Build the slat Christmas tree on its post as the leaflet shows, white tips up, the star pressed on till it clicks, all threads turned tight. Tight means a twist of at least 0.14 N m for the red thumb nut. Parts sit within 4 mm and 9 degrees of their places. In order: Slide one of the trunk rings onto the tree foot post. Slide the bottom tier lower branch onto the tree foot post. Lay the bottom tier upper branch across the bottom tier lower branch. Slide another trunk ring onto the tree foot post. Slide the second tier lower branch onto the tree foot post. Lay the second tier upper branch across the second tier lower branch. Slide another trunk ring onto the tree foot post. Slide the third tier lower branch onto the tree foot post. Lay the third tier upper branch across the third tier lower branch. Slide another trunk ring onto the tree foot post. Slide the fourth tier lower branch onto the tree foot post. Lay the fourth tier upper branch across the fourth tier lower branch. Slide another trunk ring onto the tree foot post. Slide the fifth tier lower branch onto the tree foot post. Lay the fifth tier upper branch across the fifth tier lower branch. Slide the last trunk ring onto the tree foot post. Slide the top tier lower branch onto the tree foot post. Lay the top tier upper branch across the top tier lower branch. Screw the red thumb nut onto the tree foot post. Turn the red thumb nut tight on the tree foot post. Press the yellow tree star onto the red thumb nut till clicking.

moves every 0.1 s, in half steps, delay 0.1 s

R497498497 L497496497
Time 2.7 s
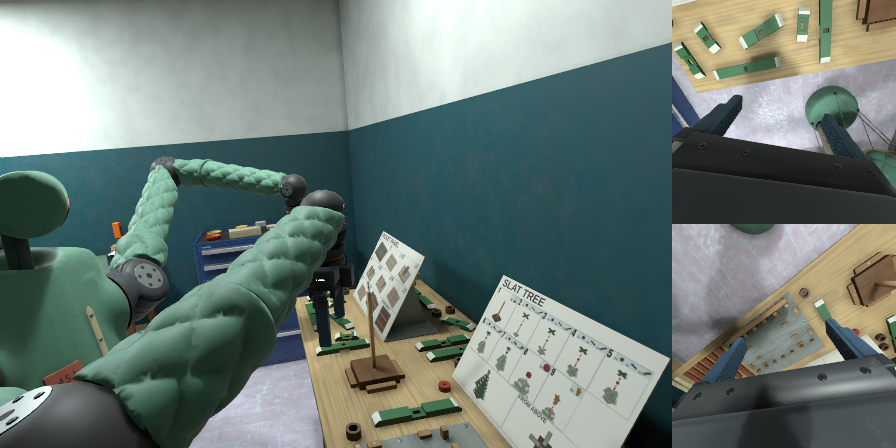C510 R489583422500600500522500598110e446546304 L462584562500600500478500402110e343509604

R497494497 L497494497
R499490499e504496507 L499490499e516496504
R497482500e504488507 L497482500e516488504
R497474500e506480506 L497474500e514478505
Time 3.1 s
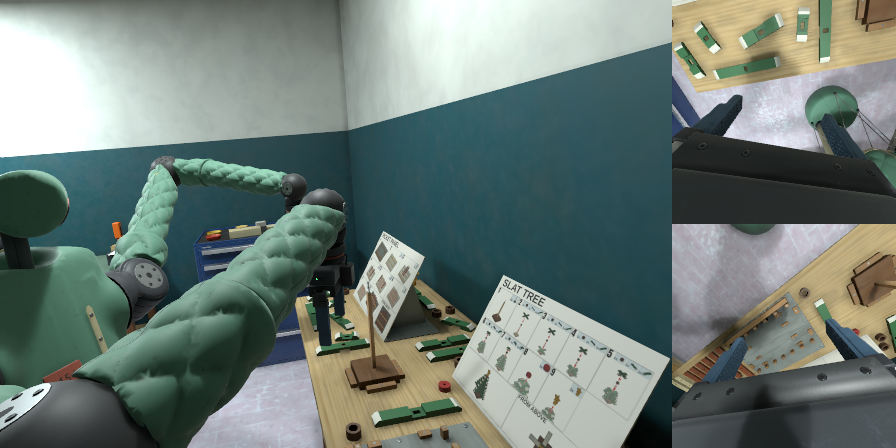C510 R489583421500600500522500598110e446546304 L462583562500600500478500402110e343509604

R496468499e506476506 L496466499e514472505
R497460497e506468506 L497460497e516466504
R497454497e504462507 L497454497e516462504
R499448499e504458507 L497448497e514460503
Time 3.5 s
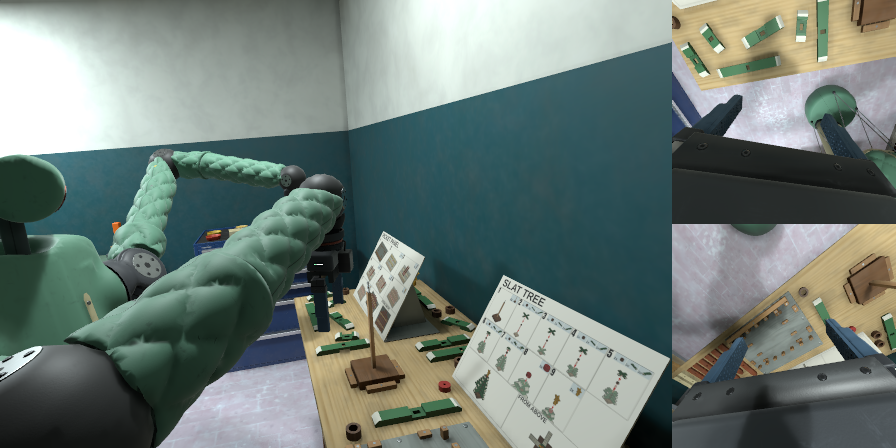C510 R489575421500600500522500598110e446540304 L462576562500600500478500402110e343502604

R497444500e504456507 L499442499e513458501
R496448499e504460507 L497448500e514462503
R497456497e506466506 L496456499e514464505
R499456499e506464506 L496456499e516462504
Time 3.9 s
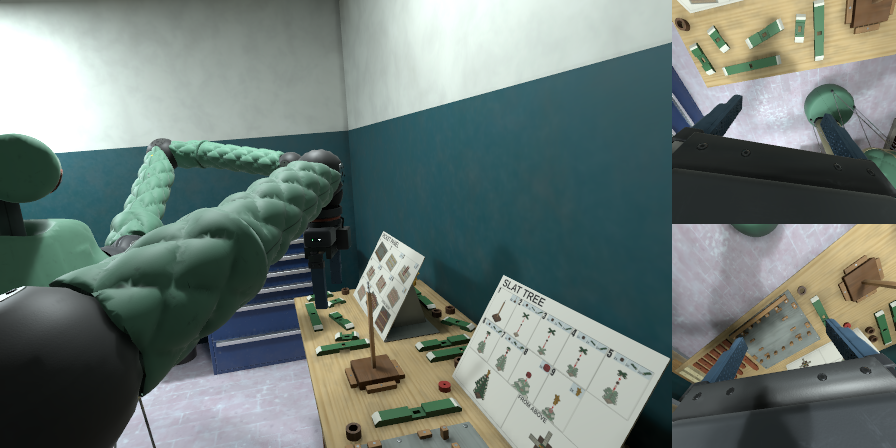C510 R489565422500600500522500598110e446530304 L462565562500600500478500402110e343493604

R499454499e504460507 L499454499e516460504
R496456499e504462507 L499456499e516462504
R496454499e504464507 L497454497e516462504
R496456499e506464506 L496454499e516462504
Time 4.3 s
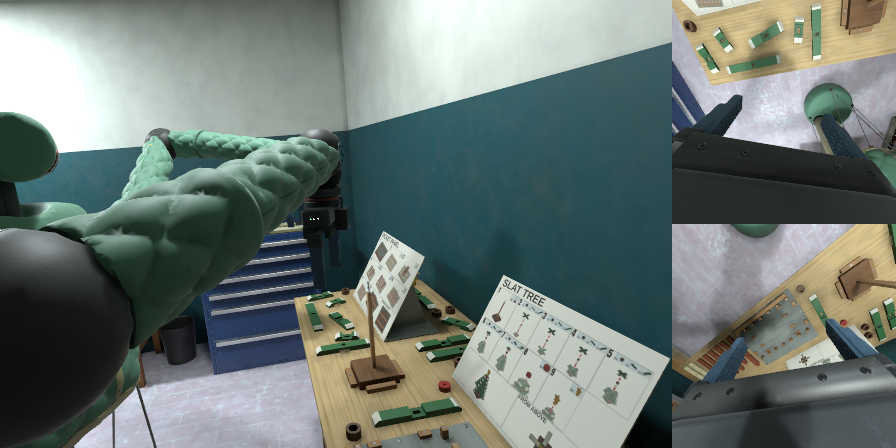C510 R489556422500600500522500598110e446521304 L462557562500600500478500402110e343484604

R497458497e506464506 L496456499e516462504
R497460497e506464506 L496458499e517464505
R499456499e506462508 L497456497e517462505
R497452500e506460508 L499454499e516458504
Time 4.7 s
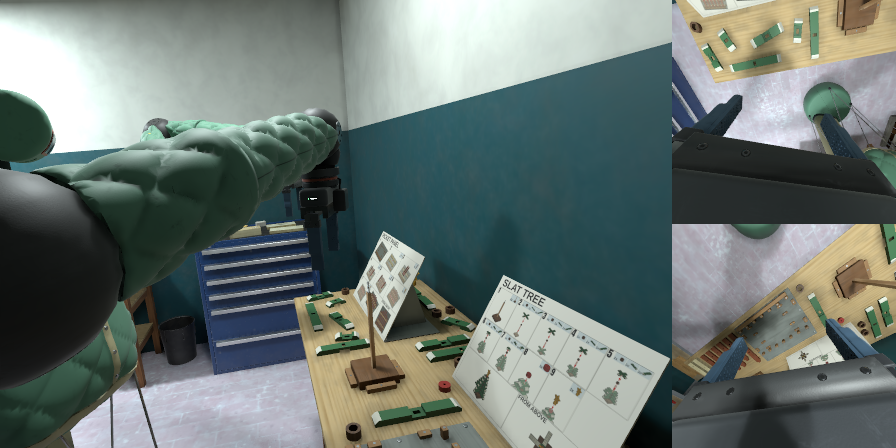C510 R489549421500600500522500598110e446513304 L462549562500600500478500402110e343476604

R496456499e504464507 L496456499e516462504
R497458497e506466506 L496456499e516464504
R497452497e504462507 L497452497e516462504
R496456499e506464508 L497456497e517462505
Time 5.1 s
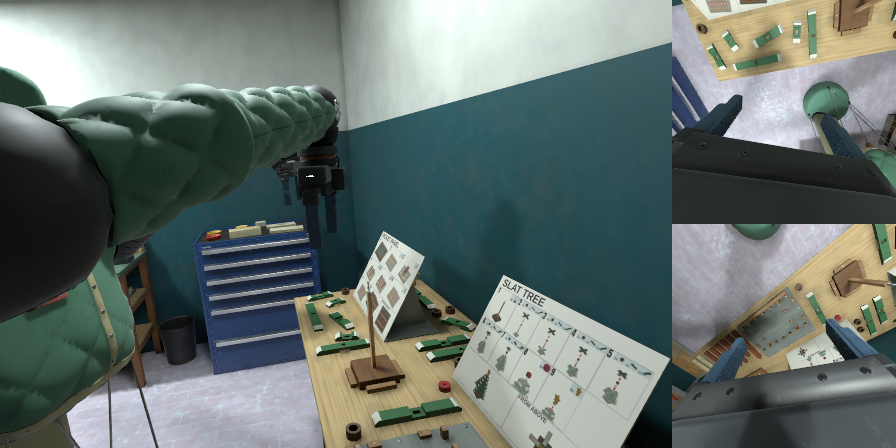C510 R489539422500600500522500598110e446504304 L462539562500600500478500402110e343467604

R496456499e506462508 L497454497e517462505
R497458497e506464508 L497456500e517462505
R497454497e504462507 L497454500e516462504
R497454497e506462508 L496454499e516462504
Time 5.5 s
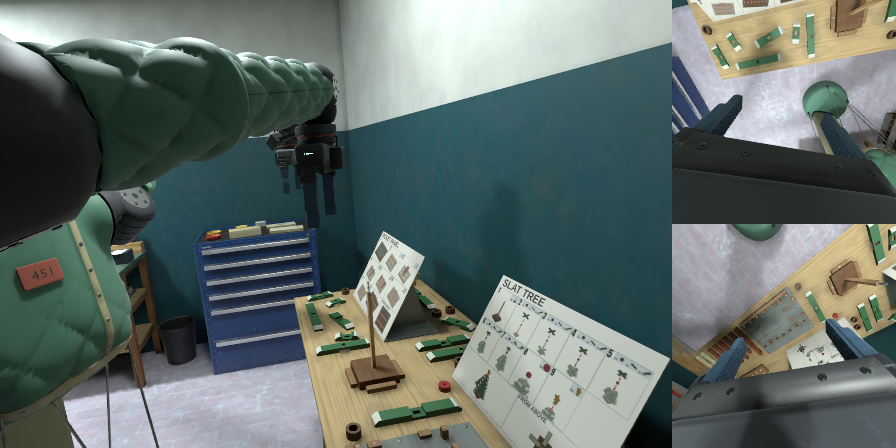C510 R489530421500600500522500598110e446495304 L462530562500600500478500402110e343458604

R496456499e506464508 L497456497e517462505
R496458499e506464508 L497456497e518462504
R499460499e506464508 L497458497e518464504
R499458499e506464508 L496456499e517464505
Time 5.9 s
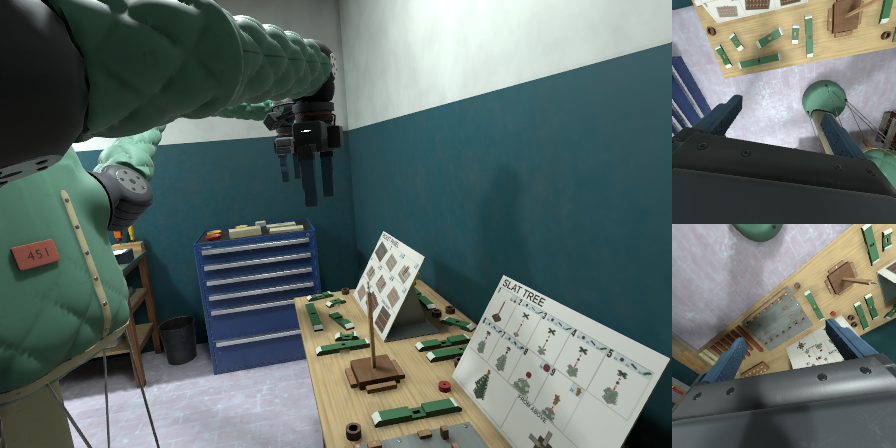C510 R489522422500600500522500598110e446486304 L462523562500600500478500402110e343449604

R496454499e506464508 L496454499e517462505
R496452499e506462508 L496454499e517460505
R496454499e506462508 L497454497e518460504
R497458497e506464508 L497456497e518464504
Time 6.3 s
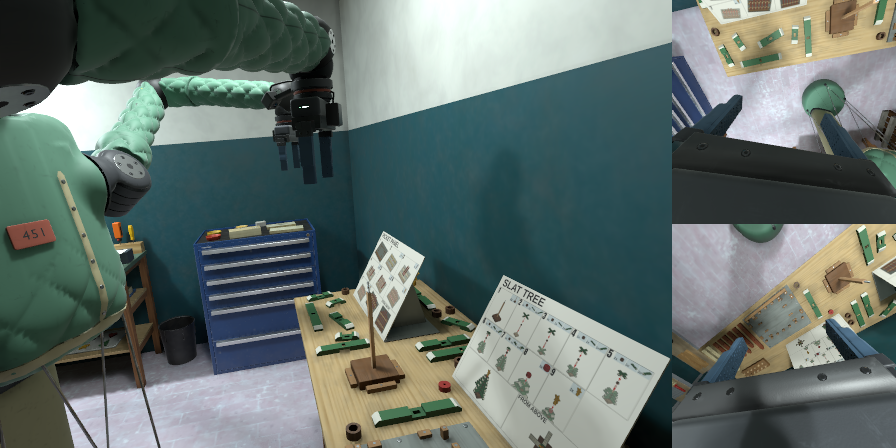C510 R489512422500600500522500598110e446477304 L462513562500600500478500402110e343440604

R497458497e506464508 L497458497e518464504
R497456497e506464508 L496456499e517464505
R496458499e506464508 L496456499e517462505
R496460499e507466507 L496460499e520464505
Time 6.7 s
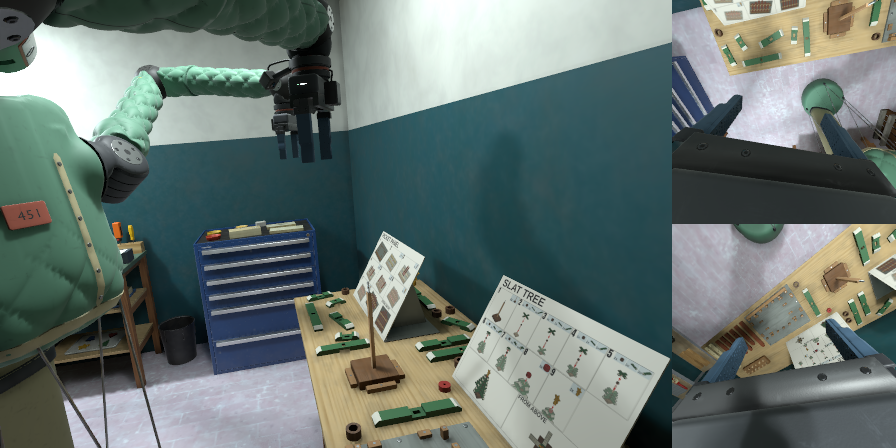C510 R489504422500600500522500598110e446469304 L462504562500600500478500402110e343432604

R497464497e507468507 L497464497e521464507
R497472497e507474507 L497470497e521470507
R497480497e506484508 L497478497e520482505
R496488499e506494508 Le518492504
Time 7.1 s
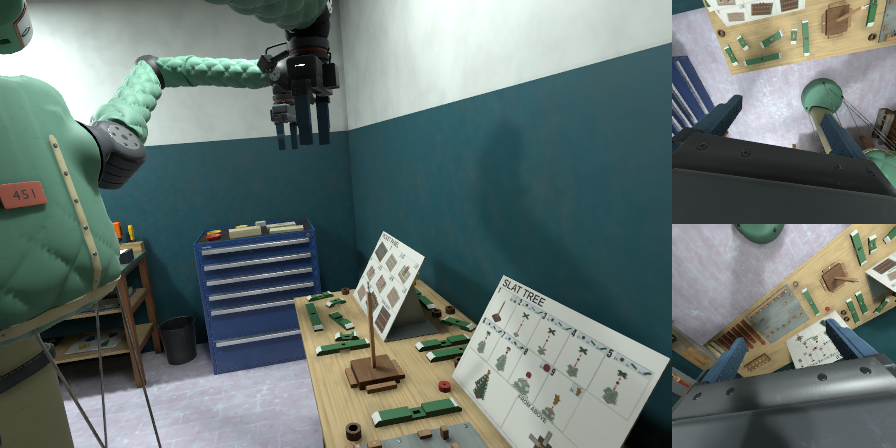C510 R489498422500600500522500598110e446461304 L462498562500600500478500402110e343424604

hold
L496494499
R497494497
hold
hold
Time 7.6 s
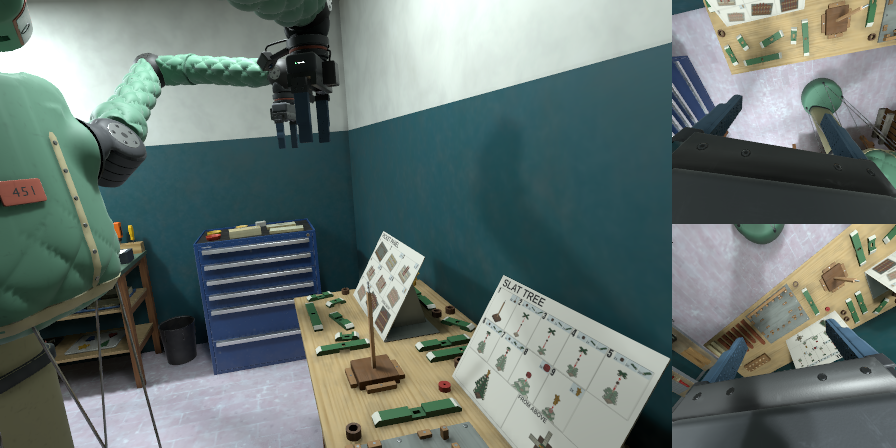C510 R489497422500600500522500598110e446460304 L462497562500600500478500402110e343422604

hold
B501504502
B503508504
B505512506
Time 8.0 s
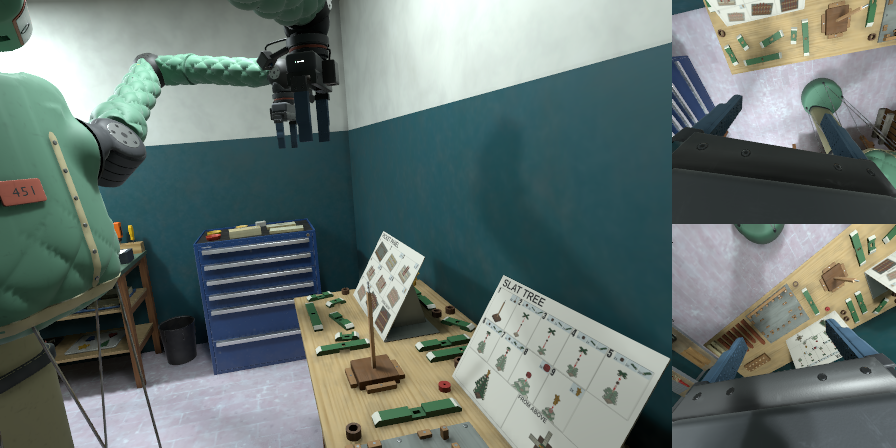C510 R489497422500600500522500598110e447460304 L462497562500600500478500402110e343422604

B507517509
B508522511
L499498501 B509526512
B511530514
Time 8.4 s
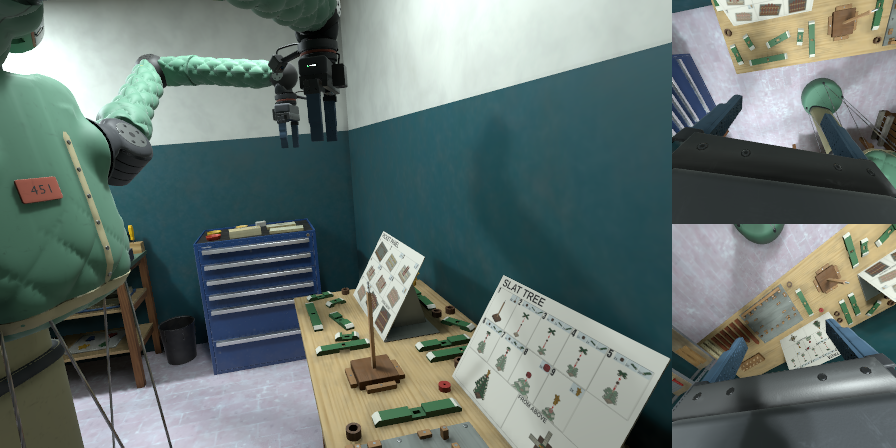C510 R494497432500600500520500598110e454460314 L463497572500600500481500402110e343423611

B512534517
B513537519
B515540520
B516543521
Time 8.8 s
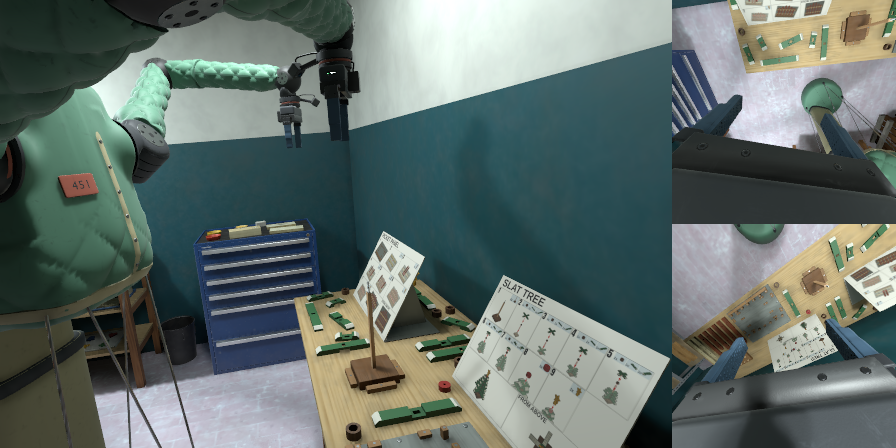C510 R501497452500600500515500599110e467460332 L464497590500600500485500401110e342422624

R499498499 B516546523
B516547524
B518549525
B518549524
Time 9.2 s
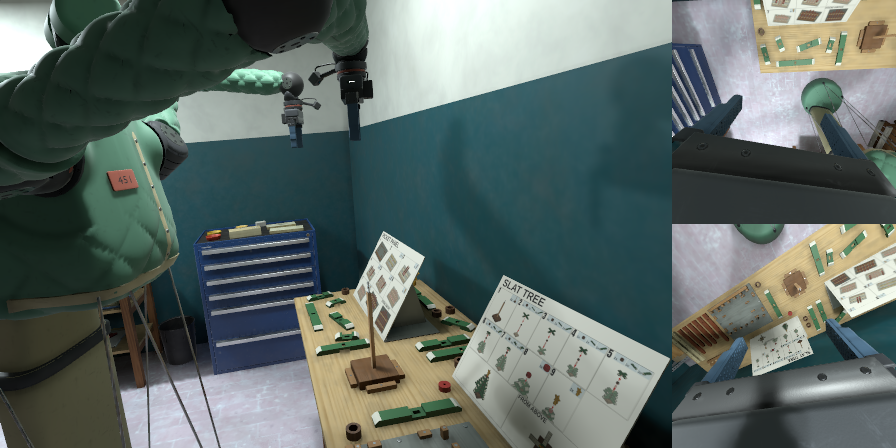C510 R509497477500600500509500600110e484460359 L464497612500600500491500400110e340422641

B518551525
B518551525
B518550525
B518550525
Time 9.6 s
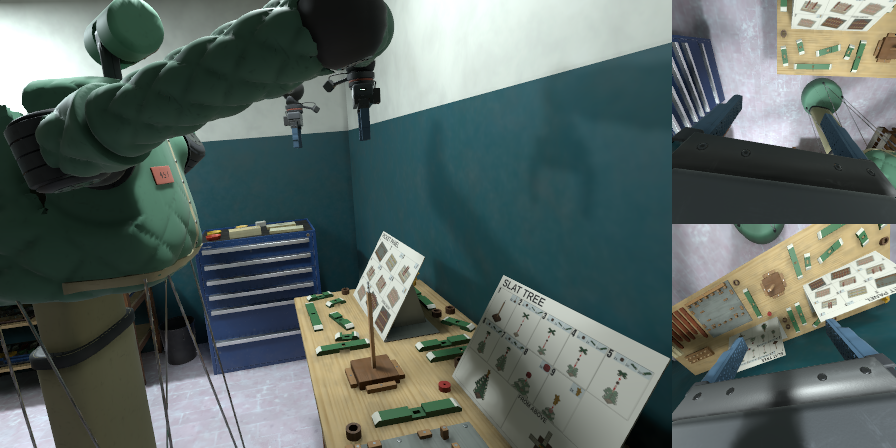C510 R518497513500600500501500600110e501460389 L462497645500600500499500400110e337422660

B517549524
B517549524
B516546523
B516544523
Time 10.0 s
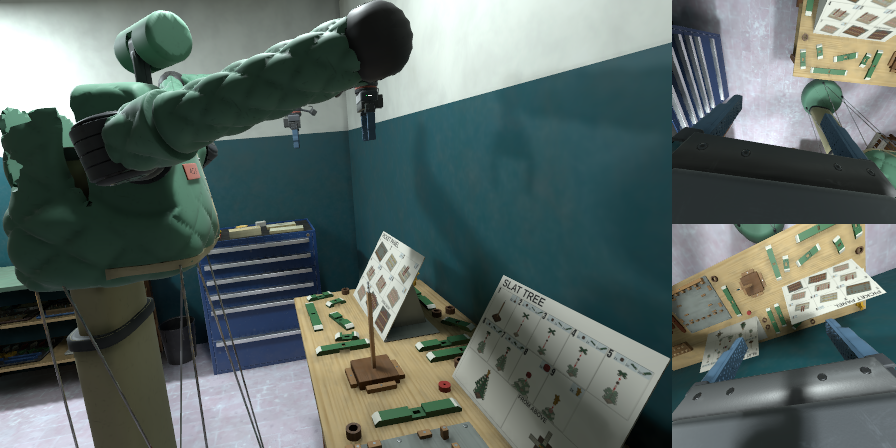C510 R523497544500600500494500600110e515460419 L458497672500600500506500400110e332422679

B515541521
B514538519
B513535517
B511532516
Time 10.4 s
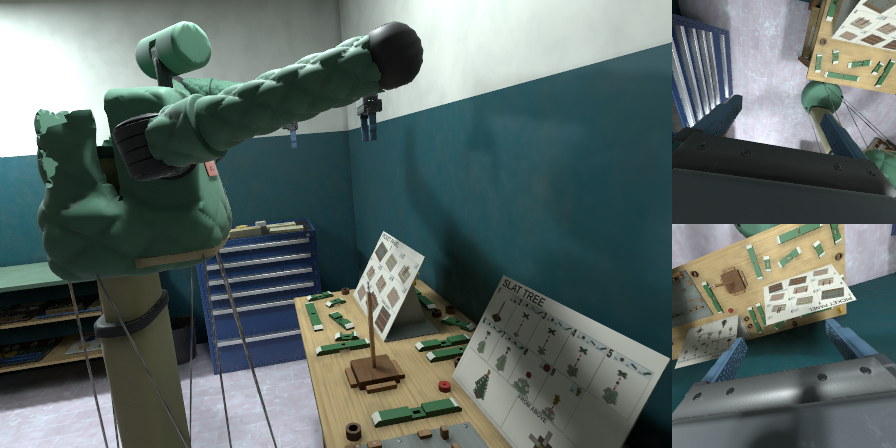C510 R526497572500600500488500599110e525460446 L453497696500600500512500401110e327422694

B509528514
B509523512
B508519509
B505514507
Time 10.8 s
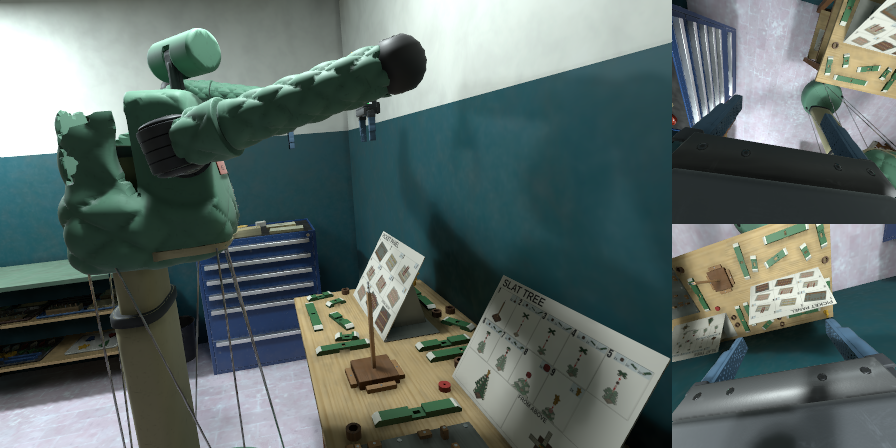C510 R526497589500600500484500599110e531460465 L449497710500600500516500401110e322422705

B503511505
hold
hold
hold
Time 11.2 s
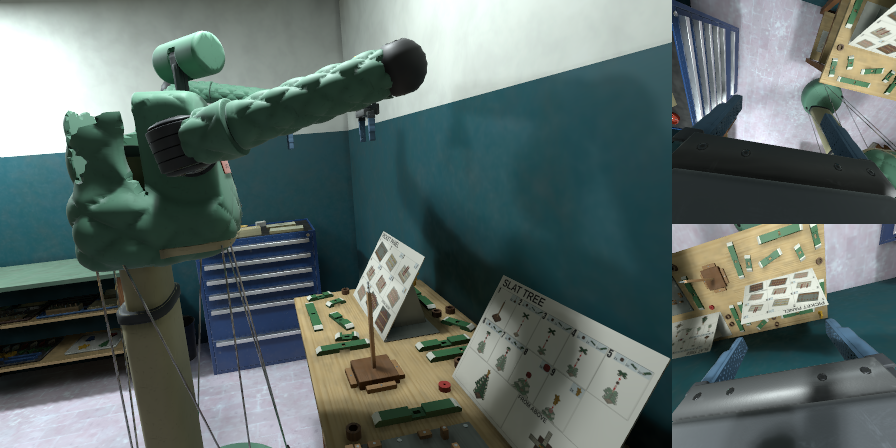C510 R527497598500600500482500598110e533460472 L447497717500600500518500402110e321422709

hold
hold
hold
hold
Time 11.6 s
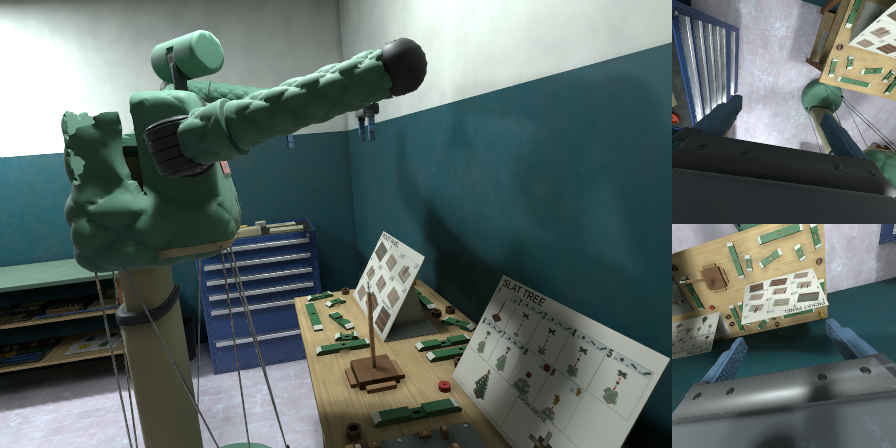C510 R526497597500600500482500598110e533460473 L447497716500600500518500402110e321422709

hold
hold
hold
L497496494
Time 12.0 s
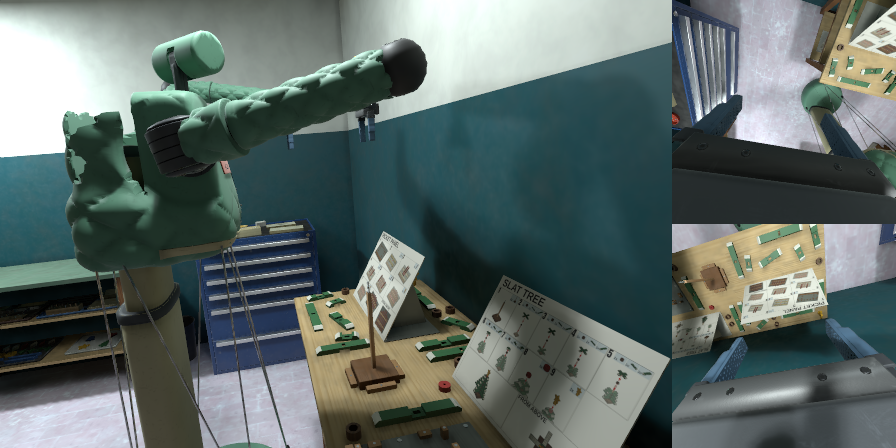C510 R527497598500600500482500598110e533460473 L447497717500600500518500402110e321422709

R497498497 L499500499501502499500
L501504504503504497500
L504508507503508497500
L507512510504510496500
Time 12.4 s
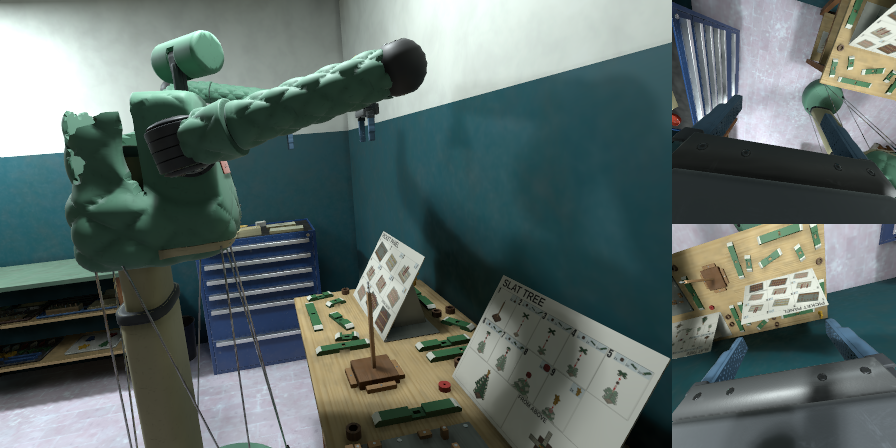C510 R526497598500600500482500598110e533460473 L447498717501600501516500401110e321423709

L511514511508514494500
L514516511511516491500
L517520514513520490500
L520524517513524490500
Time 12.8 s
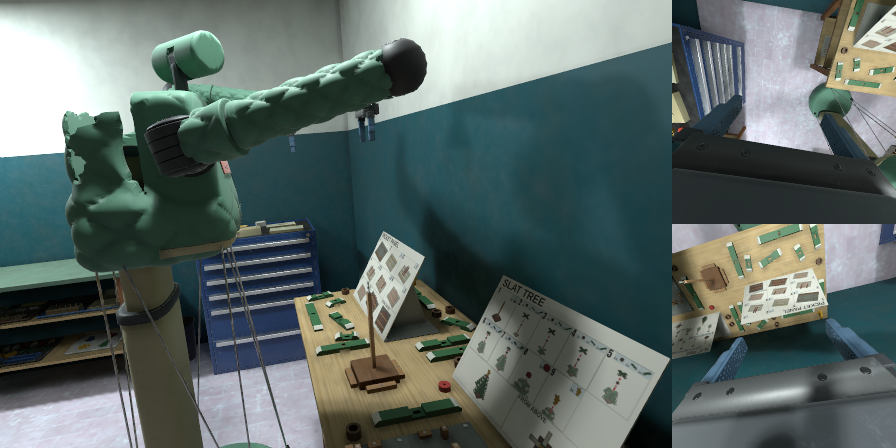C510 R526497598500600500482500598110e533460473 L450502720505600505507505400110e321426711

L524528518515528490500
L530530518518532487500e519540532
L534530517521536487500e517544534
L538530515522538486500e519546535
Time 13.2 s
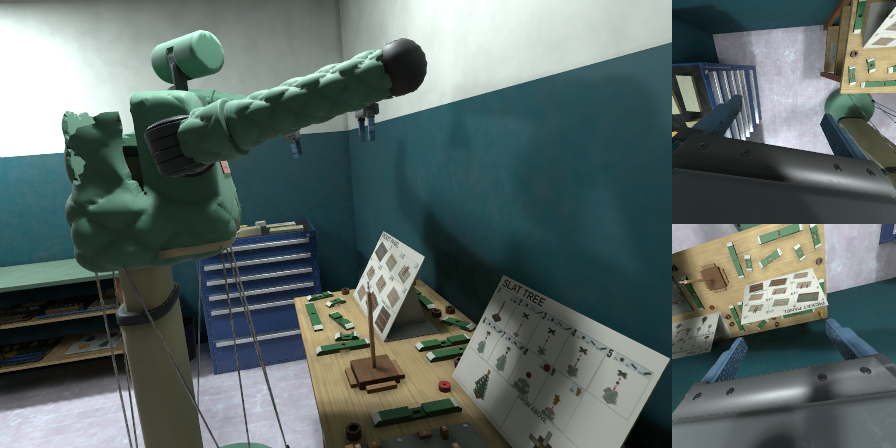C510 R526497598500600500482500598110e533460473 L455508724515598514488516402110e322431715

L544528512524542484500e523546534
L550526506527544484500e524548535
L554526502530548484500e526554536
L561524498531550483500e527556538
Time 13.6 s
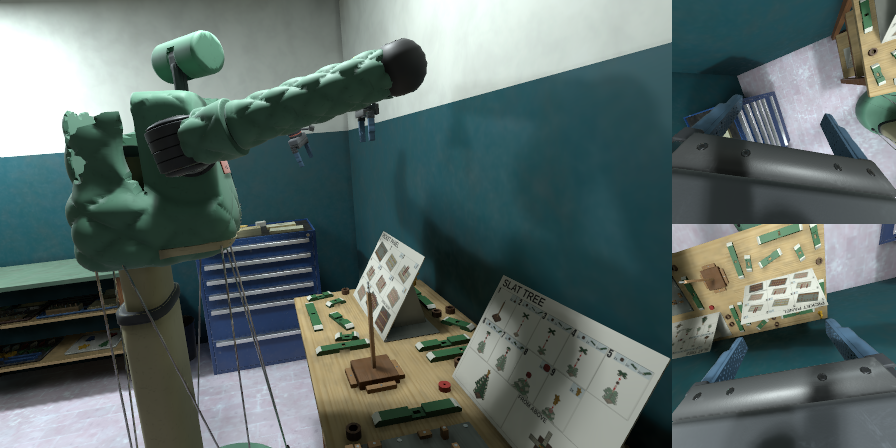C510 R526497598500600500482500598110e533460473 L465515728530592523462534414110e324439720

L564520495532550481500e529558536
L568514488534550480500e529560536
L573510479534552477500e536560535
L577504472535550476500e537564536
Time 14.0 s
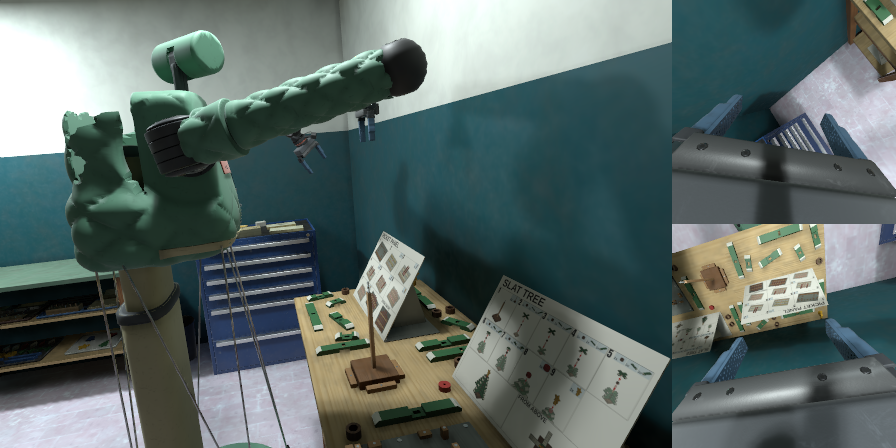C510 R526497598500600500482500598110e533460473 L479520727551581529441557442110e327450726

L579500465535548473500e540568536
L580494458534548468500e543566533
L581488448532548467500e546568533
L580484438531548466500e553570532
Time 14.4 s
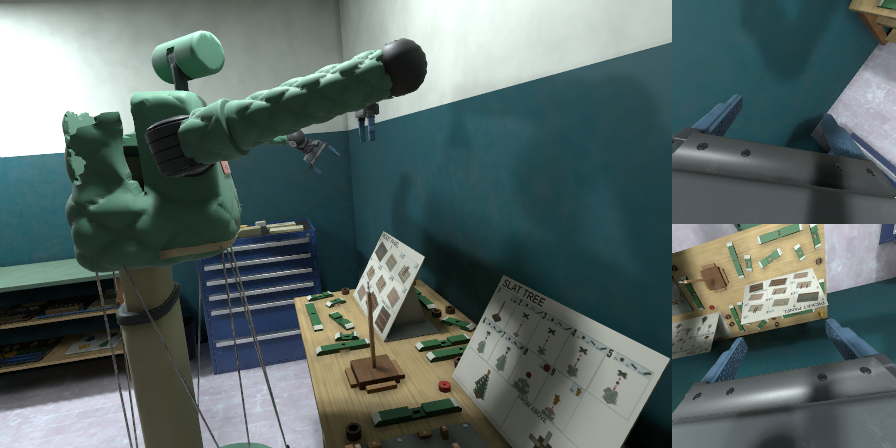C510 R526497598500600500482500598110e533460473 L494521722572565525439576477110e333461732

L578482428529548464500e556572532
L577480416529550464500e565572530
L571480407528550466500e567570529
L562482399526552467500
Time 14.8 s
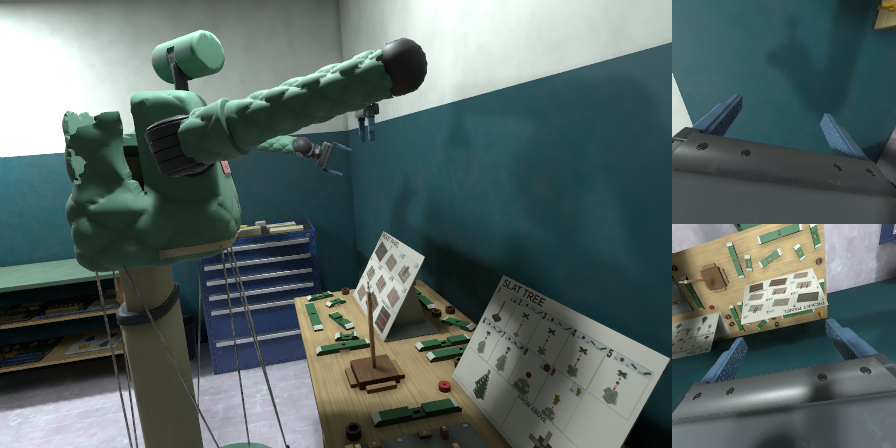C510 R526497598500600500482500598110e533460473 L513518706592538505462591519110e342474738

L557486388526554467500
L547492383527554470500
L537500377528556471500
L525508374528556474500
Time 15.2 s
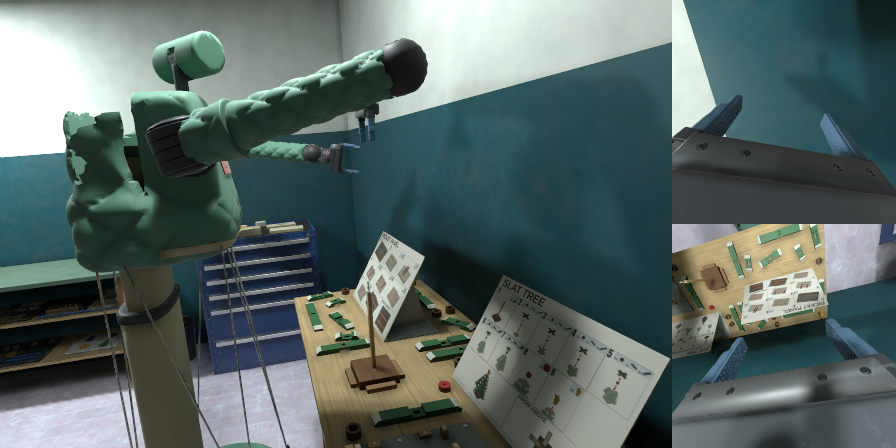C510 R527497598500600500482500598110e533460473 L526516684595519474495589545110e356486742

L515516375531556477500
L507528375532556478500
L500534383534554483500
L494544386537554485500
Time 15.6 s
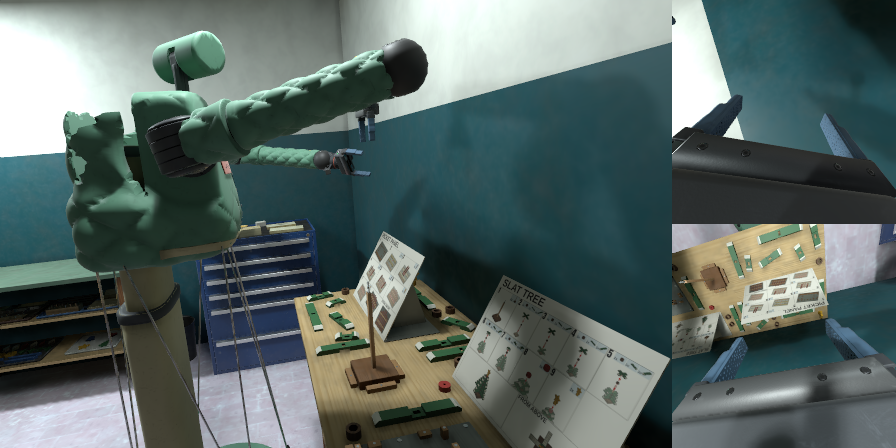C510 R527497598500600500482500598110e533460473 L530520659580513442531575558110e372496744

L489550397538552487500e595524497
L486558405539550488500
L485560421539546488500
L484566431539544491500
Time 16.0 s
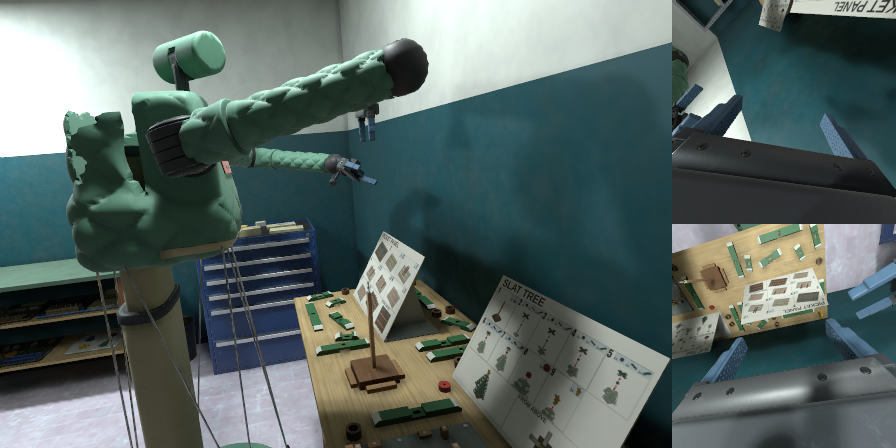C510 R527497598500600500482500598110e533460473 L529531637555525420560554559110e389501744

L484566442541542492500
L487566453542540494500
L490564465542536494500
L491562472541532495500
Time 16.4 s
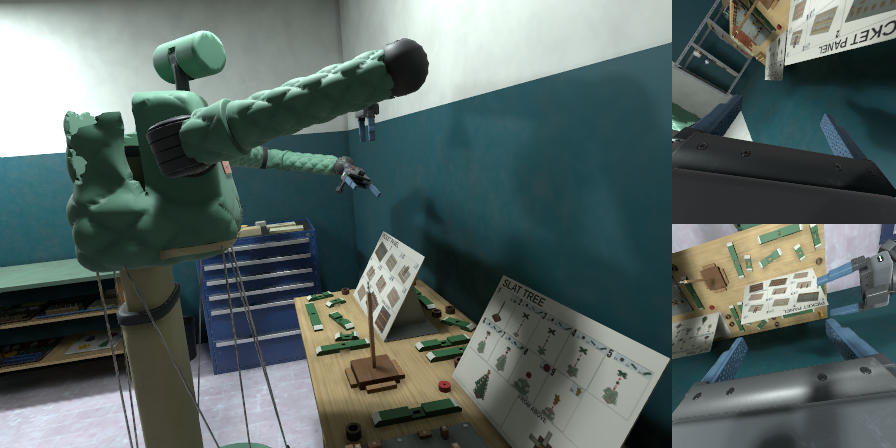C510 R527497598500600500482500598110e533460473 L526544626535543417578536551110e405504742

L496556482538528495500
L498552490538526495500
L501546496537524497500
L503542500535522495500
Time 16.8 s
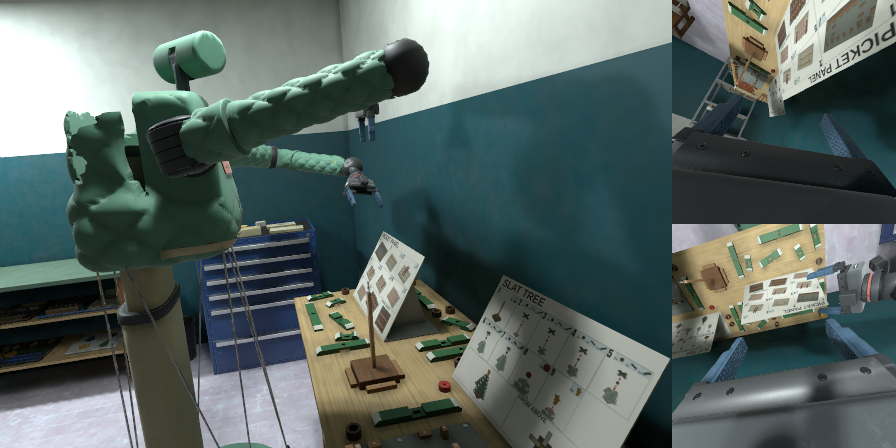C510 R527497598500600500482500598110e533460473 L526559622518567428591517538110e417504739

L506534503532520495500e556492482
L506530506530516495500e549490484
L507524507527514495500
L506520508523512497500
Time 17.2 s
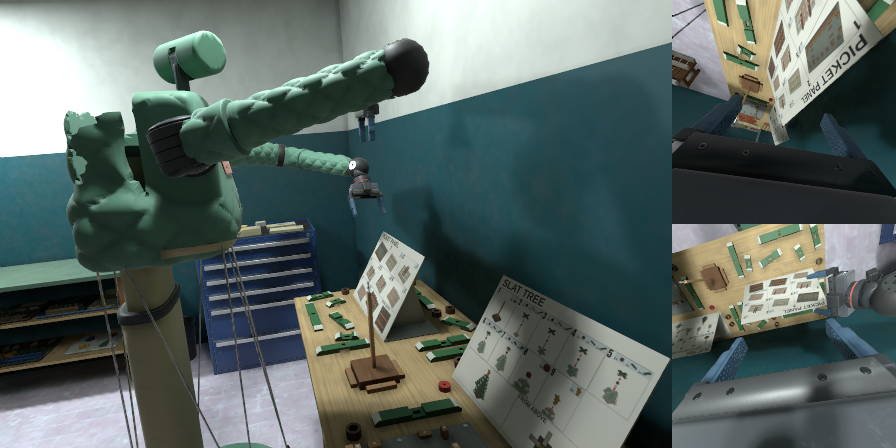C510 R527497598500600500482500598110e533459473 L527567622510582443596507527110e427502736

L506514506520510497500
L504510504518506498500
L503506503513504498500
L503504500508504500500
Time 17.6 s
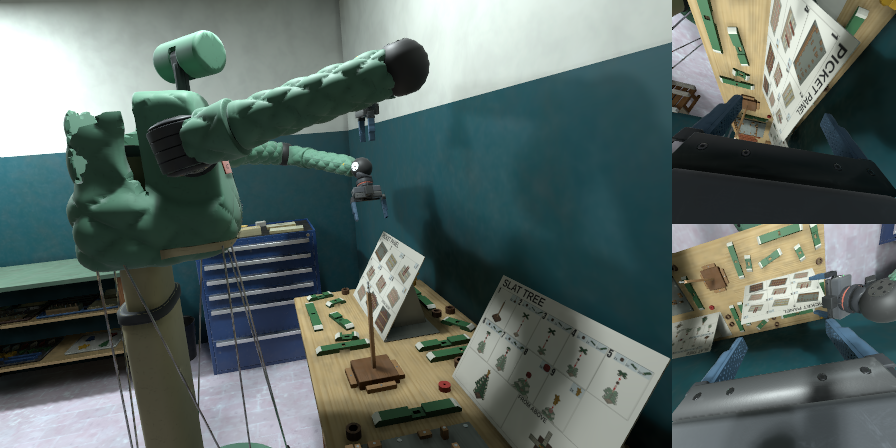C510 R526497598500600500482500598110e533459473 L528571624509588454598501521110e432501734

L501500501
hold
L499496499
hold
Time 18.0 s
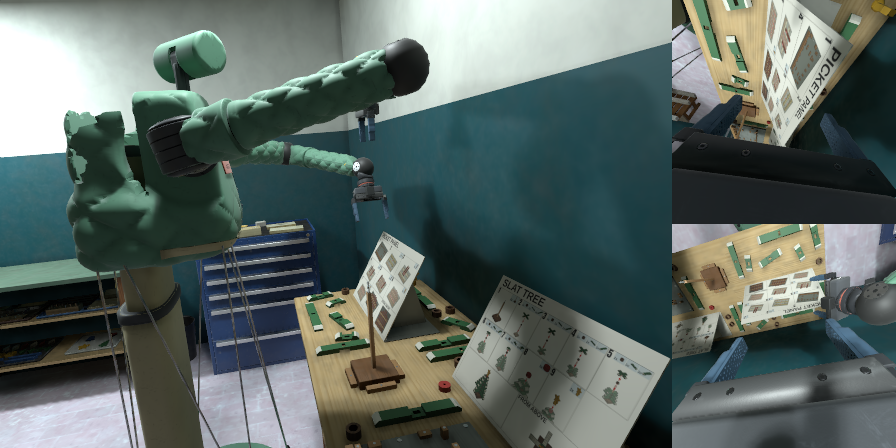C510 R527497598500600500482500598110e533459473 L529572625508591458598501519110e434500733

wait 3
L496496496
L496494496
L496494496
hold
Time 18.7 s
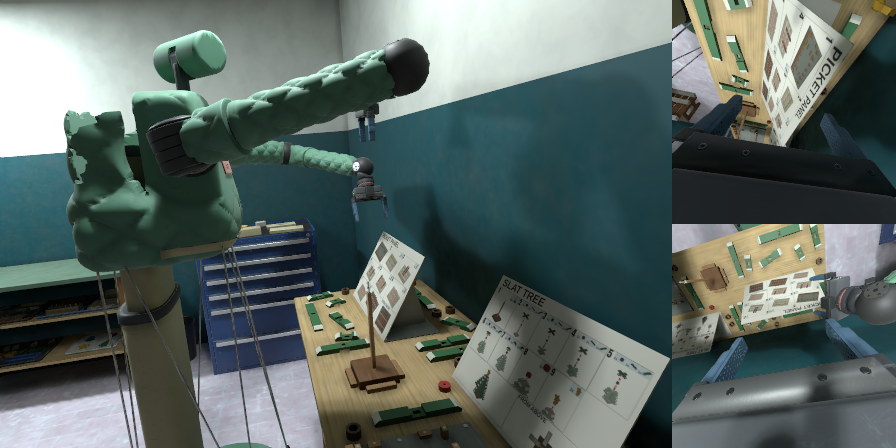C510 R527497598500600500482500598110e533459473 L529572625508591458598501519110e434500733

hold
hold
R497504486499500501460 L510500498501500499460
R493514470500498503460 L525504503501500499460
R487532448500498506460 L551510505500500500460
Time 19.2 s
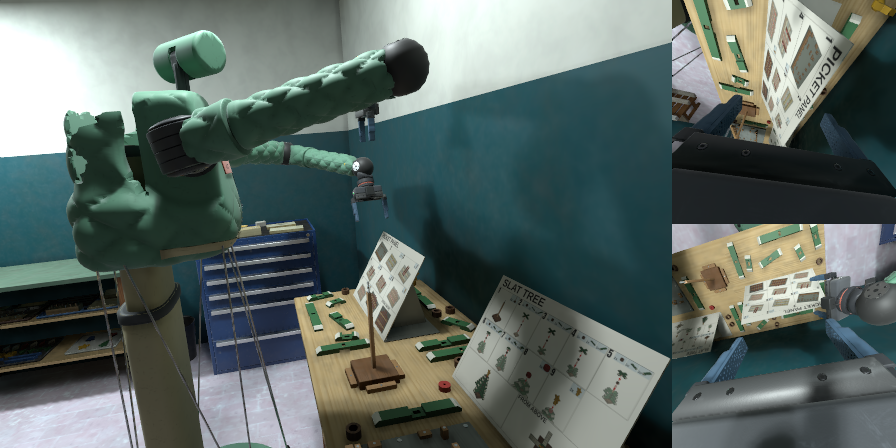C510 R526497597499600499482501598110e533460472 L530572625508591458598500519102e435500733

R482548427499498510460 L574516508
R482558413499496513474 L591516510e567510465
R480558408499496513500 L598516514
R478562406496496513500e488554421 L601516517
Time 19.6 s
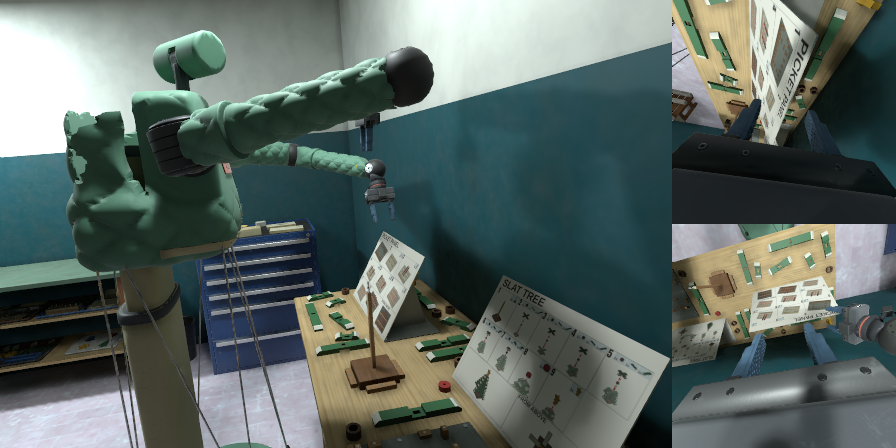C510 R524505586495600499481500598054e532468459 L541575627508591458598500519062e443502729

R476562407496496513500e483552422 L592526517
R476560410496496513500e479548421 L569552512
R476560407496496513500 L548580508
R478560408496496513500 L528596505
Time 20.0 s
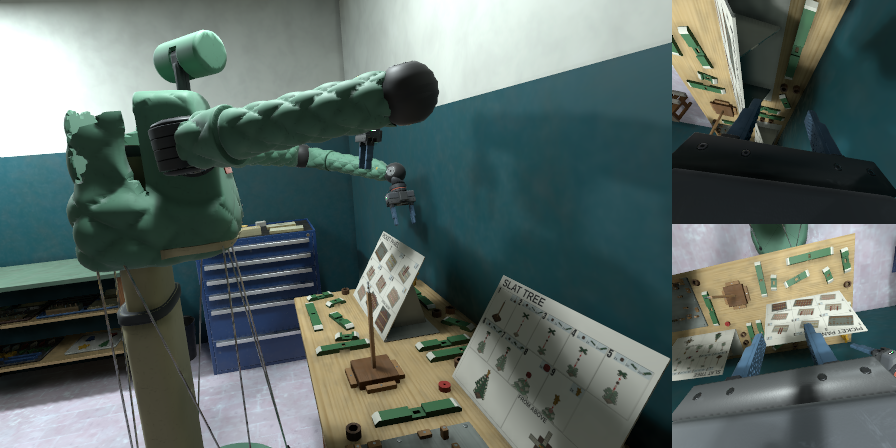C510 R520521565484599496477500597054e528477441 L564583631507590458598501519062e455505722

R478562406497496514500 L518602504
R479562404497496514500 L511604500
R480562403496496513500e458544423 L507606498
R479562407496496513500e457534427 L504604499
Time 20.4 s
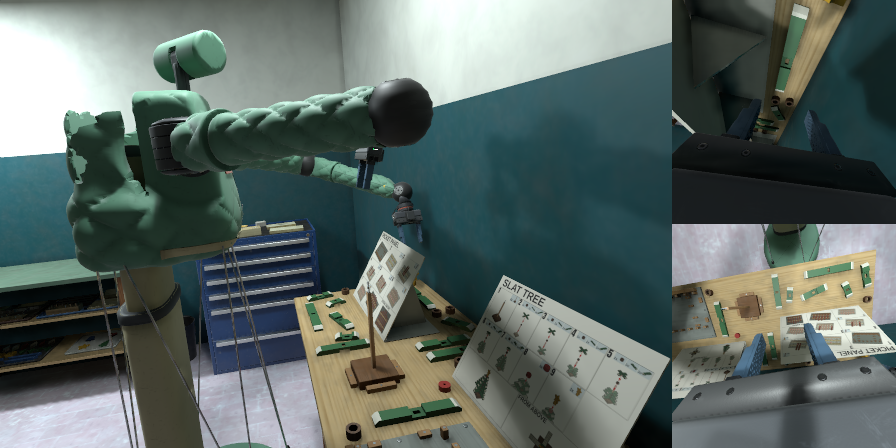C510 R515534545475597494475500597054e520488423 L569604632507590458598501519062e460516717

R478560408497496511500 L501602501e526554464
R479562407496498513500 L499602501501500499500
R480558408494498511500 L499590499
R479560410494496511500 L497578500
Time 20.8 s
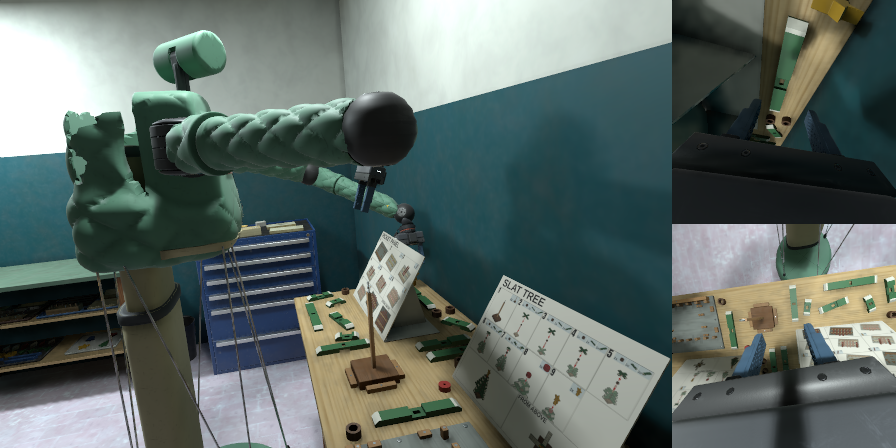C510 R512546528468594491472499596054e509494406 L570624632508591458598501519062e463526712

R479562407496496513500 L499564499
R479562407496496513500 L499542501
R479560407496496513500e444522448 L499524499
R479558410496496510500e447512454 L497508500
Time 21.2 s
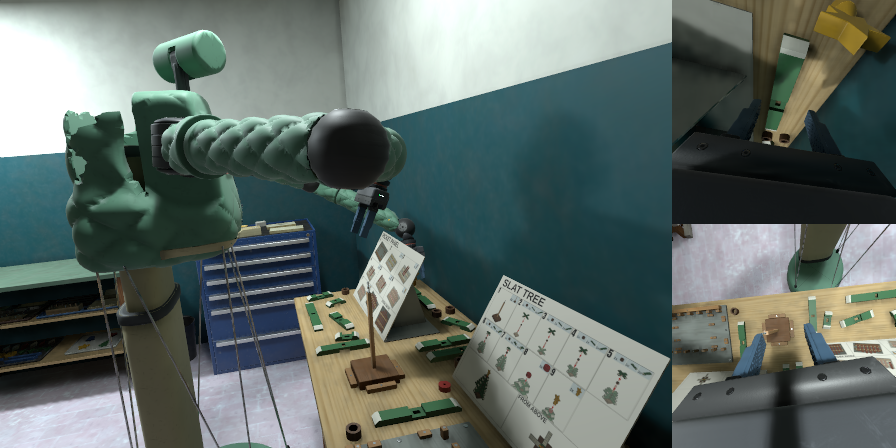C510 R508561506459590487470500595054e496501392 L570641632508591459598500519062e464534707

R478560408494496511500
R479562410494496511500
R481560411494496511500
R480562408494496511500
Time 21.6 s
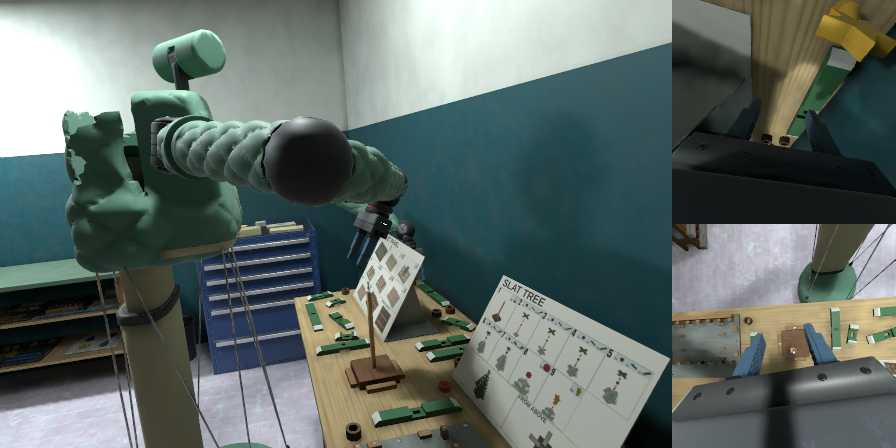C510 R504572489452586484467500594054e483503381 L570642631508591459598500519062e464535707

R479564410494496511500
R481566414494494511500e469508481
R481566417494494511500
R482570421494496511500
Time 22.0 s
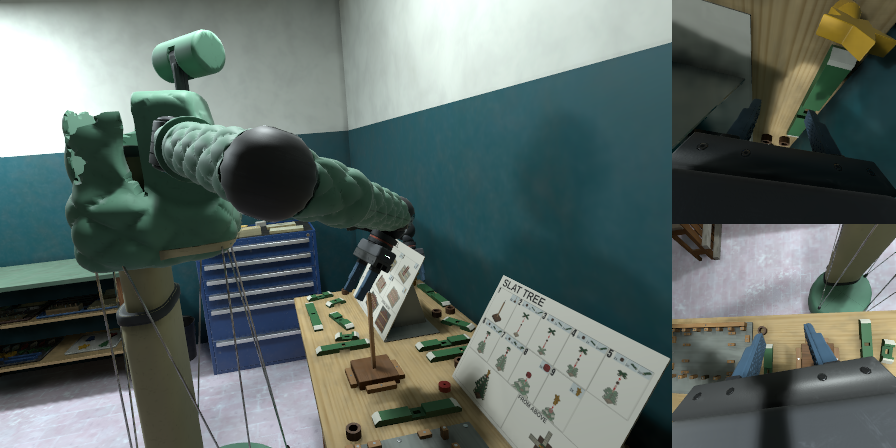C510 R500588468445580479464500593054e471505374 L570642631508591459598500519062e464535707

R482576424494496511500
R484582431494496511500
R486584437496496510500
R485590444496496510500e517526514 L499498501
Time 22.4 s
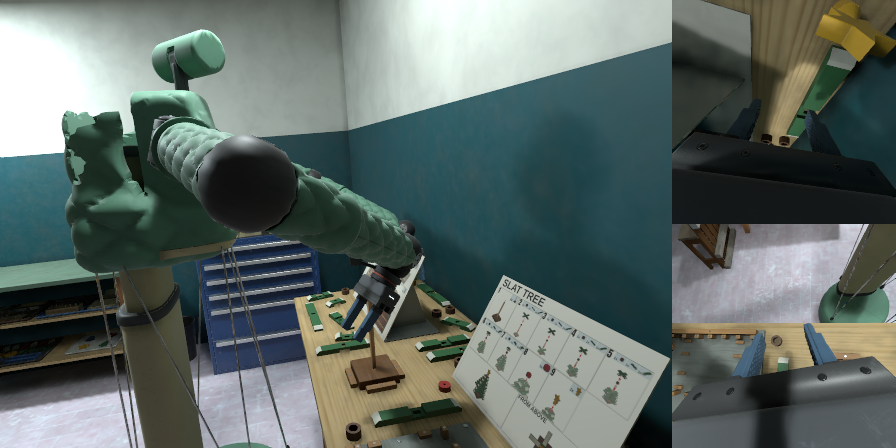C510 R496605451438574475461499592054e466508371 L570642631508591459598500519062e464535707

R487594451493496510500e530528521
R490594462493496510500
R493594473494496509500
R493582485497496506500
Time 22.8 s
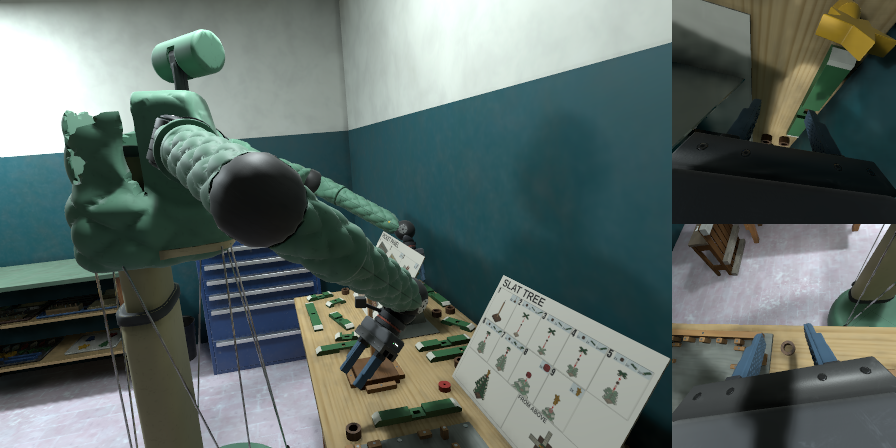C510 R494625440433568470459500591054e469514374 L570642631508591459598500519062e464535707

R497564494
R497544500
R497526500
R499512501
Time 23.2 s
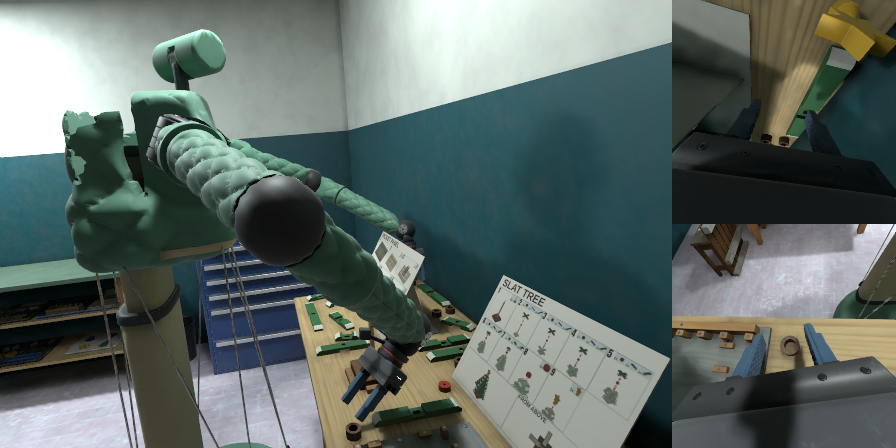C510 R494639438431565468458499591054e474521378 L570642631508591459598500519062e464535707

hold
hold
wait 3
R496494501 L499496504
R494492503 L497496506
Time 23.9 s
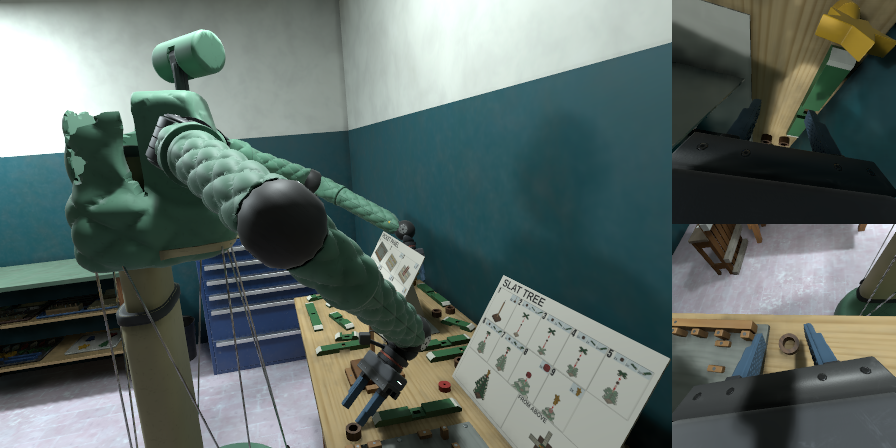C510 R494642438432566468458500591054e474522379 L570642631508591459598500519062e464535707

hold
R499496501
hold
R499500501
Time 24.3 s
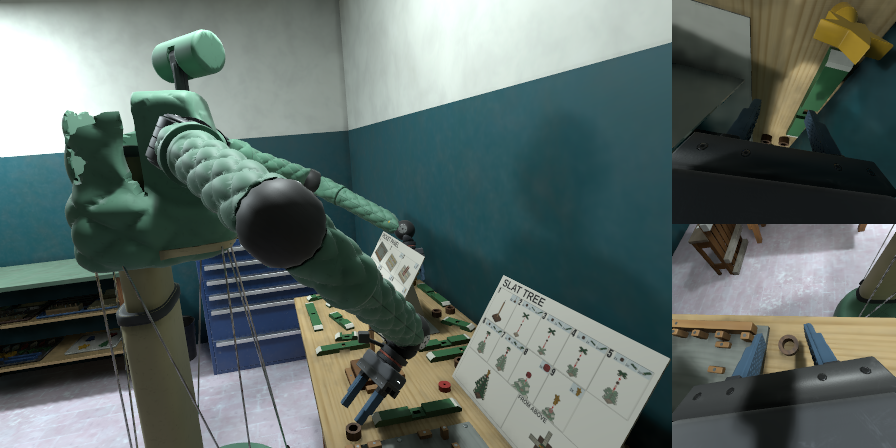C510 R493641438432566468458500591054e474522378 L570642632508591459598500519062e464535707

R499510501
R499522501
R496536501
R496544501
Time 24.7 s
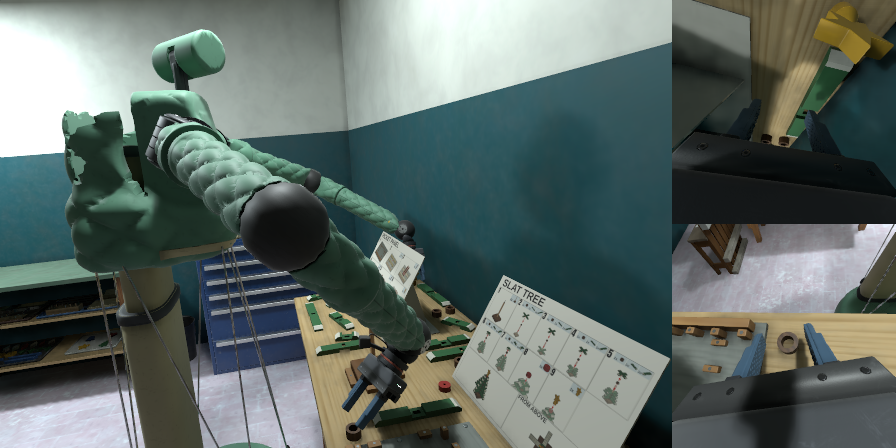C510 R494645438432566468458500591054e475523380 L570642632508591459598500519062e464535707

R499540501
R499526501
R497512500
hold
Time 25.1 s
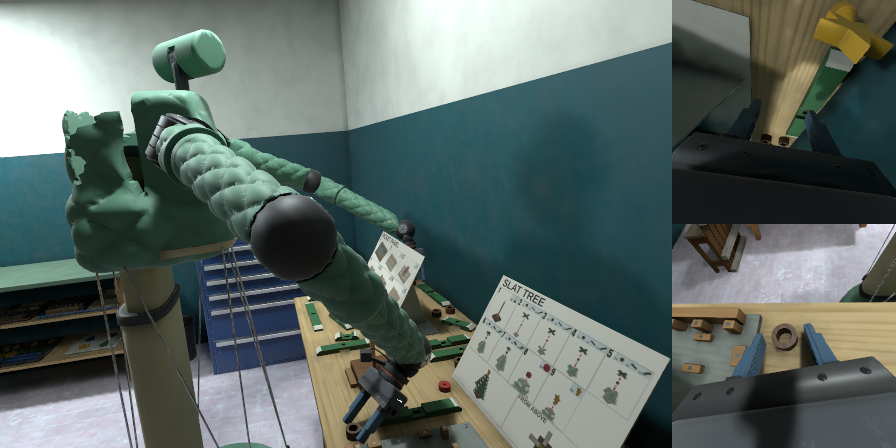C510 R493653438431565468458500591054e477528382 L570642632508591459598500519062e464535707

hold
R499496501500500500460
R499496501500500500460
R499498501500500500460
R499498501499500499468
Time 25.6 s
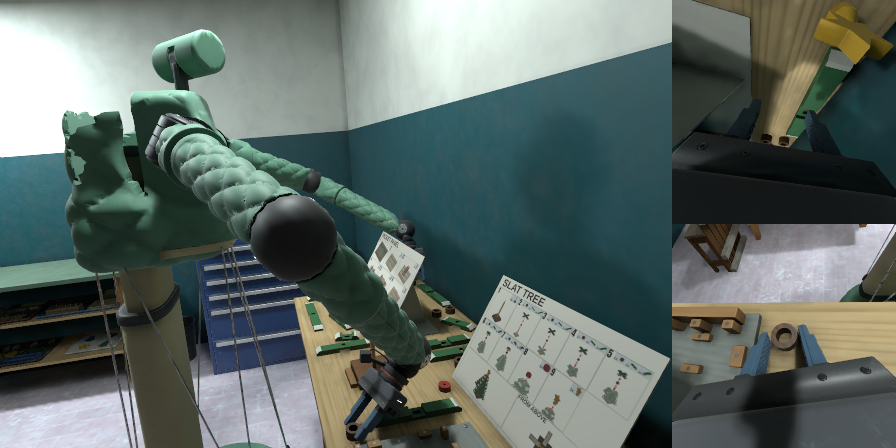C510 R493653438431566468458499591032e477528382 L570642632508591459598500519062e464535707

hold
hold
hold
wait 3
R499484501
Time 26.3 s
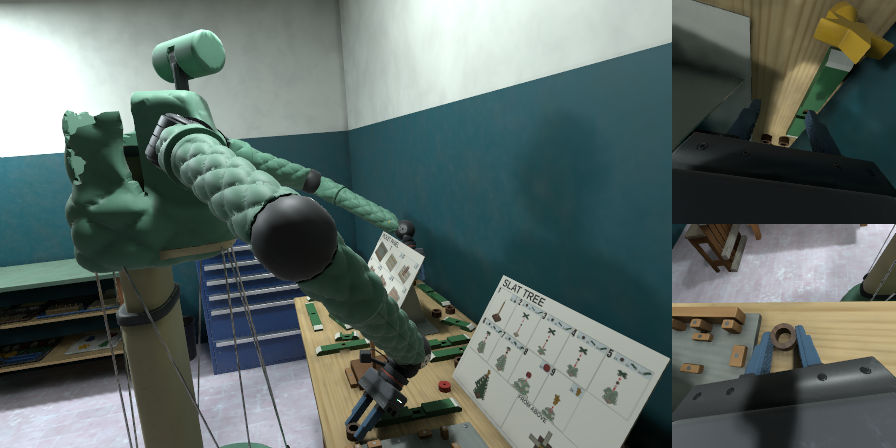C510 R493653438432566468458500591032e477528383 L570642632508591459598500519062e464535707

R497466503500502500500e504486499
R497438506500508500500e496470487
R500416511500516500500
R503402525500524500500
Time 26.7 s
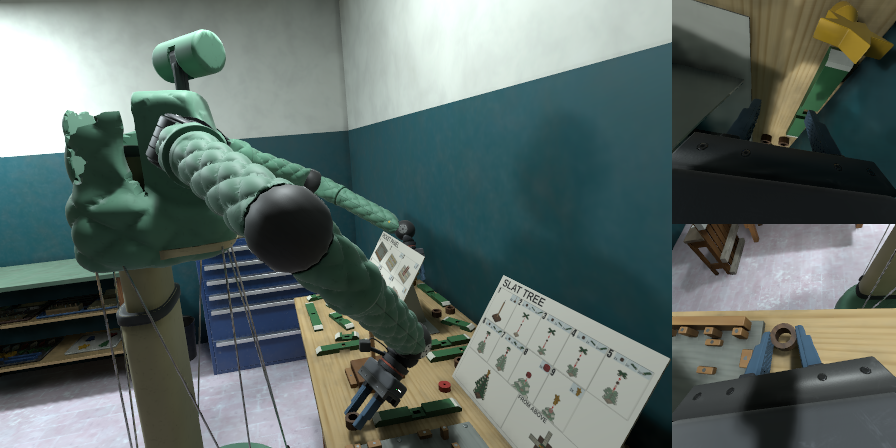C510 R494644439431566471461500592032e476524380 L570642632508591459598500519062e464535707

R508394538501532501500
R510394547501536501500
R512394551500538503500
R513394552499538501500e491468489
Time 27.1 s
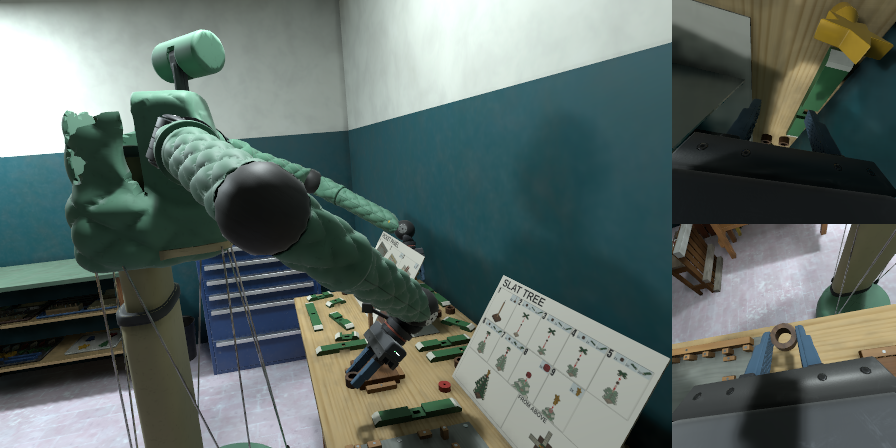C510 R495626445427566485479500598032e469516374 L570642632508591459598500519062e464535707

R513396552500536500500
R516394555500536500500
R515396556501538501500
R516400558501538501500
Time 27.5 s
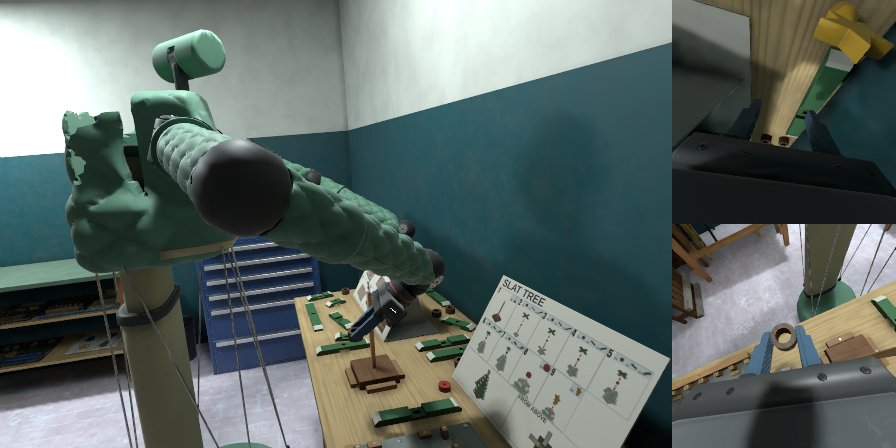C510 R499602458425566506509500600032e464509370 L570642632508591459598500519062e464535707

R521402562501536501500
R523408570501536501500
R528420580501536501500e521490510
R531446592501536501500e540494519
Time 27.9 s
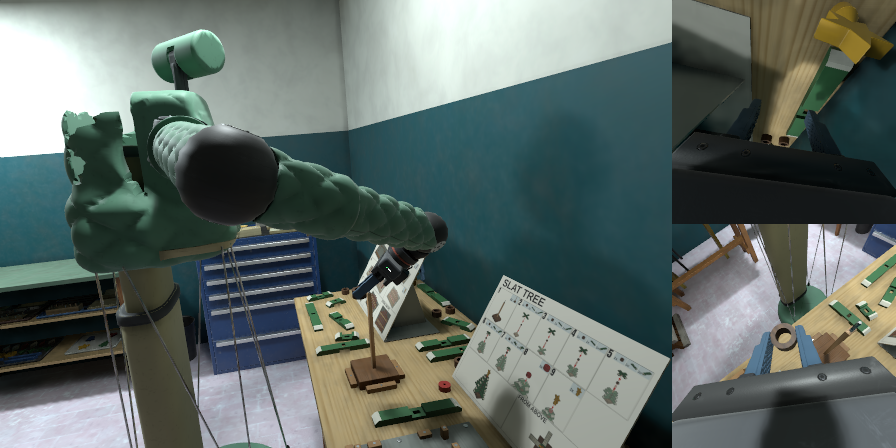C510 R504583471430566526534500594032e461504368 L570642632508591459598500519062e464535707

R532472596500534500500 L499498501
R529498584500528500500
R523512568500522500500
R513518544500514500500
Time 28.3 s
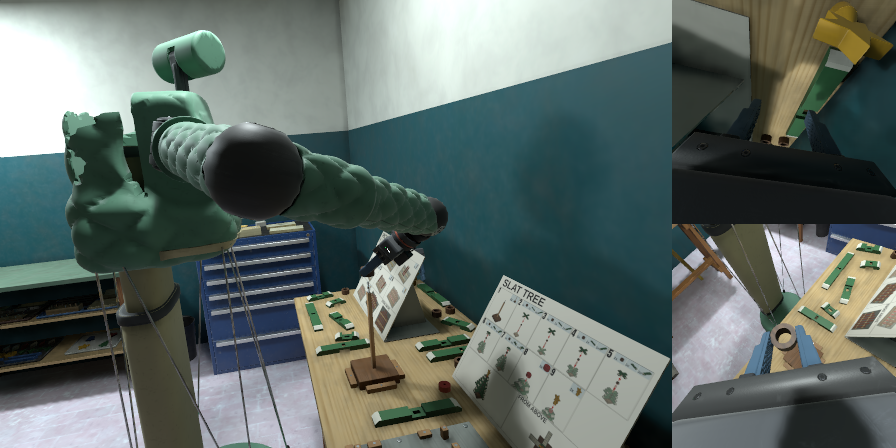C510 R511578489436566541554500584032e468504372 L570642632508591459598500519062e464535707

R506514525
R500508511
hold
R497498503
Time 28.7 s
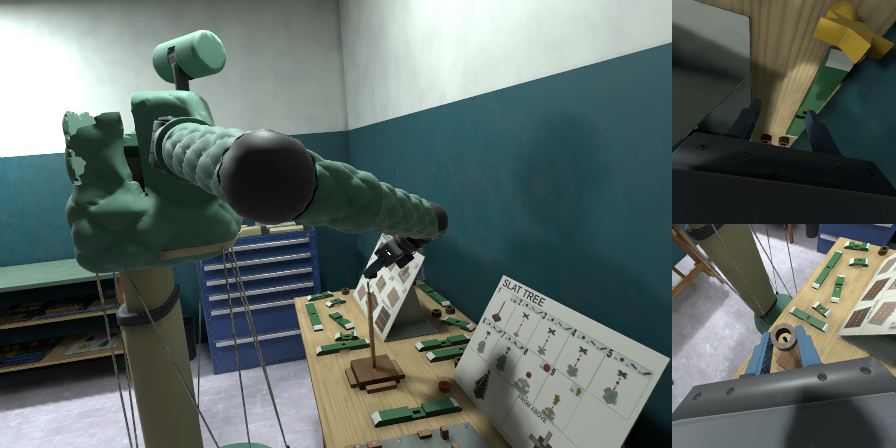C510 R513581493438566543557500582032e472506374 L570642632508591459598500519062e464535707

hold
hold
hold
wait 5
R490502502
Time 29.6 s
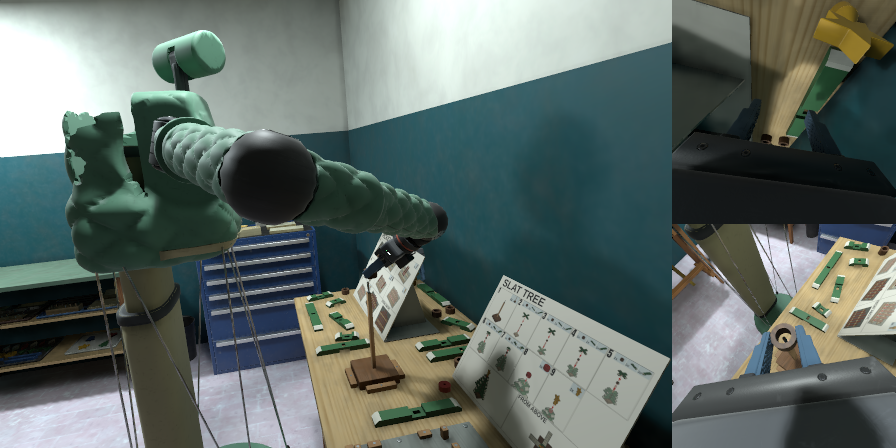C510 R513581493438566543557500582032e472506374 L570642632508591459598500519062e464535707

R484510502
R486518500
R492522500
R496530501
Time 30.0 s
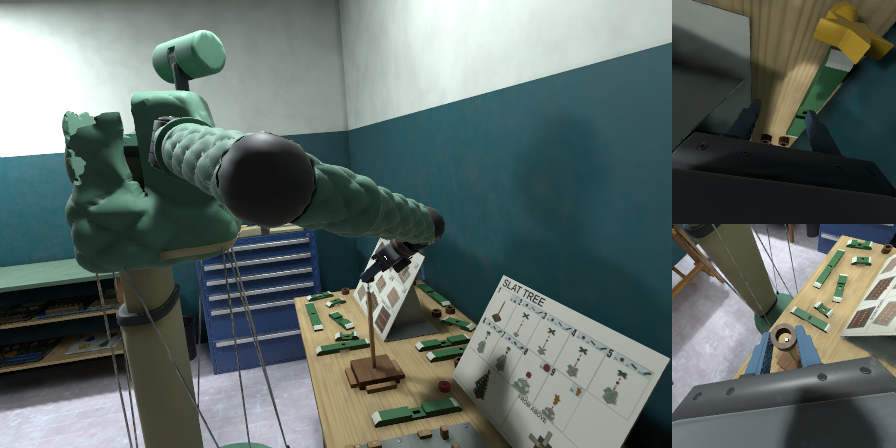C510 R511585493438566543557500582032e471507374 L570642632508591459598500519062e464535707

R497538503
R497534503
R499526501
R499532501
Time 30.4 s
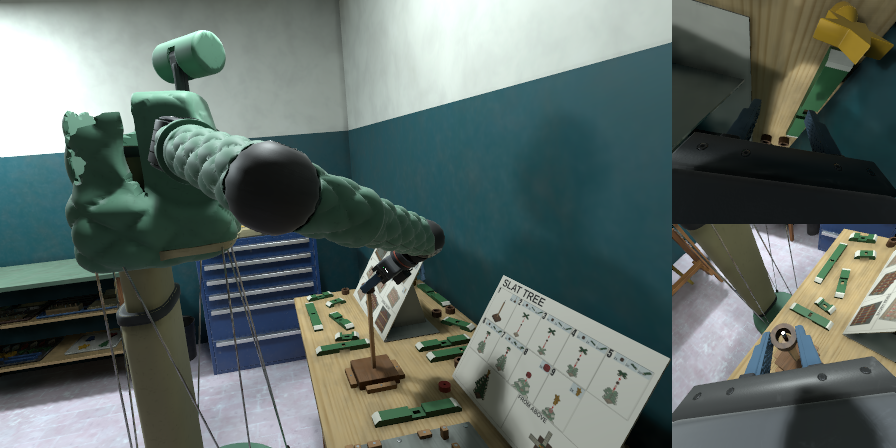C510 R511592494438565543557500582032e473510375 L570642632508591459598500519062e464535707

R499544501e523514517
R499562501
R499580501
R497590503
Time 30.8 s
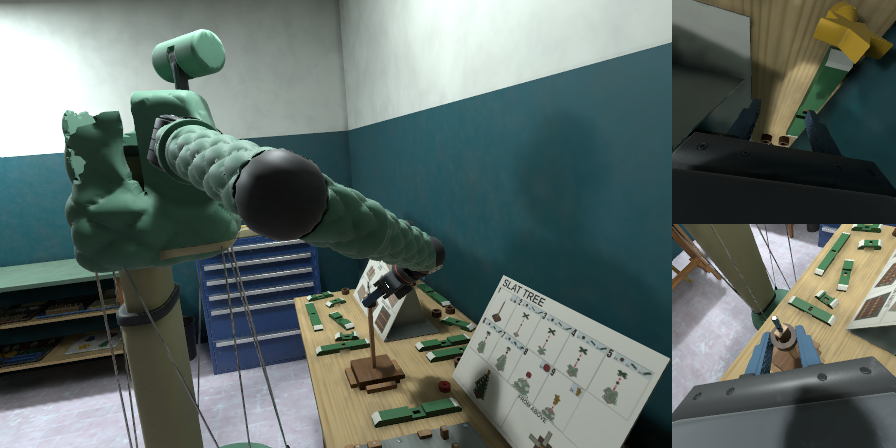C510 R511603494438565543557500582032e475512377 L570642632508591459598500519062e464535707

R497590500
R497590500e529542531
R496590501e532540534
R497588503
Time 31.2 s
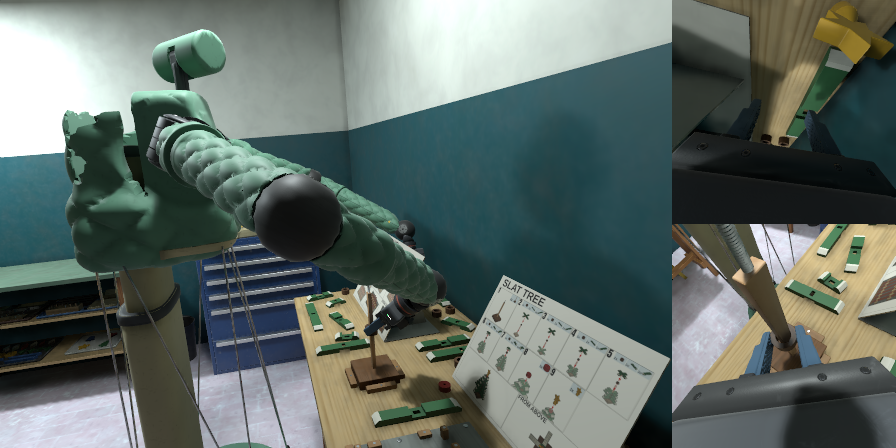C510 R511623494438565543557500582032e479521382 L570642632508591459598500519062e464535707

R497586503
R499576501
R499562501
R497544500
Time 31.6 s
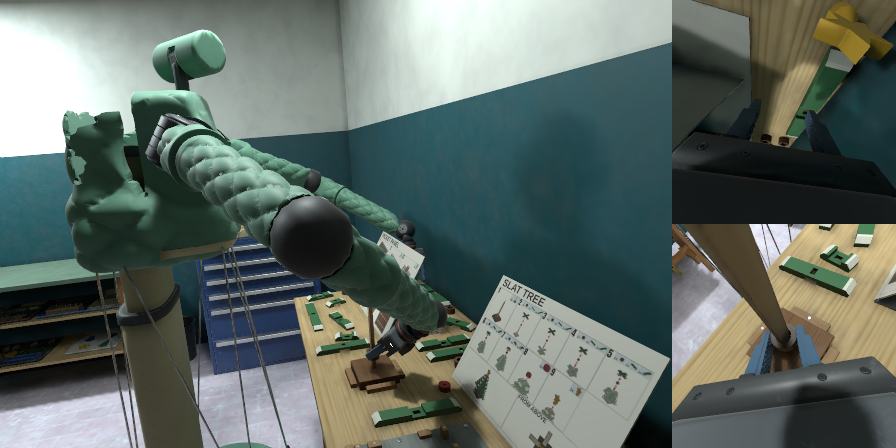C510 R511641494438565543557500582032e483529387 L570642632508591459598500519062e464535707

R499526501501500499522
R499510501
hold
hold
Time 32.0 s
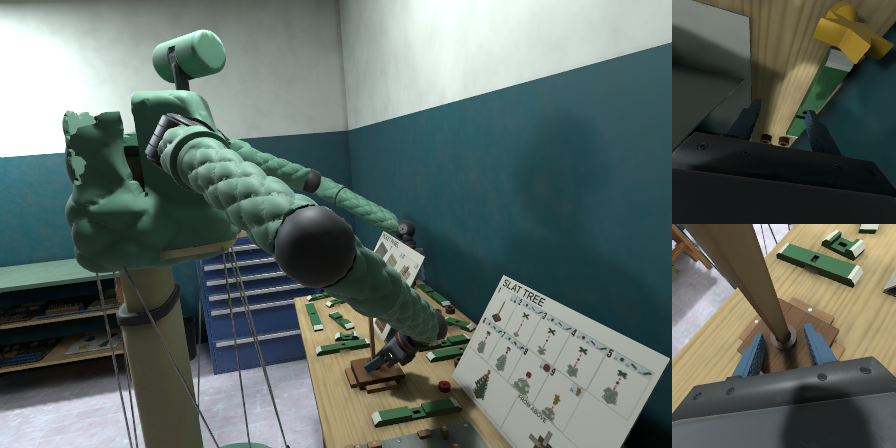C510 R511646494438565544557499582054e483533389 L570642632508591459598500519062e464535707

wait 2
L499500496496500499518
L501502490491500497500
L505508480484500496500
L510510470477498495500
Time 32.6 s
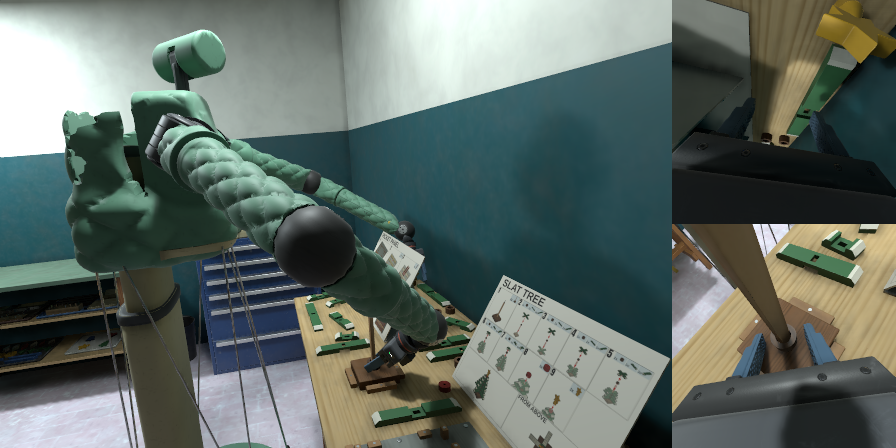C510 R511646494438565544557499582054e483533389 L570642631508590457598500519077e463536707

L511514460472498495500
L514514457469498495500
L512512464473500493500
L508512472476500493500
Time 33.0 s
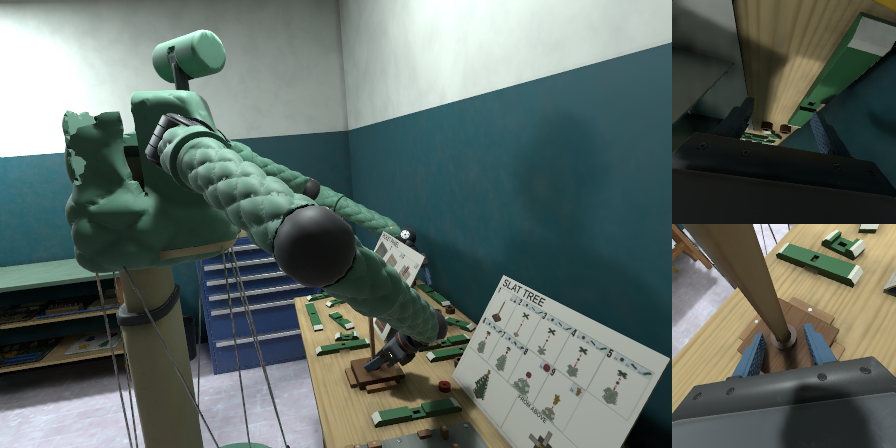C510 R511646494438565544557499582054e483533389 L573645624511581443598500520080e461547703

L503514483484498496500
L500520492491498497500
L500518497496500499500
L497516500
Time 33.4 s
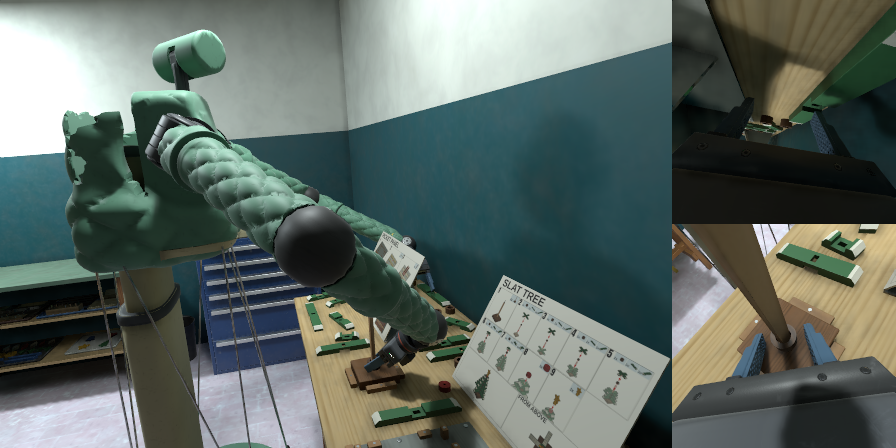C510 R511646494438565544557499582054e483533389 L574650619514571431598500521080e459555699

L499512501
L497510503
hold
L496508501501500501489
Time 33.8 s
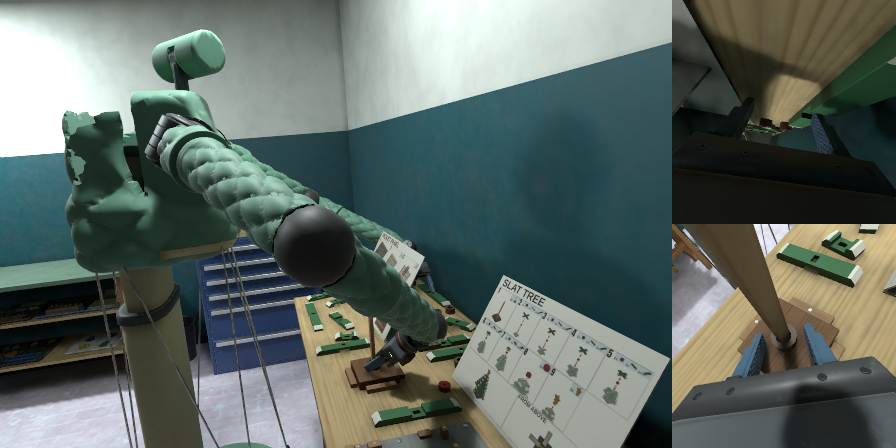C510 R511646494438565544557499582054e483533389 L575652619515571431598500520080e459557698

L496508499
L493508496500500503477
L491508492
L489508492501498504488
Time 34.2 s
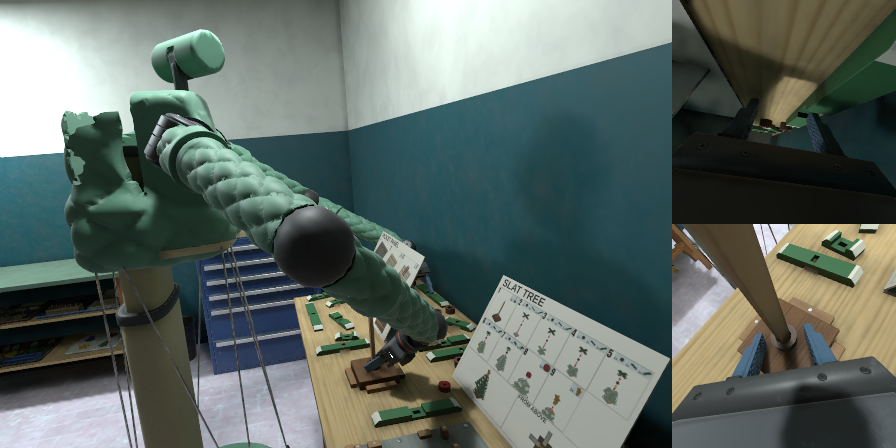C510 R511646494438565544557499582054e484533389 L575652618516570431598498520068e459557698

L489508489
L489508492500500506488
L489508489e515504481
L489508492501500504489
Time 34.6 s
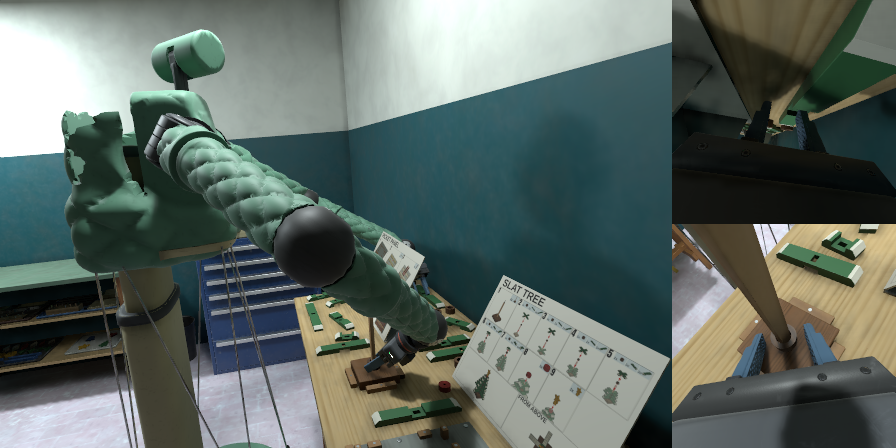C510 R511646494438565544557499582054e484533389 L574652616516570431598498521034e459557698

L489508489
L490508493
L490508493500502503500
hold
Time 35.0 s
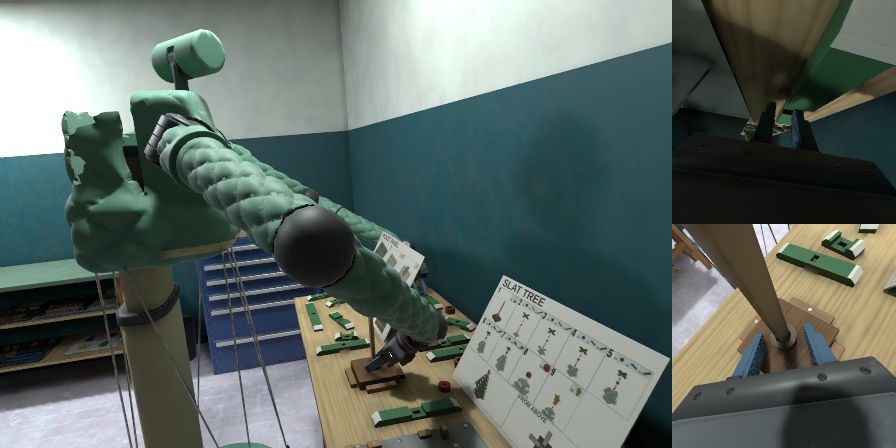C510 R511646494438565544557499582054e484533389 L573652615516571431598498521023e459556699

hold
L491508497
hold
L493500499
L496492501
L500480508
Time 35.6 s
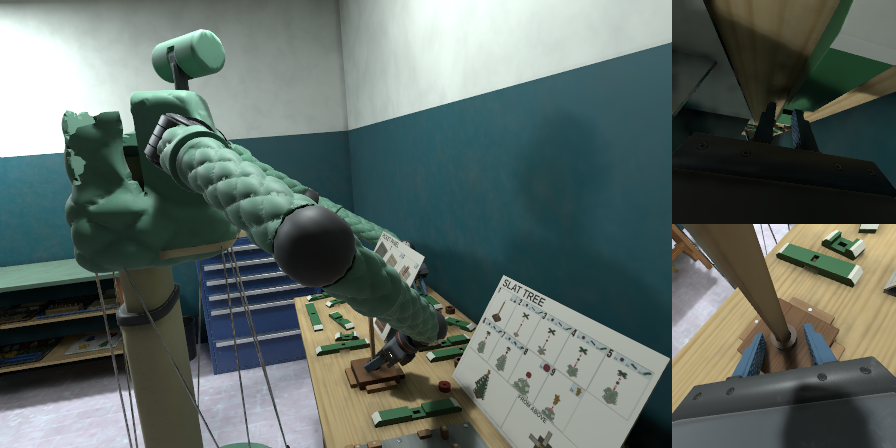C510 R511646494438565544557499582054e484533389 L573652615516570431598498520023e459556699

L504468518501500501533
L505462530511500503500
L503464534518502504500
L503470534520502505500
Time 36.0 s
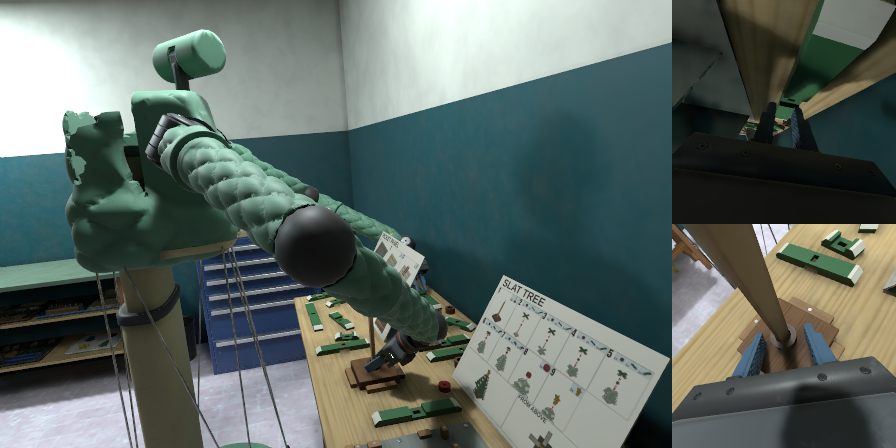C510 R511646494438565544557499582054e483533389 L573647618514573433598500520024e460552701

L502478530517502505500
L502484521514502503500
L499490513
L497494506503500500500
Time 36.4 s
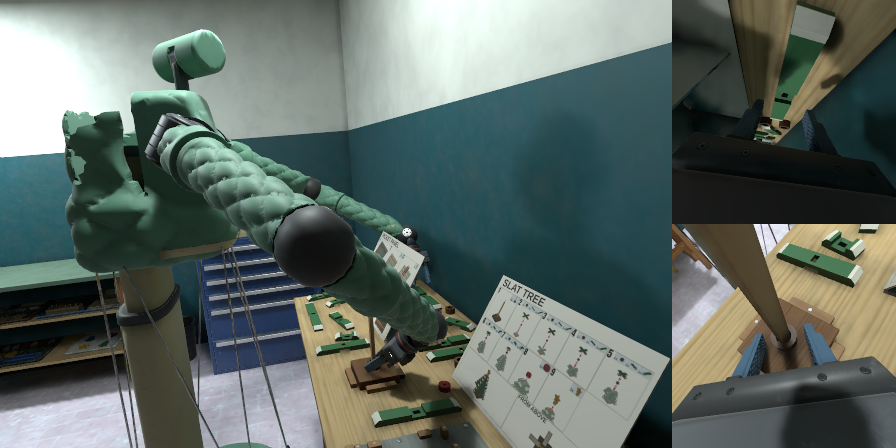C510 R511646494438565544557499582054e483533389 L574643623511580442598500519056e463544704

hold
hold
hold
L496510501
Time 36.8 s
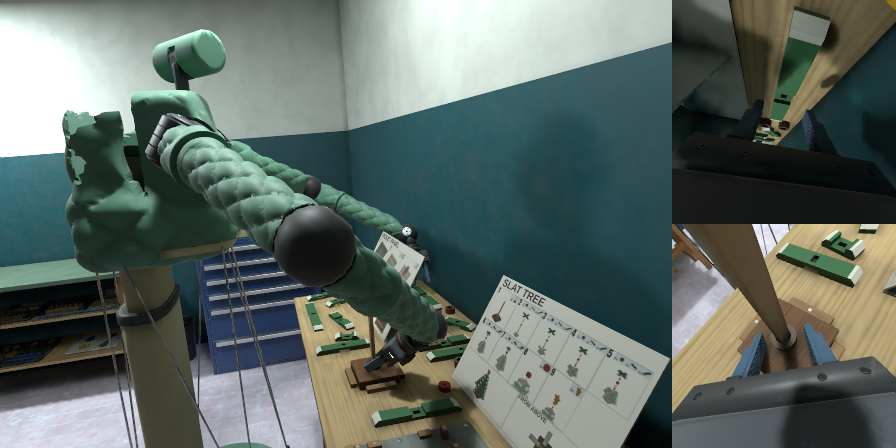C510 R511646494438565544557499582054e483533389 L574642625511582444598500519056e463543704

L494524503
L494538503
L494544503
L493538502
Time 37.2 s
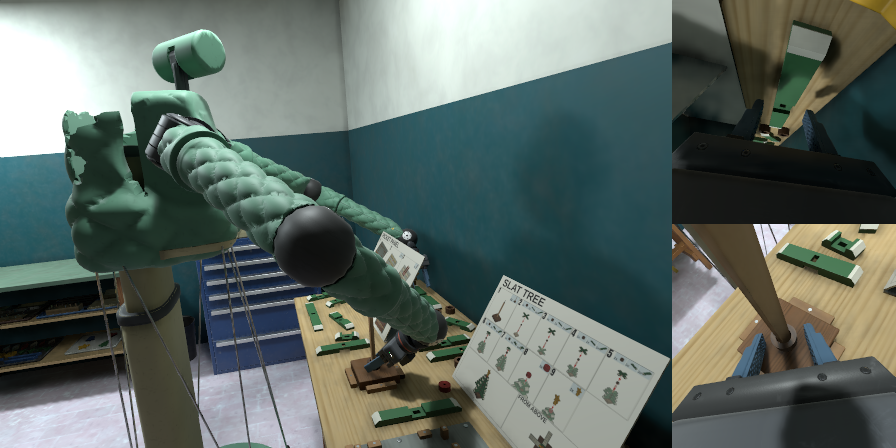C510 R511646494438565544557499582054e483533389 L574648625511582444598500519056e463545702

L496522501
L497510500
hold
hold
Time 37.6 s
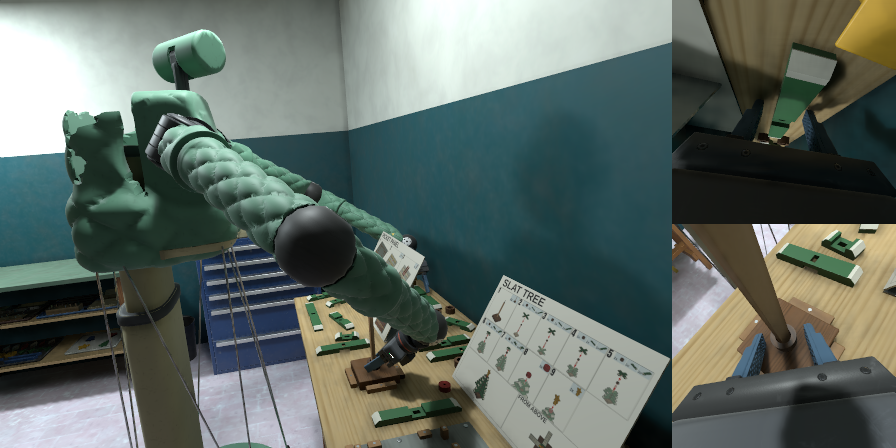C510 R511646494438565544557499582054e483533389 L573653625511582444598500519056e463549700

L499496501500500500460
L499498501500500500460
L499498501500500500460
L497498500500500500460
L497496500500500500468
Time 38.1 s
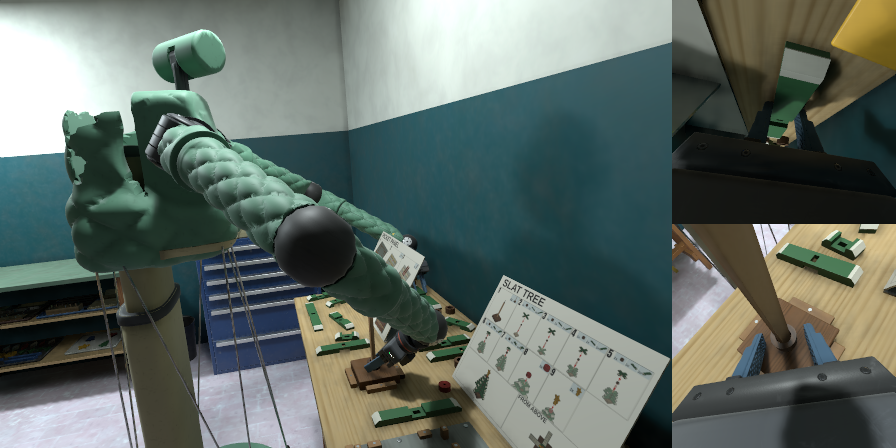C510 R511646494438565544557499582054e483533389 L574653625511582444598500519032e463549700

hold
hold
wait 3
R506488494 L497484503
R515478487 L499466501
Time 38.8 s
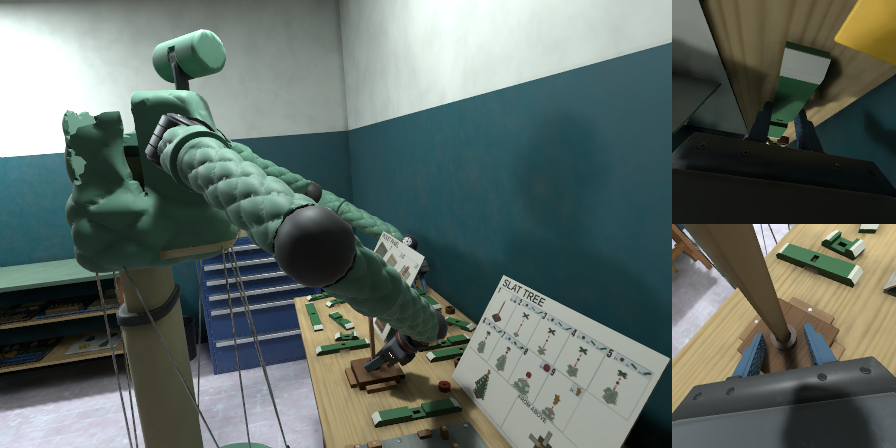C510 R511646494438565544557499582054e483533389 L574653625511582444598500519031e463549700

R532460476e511480500 L499438501e511468508
R545444463 L496416499e509458517
R553432448 L496398499
R553426437 L493388490
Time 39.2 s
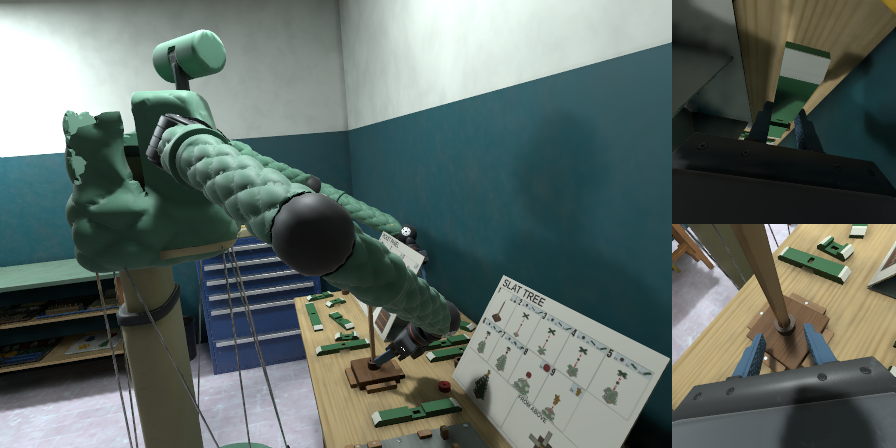C510 R519637487438565544557499582054e483528387 L573640625511582444598500519031e463542705

R547424432 L490386487
R544426429 L487388482
R543428430 L487390479
R544428429e497470492 L486390472e510452510
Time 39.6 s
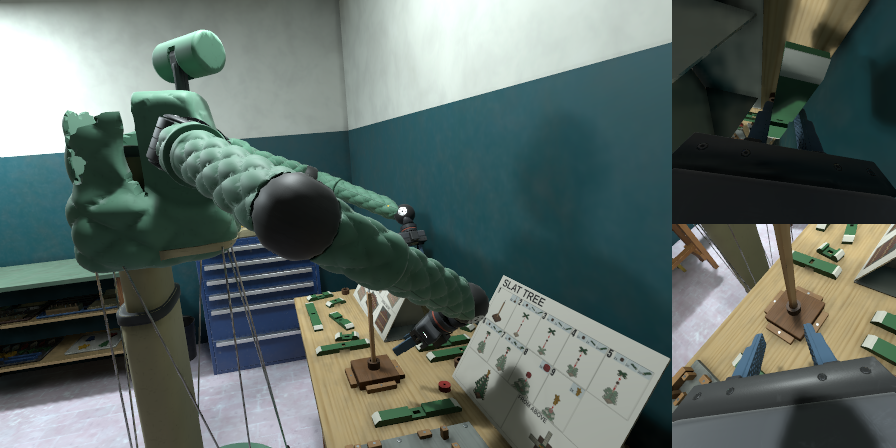C510 R529622472438565544557499582054e479520381 L572617621511582444598500519031e461531711

R543434430 L481394471e509452508
R543442430 L478396465e510458504
R537456439 L474402455e514462500
R532474450 L470406445
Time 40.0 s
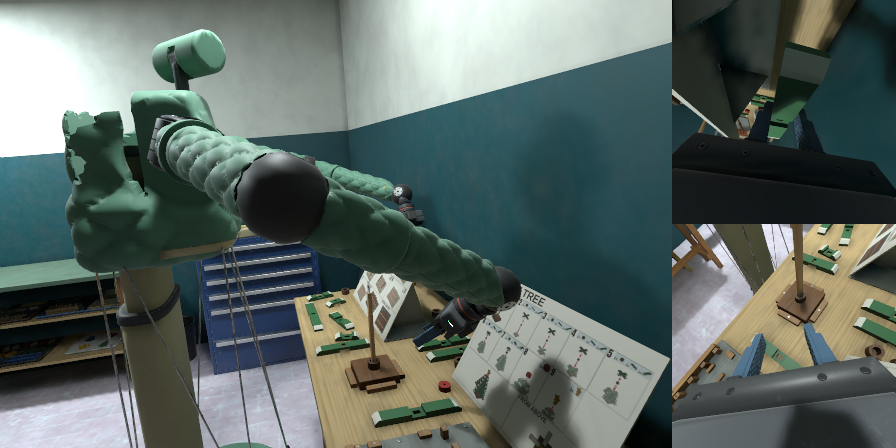C510 R538611459438565544557499582054e475513377 L569598615511582444598500519031e460519715

R518498470 L464418434
R506510489 L458430426
L454446419
L452454411
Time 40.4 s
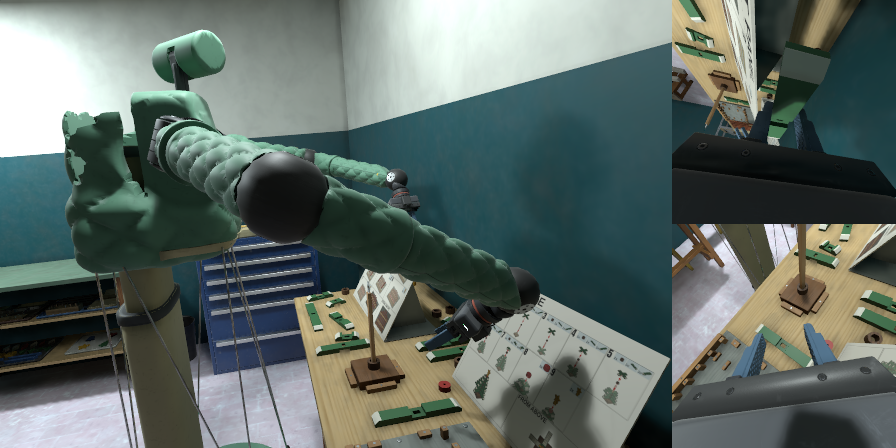C510 R542610452438565544557499582054e475513377 L561579599511582444598500519031e462512716

L448466407
L448472404e545492463
L448480404e548490460
L448486402
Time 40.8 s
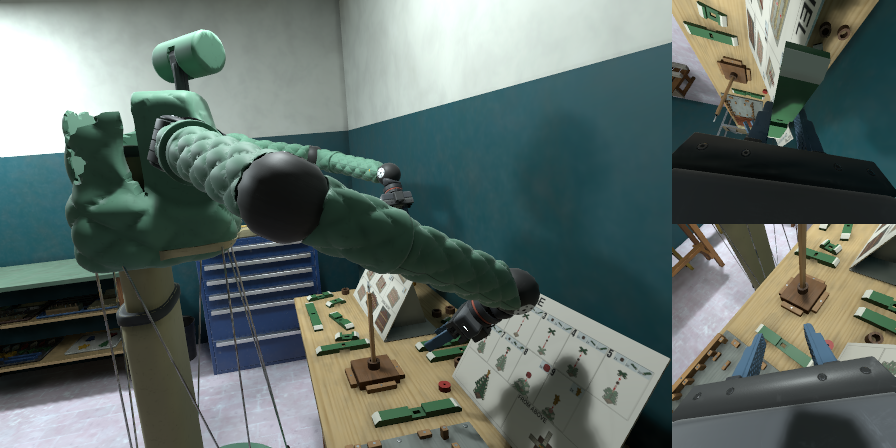C510 R542610452438565544557499582054e475513377 L551573579511582444598500519031e468508712

L448494404
L446494403
L447498406
L446500403e554510439
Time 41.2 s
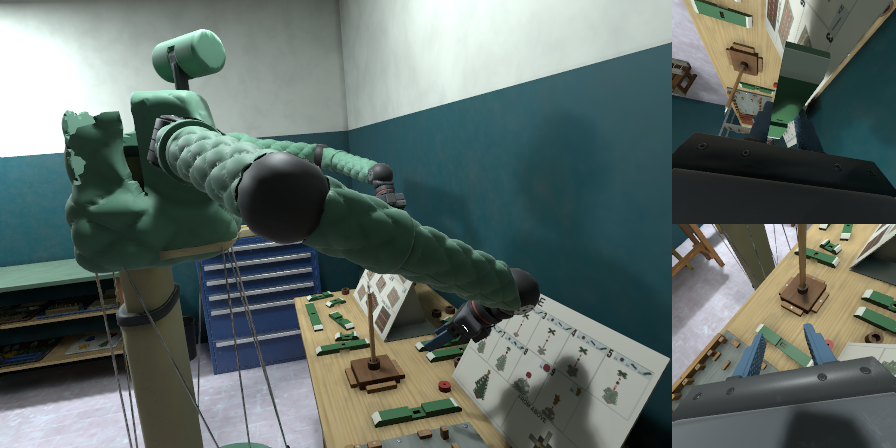C510 R542610452438565544557499582054e476513378 L540572559511582444598500519031e477507703

L446502403e556508434
L448504404
L447506406
L446508403
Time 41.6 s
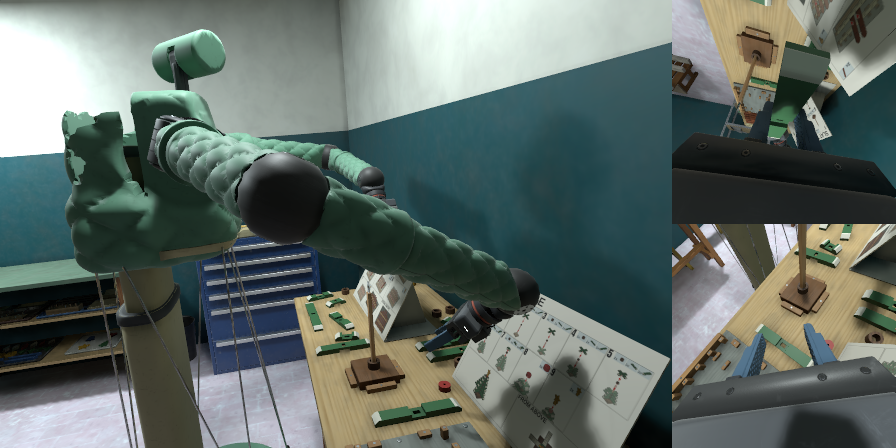C510 R542610452438565544557499582054e476513377 L530574538511582444598500519031e487509691

L446512403e550526417
L448514407e546528416
L448518410e541532415
L451520413
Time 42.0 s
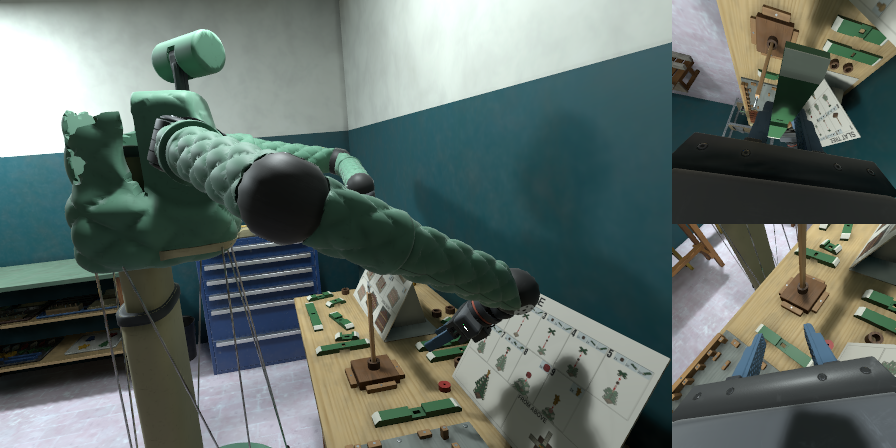C510 R542610452438565544557499582054e476513377 L519577518511582444598500519031e497514675

L459518427
L467516445
L477512464
L484506479
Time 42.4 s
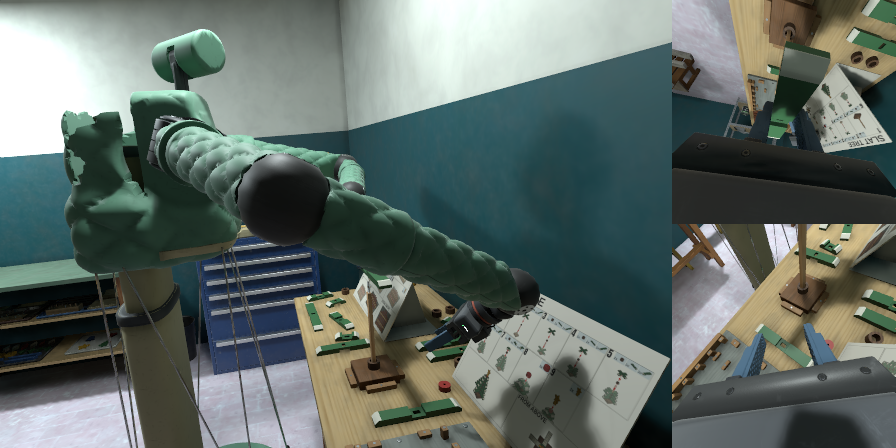C510 R542610452438565544557499582054e476513377 L512581503511582444598500519031e503521661

L491502492
hold
hold
hold
hold
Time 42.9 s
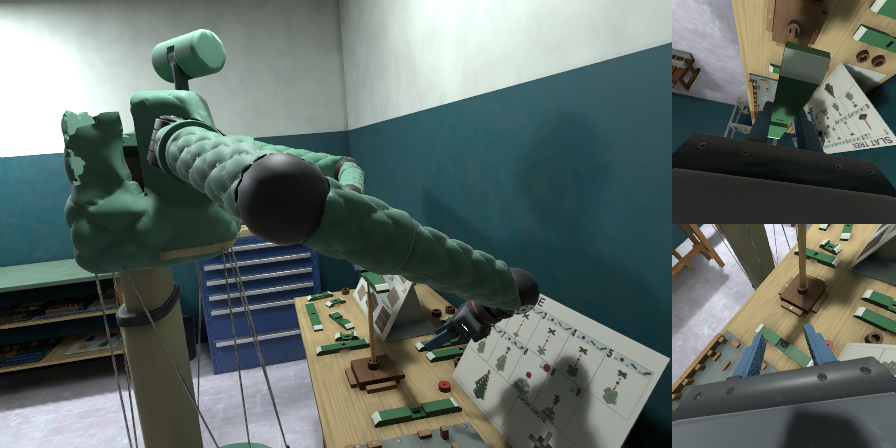C510 R542610452438565544557499582054e476513377 L511582501511582444598500519031e504523657

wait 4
L494504500
L493512499
L494522500e501508490
L496526501e500512492
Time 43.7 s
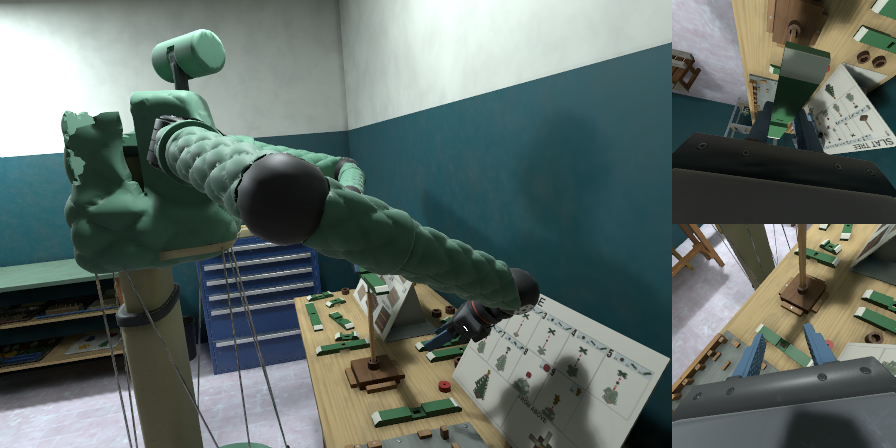C510 R542610452438565544557499582054e476513377 L510584501511582444598500519031e504524657

L496532501
L496534501
L496530501
L496522501
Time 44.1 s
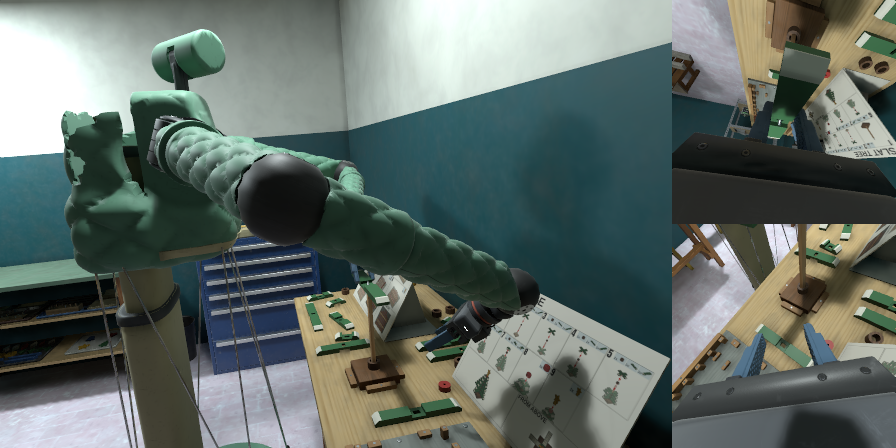C510 R542610452438565544557499582054e476513377 L510590501511582444598500519031e503528657

L496528501500502500500
L499540501
L499558501e493532490
L499572501e490540487
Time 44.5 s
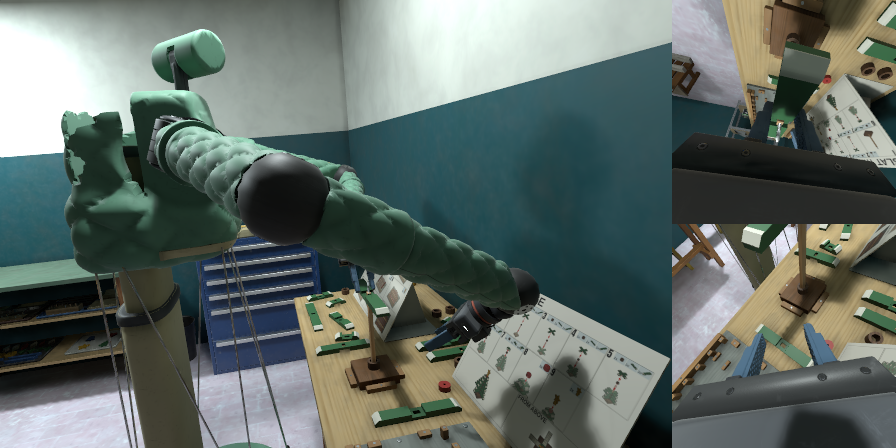C510 R542610452438565544557499582054e476513377 L510596501510582444598500518031e501532656

L496582501e487548485
L496582501e486550486
L497584503e484550485
L497584503e486546483
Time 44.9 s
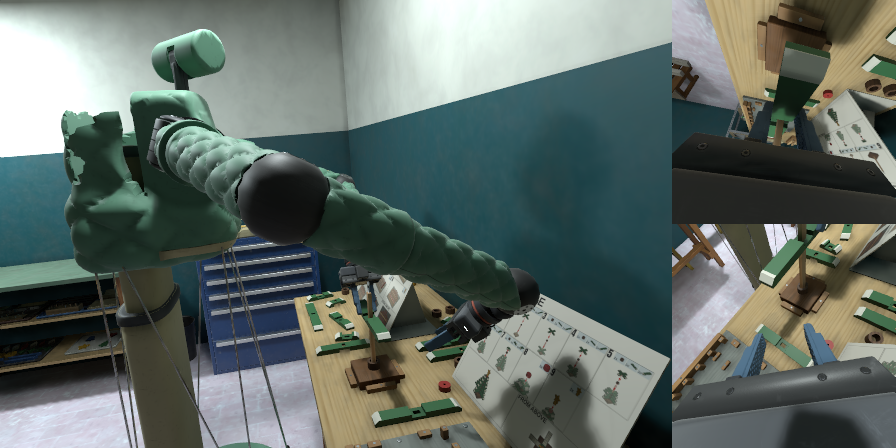C510 R542610452438565544557499582054e476513378 L510615500510582444598500518031e498542655

L497584503e486544480
L496580501e486544480
L497566503e487536482
L497552503e491528483
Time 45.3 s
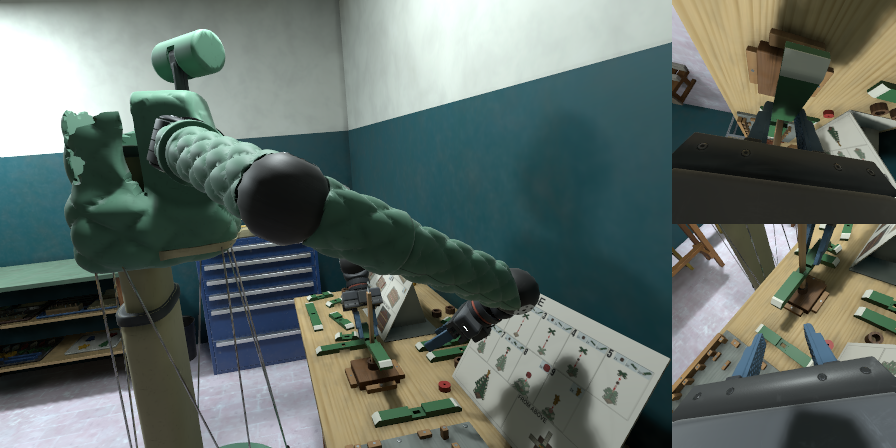C510 R542610452438565544557499582054e476513378 L510633500510582444598500518031e495552652

L497532503e497516486
L497520500500500500523e500510486
L497506500e503502489
Le504498490
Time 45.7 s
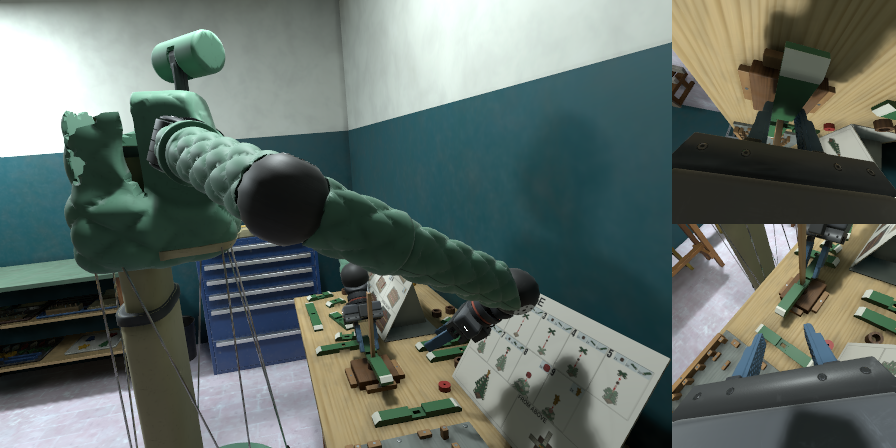C510 R542610452438565544557499582054e476513377 L510641501510582444598500518031e492556651

hold
hold
hold
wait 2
L497488509
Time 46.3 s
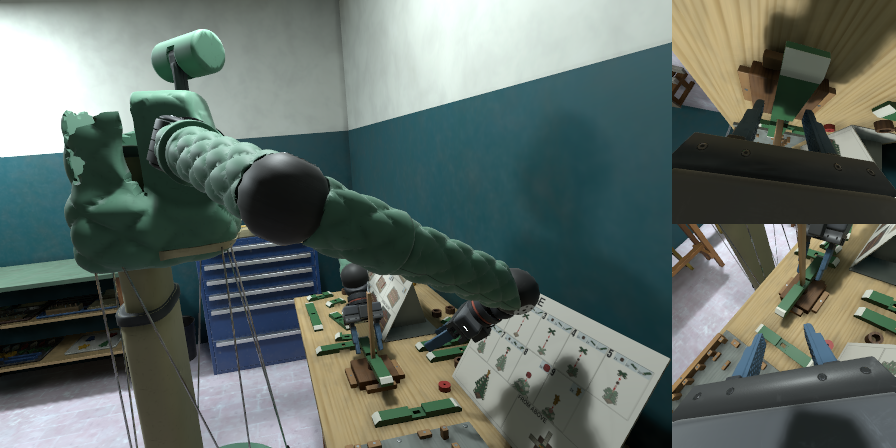C510 R542610452438565544557499582054e476513378 L510642500510582444598500518054e492556651

L493474518
L489454537e505470532
L484442554e502460549
L474452572e489464565
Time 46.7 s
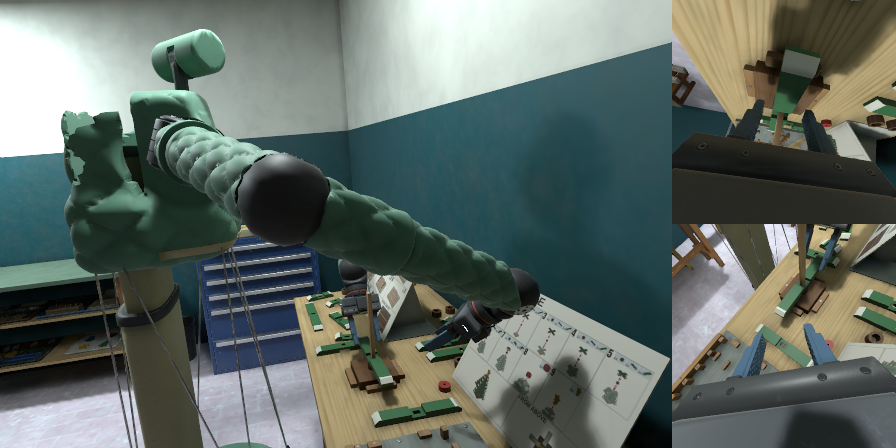C510 R542610452438565544557499582054e476513378 L509635506510582444598500518054e492554656

L463470590e476470580
L455488598500498500500e463480587
L452498598e457484584
L450504600e452486584
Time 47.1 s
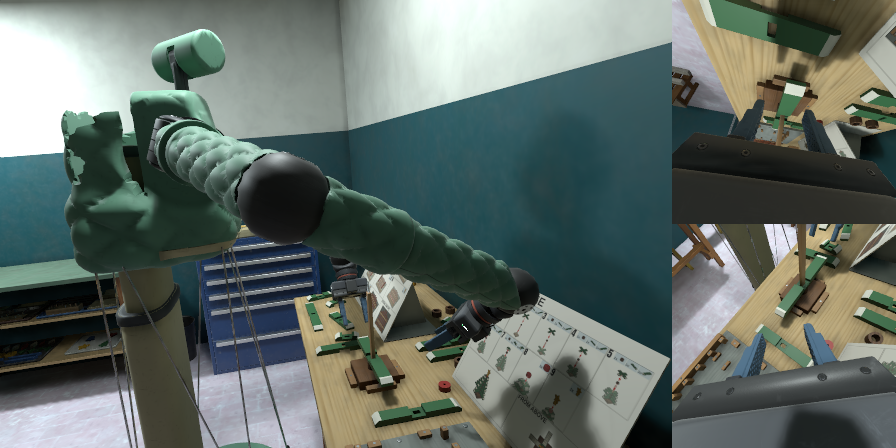C510 R542610452438565544557499582054e476513378 L501630524511582444598500519054e486548673

L450504600e447482583
L449504598e446478581
L452502595e444476577
L453504597e443472576
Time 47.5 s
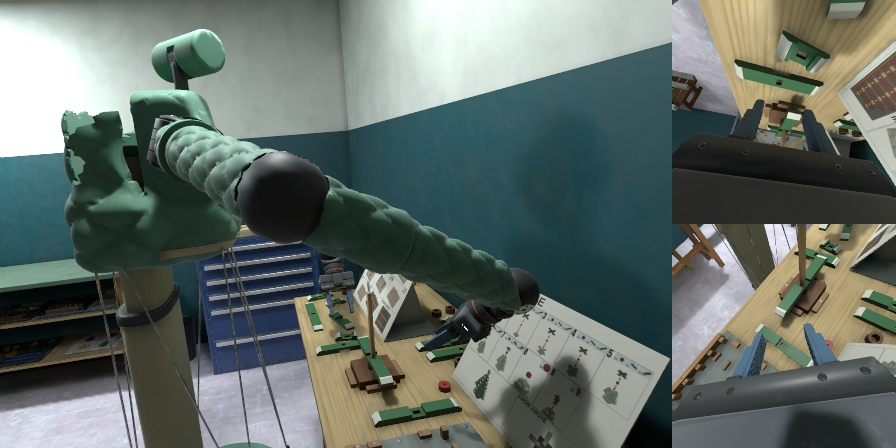C510 R542610452438565544557499582054e476513378 L491631545511582444598500519054e474545692

L452504598500500500500e439468574
L452504598e434466573
L452504598e433462569
L452506598e432458567
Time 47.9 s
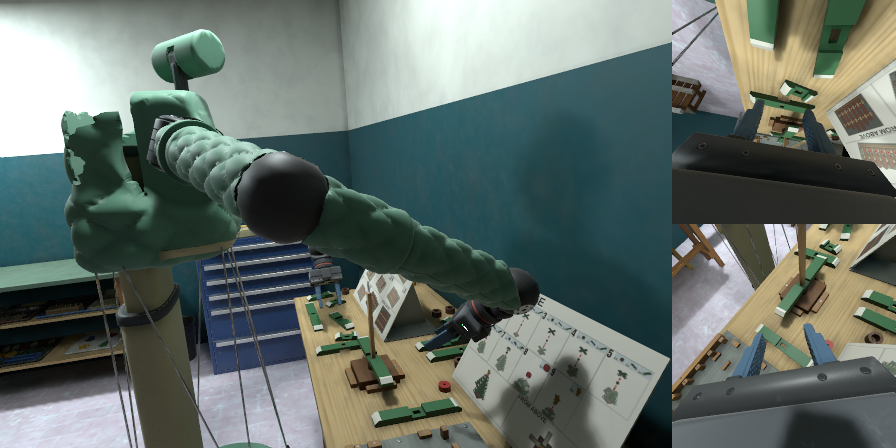C510 R542610452438565544557499582054e476513378 L483632563511582444598500519054e459540709

L453506597e433456560
L450510597500498500500e433452557
R499498501 L452512595e429456553
L454514592e416470549
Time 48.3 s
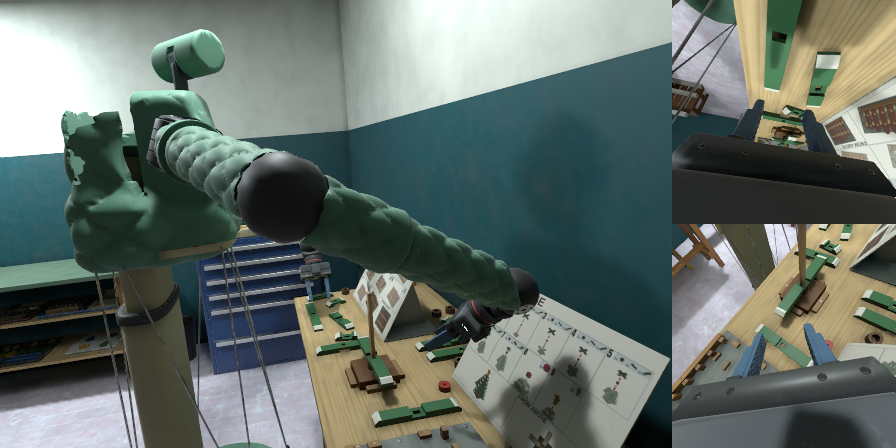C510 R542610452438565544557499582054e476513378 L473634583512582444598500520054e441531724

L457516587e421474541
L463520573
L472524554
L483524531
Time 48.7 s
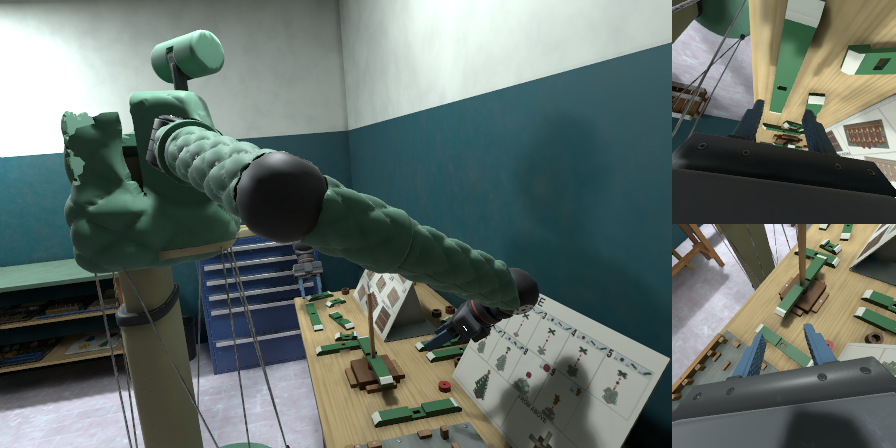C510 R542610452438565544557499582054e476513378 L465638601512582444598500520054e423526733

L493520516
L496510504
hold
hold
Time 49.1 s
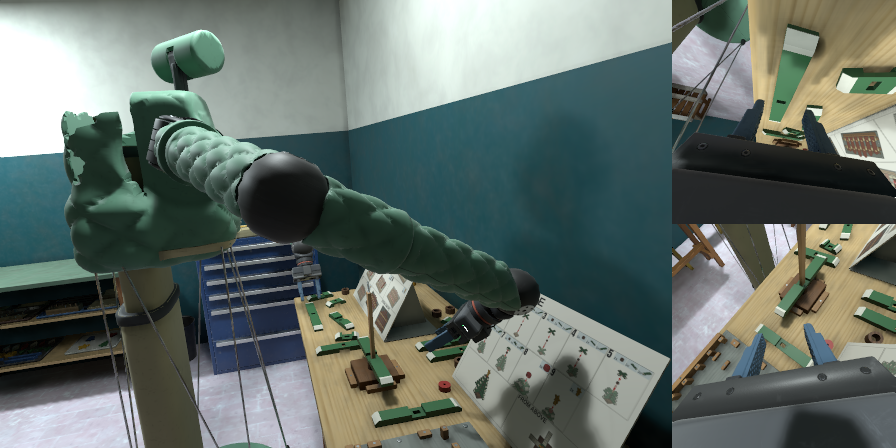C510 R543610452438565544557499582054e476514378 L463642605512582444598500520054e421525734

hold
L499512499
L497528497
L497540497
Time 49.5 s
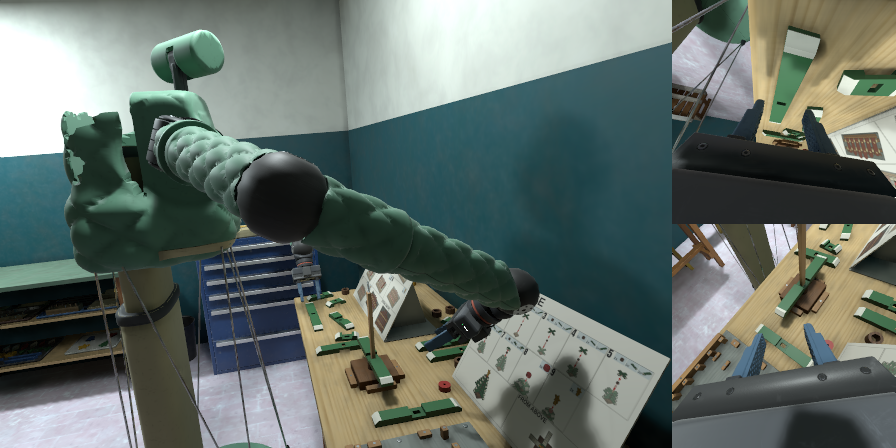C510 R542610452438565544557499582054e476513378 L463643605512582444598500520054e421526734

L499544499
L499536499
L497524500
L499510501
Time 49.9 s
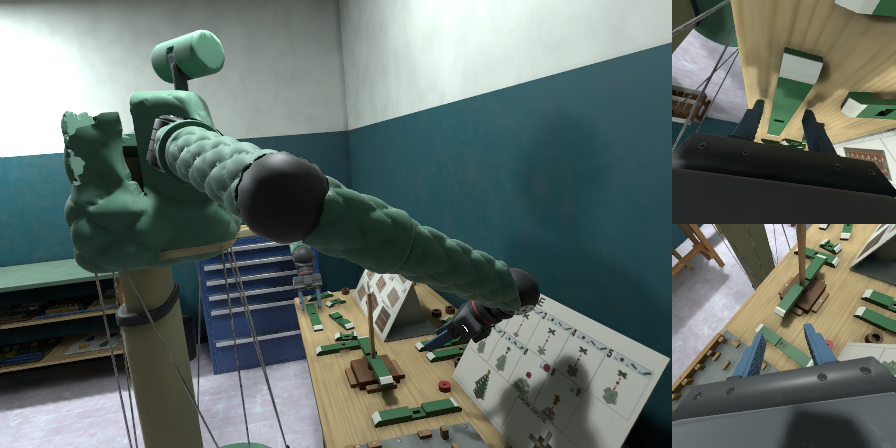C510 R542610452438565544557499582054e476514378 L463652605511582444598500520054e422532732

hold
hold
L497498500500500500460
L497498500500500500460
L497498500500500500460
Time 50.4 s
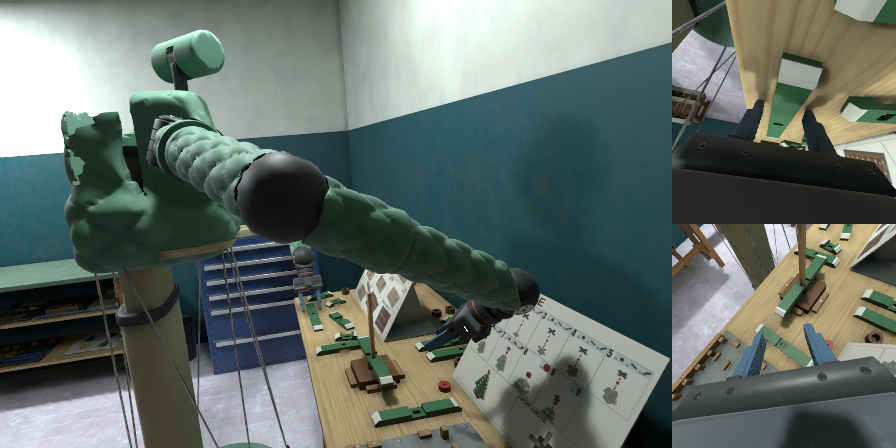C510 R542610452438565544557499582054e476514378 L463653605512582444598500520054e422533731

L497498500500500500460
L497498500500500500469
hold
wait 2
L499486501
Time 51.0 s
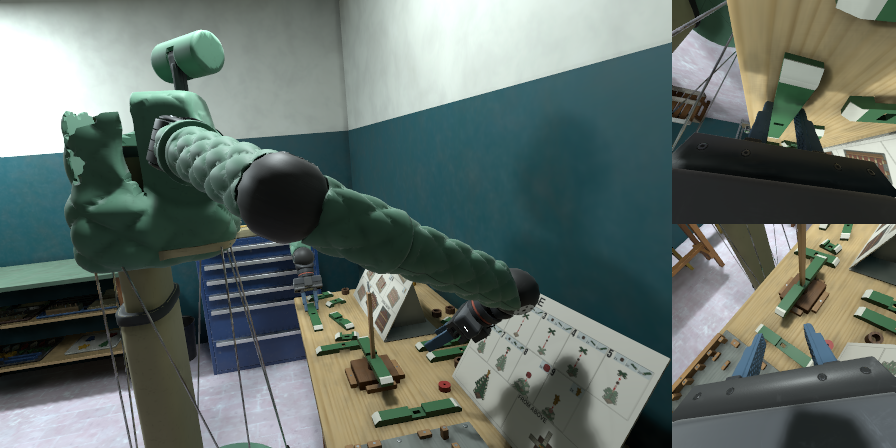C510 R542610452438565544557499582054e476514378 L463653605511582444598500520031e422533731

L497468500500502500500
L500440494500508500500
L505418483500514500500
L517412463500522500500e555454492
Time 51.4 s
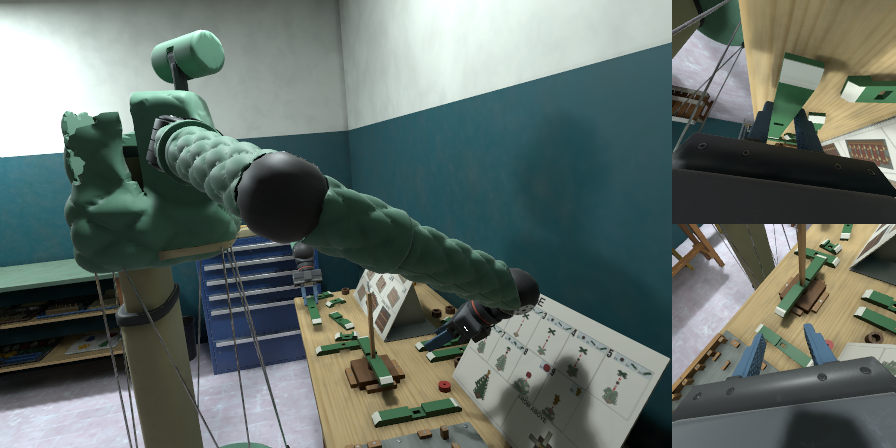C510 R542610452438565544557499582054e476514378 L463644604510582444599500517031e423529732

L528416443500530500500e583462478
L533418429499534501500e611458463
L534422427499534501500e622448455
L534422427499534499500e621446445
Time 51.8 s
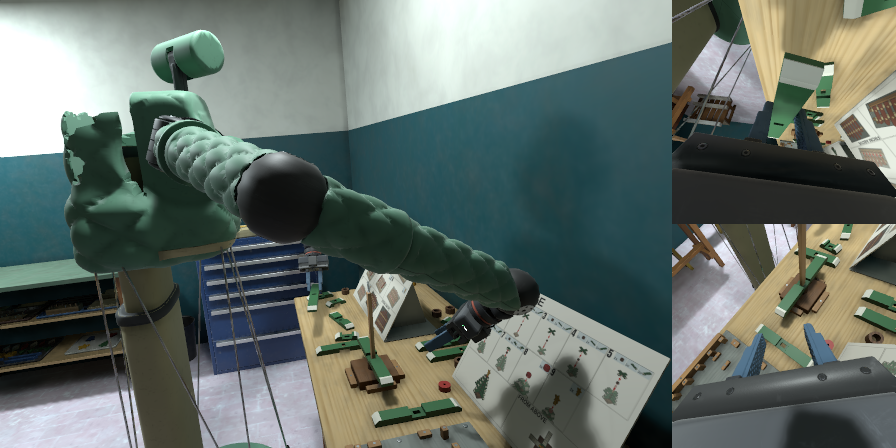C510 R542610452438565544557499582054e476514378 L469627592497582443600500496031e437521729

L533422429499534499500
L533422429500534500500
L534422430500534500500
L536422429500534500500
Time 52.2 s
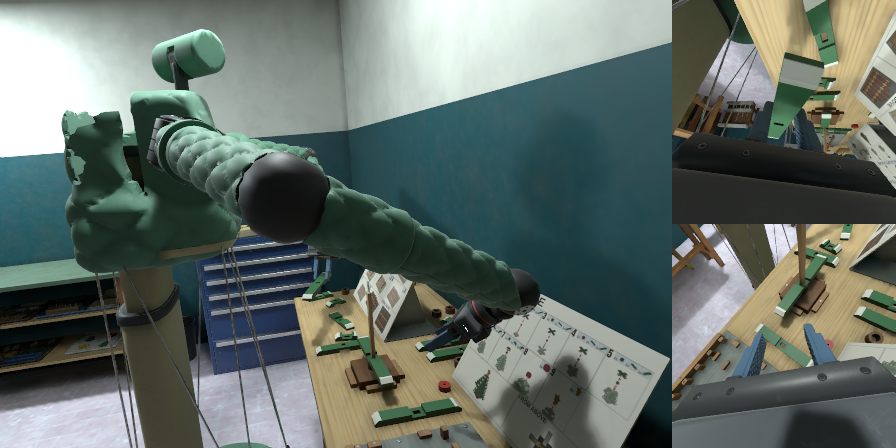C510 R543610452438565544557499582054e476513378 L476613579486582445597500474031e459510718

L536424426499534501500
L537428425499532501500e584472423
L540430425499532499500
L540436425499532499500
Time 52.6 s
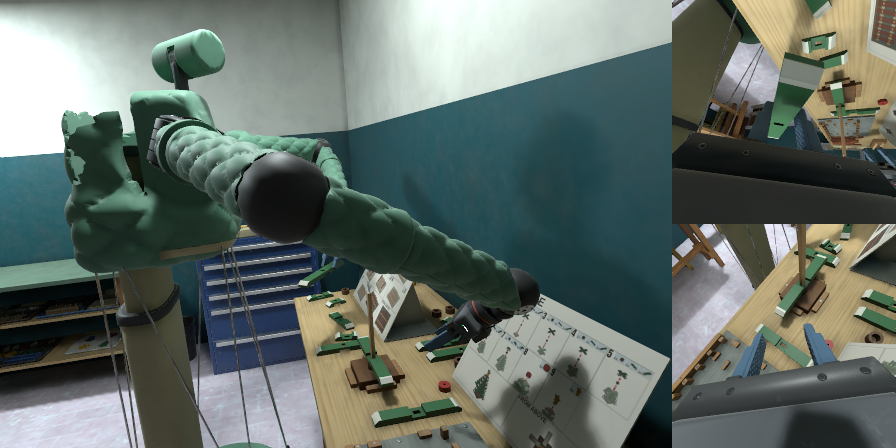C510 R542610452438565544557499582054e476513378 L485596561471582451586500449031e478502704

L540438422500534500500
L541442420500534500500e572494403
L543448419500532500500e567498403
L546458416499532499500e564506395
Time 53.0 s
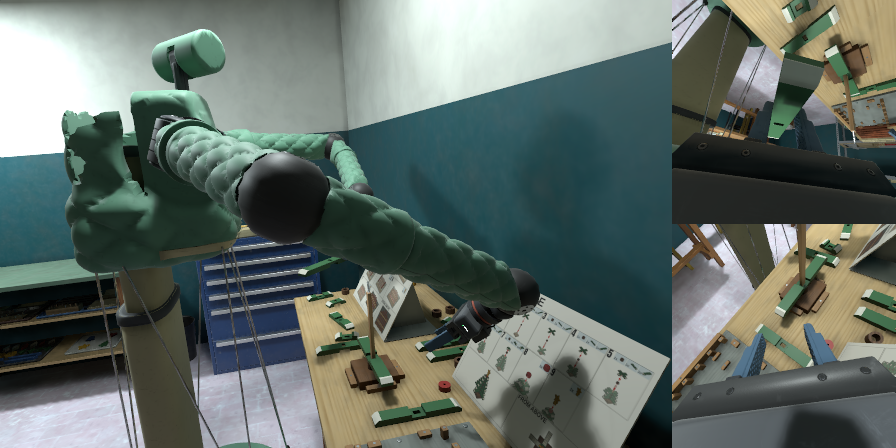C510 R542610452438565544557499582054e476513378 L494585546461582459573500432031e492498686

L547466415499532499500e559512390
L550474409500534500500e559512379
L550482409500532500500e554516373
L551492407500532500500e548522368
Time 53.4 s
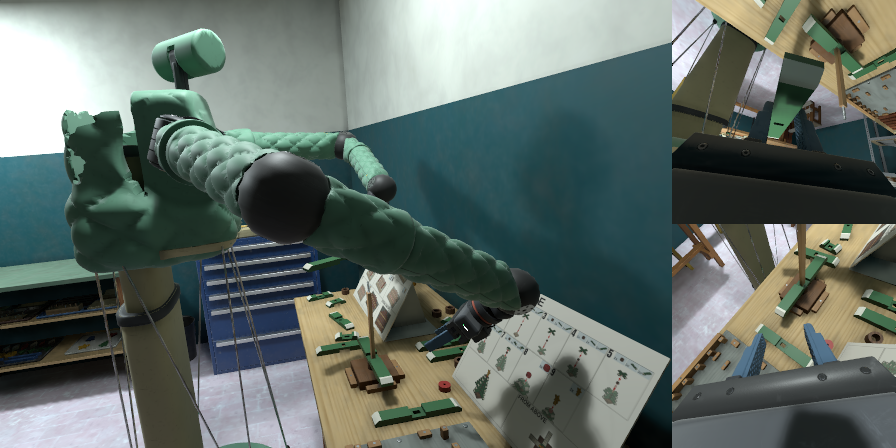C510 R542610452438565544557499582054e476513378 L506578525451582471552500415031e505498664

L551498410499532499500e539528368
L550504415499532499500e532528367
L546508419499530499500e525528368
L539512432499526499500e517526382
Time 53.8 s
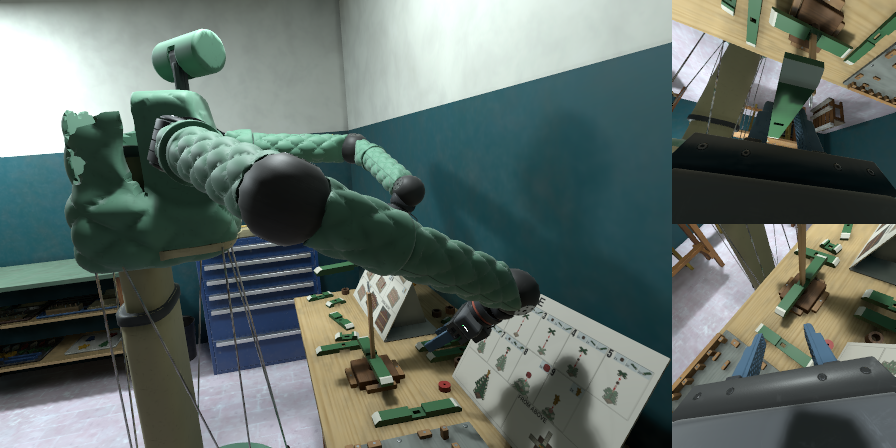C510 R542610452438565544557499582054e476513378 L517578506445582483530500405031e513501638

L532514444500520497500
L521510464501510499500
L511506480
L504500493499500499500
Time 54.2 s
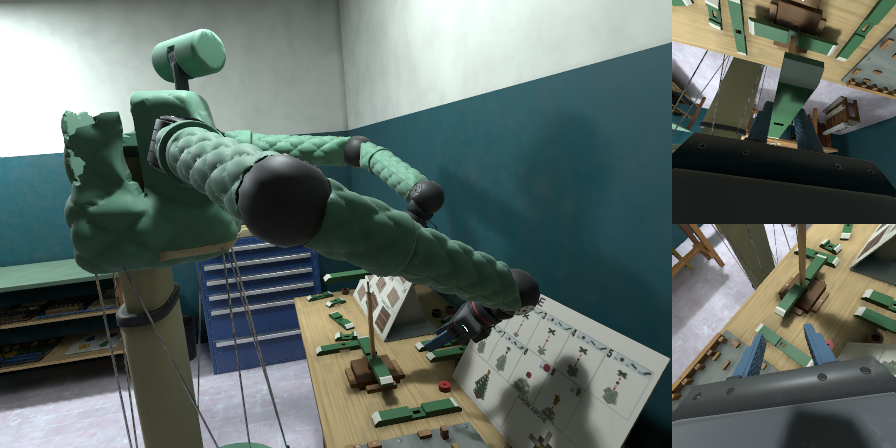C510 R542610452438565544557499582054e476513377 L523581496443582490519500402031e516504619

hold
hold
L497498503
hold
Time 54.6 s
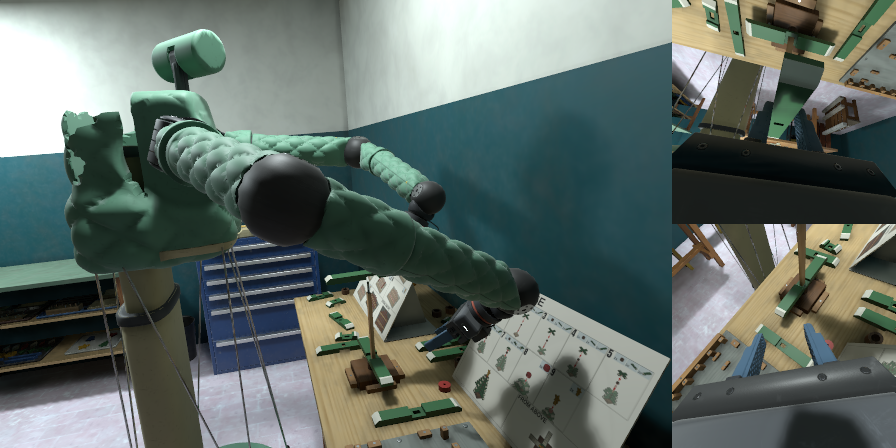C510 R542610452438565544557499582054e475513377 L524582495444582489519500402031e516505618

hold
hold
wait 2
L492500503
L484506504
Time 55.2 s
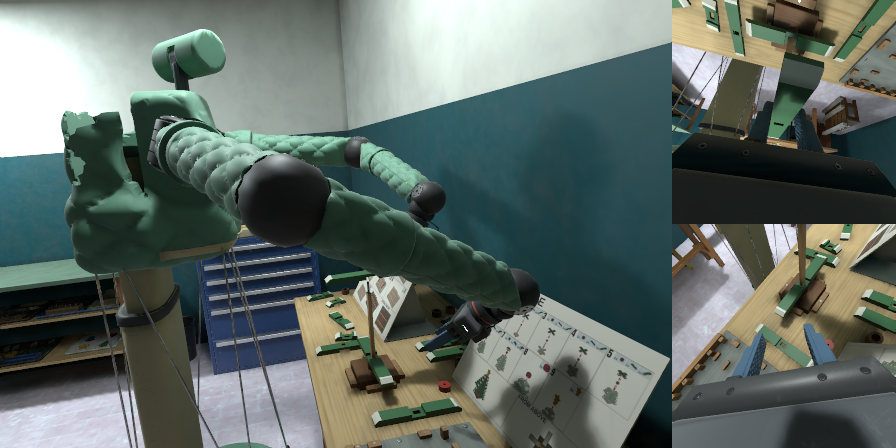C510 R542610452438565544557499582054e476513377 L524582495444582489519500402031e516505618

L486514503
L490520502
L493530502
L496536501
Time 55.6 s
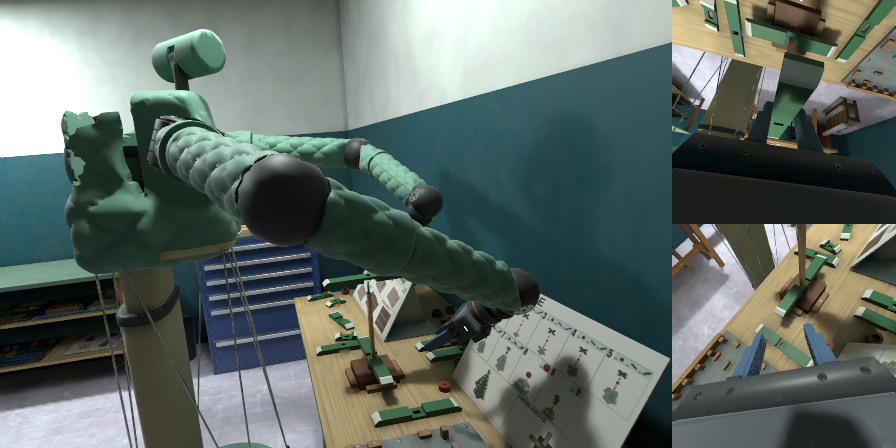C510 R542610452438565544557499582054e476513377 L522585495444582489519500402031e515507618

L497538503
L499534501500498500500
L497526503
L496522501
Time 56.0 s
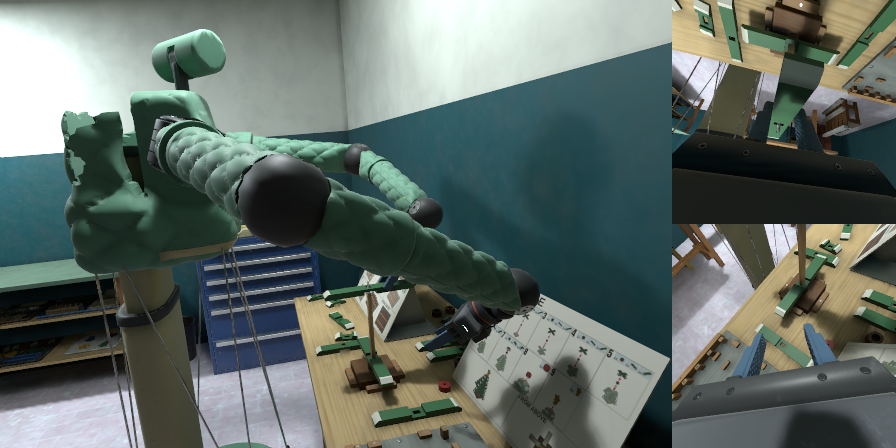C510 R542610452438565544557499582054e476513377 L522593495444582489519500402031e515512618

L496532501e498522473
L497550500
L499568501
L497580503
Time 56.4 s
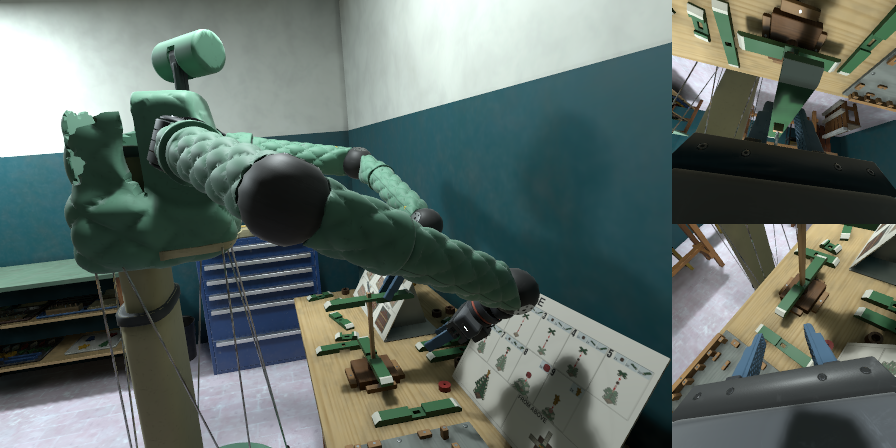C510 R542610452438565544557499582054e476513377 L521599495444582489519500402031e514515616

L497586503
L497584503
L499586501
L499582501e484556459
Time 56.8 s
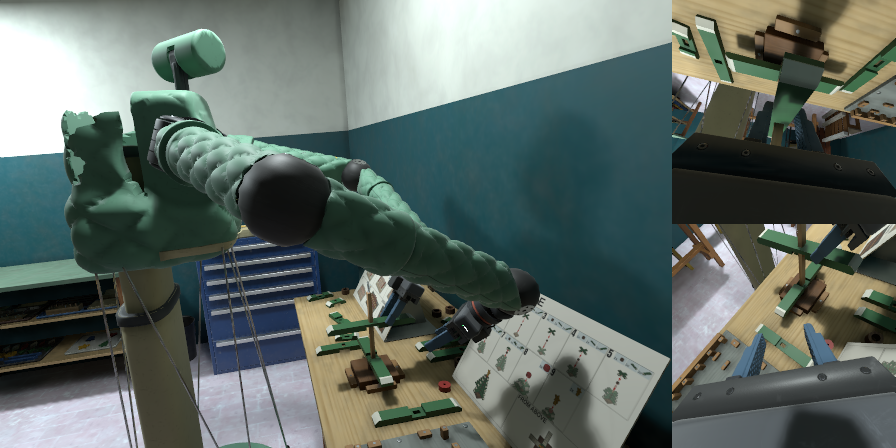C510 R542610452438565544557499582054e476513378 L521619495443582489519500402031e512527613

L496572501e485548461
L496562501
L497546503
L497534503
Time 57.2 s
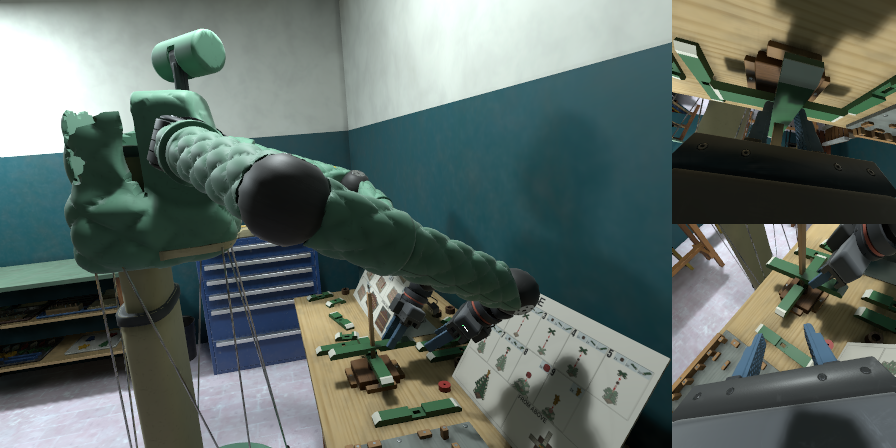C510 R542610452438565544557499582054e476513378 L521635495444582489519500402031e509536608

L499520501
L499512501500500500523
L499506501
hold
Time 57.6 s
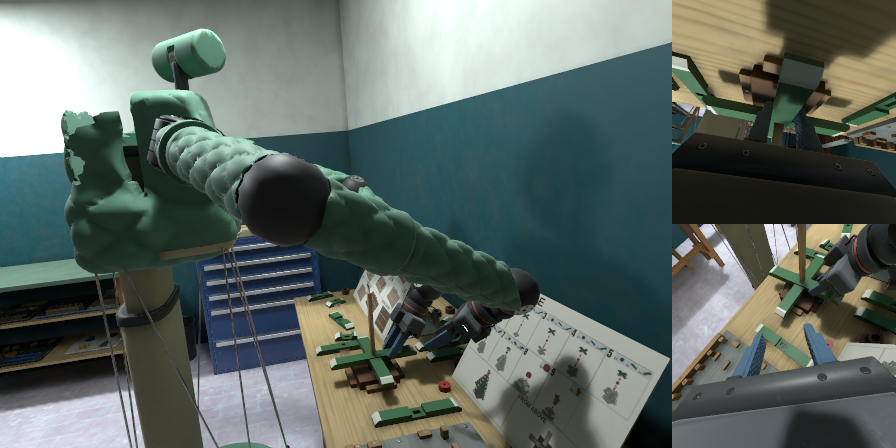C510 R542610452438565544557499582054e476513378 L522641495444582489520500402031e508539607

hold
hold
hold
L504486501
L514472505500500497500
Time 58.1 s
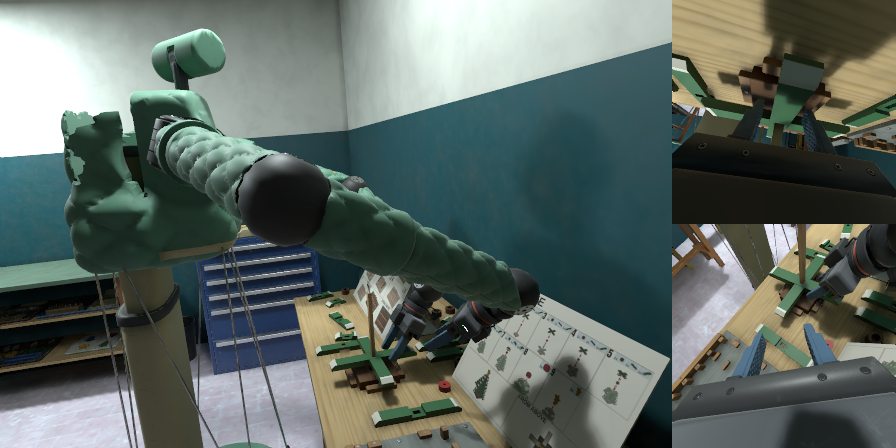C510 R542610452438565544557499582054e476513378 L522642495443582489520500402054e508540607

L530450515501500493500
R497496503 L537434531503502486500
R500494514499502499500 L532432559504502479500
R505492532499506499500 L517444586505500472500e519422569
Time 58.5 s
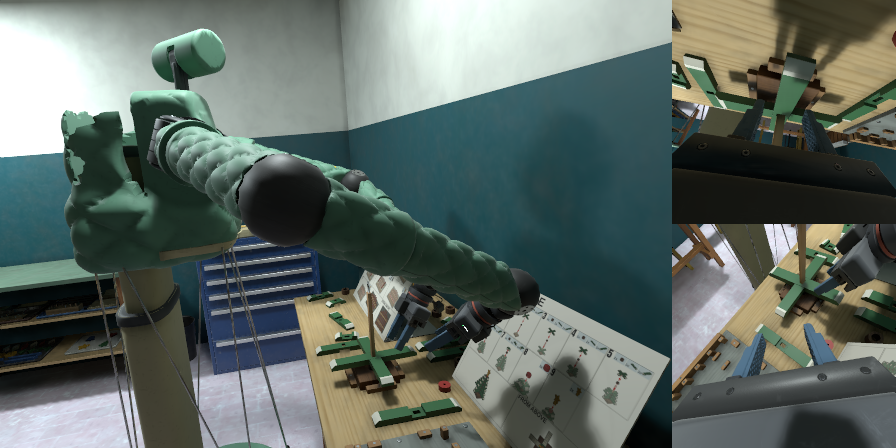C510 R542610452438565544557499582054e476513378 L526635497446584489520500402054e510532610

R512488559499510501500 L503456603507500470500e512420582
R518484585500514500500 L496458608505502469500e507422582
R524484602500516500500 L491462609505502469500e501424579
R525484609500518500500 L493464608507502470500
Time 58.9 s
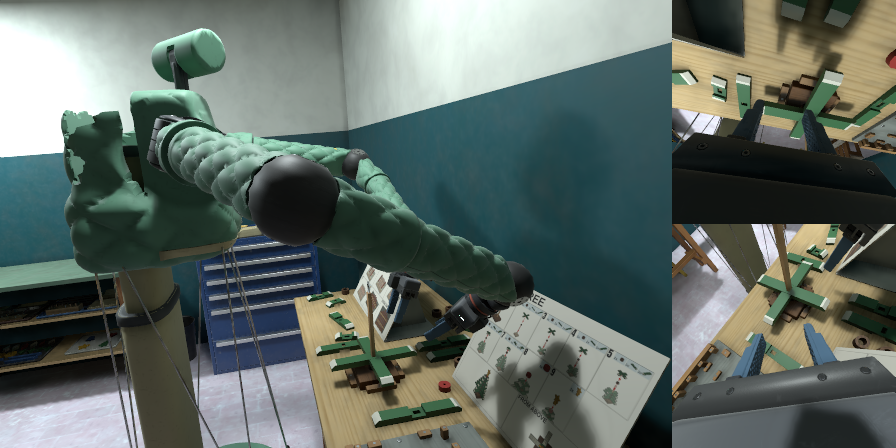C510 R545609463441566547563500578054e479514380 L529623517467594493519500402054e513514630

R528486611500518500500 L494462609507500470500
R527486610501518499500e547520543 L494464606505500469500
R527488613501518499500e551518547 L493464610507502467500
R525488611500520500500e552518550 L491466609507502470500
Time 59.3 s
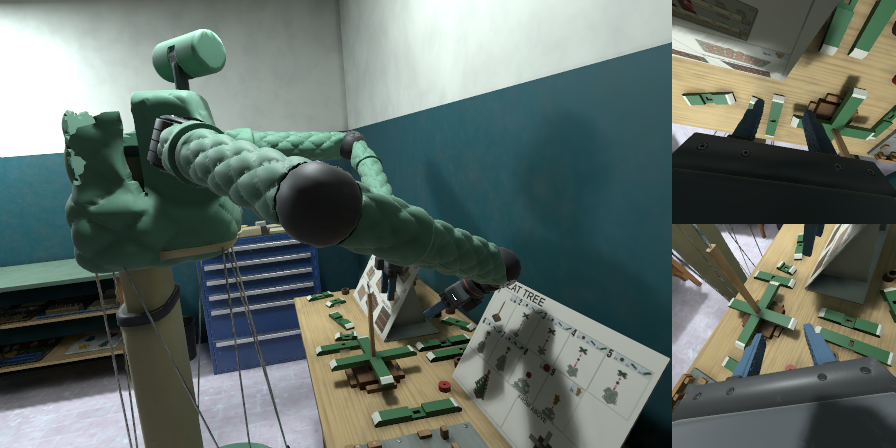C510 R551606486447565554572500570054e487517387 L529616540489599497518499402054e511496648

R527490613500520500500e552522553 L493468608507500470500
R527492610500518500500e552520556 L493474602505500472500
R527498610501518499500 L494488586505502477500
R527504610500520497500 L497500569505502480500
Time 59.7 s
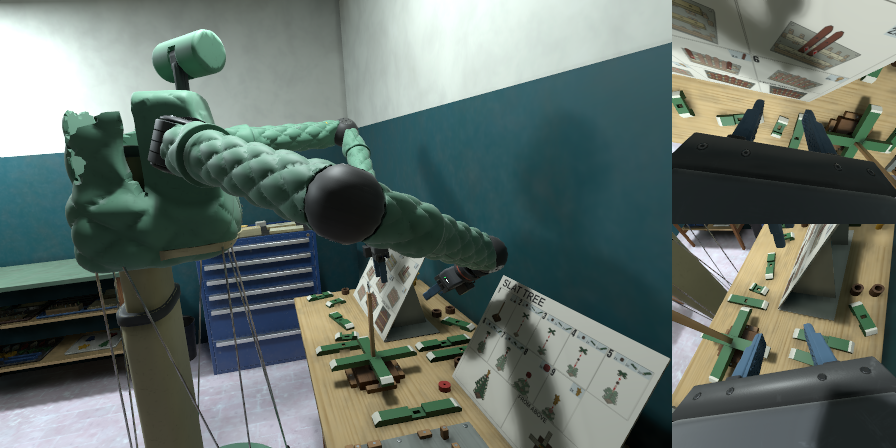C510 R557605509455565561580500559054e496519396 L527610562511599501517499402054e505483664

R527516607499520499500 L496510541503500489500
R527526604500518500500e549536573 L496514518
R525536603501518499500e549534576 L497510506501500499500
R527544602501520499500
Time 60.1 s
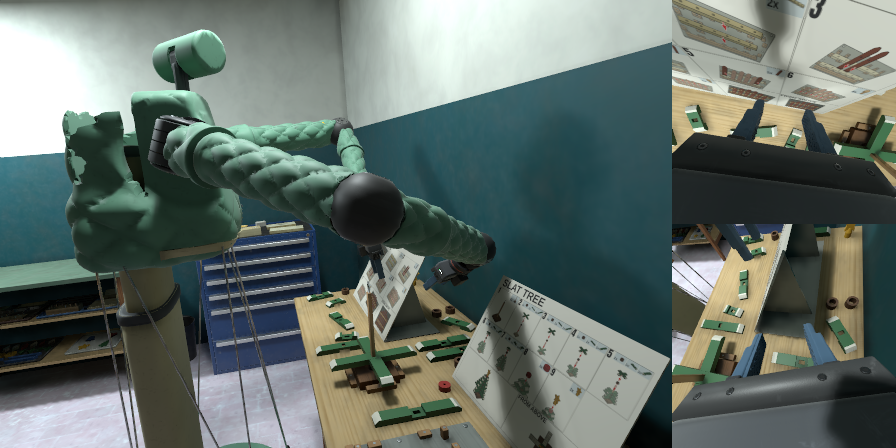C510 R563608532463566566588500548054e505524407 L527612572520598503517500401054e501483671

R524550596500520500500
R521554593499518499500
R521560593500518497500
R524562587500518497500 L497496500
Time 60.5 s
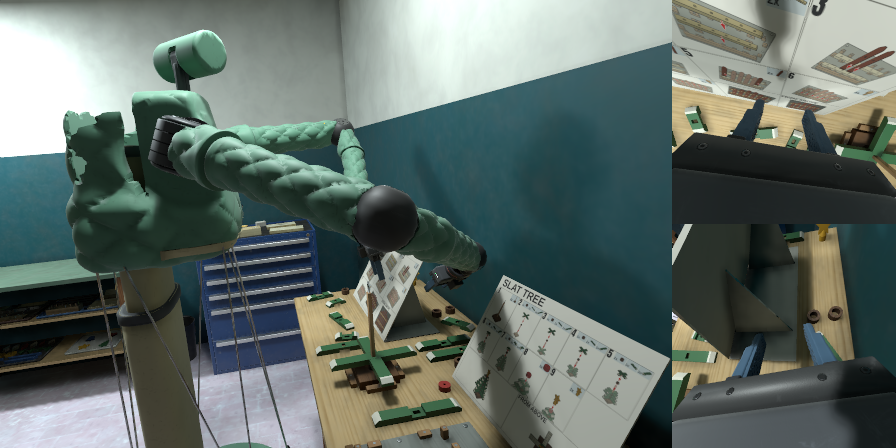C510 R569617550471565570593501538054e513532422 L527612572520598504517500401054e501483671

R522566583500520500500
R518566579500518500500e521550587
R516556563500516497500
R512544551500512497500
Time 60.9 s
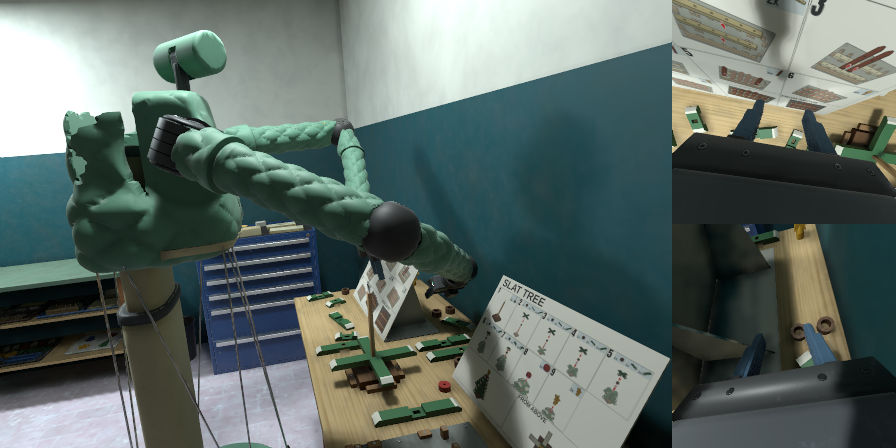C510 R574633570481565574597501524054e517541437 L527612572520598504517500401054e502483670

R507532532499508499500
R503518520499506499500
R500506508
hold
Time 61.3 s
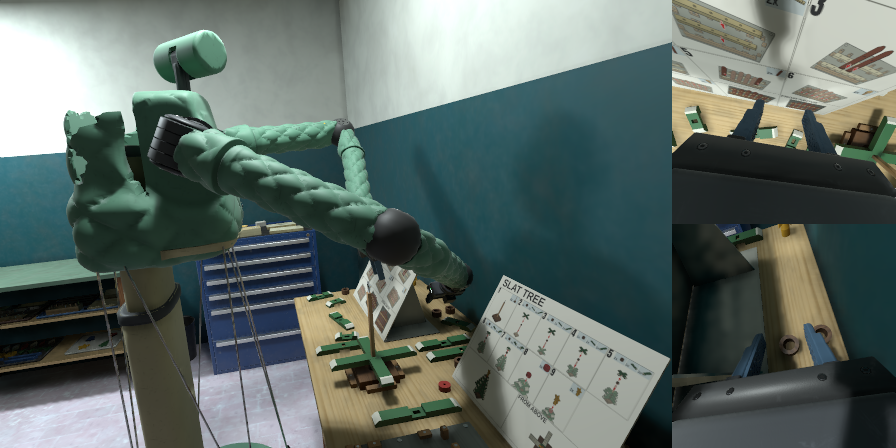C510 R576640577486565574598500518054e518545444 L527612572520598504517500401054e502483670

R499496501
hold
R499500501
R499510501
R499524499
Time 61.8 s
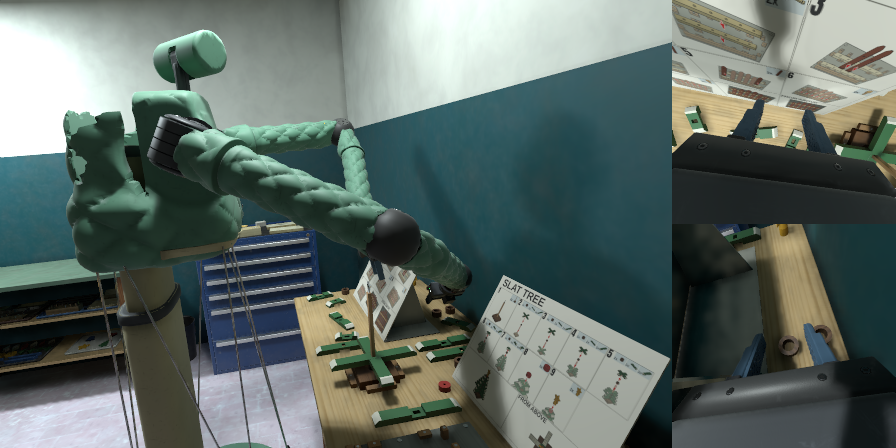C510 R577641578487565575599500517054e519546445 L527612572520598504517500401054e502483670

R499538499
R497544500
R497536500
R497524500
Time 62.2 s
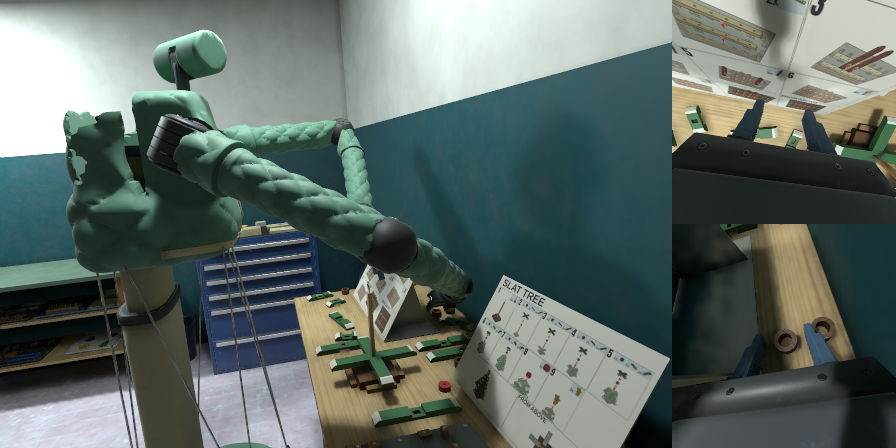C510 R577649578487565574598500517054e517551448 L527612572520598504517500401054e502483670

R499508501
hold
hold
R499498501500500500460
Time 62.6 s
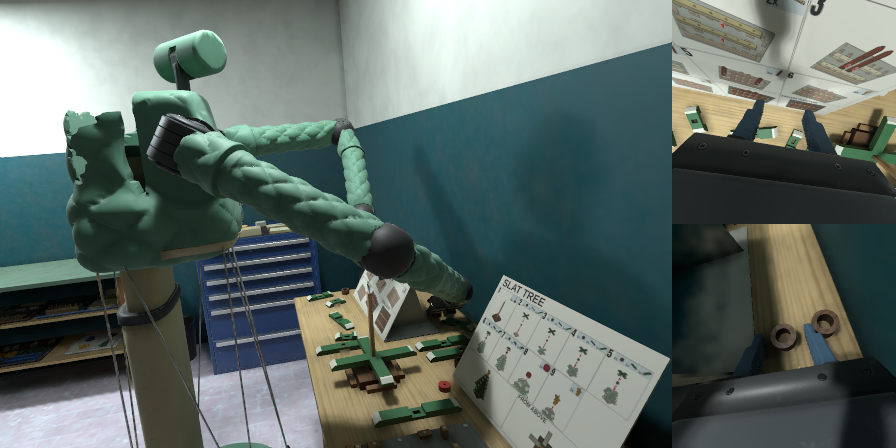C510 R577652578487565575599500517054e516553449 L527612572520598504517500401054e502483670

R499498501500500500460
R497498500500500500460
R497496500500500500490
R497496500500500500490
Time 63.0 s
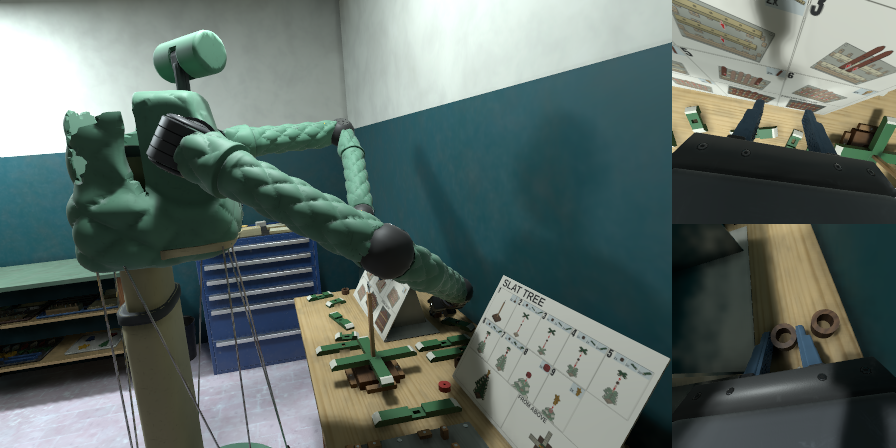C510 R577652578487565575598500517033e516554449 L527612572520598504517500401054e502483670

R497496503499500499490
hold
hold
R497496500500500500500
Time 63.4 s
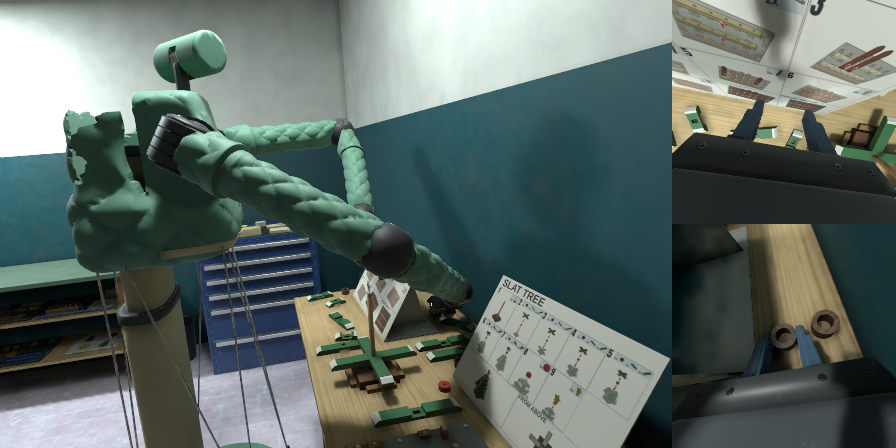C510 R577652578487566574598500517033e516553449 L527612572520598504517500401054e502483670

hold
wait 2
R499484501
R499464501
R499434501
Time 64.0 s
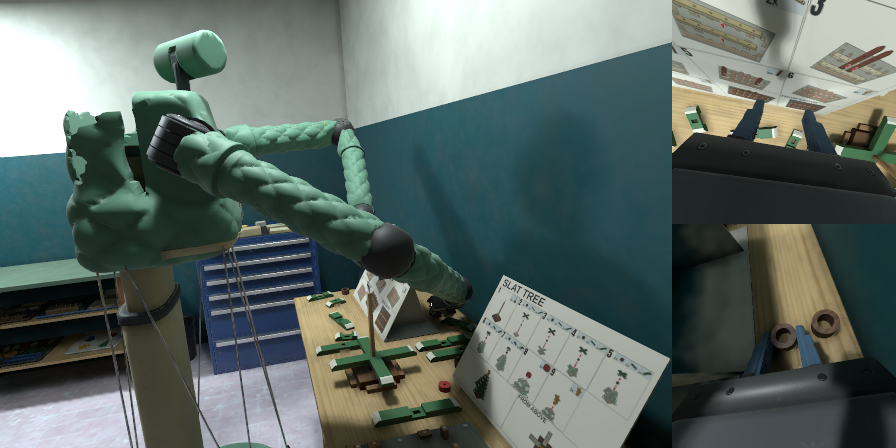C510 R577652578487565574598500517033e516553448 L527612572520598504517500401054e502483670

R499408501e520450488
R497390500e522438483
R496384501e521438484
R499382501e517438483
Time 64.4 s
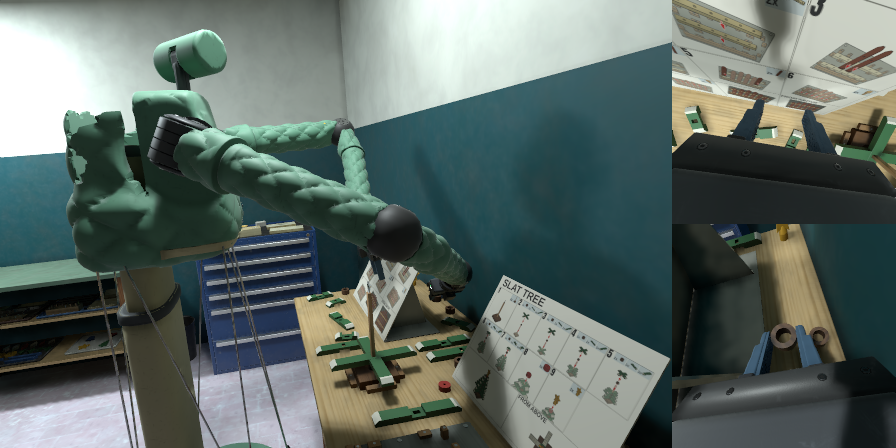C510 R577638578488566575599499517033e519541442 L527612572520598504517500401054e502483670

R499382501
R497382500
R491382497
R489384489e505442480
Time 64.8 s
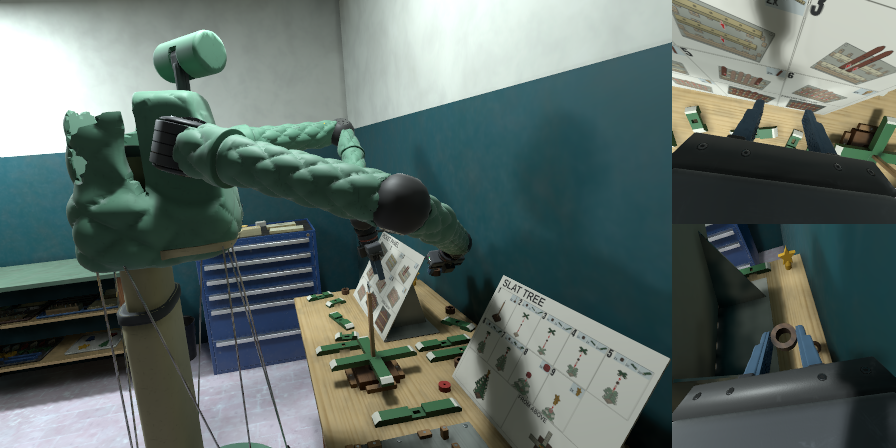C510 R577611577488566574599499517033e522526436 L527612572520598504517500401054e502483670

R484382482e503444477
R476386473500496500500e495450470
R467394465500494500500e488458463
R461404454500492500500e481464456
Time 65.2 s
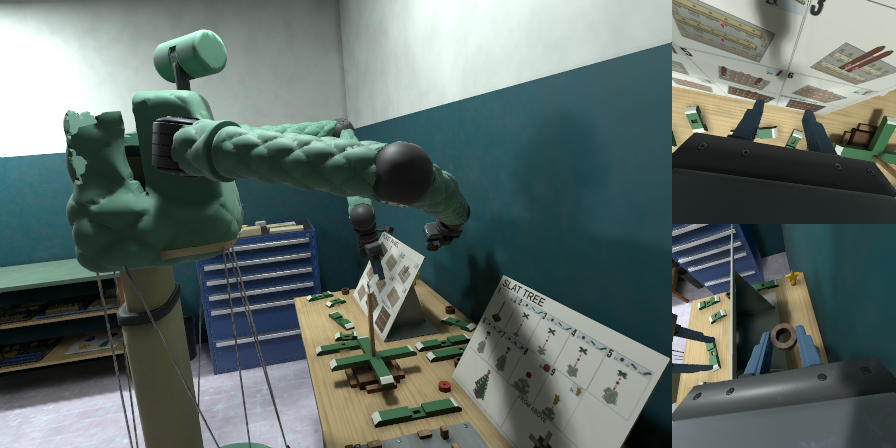C510 R574587574487566574598499518033e521511427 L527612572520598504517500401054e502483670

R453412443500492500500e471466444
R443428430500492503500e461476434
R435444420500492503500e452486428
R432464415500490500500e448494430
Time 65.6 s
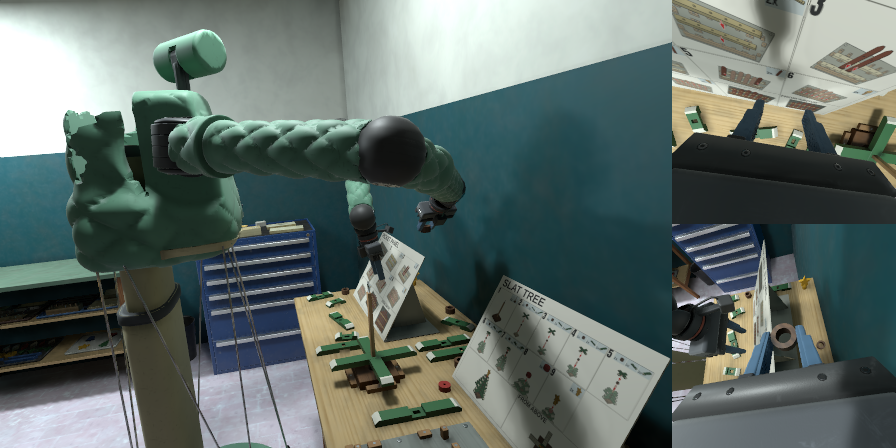C510 R565569561483566574597499522033e514501413 L527612572520598504516500401054e502483670

R430474409500490500500e443498430
R428488410499492501500e440504433
R428498410499492501500e436508434
R427504409500492500500e431508436
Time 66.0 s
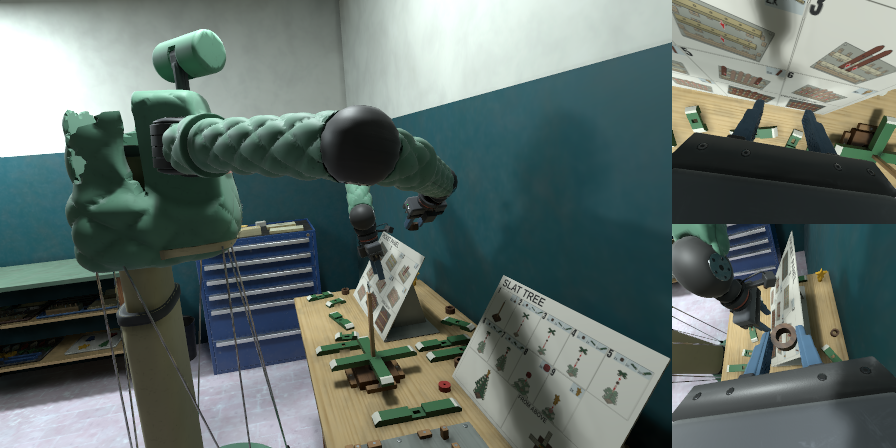C510 R551564543479566573596500528033e500499396 L527612572521598504517500401054e502483670

R425508408500490500500e429508439
R427514409500490500500e427510443
R428518408500492500500e423506444
R430524409499492501500e424504449
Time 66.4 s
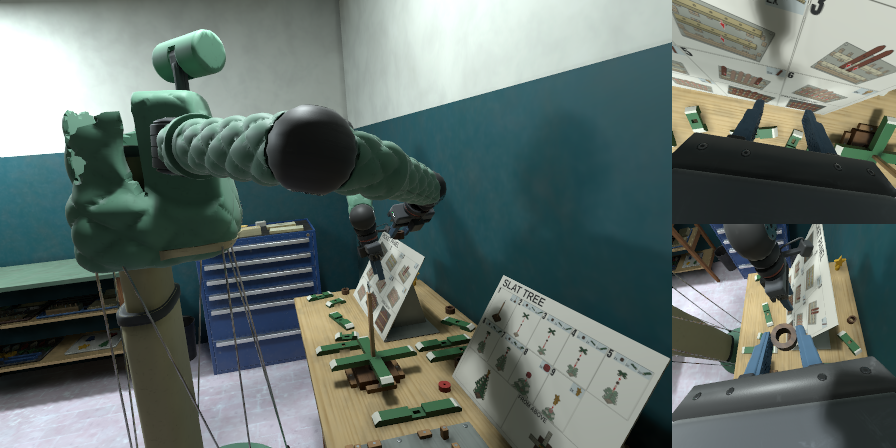C510 R538565526476566571594499533033e483499381 L527612572520598504517500401054e502483671

R430530412499492501500e426508456
R434536419499492501500e432506461
R437544422500492500500e437500467
R448544436500492500500e454504478
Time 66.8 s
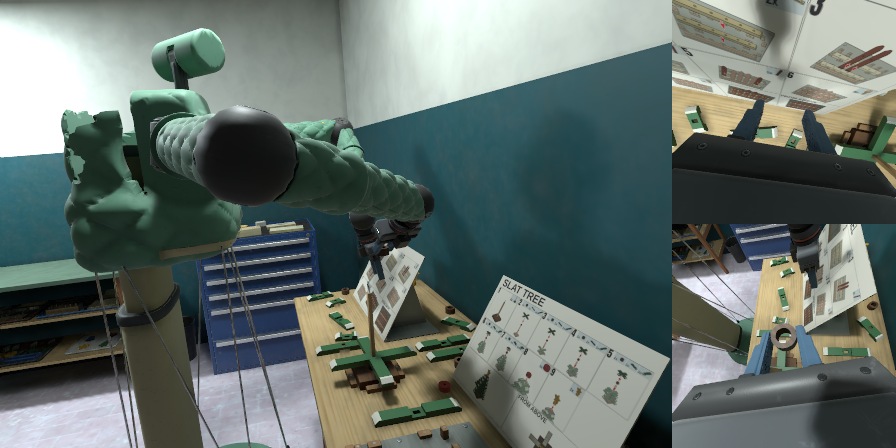C510 R522572505471566570592500538033e465499369 L527612572521598504517500401054e502483671

R461536451
R474528469499496501500
R483518480
R491506494
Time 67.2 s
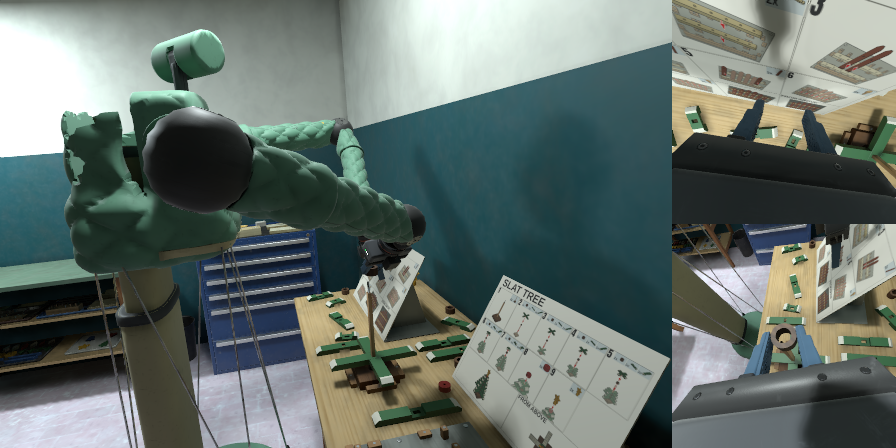C510 R514579494469565569591500542033e455499365 L527612572521598504517500401054e501483671

R496500499
hold
hold
hold
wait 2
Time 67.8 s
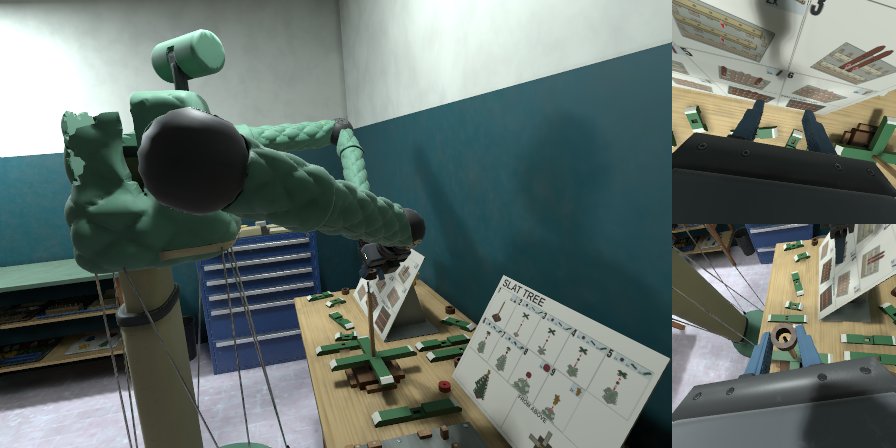C510 R513581492468566568591500542033e454499364 L527612572520598504517500401054e501483671

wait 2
R492504506
R489512509503500500500
R490520507
R494526503501500501500
R496534504501500501500
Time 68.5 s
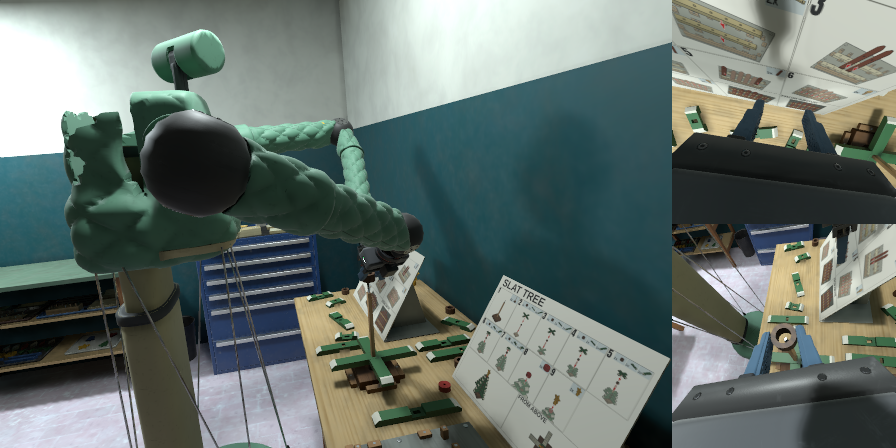C510 R512584493468565569591500542033e455500365 L527612572520598504517500401054e501483671

R497536503503502500500
R496530501503502500500
R496526501501500501500
R497534503
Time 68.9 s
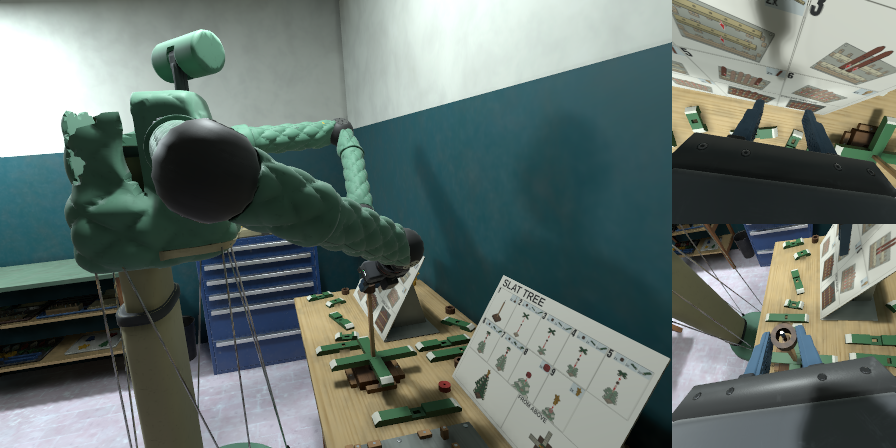C510 R511592493468563571591500542033e456503366 L527612572520598504517500401054e501483671

R497550503500500500500
R499570501
R500582500e543528525
R499590501
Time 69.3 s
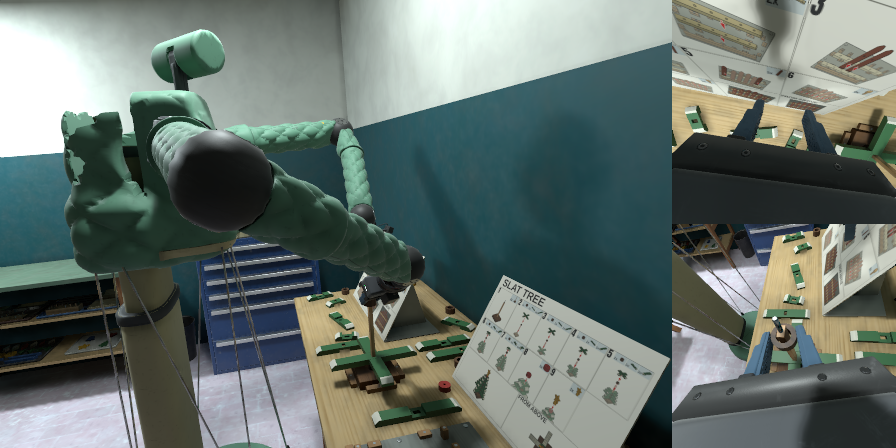C510 R511602494467562571591500542033e460506368 L527612572520598504517500401054e501483671

R497592500
R496590501
R496586501
R497572500
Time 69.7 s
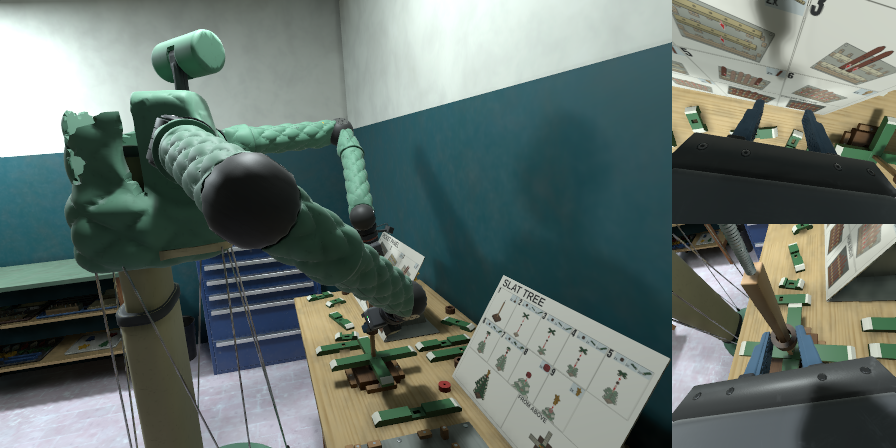C510 R511622494467562571591500542033e467514373 L527612572520598504517500401054e502483671

R497562500e530536527
R499540501e524524521
R497522503500500500521e519516515
R499508501
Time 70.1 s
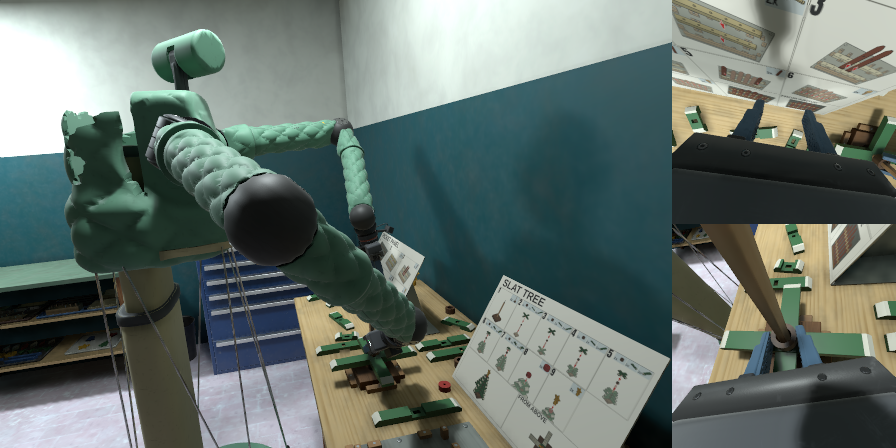C510 R511635494467562571591500542033e471520376 L527612572520598504517500401054e501483671

hold
hold
hold
hold
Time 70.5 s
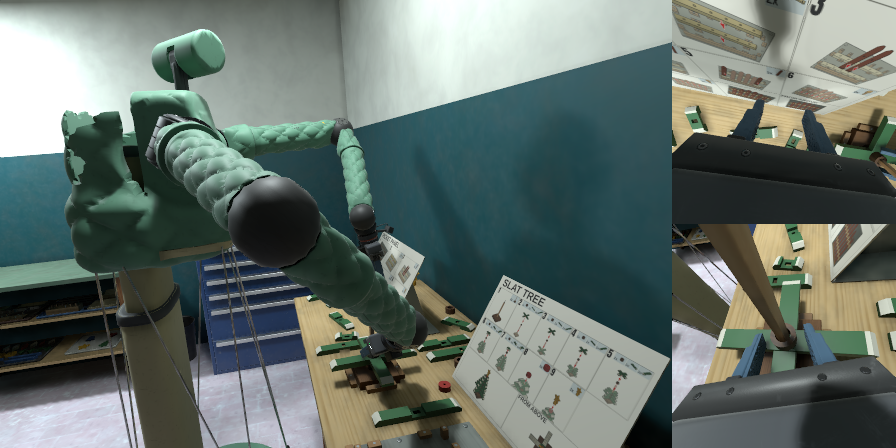C510 R511637494467562571591500542054e472520377 L527612572520598504517500401054e501483671

R503488491
R505478480499498499500
R511468466499492499500
R515466459497482497500
R516472457494472497500
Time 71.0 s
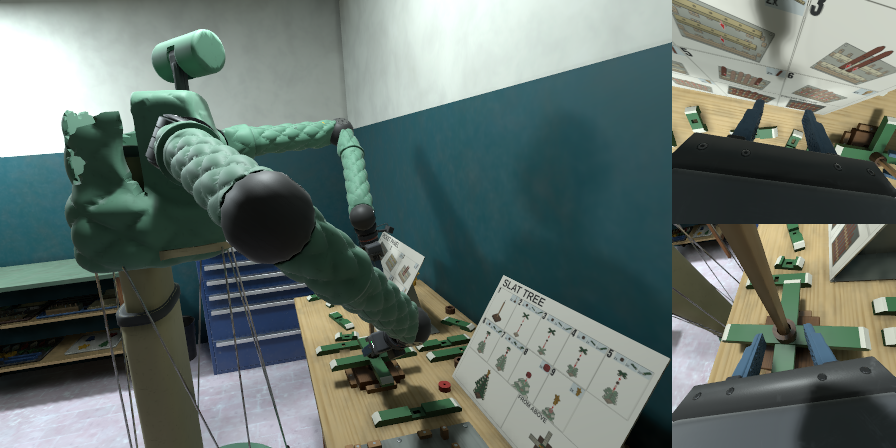C510 R513633489466563570590500544054e470518375 L527612572520598504517500401054e502483671

R516478460493464496500
R519486463493462496500
R522492463493462496500
R524498462493460493500e544502529
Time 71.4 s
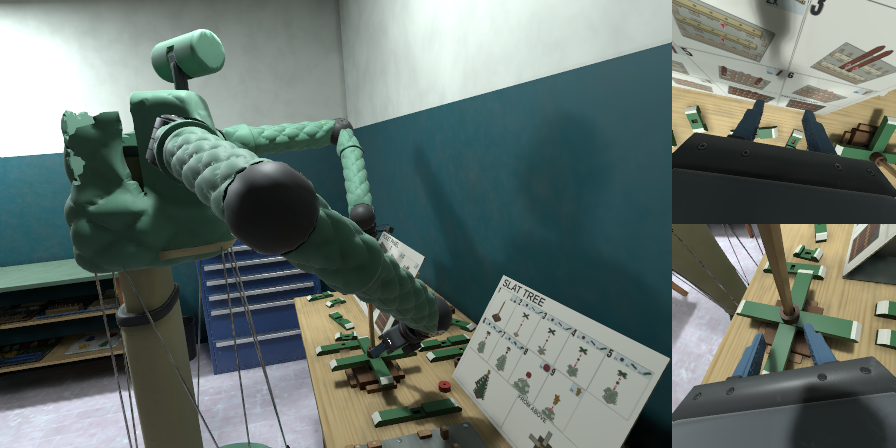C510 R517629480453567558577499564054e473516376 L527612572520598504517500401054e501483671

R524502462493460493500e547502532
R526504461493460493500e550502535
R526506464493460493500
R528506463494460492500
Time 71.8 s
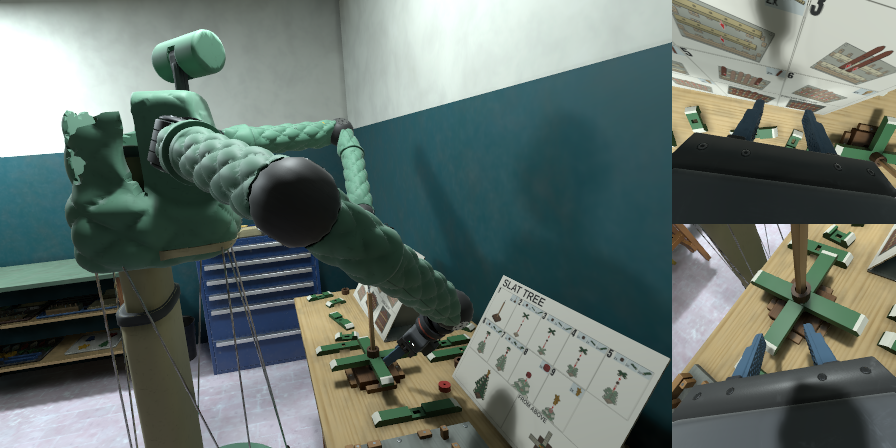C510 R523630472442571540556500583054e480515381 L527612572520598504517500401054e501483671

R528506463497460492500
R526506464497462492500
R528508466497462492500
R529510464497462492500
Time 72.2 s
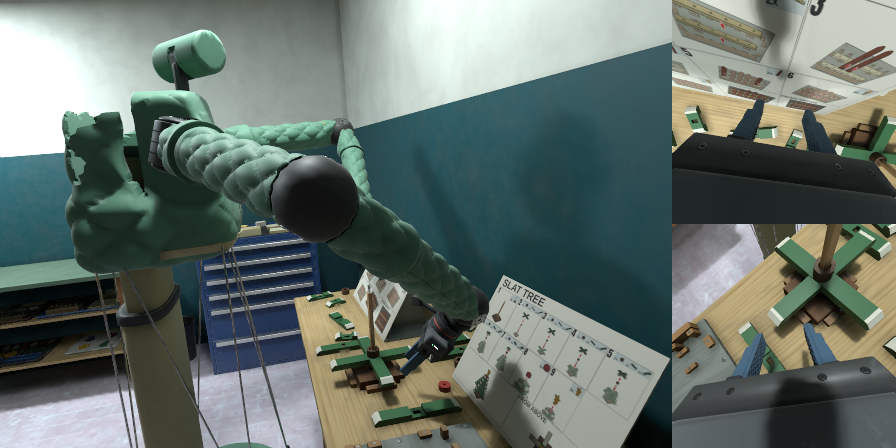C510 R529632464438575521531499595054e486515385 L527612572520598504517500401054e501483671

R529514464497460492500
R526516467497460492500e539504535
R524518470497464492500
R520520477500470492500
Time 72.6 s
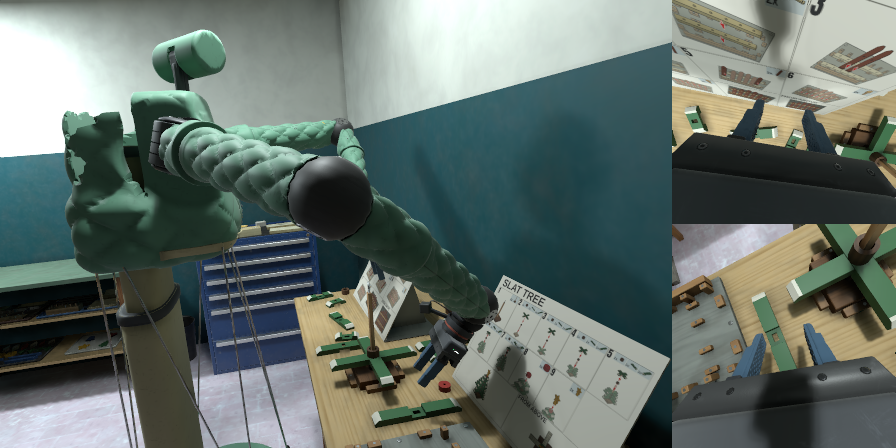C510 R535635456439579503503499600054e491515389 L527612572520598504517500401054e501483671

R511522486500476494500
R506520491499484496500
R500516497
R497508500
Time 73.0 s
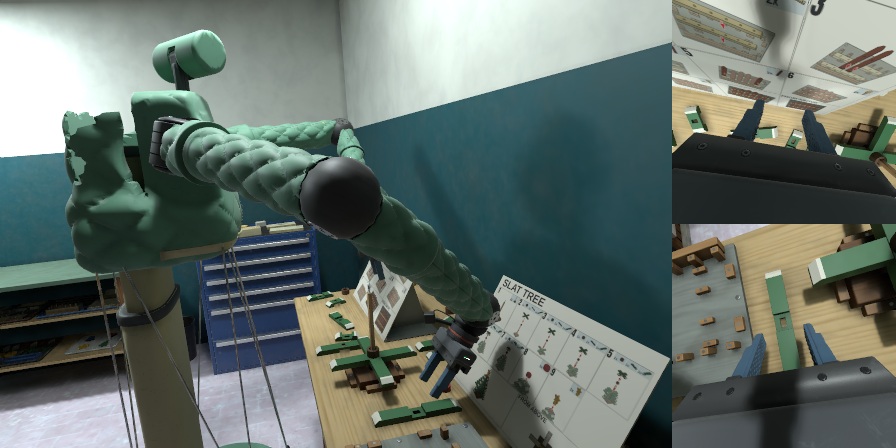C510 R539640453443581492486500599054e494516392 L527612572520598504517500401054e501483671

hold
hold
R499510501
R500526500
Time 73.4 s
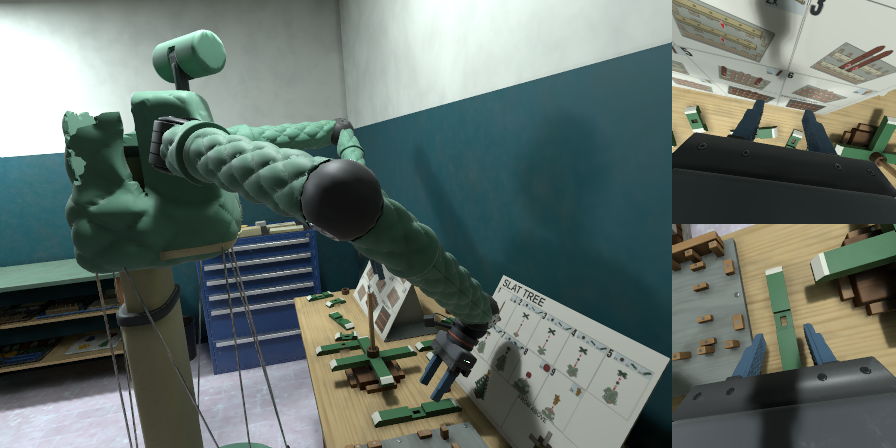C510 R539642452443582491485500599054e494517393 L527612572520598504517500401054e501483671

R500540500
R500542500
R499534501
R499522501
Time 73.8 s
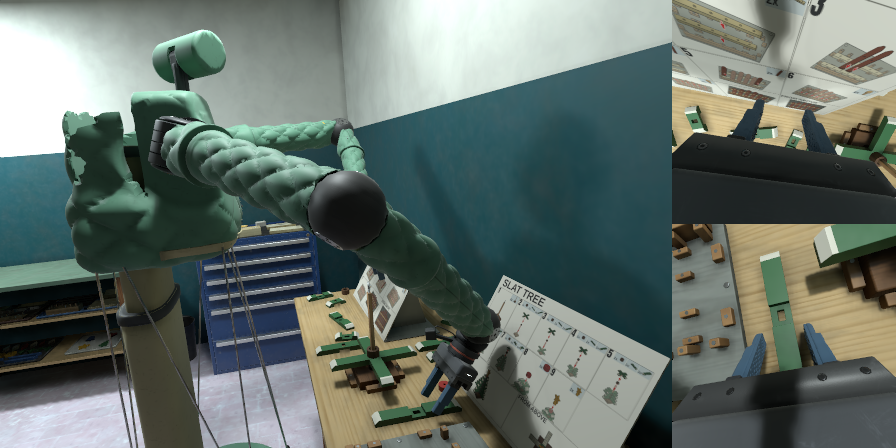C510 R539650452443582491485500599054e496521396 L527612572520598504517500401054e501483671

R497508500
hold
hold
R499498501501500499460
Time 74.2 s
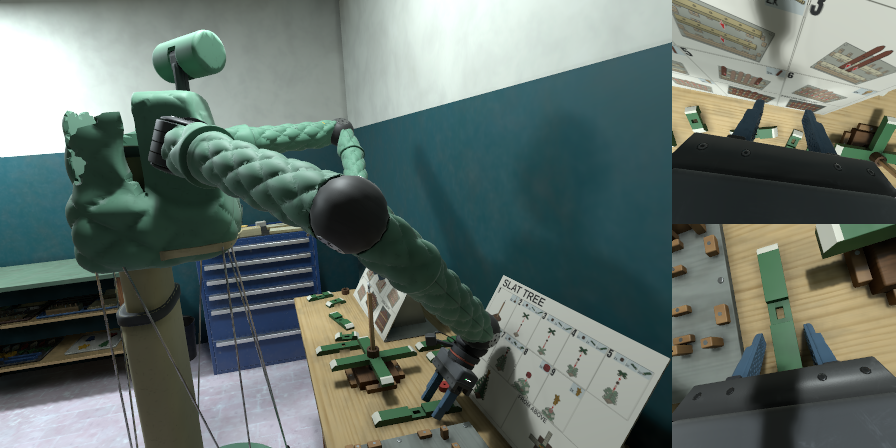C510 R539653452443582491485500599054e496523397 L527612572520598504517500401054e501483671

R499498501500500500460
R497496500500500500460
R497496503500500500461
hold
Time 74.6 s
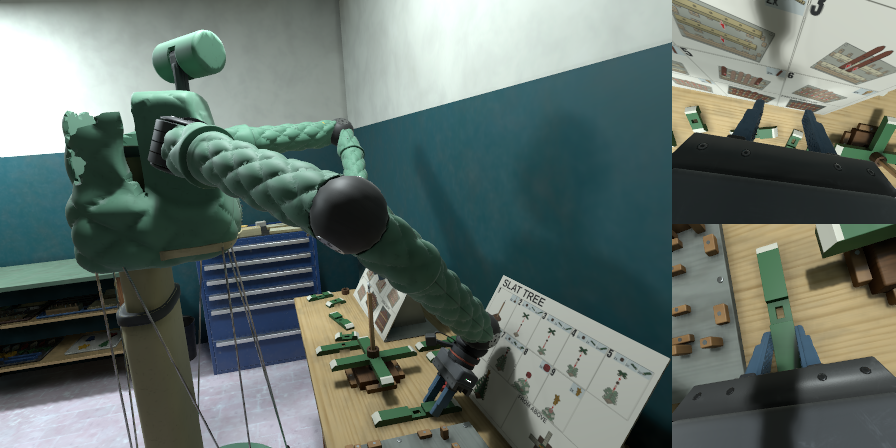C510 R539653452443582492485500599031e496523397 L527612572520598504517500401054e501483671

hold
R497496500
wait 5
R499482501
R499464501
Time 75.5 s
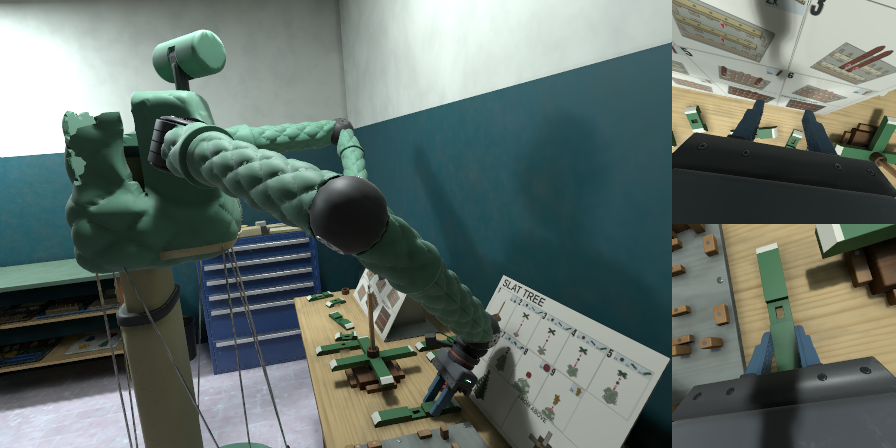C510 R539653452443582492485500599031e496523397 L527612572520598504517500401054e501483671

R499434501e500472492
R496410501e496460484
R497390503500502500500e488454478
R494388503500506500500e484460476
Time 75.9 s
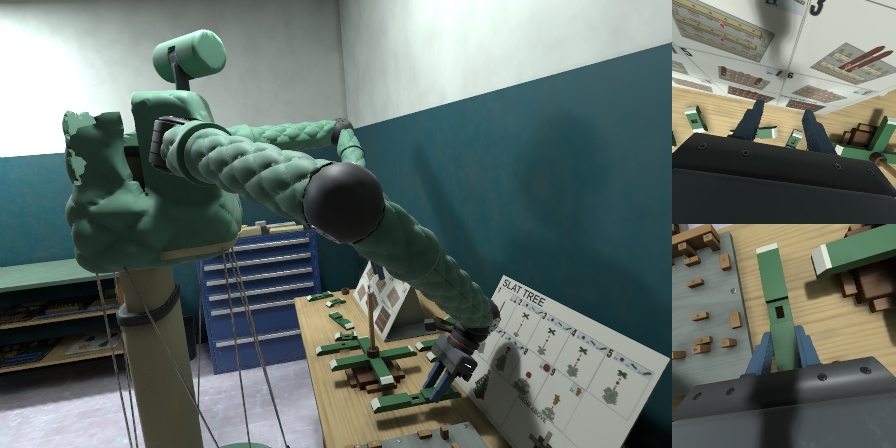C510 R539642452444582492485500599031e494517393 L527612572520598504517500401054e501483671

R494398506499518501500e483466478
R493412510500532503500
R494420511500538503500
R494420511500540500500
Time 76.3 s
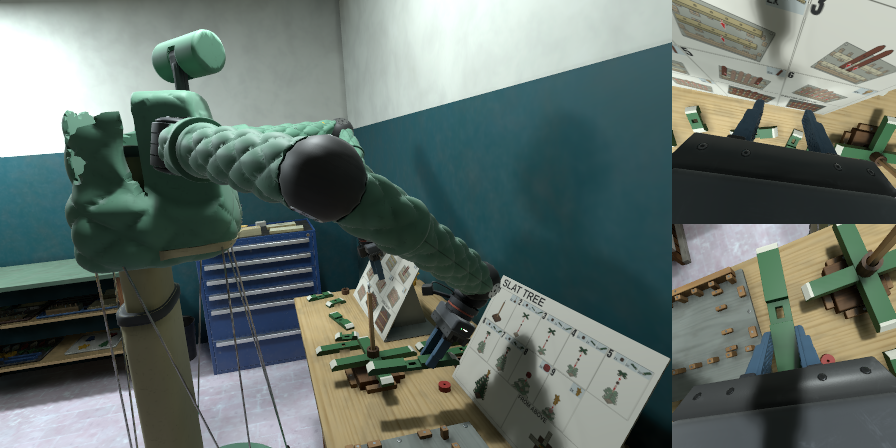C510 R539621453443582498497500600031e487508385 L527612572520598504517500401054e501483671

R494420511500540500500
R492422511501540501500
R493420513501540501500e473476479
R493420513500540500500
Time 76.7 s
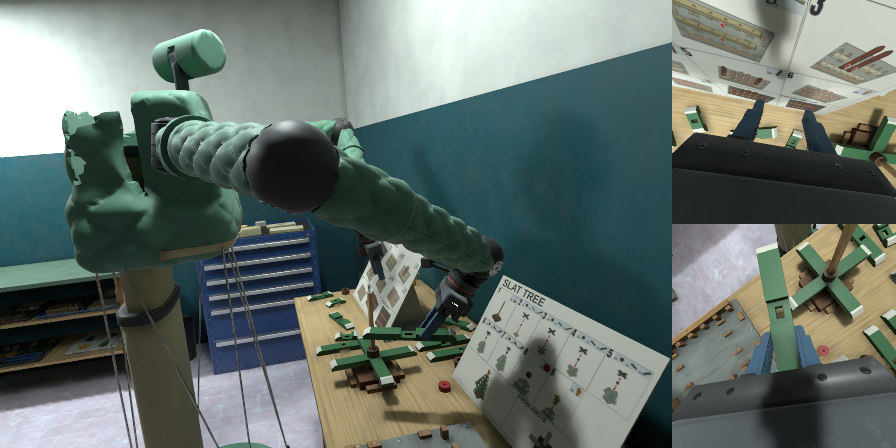C510 R538605456445582515526500597031e478503377 L527612572520598504517500401054e501483671

R492420517500538500500
R489420517500540500500
R486424520501540501500
R483426523501538501500
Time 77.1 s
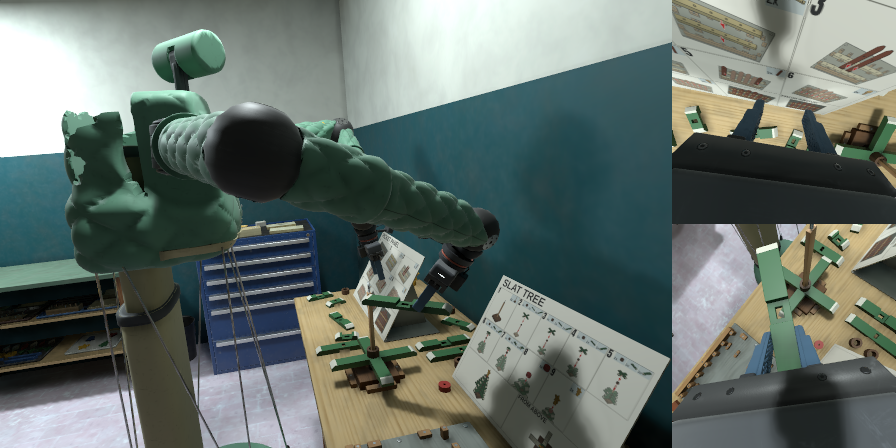C510 R537591458451582528549500587031e468498371 L527612572520598504517500401054e501483671

R476432530500538500500
R469438537500540500500
R460456544501538501500
R453470551501538501500
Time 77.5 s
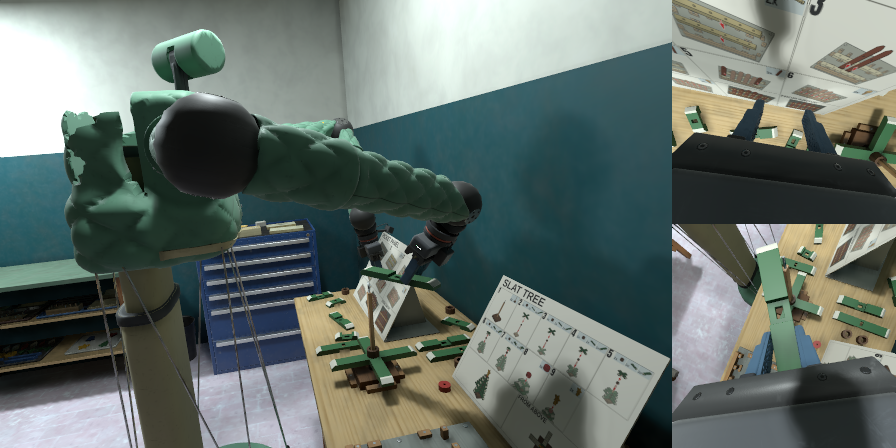C510 R532576464462582542575500567031e457495365 L527612572520598504517500401054e501483671

R448490556500538500500
R450504554501540499500
R451518553501540499500
R457526547501536499500
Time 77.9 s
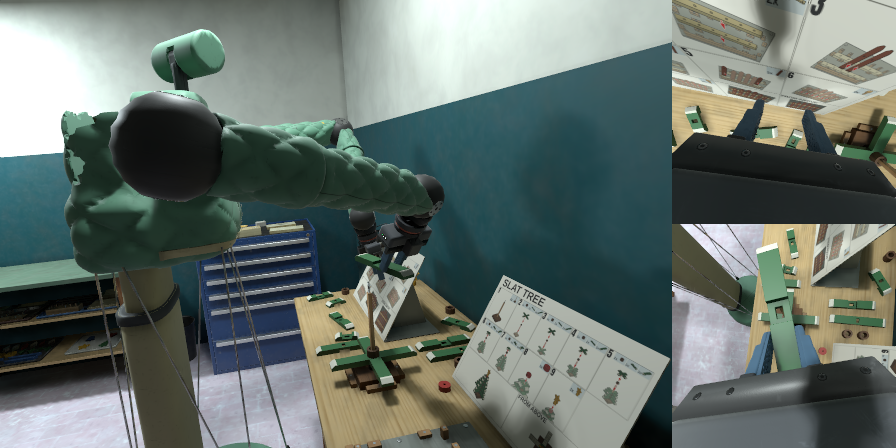C510 R524573474473582550589500546031e447495362 L527612572520598504517500401054e501483671

R464528537500530500500
R471528530501526501500
R480522520500514500500
R486518514
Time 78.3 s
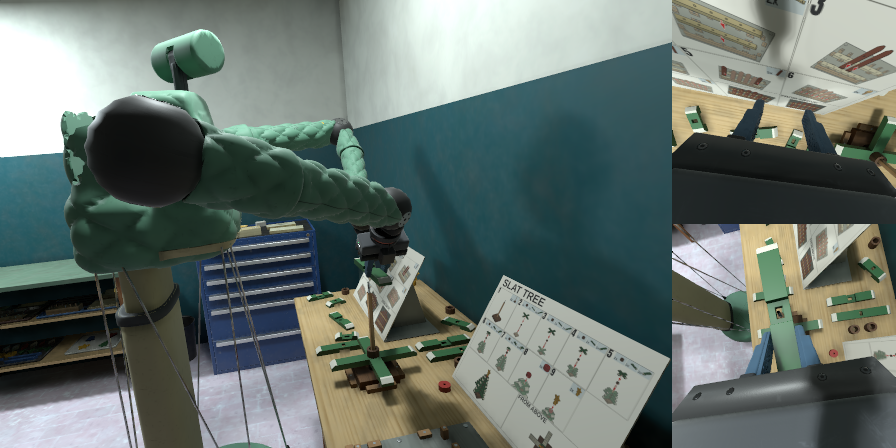C510 R516578482487582556597500523031e443496360 L527612572520598504517500401054e501483671

R492508509
hold
hold
hold
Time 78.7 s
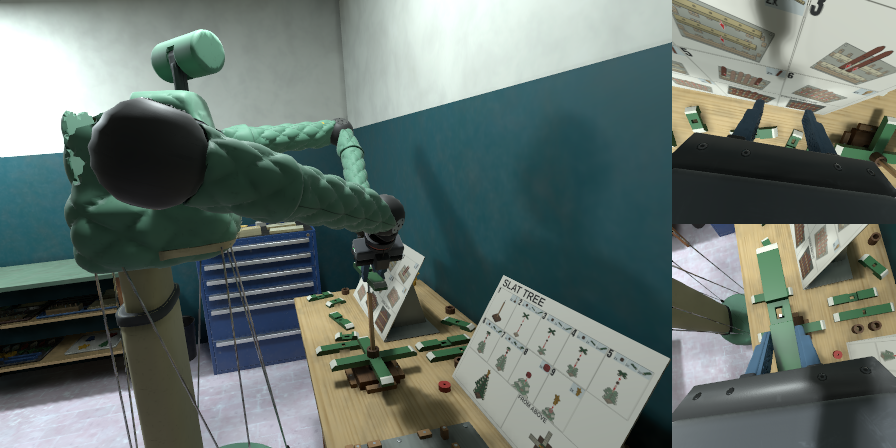C510 R514582485489582556598500519031e444497361 L527612572520598504517500401054e501483671

hold
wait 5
R494504503
R493514504
R494522503
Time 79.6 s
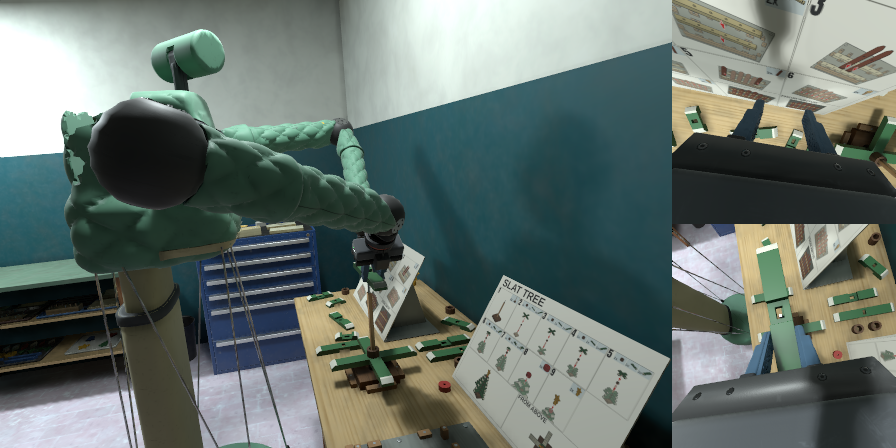C510 R514582485489582556598500519031e444497361 L527612572520598504517500401054e501483671

R496526501500502500500
R497530500e521504507
R499532501e527502510
R499528501
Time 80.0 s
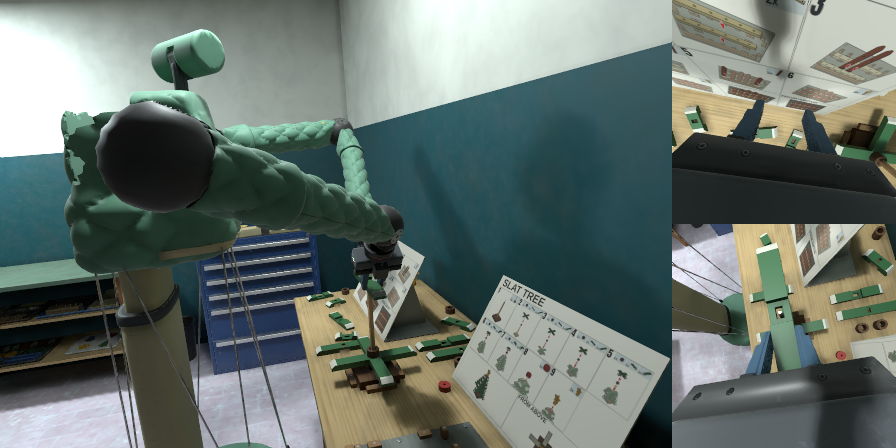C510 R513587485489582556598500518031e446497361 L527612572520598504517500401054e501483671

R496524501
R496528501
R496540501
R499558501
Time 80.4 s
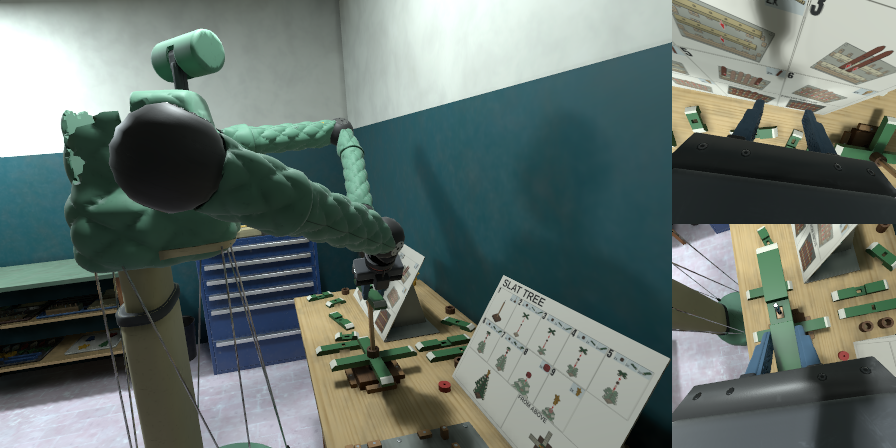C510 R513594485490582556598500518031e448498362 L527612572520598504517500401054e502483671

R499574501
R497582503
R499584501e548524522
R499580501e550522523
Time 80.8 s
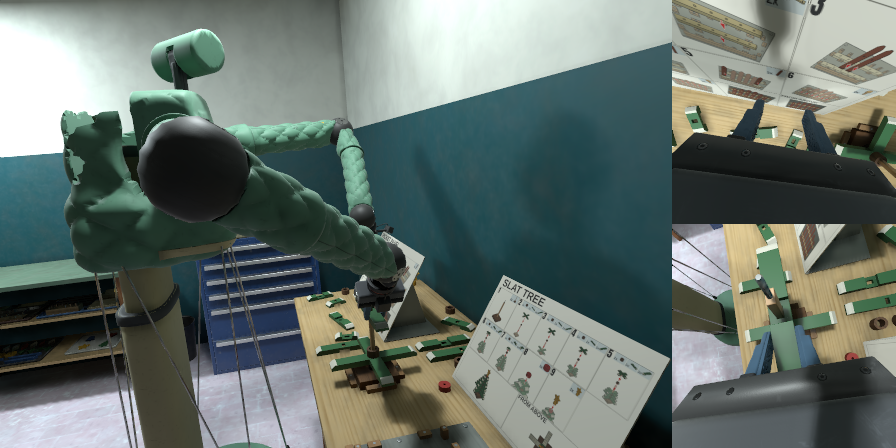C510 R513610485489582556598500518031e455502365 L527612572520598504517500401054e502483671

R497578503
R496568501
R497554500
R497534500
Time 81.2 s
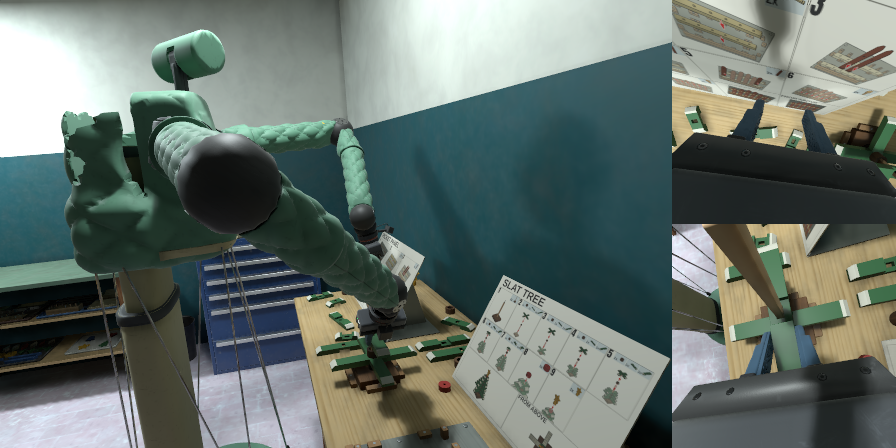C510 R513627485489582556598500518031e462507369 L527612572520598504516500401054e501483671

R499520501500500500523
hold
hold
hold
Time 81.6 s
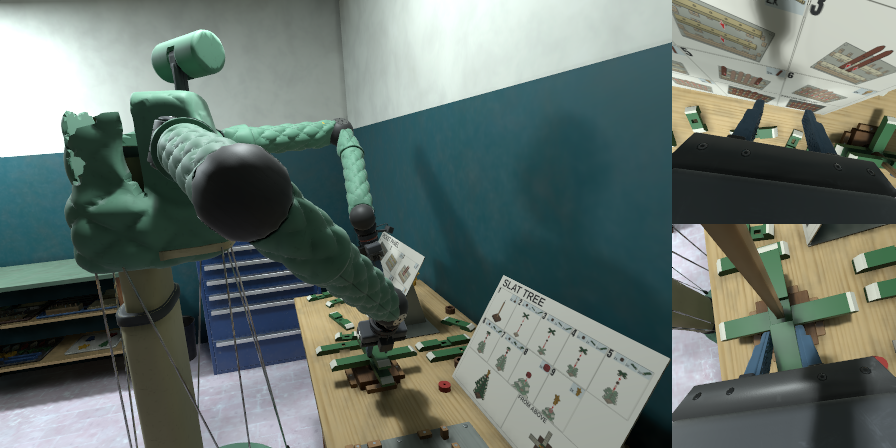C510 R513633485489582557598500518043e465510370 L527612572520598504517500401054e501483671

hold
hold
R499488496 L500486497
R500474486 L503472491
R504456473500506500500 L508446483
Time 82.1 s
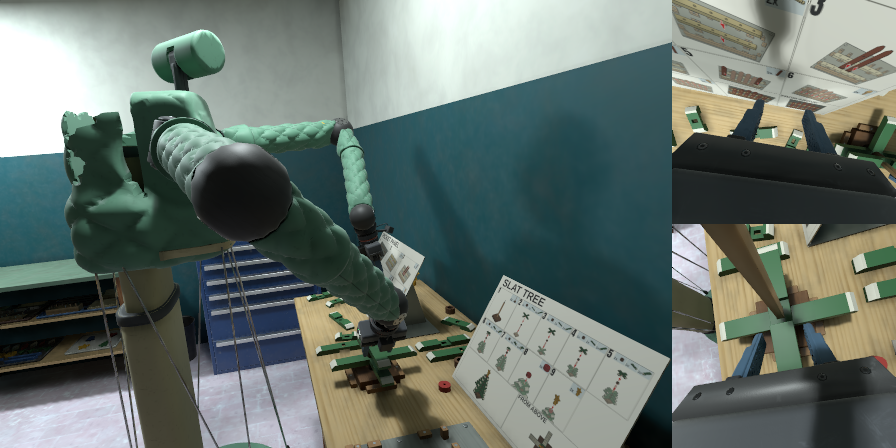C510 R513632485489582557598500518054e464509370 L527612572520598504517500401054e501483671

R507444467500516500500 L512428473
R514438463499526499500 L521414462e508448472
R522438466499532499500 L525408452e511446463
R529440470499536499500 L530414446e514454455
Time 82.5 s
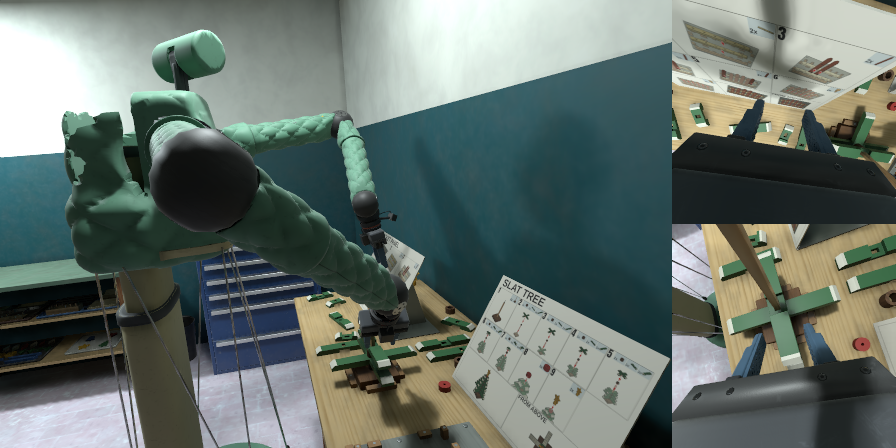C510 R515622478496582557600500508054e454504365 L531598566521598504516500401054e502474668

R535444473500538500500 L536422440
R539442474500538500500 L543434430
R539442474499538501500 L546446422
R536442474499536501500 L547468417
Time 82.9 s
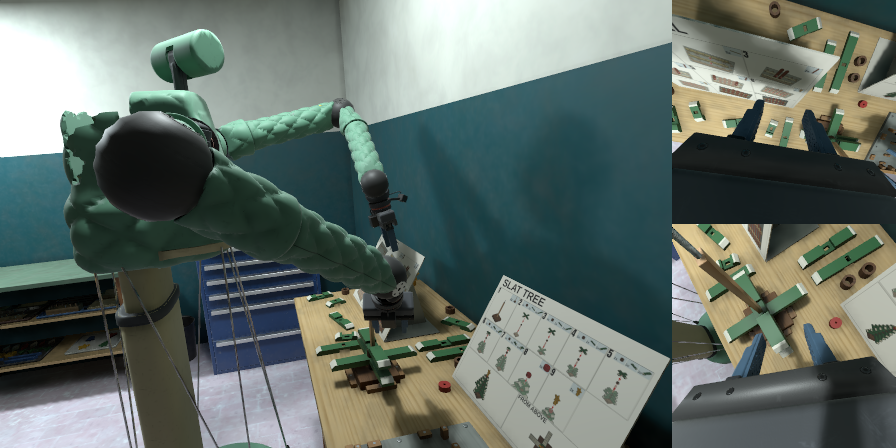C510 R523610471511582556598500481054e444499361 L538582553520598504517500401054e505465658

R536442474499536499500 L550488412e533520409
R538442473499538499500 L547516415e534538405
R536442474500538500500 L543540422e531554411
R538442473499538501500 L537562433e527566418
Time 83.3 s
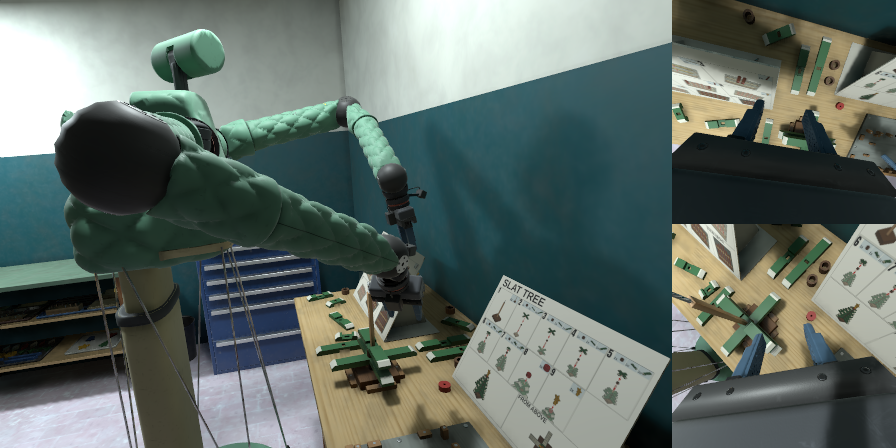C510 R531599465525583550589500455054e436497358 L549580534520598504517501401054e510467642

R538442473497538500500 L533578443e524576418
R538444473497536500500 L526586456e519580429
R536444471500536500500 L522592463e515584433
R536448471500536500500 L517598469e511586438
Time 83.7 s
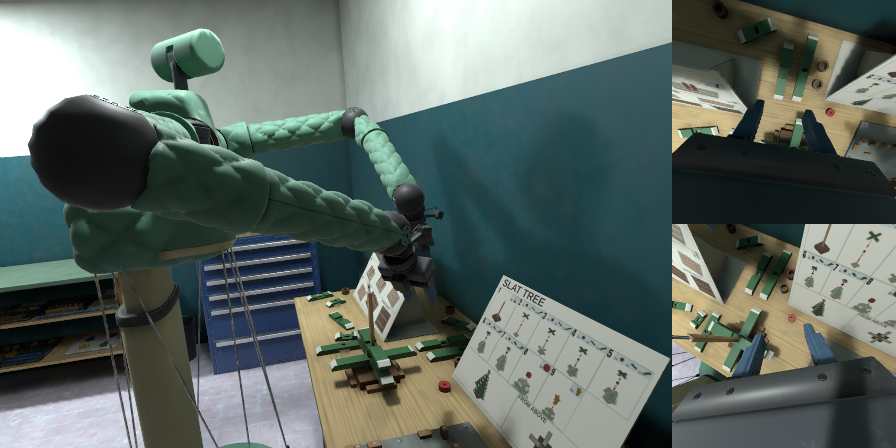C510 R540587459537584541574500433054e432495357 L557595521520598504517501401054e515480626

R536452471500534500500 L514600469
R534462474499528499500 L514602474
R527478478497522500500 L511602480
R515494487499514501500 L510598481
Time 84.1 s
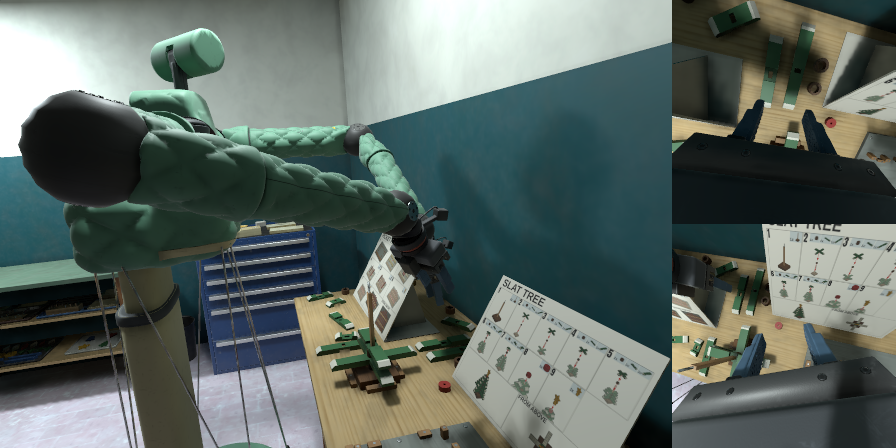C510 R548578452546583531556500417054e431494357 L561616514520598504517501401054e516496615

R507506496500506500500 L508596483
R500508500 L507580487
L504562490e487576470
R496496501 L501540496e487570485
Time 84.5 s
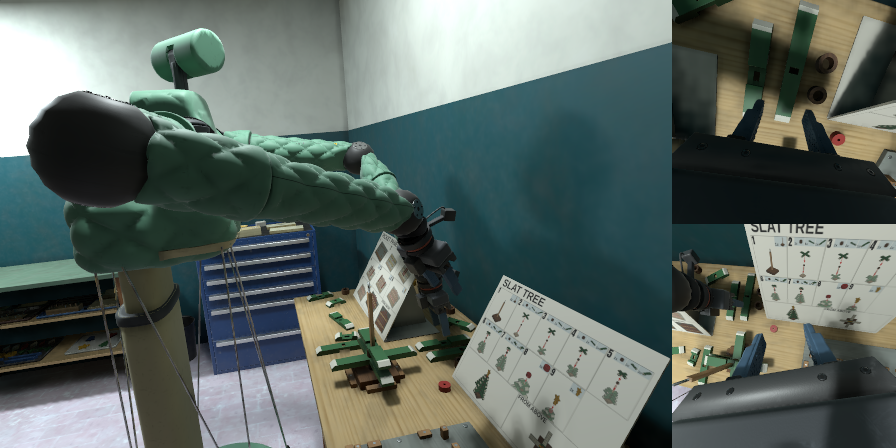C510 R551579450547584528551500414054e432494357 L563636510520598504517500401054e515511607

L497526500e489558492
Le493536490
hold
hold
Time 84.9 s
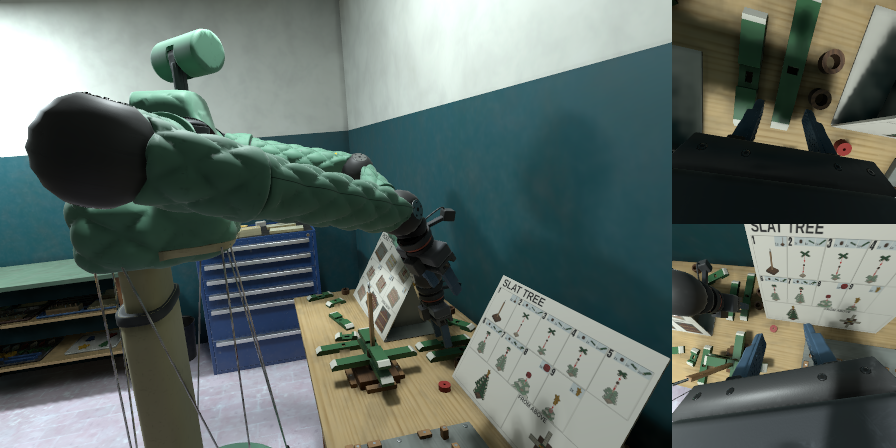C510 R550579450547584528551500414054e432494357 L564643509520598504517500401054e514520607

L497498500
L497500500
L497510500
L497524500
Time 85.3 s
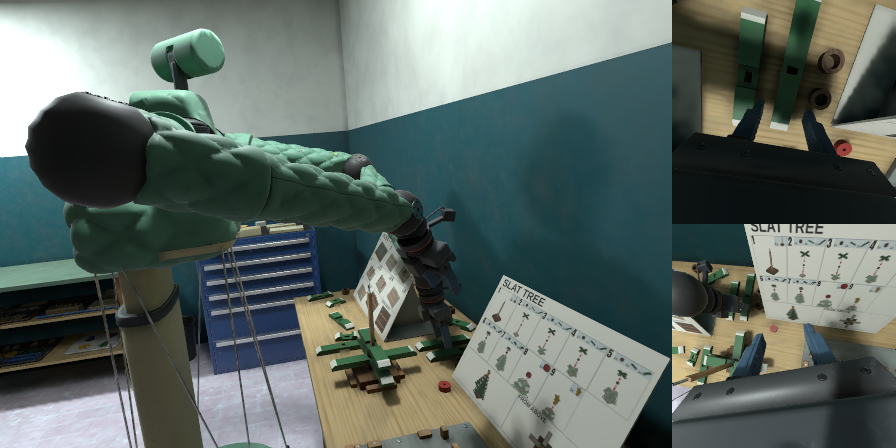C510 R551579450547584528551500414054e432494357 L564643509520598504517500401054e513520607

L497538500
L497542500
L497536500
L497524500
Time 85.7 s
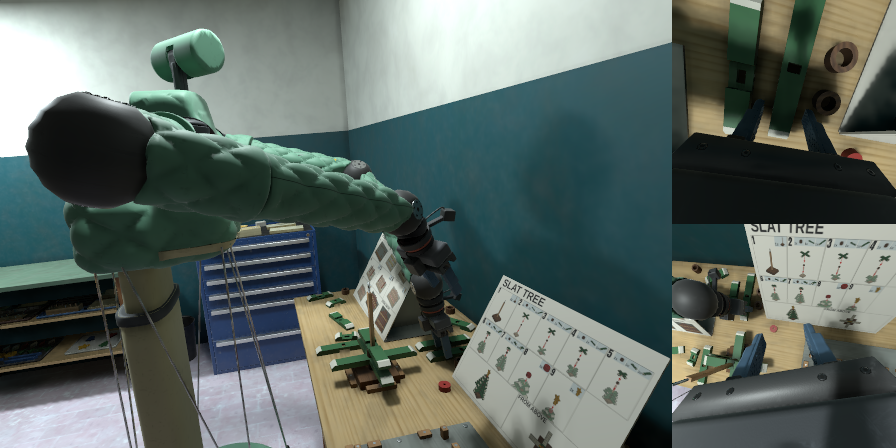C510 R551579450547584528551500414054e432494357 L564652509520598504516500401054e512526605

hold
hold
hold
L497498503500502500460
L499498501500502500460
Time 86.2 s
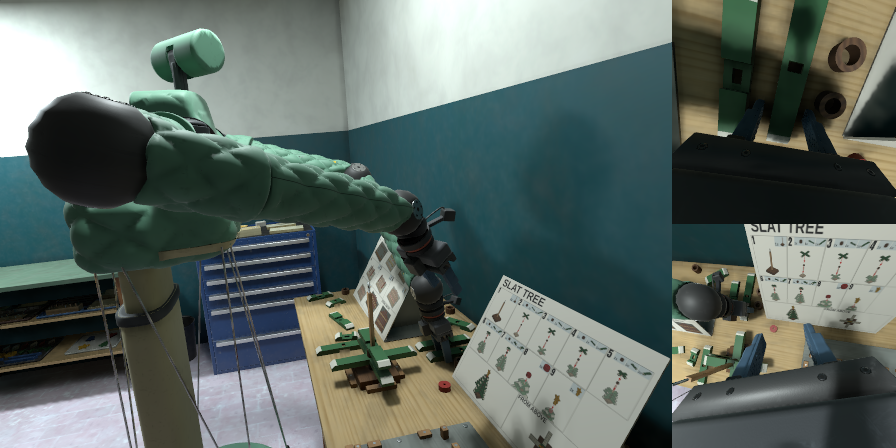C510 R551579450547584528551500414054e432494357 L564654508520598504517500401054e511528604

L499498501500500500460
L497496500499500499460
L496496501499500499469
hold
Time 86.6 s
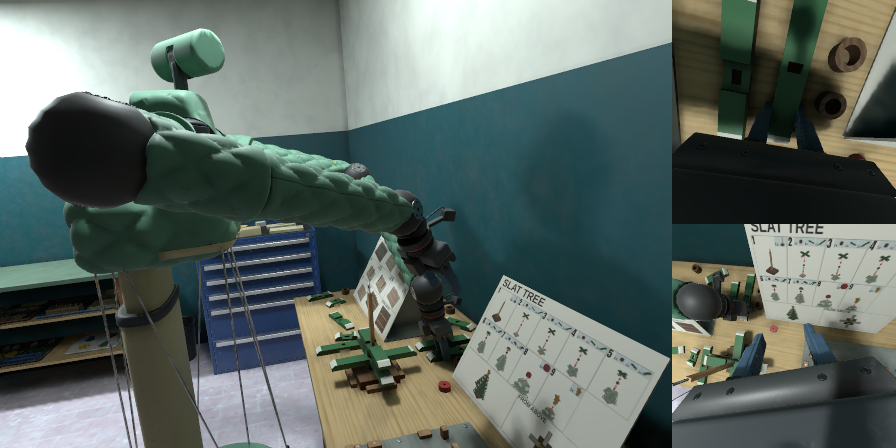C510 R551579450547584528551500414054e432494357 L564654508520598504516500401031e511529604

hold
hold
L499482501
L499464501
L496434501
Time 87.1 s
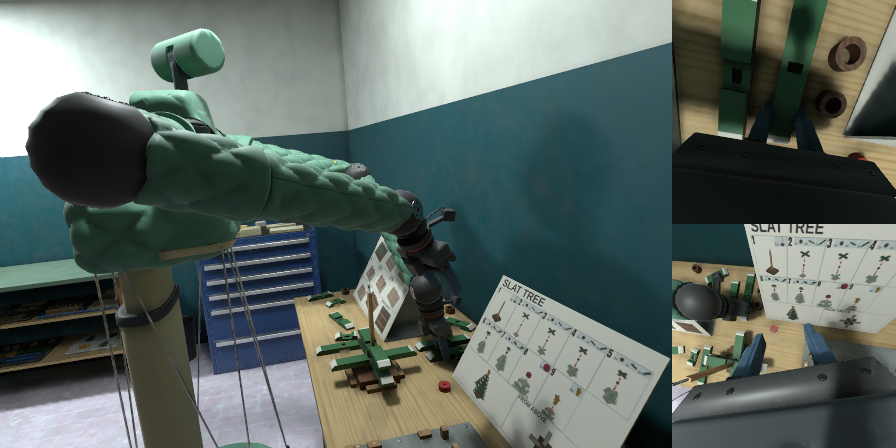C510 R551579450547584528551500414054e432494357 L564653508521598503516500401031e512528604

L492410500
L484394502
L476386499
L470382499501498501500
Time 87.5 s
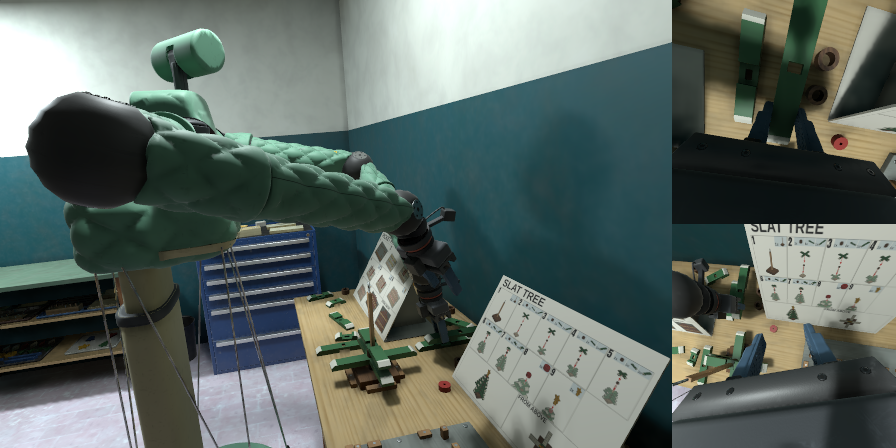C510 R551579450547584528551500414054e432494357 L562637508521598503516499401031e514516609

L467386499
L465386496
L463388498
L462388499500498500500e503432508
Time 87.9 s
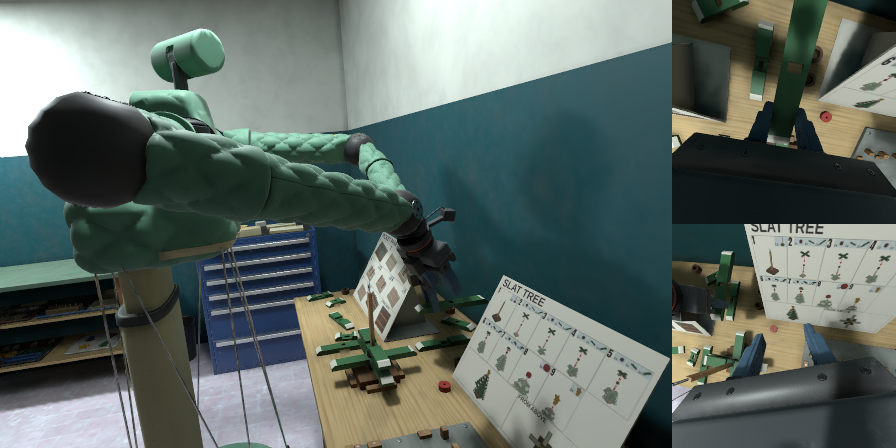C510 R551579450547584528551500414054e432494357 L556614507521598503517500401031e516500615

L458388498
L449394495
L438400495
L425416494
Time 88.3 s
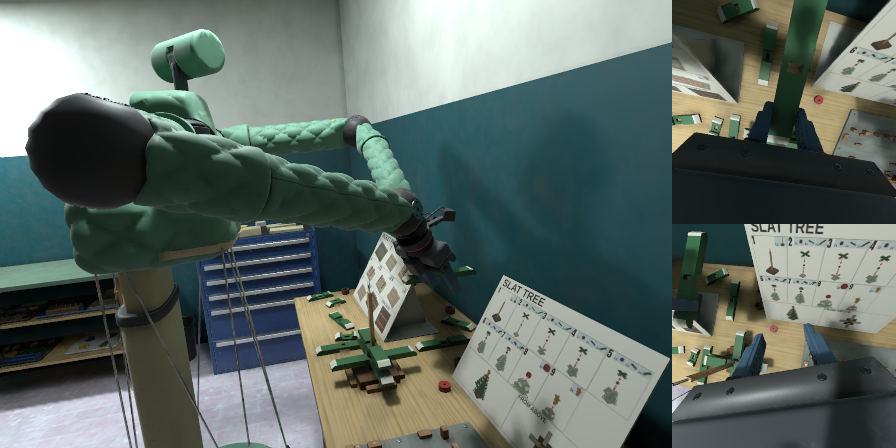C510 R551579450547584528551500414054e432495357 L547591507521598503517500402031e516484619

L411432491
L398458490
L387484490500498500500
L385504489
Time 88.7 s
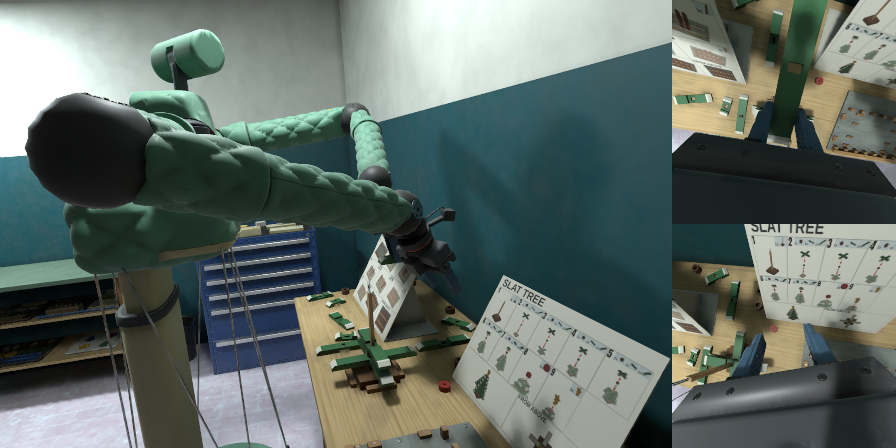C510 R550579450547584528551500414054e432495357 L533578505521598503517500402031e515474620

L391514489e504510462
L408520491e504514462
L428522494
L452518498
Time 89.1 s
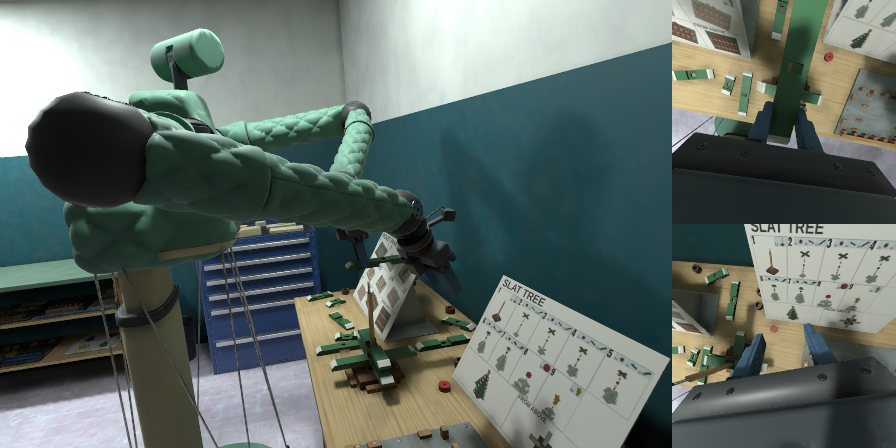C510 R551579450547584528551500414054e432494357 L510579503521598504518500402031e515474614

L469510500
hold
L493498502
hold
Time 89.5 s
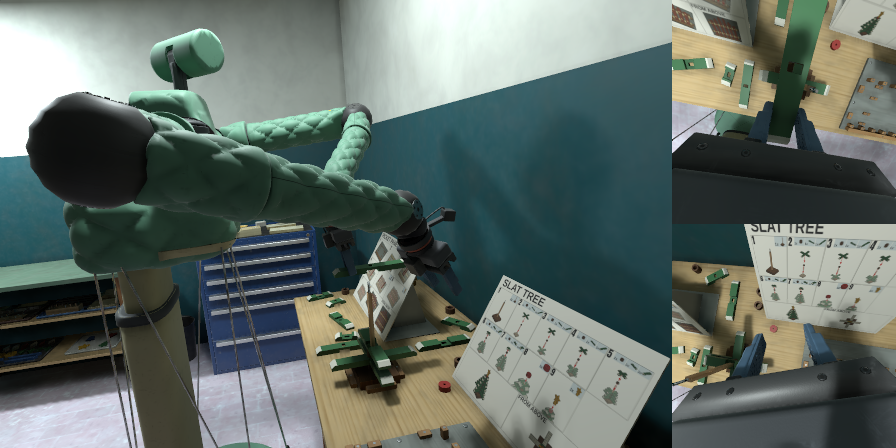C510 R551579450547584528551500414054e432494357 L501583502521598504518500402031e516477612

hold
hold
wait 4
L493500487
L488502475
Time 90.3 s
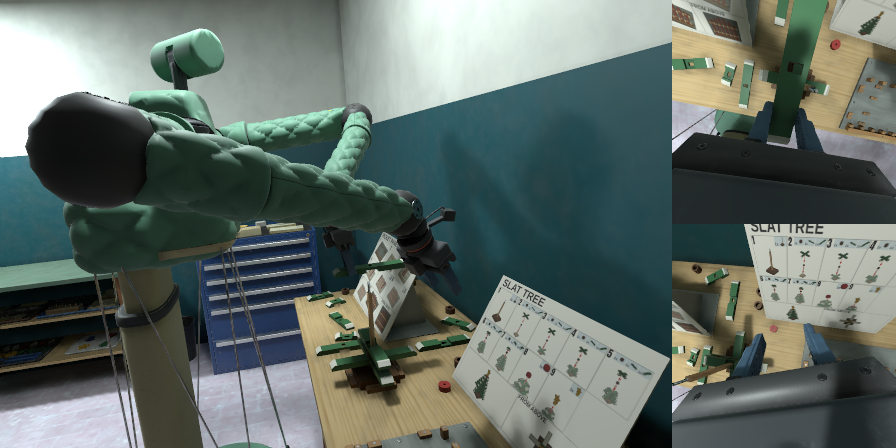C510 R551579450547584528551500414054e432494357 L501583502521598504518500402031e516477612

L485502461
L485502455
L485506461
L488508475
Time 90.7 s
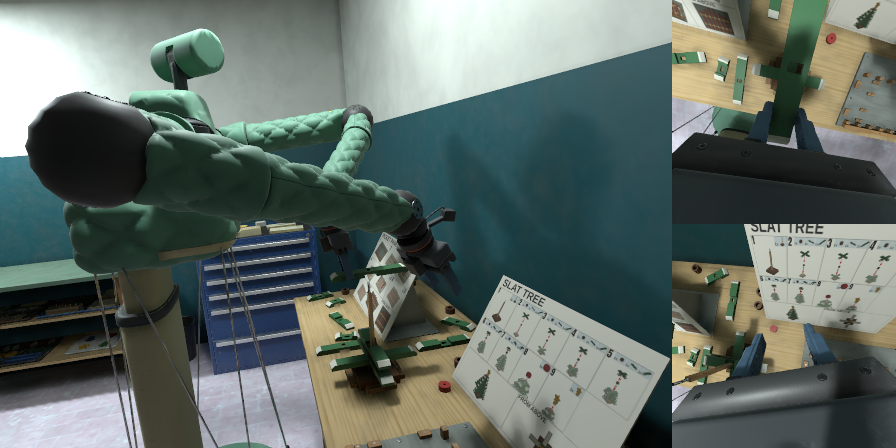C510 R551579450547584528551500414054e432494357 L499584494521598504518500402031e516479604

L493516490
L496526499
L497536503
L497540500
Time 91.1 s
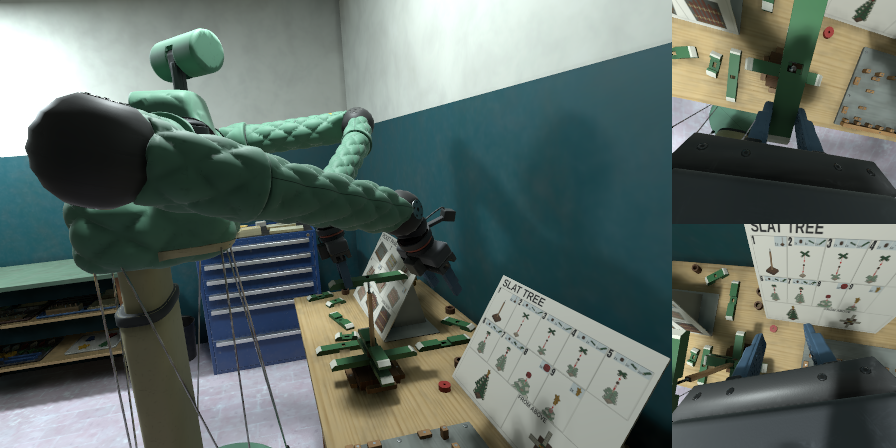C510 R551579450547584528551500414054e432494357 L498588490521598504518500402031e516482600

L497536500
L496528501
L497528503
L499536501
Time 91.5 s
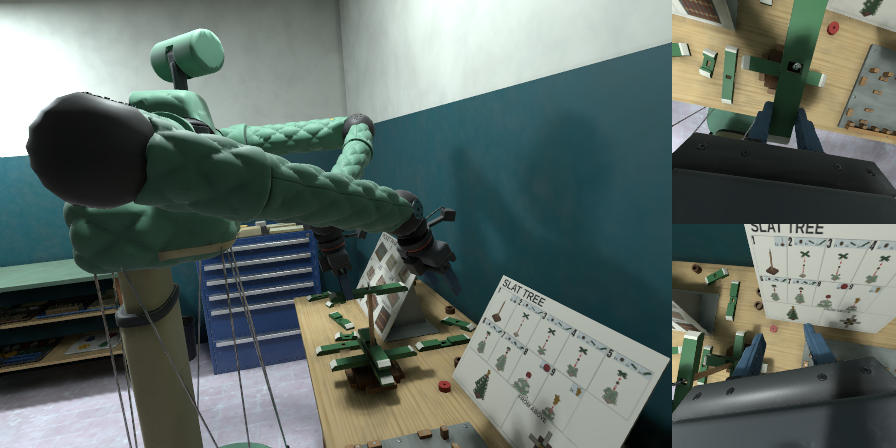C510 R551579450547584528551500414054e432494357 L498596490521598504518500402031e516487598

L497556503
L497574503
L497586503e496588493
L497590500e492610500
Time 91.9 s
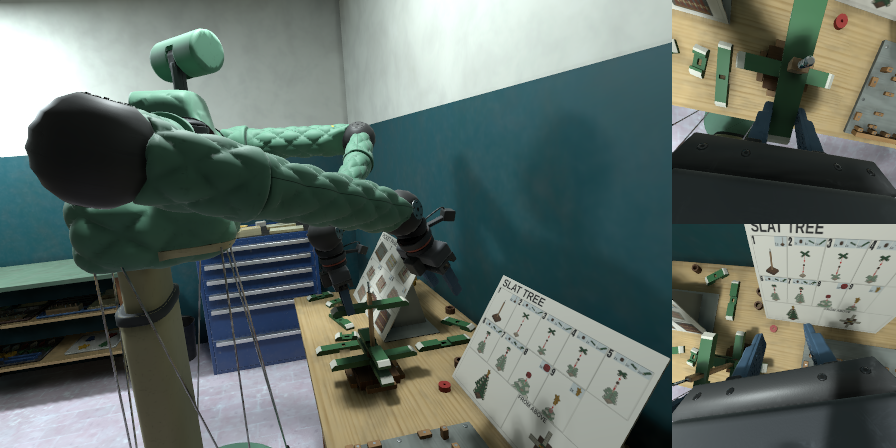C510 R551579450547584528551500414054e432494357 L498608490521598504518500402031e516495596

L496584501e489608506
L497576503e483612512
L497558503e485588507
L496544501
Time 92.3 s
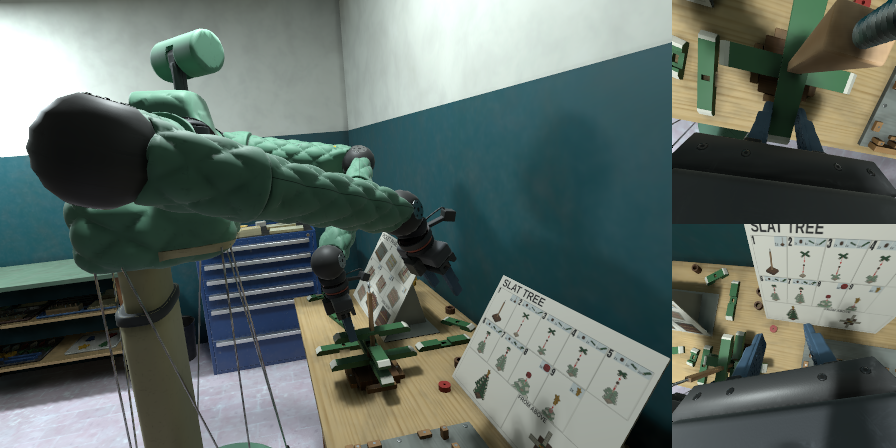C510 R551579450547584528551500414054e432494357 L498626490521598504518500402031e514516598

L497526500
L497516500500500500523
hold
hold
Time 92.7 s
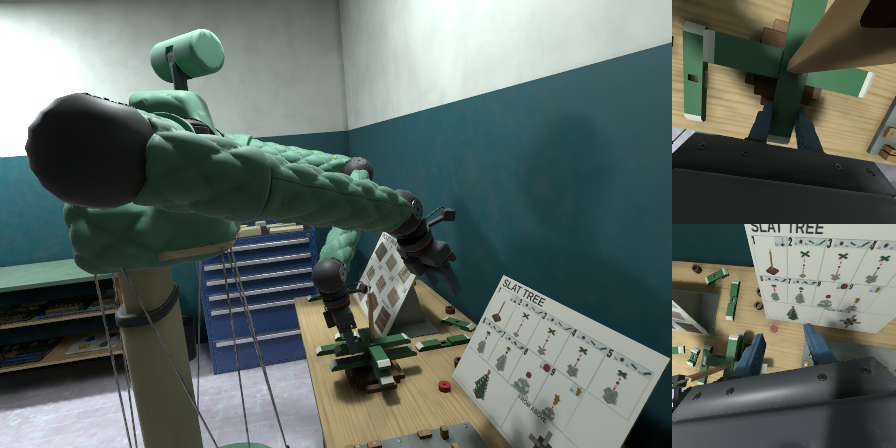C510 R551579450547584528551500414054e432494357 L498633490521598504518500402031e512523598

hold
hold
hold
hold
hold
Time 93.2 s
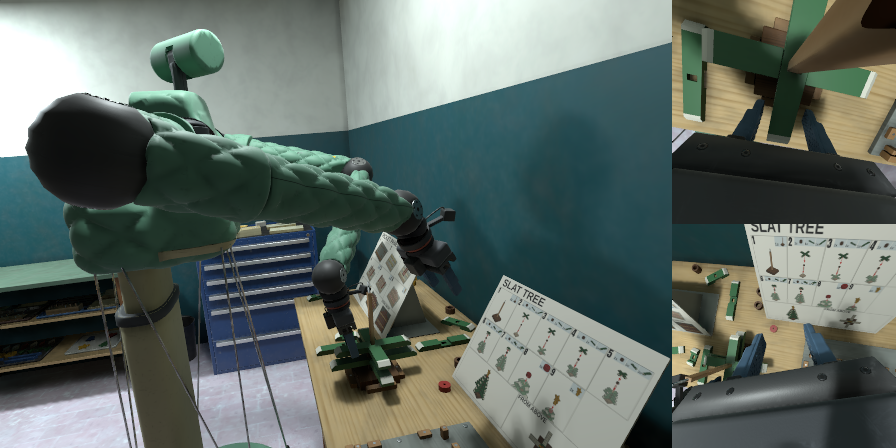C510 R551579450547584528551500414054e432494357 L498634490520598504518500402054e512523598

L496484501
L492466500
L486438503
L479414507500498500500
L475402523499490507500
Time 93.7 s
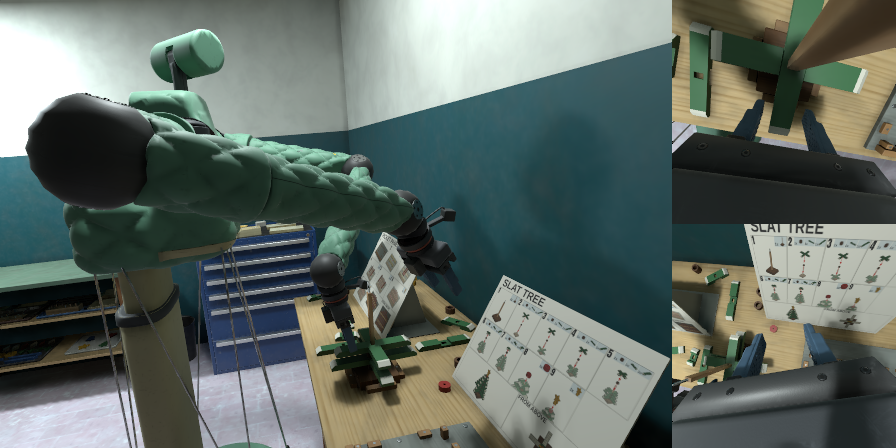C510 R551579450547584528551500414054e432495357 L497627490521598504518500402054e513520599

L475402546497482514500
L480426575495476517500
L486454598495476517500
L490486610495476517500
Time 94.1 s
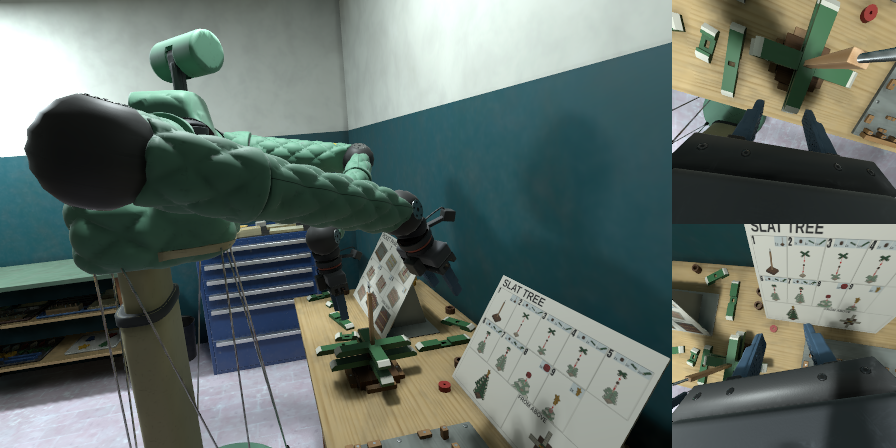C510 R551579450547584528551500414054e432494357 L492609499513599503529499404054e515511612

L496504613495476517500
L497516615493474518500
L497518612492474517500
L497520612492476514500
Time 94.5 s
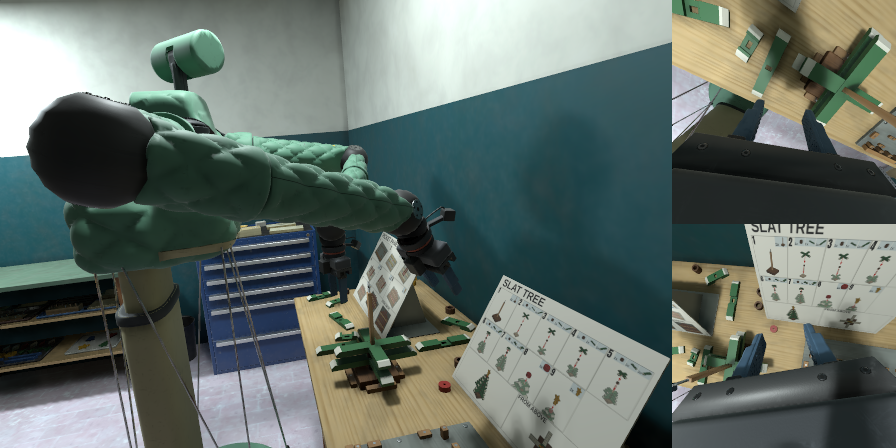C510 R551579450547584528551500414054e432494357 L491608522500600500545500411054e511513640

L499520610492476514500
L500520609490476516500
L501520610489476514500e432514624
L500520612489476514500e425510623
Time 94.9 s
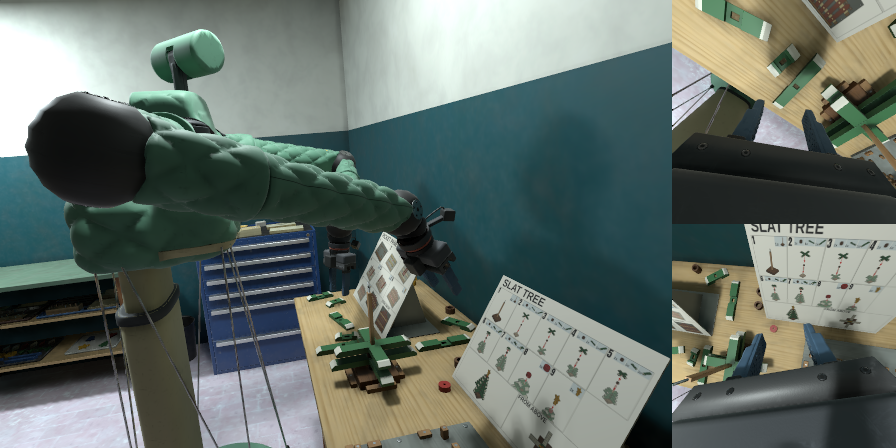C510 R550579450547584528551500414054e432494357 L491613545490599492561500421054e500518669

L500518609487476513500e421508613
L500518609487476513500e414506611
L501518607489476511500e411504603
L501518610487476510500e404506596
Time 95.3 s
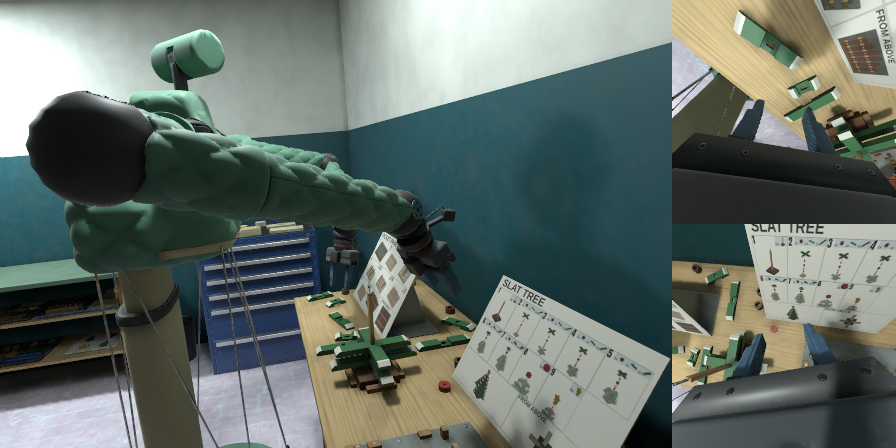C510 R550579450547584528551500414054e432494357 L492617565483597482572499431054e482519695

L501520607486476511500e402506589
L501518607485476510500e402500580
L504518607486476509500
L504518610486474509500
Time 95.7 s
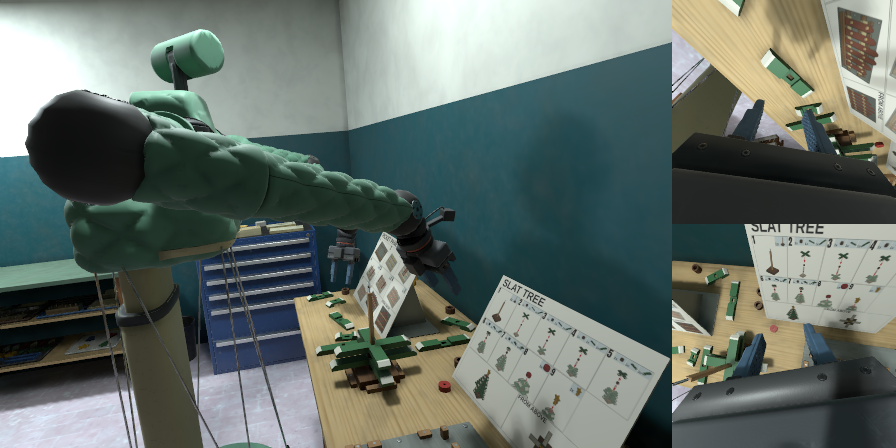C510 R550579450547584528551500414054e432494357 L493622590480592468585500447054e461519715

L503520609483474509500
L504518607483476506500e407498549
L504522607483476506500
L507524607483476506500
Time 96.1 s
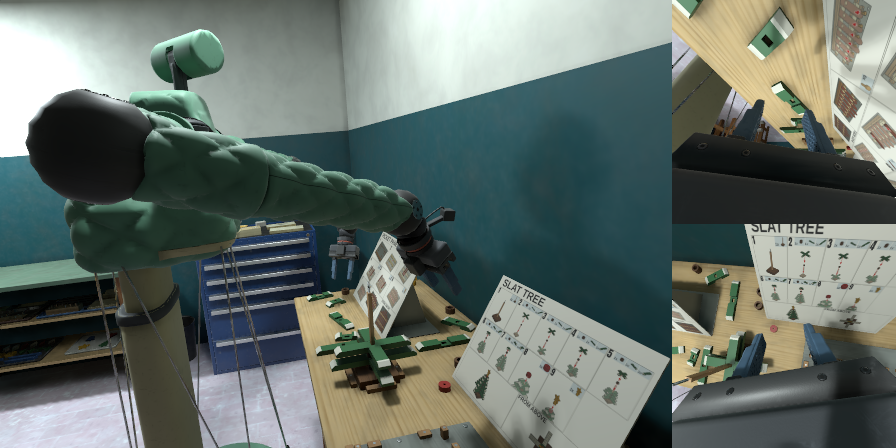C510 R550579450547584528551500414054e432494357 L494626613482587454593500463054e438519729

L504528605483476506500
L507530602483476503500
L505534595484478502500
L504538576487480502500e466516506
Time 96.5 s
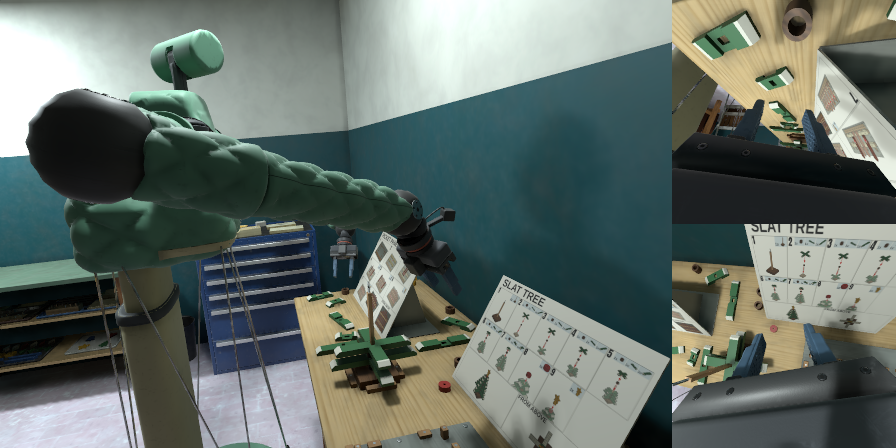C510 R550579450547584528551500414054e432494357 L496632635488579441598500480054e420520736

L502540555490484502500e483518500
L502532530494490500500e499518496
L499524513497496500500e508516494
L500512503
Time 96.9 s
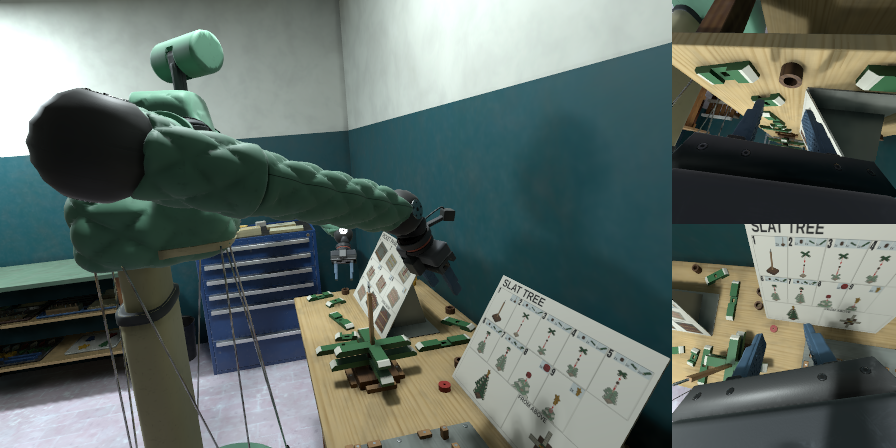C510 R550579450547584528551500414054e432494357 L496640648494574434600500491054e414523737

hold
hold
hold
L497510500
L500526500
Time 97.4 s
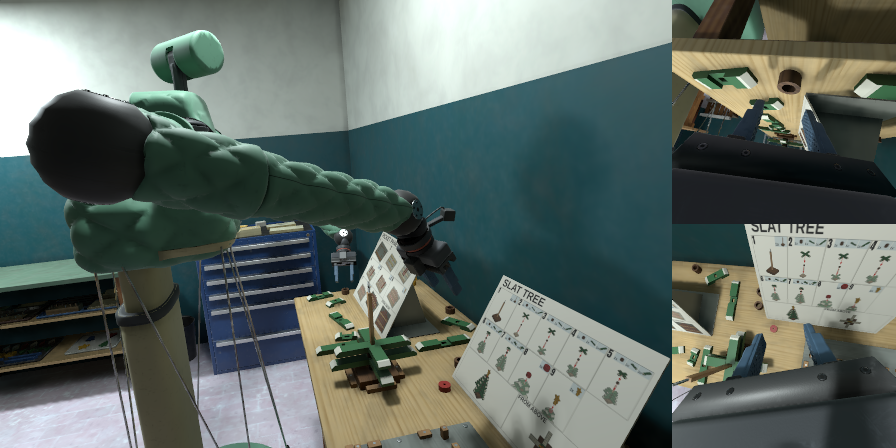C510 R551579450547584528551500414054e432495357 L497642648494574433600500491054e414523737

L501540499
L501544499
L499538499
L497524503
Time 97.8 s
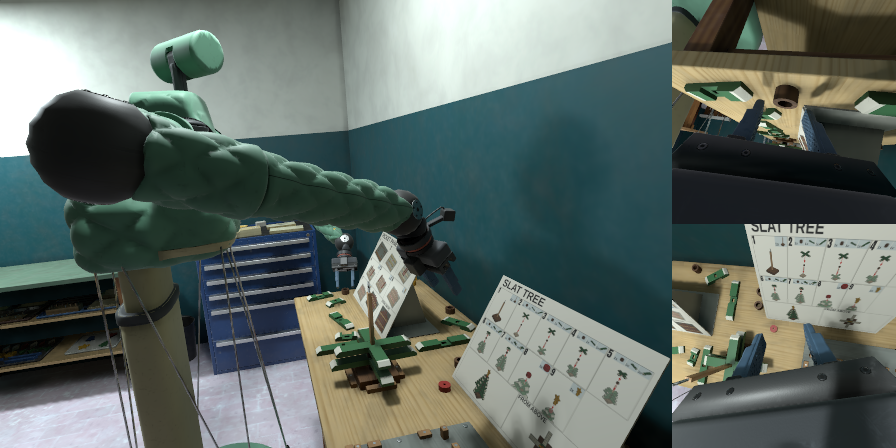C510 R551579450547584528551500414054e432495357 L497649647494574433600500491054e417528735

L497510500
hold
hold
L499498501500500500460
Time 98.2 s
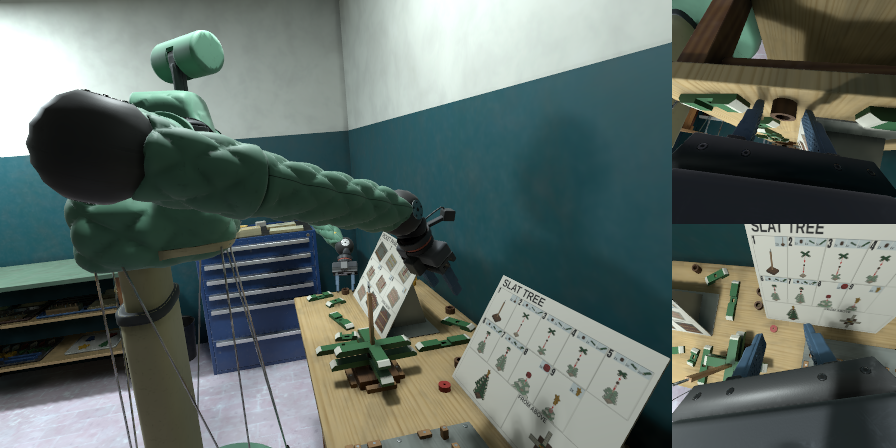C510 R550579450547584528551500414054e432494357 L497653648494574433600500491054e417530734

L499498501500500500460
L499498501500500500460
L499498501500500500460
L499498501500500500468
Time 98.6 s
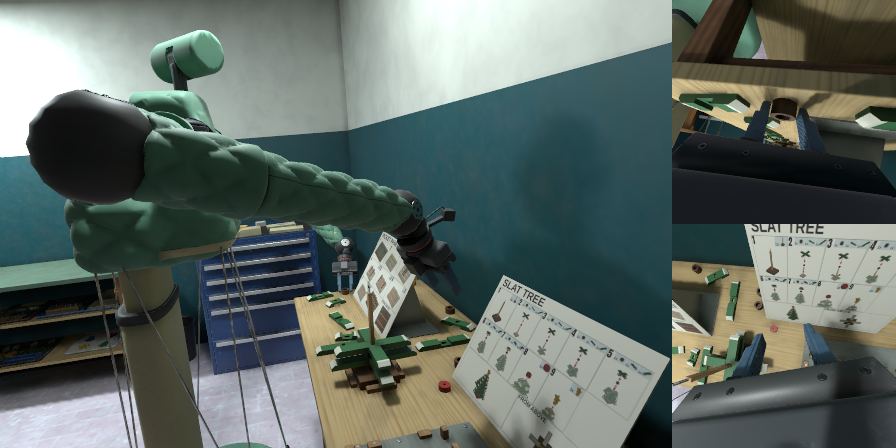C510 R551579450547584528551500414054e432495357 L497653648494574433600500491033e418530734

hold
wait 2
L497484500
L499468499
L500442492
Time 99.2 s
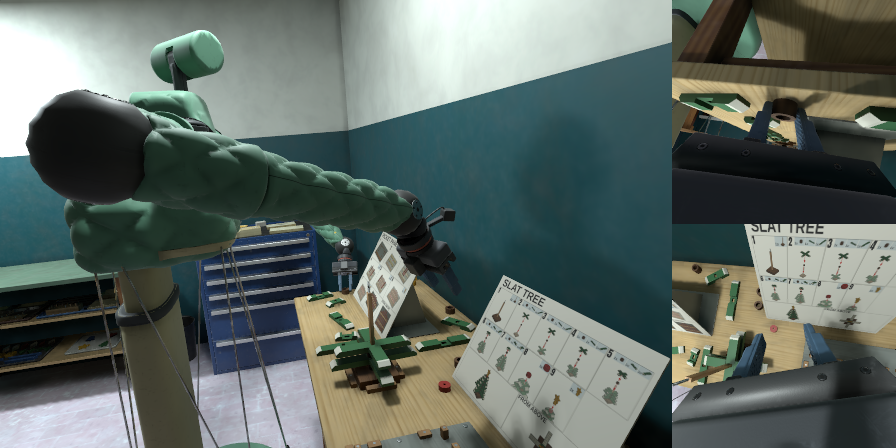C510 R551579450547584528551500414054e432495357 L497652648494574433600500491032e417529734

L500420480e496466510
L501416456e507464507
L505420432e523474500
L507426415e534486494
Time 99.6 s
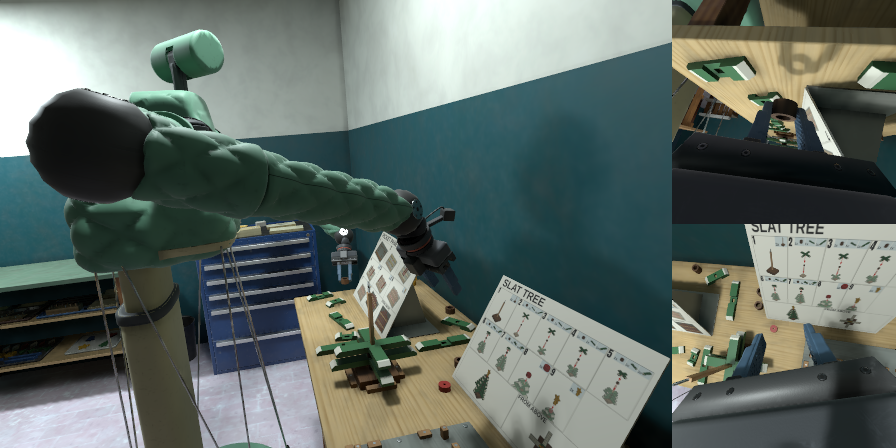C510 R550579450547584528551500414054e432494357 L498638643494575434600500492032e415522736

L507428412e539488491
L507432412e544488490
L507430412e547490487
L506430411e552490484
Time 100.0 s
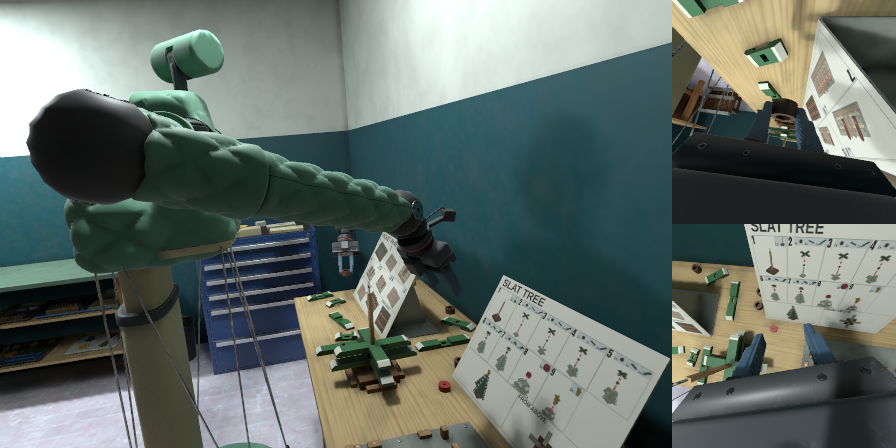C510 R551579450547584528551500414054e432494357 L499625627494575434600500491032e422519735

L506432414e556486482
L506432414
L506430411
L506434411
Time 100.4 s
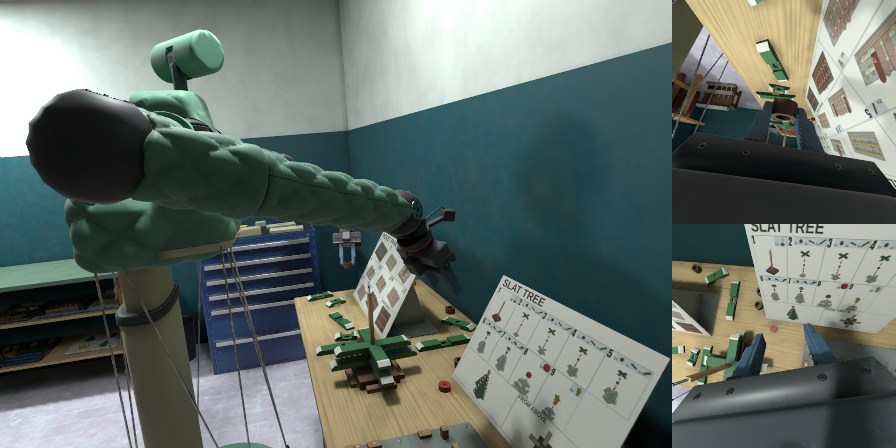C510 R550579450547584528551500414054e432494357 L501609606494575434600500491032e432515732

L506438411e573484468
L505440409
L506440408
L507442404499500499500
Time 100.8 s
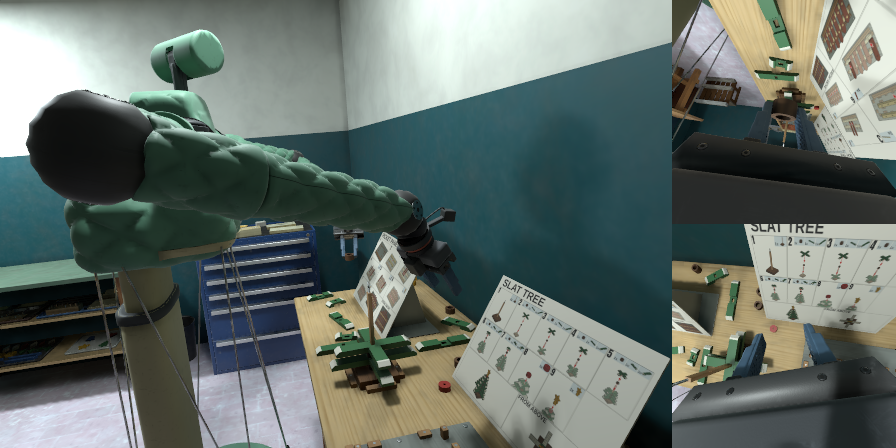C510 R551579450547584528551500414054e432494357 L503596587494575434600500491032e446512726

L507448404e587486442
L506450400e591484435
L509454399e590486431
L507462398e587494425
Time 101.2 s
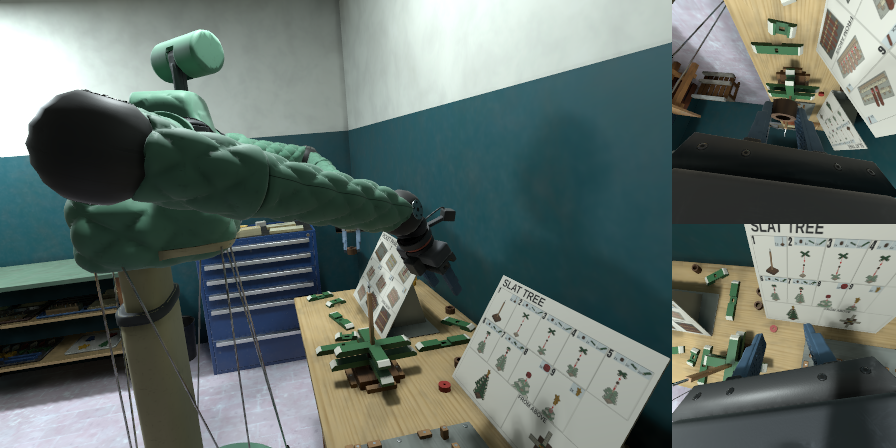C510 R551579450547584528551500414054e432494357 L505587569494574433600500491032e464508715

L507466395e587498417
L507474392e587500408
L509482394e581502408
L507488395e575504406
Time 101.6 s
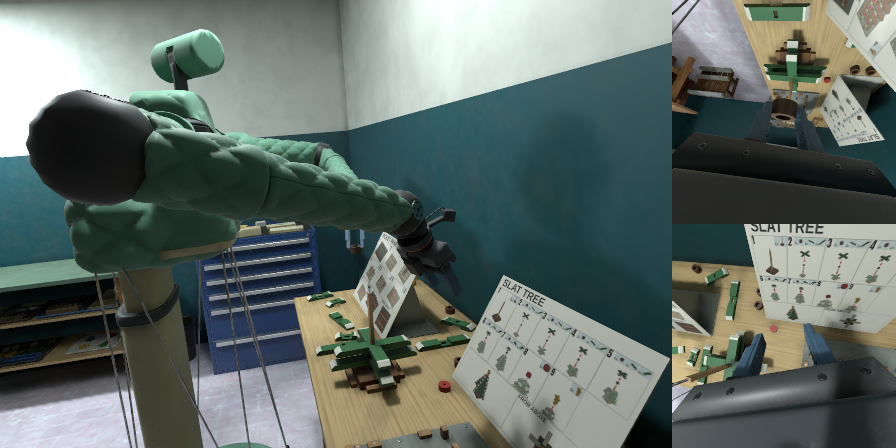C510 R551579450547584528551500414054e432494357 L507579546494574433600500491032e482506699

L507492392
L506496391
L507500392e561516392
L509504397
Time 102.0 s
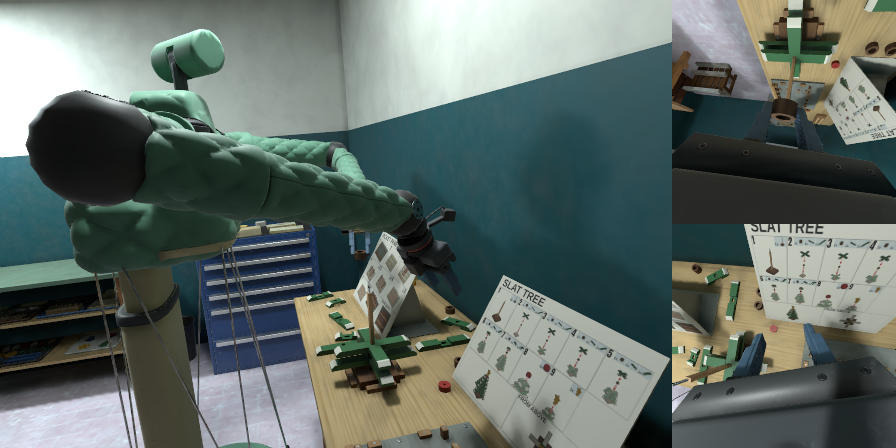C510 R551579450547584528551500414054e432494357 L510578520494574433600500491032e496508679

L506510400
L505514418
L503512433e527516426
L501506459e518508447
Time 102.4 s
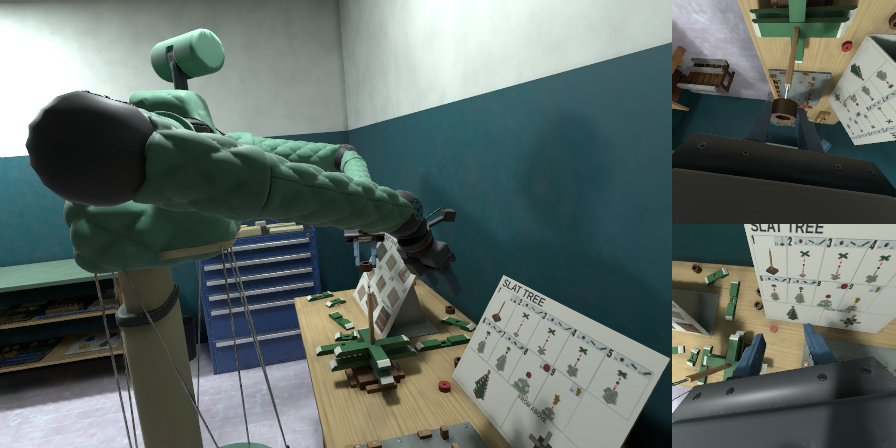C510 R551579450547584528551500414054e432494357 L511580501494574433600500491032e505511659

L498502476e511508466
L497500492e505508480
Le503508489
hold
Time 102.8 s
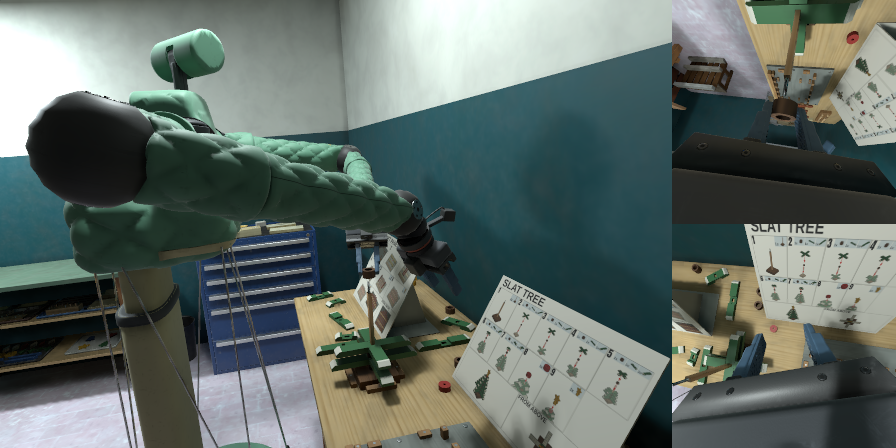C510 R551579450547584528551500414054e432494357 L512582493494574433600500491032e508512653

L499498501
hold
hold
hold
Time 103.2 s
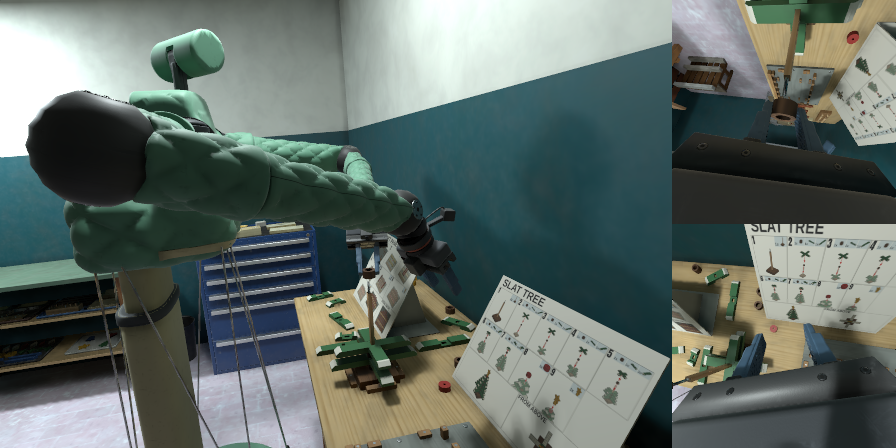C510 R551579450547584528551500414054e432494357 L512582492494574433600500491032e508512652

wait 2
L493504502
L490514499
L491524497
L496528499
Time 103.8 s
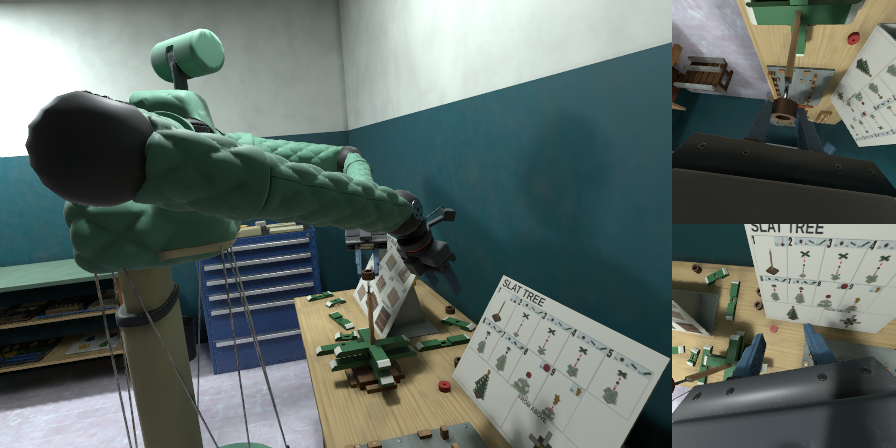C510 R551579450547584528551500414054e432494357 L512583492494574433600500491032e508513652

L499534501
L497536503
L497530503
L496526501
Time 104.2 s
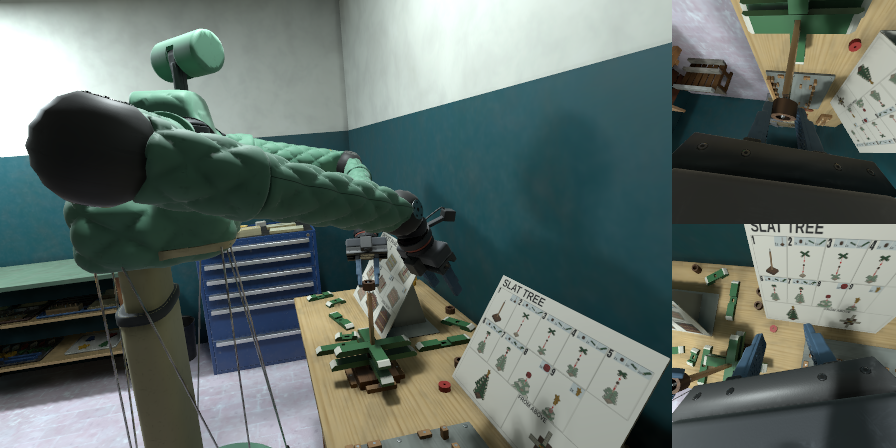C510 R551579450547584528551500414054e432494357 L512590492494574433600500491032e507519651

L497536503e500520486
L497552503
L499570501
L497582500
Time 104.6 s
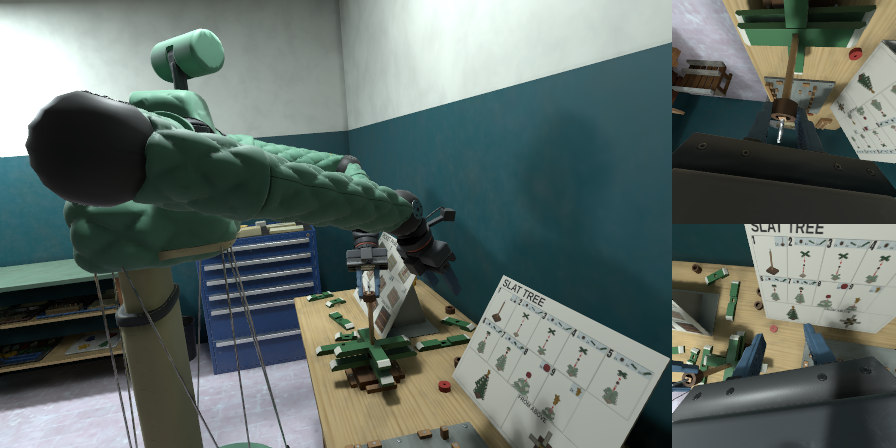C510 R551579450547584528551500414054e432494357 L512598492494574433600500491032e506523650

L496590501e491554477
L496586501
L496576501
L497564503
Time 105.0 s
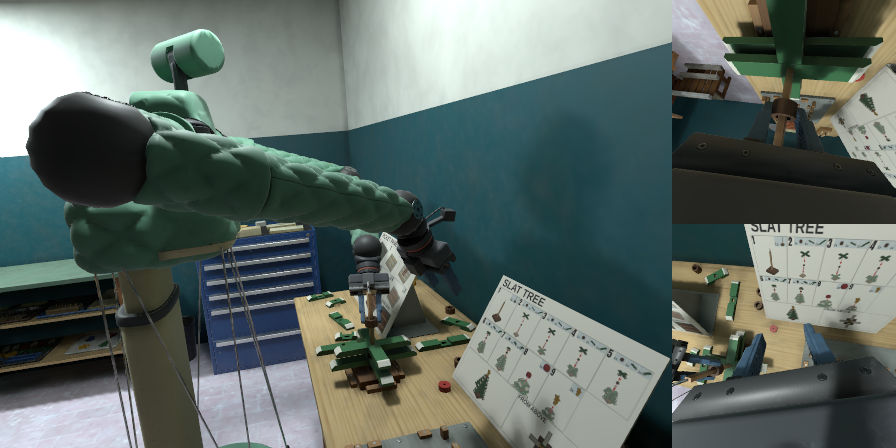C510 R551579450547584528551500414054e432494357 L512618492494574433600500491032e504534647

L497540503
L497524503501500499522
L496510501
L499500501500500500500
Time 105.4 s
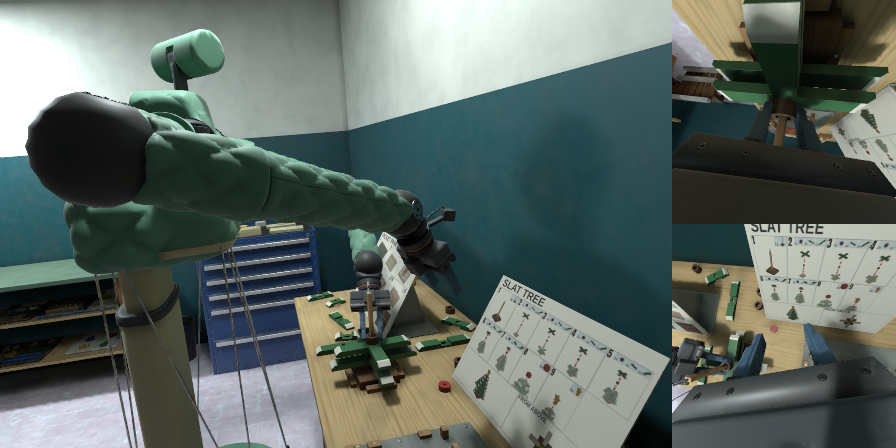C510 R551579450547584528551500414054e432494357 L511628492494574433600500491032e502541646

hold
hold
hold
L497488511
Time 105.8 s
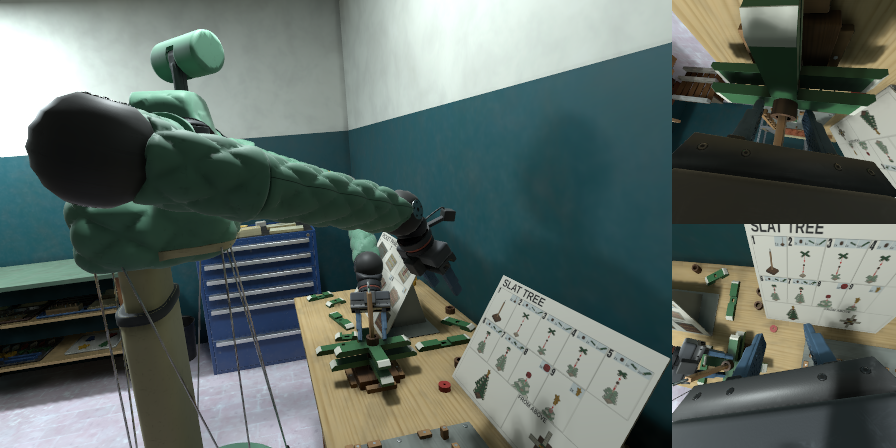C510 R551579450547584528551500414054e432494357 L512629492494574433600500491054e502541646

L499476521500498500500e504480510
L503460534501492499500
L505450541503486500500
L509450542504476501500
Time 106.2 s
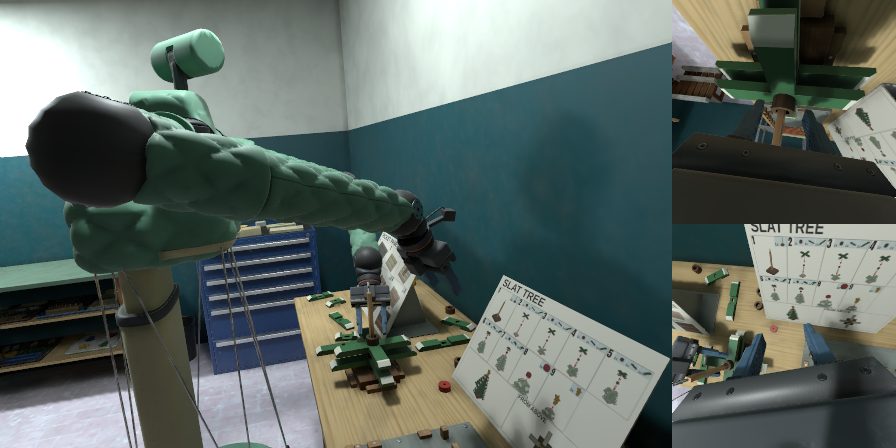C510 R551579450547584528551500414054e432494357 L512626495495574433600500492054e502538650

L516454538506466500500
L522460532506462500500
L529460528506462500500
L536462524507462501500
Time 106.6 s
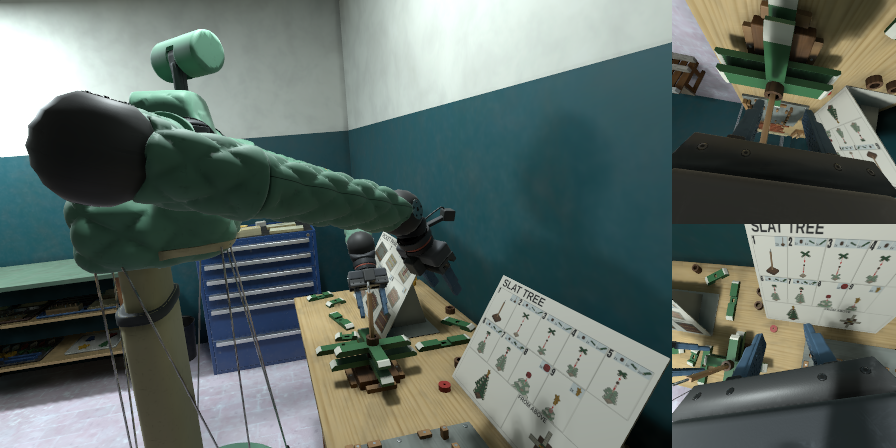C510 R550579450547584528551500414054e432494357 L516615504510577437599500515054e497540660

L541468521507462501500e496512499
L546472522506462503500e498510493
L547476521506462503500e500510489
L550482523506460503500e500514486
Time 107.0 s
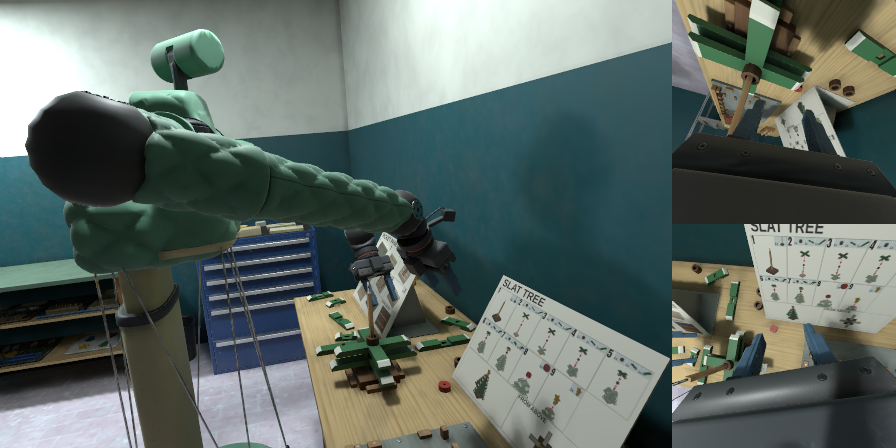C510 R551579450547584528551500414054e432494357 L525609508525580445591500541054e495543662

L550488523506460503500e501514482
L547502523506462503500e501518479
L546510522506462503500e501520476
L541524521506462503500e498528473
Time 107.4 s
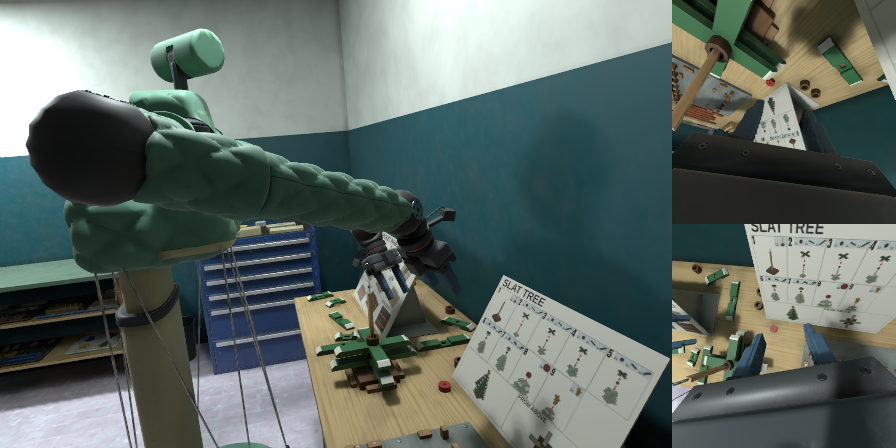C510 R551579450547584528551500414054e432494357 L534607512535583456578501563054e494546660

L534532519504464504500e497534469
L527542518504462504500e494538466
L526544517504460504500
R497496503 L523544517504460504500
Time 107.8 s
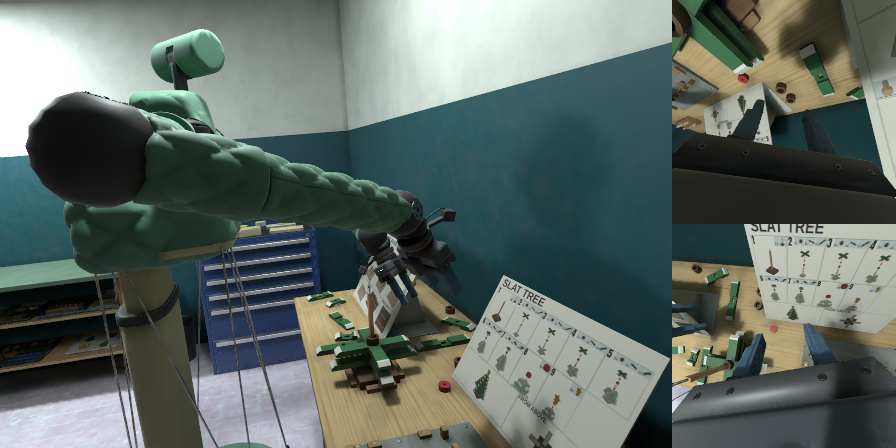C510 R551579450547584528551500414054e432494357 L544614517543586471555500583054e493553656

L521544515501462504500
L519546515501462504500
L517548514503462506500
L516546513503462506500
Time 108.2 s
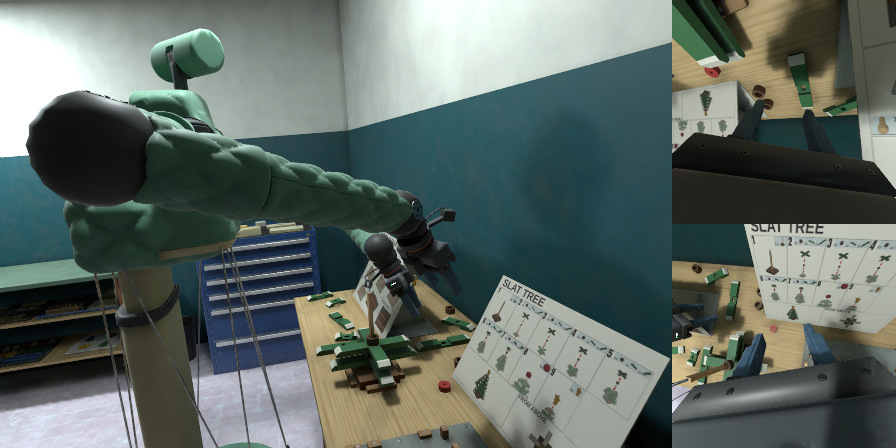C510 R551579450547584528551500414054e432494357 L549623520546587484533501595054e490561649

L516546513500462506500e494532455
L514544511500464506500
L511544511500466506500
L509538511501470504500
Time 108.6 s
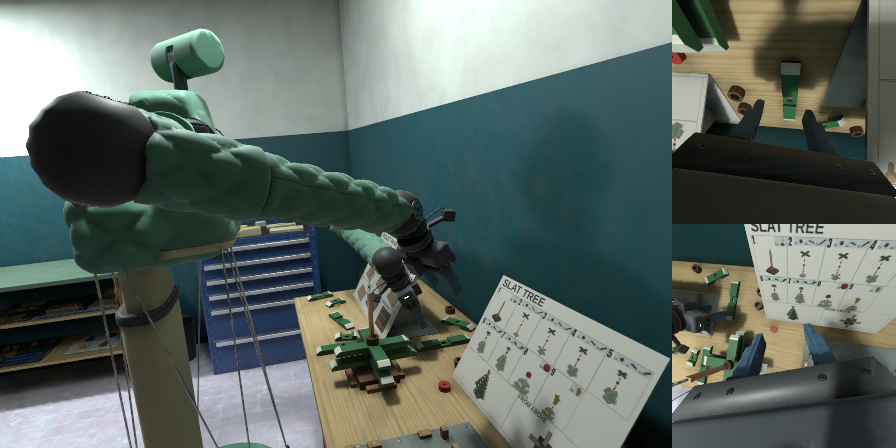C510 R551579450547584528551500414054e432494357 L553635522544590499502500600054e488568642

L506528508500476503500
L503516506499484501500
L503510506500490500500
hold
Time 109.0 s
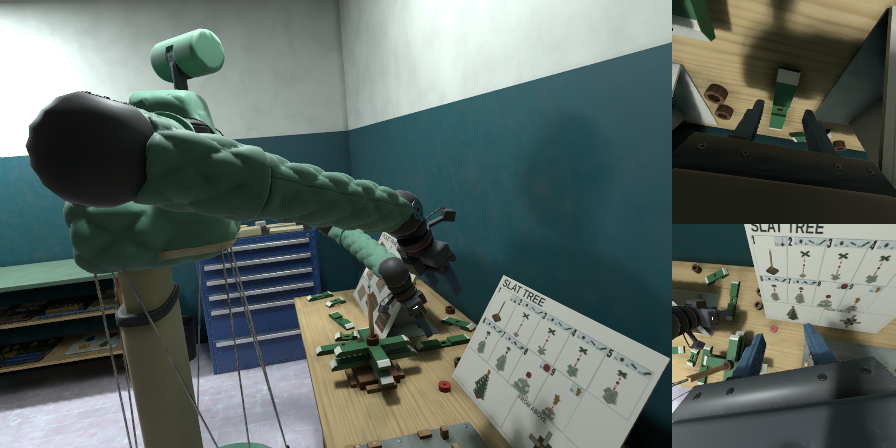C510 R551579450547584528551500414054e432494357 L555642524540591506484500599054e486573637

L499500501500498500500
hold
L497496500
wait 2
L497510500
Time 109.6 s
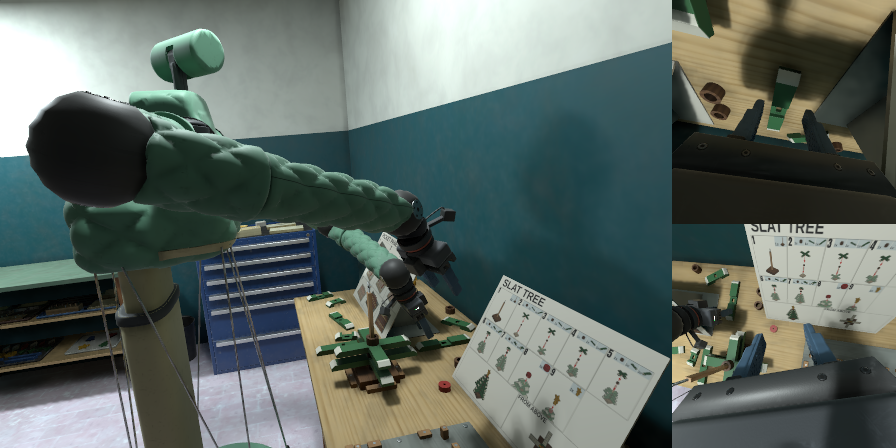C510 R551579450547584528551500414054e432494357 L555642524540591507482500598054e486573636

L497526497
L497538497
L496542499
L499536501
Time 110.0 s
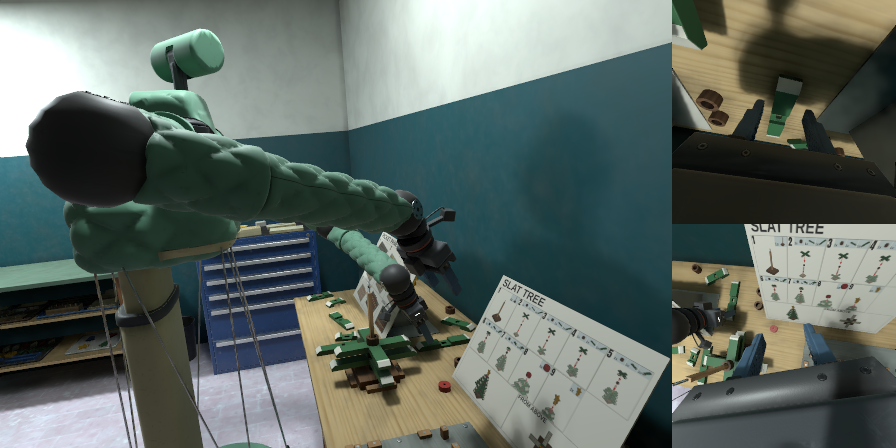C510 R551579450547584528551500414054e432494357 L555648523540591507482500598054e484575634

L497524503
hold
hold
L499496501
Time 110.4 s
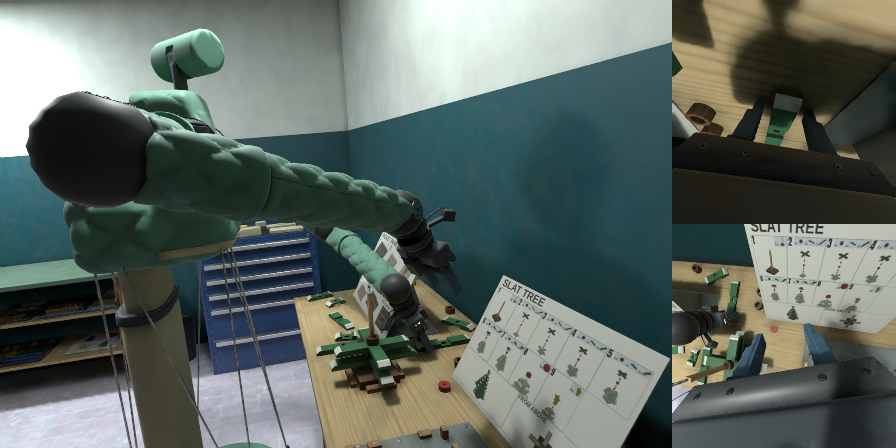C510 R551579450547584528551500414054e432494357 L555654523540591507482500598054e483578633

L499498501500500500460
L497498500500502500460
L497496500500502500460
L499496501500500500467
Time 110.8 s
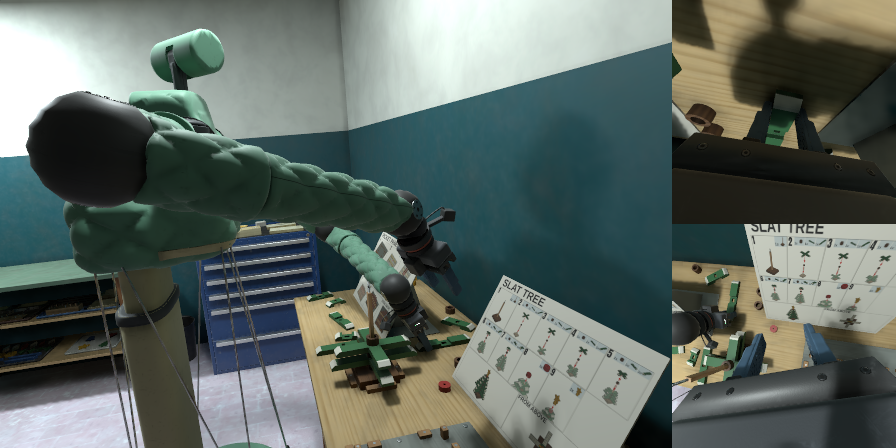C510 R551579450547584528551500414054e432494357 L555654523540591507482500598033e483577633

L499496501
hold
hold
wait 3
L499482501
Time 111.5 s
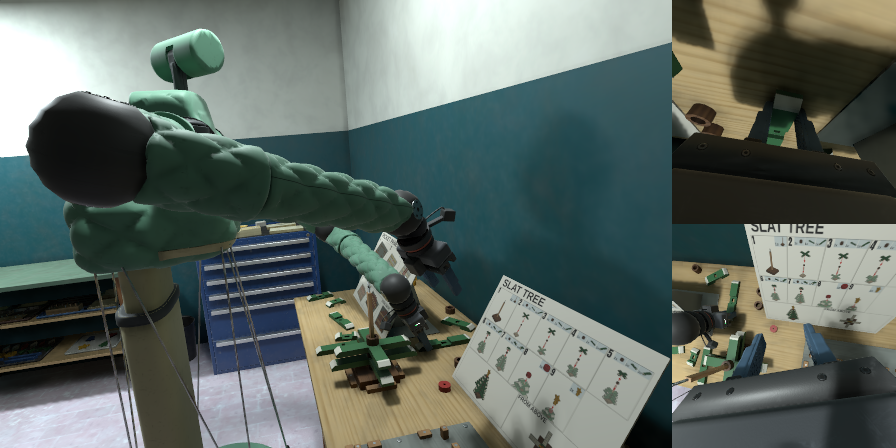C510 R551579450547584528551500414054e432494357 L555654523540591507482500598031e483577633

L499466501
L497446500500508500500
L493430499500518500500
L487420496500528500500e527458524
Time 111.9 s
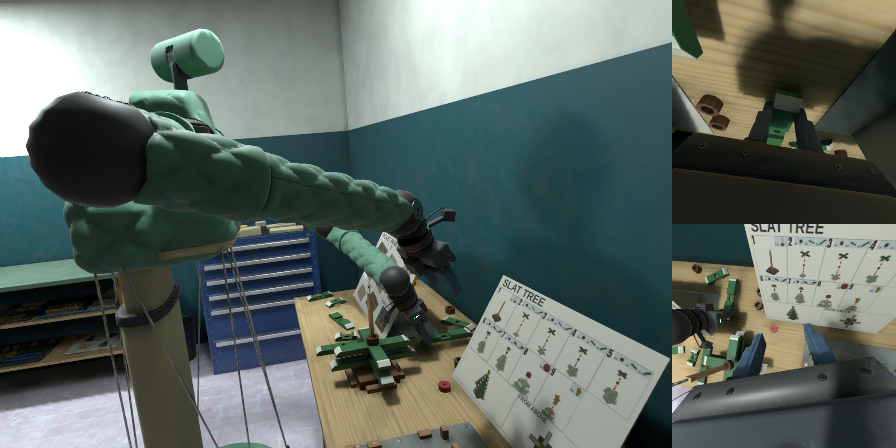C510 R551579450547584528551500414054e432494357 L555648523540591506484500599031e484575635

L482424493500534500500e526456525
L477426492500536500500e523456525
L473426490500538500500
L472426489500540500500
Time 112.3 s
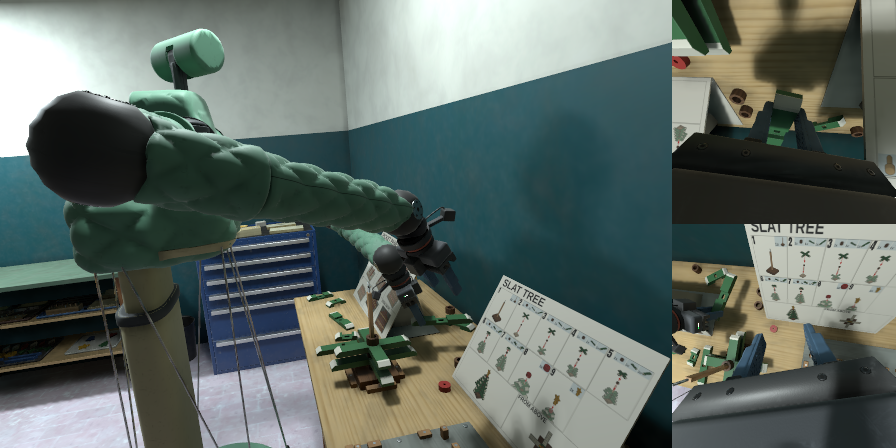C510 R551579450547584528551500414054e432494357 L552632521541591497507500600031e489566642

L473426490500540500500
L472426489499538501500
L470426490499538501500
L470428490500538500500
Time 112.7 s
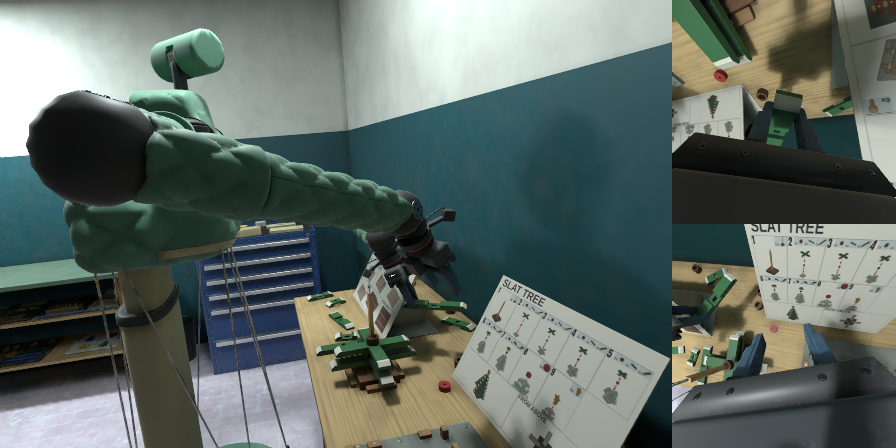C510 R551579450547584528551500414054e432494357 L545615519538591484539500592031e493557649

L470426490500538500500e523450514
L467426491500538500500e523448511
L466428489500540500500e520450511
L463430489499540501500e517454508
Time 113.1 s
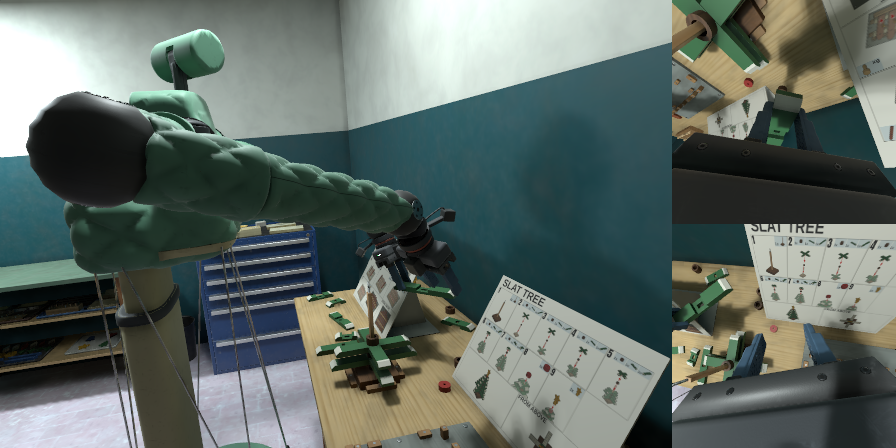C510 R551579450547584528551500414054e432494357 L540602517533591476560499580031e496547654

L463428489499538501500
L460430489500538500500
L456434488500538500500
L447440485500538500500
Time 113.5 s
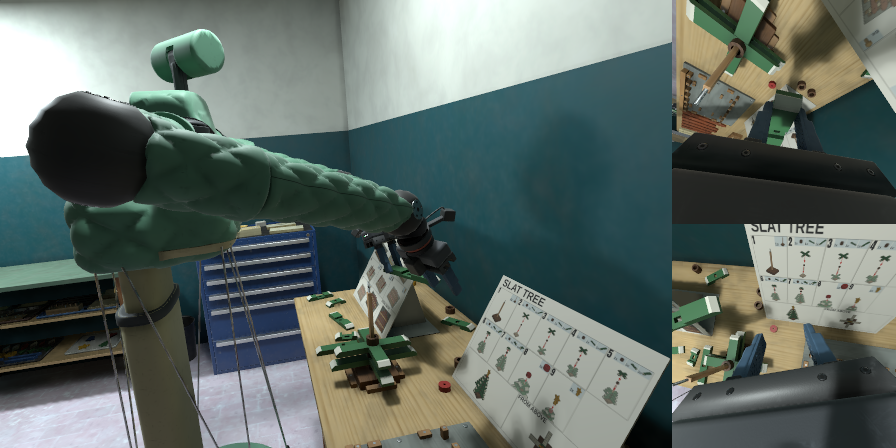C510 R551579450547584528551500414054e432494357 L531587514524591467582499557031e499537657

L438450484499538501500
L433470482499538501500
L430488482500536500500
L439506485500530500500
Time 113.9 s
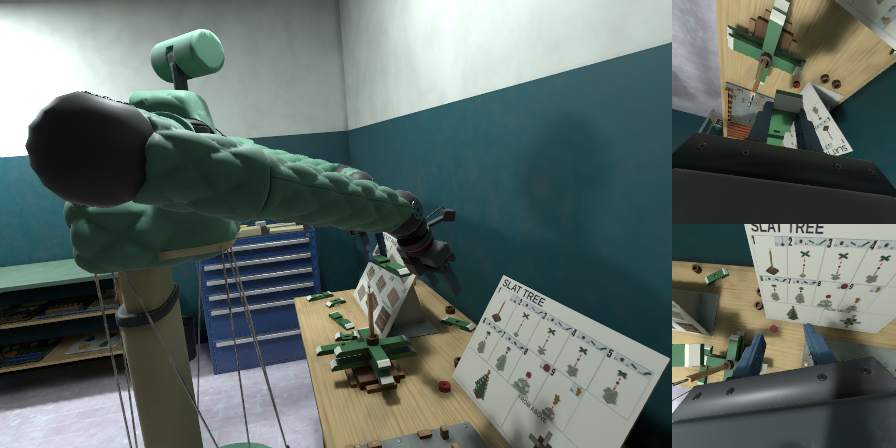C510 R551579450547584528551500414054e432494357 L521579510515591462593500536031e501531657

L453514491500524500500e503506486
L466516495499514501500e501506490
L476512496
hold
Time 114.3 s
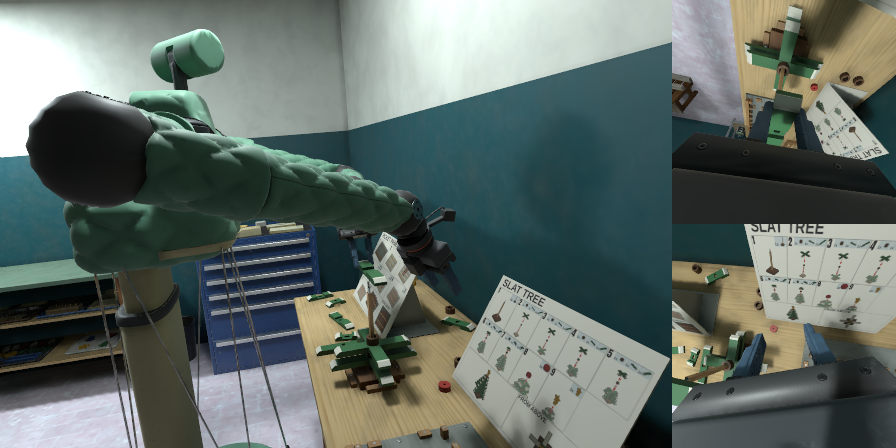C510 R551579450547584528551500414054e432494357 L510582508508591460598500519031e502531656

L494500500500500500500
hold
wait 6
L496504499
L496512499
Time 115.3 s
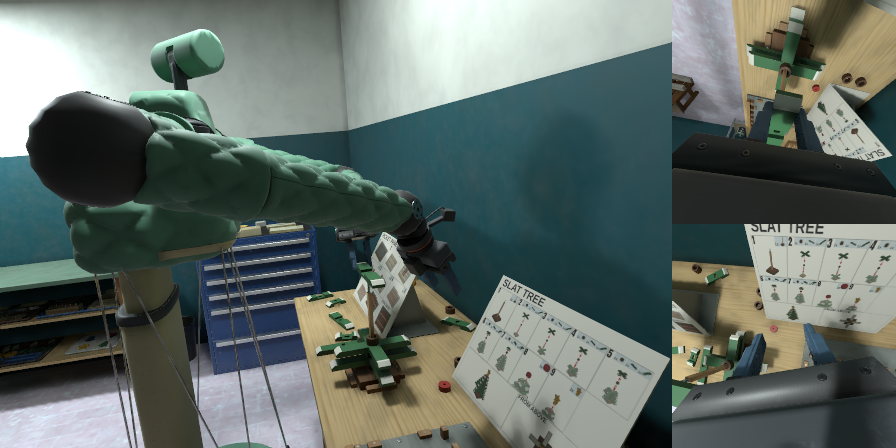C510 R551579450547584528551500414054e432494357 L509583507508591460598500519031e502532656

L496522499
L496526501
L496532501
L497536503
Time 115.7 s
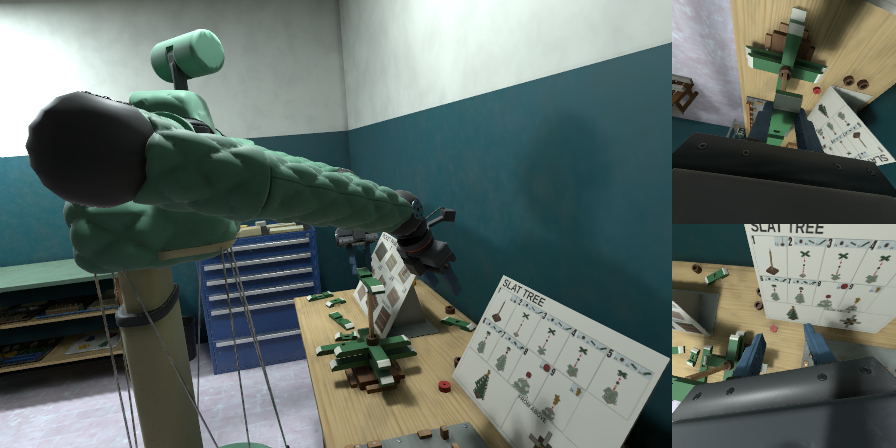C510 R551579450547584528551500414054e432494357 L509586507507591460598500519031e501535655

L497530503
L499522501
L499528501
L496542501
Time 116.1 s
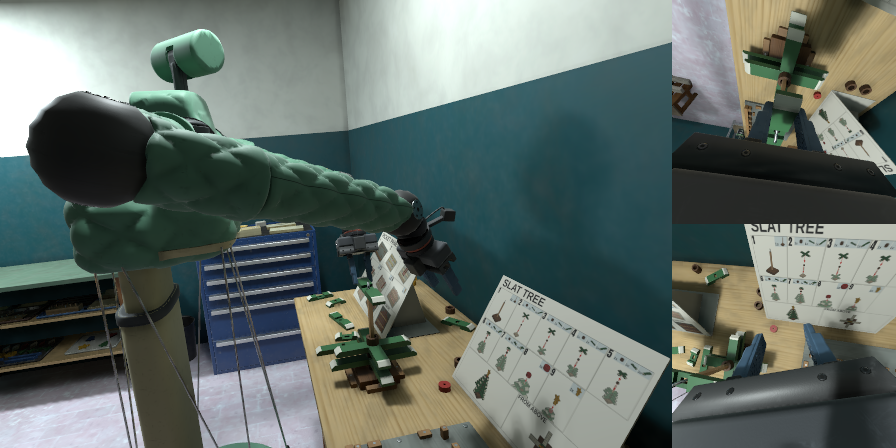C510 R551579450547584528551500414054e432494357 L509594507508591460598500519031e499539655

L497560503
L499576501
L499582501e487538487
L496578501
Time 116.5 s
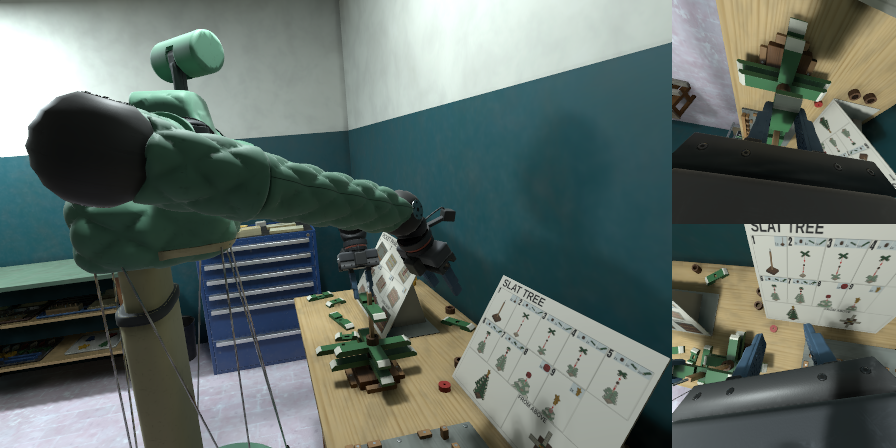C510 R551579450547584528551500414054e432494357 L509604507507591460598500519031e496546655

L497566503
L497554503
L499534501
L499520501501502499523
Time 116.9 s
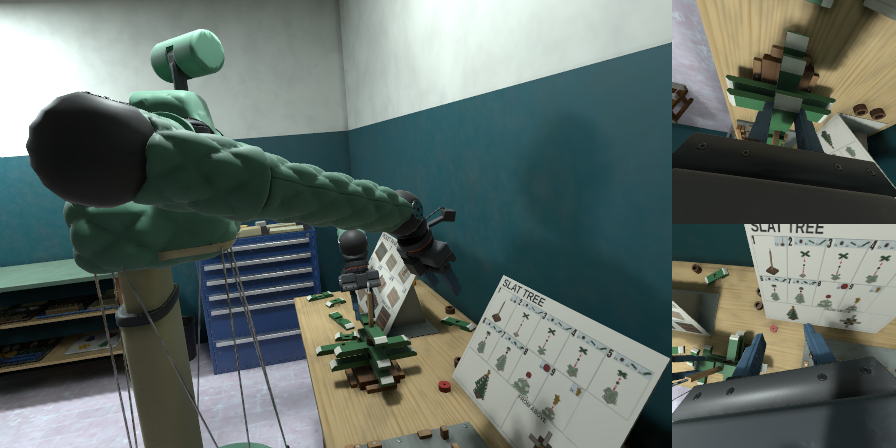C510 R551579450547584528551500414054e432494357 L509620507507591460598500519031e493553654

L499508501
L497500503500500500500
hold
hold
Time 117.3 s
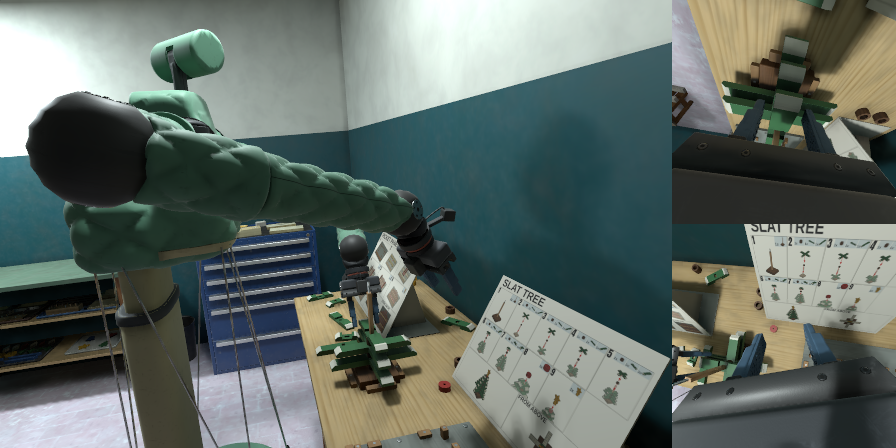C510 R551579450547584528551500414054e432494357 L509624507507591460598500518054e493554653

hold
L497484506
L496470513
L495452520500506500500
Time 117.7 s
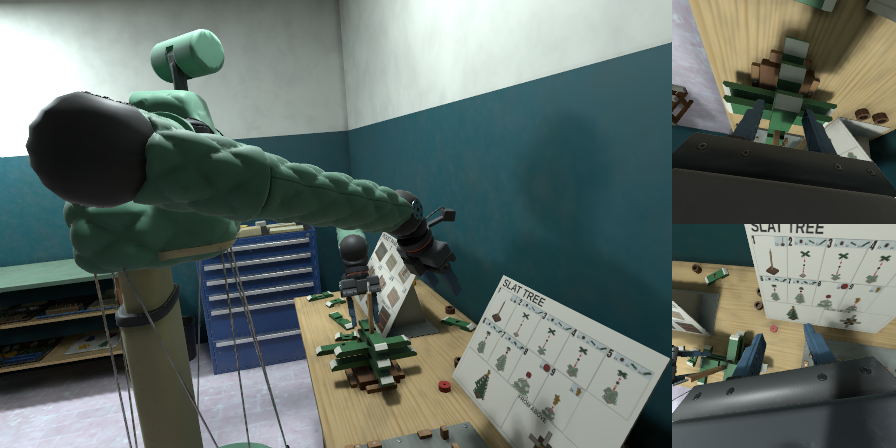C510 R551579450547584528551500414054e432494357 L509624507507591460598500518054e493554654

L492444526500516500500
L490444527500526500500
L492454528500534500500e519444518
L495462528500538500500
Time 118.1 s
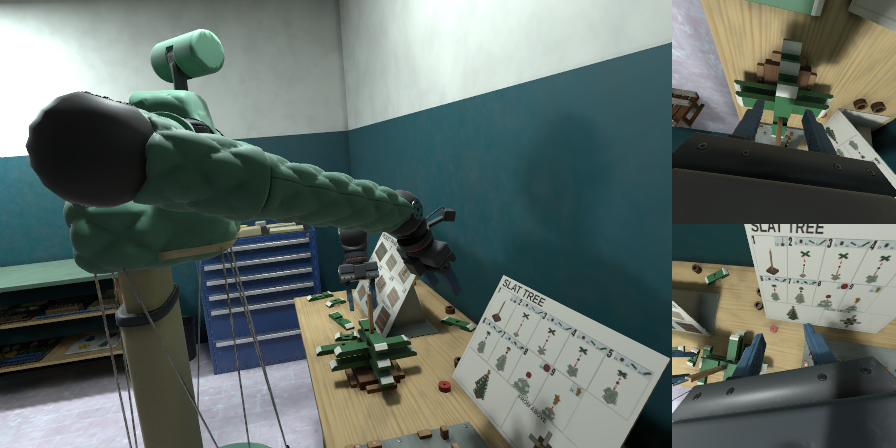C510 R551579450547584528551500414054e432494357 L508615511505591460599500511054e495546659

L499468535500540500500
L502480541499540501500
L505490544499538501500
L502506541500538500500
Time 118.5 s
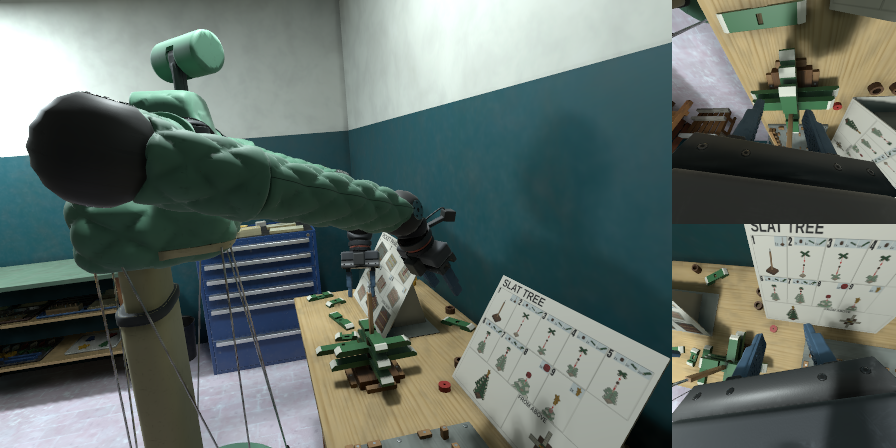C510 R551579450547584528551500414054e432494357 L508608518494591460599500483054e496536665

L502520538500540500500
L500534528500540500500
L500540520500538500500
L496542516500538500500
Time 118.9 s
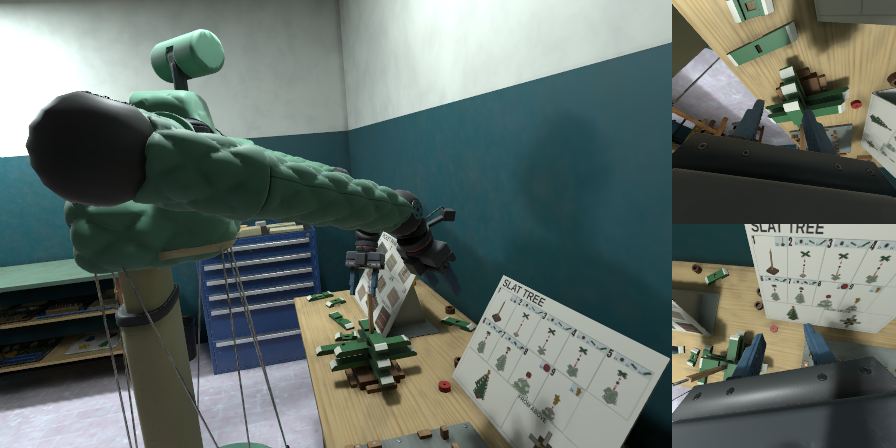C510 R551579450547584528551500414054e432494357 L509610526482591463590500456054e495534668

L496540516500538500500
L496542516501540499500
L497544514501540499500
L497542514500538500500
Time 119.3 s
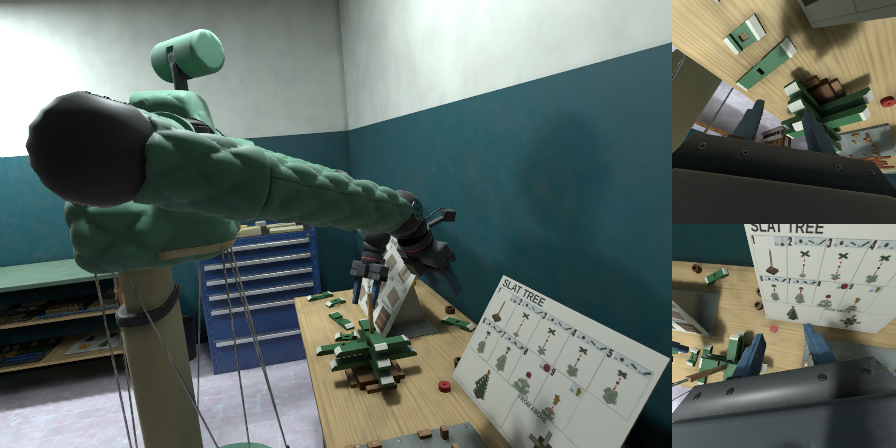C510 R551579450547584528551500414054e432494357 L509621529472591471571500430054e496537664

L497544514500538500500
L497544514500538500500
L499544513500538500500
L499542513500538500500
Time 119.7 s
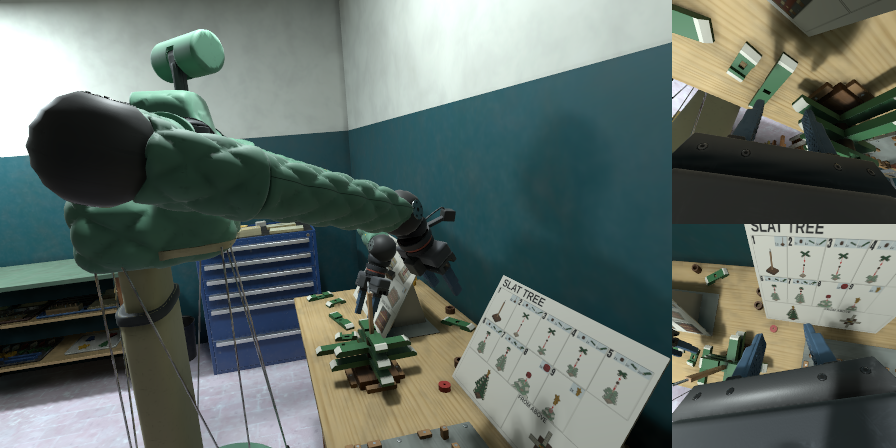C510 R551579450547584528551500414054e432494357 L509631532465591480549500413054e497540660

L497538511501536499500e512508459
L499532510501530499500e511506463
L499526507500524500500e509506467
L497518509500516500500e505508477
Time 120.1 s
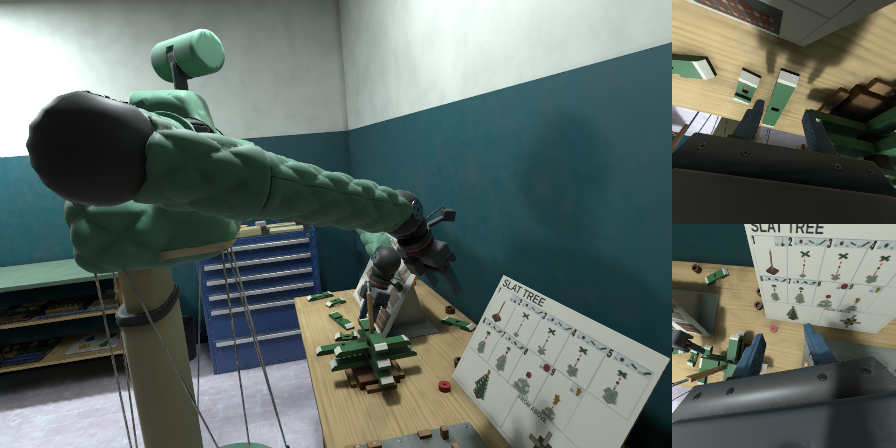C510 R551579450547584528551500414054e432494357 L509639534461591490525500403054e499542653

L499508504501510499500e504508482
L497502503e501508484
L497500500500502500500e501506487
L499498501
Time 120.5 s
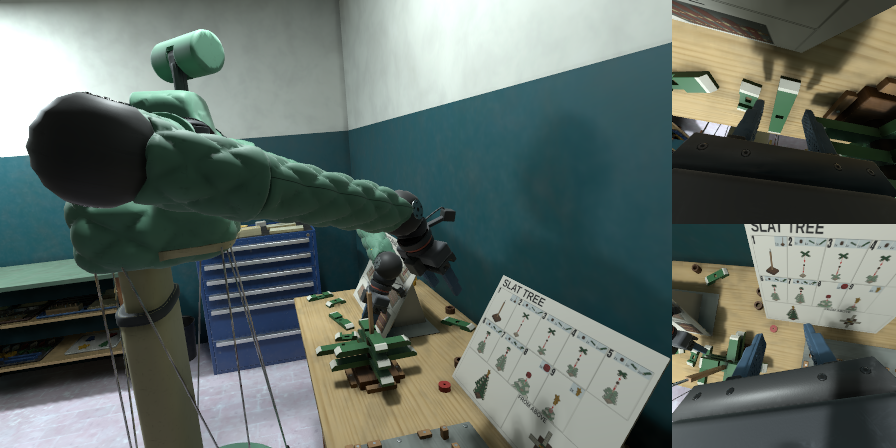C510 R551579450547584528551500414054e432494357 L509642535460591493517500401054e499543651

hold
L499498501
L497510500
L499524499
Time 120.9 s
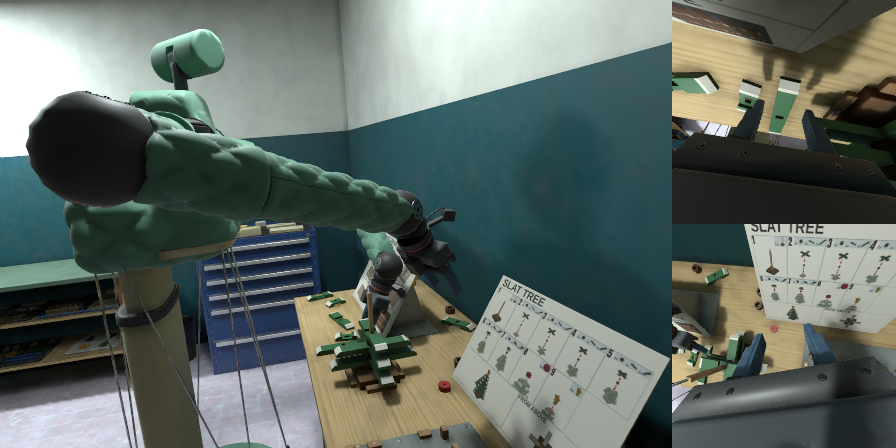C510 R551579450547584528551500414054e432494357 L509643535460591493517500401054e499543651

L497538497
L499544499499502499500
L497538500
L499526501
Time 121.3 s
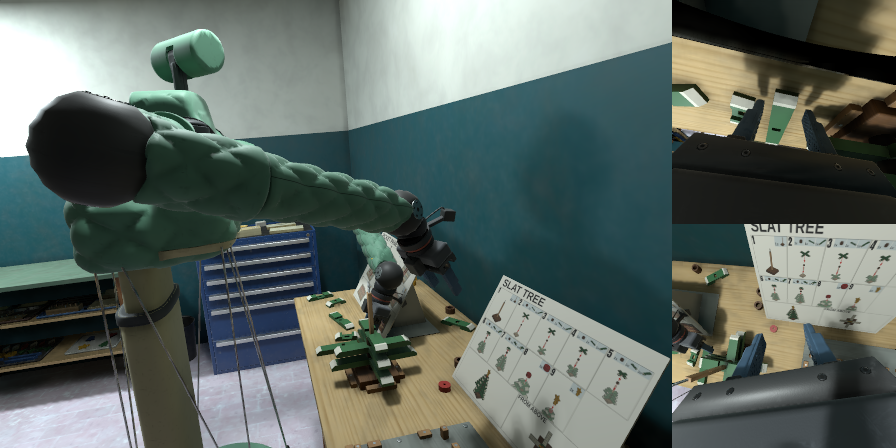C510 R551579450547584528551500414054e432494357 L509651534460591493516500401054e498547649

L499510501
hold
hold
L499496501500500500460
L499496501500500500460
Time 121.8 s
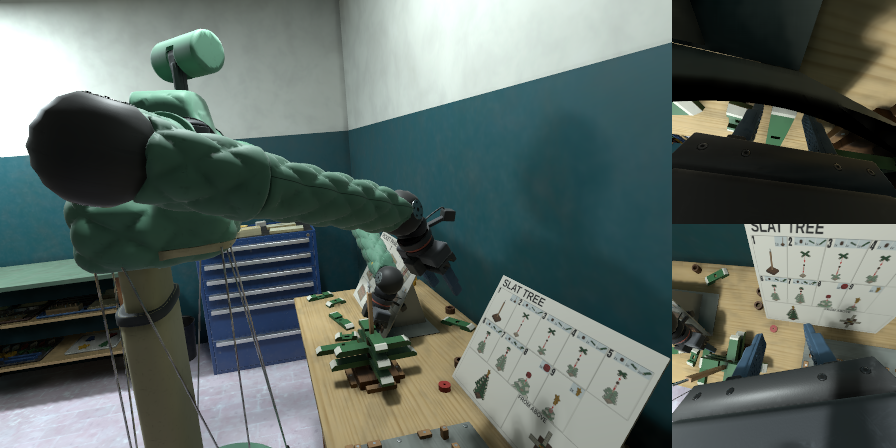C510 R551579450547584528551500414054e432494357 L509654534460591493516500401054e497549648

L499496501500500500460
L497498500500500500469
hold
hold
hold
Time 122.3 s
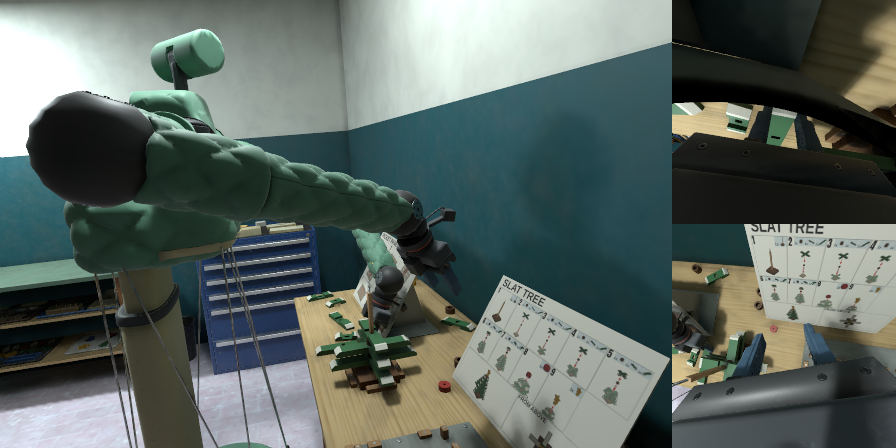C510 R551579450547584528551500414054e432494357 L509654534460591493516500401031e498549647

hold
L499484501
L499466501
L499436501
L499412499
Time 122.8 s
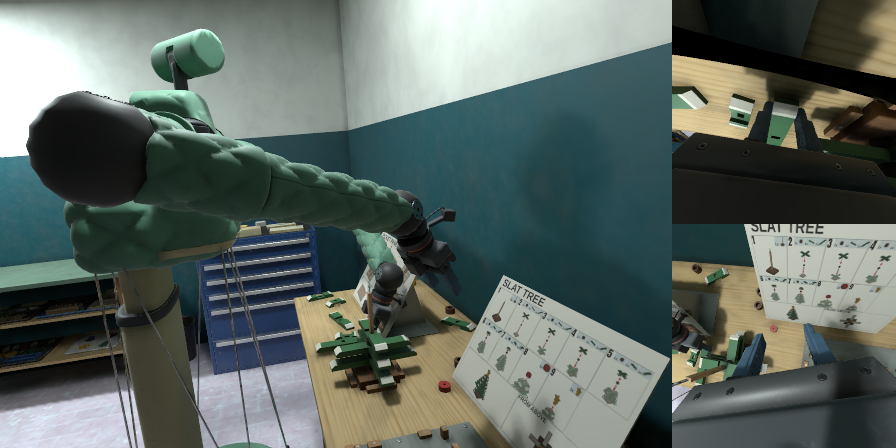C510 R551579450547584528551500414054e432494357 L509649534460591493516500401031e498548648

L503394494500498500500
L506388489
L507386484e524444493
L508388480e524444487
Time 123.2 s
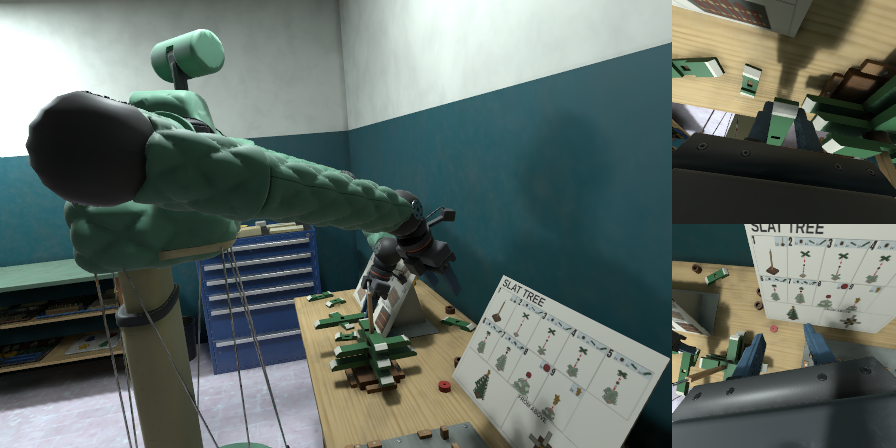C510 R551579450547584528551500414054e432494357 L510628532460592493517500401031e501537652

L508388480
L510388481
L511386480500498500500
L512388476
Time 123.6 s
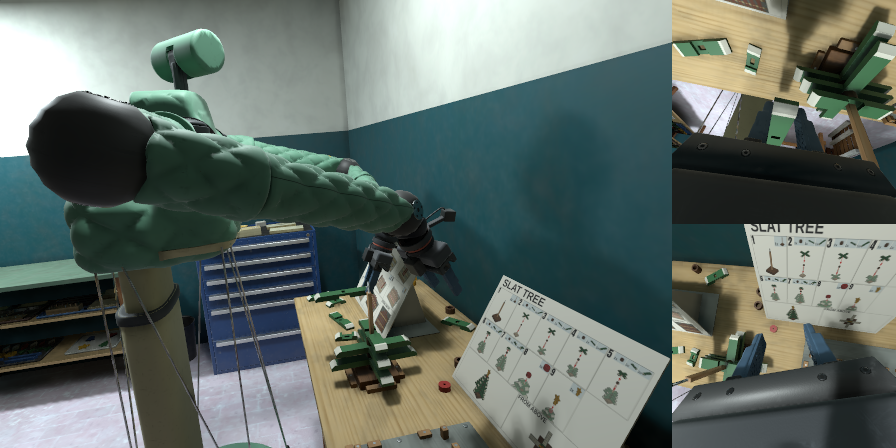C510 R551579450547584528551500414054e432494357 L512607528460592493517500401031e505525652

L515390470
L521396462e524450456
L529412444e526456436
L536432429
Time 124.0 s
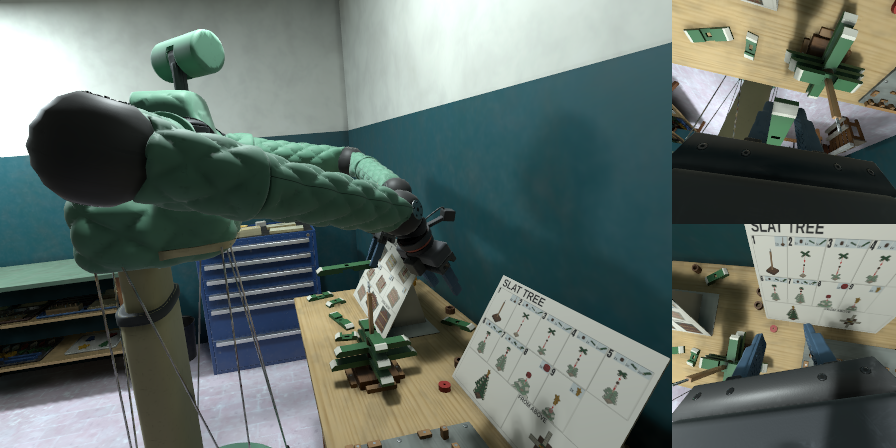C510 R551579450547584528551500414054e432494357 L517583520460592493518500402031e509514648

L543470419500498500500
L548500416
L542520426
L530522446
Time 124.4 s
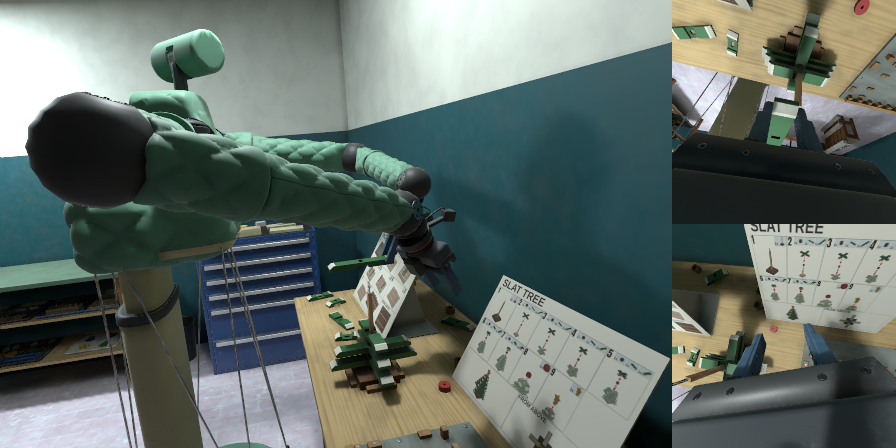C510 R551579450547584528551500414054e432494357 L525578505460591493518501402031e514510630

L519518466
L510512481
L501506493
hold
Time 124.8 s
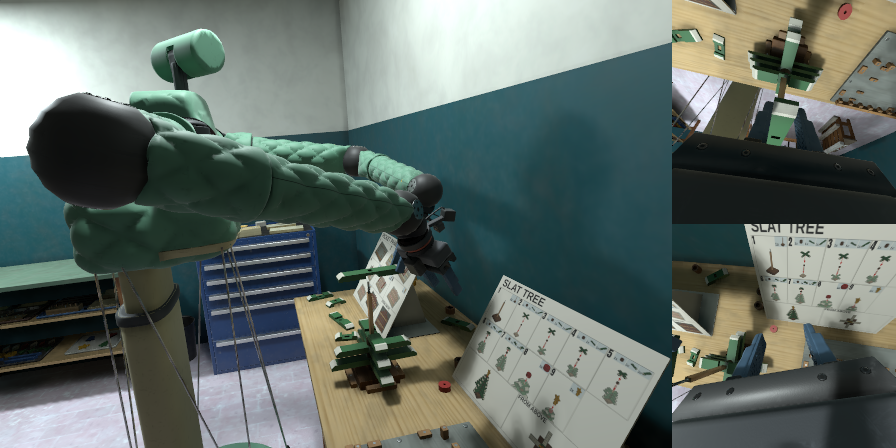C510 R551579450547584528551500414054e432494357 L531582496460591493518500402031e514513621

hold
hold
hold
hold
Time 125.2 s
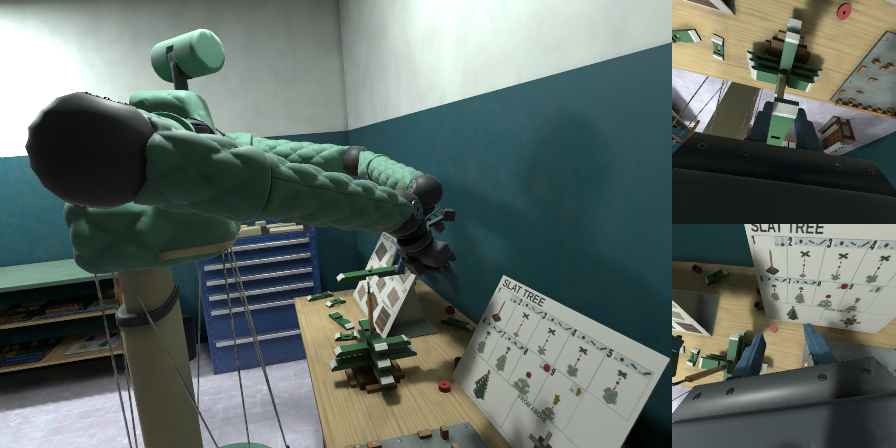C510 R551579450547584528551500414054e432494357 L531582496460592493518500402031e514513620

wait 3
L492502503
L487510504
L489518503
L493522502
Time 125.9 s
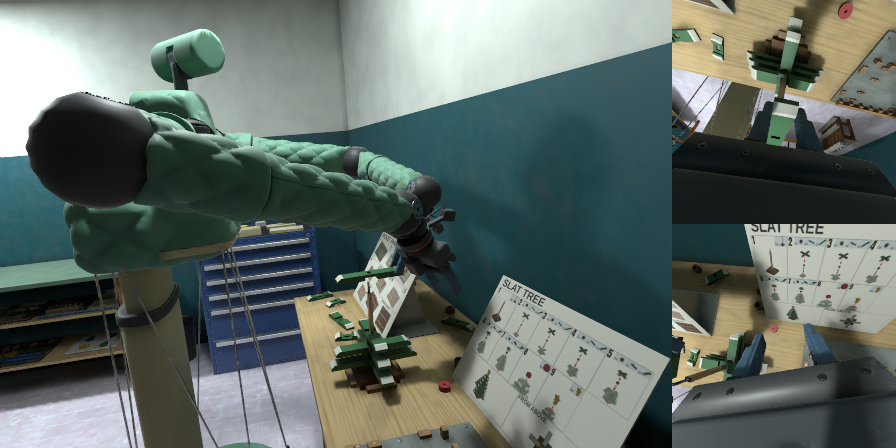C510 R551579450547584528551500414054e432494357 L530584496460592493518500402031e514514621

L496530501
L497538503
L497536503
L496528501
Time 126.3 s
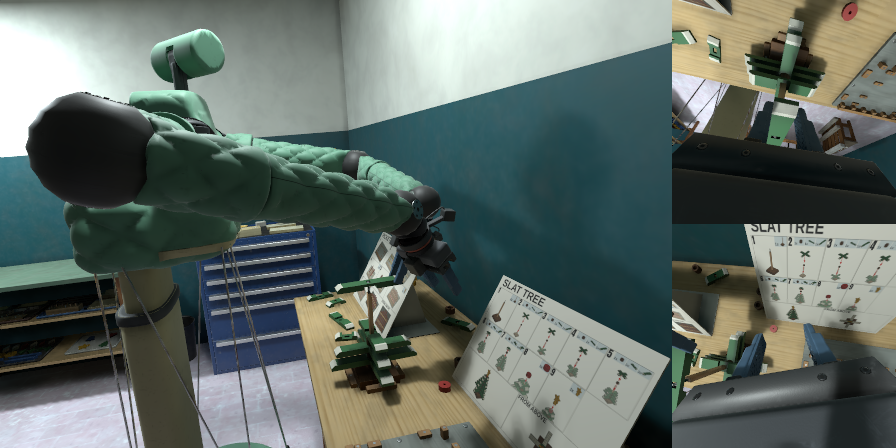C510 R551579450547584528551500414054e432494357 L529591496460591493519500402031e514518620

L496522501
L497524503
L499536501
L499552501
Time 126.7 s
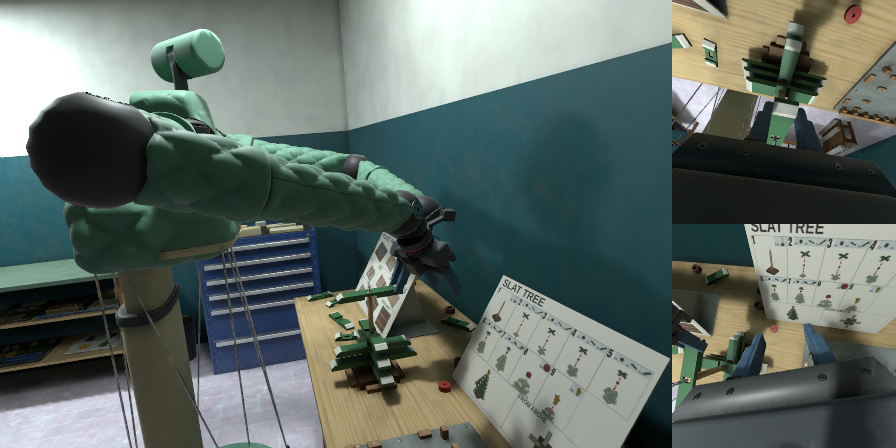C510 R551579450547584528551500414054e432494357 L529597496460591493518500402031e513521619

L499570501e491540472
L499576501e490544470
L497576503e490544470
L497566503
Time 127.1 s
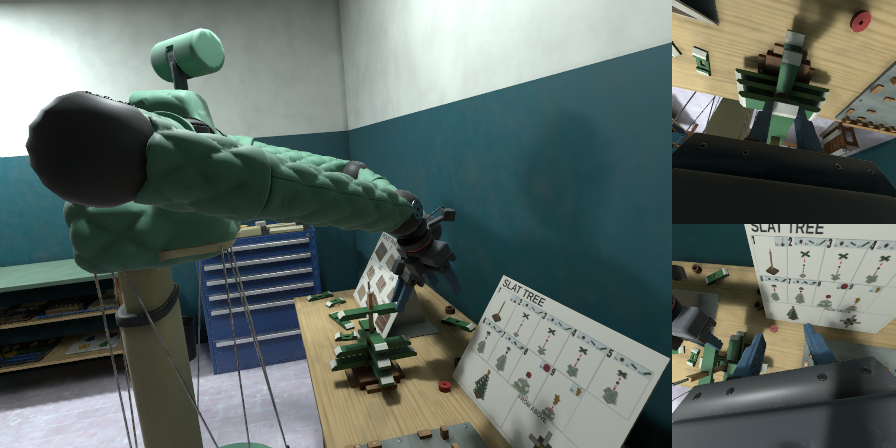C510 R551579450547584528551500414054e432494357 L529611496460591493518500402031e511528617

L497546503
L499532501
L499518501
L499516501500502500523
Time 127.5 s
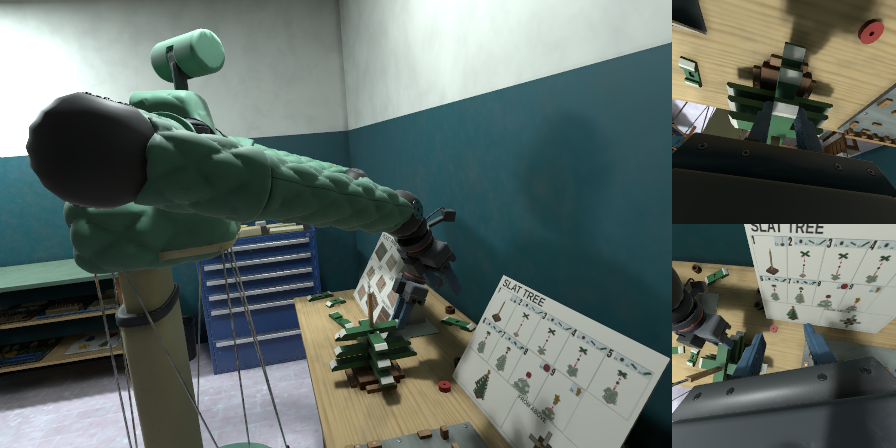C510 R551579450547584528551500414054e432494357 L529622496460591493518500402031e510534615

hold
hold
L497496503
hold
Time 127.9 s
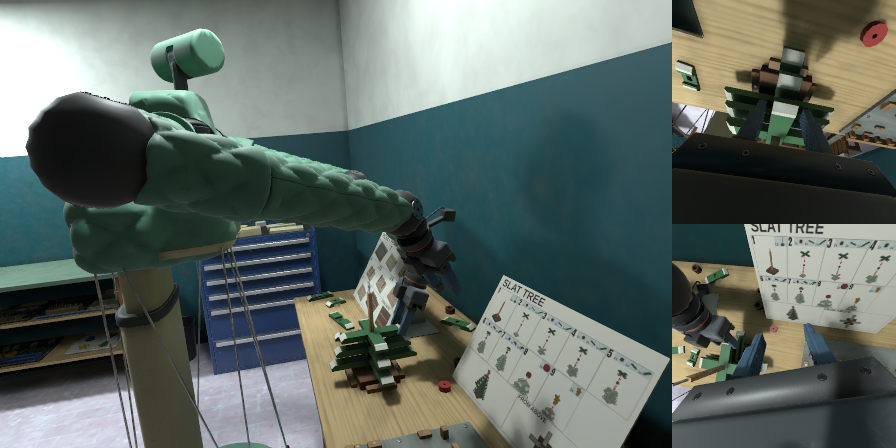C510 R551579450547584528551500414054e432494357 L529624496460591493518500402054e509535614

hold
hold
hold
L501486501
L509472503500498500500
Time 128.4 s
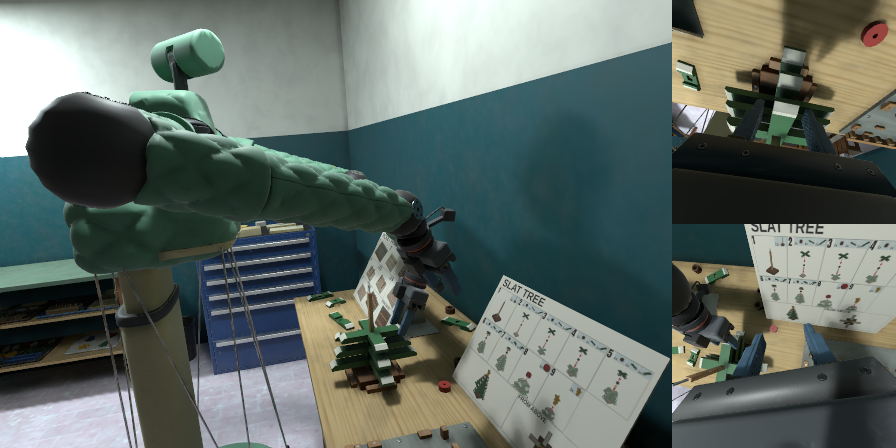C510 R551579450547584528551500414054e432494357 L529624496460591493518500402054e509535614

L516460504500492500500
L518454504499484501500
L518462501499474501500
L518472501499466501500
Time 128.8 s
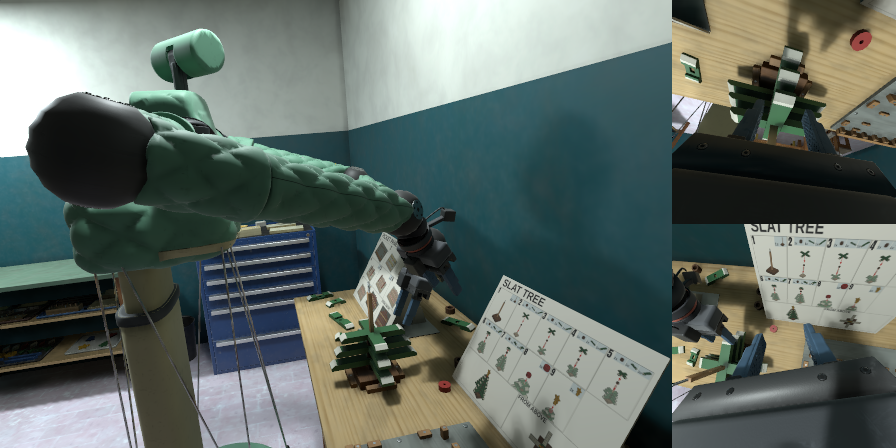C510 R551579450547584528551500414054e432494357 L533616496460591489526500403054e510532616

L520484500499464501500
L523490500499462501500
L524498498499462501500
L525502500499462501500
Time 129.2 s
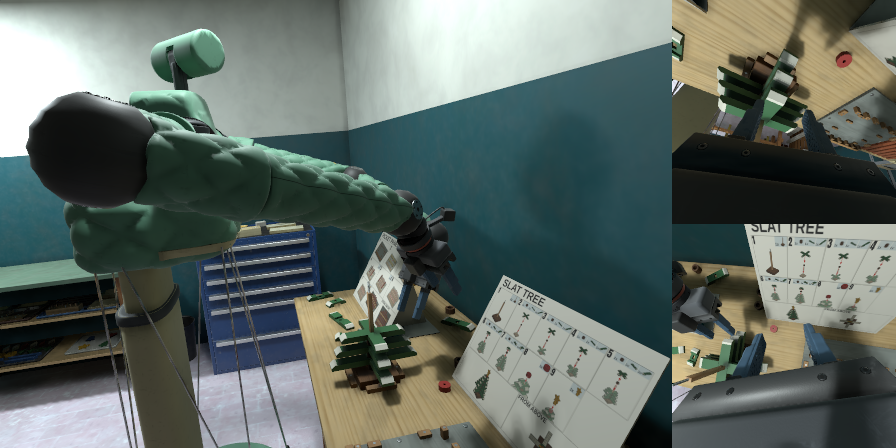C510 R551579450547584528551500414054e432494357 L538614496463591479550500414054e510532621

L524506498497462503500
L521510498497462503500
L521514498499462501500
L521512498497462500500
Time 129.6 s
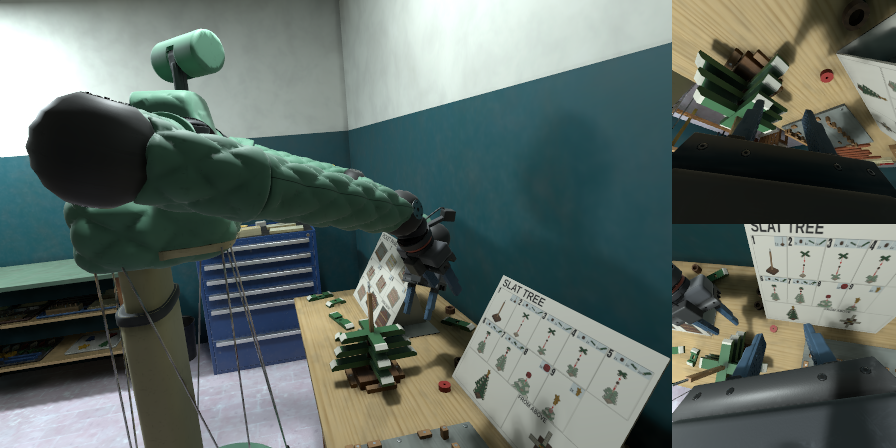C510 R551579450547584528551500414054e432494357 L543616495469589468572500431054e509534625

L521512498497462500500
L521512498497464500500
L521512498497462500500
L523514500497462500500e497508497
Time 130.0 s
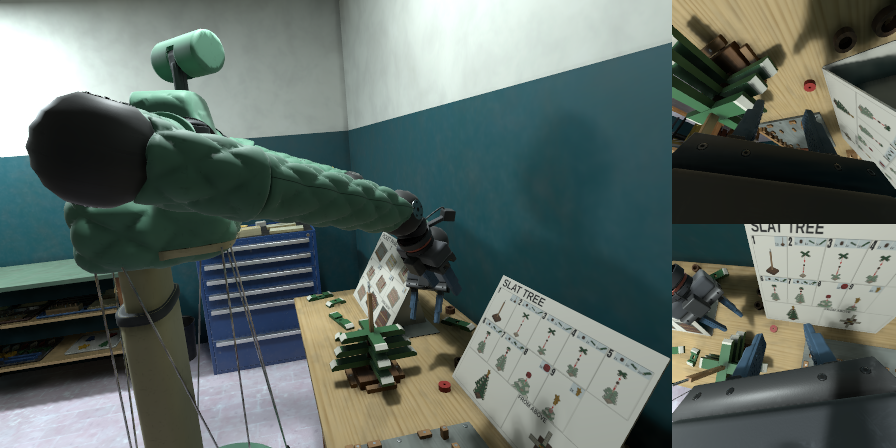C510 R551579450547584528551500414054e432494357 L548619495478589459588500452054e507537628

L523514500497462500500
L524512501497462500500
L521512501497462500500
L521512501497462500500
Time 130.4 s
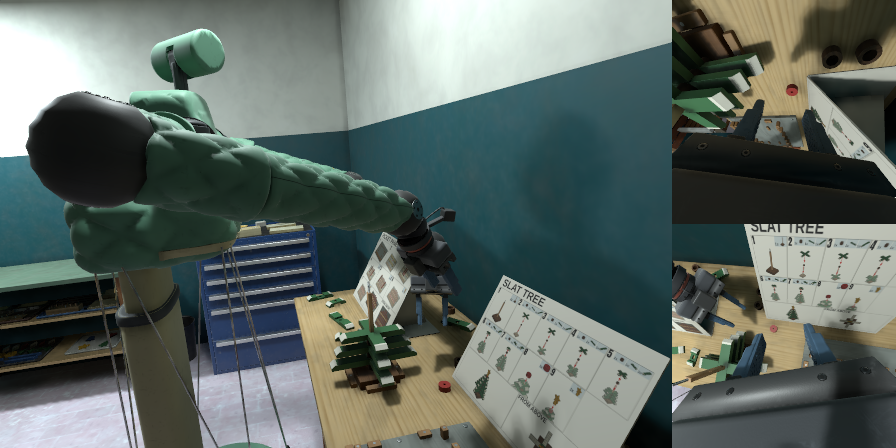C510 R551579450547584528551500414054e432494357 L554623494490588453598500479054e507537630

L523514500497462500500
L521512501497464500500
L521512501499464499500
L521514501497462497500
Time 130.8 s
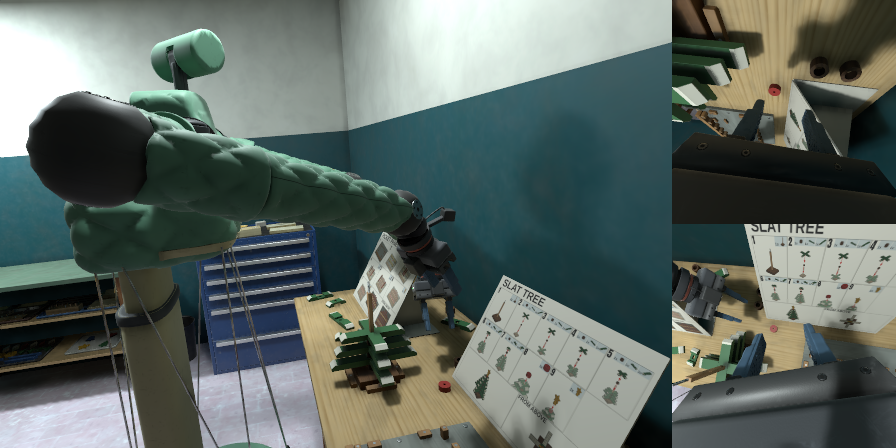C510 R551579450547584528551500414054e432494357 L559626494503587451600501506054e506538631

L521514501496462499500
L521514501497462500500
L520514503499462499500
L520514503497462497500
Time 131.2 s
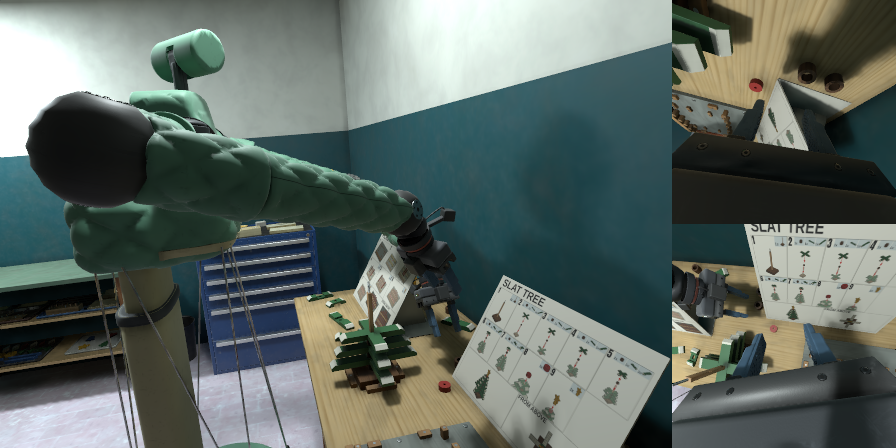C510 R551579450547584528551500414054e432494357 L564630494516586452595501533054e506540631

L520516505497462497500
L520516505499462499500
L518518504499462499500e493530470
L518518504497462497500e490532470
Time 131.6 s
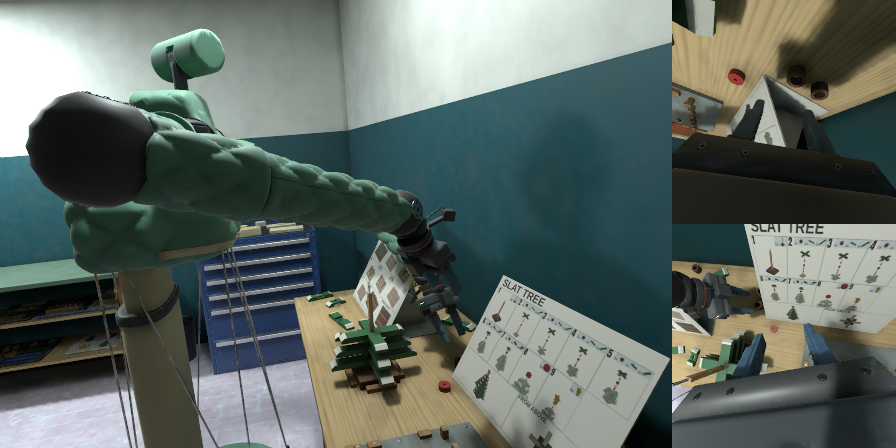C510 R551579450547584528551500414054e432494357 L568634495528585456584500554054e504544629

L516518504499464496500
L510518504500464497500
L507516504499470499500
L504512504499478499500
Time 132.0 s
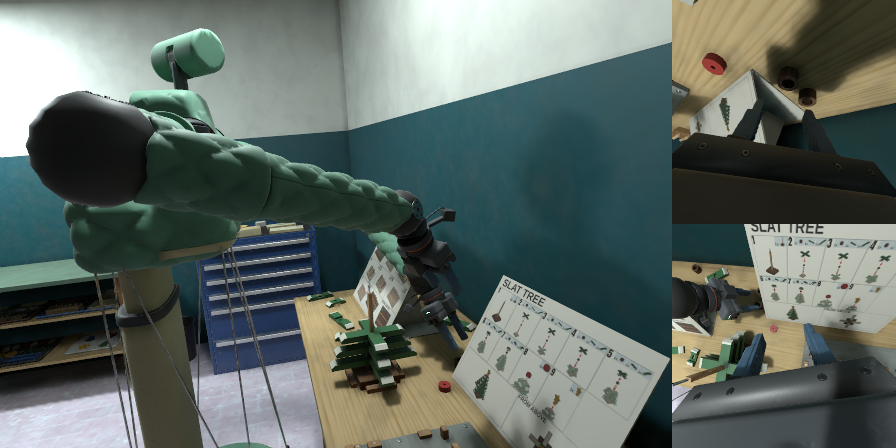C510 R551579450547584528551500414054e432494357 L572639495541584465564500576054e502551626

L501512504500486497500
L499514501
L500508503500498500500
hold
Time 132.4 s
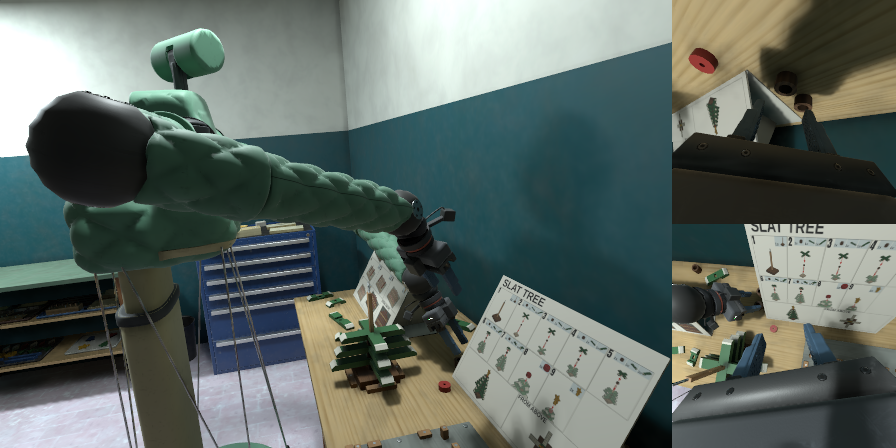C510 R551579450547584528551500414054e432494357 L573642496545584469558500582054e500555624

hold
hold
L497510500
L496524499
L496538499
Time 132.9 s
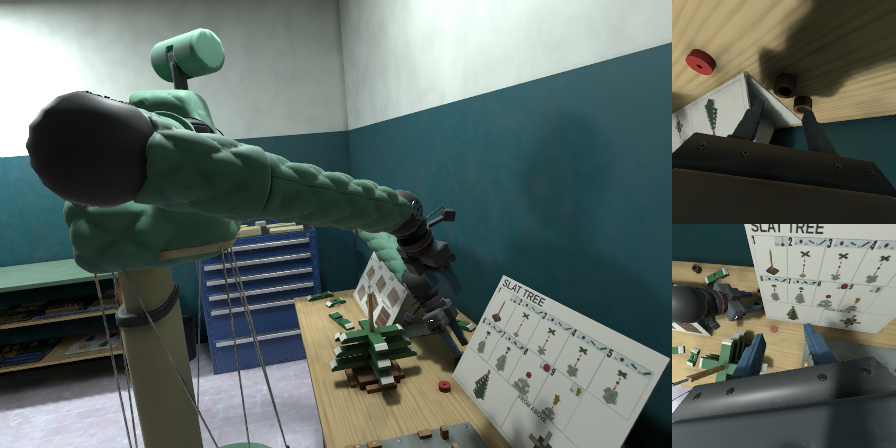C510 R551579450547584528551500414054e432494357 L573644495544584469558500582054e499556623

L497542500e493520468
L496538499
L497522500
hold
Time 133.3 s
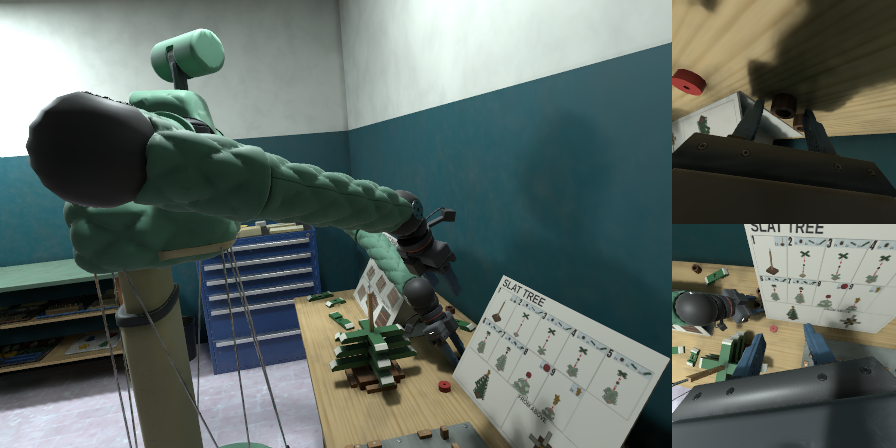C510 R551579450547584528551500414054e432494357 L573652495544584469558500582054e498560620

L497500503
L497498503500500500460
L499498501500500500460
L499496501500500500460
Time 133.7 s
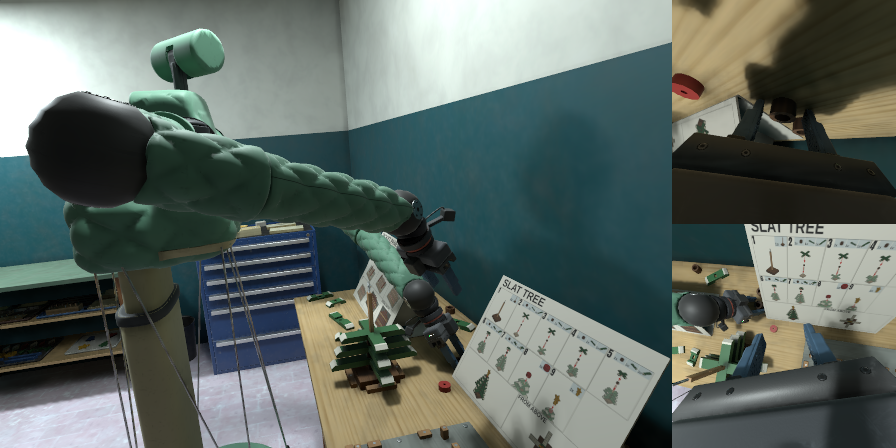C510 R551579450547584528551500414054e432494357 L573653495544584469558500582054e497561620

L497496500500500500460
L496496501500500500490
L496496501500500500490
L497496503500500500490
hold
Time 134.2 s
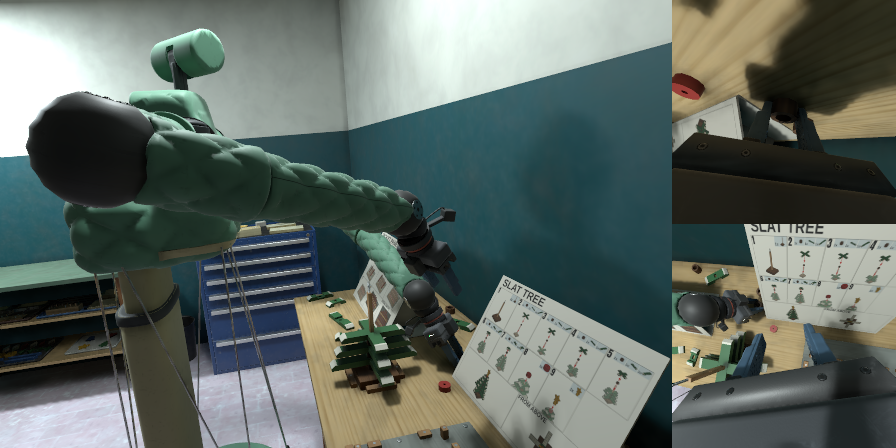C510 R551579450547584528551500414054e432494357 L573653495544584469558500582033e497561619

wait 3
L499482501
L497464500
L493436502499506499500
L484414499499516499500e526450519
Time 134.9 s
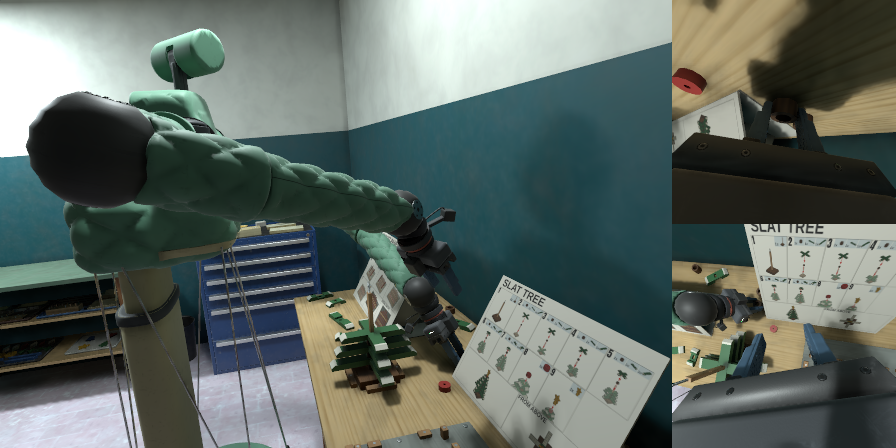C510 R551579450547584528551500414054e432494357 L573650495544584469558500582033e498559620

L473400499500526500500
L458394498501532501500
L448392496500536500500
L445392496500538500500e526426531
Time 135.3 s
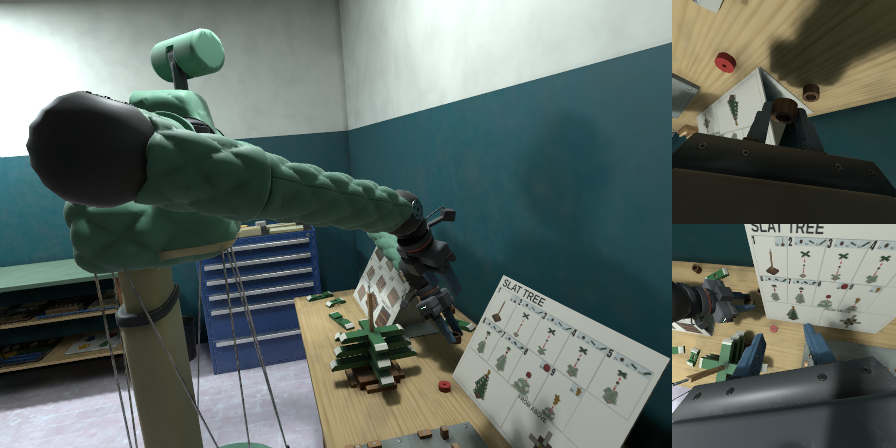C510 R551579450547584528551500414054e432494357 L569634495541584463568500574033e503547629

L443394495499538501500e526422525
L443396495500536503500
L439396497501536501500
L438394498500538500500
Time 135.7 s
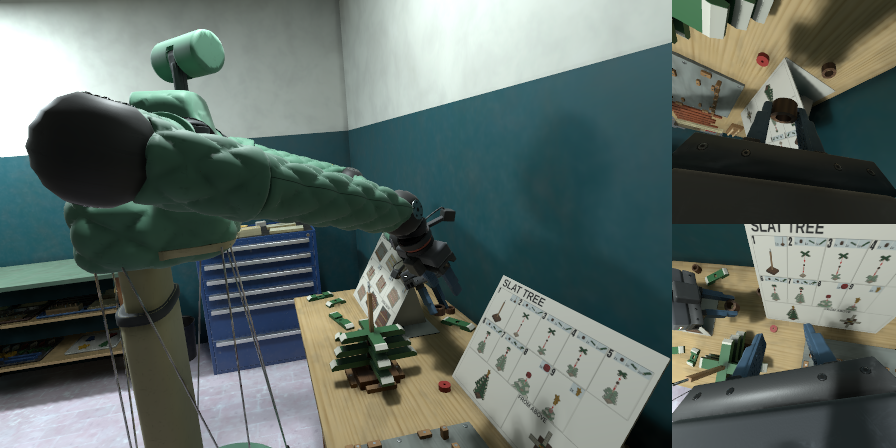C510 R551579450547584528551500414054e432494357 L557610494528584453586500551033e507532638

L435400498499538501500e513434515
L429404498499536501500
L419412497500536500500
L408422497501538501500
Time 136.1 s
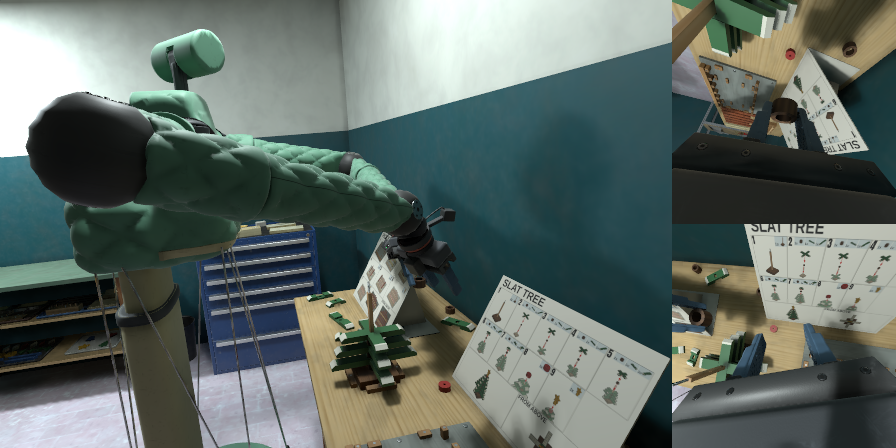C510 R551579450547584528551500414054e432494357 L544590493515584447596500527033e510517644

L398446496501536501500
L394474497499534501500e501492499
L405500500499530501500
L425512500500524500500
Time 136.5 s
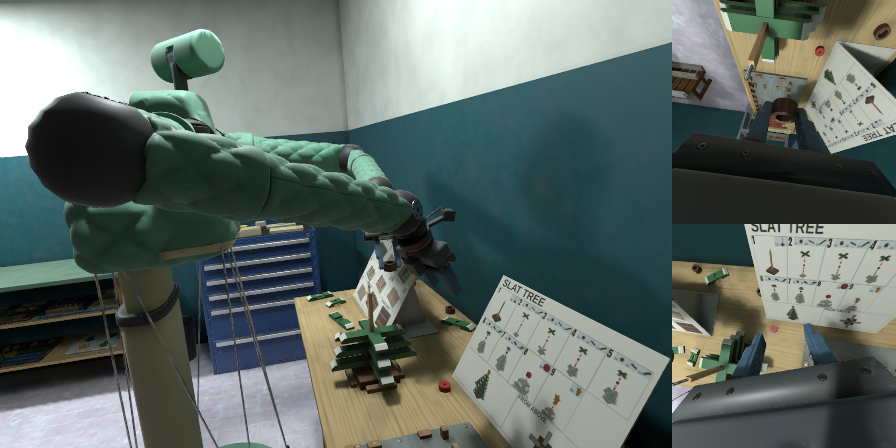C510 R551579450547584528551500414054e432494357 L526579492503584446600499505033e510511646

L449518501500514500500
L470512502
L484506502
hold
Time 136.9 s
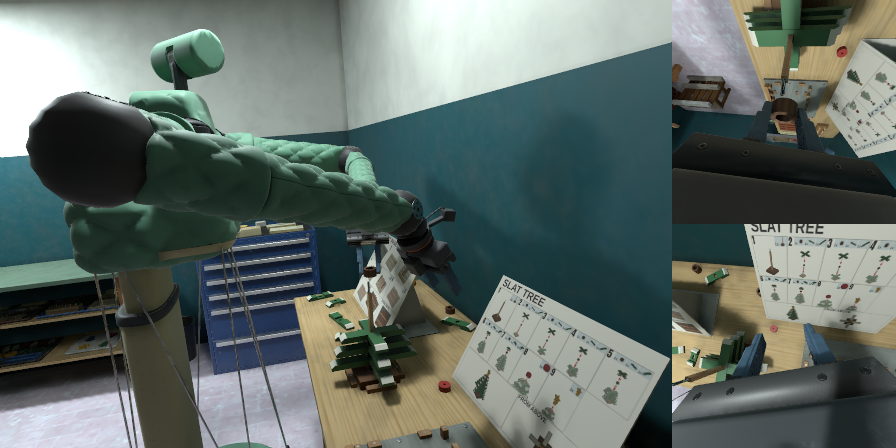C510 R551579450547584528551500414054e432494357 L513582492495584446600500491033e510513646

hold
hold
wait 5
L496504501
L493512502
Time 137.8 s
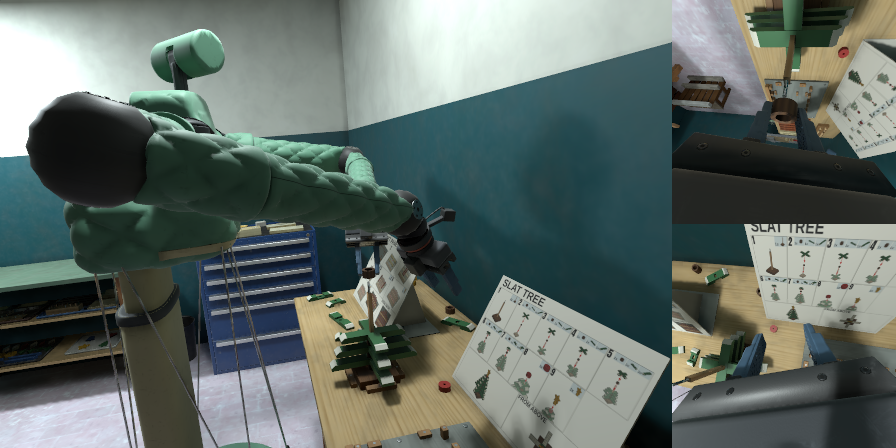C510 R551579450547584528551500414054e432494357 L512582492495584446600500491033e510513646

L493520502
L494524500
L497530500
L497536503
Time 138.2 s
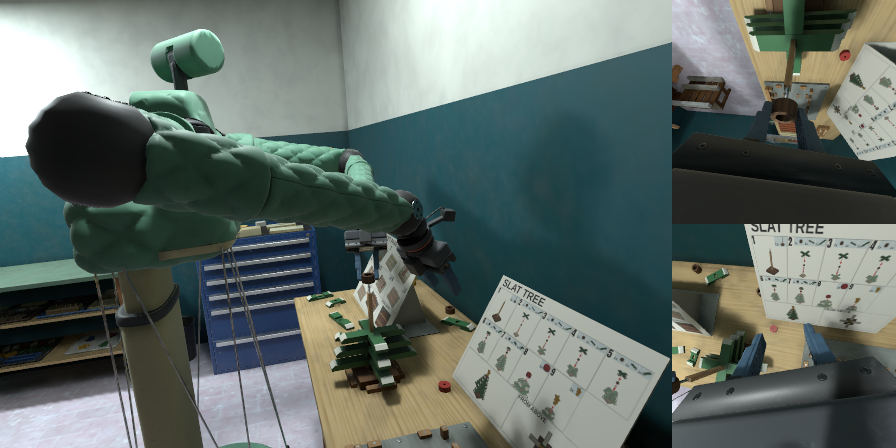C510 R551579450547584528551500414054e432494357 L512586492495584445600500491033e509516646

L497532503
L496524501
L497522500e501512487
L497530503
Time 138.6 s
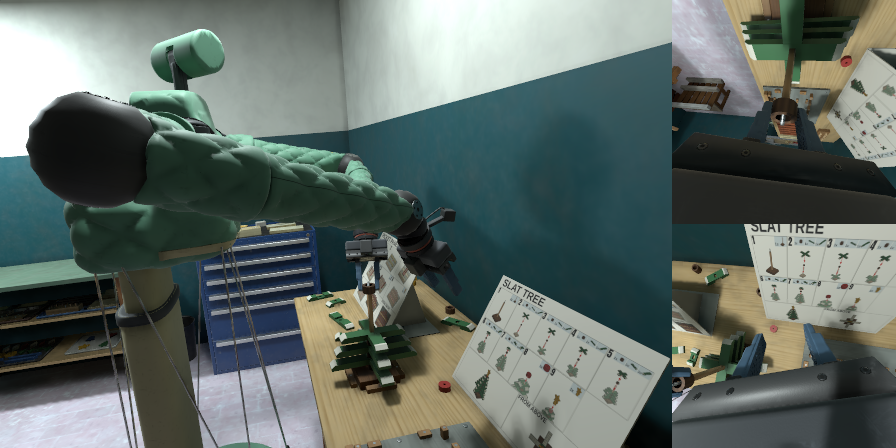C510 R551579450547584528551500414054e432494357 L512593492495584445600500491033e508521645

L497546503
L496566501
L496576501
L499574501e491544480
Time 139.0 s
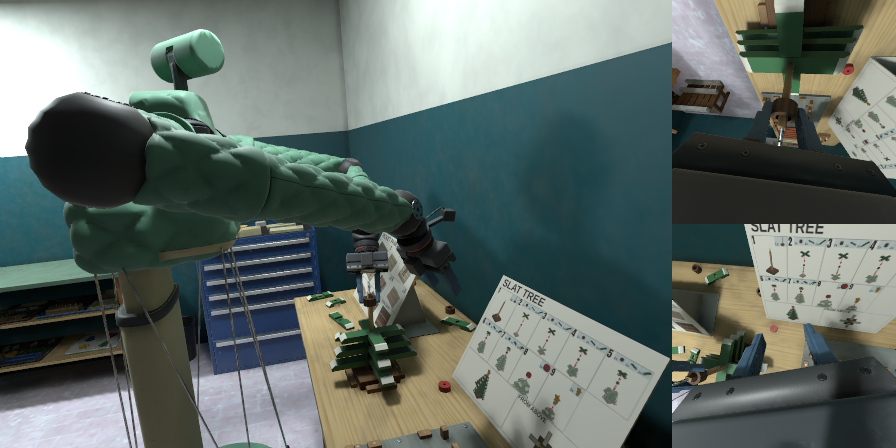C510 R551579450547584528551500414054e432495357 L511603492495584446600500491033e507526644

L497566503
L499550501
L497532503
L497516503500500500521
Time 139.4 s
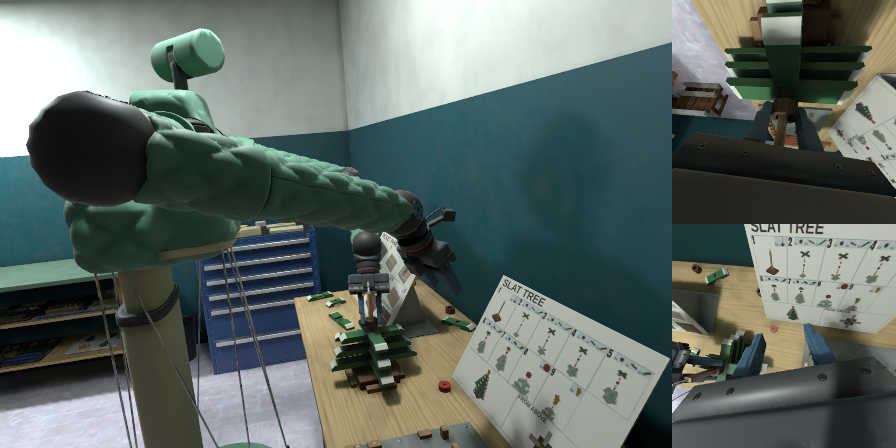C510 R551579450547584528551500414054e432494357 L512616492495584445600500491033e505534642

L496508501
hold
hold
hold
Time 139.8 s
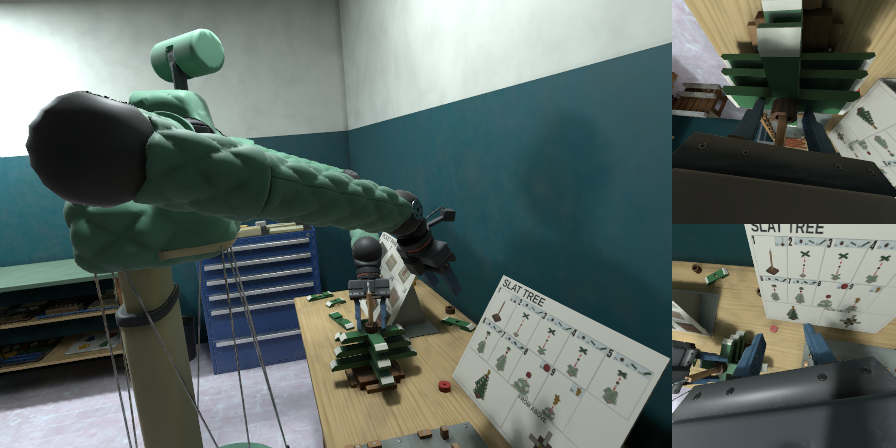C510 R551579450547584528551500414054e432494357 L512620492495584445600500491054e505536642

hold
L499486510
L499472518
L499454535501496499500
L496446552503494500500
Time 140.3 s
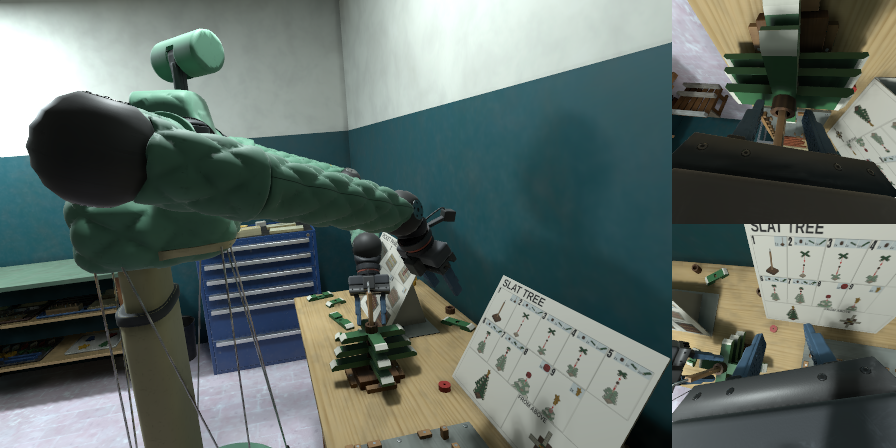C510 R551579450547584528551500414054e432494357 L512617494495584446600500491054e505534644

L488462575503490500500e489470562
L480486592503486500500e478482574
L473510599504484501500
L470524602506482500500
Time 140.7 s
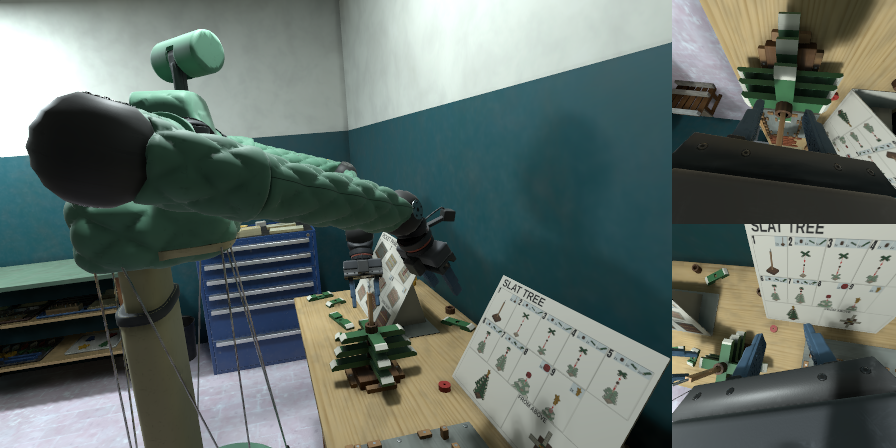C510 R551579450547584528551500414054e432494357 L509611510500585447600500500054e502529658

L467530599506482500500
L469530598506484500500e454514573
L469528598504484501500e451508573
L467530599504484501500e446510576
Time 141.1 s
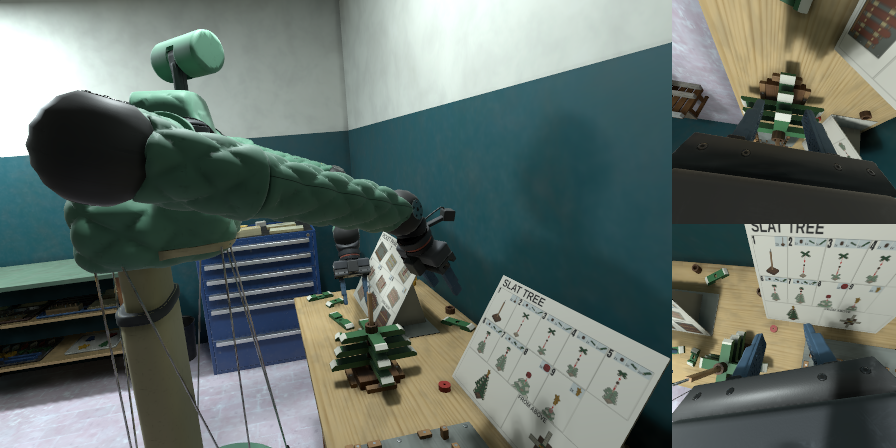C510 R550579450547584528551500414054e432494357 L504617531507587451599499512054e491532676

L469532601504484501500e440514573
L470530599506484500500e439510571
L470530599507482501500e436508569
L467534602506482503500e432506567
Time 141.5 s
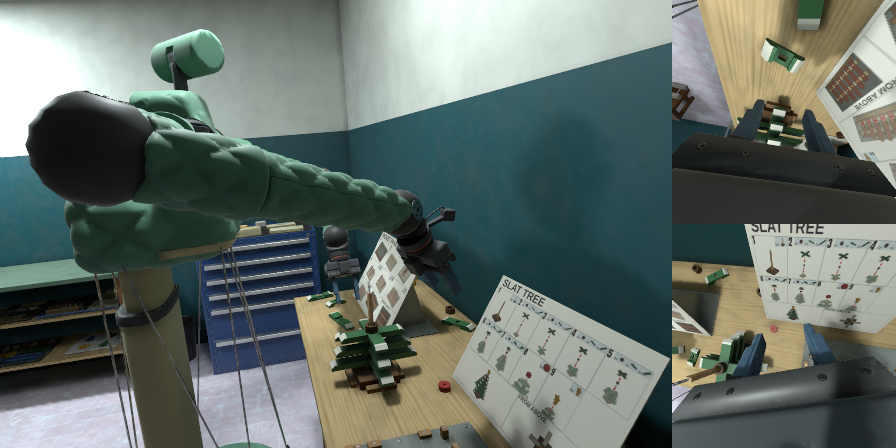C510 R551579450547584528551500414054e432494357 L498623549511588454597500523054e478535693

L470534599504484501500e430504566
L469536595504484501500e430504560
L471538592504484501500e431504553
L474540587504484501500e436504546
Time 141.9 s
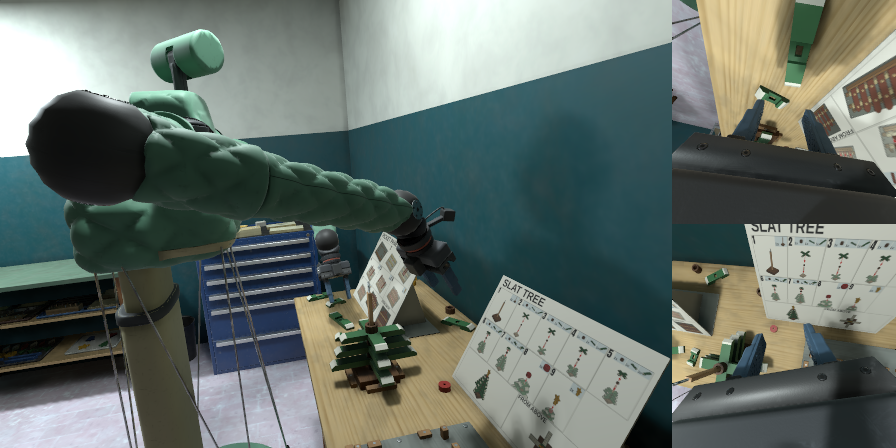C510 R551579450547584528551500414054e432494357 L491632572516590460593500536054e462536708

L477540570504488501500e451506533
L482536550504490501500e466508520
L489528528e483510506
L496520513e496506501
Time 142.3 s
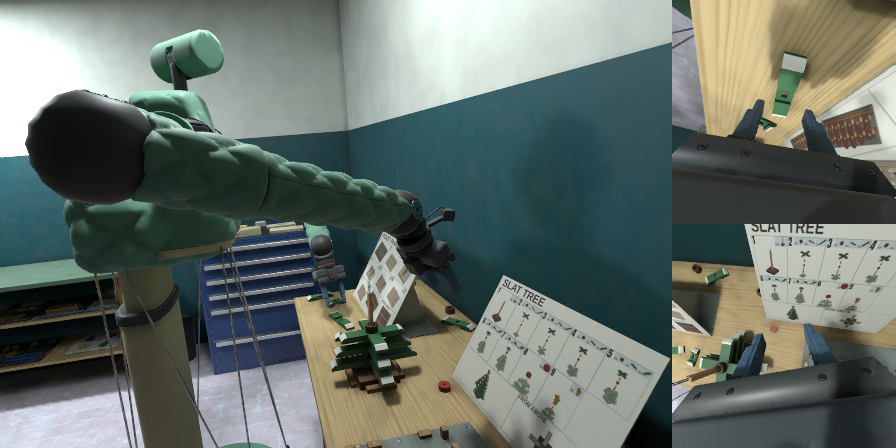C510 R550579450547584528551500414054e432494357 L488639585518591463590500543054e450538716

L499510504e504504496
Le506500497
L496498501
hold
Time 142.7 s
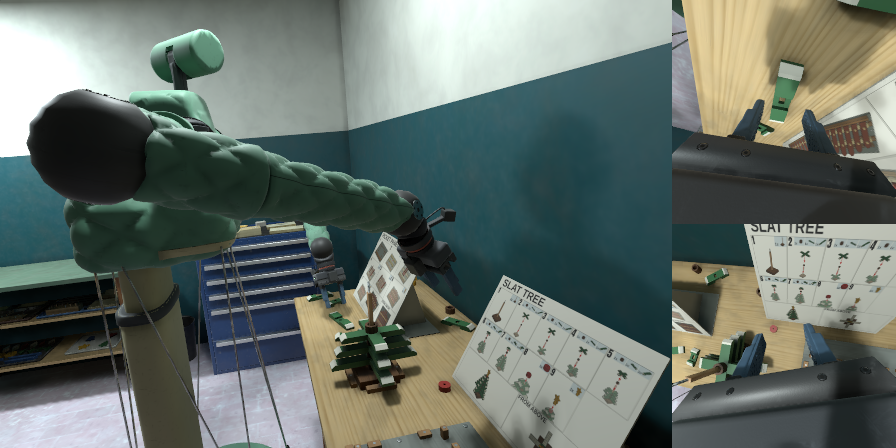C510 R551579450547584528551500414054e432494357 L488642586518591464590500544054e448539717

L497500503
L499510501
L499526499
L499540499e511520486
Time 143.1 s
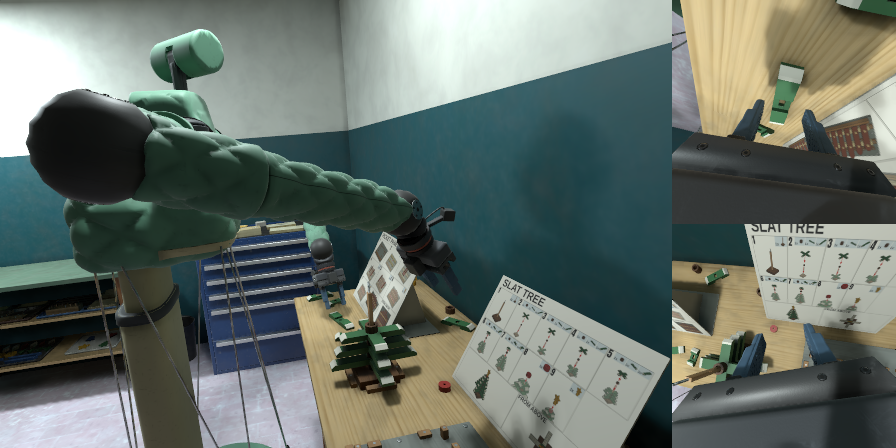C510 R550579450547584528551500414054e432494357 L487643586518591464590500544054e448539717

L499544501e511520483
L497536500
L499524501
L499512501
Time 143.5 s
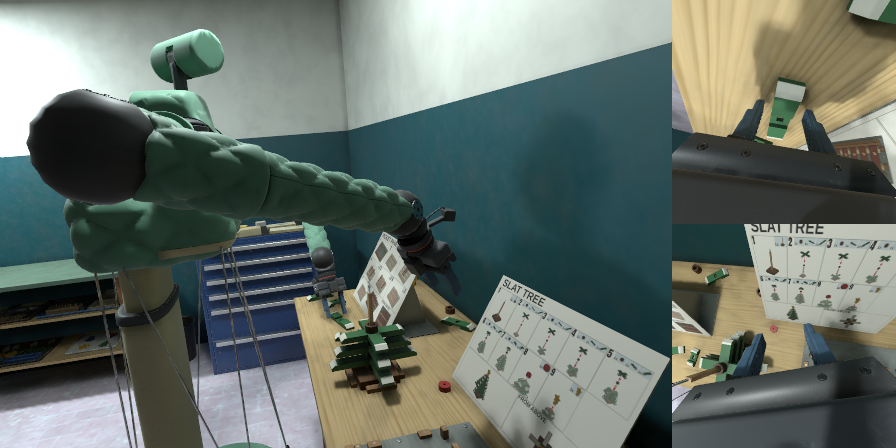C510 R551579450547584528551500414054e432494357 L487652586518591464590500544054e449544714

hold
hold
L499498501500500500460
L499498501500502500460
L497498500500502500460
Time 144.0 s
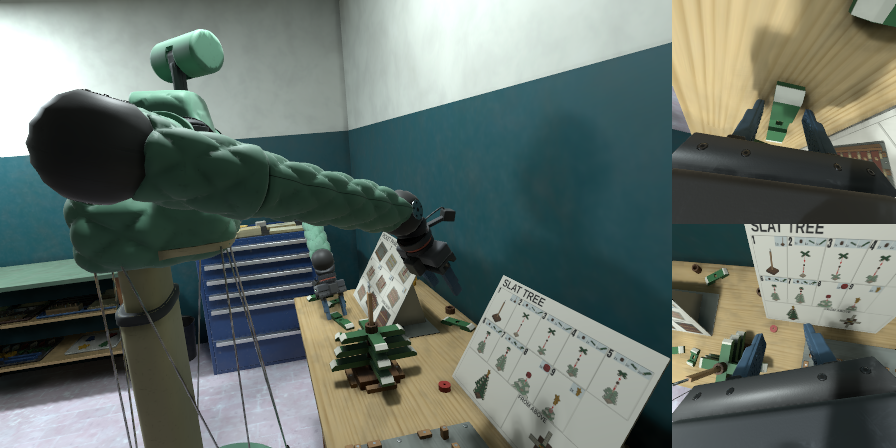C510 R551579450547584528551500414054e432494357 L487654586518591464590500544054e448545714

L497496500499500499460
L497496500499500499490
L497498503500500500490
L499498501500500500490
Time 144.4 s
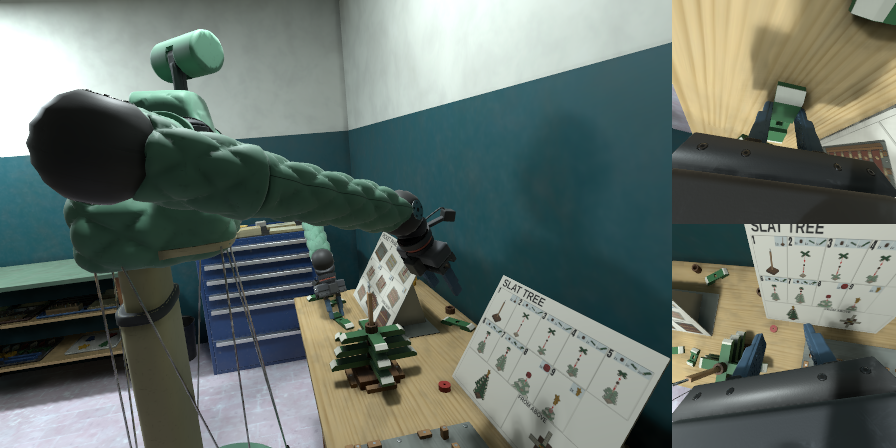C510 R551579450547584528551500414054e432494357 L487654586518591463590500543031e448545714

L499498501
hold
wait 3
L499484501
L497466500
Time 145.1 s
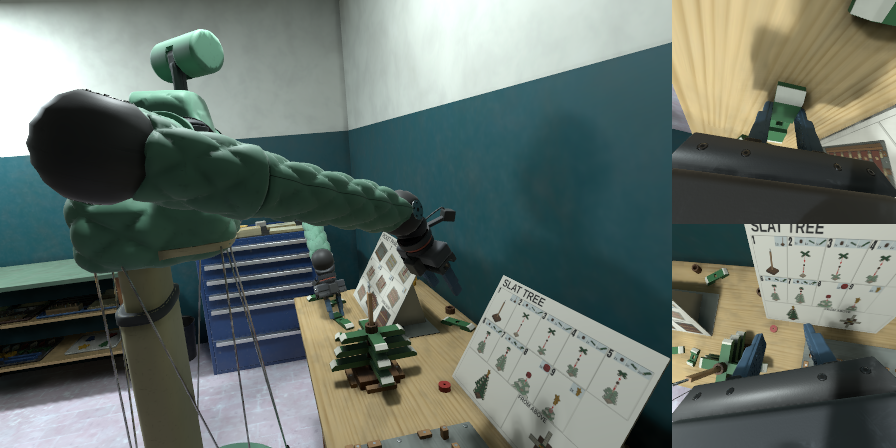C510 R551579450547584528551500414054e432494357 L487654586518591463590500543031e448545714

L500440494e517468505
L501416484500502500500e527456504
L507406467500506500500e541456492
L512404450500508500500e553462480
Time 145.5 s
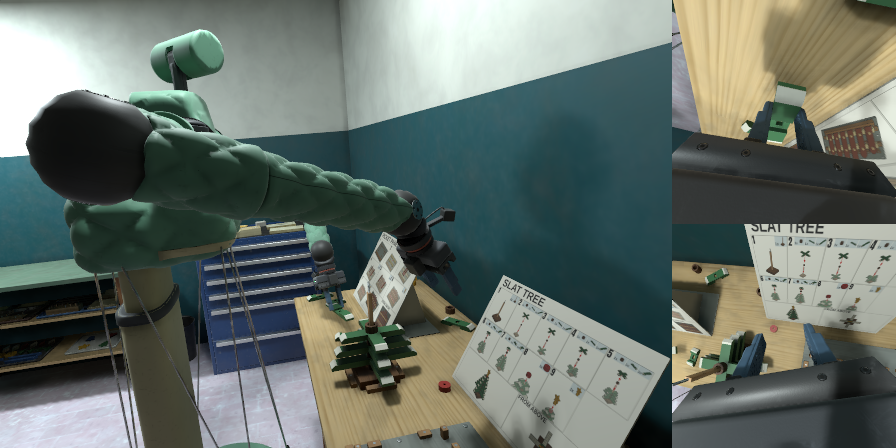C510 R550579450547584528551500414054e432494357 L488643585518591463590500543031e450539716

L515408439500508500500e563466470
L515408436500506500500e566466464
L515408436499506501500e567464460
L516406435499508501500e569462455
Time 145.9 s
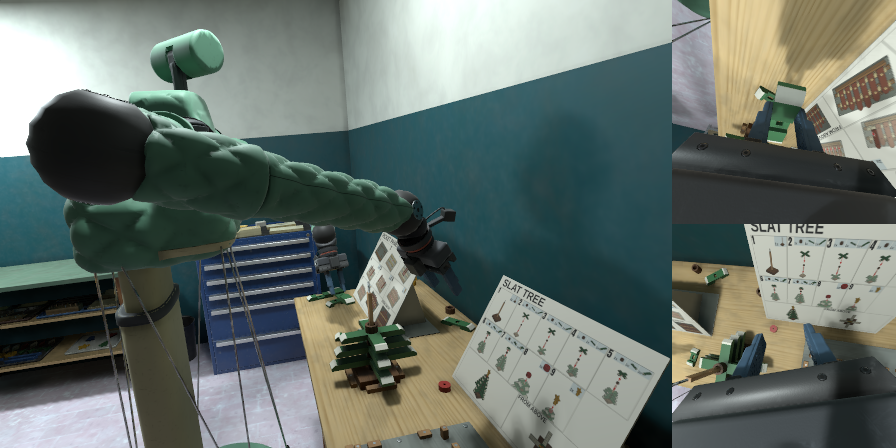C510 R551579450547584528551500414054e432494357 L491623573516591463592499538031e461532711

L516408435500508500500e570462451
L515410433500508500500e570460445
L516414432500508500500e569460444
L519414429500506500500e569458438
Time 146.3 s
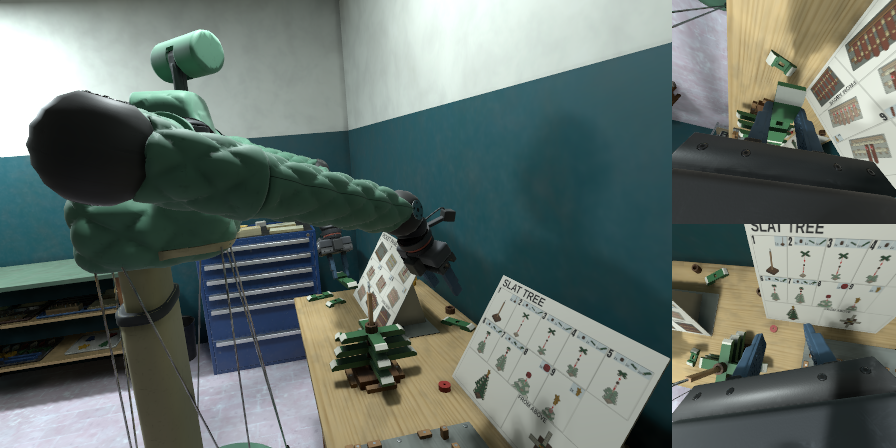C510 R551579450547584528551500414054e432494357 L494606560514591462594500534031e475524701

L519418423499506499500e568460430
L519422421499508499500e566462427
L522434415500508500500e565468419
L523442408500508500500e565474407
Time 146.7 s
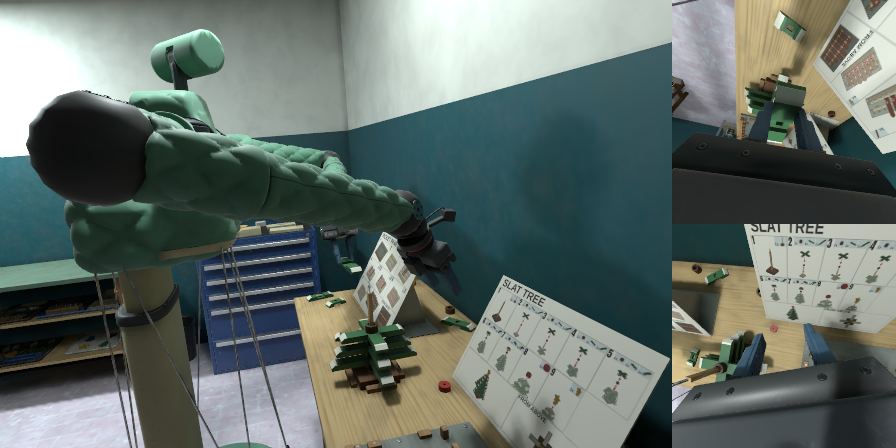C510 R551579450547584528551500414054e432494357 L499589545512591461596500529031e489515688

L523458402499506499500e561482403
L524472395499506499500
L527490398499506499500
L524502404499506499500
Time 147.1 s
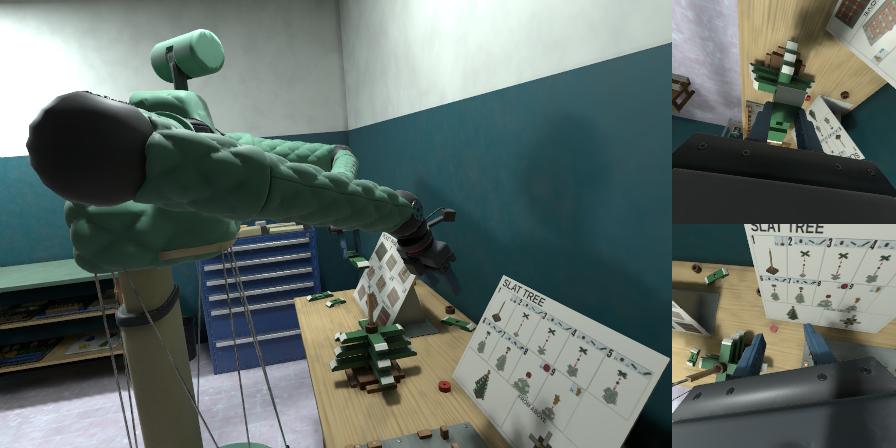C510 R551579450547584528551500414054e432494357 L505579521510591461597500523031e502511668

L520510416499506499500e531516413
L515514439499504499500e522512432
L509512459
L504508476
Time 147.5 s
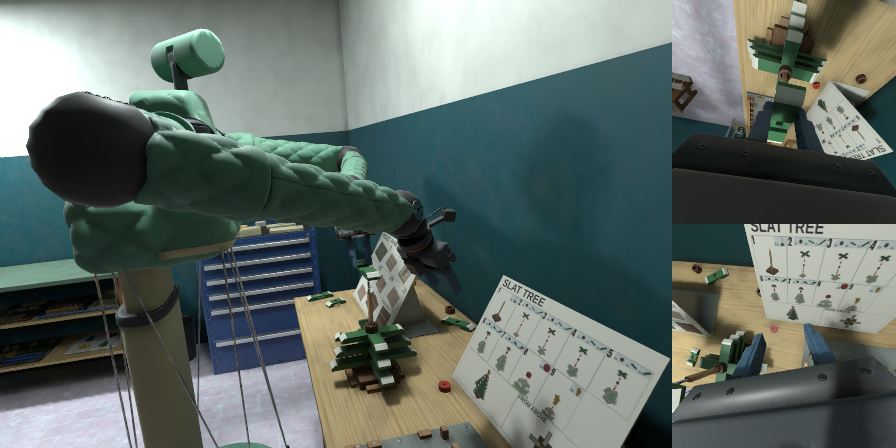C510 R551579450547584528551500414054e432494357 L510581504508591460598500519031e508513651

hold
hold
hold
L497498500
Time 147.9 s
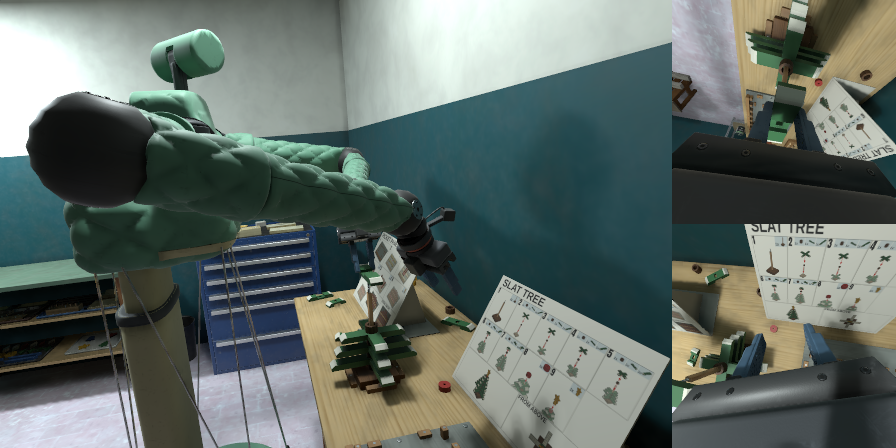C510 R551579450547584528551500414054e432494357 L511582500508591460598500519031e509514647

L497498500
hold
hold
hold
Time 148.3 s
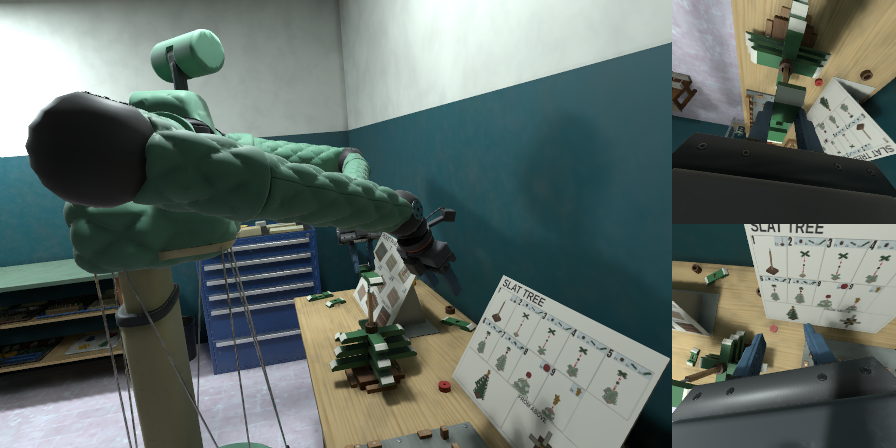C510 R551579450547584528551500414054e432494357 L511582500508591460598500519031e509514647

L496504501
L493514502
L494522500
L496528501
L497534503
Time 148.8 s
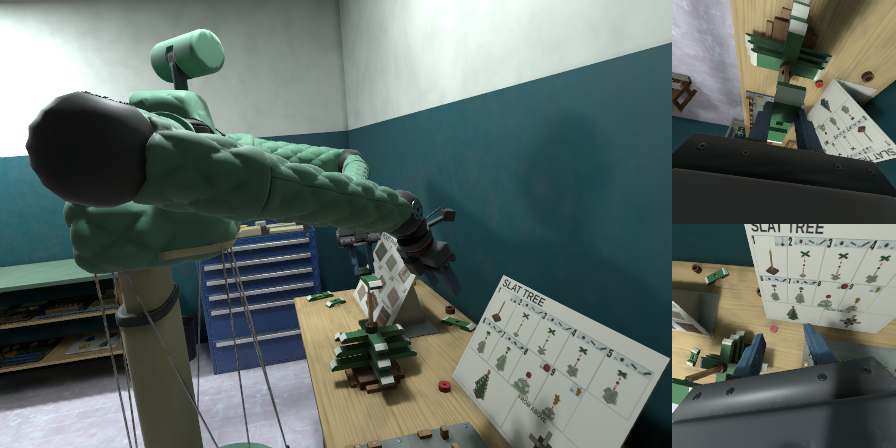C510 R551579450547584528551500414054e432494357 L510585500508591460598499519031e509516647

L497536503
L499528501500500500500
L499522501
L497528503e498518487
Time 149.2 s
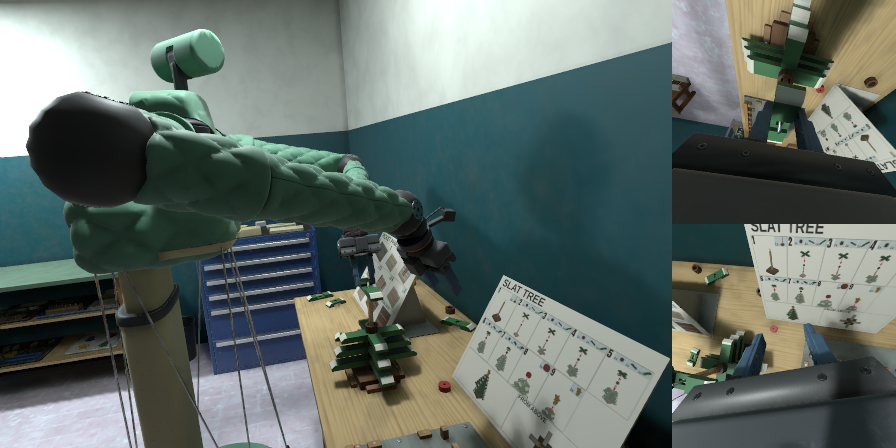C510 R551579450547584528551500414054e432494357 L510592500508591460598500519031e508521647

L496540501e497524489
L496558501e494534486
L499570501
L499568501
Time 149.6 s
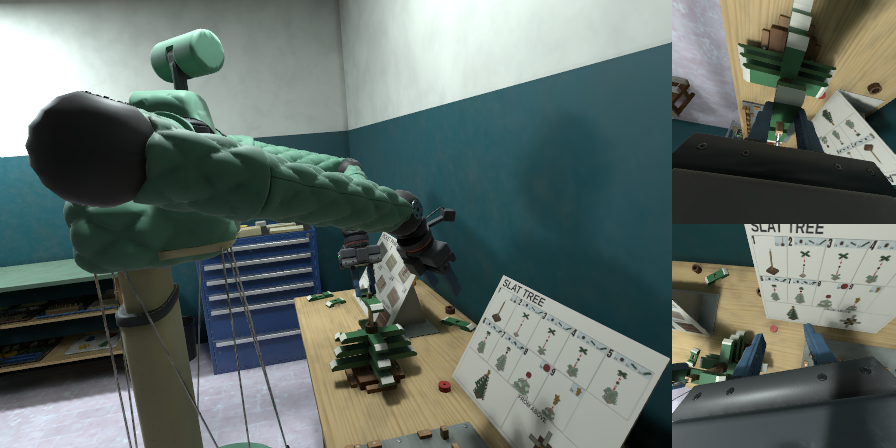C510 R551579450547584528551500414054e432494357 L510602500508591460598500519031e507526646

L497554503
L496536501
L496522501500500500523
L497508500
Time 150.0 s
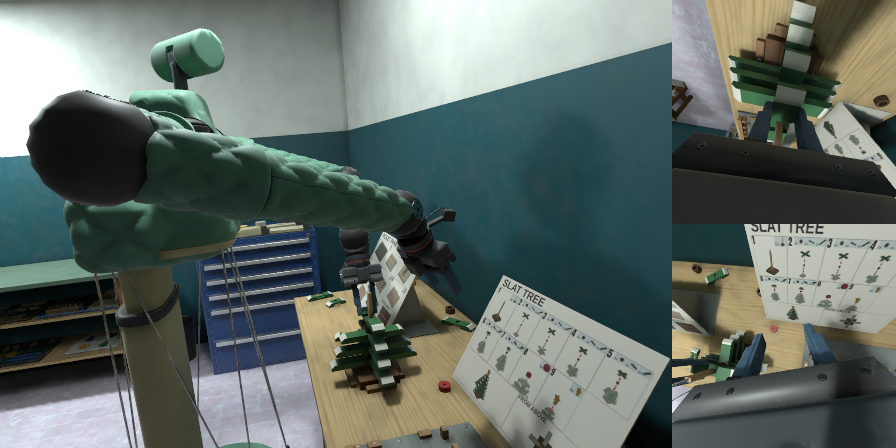C510 R551579450547584528551500414054e432494357 L510614500508591460598500519031e505534645

hold
hold
hold
hold
L497484509
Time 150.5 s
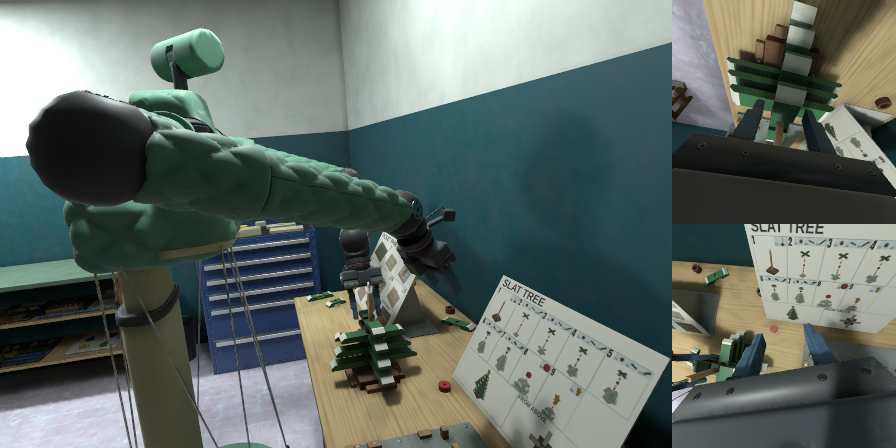C510 R551579450547584528551500414054e432494357 L510615500508591460598500519054e505534645

L495470517
L489460537e500472528
L484460560e494470550
L484466582e484470571
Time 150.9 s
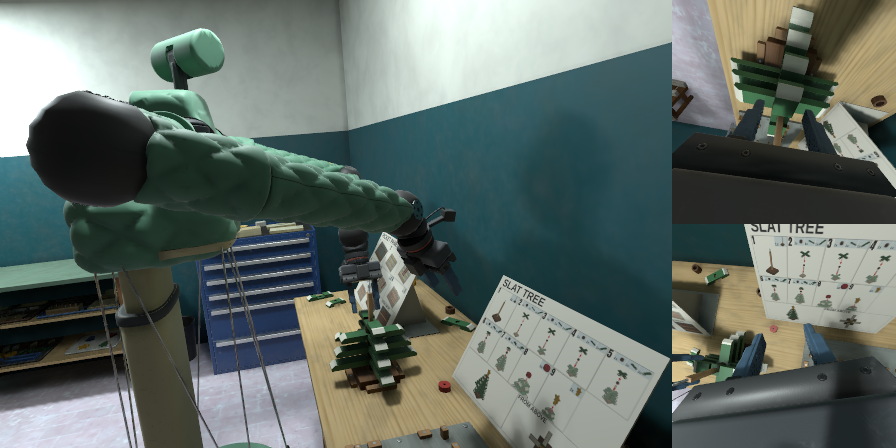C510 R551579450547584528551500414054e432494357 L509611503508591460598500519054e504531649

L486474598e476472582
L491460598500504500500e476454585
L498440591500510500500
L502424583500518500500
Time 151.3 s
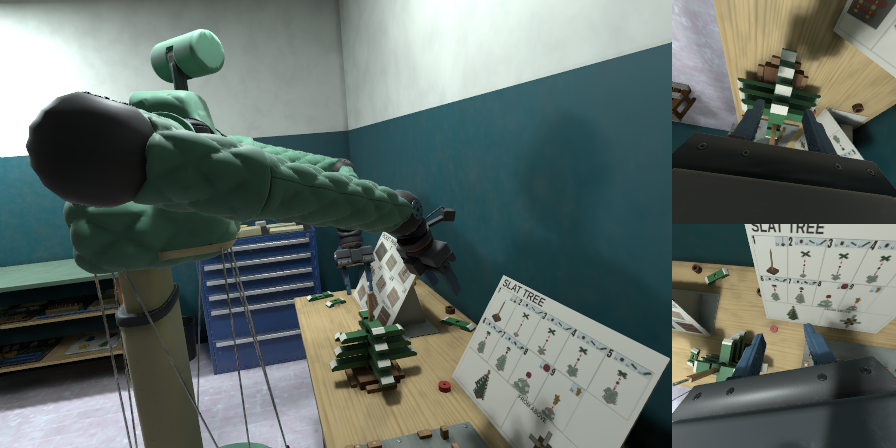C510 R550579450547584528551500414054e432494357 L507604522508591460598500518054e499524667

L502422581501522501500
L502422583501524501500
L505426586501524501500
L508432592500526500500e456436571
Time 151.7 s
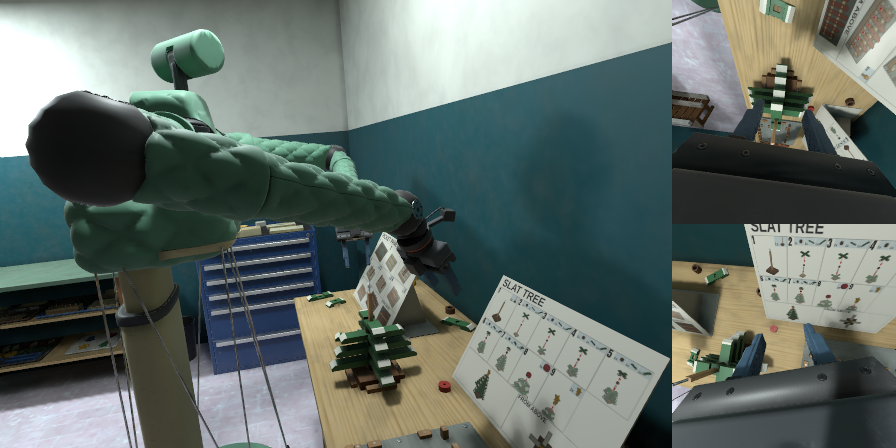C510 R551579450547584528551500414054e432494357 L508590537503591459600500506054e493508684

L510438596500526500500
L513446605500524500500
L515454607500524503500
L517464606500524503500
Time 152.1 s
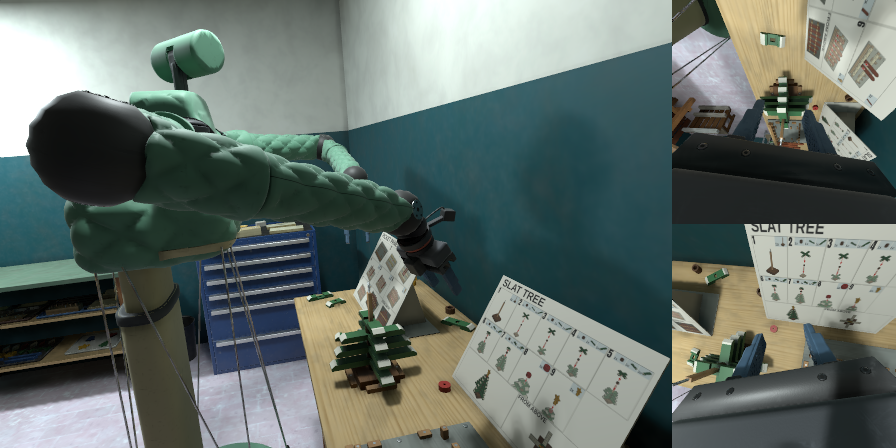C510 R551579450547584528551500414054e432494357 L510576560495591460599499486054e480497701

L518468610500526500500e438482557
L518474610500526500500
L520478609500524500500
L520484611500524500500
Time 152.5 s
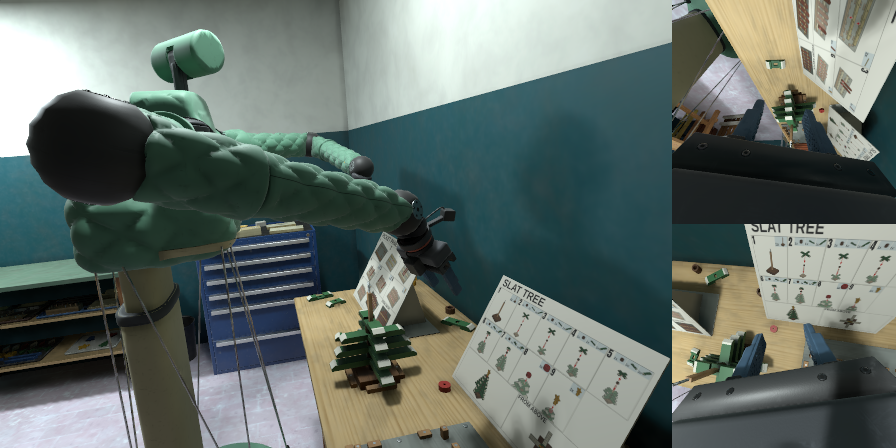C510 R551579450547584528551500414054e432494357 L514570580488591461596500471054e466493715

L521486613501524501500e452496535
L523488614501524501500e458492529
L523490614501524499500e461494526
L521494613501524499500e464500523
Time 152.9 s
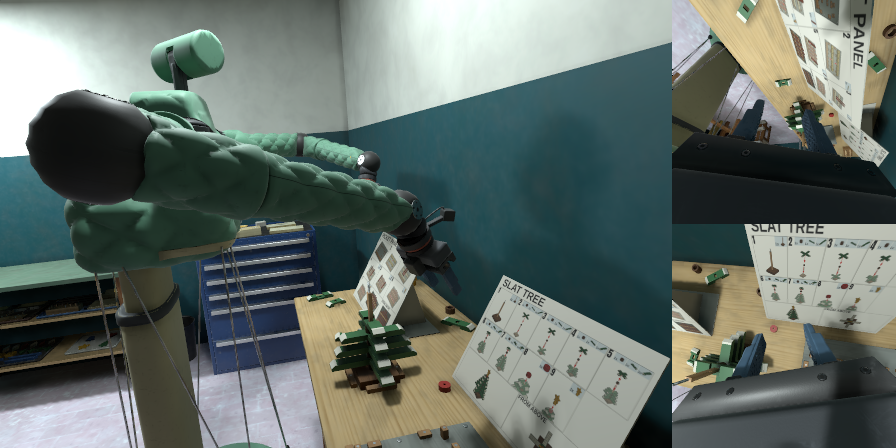C510 R550579450547584528551500414054e432494357 L519566605480591464588500453054e453492724

L523496614500524500500e469502517
L524500613501524501500
L525508611503524500500
L527518610501524499500
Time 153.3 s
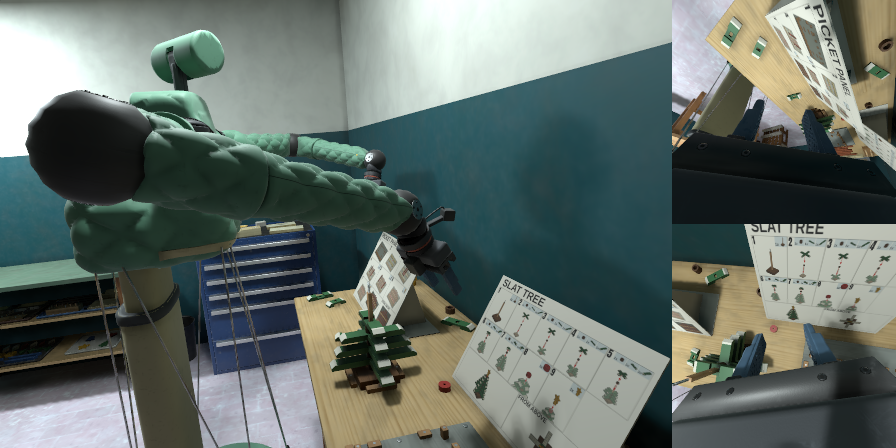C510 R551579450547584528551500414054e432494357 L524566626476591467580499440054e444492729

L528528606500524500500e500510500
L530546599500524500500e511512494
L532562587501524499500
L529578570503524500500
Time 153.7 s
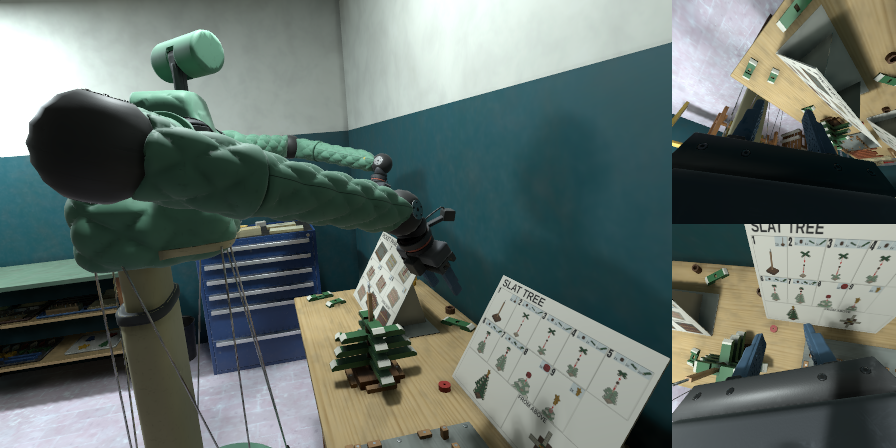C510 R551579450547584528551500414054e432494357 L531572651469591472566499425054e441494730

L530590555503524500500
L527600538501524499500
L527608524501526499500e555542464
L523608508501524499500e560542458
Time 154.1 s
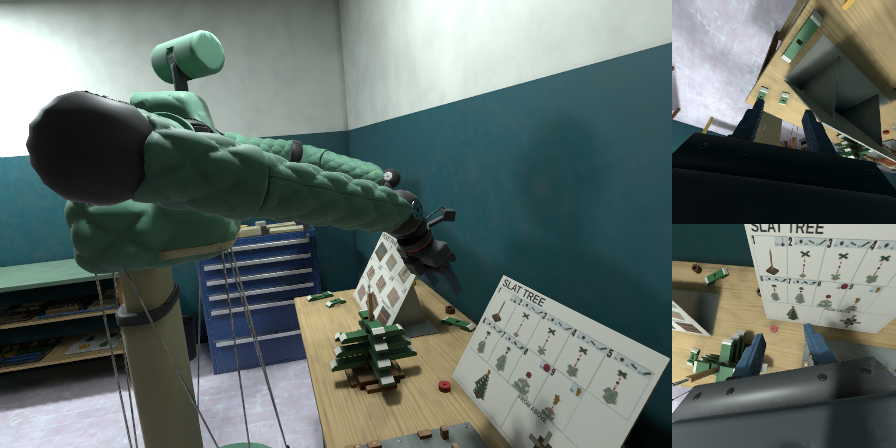C510 R551579450547584528551500414054e432495357 L538591663465591478552500415054e447501727

L520608497501524499500
L520612491501524499500
L518610487501524499500
L517606486500524497500
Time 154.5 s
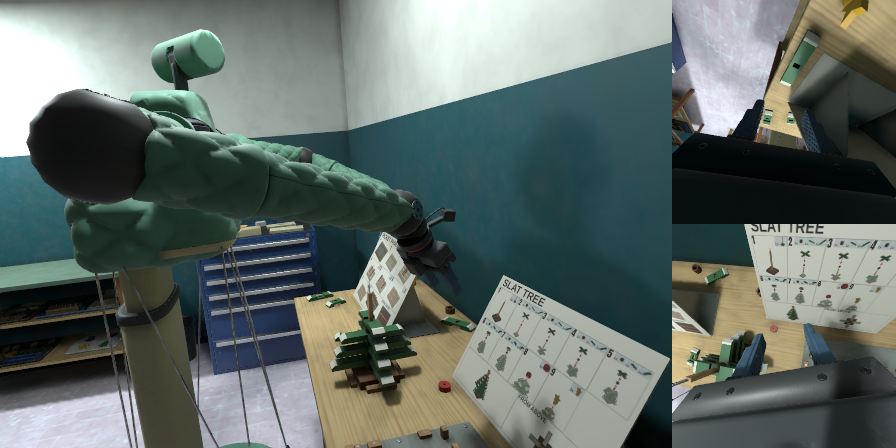C510 R551579450547584528551500414054e432494357 L543614664461591485537500407054e458511719

L515604487500522497500e556556443
L513586490501520499500
L510566490501516499500
L506548494501510499500
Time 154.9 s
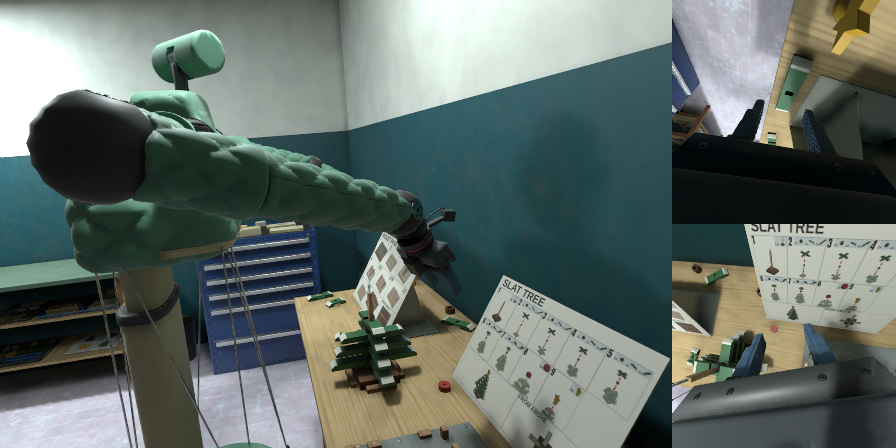C510 R551579450547584528551500414054e432494357 L547635661460591491521500402054e467521710

L503528497500506497500
L500512500
hold
L500496500500500500500
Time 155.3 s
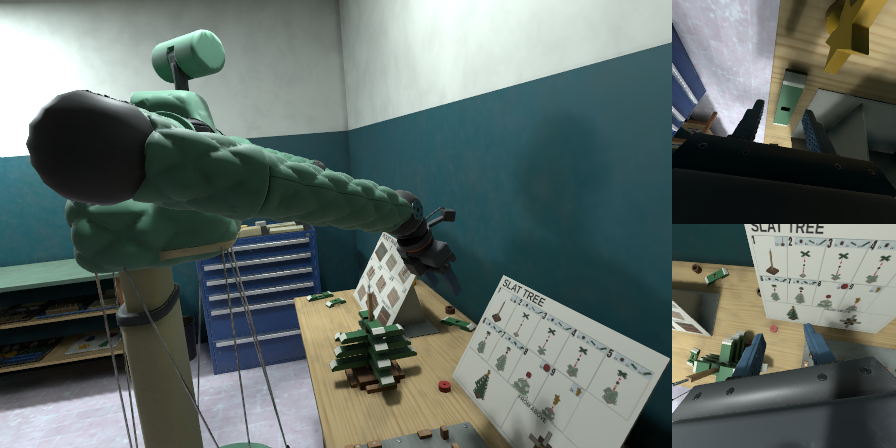C510 R551579450547584528551500414054e431494357 L548643660460591494516500401054e469525706

hold
L497498500
hold
hold
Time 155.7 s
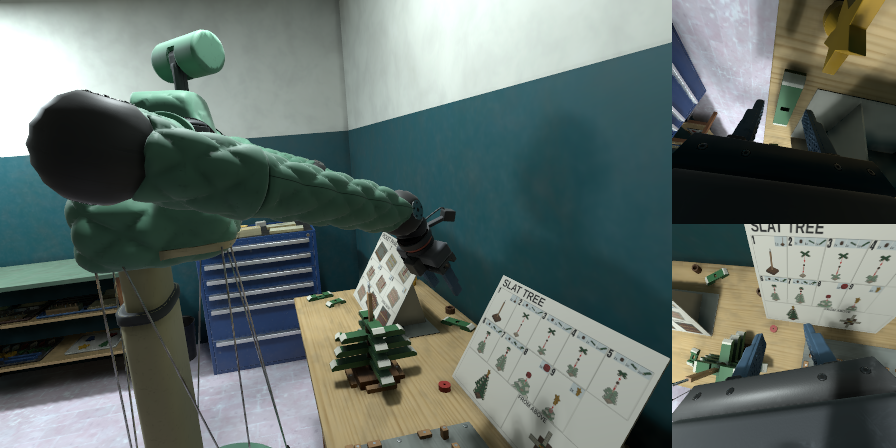C510 R551579450547584528551500414054e432494357 L548642660460591494516500401054e470525706

hold
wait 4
L499512501
L499526501500498500500
L497538503
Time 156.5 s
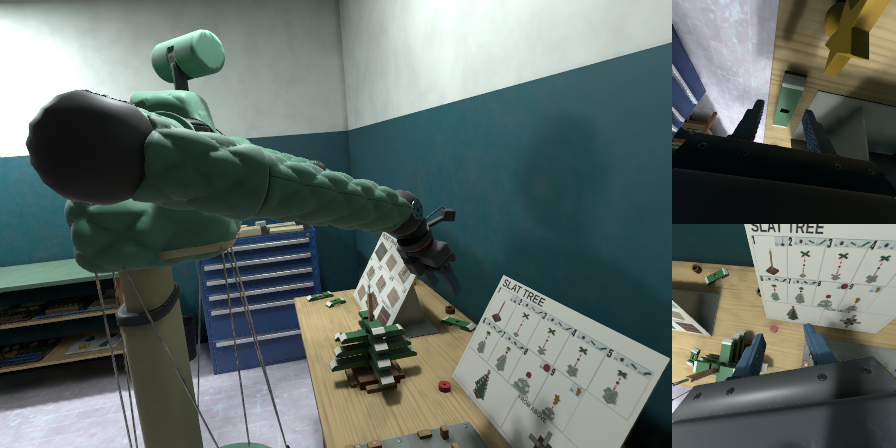C510 R551579450547584528551500414054e432494357 L548644660460591494516500401054e470526706

L499542504
L497538503
L499526501
L497510500
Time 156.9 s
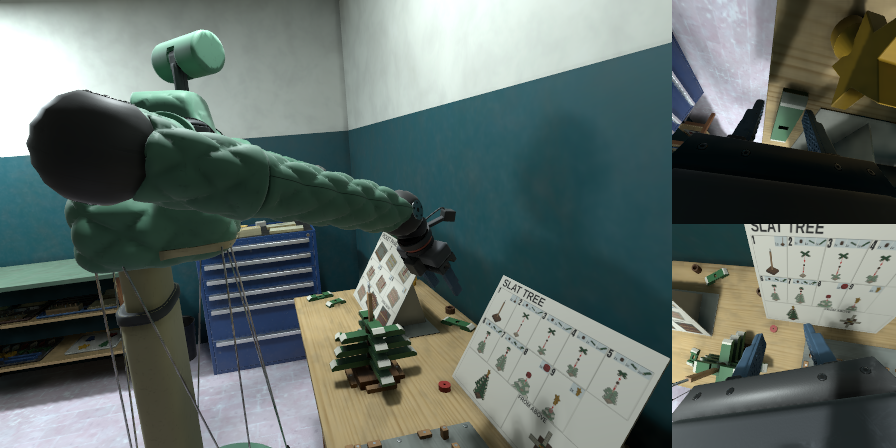C510 R551579450547584528551500414054e432494357 L548652660460591493516500401054e471531702

hold
hold
L497498503500498500460
L499498501500498500460
L499498501500500500460
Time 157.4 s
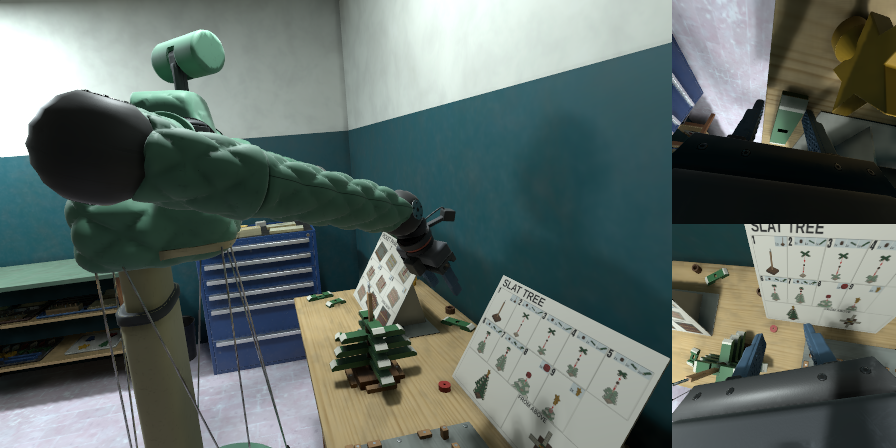C510 R550579450547584528551500414054e431494357 L548654660460591493517500401054e471532702

L499498501500500500465
hold
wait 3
L497484500
L497468500
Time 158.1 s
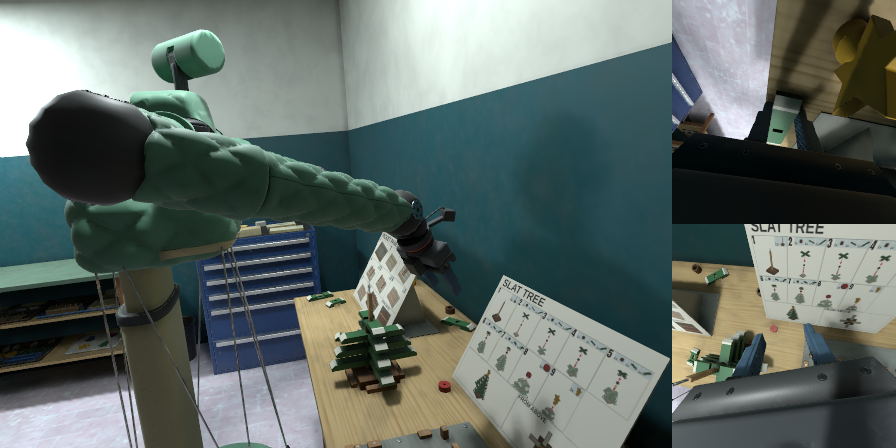C510 R551579450547584528551500414054e432494357 L548654660460591493517500402031e471532702

L497438503
L494416506e496458518
L495396514e492446526
L490390519e486446528
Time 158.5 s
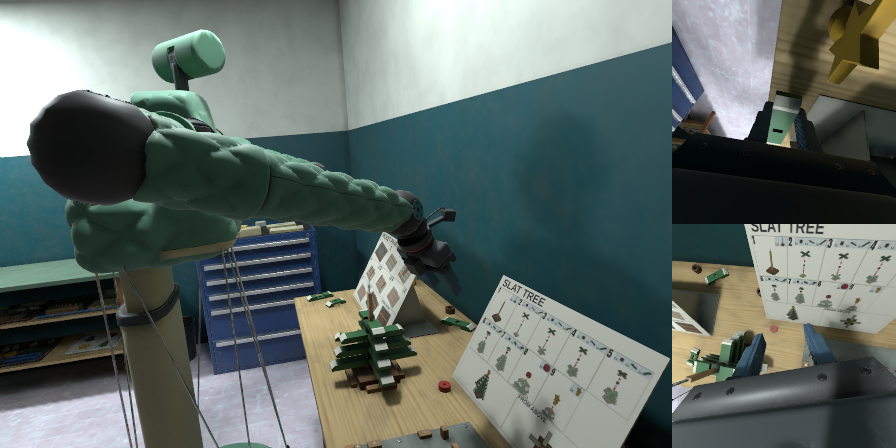C510 R551579450547584528551500414054e431494357 L548643661460591493517500402031e469526706

L488388521e483448528
L489388520e483450526
L490390516e485452521
L490390510e485454519
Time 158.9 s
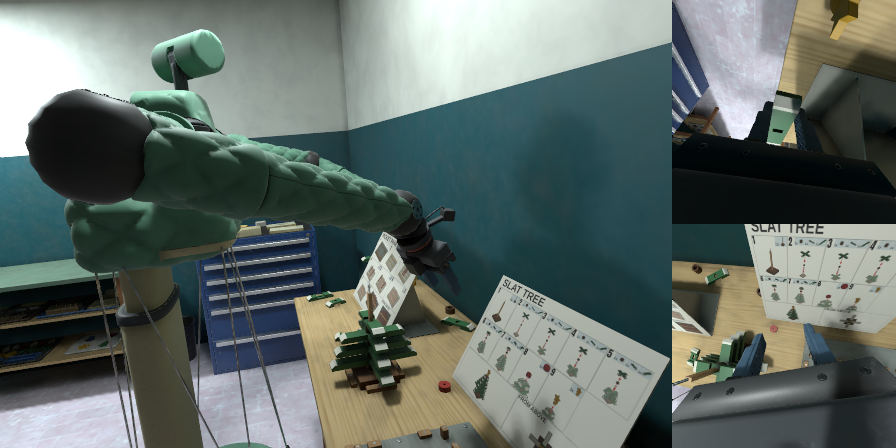C510 R550579450547584528551500414054e431494357 L546620664460591493517500402031e463513715

L489388494e489454514
L486394478e494458509
L483402458e506462500
L484408439
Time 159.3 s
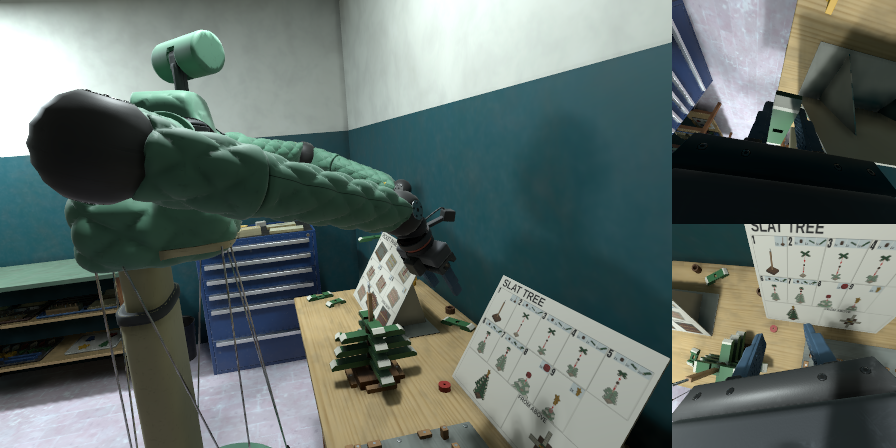C510 R551579450547584528551500414054e431494357 L544598663460591493517500402031e458502720

L484420425
L483432417
L483440411
L482448407e539488471
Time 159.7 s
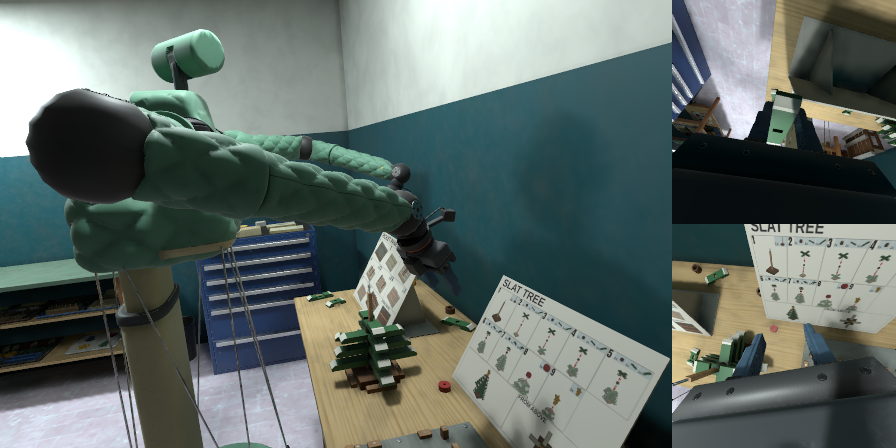C510 R551579450547584528551500414054e432494357 L541582651460591494517501401031e460496719

L482452401e543486467
L483458400e549486461
L483462397
L485468396
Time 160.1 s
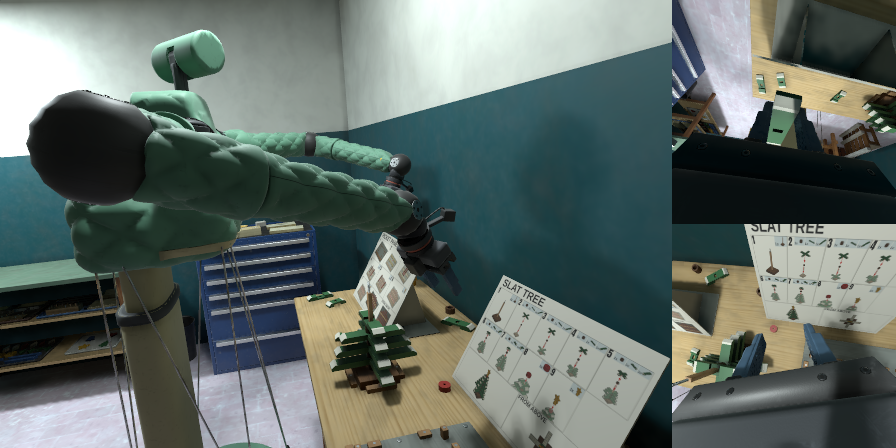C510 R551579450547584528551500414054e432494357 L538571627460591493517501402031e467492714

L485472396
L485474393499498499500e557496444
L485478396e556494443
L485480396e559500437
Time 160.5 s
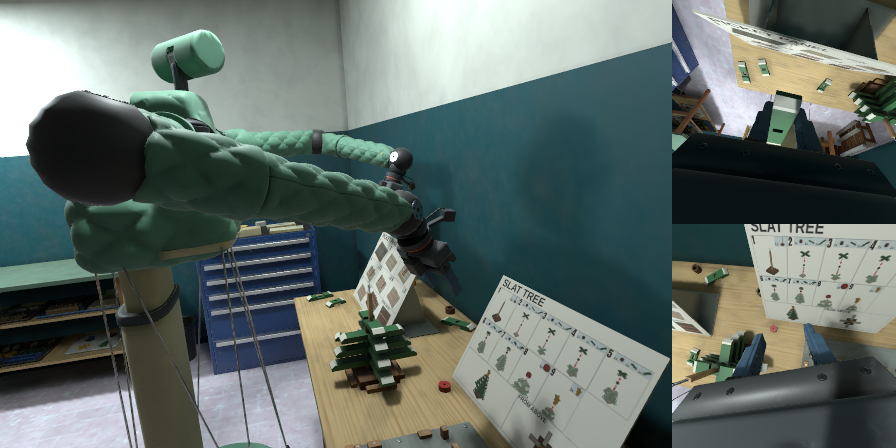C510 R551579450547584528551500414054e432494357 L535565605460591493518500402031e477491705

L485486393e560504430
L486488388e561506426
L487494390e560510421
L489498394e557510419
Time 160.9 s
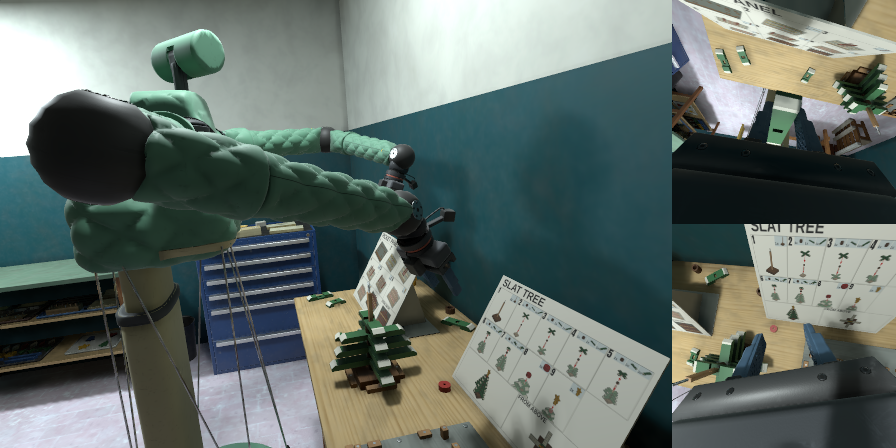C510 R550579450547584528551500414054e432494357 L532562582460591493518500402031e488490692

L487504393e556514414
L489506394e553516412
L490512393e551520407
L490518395e547524406
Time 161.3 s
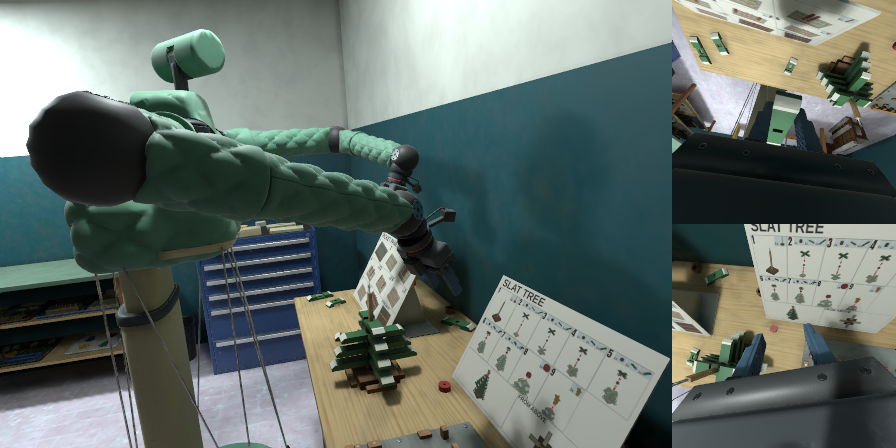C510 R551579450547584528551500414054e432494357 L531563561460591493518500402031e499491676

L489524394e544528403
L493526398e541528398
L493530398e536530401
L493532395e533532395
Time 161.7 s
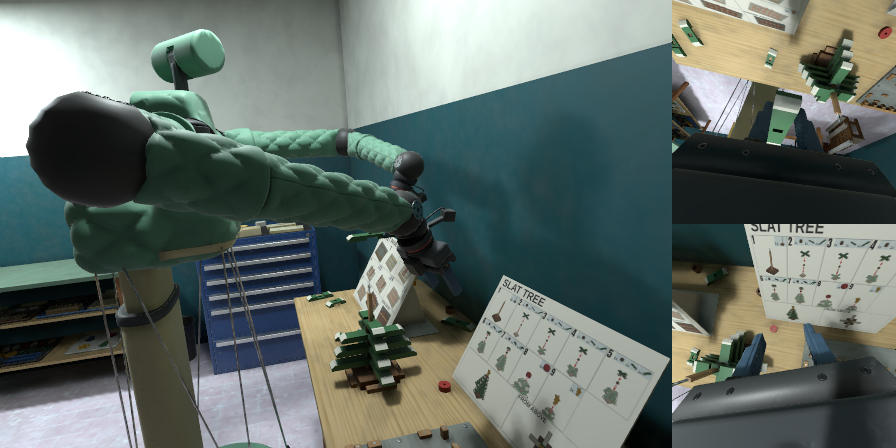C510 R551579450547584528551500414054e432494357 L529568539460591493518500402031e508495657

L490534398e528532394
L489532397
L489528403499498499500
L485530407
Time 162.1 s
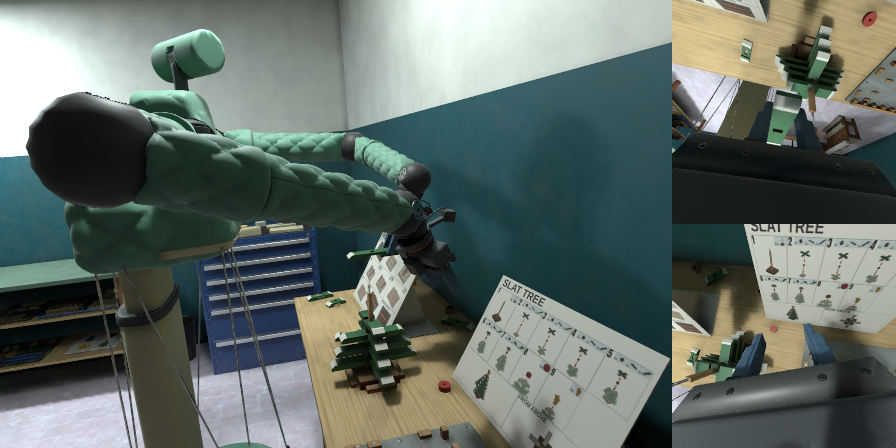C510 R551579450547584528551500414054e432494357 L528575516460591493518500402031e513500637

L482524424
L481516442
L480508463
L480502483
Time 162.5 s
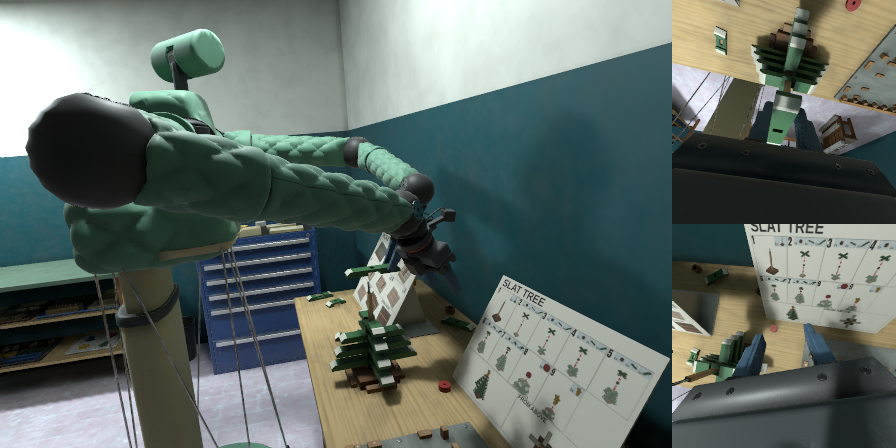C510 R551579450547584528551500414054e432494357 L525582497460591492519500402031e515505622

L486498497
hold
hold
hold
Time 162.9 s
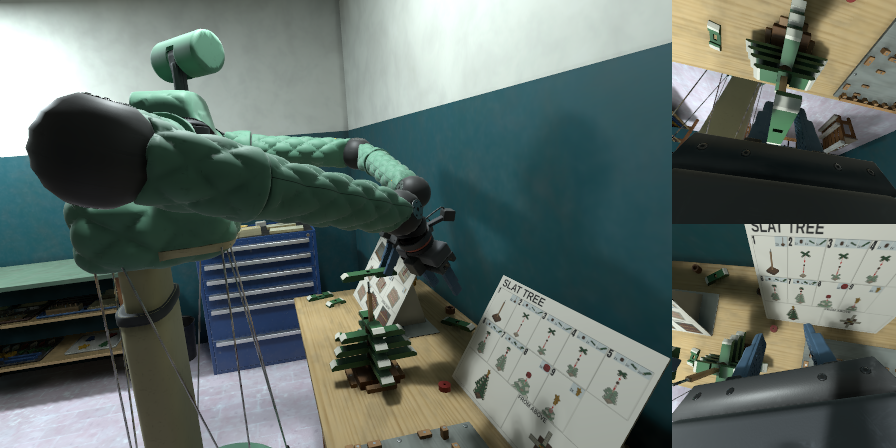C510 R551579450547584528551500414054e432494357 L523582494460591492519500402031e515506620

hold
hold
hold
hold
hold
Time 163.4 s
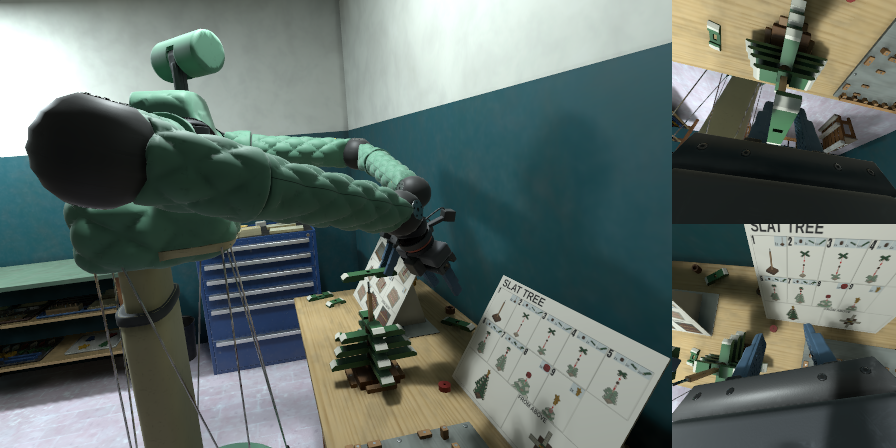C510 R551579450547584528551500414054e432494357 L523582494460591492519500402031e515506620

L496504504
L493512504
L493520504
L497524503
L497532503
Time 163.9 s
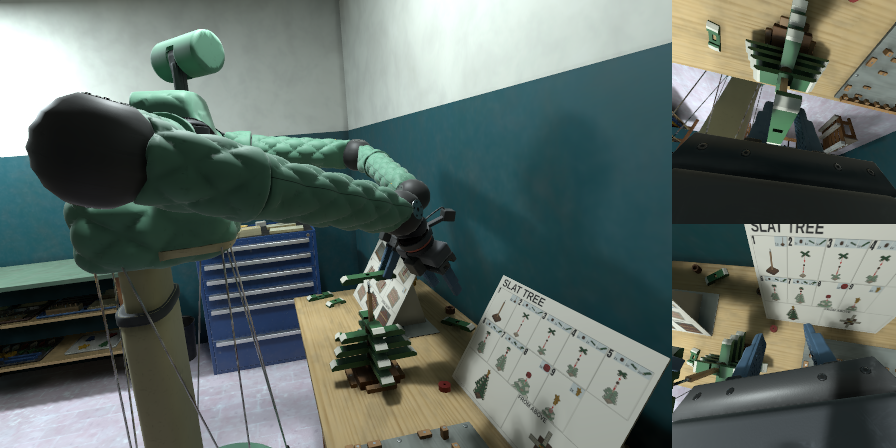C510 R551579450547584528551500414054e432494357 L522585495460591492519500402031e515508620

L496538501e498524479
L496536501
L499528501
L499522501
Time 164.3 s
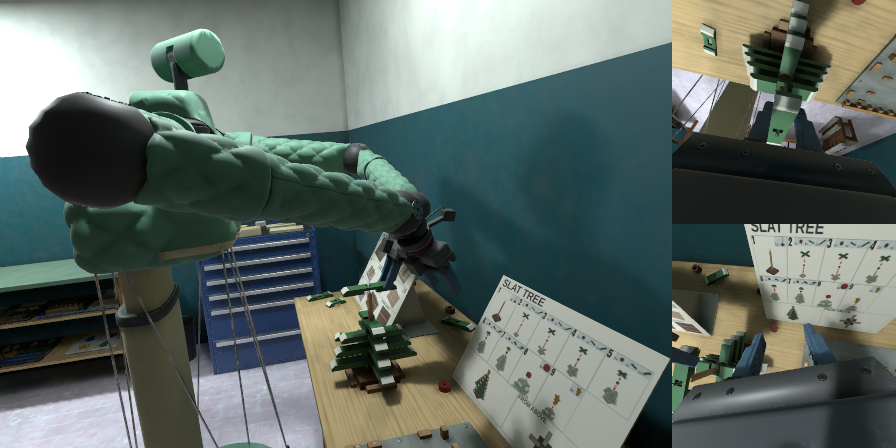C510 R551579450547584528551500414054e432494357 L522592495460591492519500402031e515511619

L497522503
L497538503
L497554503
L496562501
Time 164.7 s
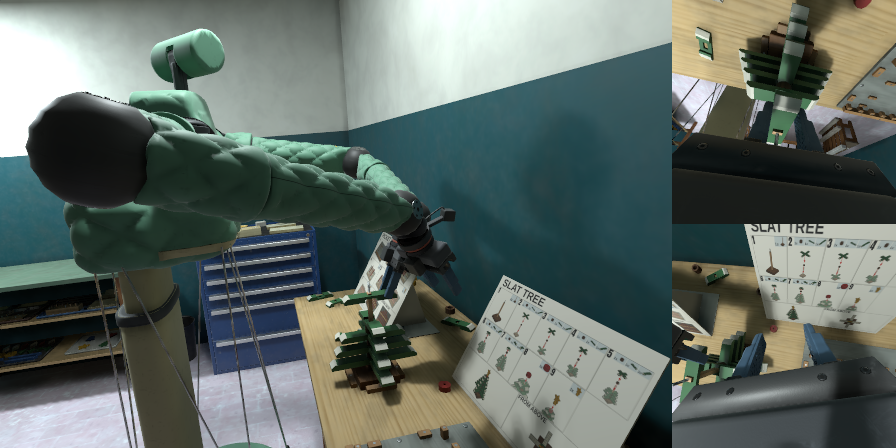C510 R551579450547584528551500414054e432494357 L522600495460591492519500402031e514515618

L499556501
L499544501
L497530503
L497518503
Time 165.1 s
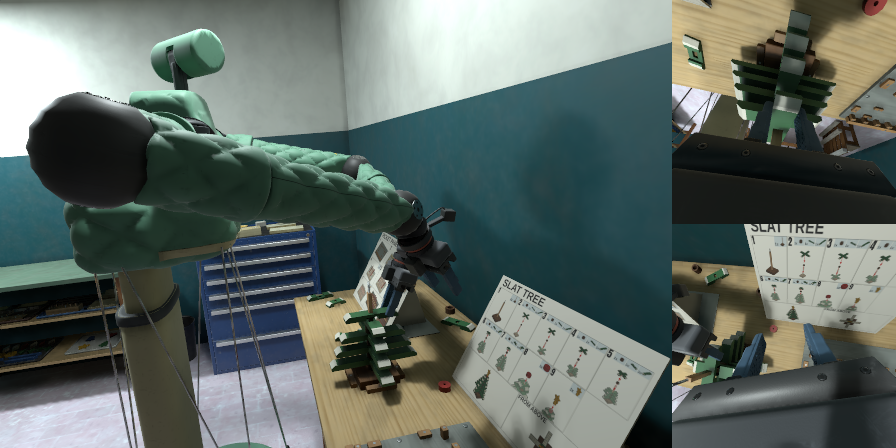C510 R551579450547584528551500414054e432494357 L522611495460591492519500402031e513522616

L496514501500500500523
L497506500
hold
hold
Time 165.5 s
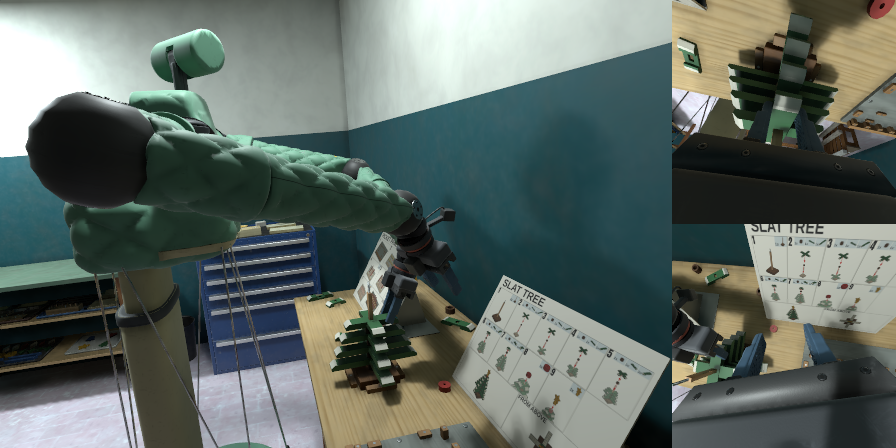C510 R551579450547584528551500414054e432494357 L522616495460591492519500402033e512525616

hold
hold
L503484503
L510468507
L519442515
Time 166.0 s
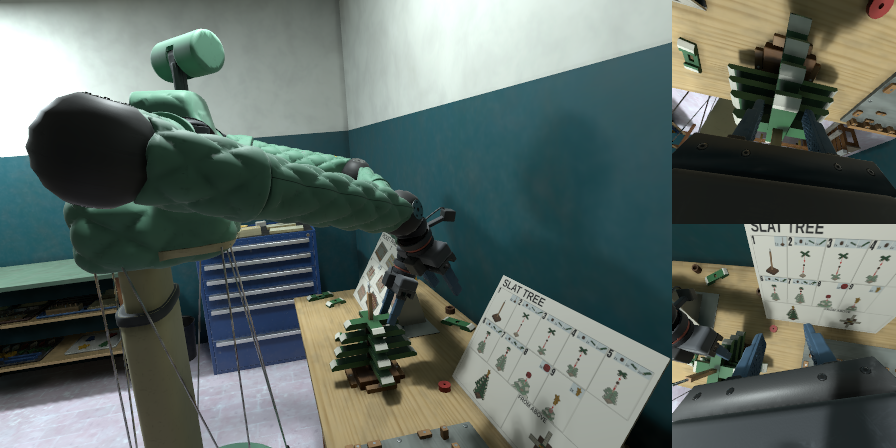C510 R551579450547584528551500414054e432494357 L522615495460591492519500402054e512524616

R499496504 L522428529500498500500e509458514
R507496510500504500500 L508442561e503464548
R517498520500510500500 L487468591500496500500
R534504539500518500500 L470496608500496500500
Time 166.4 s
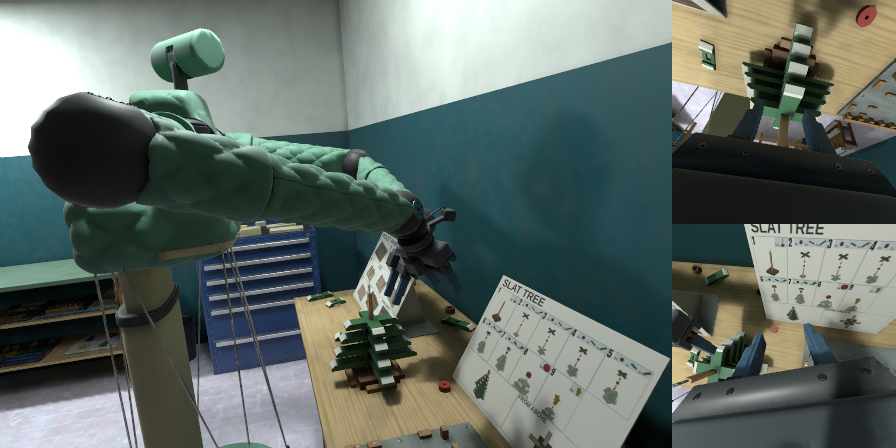C510 R551579451547584527550500413054e433494358 L526603501460591492520500402054e514516623

R547512557499526499500 L463508609500496500500
R546528570500532500500e619510541 L459516608
R538544579500534500500 L459514608501498501500
R526554576499534499500 L459510605501496501500e471498587
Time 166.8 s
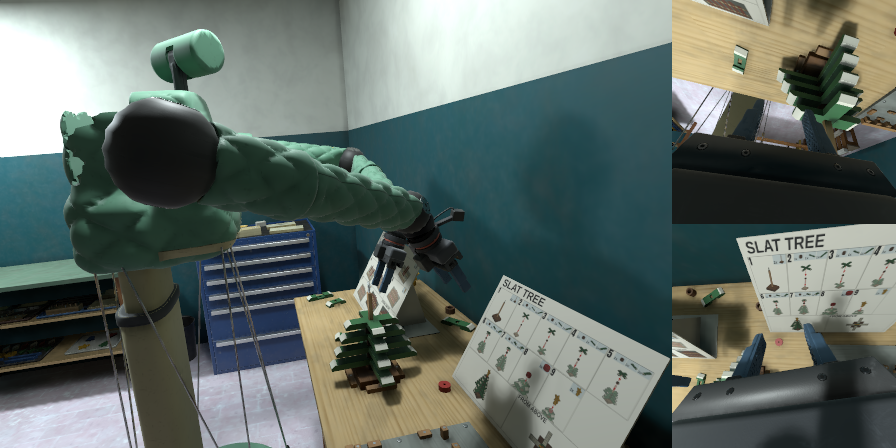C510 R559581459551584520537500407054e450496363 L520603521461592491522500403054e509515646

R516566575500536500500 L459508605e467494591
R515566573500536500500 L457506607500498500500e462498591
R512568573499536499500 L459504608500498500500e457496590
R514570572499536499500 L459502608500496500500e452494593
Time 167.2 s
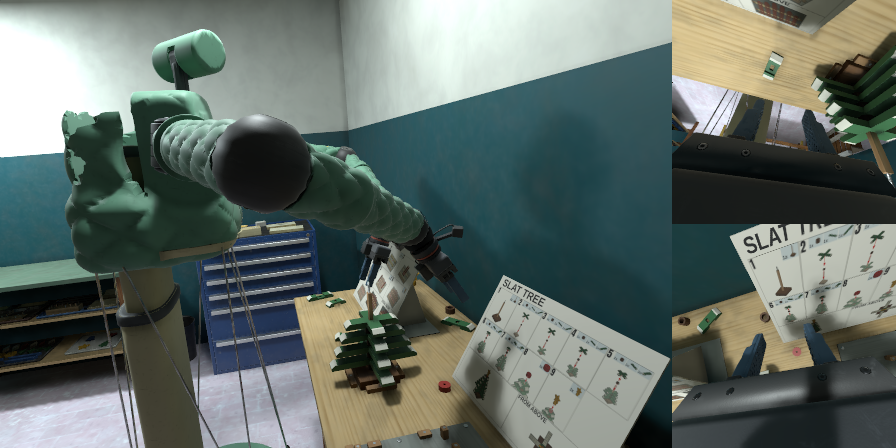C510 R565594475554584507512501401054e473503375 L512606543461591490524500403054e502513667

R514572572500536500500 L460500609e449490590
R518576565500536500500 L460500609501496501500e443492590
R523578556500536500500 L460500607e442492583
R532580545500536500500 L459510605501498501500e437496581
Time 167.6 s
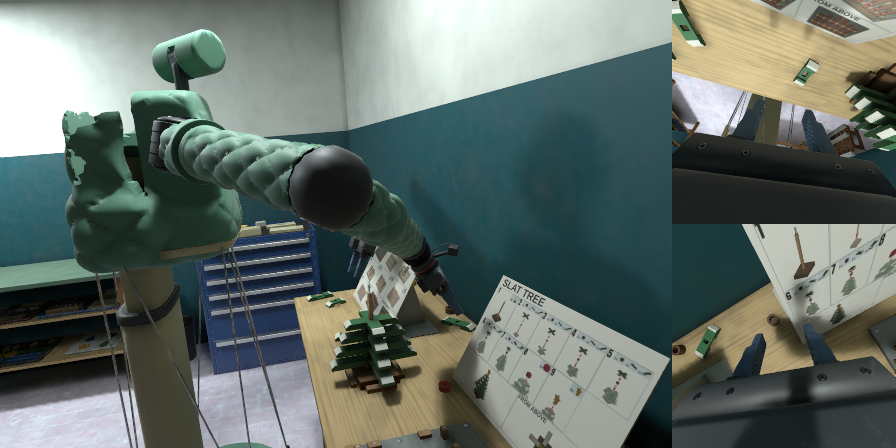C510 R570612492554584491483500401054e493514391 L503607569461592489527500404054e490510687

R540582536499536499500 L459516605500496500500e433498577
R546582522499534499500 L459524605
R548574511500532500500 L460530604500498500500
R544562498500528500500 L462536602501496501500
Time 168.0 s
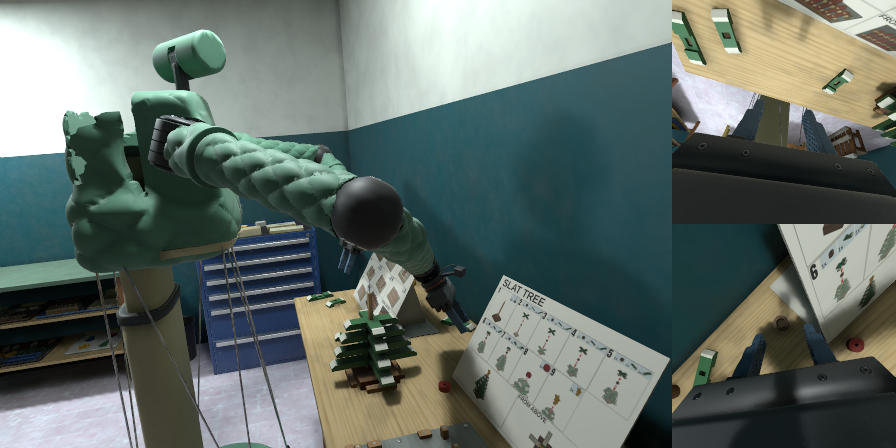C510 R578630499550584477458500409054e505527408 L496611590462592488529499404054e475509705

R537546494500522500500 L462542599e431508556
R525530491499514499500 L462546599500498500500e433508549
R514514494501508499500 L466548592500498500500e435512543
R506504497 L464554591500496500500e438514538
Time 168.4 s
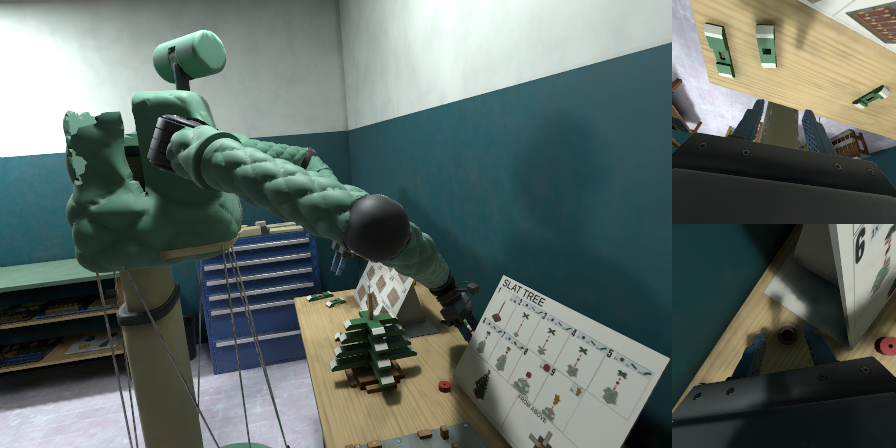C510 R586641499545584469444500417054e508535417 L488620612461591487531500405054e459510719

L463560592
L467560588501496499500
L471558581
L474552570
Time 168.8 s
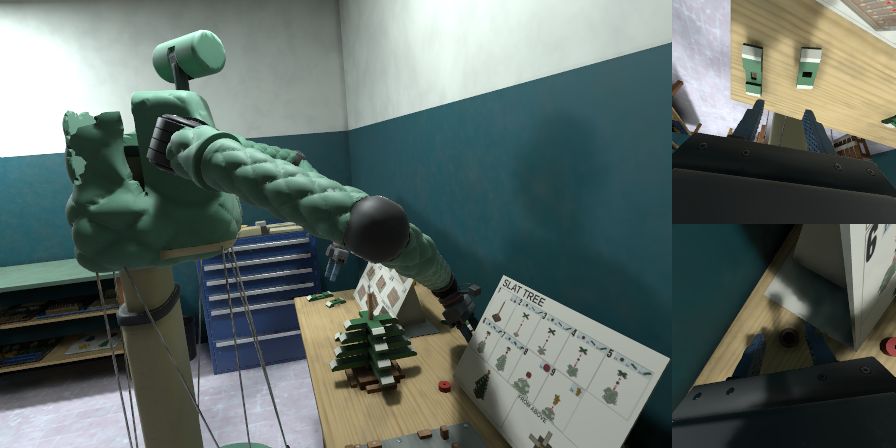C510 R587642498545584469442501418054e509535417 L481632631462591486534499406054e444512727

L479540555500498500500e477510509
L483528537
L492516523
L496504507
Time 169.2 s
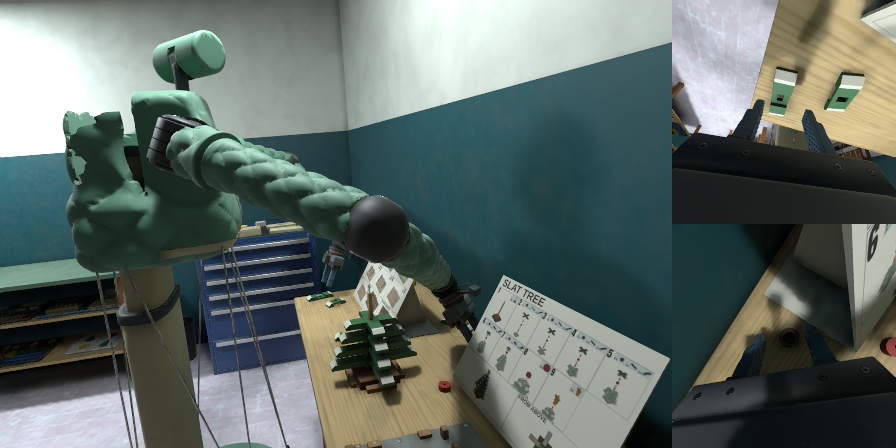C510 R587642499545584469443500418054e509535417 L477642643462591485535499406054e436514731

hold
hold
L499498499
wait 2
R499498496 L500496497
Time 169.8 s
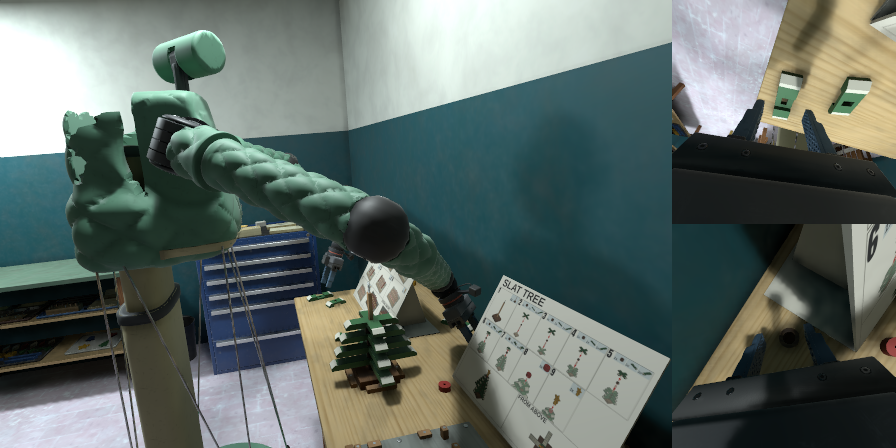C510 R587642499545584469443500418054e509535418 L476643644462591485535499406054e435514731

L500498494
L499498496
hold
hold
R497512497
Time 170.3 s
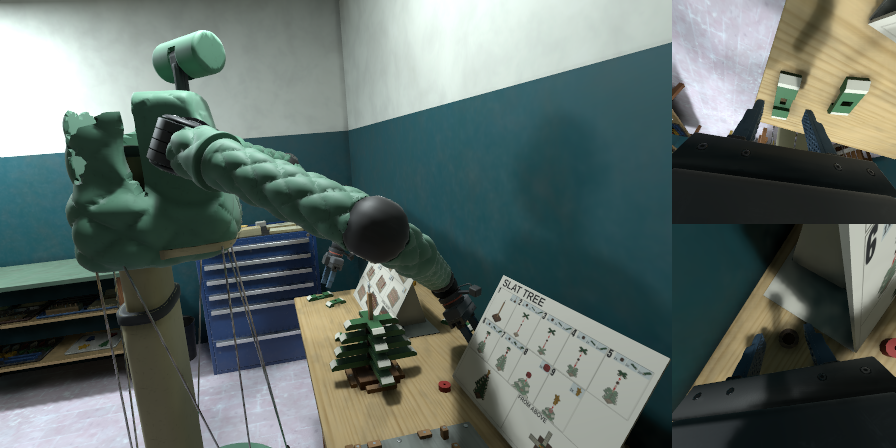C510 R587642498545584469443500418054e508535417 L476643644462591485535500406054e436515731

R494526497
R494540497e507524527
R496544499e509522528
R499536499
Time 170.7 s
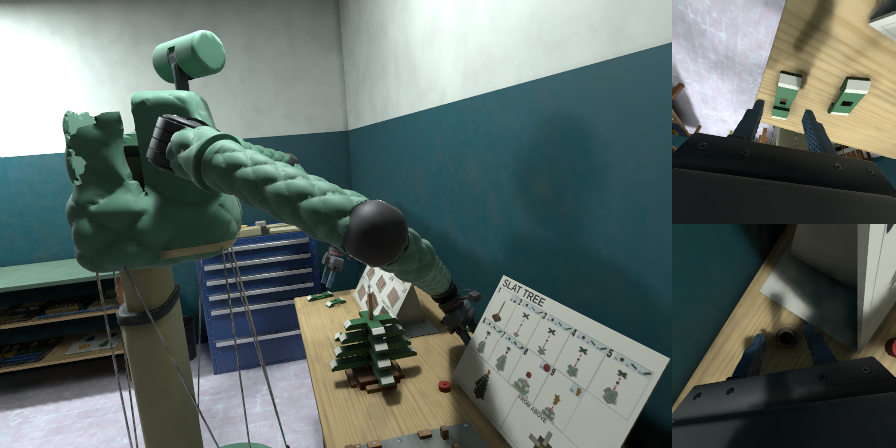C510 R587646498544584469442500418054e508538419 L476643644462591485535499406054e436515731

R497524497
R499510499 L499496499
hold
hold
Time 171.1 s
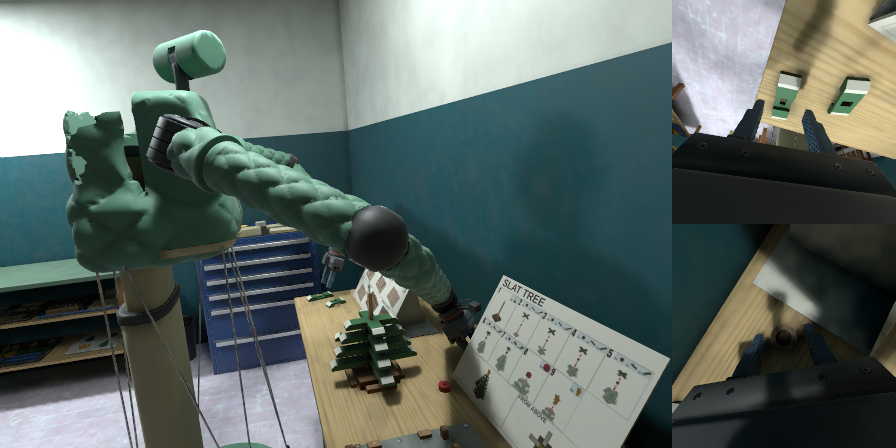C510 R587653498545584469442500418054e509540421 L476643644462591485535499406054e436515731

R496498499500500500460
R496498499500500500460
R499498499500500500460
R499498499500500500466
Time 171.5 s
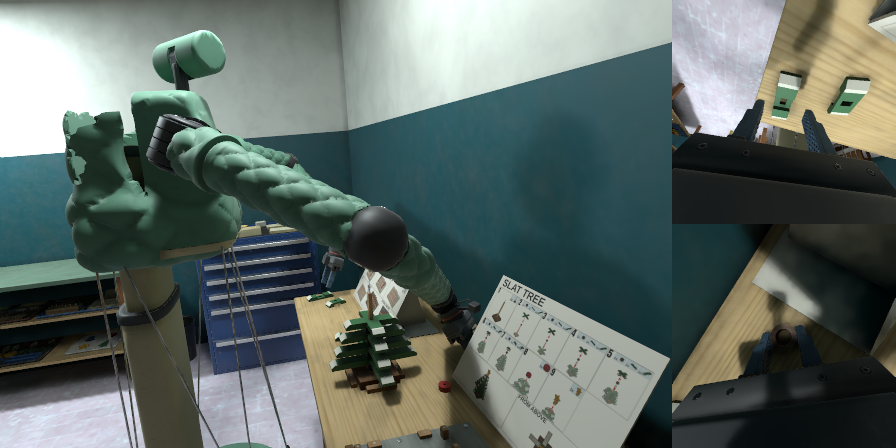C510 R587653498545584469443500418033e509540421 L476643644462591485535499406054e436515731

hold
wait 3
R499484499
R499468499500498500500
R496444499500492500500
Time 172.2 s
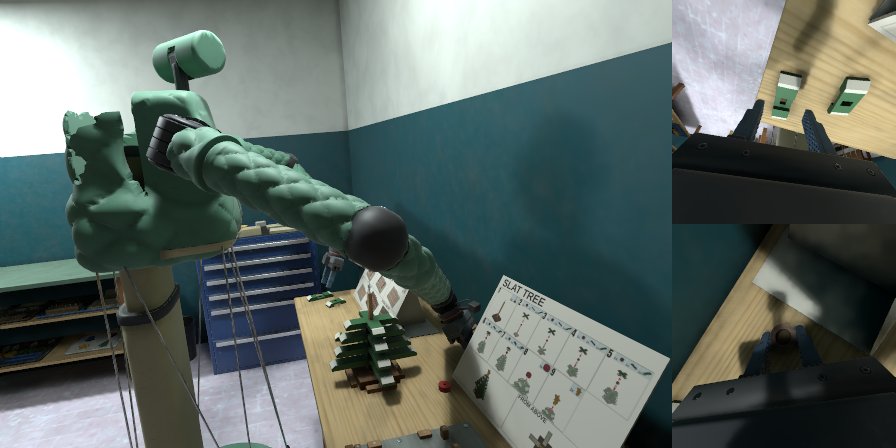C510 R587653498545584469443500418033e509540421 L476643644462591485535499406054e436515731

R491428497500484500500
R484420499500474500500e494452463
R475428497500466500500e490450459
R467428499500462500500
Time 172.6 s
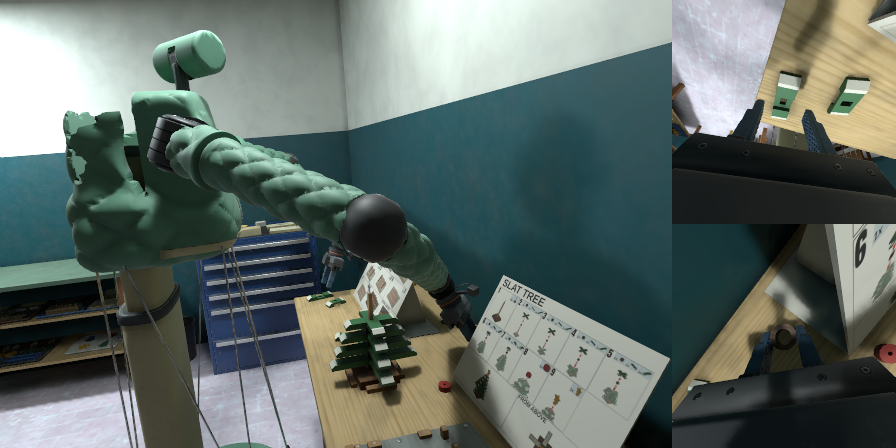C510 R586641498547584473449500414033e507532413 L477643644462591485535499406054e436515731

R462430499500462500500
R459432499500462500500
R459430496500460500500e471454452
R459434496500462500500e473452456
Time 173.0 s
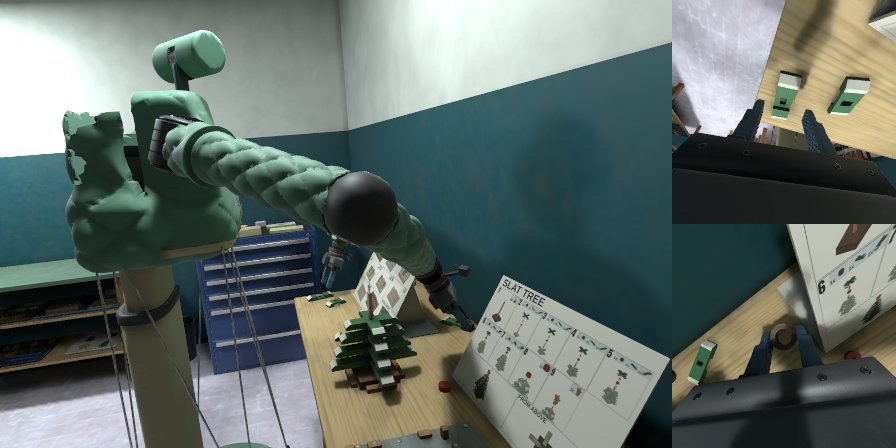C510 R578625498553584488478500402033e501522401 L476643644462591485535499406054e436515731

R460432498500462500500
R456432499500462500500
R456432499501462501500
R455432498501460501500
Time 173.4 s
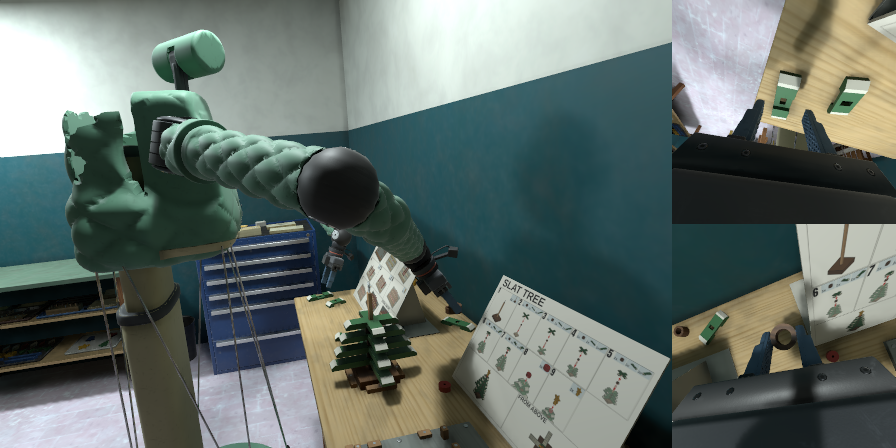C510 R570613498555584501502499400033e493513391 L476643644462591485535500406054e436515731

R455434498500462500500e464460465
R452434498500462500500e461460465
R450436499500462500500e460464467
R448438499501460501500e457464467
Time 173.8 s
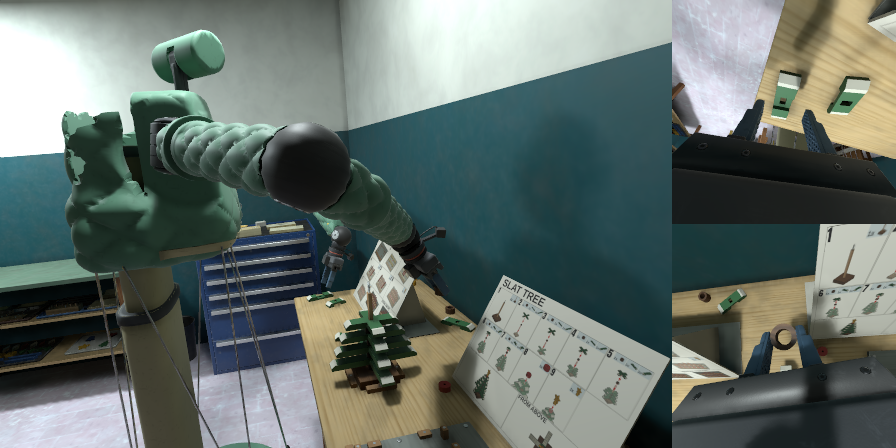C510 R560598497552584518533499406033e482504381 L476643644462591485535500406054e436515731

R443442498501462501500
R441444495500462500500
R436448494500462500500
R431456494500460500500
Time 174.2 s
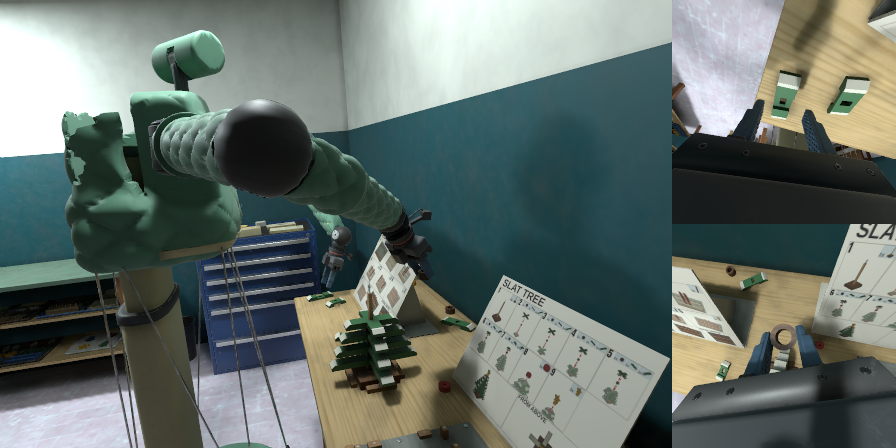C510 R550587497546584530555500416033e470497372 L476643644462591485535500406054e436515731

R425466494501460501500
R422478494501462501500
R418486493499462501500e453492477
R418498493499462501500e460494484
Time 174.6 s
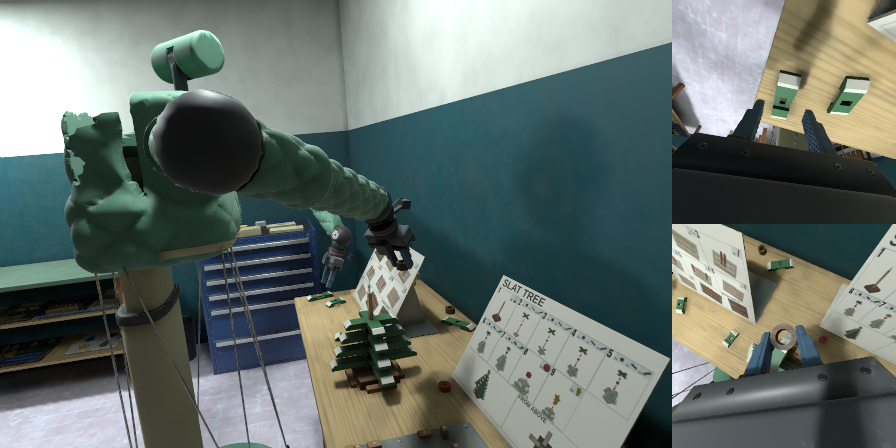C510 R536579495536583542576500435033e456495365 L476642644462591485535500406054e436515731

R422506494500464500500
R433514494500470500500
R446516495500476500500
R463512498499486501500
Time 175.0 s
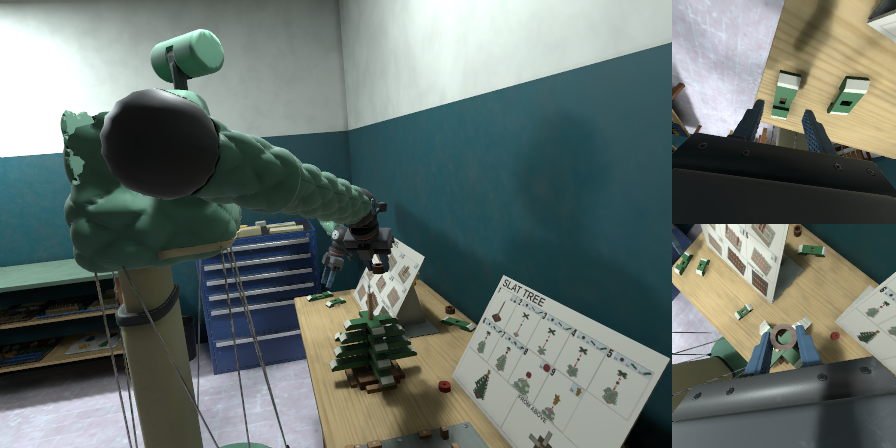C510 R519579494524584549590499457033e446495361 L476642644462591485535500406054e436515731

R475510497
R487504499500498500500
hold
hold
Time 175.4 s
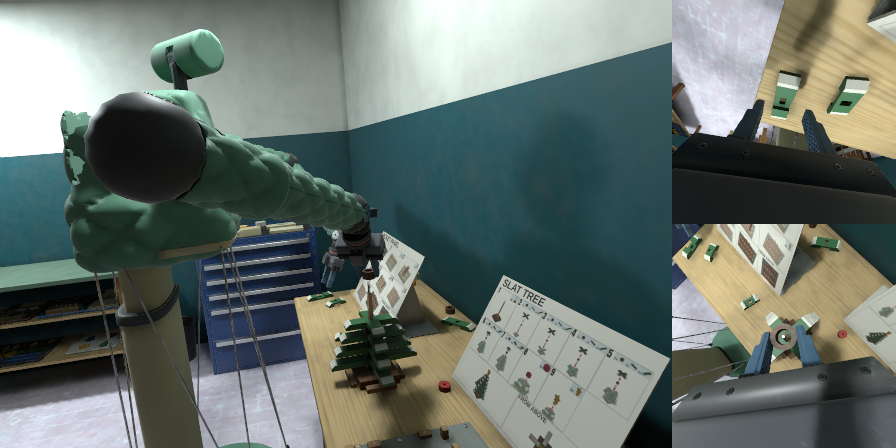C510 R513582493519584551594500466033e443495360 L477643644462591485535500406054e436515731

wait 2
R497498503
R496498504
L497498500500498500500
hold
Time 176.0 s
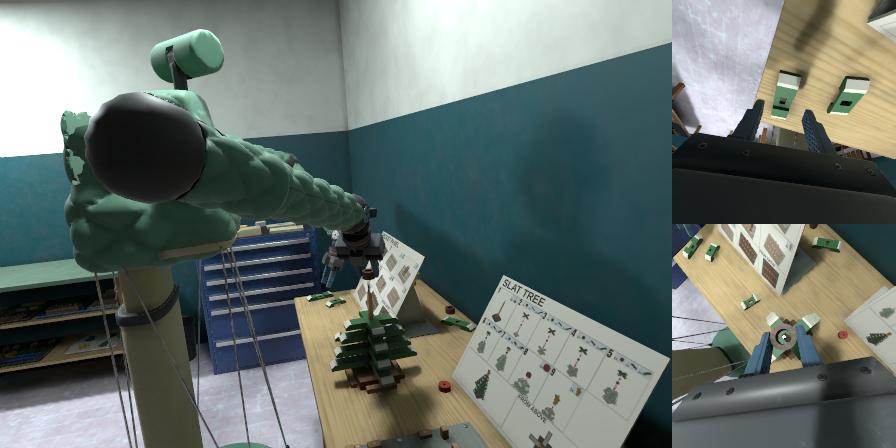C510 R512582493519584551594500466033e444496361 L477642644462591485535500406054e436515731

hold
L499498501
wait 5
R497504503
R494512506
R493520504
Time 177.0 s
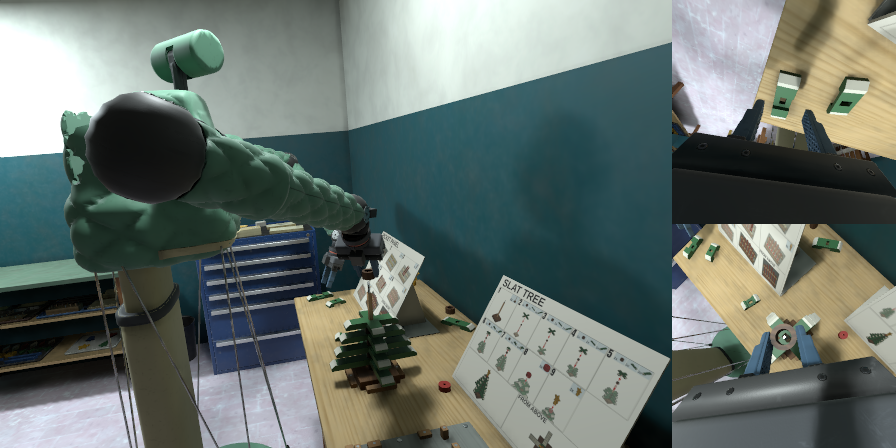C510 R512582493519584551594500466033e444496361 L477642644462591485536500407054e436515731

R496526501
R497530500
R499534501
R497528500
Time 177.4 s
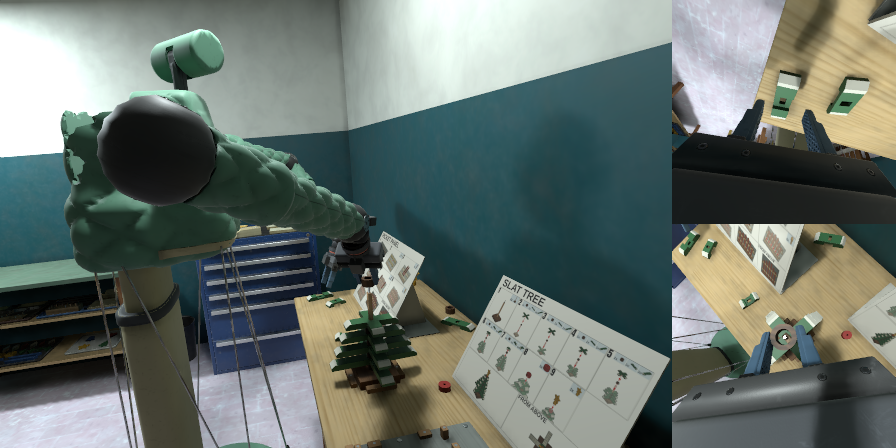C510 R512588494519584551594500466033e446497361 L477643644462591485536500407054e436515731

R497522500
R497522500
R497530500
R499546501e537508514
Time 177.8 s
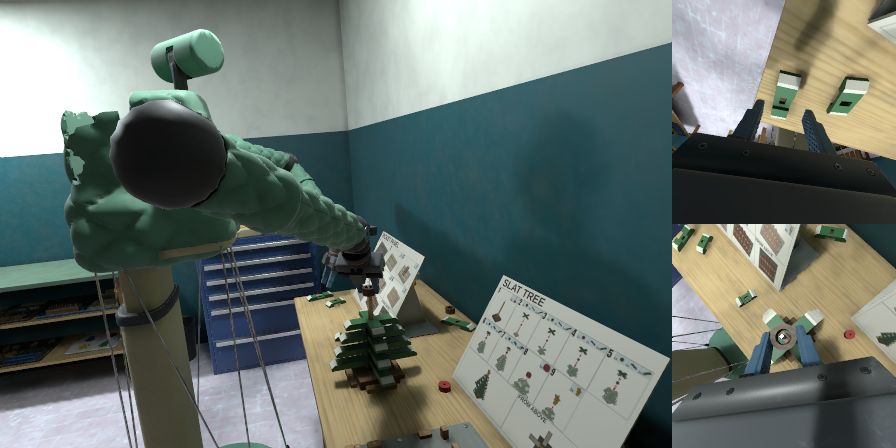C510 R512594494519584551594500466033e449498362 L477642644462591485536500407054e436515731

R499560501e547510521
R499556501
R497550500
R496532501
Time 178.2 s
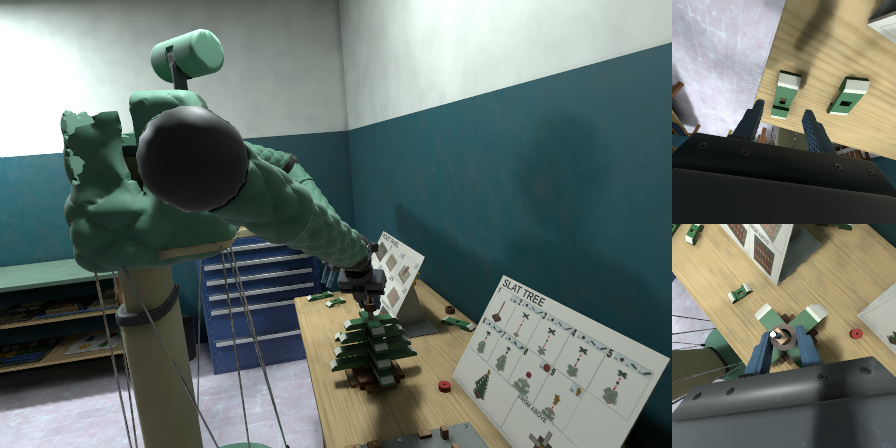C510 R512606494519584551594500466033e455500365 L477642644462591485536500407054e436514731

R497518500500500500521
hold
hold
hold
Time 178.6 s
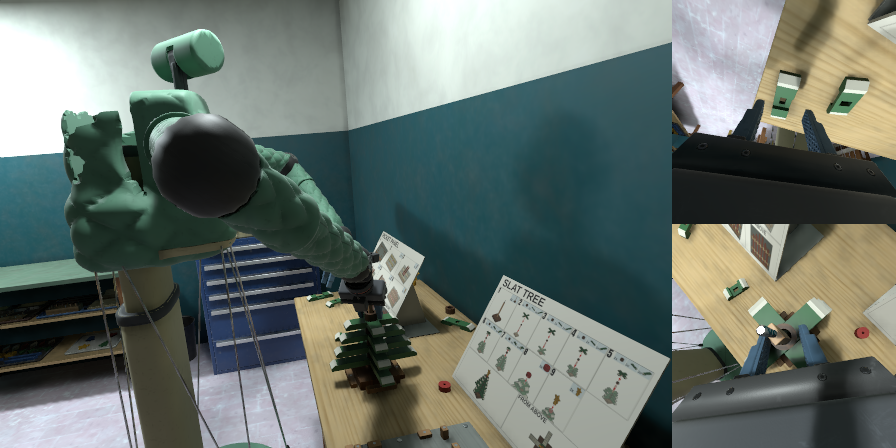C510 R512611494519584551594500466052e457501366 L477642644462591485536500407054e436515731

hold
hold
L497512500
L497526500
L496540499
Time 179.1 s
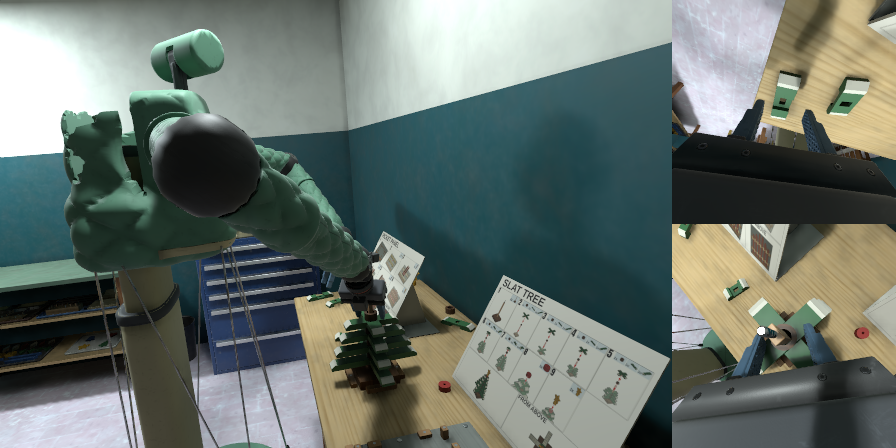C510 R512611494519584551594500466054e457501366 L477643644462591485536500407054e436515730

L497544500
L497536500
R496498501 L499524501
L499510501501502499500
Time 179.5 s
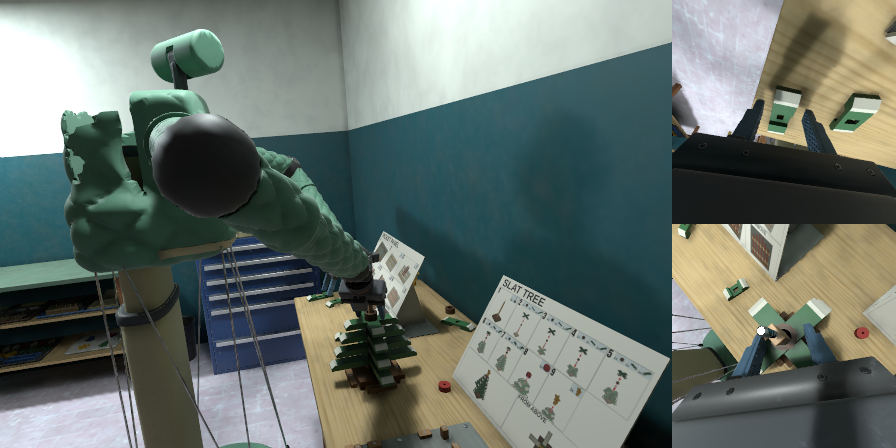C510 R512611494519584551594500466054e457501366 L476652644462591485536500407054e439520728

hold
L497498500500500500500
L499498501500500500460
L499498501500500500460
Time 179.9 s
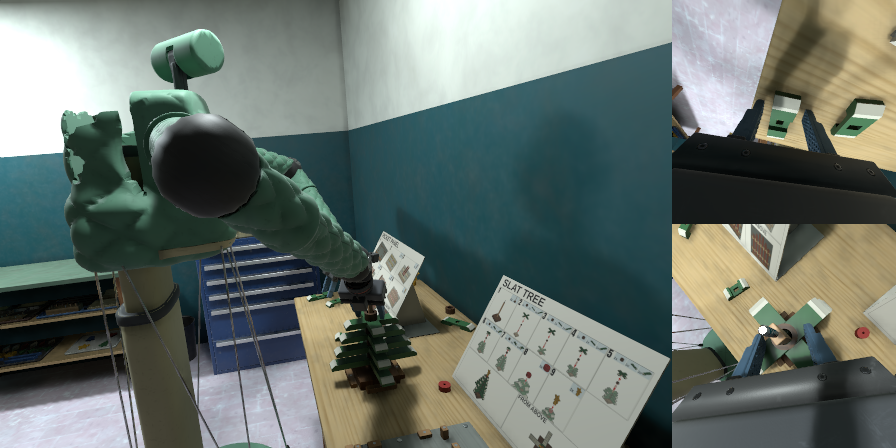C510 R512611494519584551594500466054e457501366 L476654643462591486535500406054e439521728

L499498501500500500460
L497498500500500500465
hold
hold
L499498501
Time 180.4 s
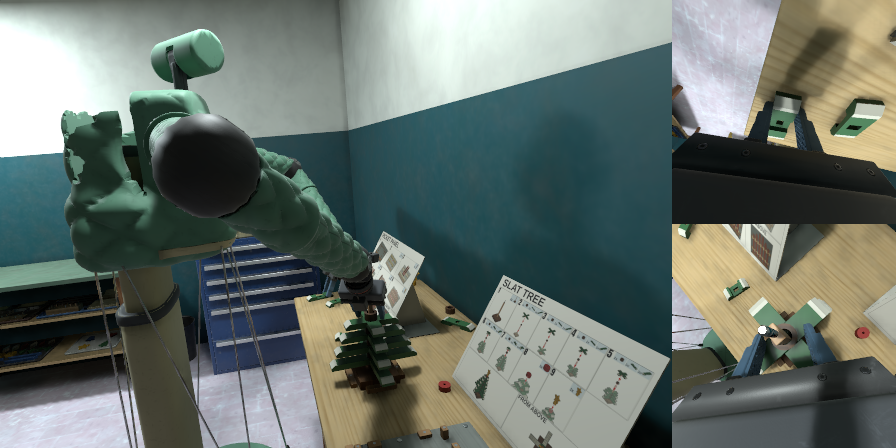C510 R512611494519584551594500466054e457502366 L476654644462591486535500406031e439521728

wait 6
L497498503
hold
hold
hold
R496486493 L499486501
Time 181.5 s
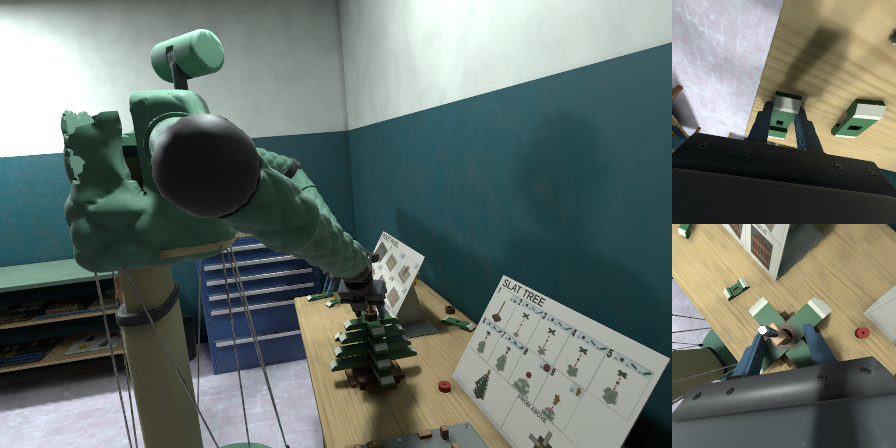C510 R512611494519584551594500466054e457501366 L476654644462591486535500406031e439521728

R493472485500502500500 L499468499500498500500
R493452470497508500500 L500440492500494500500e496470510
R495442459494514503500 L501418479500488500500e494464511
R515450450490524504500 L508412455500482500500e504470504
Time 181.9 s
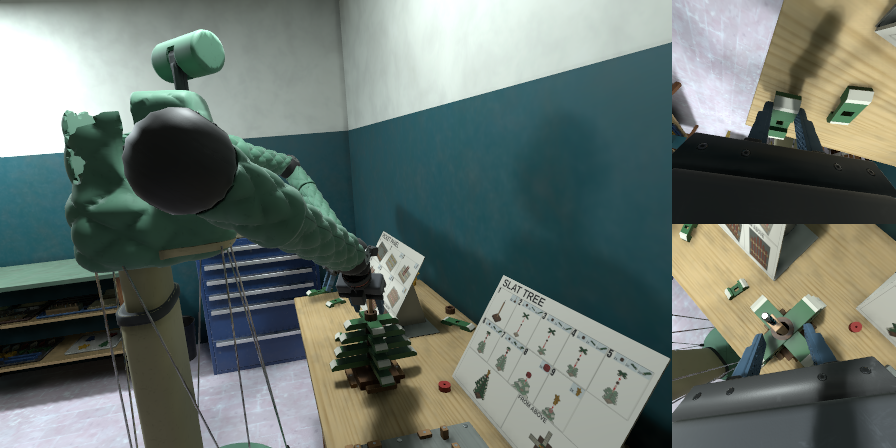C510 R511605489520585549593500462054e450500363 L477645643462591485538500407031e438517729

R539466449487532507500 L515418431500476500500
R560490453486536509500 L520424416499474501500
R570508460486536509500 L520430413499472501500
R572514464486538509500 L522428412500472500500e538488484
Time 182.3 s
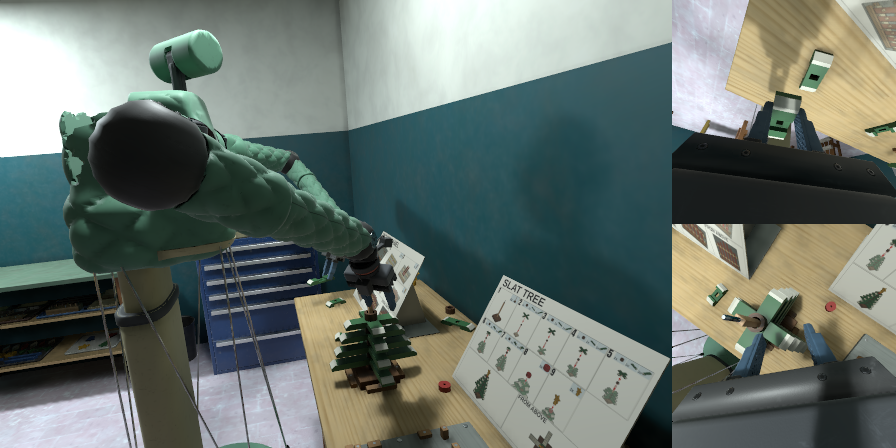C510 R520600479525589537582500443054e445498361 L480628628465591479553501415031e439512730

R567514465487536510500e560496522 L519426412499472499500e542484480
R566512464489536509500 L516426412497474500500e544486478
R566510467490536510500 L516426412497472500500e548486474
R563512467489536511500 L517430414500472500500e552492470
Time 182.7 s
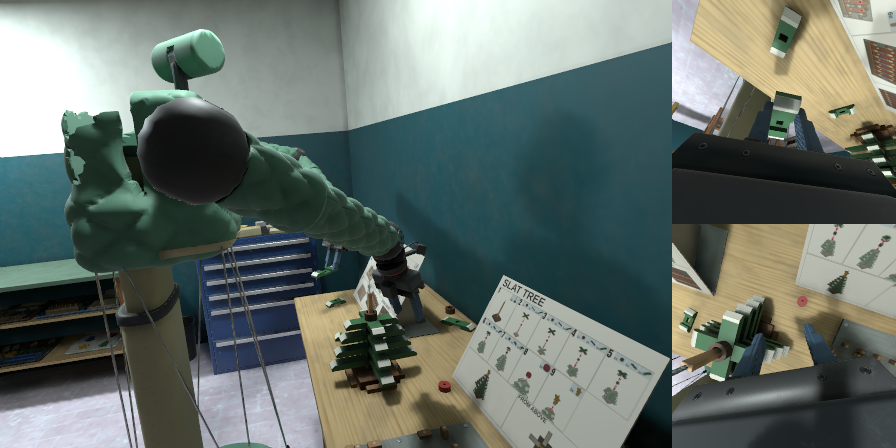C510 R535603471526594522564501423054e454497364 L484614609470591472569500428031e447509726

R566512467490536513500 L519428412500474500500e555492467
R566514467490536513500 L519432412499474499500e556488465
R565514468493536513500 L520434411499472499500e560484461
R565512468493536513500 L520438408499472499500
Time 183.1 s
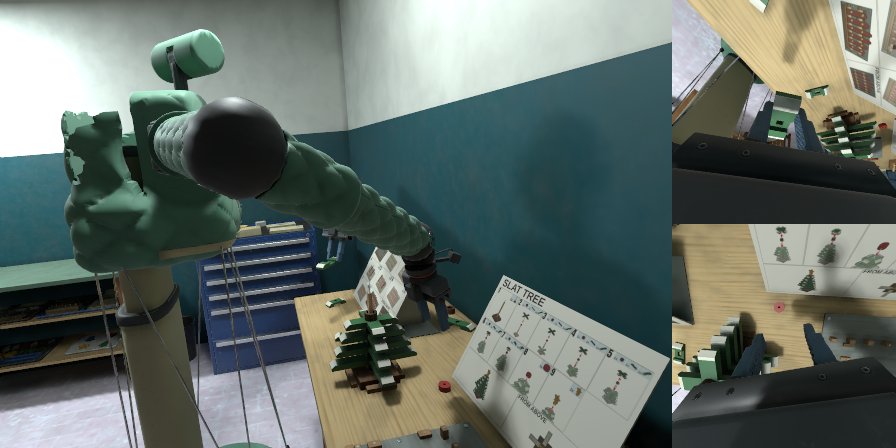C510 R548607465522597511545500410054e465497369 L488601593476592468581500441031e457506720

R563512470495536514500 L519438406499474501500
R563512470495536514500 L519442404499472501500
R559512471496534513500 L521448404499472499500e573488434
R549510475497530511500 L523454399499472499500e575488428
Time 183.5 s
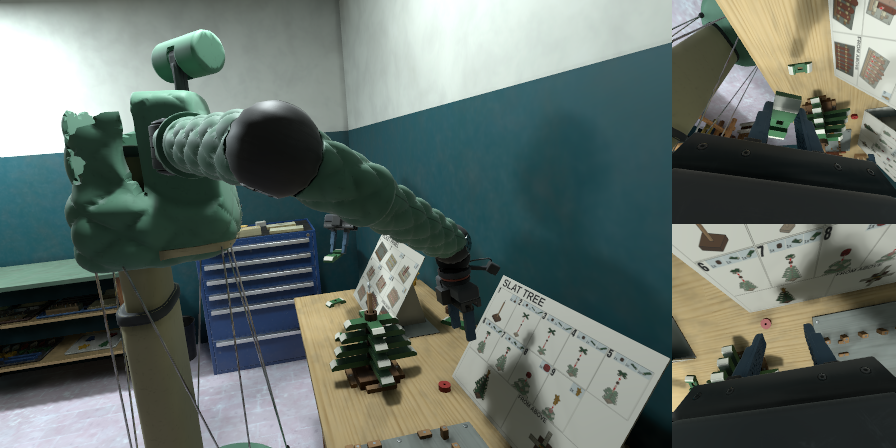C510 R564611457512599502517500401054e475498375 L494587570483591463592501461031e471504710

R539508480499524510500 L523458396499474499500e577492418
R527504487499516507500 L523466394500474500500
R514500494500510503500 L523474396499472499500
R504498499 L521482392499472499500
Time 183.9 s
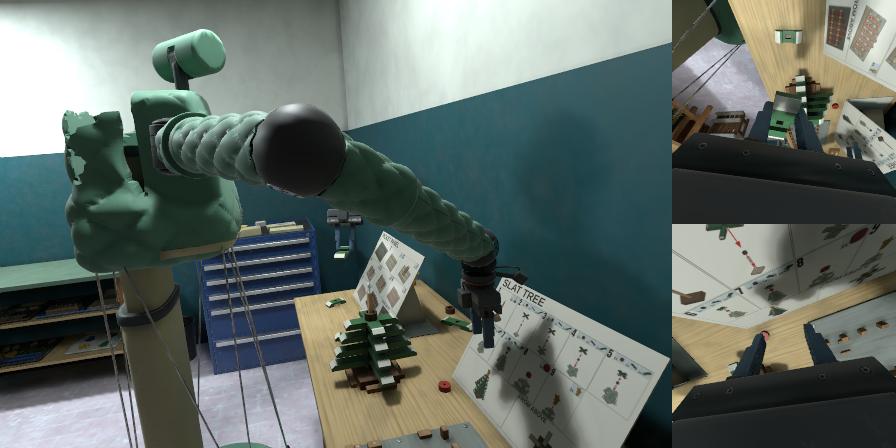C510 R572613453505600500501500400054e481499380 L499580548491592461598501479031e486501694

L523488391499472499500e565512402
L523494391500472500500e562516393
L526500394499472499500e554522393
L524506395499474499500e548524393
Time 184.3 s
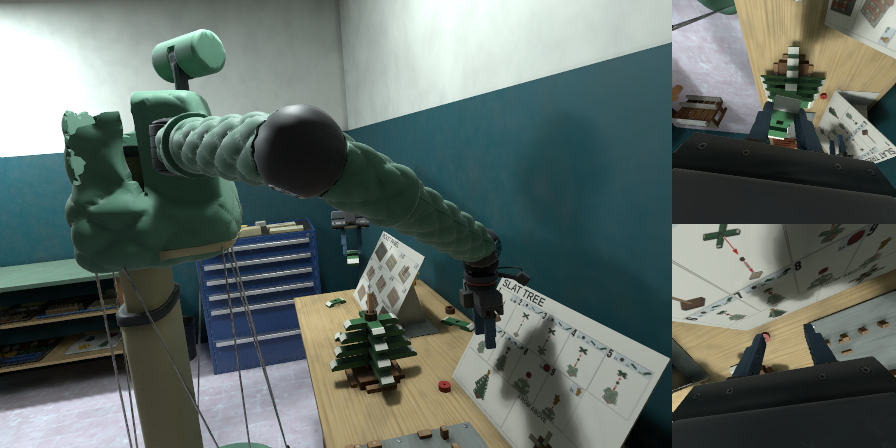C510 R572613453506600501500501400054e482499380 L505578525499591460600501499031e500503674

L523510402499476499500
L519512415499478499500
L513512435500482497500
L508508460
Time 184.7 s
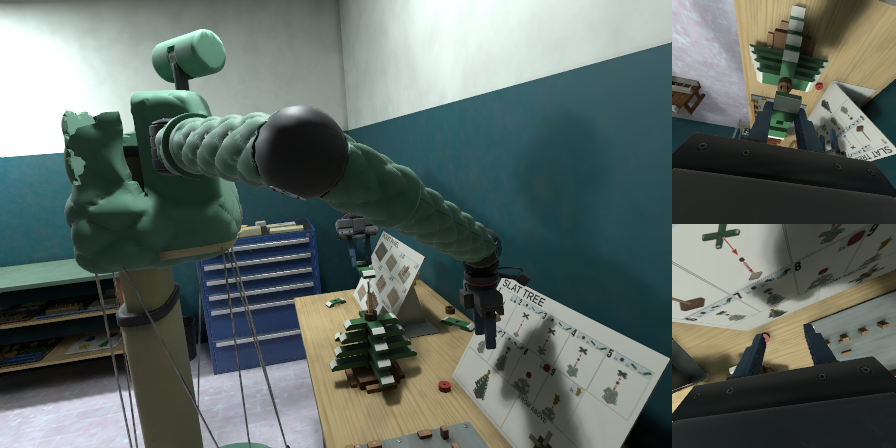C510 R572613453506600501500501400054e482499380 L510581505506591460599500516031e508508653

L504504476500496500500
L501500490
hold
hold
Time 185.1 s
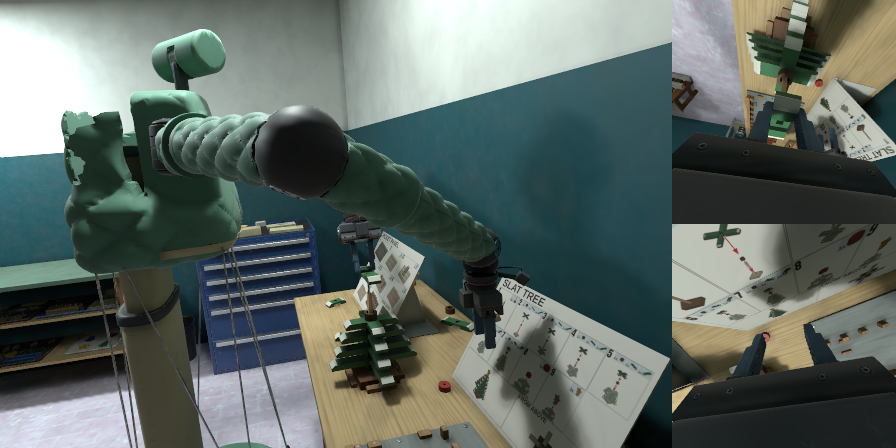C510 R572613453506600500500500400054e482499380 L511582500507591460598500519031e510510646

R497496500
hold
hold
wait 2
L494506500
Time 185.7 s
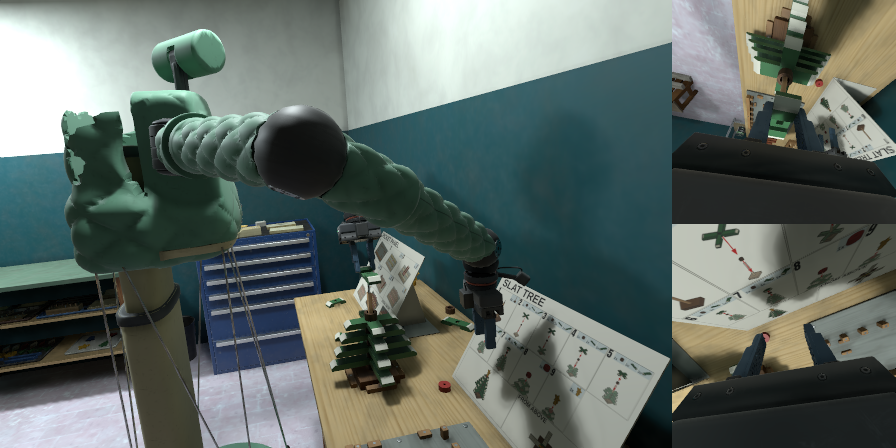C510 R572613453506600501500501400054e482499380 L511582500507591460598500519031e510510646

L493514499
L494522500
L497526500
L496534501e498522493
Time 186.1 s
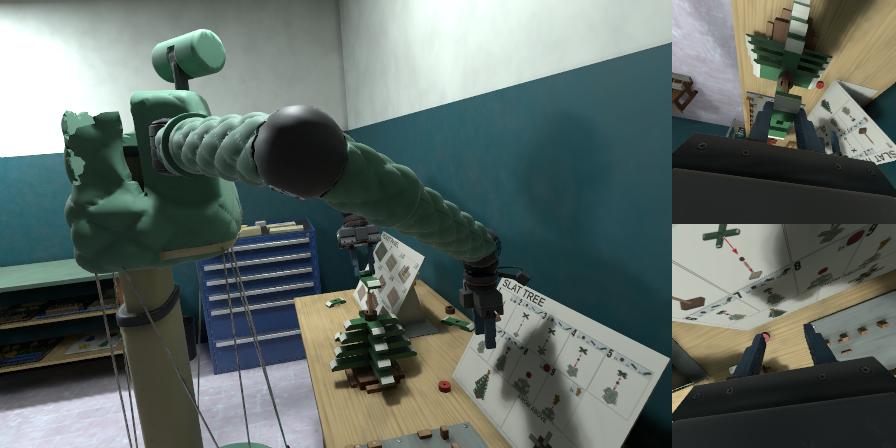C510 R572613453506600501500501400054e482499380 L510585500507591460598500519031e510512646

L496536501e498522490
L497528503
L497522503
L497526503
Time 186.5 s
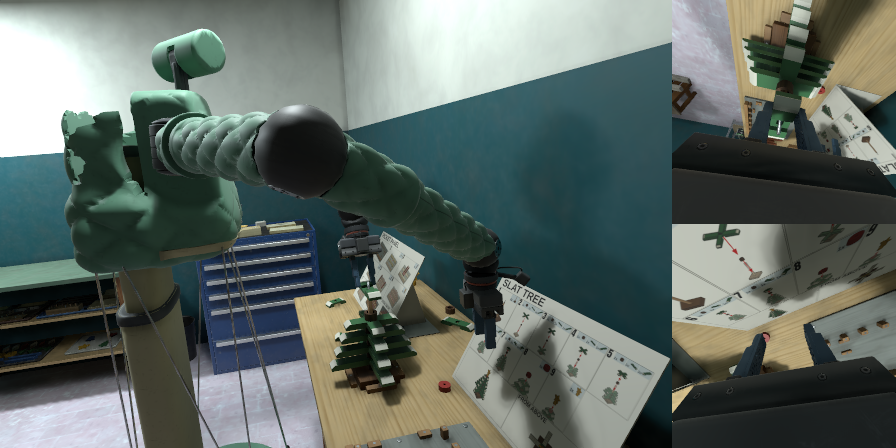C510 R572613453506600501500501400054e482499380 L510593500507591460598500519031e509516645

L496538501
L497546500
L499546501
L497534503e497522492
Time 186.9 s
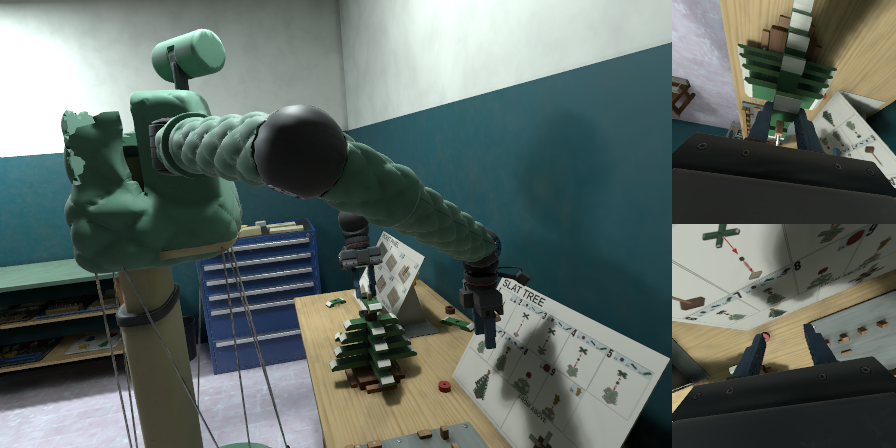C510 R572613453506600501500501400054e482499380 L510602500507591460598500519031e508522645

L496522501499500499523e500510492
L497508500e500508492
hold
hold
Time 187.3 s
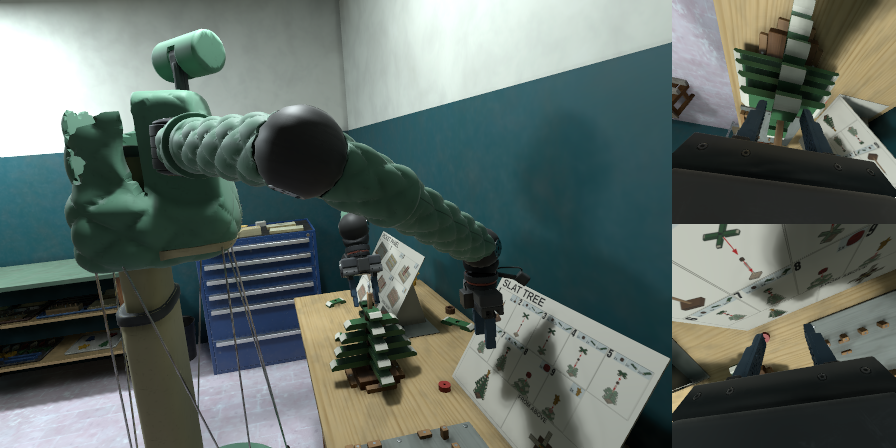C510 R572613453506600501500501400054e482499380 L510606500508591460598500519048e508525644

hold
hold
R502494516500504500492 L496484507
R503490534501508501500 L495470514500498500500
R508486564503512500500e544504535 L493454527503492500500
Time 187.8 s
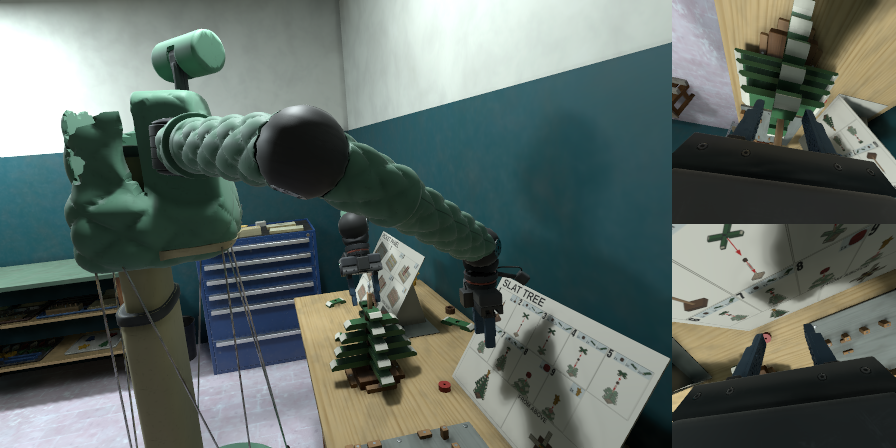C510 R573613455505600501498501400054e483499380 L510605500508591460598500519054e508524645

R512484588506518500500e554504545 L489450537506484500500
R517480606507522498500e563504553 L485468547509474503500
R518482610507524498500e566508559 L478498554510466504500
R520484614507526498500e564510560 L477522553510464504500
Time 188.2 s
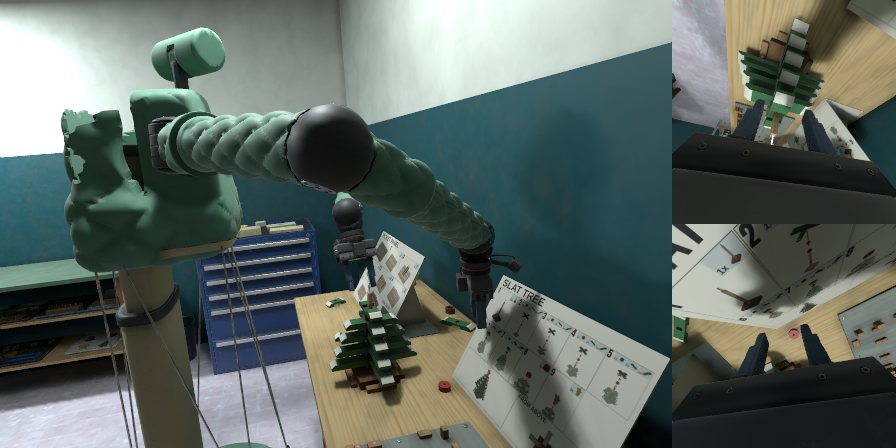C510 R576610473506600504485505401046e491499388 L508598508512593465594500533054e507519650

R520484614508526497500e564512566 L479534550510464504500e489526511
R521490616508526497500e565518571 L477544547511462506500
R520496614508526497500e563520576 L475542546511462506500
R517516612508524497500e562532580 L474546547510464507500
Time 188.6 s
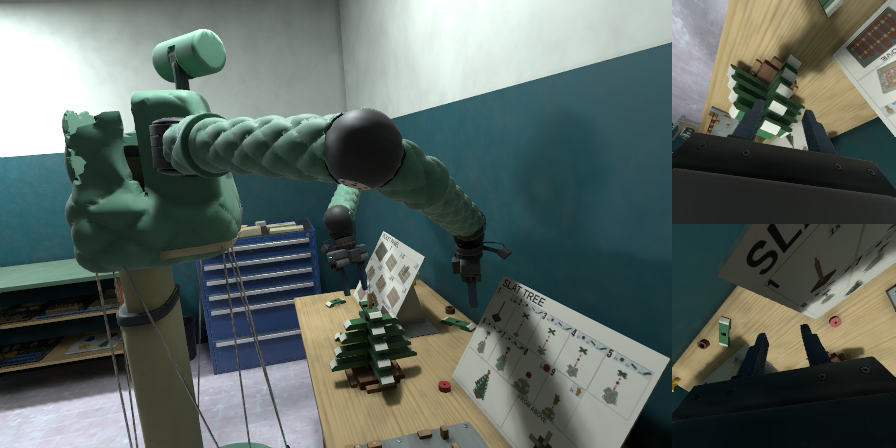C510 R581608497508599508466511407046e503500399 L504605519517596476582500557054e505524654

R520524609507524496500e559536583 L475542548509464508500
R517542603507526496500e555544584 L475542548509464508500
R517554597508526494500e549550584 L474544547509464508500
R515564588506524494500e542556583 L475544546507464507500
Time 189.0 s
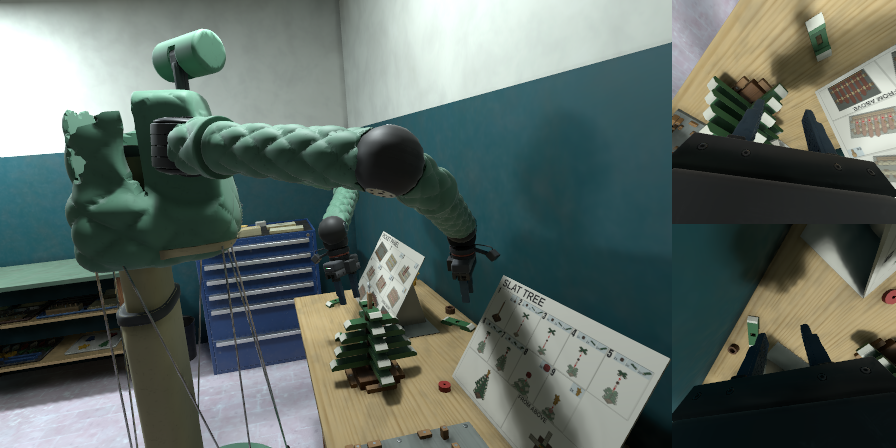C510 R585615519513599512450516415046e514506414 L499615528516598486564500577054e501533658

R515572585506524494500e538558584 L474544544507462510500
R514576580507524493500 L474544544507462510500
R514574572507524493500 L475546543504464510500
R509564559506522494500 L475546543504464510500
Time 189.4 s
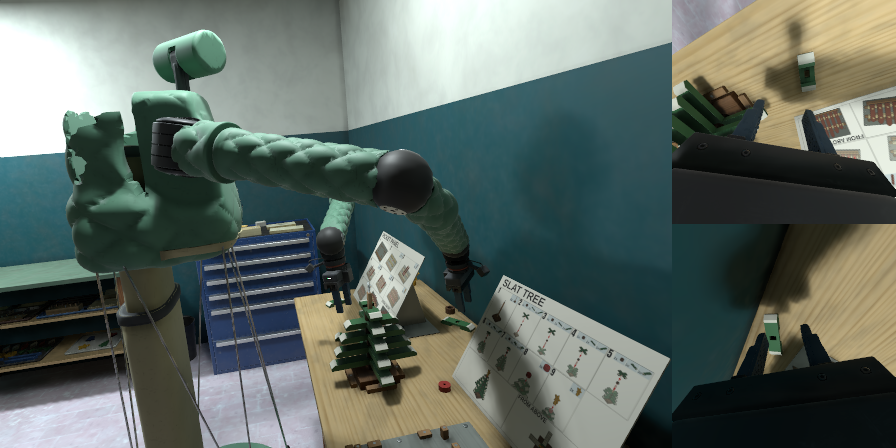C510 R588629535518598513438521425046e522516430 L495624536512599494544500590054e495542662

R506554548504518496500 L475548543504462510500
R505536532503512497500 L476548538503464511500
R502520518500506497500 L478546531502466510500
R500506508500502497500e506510525 L482540524500470508500e473528516
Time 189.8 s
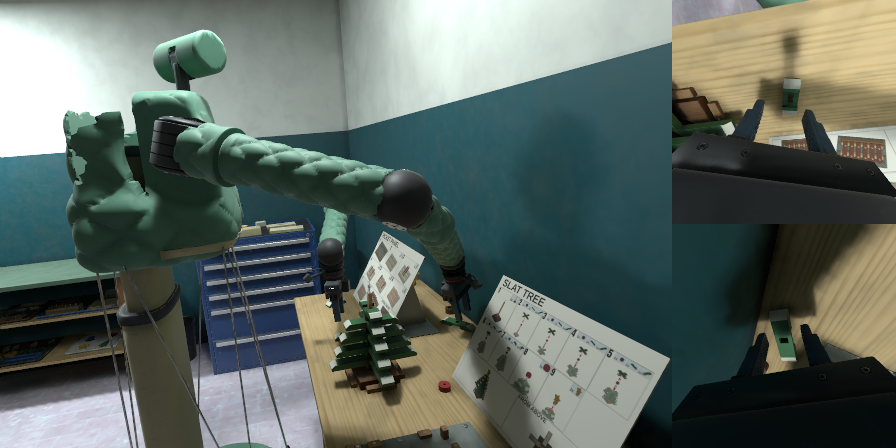C510 R590641545521597514429525434046e524526440 L490634545505600499519500598054e487551668

L487534519502476507500e480522512
L493526510500488503500e487516504
R497498500 L494520506
L497508503500498500500
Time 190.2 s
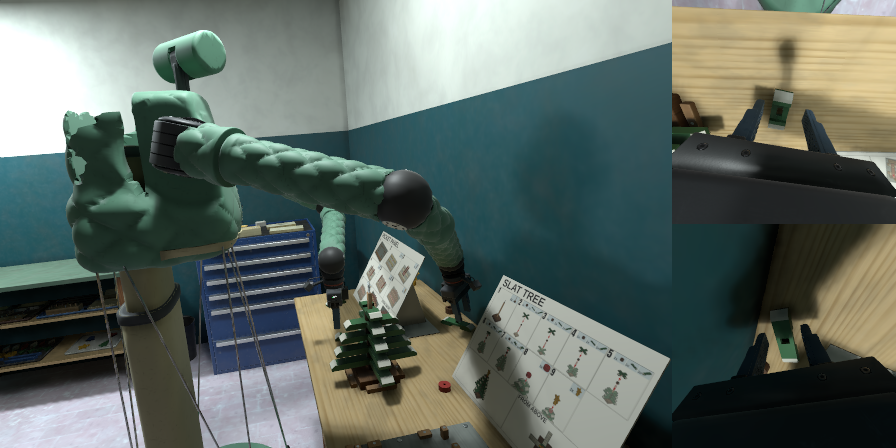C510 R591642546523596514429526435046e524526442 L488643549500600500501500600054e483557671

L499502501
hold
hold
hold
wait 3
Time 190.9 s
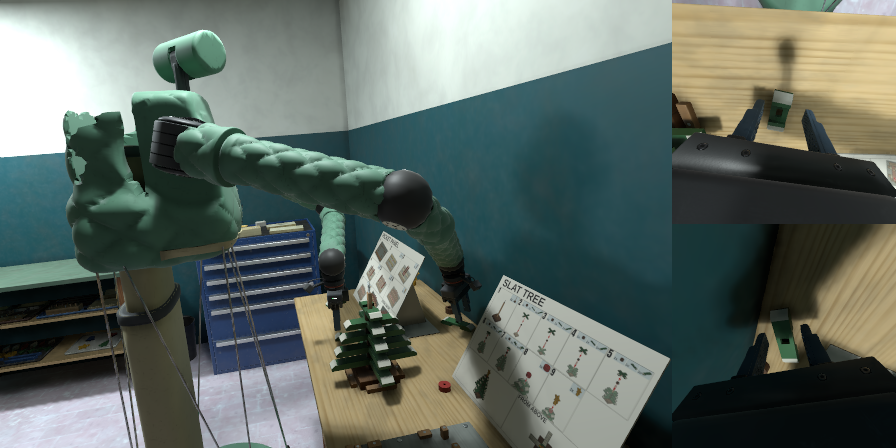C510 R591642546523596514429526435046e524526442 L488644549500600500501500600054e482558671

hold
R501510504
R504524507
R506538511500502500500
R507540510
R504534510
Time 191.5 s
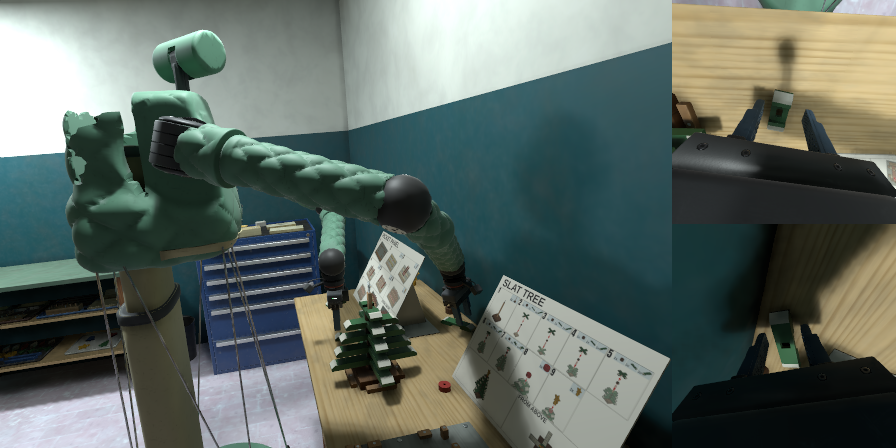C510 R592647547523596514428526435046e525530445 L488644549500600500501500600054e482558671

R502522507
R500508503
hold
hold
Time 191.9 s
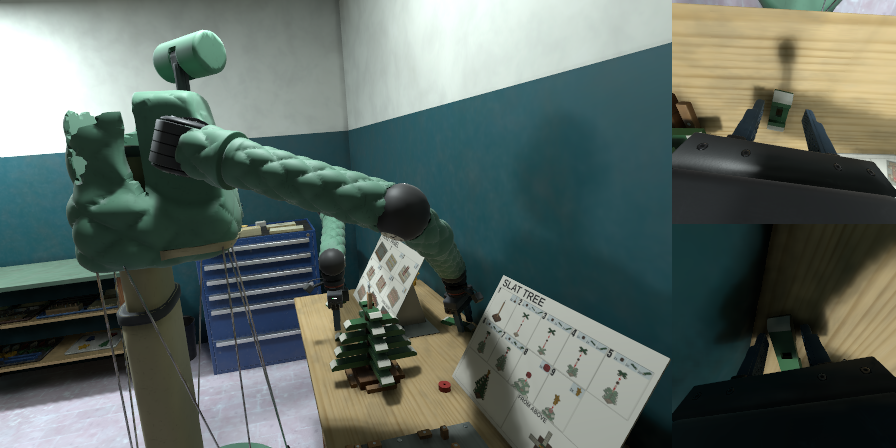C510 R593653548523596513428526435046e524533448 L488644549500600500501500600054e482558670

R497498500500500500460
R499498501500500500460
R497496503500500500460
R497498503500500500467
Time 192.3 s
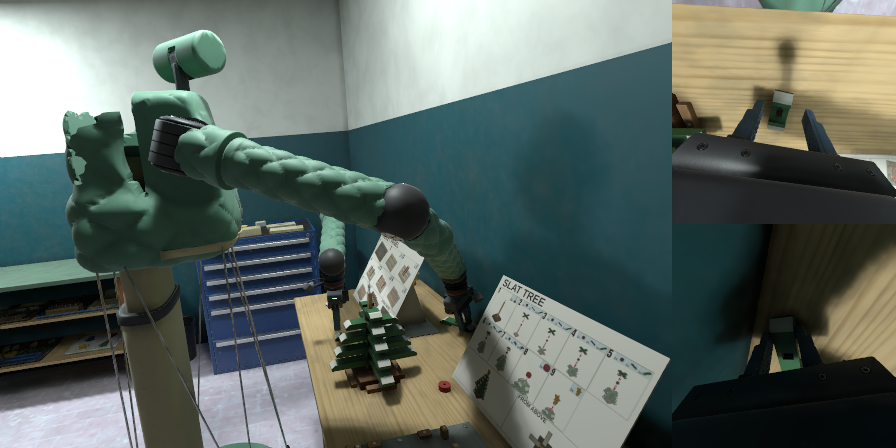C510 R593653548523596514428526435033e524534448 L488643549500600500501500600054e482558670

hold
R497498500
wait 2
R494484497e504494510
R491466494
R489436486
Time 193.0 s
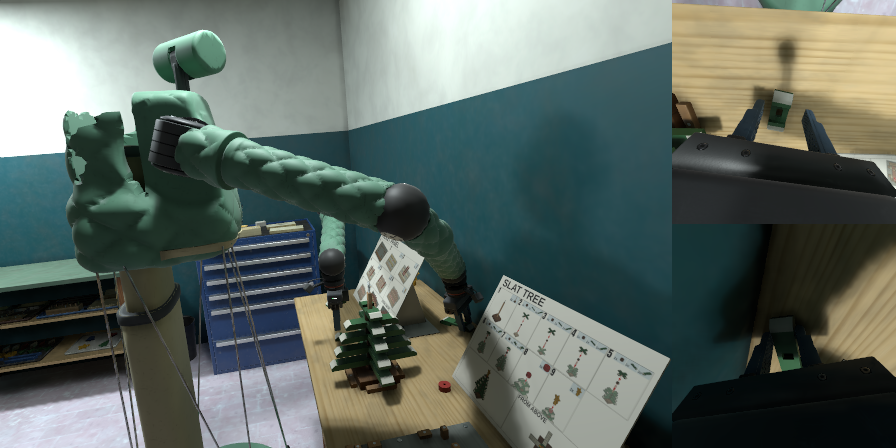C510 R593653548523596514428526435032e525533447 L488644549500600500501500600054e482558670

R483416475 L496498501
R484402459e495450451
R484398448e491444444
R487398442499494501500e485446441
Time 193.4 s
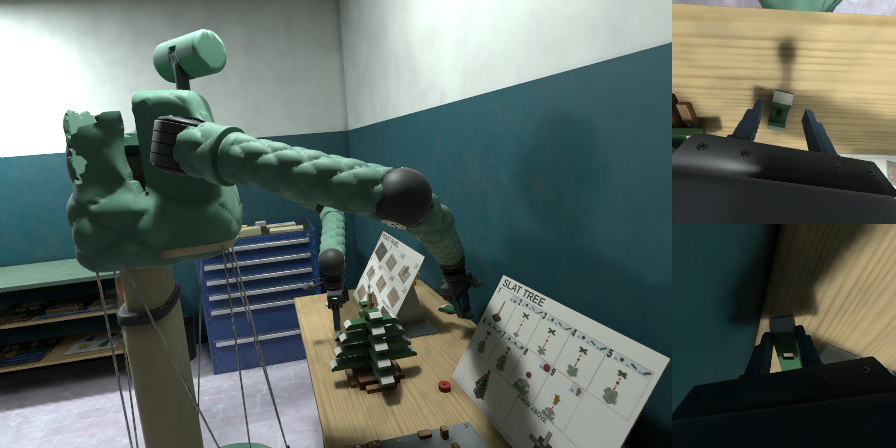C510 R590637543523596514428527435032e523523437 L488644549500600500501500600054e482558670

R487398442499486501500e479448438
R485400444499476501500e477450441
R484402442500468500500e472450440
R484398439500462500500e468448438
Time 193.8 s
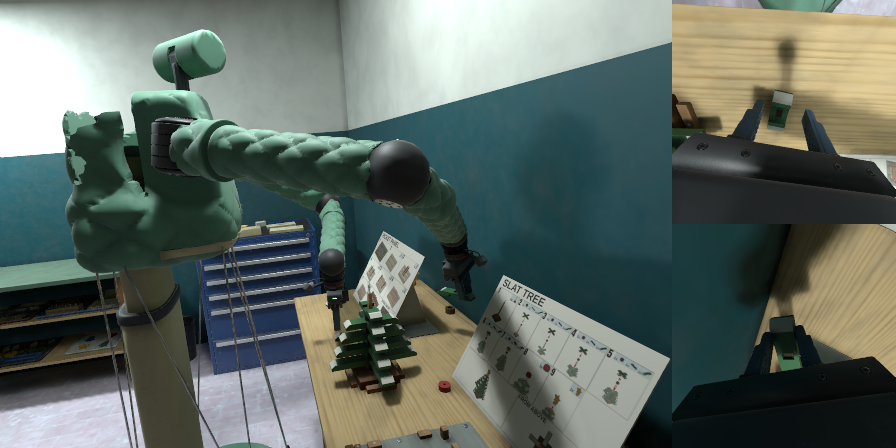C510 R588617530522596515435526429032e518511422 L488644549500600500501500600054e482558671

R479402441500460500500e465456441
R471404441499460501500e460460438
R455414443499462501500e457464441
R430432454499462501500
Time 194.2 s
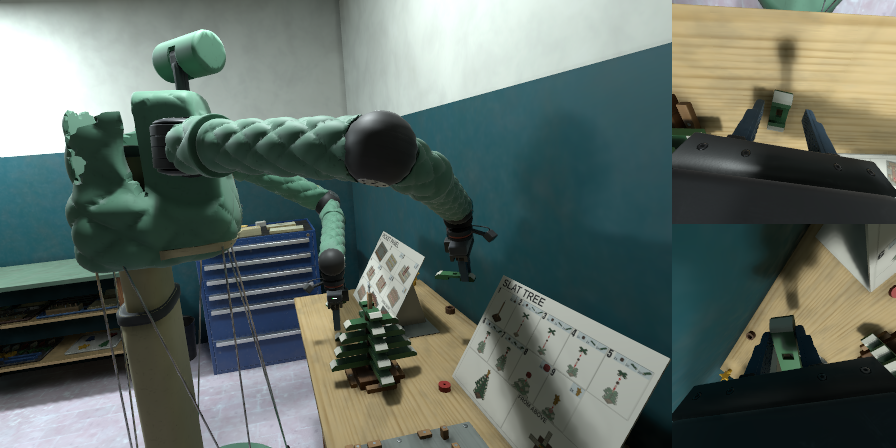C510 R584597517517596521457526414032e509499406 L488644549500600500501500600054e482558671

R405450469501460501500
R388472480501460501500
R384482487500462500500e460496461
R383490494499462501500
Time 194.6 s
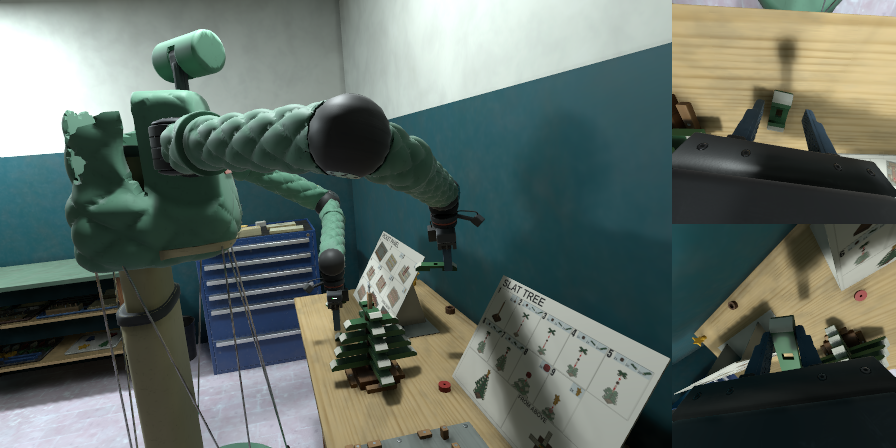C510 R566586509510596525483526405032e497495392 L488644549500600500501500600054e482558671

R380492497499462501500
R378496496499462501500
R380496494499466501500e467504474
R384494493501478501500e464500474
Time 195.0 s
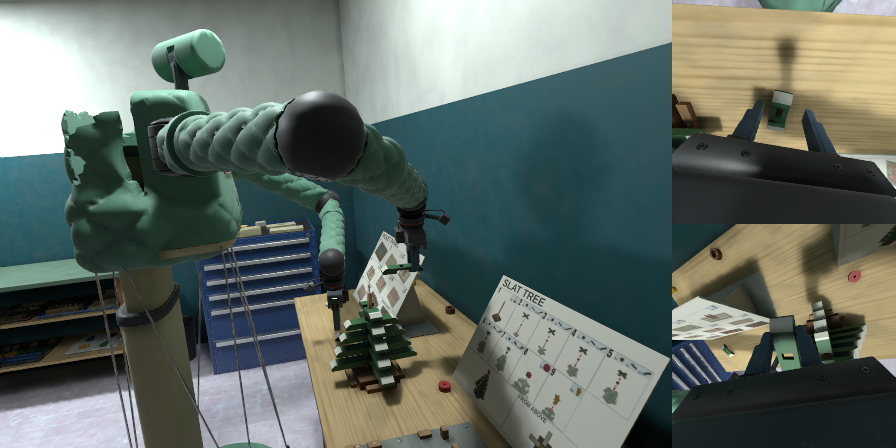C510 R541585508504596526509526404032e488495384 L488644549500600500501500600054e482557671

R390492490e460500472
R405490486
R426490484499500501500
R453488485
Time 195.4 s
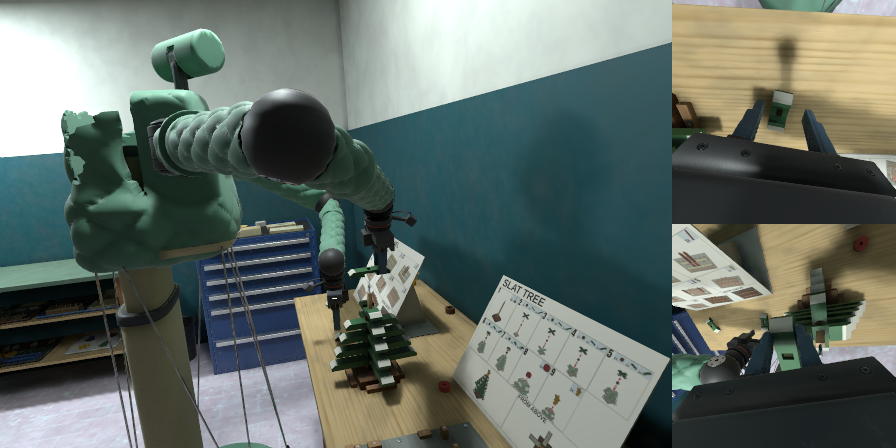C510 R519584505501596527518526405032e478495377 L488643549500600500501500600054e482557671

R477488486
hold
R496496499
hold
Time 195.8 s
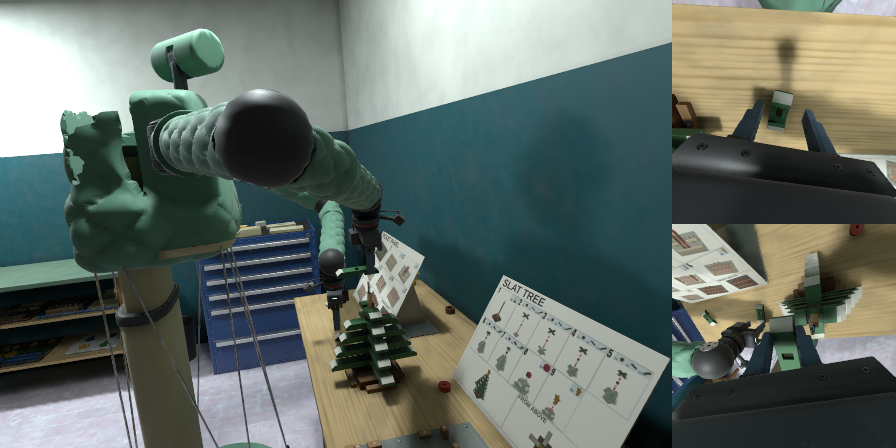C510 R513582502500596526518526405032e473495374 L488644549500600500501500600054e482557671

hold
hold
hold
hold
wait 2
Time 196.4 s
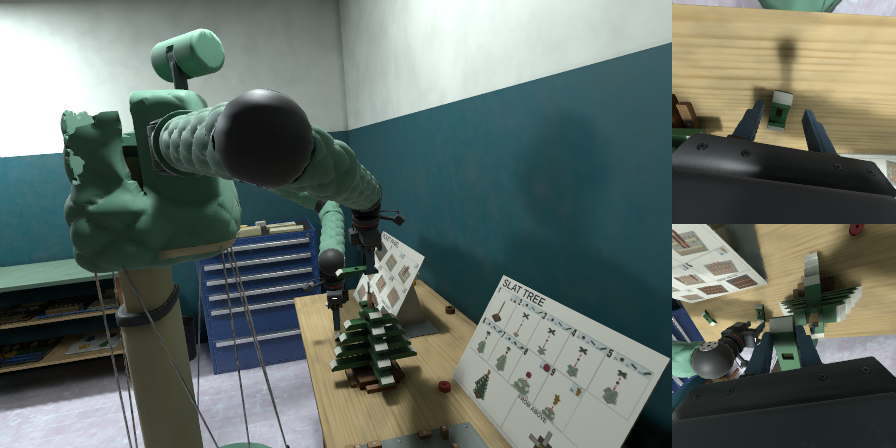C510 R513582502500596526518526405032e472495374 L488644549500600500501500600054e482557671

R506498491
R517500480
R524502470
R525502469500498500500
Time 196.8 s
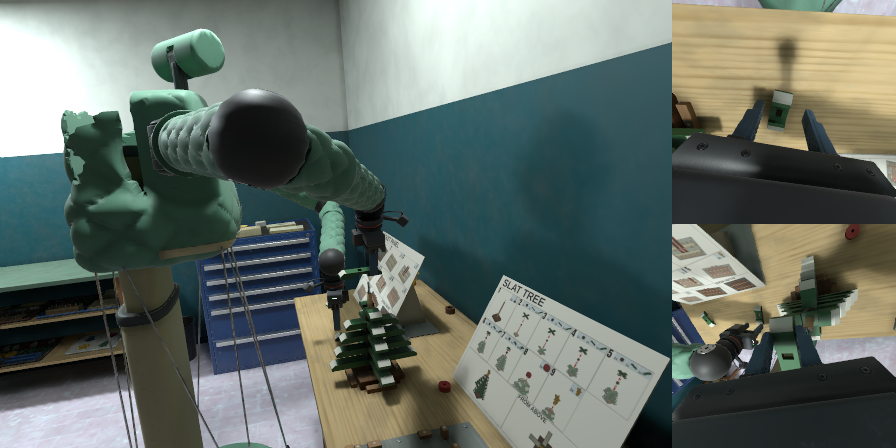C510 R515582500500596526518526405032e471495373 L488644549500600500501500600054e482557671

R518506476
R513512484
R504522493
R500530500
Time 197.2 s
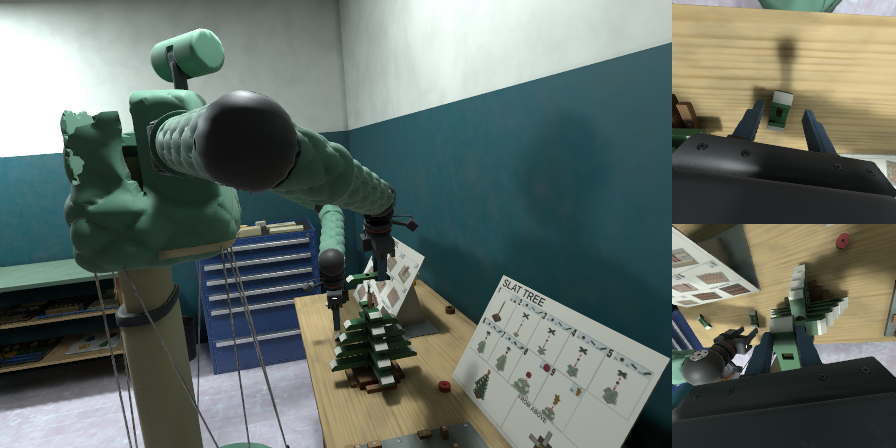C510 R519584495500596527519526405032e468495371 L488644549500600500501500600054e482557671

R497538503e519508510
R497540503501500499500e517506508
R497532503
R496524501
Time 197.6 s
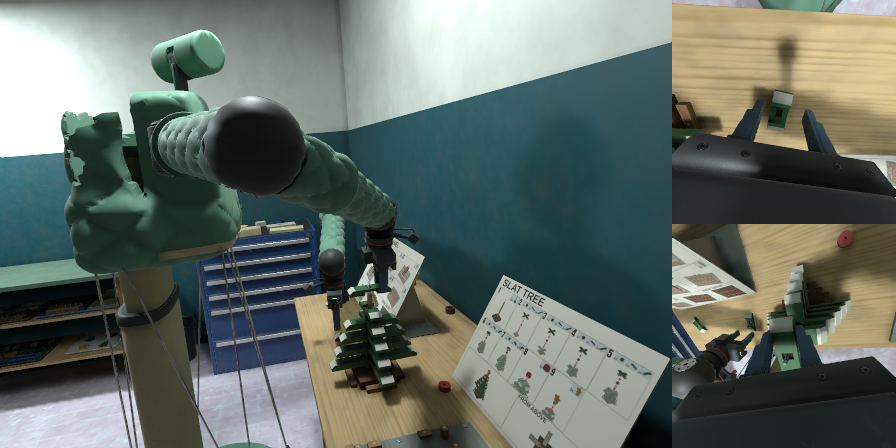C510 R520593494500596527519527405032e470497372 L488644549500600500501500600054e482558671

R496528501
R496536501
R499538501
R499534501
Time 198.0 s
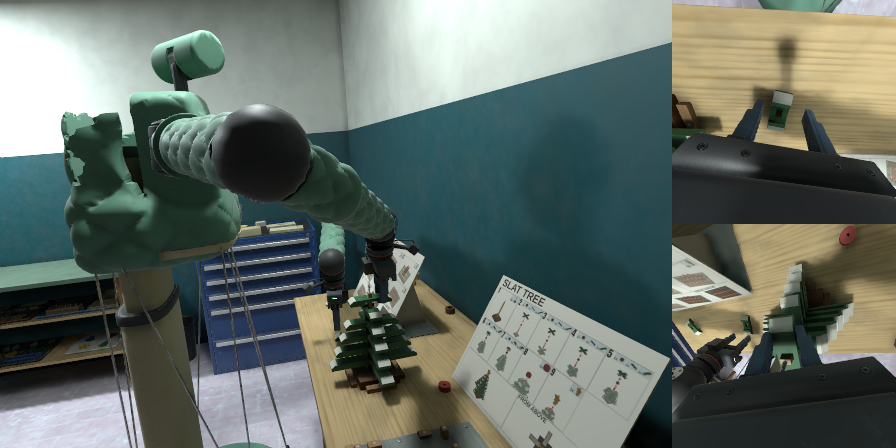C510 R520599494500596527519527405032e471499373 L488643549500600500501500600054e482558671

R499524501
R499516501500500500522
hold
R499500501
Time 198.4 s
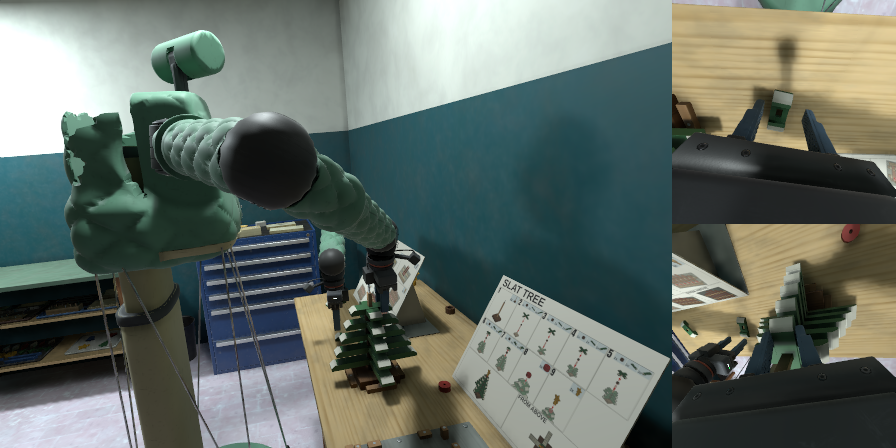C510 R520606494500596527519527405032e473501374 L488644549500600500501500600054e482558671

hold
hold
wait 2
R497484497500500500519
R499470496499500499500
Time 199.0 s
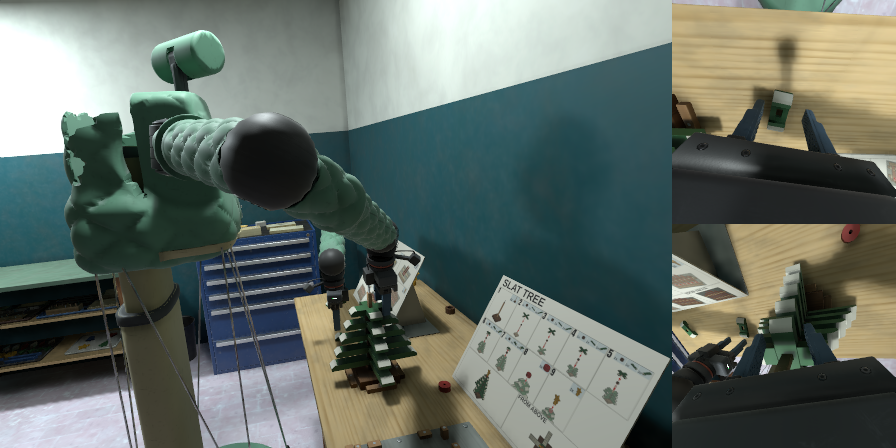C510 R520606494500596527519527405054e473501374 L488644549500600500501500600054e482558671

R504458507499496496500
R516458524498490490500e524488515
R539474549500482486500e556490535
R560490567500478483500
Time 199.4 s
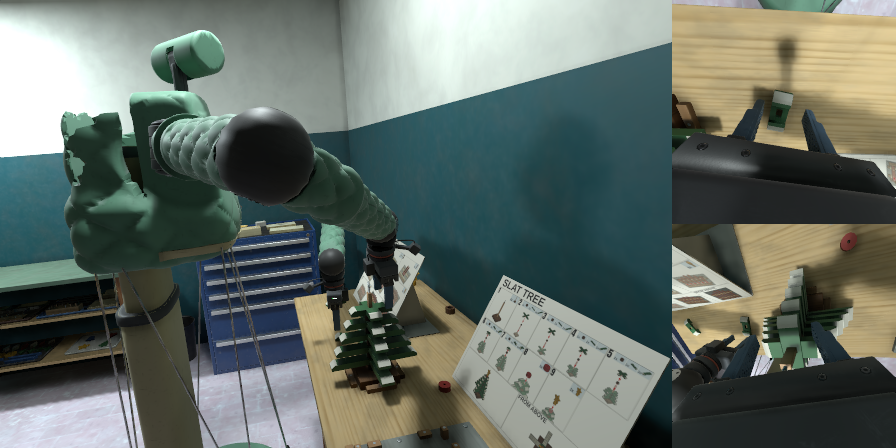C510 R521600495501596527521526406073e473499374 L488643549500600500501500600054e482558671

R577476556500476480500
R588450533501476479500
R594444519504476479500e529478519
R595456523504476479500e539484529
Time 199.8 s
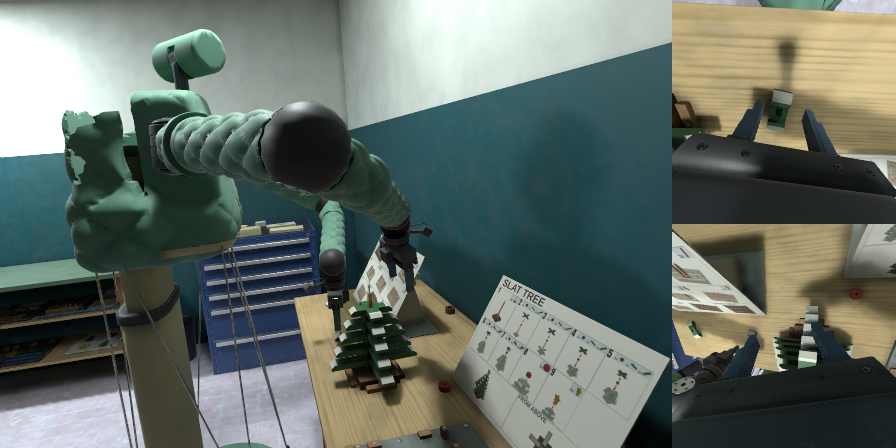C510 R538594506510595528541521412073e484498382 L488644549500600500501500600054e482557671

R598484534504476479500e551496542
R597514547507476479500
R593538557508474480500
R583554558508474480500
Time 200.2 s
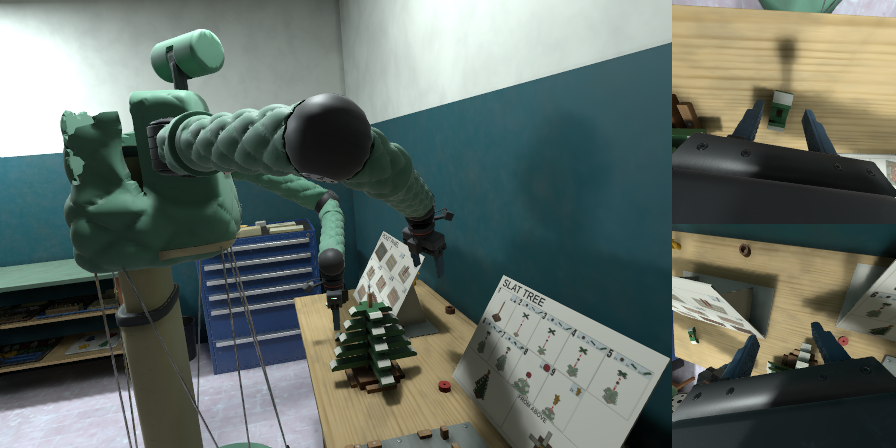C510 R558590513519592534560517421073e493496389 L488643549500600500501500600054e482557671

R574562558510474479500e557536562
R567566563511474480500
R557564567513474481500
R548564574513474481500
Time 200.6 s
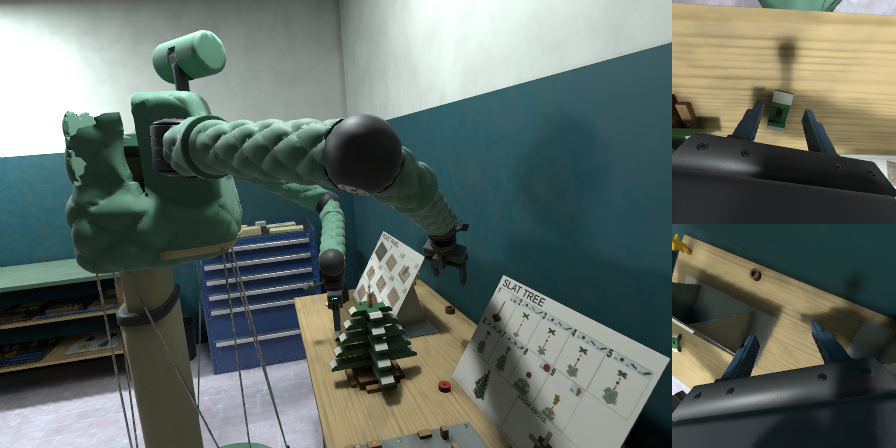C510 R574601524523587543574513434073e504503401 L488644549500600500501500600054e482558671

R541568582513474481500
R532568587514474483500
R522566592515474484500e538572582
R514562595517474486500
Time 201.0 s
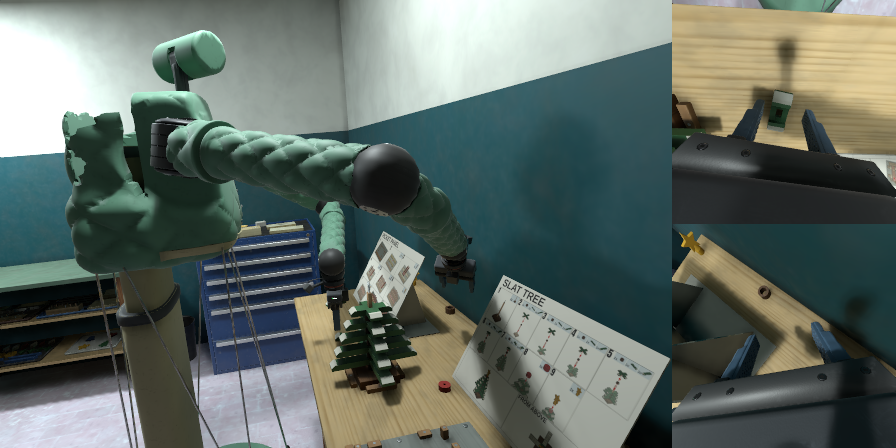C510 R585617542523579557588508453073e513515415 L488643549500600500501500600054e482558671

R507558599517472486500
R500560600518472487500
R494554600518472487500
R490552596518474490500
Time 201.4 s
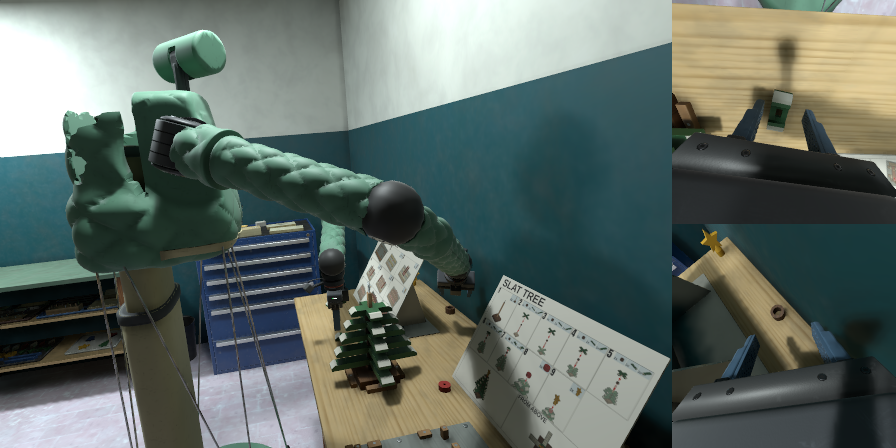C510 R589630562518570570596504472073e517533429 L488644549500600500501500600054e482558671

R488544584513484493500
R488536567507492496500
R491522547
R492514528
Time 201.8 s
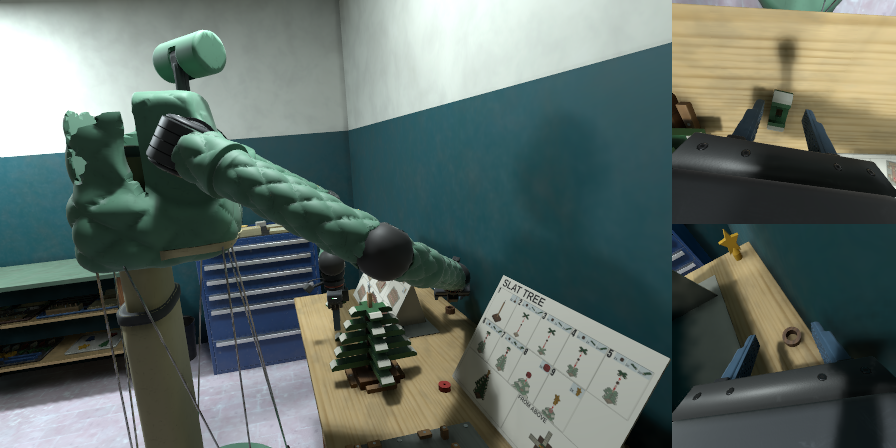C510 R588639579511562577599500486073e514553442 L488644549500600500501500600054e482558671

R495502514501500499500
hold
R497498500
hold
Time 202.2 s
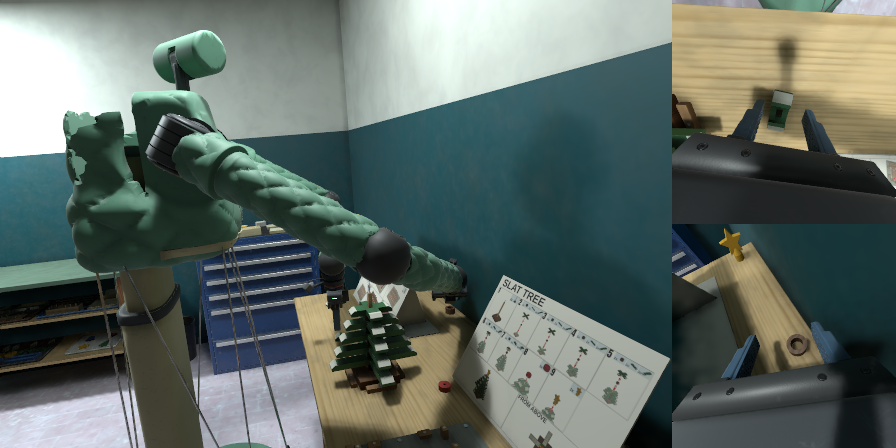C510 R587642583511561578599500486073e514555445 L488644549500600500501500600054e482558670

hold
hold
hold
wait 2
R497510500
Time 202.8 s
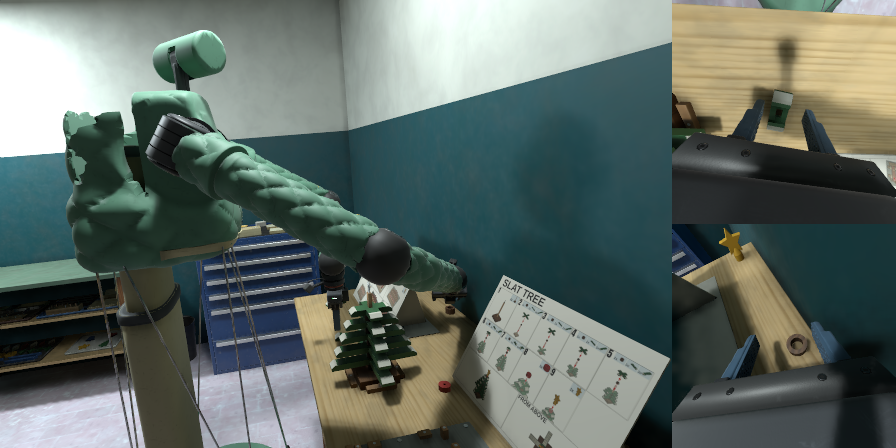C510 R587642583511561578599500486073e514555445 L488644549500600500501500600054e482558671

R497524500
R496538501
R497542503
R496538501
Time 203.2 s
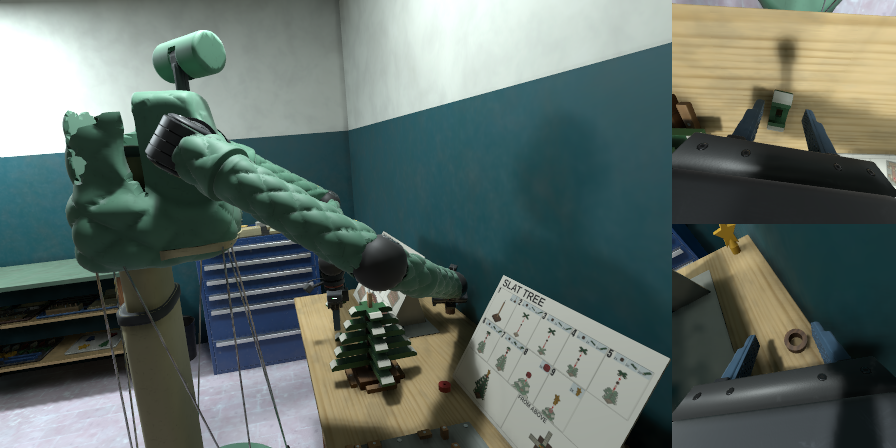C510 R587648582511561578599500486073e512559447 L488644549500600500501500600054e482558671

R497522503
R499508501
hold
hold
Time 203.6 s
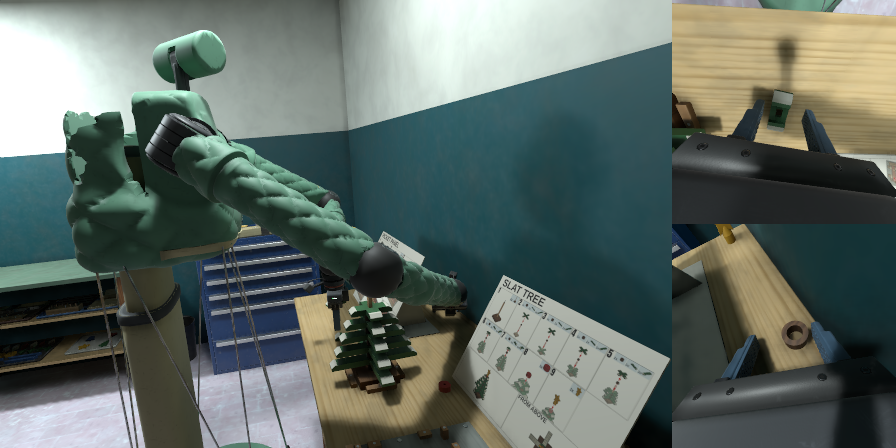C510 R587653583511561578599500486073e510564449 L488644549500600500501500600054e482558671

R500496500500500500460
R499496501500500500460
R497496500500500500460
R497496500500500500460
R499496501500500500460
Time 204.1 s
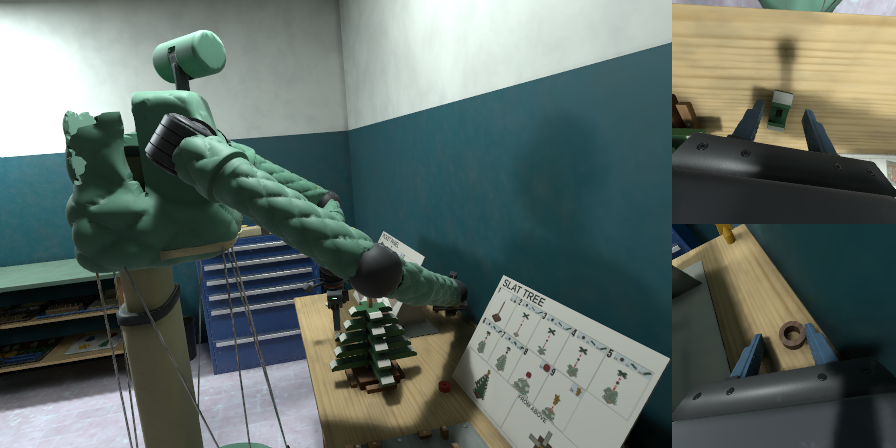C510 R587653582511561578599500486046e510564449 L488644549500600500501500600054e482558670

R497496503500500500467
hold
hold
R499482501
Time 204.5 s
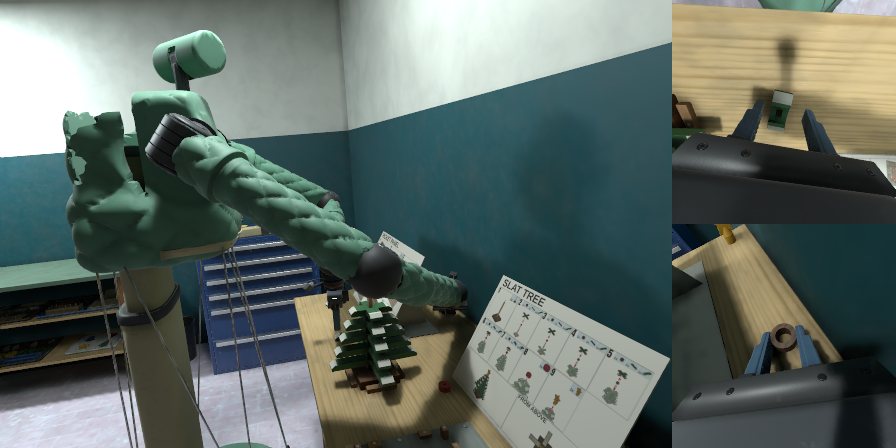C510 R587653583511561578599500486032e510564449 L488644549500600500501500600054e482558671

R499464501
R500436500
R494416500e527444484
R494394497499500499500e531428477
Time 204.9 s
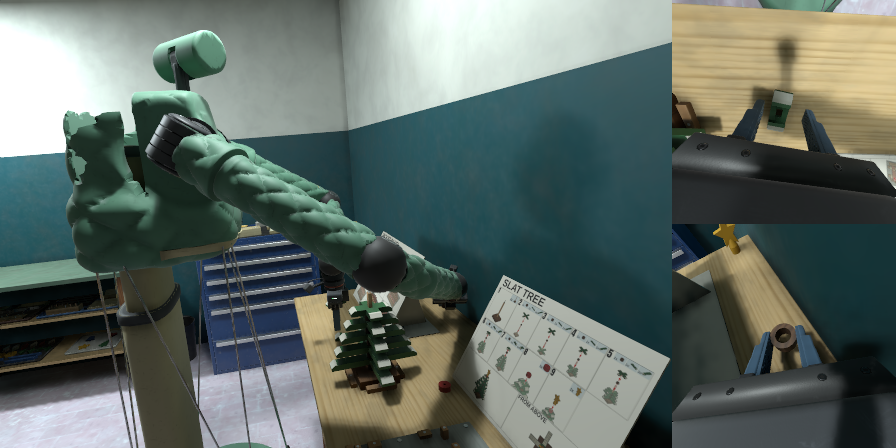C510 R587644582511561578599500486032e512560447 L488644549500600500501500600054e482558670

R491388494
R487386493499494501500
R484386490499488501500
R481388485500486500500
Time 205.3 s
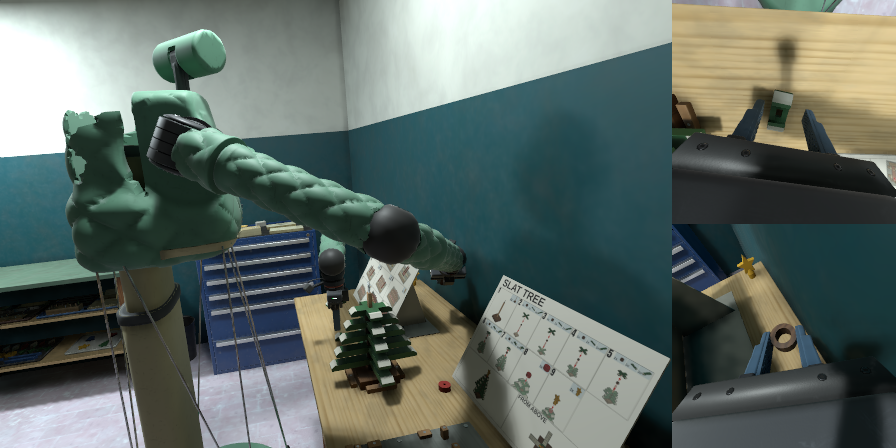C510 R585622581510562578599500488032e517542438 L488644549500600500501500600054e482558671

R479386482500486500500
R476390476500486500500e500460469
R473392473500486500500e497458466
R466398466501486501500
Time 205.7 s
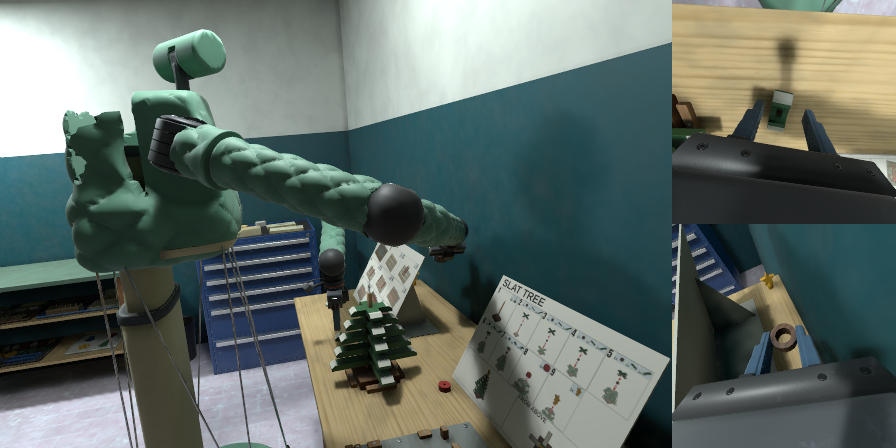C510 R581599576503562579600499497032e517531429 L488644549500600500501500600054e482558671

R458402457500486500500
R448414444500488500500
R443426436500488500500
R435444426500486503500
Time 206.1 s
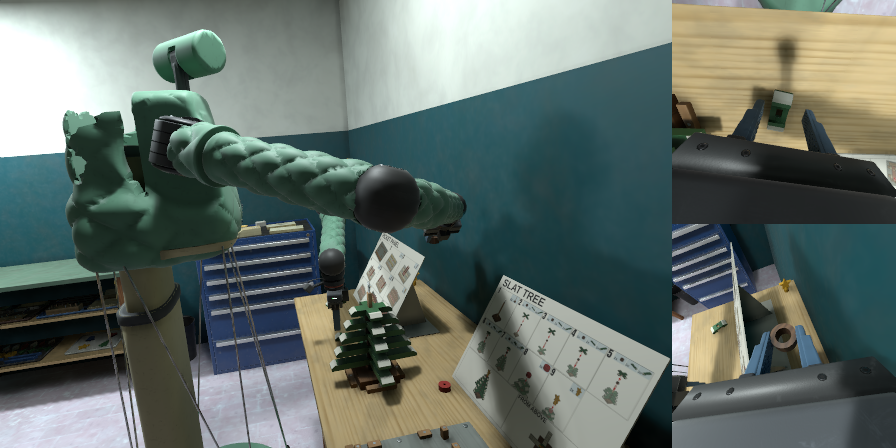C510 R572580566496562579600499506032e513521417 L488644549500600500501500600054e482558671

R431456422500486503500e454486436
R430470420500486500500e450486434
R428480416500486500500
R427490415500486500500
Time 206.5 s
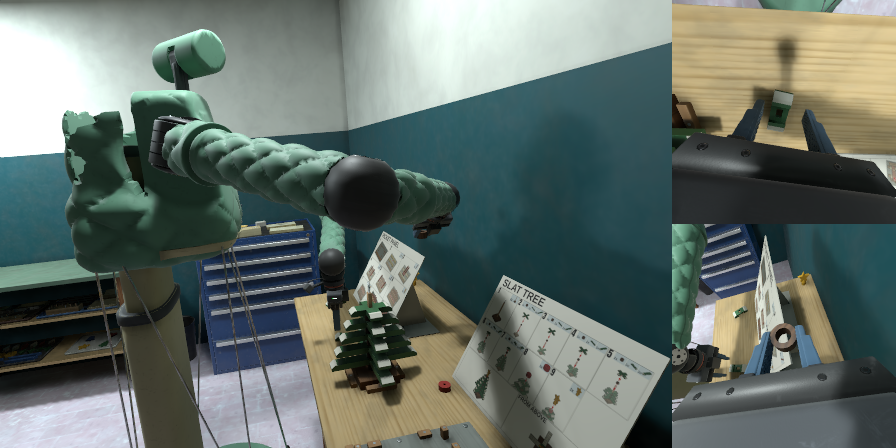C510 R560573551489562578599499514032e502516401 L488643549500600500501500600054e482558671

R425494413500486500500
R427500415500486503500
R428504413500486503500
R427508415500486500500e433486446
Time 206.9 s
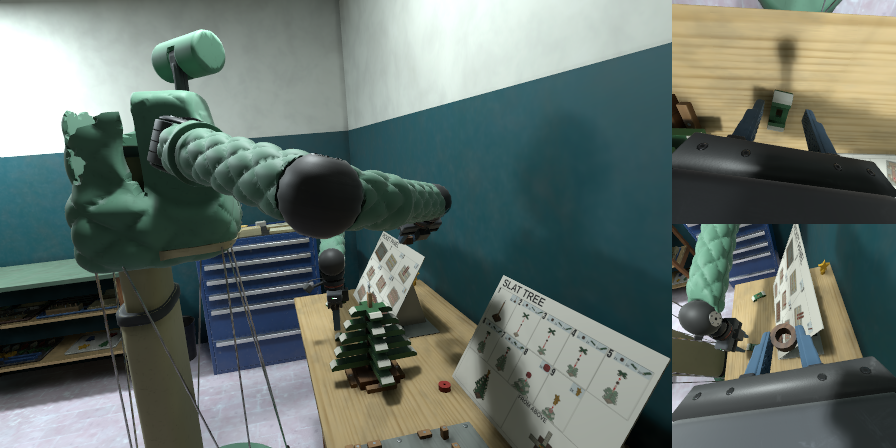C510 R543572530481562576597500525032e487514386 L488643549500600500501500600054e482558671

R425508413500486500500
R424512412500486500500
R425518413499486501500
R431520419500488500500
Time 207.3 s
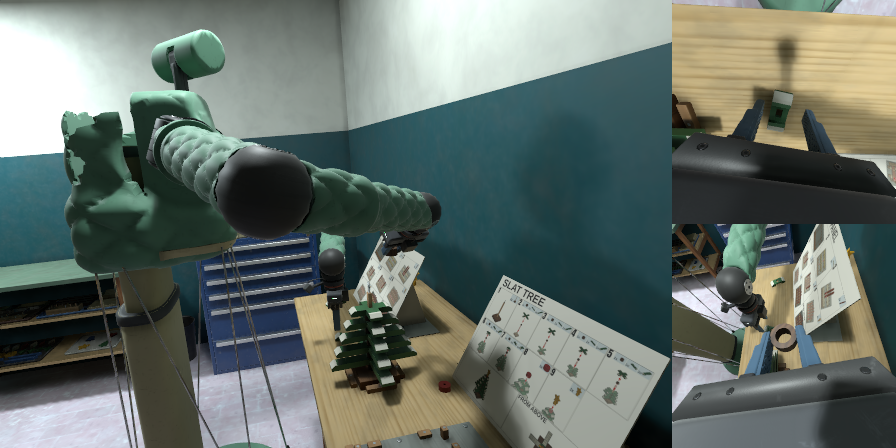C510 R528574512474562574594499533032e471510374 L488643549500600500501500600054e482558671

R435524423500488500500
R444524434499488501500
R456522448499492501500
R470516465
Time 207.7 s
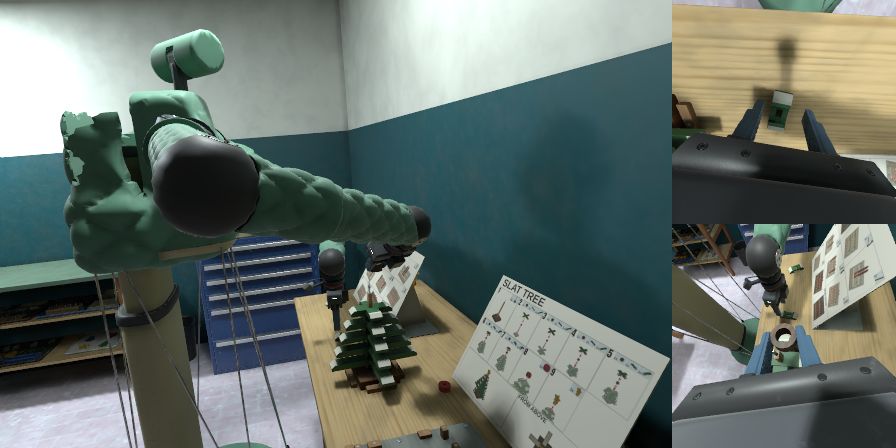C510 R516579496468562572591500541032e456507366 L488643549500600500501500600054e482558671

R483510480500498500500
R490504493
hold
hold
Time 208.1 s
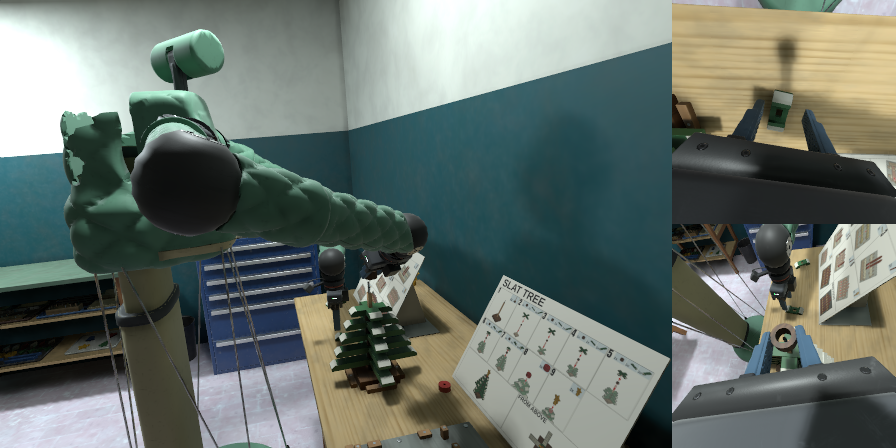C510 R513582492467561572591500542032e452505364 L488644549500600500501500600054e482558671

hold
hold
R497496500
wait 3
R493502507
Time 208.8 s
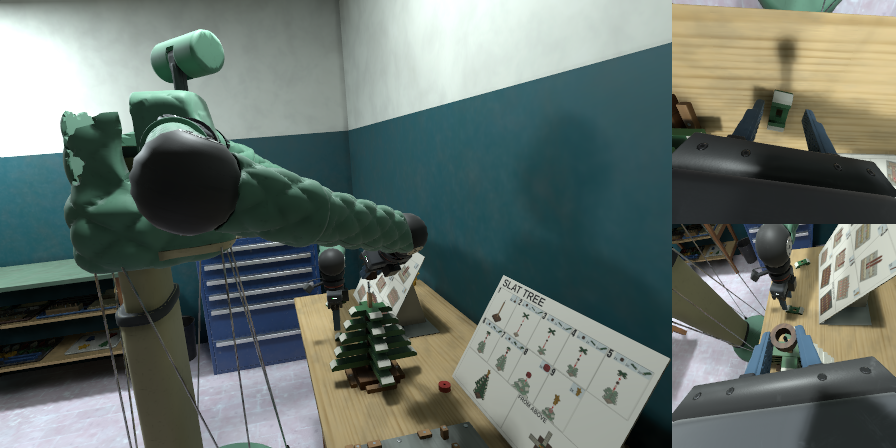C510 R513582492467562572591500542032e451505364 L488644549500600500501500600054e482558671

R489508511
R489514511
R493520507
R494528503
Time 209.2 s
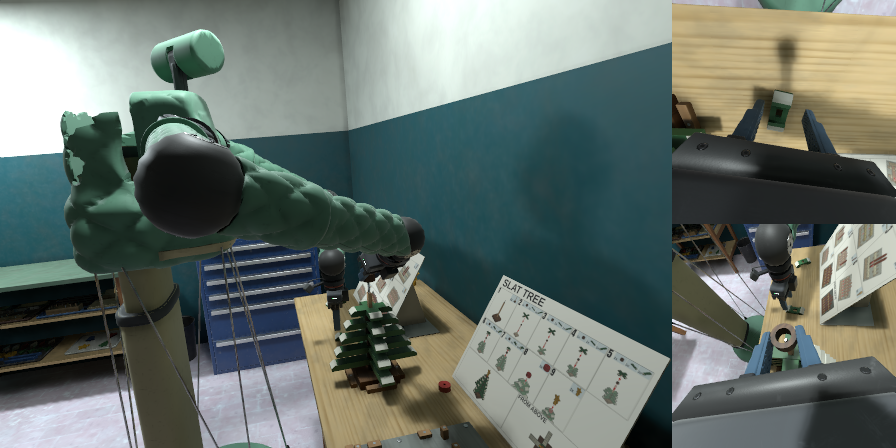C510 R512584493467562572591500542032e452506364 L488644549500600500501500600054e482558671

R496534501
R497532503
R499526501e517510508
R497522500e517506508
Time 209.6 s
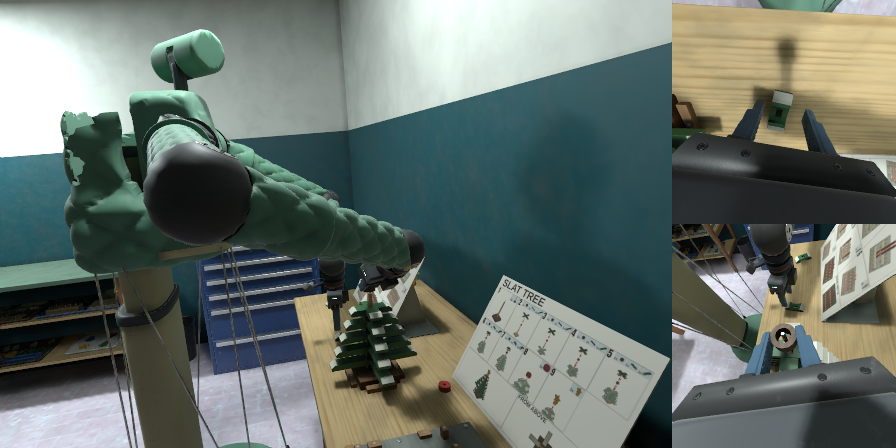C510 R511591494467561572591500542032e454508365 L488644549500600500501500600054e482558671

R497522503
R497530503
R497538500
R497532500
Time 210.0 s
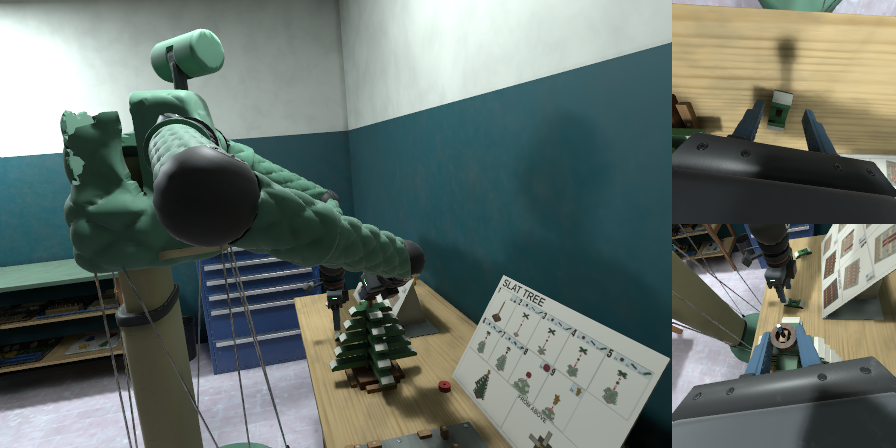C510 R511598494467561572591500542032e456510366 L488644549500600500501500600054e482557671

R499520501500500500522
R499508501
hold
hold
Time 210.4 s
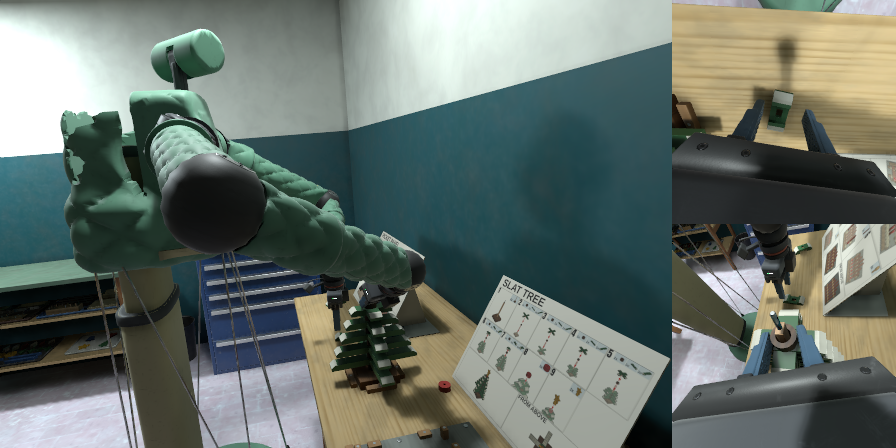C510 R511602494467561572591500542047e457512367 L488644549500600500501500600054e482557671

hold
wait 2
R496498501
hold
hold
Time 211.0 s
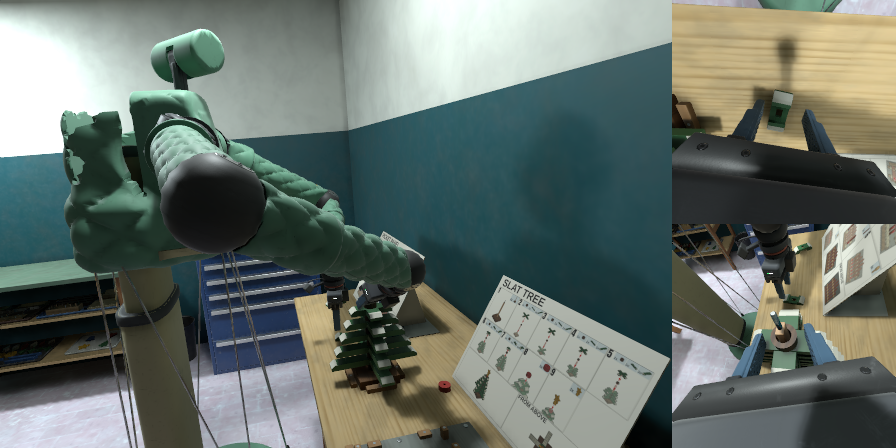C510 R511602494467561572591500542054e457512367 L488644549500600500501500600054e482557671

hold
L497512500
L499526499
L497540497500502500500
L497542497
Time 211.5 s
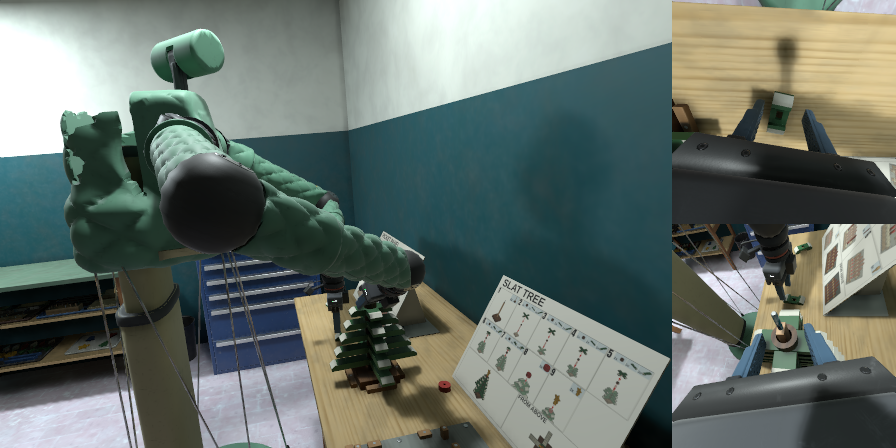C510 R511602494467561572591500542054e457512367 L488646549500600500501500600054e481559670

L497536500
L499524501
hold
L497502500
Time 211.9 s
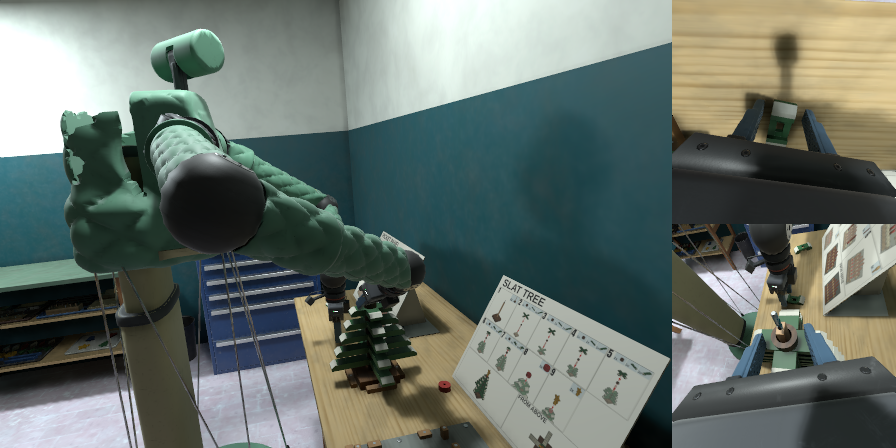C510 R511602494467561572591500542054e457512367 L488654548500600500502500600054e480563669

hold
L499498501500500500460
L497496503500500500460
L499496501500500500460
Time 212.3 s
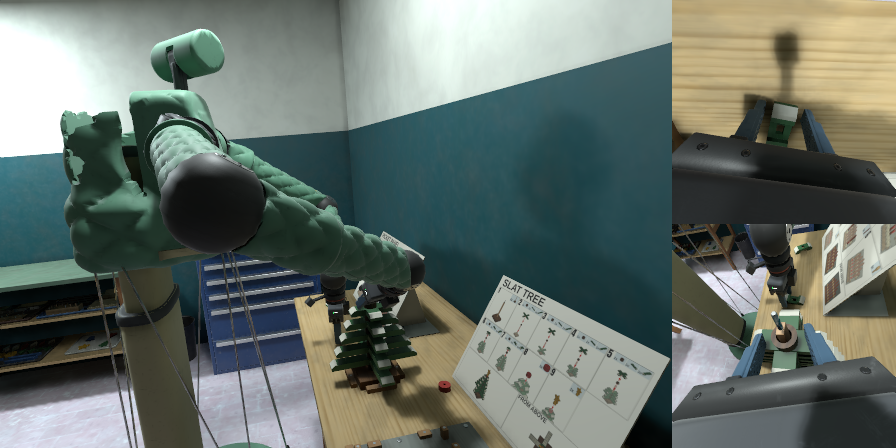C510 R511602494467561572591500542054e457512367 L488655548500600500502500600040e479563669

L499498501500500500469
hold
hold
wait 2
R501490493 L497484500
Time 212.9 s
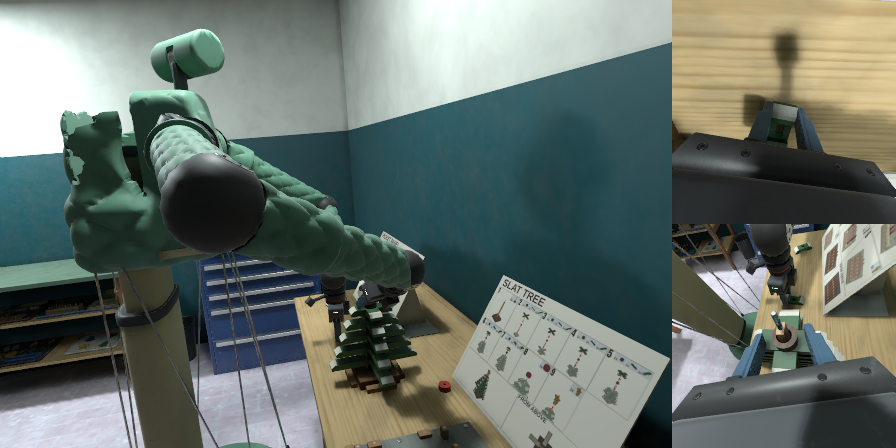C510 R511602494467561572591500542054e457512367 L488655548500600500502500600031e479563669

R510480481499500499500 L497468500e511486500
R519468463493498496500 L499444499499508499500e521468501
R529462447487496493500 L501426496500516500500e530458498
R546470441479494490500 L505416486500524500500e538450490
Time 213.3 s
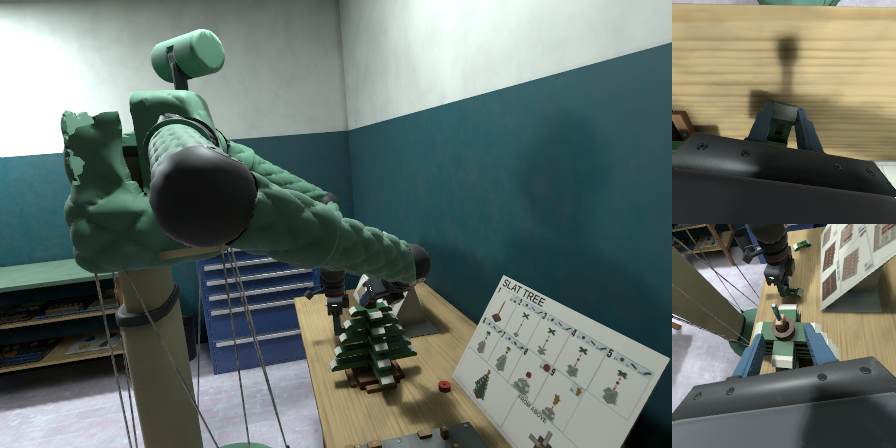C510 R514598488467564569590500543054e455509366 L488647548500600500505500600031e481560669

R562486443472492486500 L508416477500532500500e545446480
R574502450469490483500 L512416473500536500500e548442471
R581514454469488483500 L515416470501538501500
R581516457467488482500 L514416466500538500500
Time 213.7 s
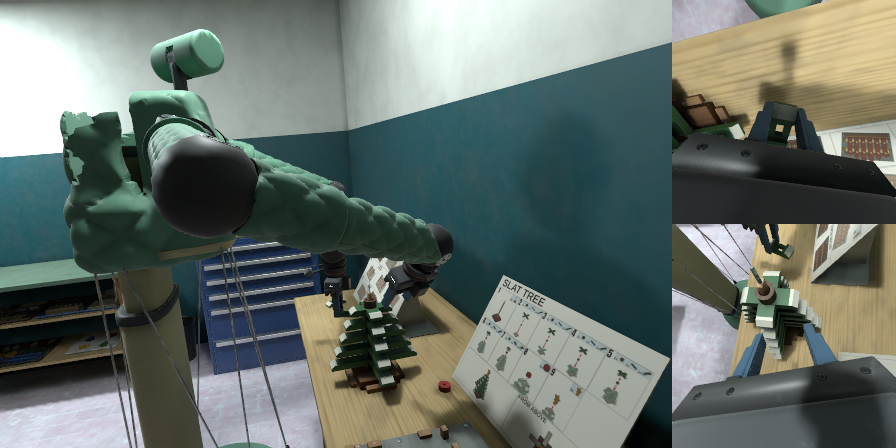C510 R526596477470577556588500548054e456507366 L490631544501600500525500597031e490548667

R581516457469490481500 L514414466500538500500
R580516458469490481500 L512416467500536500500
R583516455467490479500e553508529 L514414466500538500500
R584518457469490478500e556506532 L515418464500538500500
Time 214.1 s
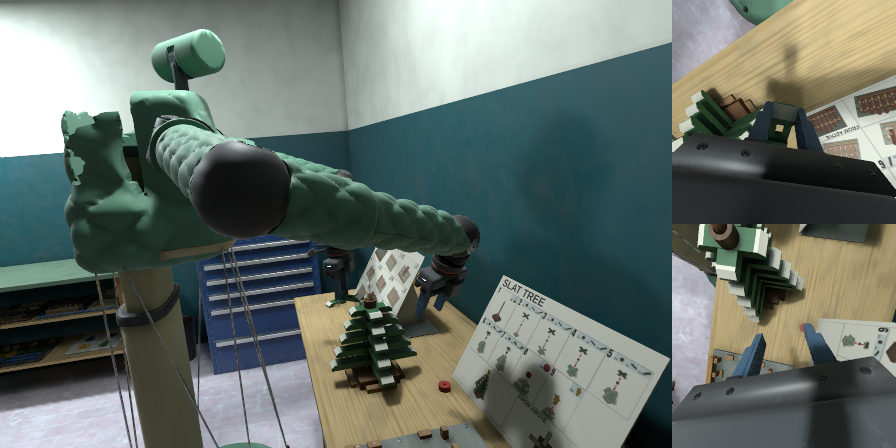C510 R546600466479592532583500555054e464509370 L494612535500600500554500584031e498536660

R581520457470490479500 L515420464500536500500
R579524459470490479500 L515420462500536500500e532440459
R574526461471490478500 L518418459500538500500
R558530470477490480500 L519424455500538500500
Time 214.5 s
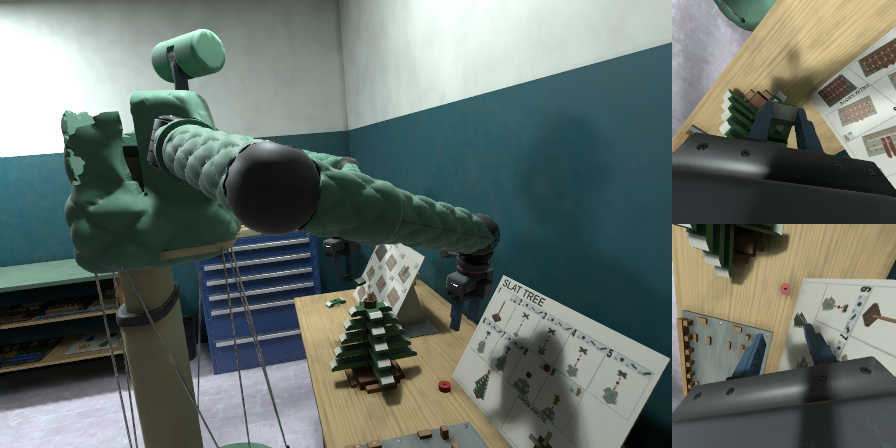C510 R564605457491599511579500561054e473509375 L497595527500600500574500567031e505523653

R541532478481492485500 L521426450499538501500
R521526490490496490500 L523438442499536501500
R507518498 L529450436500536500500
R499510501499500499500 L530472429500536500500
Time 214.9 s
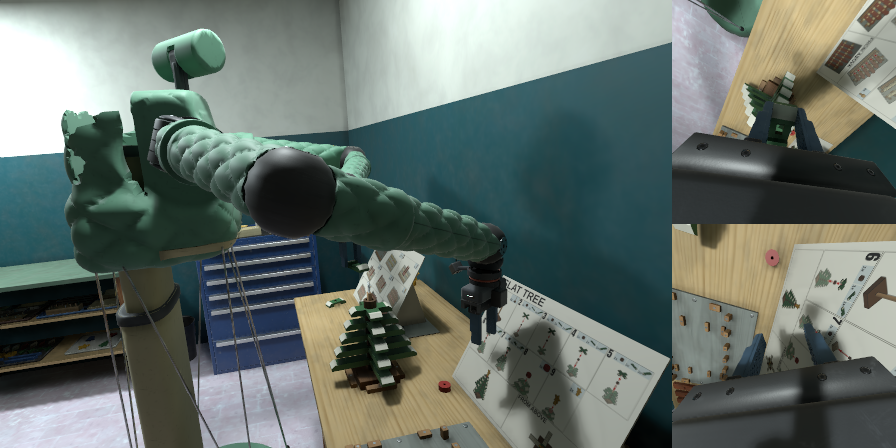C510 R571611452499600501577500564054e478511379 L502583518500600500588500547031e511513643

L532492430499534499500
R497496503499500499500 L528506440499530499500
R499494504 L521514453499522499500
L512516470499512499500
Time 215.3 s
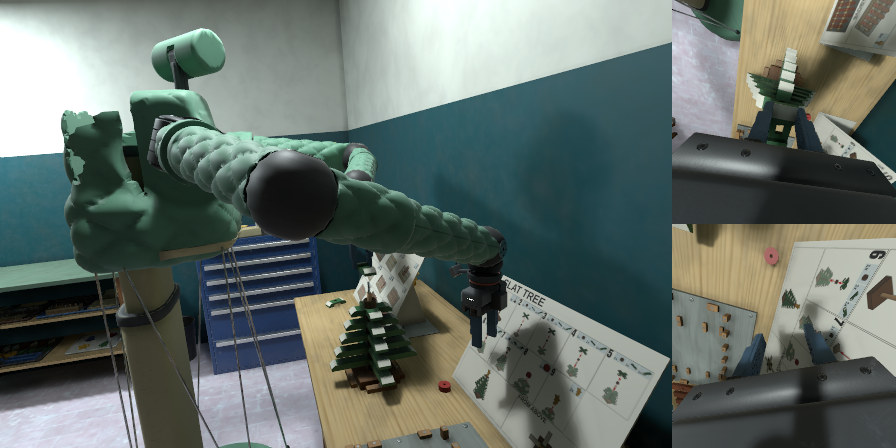C510 R572613452500600500577500564054e478512379 L509581502500600500598500522031e514510629

L505512483
L501504493
hold
hold
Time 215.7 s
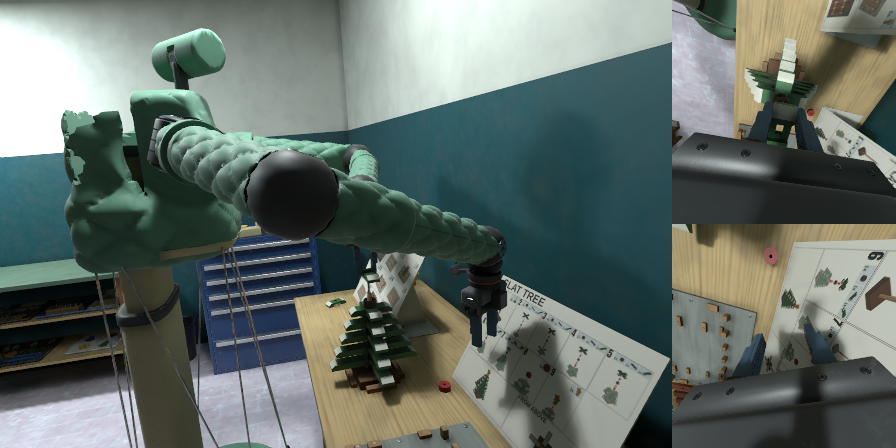C510 R572613453500600500577500564054e478512379 L511584498500600500598500519031e514512624

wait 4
L497496503
hold
L496500504
L494506509
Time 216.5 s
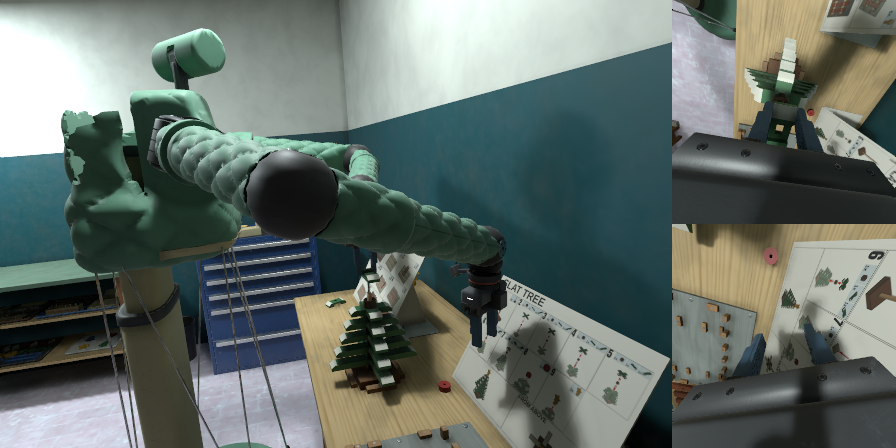C510 R572613453500600500577500564054e478512379 L511583498500600500598500519031e514511624

L493512510
L493516507500502500500
L496524504
L497532503
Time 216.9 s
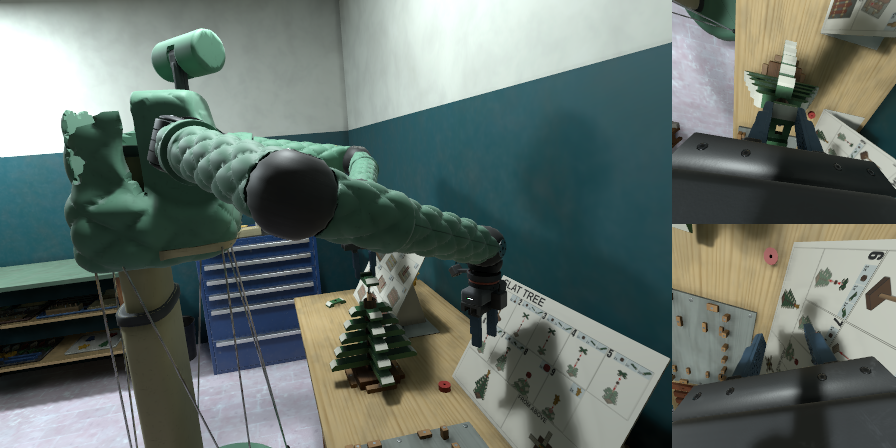C510 R572613453500600500577500564054e478512379 L510587500500600500598500518031e514513625

L497534503
L499528501
L499522501
L496520501
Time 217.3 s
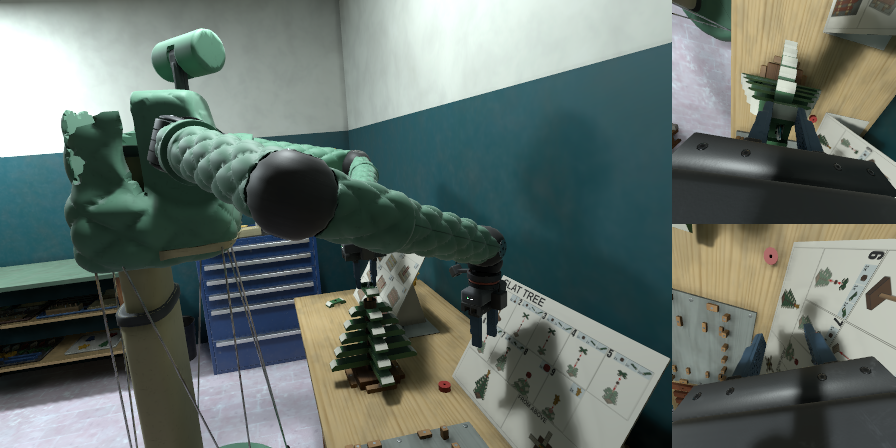C510 R572613453500600500577500564054e478512379 L511594500500600500598500518031e513517625

L496520501
L497516500
L499510501500500500523
hold
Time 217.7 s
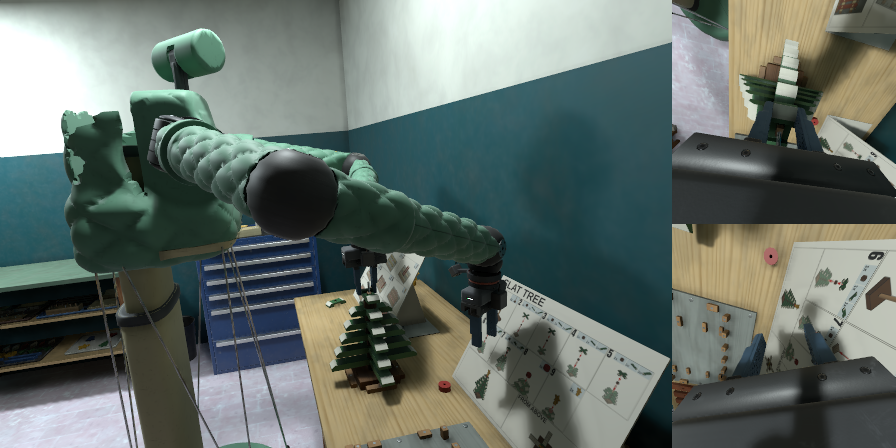C510 R572613453500600500577500564054e478512379 L510598500500600500598500518031e513519624

hold
hold
hold
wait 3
L496484501
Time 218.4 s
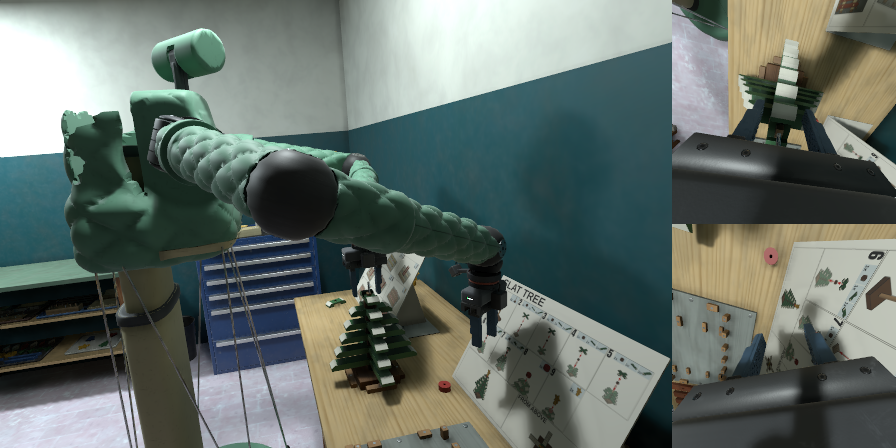C510 R572613453500600500577500564054e478512379 L510599500500600500598500518054e513520624

L497468503
L496442513499506499500
L493430527496512499500
L489460560493518499500
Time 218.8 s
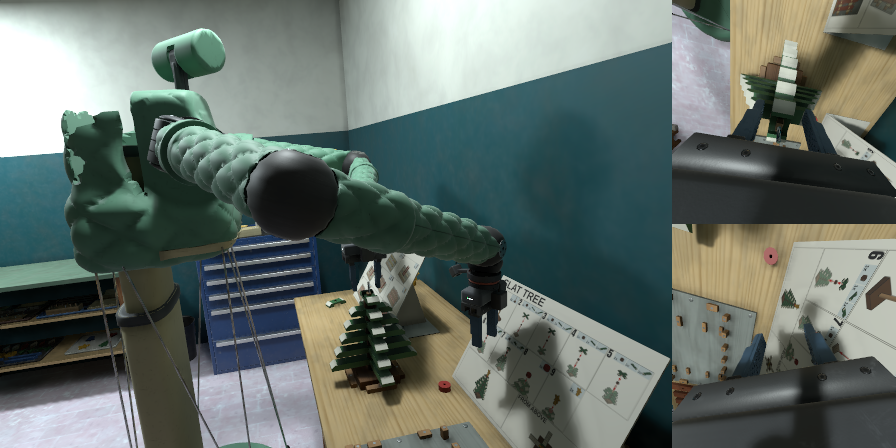C510 R572613453500600500577500564054e478512379 L510595500500600500598500518054e513516626

L487506591492524500500
L486530603492526500500
L486538603492526500500e467518605
L484542602490528502500e463512604
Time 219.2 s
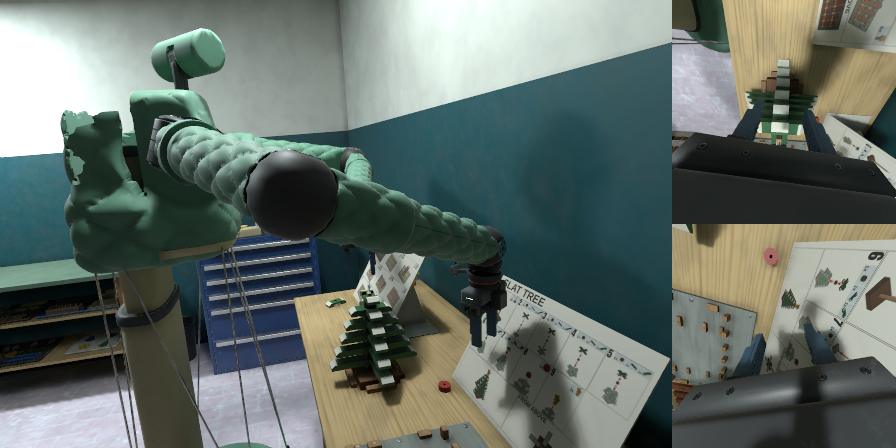C510 R572613453500600500577500564054e478512379 L509590514500600495600500503054e510515645

L483540601490528502500e457512604
L483538601490528502500
L484540602492526503500
L484540605492526503500
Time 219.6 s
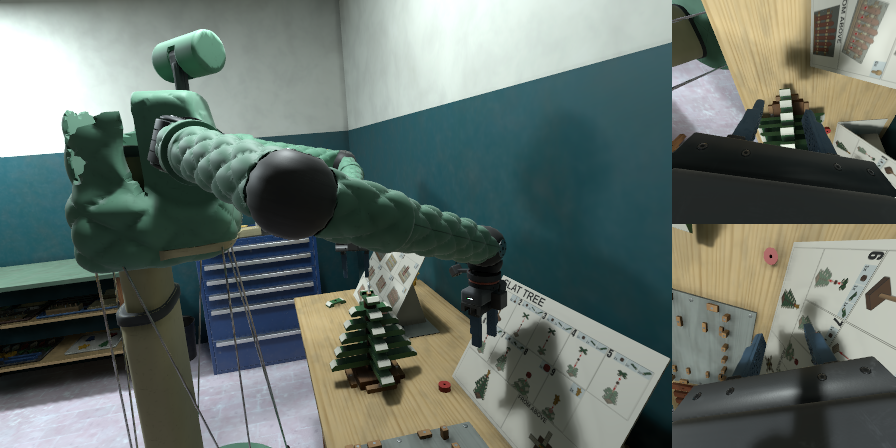C510 R572613453500600500577500564054e478512379 L505599538498599487598500480054e501517668

L483540606492528503500
L481540605492528503500
L483540603492526503500e437502581
L483542603492526506500e437498576
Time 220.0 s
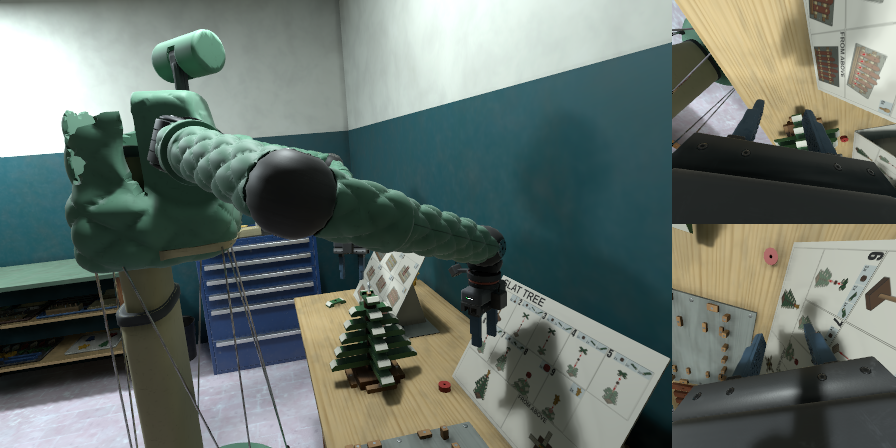C510 R572613453500600500577500564054e478512379 L502608559493598482592500461054e487519689

L483538601492528506500e439496569
L483540601493528504500
L483540603493526504500
L481542605493526507500
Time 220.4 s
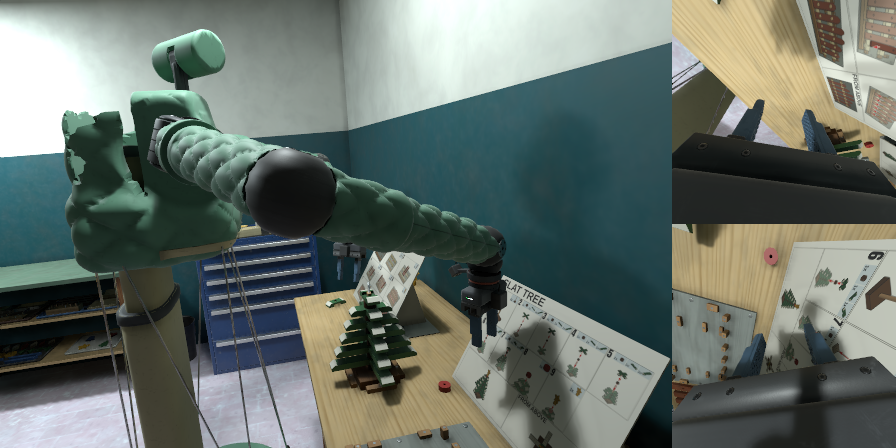C510 R572613453500600500577500564054e478512379 L499617581485596478583500444054e473518705

L481542605493528507500
L483544603493528507500e451498539
L483544601494526506500
L484548596494526506500
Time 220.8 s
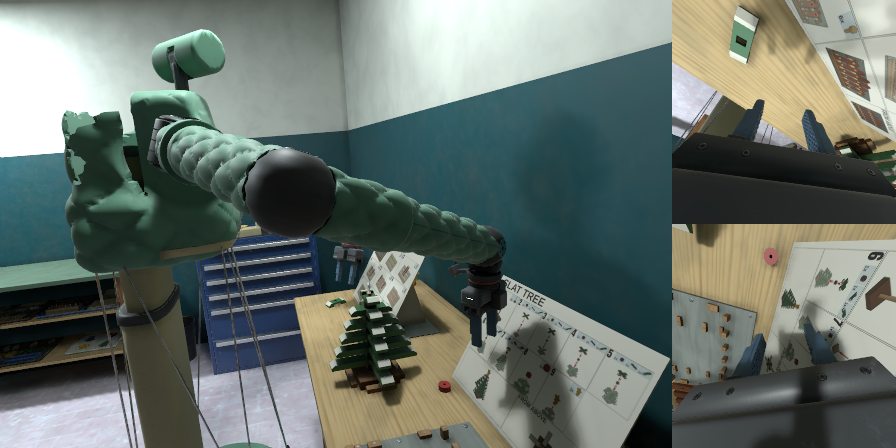C510 R572613453500600500577500564054e478512379 L496627602476594476570500429054e459518717

L483550592496526507500
L484548577496524507500
L489540557496518504500
L495532531499510501500e506510494
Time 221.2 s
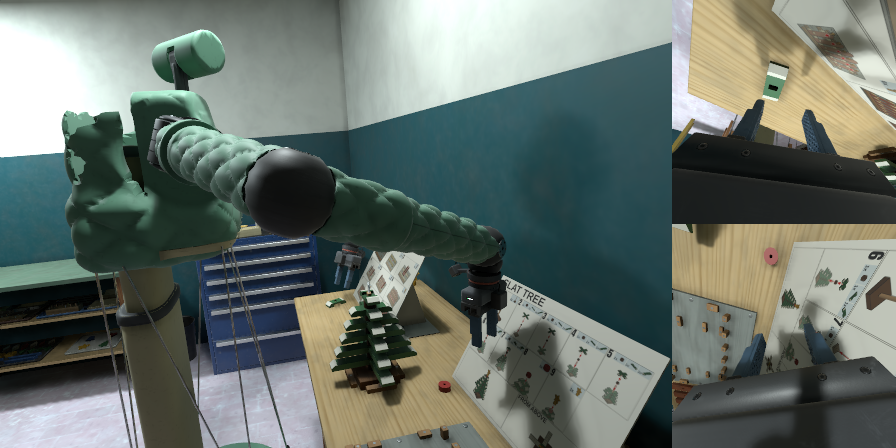C510 R572613453500600500577500564054e478512379 L493636619468592478558500418054e450520722

L496522516
L499510504
hold
L497498500500500500500
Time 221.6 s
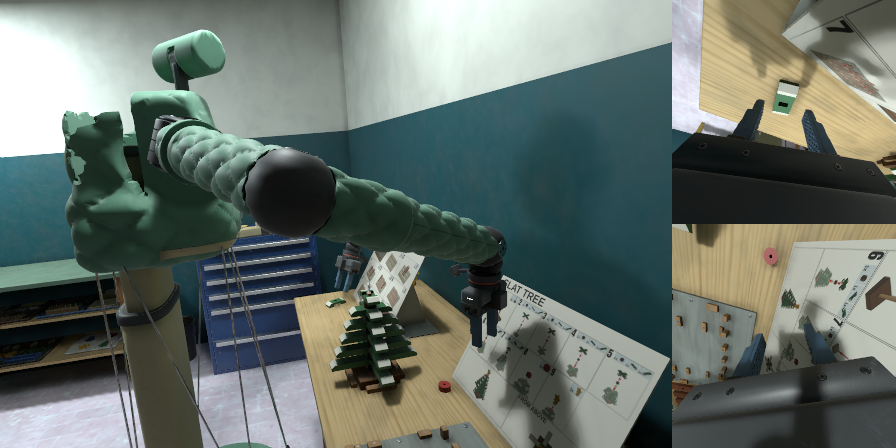C510 R572613453500600500577500564054e478512379 L492642625466591479552500415054e449521722

hold
L499500501
L499512501500502500500
L499526499
L499540499500502500500
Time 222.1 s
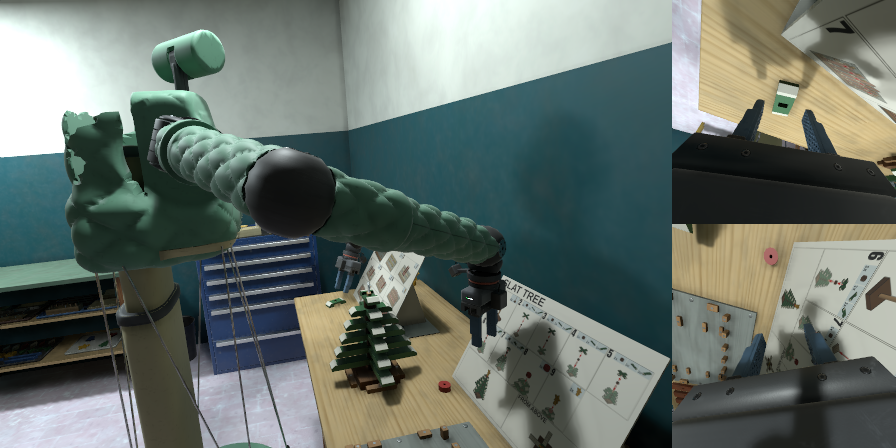C510 R572613453500600500577500564054e478512379 L492643625465591479552500415054e450522722

L499542499500502500500
L496536501
L499524501
L499512501
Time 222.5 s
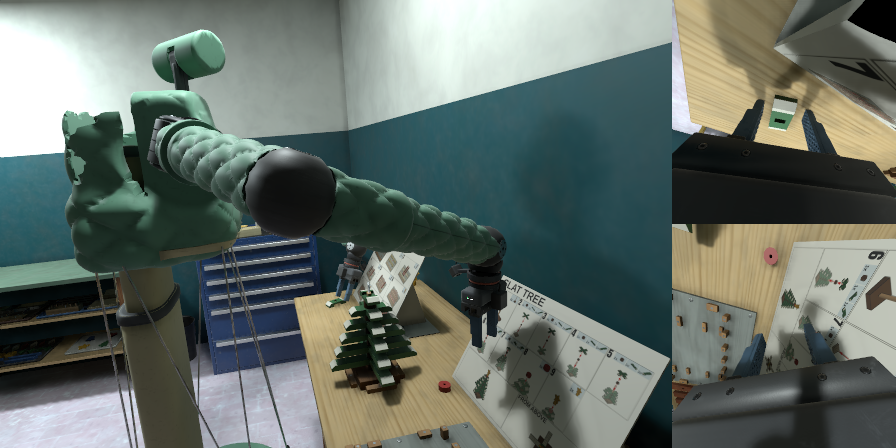C510 R572613453500600500577500564054e478512379 L493652625465591479551500414054e452527719

hold
hold
L496498501500500500460
L496498501500500500460
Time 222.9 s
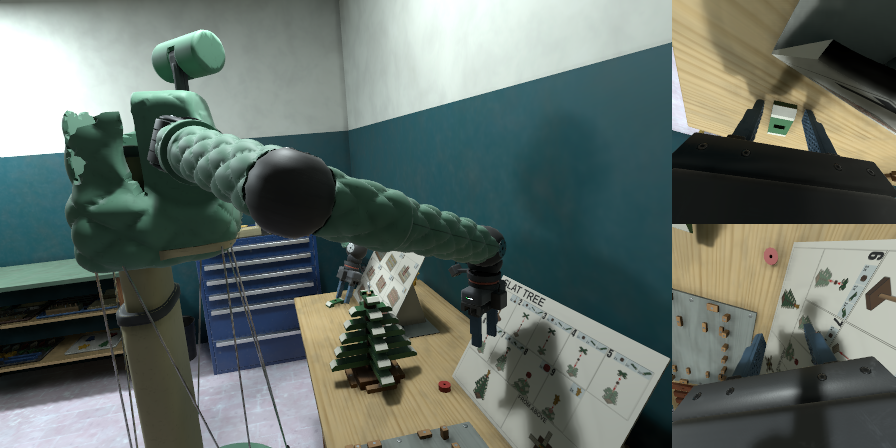C510 R572613453500600500577500564054e478512379 L493654625465591479551500414054e452528718

L499498501500500500460
L499498501499500499469
hold
hold
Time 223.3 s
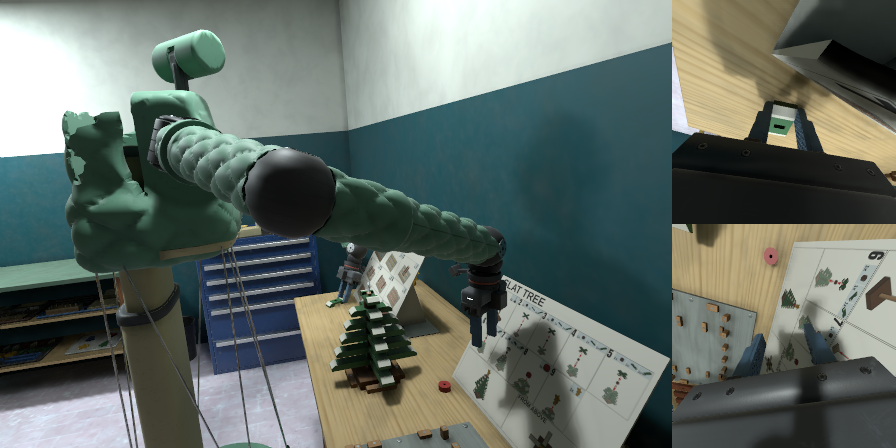C510 R572613453500600500577500564054e478512379 L493654625465591479551500414031e452528719

hold
L499484501
L499466499e508482500
L500438492500502500500
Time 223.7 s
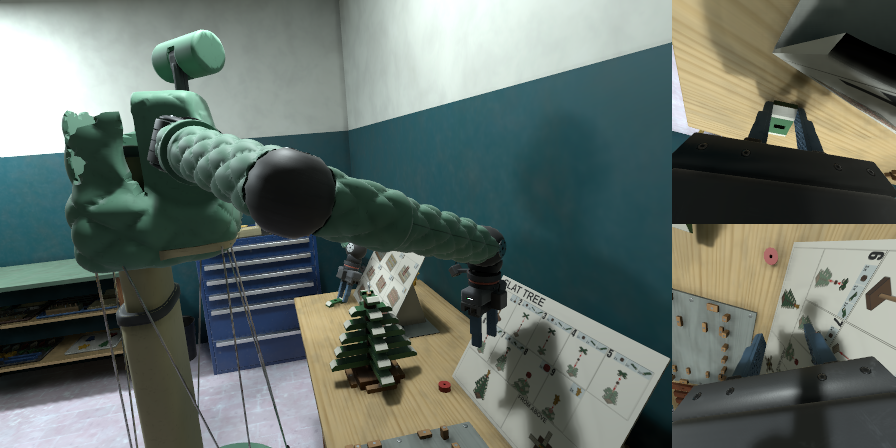C510 R572613453500600500577500564054e478512379 L492653625465591479551500414031e452527719

L503416480500504500500
L508410457501506501500
L511414435500506500500
L513422421500506500500e559478465
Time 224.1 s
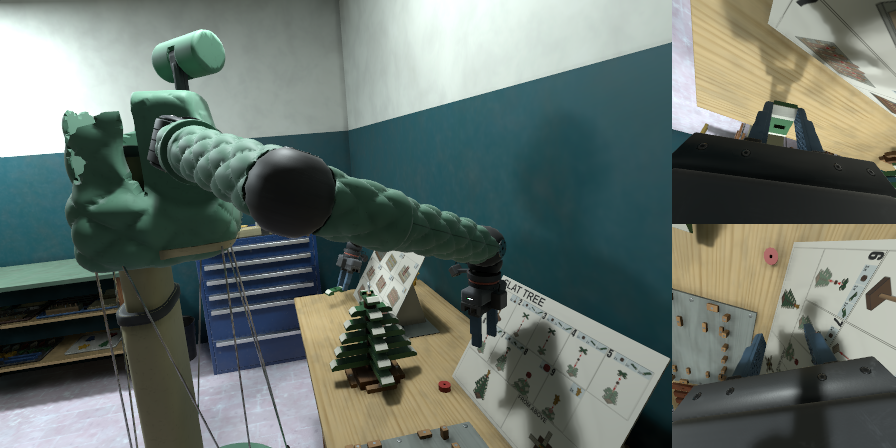C510 R572613453500600500577500564054e478512379 L494638620465591480549500413031e453520720

L516422418500508500500
L516422418500508500500
L513424418499508501500
L513424418499506501500
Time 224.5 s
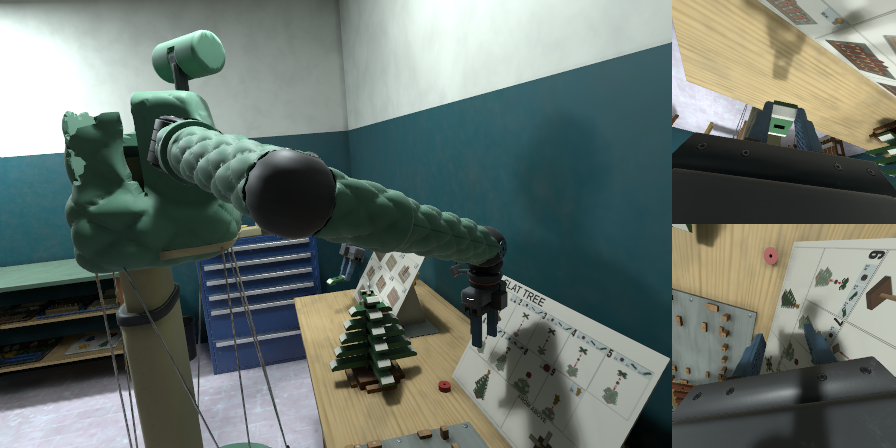C510 R572613452500600500577500564054e478512379 L497622603464592482544500410031e464515713

L513424418500506500500e567476443
L516424418500508500500e567474440
L514424414500508500500e567478434
L516430412500506500500e564478434
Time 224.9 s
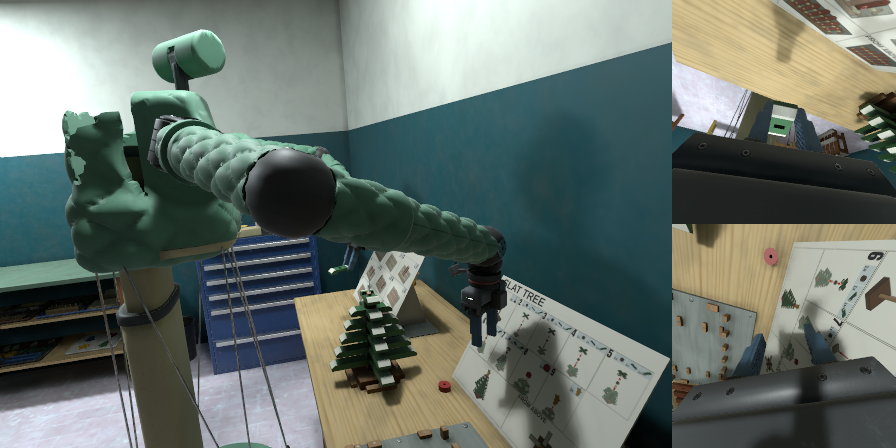C510 R572613453500600500577500564054e478512379 L501606585463591484539500408031e477509703

L516432412499506499500
L516436409497508500500
L517438405499508501500
L517444405500506500500e561484412
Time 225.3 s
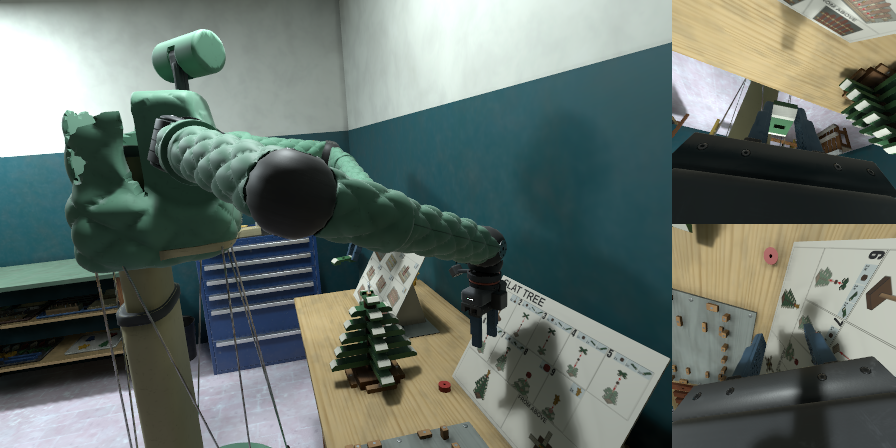C510 R572613452500600500577500564054e478512379 L504594569462592486535500406031e489505690

L516448401500506500500e560486405
L519456398499508499500e557492399
L519466395500508500500e554498393
L520476394499506499500e548506391
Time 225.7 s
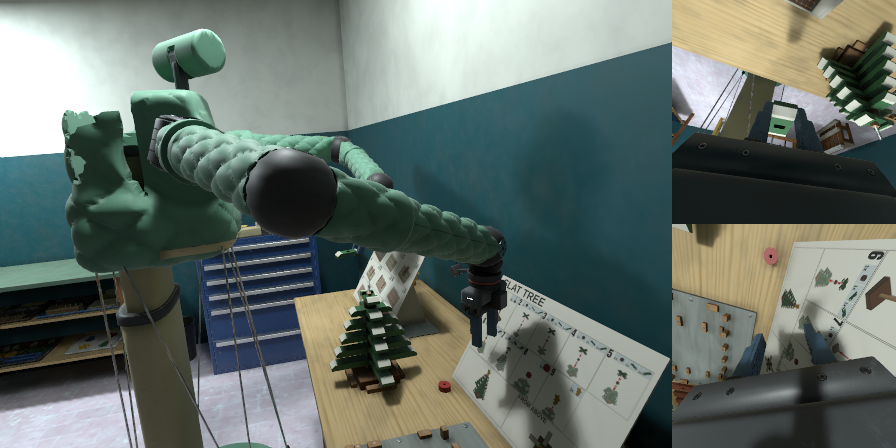C510 R572613453500600500577500564054e478512379 L508583548461591488530500405031e501501671

L520482391499506499500e544510386
L520492391499508499500e540514382
L517498394500508500500e534514382
L518504392499506499500
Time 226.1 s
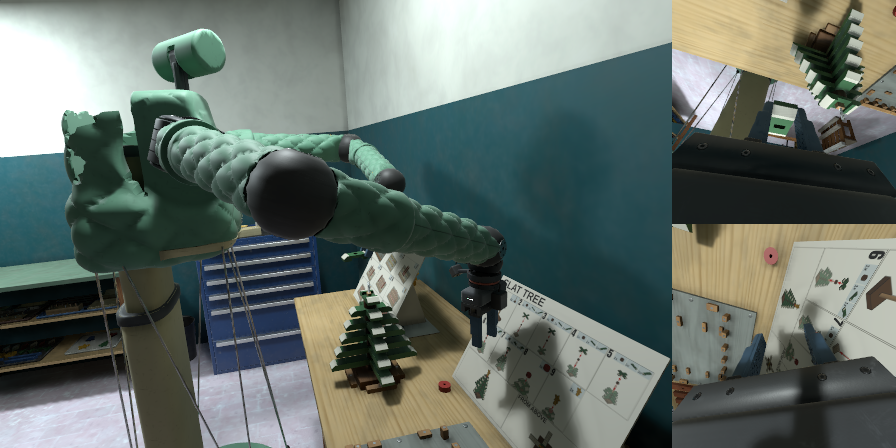C510 R572613452500600500577500564054e478512379 L514579522460591490524500403031e510501649

L517508399499506499500
L514512414499506499500
L512512433
L508510457499502499500
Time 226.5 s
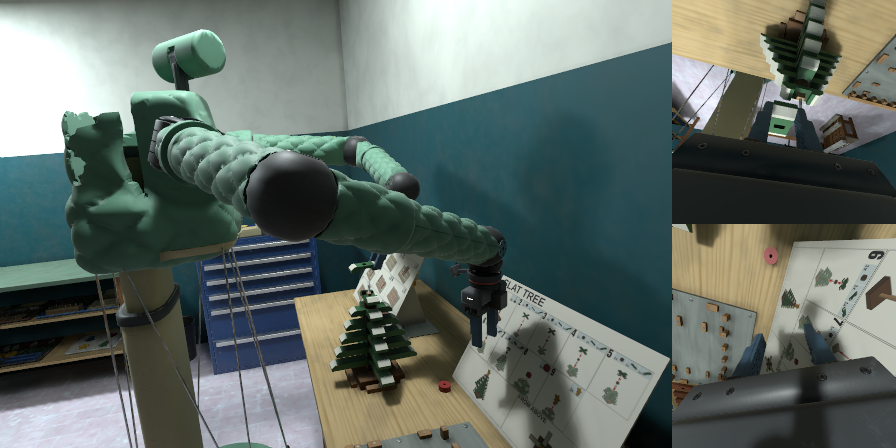C510 R572613452500600500577500564054e478512379 L517580502460591492520500402031e515504627

L503506475
L500502489
hold
hold
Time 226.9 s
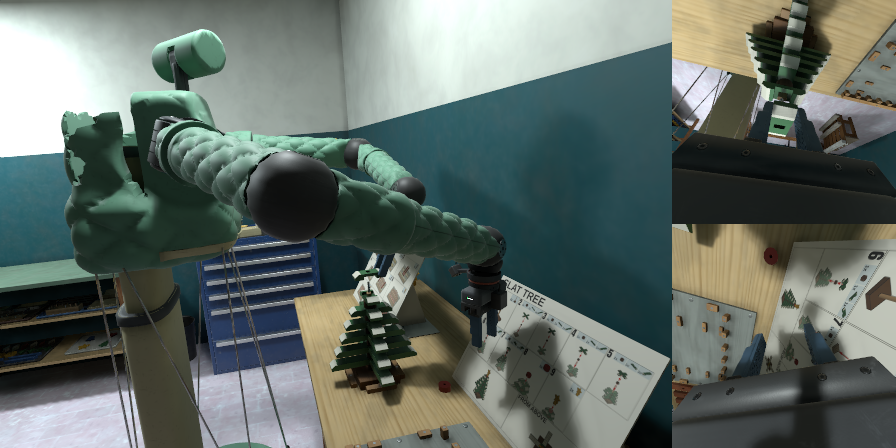C510 R572613453500600500577500564054e478512379 L519583494460591492518500402031e515506620

hold
hold
hold
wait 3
L494504506
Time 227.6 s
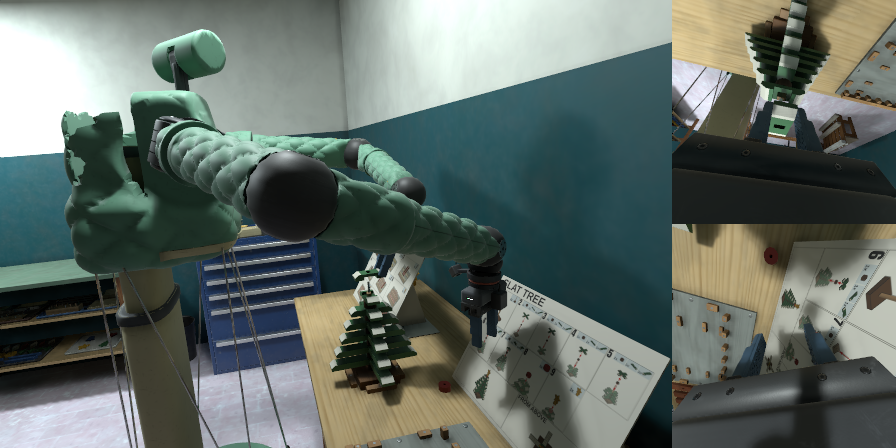C510 R572613452500600500577500564054e478512379 L519583493460591492519500402031e515506620

L493514507
L494524506
L497530503
L499538501
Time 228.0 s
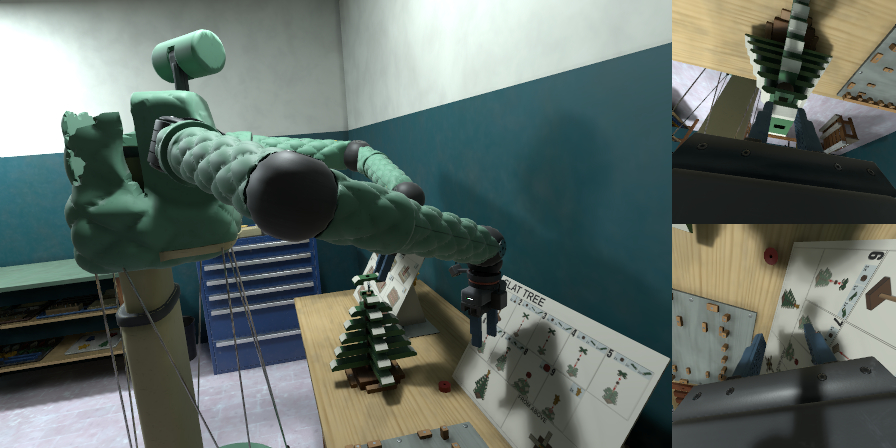C510 R572613453500600500577500564054e478512379 L519587494460591492519500402031e515508620

L496540501e497526483
L496534501
L499524501
L497518503
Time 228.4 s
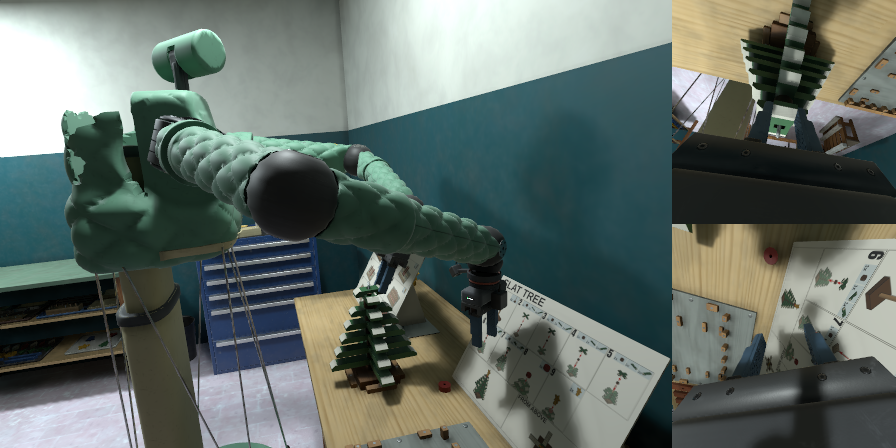C510 R572613453500600500577500564054e478512379 L519594494460591492518500402031e515512619

L497514503500500500523
hold
hold
hold
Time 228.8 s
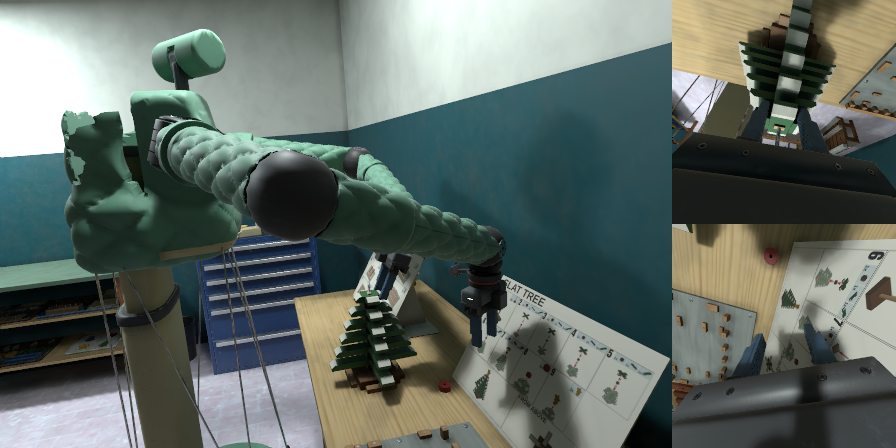C510 R572613453500600500577500564054e478512379 L519598494460591492518500402041e514514618

hold
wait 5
L501484504500500500486
L509468506
L521444512500498497500
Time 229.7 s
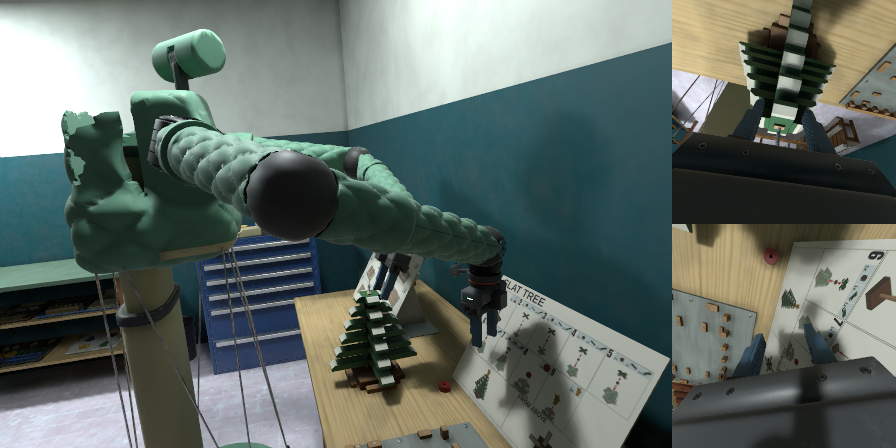C510 R572613453500600500577500564054e478512379 L519597494460591492518500402054e514514619

R496498501 L531428522501498496500
R492504509500496500500 L537426548500500494500
R483514517500490500500 L535442576501500493500
R471530533500480500500 L534458600501500493500e492466574
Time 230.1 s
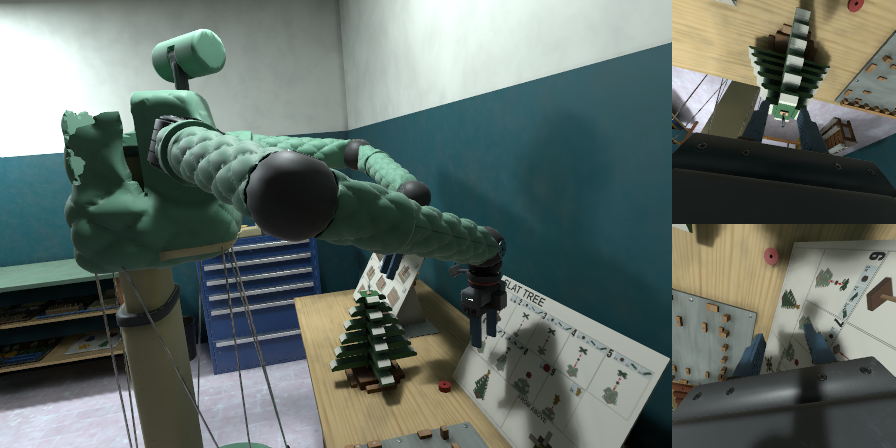C510 R572613453500600500577500564054e478512379 L524586497462592493519500402040e515506624

R461546546500470500500 L528472609501500493500e488474575
R454560553500464500500 L527480610501500493500e484478579
R451564553500464500500e527530527 L525482609501500493500
R450570552500462500500 L527484610503500491500
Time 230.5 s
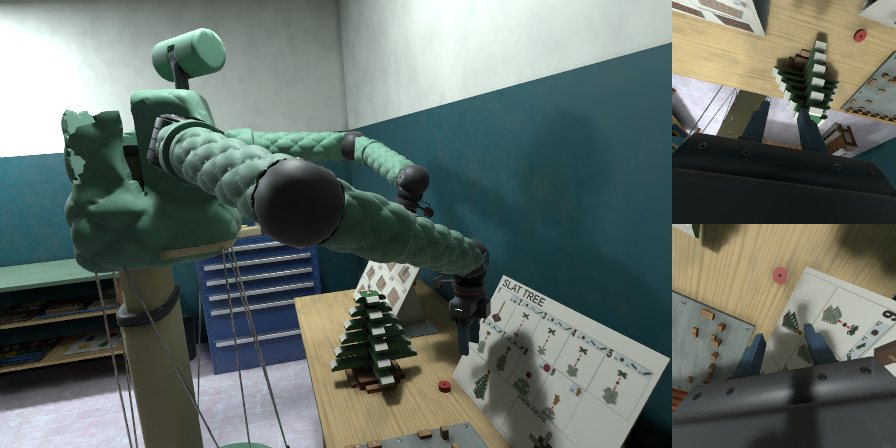C510 R566621460500600500565500576054e480516381 L531578518467594493519500402040e512498643

R458562549500464500500 L525480606501500493500
R462564539500470500500 L525482611503500494500
R475552529500476500500 L525482611503500494500
R486536514500486500500 L525484611503500491500
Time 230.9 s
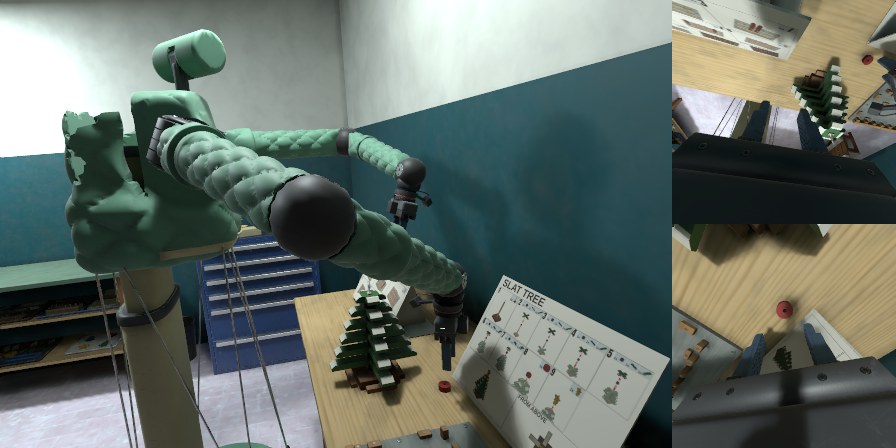C510 R556637471500600500541500591054e484522385 L538575543472596494519499402040e506493661

R493522507 L525486611503500491500e467484565
R496508501 L524488610501500493500
L524490610501500493500
L523494611501500493500
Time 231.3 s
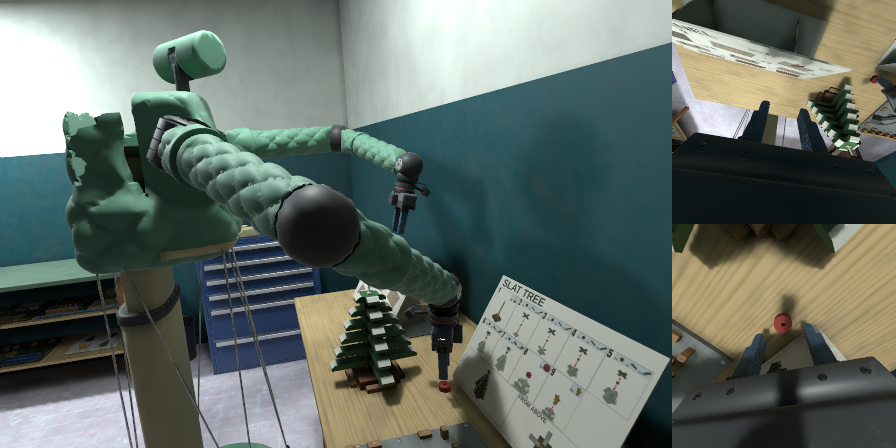C510 R554643473500600500535500594054e485525387 L543573563477597495519500402040e498489678

L524496613503500491500e461496557
L523500611503500491500e462494550
Re510504510 L523502611503500491500
R497500500500498500500 L520506611503498494500
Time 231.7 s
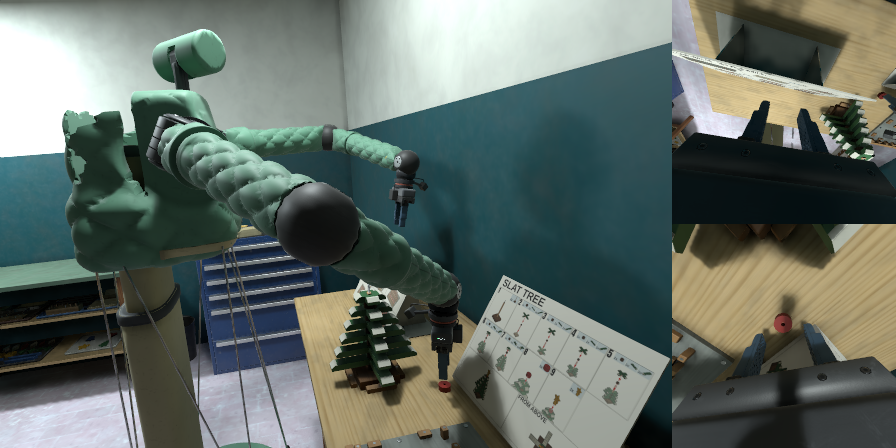C510 R554643473500600500535500594054e485525387 L549572586482598496520499402040e487487693

L521502610501498493500
L518518610501500493500
L521518610503500491500
L520520611503500491500
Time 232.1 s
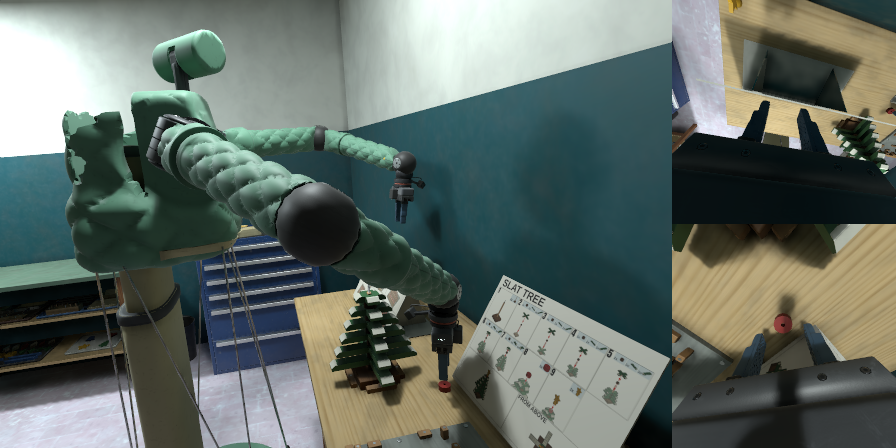C510 R554644473500600500534500594054e485525387 L553574609487599497520499402040e477487705

L517524609501500493500
L517528609501500493500e469518529
L517532606503500491500e473516524
L518538602503500491500e476518519
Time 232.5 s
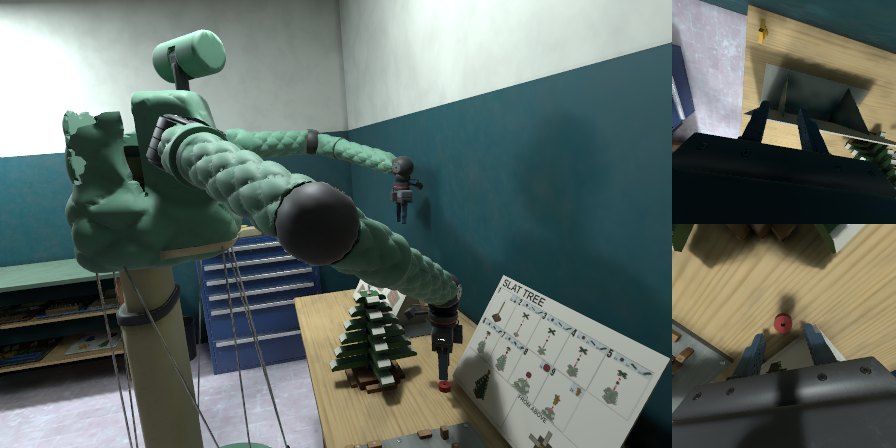C510 R554644473500600500534500594054e485524387 L558579633492600498520499402040e467490714

L518548599503498491500
L520556595503498491500
L519570586501500493500
L518582565501500493500
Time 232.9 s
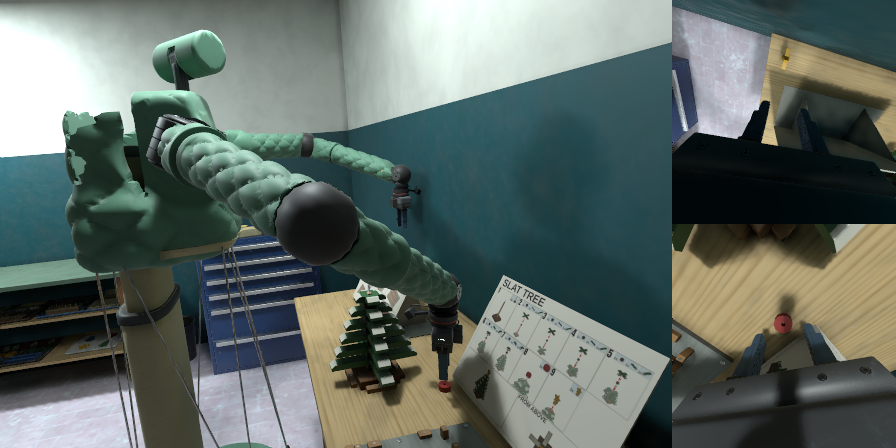C510 R554644473500600500534500594054e485524387 L563590656499600500521500402040e460494719

L518594545503500491500
L517602522503500491500e528552474
L514604505501500493500e535554467
L514602486e543556458
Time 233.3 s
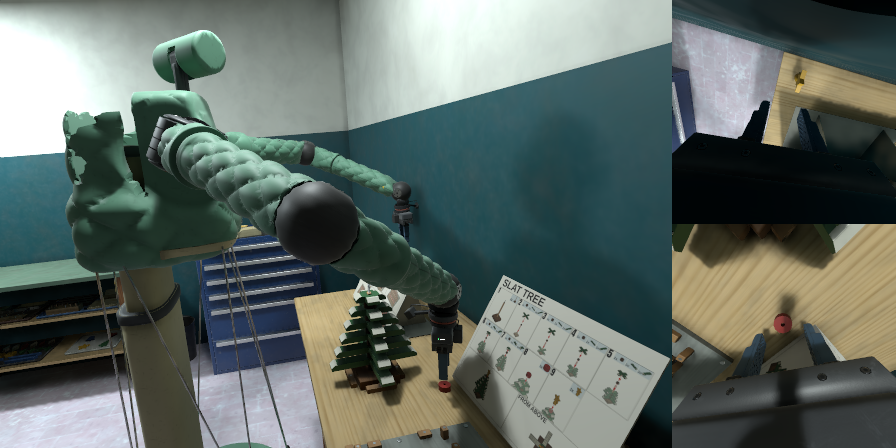C510 R554644473500600500534500594054e485524387 L567607666503600501520500402040e461503718

L514594472
L515574462
L512554462
L509534467
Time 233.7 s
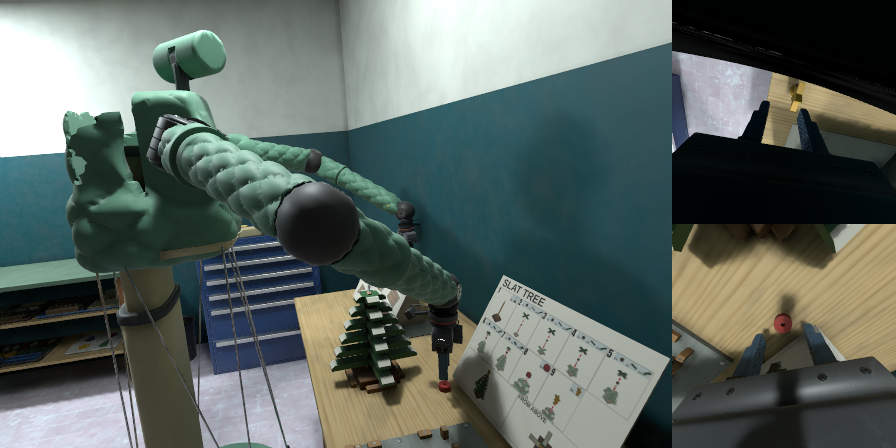C510 R554644473500600500534500594054e485525387 L571630662505600501520500402040e467513711

R496496501 L503518480
L501504490
hold
hold
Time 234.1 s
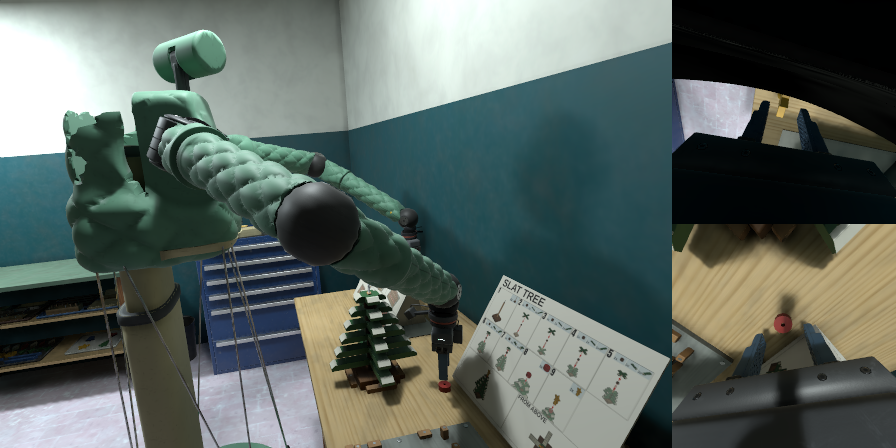C510 R554644473500600500534500594054e485524387 L572635657505600501520500402040e471516708

hold
R497510500
R497526500
R496538499
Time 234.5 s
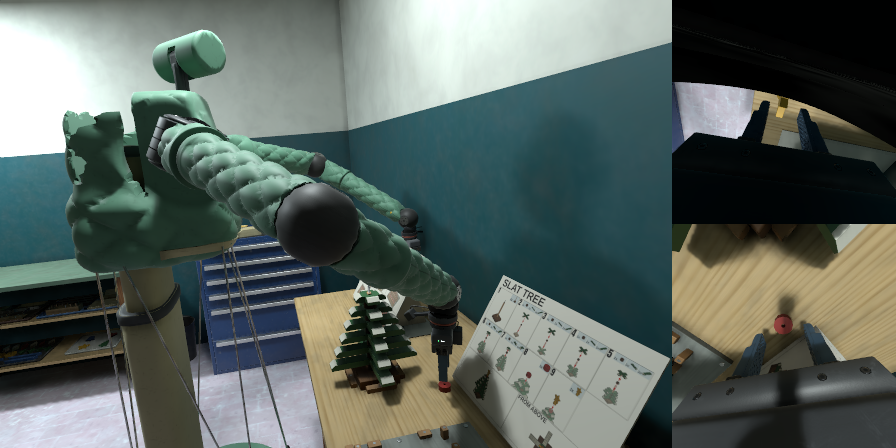C510 R554645473500600500534500594054e485525387 L573635657505600501520500402040e471516707

R496542499
R497534500
R499522501
R497508503
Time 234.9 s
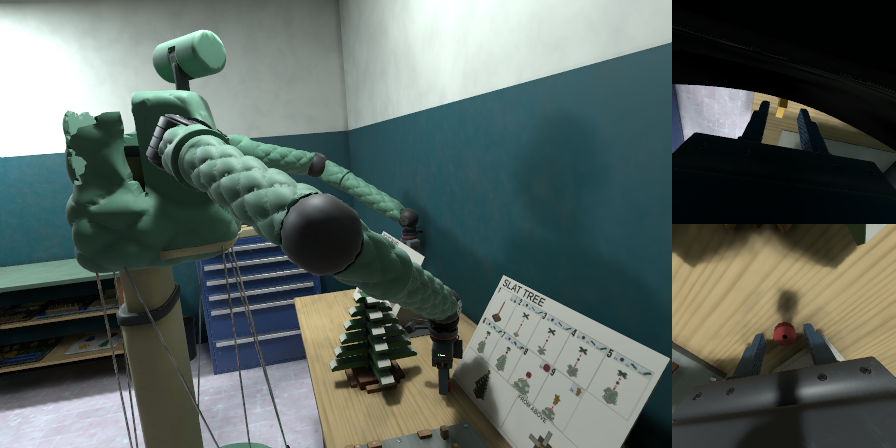C510 R554654472499600500534500594054e486529390 L573635657505600501520500402040e471516707

hold
R497496500
R499496499499500499460
R499498501499500499460
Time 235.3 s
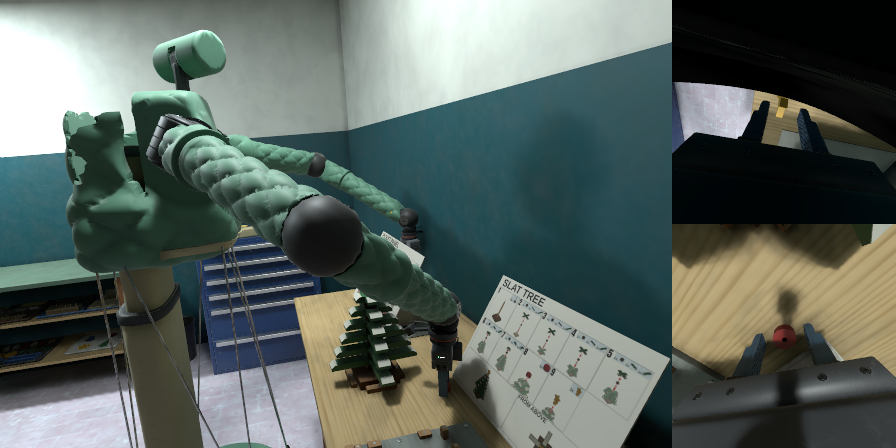C510 R554655472500600500534500594054e486530390 L573635657505600501520500402040e471516707

R499496501500500500460
R499496501500500500460
R499496501500500500490
R497496503500500500490
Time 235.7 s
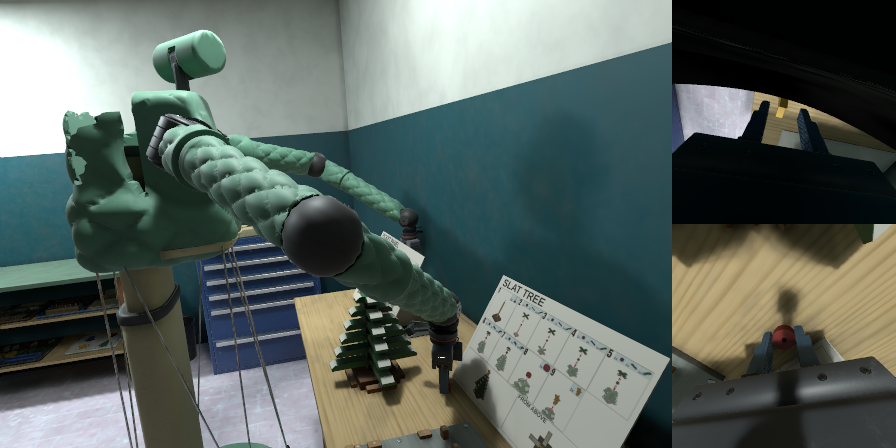C510 R554655472500600500534500594029e486530390 L573635657505600501520500402040e471516707

R497496500500500500490
hold
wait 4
R499484501
R499466501
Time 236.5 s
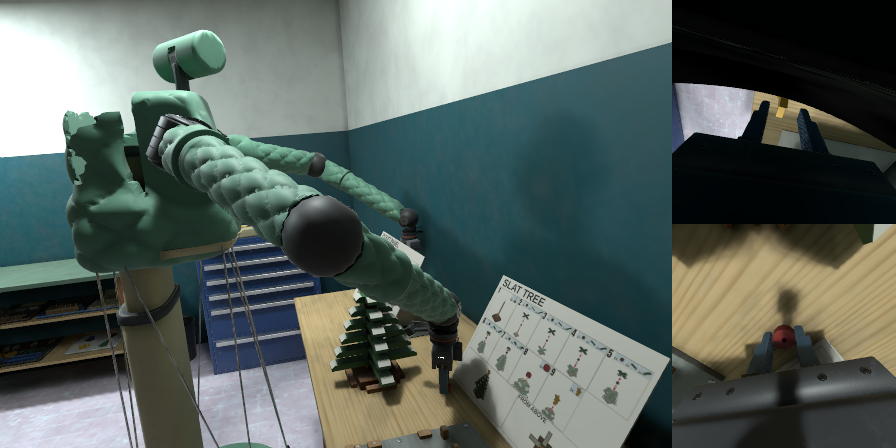C510 R554655472500600500534500594029e486530390 L573635657505600501520500402040e471516707

R496436501500496500500
R493412504500490500500
R490394507500478500500
R486386509500470500500e493456482
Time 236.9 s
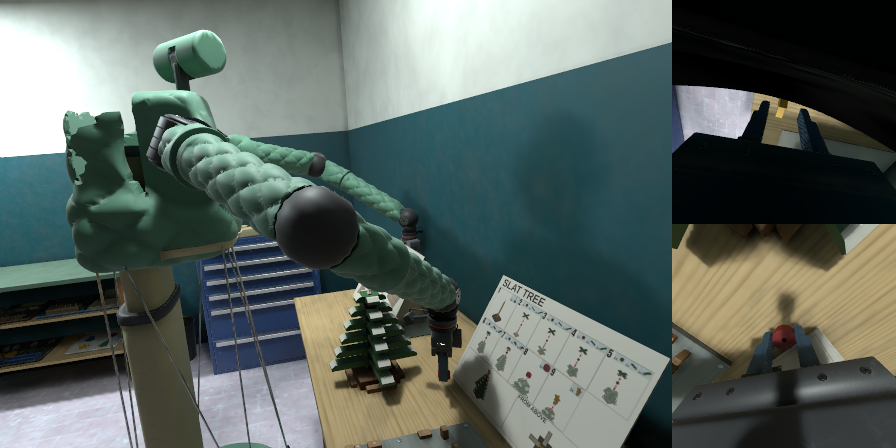C510 R553644473500600500531500595029e484525387 L573635657505600501520500402040e471516707

R480384512500464500500e496452484
R479388513500464500500
R478384514499462501500
R476388513499464501500
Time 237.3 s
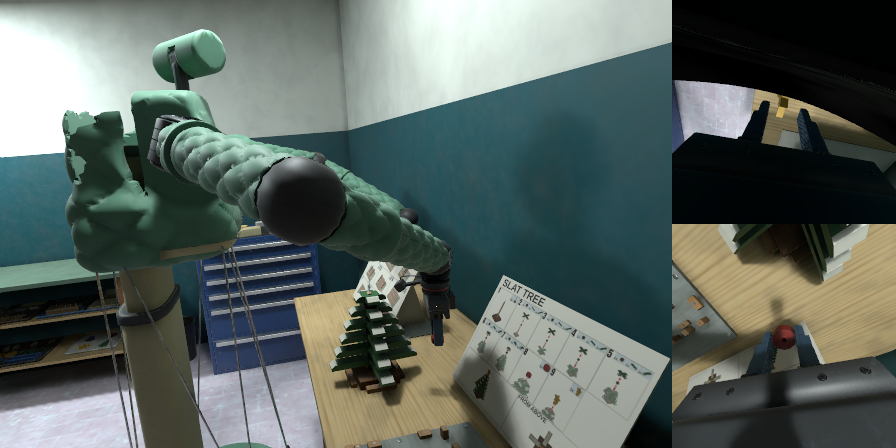C510 R550620474501600500507500600029e480514381 L573635657505600501521500402040e471516707

R475386514499464501500
R472390517501464501500
R466390520501464501500
R458400526499464501500e503470497
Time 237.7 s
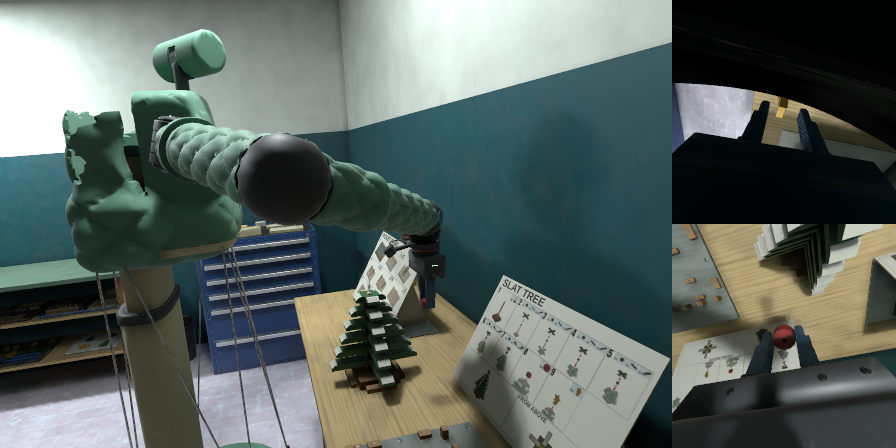C510 R546599477501600500484500599029e476507376 L573635657505600501520500402040e471516707

R444410535499464501500
R430434543499464501500
R414468551500464500500
R412502553500466500500
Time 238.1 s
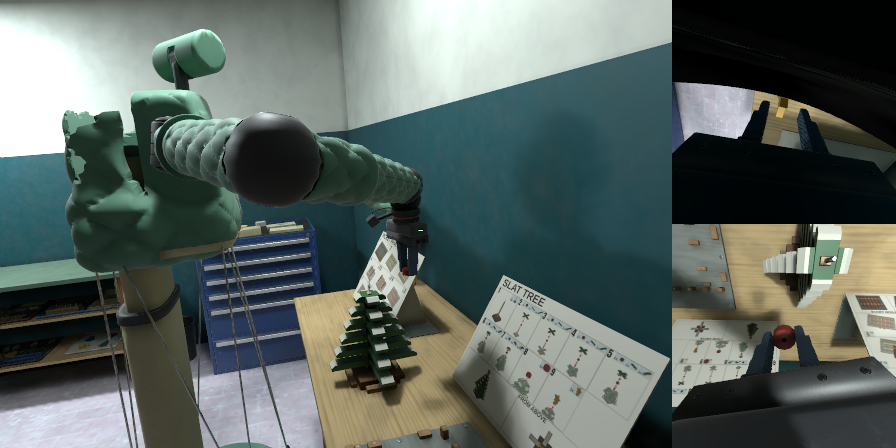C510 R534579484500600500455500590029e474501375 L573635657505600501520500402040e471516707

R421520546501470501500
R441522535501478501500 L499498501
R458520523500488500500
R473514516
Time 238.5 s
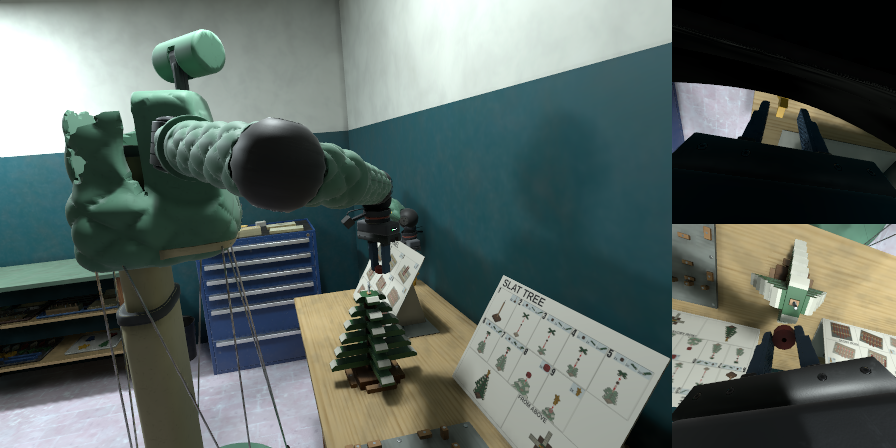C510 R519581493500600500438500578029e476503376 L573635657505600501520500402040e471516707

hold
hold
hold
hold
hold
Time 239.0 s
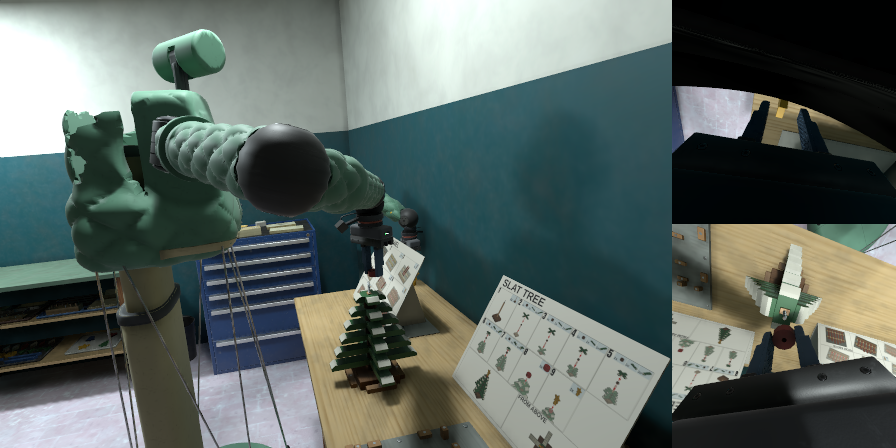C510 R516583495500600500436500577029e477505377 L573635657505600501520500402040e471516707

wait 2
R496498501
R493498502
R486500497e506496503
R482504493
R480504492
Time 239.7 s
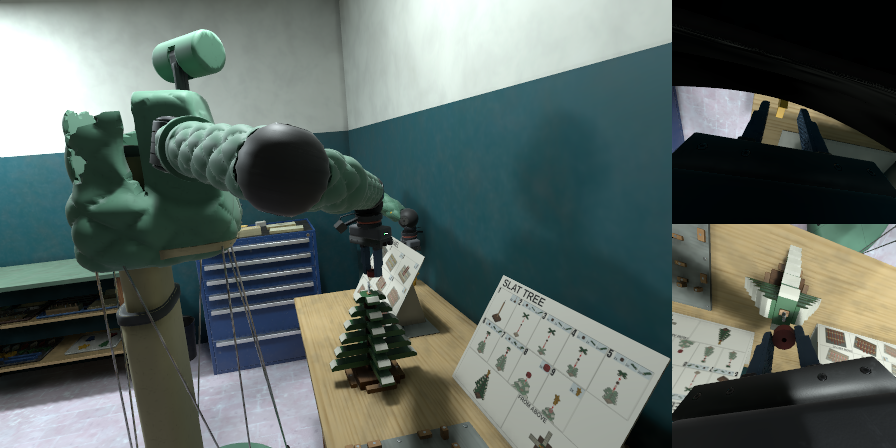C510 R515584495500600500436500577029e476504377 L573635657505600501520500402040e471516707

R482506493
R486506497
R492508500
R496508501
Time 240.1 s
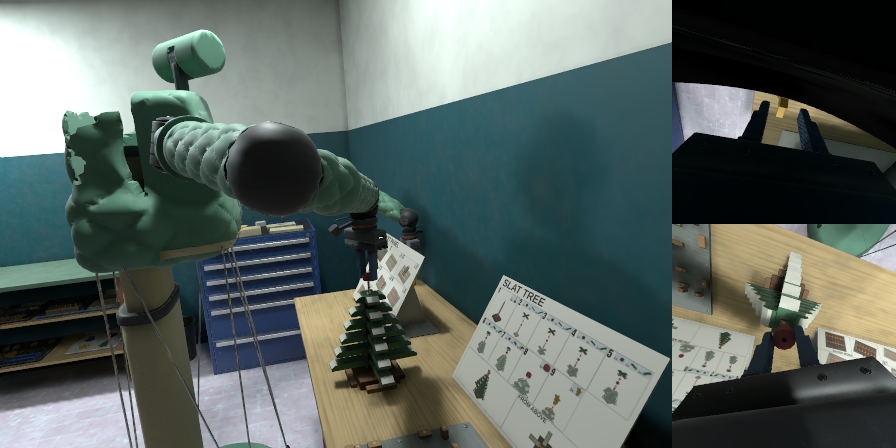C510 R512585493500600500436500577029e474504375 L573635657505600501520500402040e471516707

R497506500
R497504500
R497504500
hold
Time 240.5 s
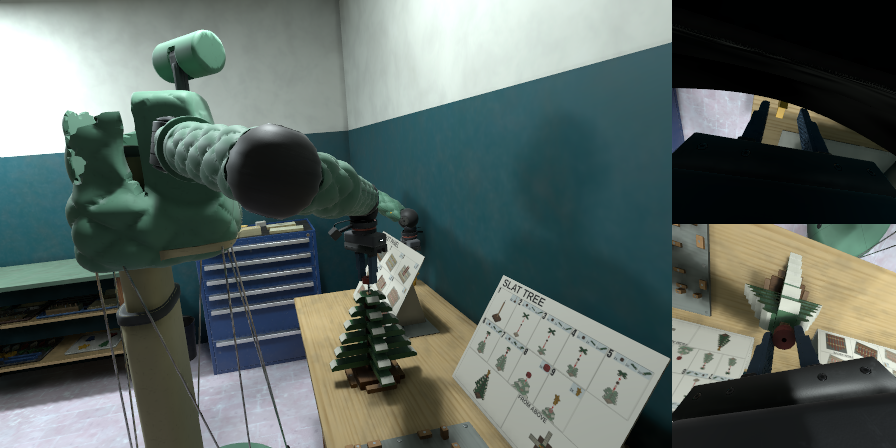C510 R511587493500600500436500577029e474505375 L573635657505600501520500402040e471517707

hold
hold
R497504503
R497510503
R497516500
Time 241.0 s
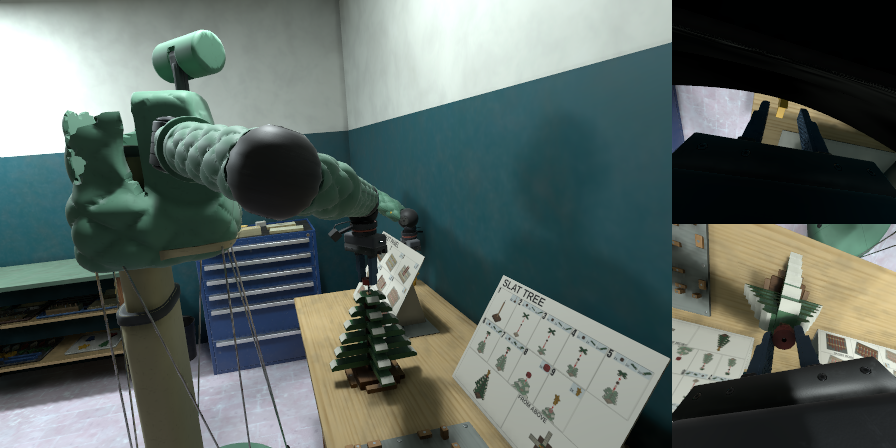C510 R511588493500600500436500577029e474505375 L573635657505600501520500402040e471516707

R497518500
R499516501
R497512503500506500500
R497506503500542500500
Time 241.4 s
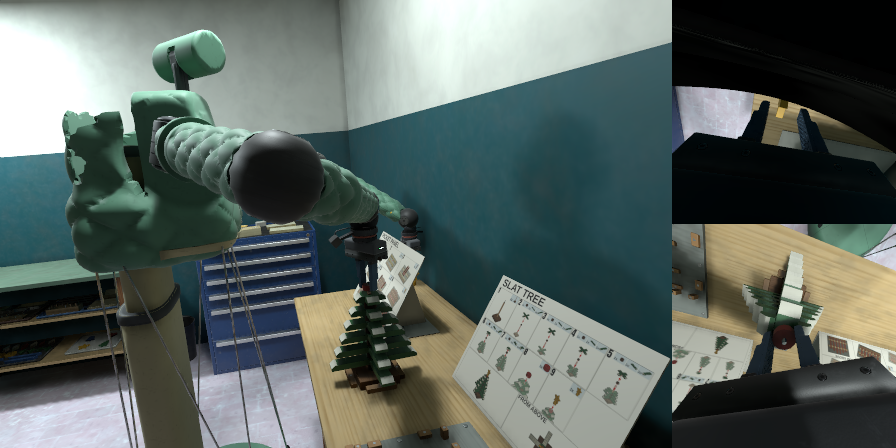C510 R511592493500600500436500577029e474507376 L573635657505600501520500402040e471517707

R497500503500582500500
R496498501500602500500e509506506
R497498503500610500500
R497498503500606500500
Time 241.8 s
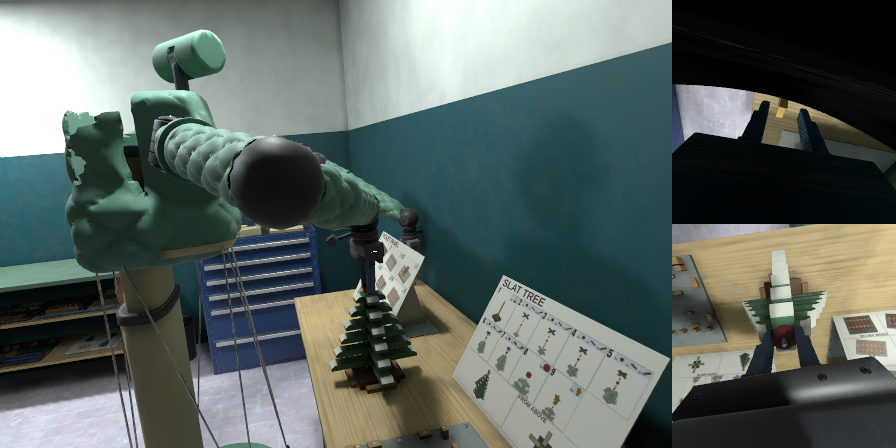C510 R511593493500600500480500598029e474508376 L573635657505600501520500402040e471516707

R497498503500608500500
R499498501500608500500
R499498501500608500500e507512507
R499498501500608500500
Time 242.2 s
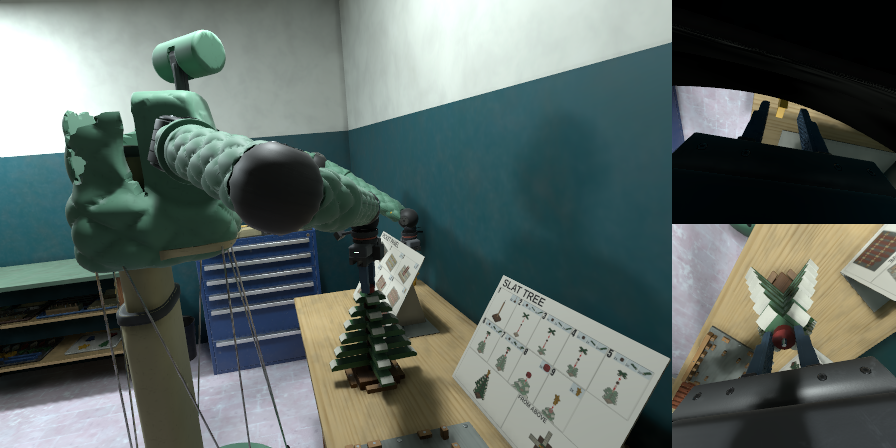C510 R511593493500600500546500589029e474510376 L573635657505600501520500402040e471517707

R499498501500608500500
R499498501499608499500e507510504
R499498501499606499500
R499498501500608500500
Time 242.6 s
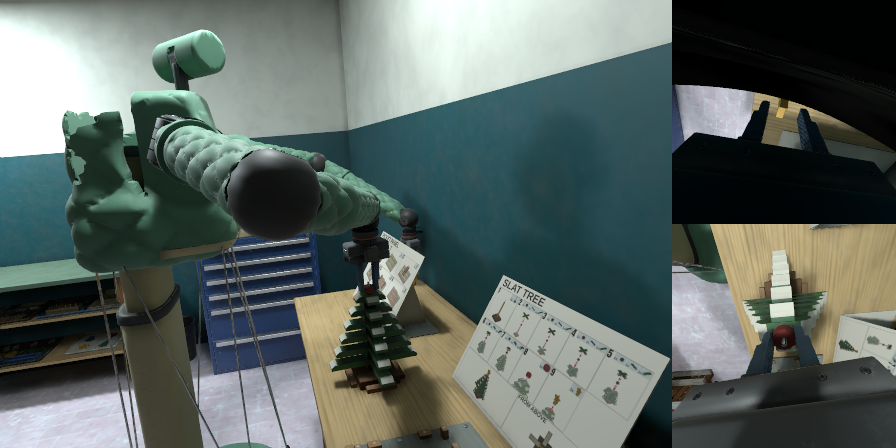C510 R512593493500600500598500522029e473512376 L573635657505600501521500402040e471516707

R500498500500606500500e507510507
R499498499499606499500
R499498499499606499500
R497498500499606499500
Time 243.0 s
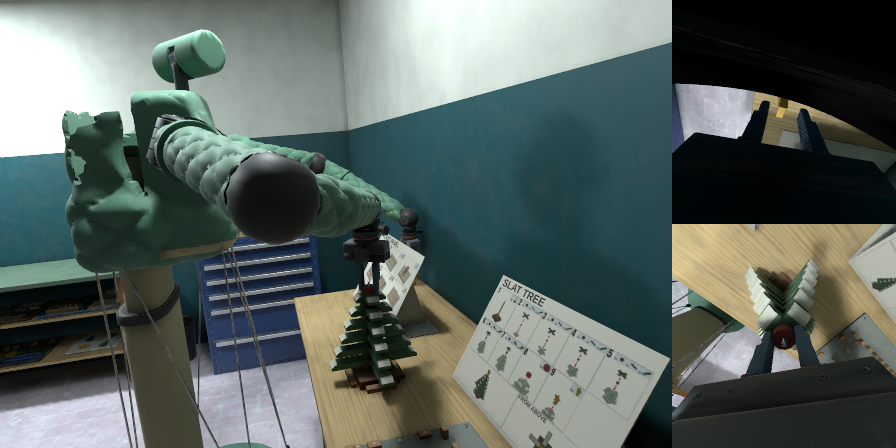C510 R512593493500600500584500446029e473513376 L573635657505600501520500402040e471517707

R497498500499610499500e507508504
R497498500500610500500
R499498499500606500500
R496498499499606499500
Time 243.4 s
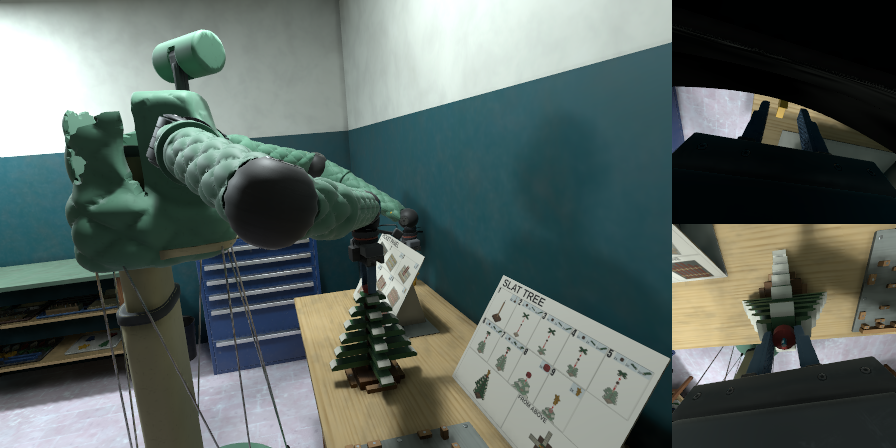C510 R512593493500600500531500405029e472515375 L573635657505600501520500402040e471516707

R496498499499608499500
R497498500500608500500e507510507
R497498500500606500500
R497498500499606501500
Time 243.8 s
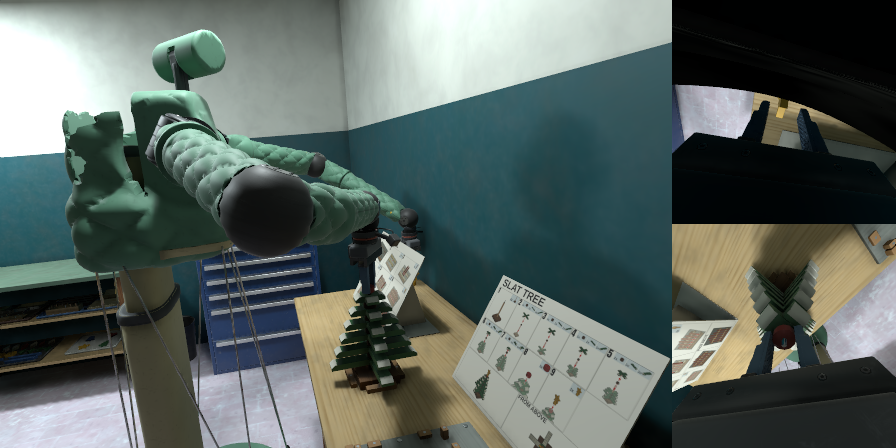C510 R512593493500600500455501410029e470517375 L573635657505600501520500402040e471516707

R494498500499600501500
R496498501500562500500
hold
R497498500499504501500
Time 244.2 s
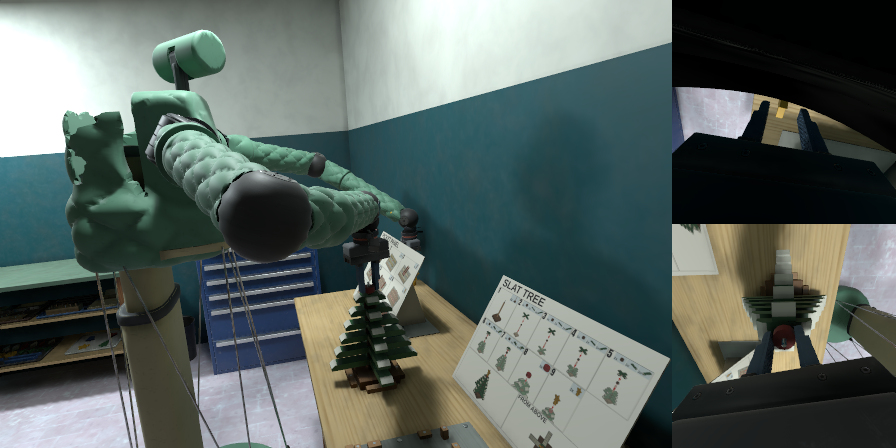C510 R512593493500600500406500465029e469519375 L573635657505600501520500402040e471517707

hold
hold
R496496501
R496492501
hold
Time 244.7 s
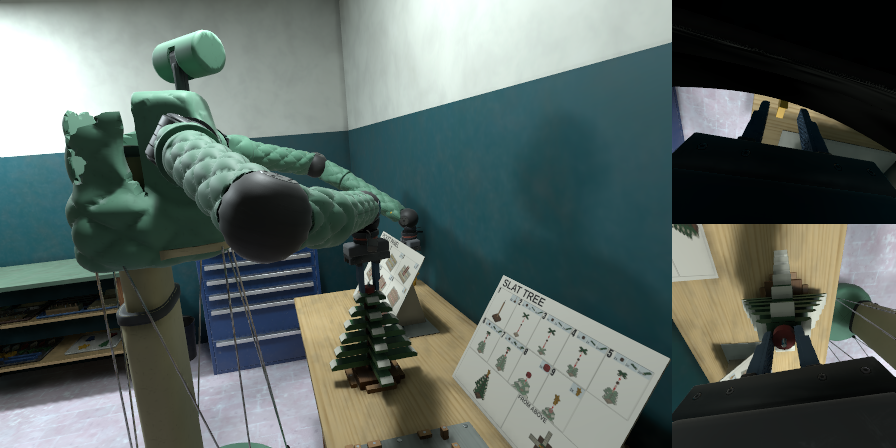C510 R512593493500600500406500466029e470519375 L573635657505600501520500402040e471517707

hold
hold
R499492501500500500514
hold
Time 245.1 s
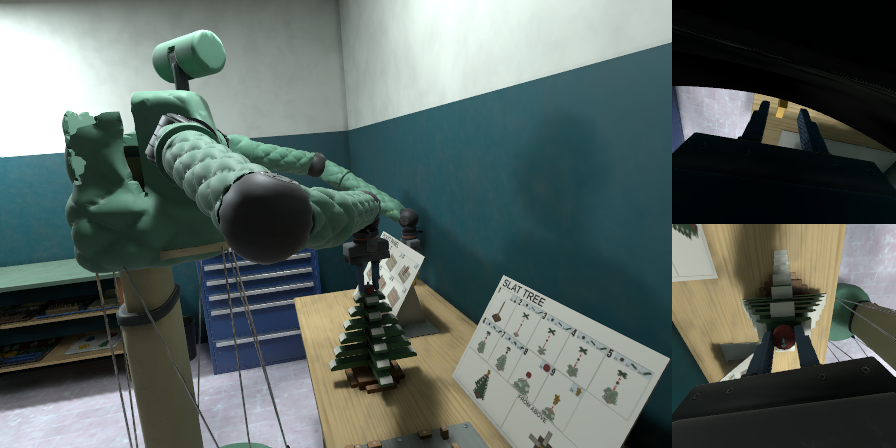C510 R512593493500600500406500466029e470519375 L573635657505600501520500402040e471516707

hold
hold
R496500501500476500500
R496500501500434500500e513496507
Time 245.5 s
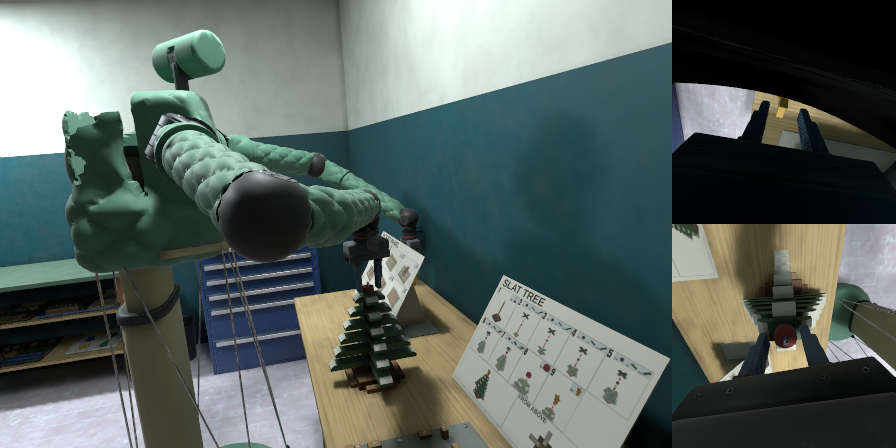C510 R512593493500600500406500465043e470519375 L573635657505600501520500402040e471516707

R499498501500402500500
R499496501501394499500
R496498501500392500500
R496498501499394499500e516494507
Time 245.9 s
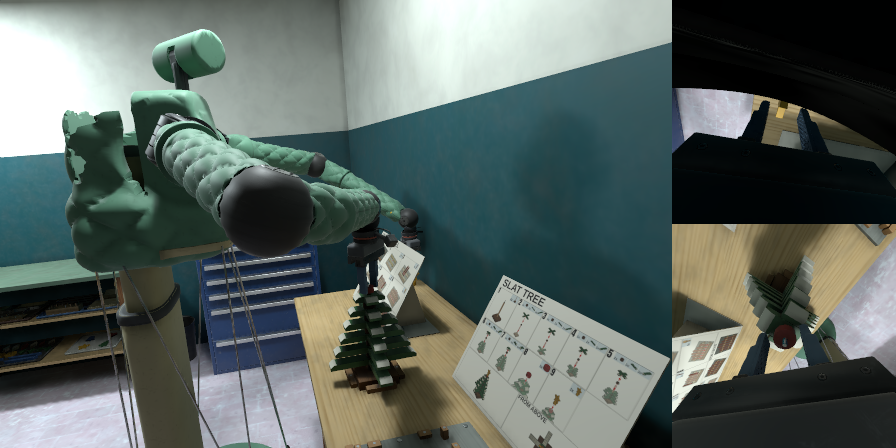C510 R512593493500600500450500414043e470517375 L573635657505600501520500402040e471516707

R499498501500392500500
R499496501500392500500
R499496501500390500500
R497498503500390500500e514494505
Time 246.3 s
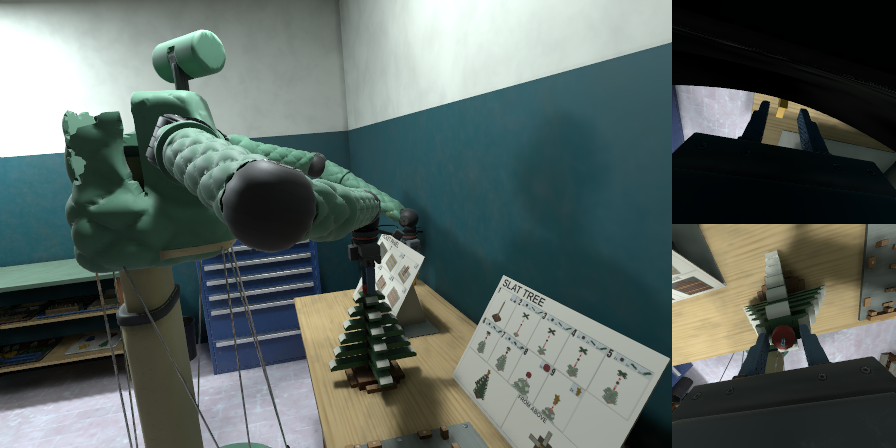C510 R512593493500600500526500403043e471515375 L573635657505600501520500402040e471517707

R497498500500392500500
R497498500500394500500
R497496503500392500500
R497498503500392500500e514492505
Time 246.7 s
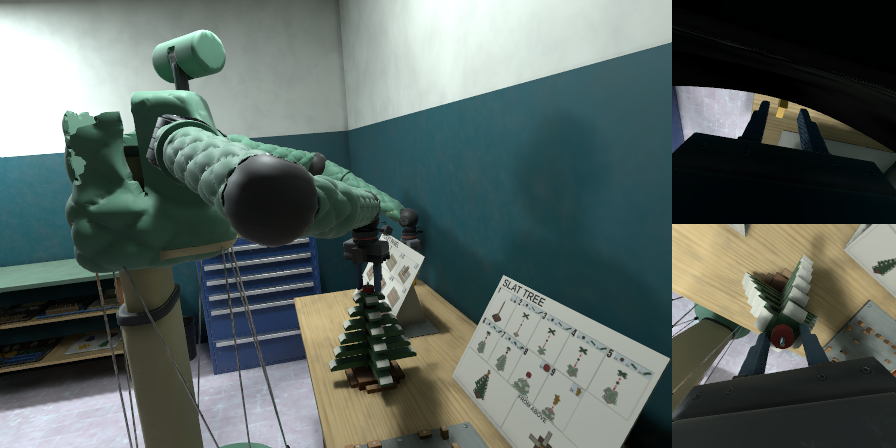C510 R512593493500600500587500450043e472514375 L573635657505600501520500402040e471517707

R497498500500390500500
R499496501500392500500
R497498503500394500500
R497498503500392500500e516496510
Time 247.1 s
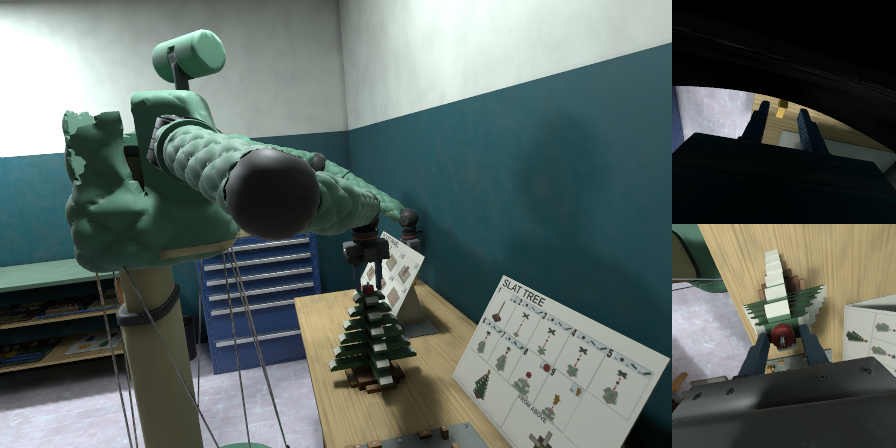C510 R512593493500600500596500526043e473512375 L573635657505600501520500402040e471516707

R497498500500390500500
R497496500500390500500
R499496501500392500500e516492510
R497498503500392500500
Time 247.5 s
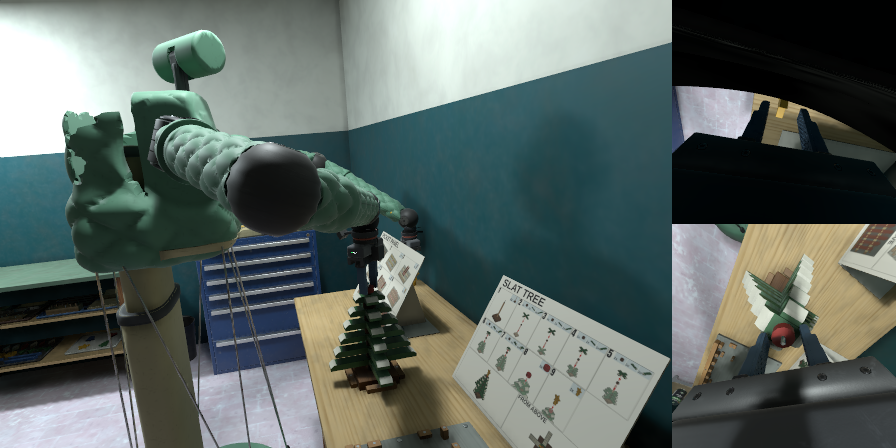C510 R512593493500600500549500587043e473510375 L573635657505600501520500402040e471517707

R497498503500392500500
R496498501500390500500
R497498500500390500500
R497498500500390500500e514492508
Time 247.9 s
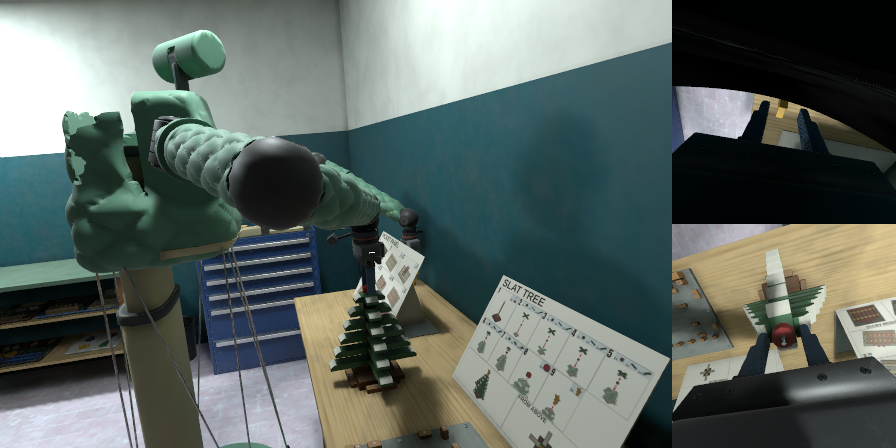C510 R512593493500600500472500596043e474509376 L573635657505600501520500402040e471517707

R499496501499416499500
R499496501499460499500
hold
hold
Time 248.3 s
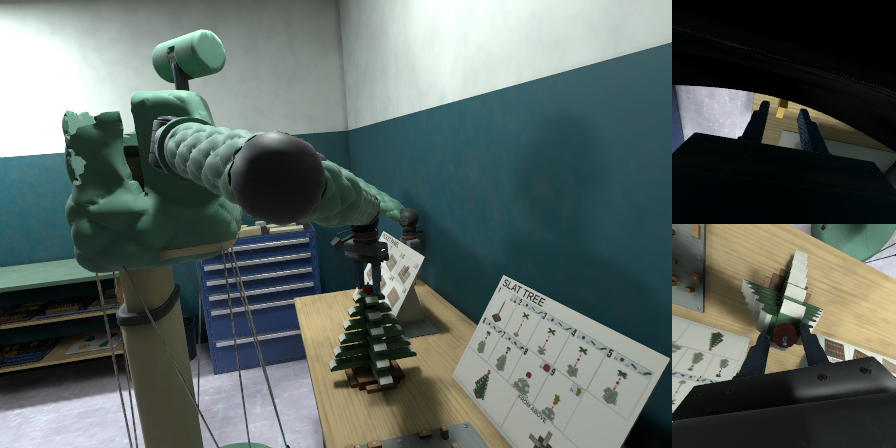C510 R512593493500600500431500572043e475507376 L573635657505600501520500402040e471516707

R497498503500500500460
R497498503500500500460
R497496500500500500460
R497496500500500500469
R499496501500508500500
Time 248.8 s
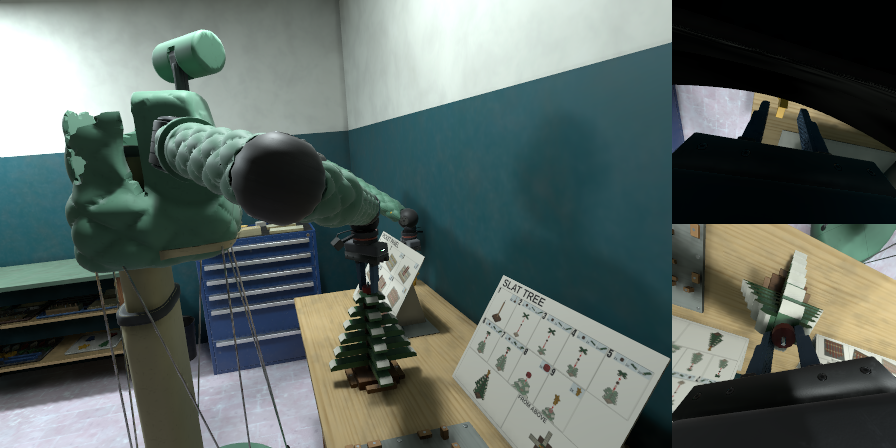C510 R512593493500600500431500572030e475507376 L573635657505600501520500402040e471516707

R499496501500544500500
R497496500500584500500
R497496500500606500500e509508508
R496496501500608500500
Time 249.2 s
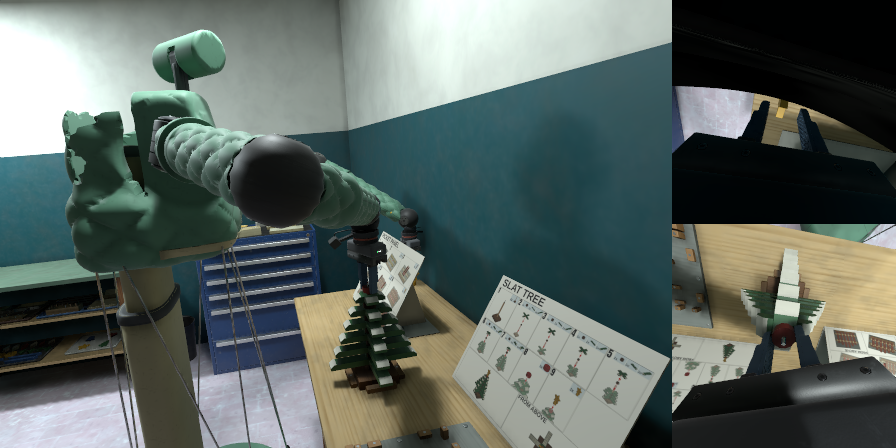C510 R512593493500600500448500585030e474508376 L573635657505600501520500402040e471516707

R496496501500610500500
R496496501500610500500
R496496501500610500500e509510508
R497496503500610500500
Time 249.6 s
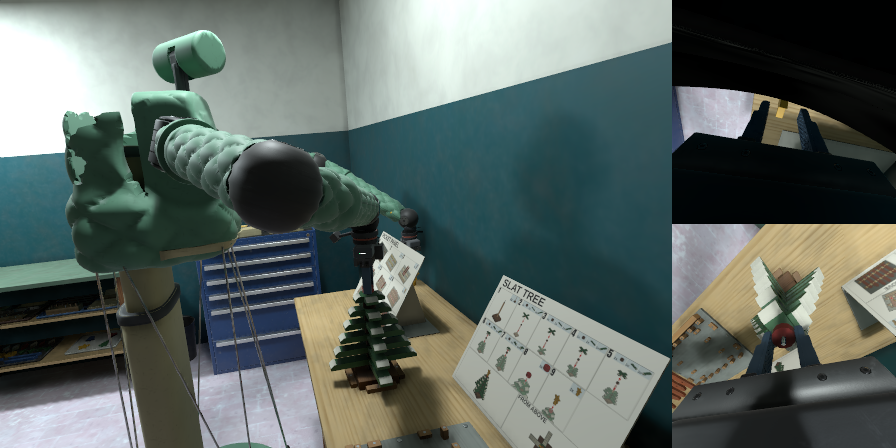C510 R512593493500600500533500594030e474510376 L573635657505600501520500402040e471517707

R497496503500610500500
R497496503500608500500
R499496501500610500500e507510507
R499496501501608499500
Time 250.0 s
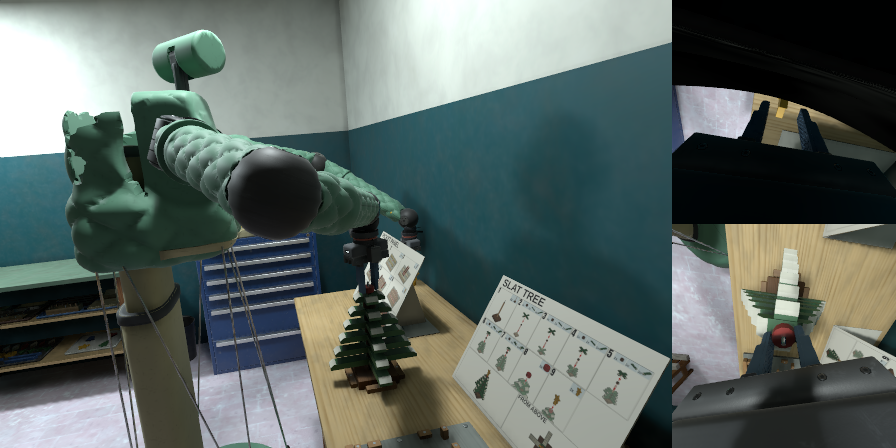C510 R512594493500600500586500551030e473512376 L573635657505600501520500402040e471517707

R499496501501608499500
R497496503499610499500e509510506
R499496501499610499500
R499496501500610500500
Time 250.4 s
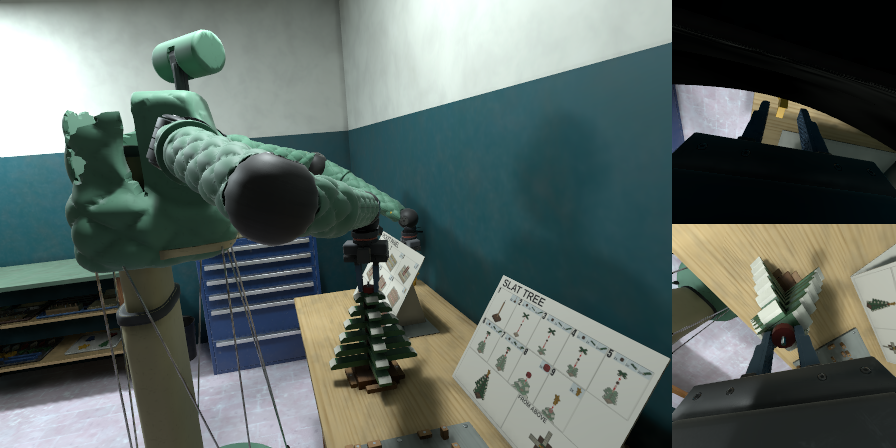C510 R511594493500600500594500465030e472513376 L573635657505600501521500402040e471517707

R497496500500610500500
R497498500499608499500e507510507
R497498500499610499500
R499498501499610499500
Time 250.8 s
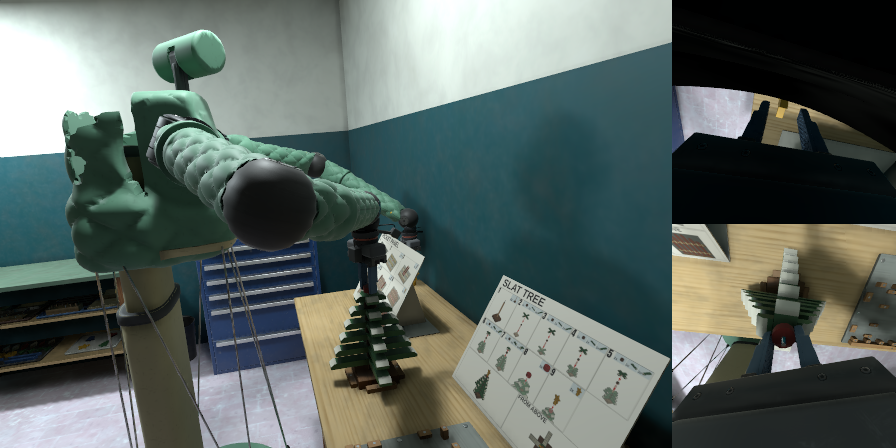C510 R511593493499600500541501409030e471515375 L573635657505600501520500402040e471516707

R499498501499610499500
R499498501499608499500e507514507
R499498499499610499500
R499498499499610499500
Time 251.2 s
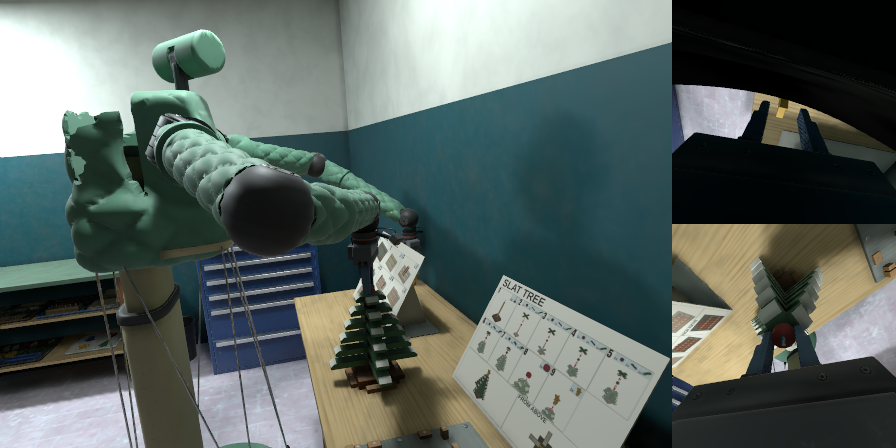C510 R511594493500600500463500407030e471517375 L573635657505600501520500402040e471516707

R497498500499610499500e507512507
R499498501499602499500
R499498501500566500500
hold
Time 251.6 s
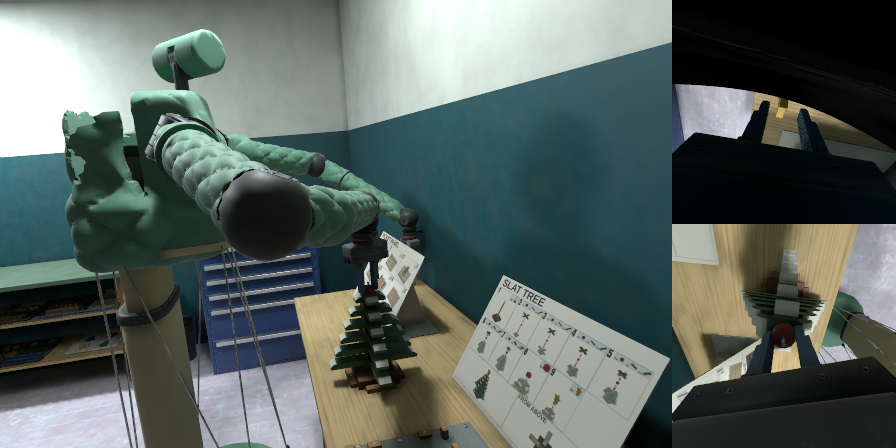C510 R511594493500600500408500460030e470518375 L573635657505600501520500402040e471516707

hold
hold
R499496499500500500513
hold
hold
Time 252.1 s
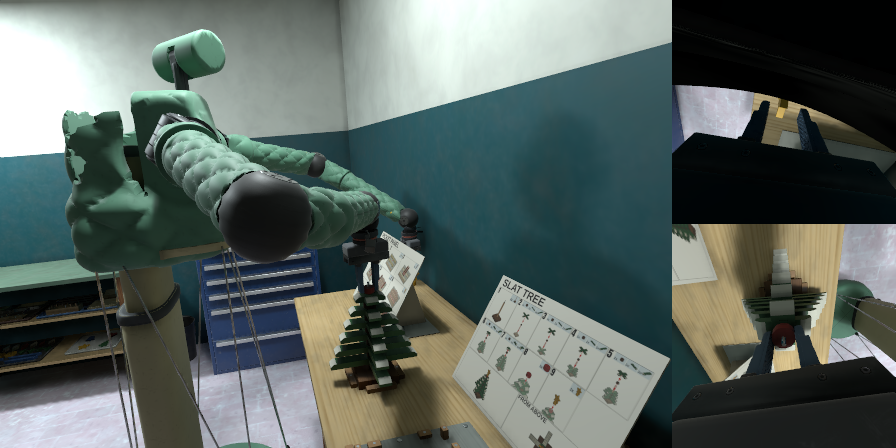C510 R511594493500600501405500470030e470519375 L573635657505600501520500402040e471516707

hold
R497498503
hold
R496498501499476499500
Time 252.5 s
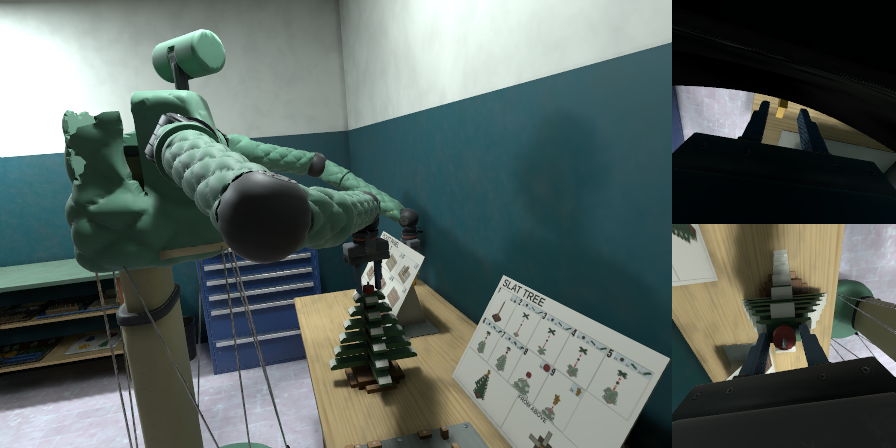C510 R512593493500600501404500470043e469519375 L573635657505600501520500402040e471516707

R497496500499434499500
R499496501500402500500
R499498501500390500500e517490508
R496498501500390500500
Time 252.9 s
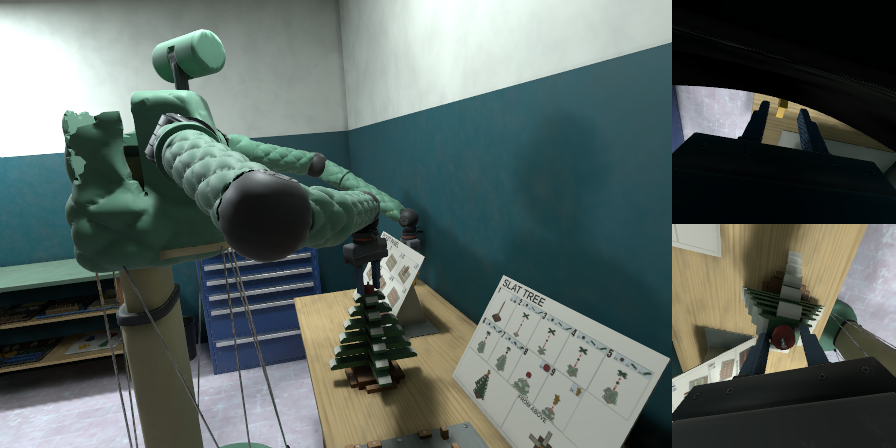C510 R512593493500600500424500435043e470518375 L573635657505600501520500402040e471516707

R497496503500392500500
R497496503500390500500
R499496501500392500500
R497498500500390500500e513494507
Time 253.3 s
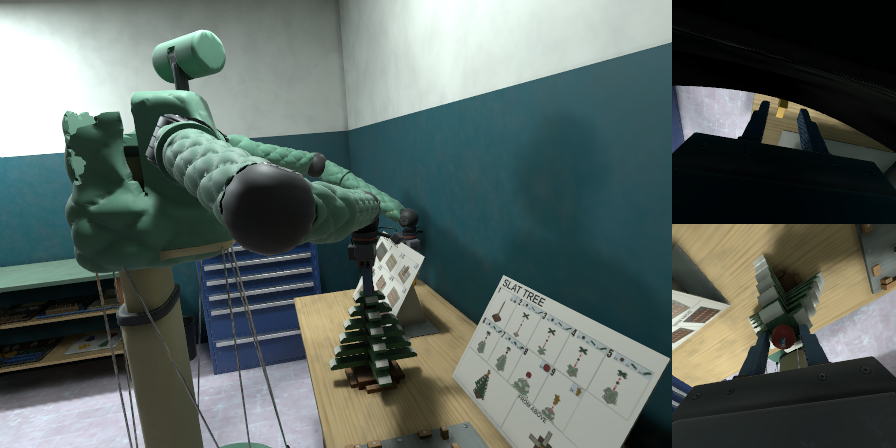C510 R511594493500600500483500401043e471516375 L573635657505600501520500402040e471517707

R497498500500392500500
R499496501500390500500
R496498501500392500500e514492505
R496498501500390500500
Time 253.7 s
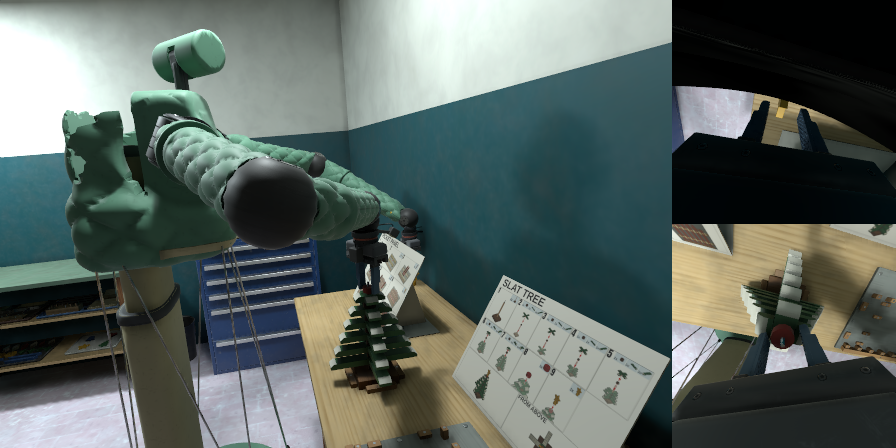C510 R512594493500600500567500425043e472514375 L573635657505600501520500402040e471516707

R499496501501390499500
R499496501500390500500
R497496500500392500500
R496498501500390500500e514494508
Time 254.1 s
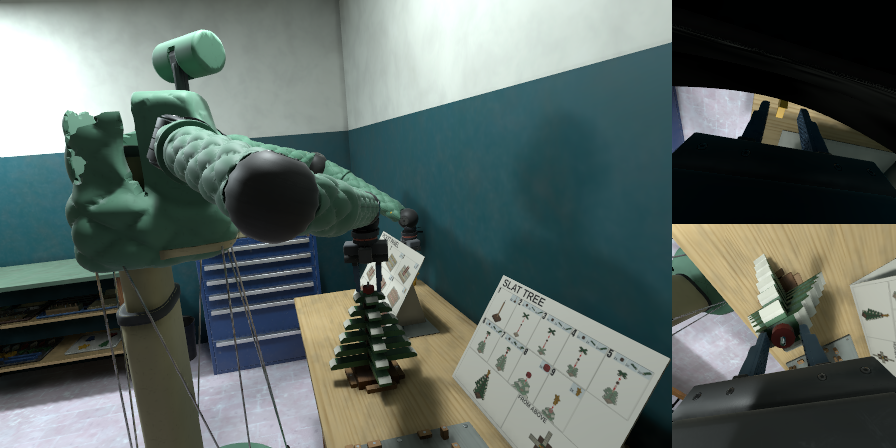C510 R512594493500600500600500495043e472513375 L573635657505600501520500402040e471516707

R496498501500392500500
R499496501500390500500
R499498501500390500500
R499498501500390500500e516490507
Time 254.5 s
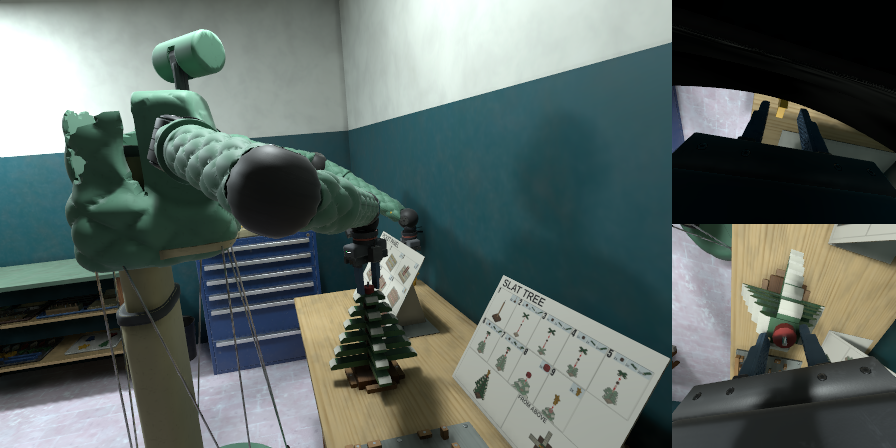C510 R511594493500600500580500560043e473511376 L573635657505600501520500402040e471516707

R497496503500390500500
R497496503500390500500
R496498501500390500500
R497498500500390500500
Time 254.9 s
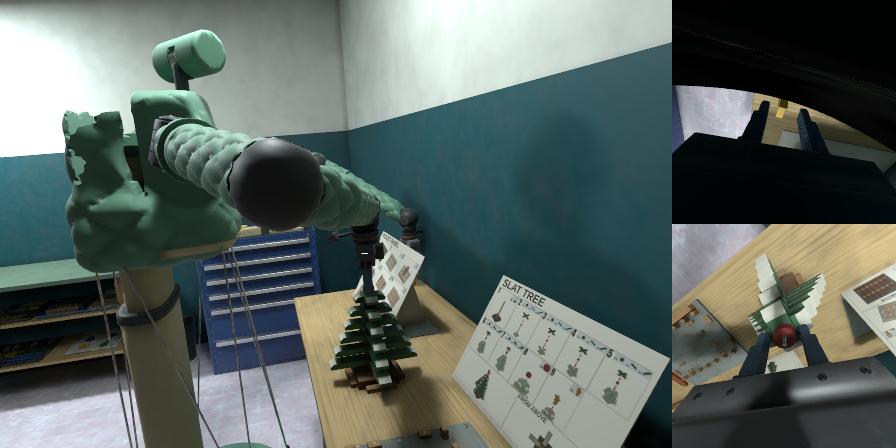C510 R512593493500600500513500599043e474509376 L573635657505600501520500402040e471516707

R497496500500390500500e516490510
R499496501500412500500
R499496501499456499500
hold
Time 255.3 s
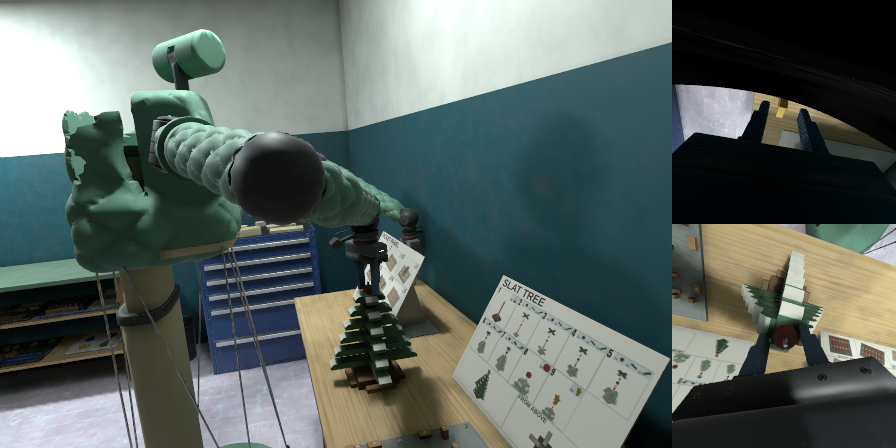C510 R512593493500600500434500575043e475507376 L573635657505600501520500402040e471516707

R496498501500498500500
R496498501500500500500
hold
R499496501
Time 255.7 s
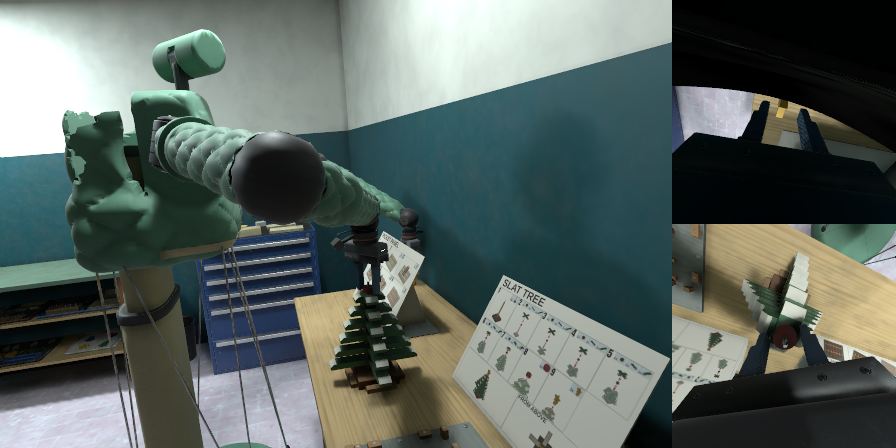C510 R511594493500600500430500572043e475507376 L573635657505600501520500402040e471516707

R499496501500500500460
R499496501500500500460
R497498503500500500461
hold
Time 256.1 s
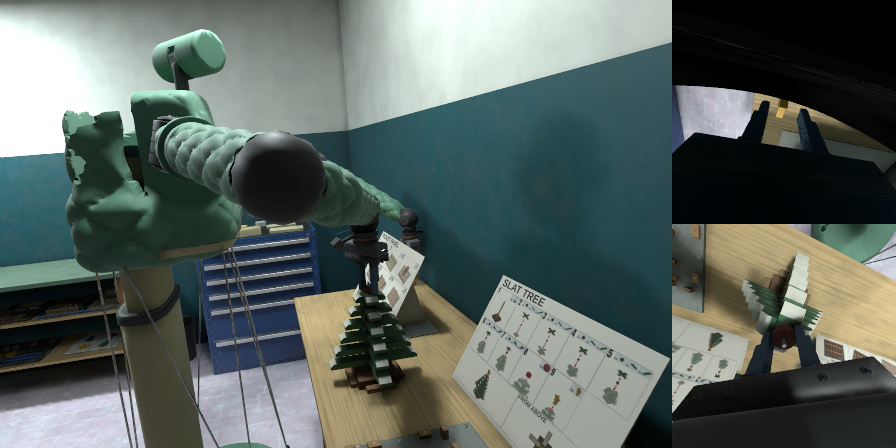C510 R511593493500600500430500572030e475507376 L573635657505600501520500402040e471516707

R497498500500524500500
R497498500500566500500
R497498500500598500500
R499498501500608500500e509512508
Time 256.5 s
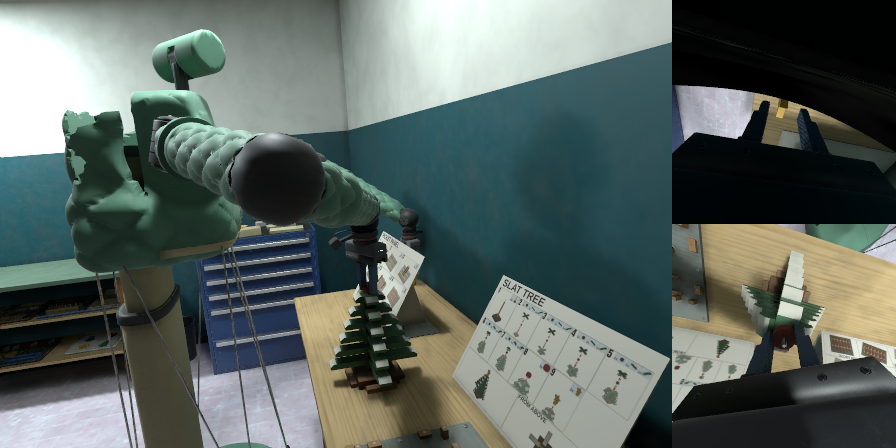C510 R511594493500600500440500580030e475508376 L573635657505600501520500402040e471516707

R499498501500610500500
R499498501500608500500
R497498500499610499500e506508503
R499498499499610499500
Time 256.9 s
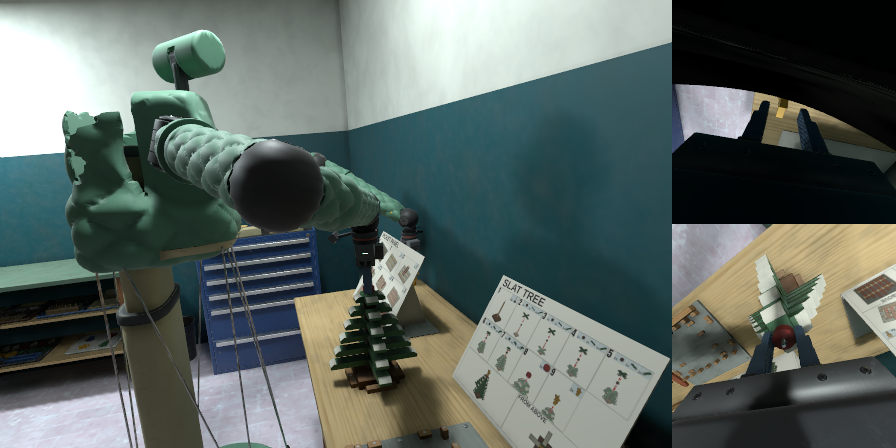C510 R511594493499600500513500599030e474510376 L573635657505600501520500402040e471517707

R497498500500610500500
R497498500500610500500
R497498500499610499500e509512508
R497498500499610499500
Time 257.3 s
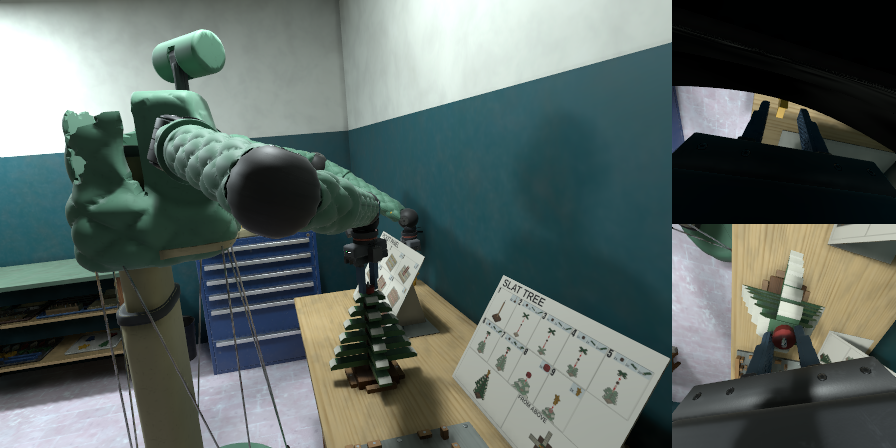C510 R511594493500600500586500552030e473512376 L573635657505600501520500402040e471516707

R497498500499610499500
R497498500500610500500e506510506
R497498500500610500500
R497498500499608499500
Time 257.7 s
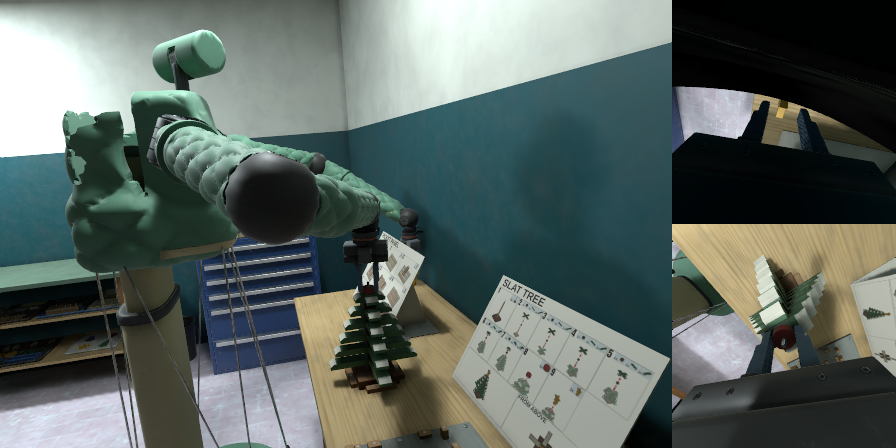C510 R511594493500600500597500474030e472513375 L573635657505600501520500402040e471516707

R497498500499610499500
R497498500500608500500e507510507
R497498500500612500500
R497498500499610499500
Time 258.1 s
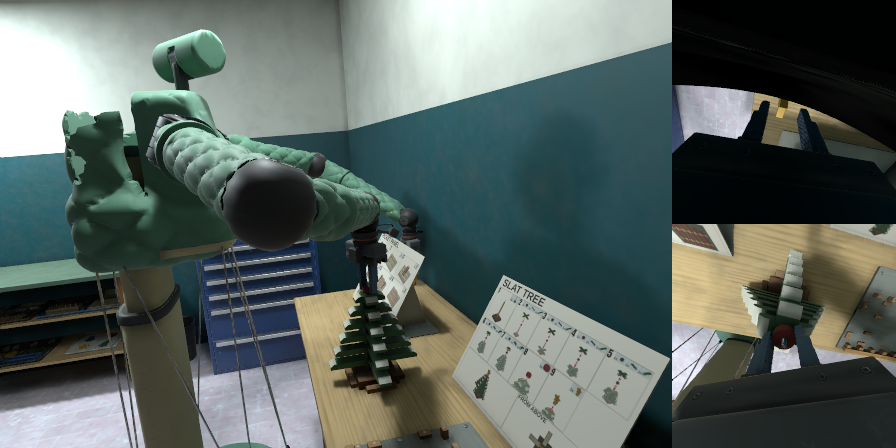C510 R511594493500600501550501413030e471515375 L573635657505600501520500402040e471516707

R497498500497608500500
R497498500500608500500e507514510
R497498500500608500500
R497498500500610500500
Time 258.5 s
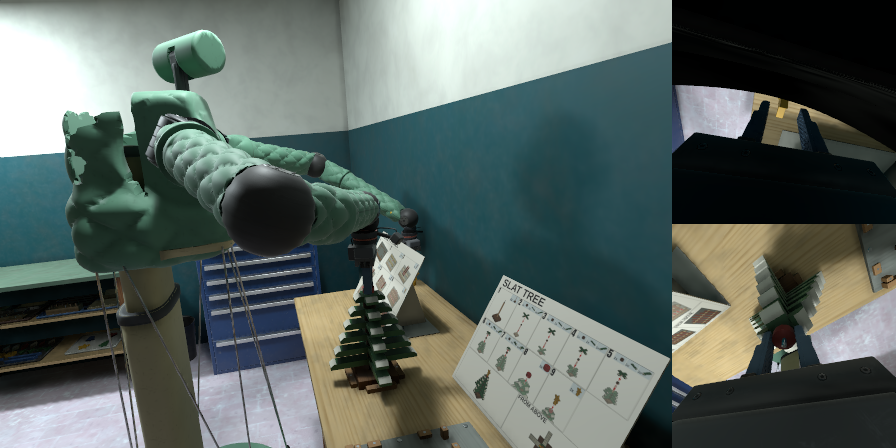C510 R511594493500600500472500404030e471517375 L573635657505600501520500402040e471516707

R496498501499612501500e510510507
R496498501499608501500
R496498501500584500500
R496498501500544500500
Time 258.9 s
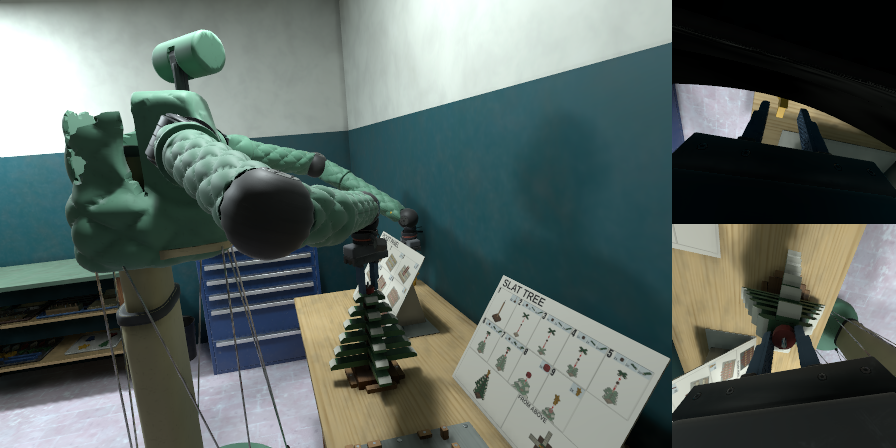C510 R511594493500600500417500444030e470518375 L573635657505600501521500402040e471516707

hold
hold
hold
R499498501500500500513
hold
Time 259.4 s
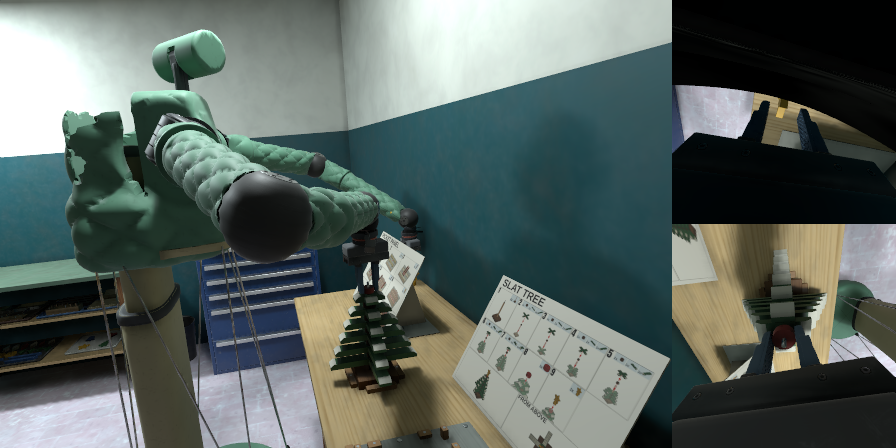C510 R511594493500600500405500470030e470519375 L573635657505600501520500402040e471516707

hold
hold
R496496501500476500500
R496496501500434500500
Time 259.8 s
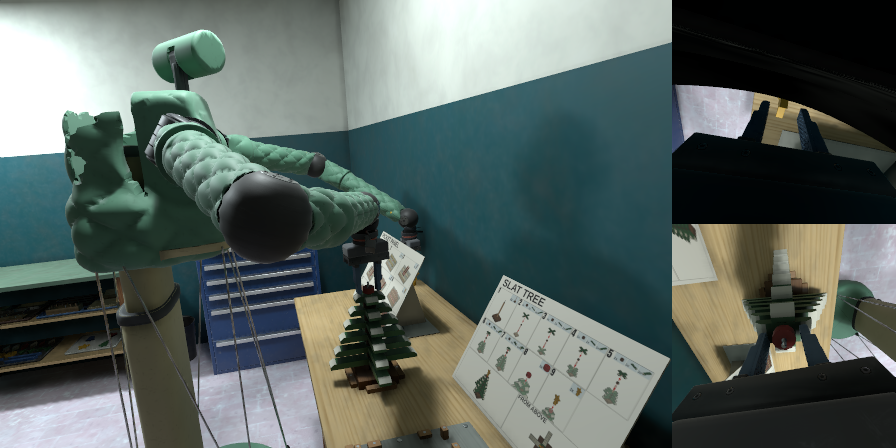C510 R511594493500600500405500470043e470519375 L573635657505600501520500402040e471517707

R499496501500402500500
R499498501499392499500e517492508
R497498500499392499500
R499496501500392500500
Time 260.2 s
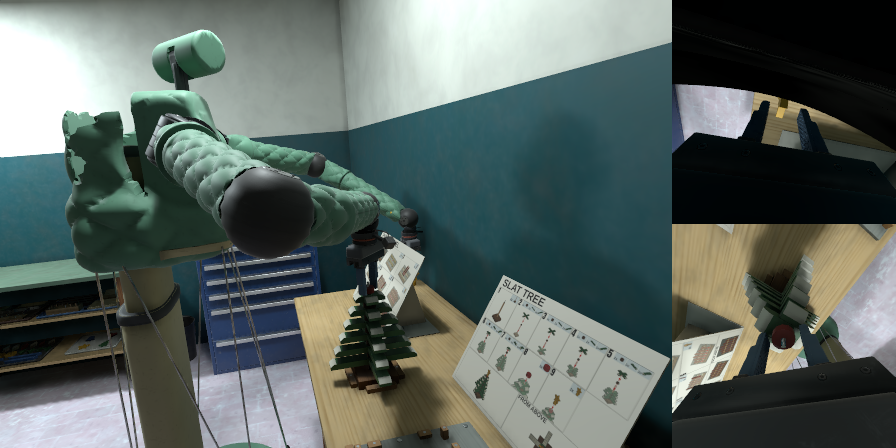C510 R511594493500600500439500421043e470517375 L573635657505600501520500402040e471517707

R497496503500390500500
R497496503500390500500
R497498500500390500500e514492508
R497498500500390500500
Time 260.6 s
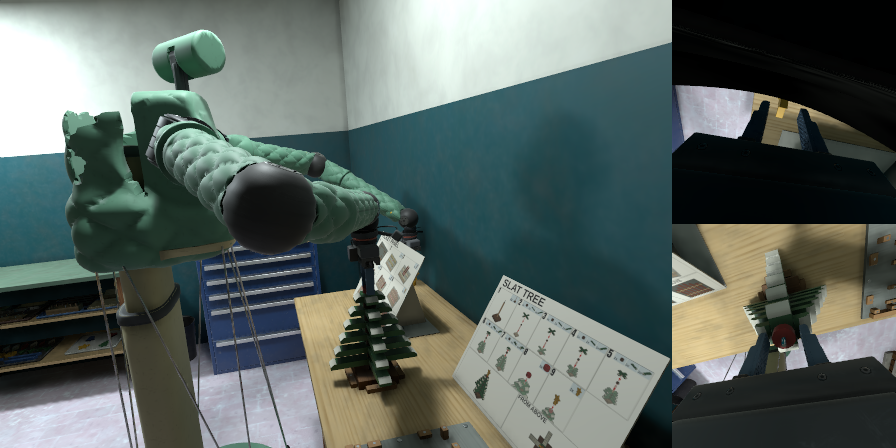C510 R511594493500600500513500401043e471516375 L573635657505600501520500402040e471517707

R499496501500392500500
R496498501500390500500
R499496501500392500500e514496508
R499496501500392500500
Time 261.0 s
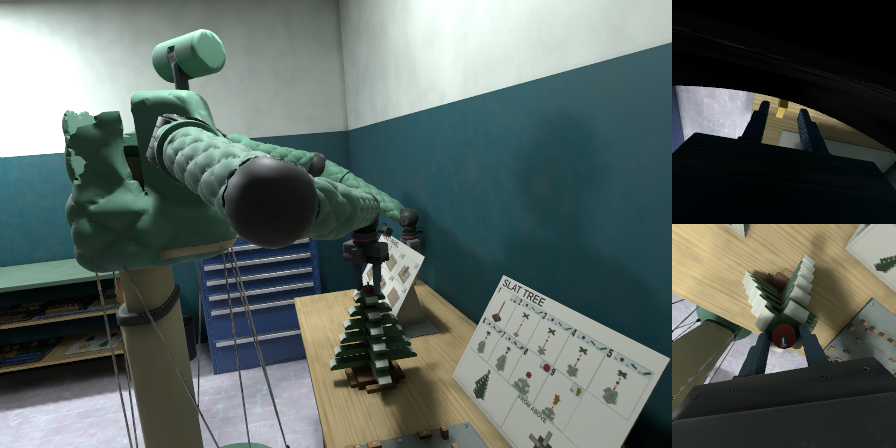C510 R511594493500600500586500448043e472514376 L573635657505600501520500402040e471516707

R499496501500388500500
R496498501500392500500e513492504
R496496501500390500500
R496496501500392500500
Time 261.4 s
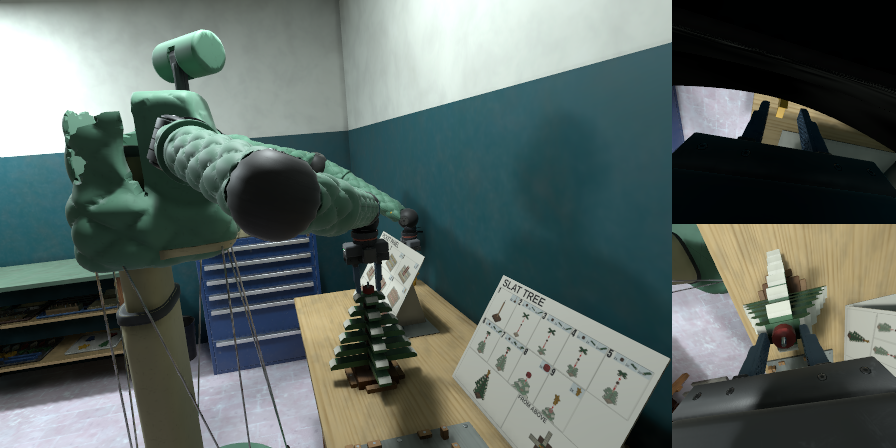C510 R511594493500600500597500525043e473512376 L573635657505600501520500402040e471516707

R499498501500390500500
R499498501500392500500e516494510
R499498501500390500500
R497496500500390500500
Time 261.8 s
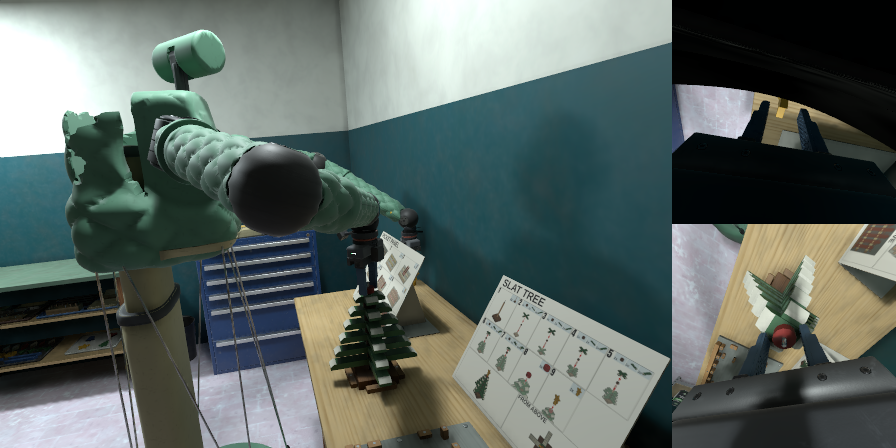C510 R511594493500600500549500587043e474511376 L573635657505600501520500402040e471517707

R496498501500390500500e514492508
R496496501500392500500
R499496501500392500500
R499498501500392500500
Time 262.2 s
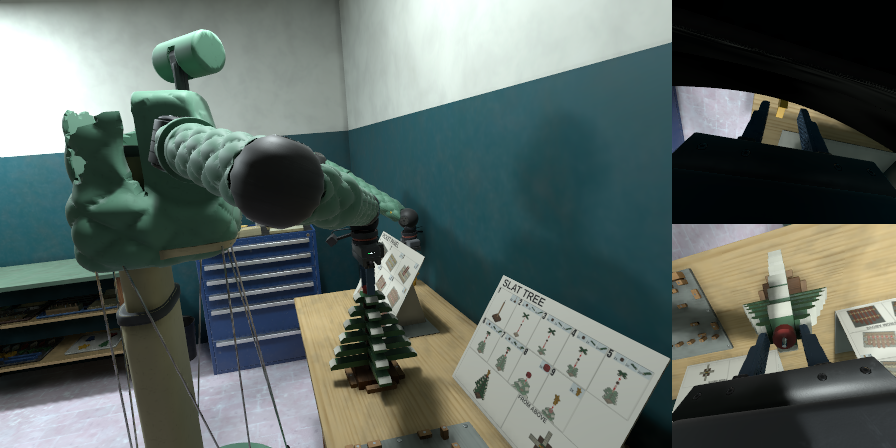C510 R511594493500600500473500596043e474508376 L573635657505600501520500402040e471516707

R499498501500414500500
R496498501499458499500
R496496501
R497496503500498500500
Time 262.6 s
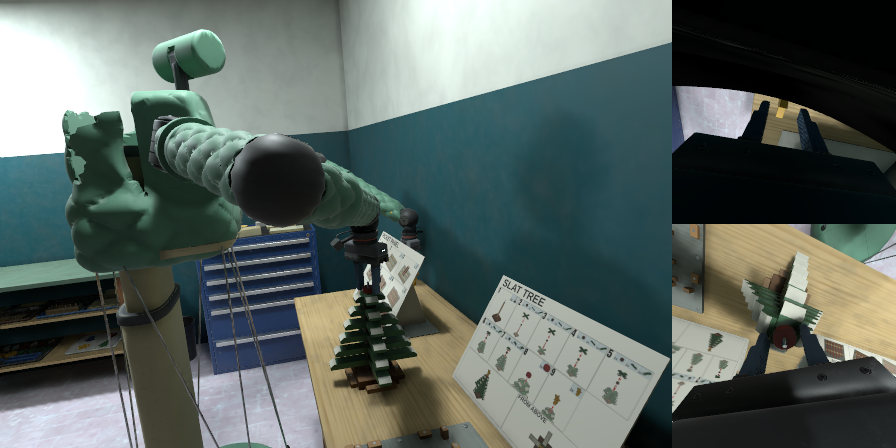C510 R511594493500600500430500572043e475508376 L573635657505600501520500402040e471516707

R499496501
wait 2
R497498500500500500460
R497498500500500500460
R497498503500500500460
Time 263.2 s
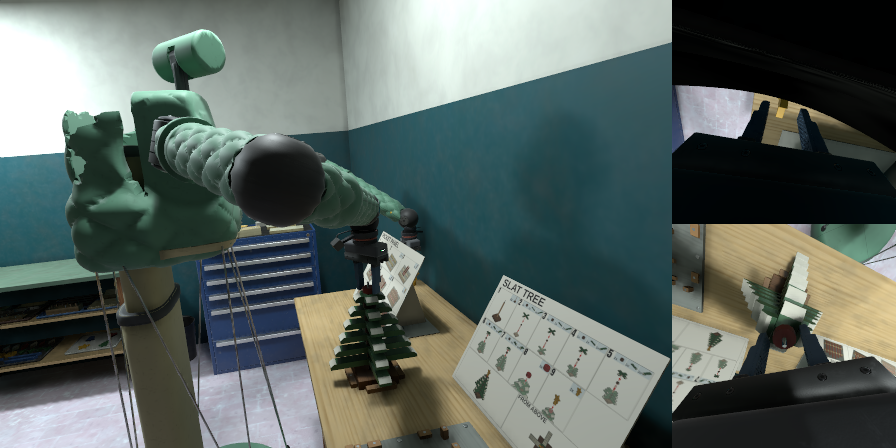C510 R511594493500600500430500572043e475508376 L573635657505600501520500402040e471516707

R497496503499500499461
hold
hold
R499496501500524500500e513496507
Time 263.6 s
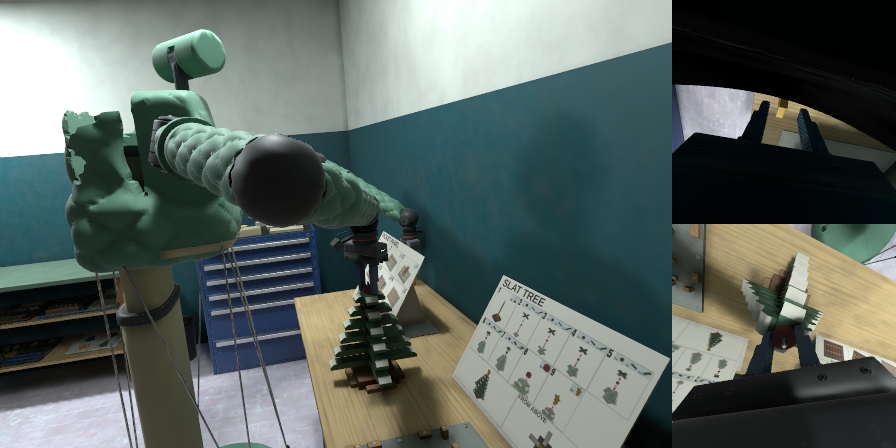C510 R511594493500600500430500571030e475508376 L573635657505600501520500402040e471516707

R499496501500566500500
R499498501500598500500
R497498500500608500500
R497498500499612499500
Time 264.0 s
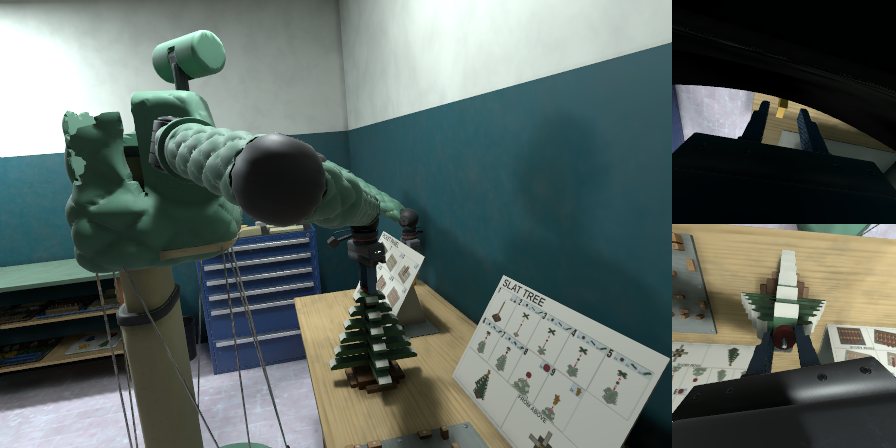C510 R511594493500600500464500593030e475508376 L573635657505600501520500402040e471517707

R499498501499610499500e509510506
R499498501500608500500
R500498500500610500500
R497498500499612499500
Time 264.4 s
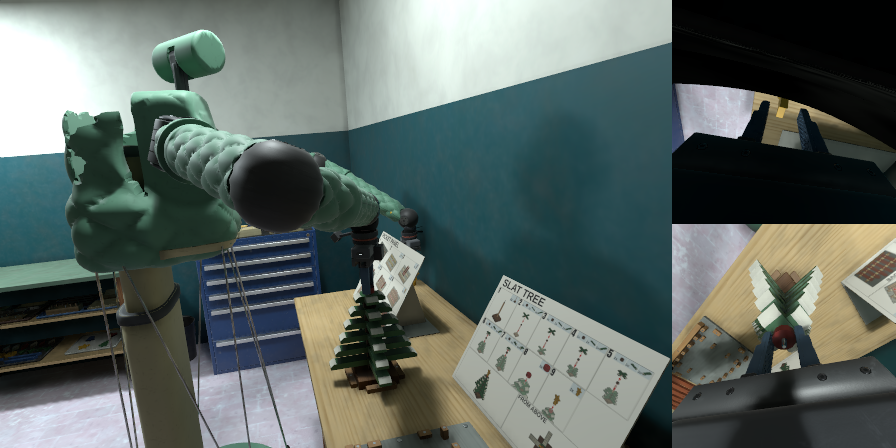C510 R511594493500600500532500595030e474510376 L573635657505600501521500402040e471516707

R497498500499612499500e507508504
R497498500500612500500
R499498499500612500500
R497498500500610500500
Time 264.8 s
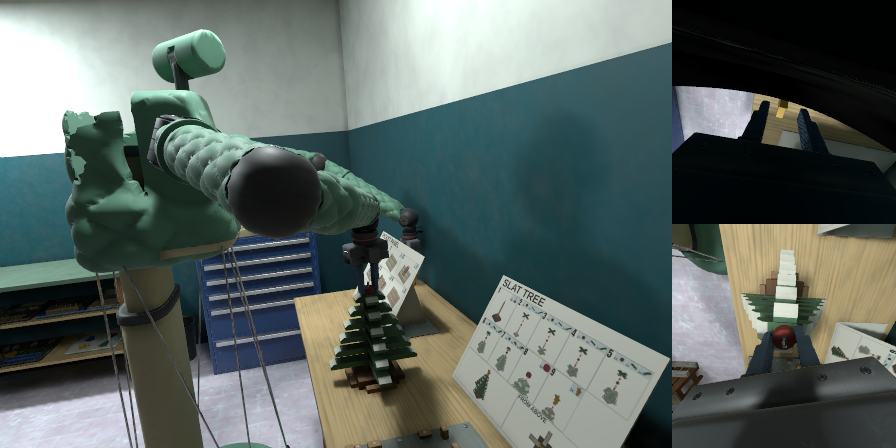C510 R511594493500600500590500543030e473512376 L573635657505600501520500402040e471516707

R497498500500608500500e509510508
R497498500499610499500
R497498500499612501500
R497498500500608500500
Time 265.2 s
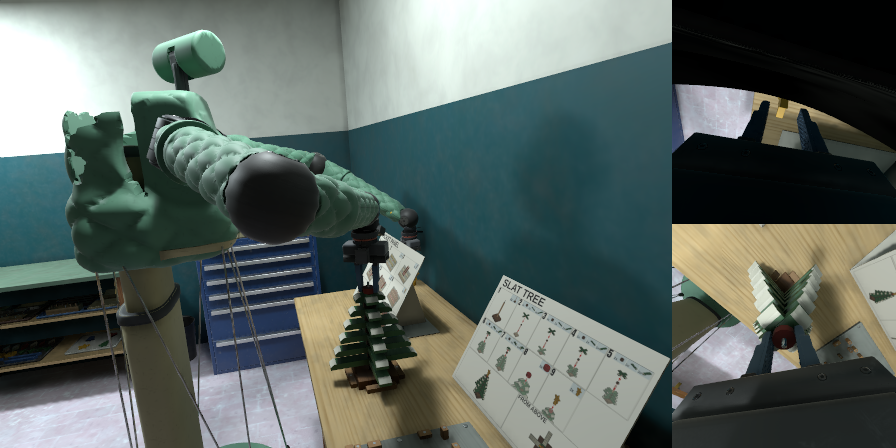C510 R511594493500600500590500456030e472513375 L573635657505600501520500402040e471517707

R496498501500608500500e506512506
R496498501500608500500
R497498500500610500500
R497498500500610500500e507510507
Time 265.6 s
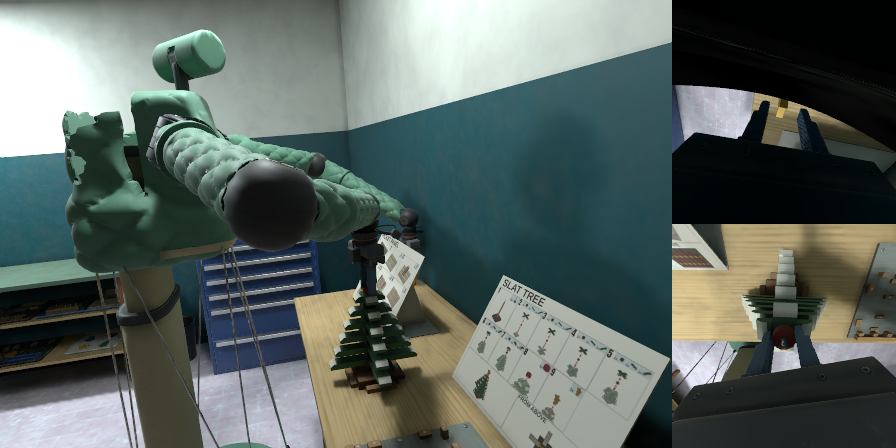C510 R511594493500600500541500409030e471515375 L573635657505600501520500402040e471516707

R497498500500612500500
R496498501500610500500
R496498501500610500500
R499498501500610500500
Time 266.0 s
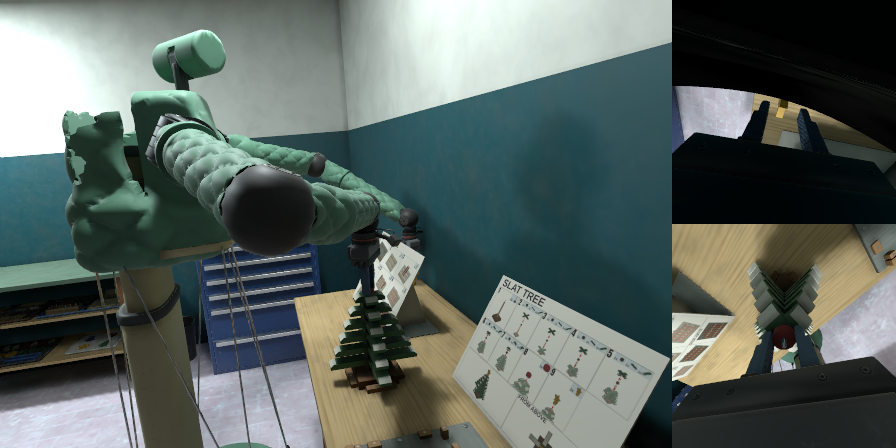C510 R511594493500600500454500411030e471517375 L573635657505600501520500402040e471516707

R499498501500610500500e507512507
R497498503500586500500
R497498503500544500500
R497496503500512500500
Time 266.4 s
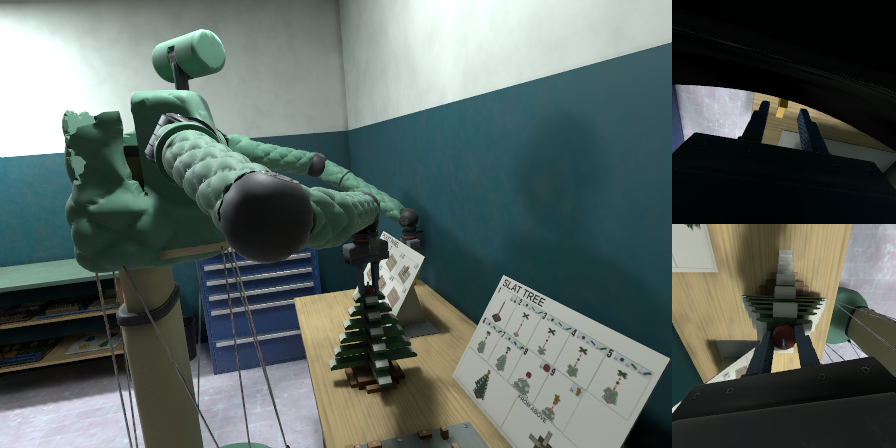C510 R511594493500600500406500465030e470519375 L573635657505600501520500402040e471516707

hold
hold
hold
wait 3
R497496503500500500513
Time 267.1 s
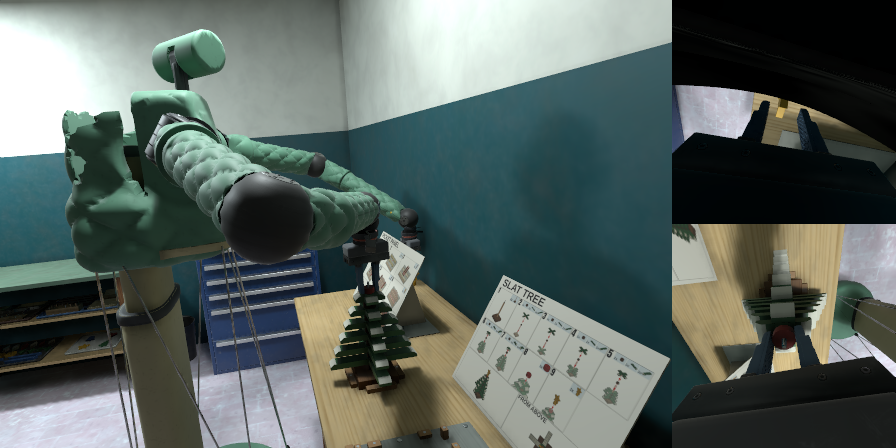C510 R511594493500600500405500470030e470519375 L573635657505600501520500402040e471516707

hold
hold
hold
R497498500500476500500
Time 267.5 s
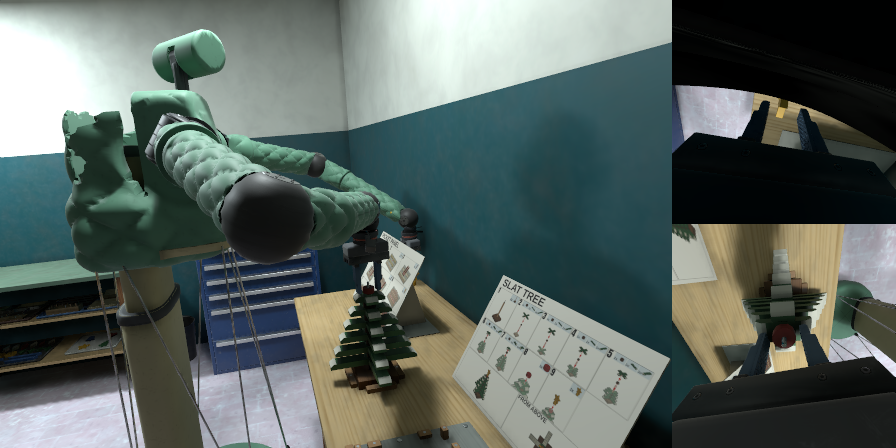C510 R511594493500600500405500470043e470519376 L573635657505600501520500402040e471516707

R497498500500434500500
R497496500500404500500
R497496503500392500500e517492508
R497498503500392500500
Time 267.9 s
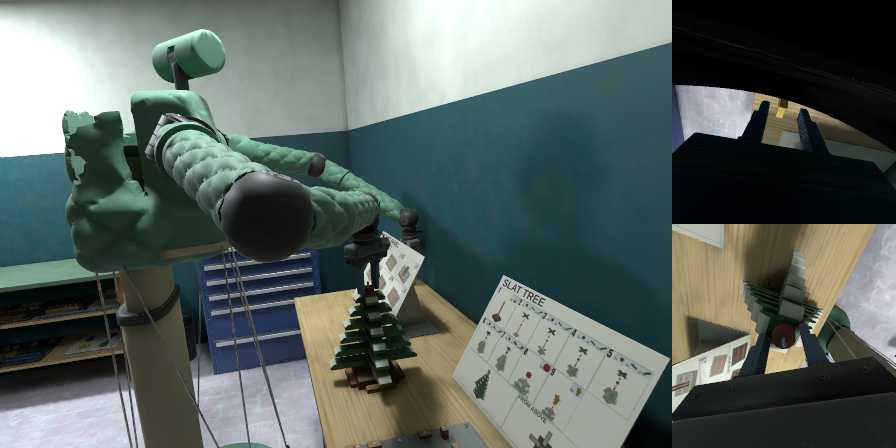C510 R511594493500600500431500427043e470519375 L573635657505600501520500402040e471516707

R499498501500392500500
R497498500500390500500
R497496500501390499500e510492504
R496496501501390499500
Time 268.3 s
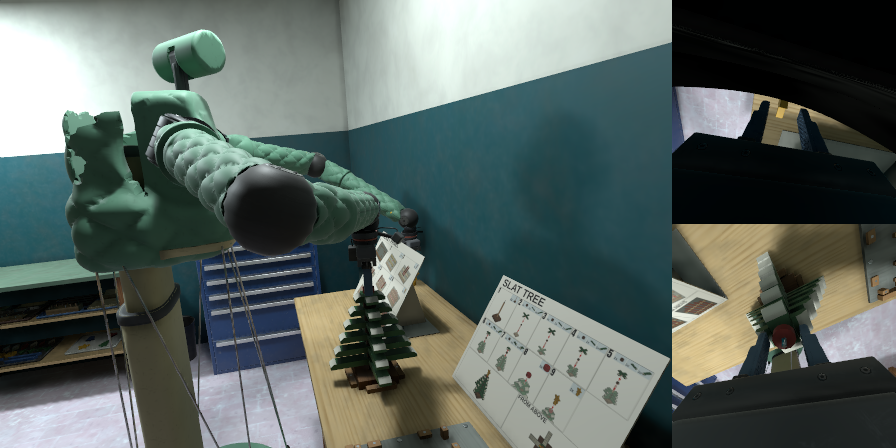C510 R511594493499600500494500400043e471517376 L573635657505600501520500402040e471516707

R497496503500390500500
R499498501500390500500
R499498501500390500500e516494510
R497498500500392500500
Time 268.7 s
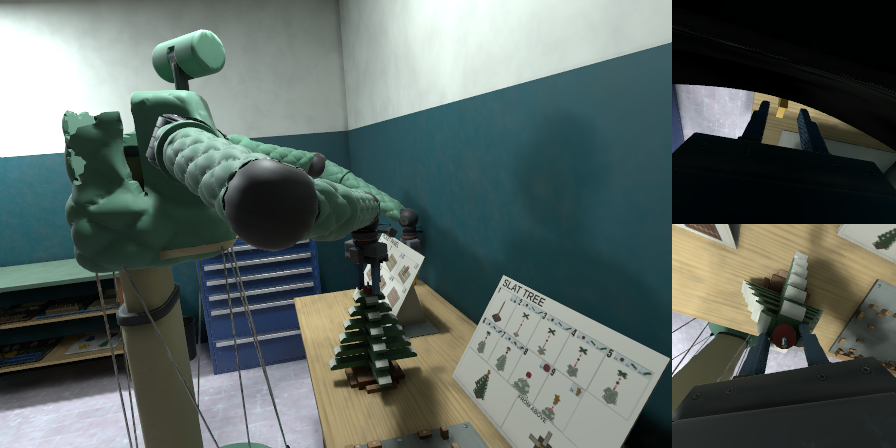C510 R511594493500600500574500433043e472515376 L573635657505600501520500402040e471516707

R499496501500390500500
R496498501500390500500e513496507
R496496501500392500500
R497496500500390500500
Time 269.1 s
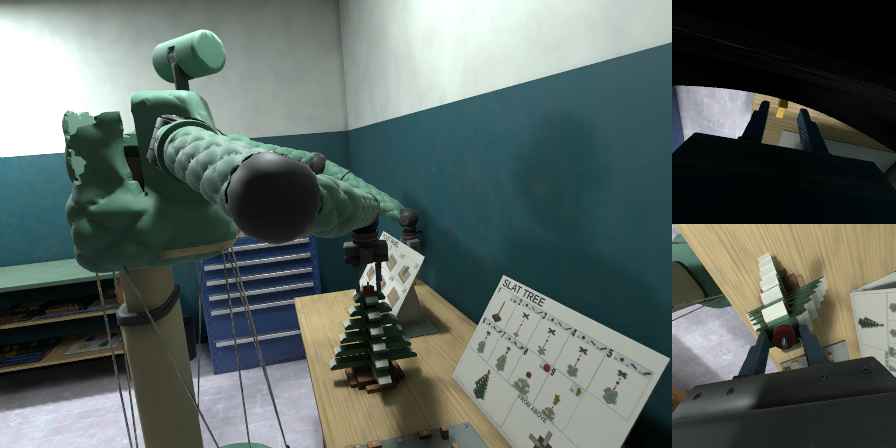C510 R511594493500600500600500506043e473513376 L573635657505600501520500402040e471516707

R499498501500392500500e516494510
R499496501500388500500
R499496501500388500500
R496498501500392500500
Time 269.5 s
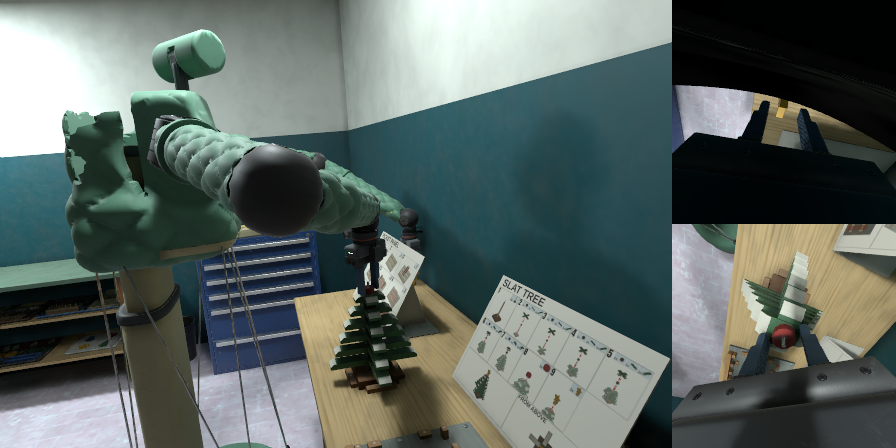C510 R511594493500600500572500569043e474511376 L573635657505600501520500402040e471516707

R496498501500392500500e514494508
R497496500500392500500
R499496501500392500500
R499498501500390500500e517492511
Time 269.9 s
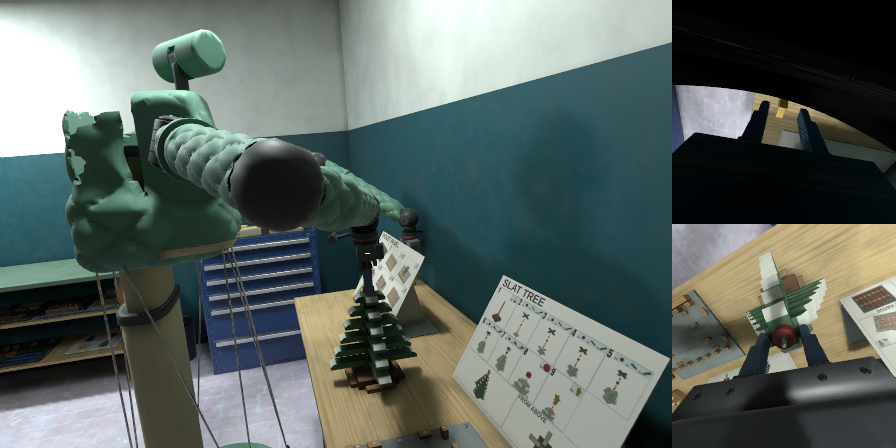C510 R511594493500600500492500600043e474509376 L573635657505600501520500402040e471516707

R497498503500392500500
R497496503500414500500
R496496501500456500500
hold
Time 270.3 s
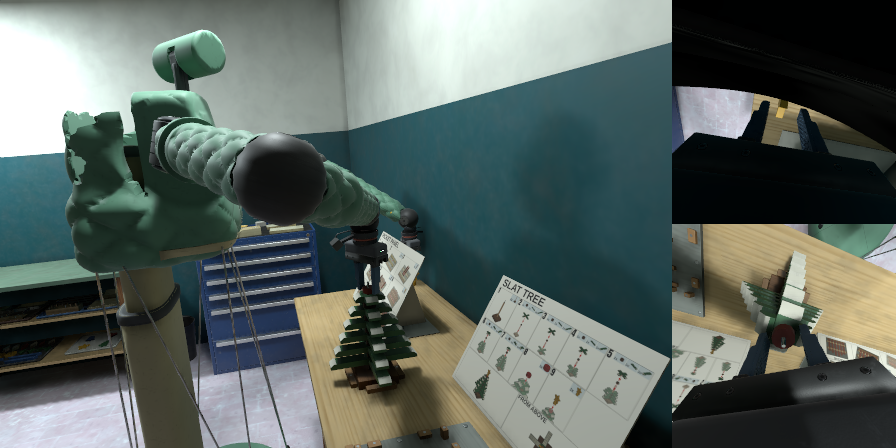C510 R511594493500600500431500573043e475507376 L573635657505600501520500402040e471517707

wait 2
R499498501
hold
R499500501
hold
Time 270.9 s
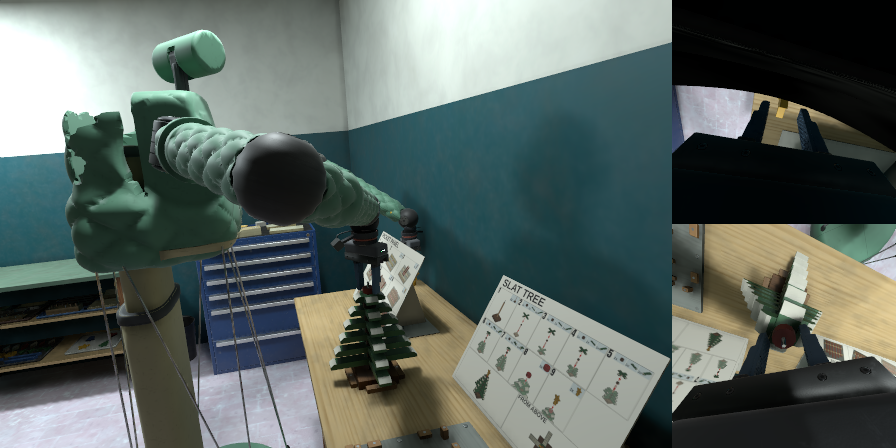C510 R511594493500600500430500572043e475507376 L573635657505600501520500402040e471517707

R497498500
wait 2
R499496501500500500460
R499496501500500500460
R499498501499500499460
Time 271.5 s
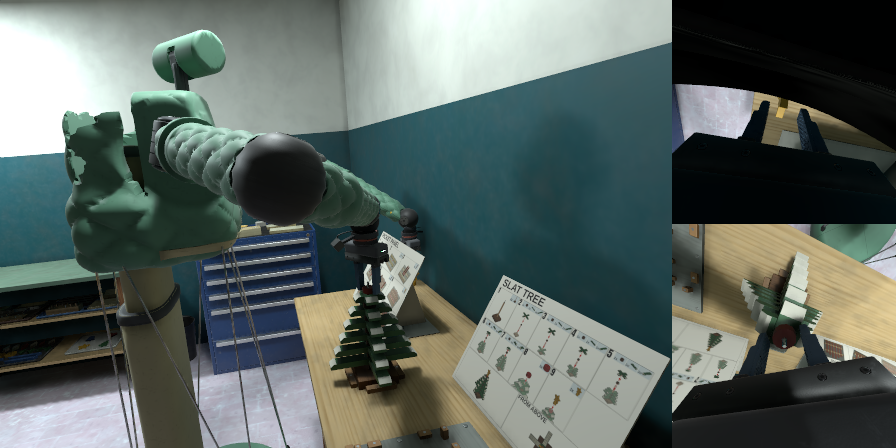C510 R512594493500600500430500572033e475507376 L573635657505600501520500402040e471517707

R497498500499500499490
R497498500500508500490
R497498500500544500490
R497498500499584499500e510506507
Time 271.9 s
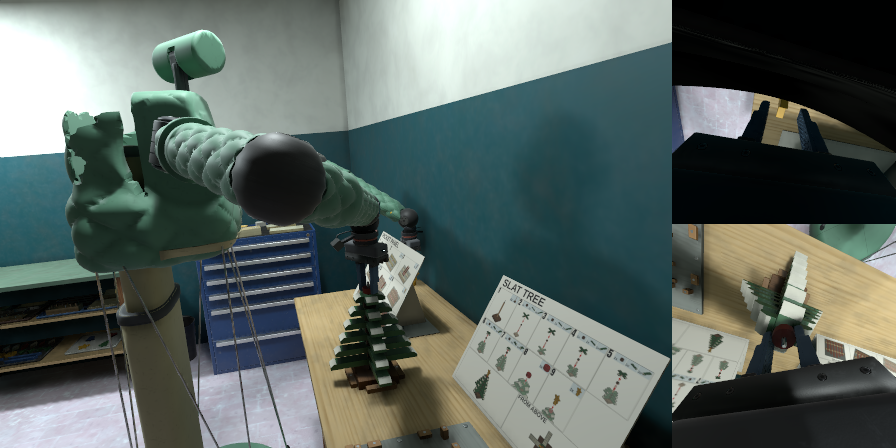C510 R511594493500600500434500575030e475507376 L573635657505600501520500402040e471517707

R497498500500604500500
R497498500500608500500
R497498500500606500500
R497498500500608500500
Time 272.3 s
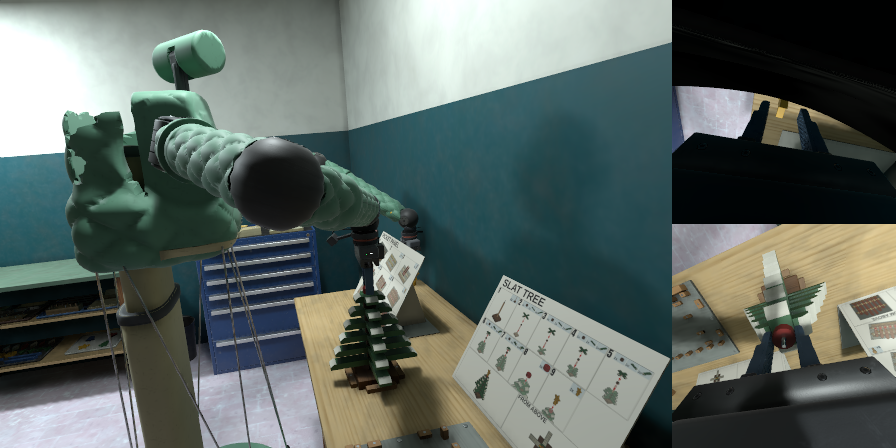C510 R511594493500600500493500600030e474509376 L573635657505600501520500402040e471517707

R497498500500610500500e509508508
R499498501500610500500
R499498501500608500500
R497498500500610500500
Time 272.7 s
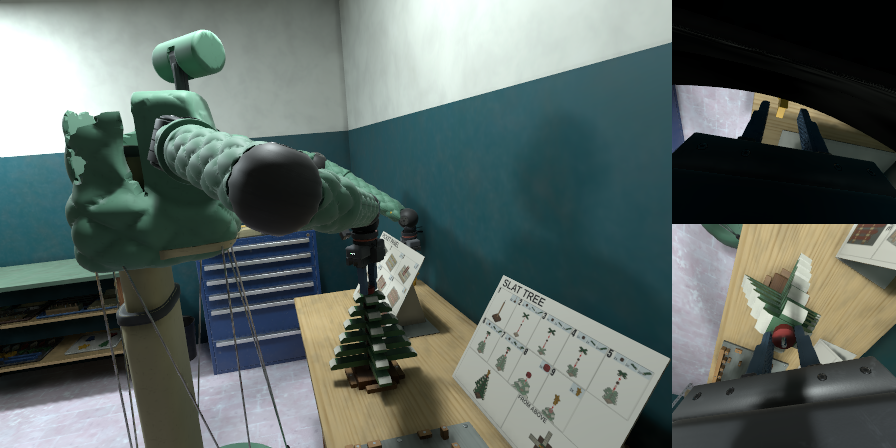C510 R512594493500600500573500569030e474510376 L573635657505600501520500402040e471516707

R497498500500610500500e507510507
R499498501500610500500
R499498501500608500500
R499498501500608500500
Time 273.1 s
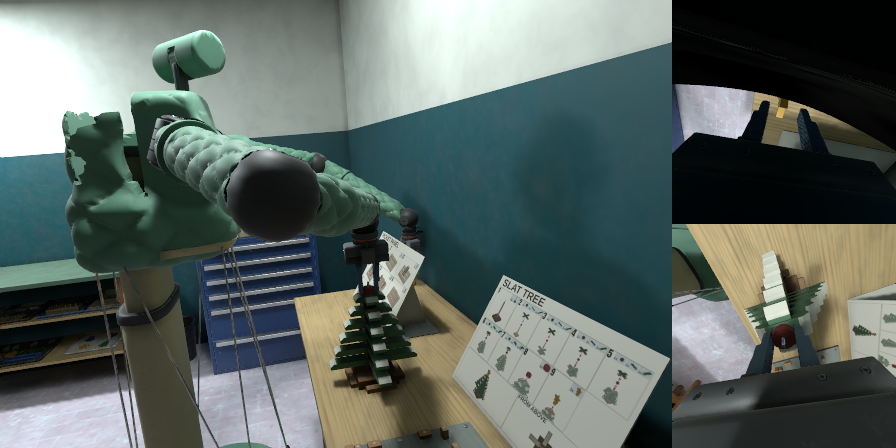C510 R511594493500600500600500496030e473512376 L573635657505600501520500402040e471517707

R497498500500610500500e506514508
R497498500500610500500
R497498500500610500500
R499498501500610500500e509510508
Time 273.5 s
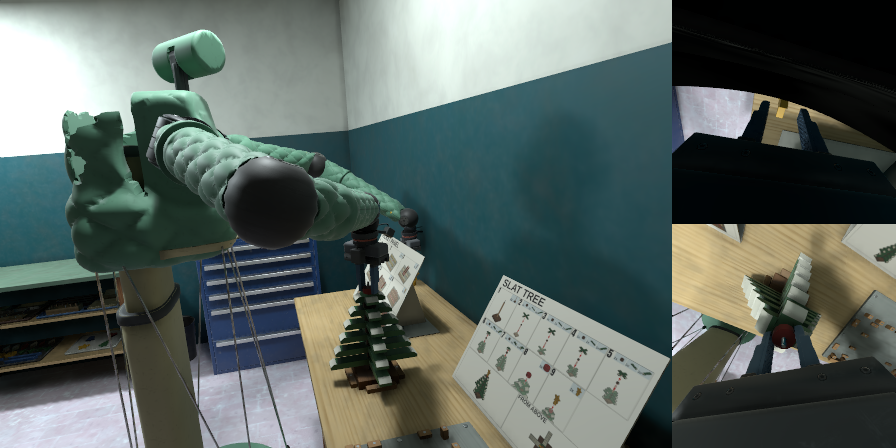C510 R511594493500600500575500434030e472514375 L573635657505600501520500402040e471516707

R499498501500608500500
R499498501500610500500
R497498500500608500500
R497498500500608500500e506514508
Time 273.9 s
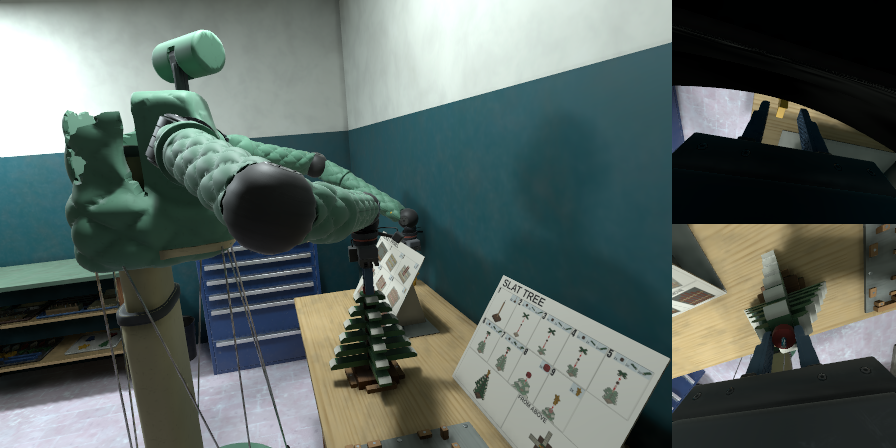C510 R511594493500600500496500400030e471516375 L573635657505600501520500402040e471517707

R499498501499610499500
R499498501500604500500
R497498500500568500500
hold
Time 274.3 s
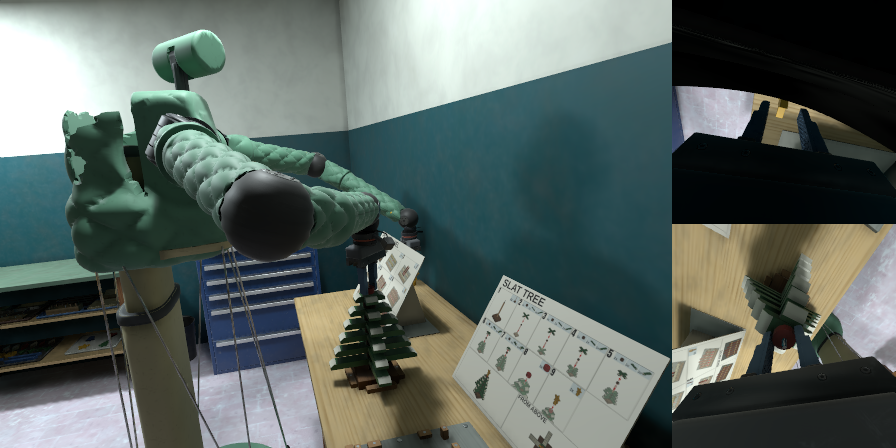C510 R512594493500600500429500429029e470518375 L573635657505600501520500402040e471517707

hold
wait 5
R494498500500502500525
hold
hold
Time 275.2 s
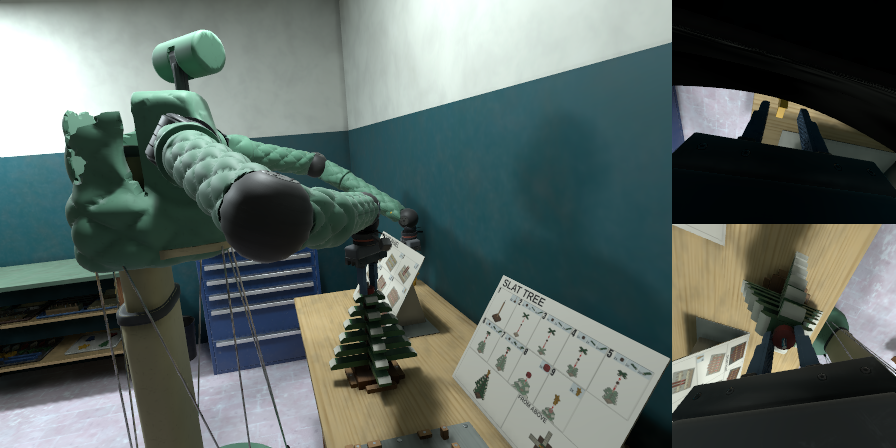C510 R511594493500600500427500432033e470519375 L573635657505600501520500402040e471516707

R499496501
hold
hold
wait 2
L497510503500502500500
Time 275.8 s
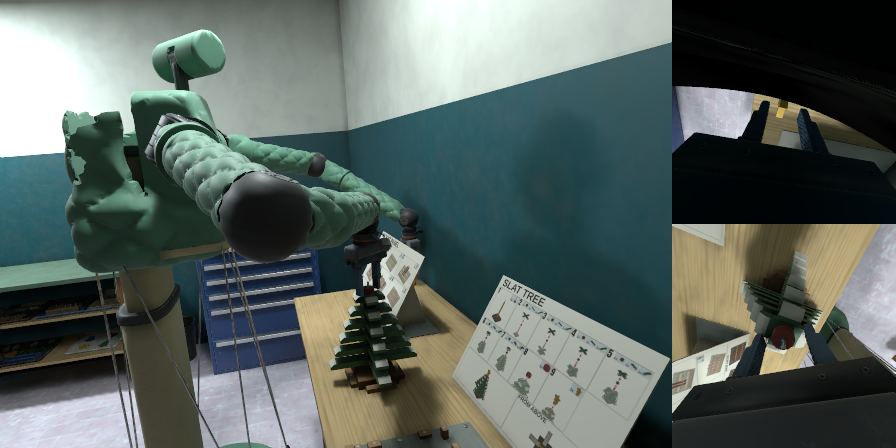C510 R511594493500600500426500433054e470519375 L573635657505600501520500402040e471516707

L497526503500506500500
L499540501500508500500
L499546501500508500500
L499538501
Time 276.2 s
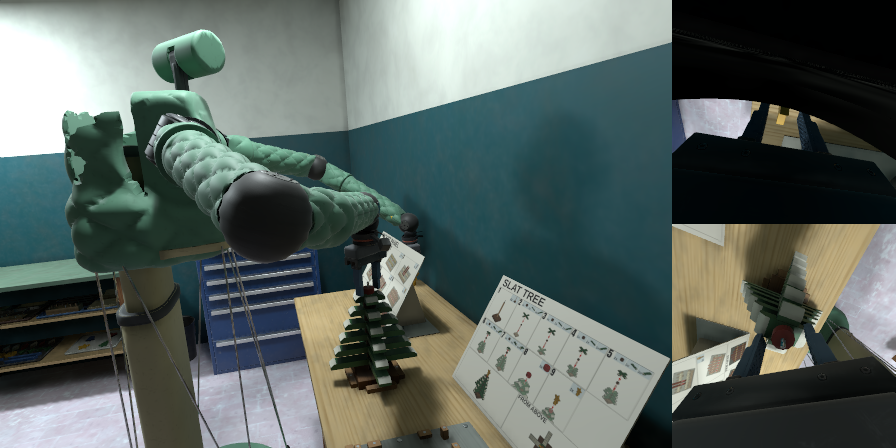C510 R511594493500600500426500433054e470519375 L573641657505600501516500401040e472519706

L497522503
L497510503
hold
hold
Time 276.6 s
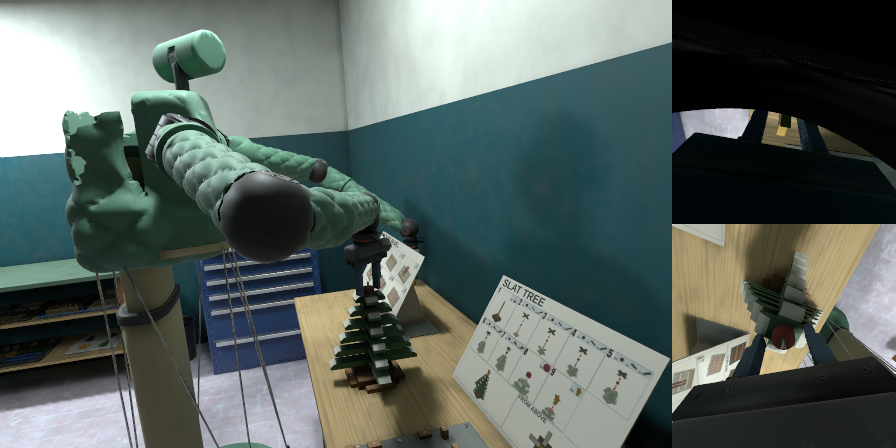C510 R511594493500600500426500433054e470519375 L573646657505600501515500401040e473523704

L497496500500500500460
hold
hold
hold
hold
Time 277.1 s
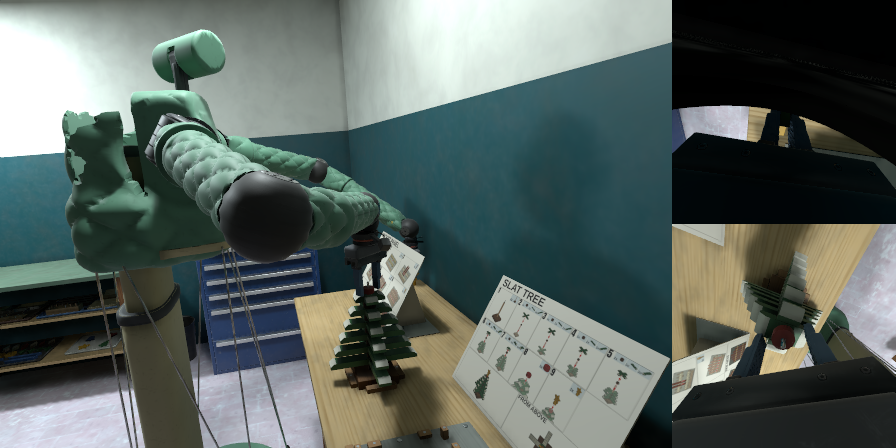C510 R511594493500600500426500433054e470519375 L573646657505600501515500401012e473523704

hold
hold
hold
R497484500e510494504 L499484501
R497466500e511488506 L497466503
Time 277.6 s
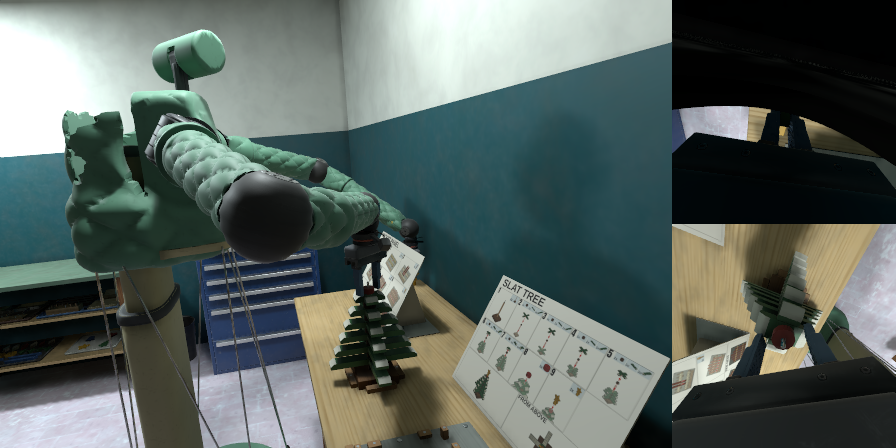C510 R511594493500600500426500433054e470519375 L573646657505600501515500401012e473523704

R501436496e506476497 L493438513
R510420487 L488418524
R531428460 L483402537
R550454434 L476398544e471450536
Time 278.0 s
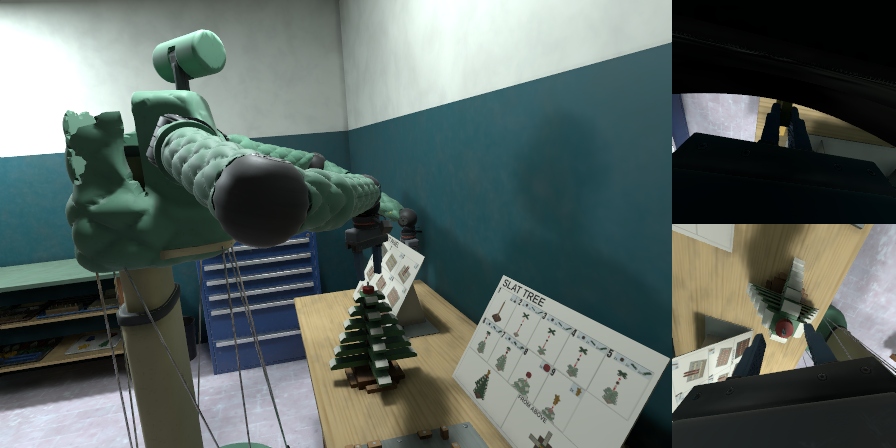C510 R513583491500600500426500433054e469513374 L572635660505600501515500401012e470517709

R564478417 L476394533e472448531
R570494411 L479390519e479448524
R570500411 L483390506
R568500413 L484388502
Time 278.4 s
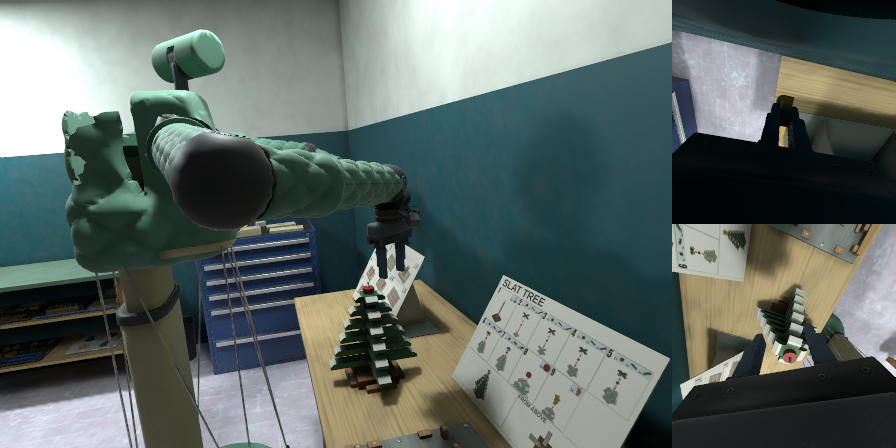C510 R527578473500600500426500433054e460506368 L567611667506600501515500401012e461504718

R568498413 L484384496
R564500420 L480388492500498500500
R554502430 L476390479500490500500e492458509
R542504446 L474396464499480501500e500458500
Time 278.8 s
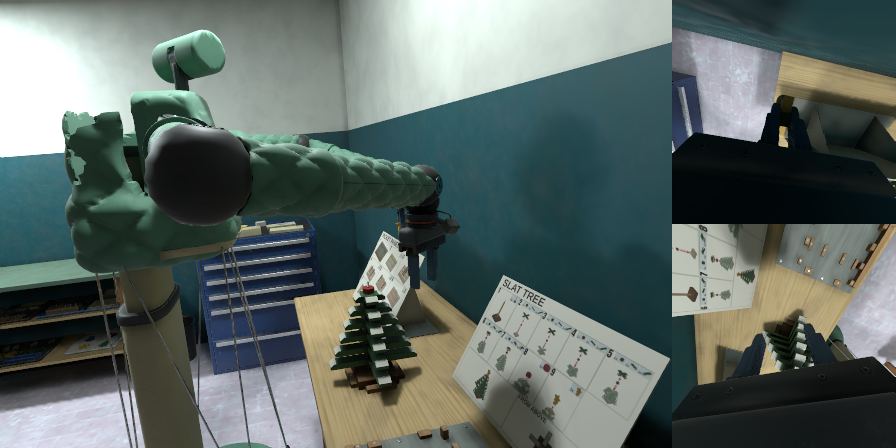C510 R540578457499600501426500433054e454503365 L565590665506600501516500401012e455494723

R526506464 L470412442499474501500e510462493
R513508481 L467428425500472500500
R504506493 L465448410500472500500
L465460401499472501500
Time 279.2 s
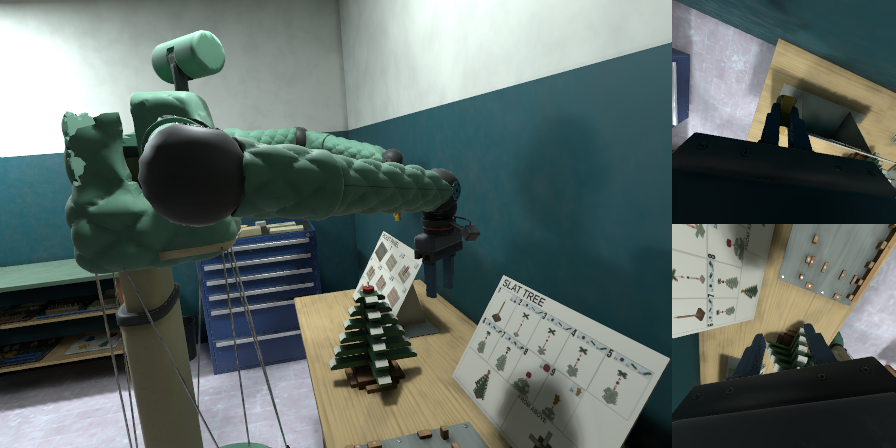C510 R547580448500600500426500433054e453503364 L558570651506600502535500406012e454485723

L466478397499472501500
L468486396500472500500e556496460
L466494394500472500500e559496457
L465498393500472500500e560498453
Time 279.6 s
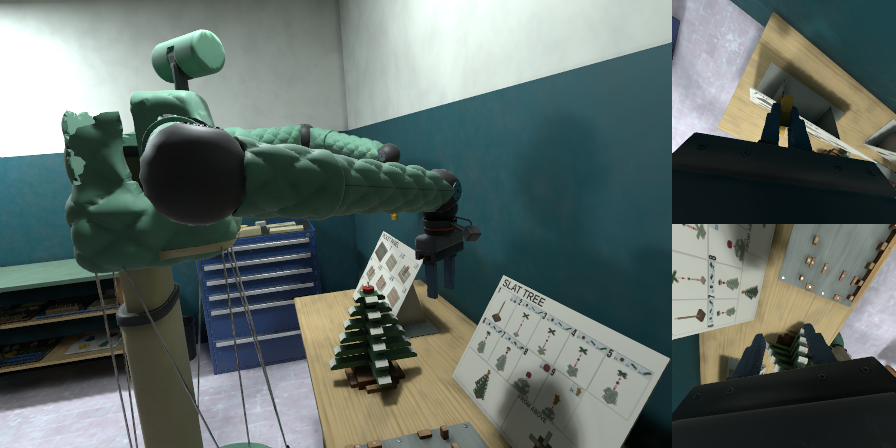C510 R547580448500600500426500433054e454503365 L552566632505600503551500414012e461483718

L465502393499472501500e563502447
L466500392499472501500
L469494391499472499500
L466500392499472499500
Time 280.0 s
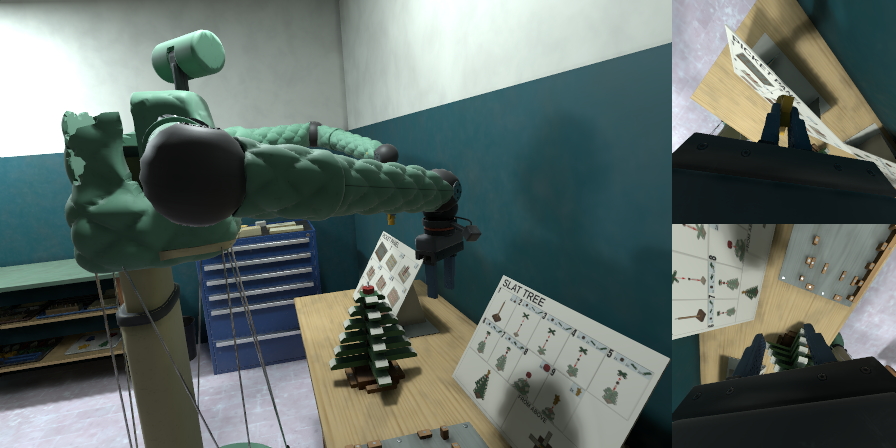C510 R547580448500600500426500433054e454503365 L545566606504600504570500428012e472482709

L466500394500472500500e564506434
L466500394499472501500e564506428
L466500392500472500500e566506421
L466500394499472499500e561510420
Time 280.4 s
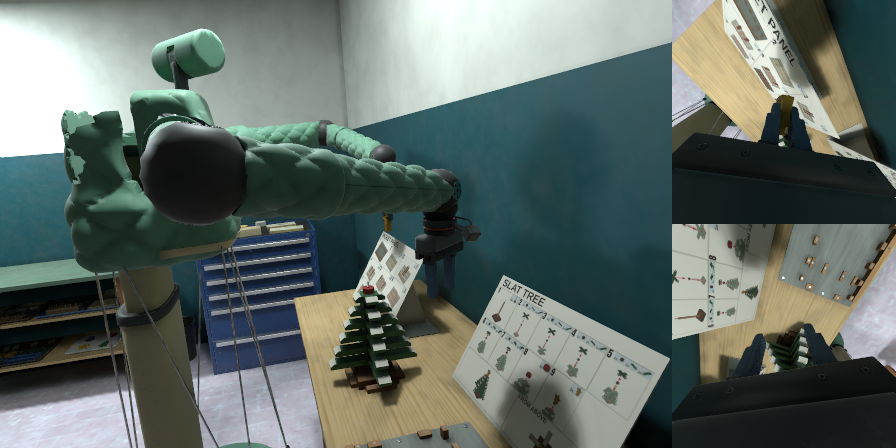C510 R547581448500600500426500433054e454503365 L538567583503600505583500444012e485482696

L466498392499472499500e560508416
L466500394500472500500
L466502394500472500500
L466500394497472500500
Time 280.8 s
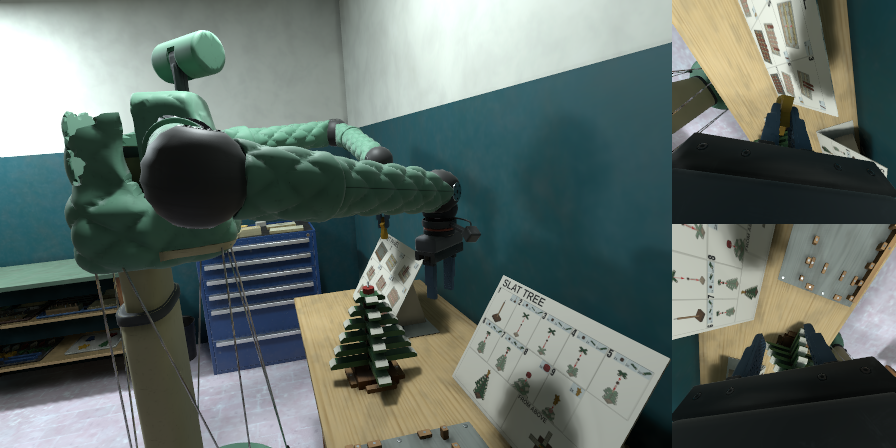C510 R547581448500600500426500433054e454504365 L532567560502600506593500462012e497483679

L463504392497472500500
L462506393500472500500
L462508393500472500500e544516389
L465508396499472499500
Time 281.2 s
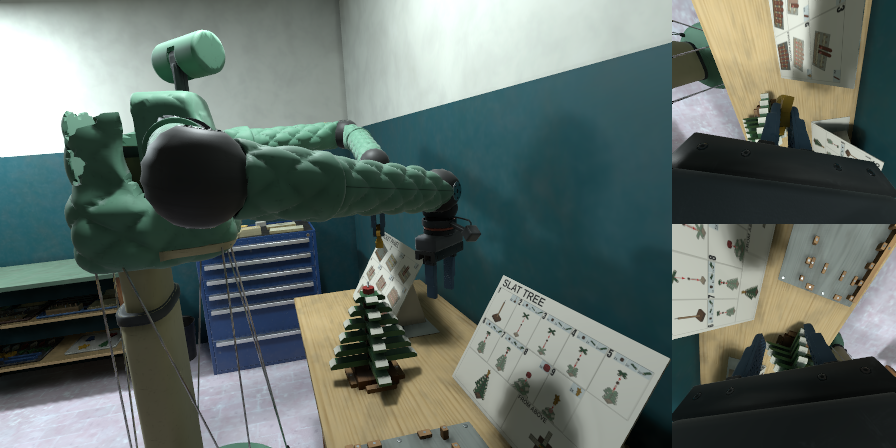C510 R547580448500600500426500433054e454503365 L525569538501600506598500482012e507486660

L461508394499470499500
L461512400500472500500
L462512399500472500500
L462512404499474499500
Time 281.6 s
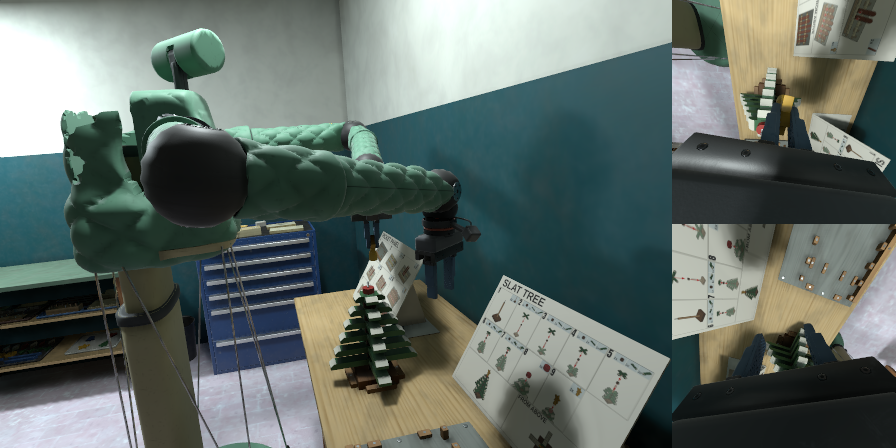C510 R547580448500600500426500433054e454503365 L517571515499600506600500503012e513489638

L465512416499478499500
L472510434499484499500
L481506459499490499500
L486502475
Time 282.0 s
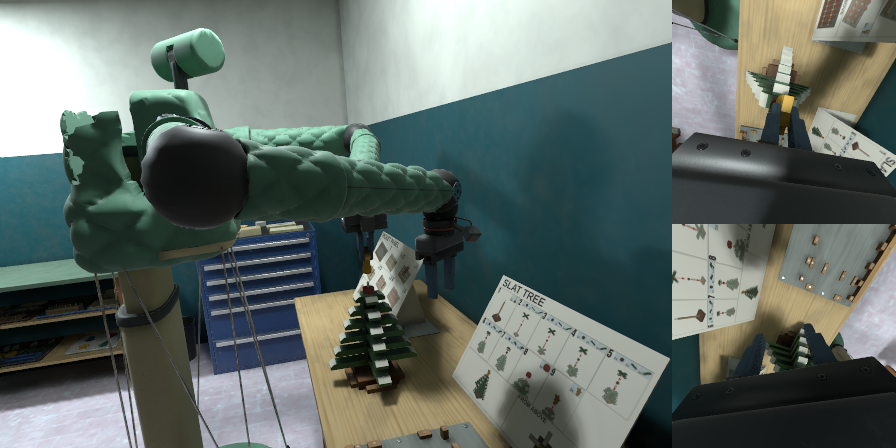C510 R547581448500600500426500433054e454503365 L512574500499600506599500517012e516493621

L493500490
hold
hold
hold
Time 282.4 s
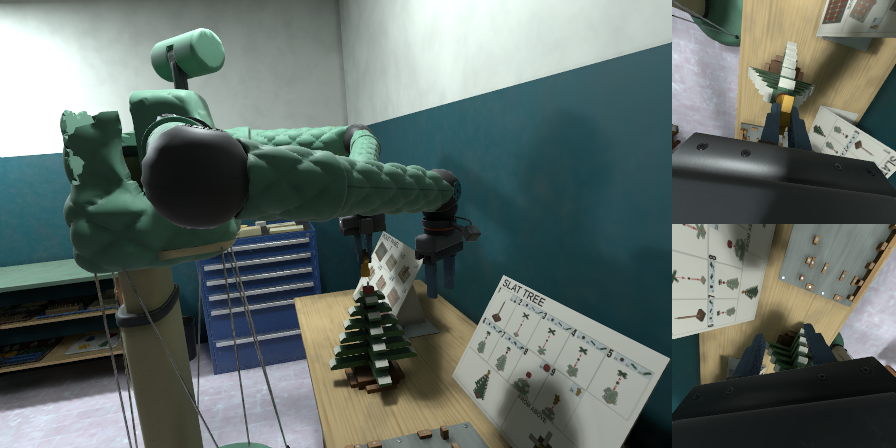C510 R547580448500600500426500433054e454503365 L510575496500600505598499519012e516494617

hold
hold
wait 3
L500500494500502500500
L503504489500504500500
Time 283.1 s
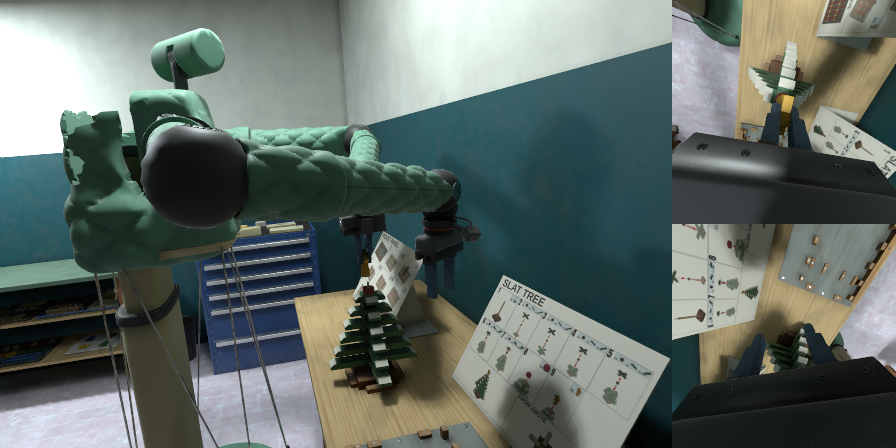C510 R547580448500600500426500433054e454503365 L510575496500600505598500519012e516494617

L501508487500504500500
L500508492
L499508496
L497508500
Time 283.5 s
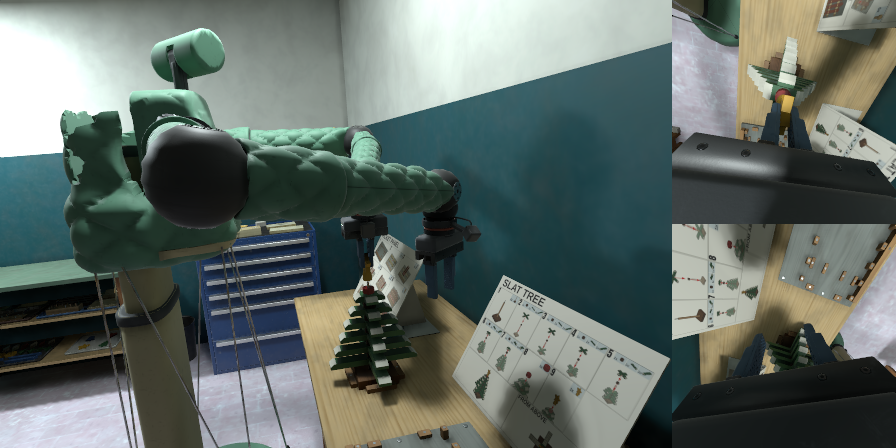C510 R547580448500600500426500433054e454503365 L511577494499600505599500517012e516495615

L497508503
L497506503
L497504503
hold
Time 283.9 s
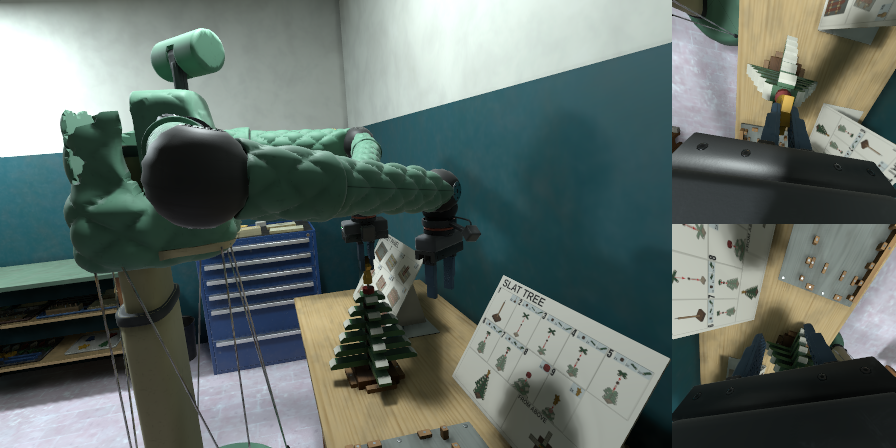C510 R547580448500600500426500433054e454503365 L511579493499600505599500517012e516496614

hold
hold
L499502501
L499508501
L497514503
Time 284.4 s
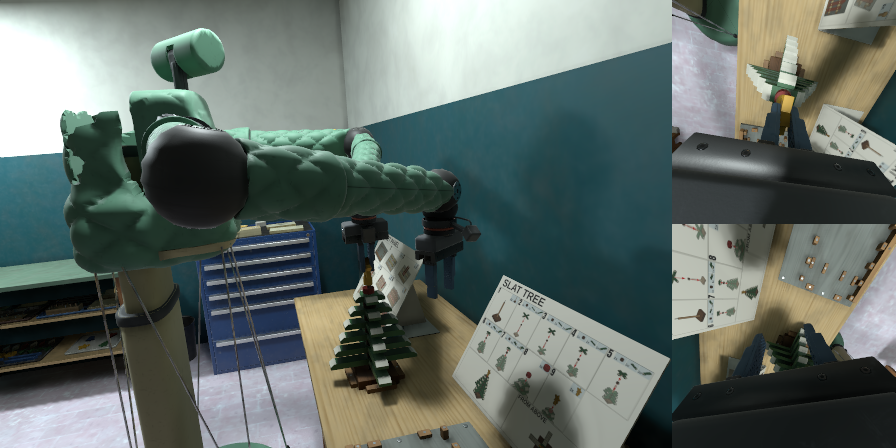C510 R547580448500600500426500433054e454503365 L511580493499600505599500517012e516497614

L497514503
L497512503
L497514503
L497516503
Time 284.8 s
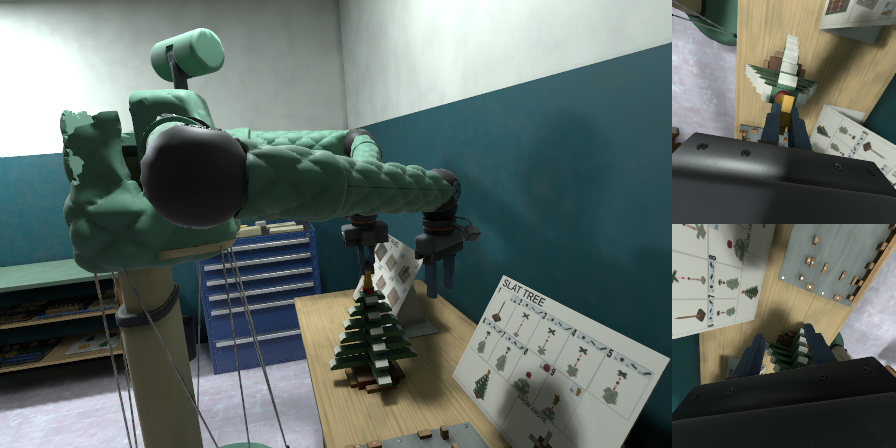C510 R547580448500600500426500433054e454503365 L511582493500600505599500517012e516498614

hold
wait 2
L497508503
L497502503
L497498503
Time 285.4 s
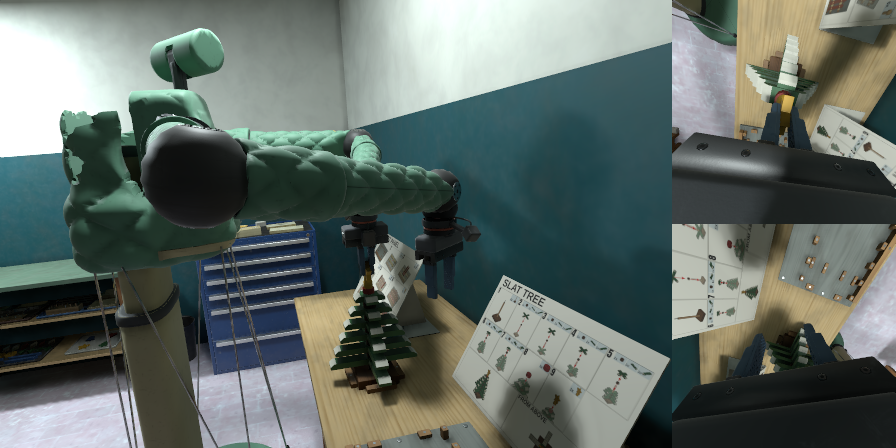C510 R547581448500600500426500433054e454503365 L511582493499600505599500517012e516498614

L497492503
hold
L497492503
hold
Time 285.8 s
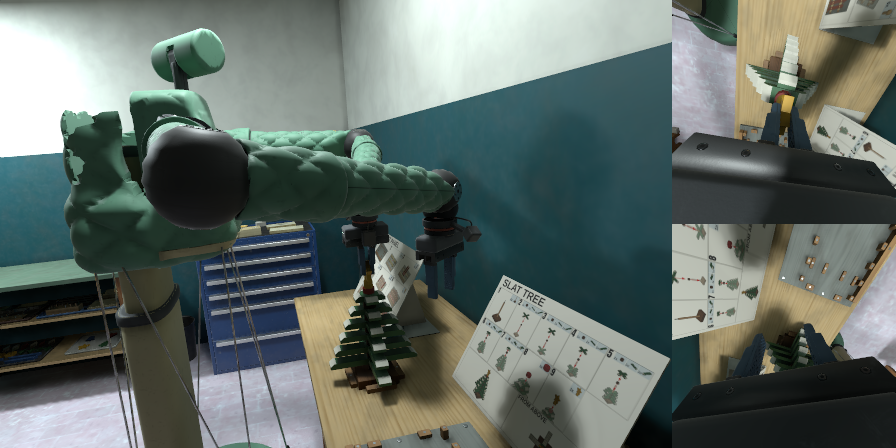C510 R547581448500600500426500433054e454503365 L511582493499600505599500517012e516498614

hold
L497494503
L497496503500500500538
L497498503
hold
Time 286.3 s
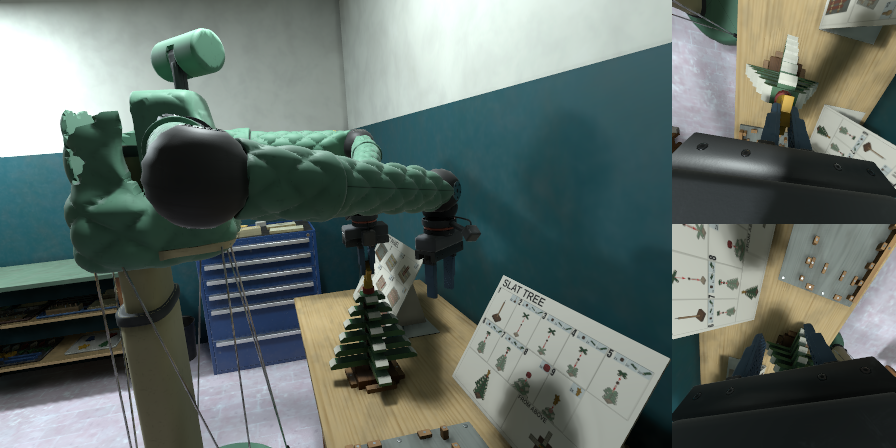C510 R547580448500600500426500433054e454503365 L511582493499600505599500517012e516498614

hold
L497498500
hold
L497496500
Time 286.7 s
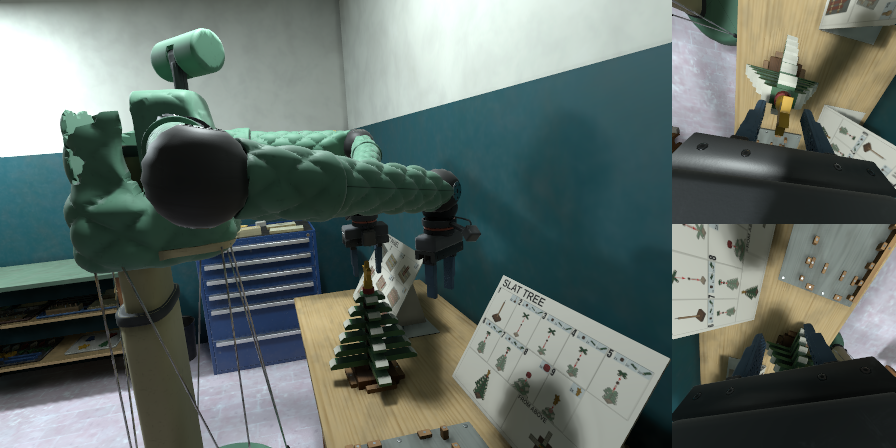C510 R547580448500600500426500433054e454503365 L511582494499600505599500517050e516498614

L497484503
L499470501
L497444500
L497424503e501460496
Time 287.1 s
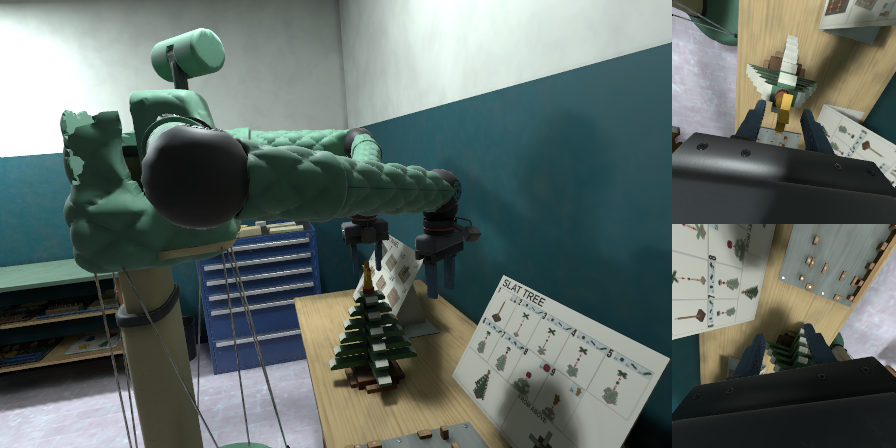C510 R547580448500600500426500433054e454503365 L511580493499600505599500517050e516497614

L496414521
L496420547
L495444576
L494468598
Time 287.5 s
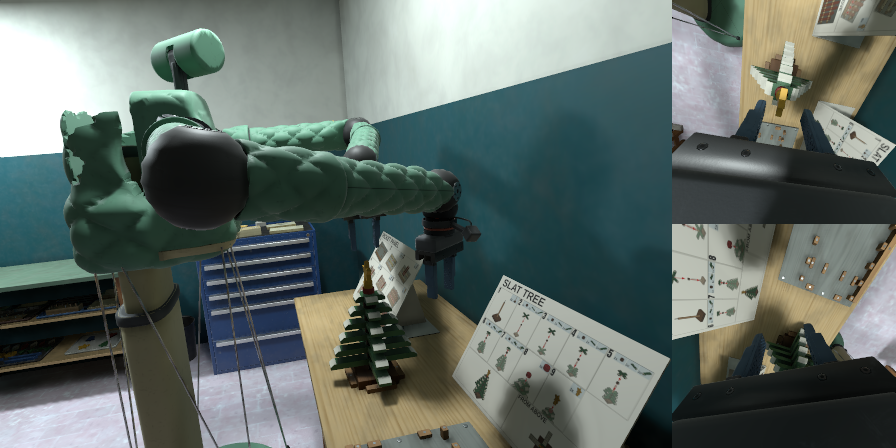C510 R547580448500600500426500433054e454503365 L511565496499600505599500517050e516487620

L496480602
L496484599
L494488578
L494490561
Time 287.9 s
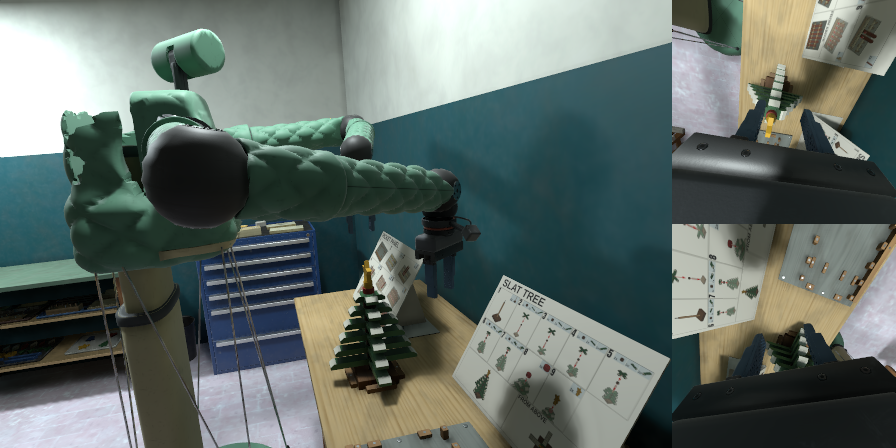C510 R547580448500600500426500433054e454503365 L511559515500600504599500517050e513483640

L496492541
L496494527
hold
hold
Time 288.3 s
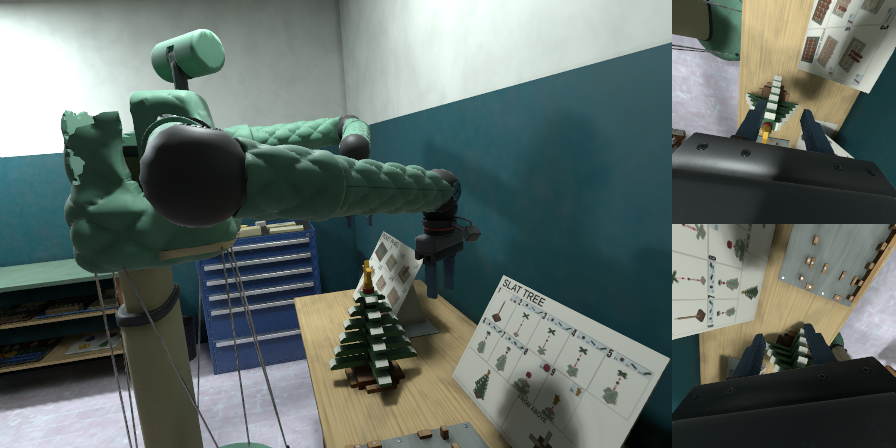C510 R547580448500600500426500433054e454503365 L510557527499600505599500517050e510482649

hold
hold
L497496503
hold
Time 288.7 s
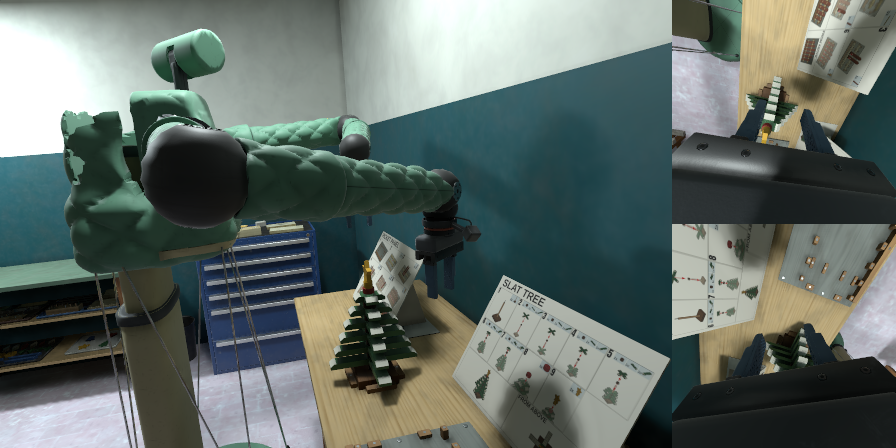C510 R547580448500600500426500433054e454503365 L510557528499600505599500517050e510482650

hold
hold
hold
hold
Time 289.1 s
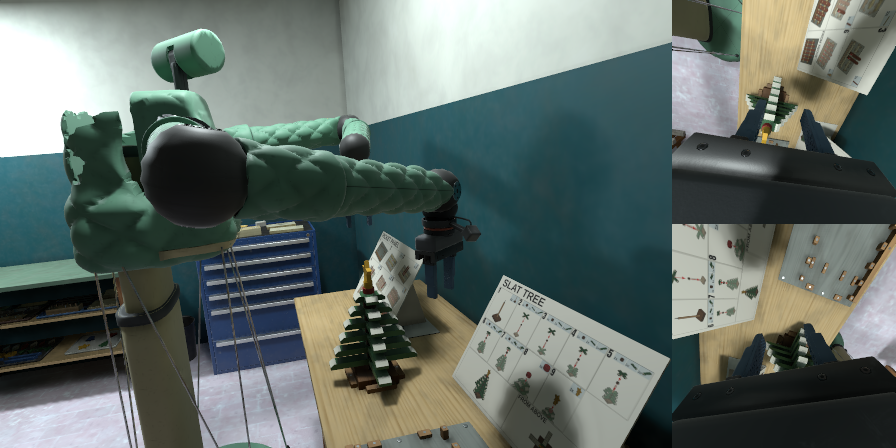C510 R547580448500600500426500433054e454503365 L510557528499600505599500517050e510482650

hold
hold
hold
hold
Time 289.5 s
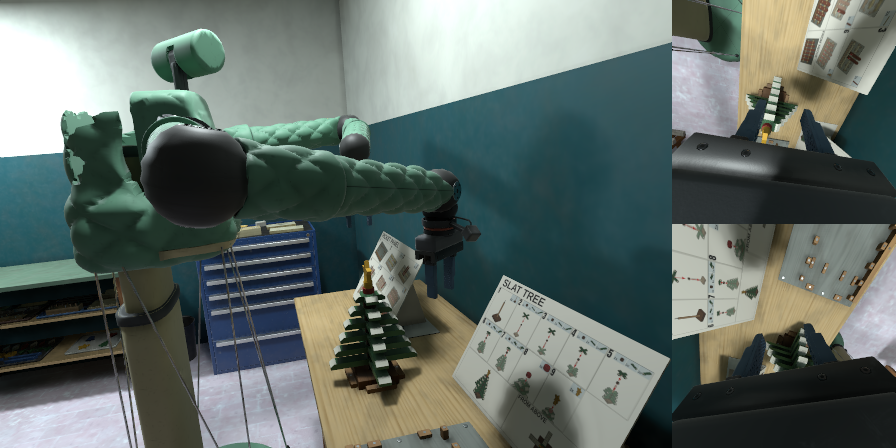C510 R547580448500600500426500433054e454503365 L510557528499600505599500517050e510482650

done
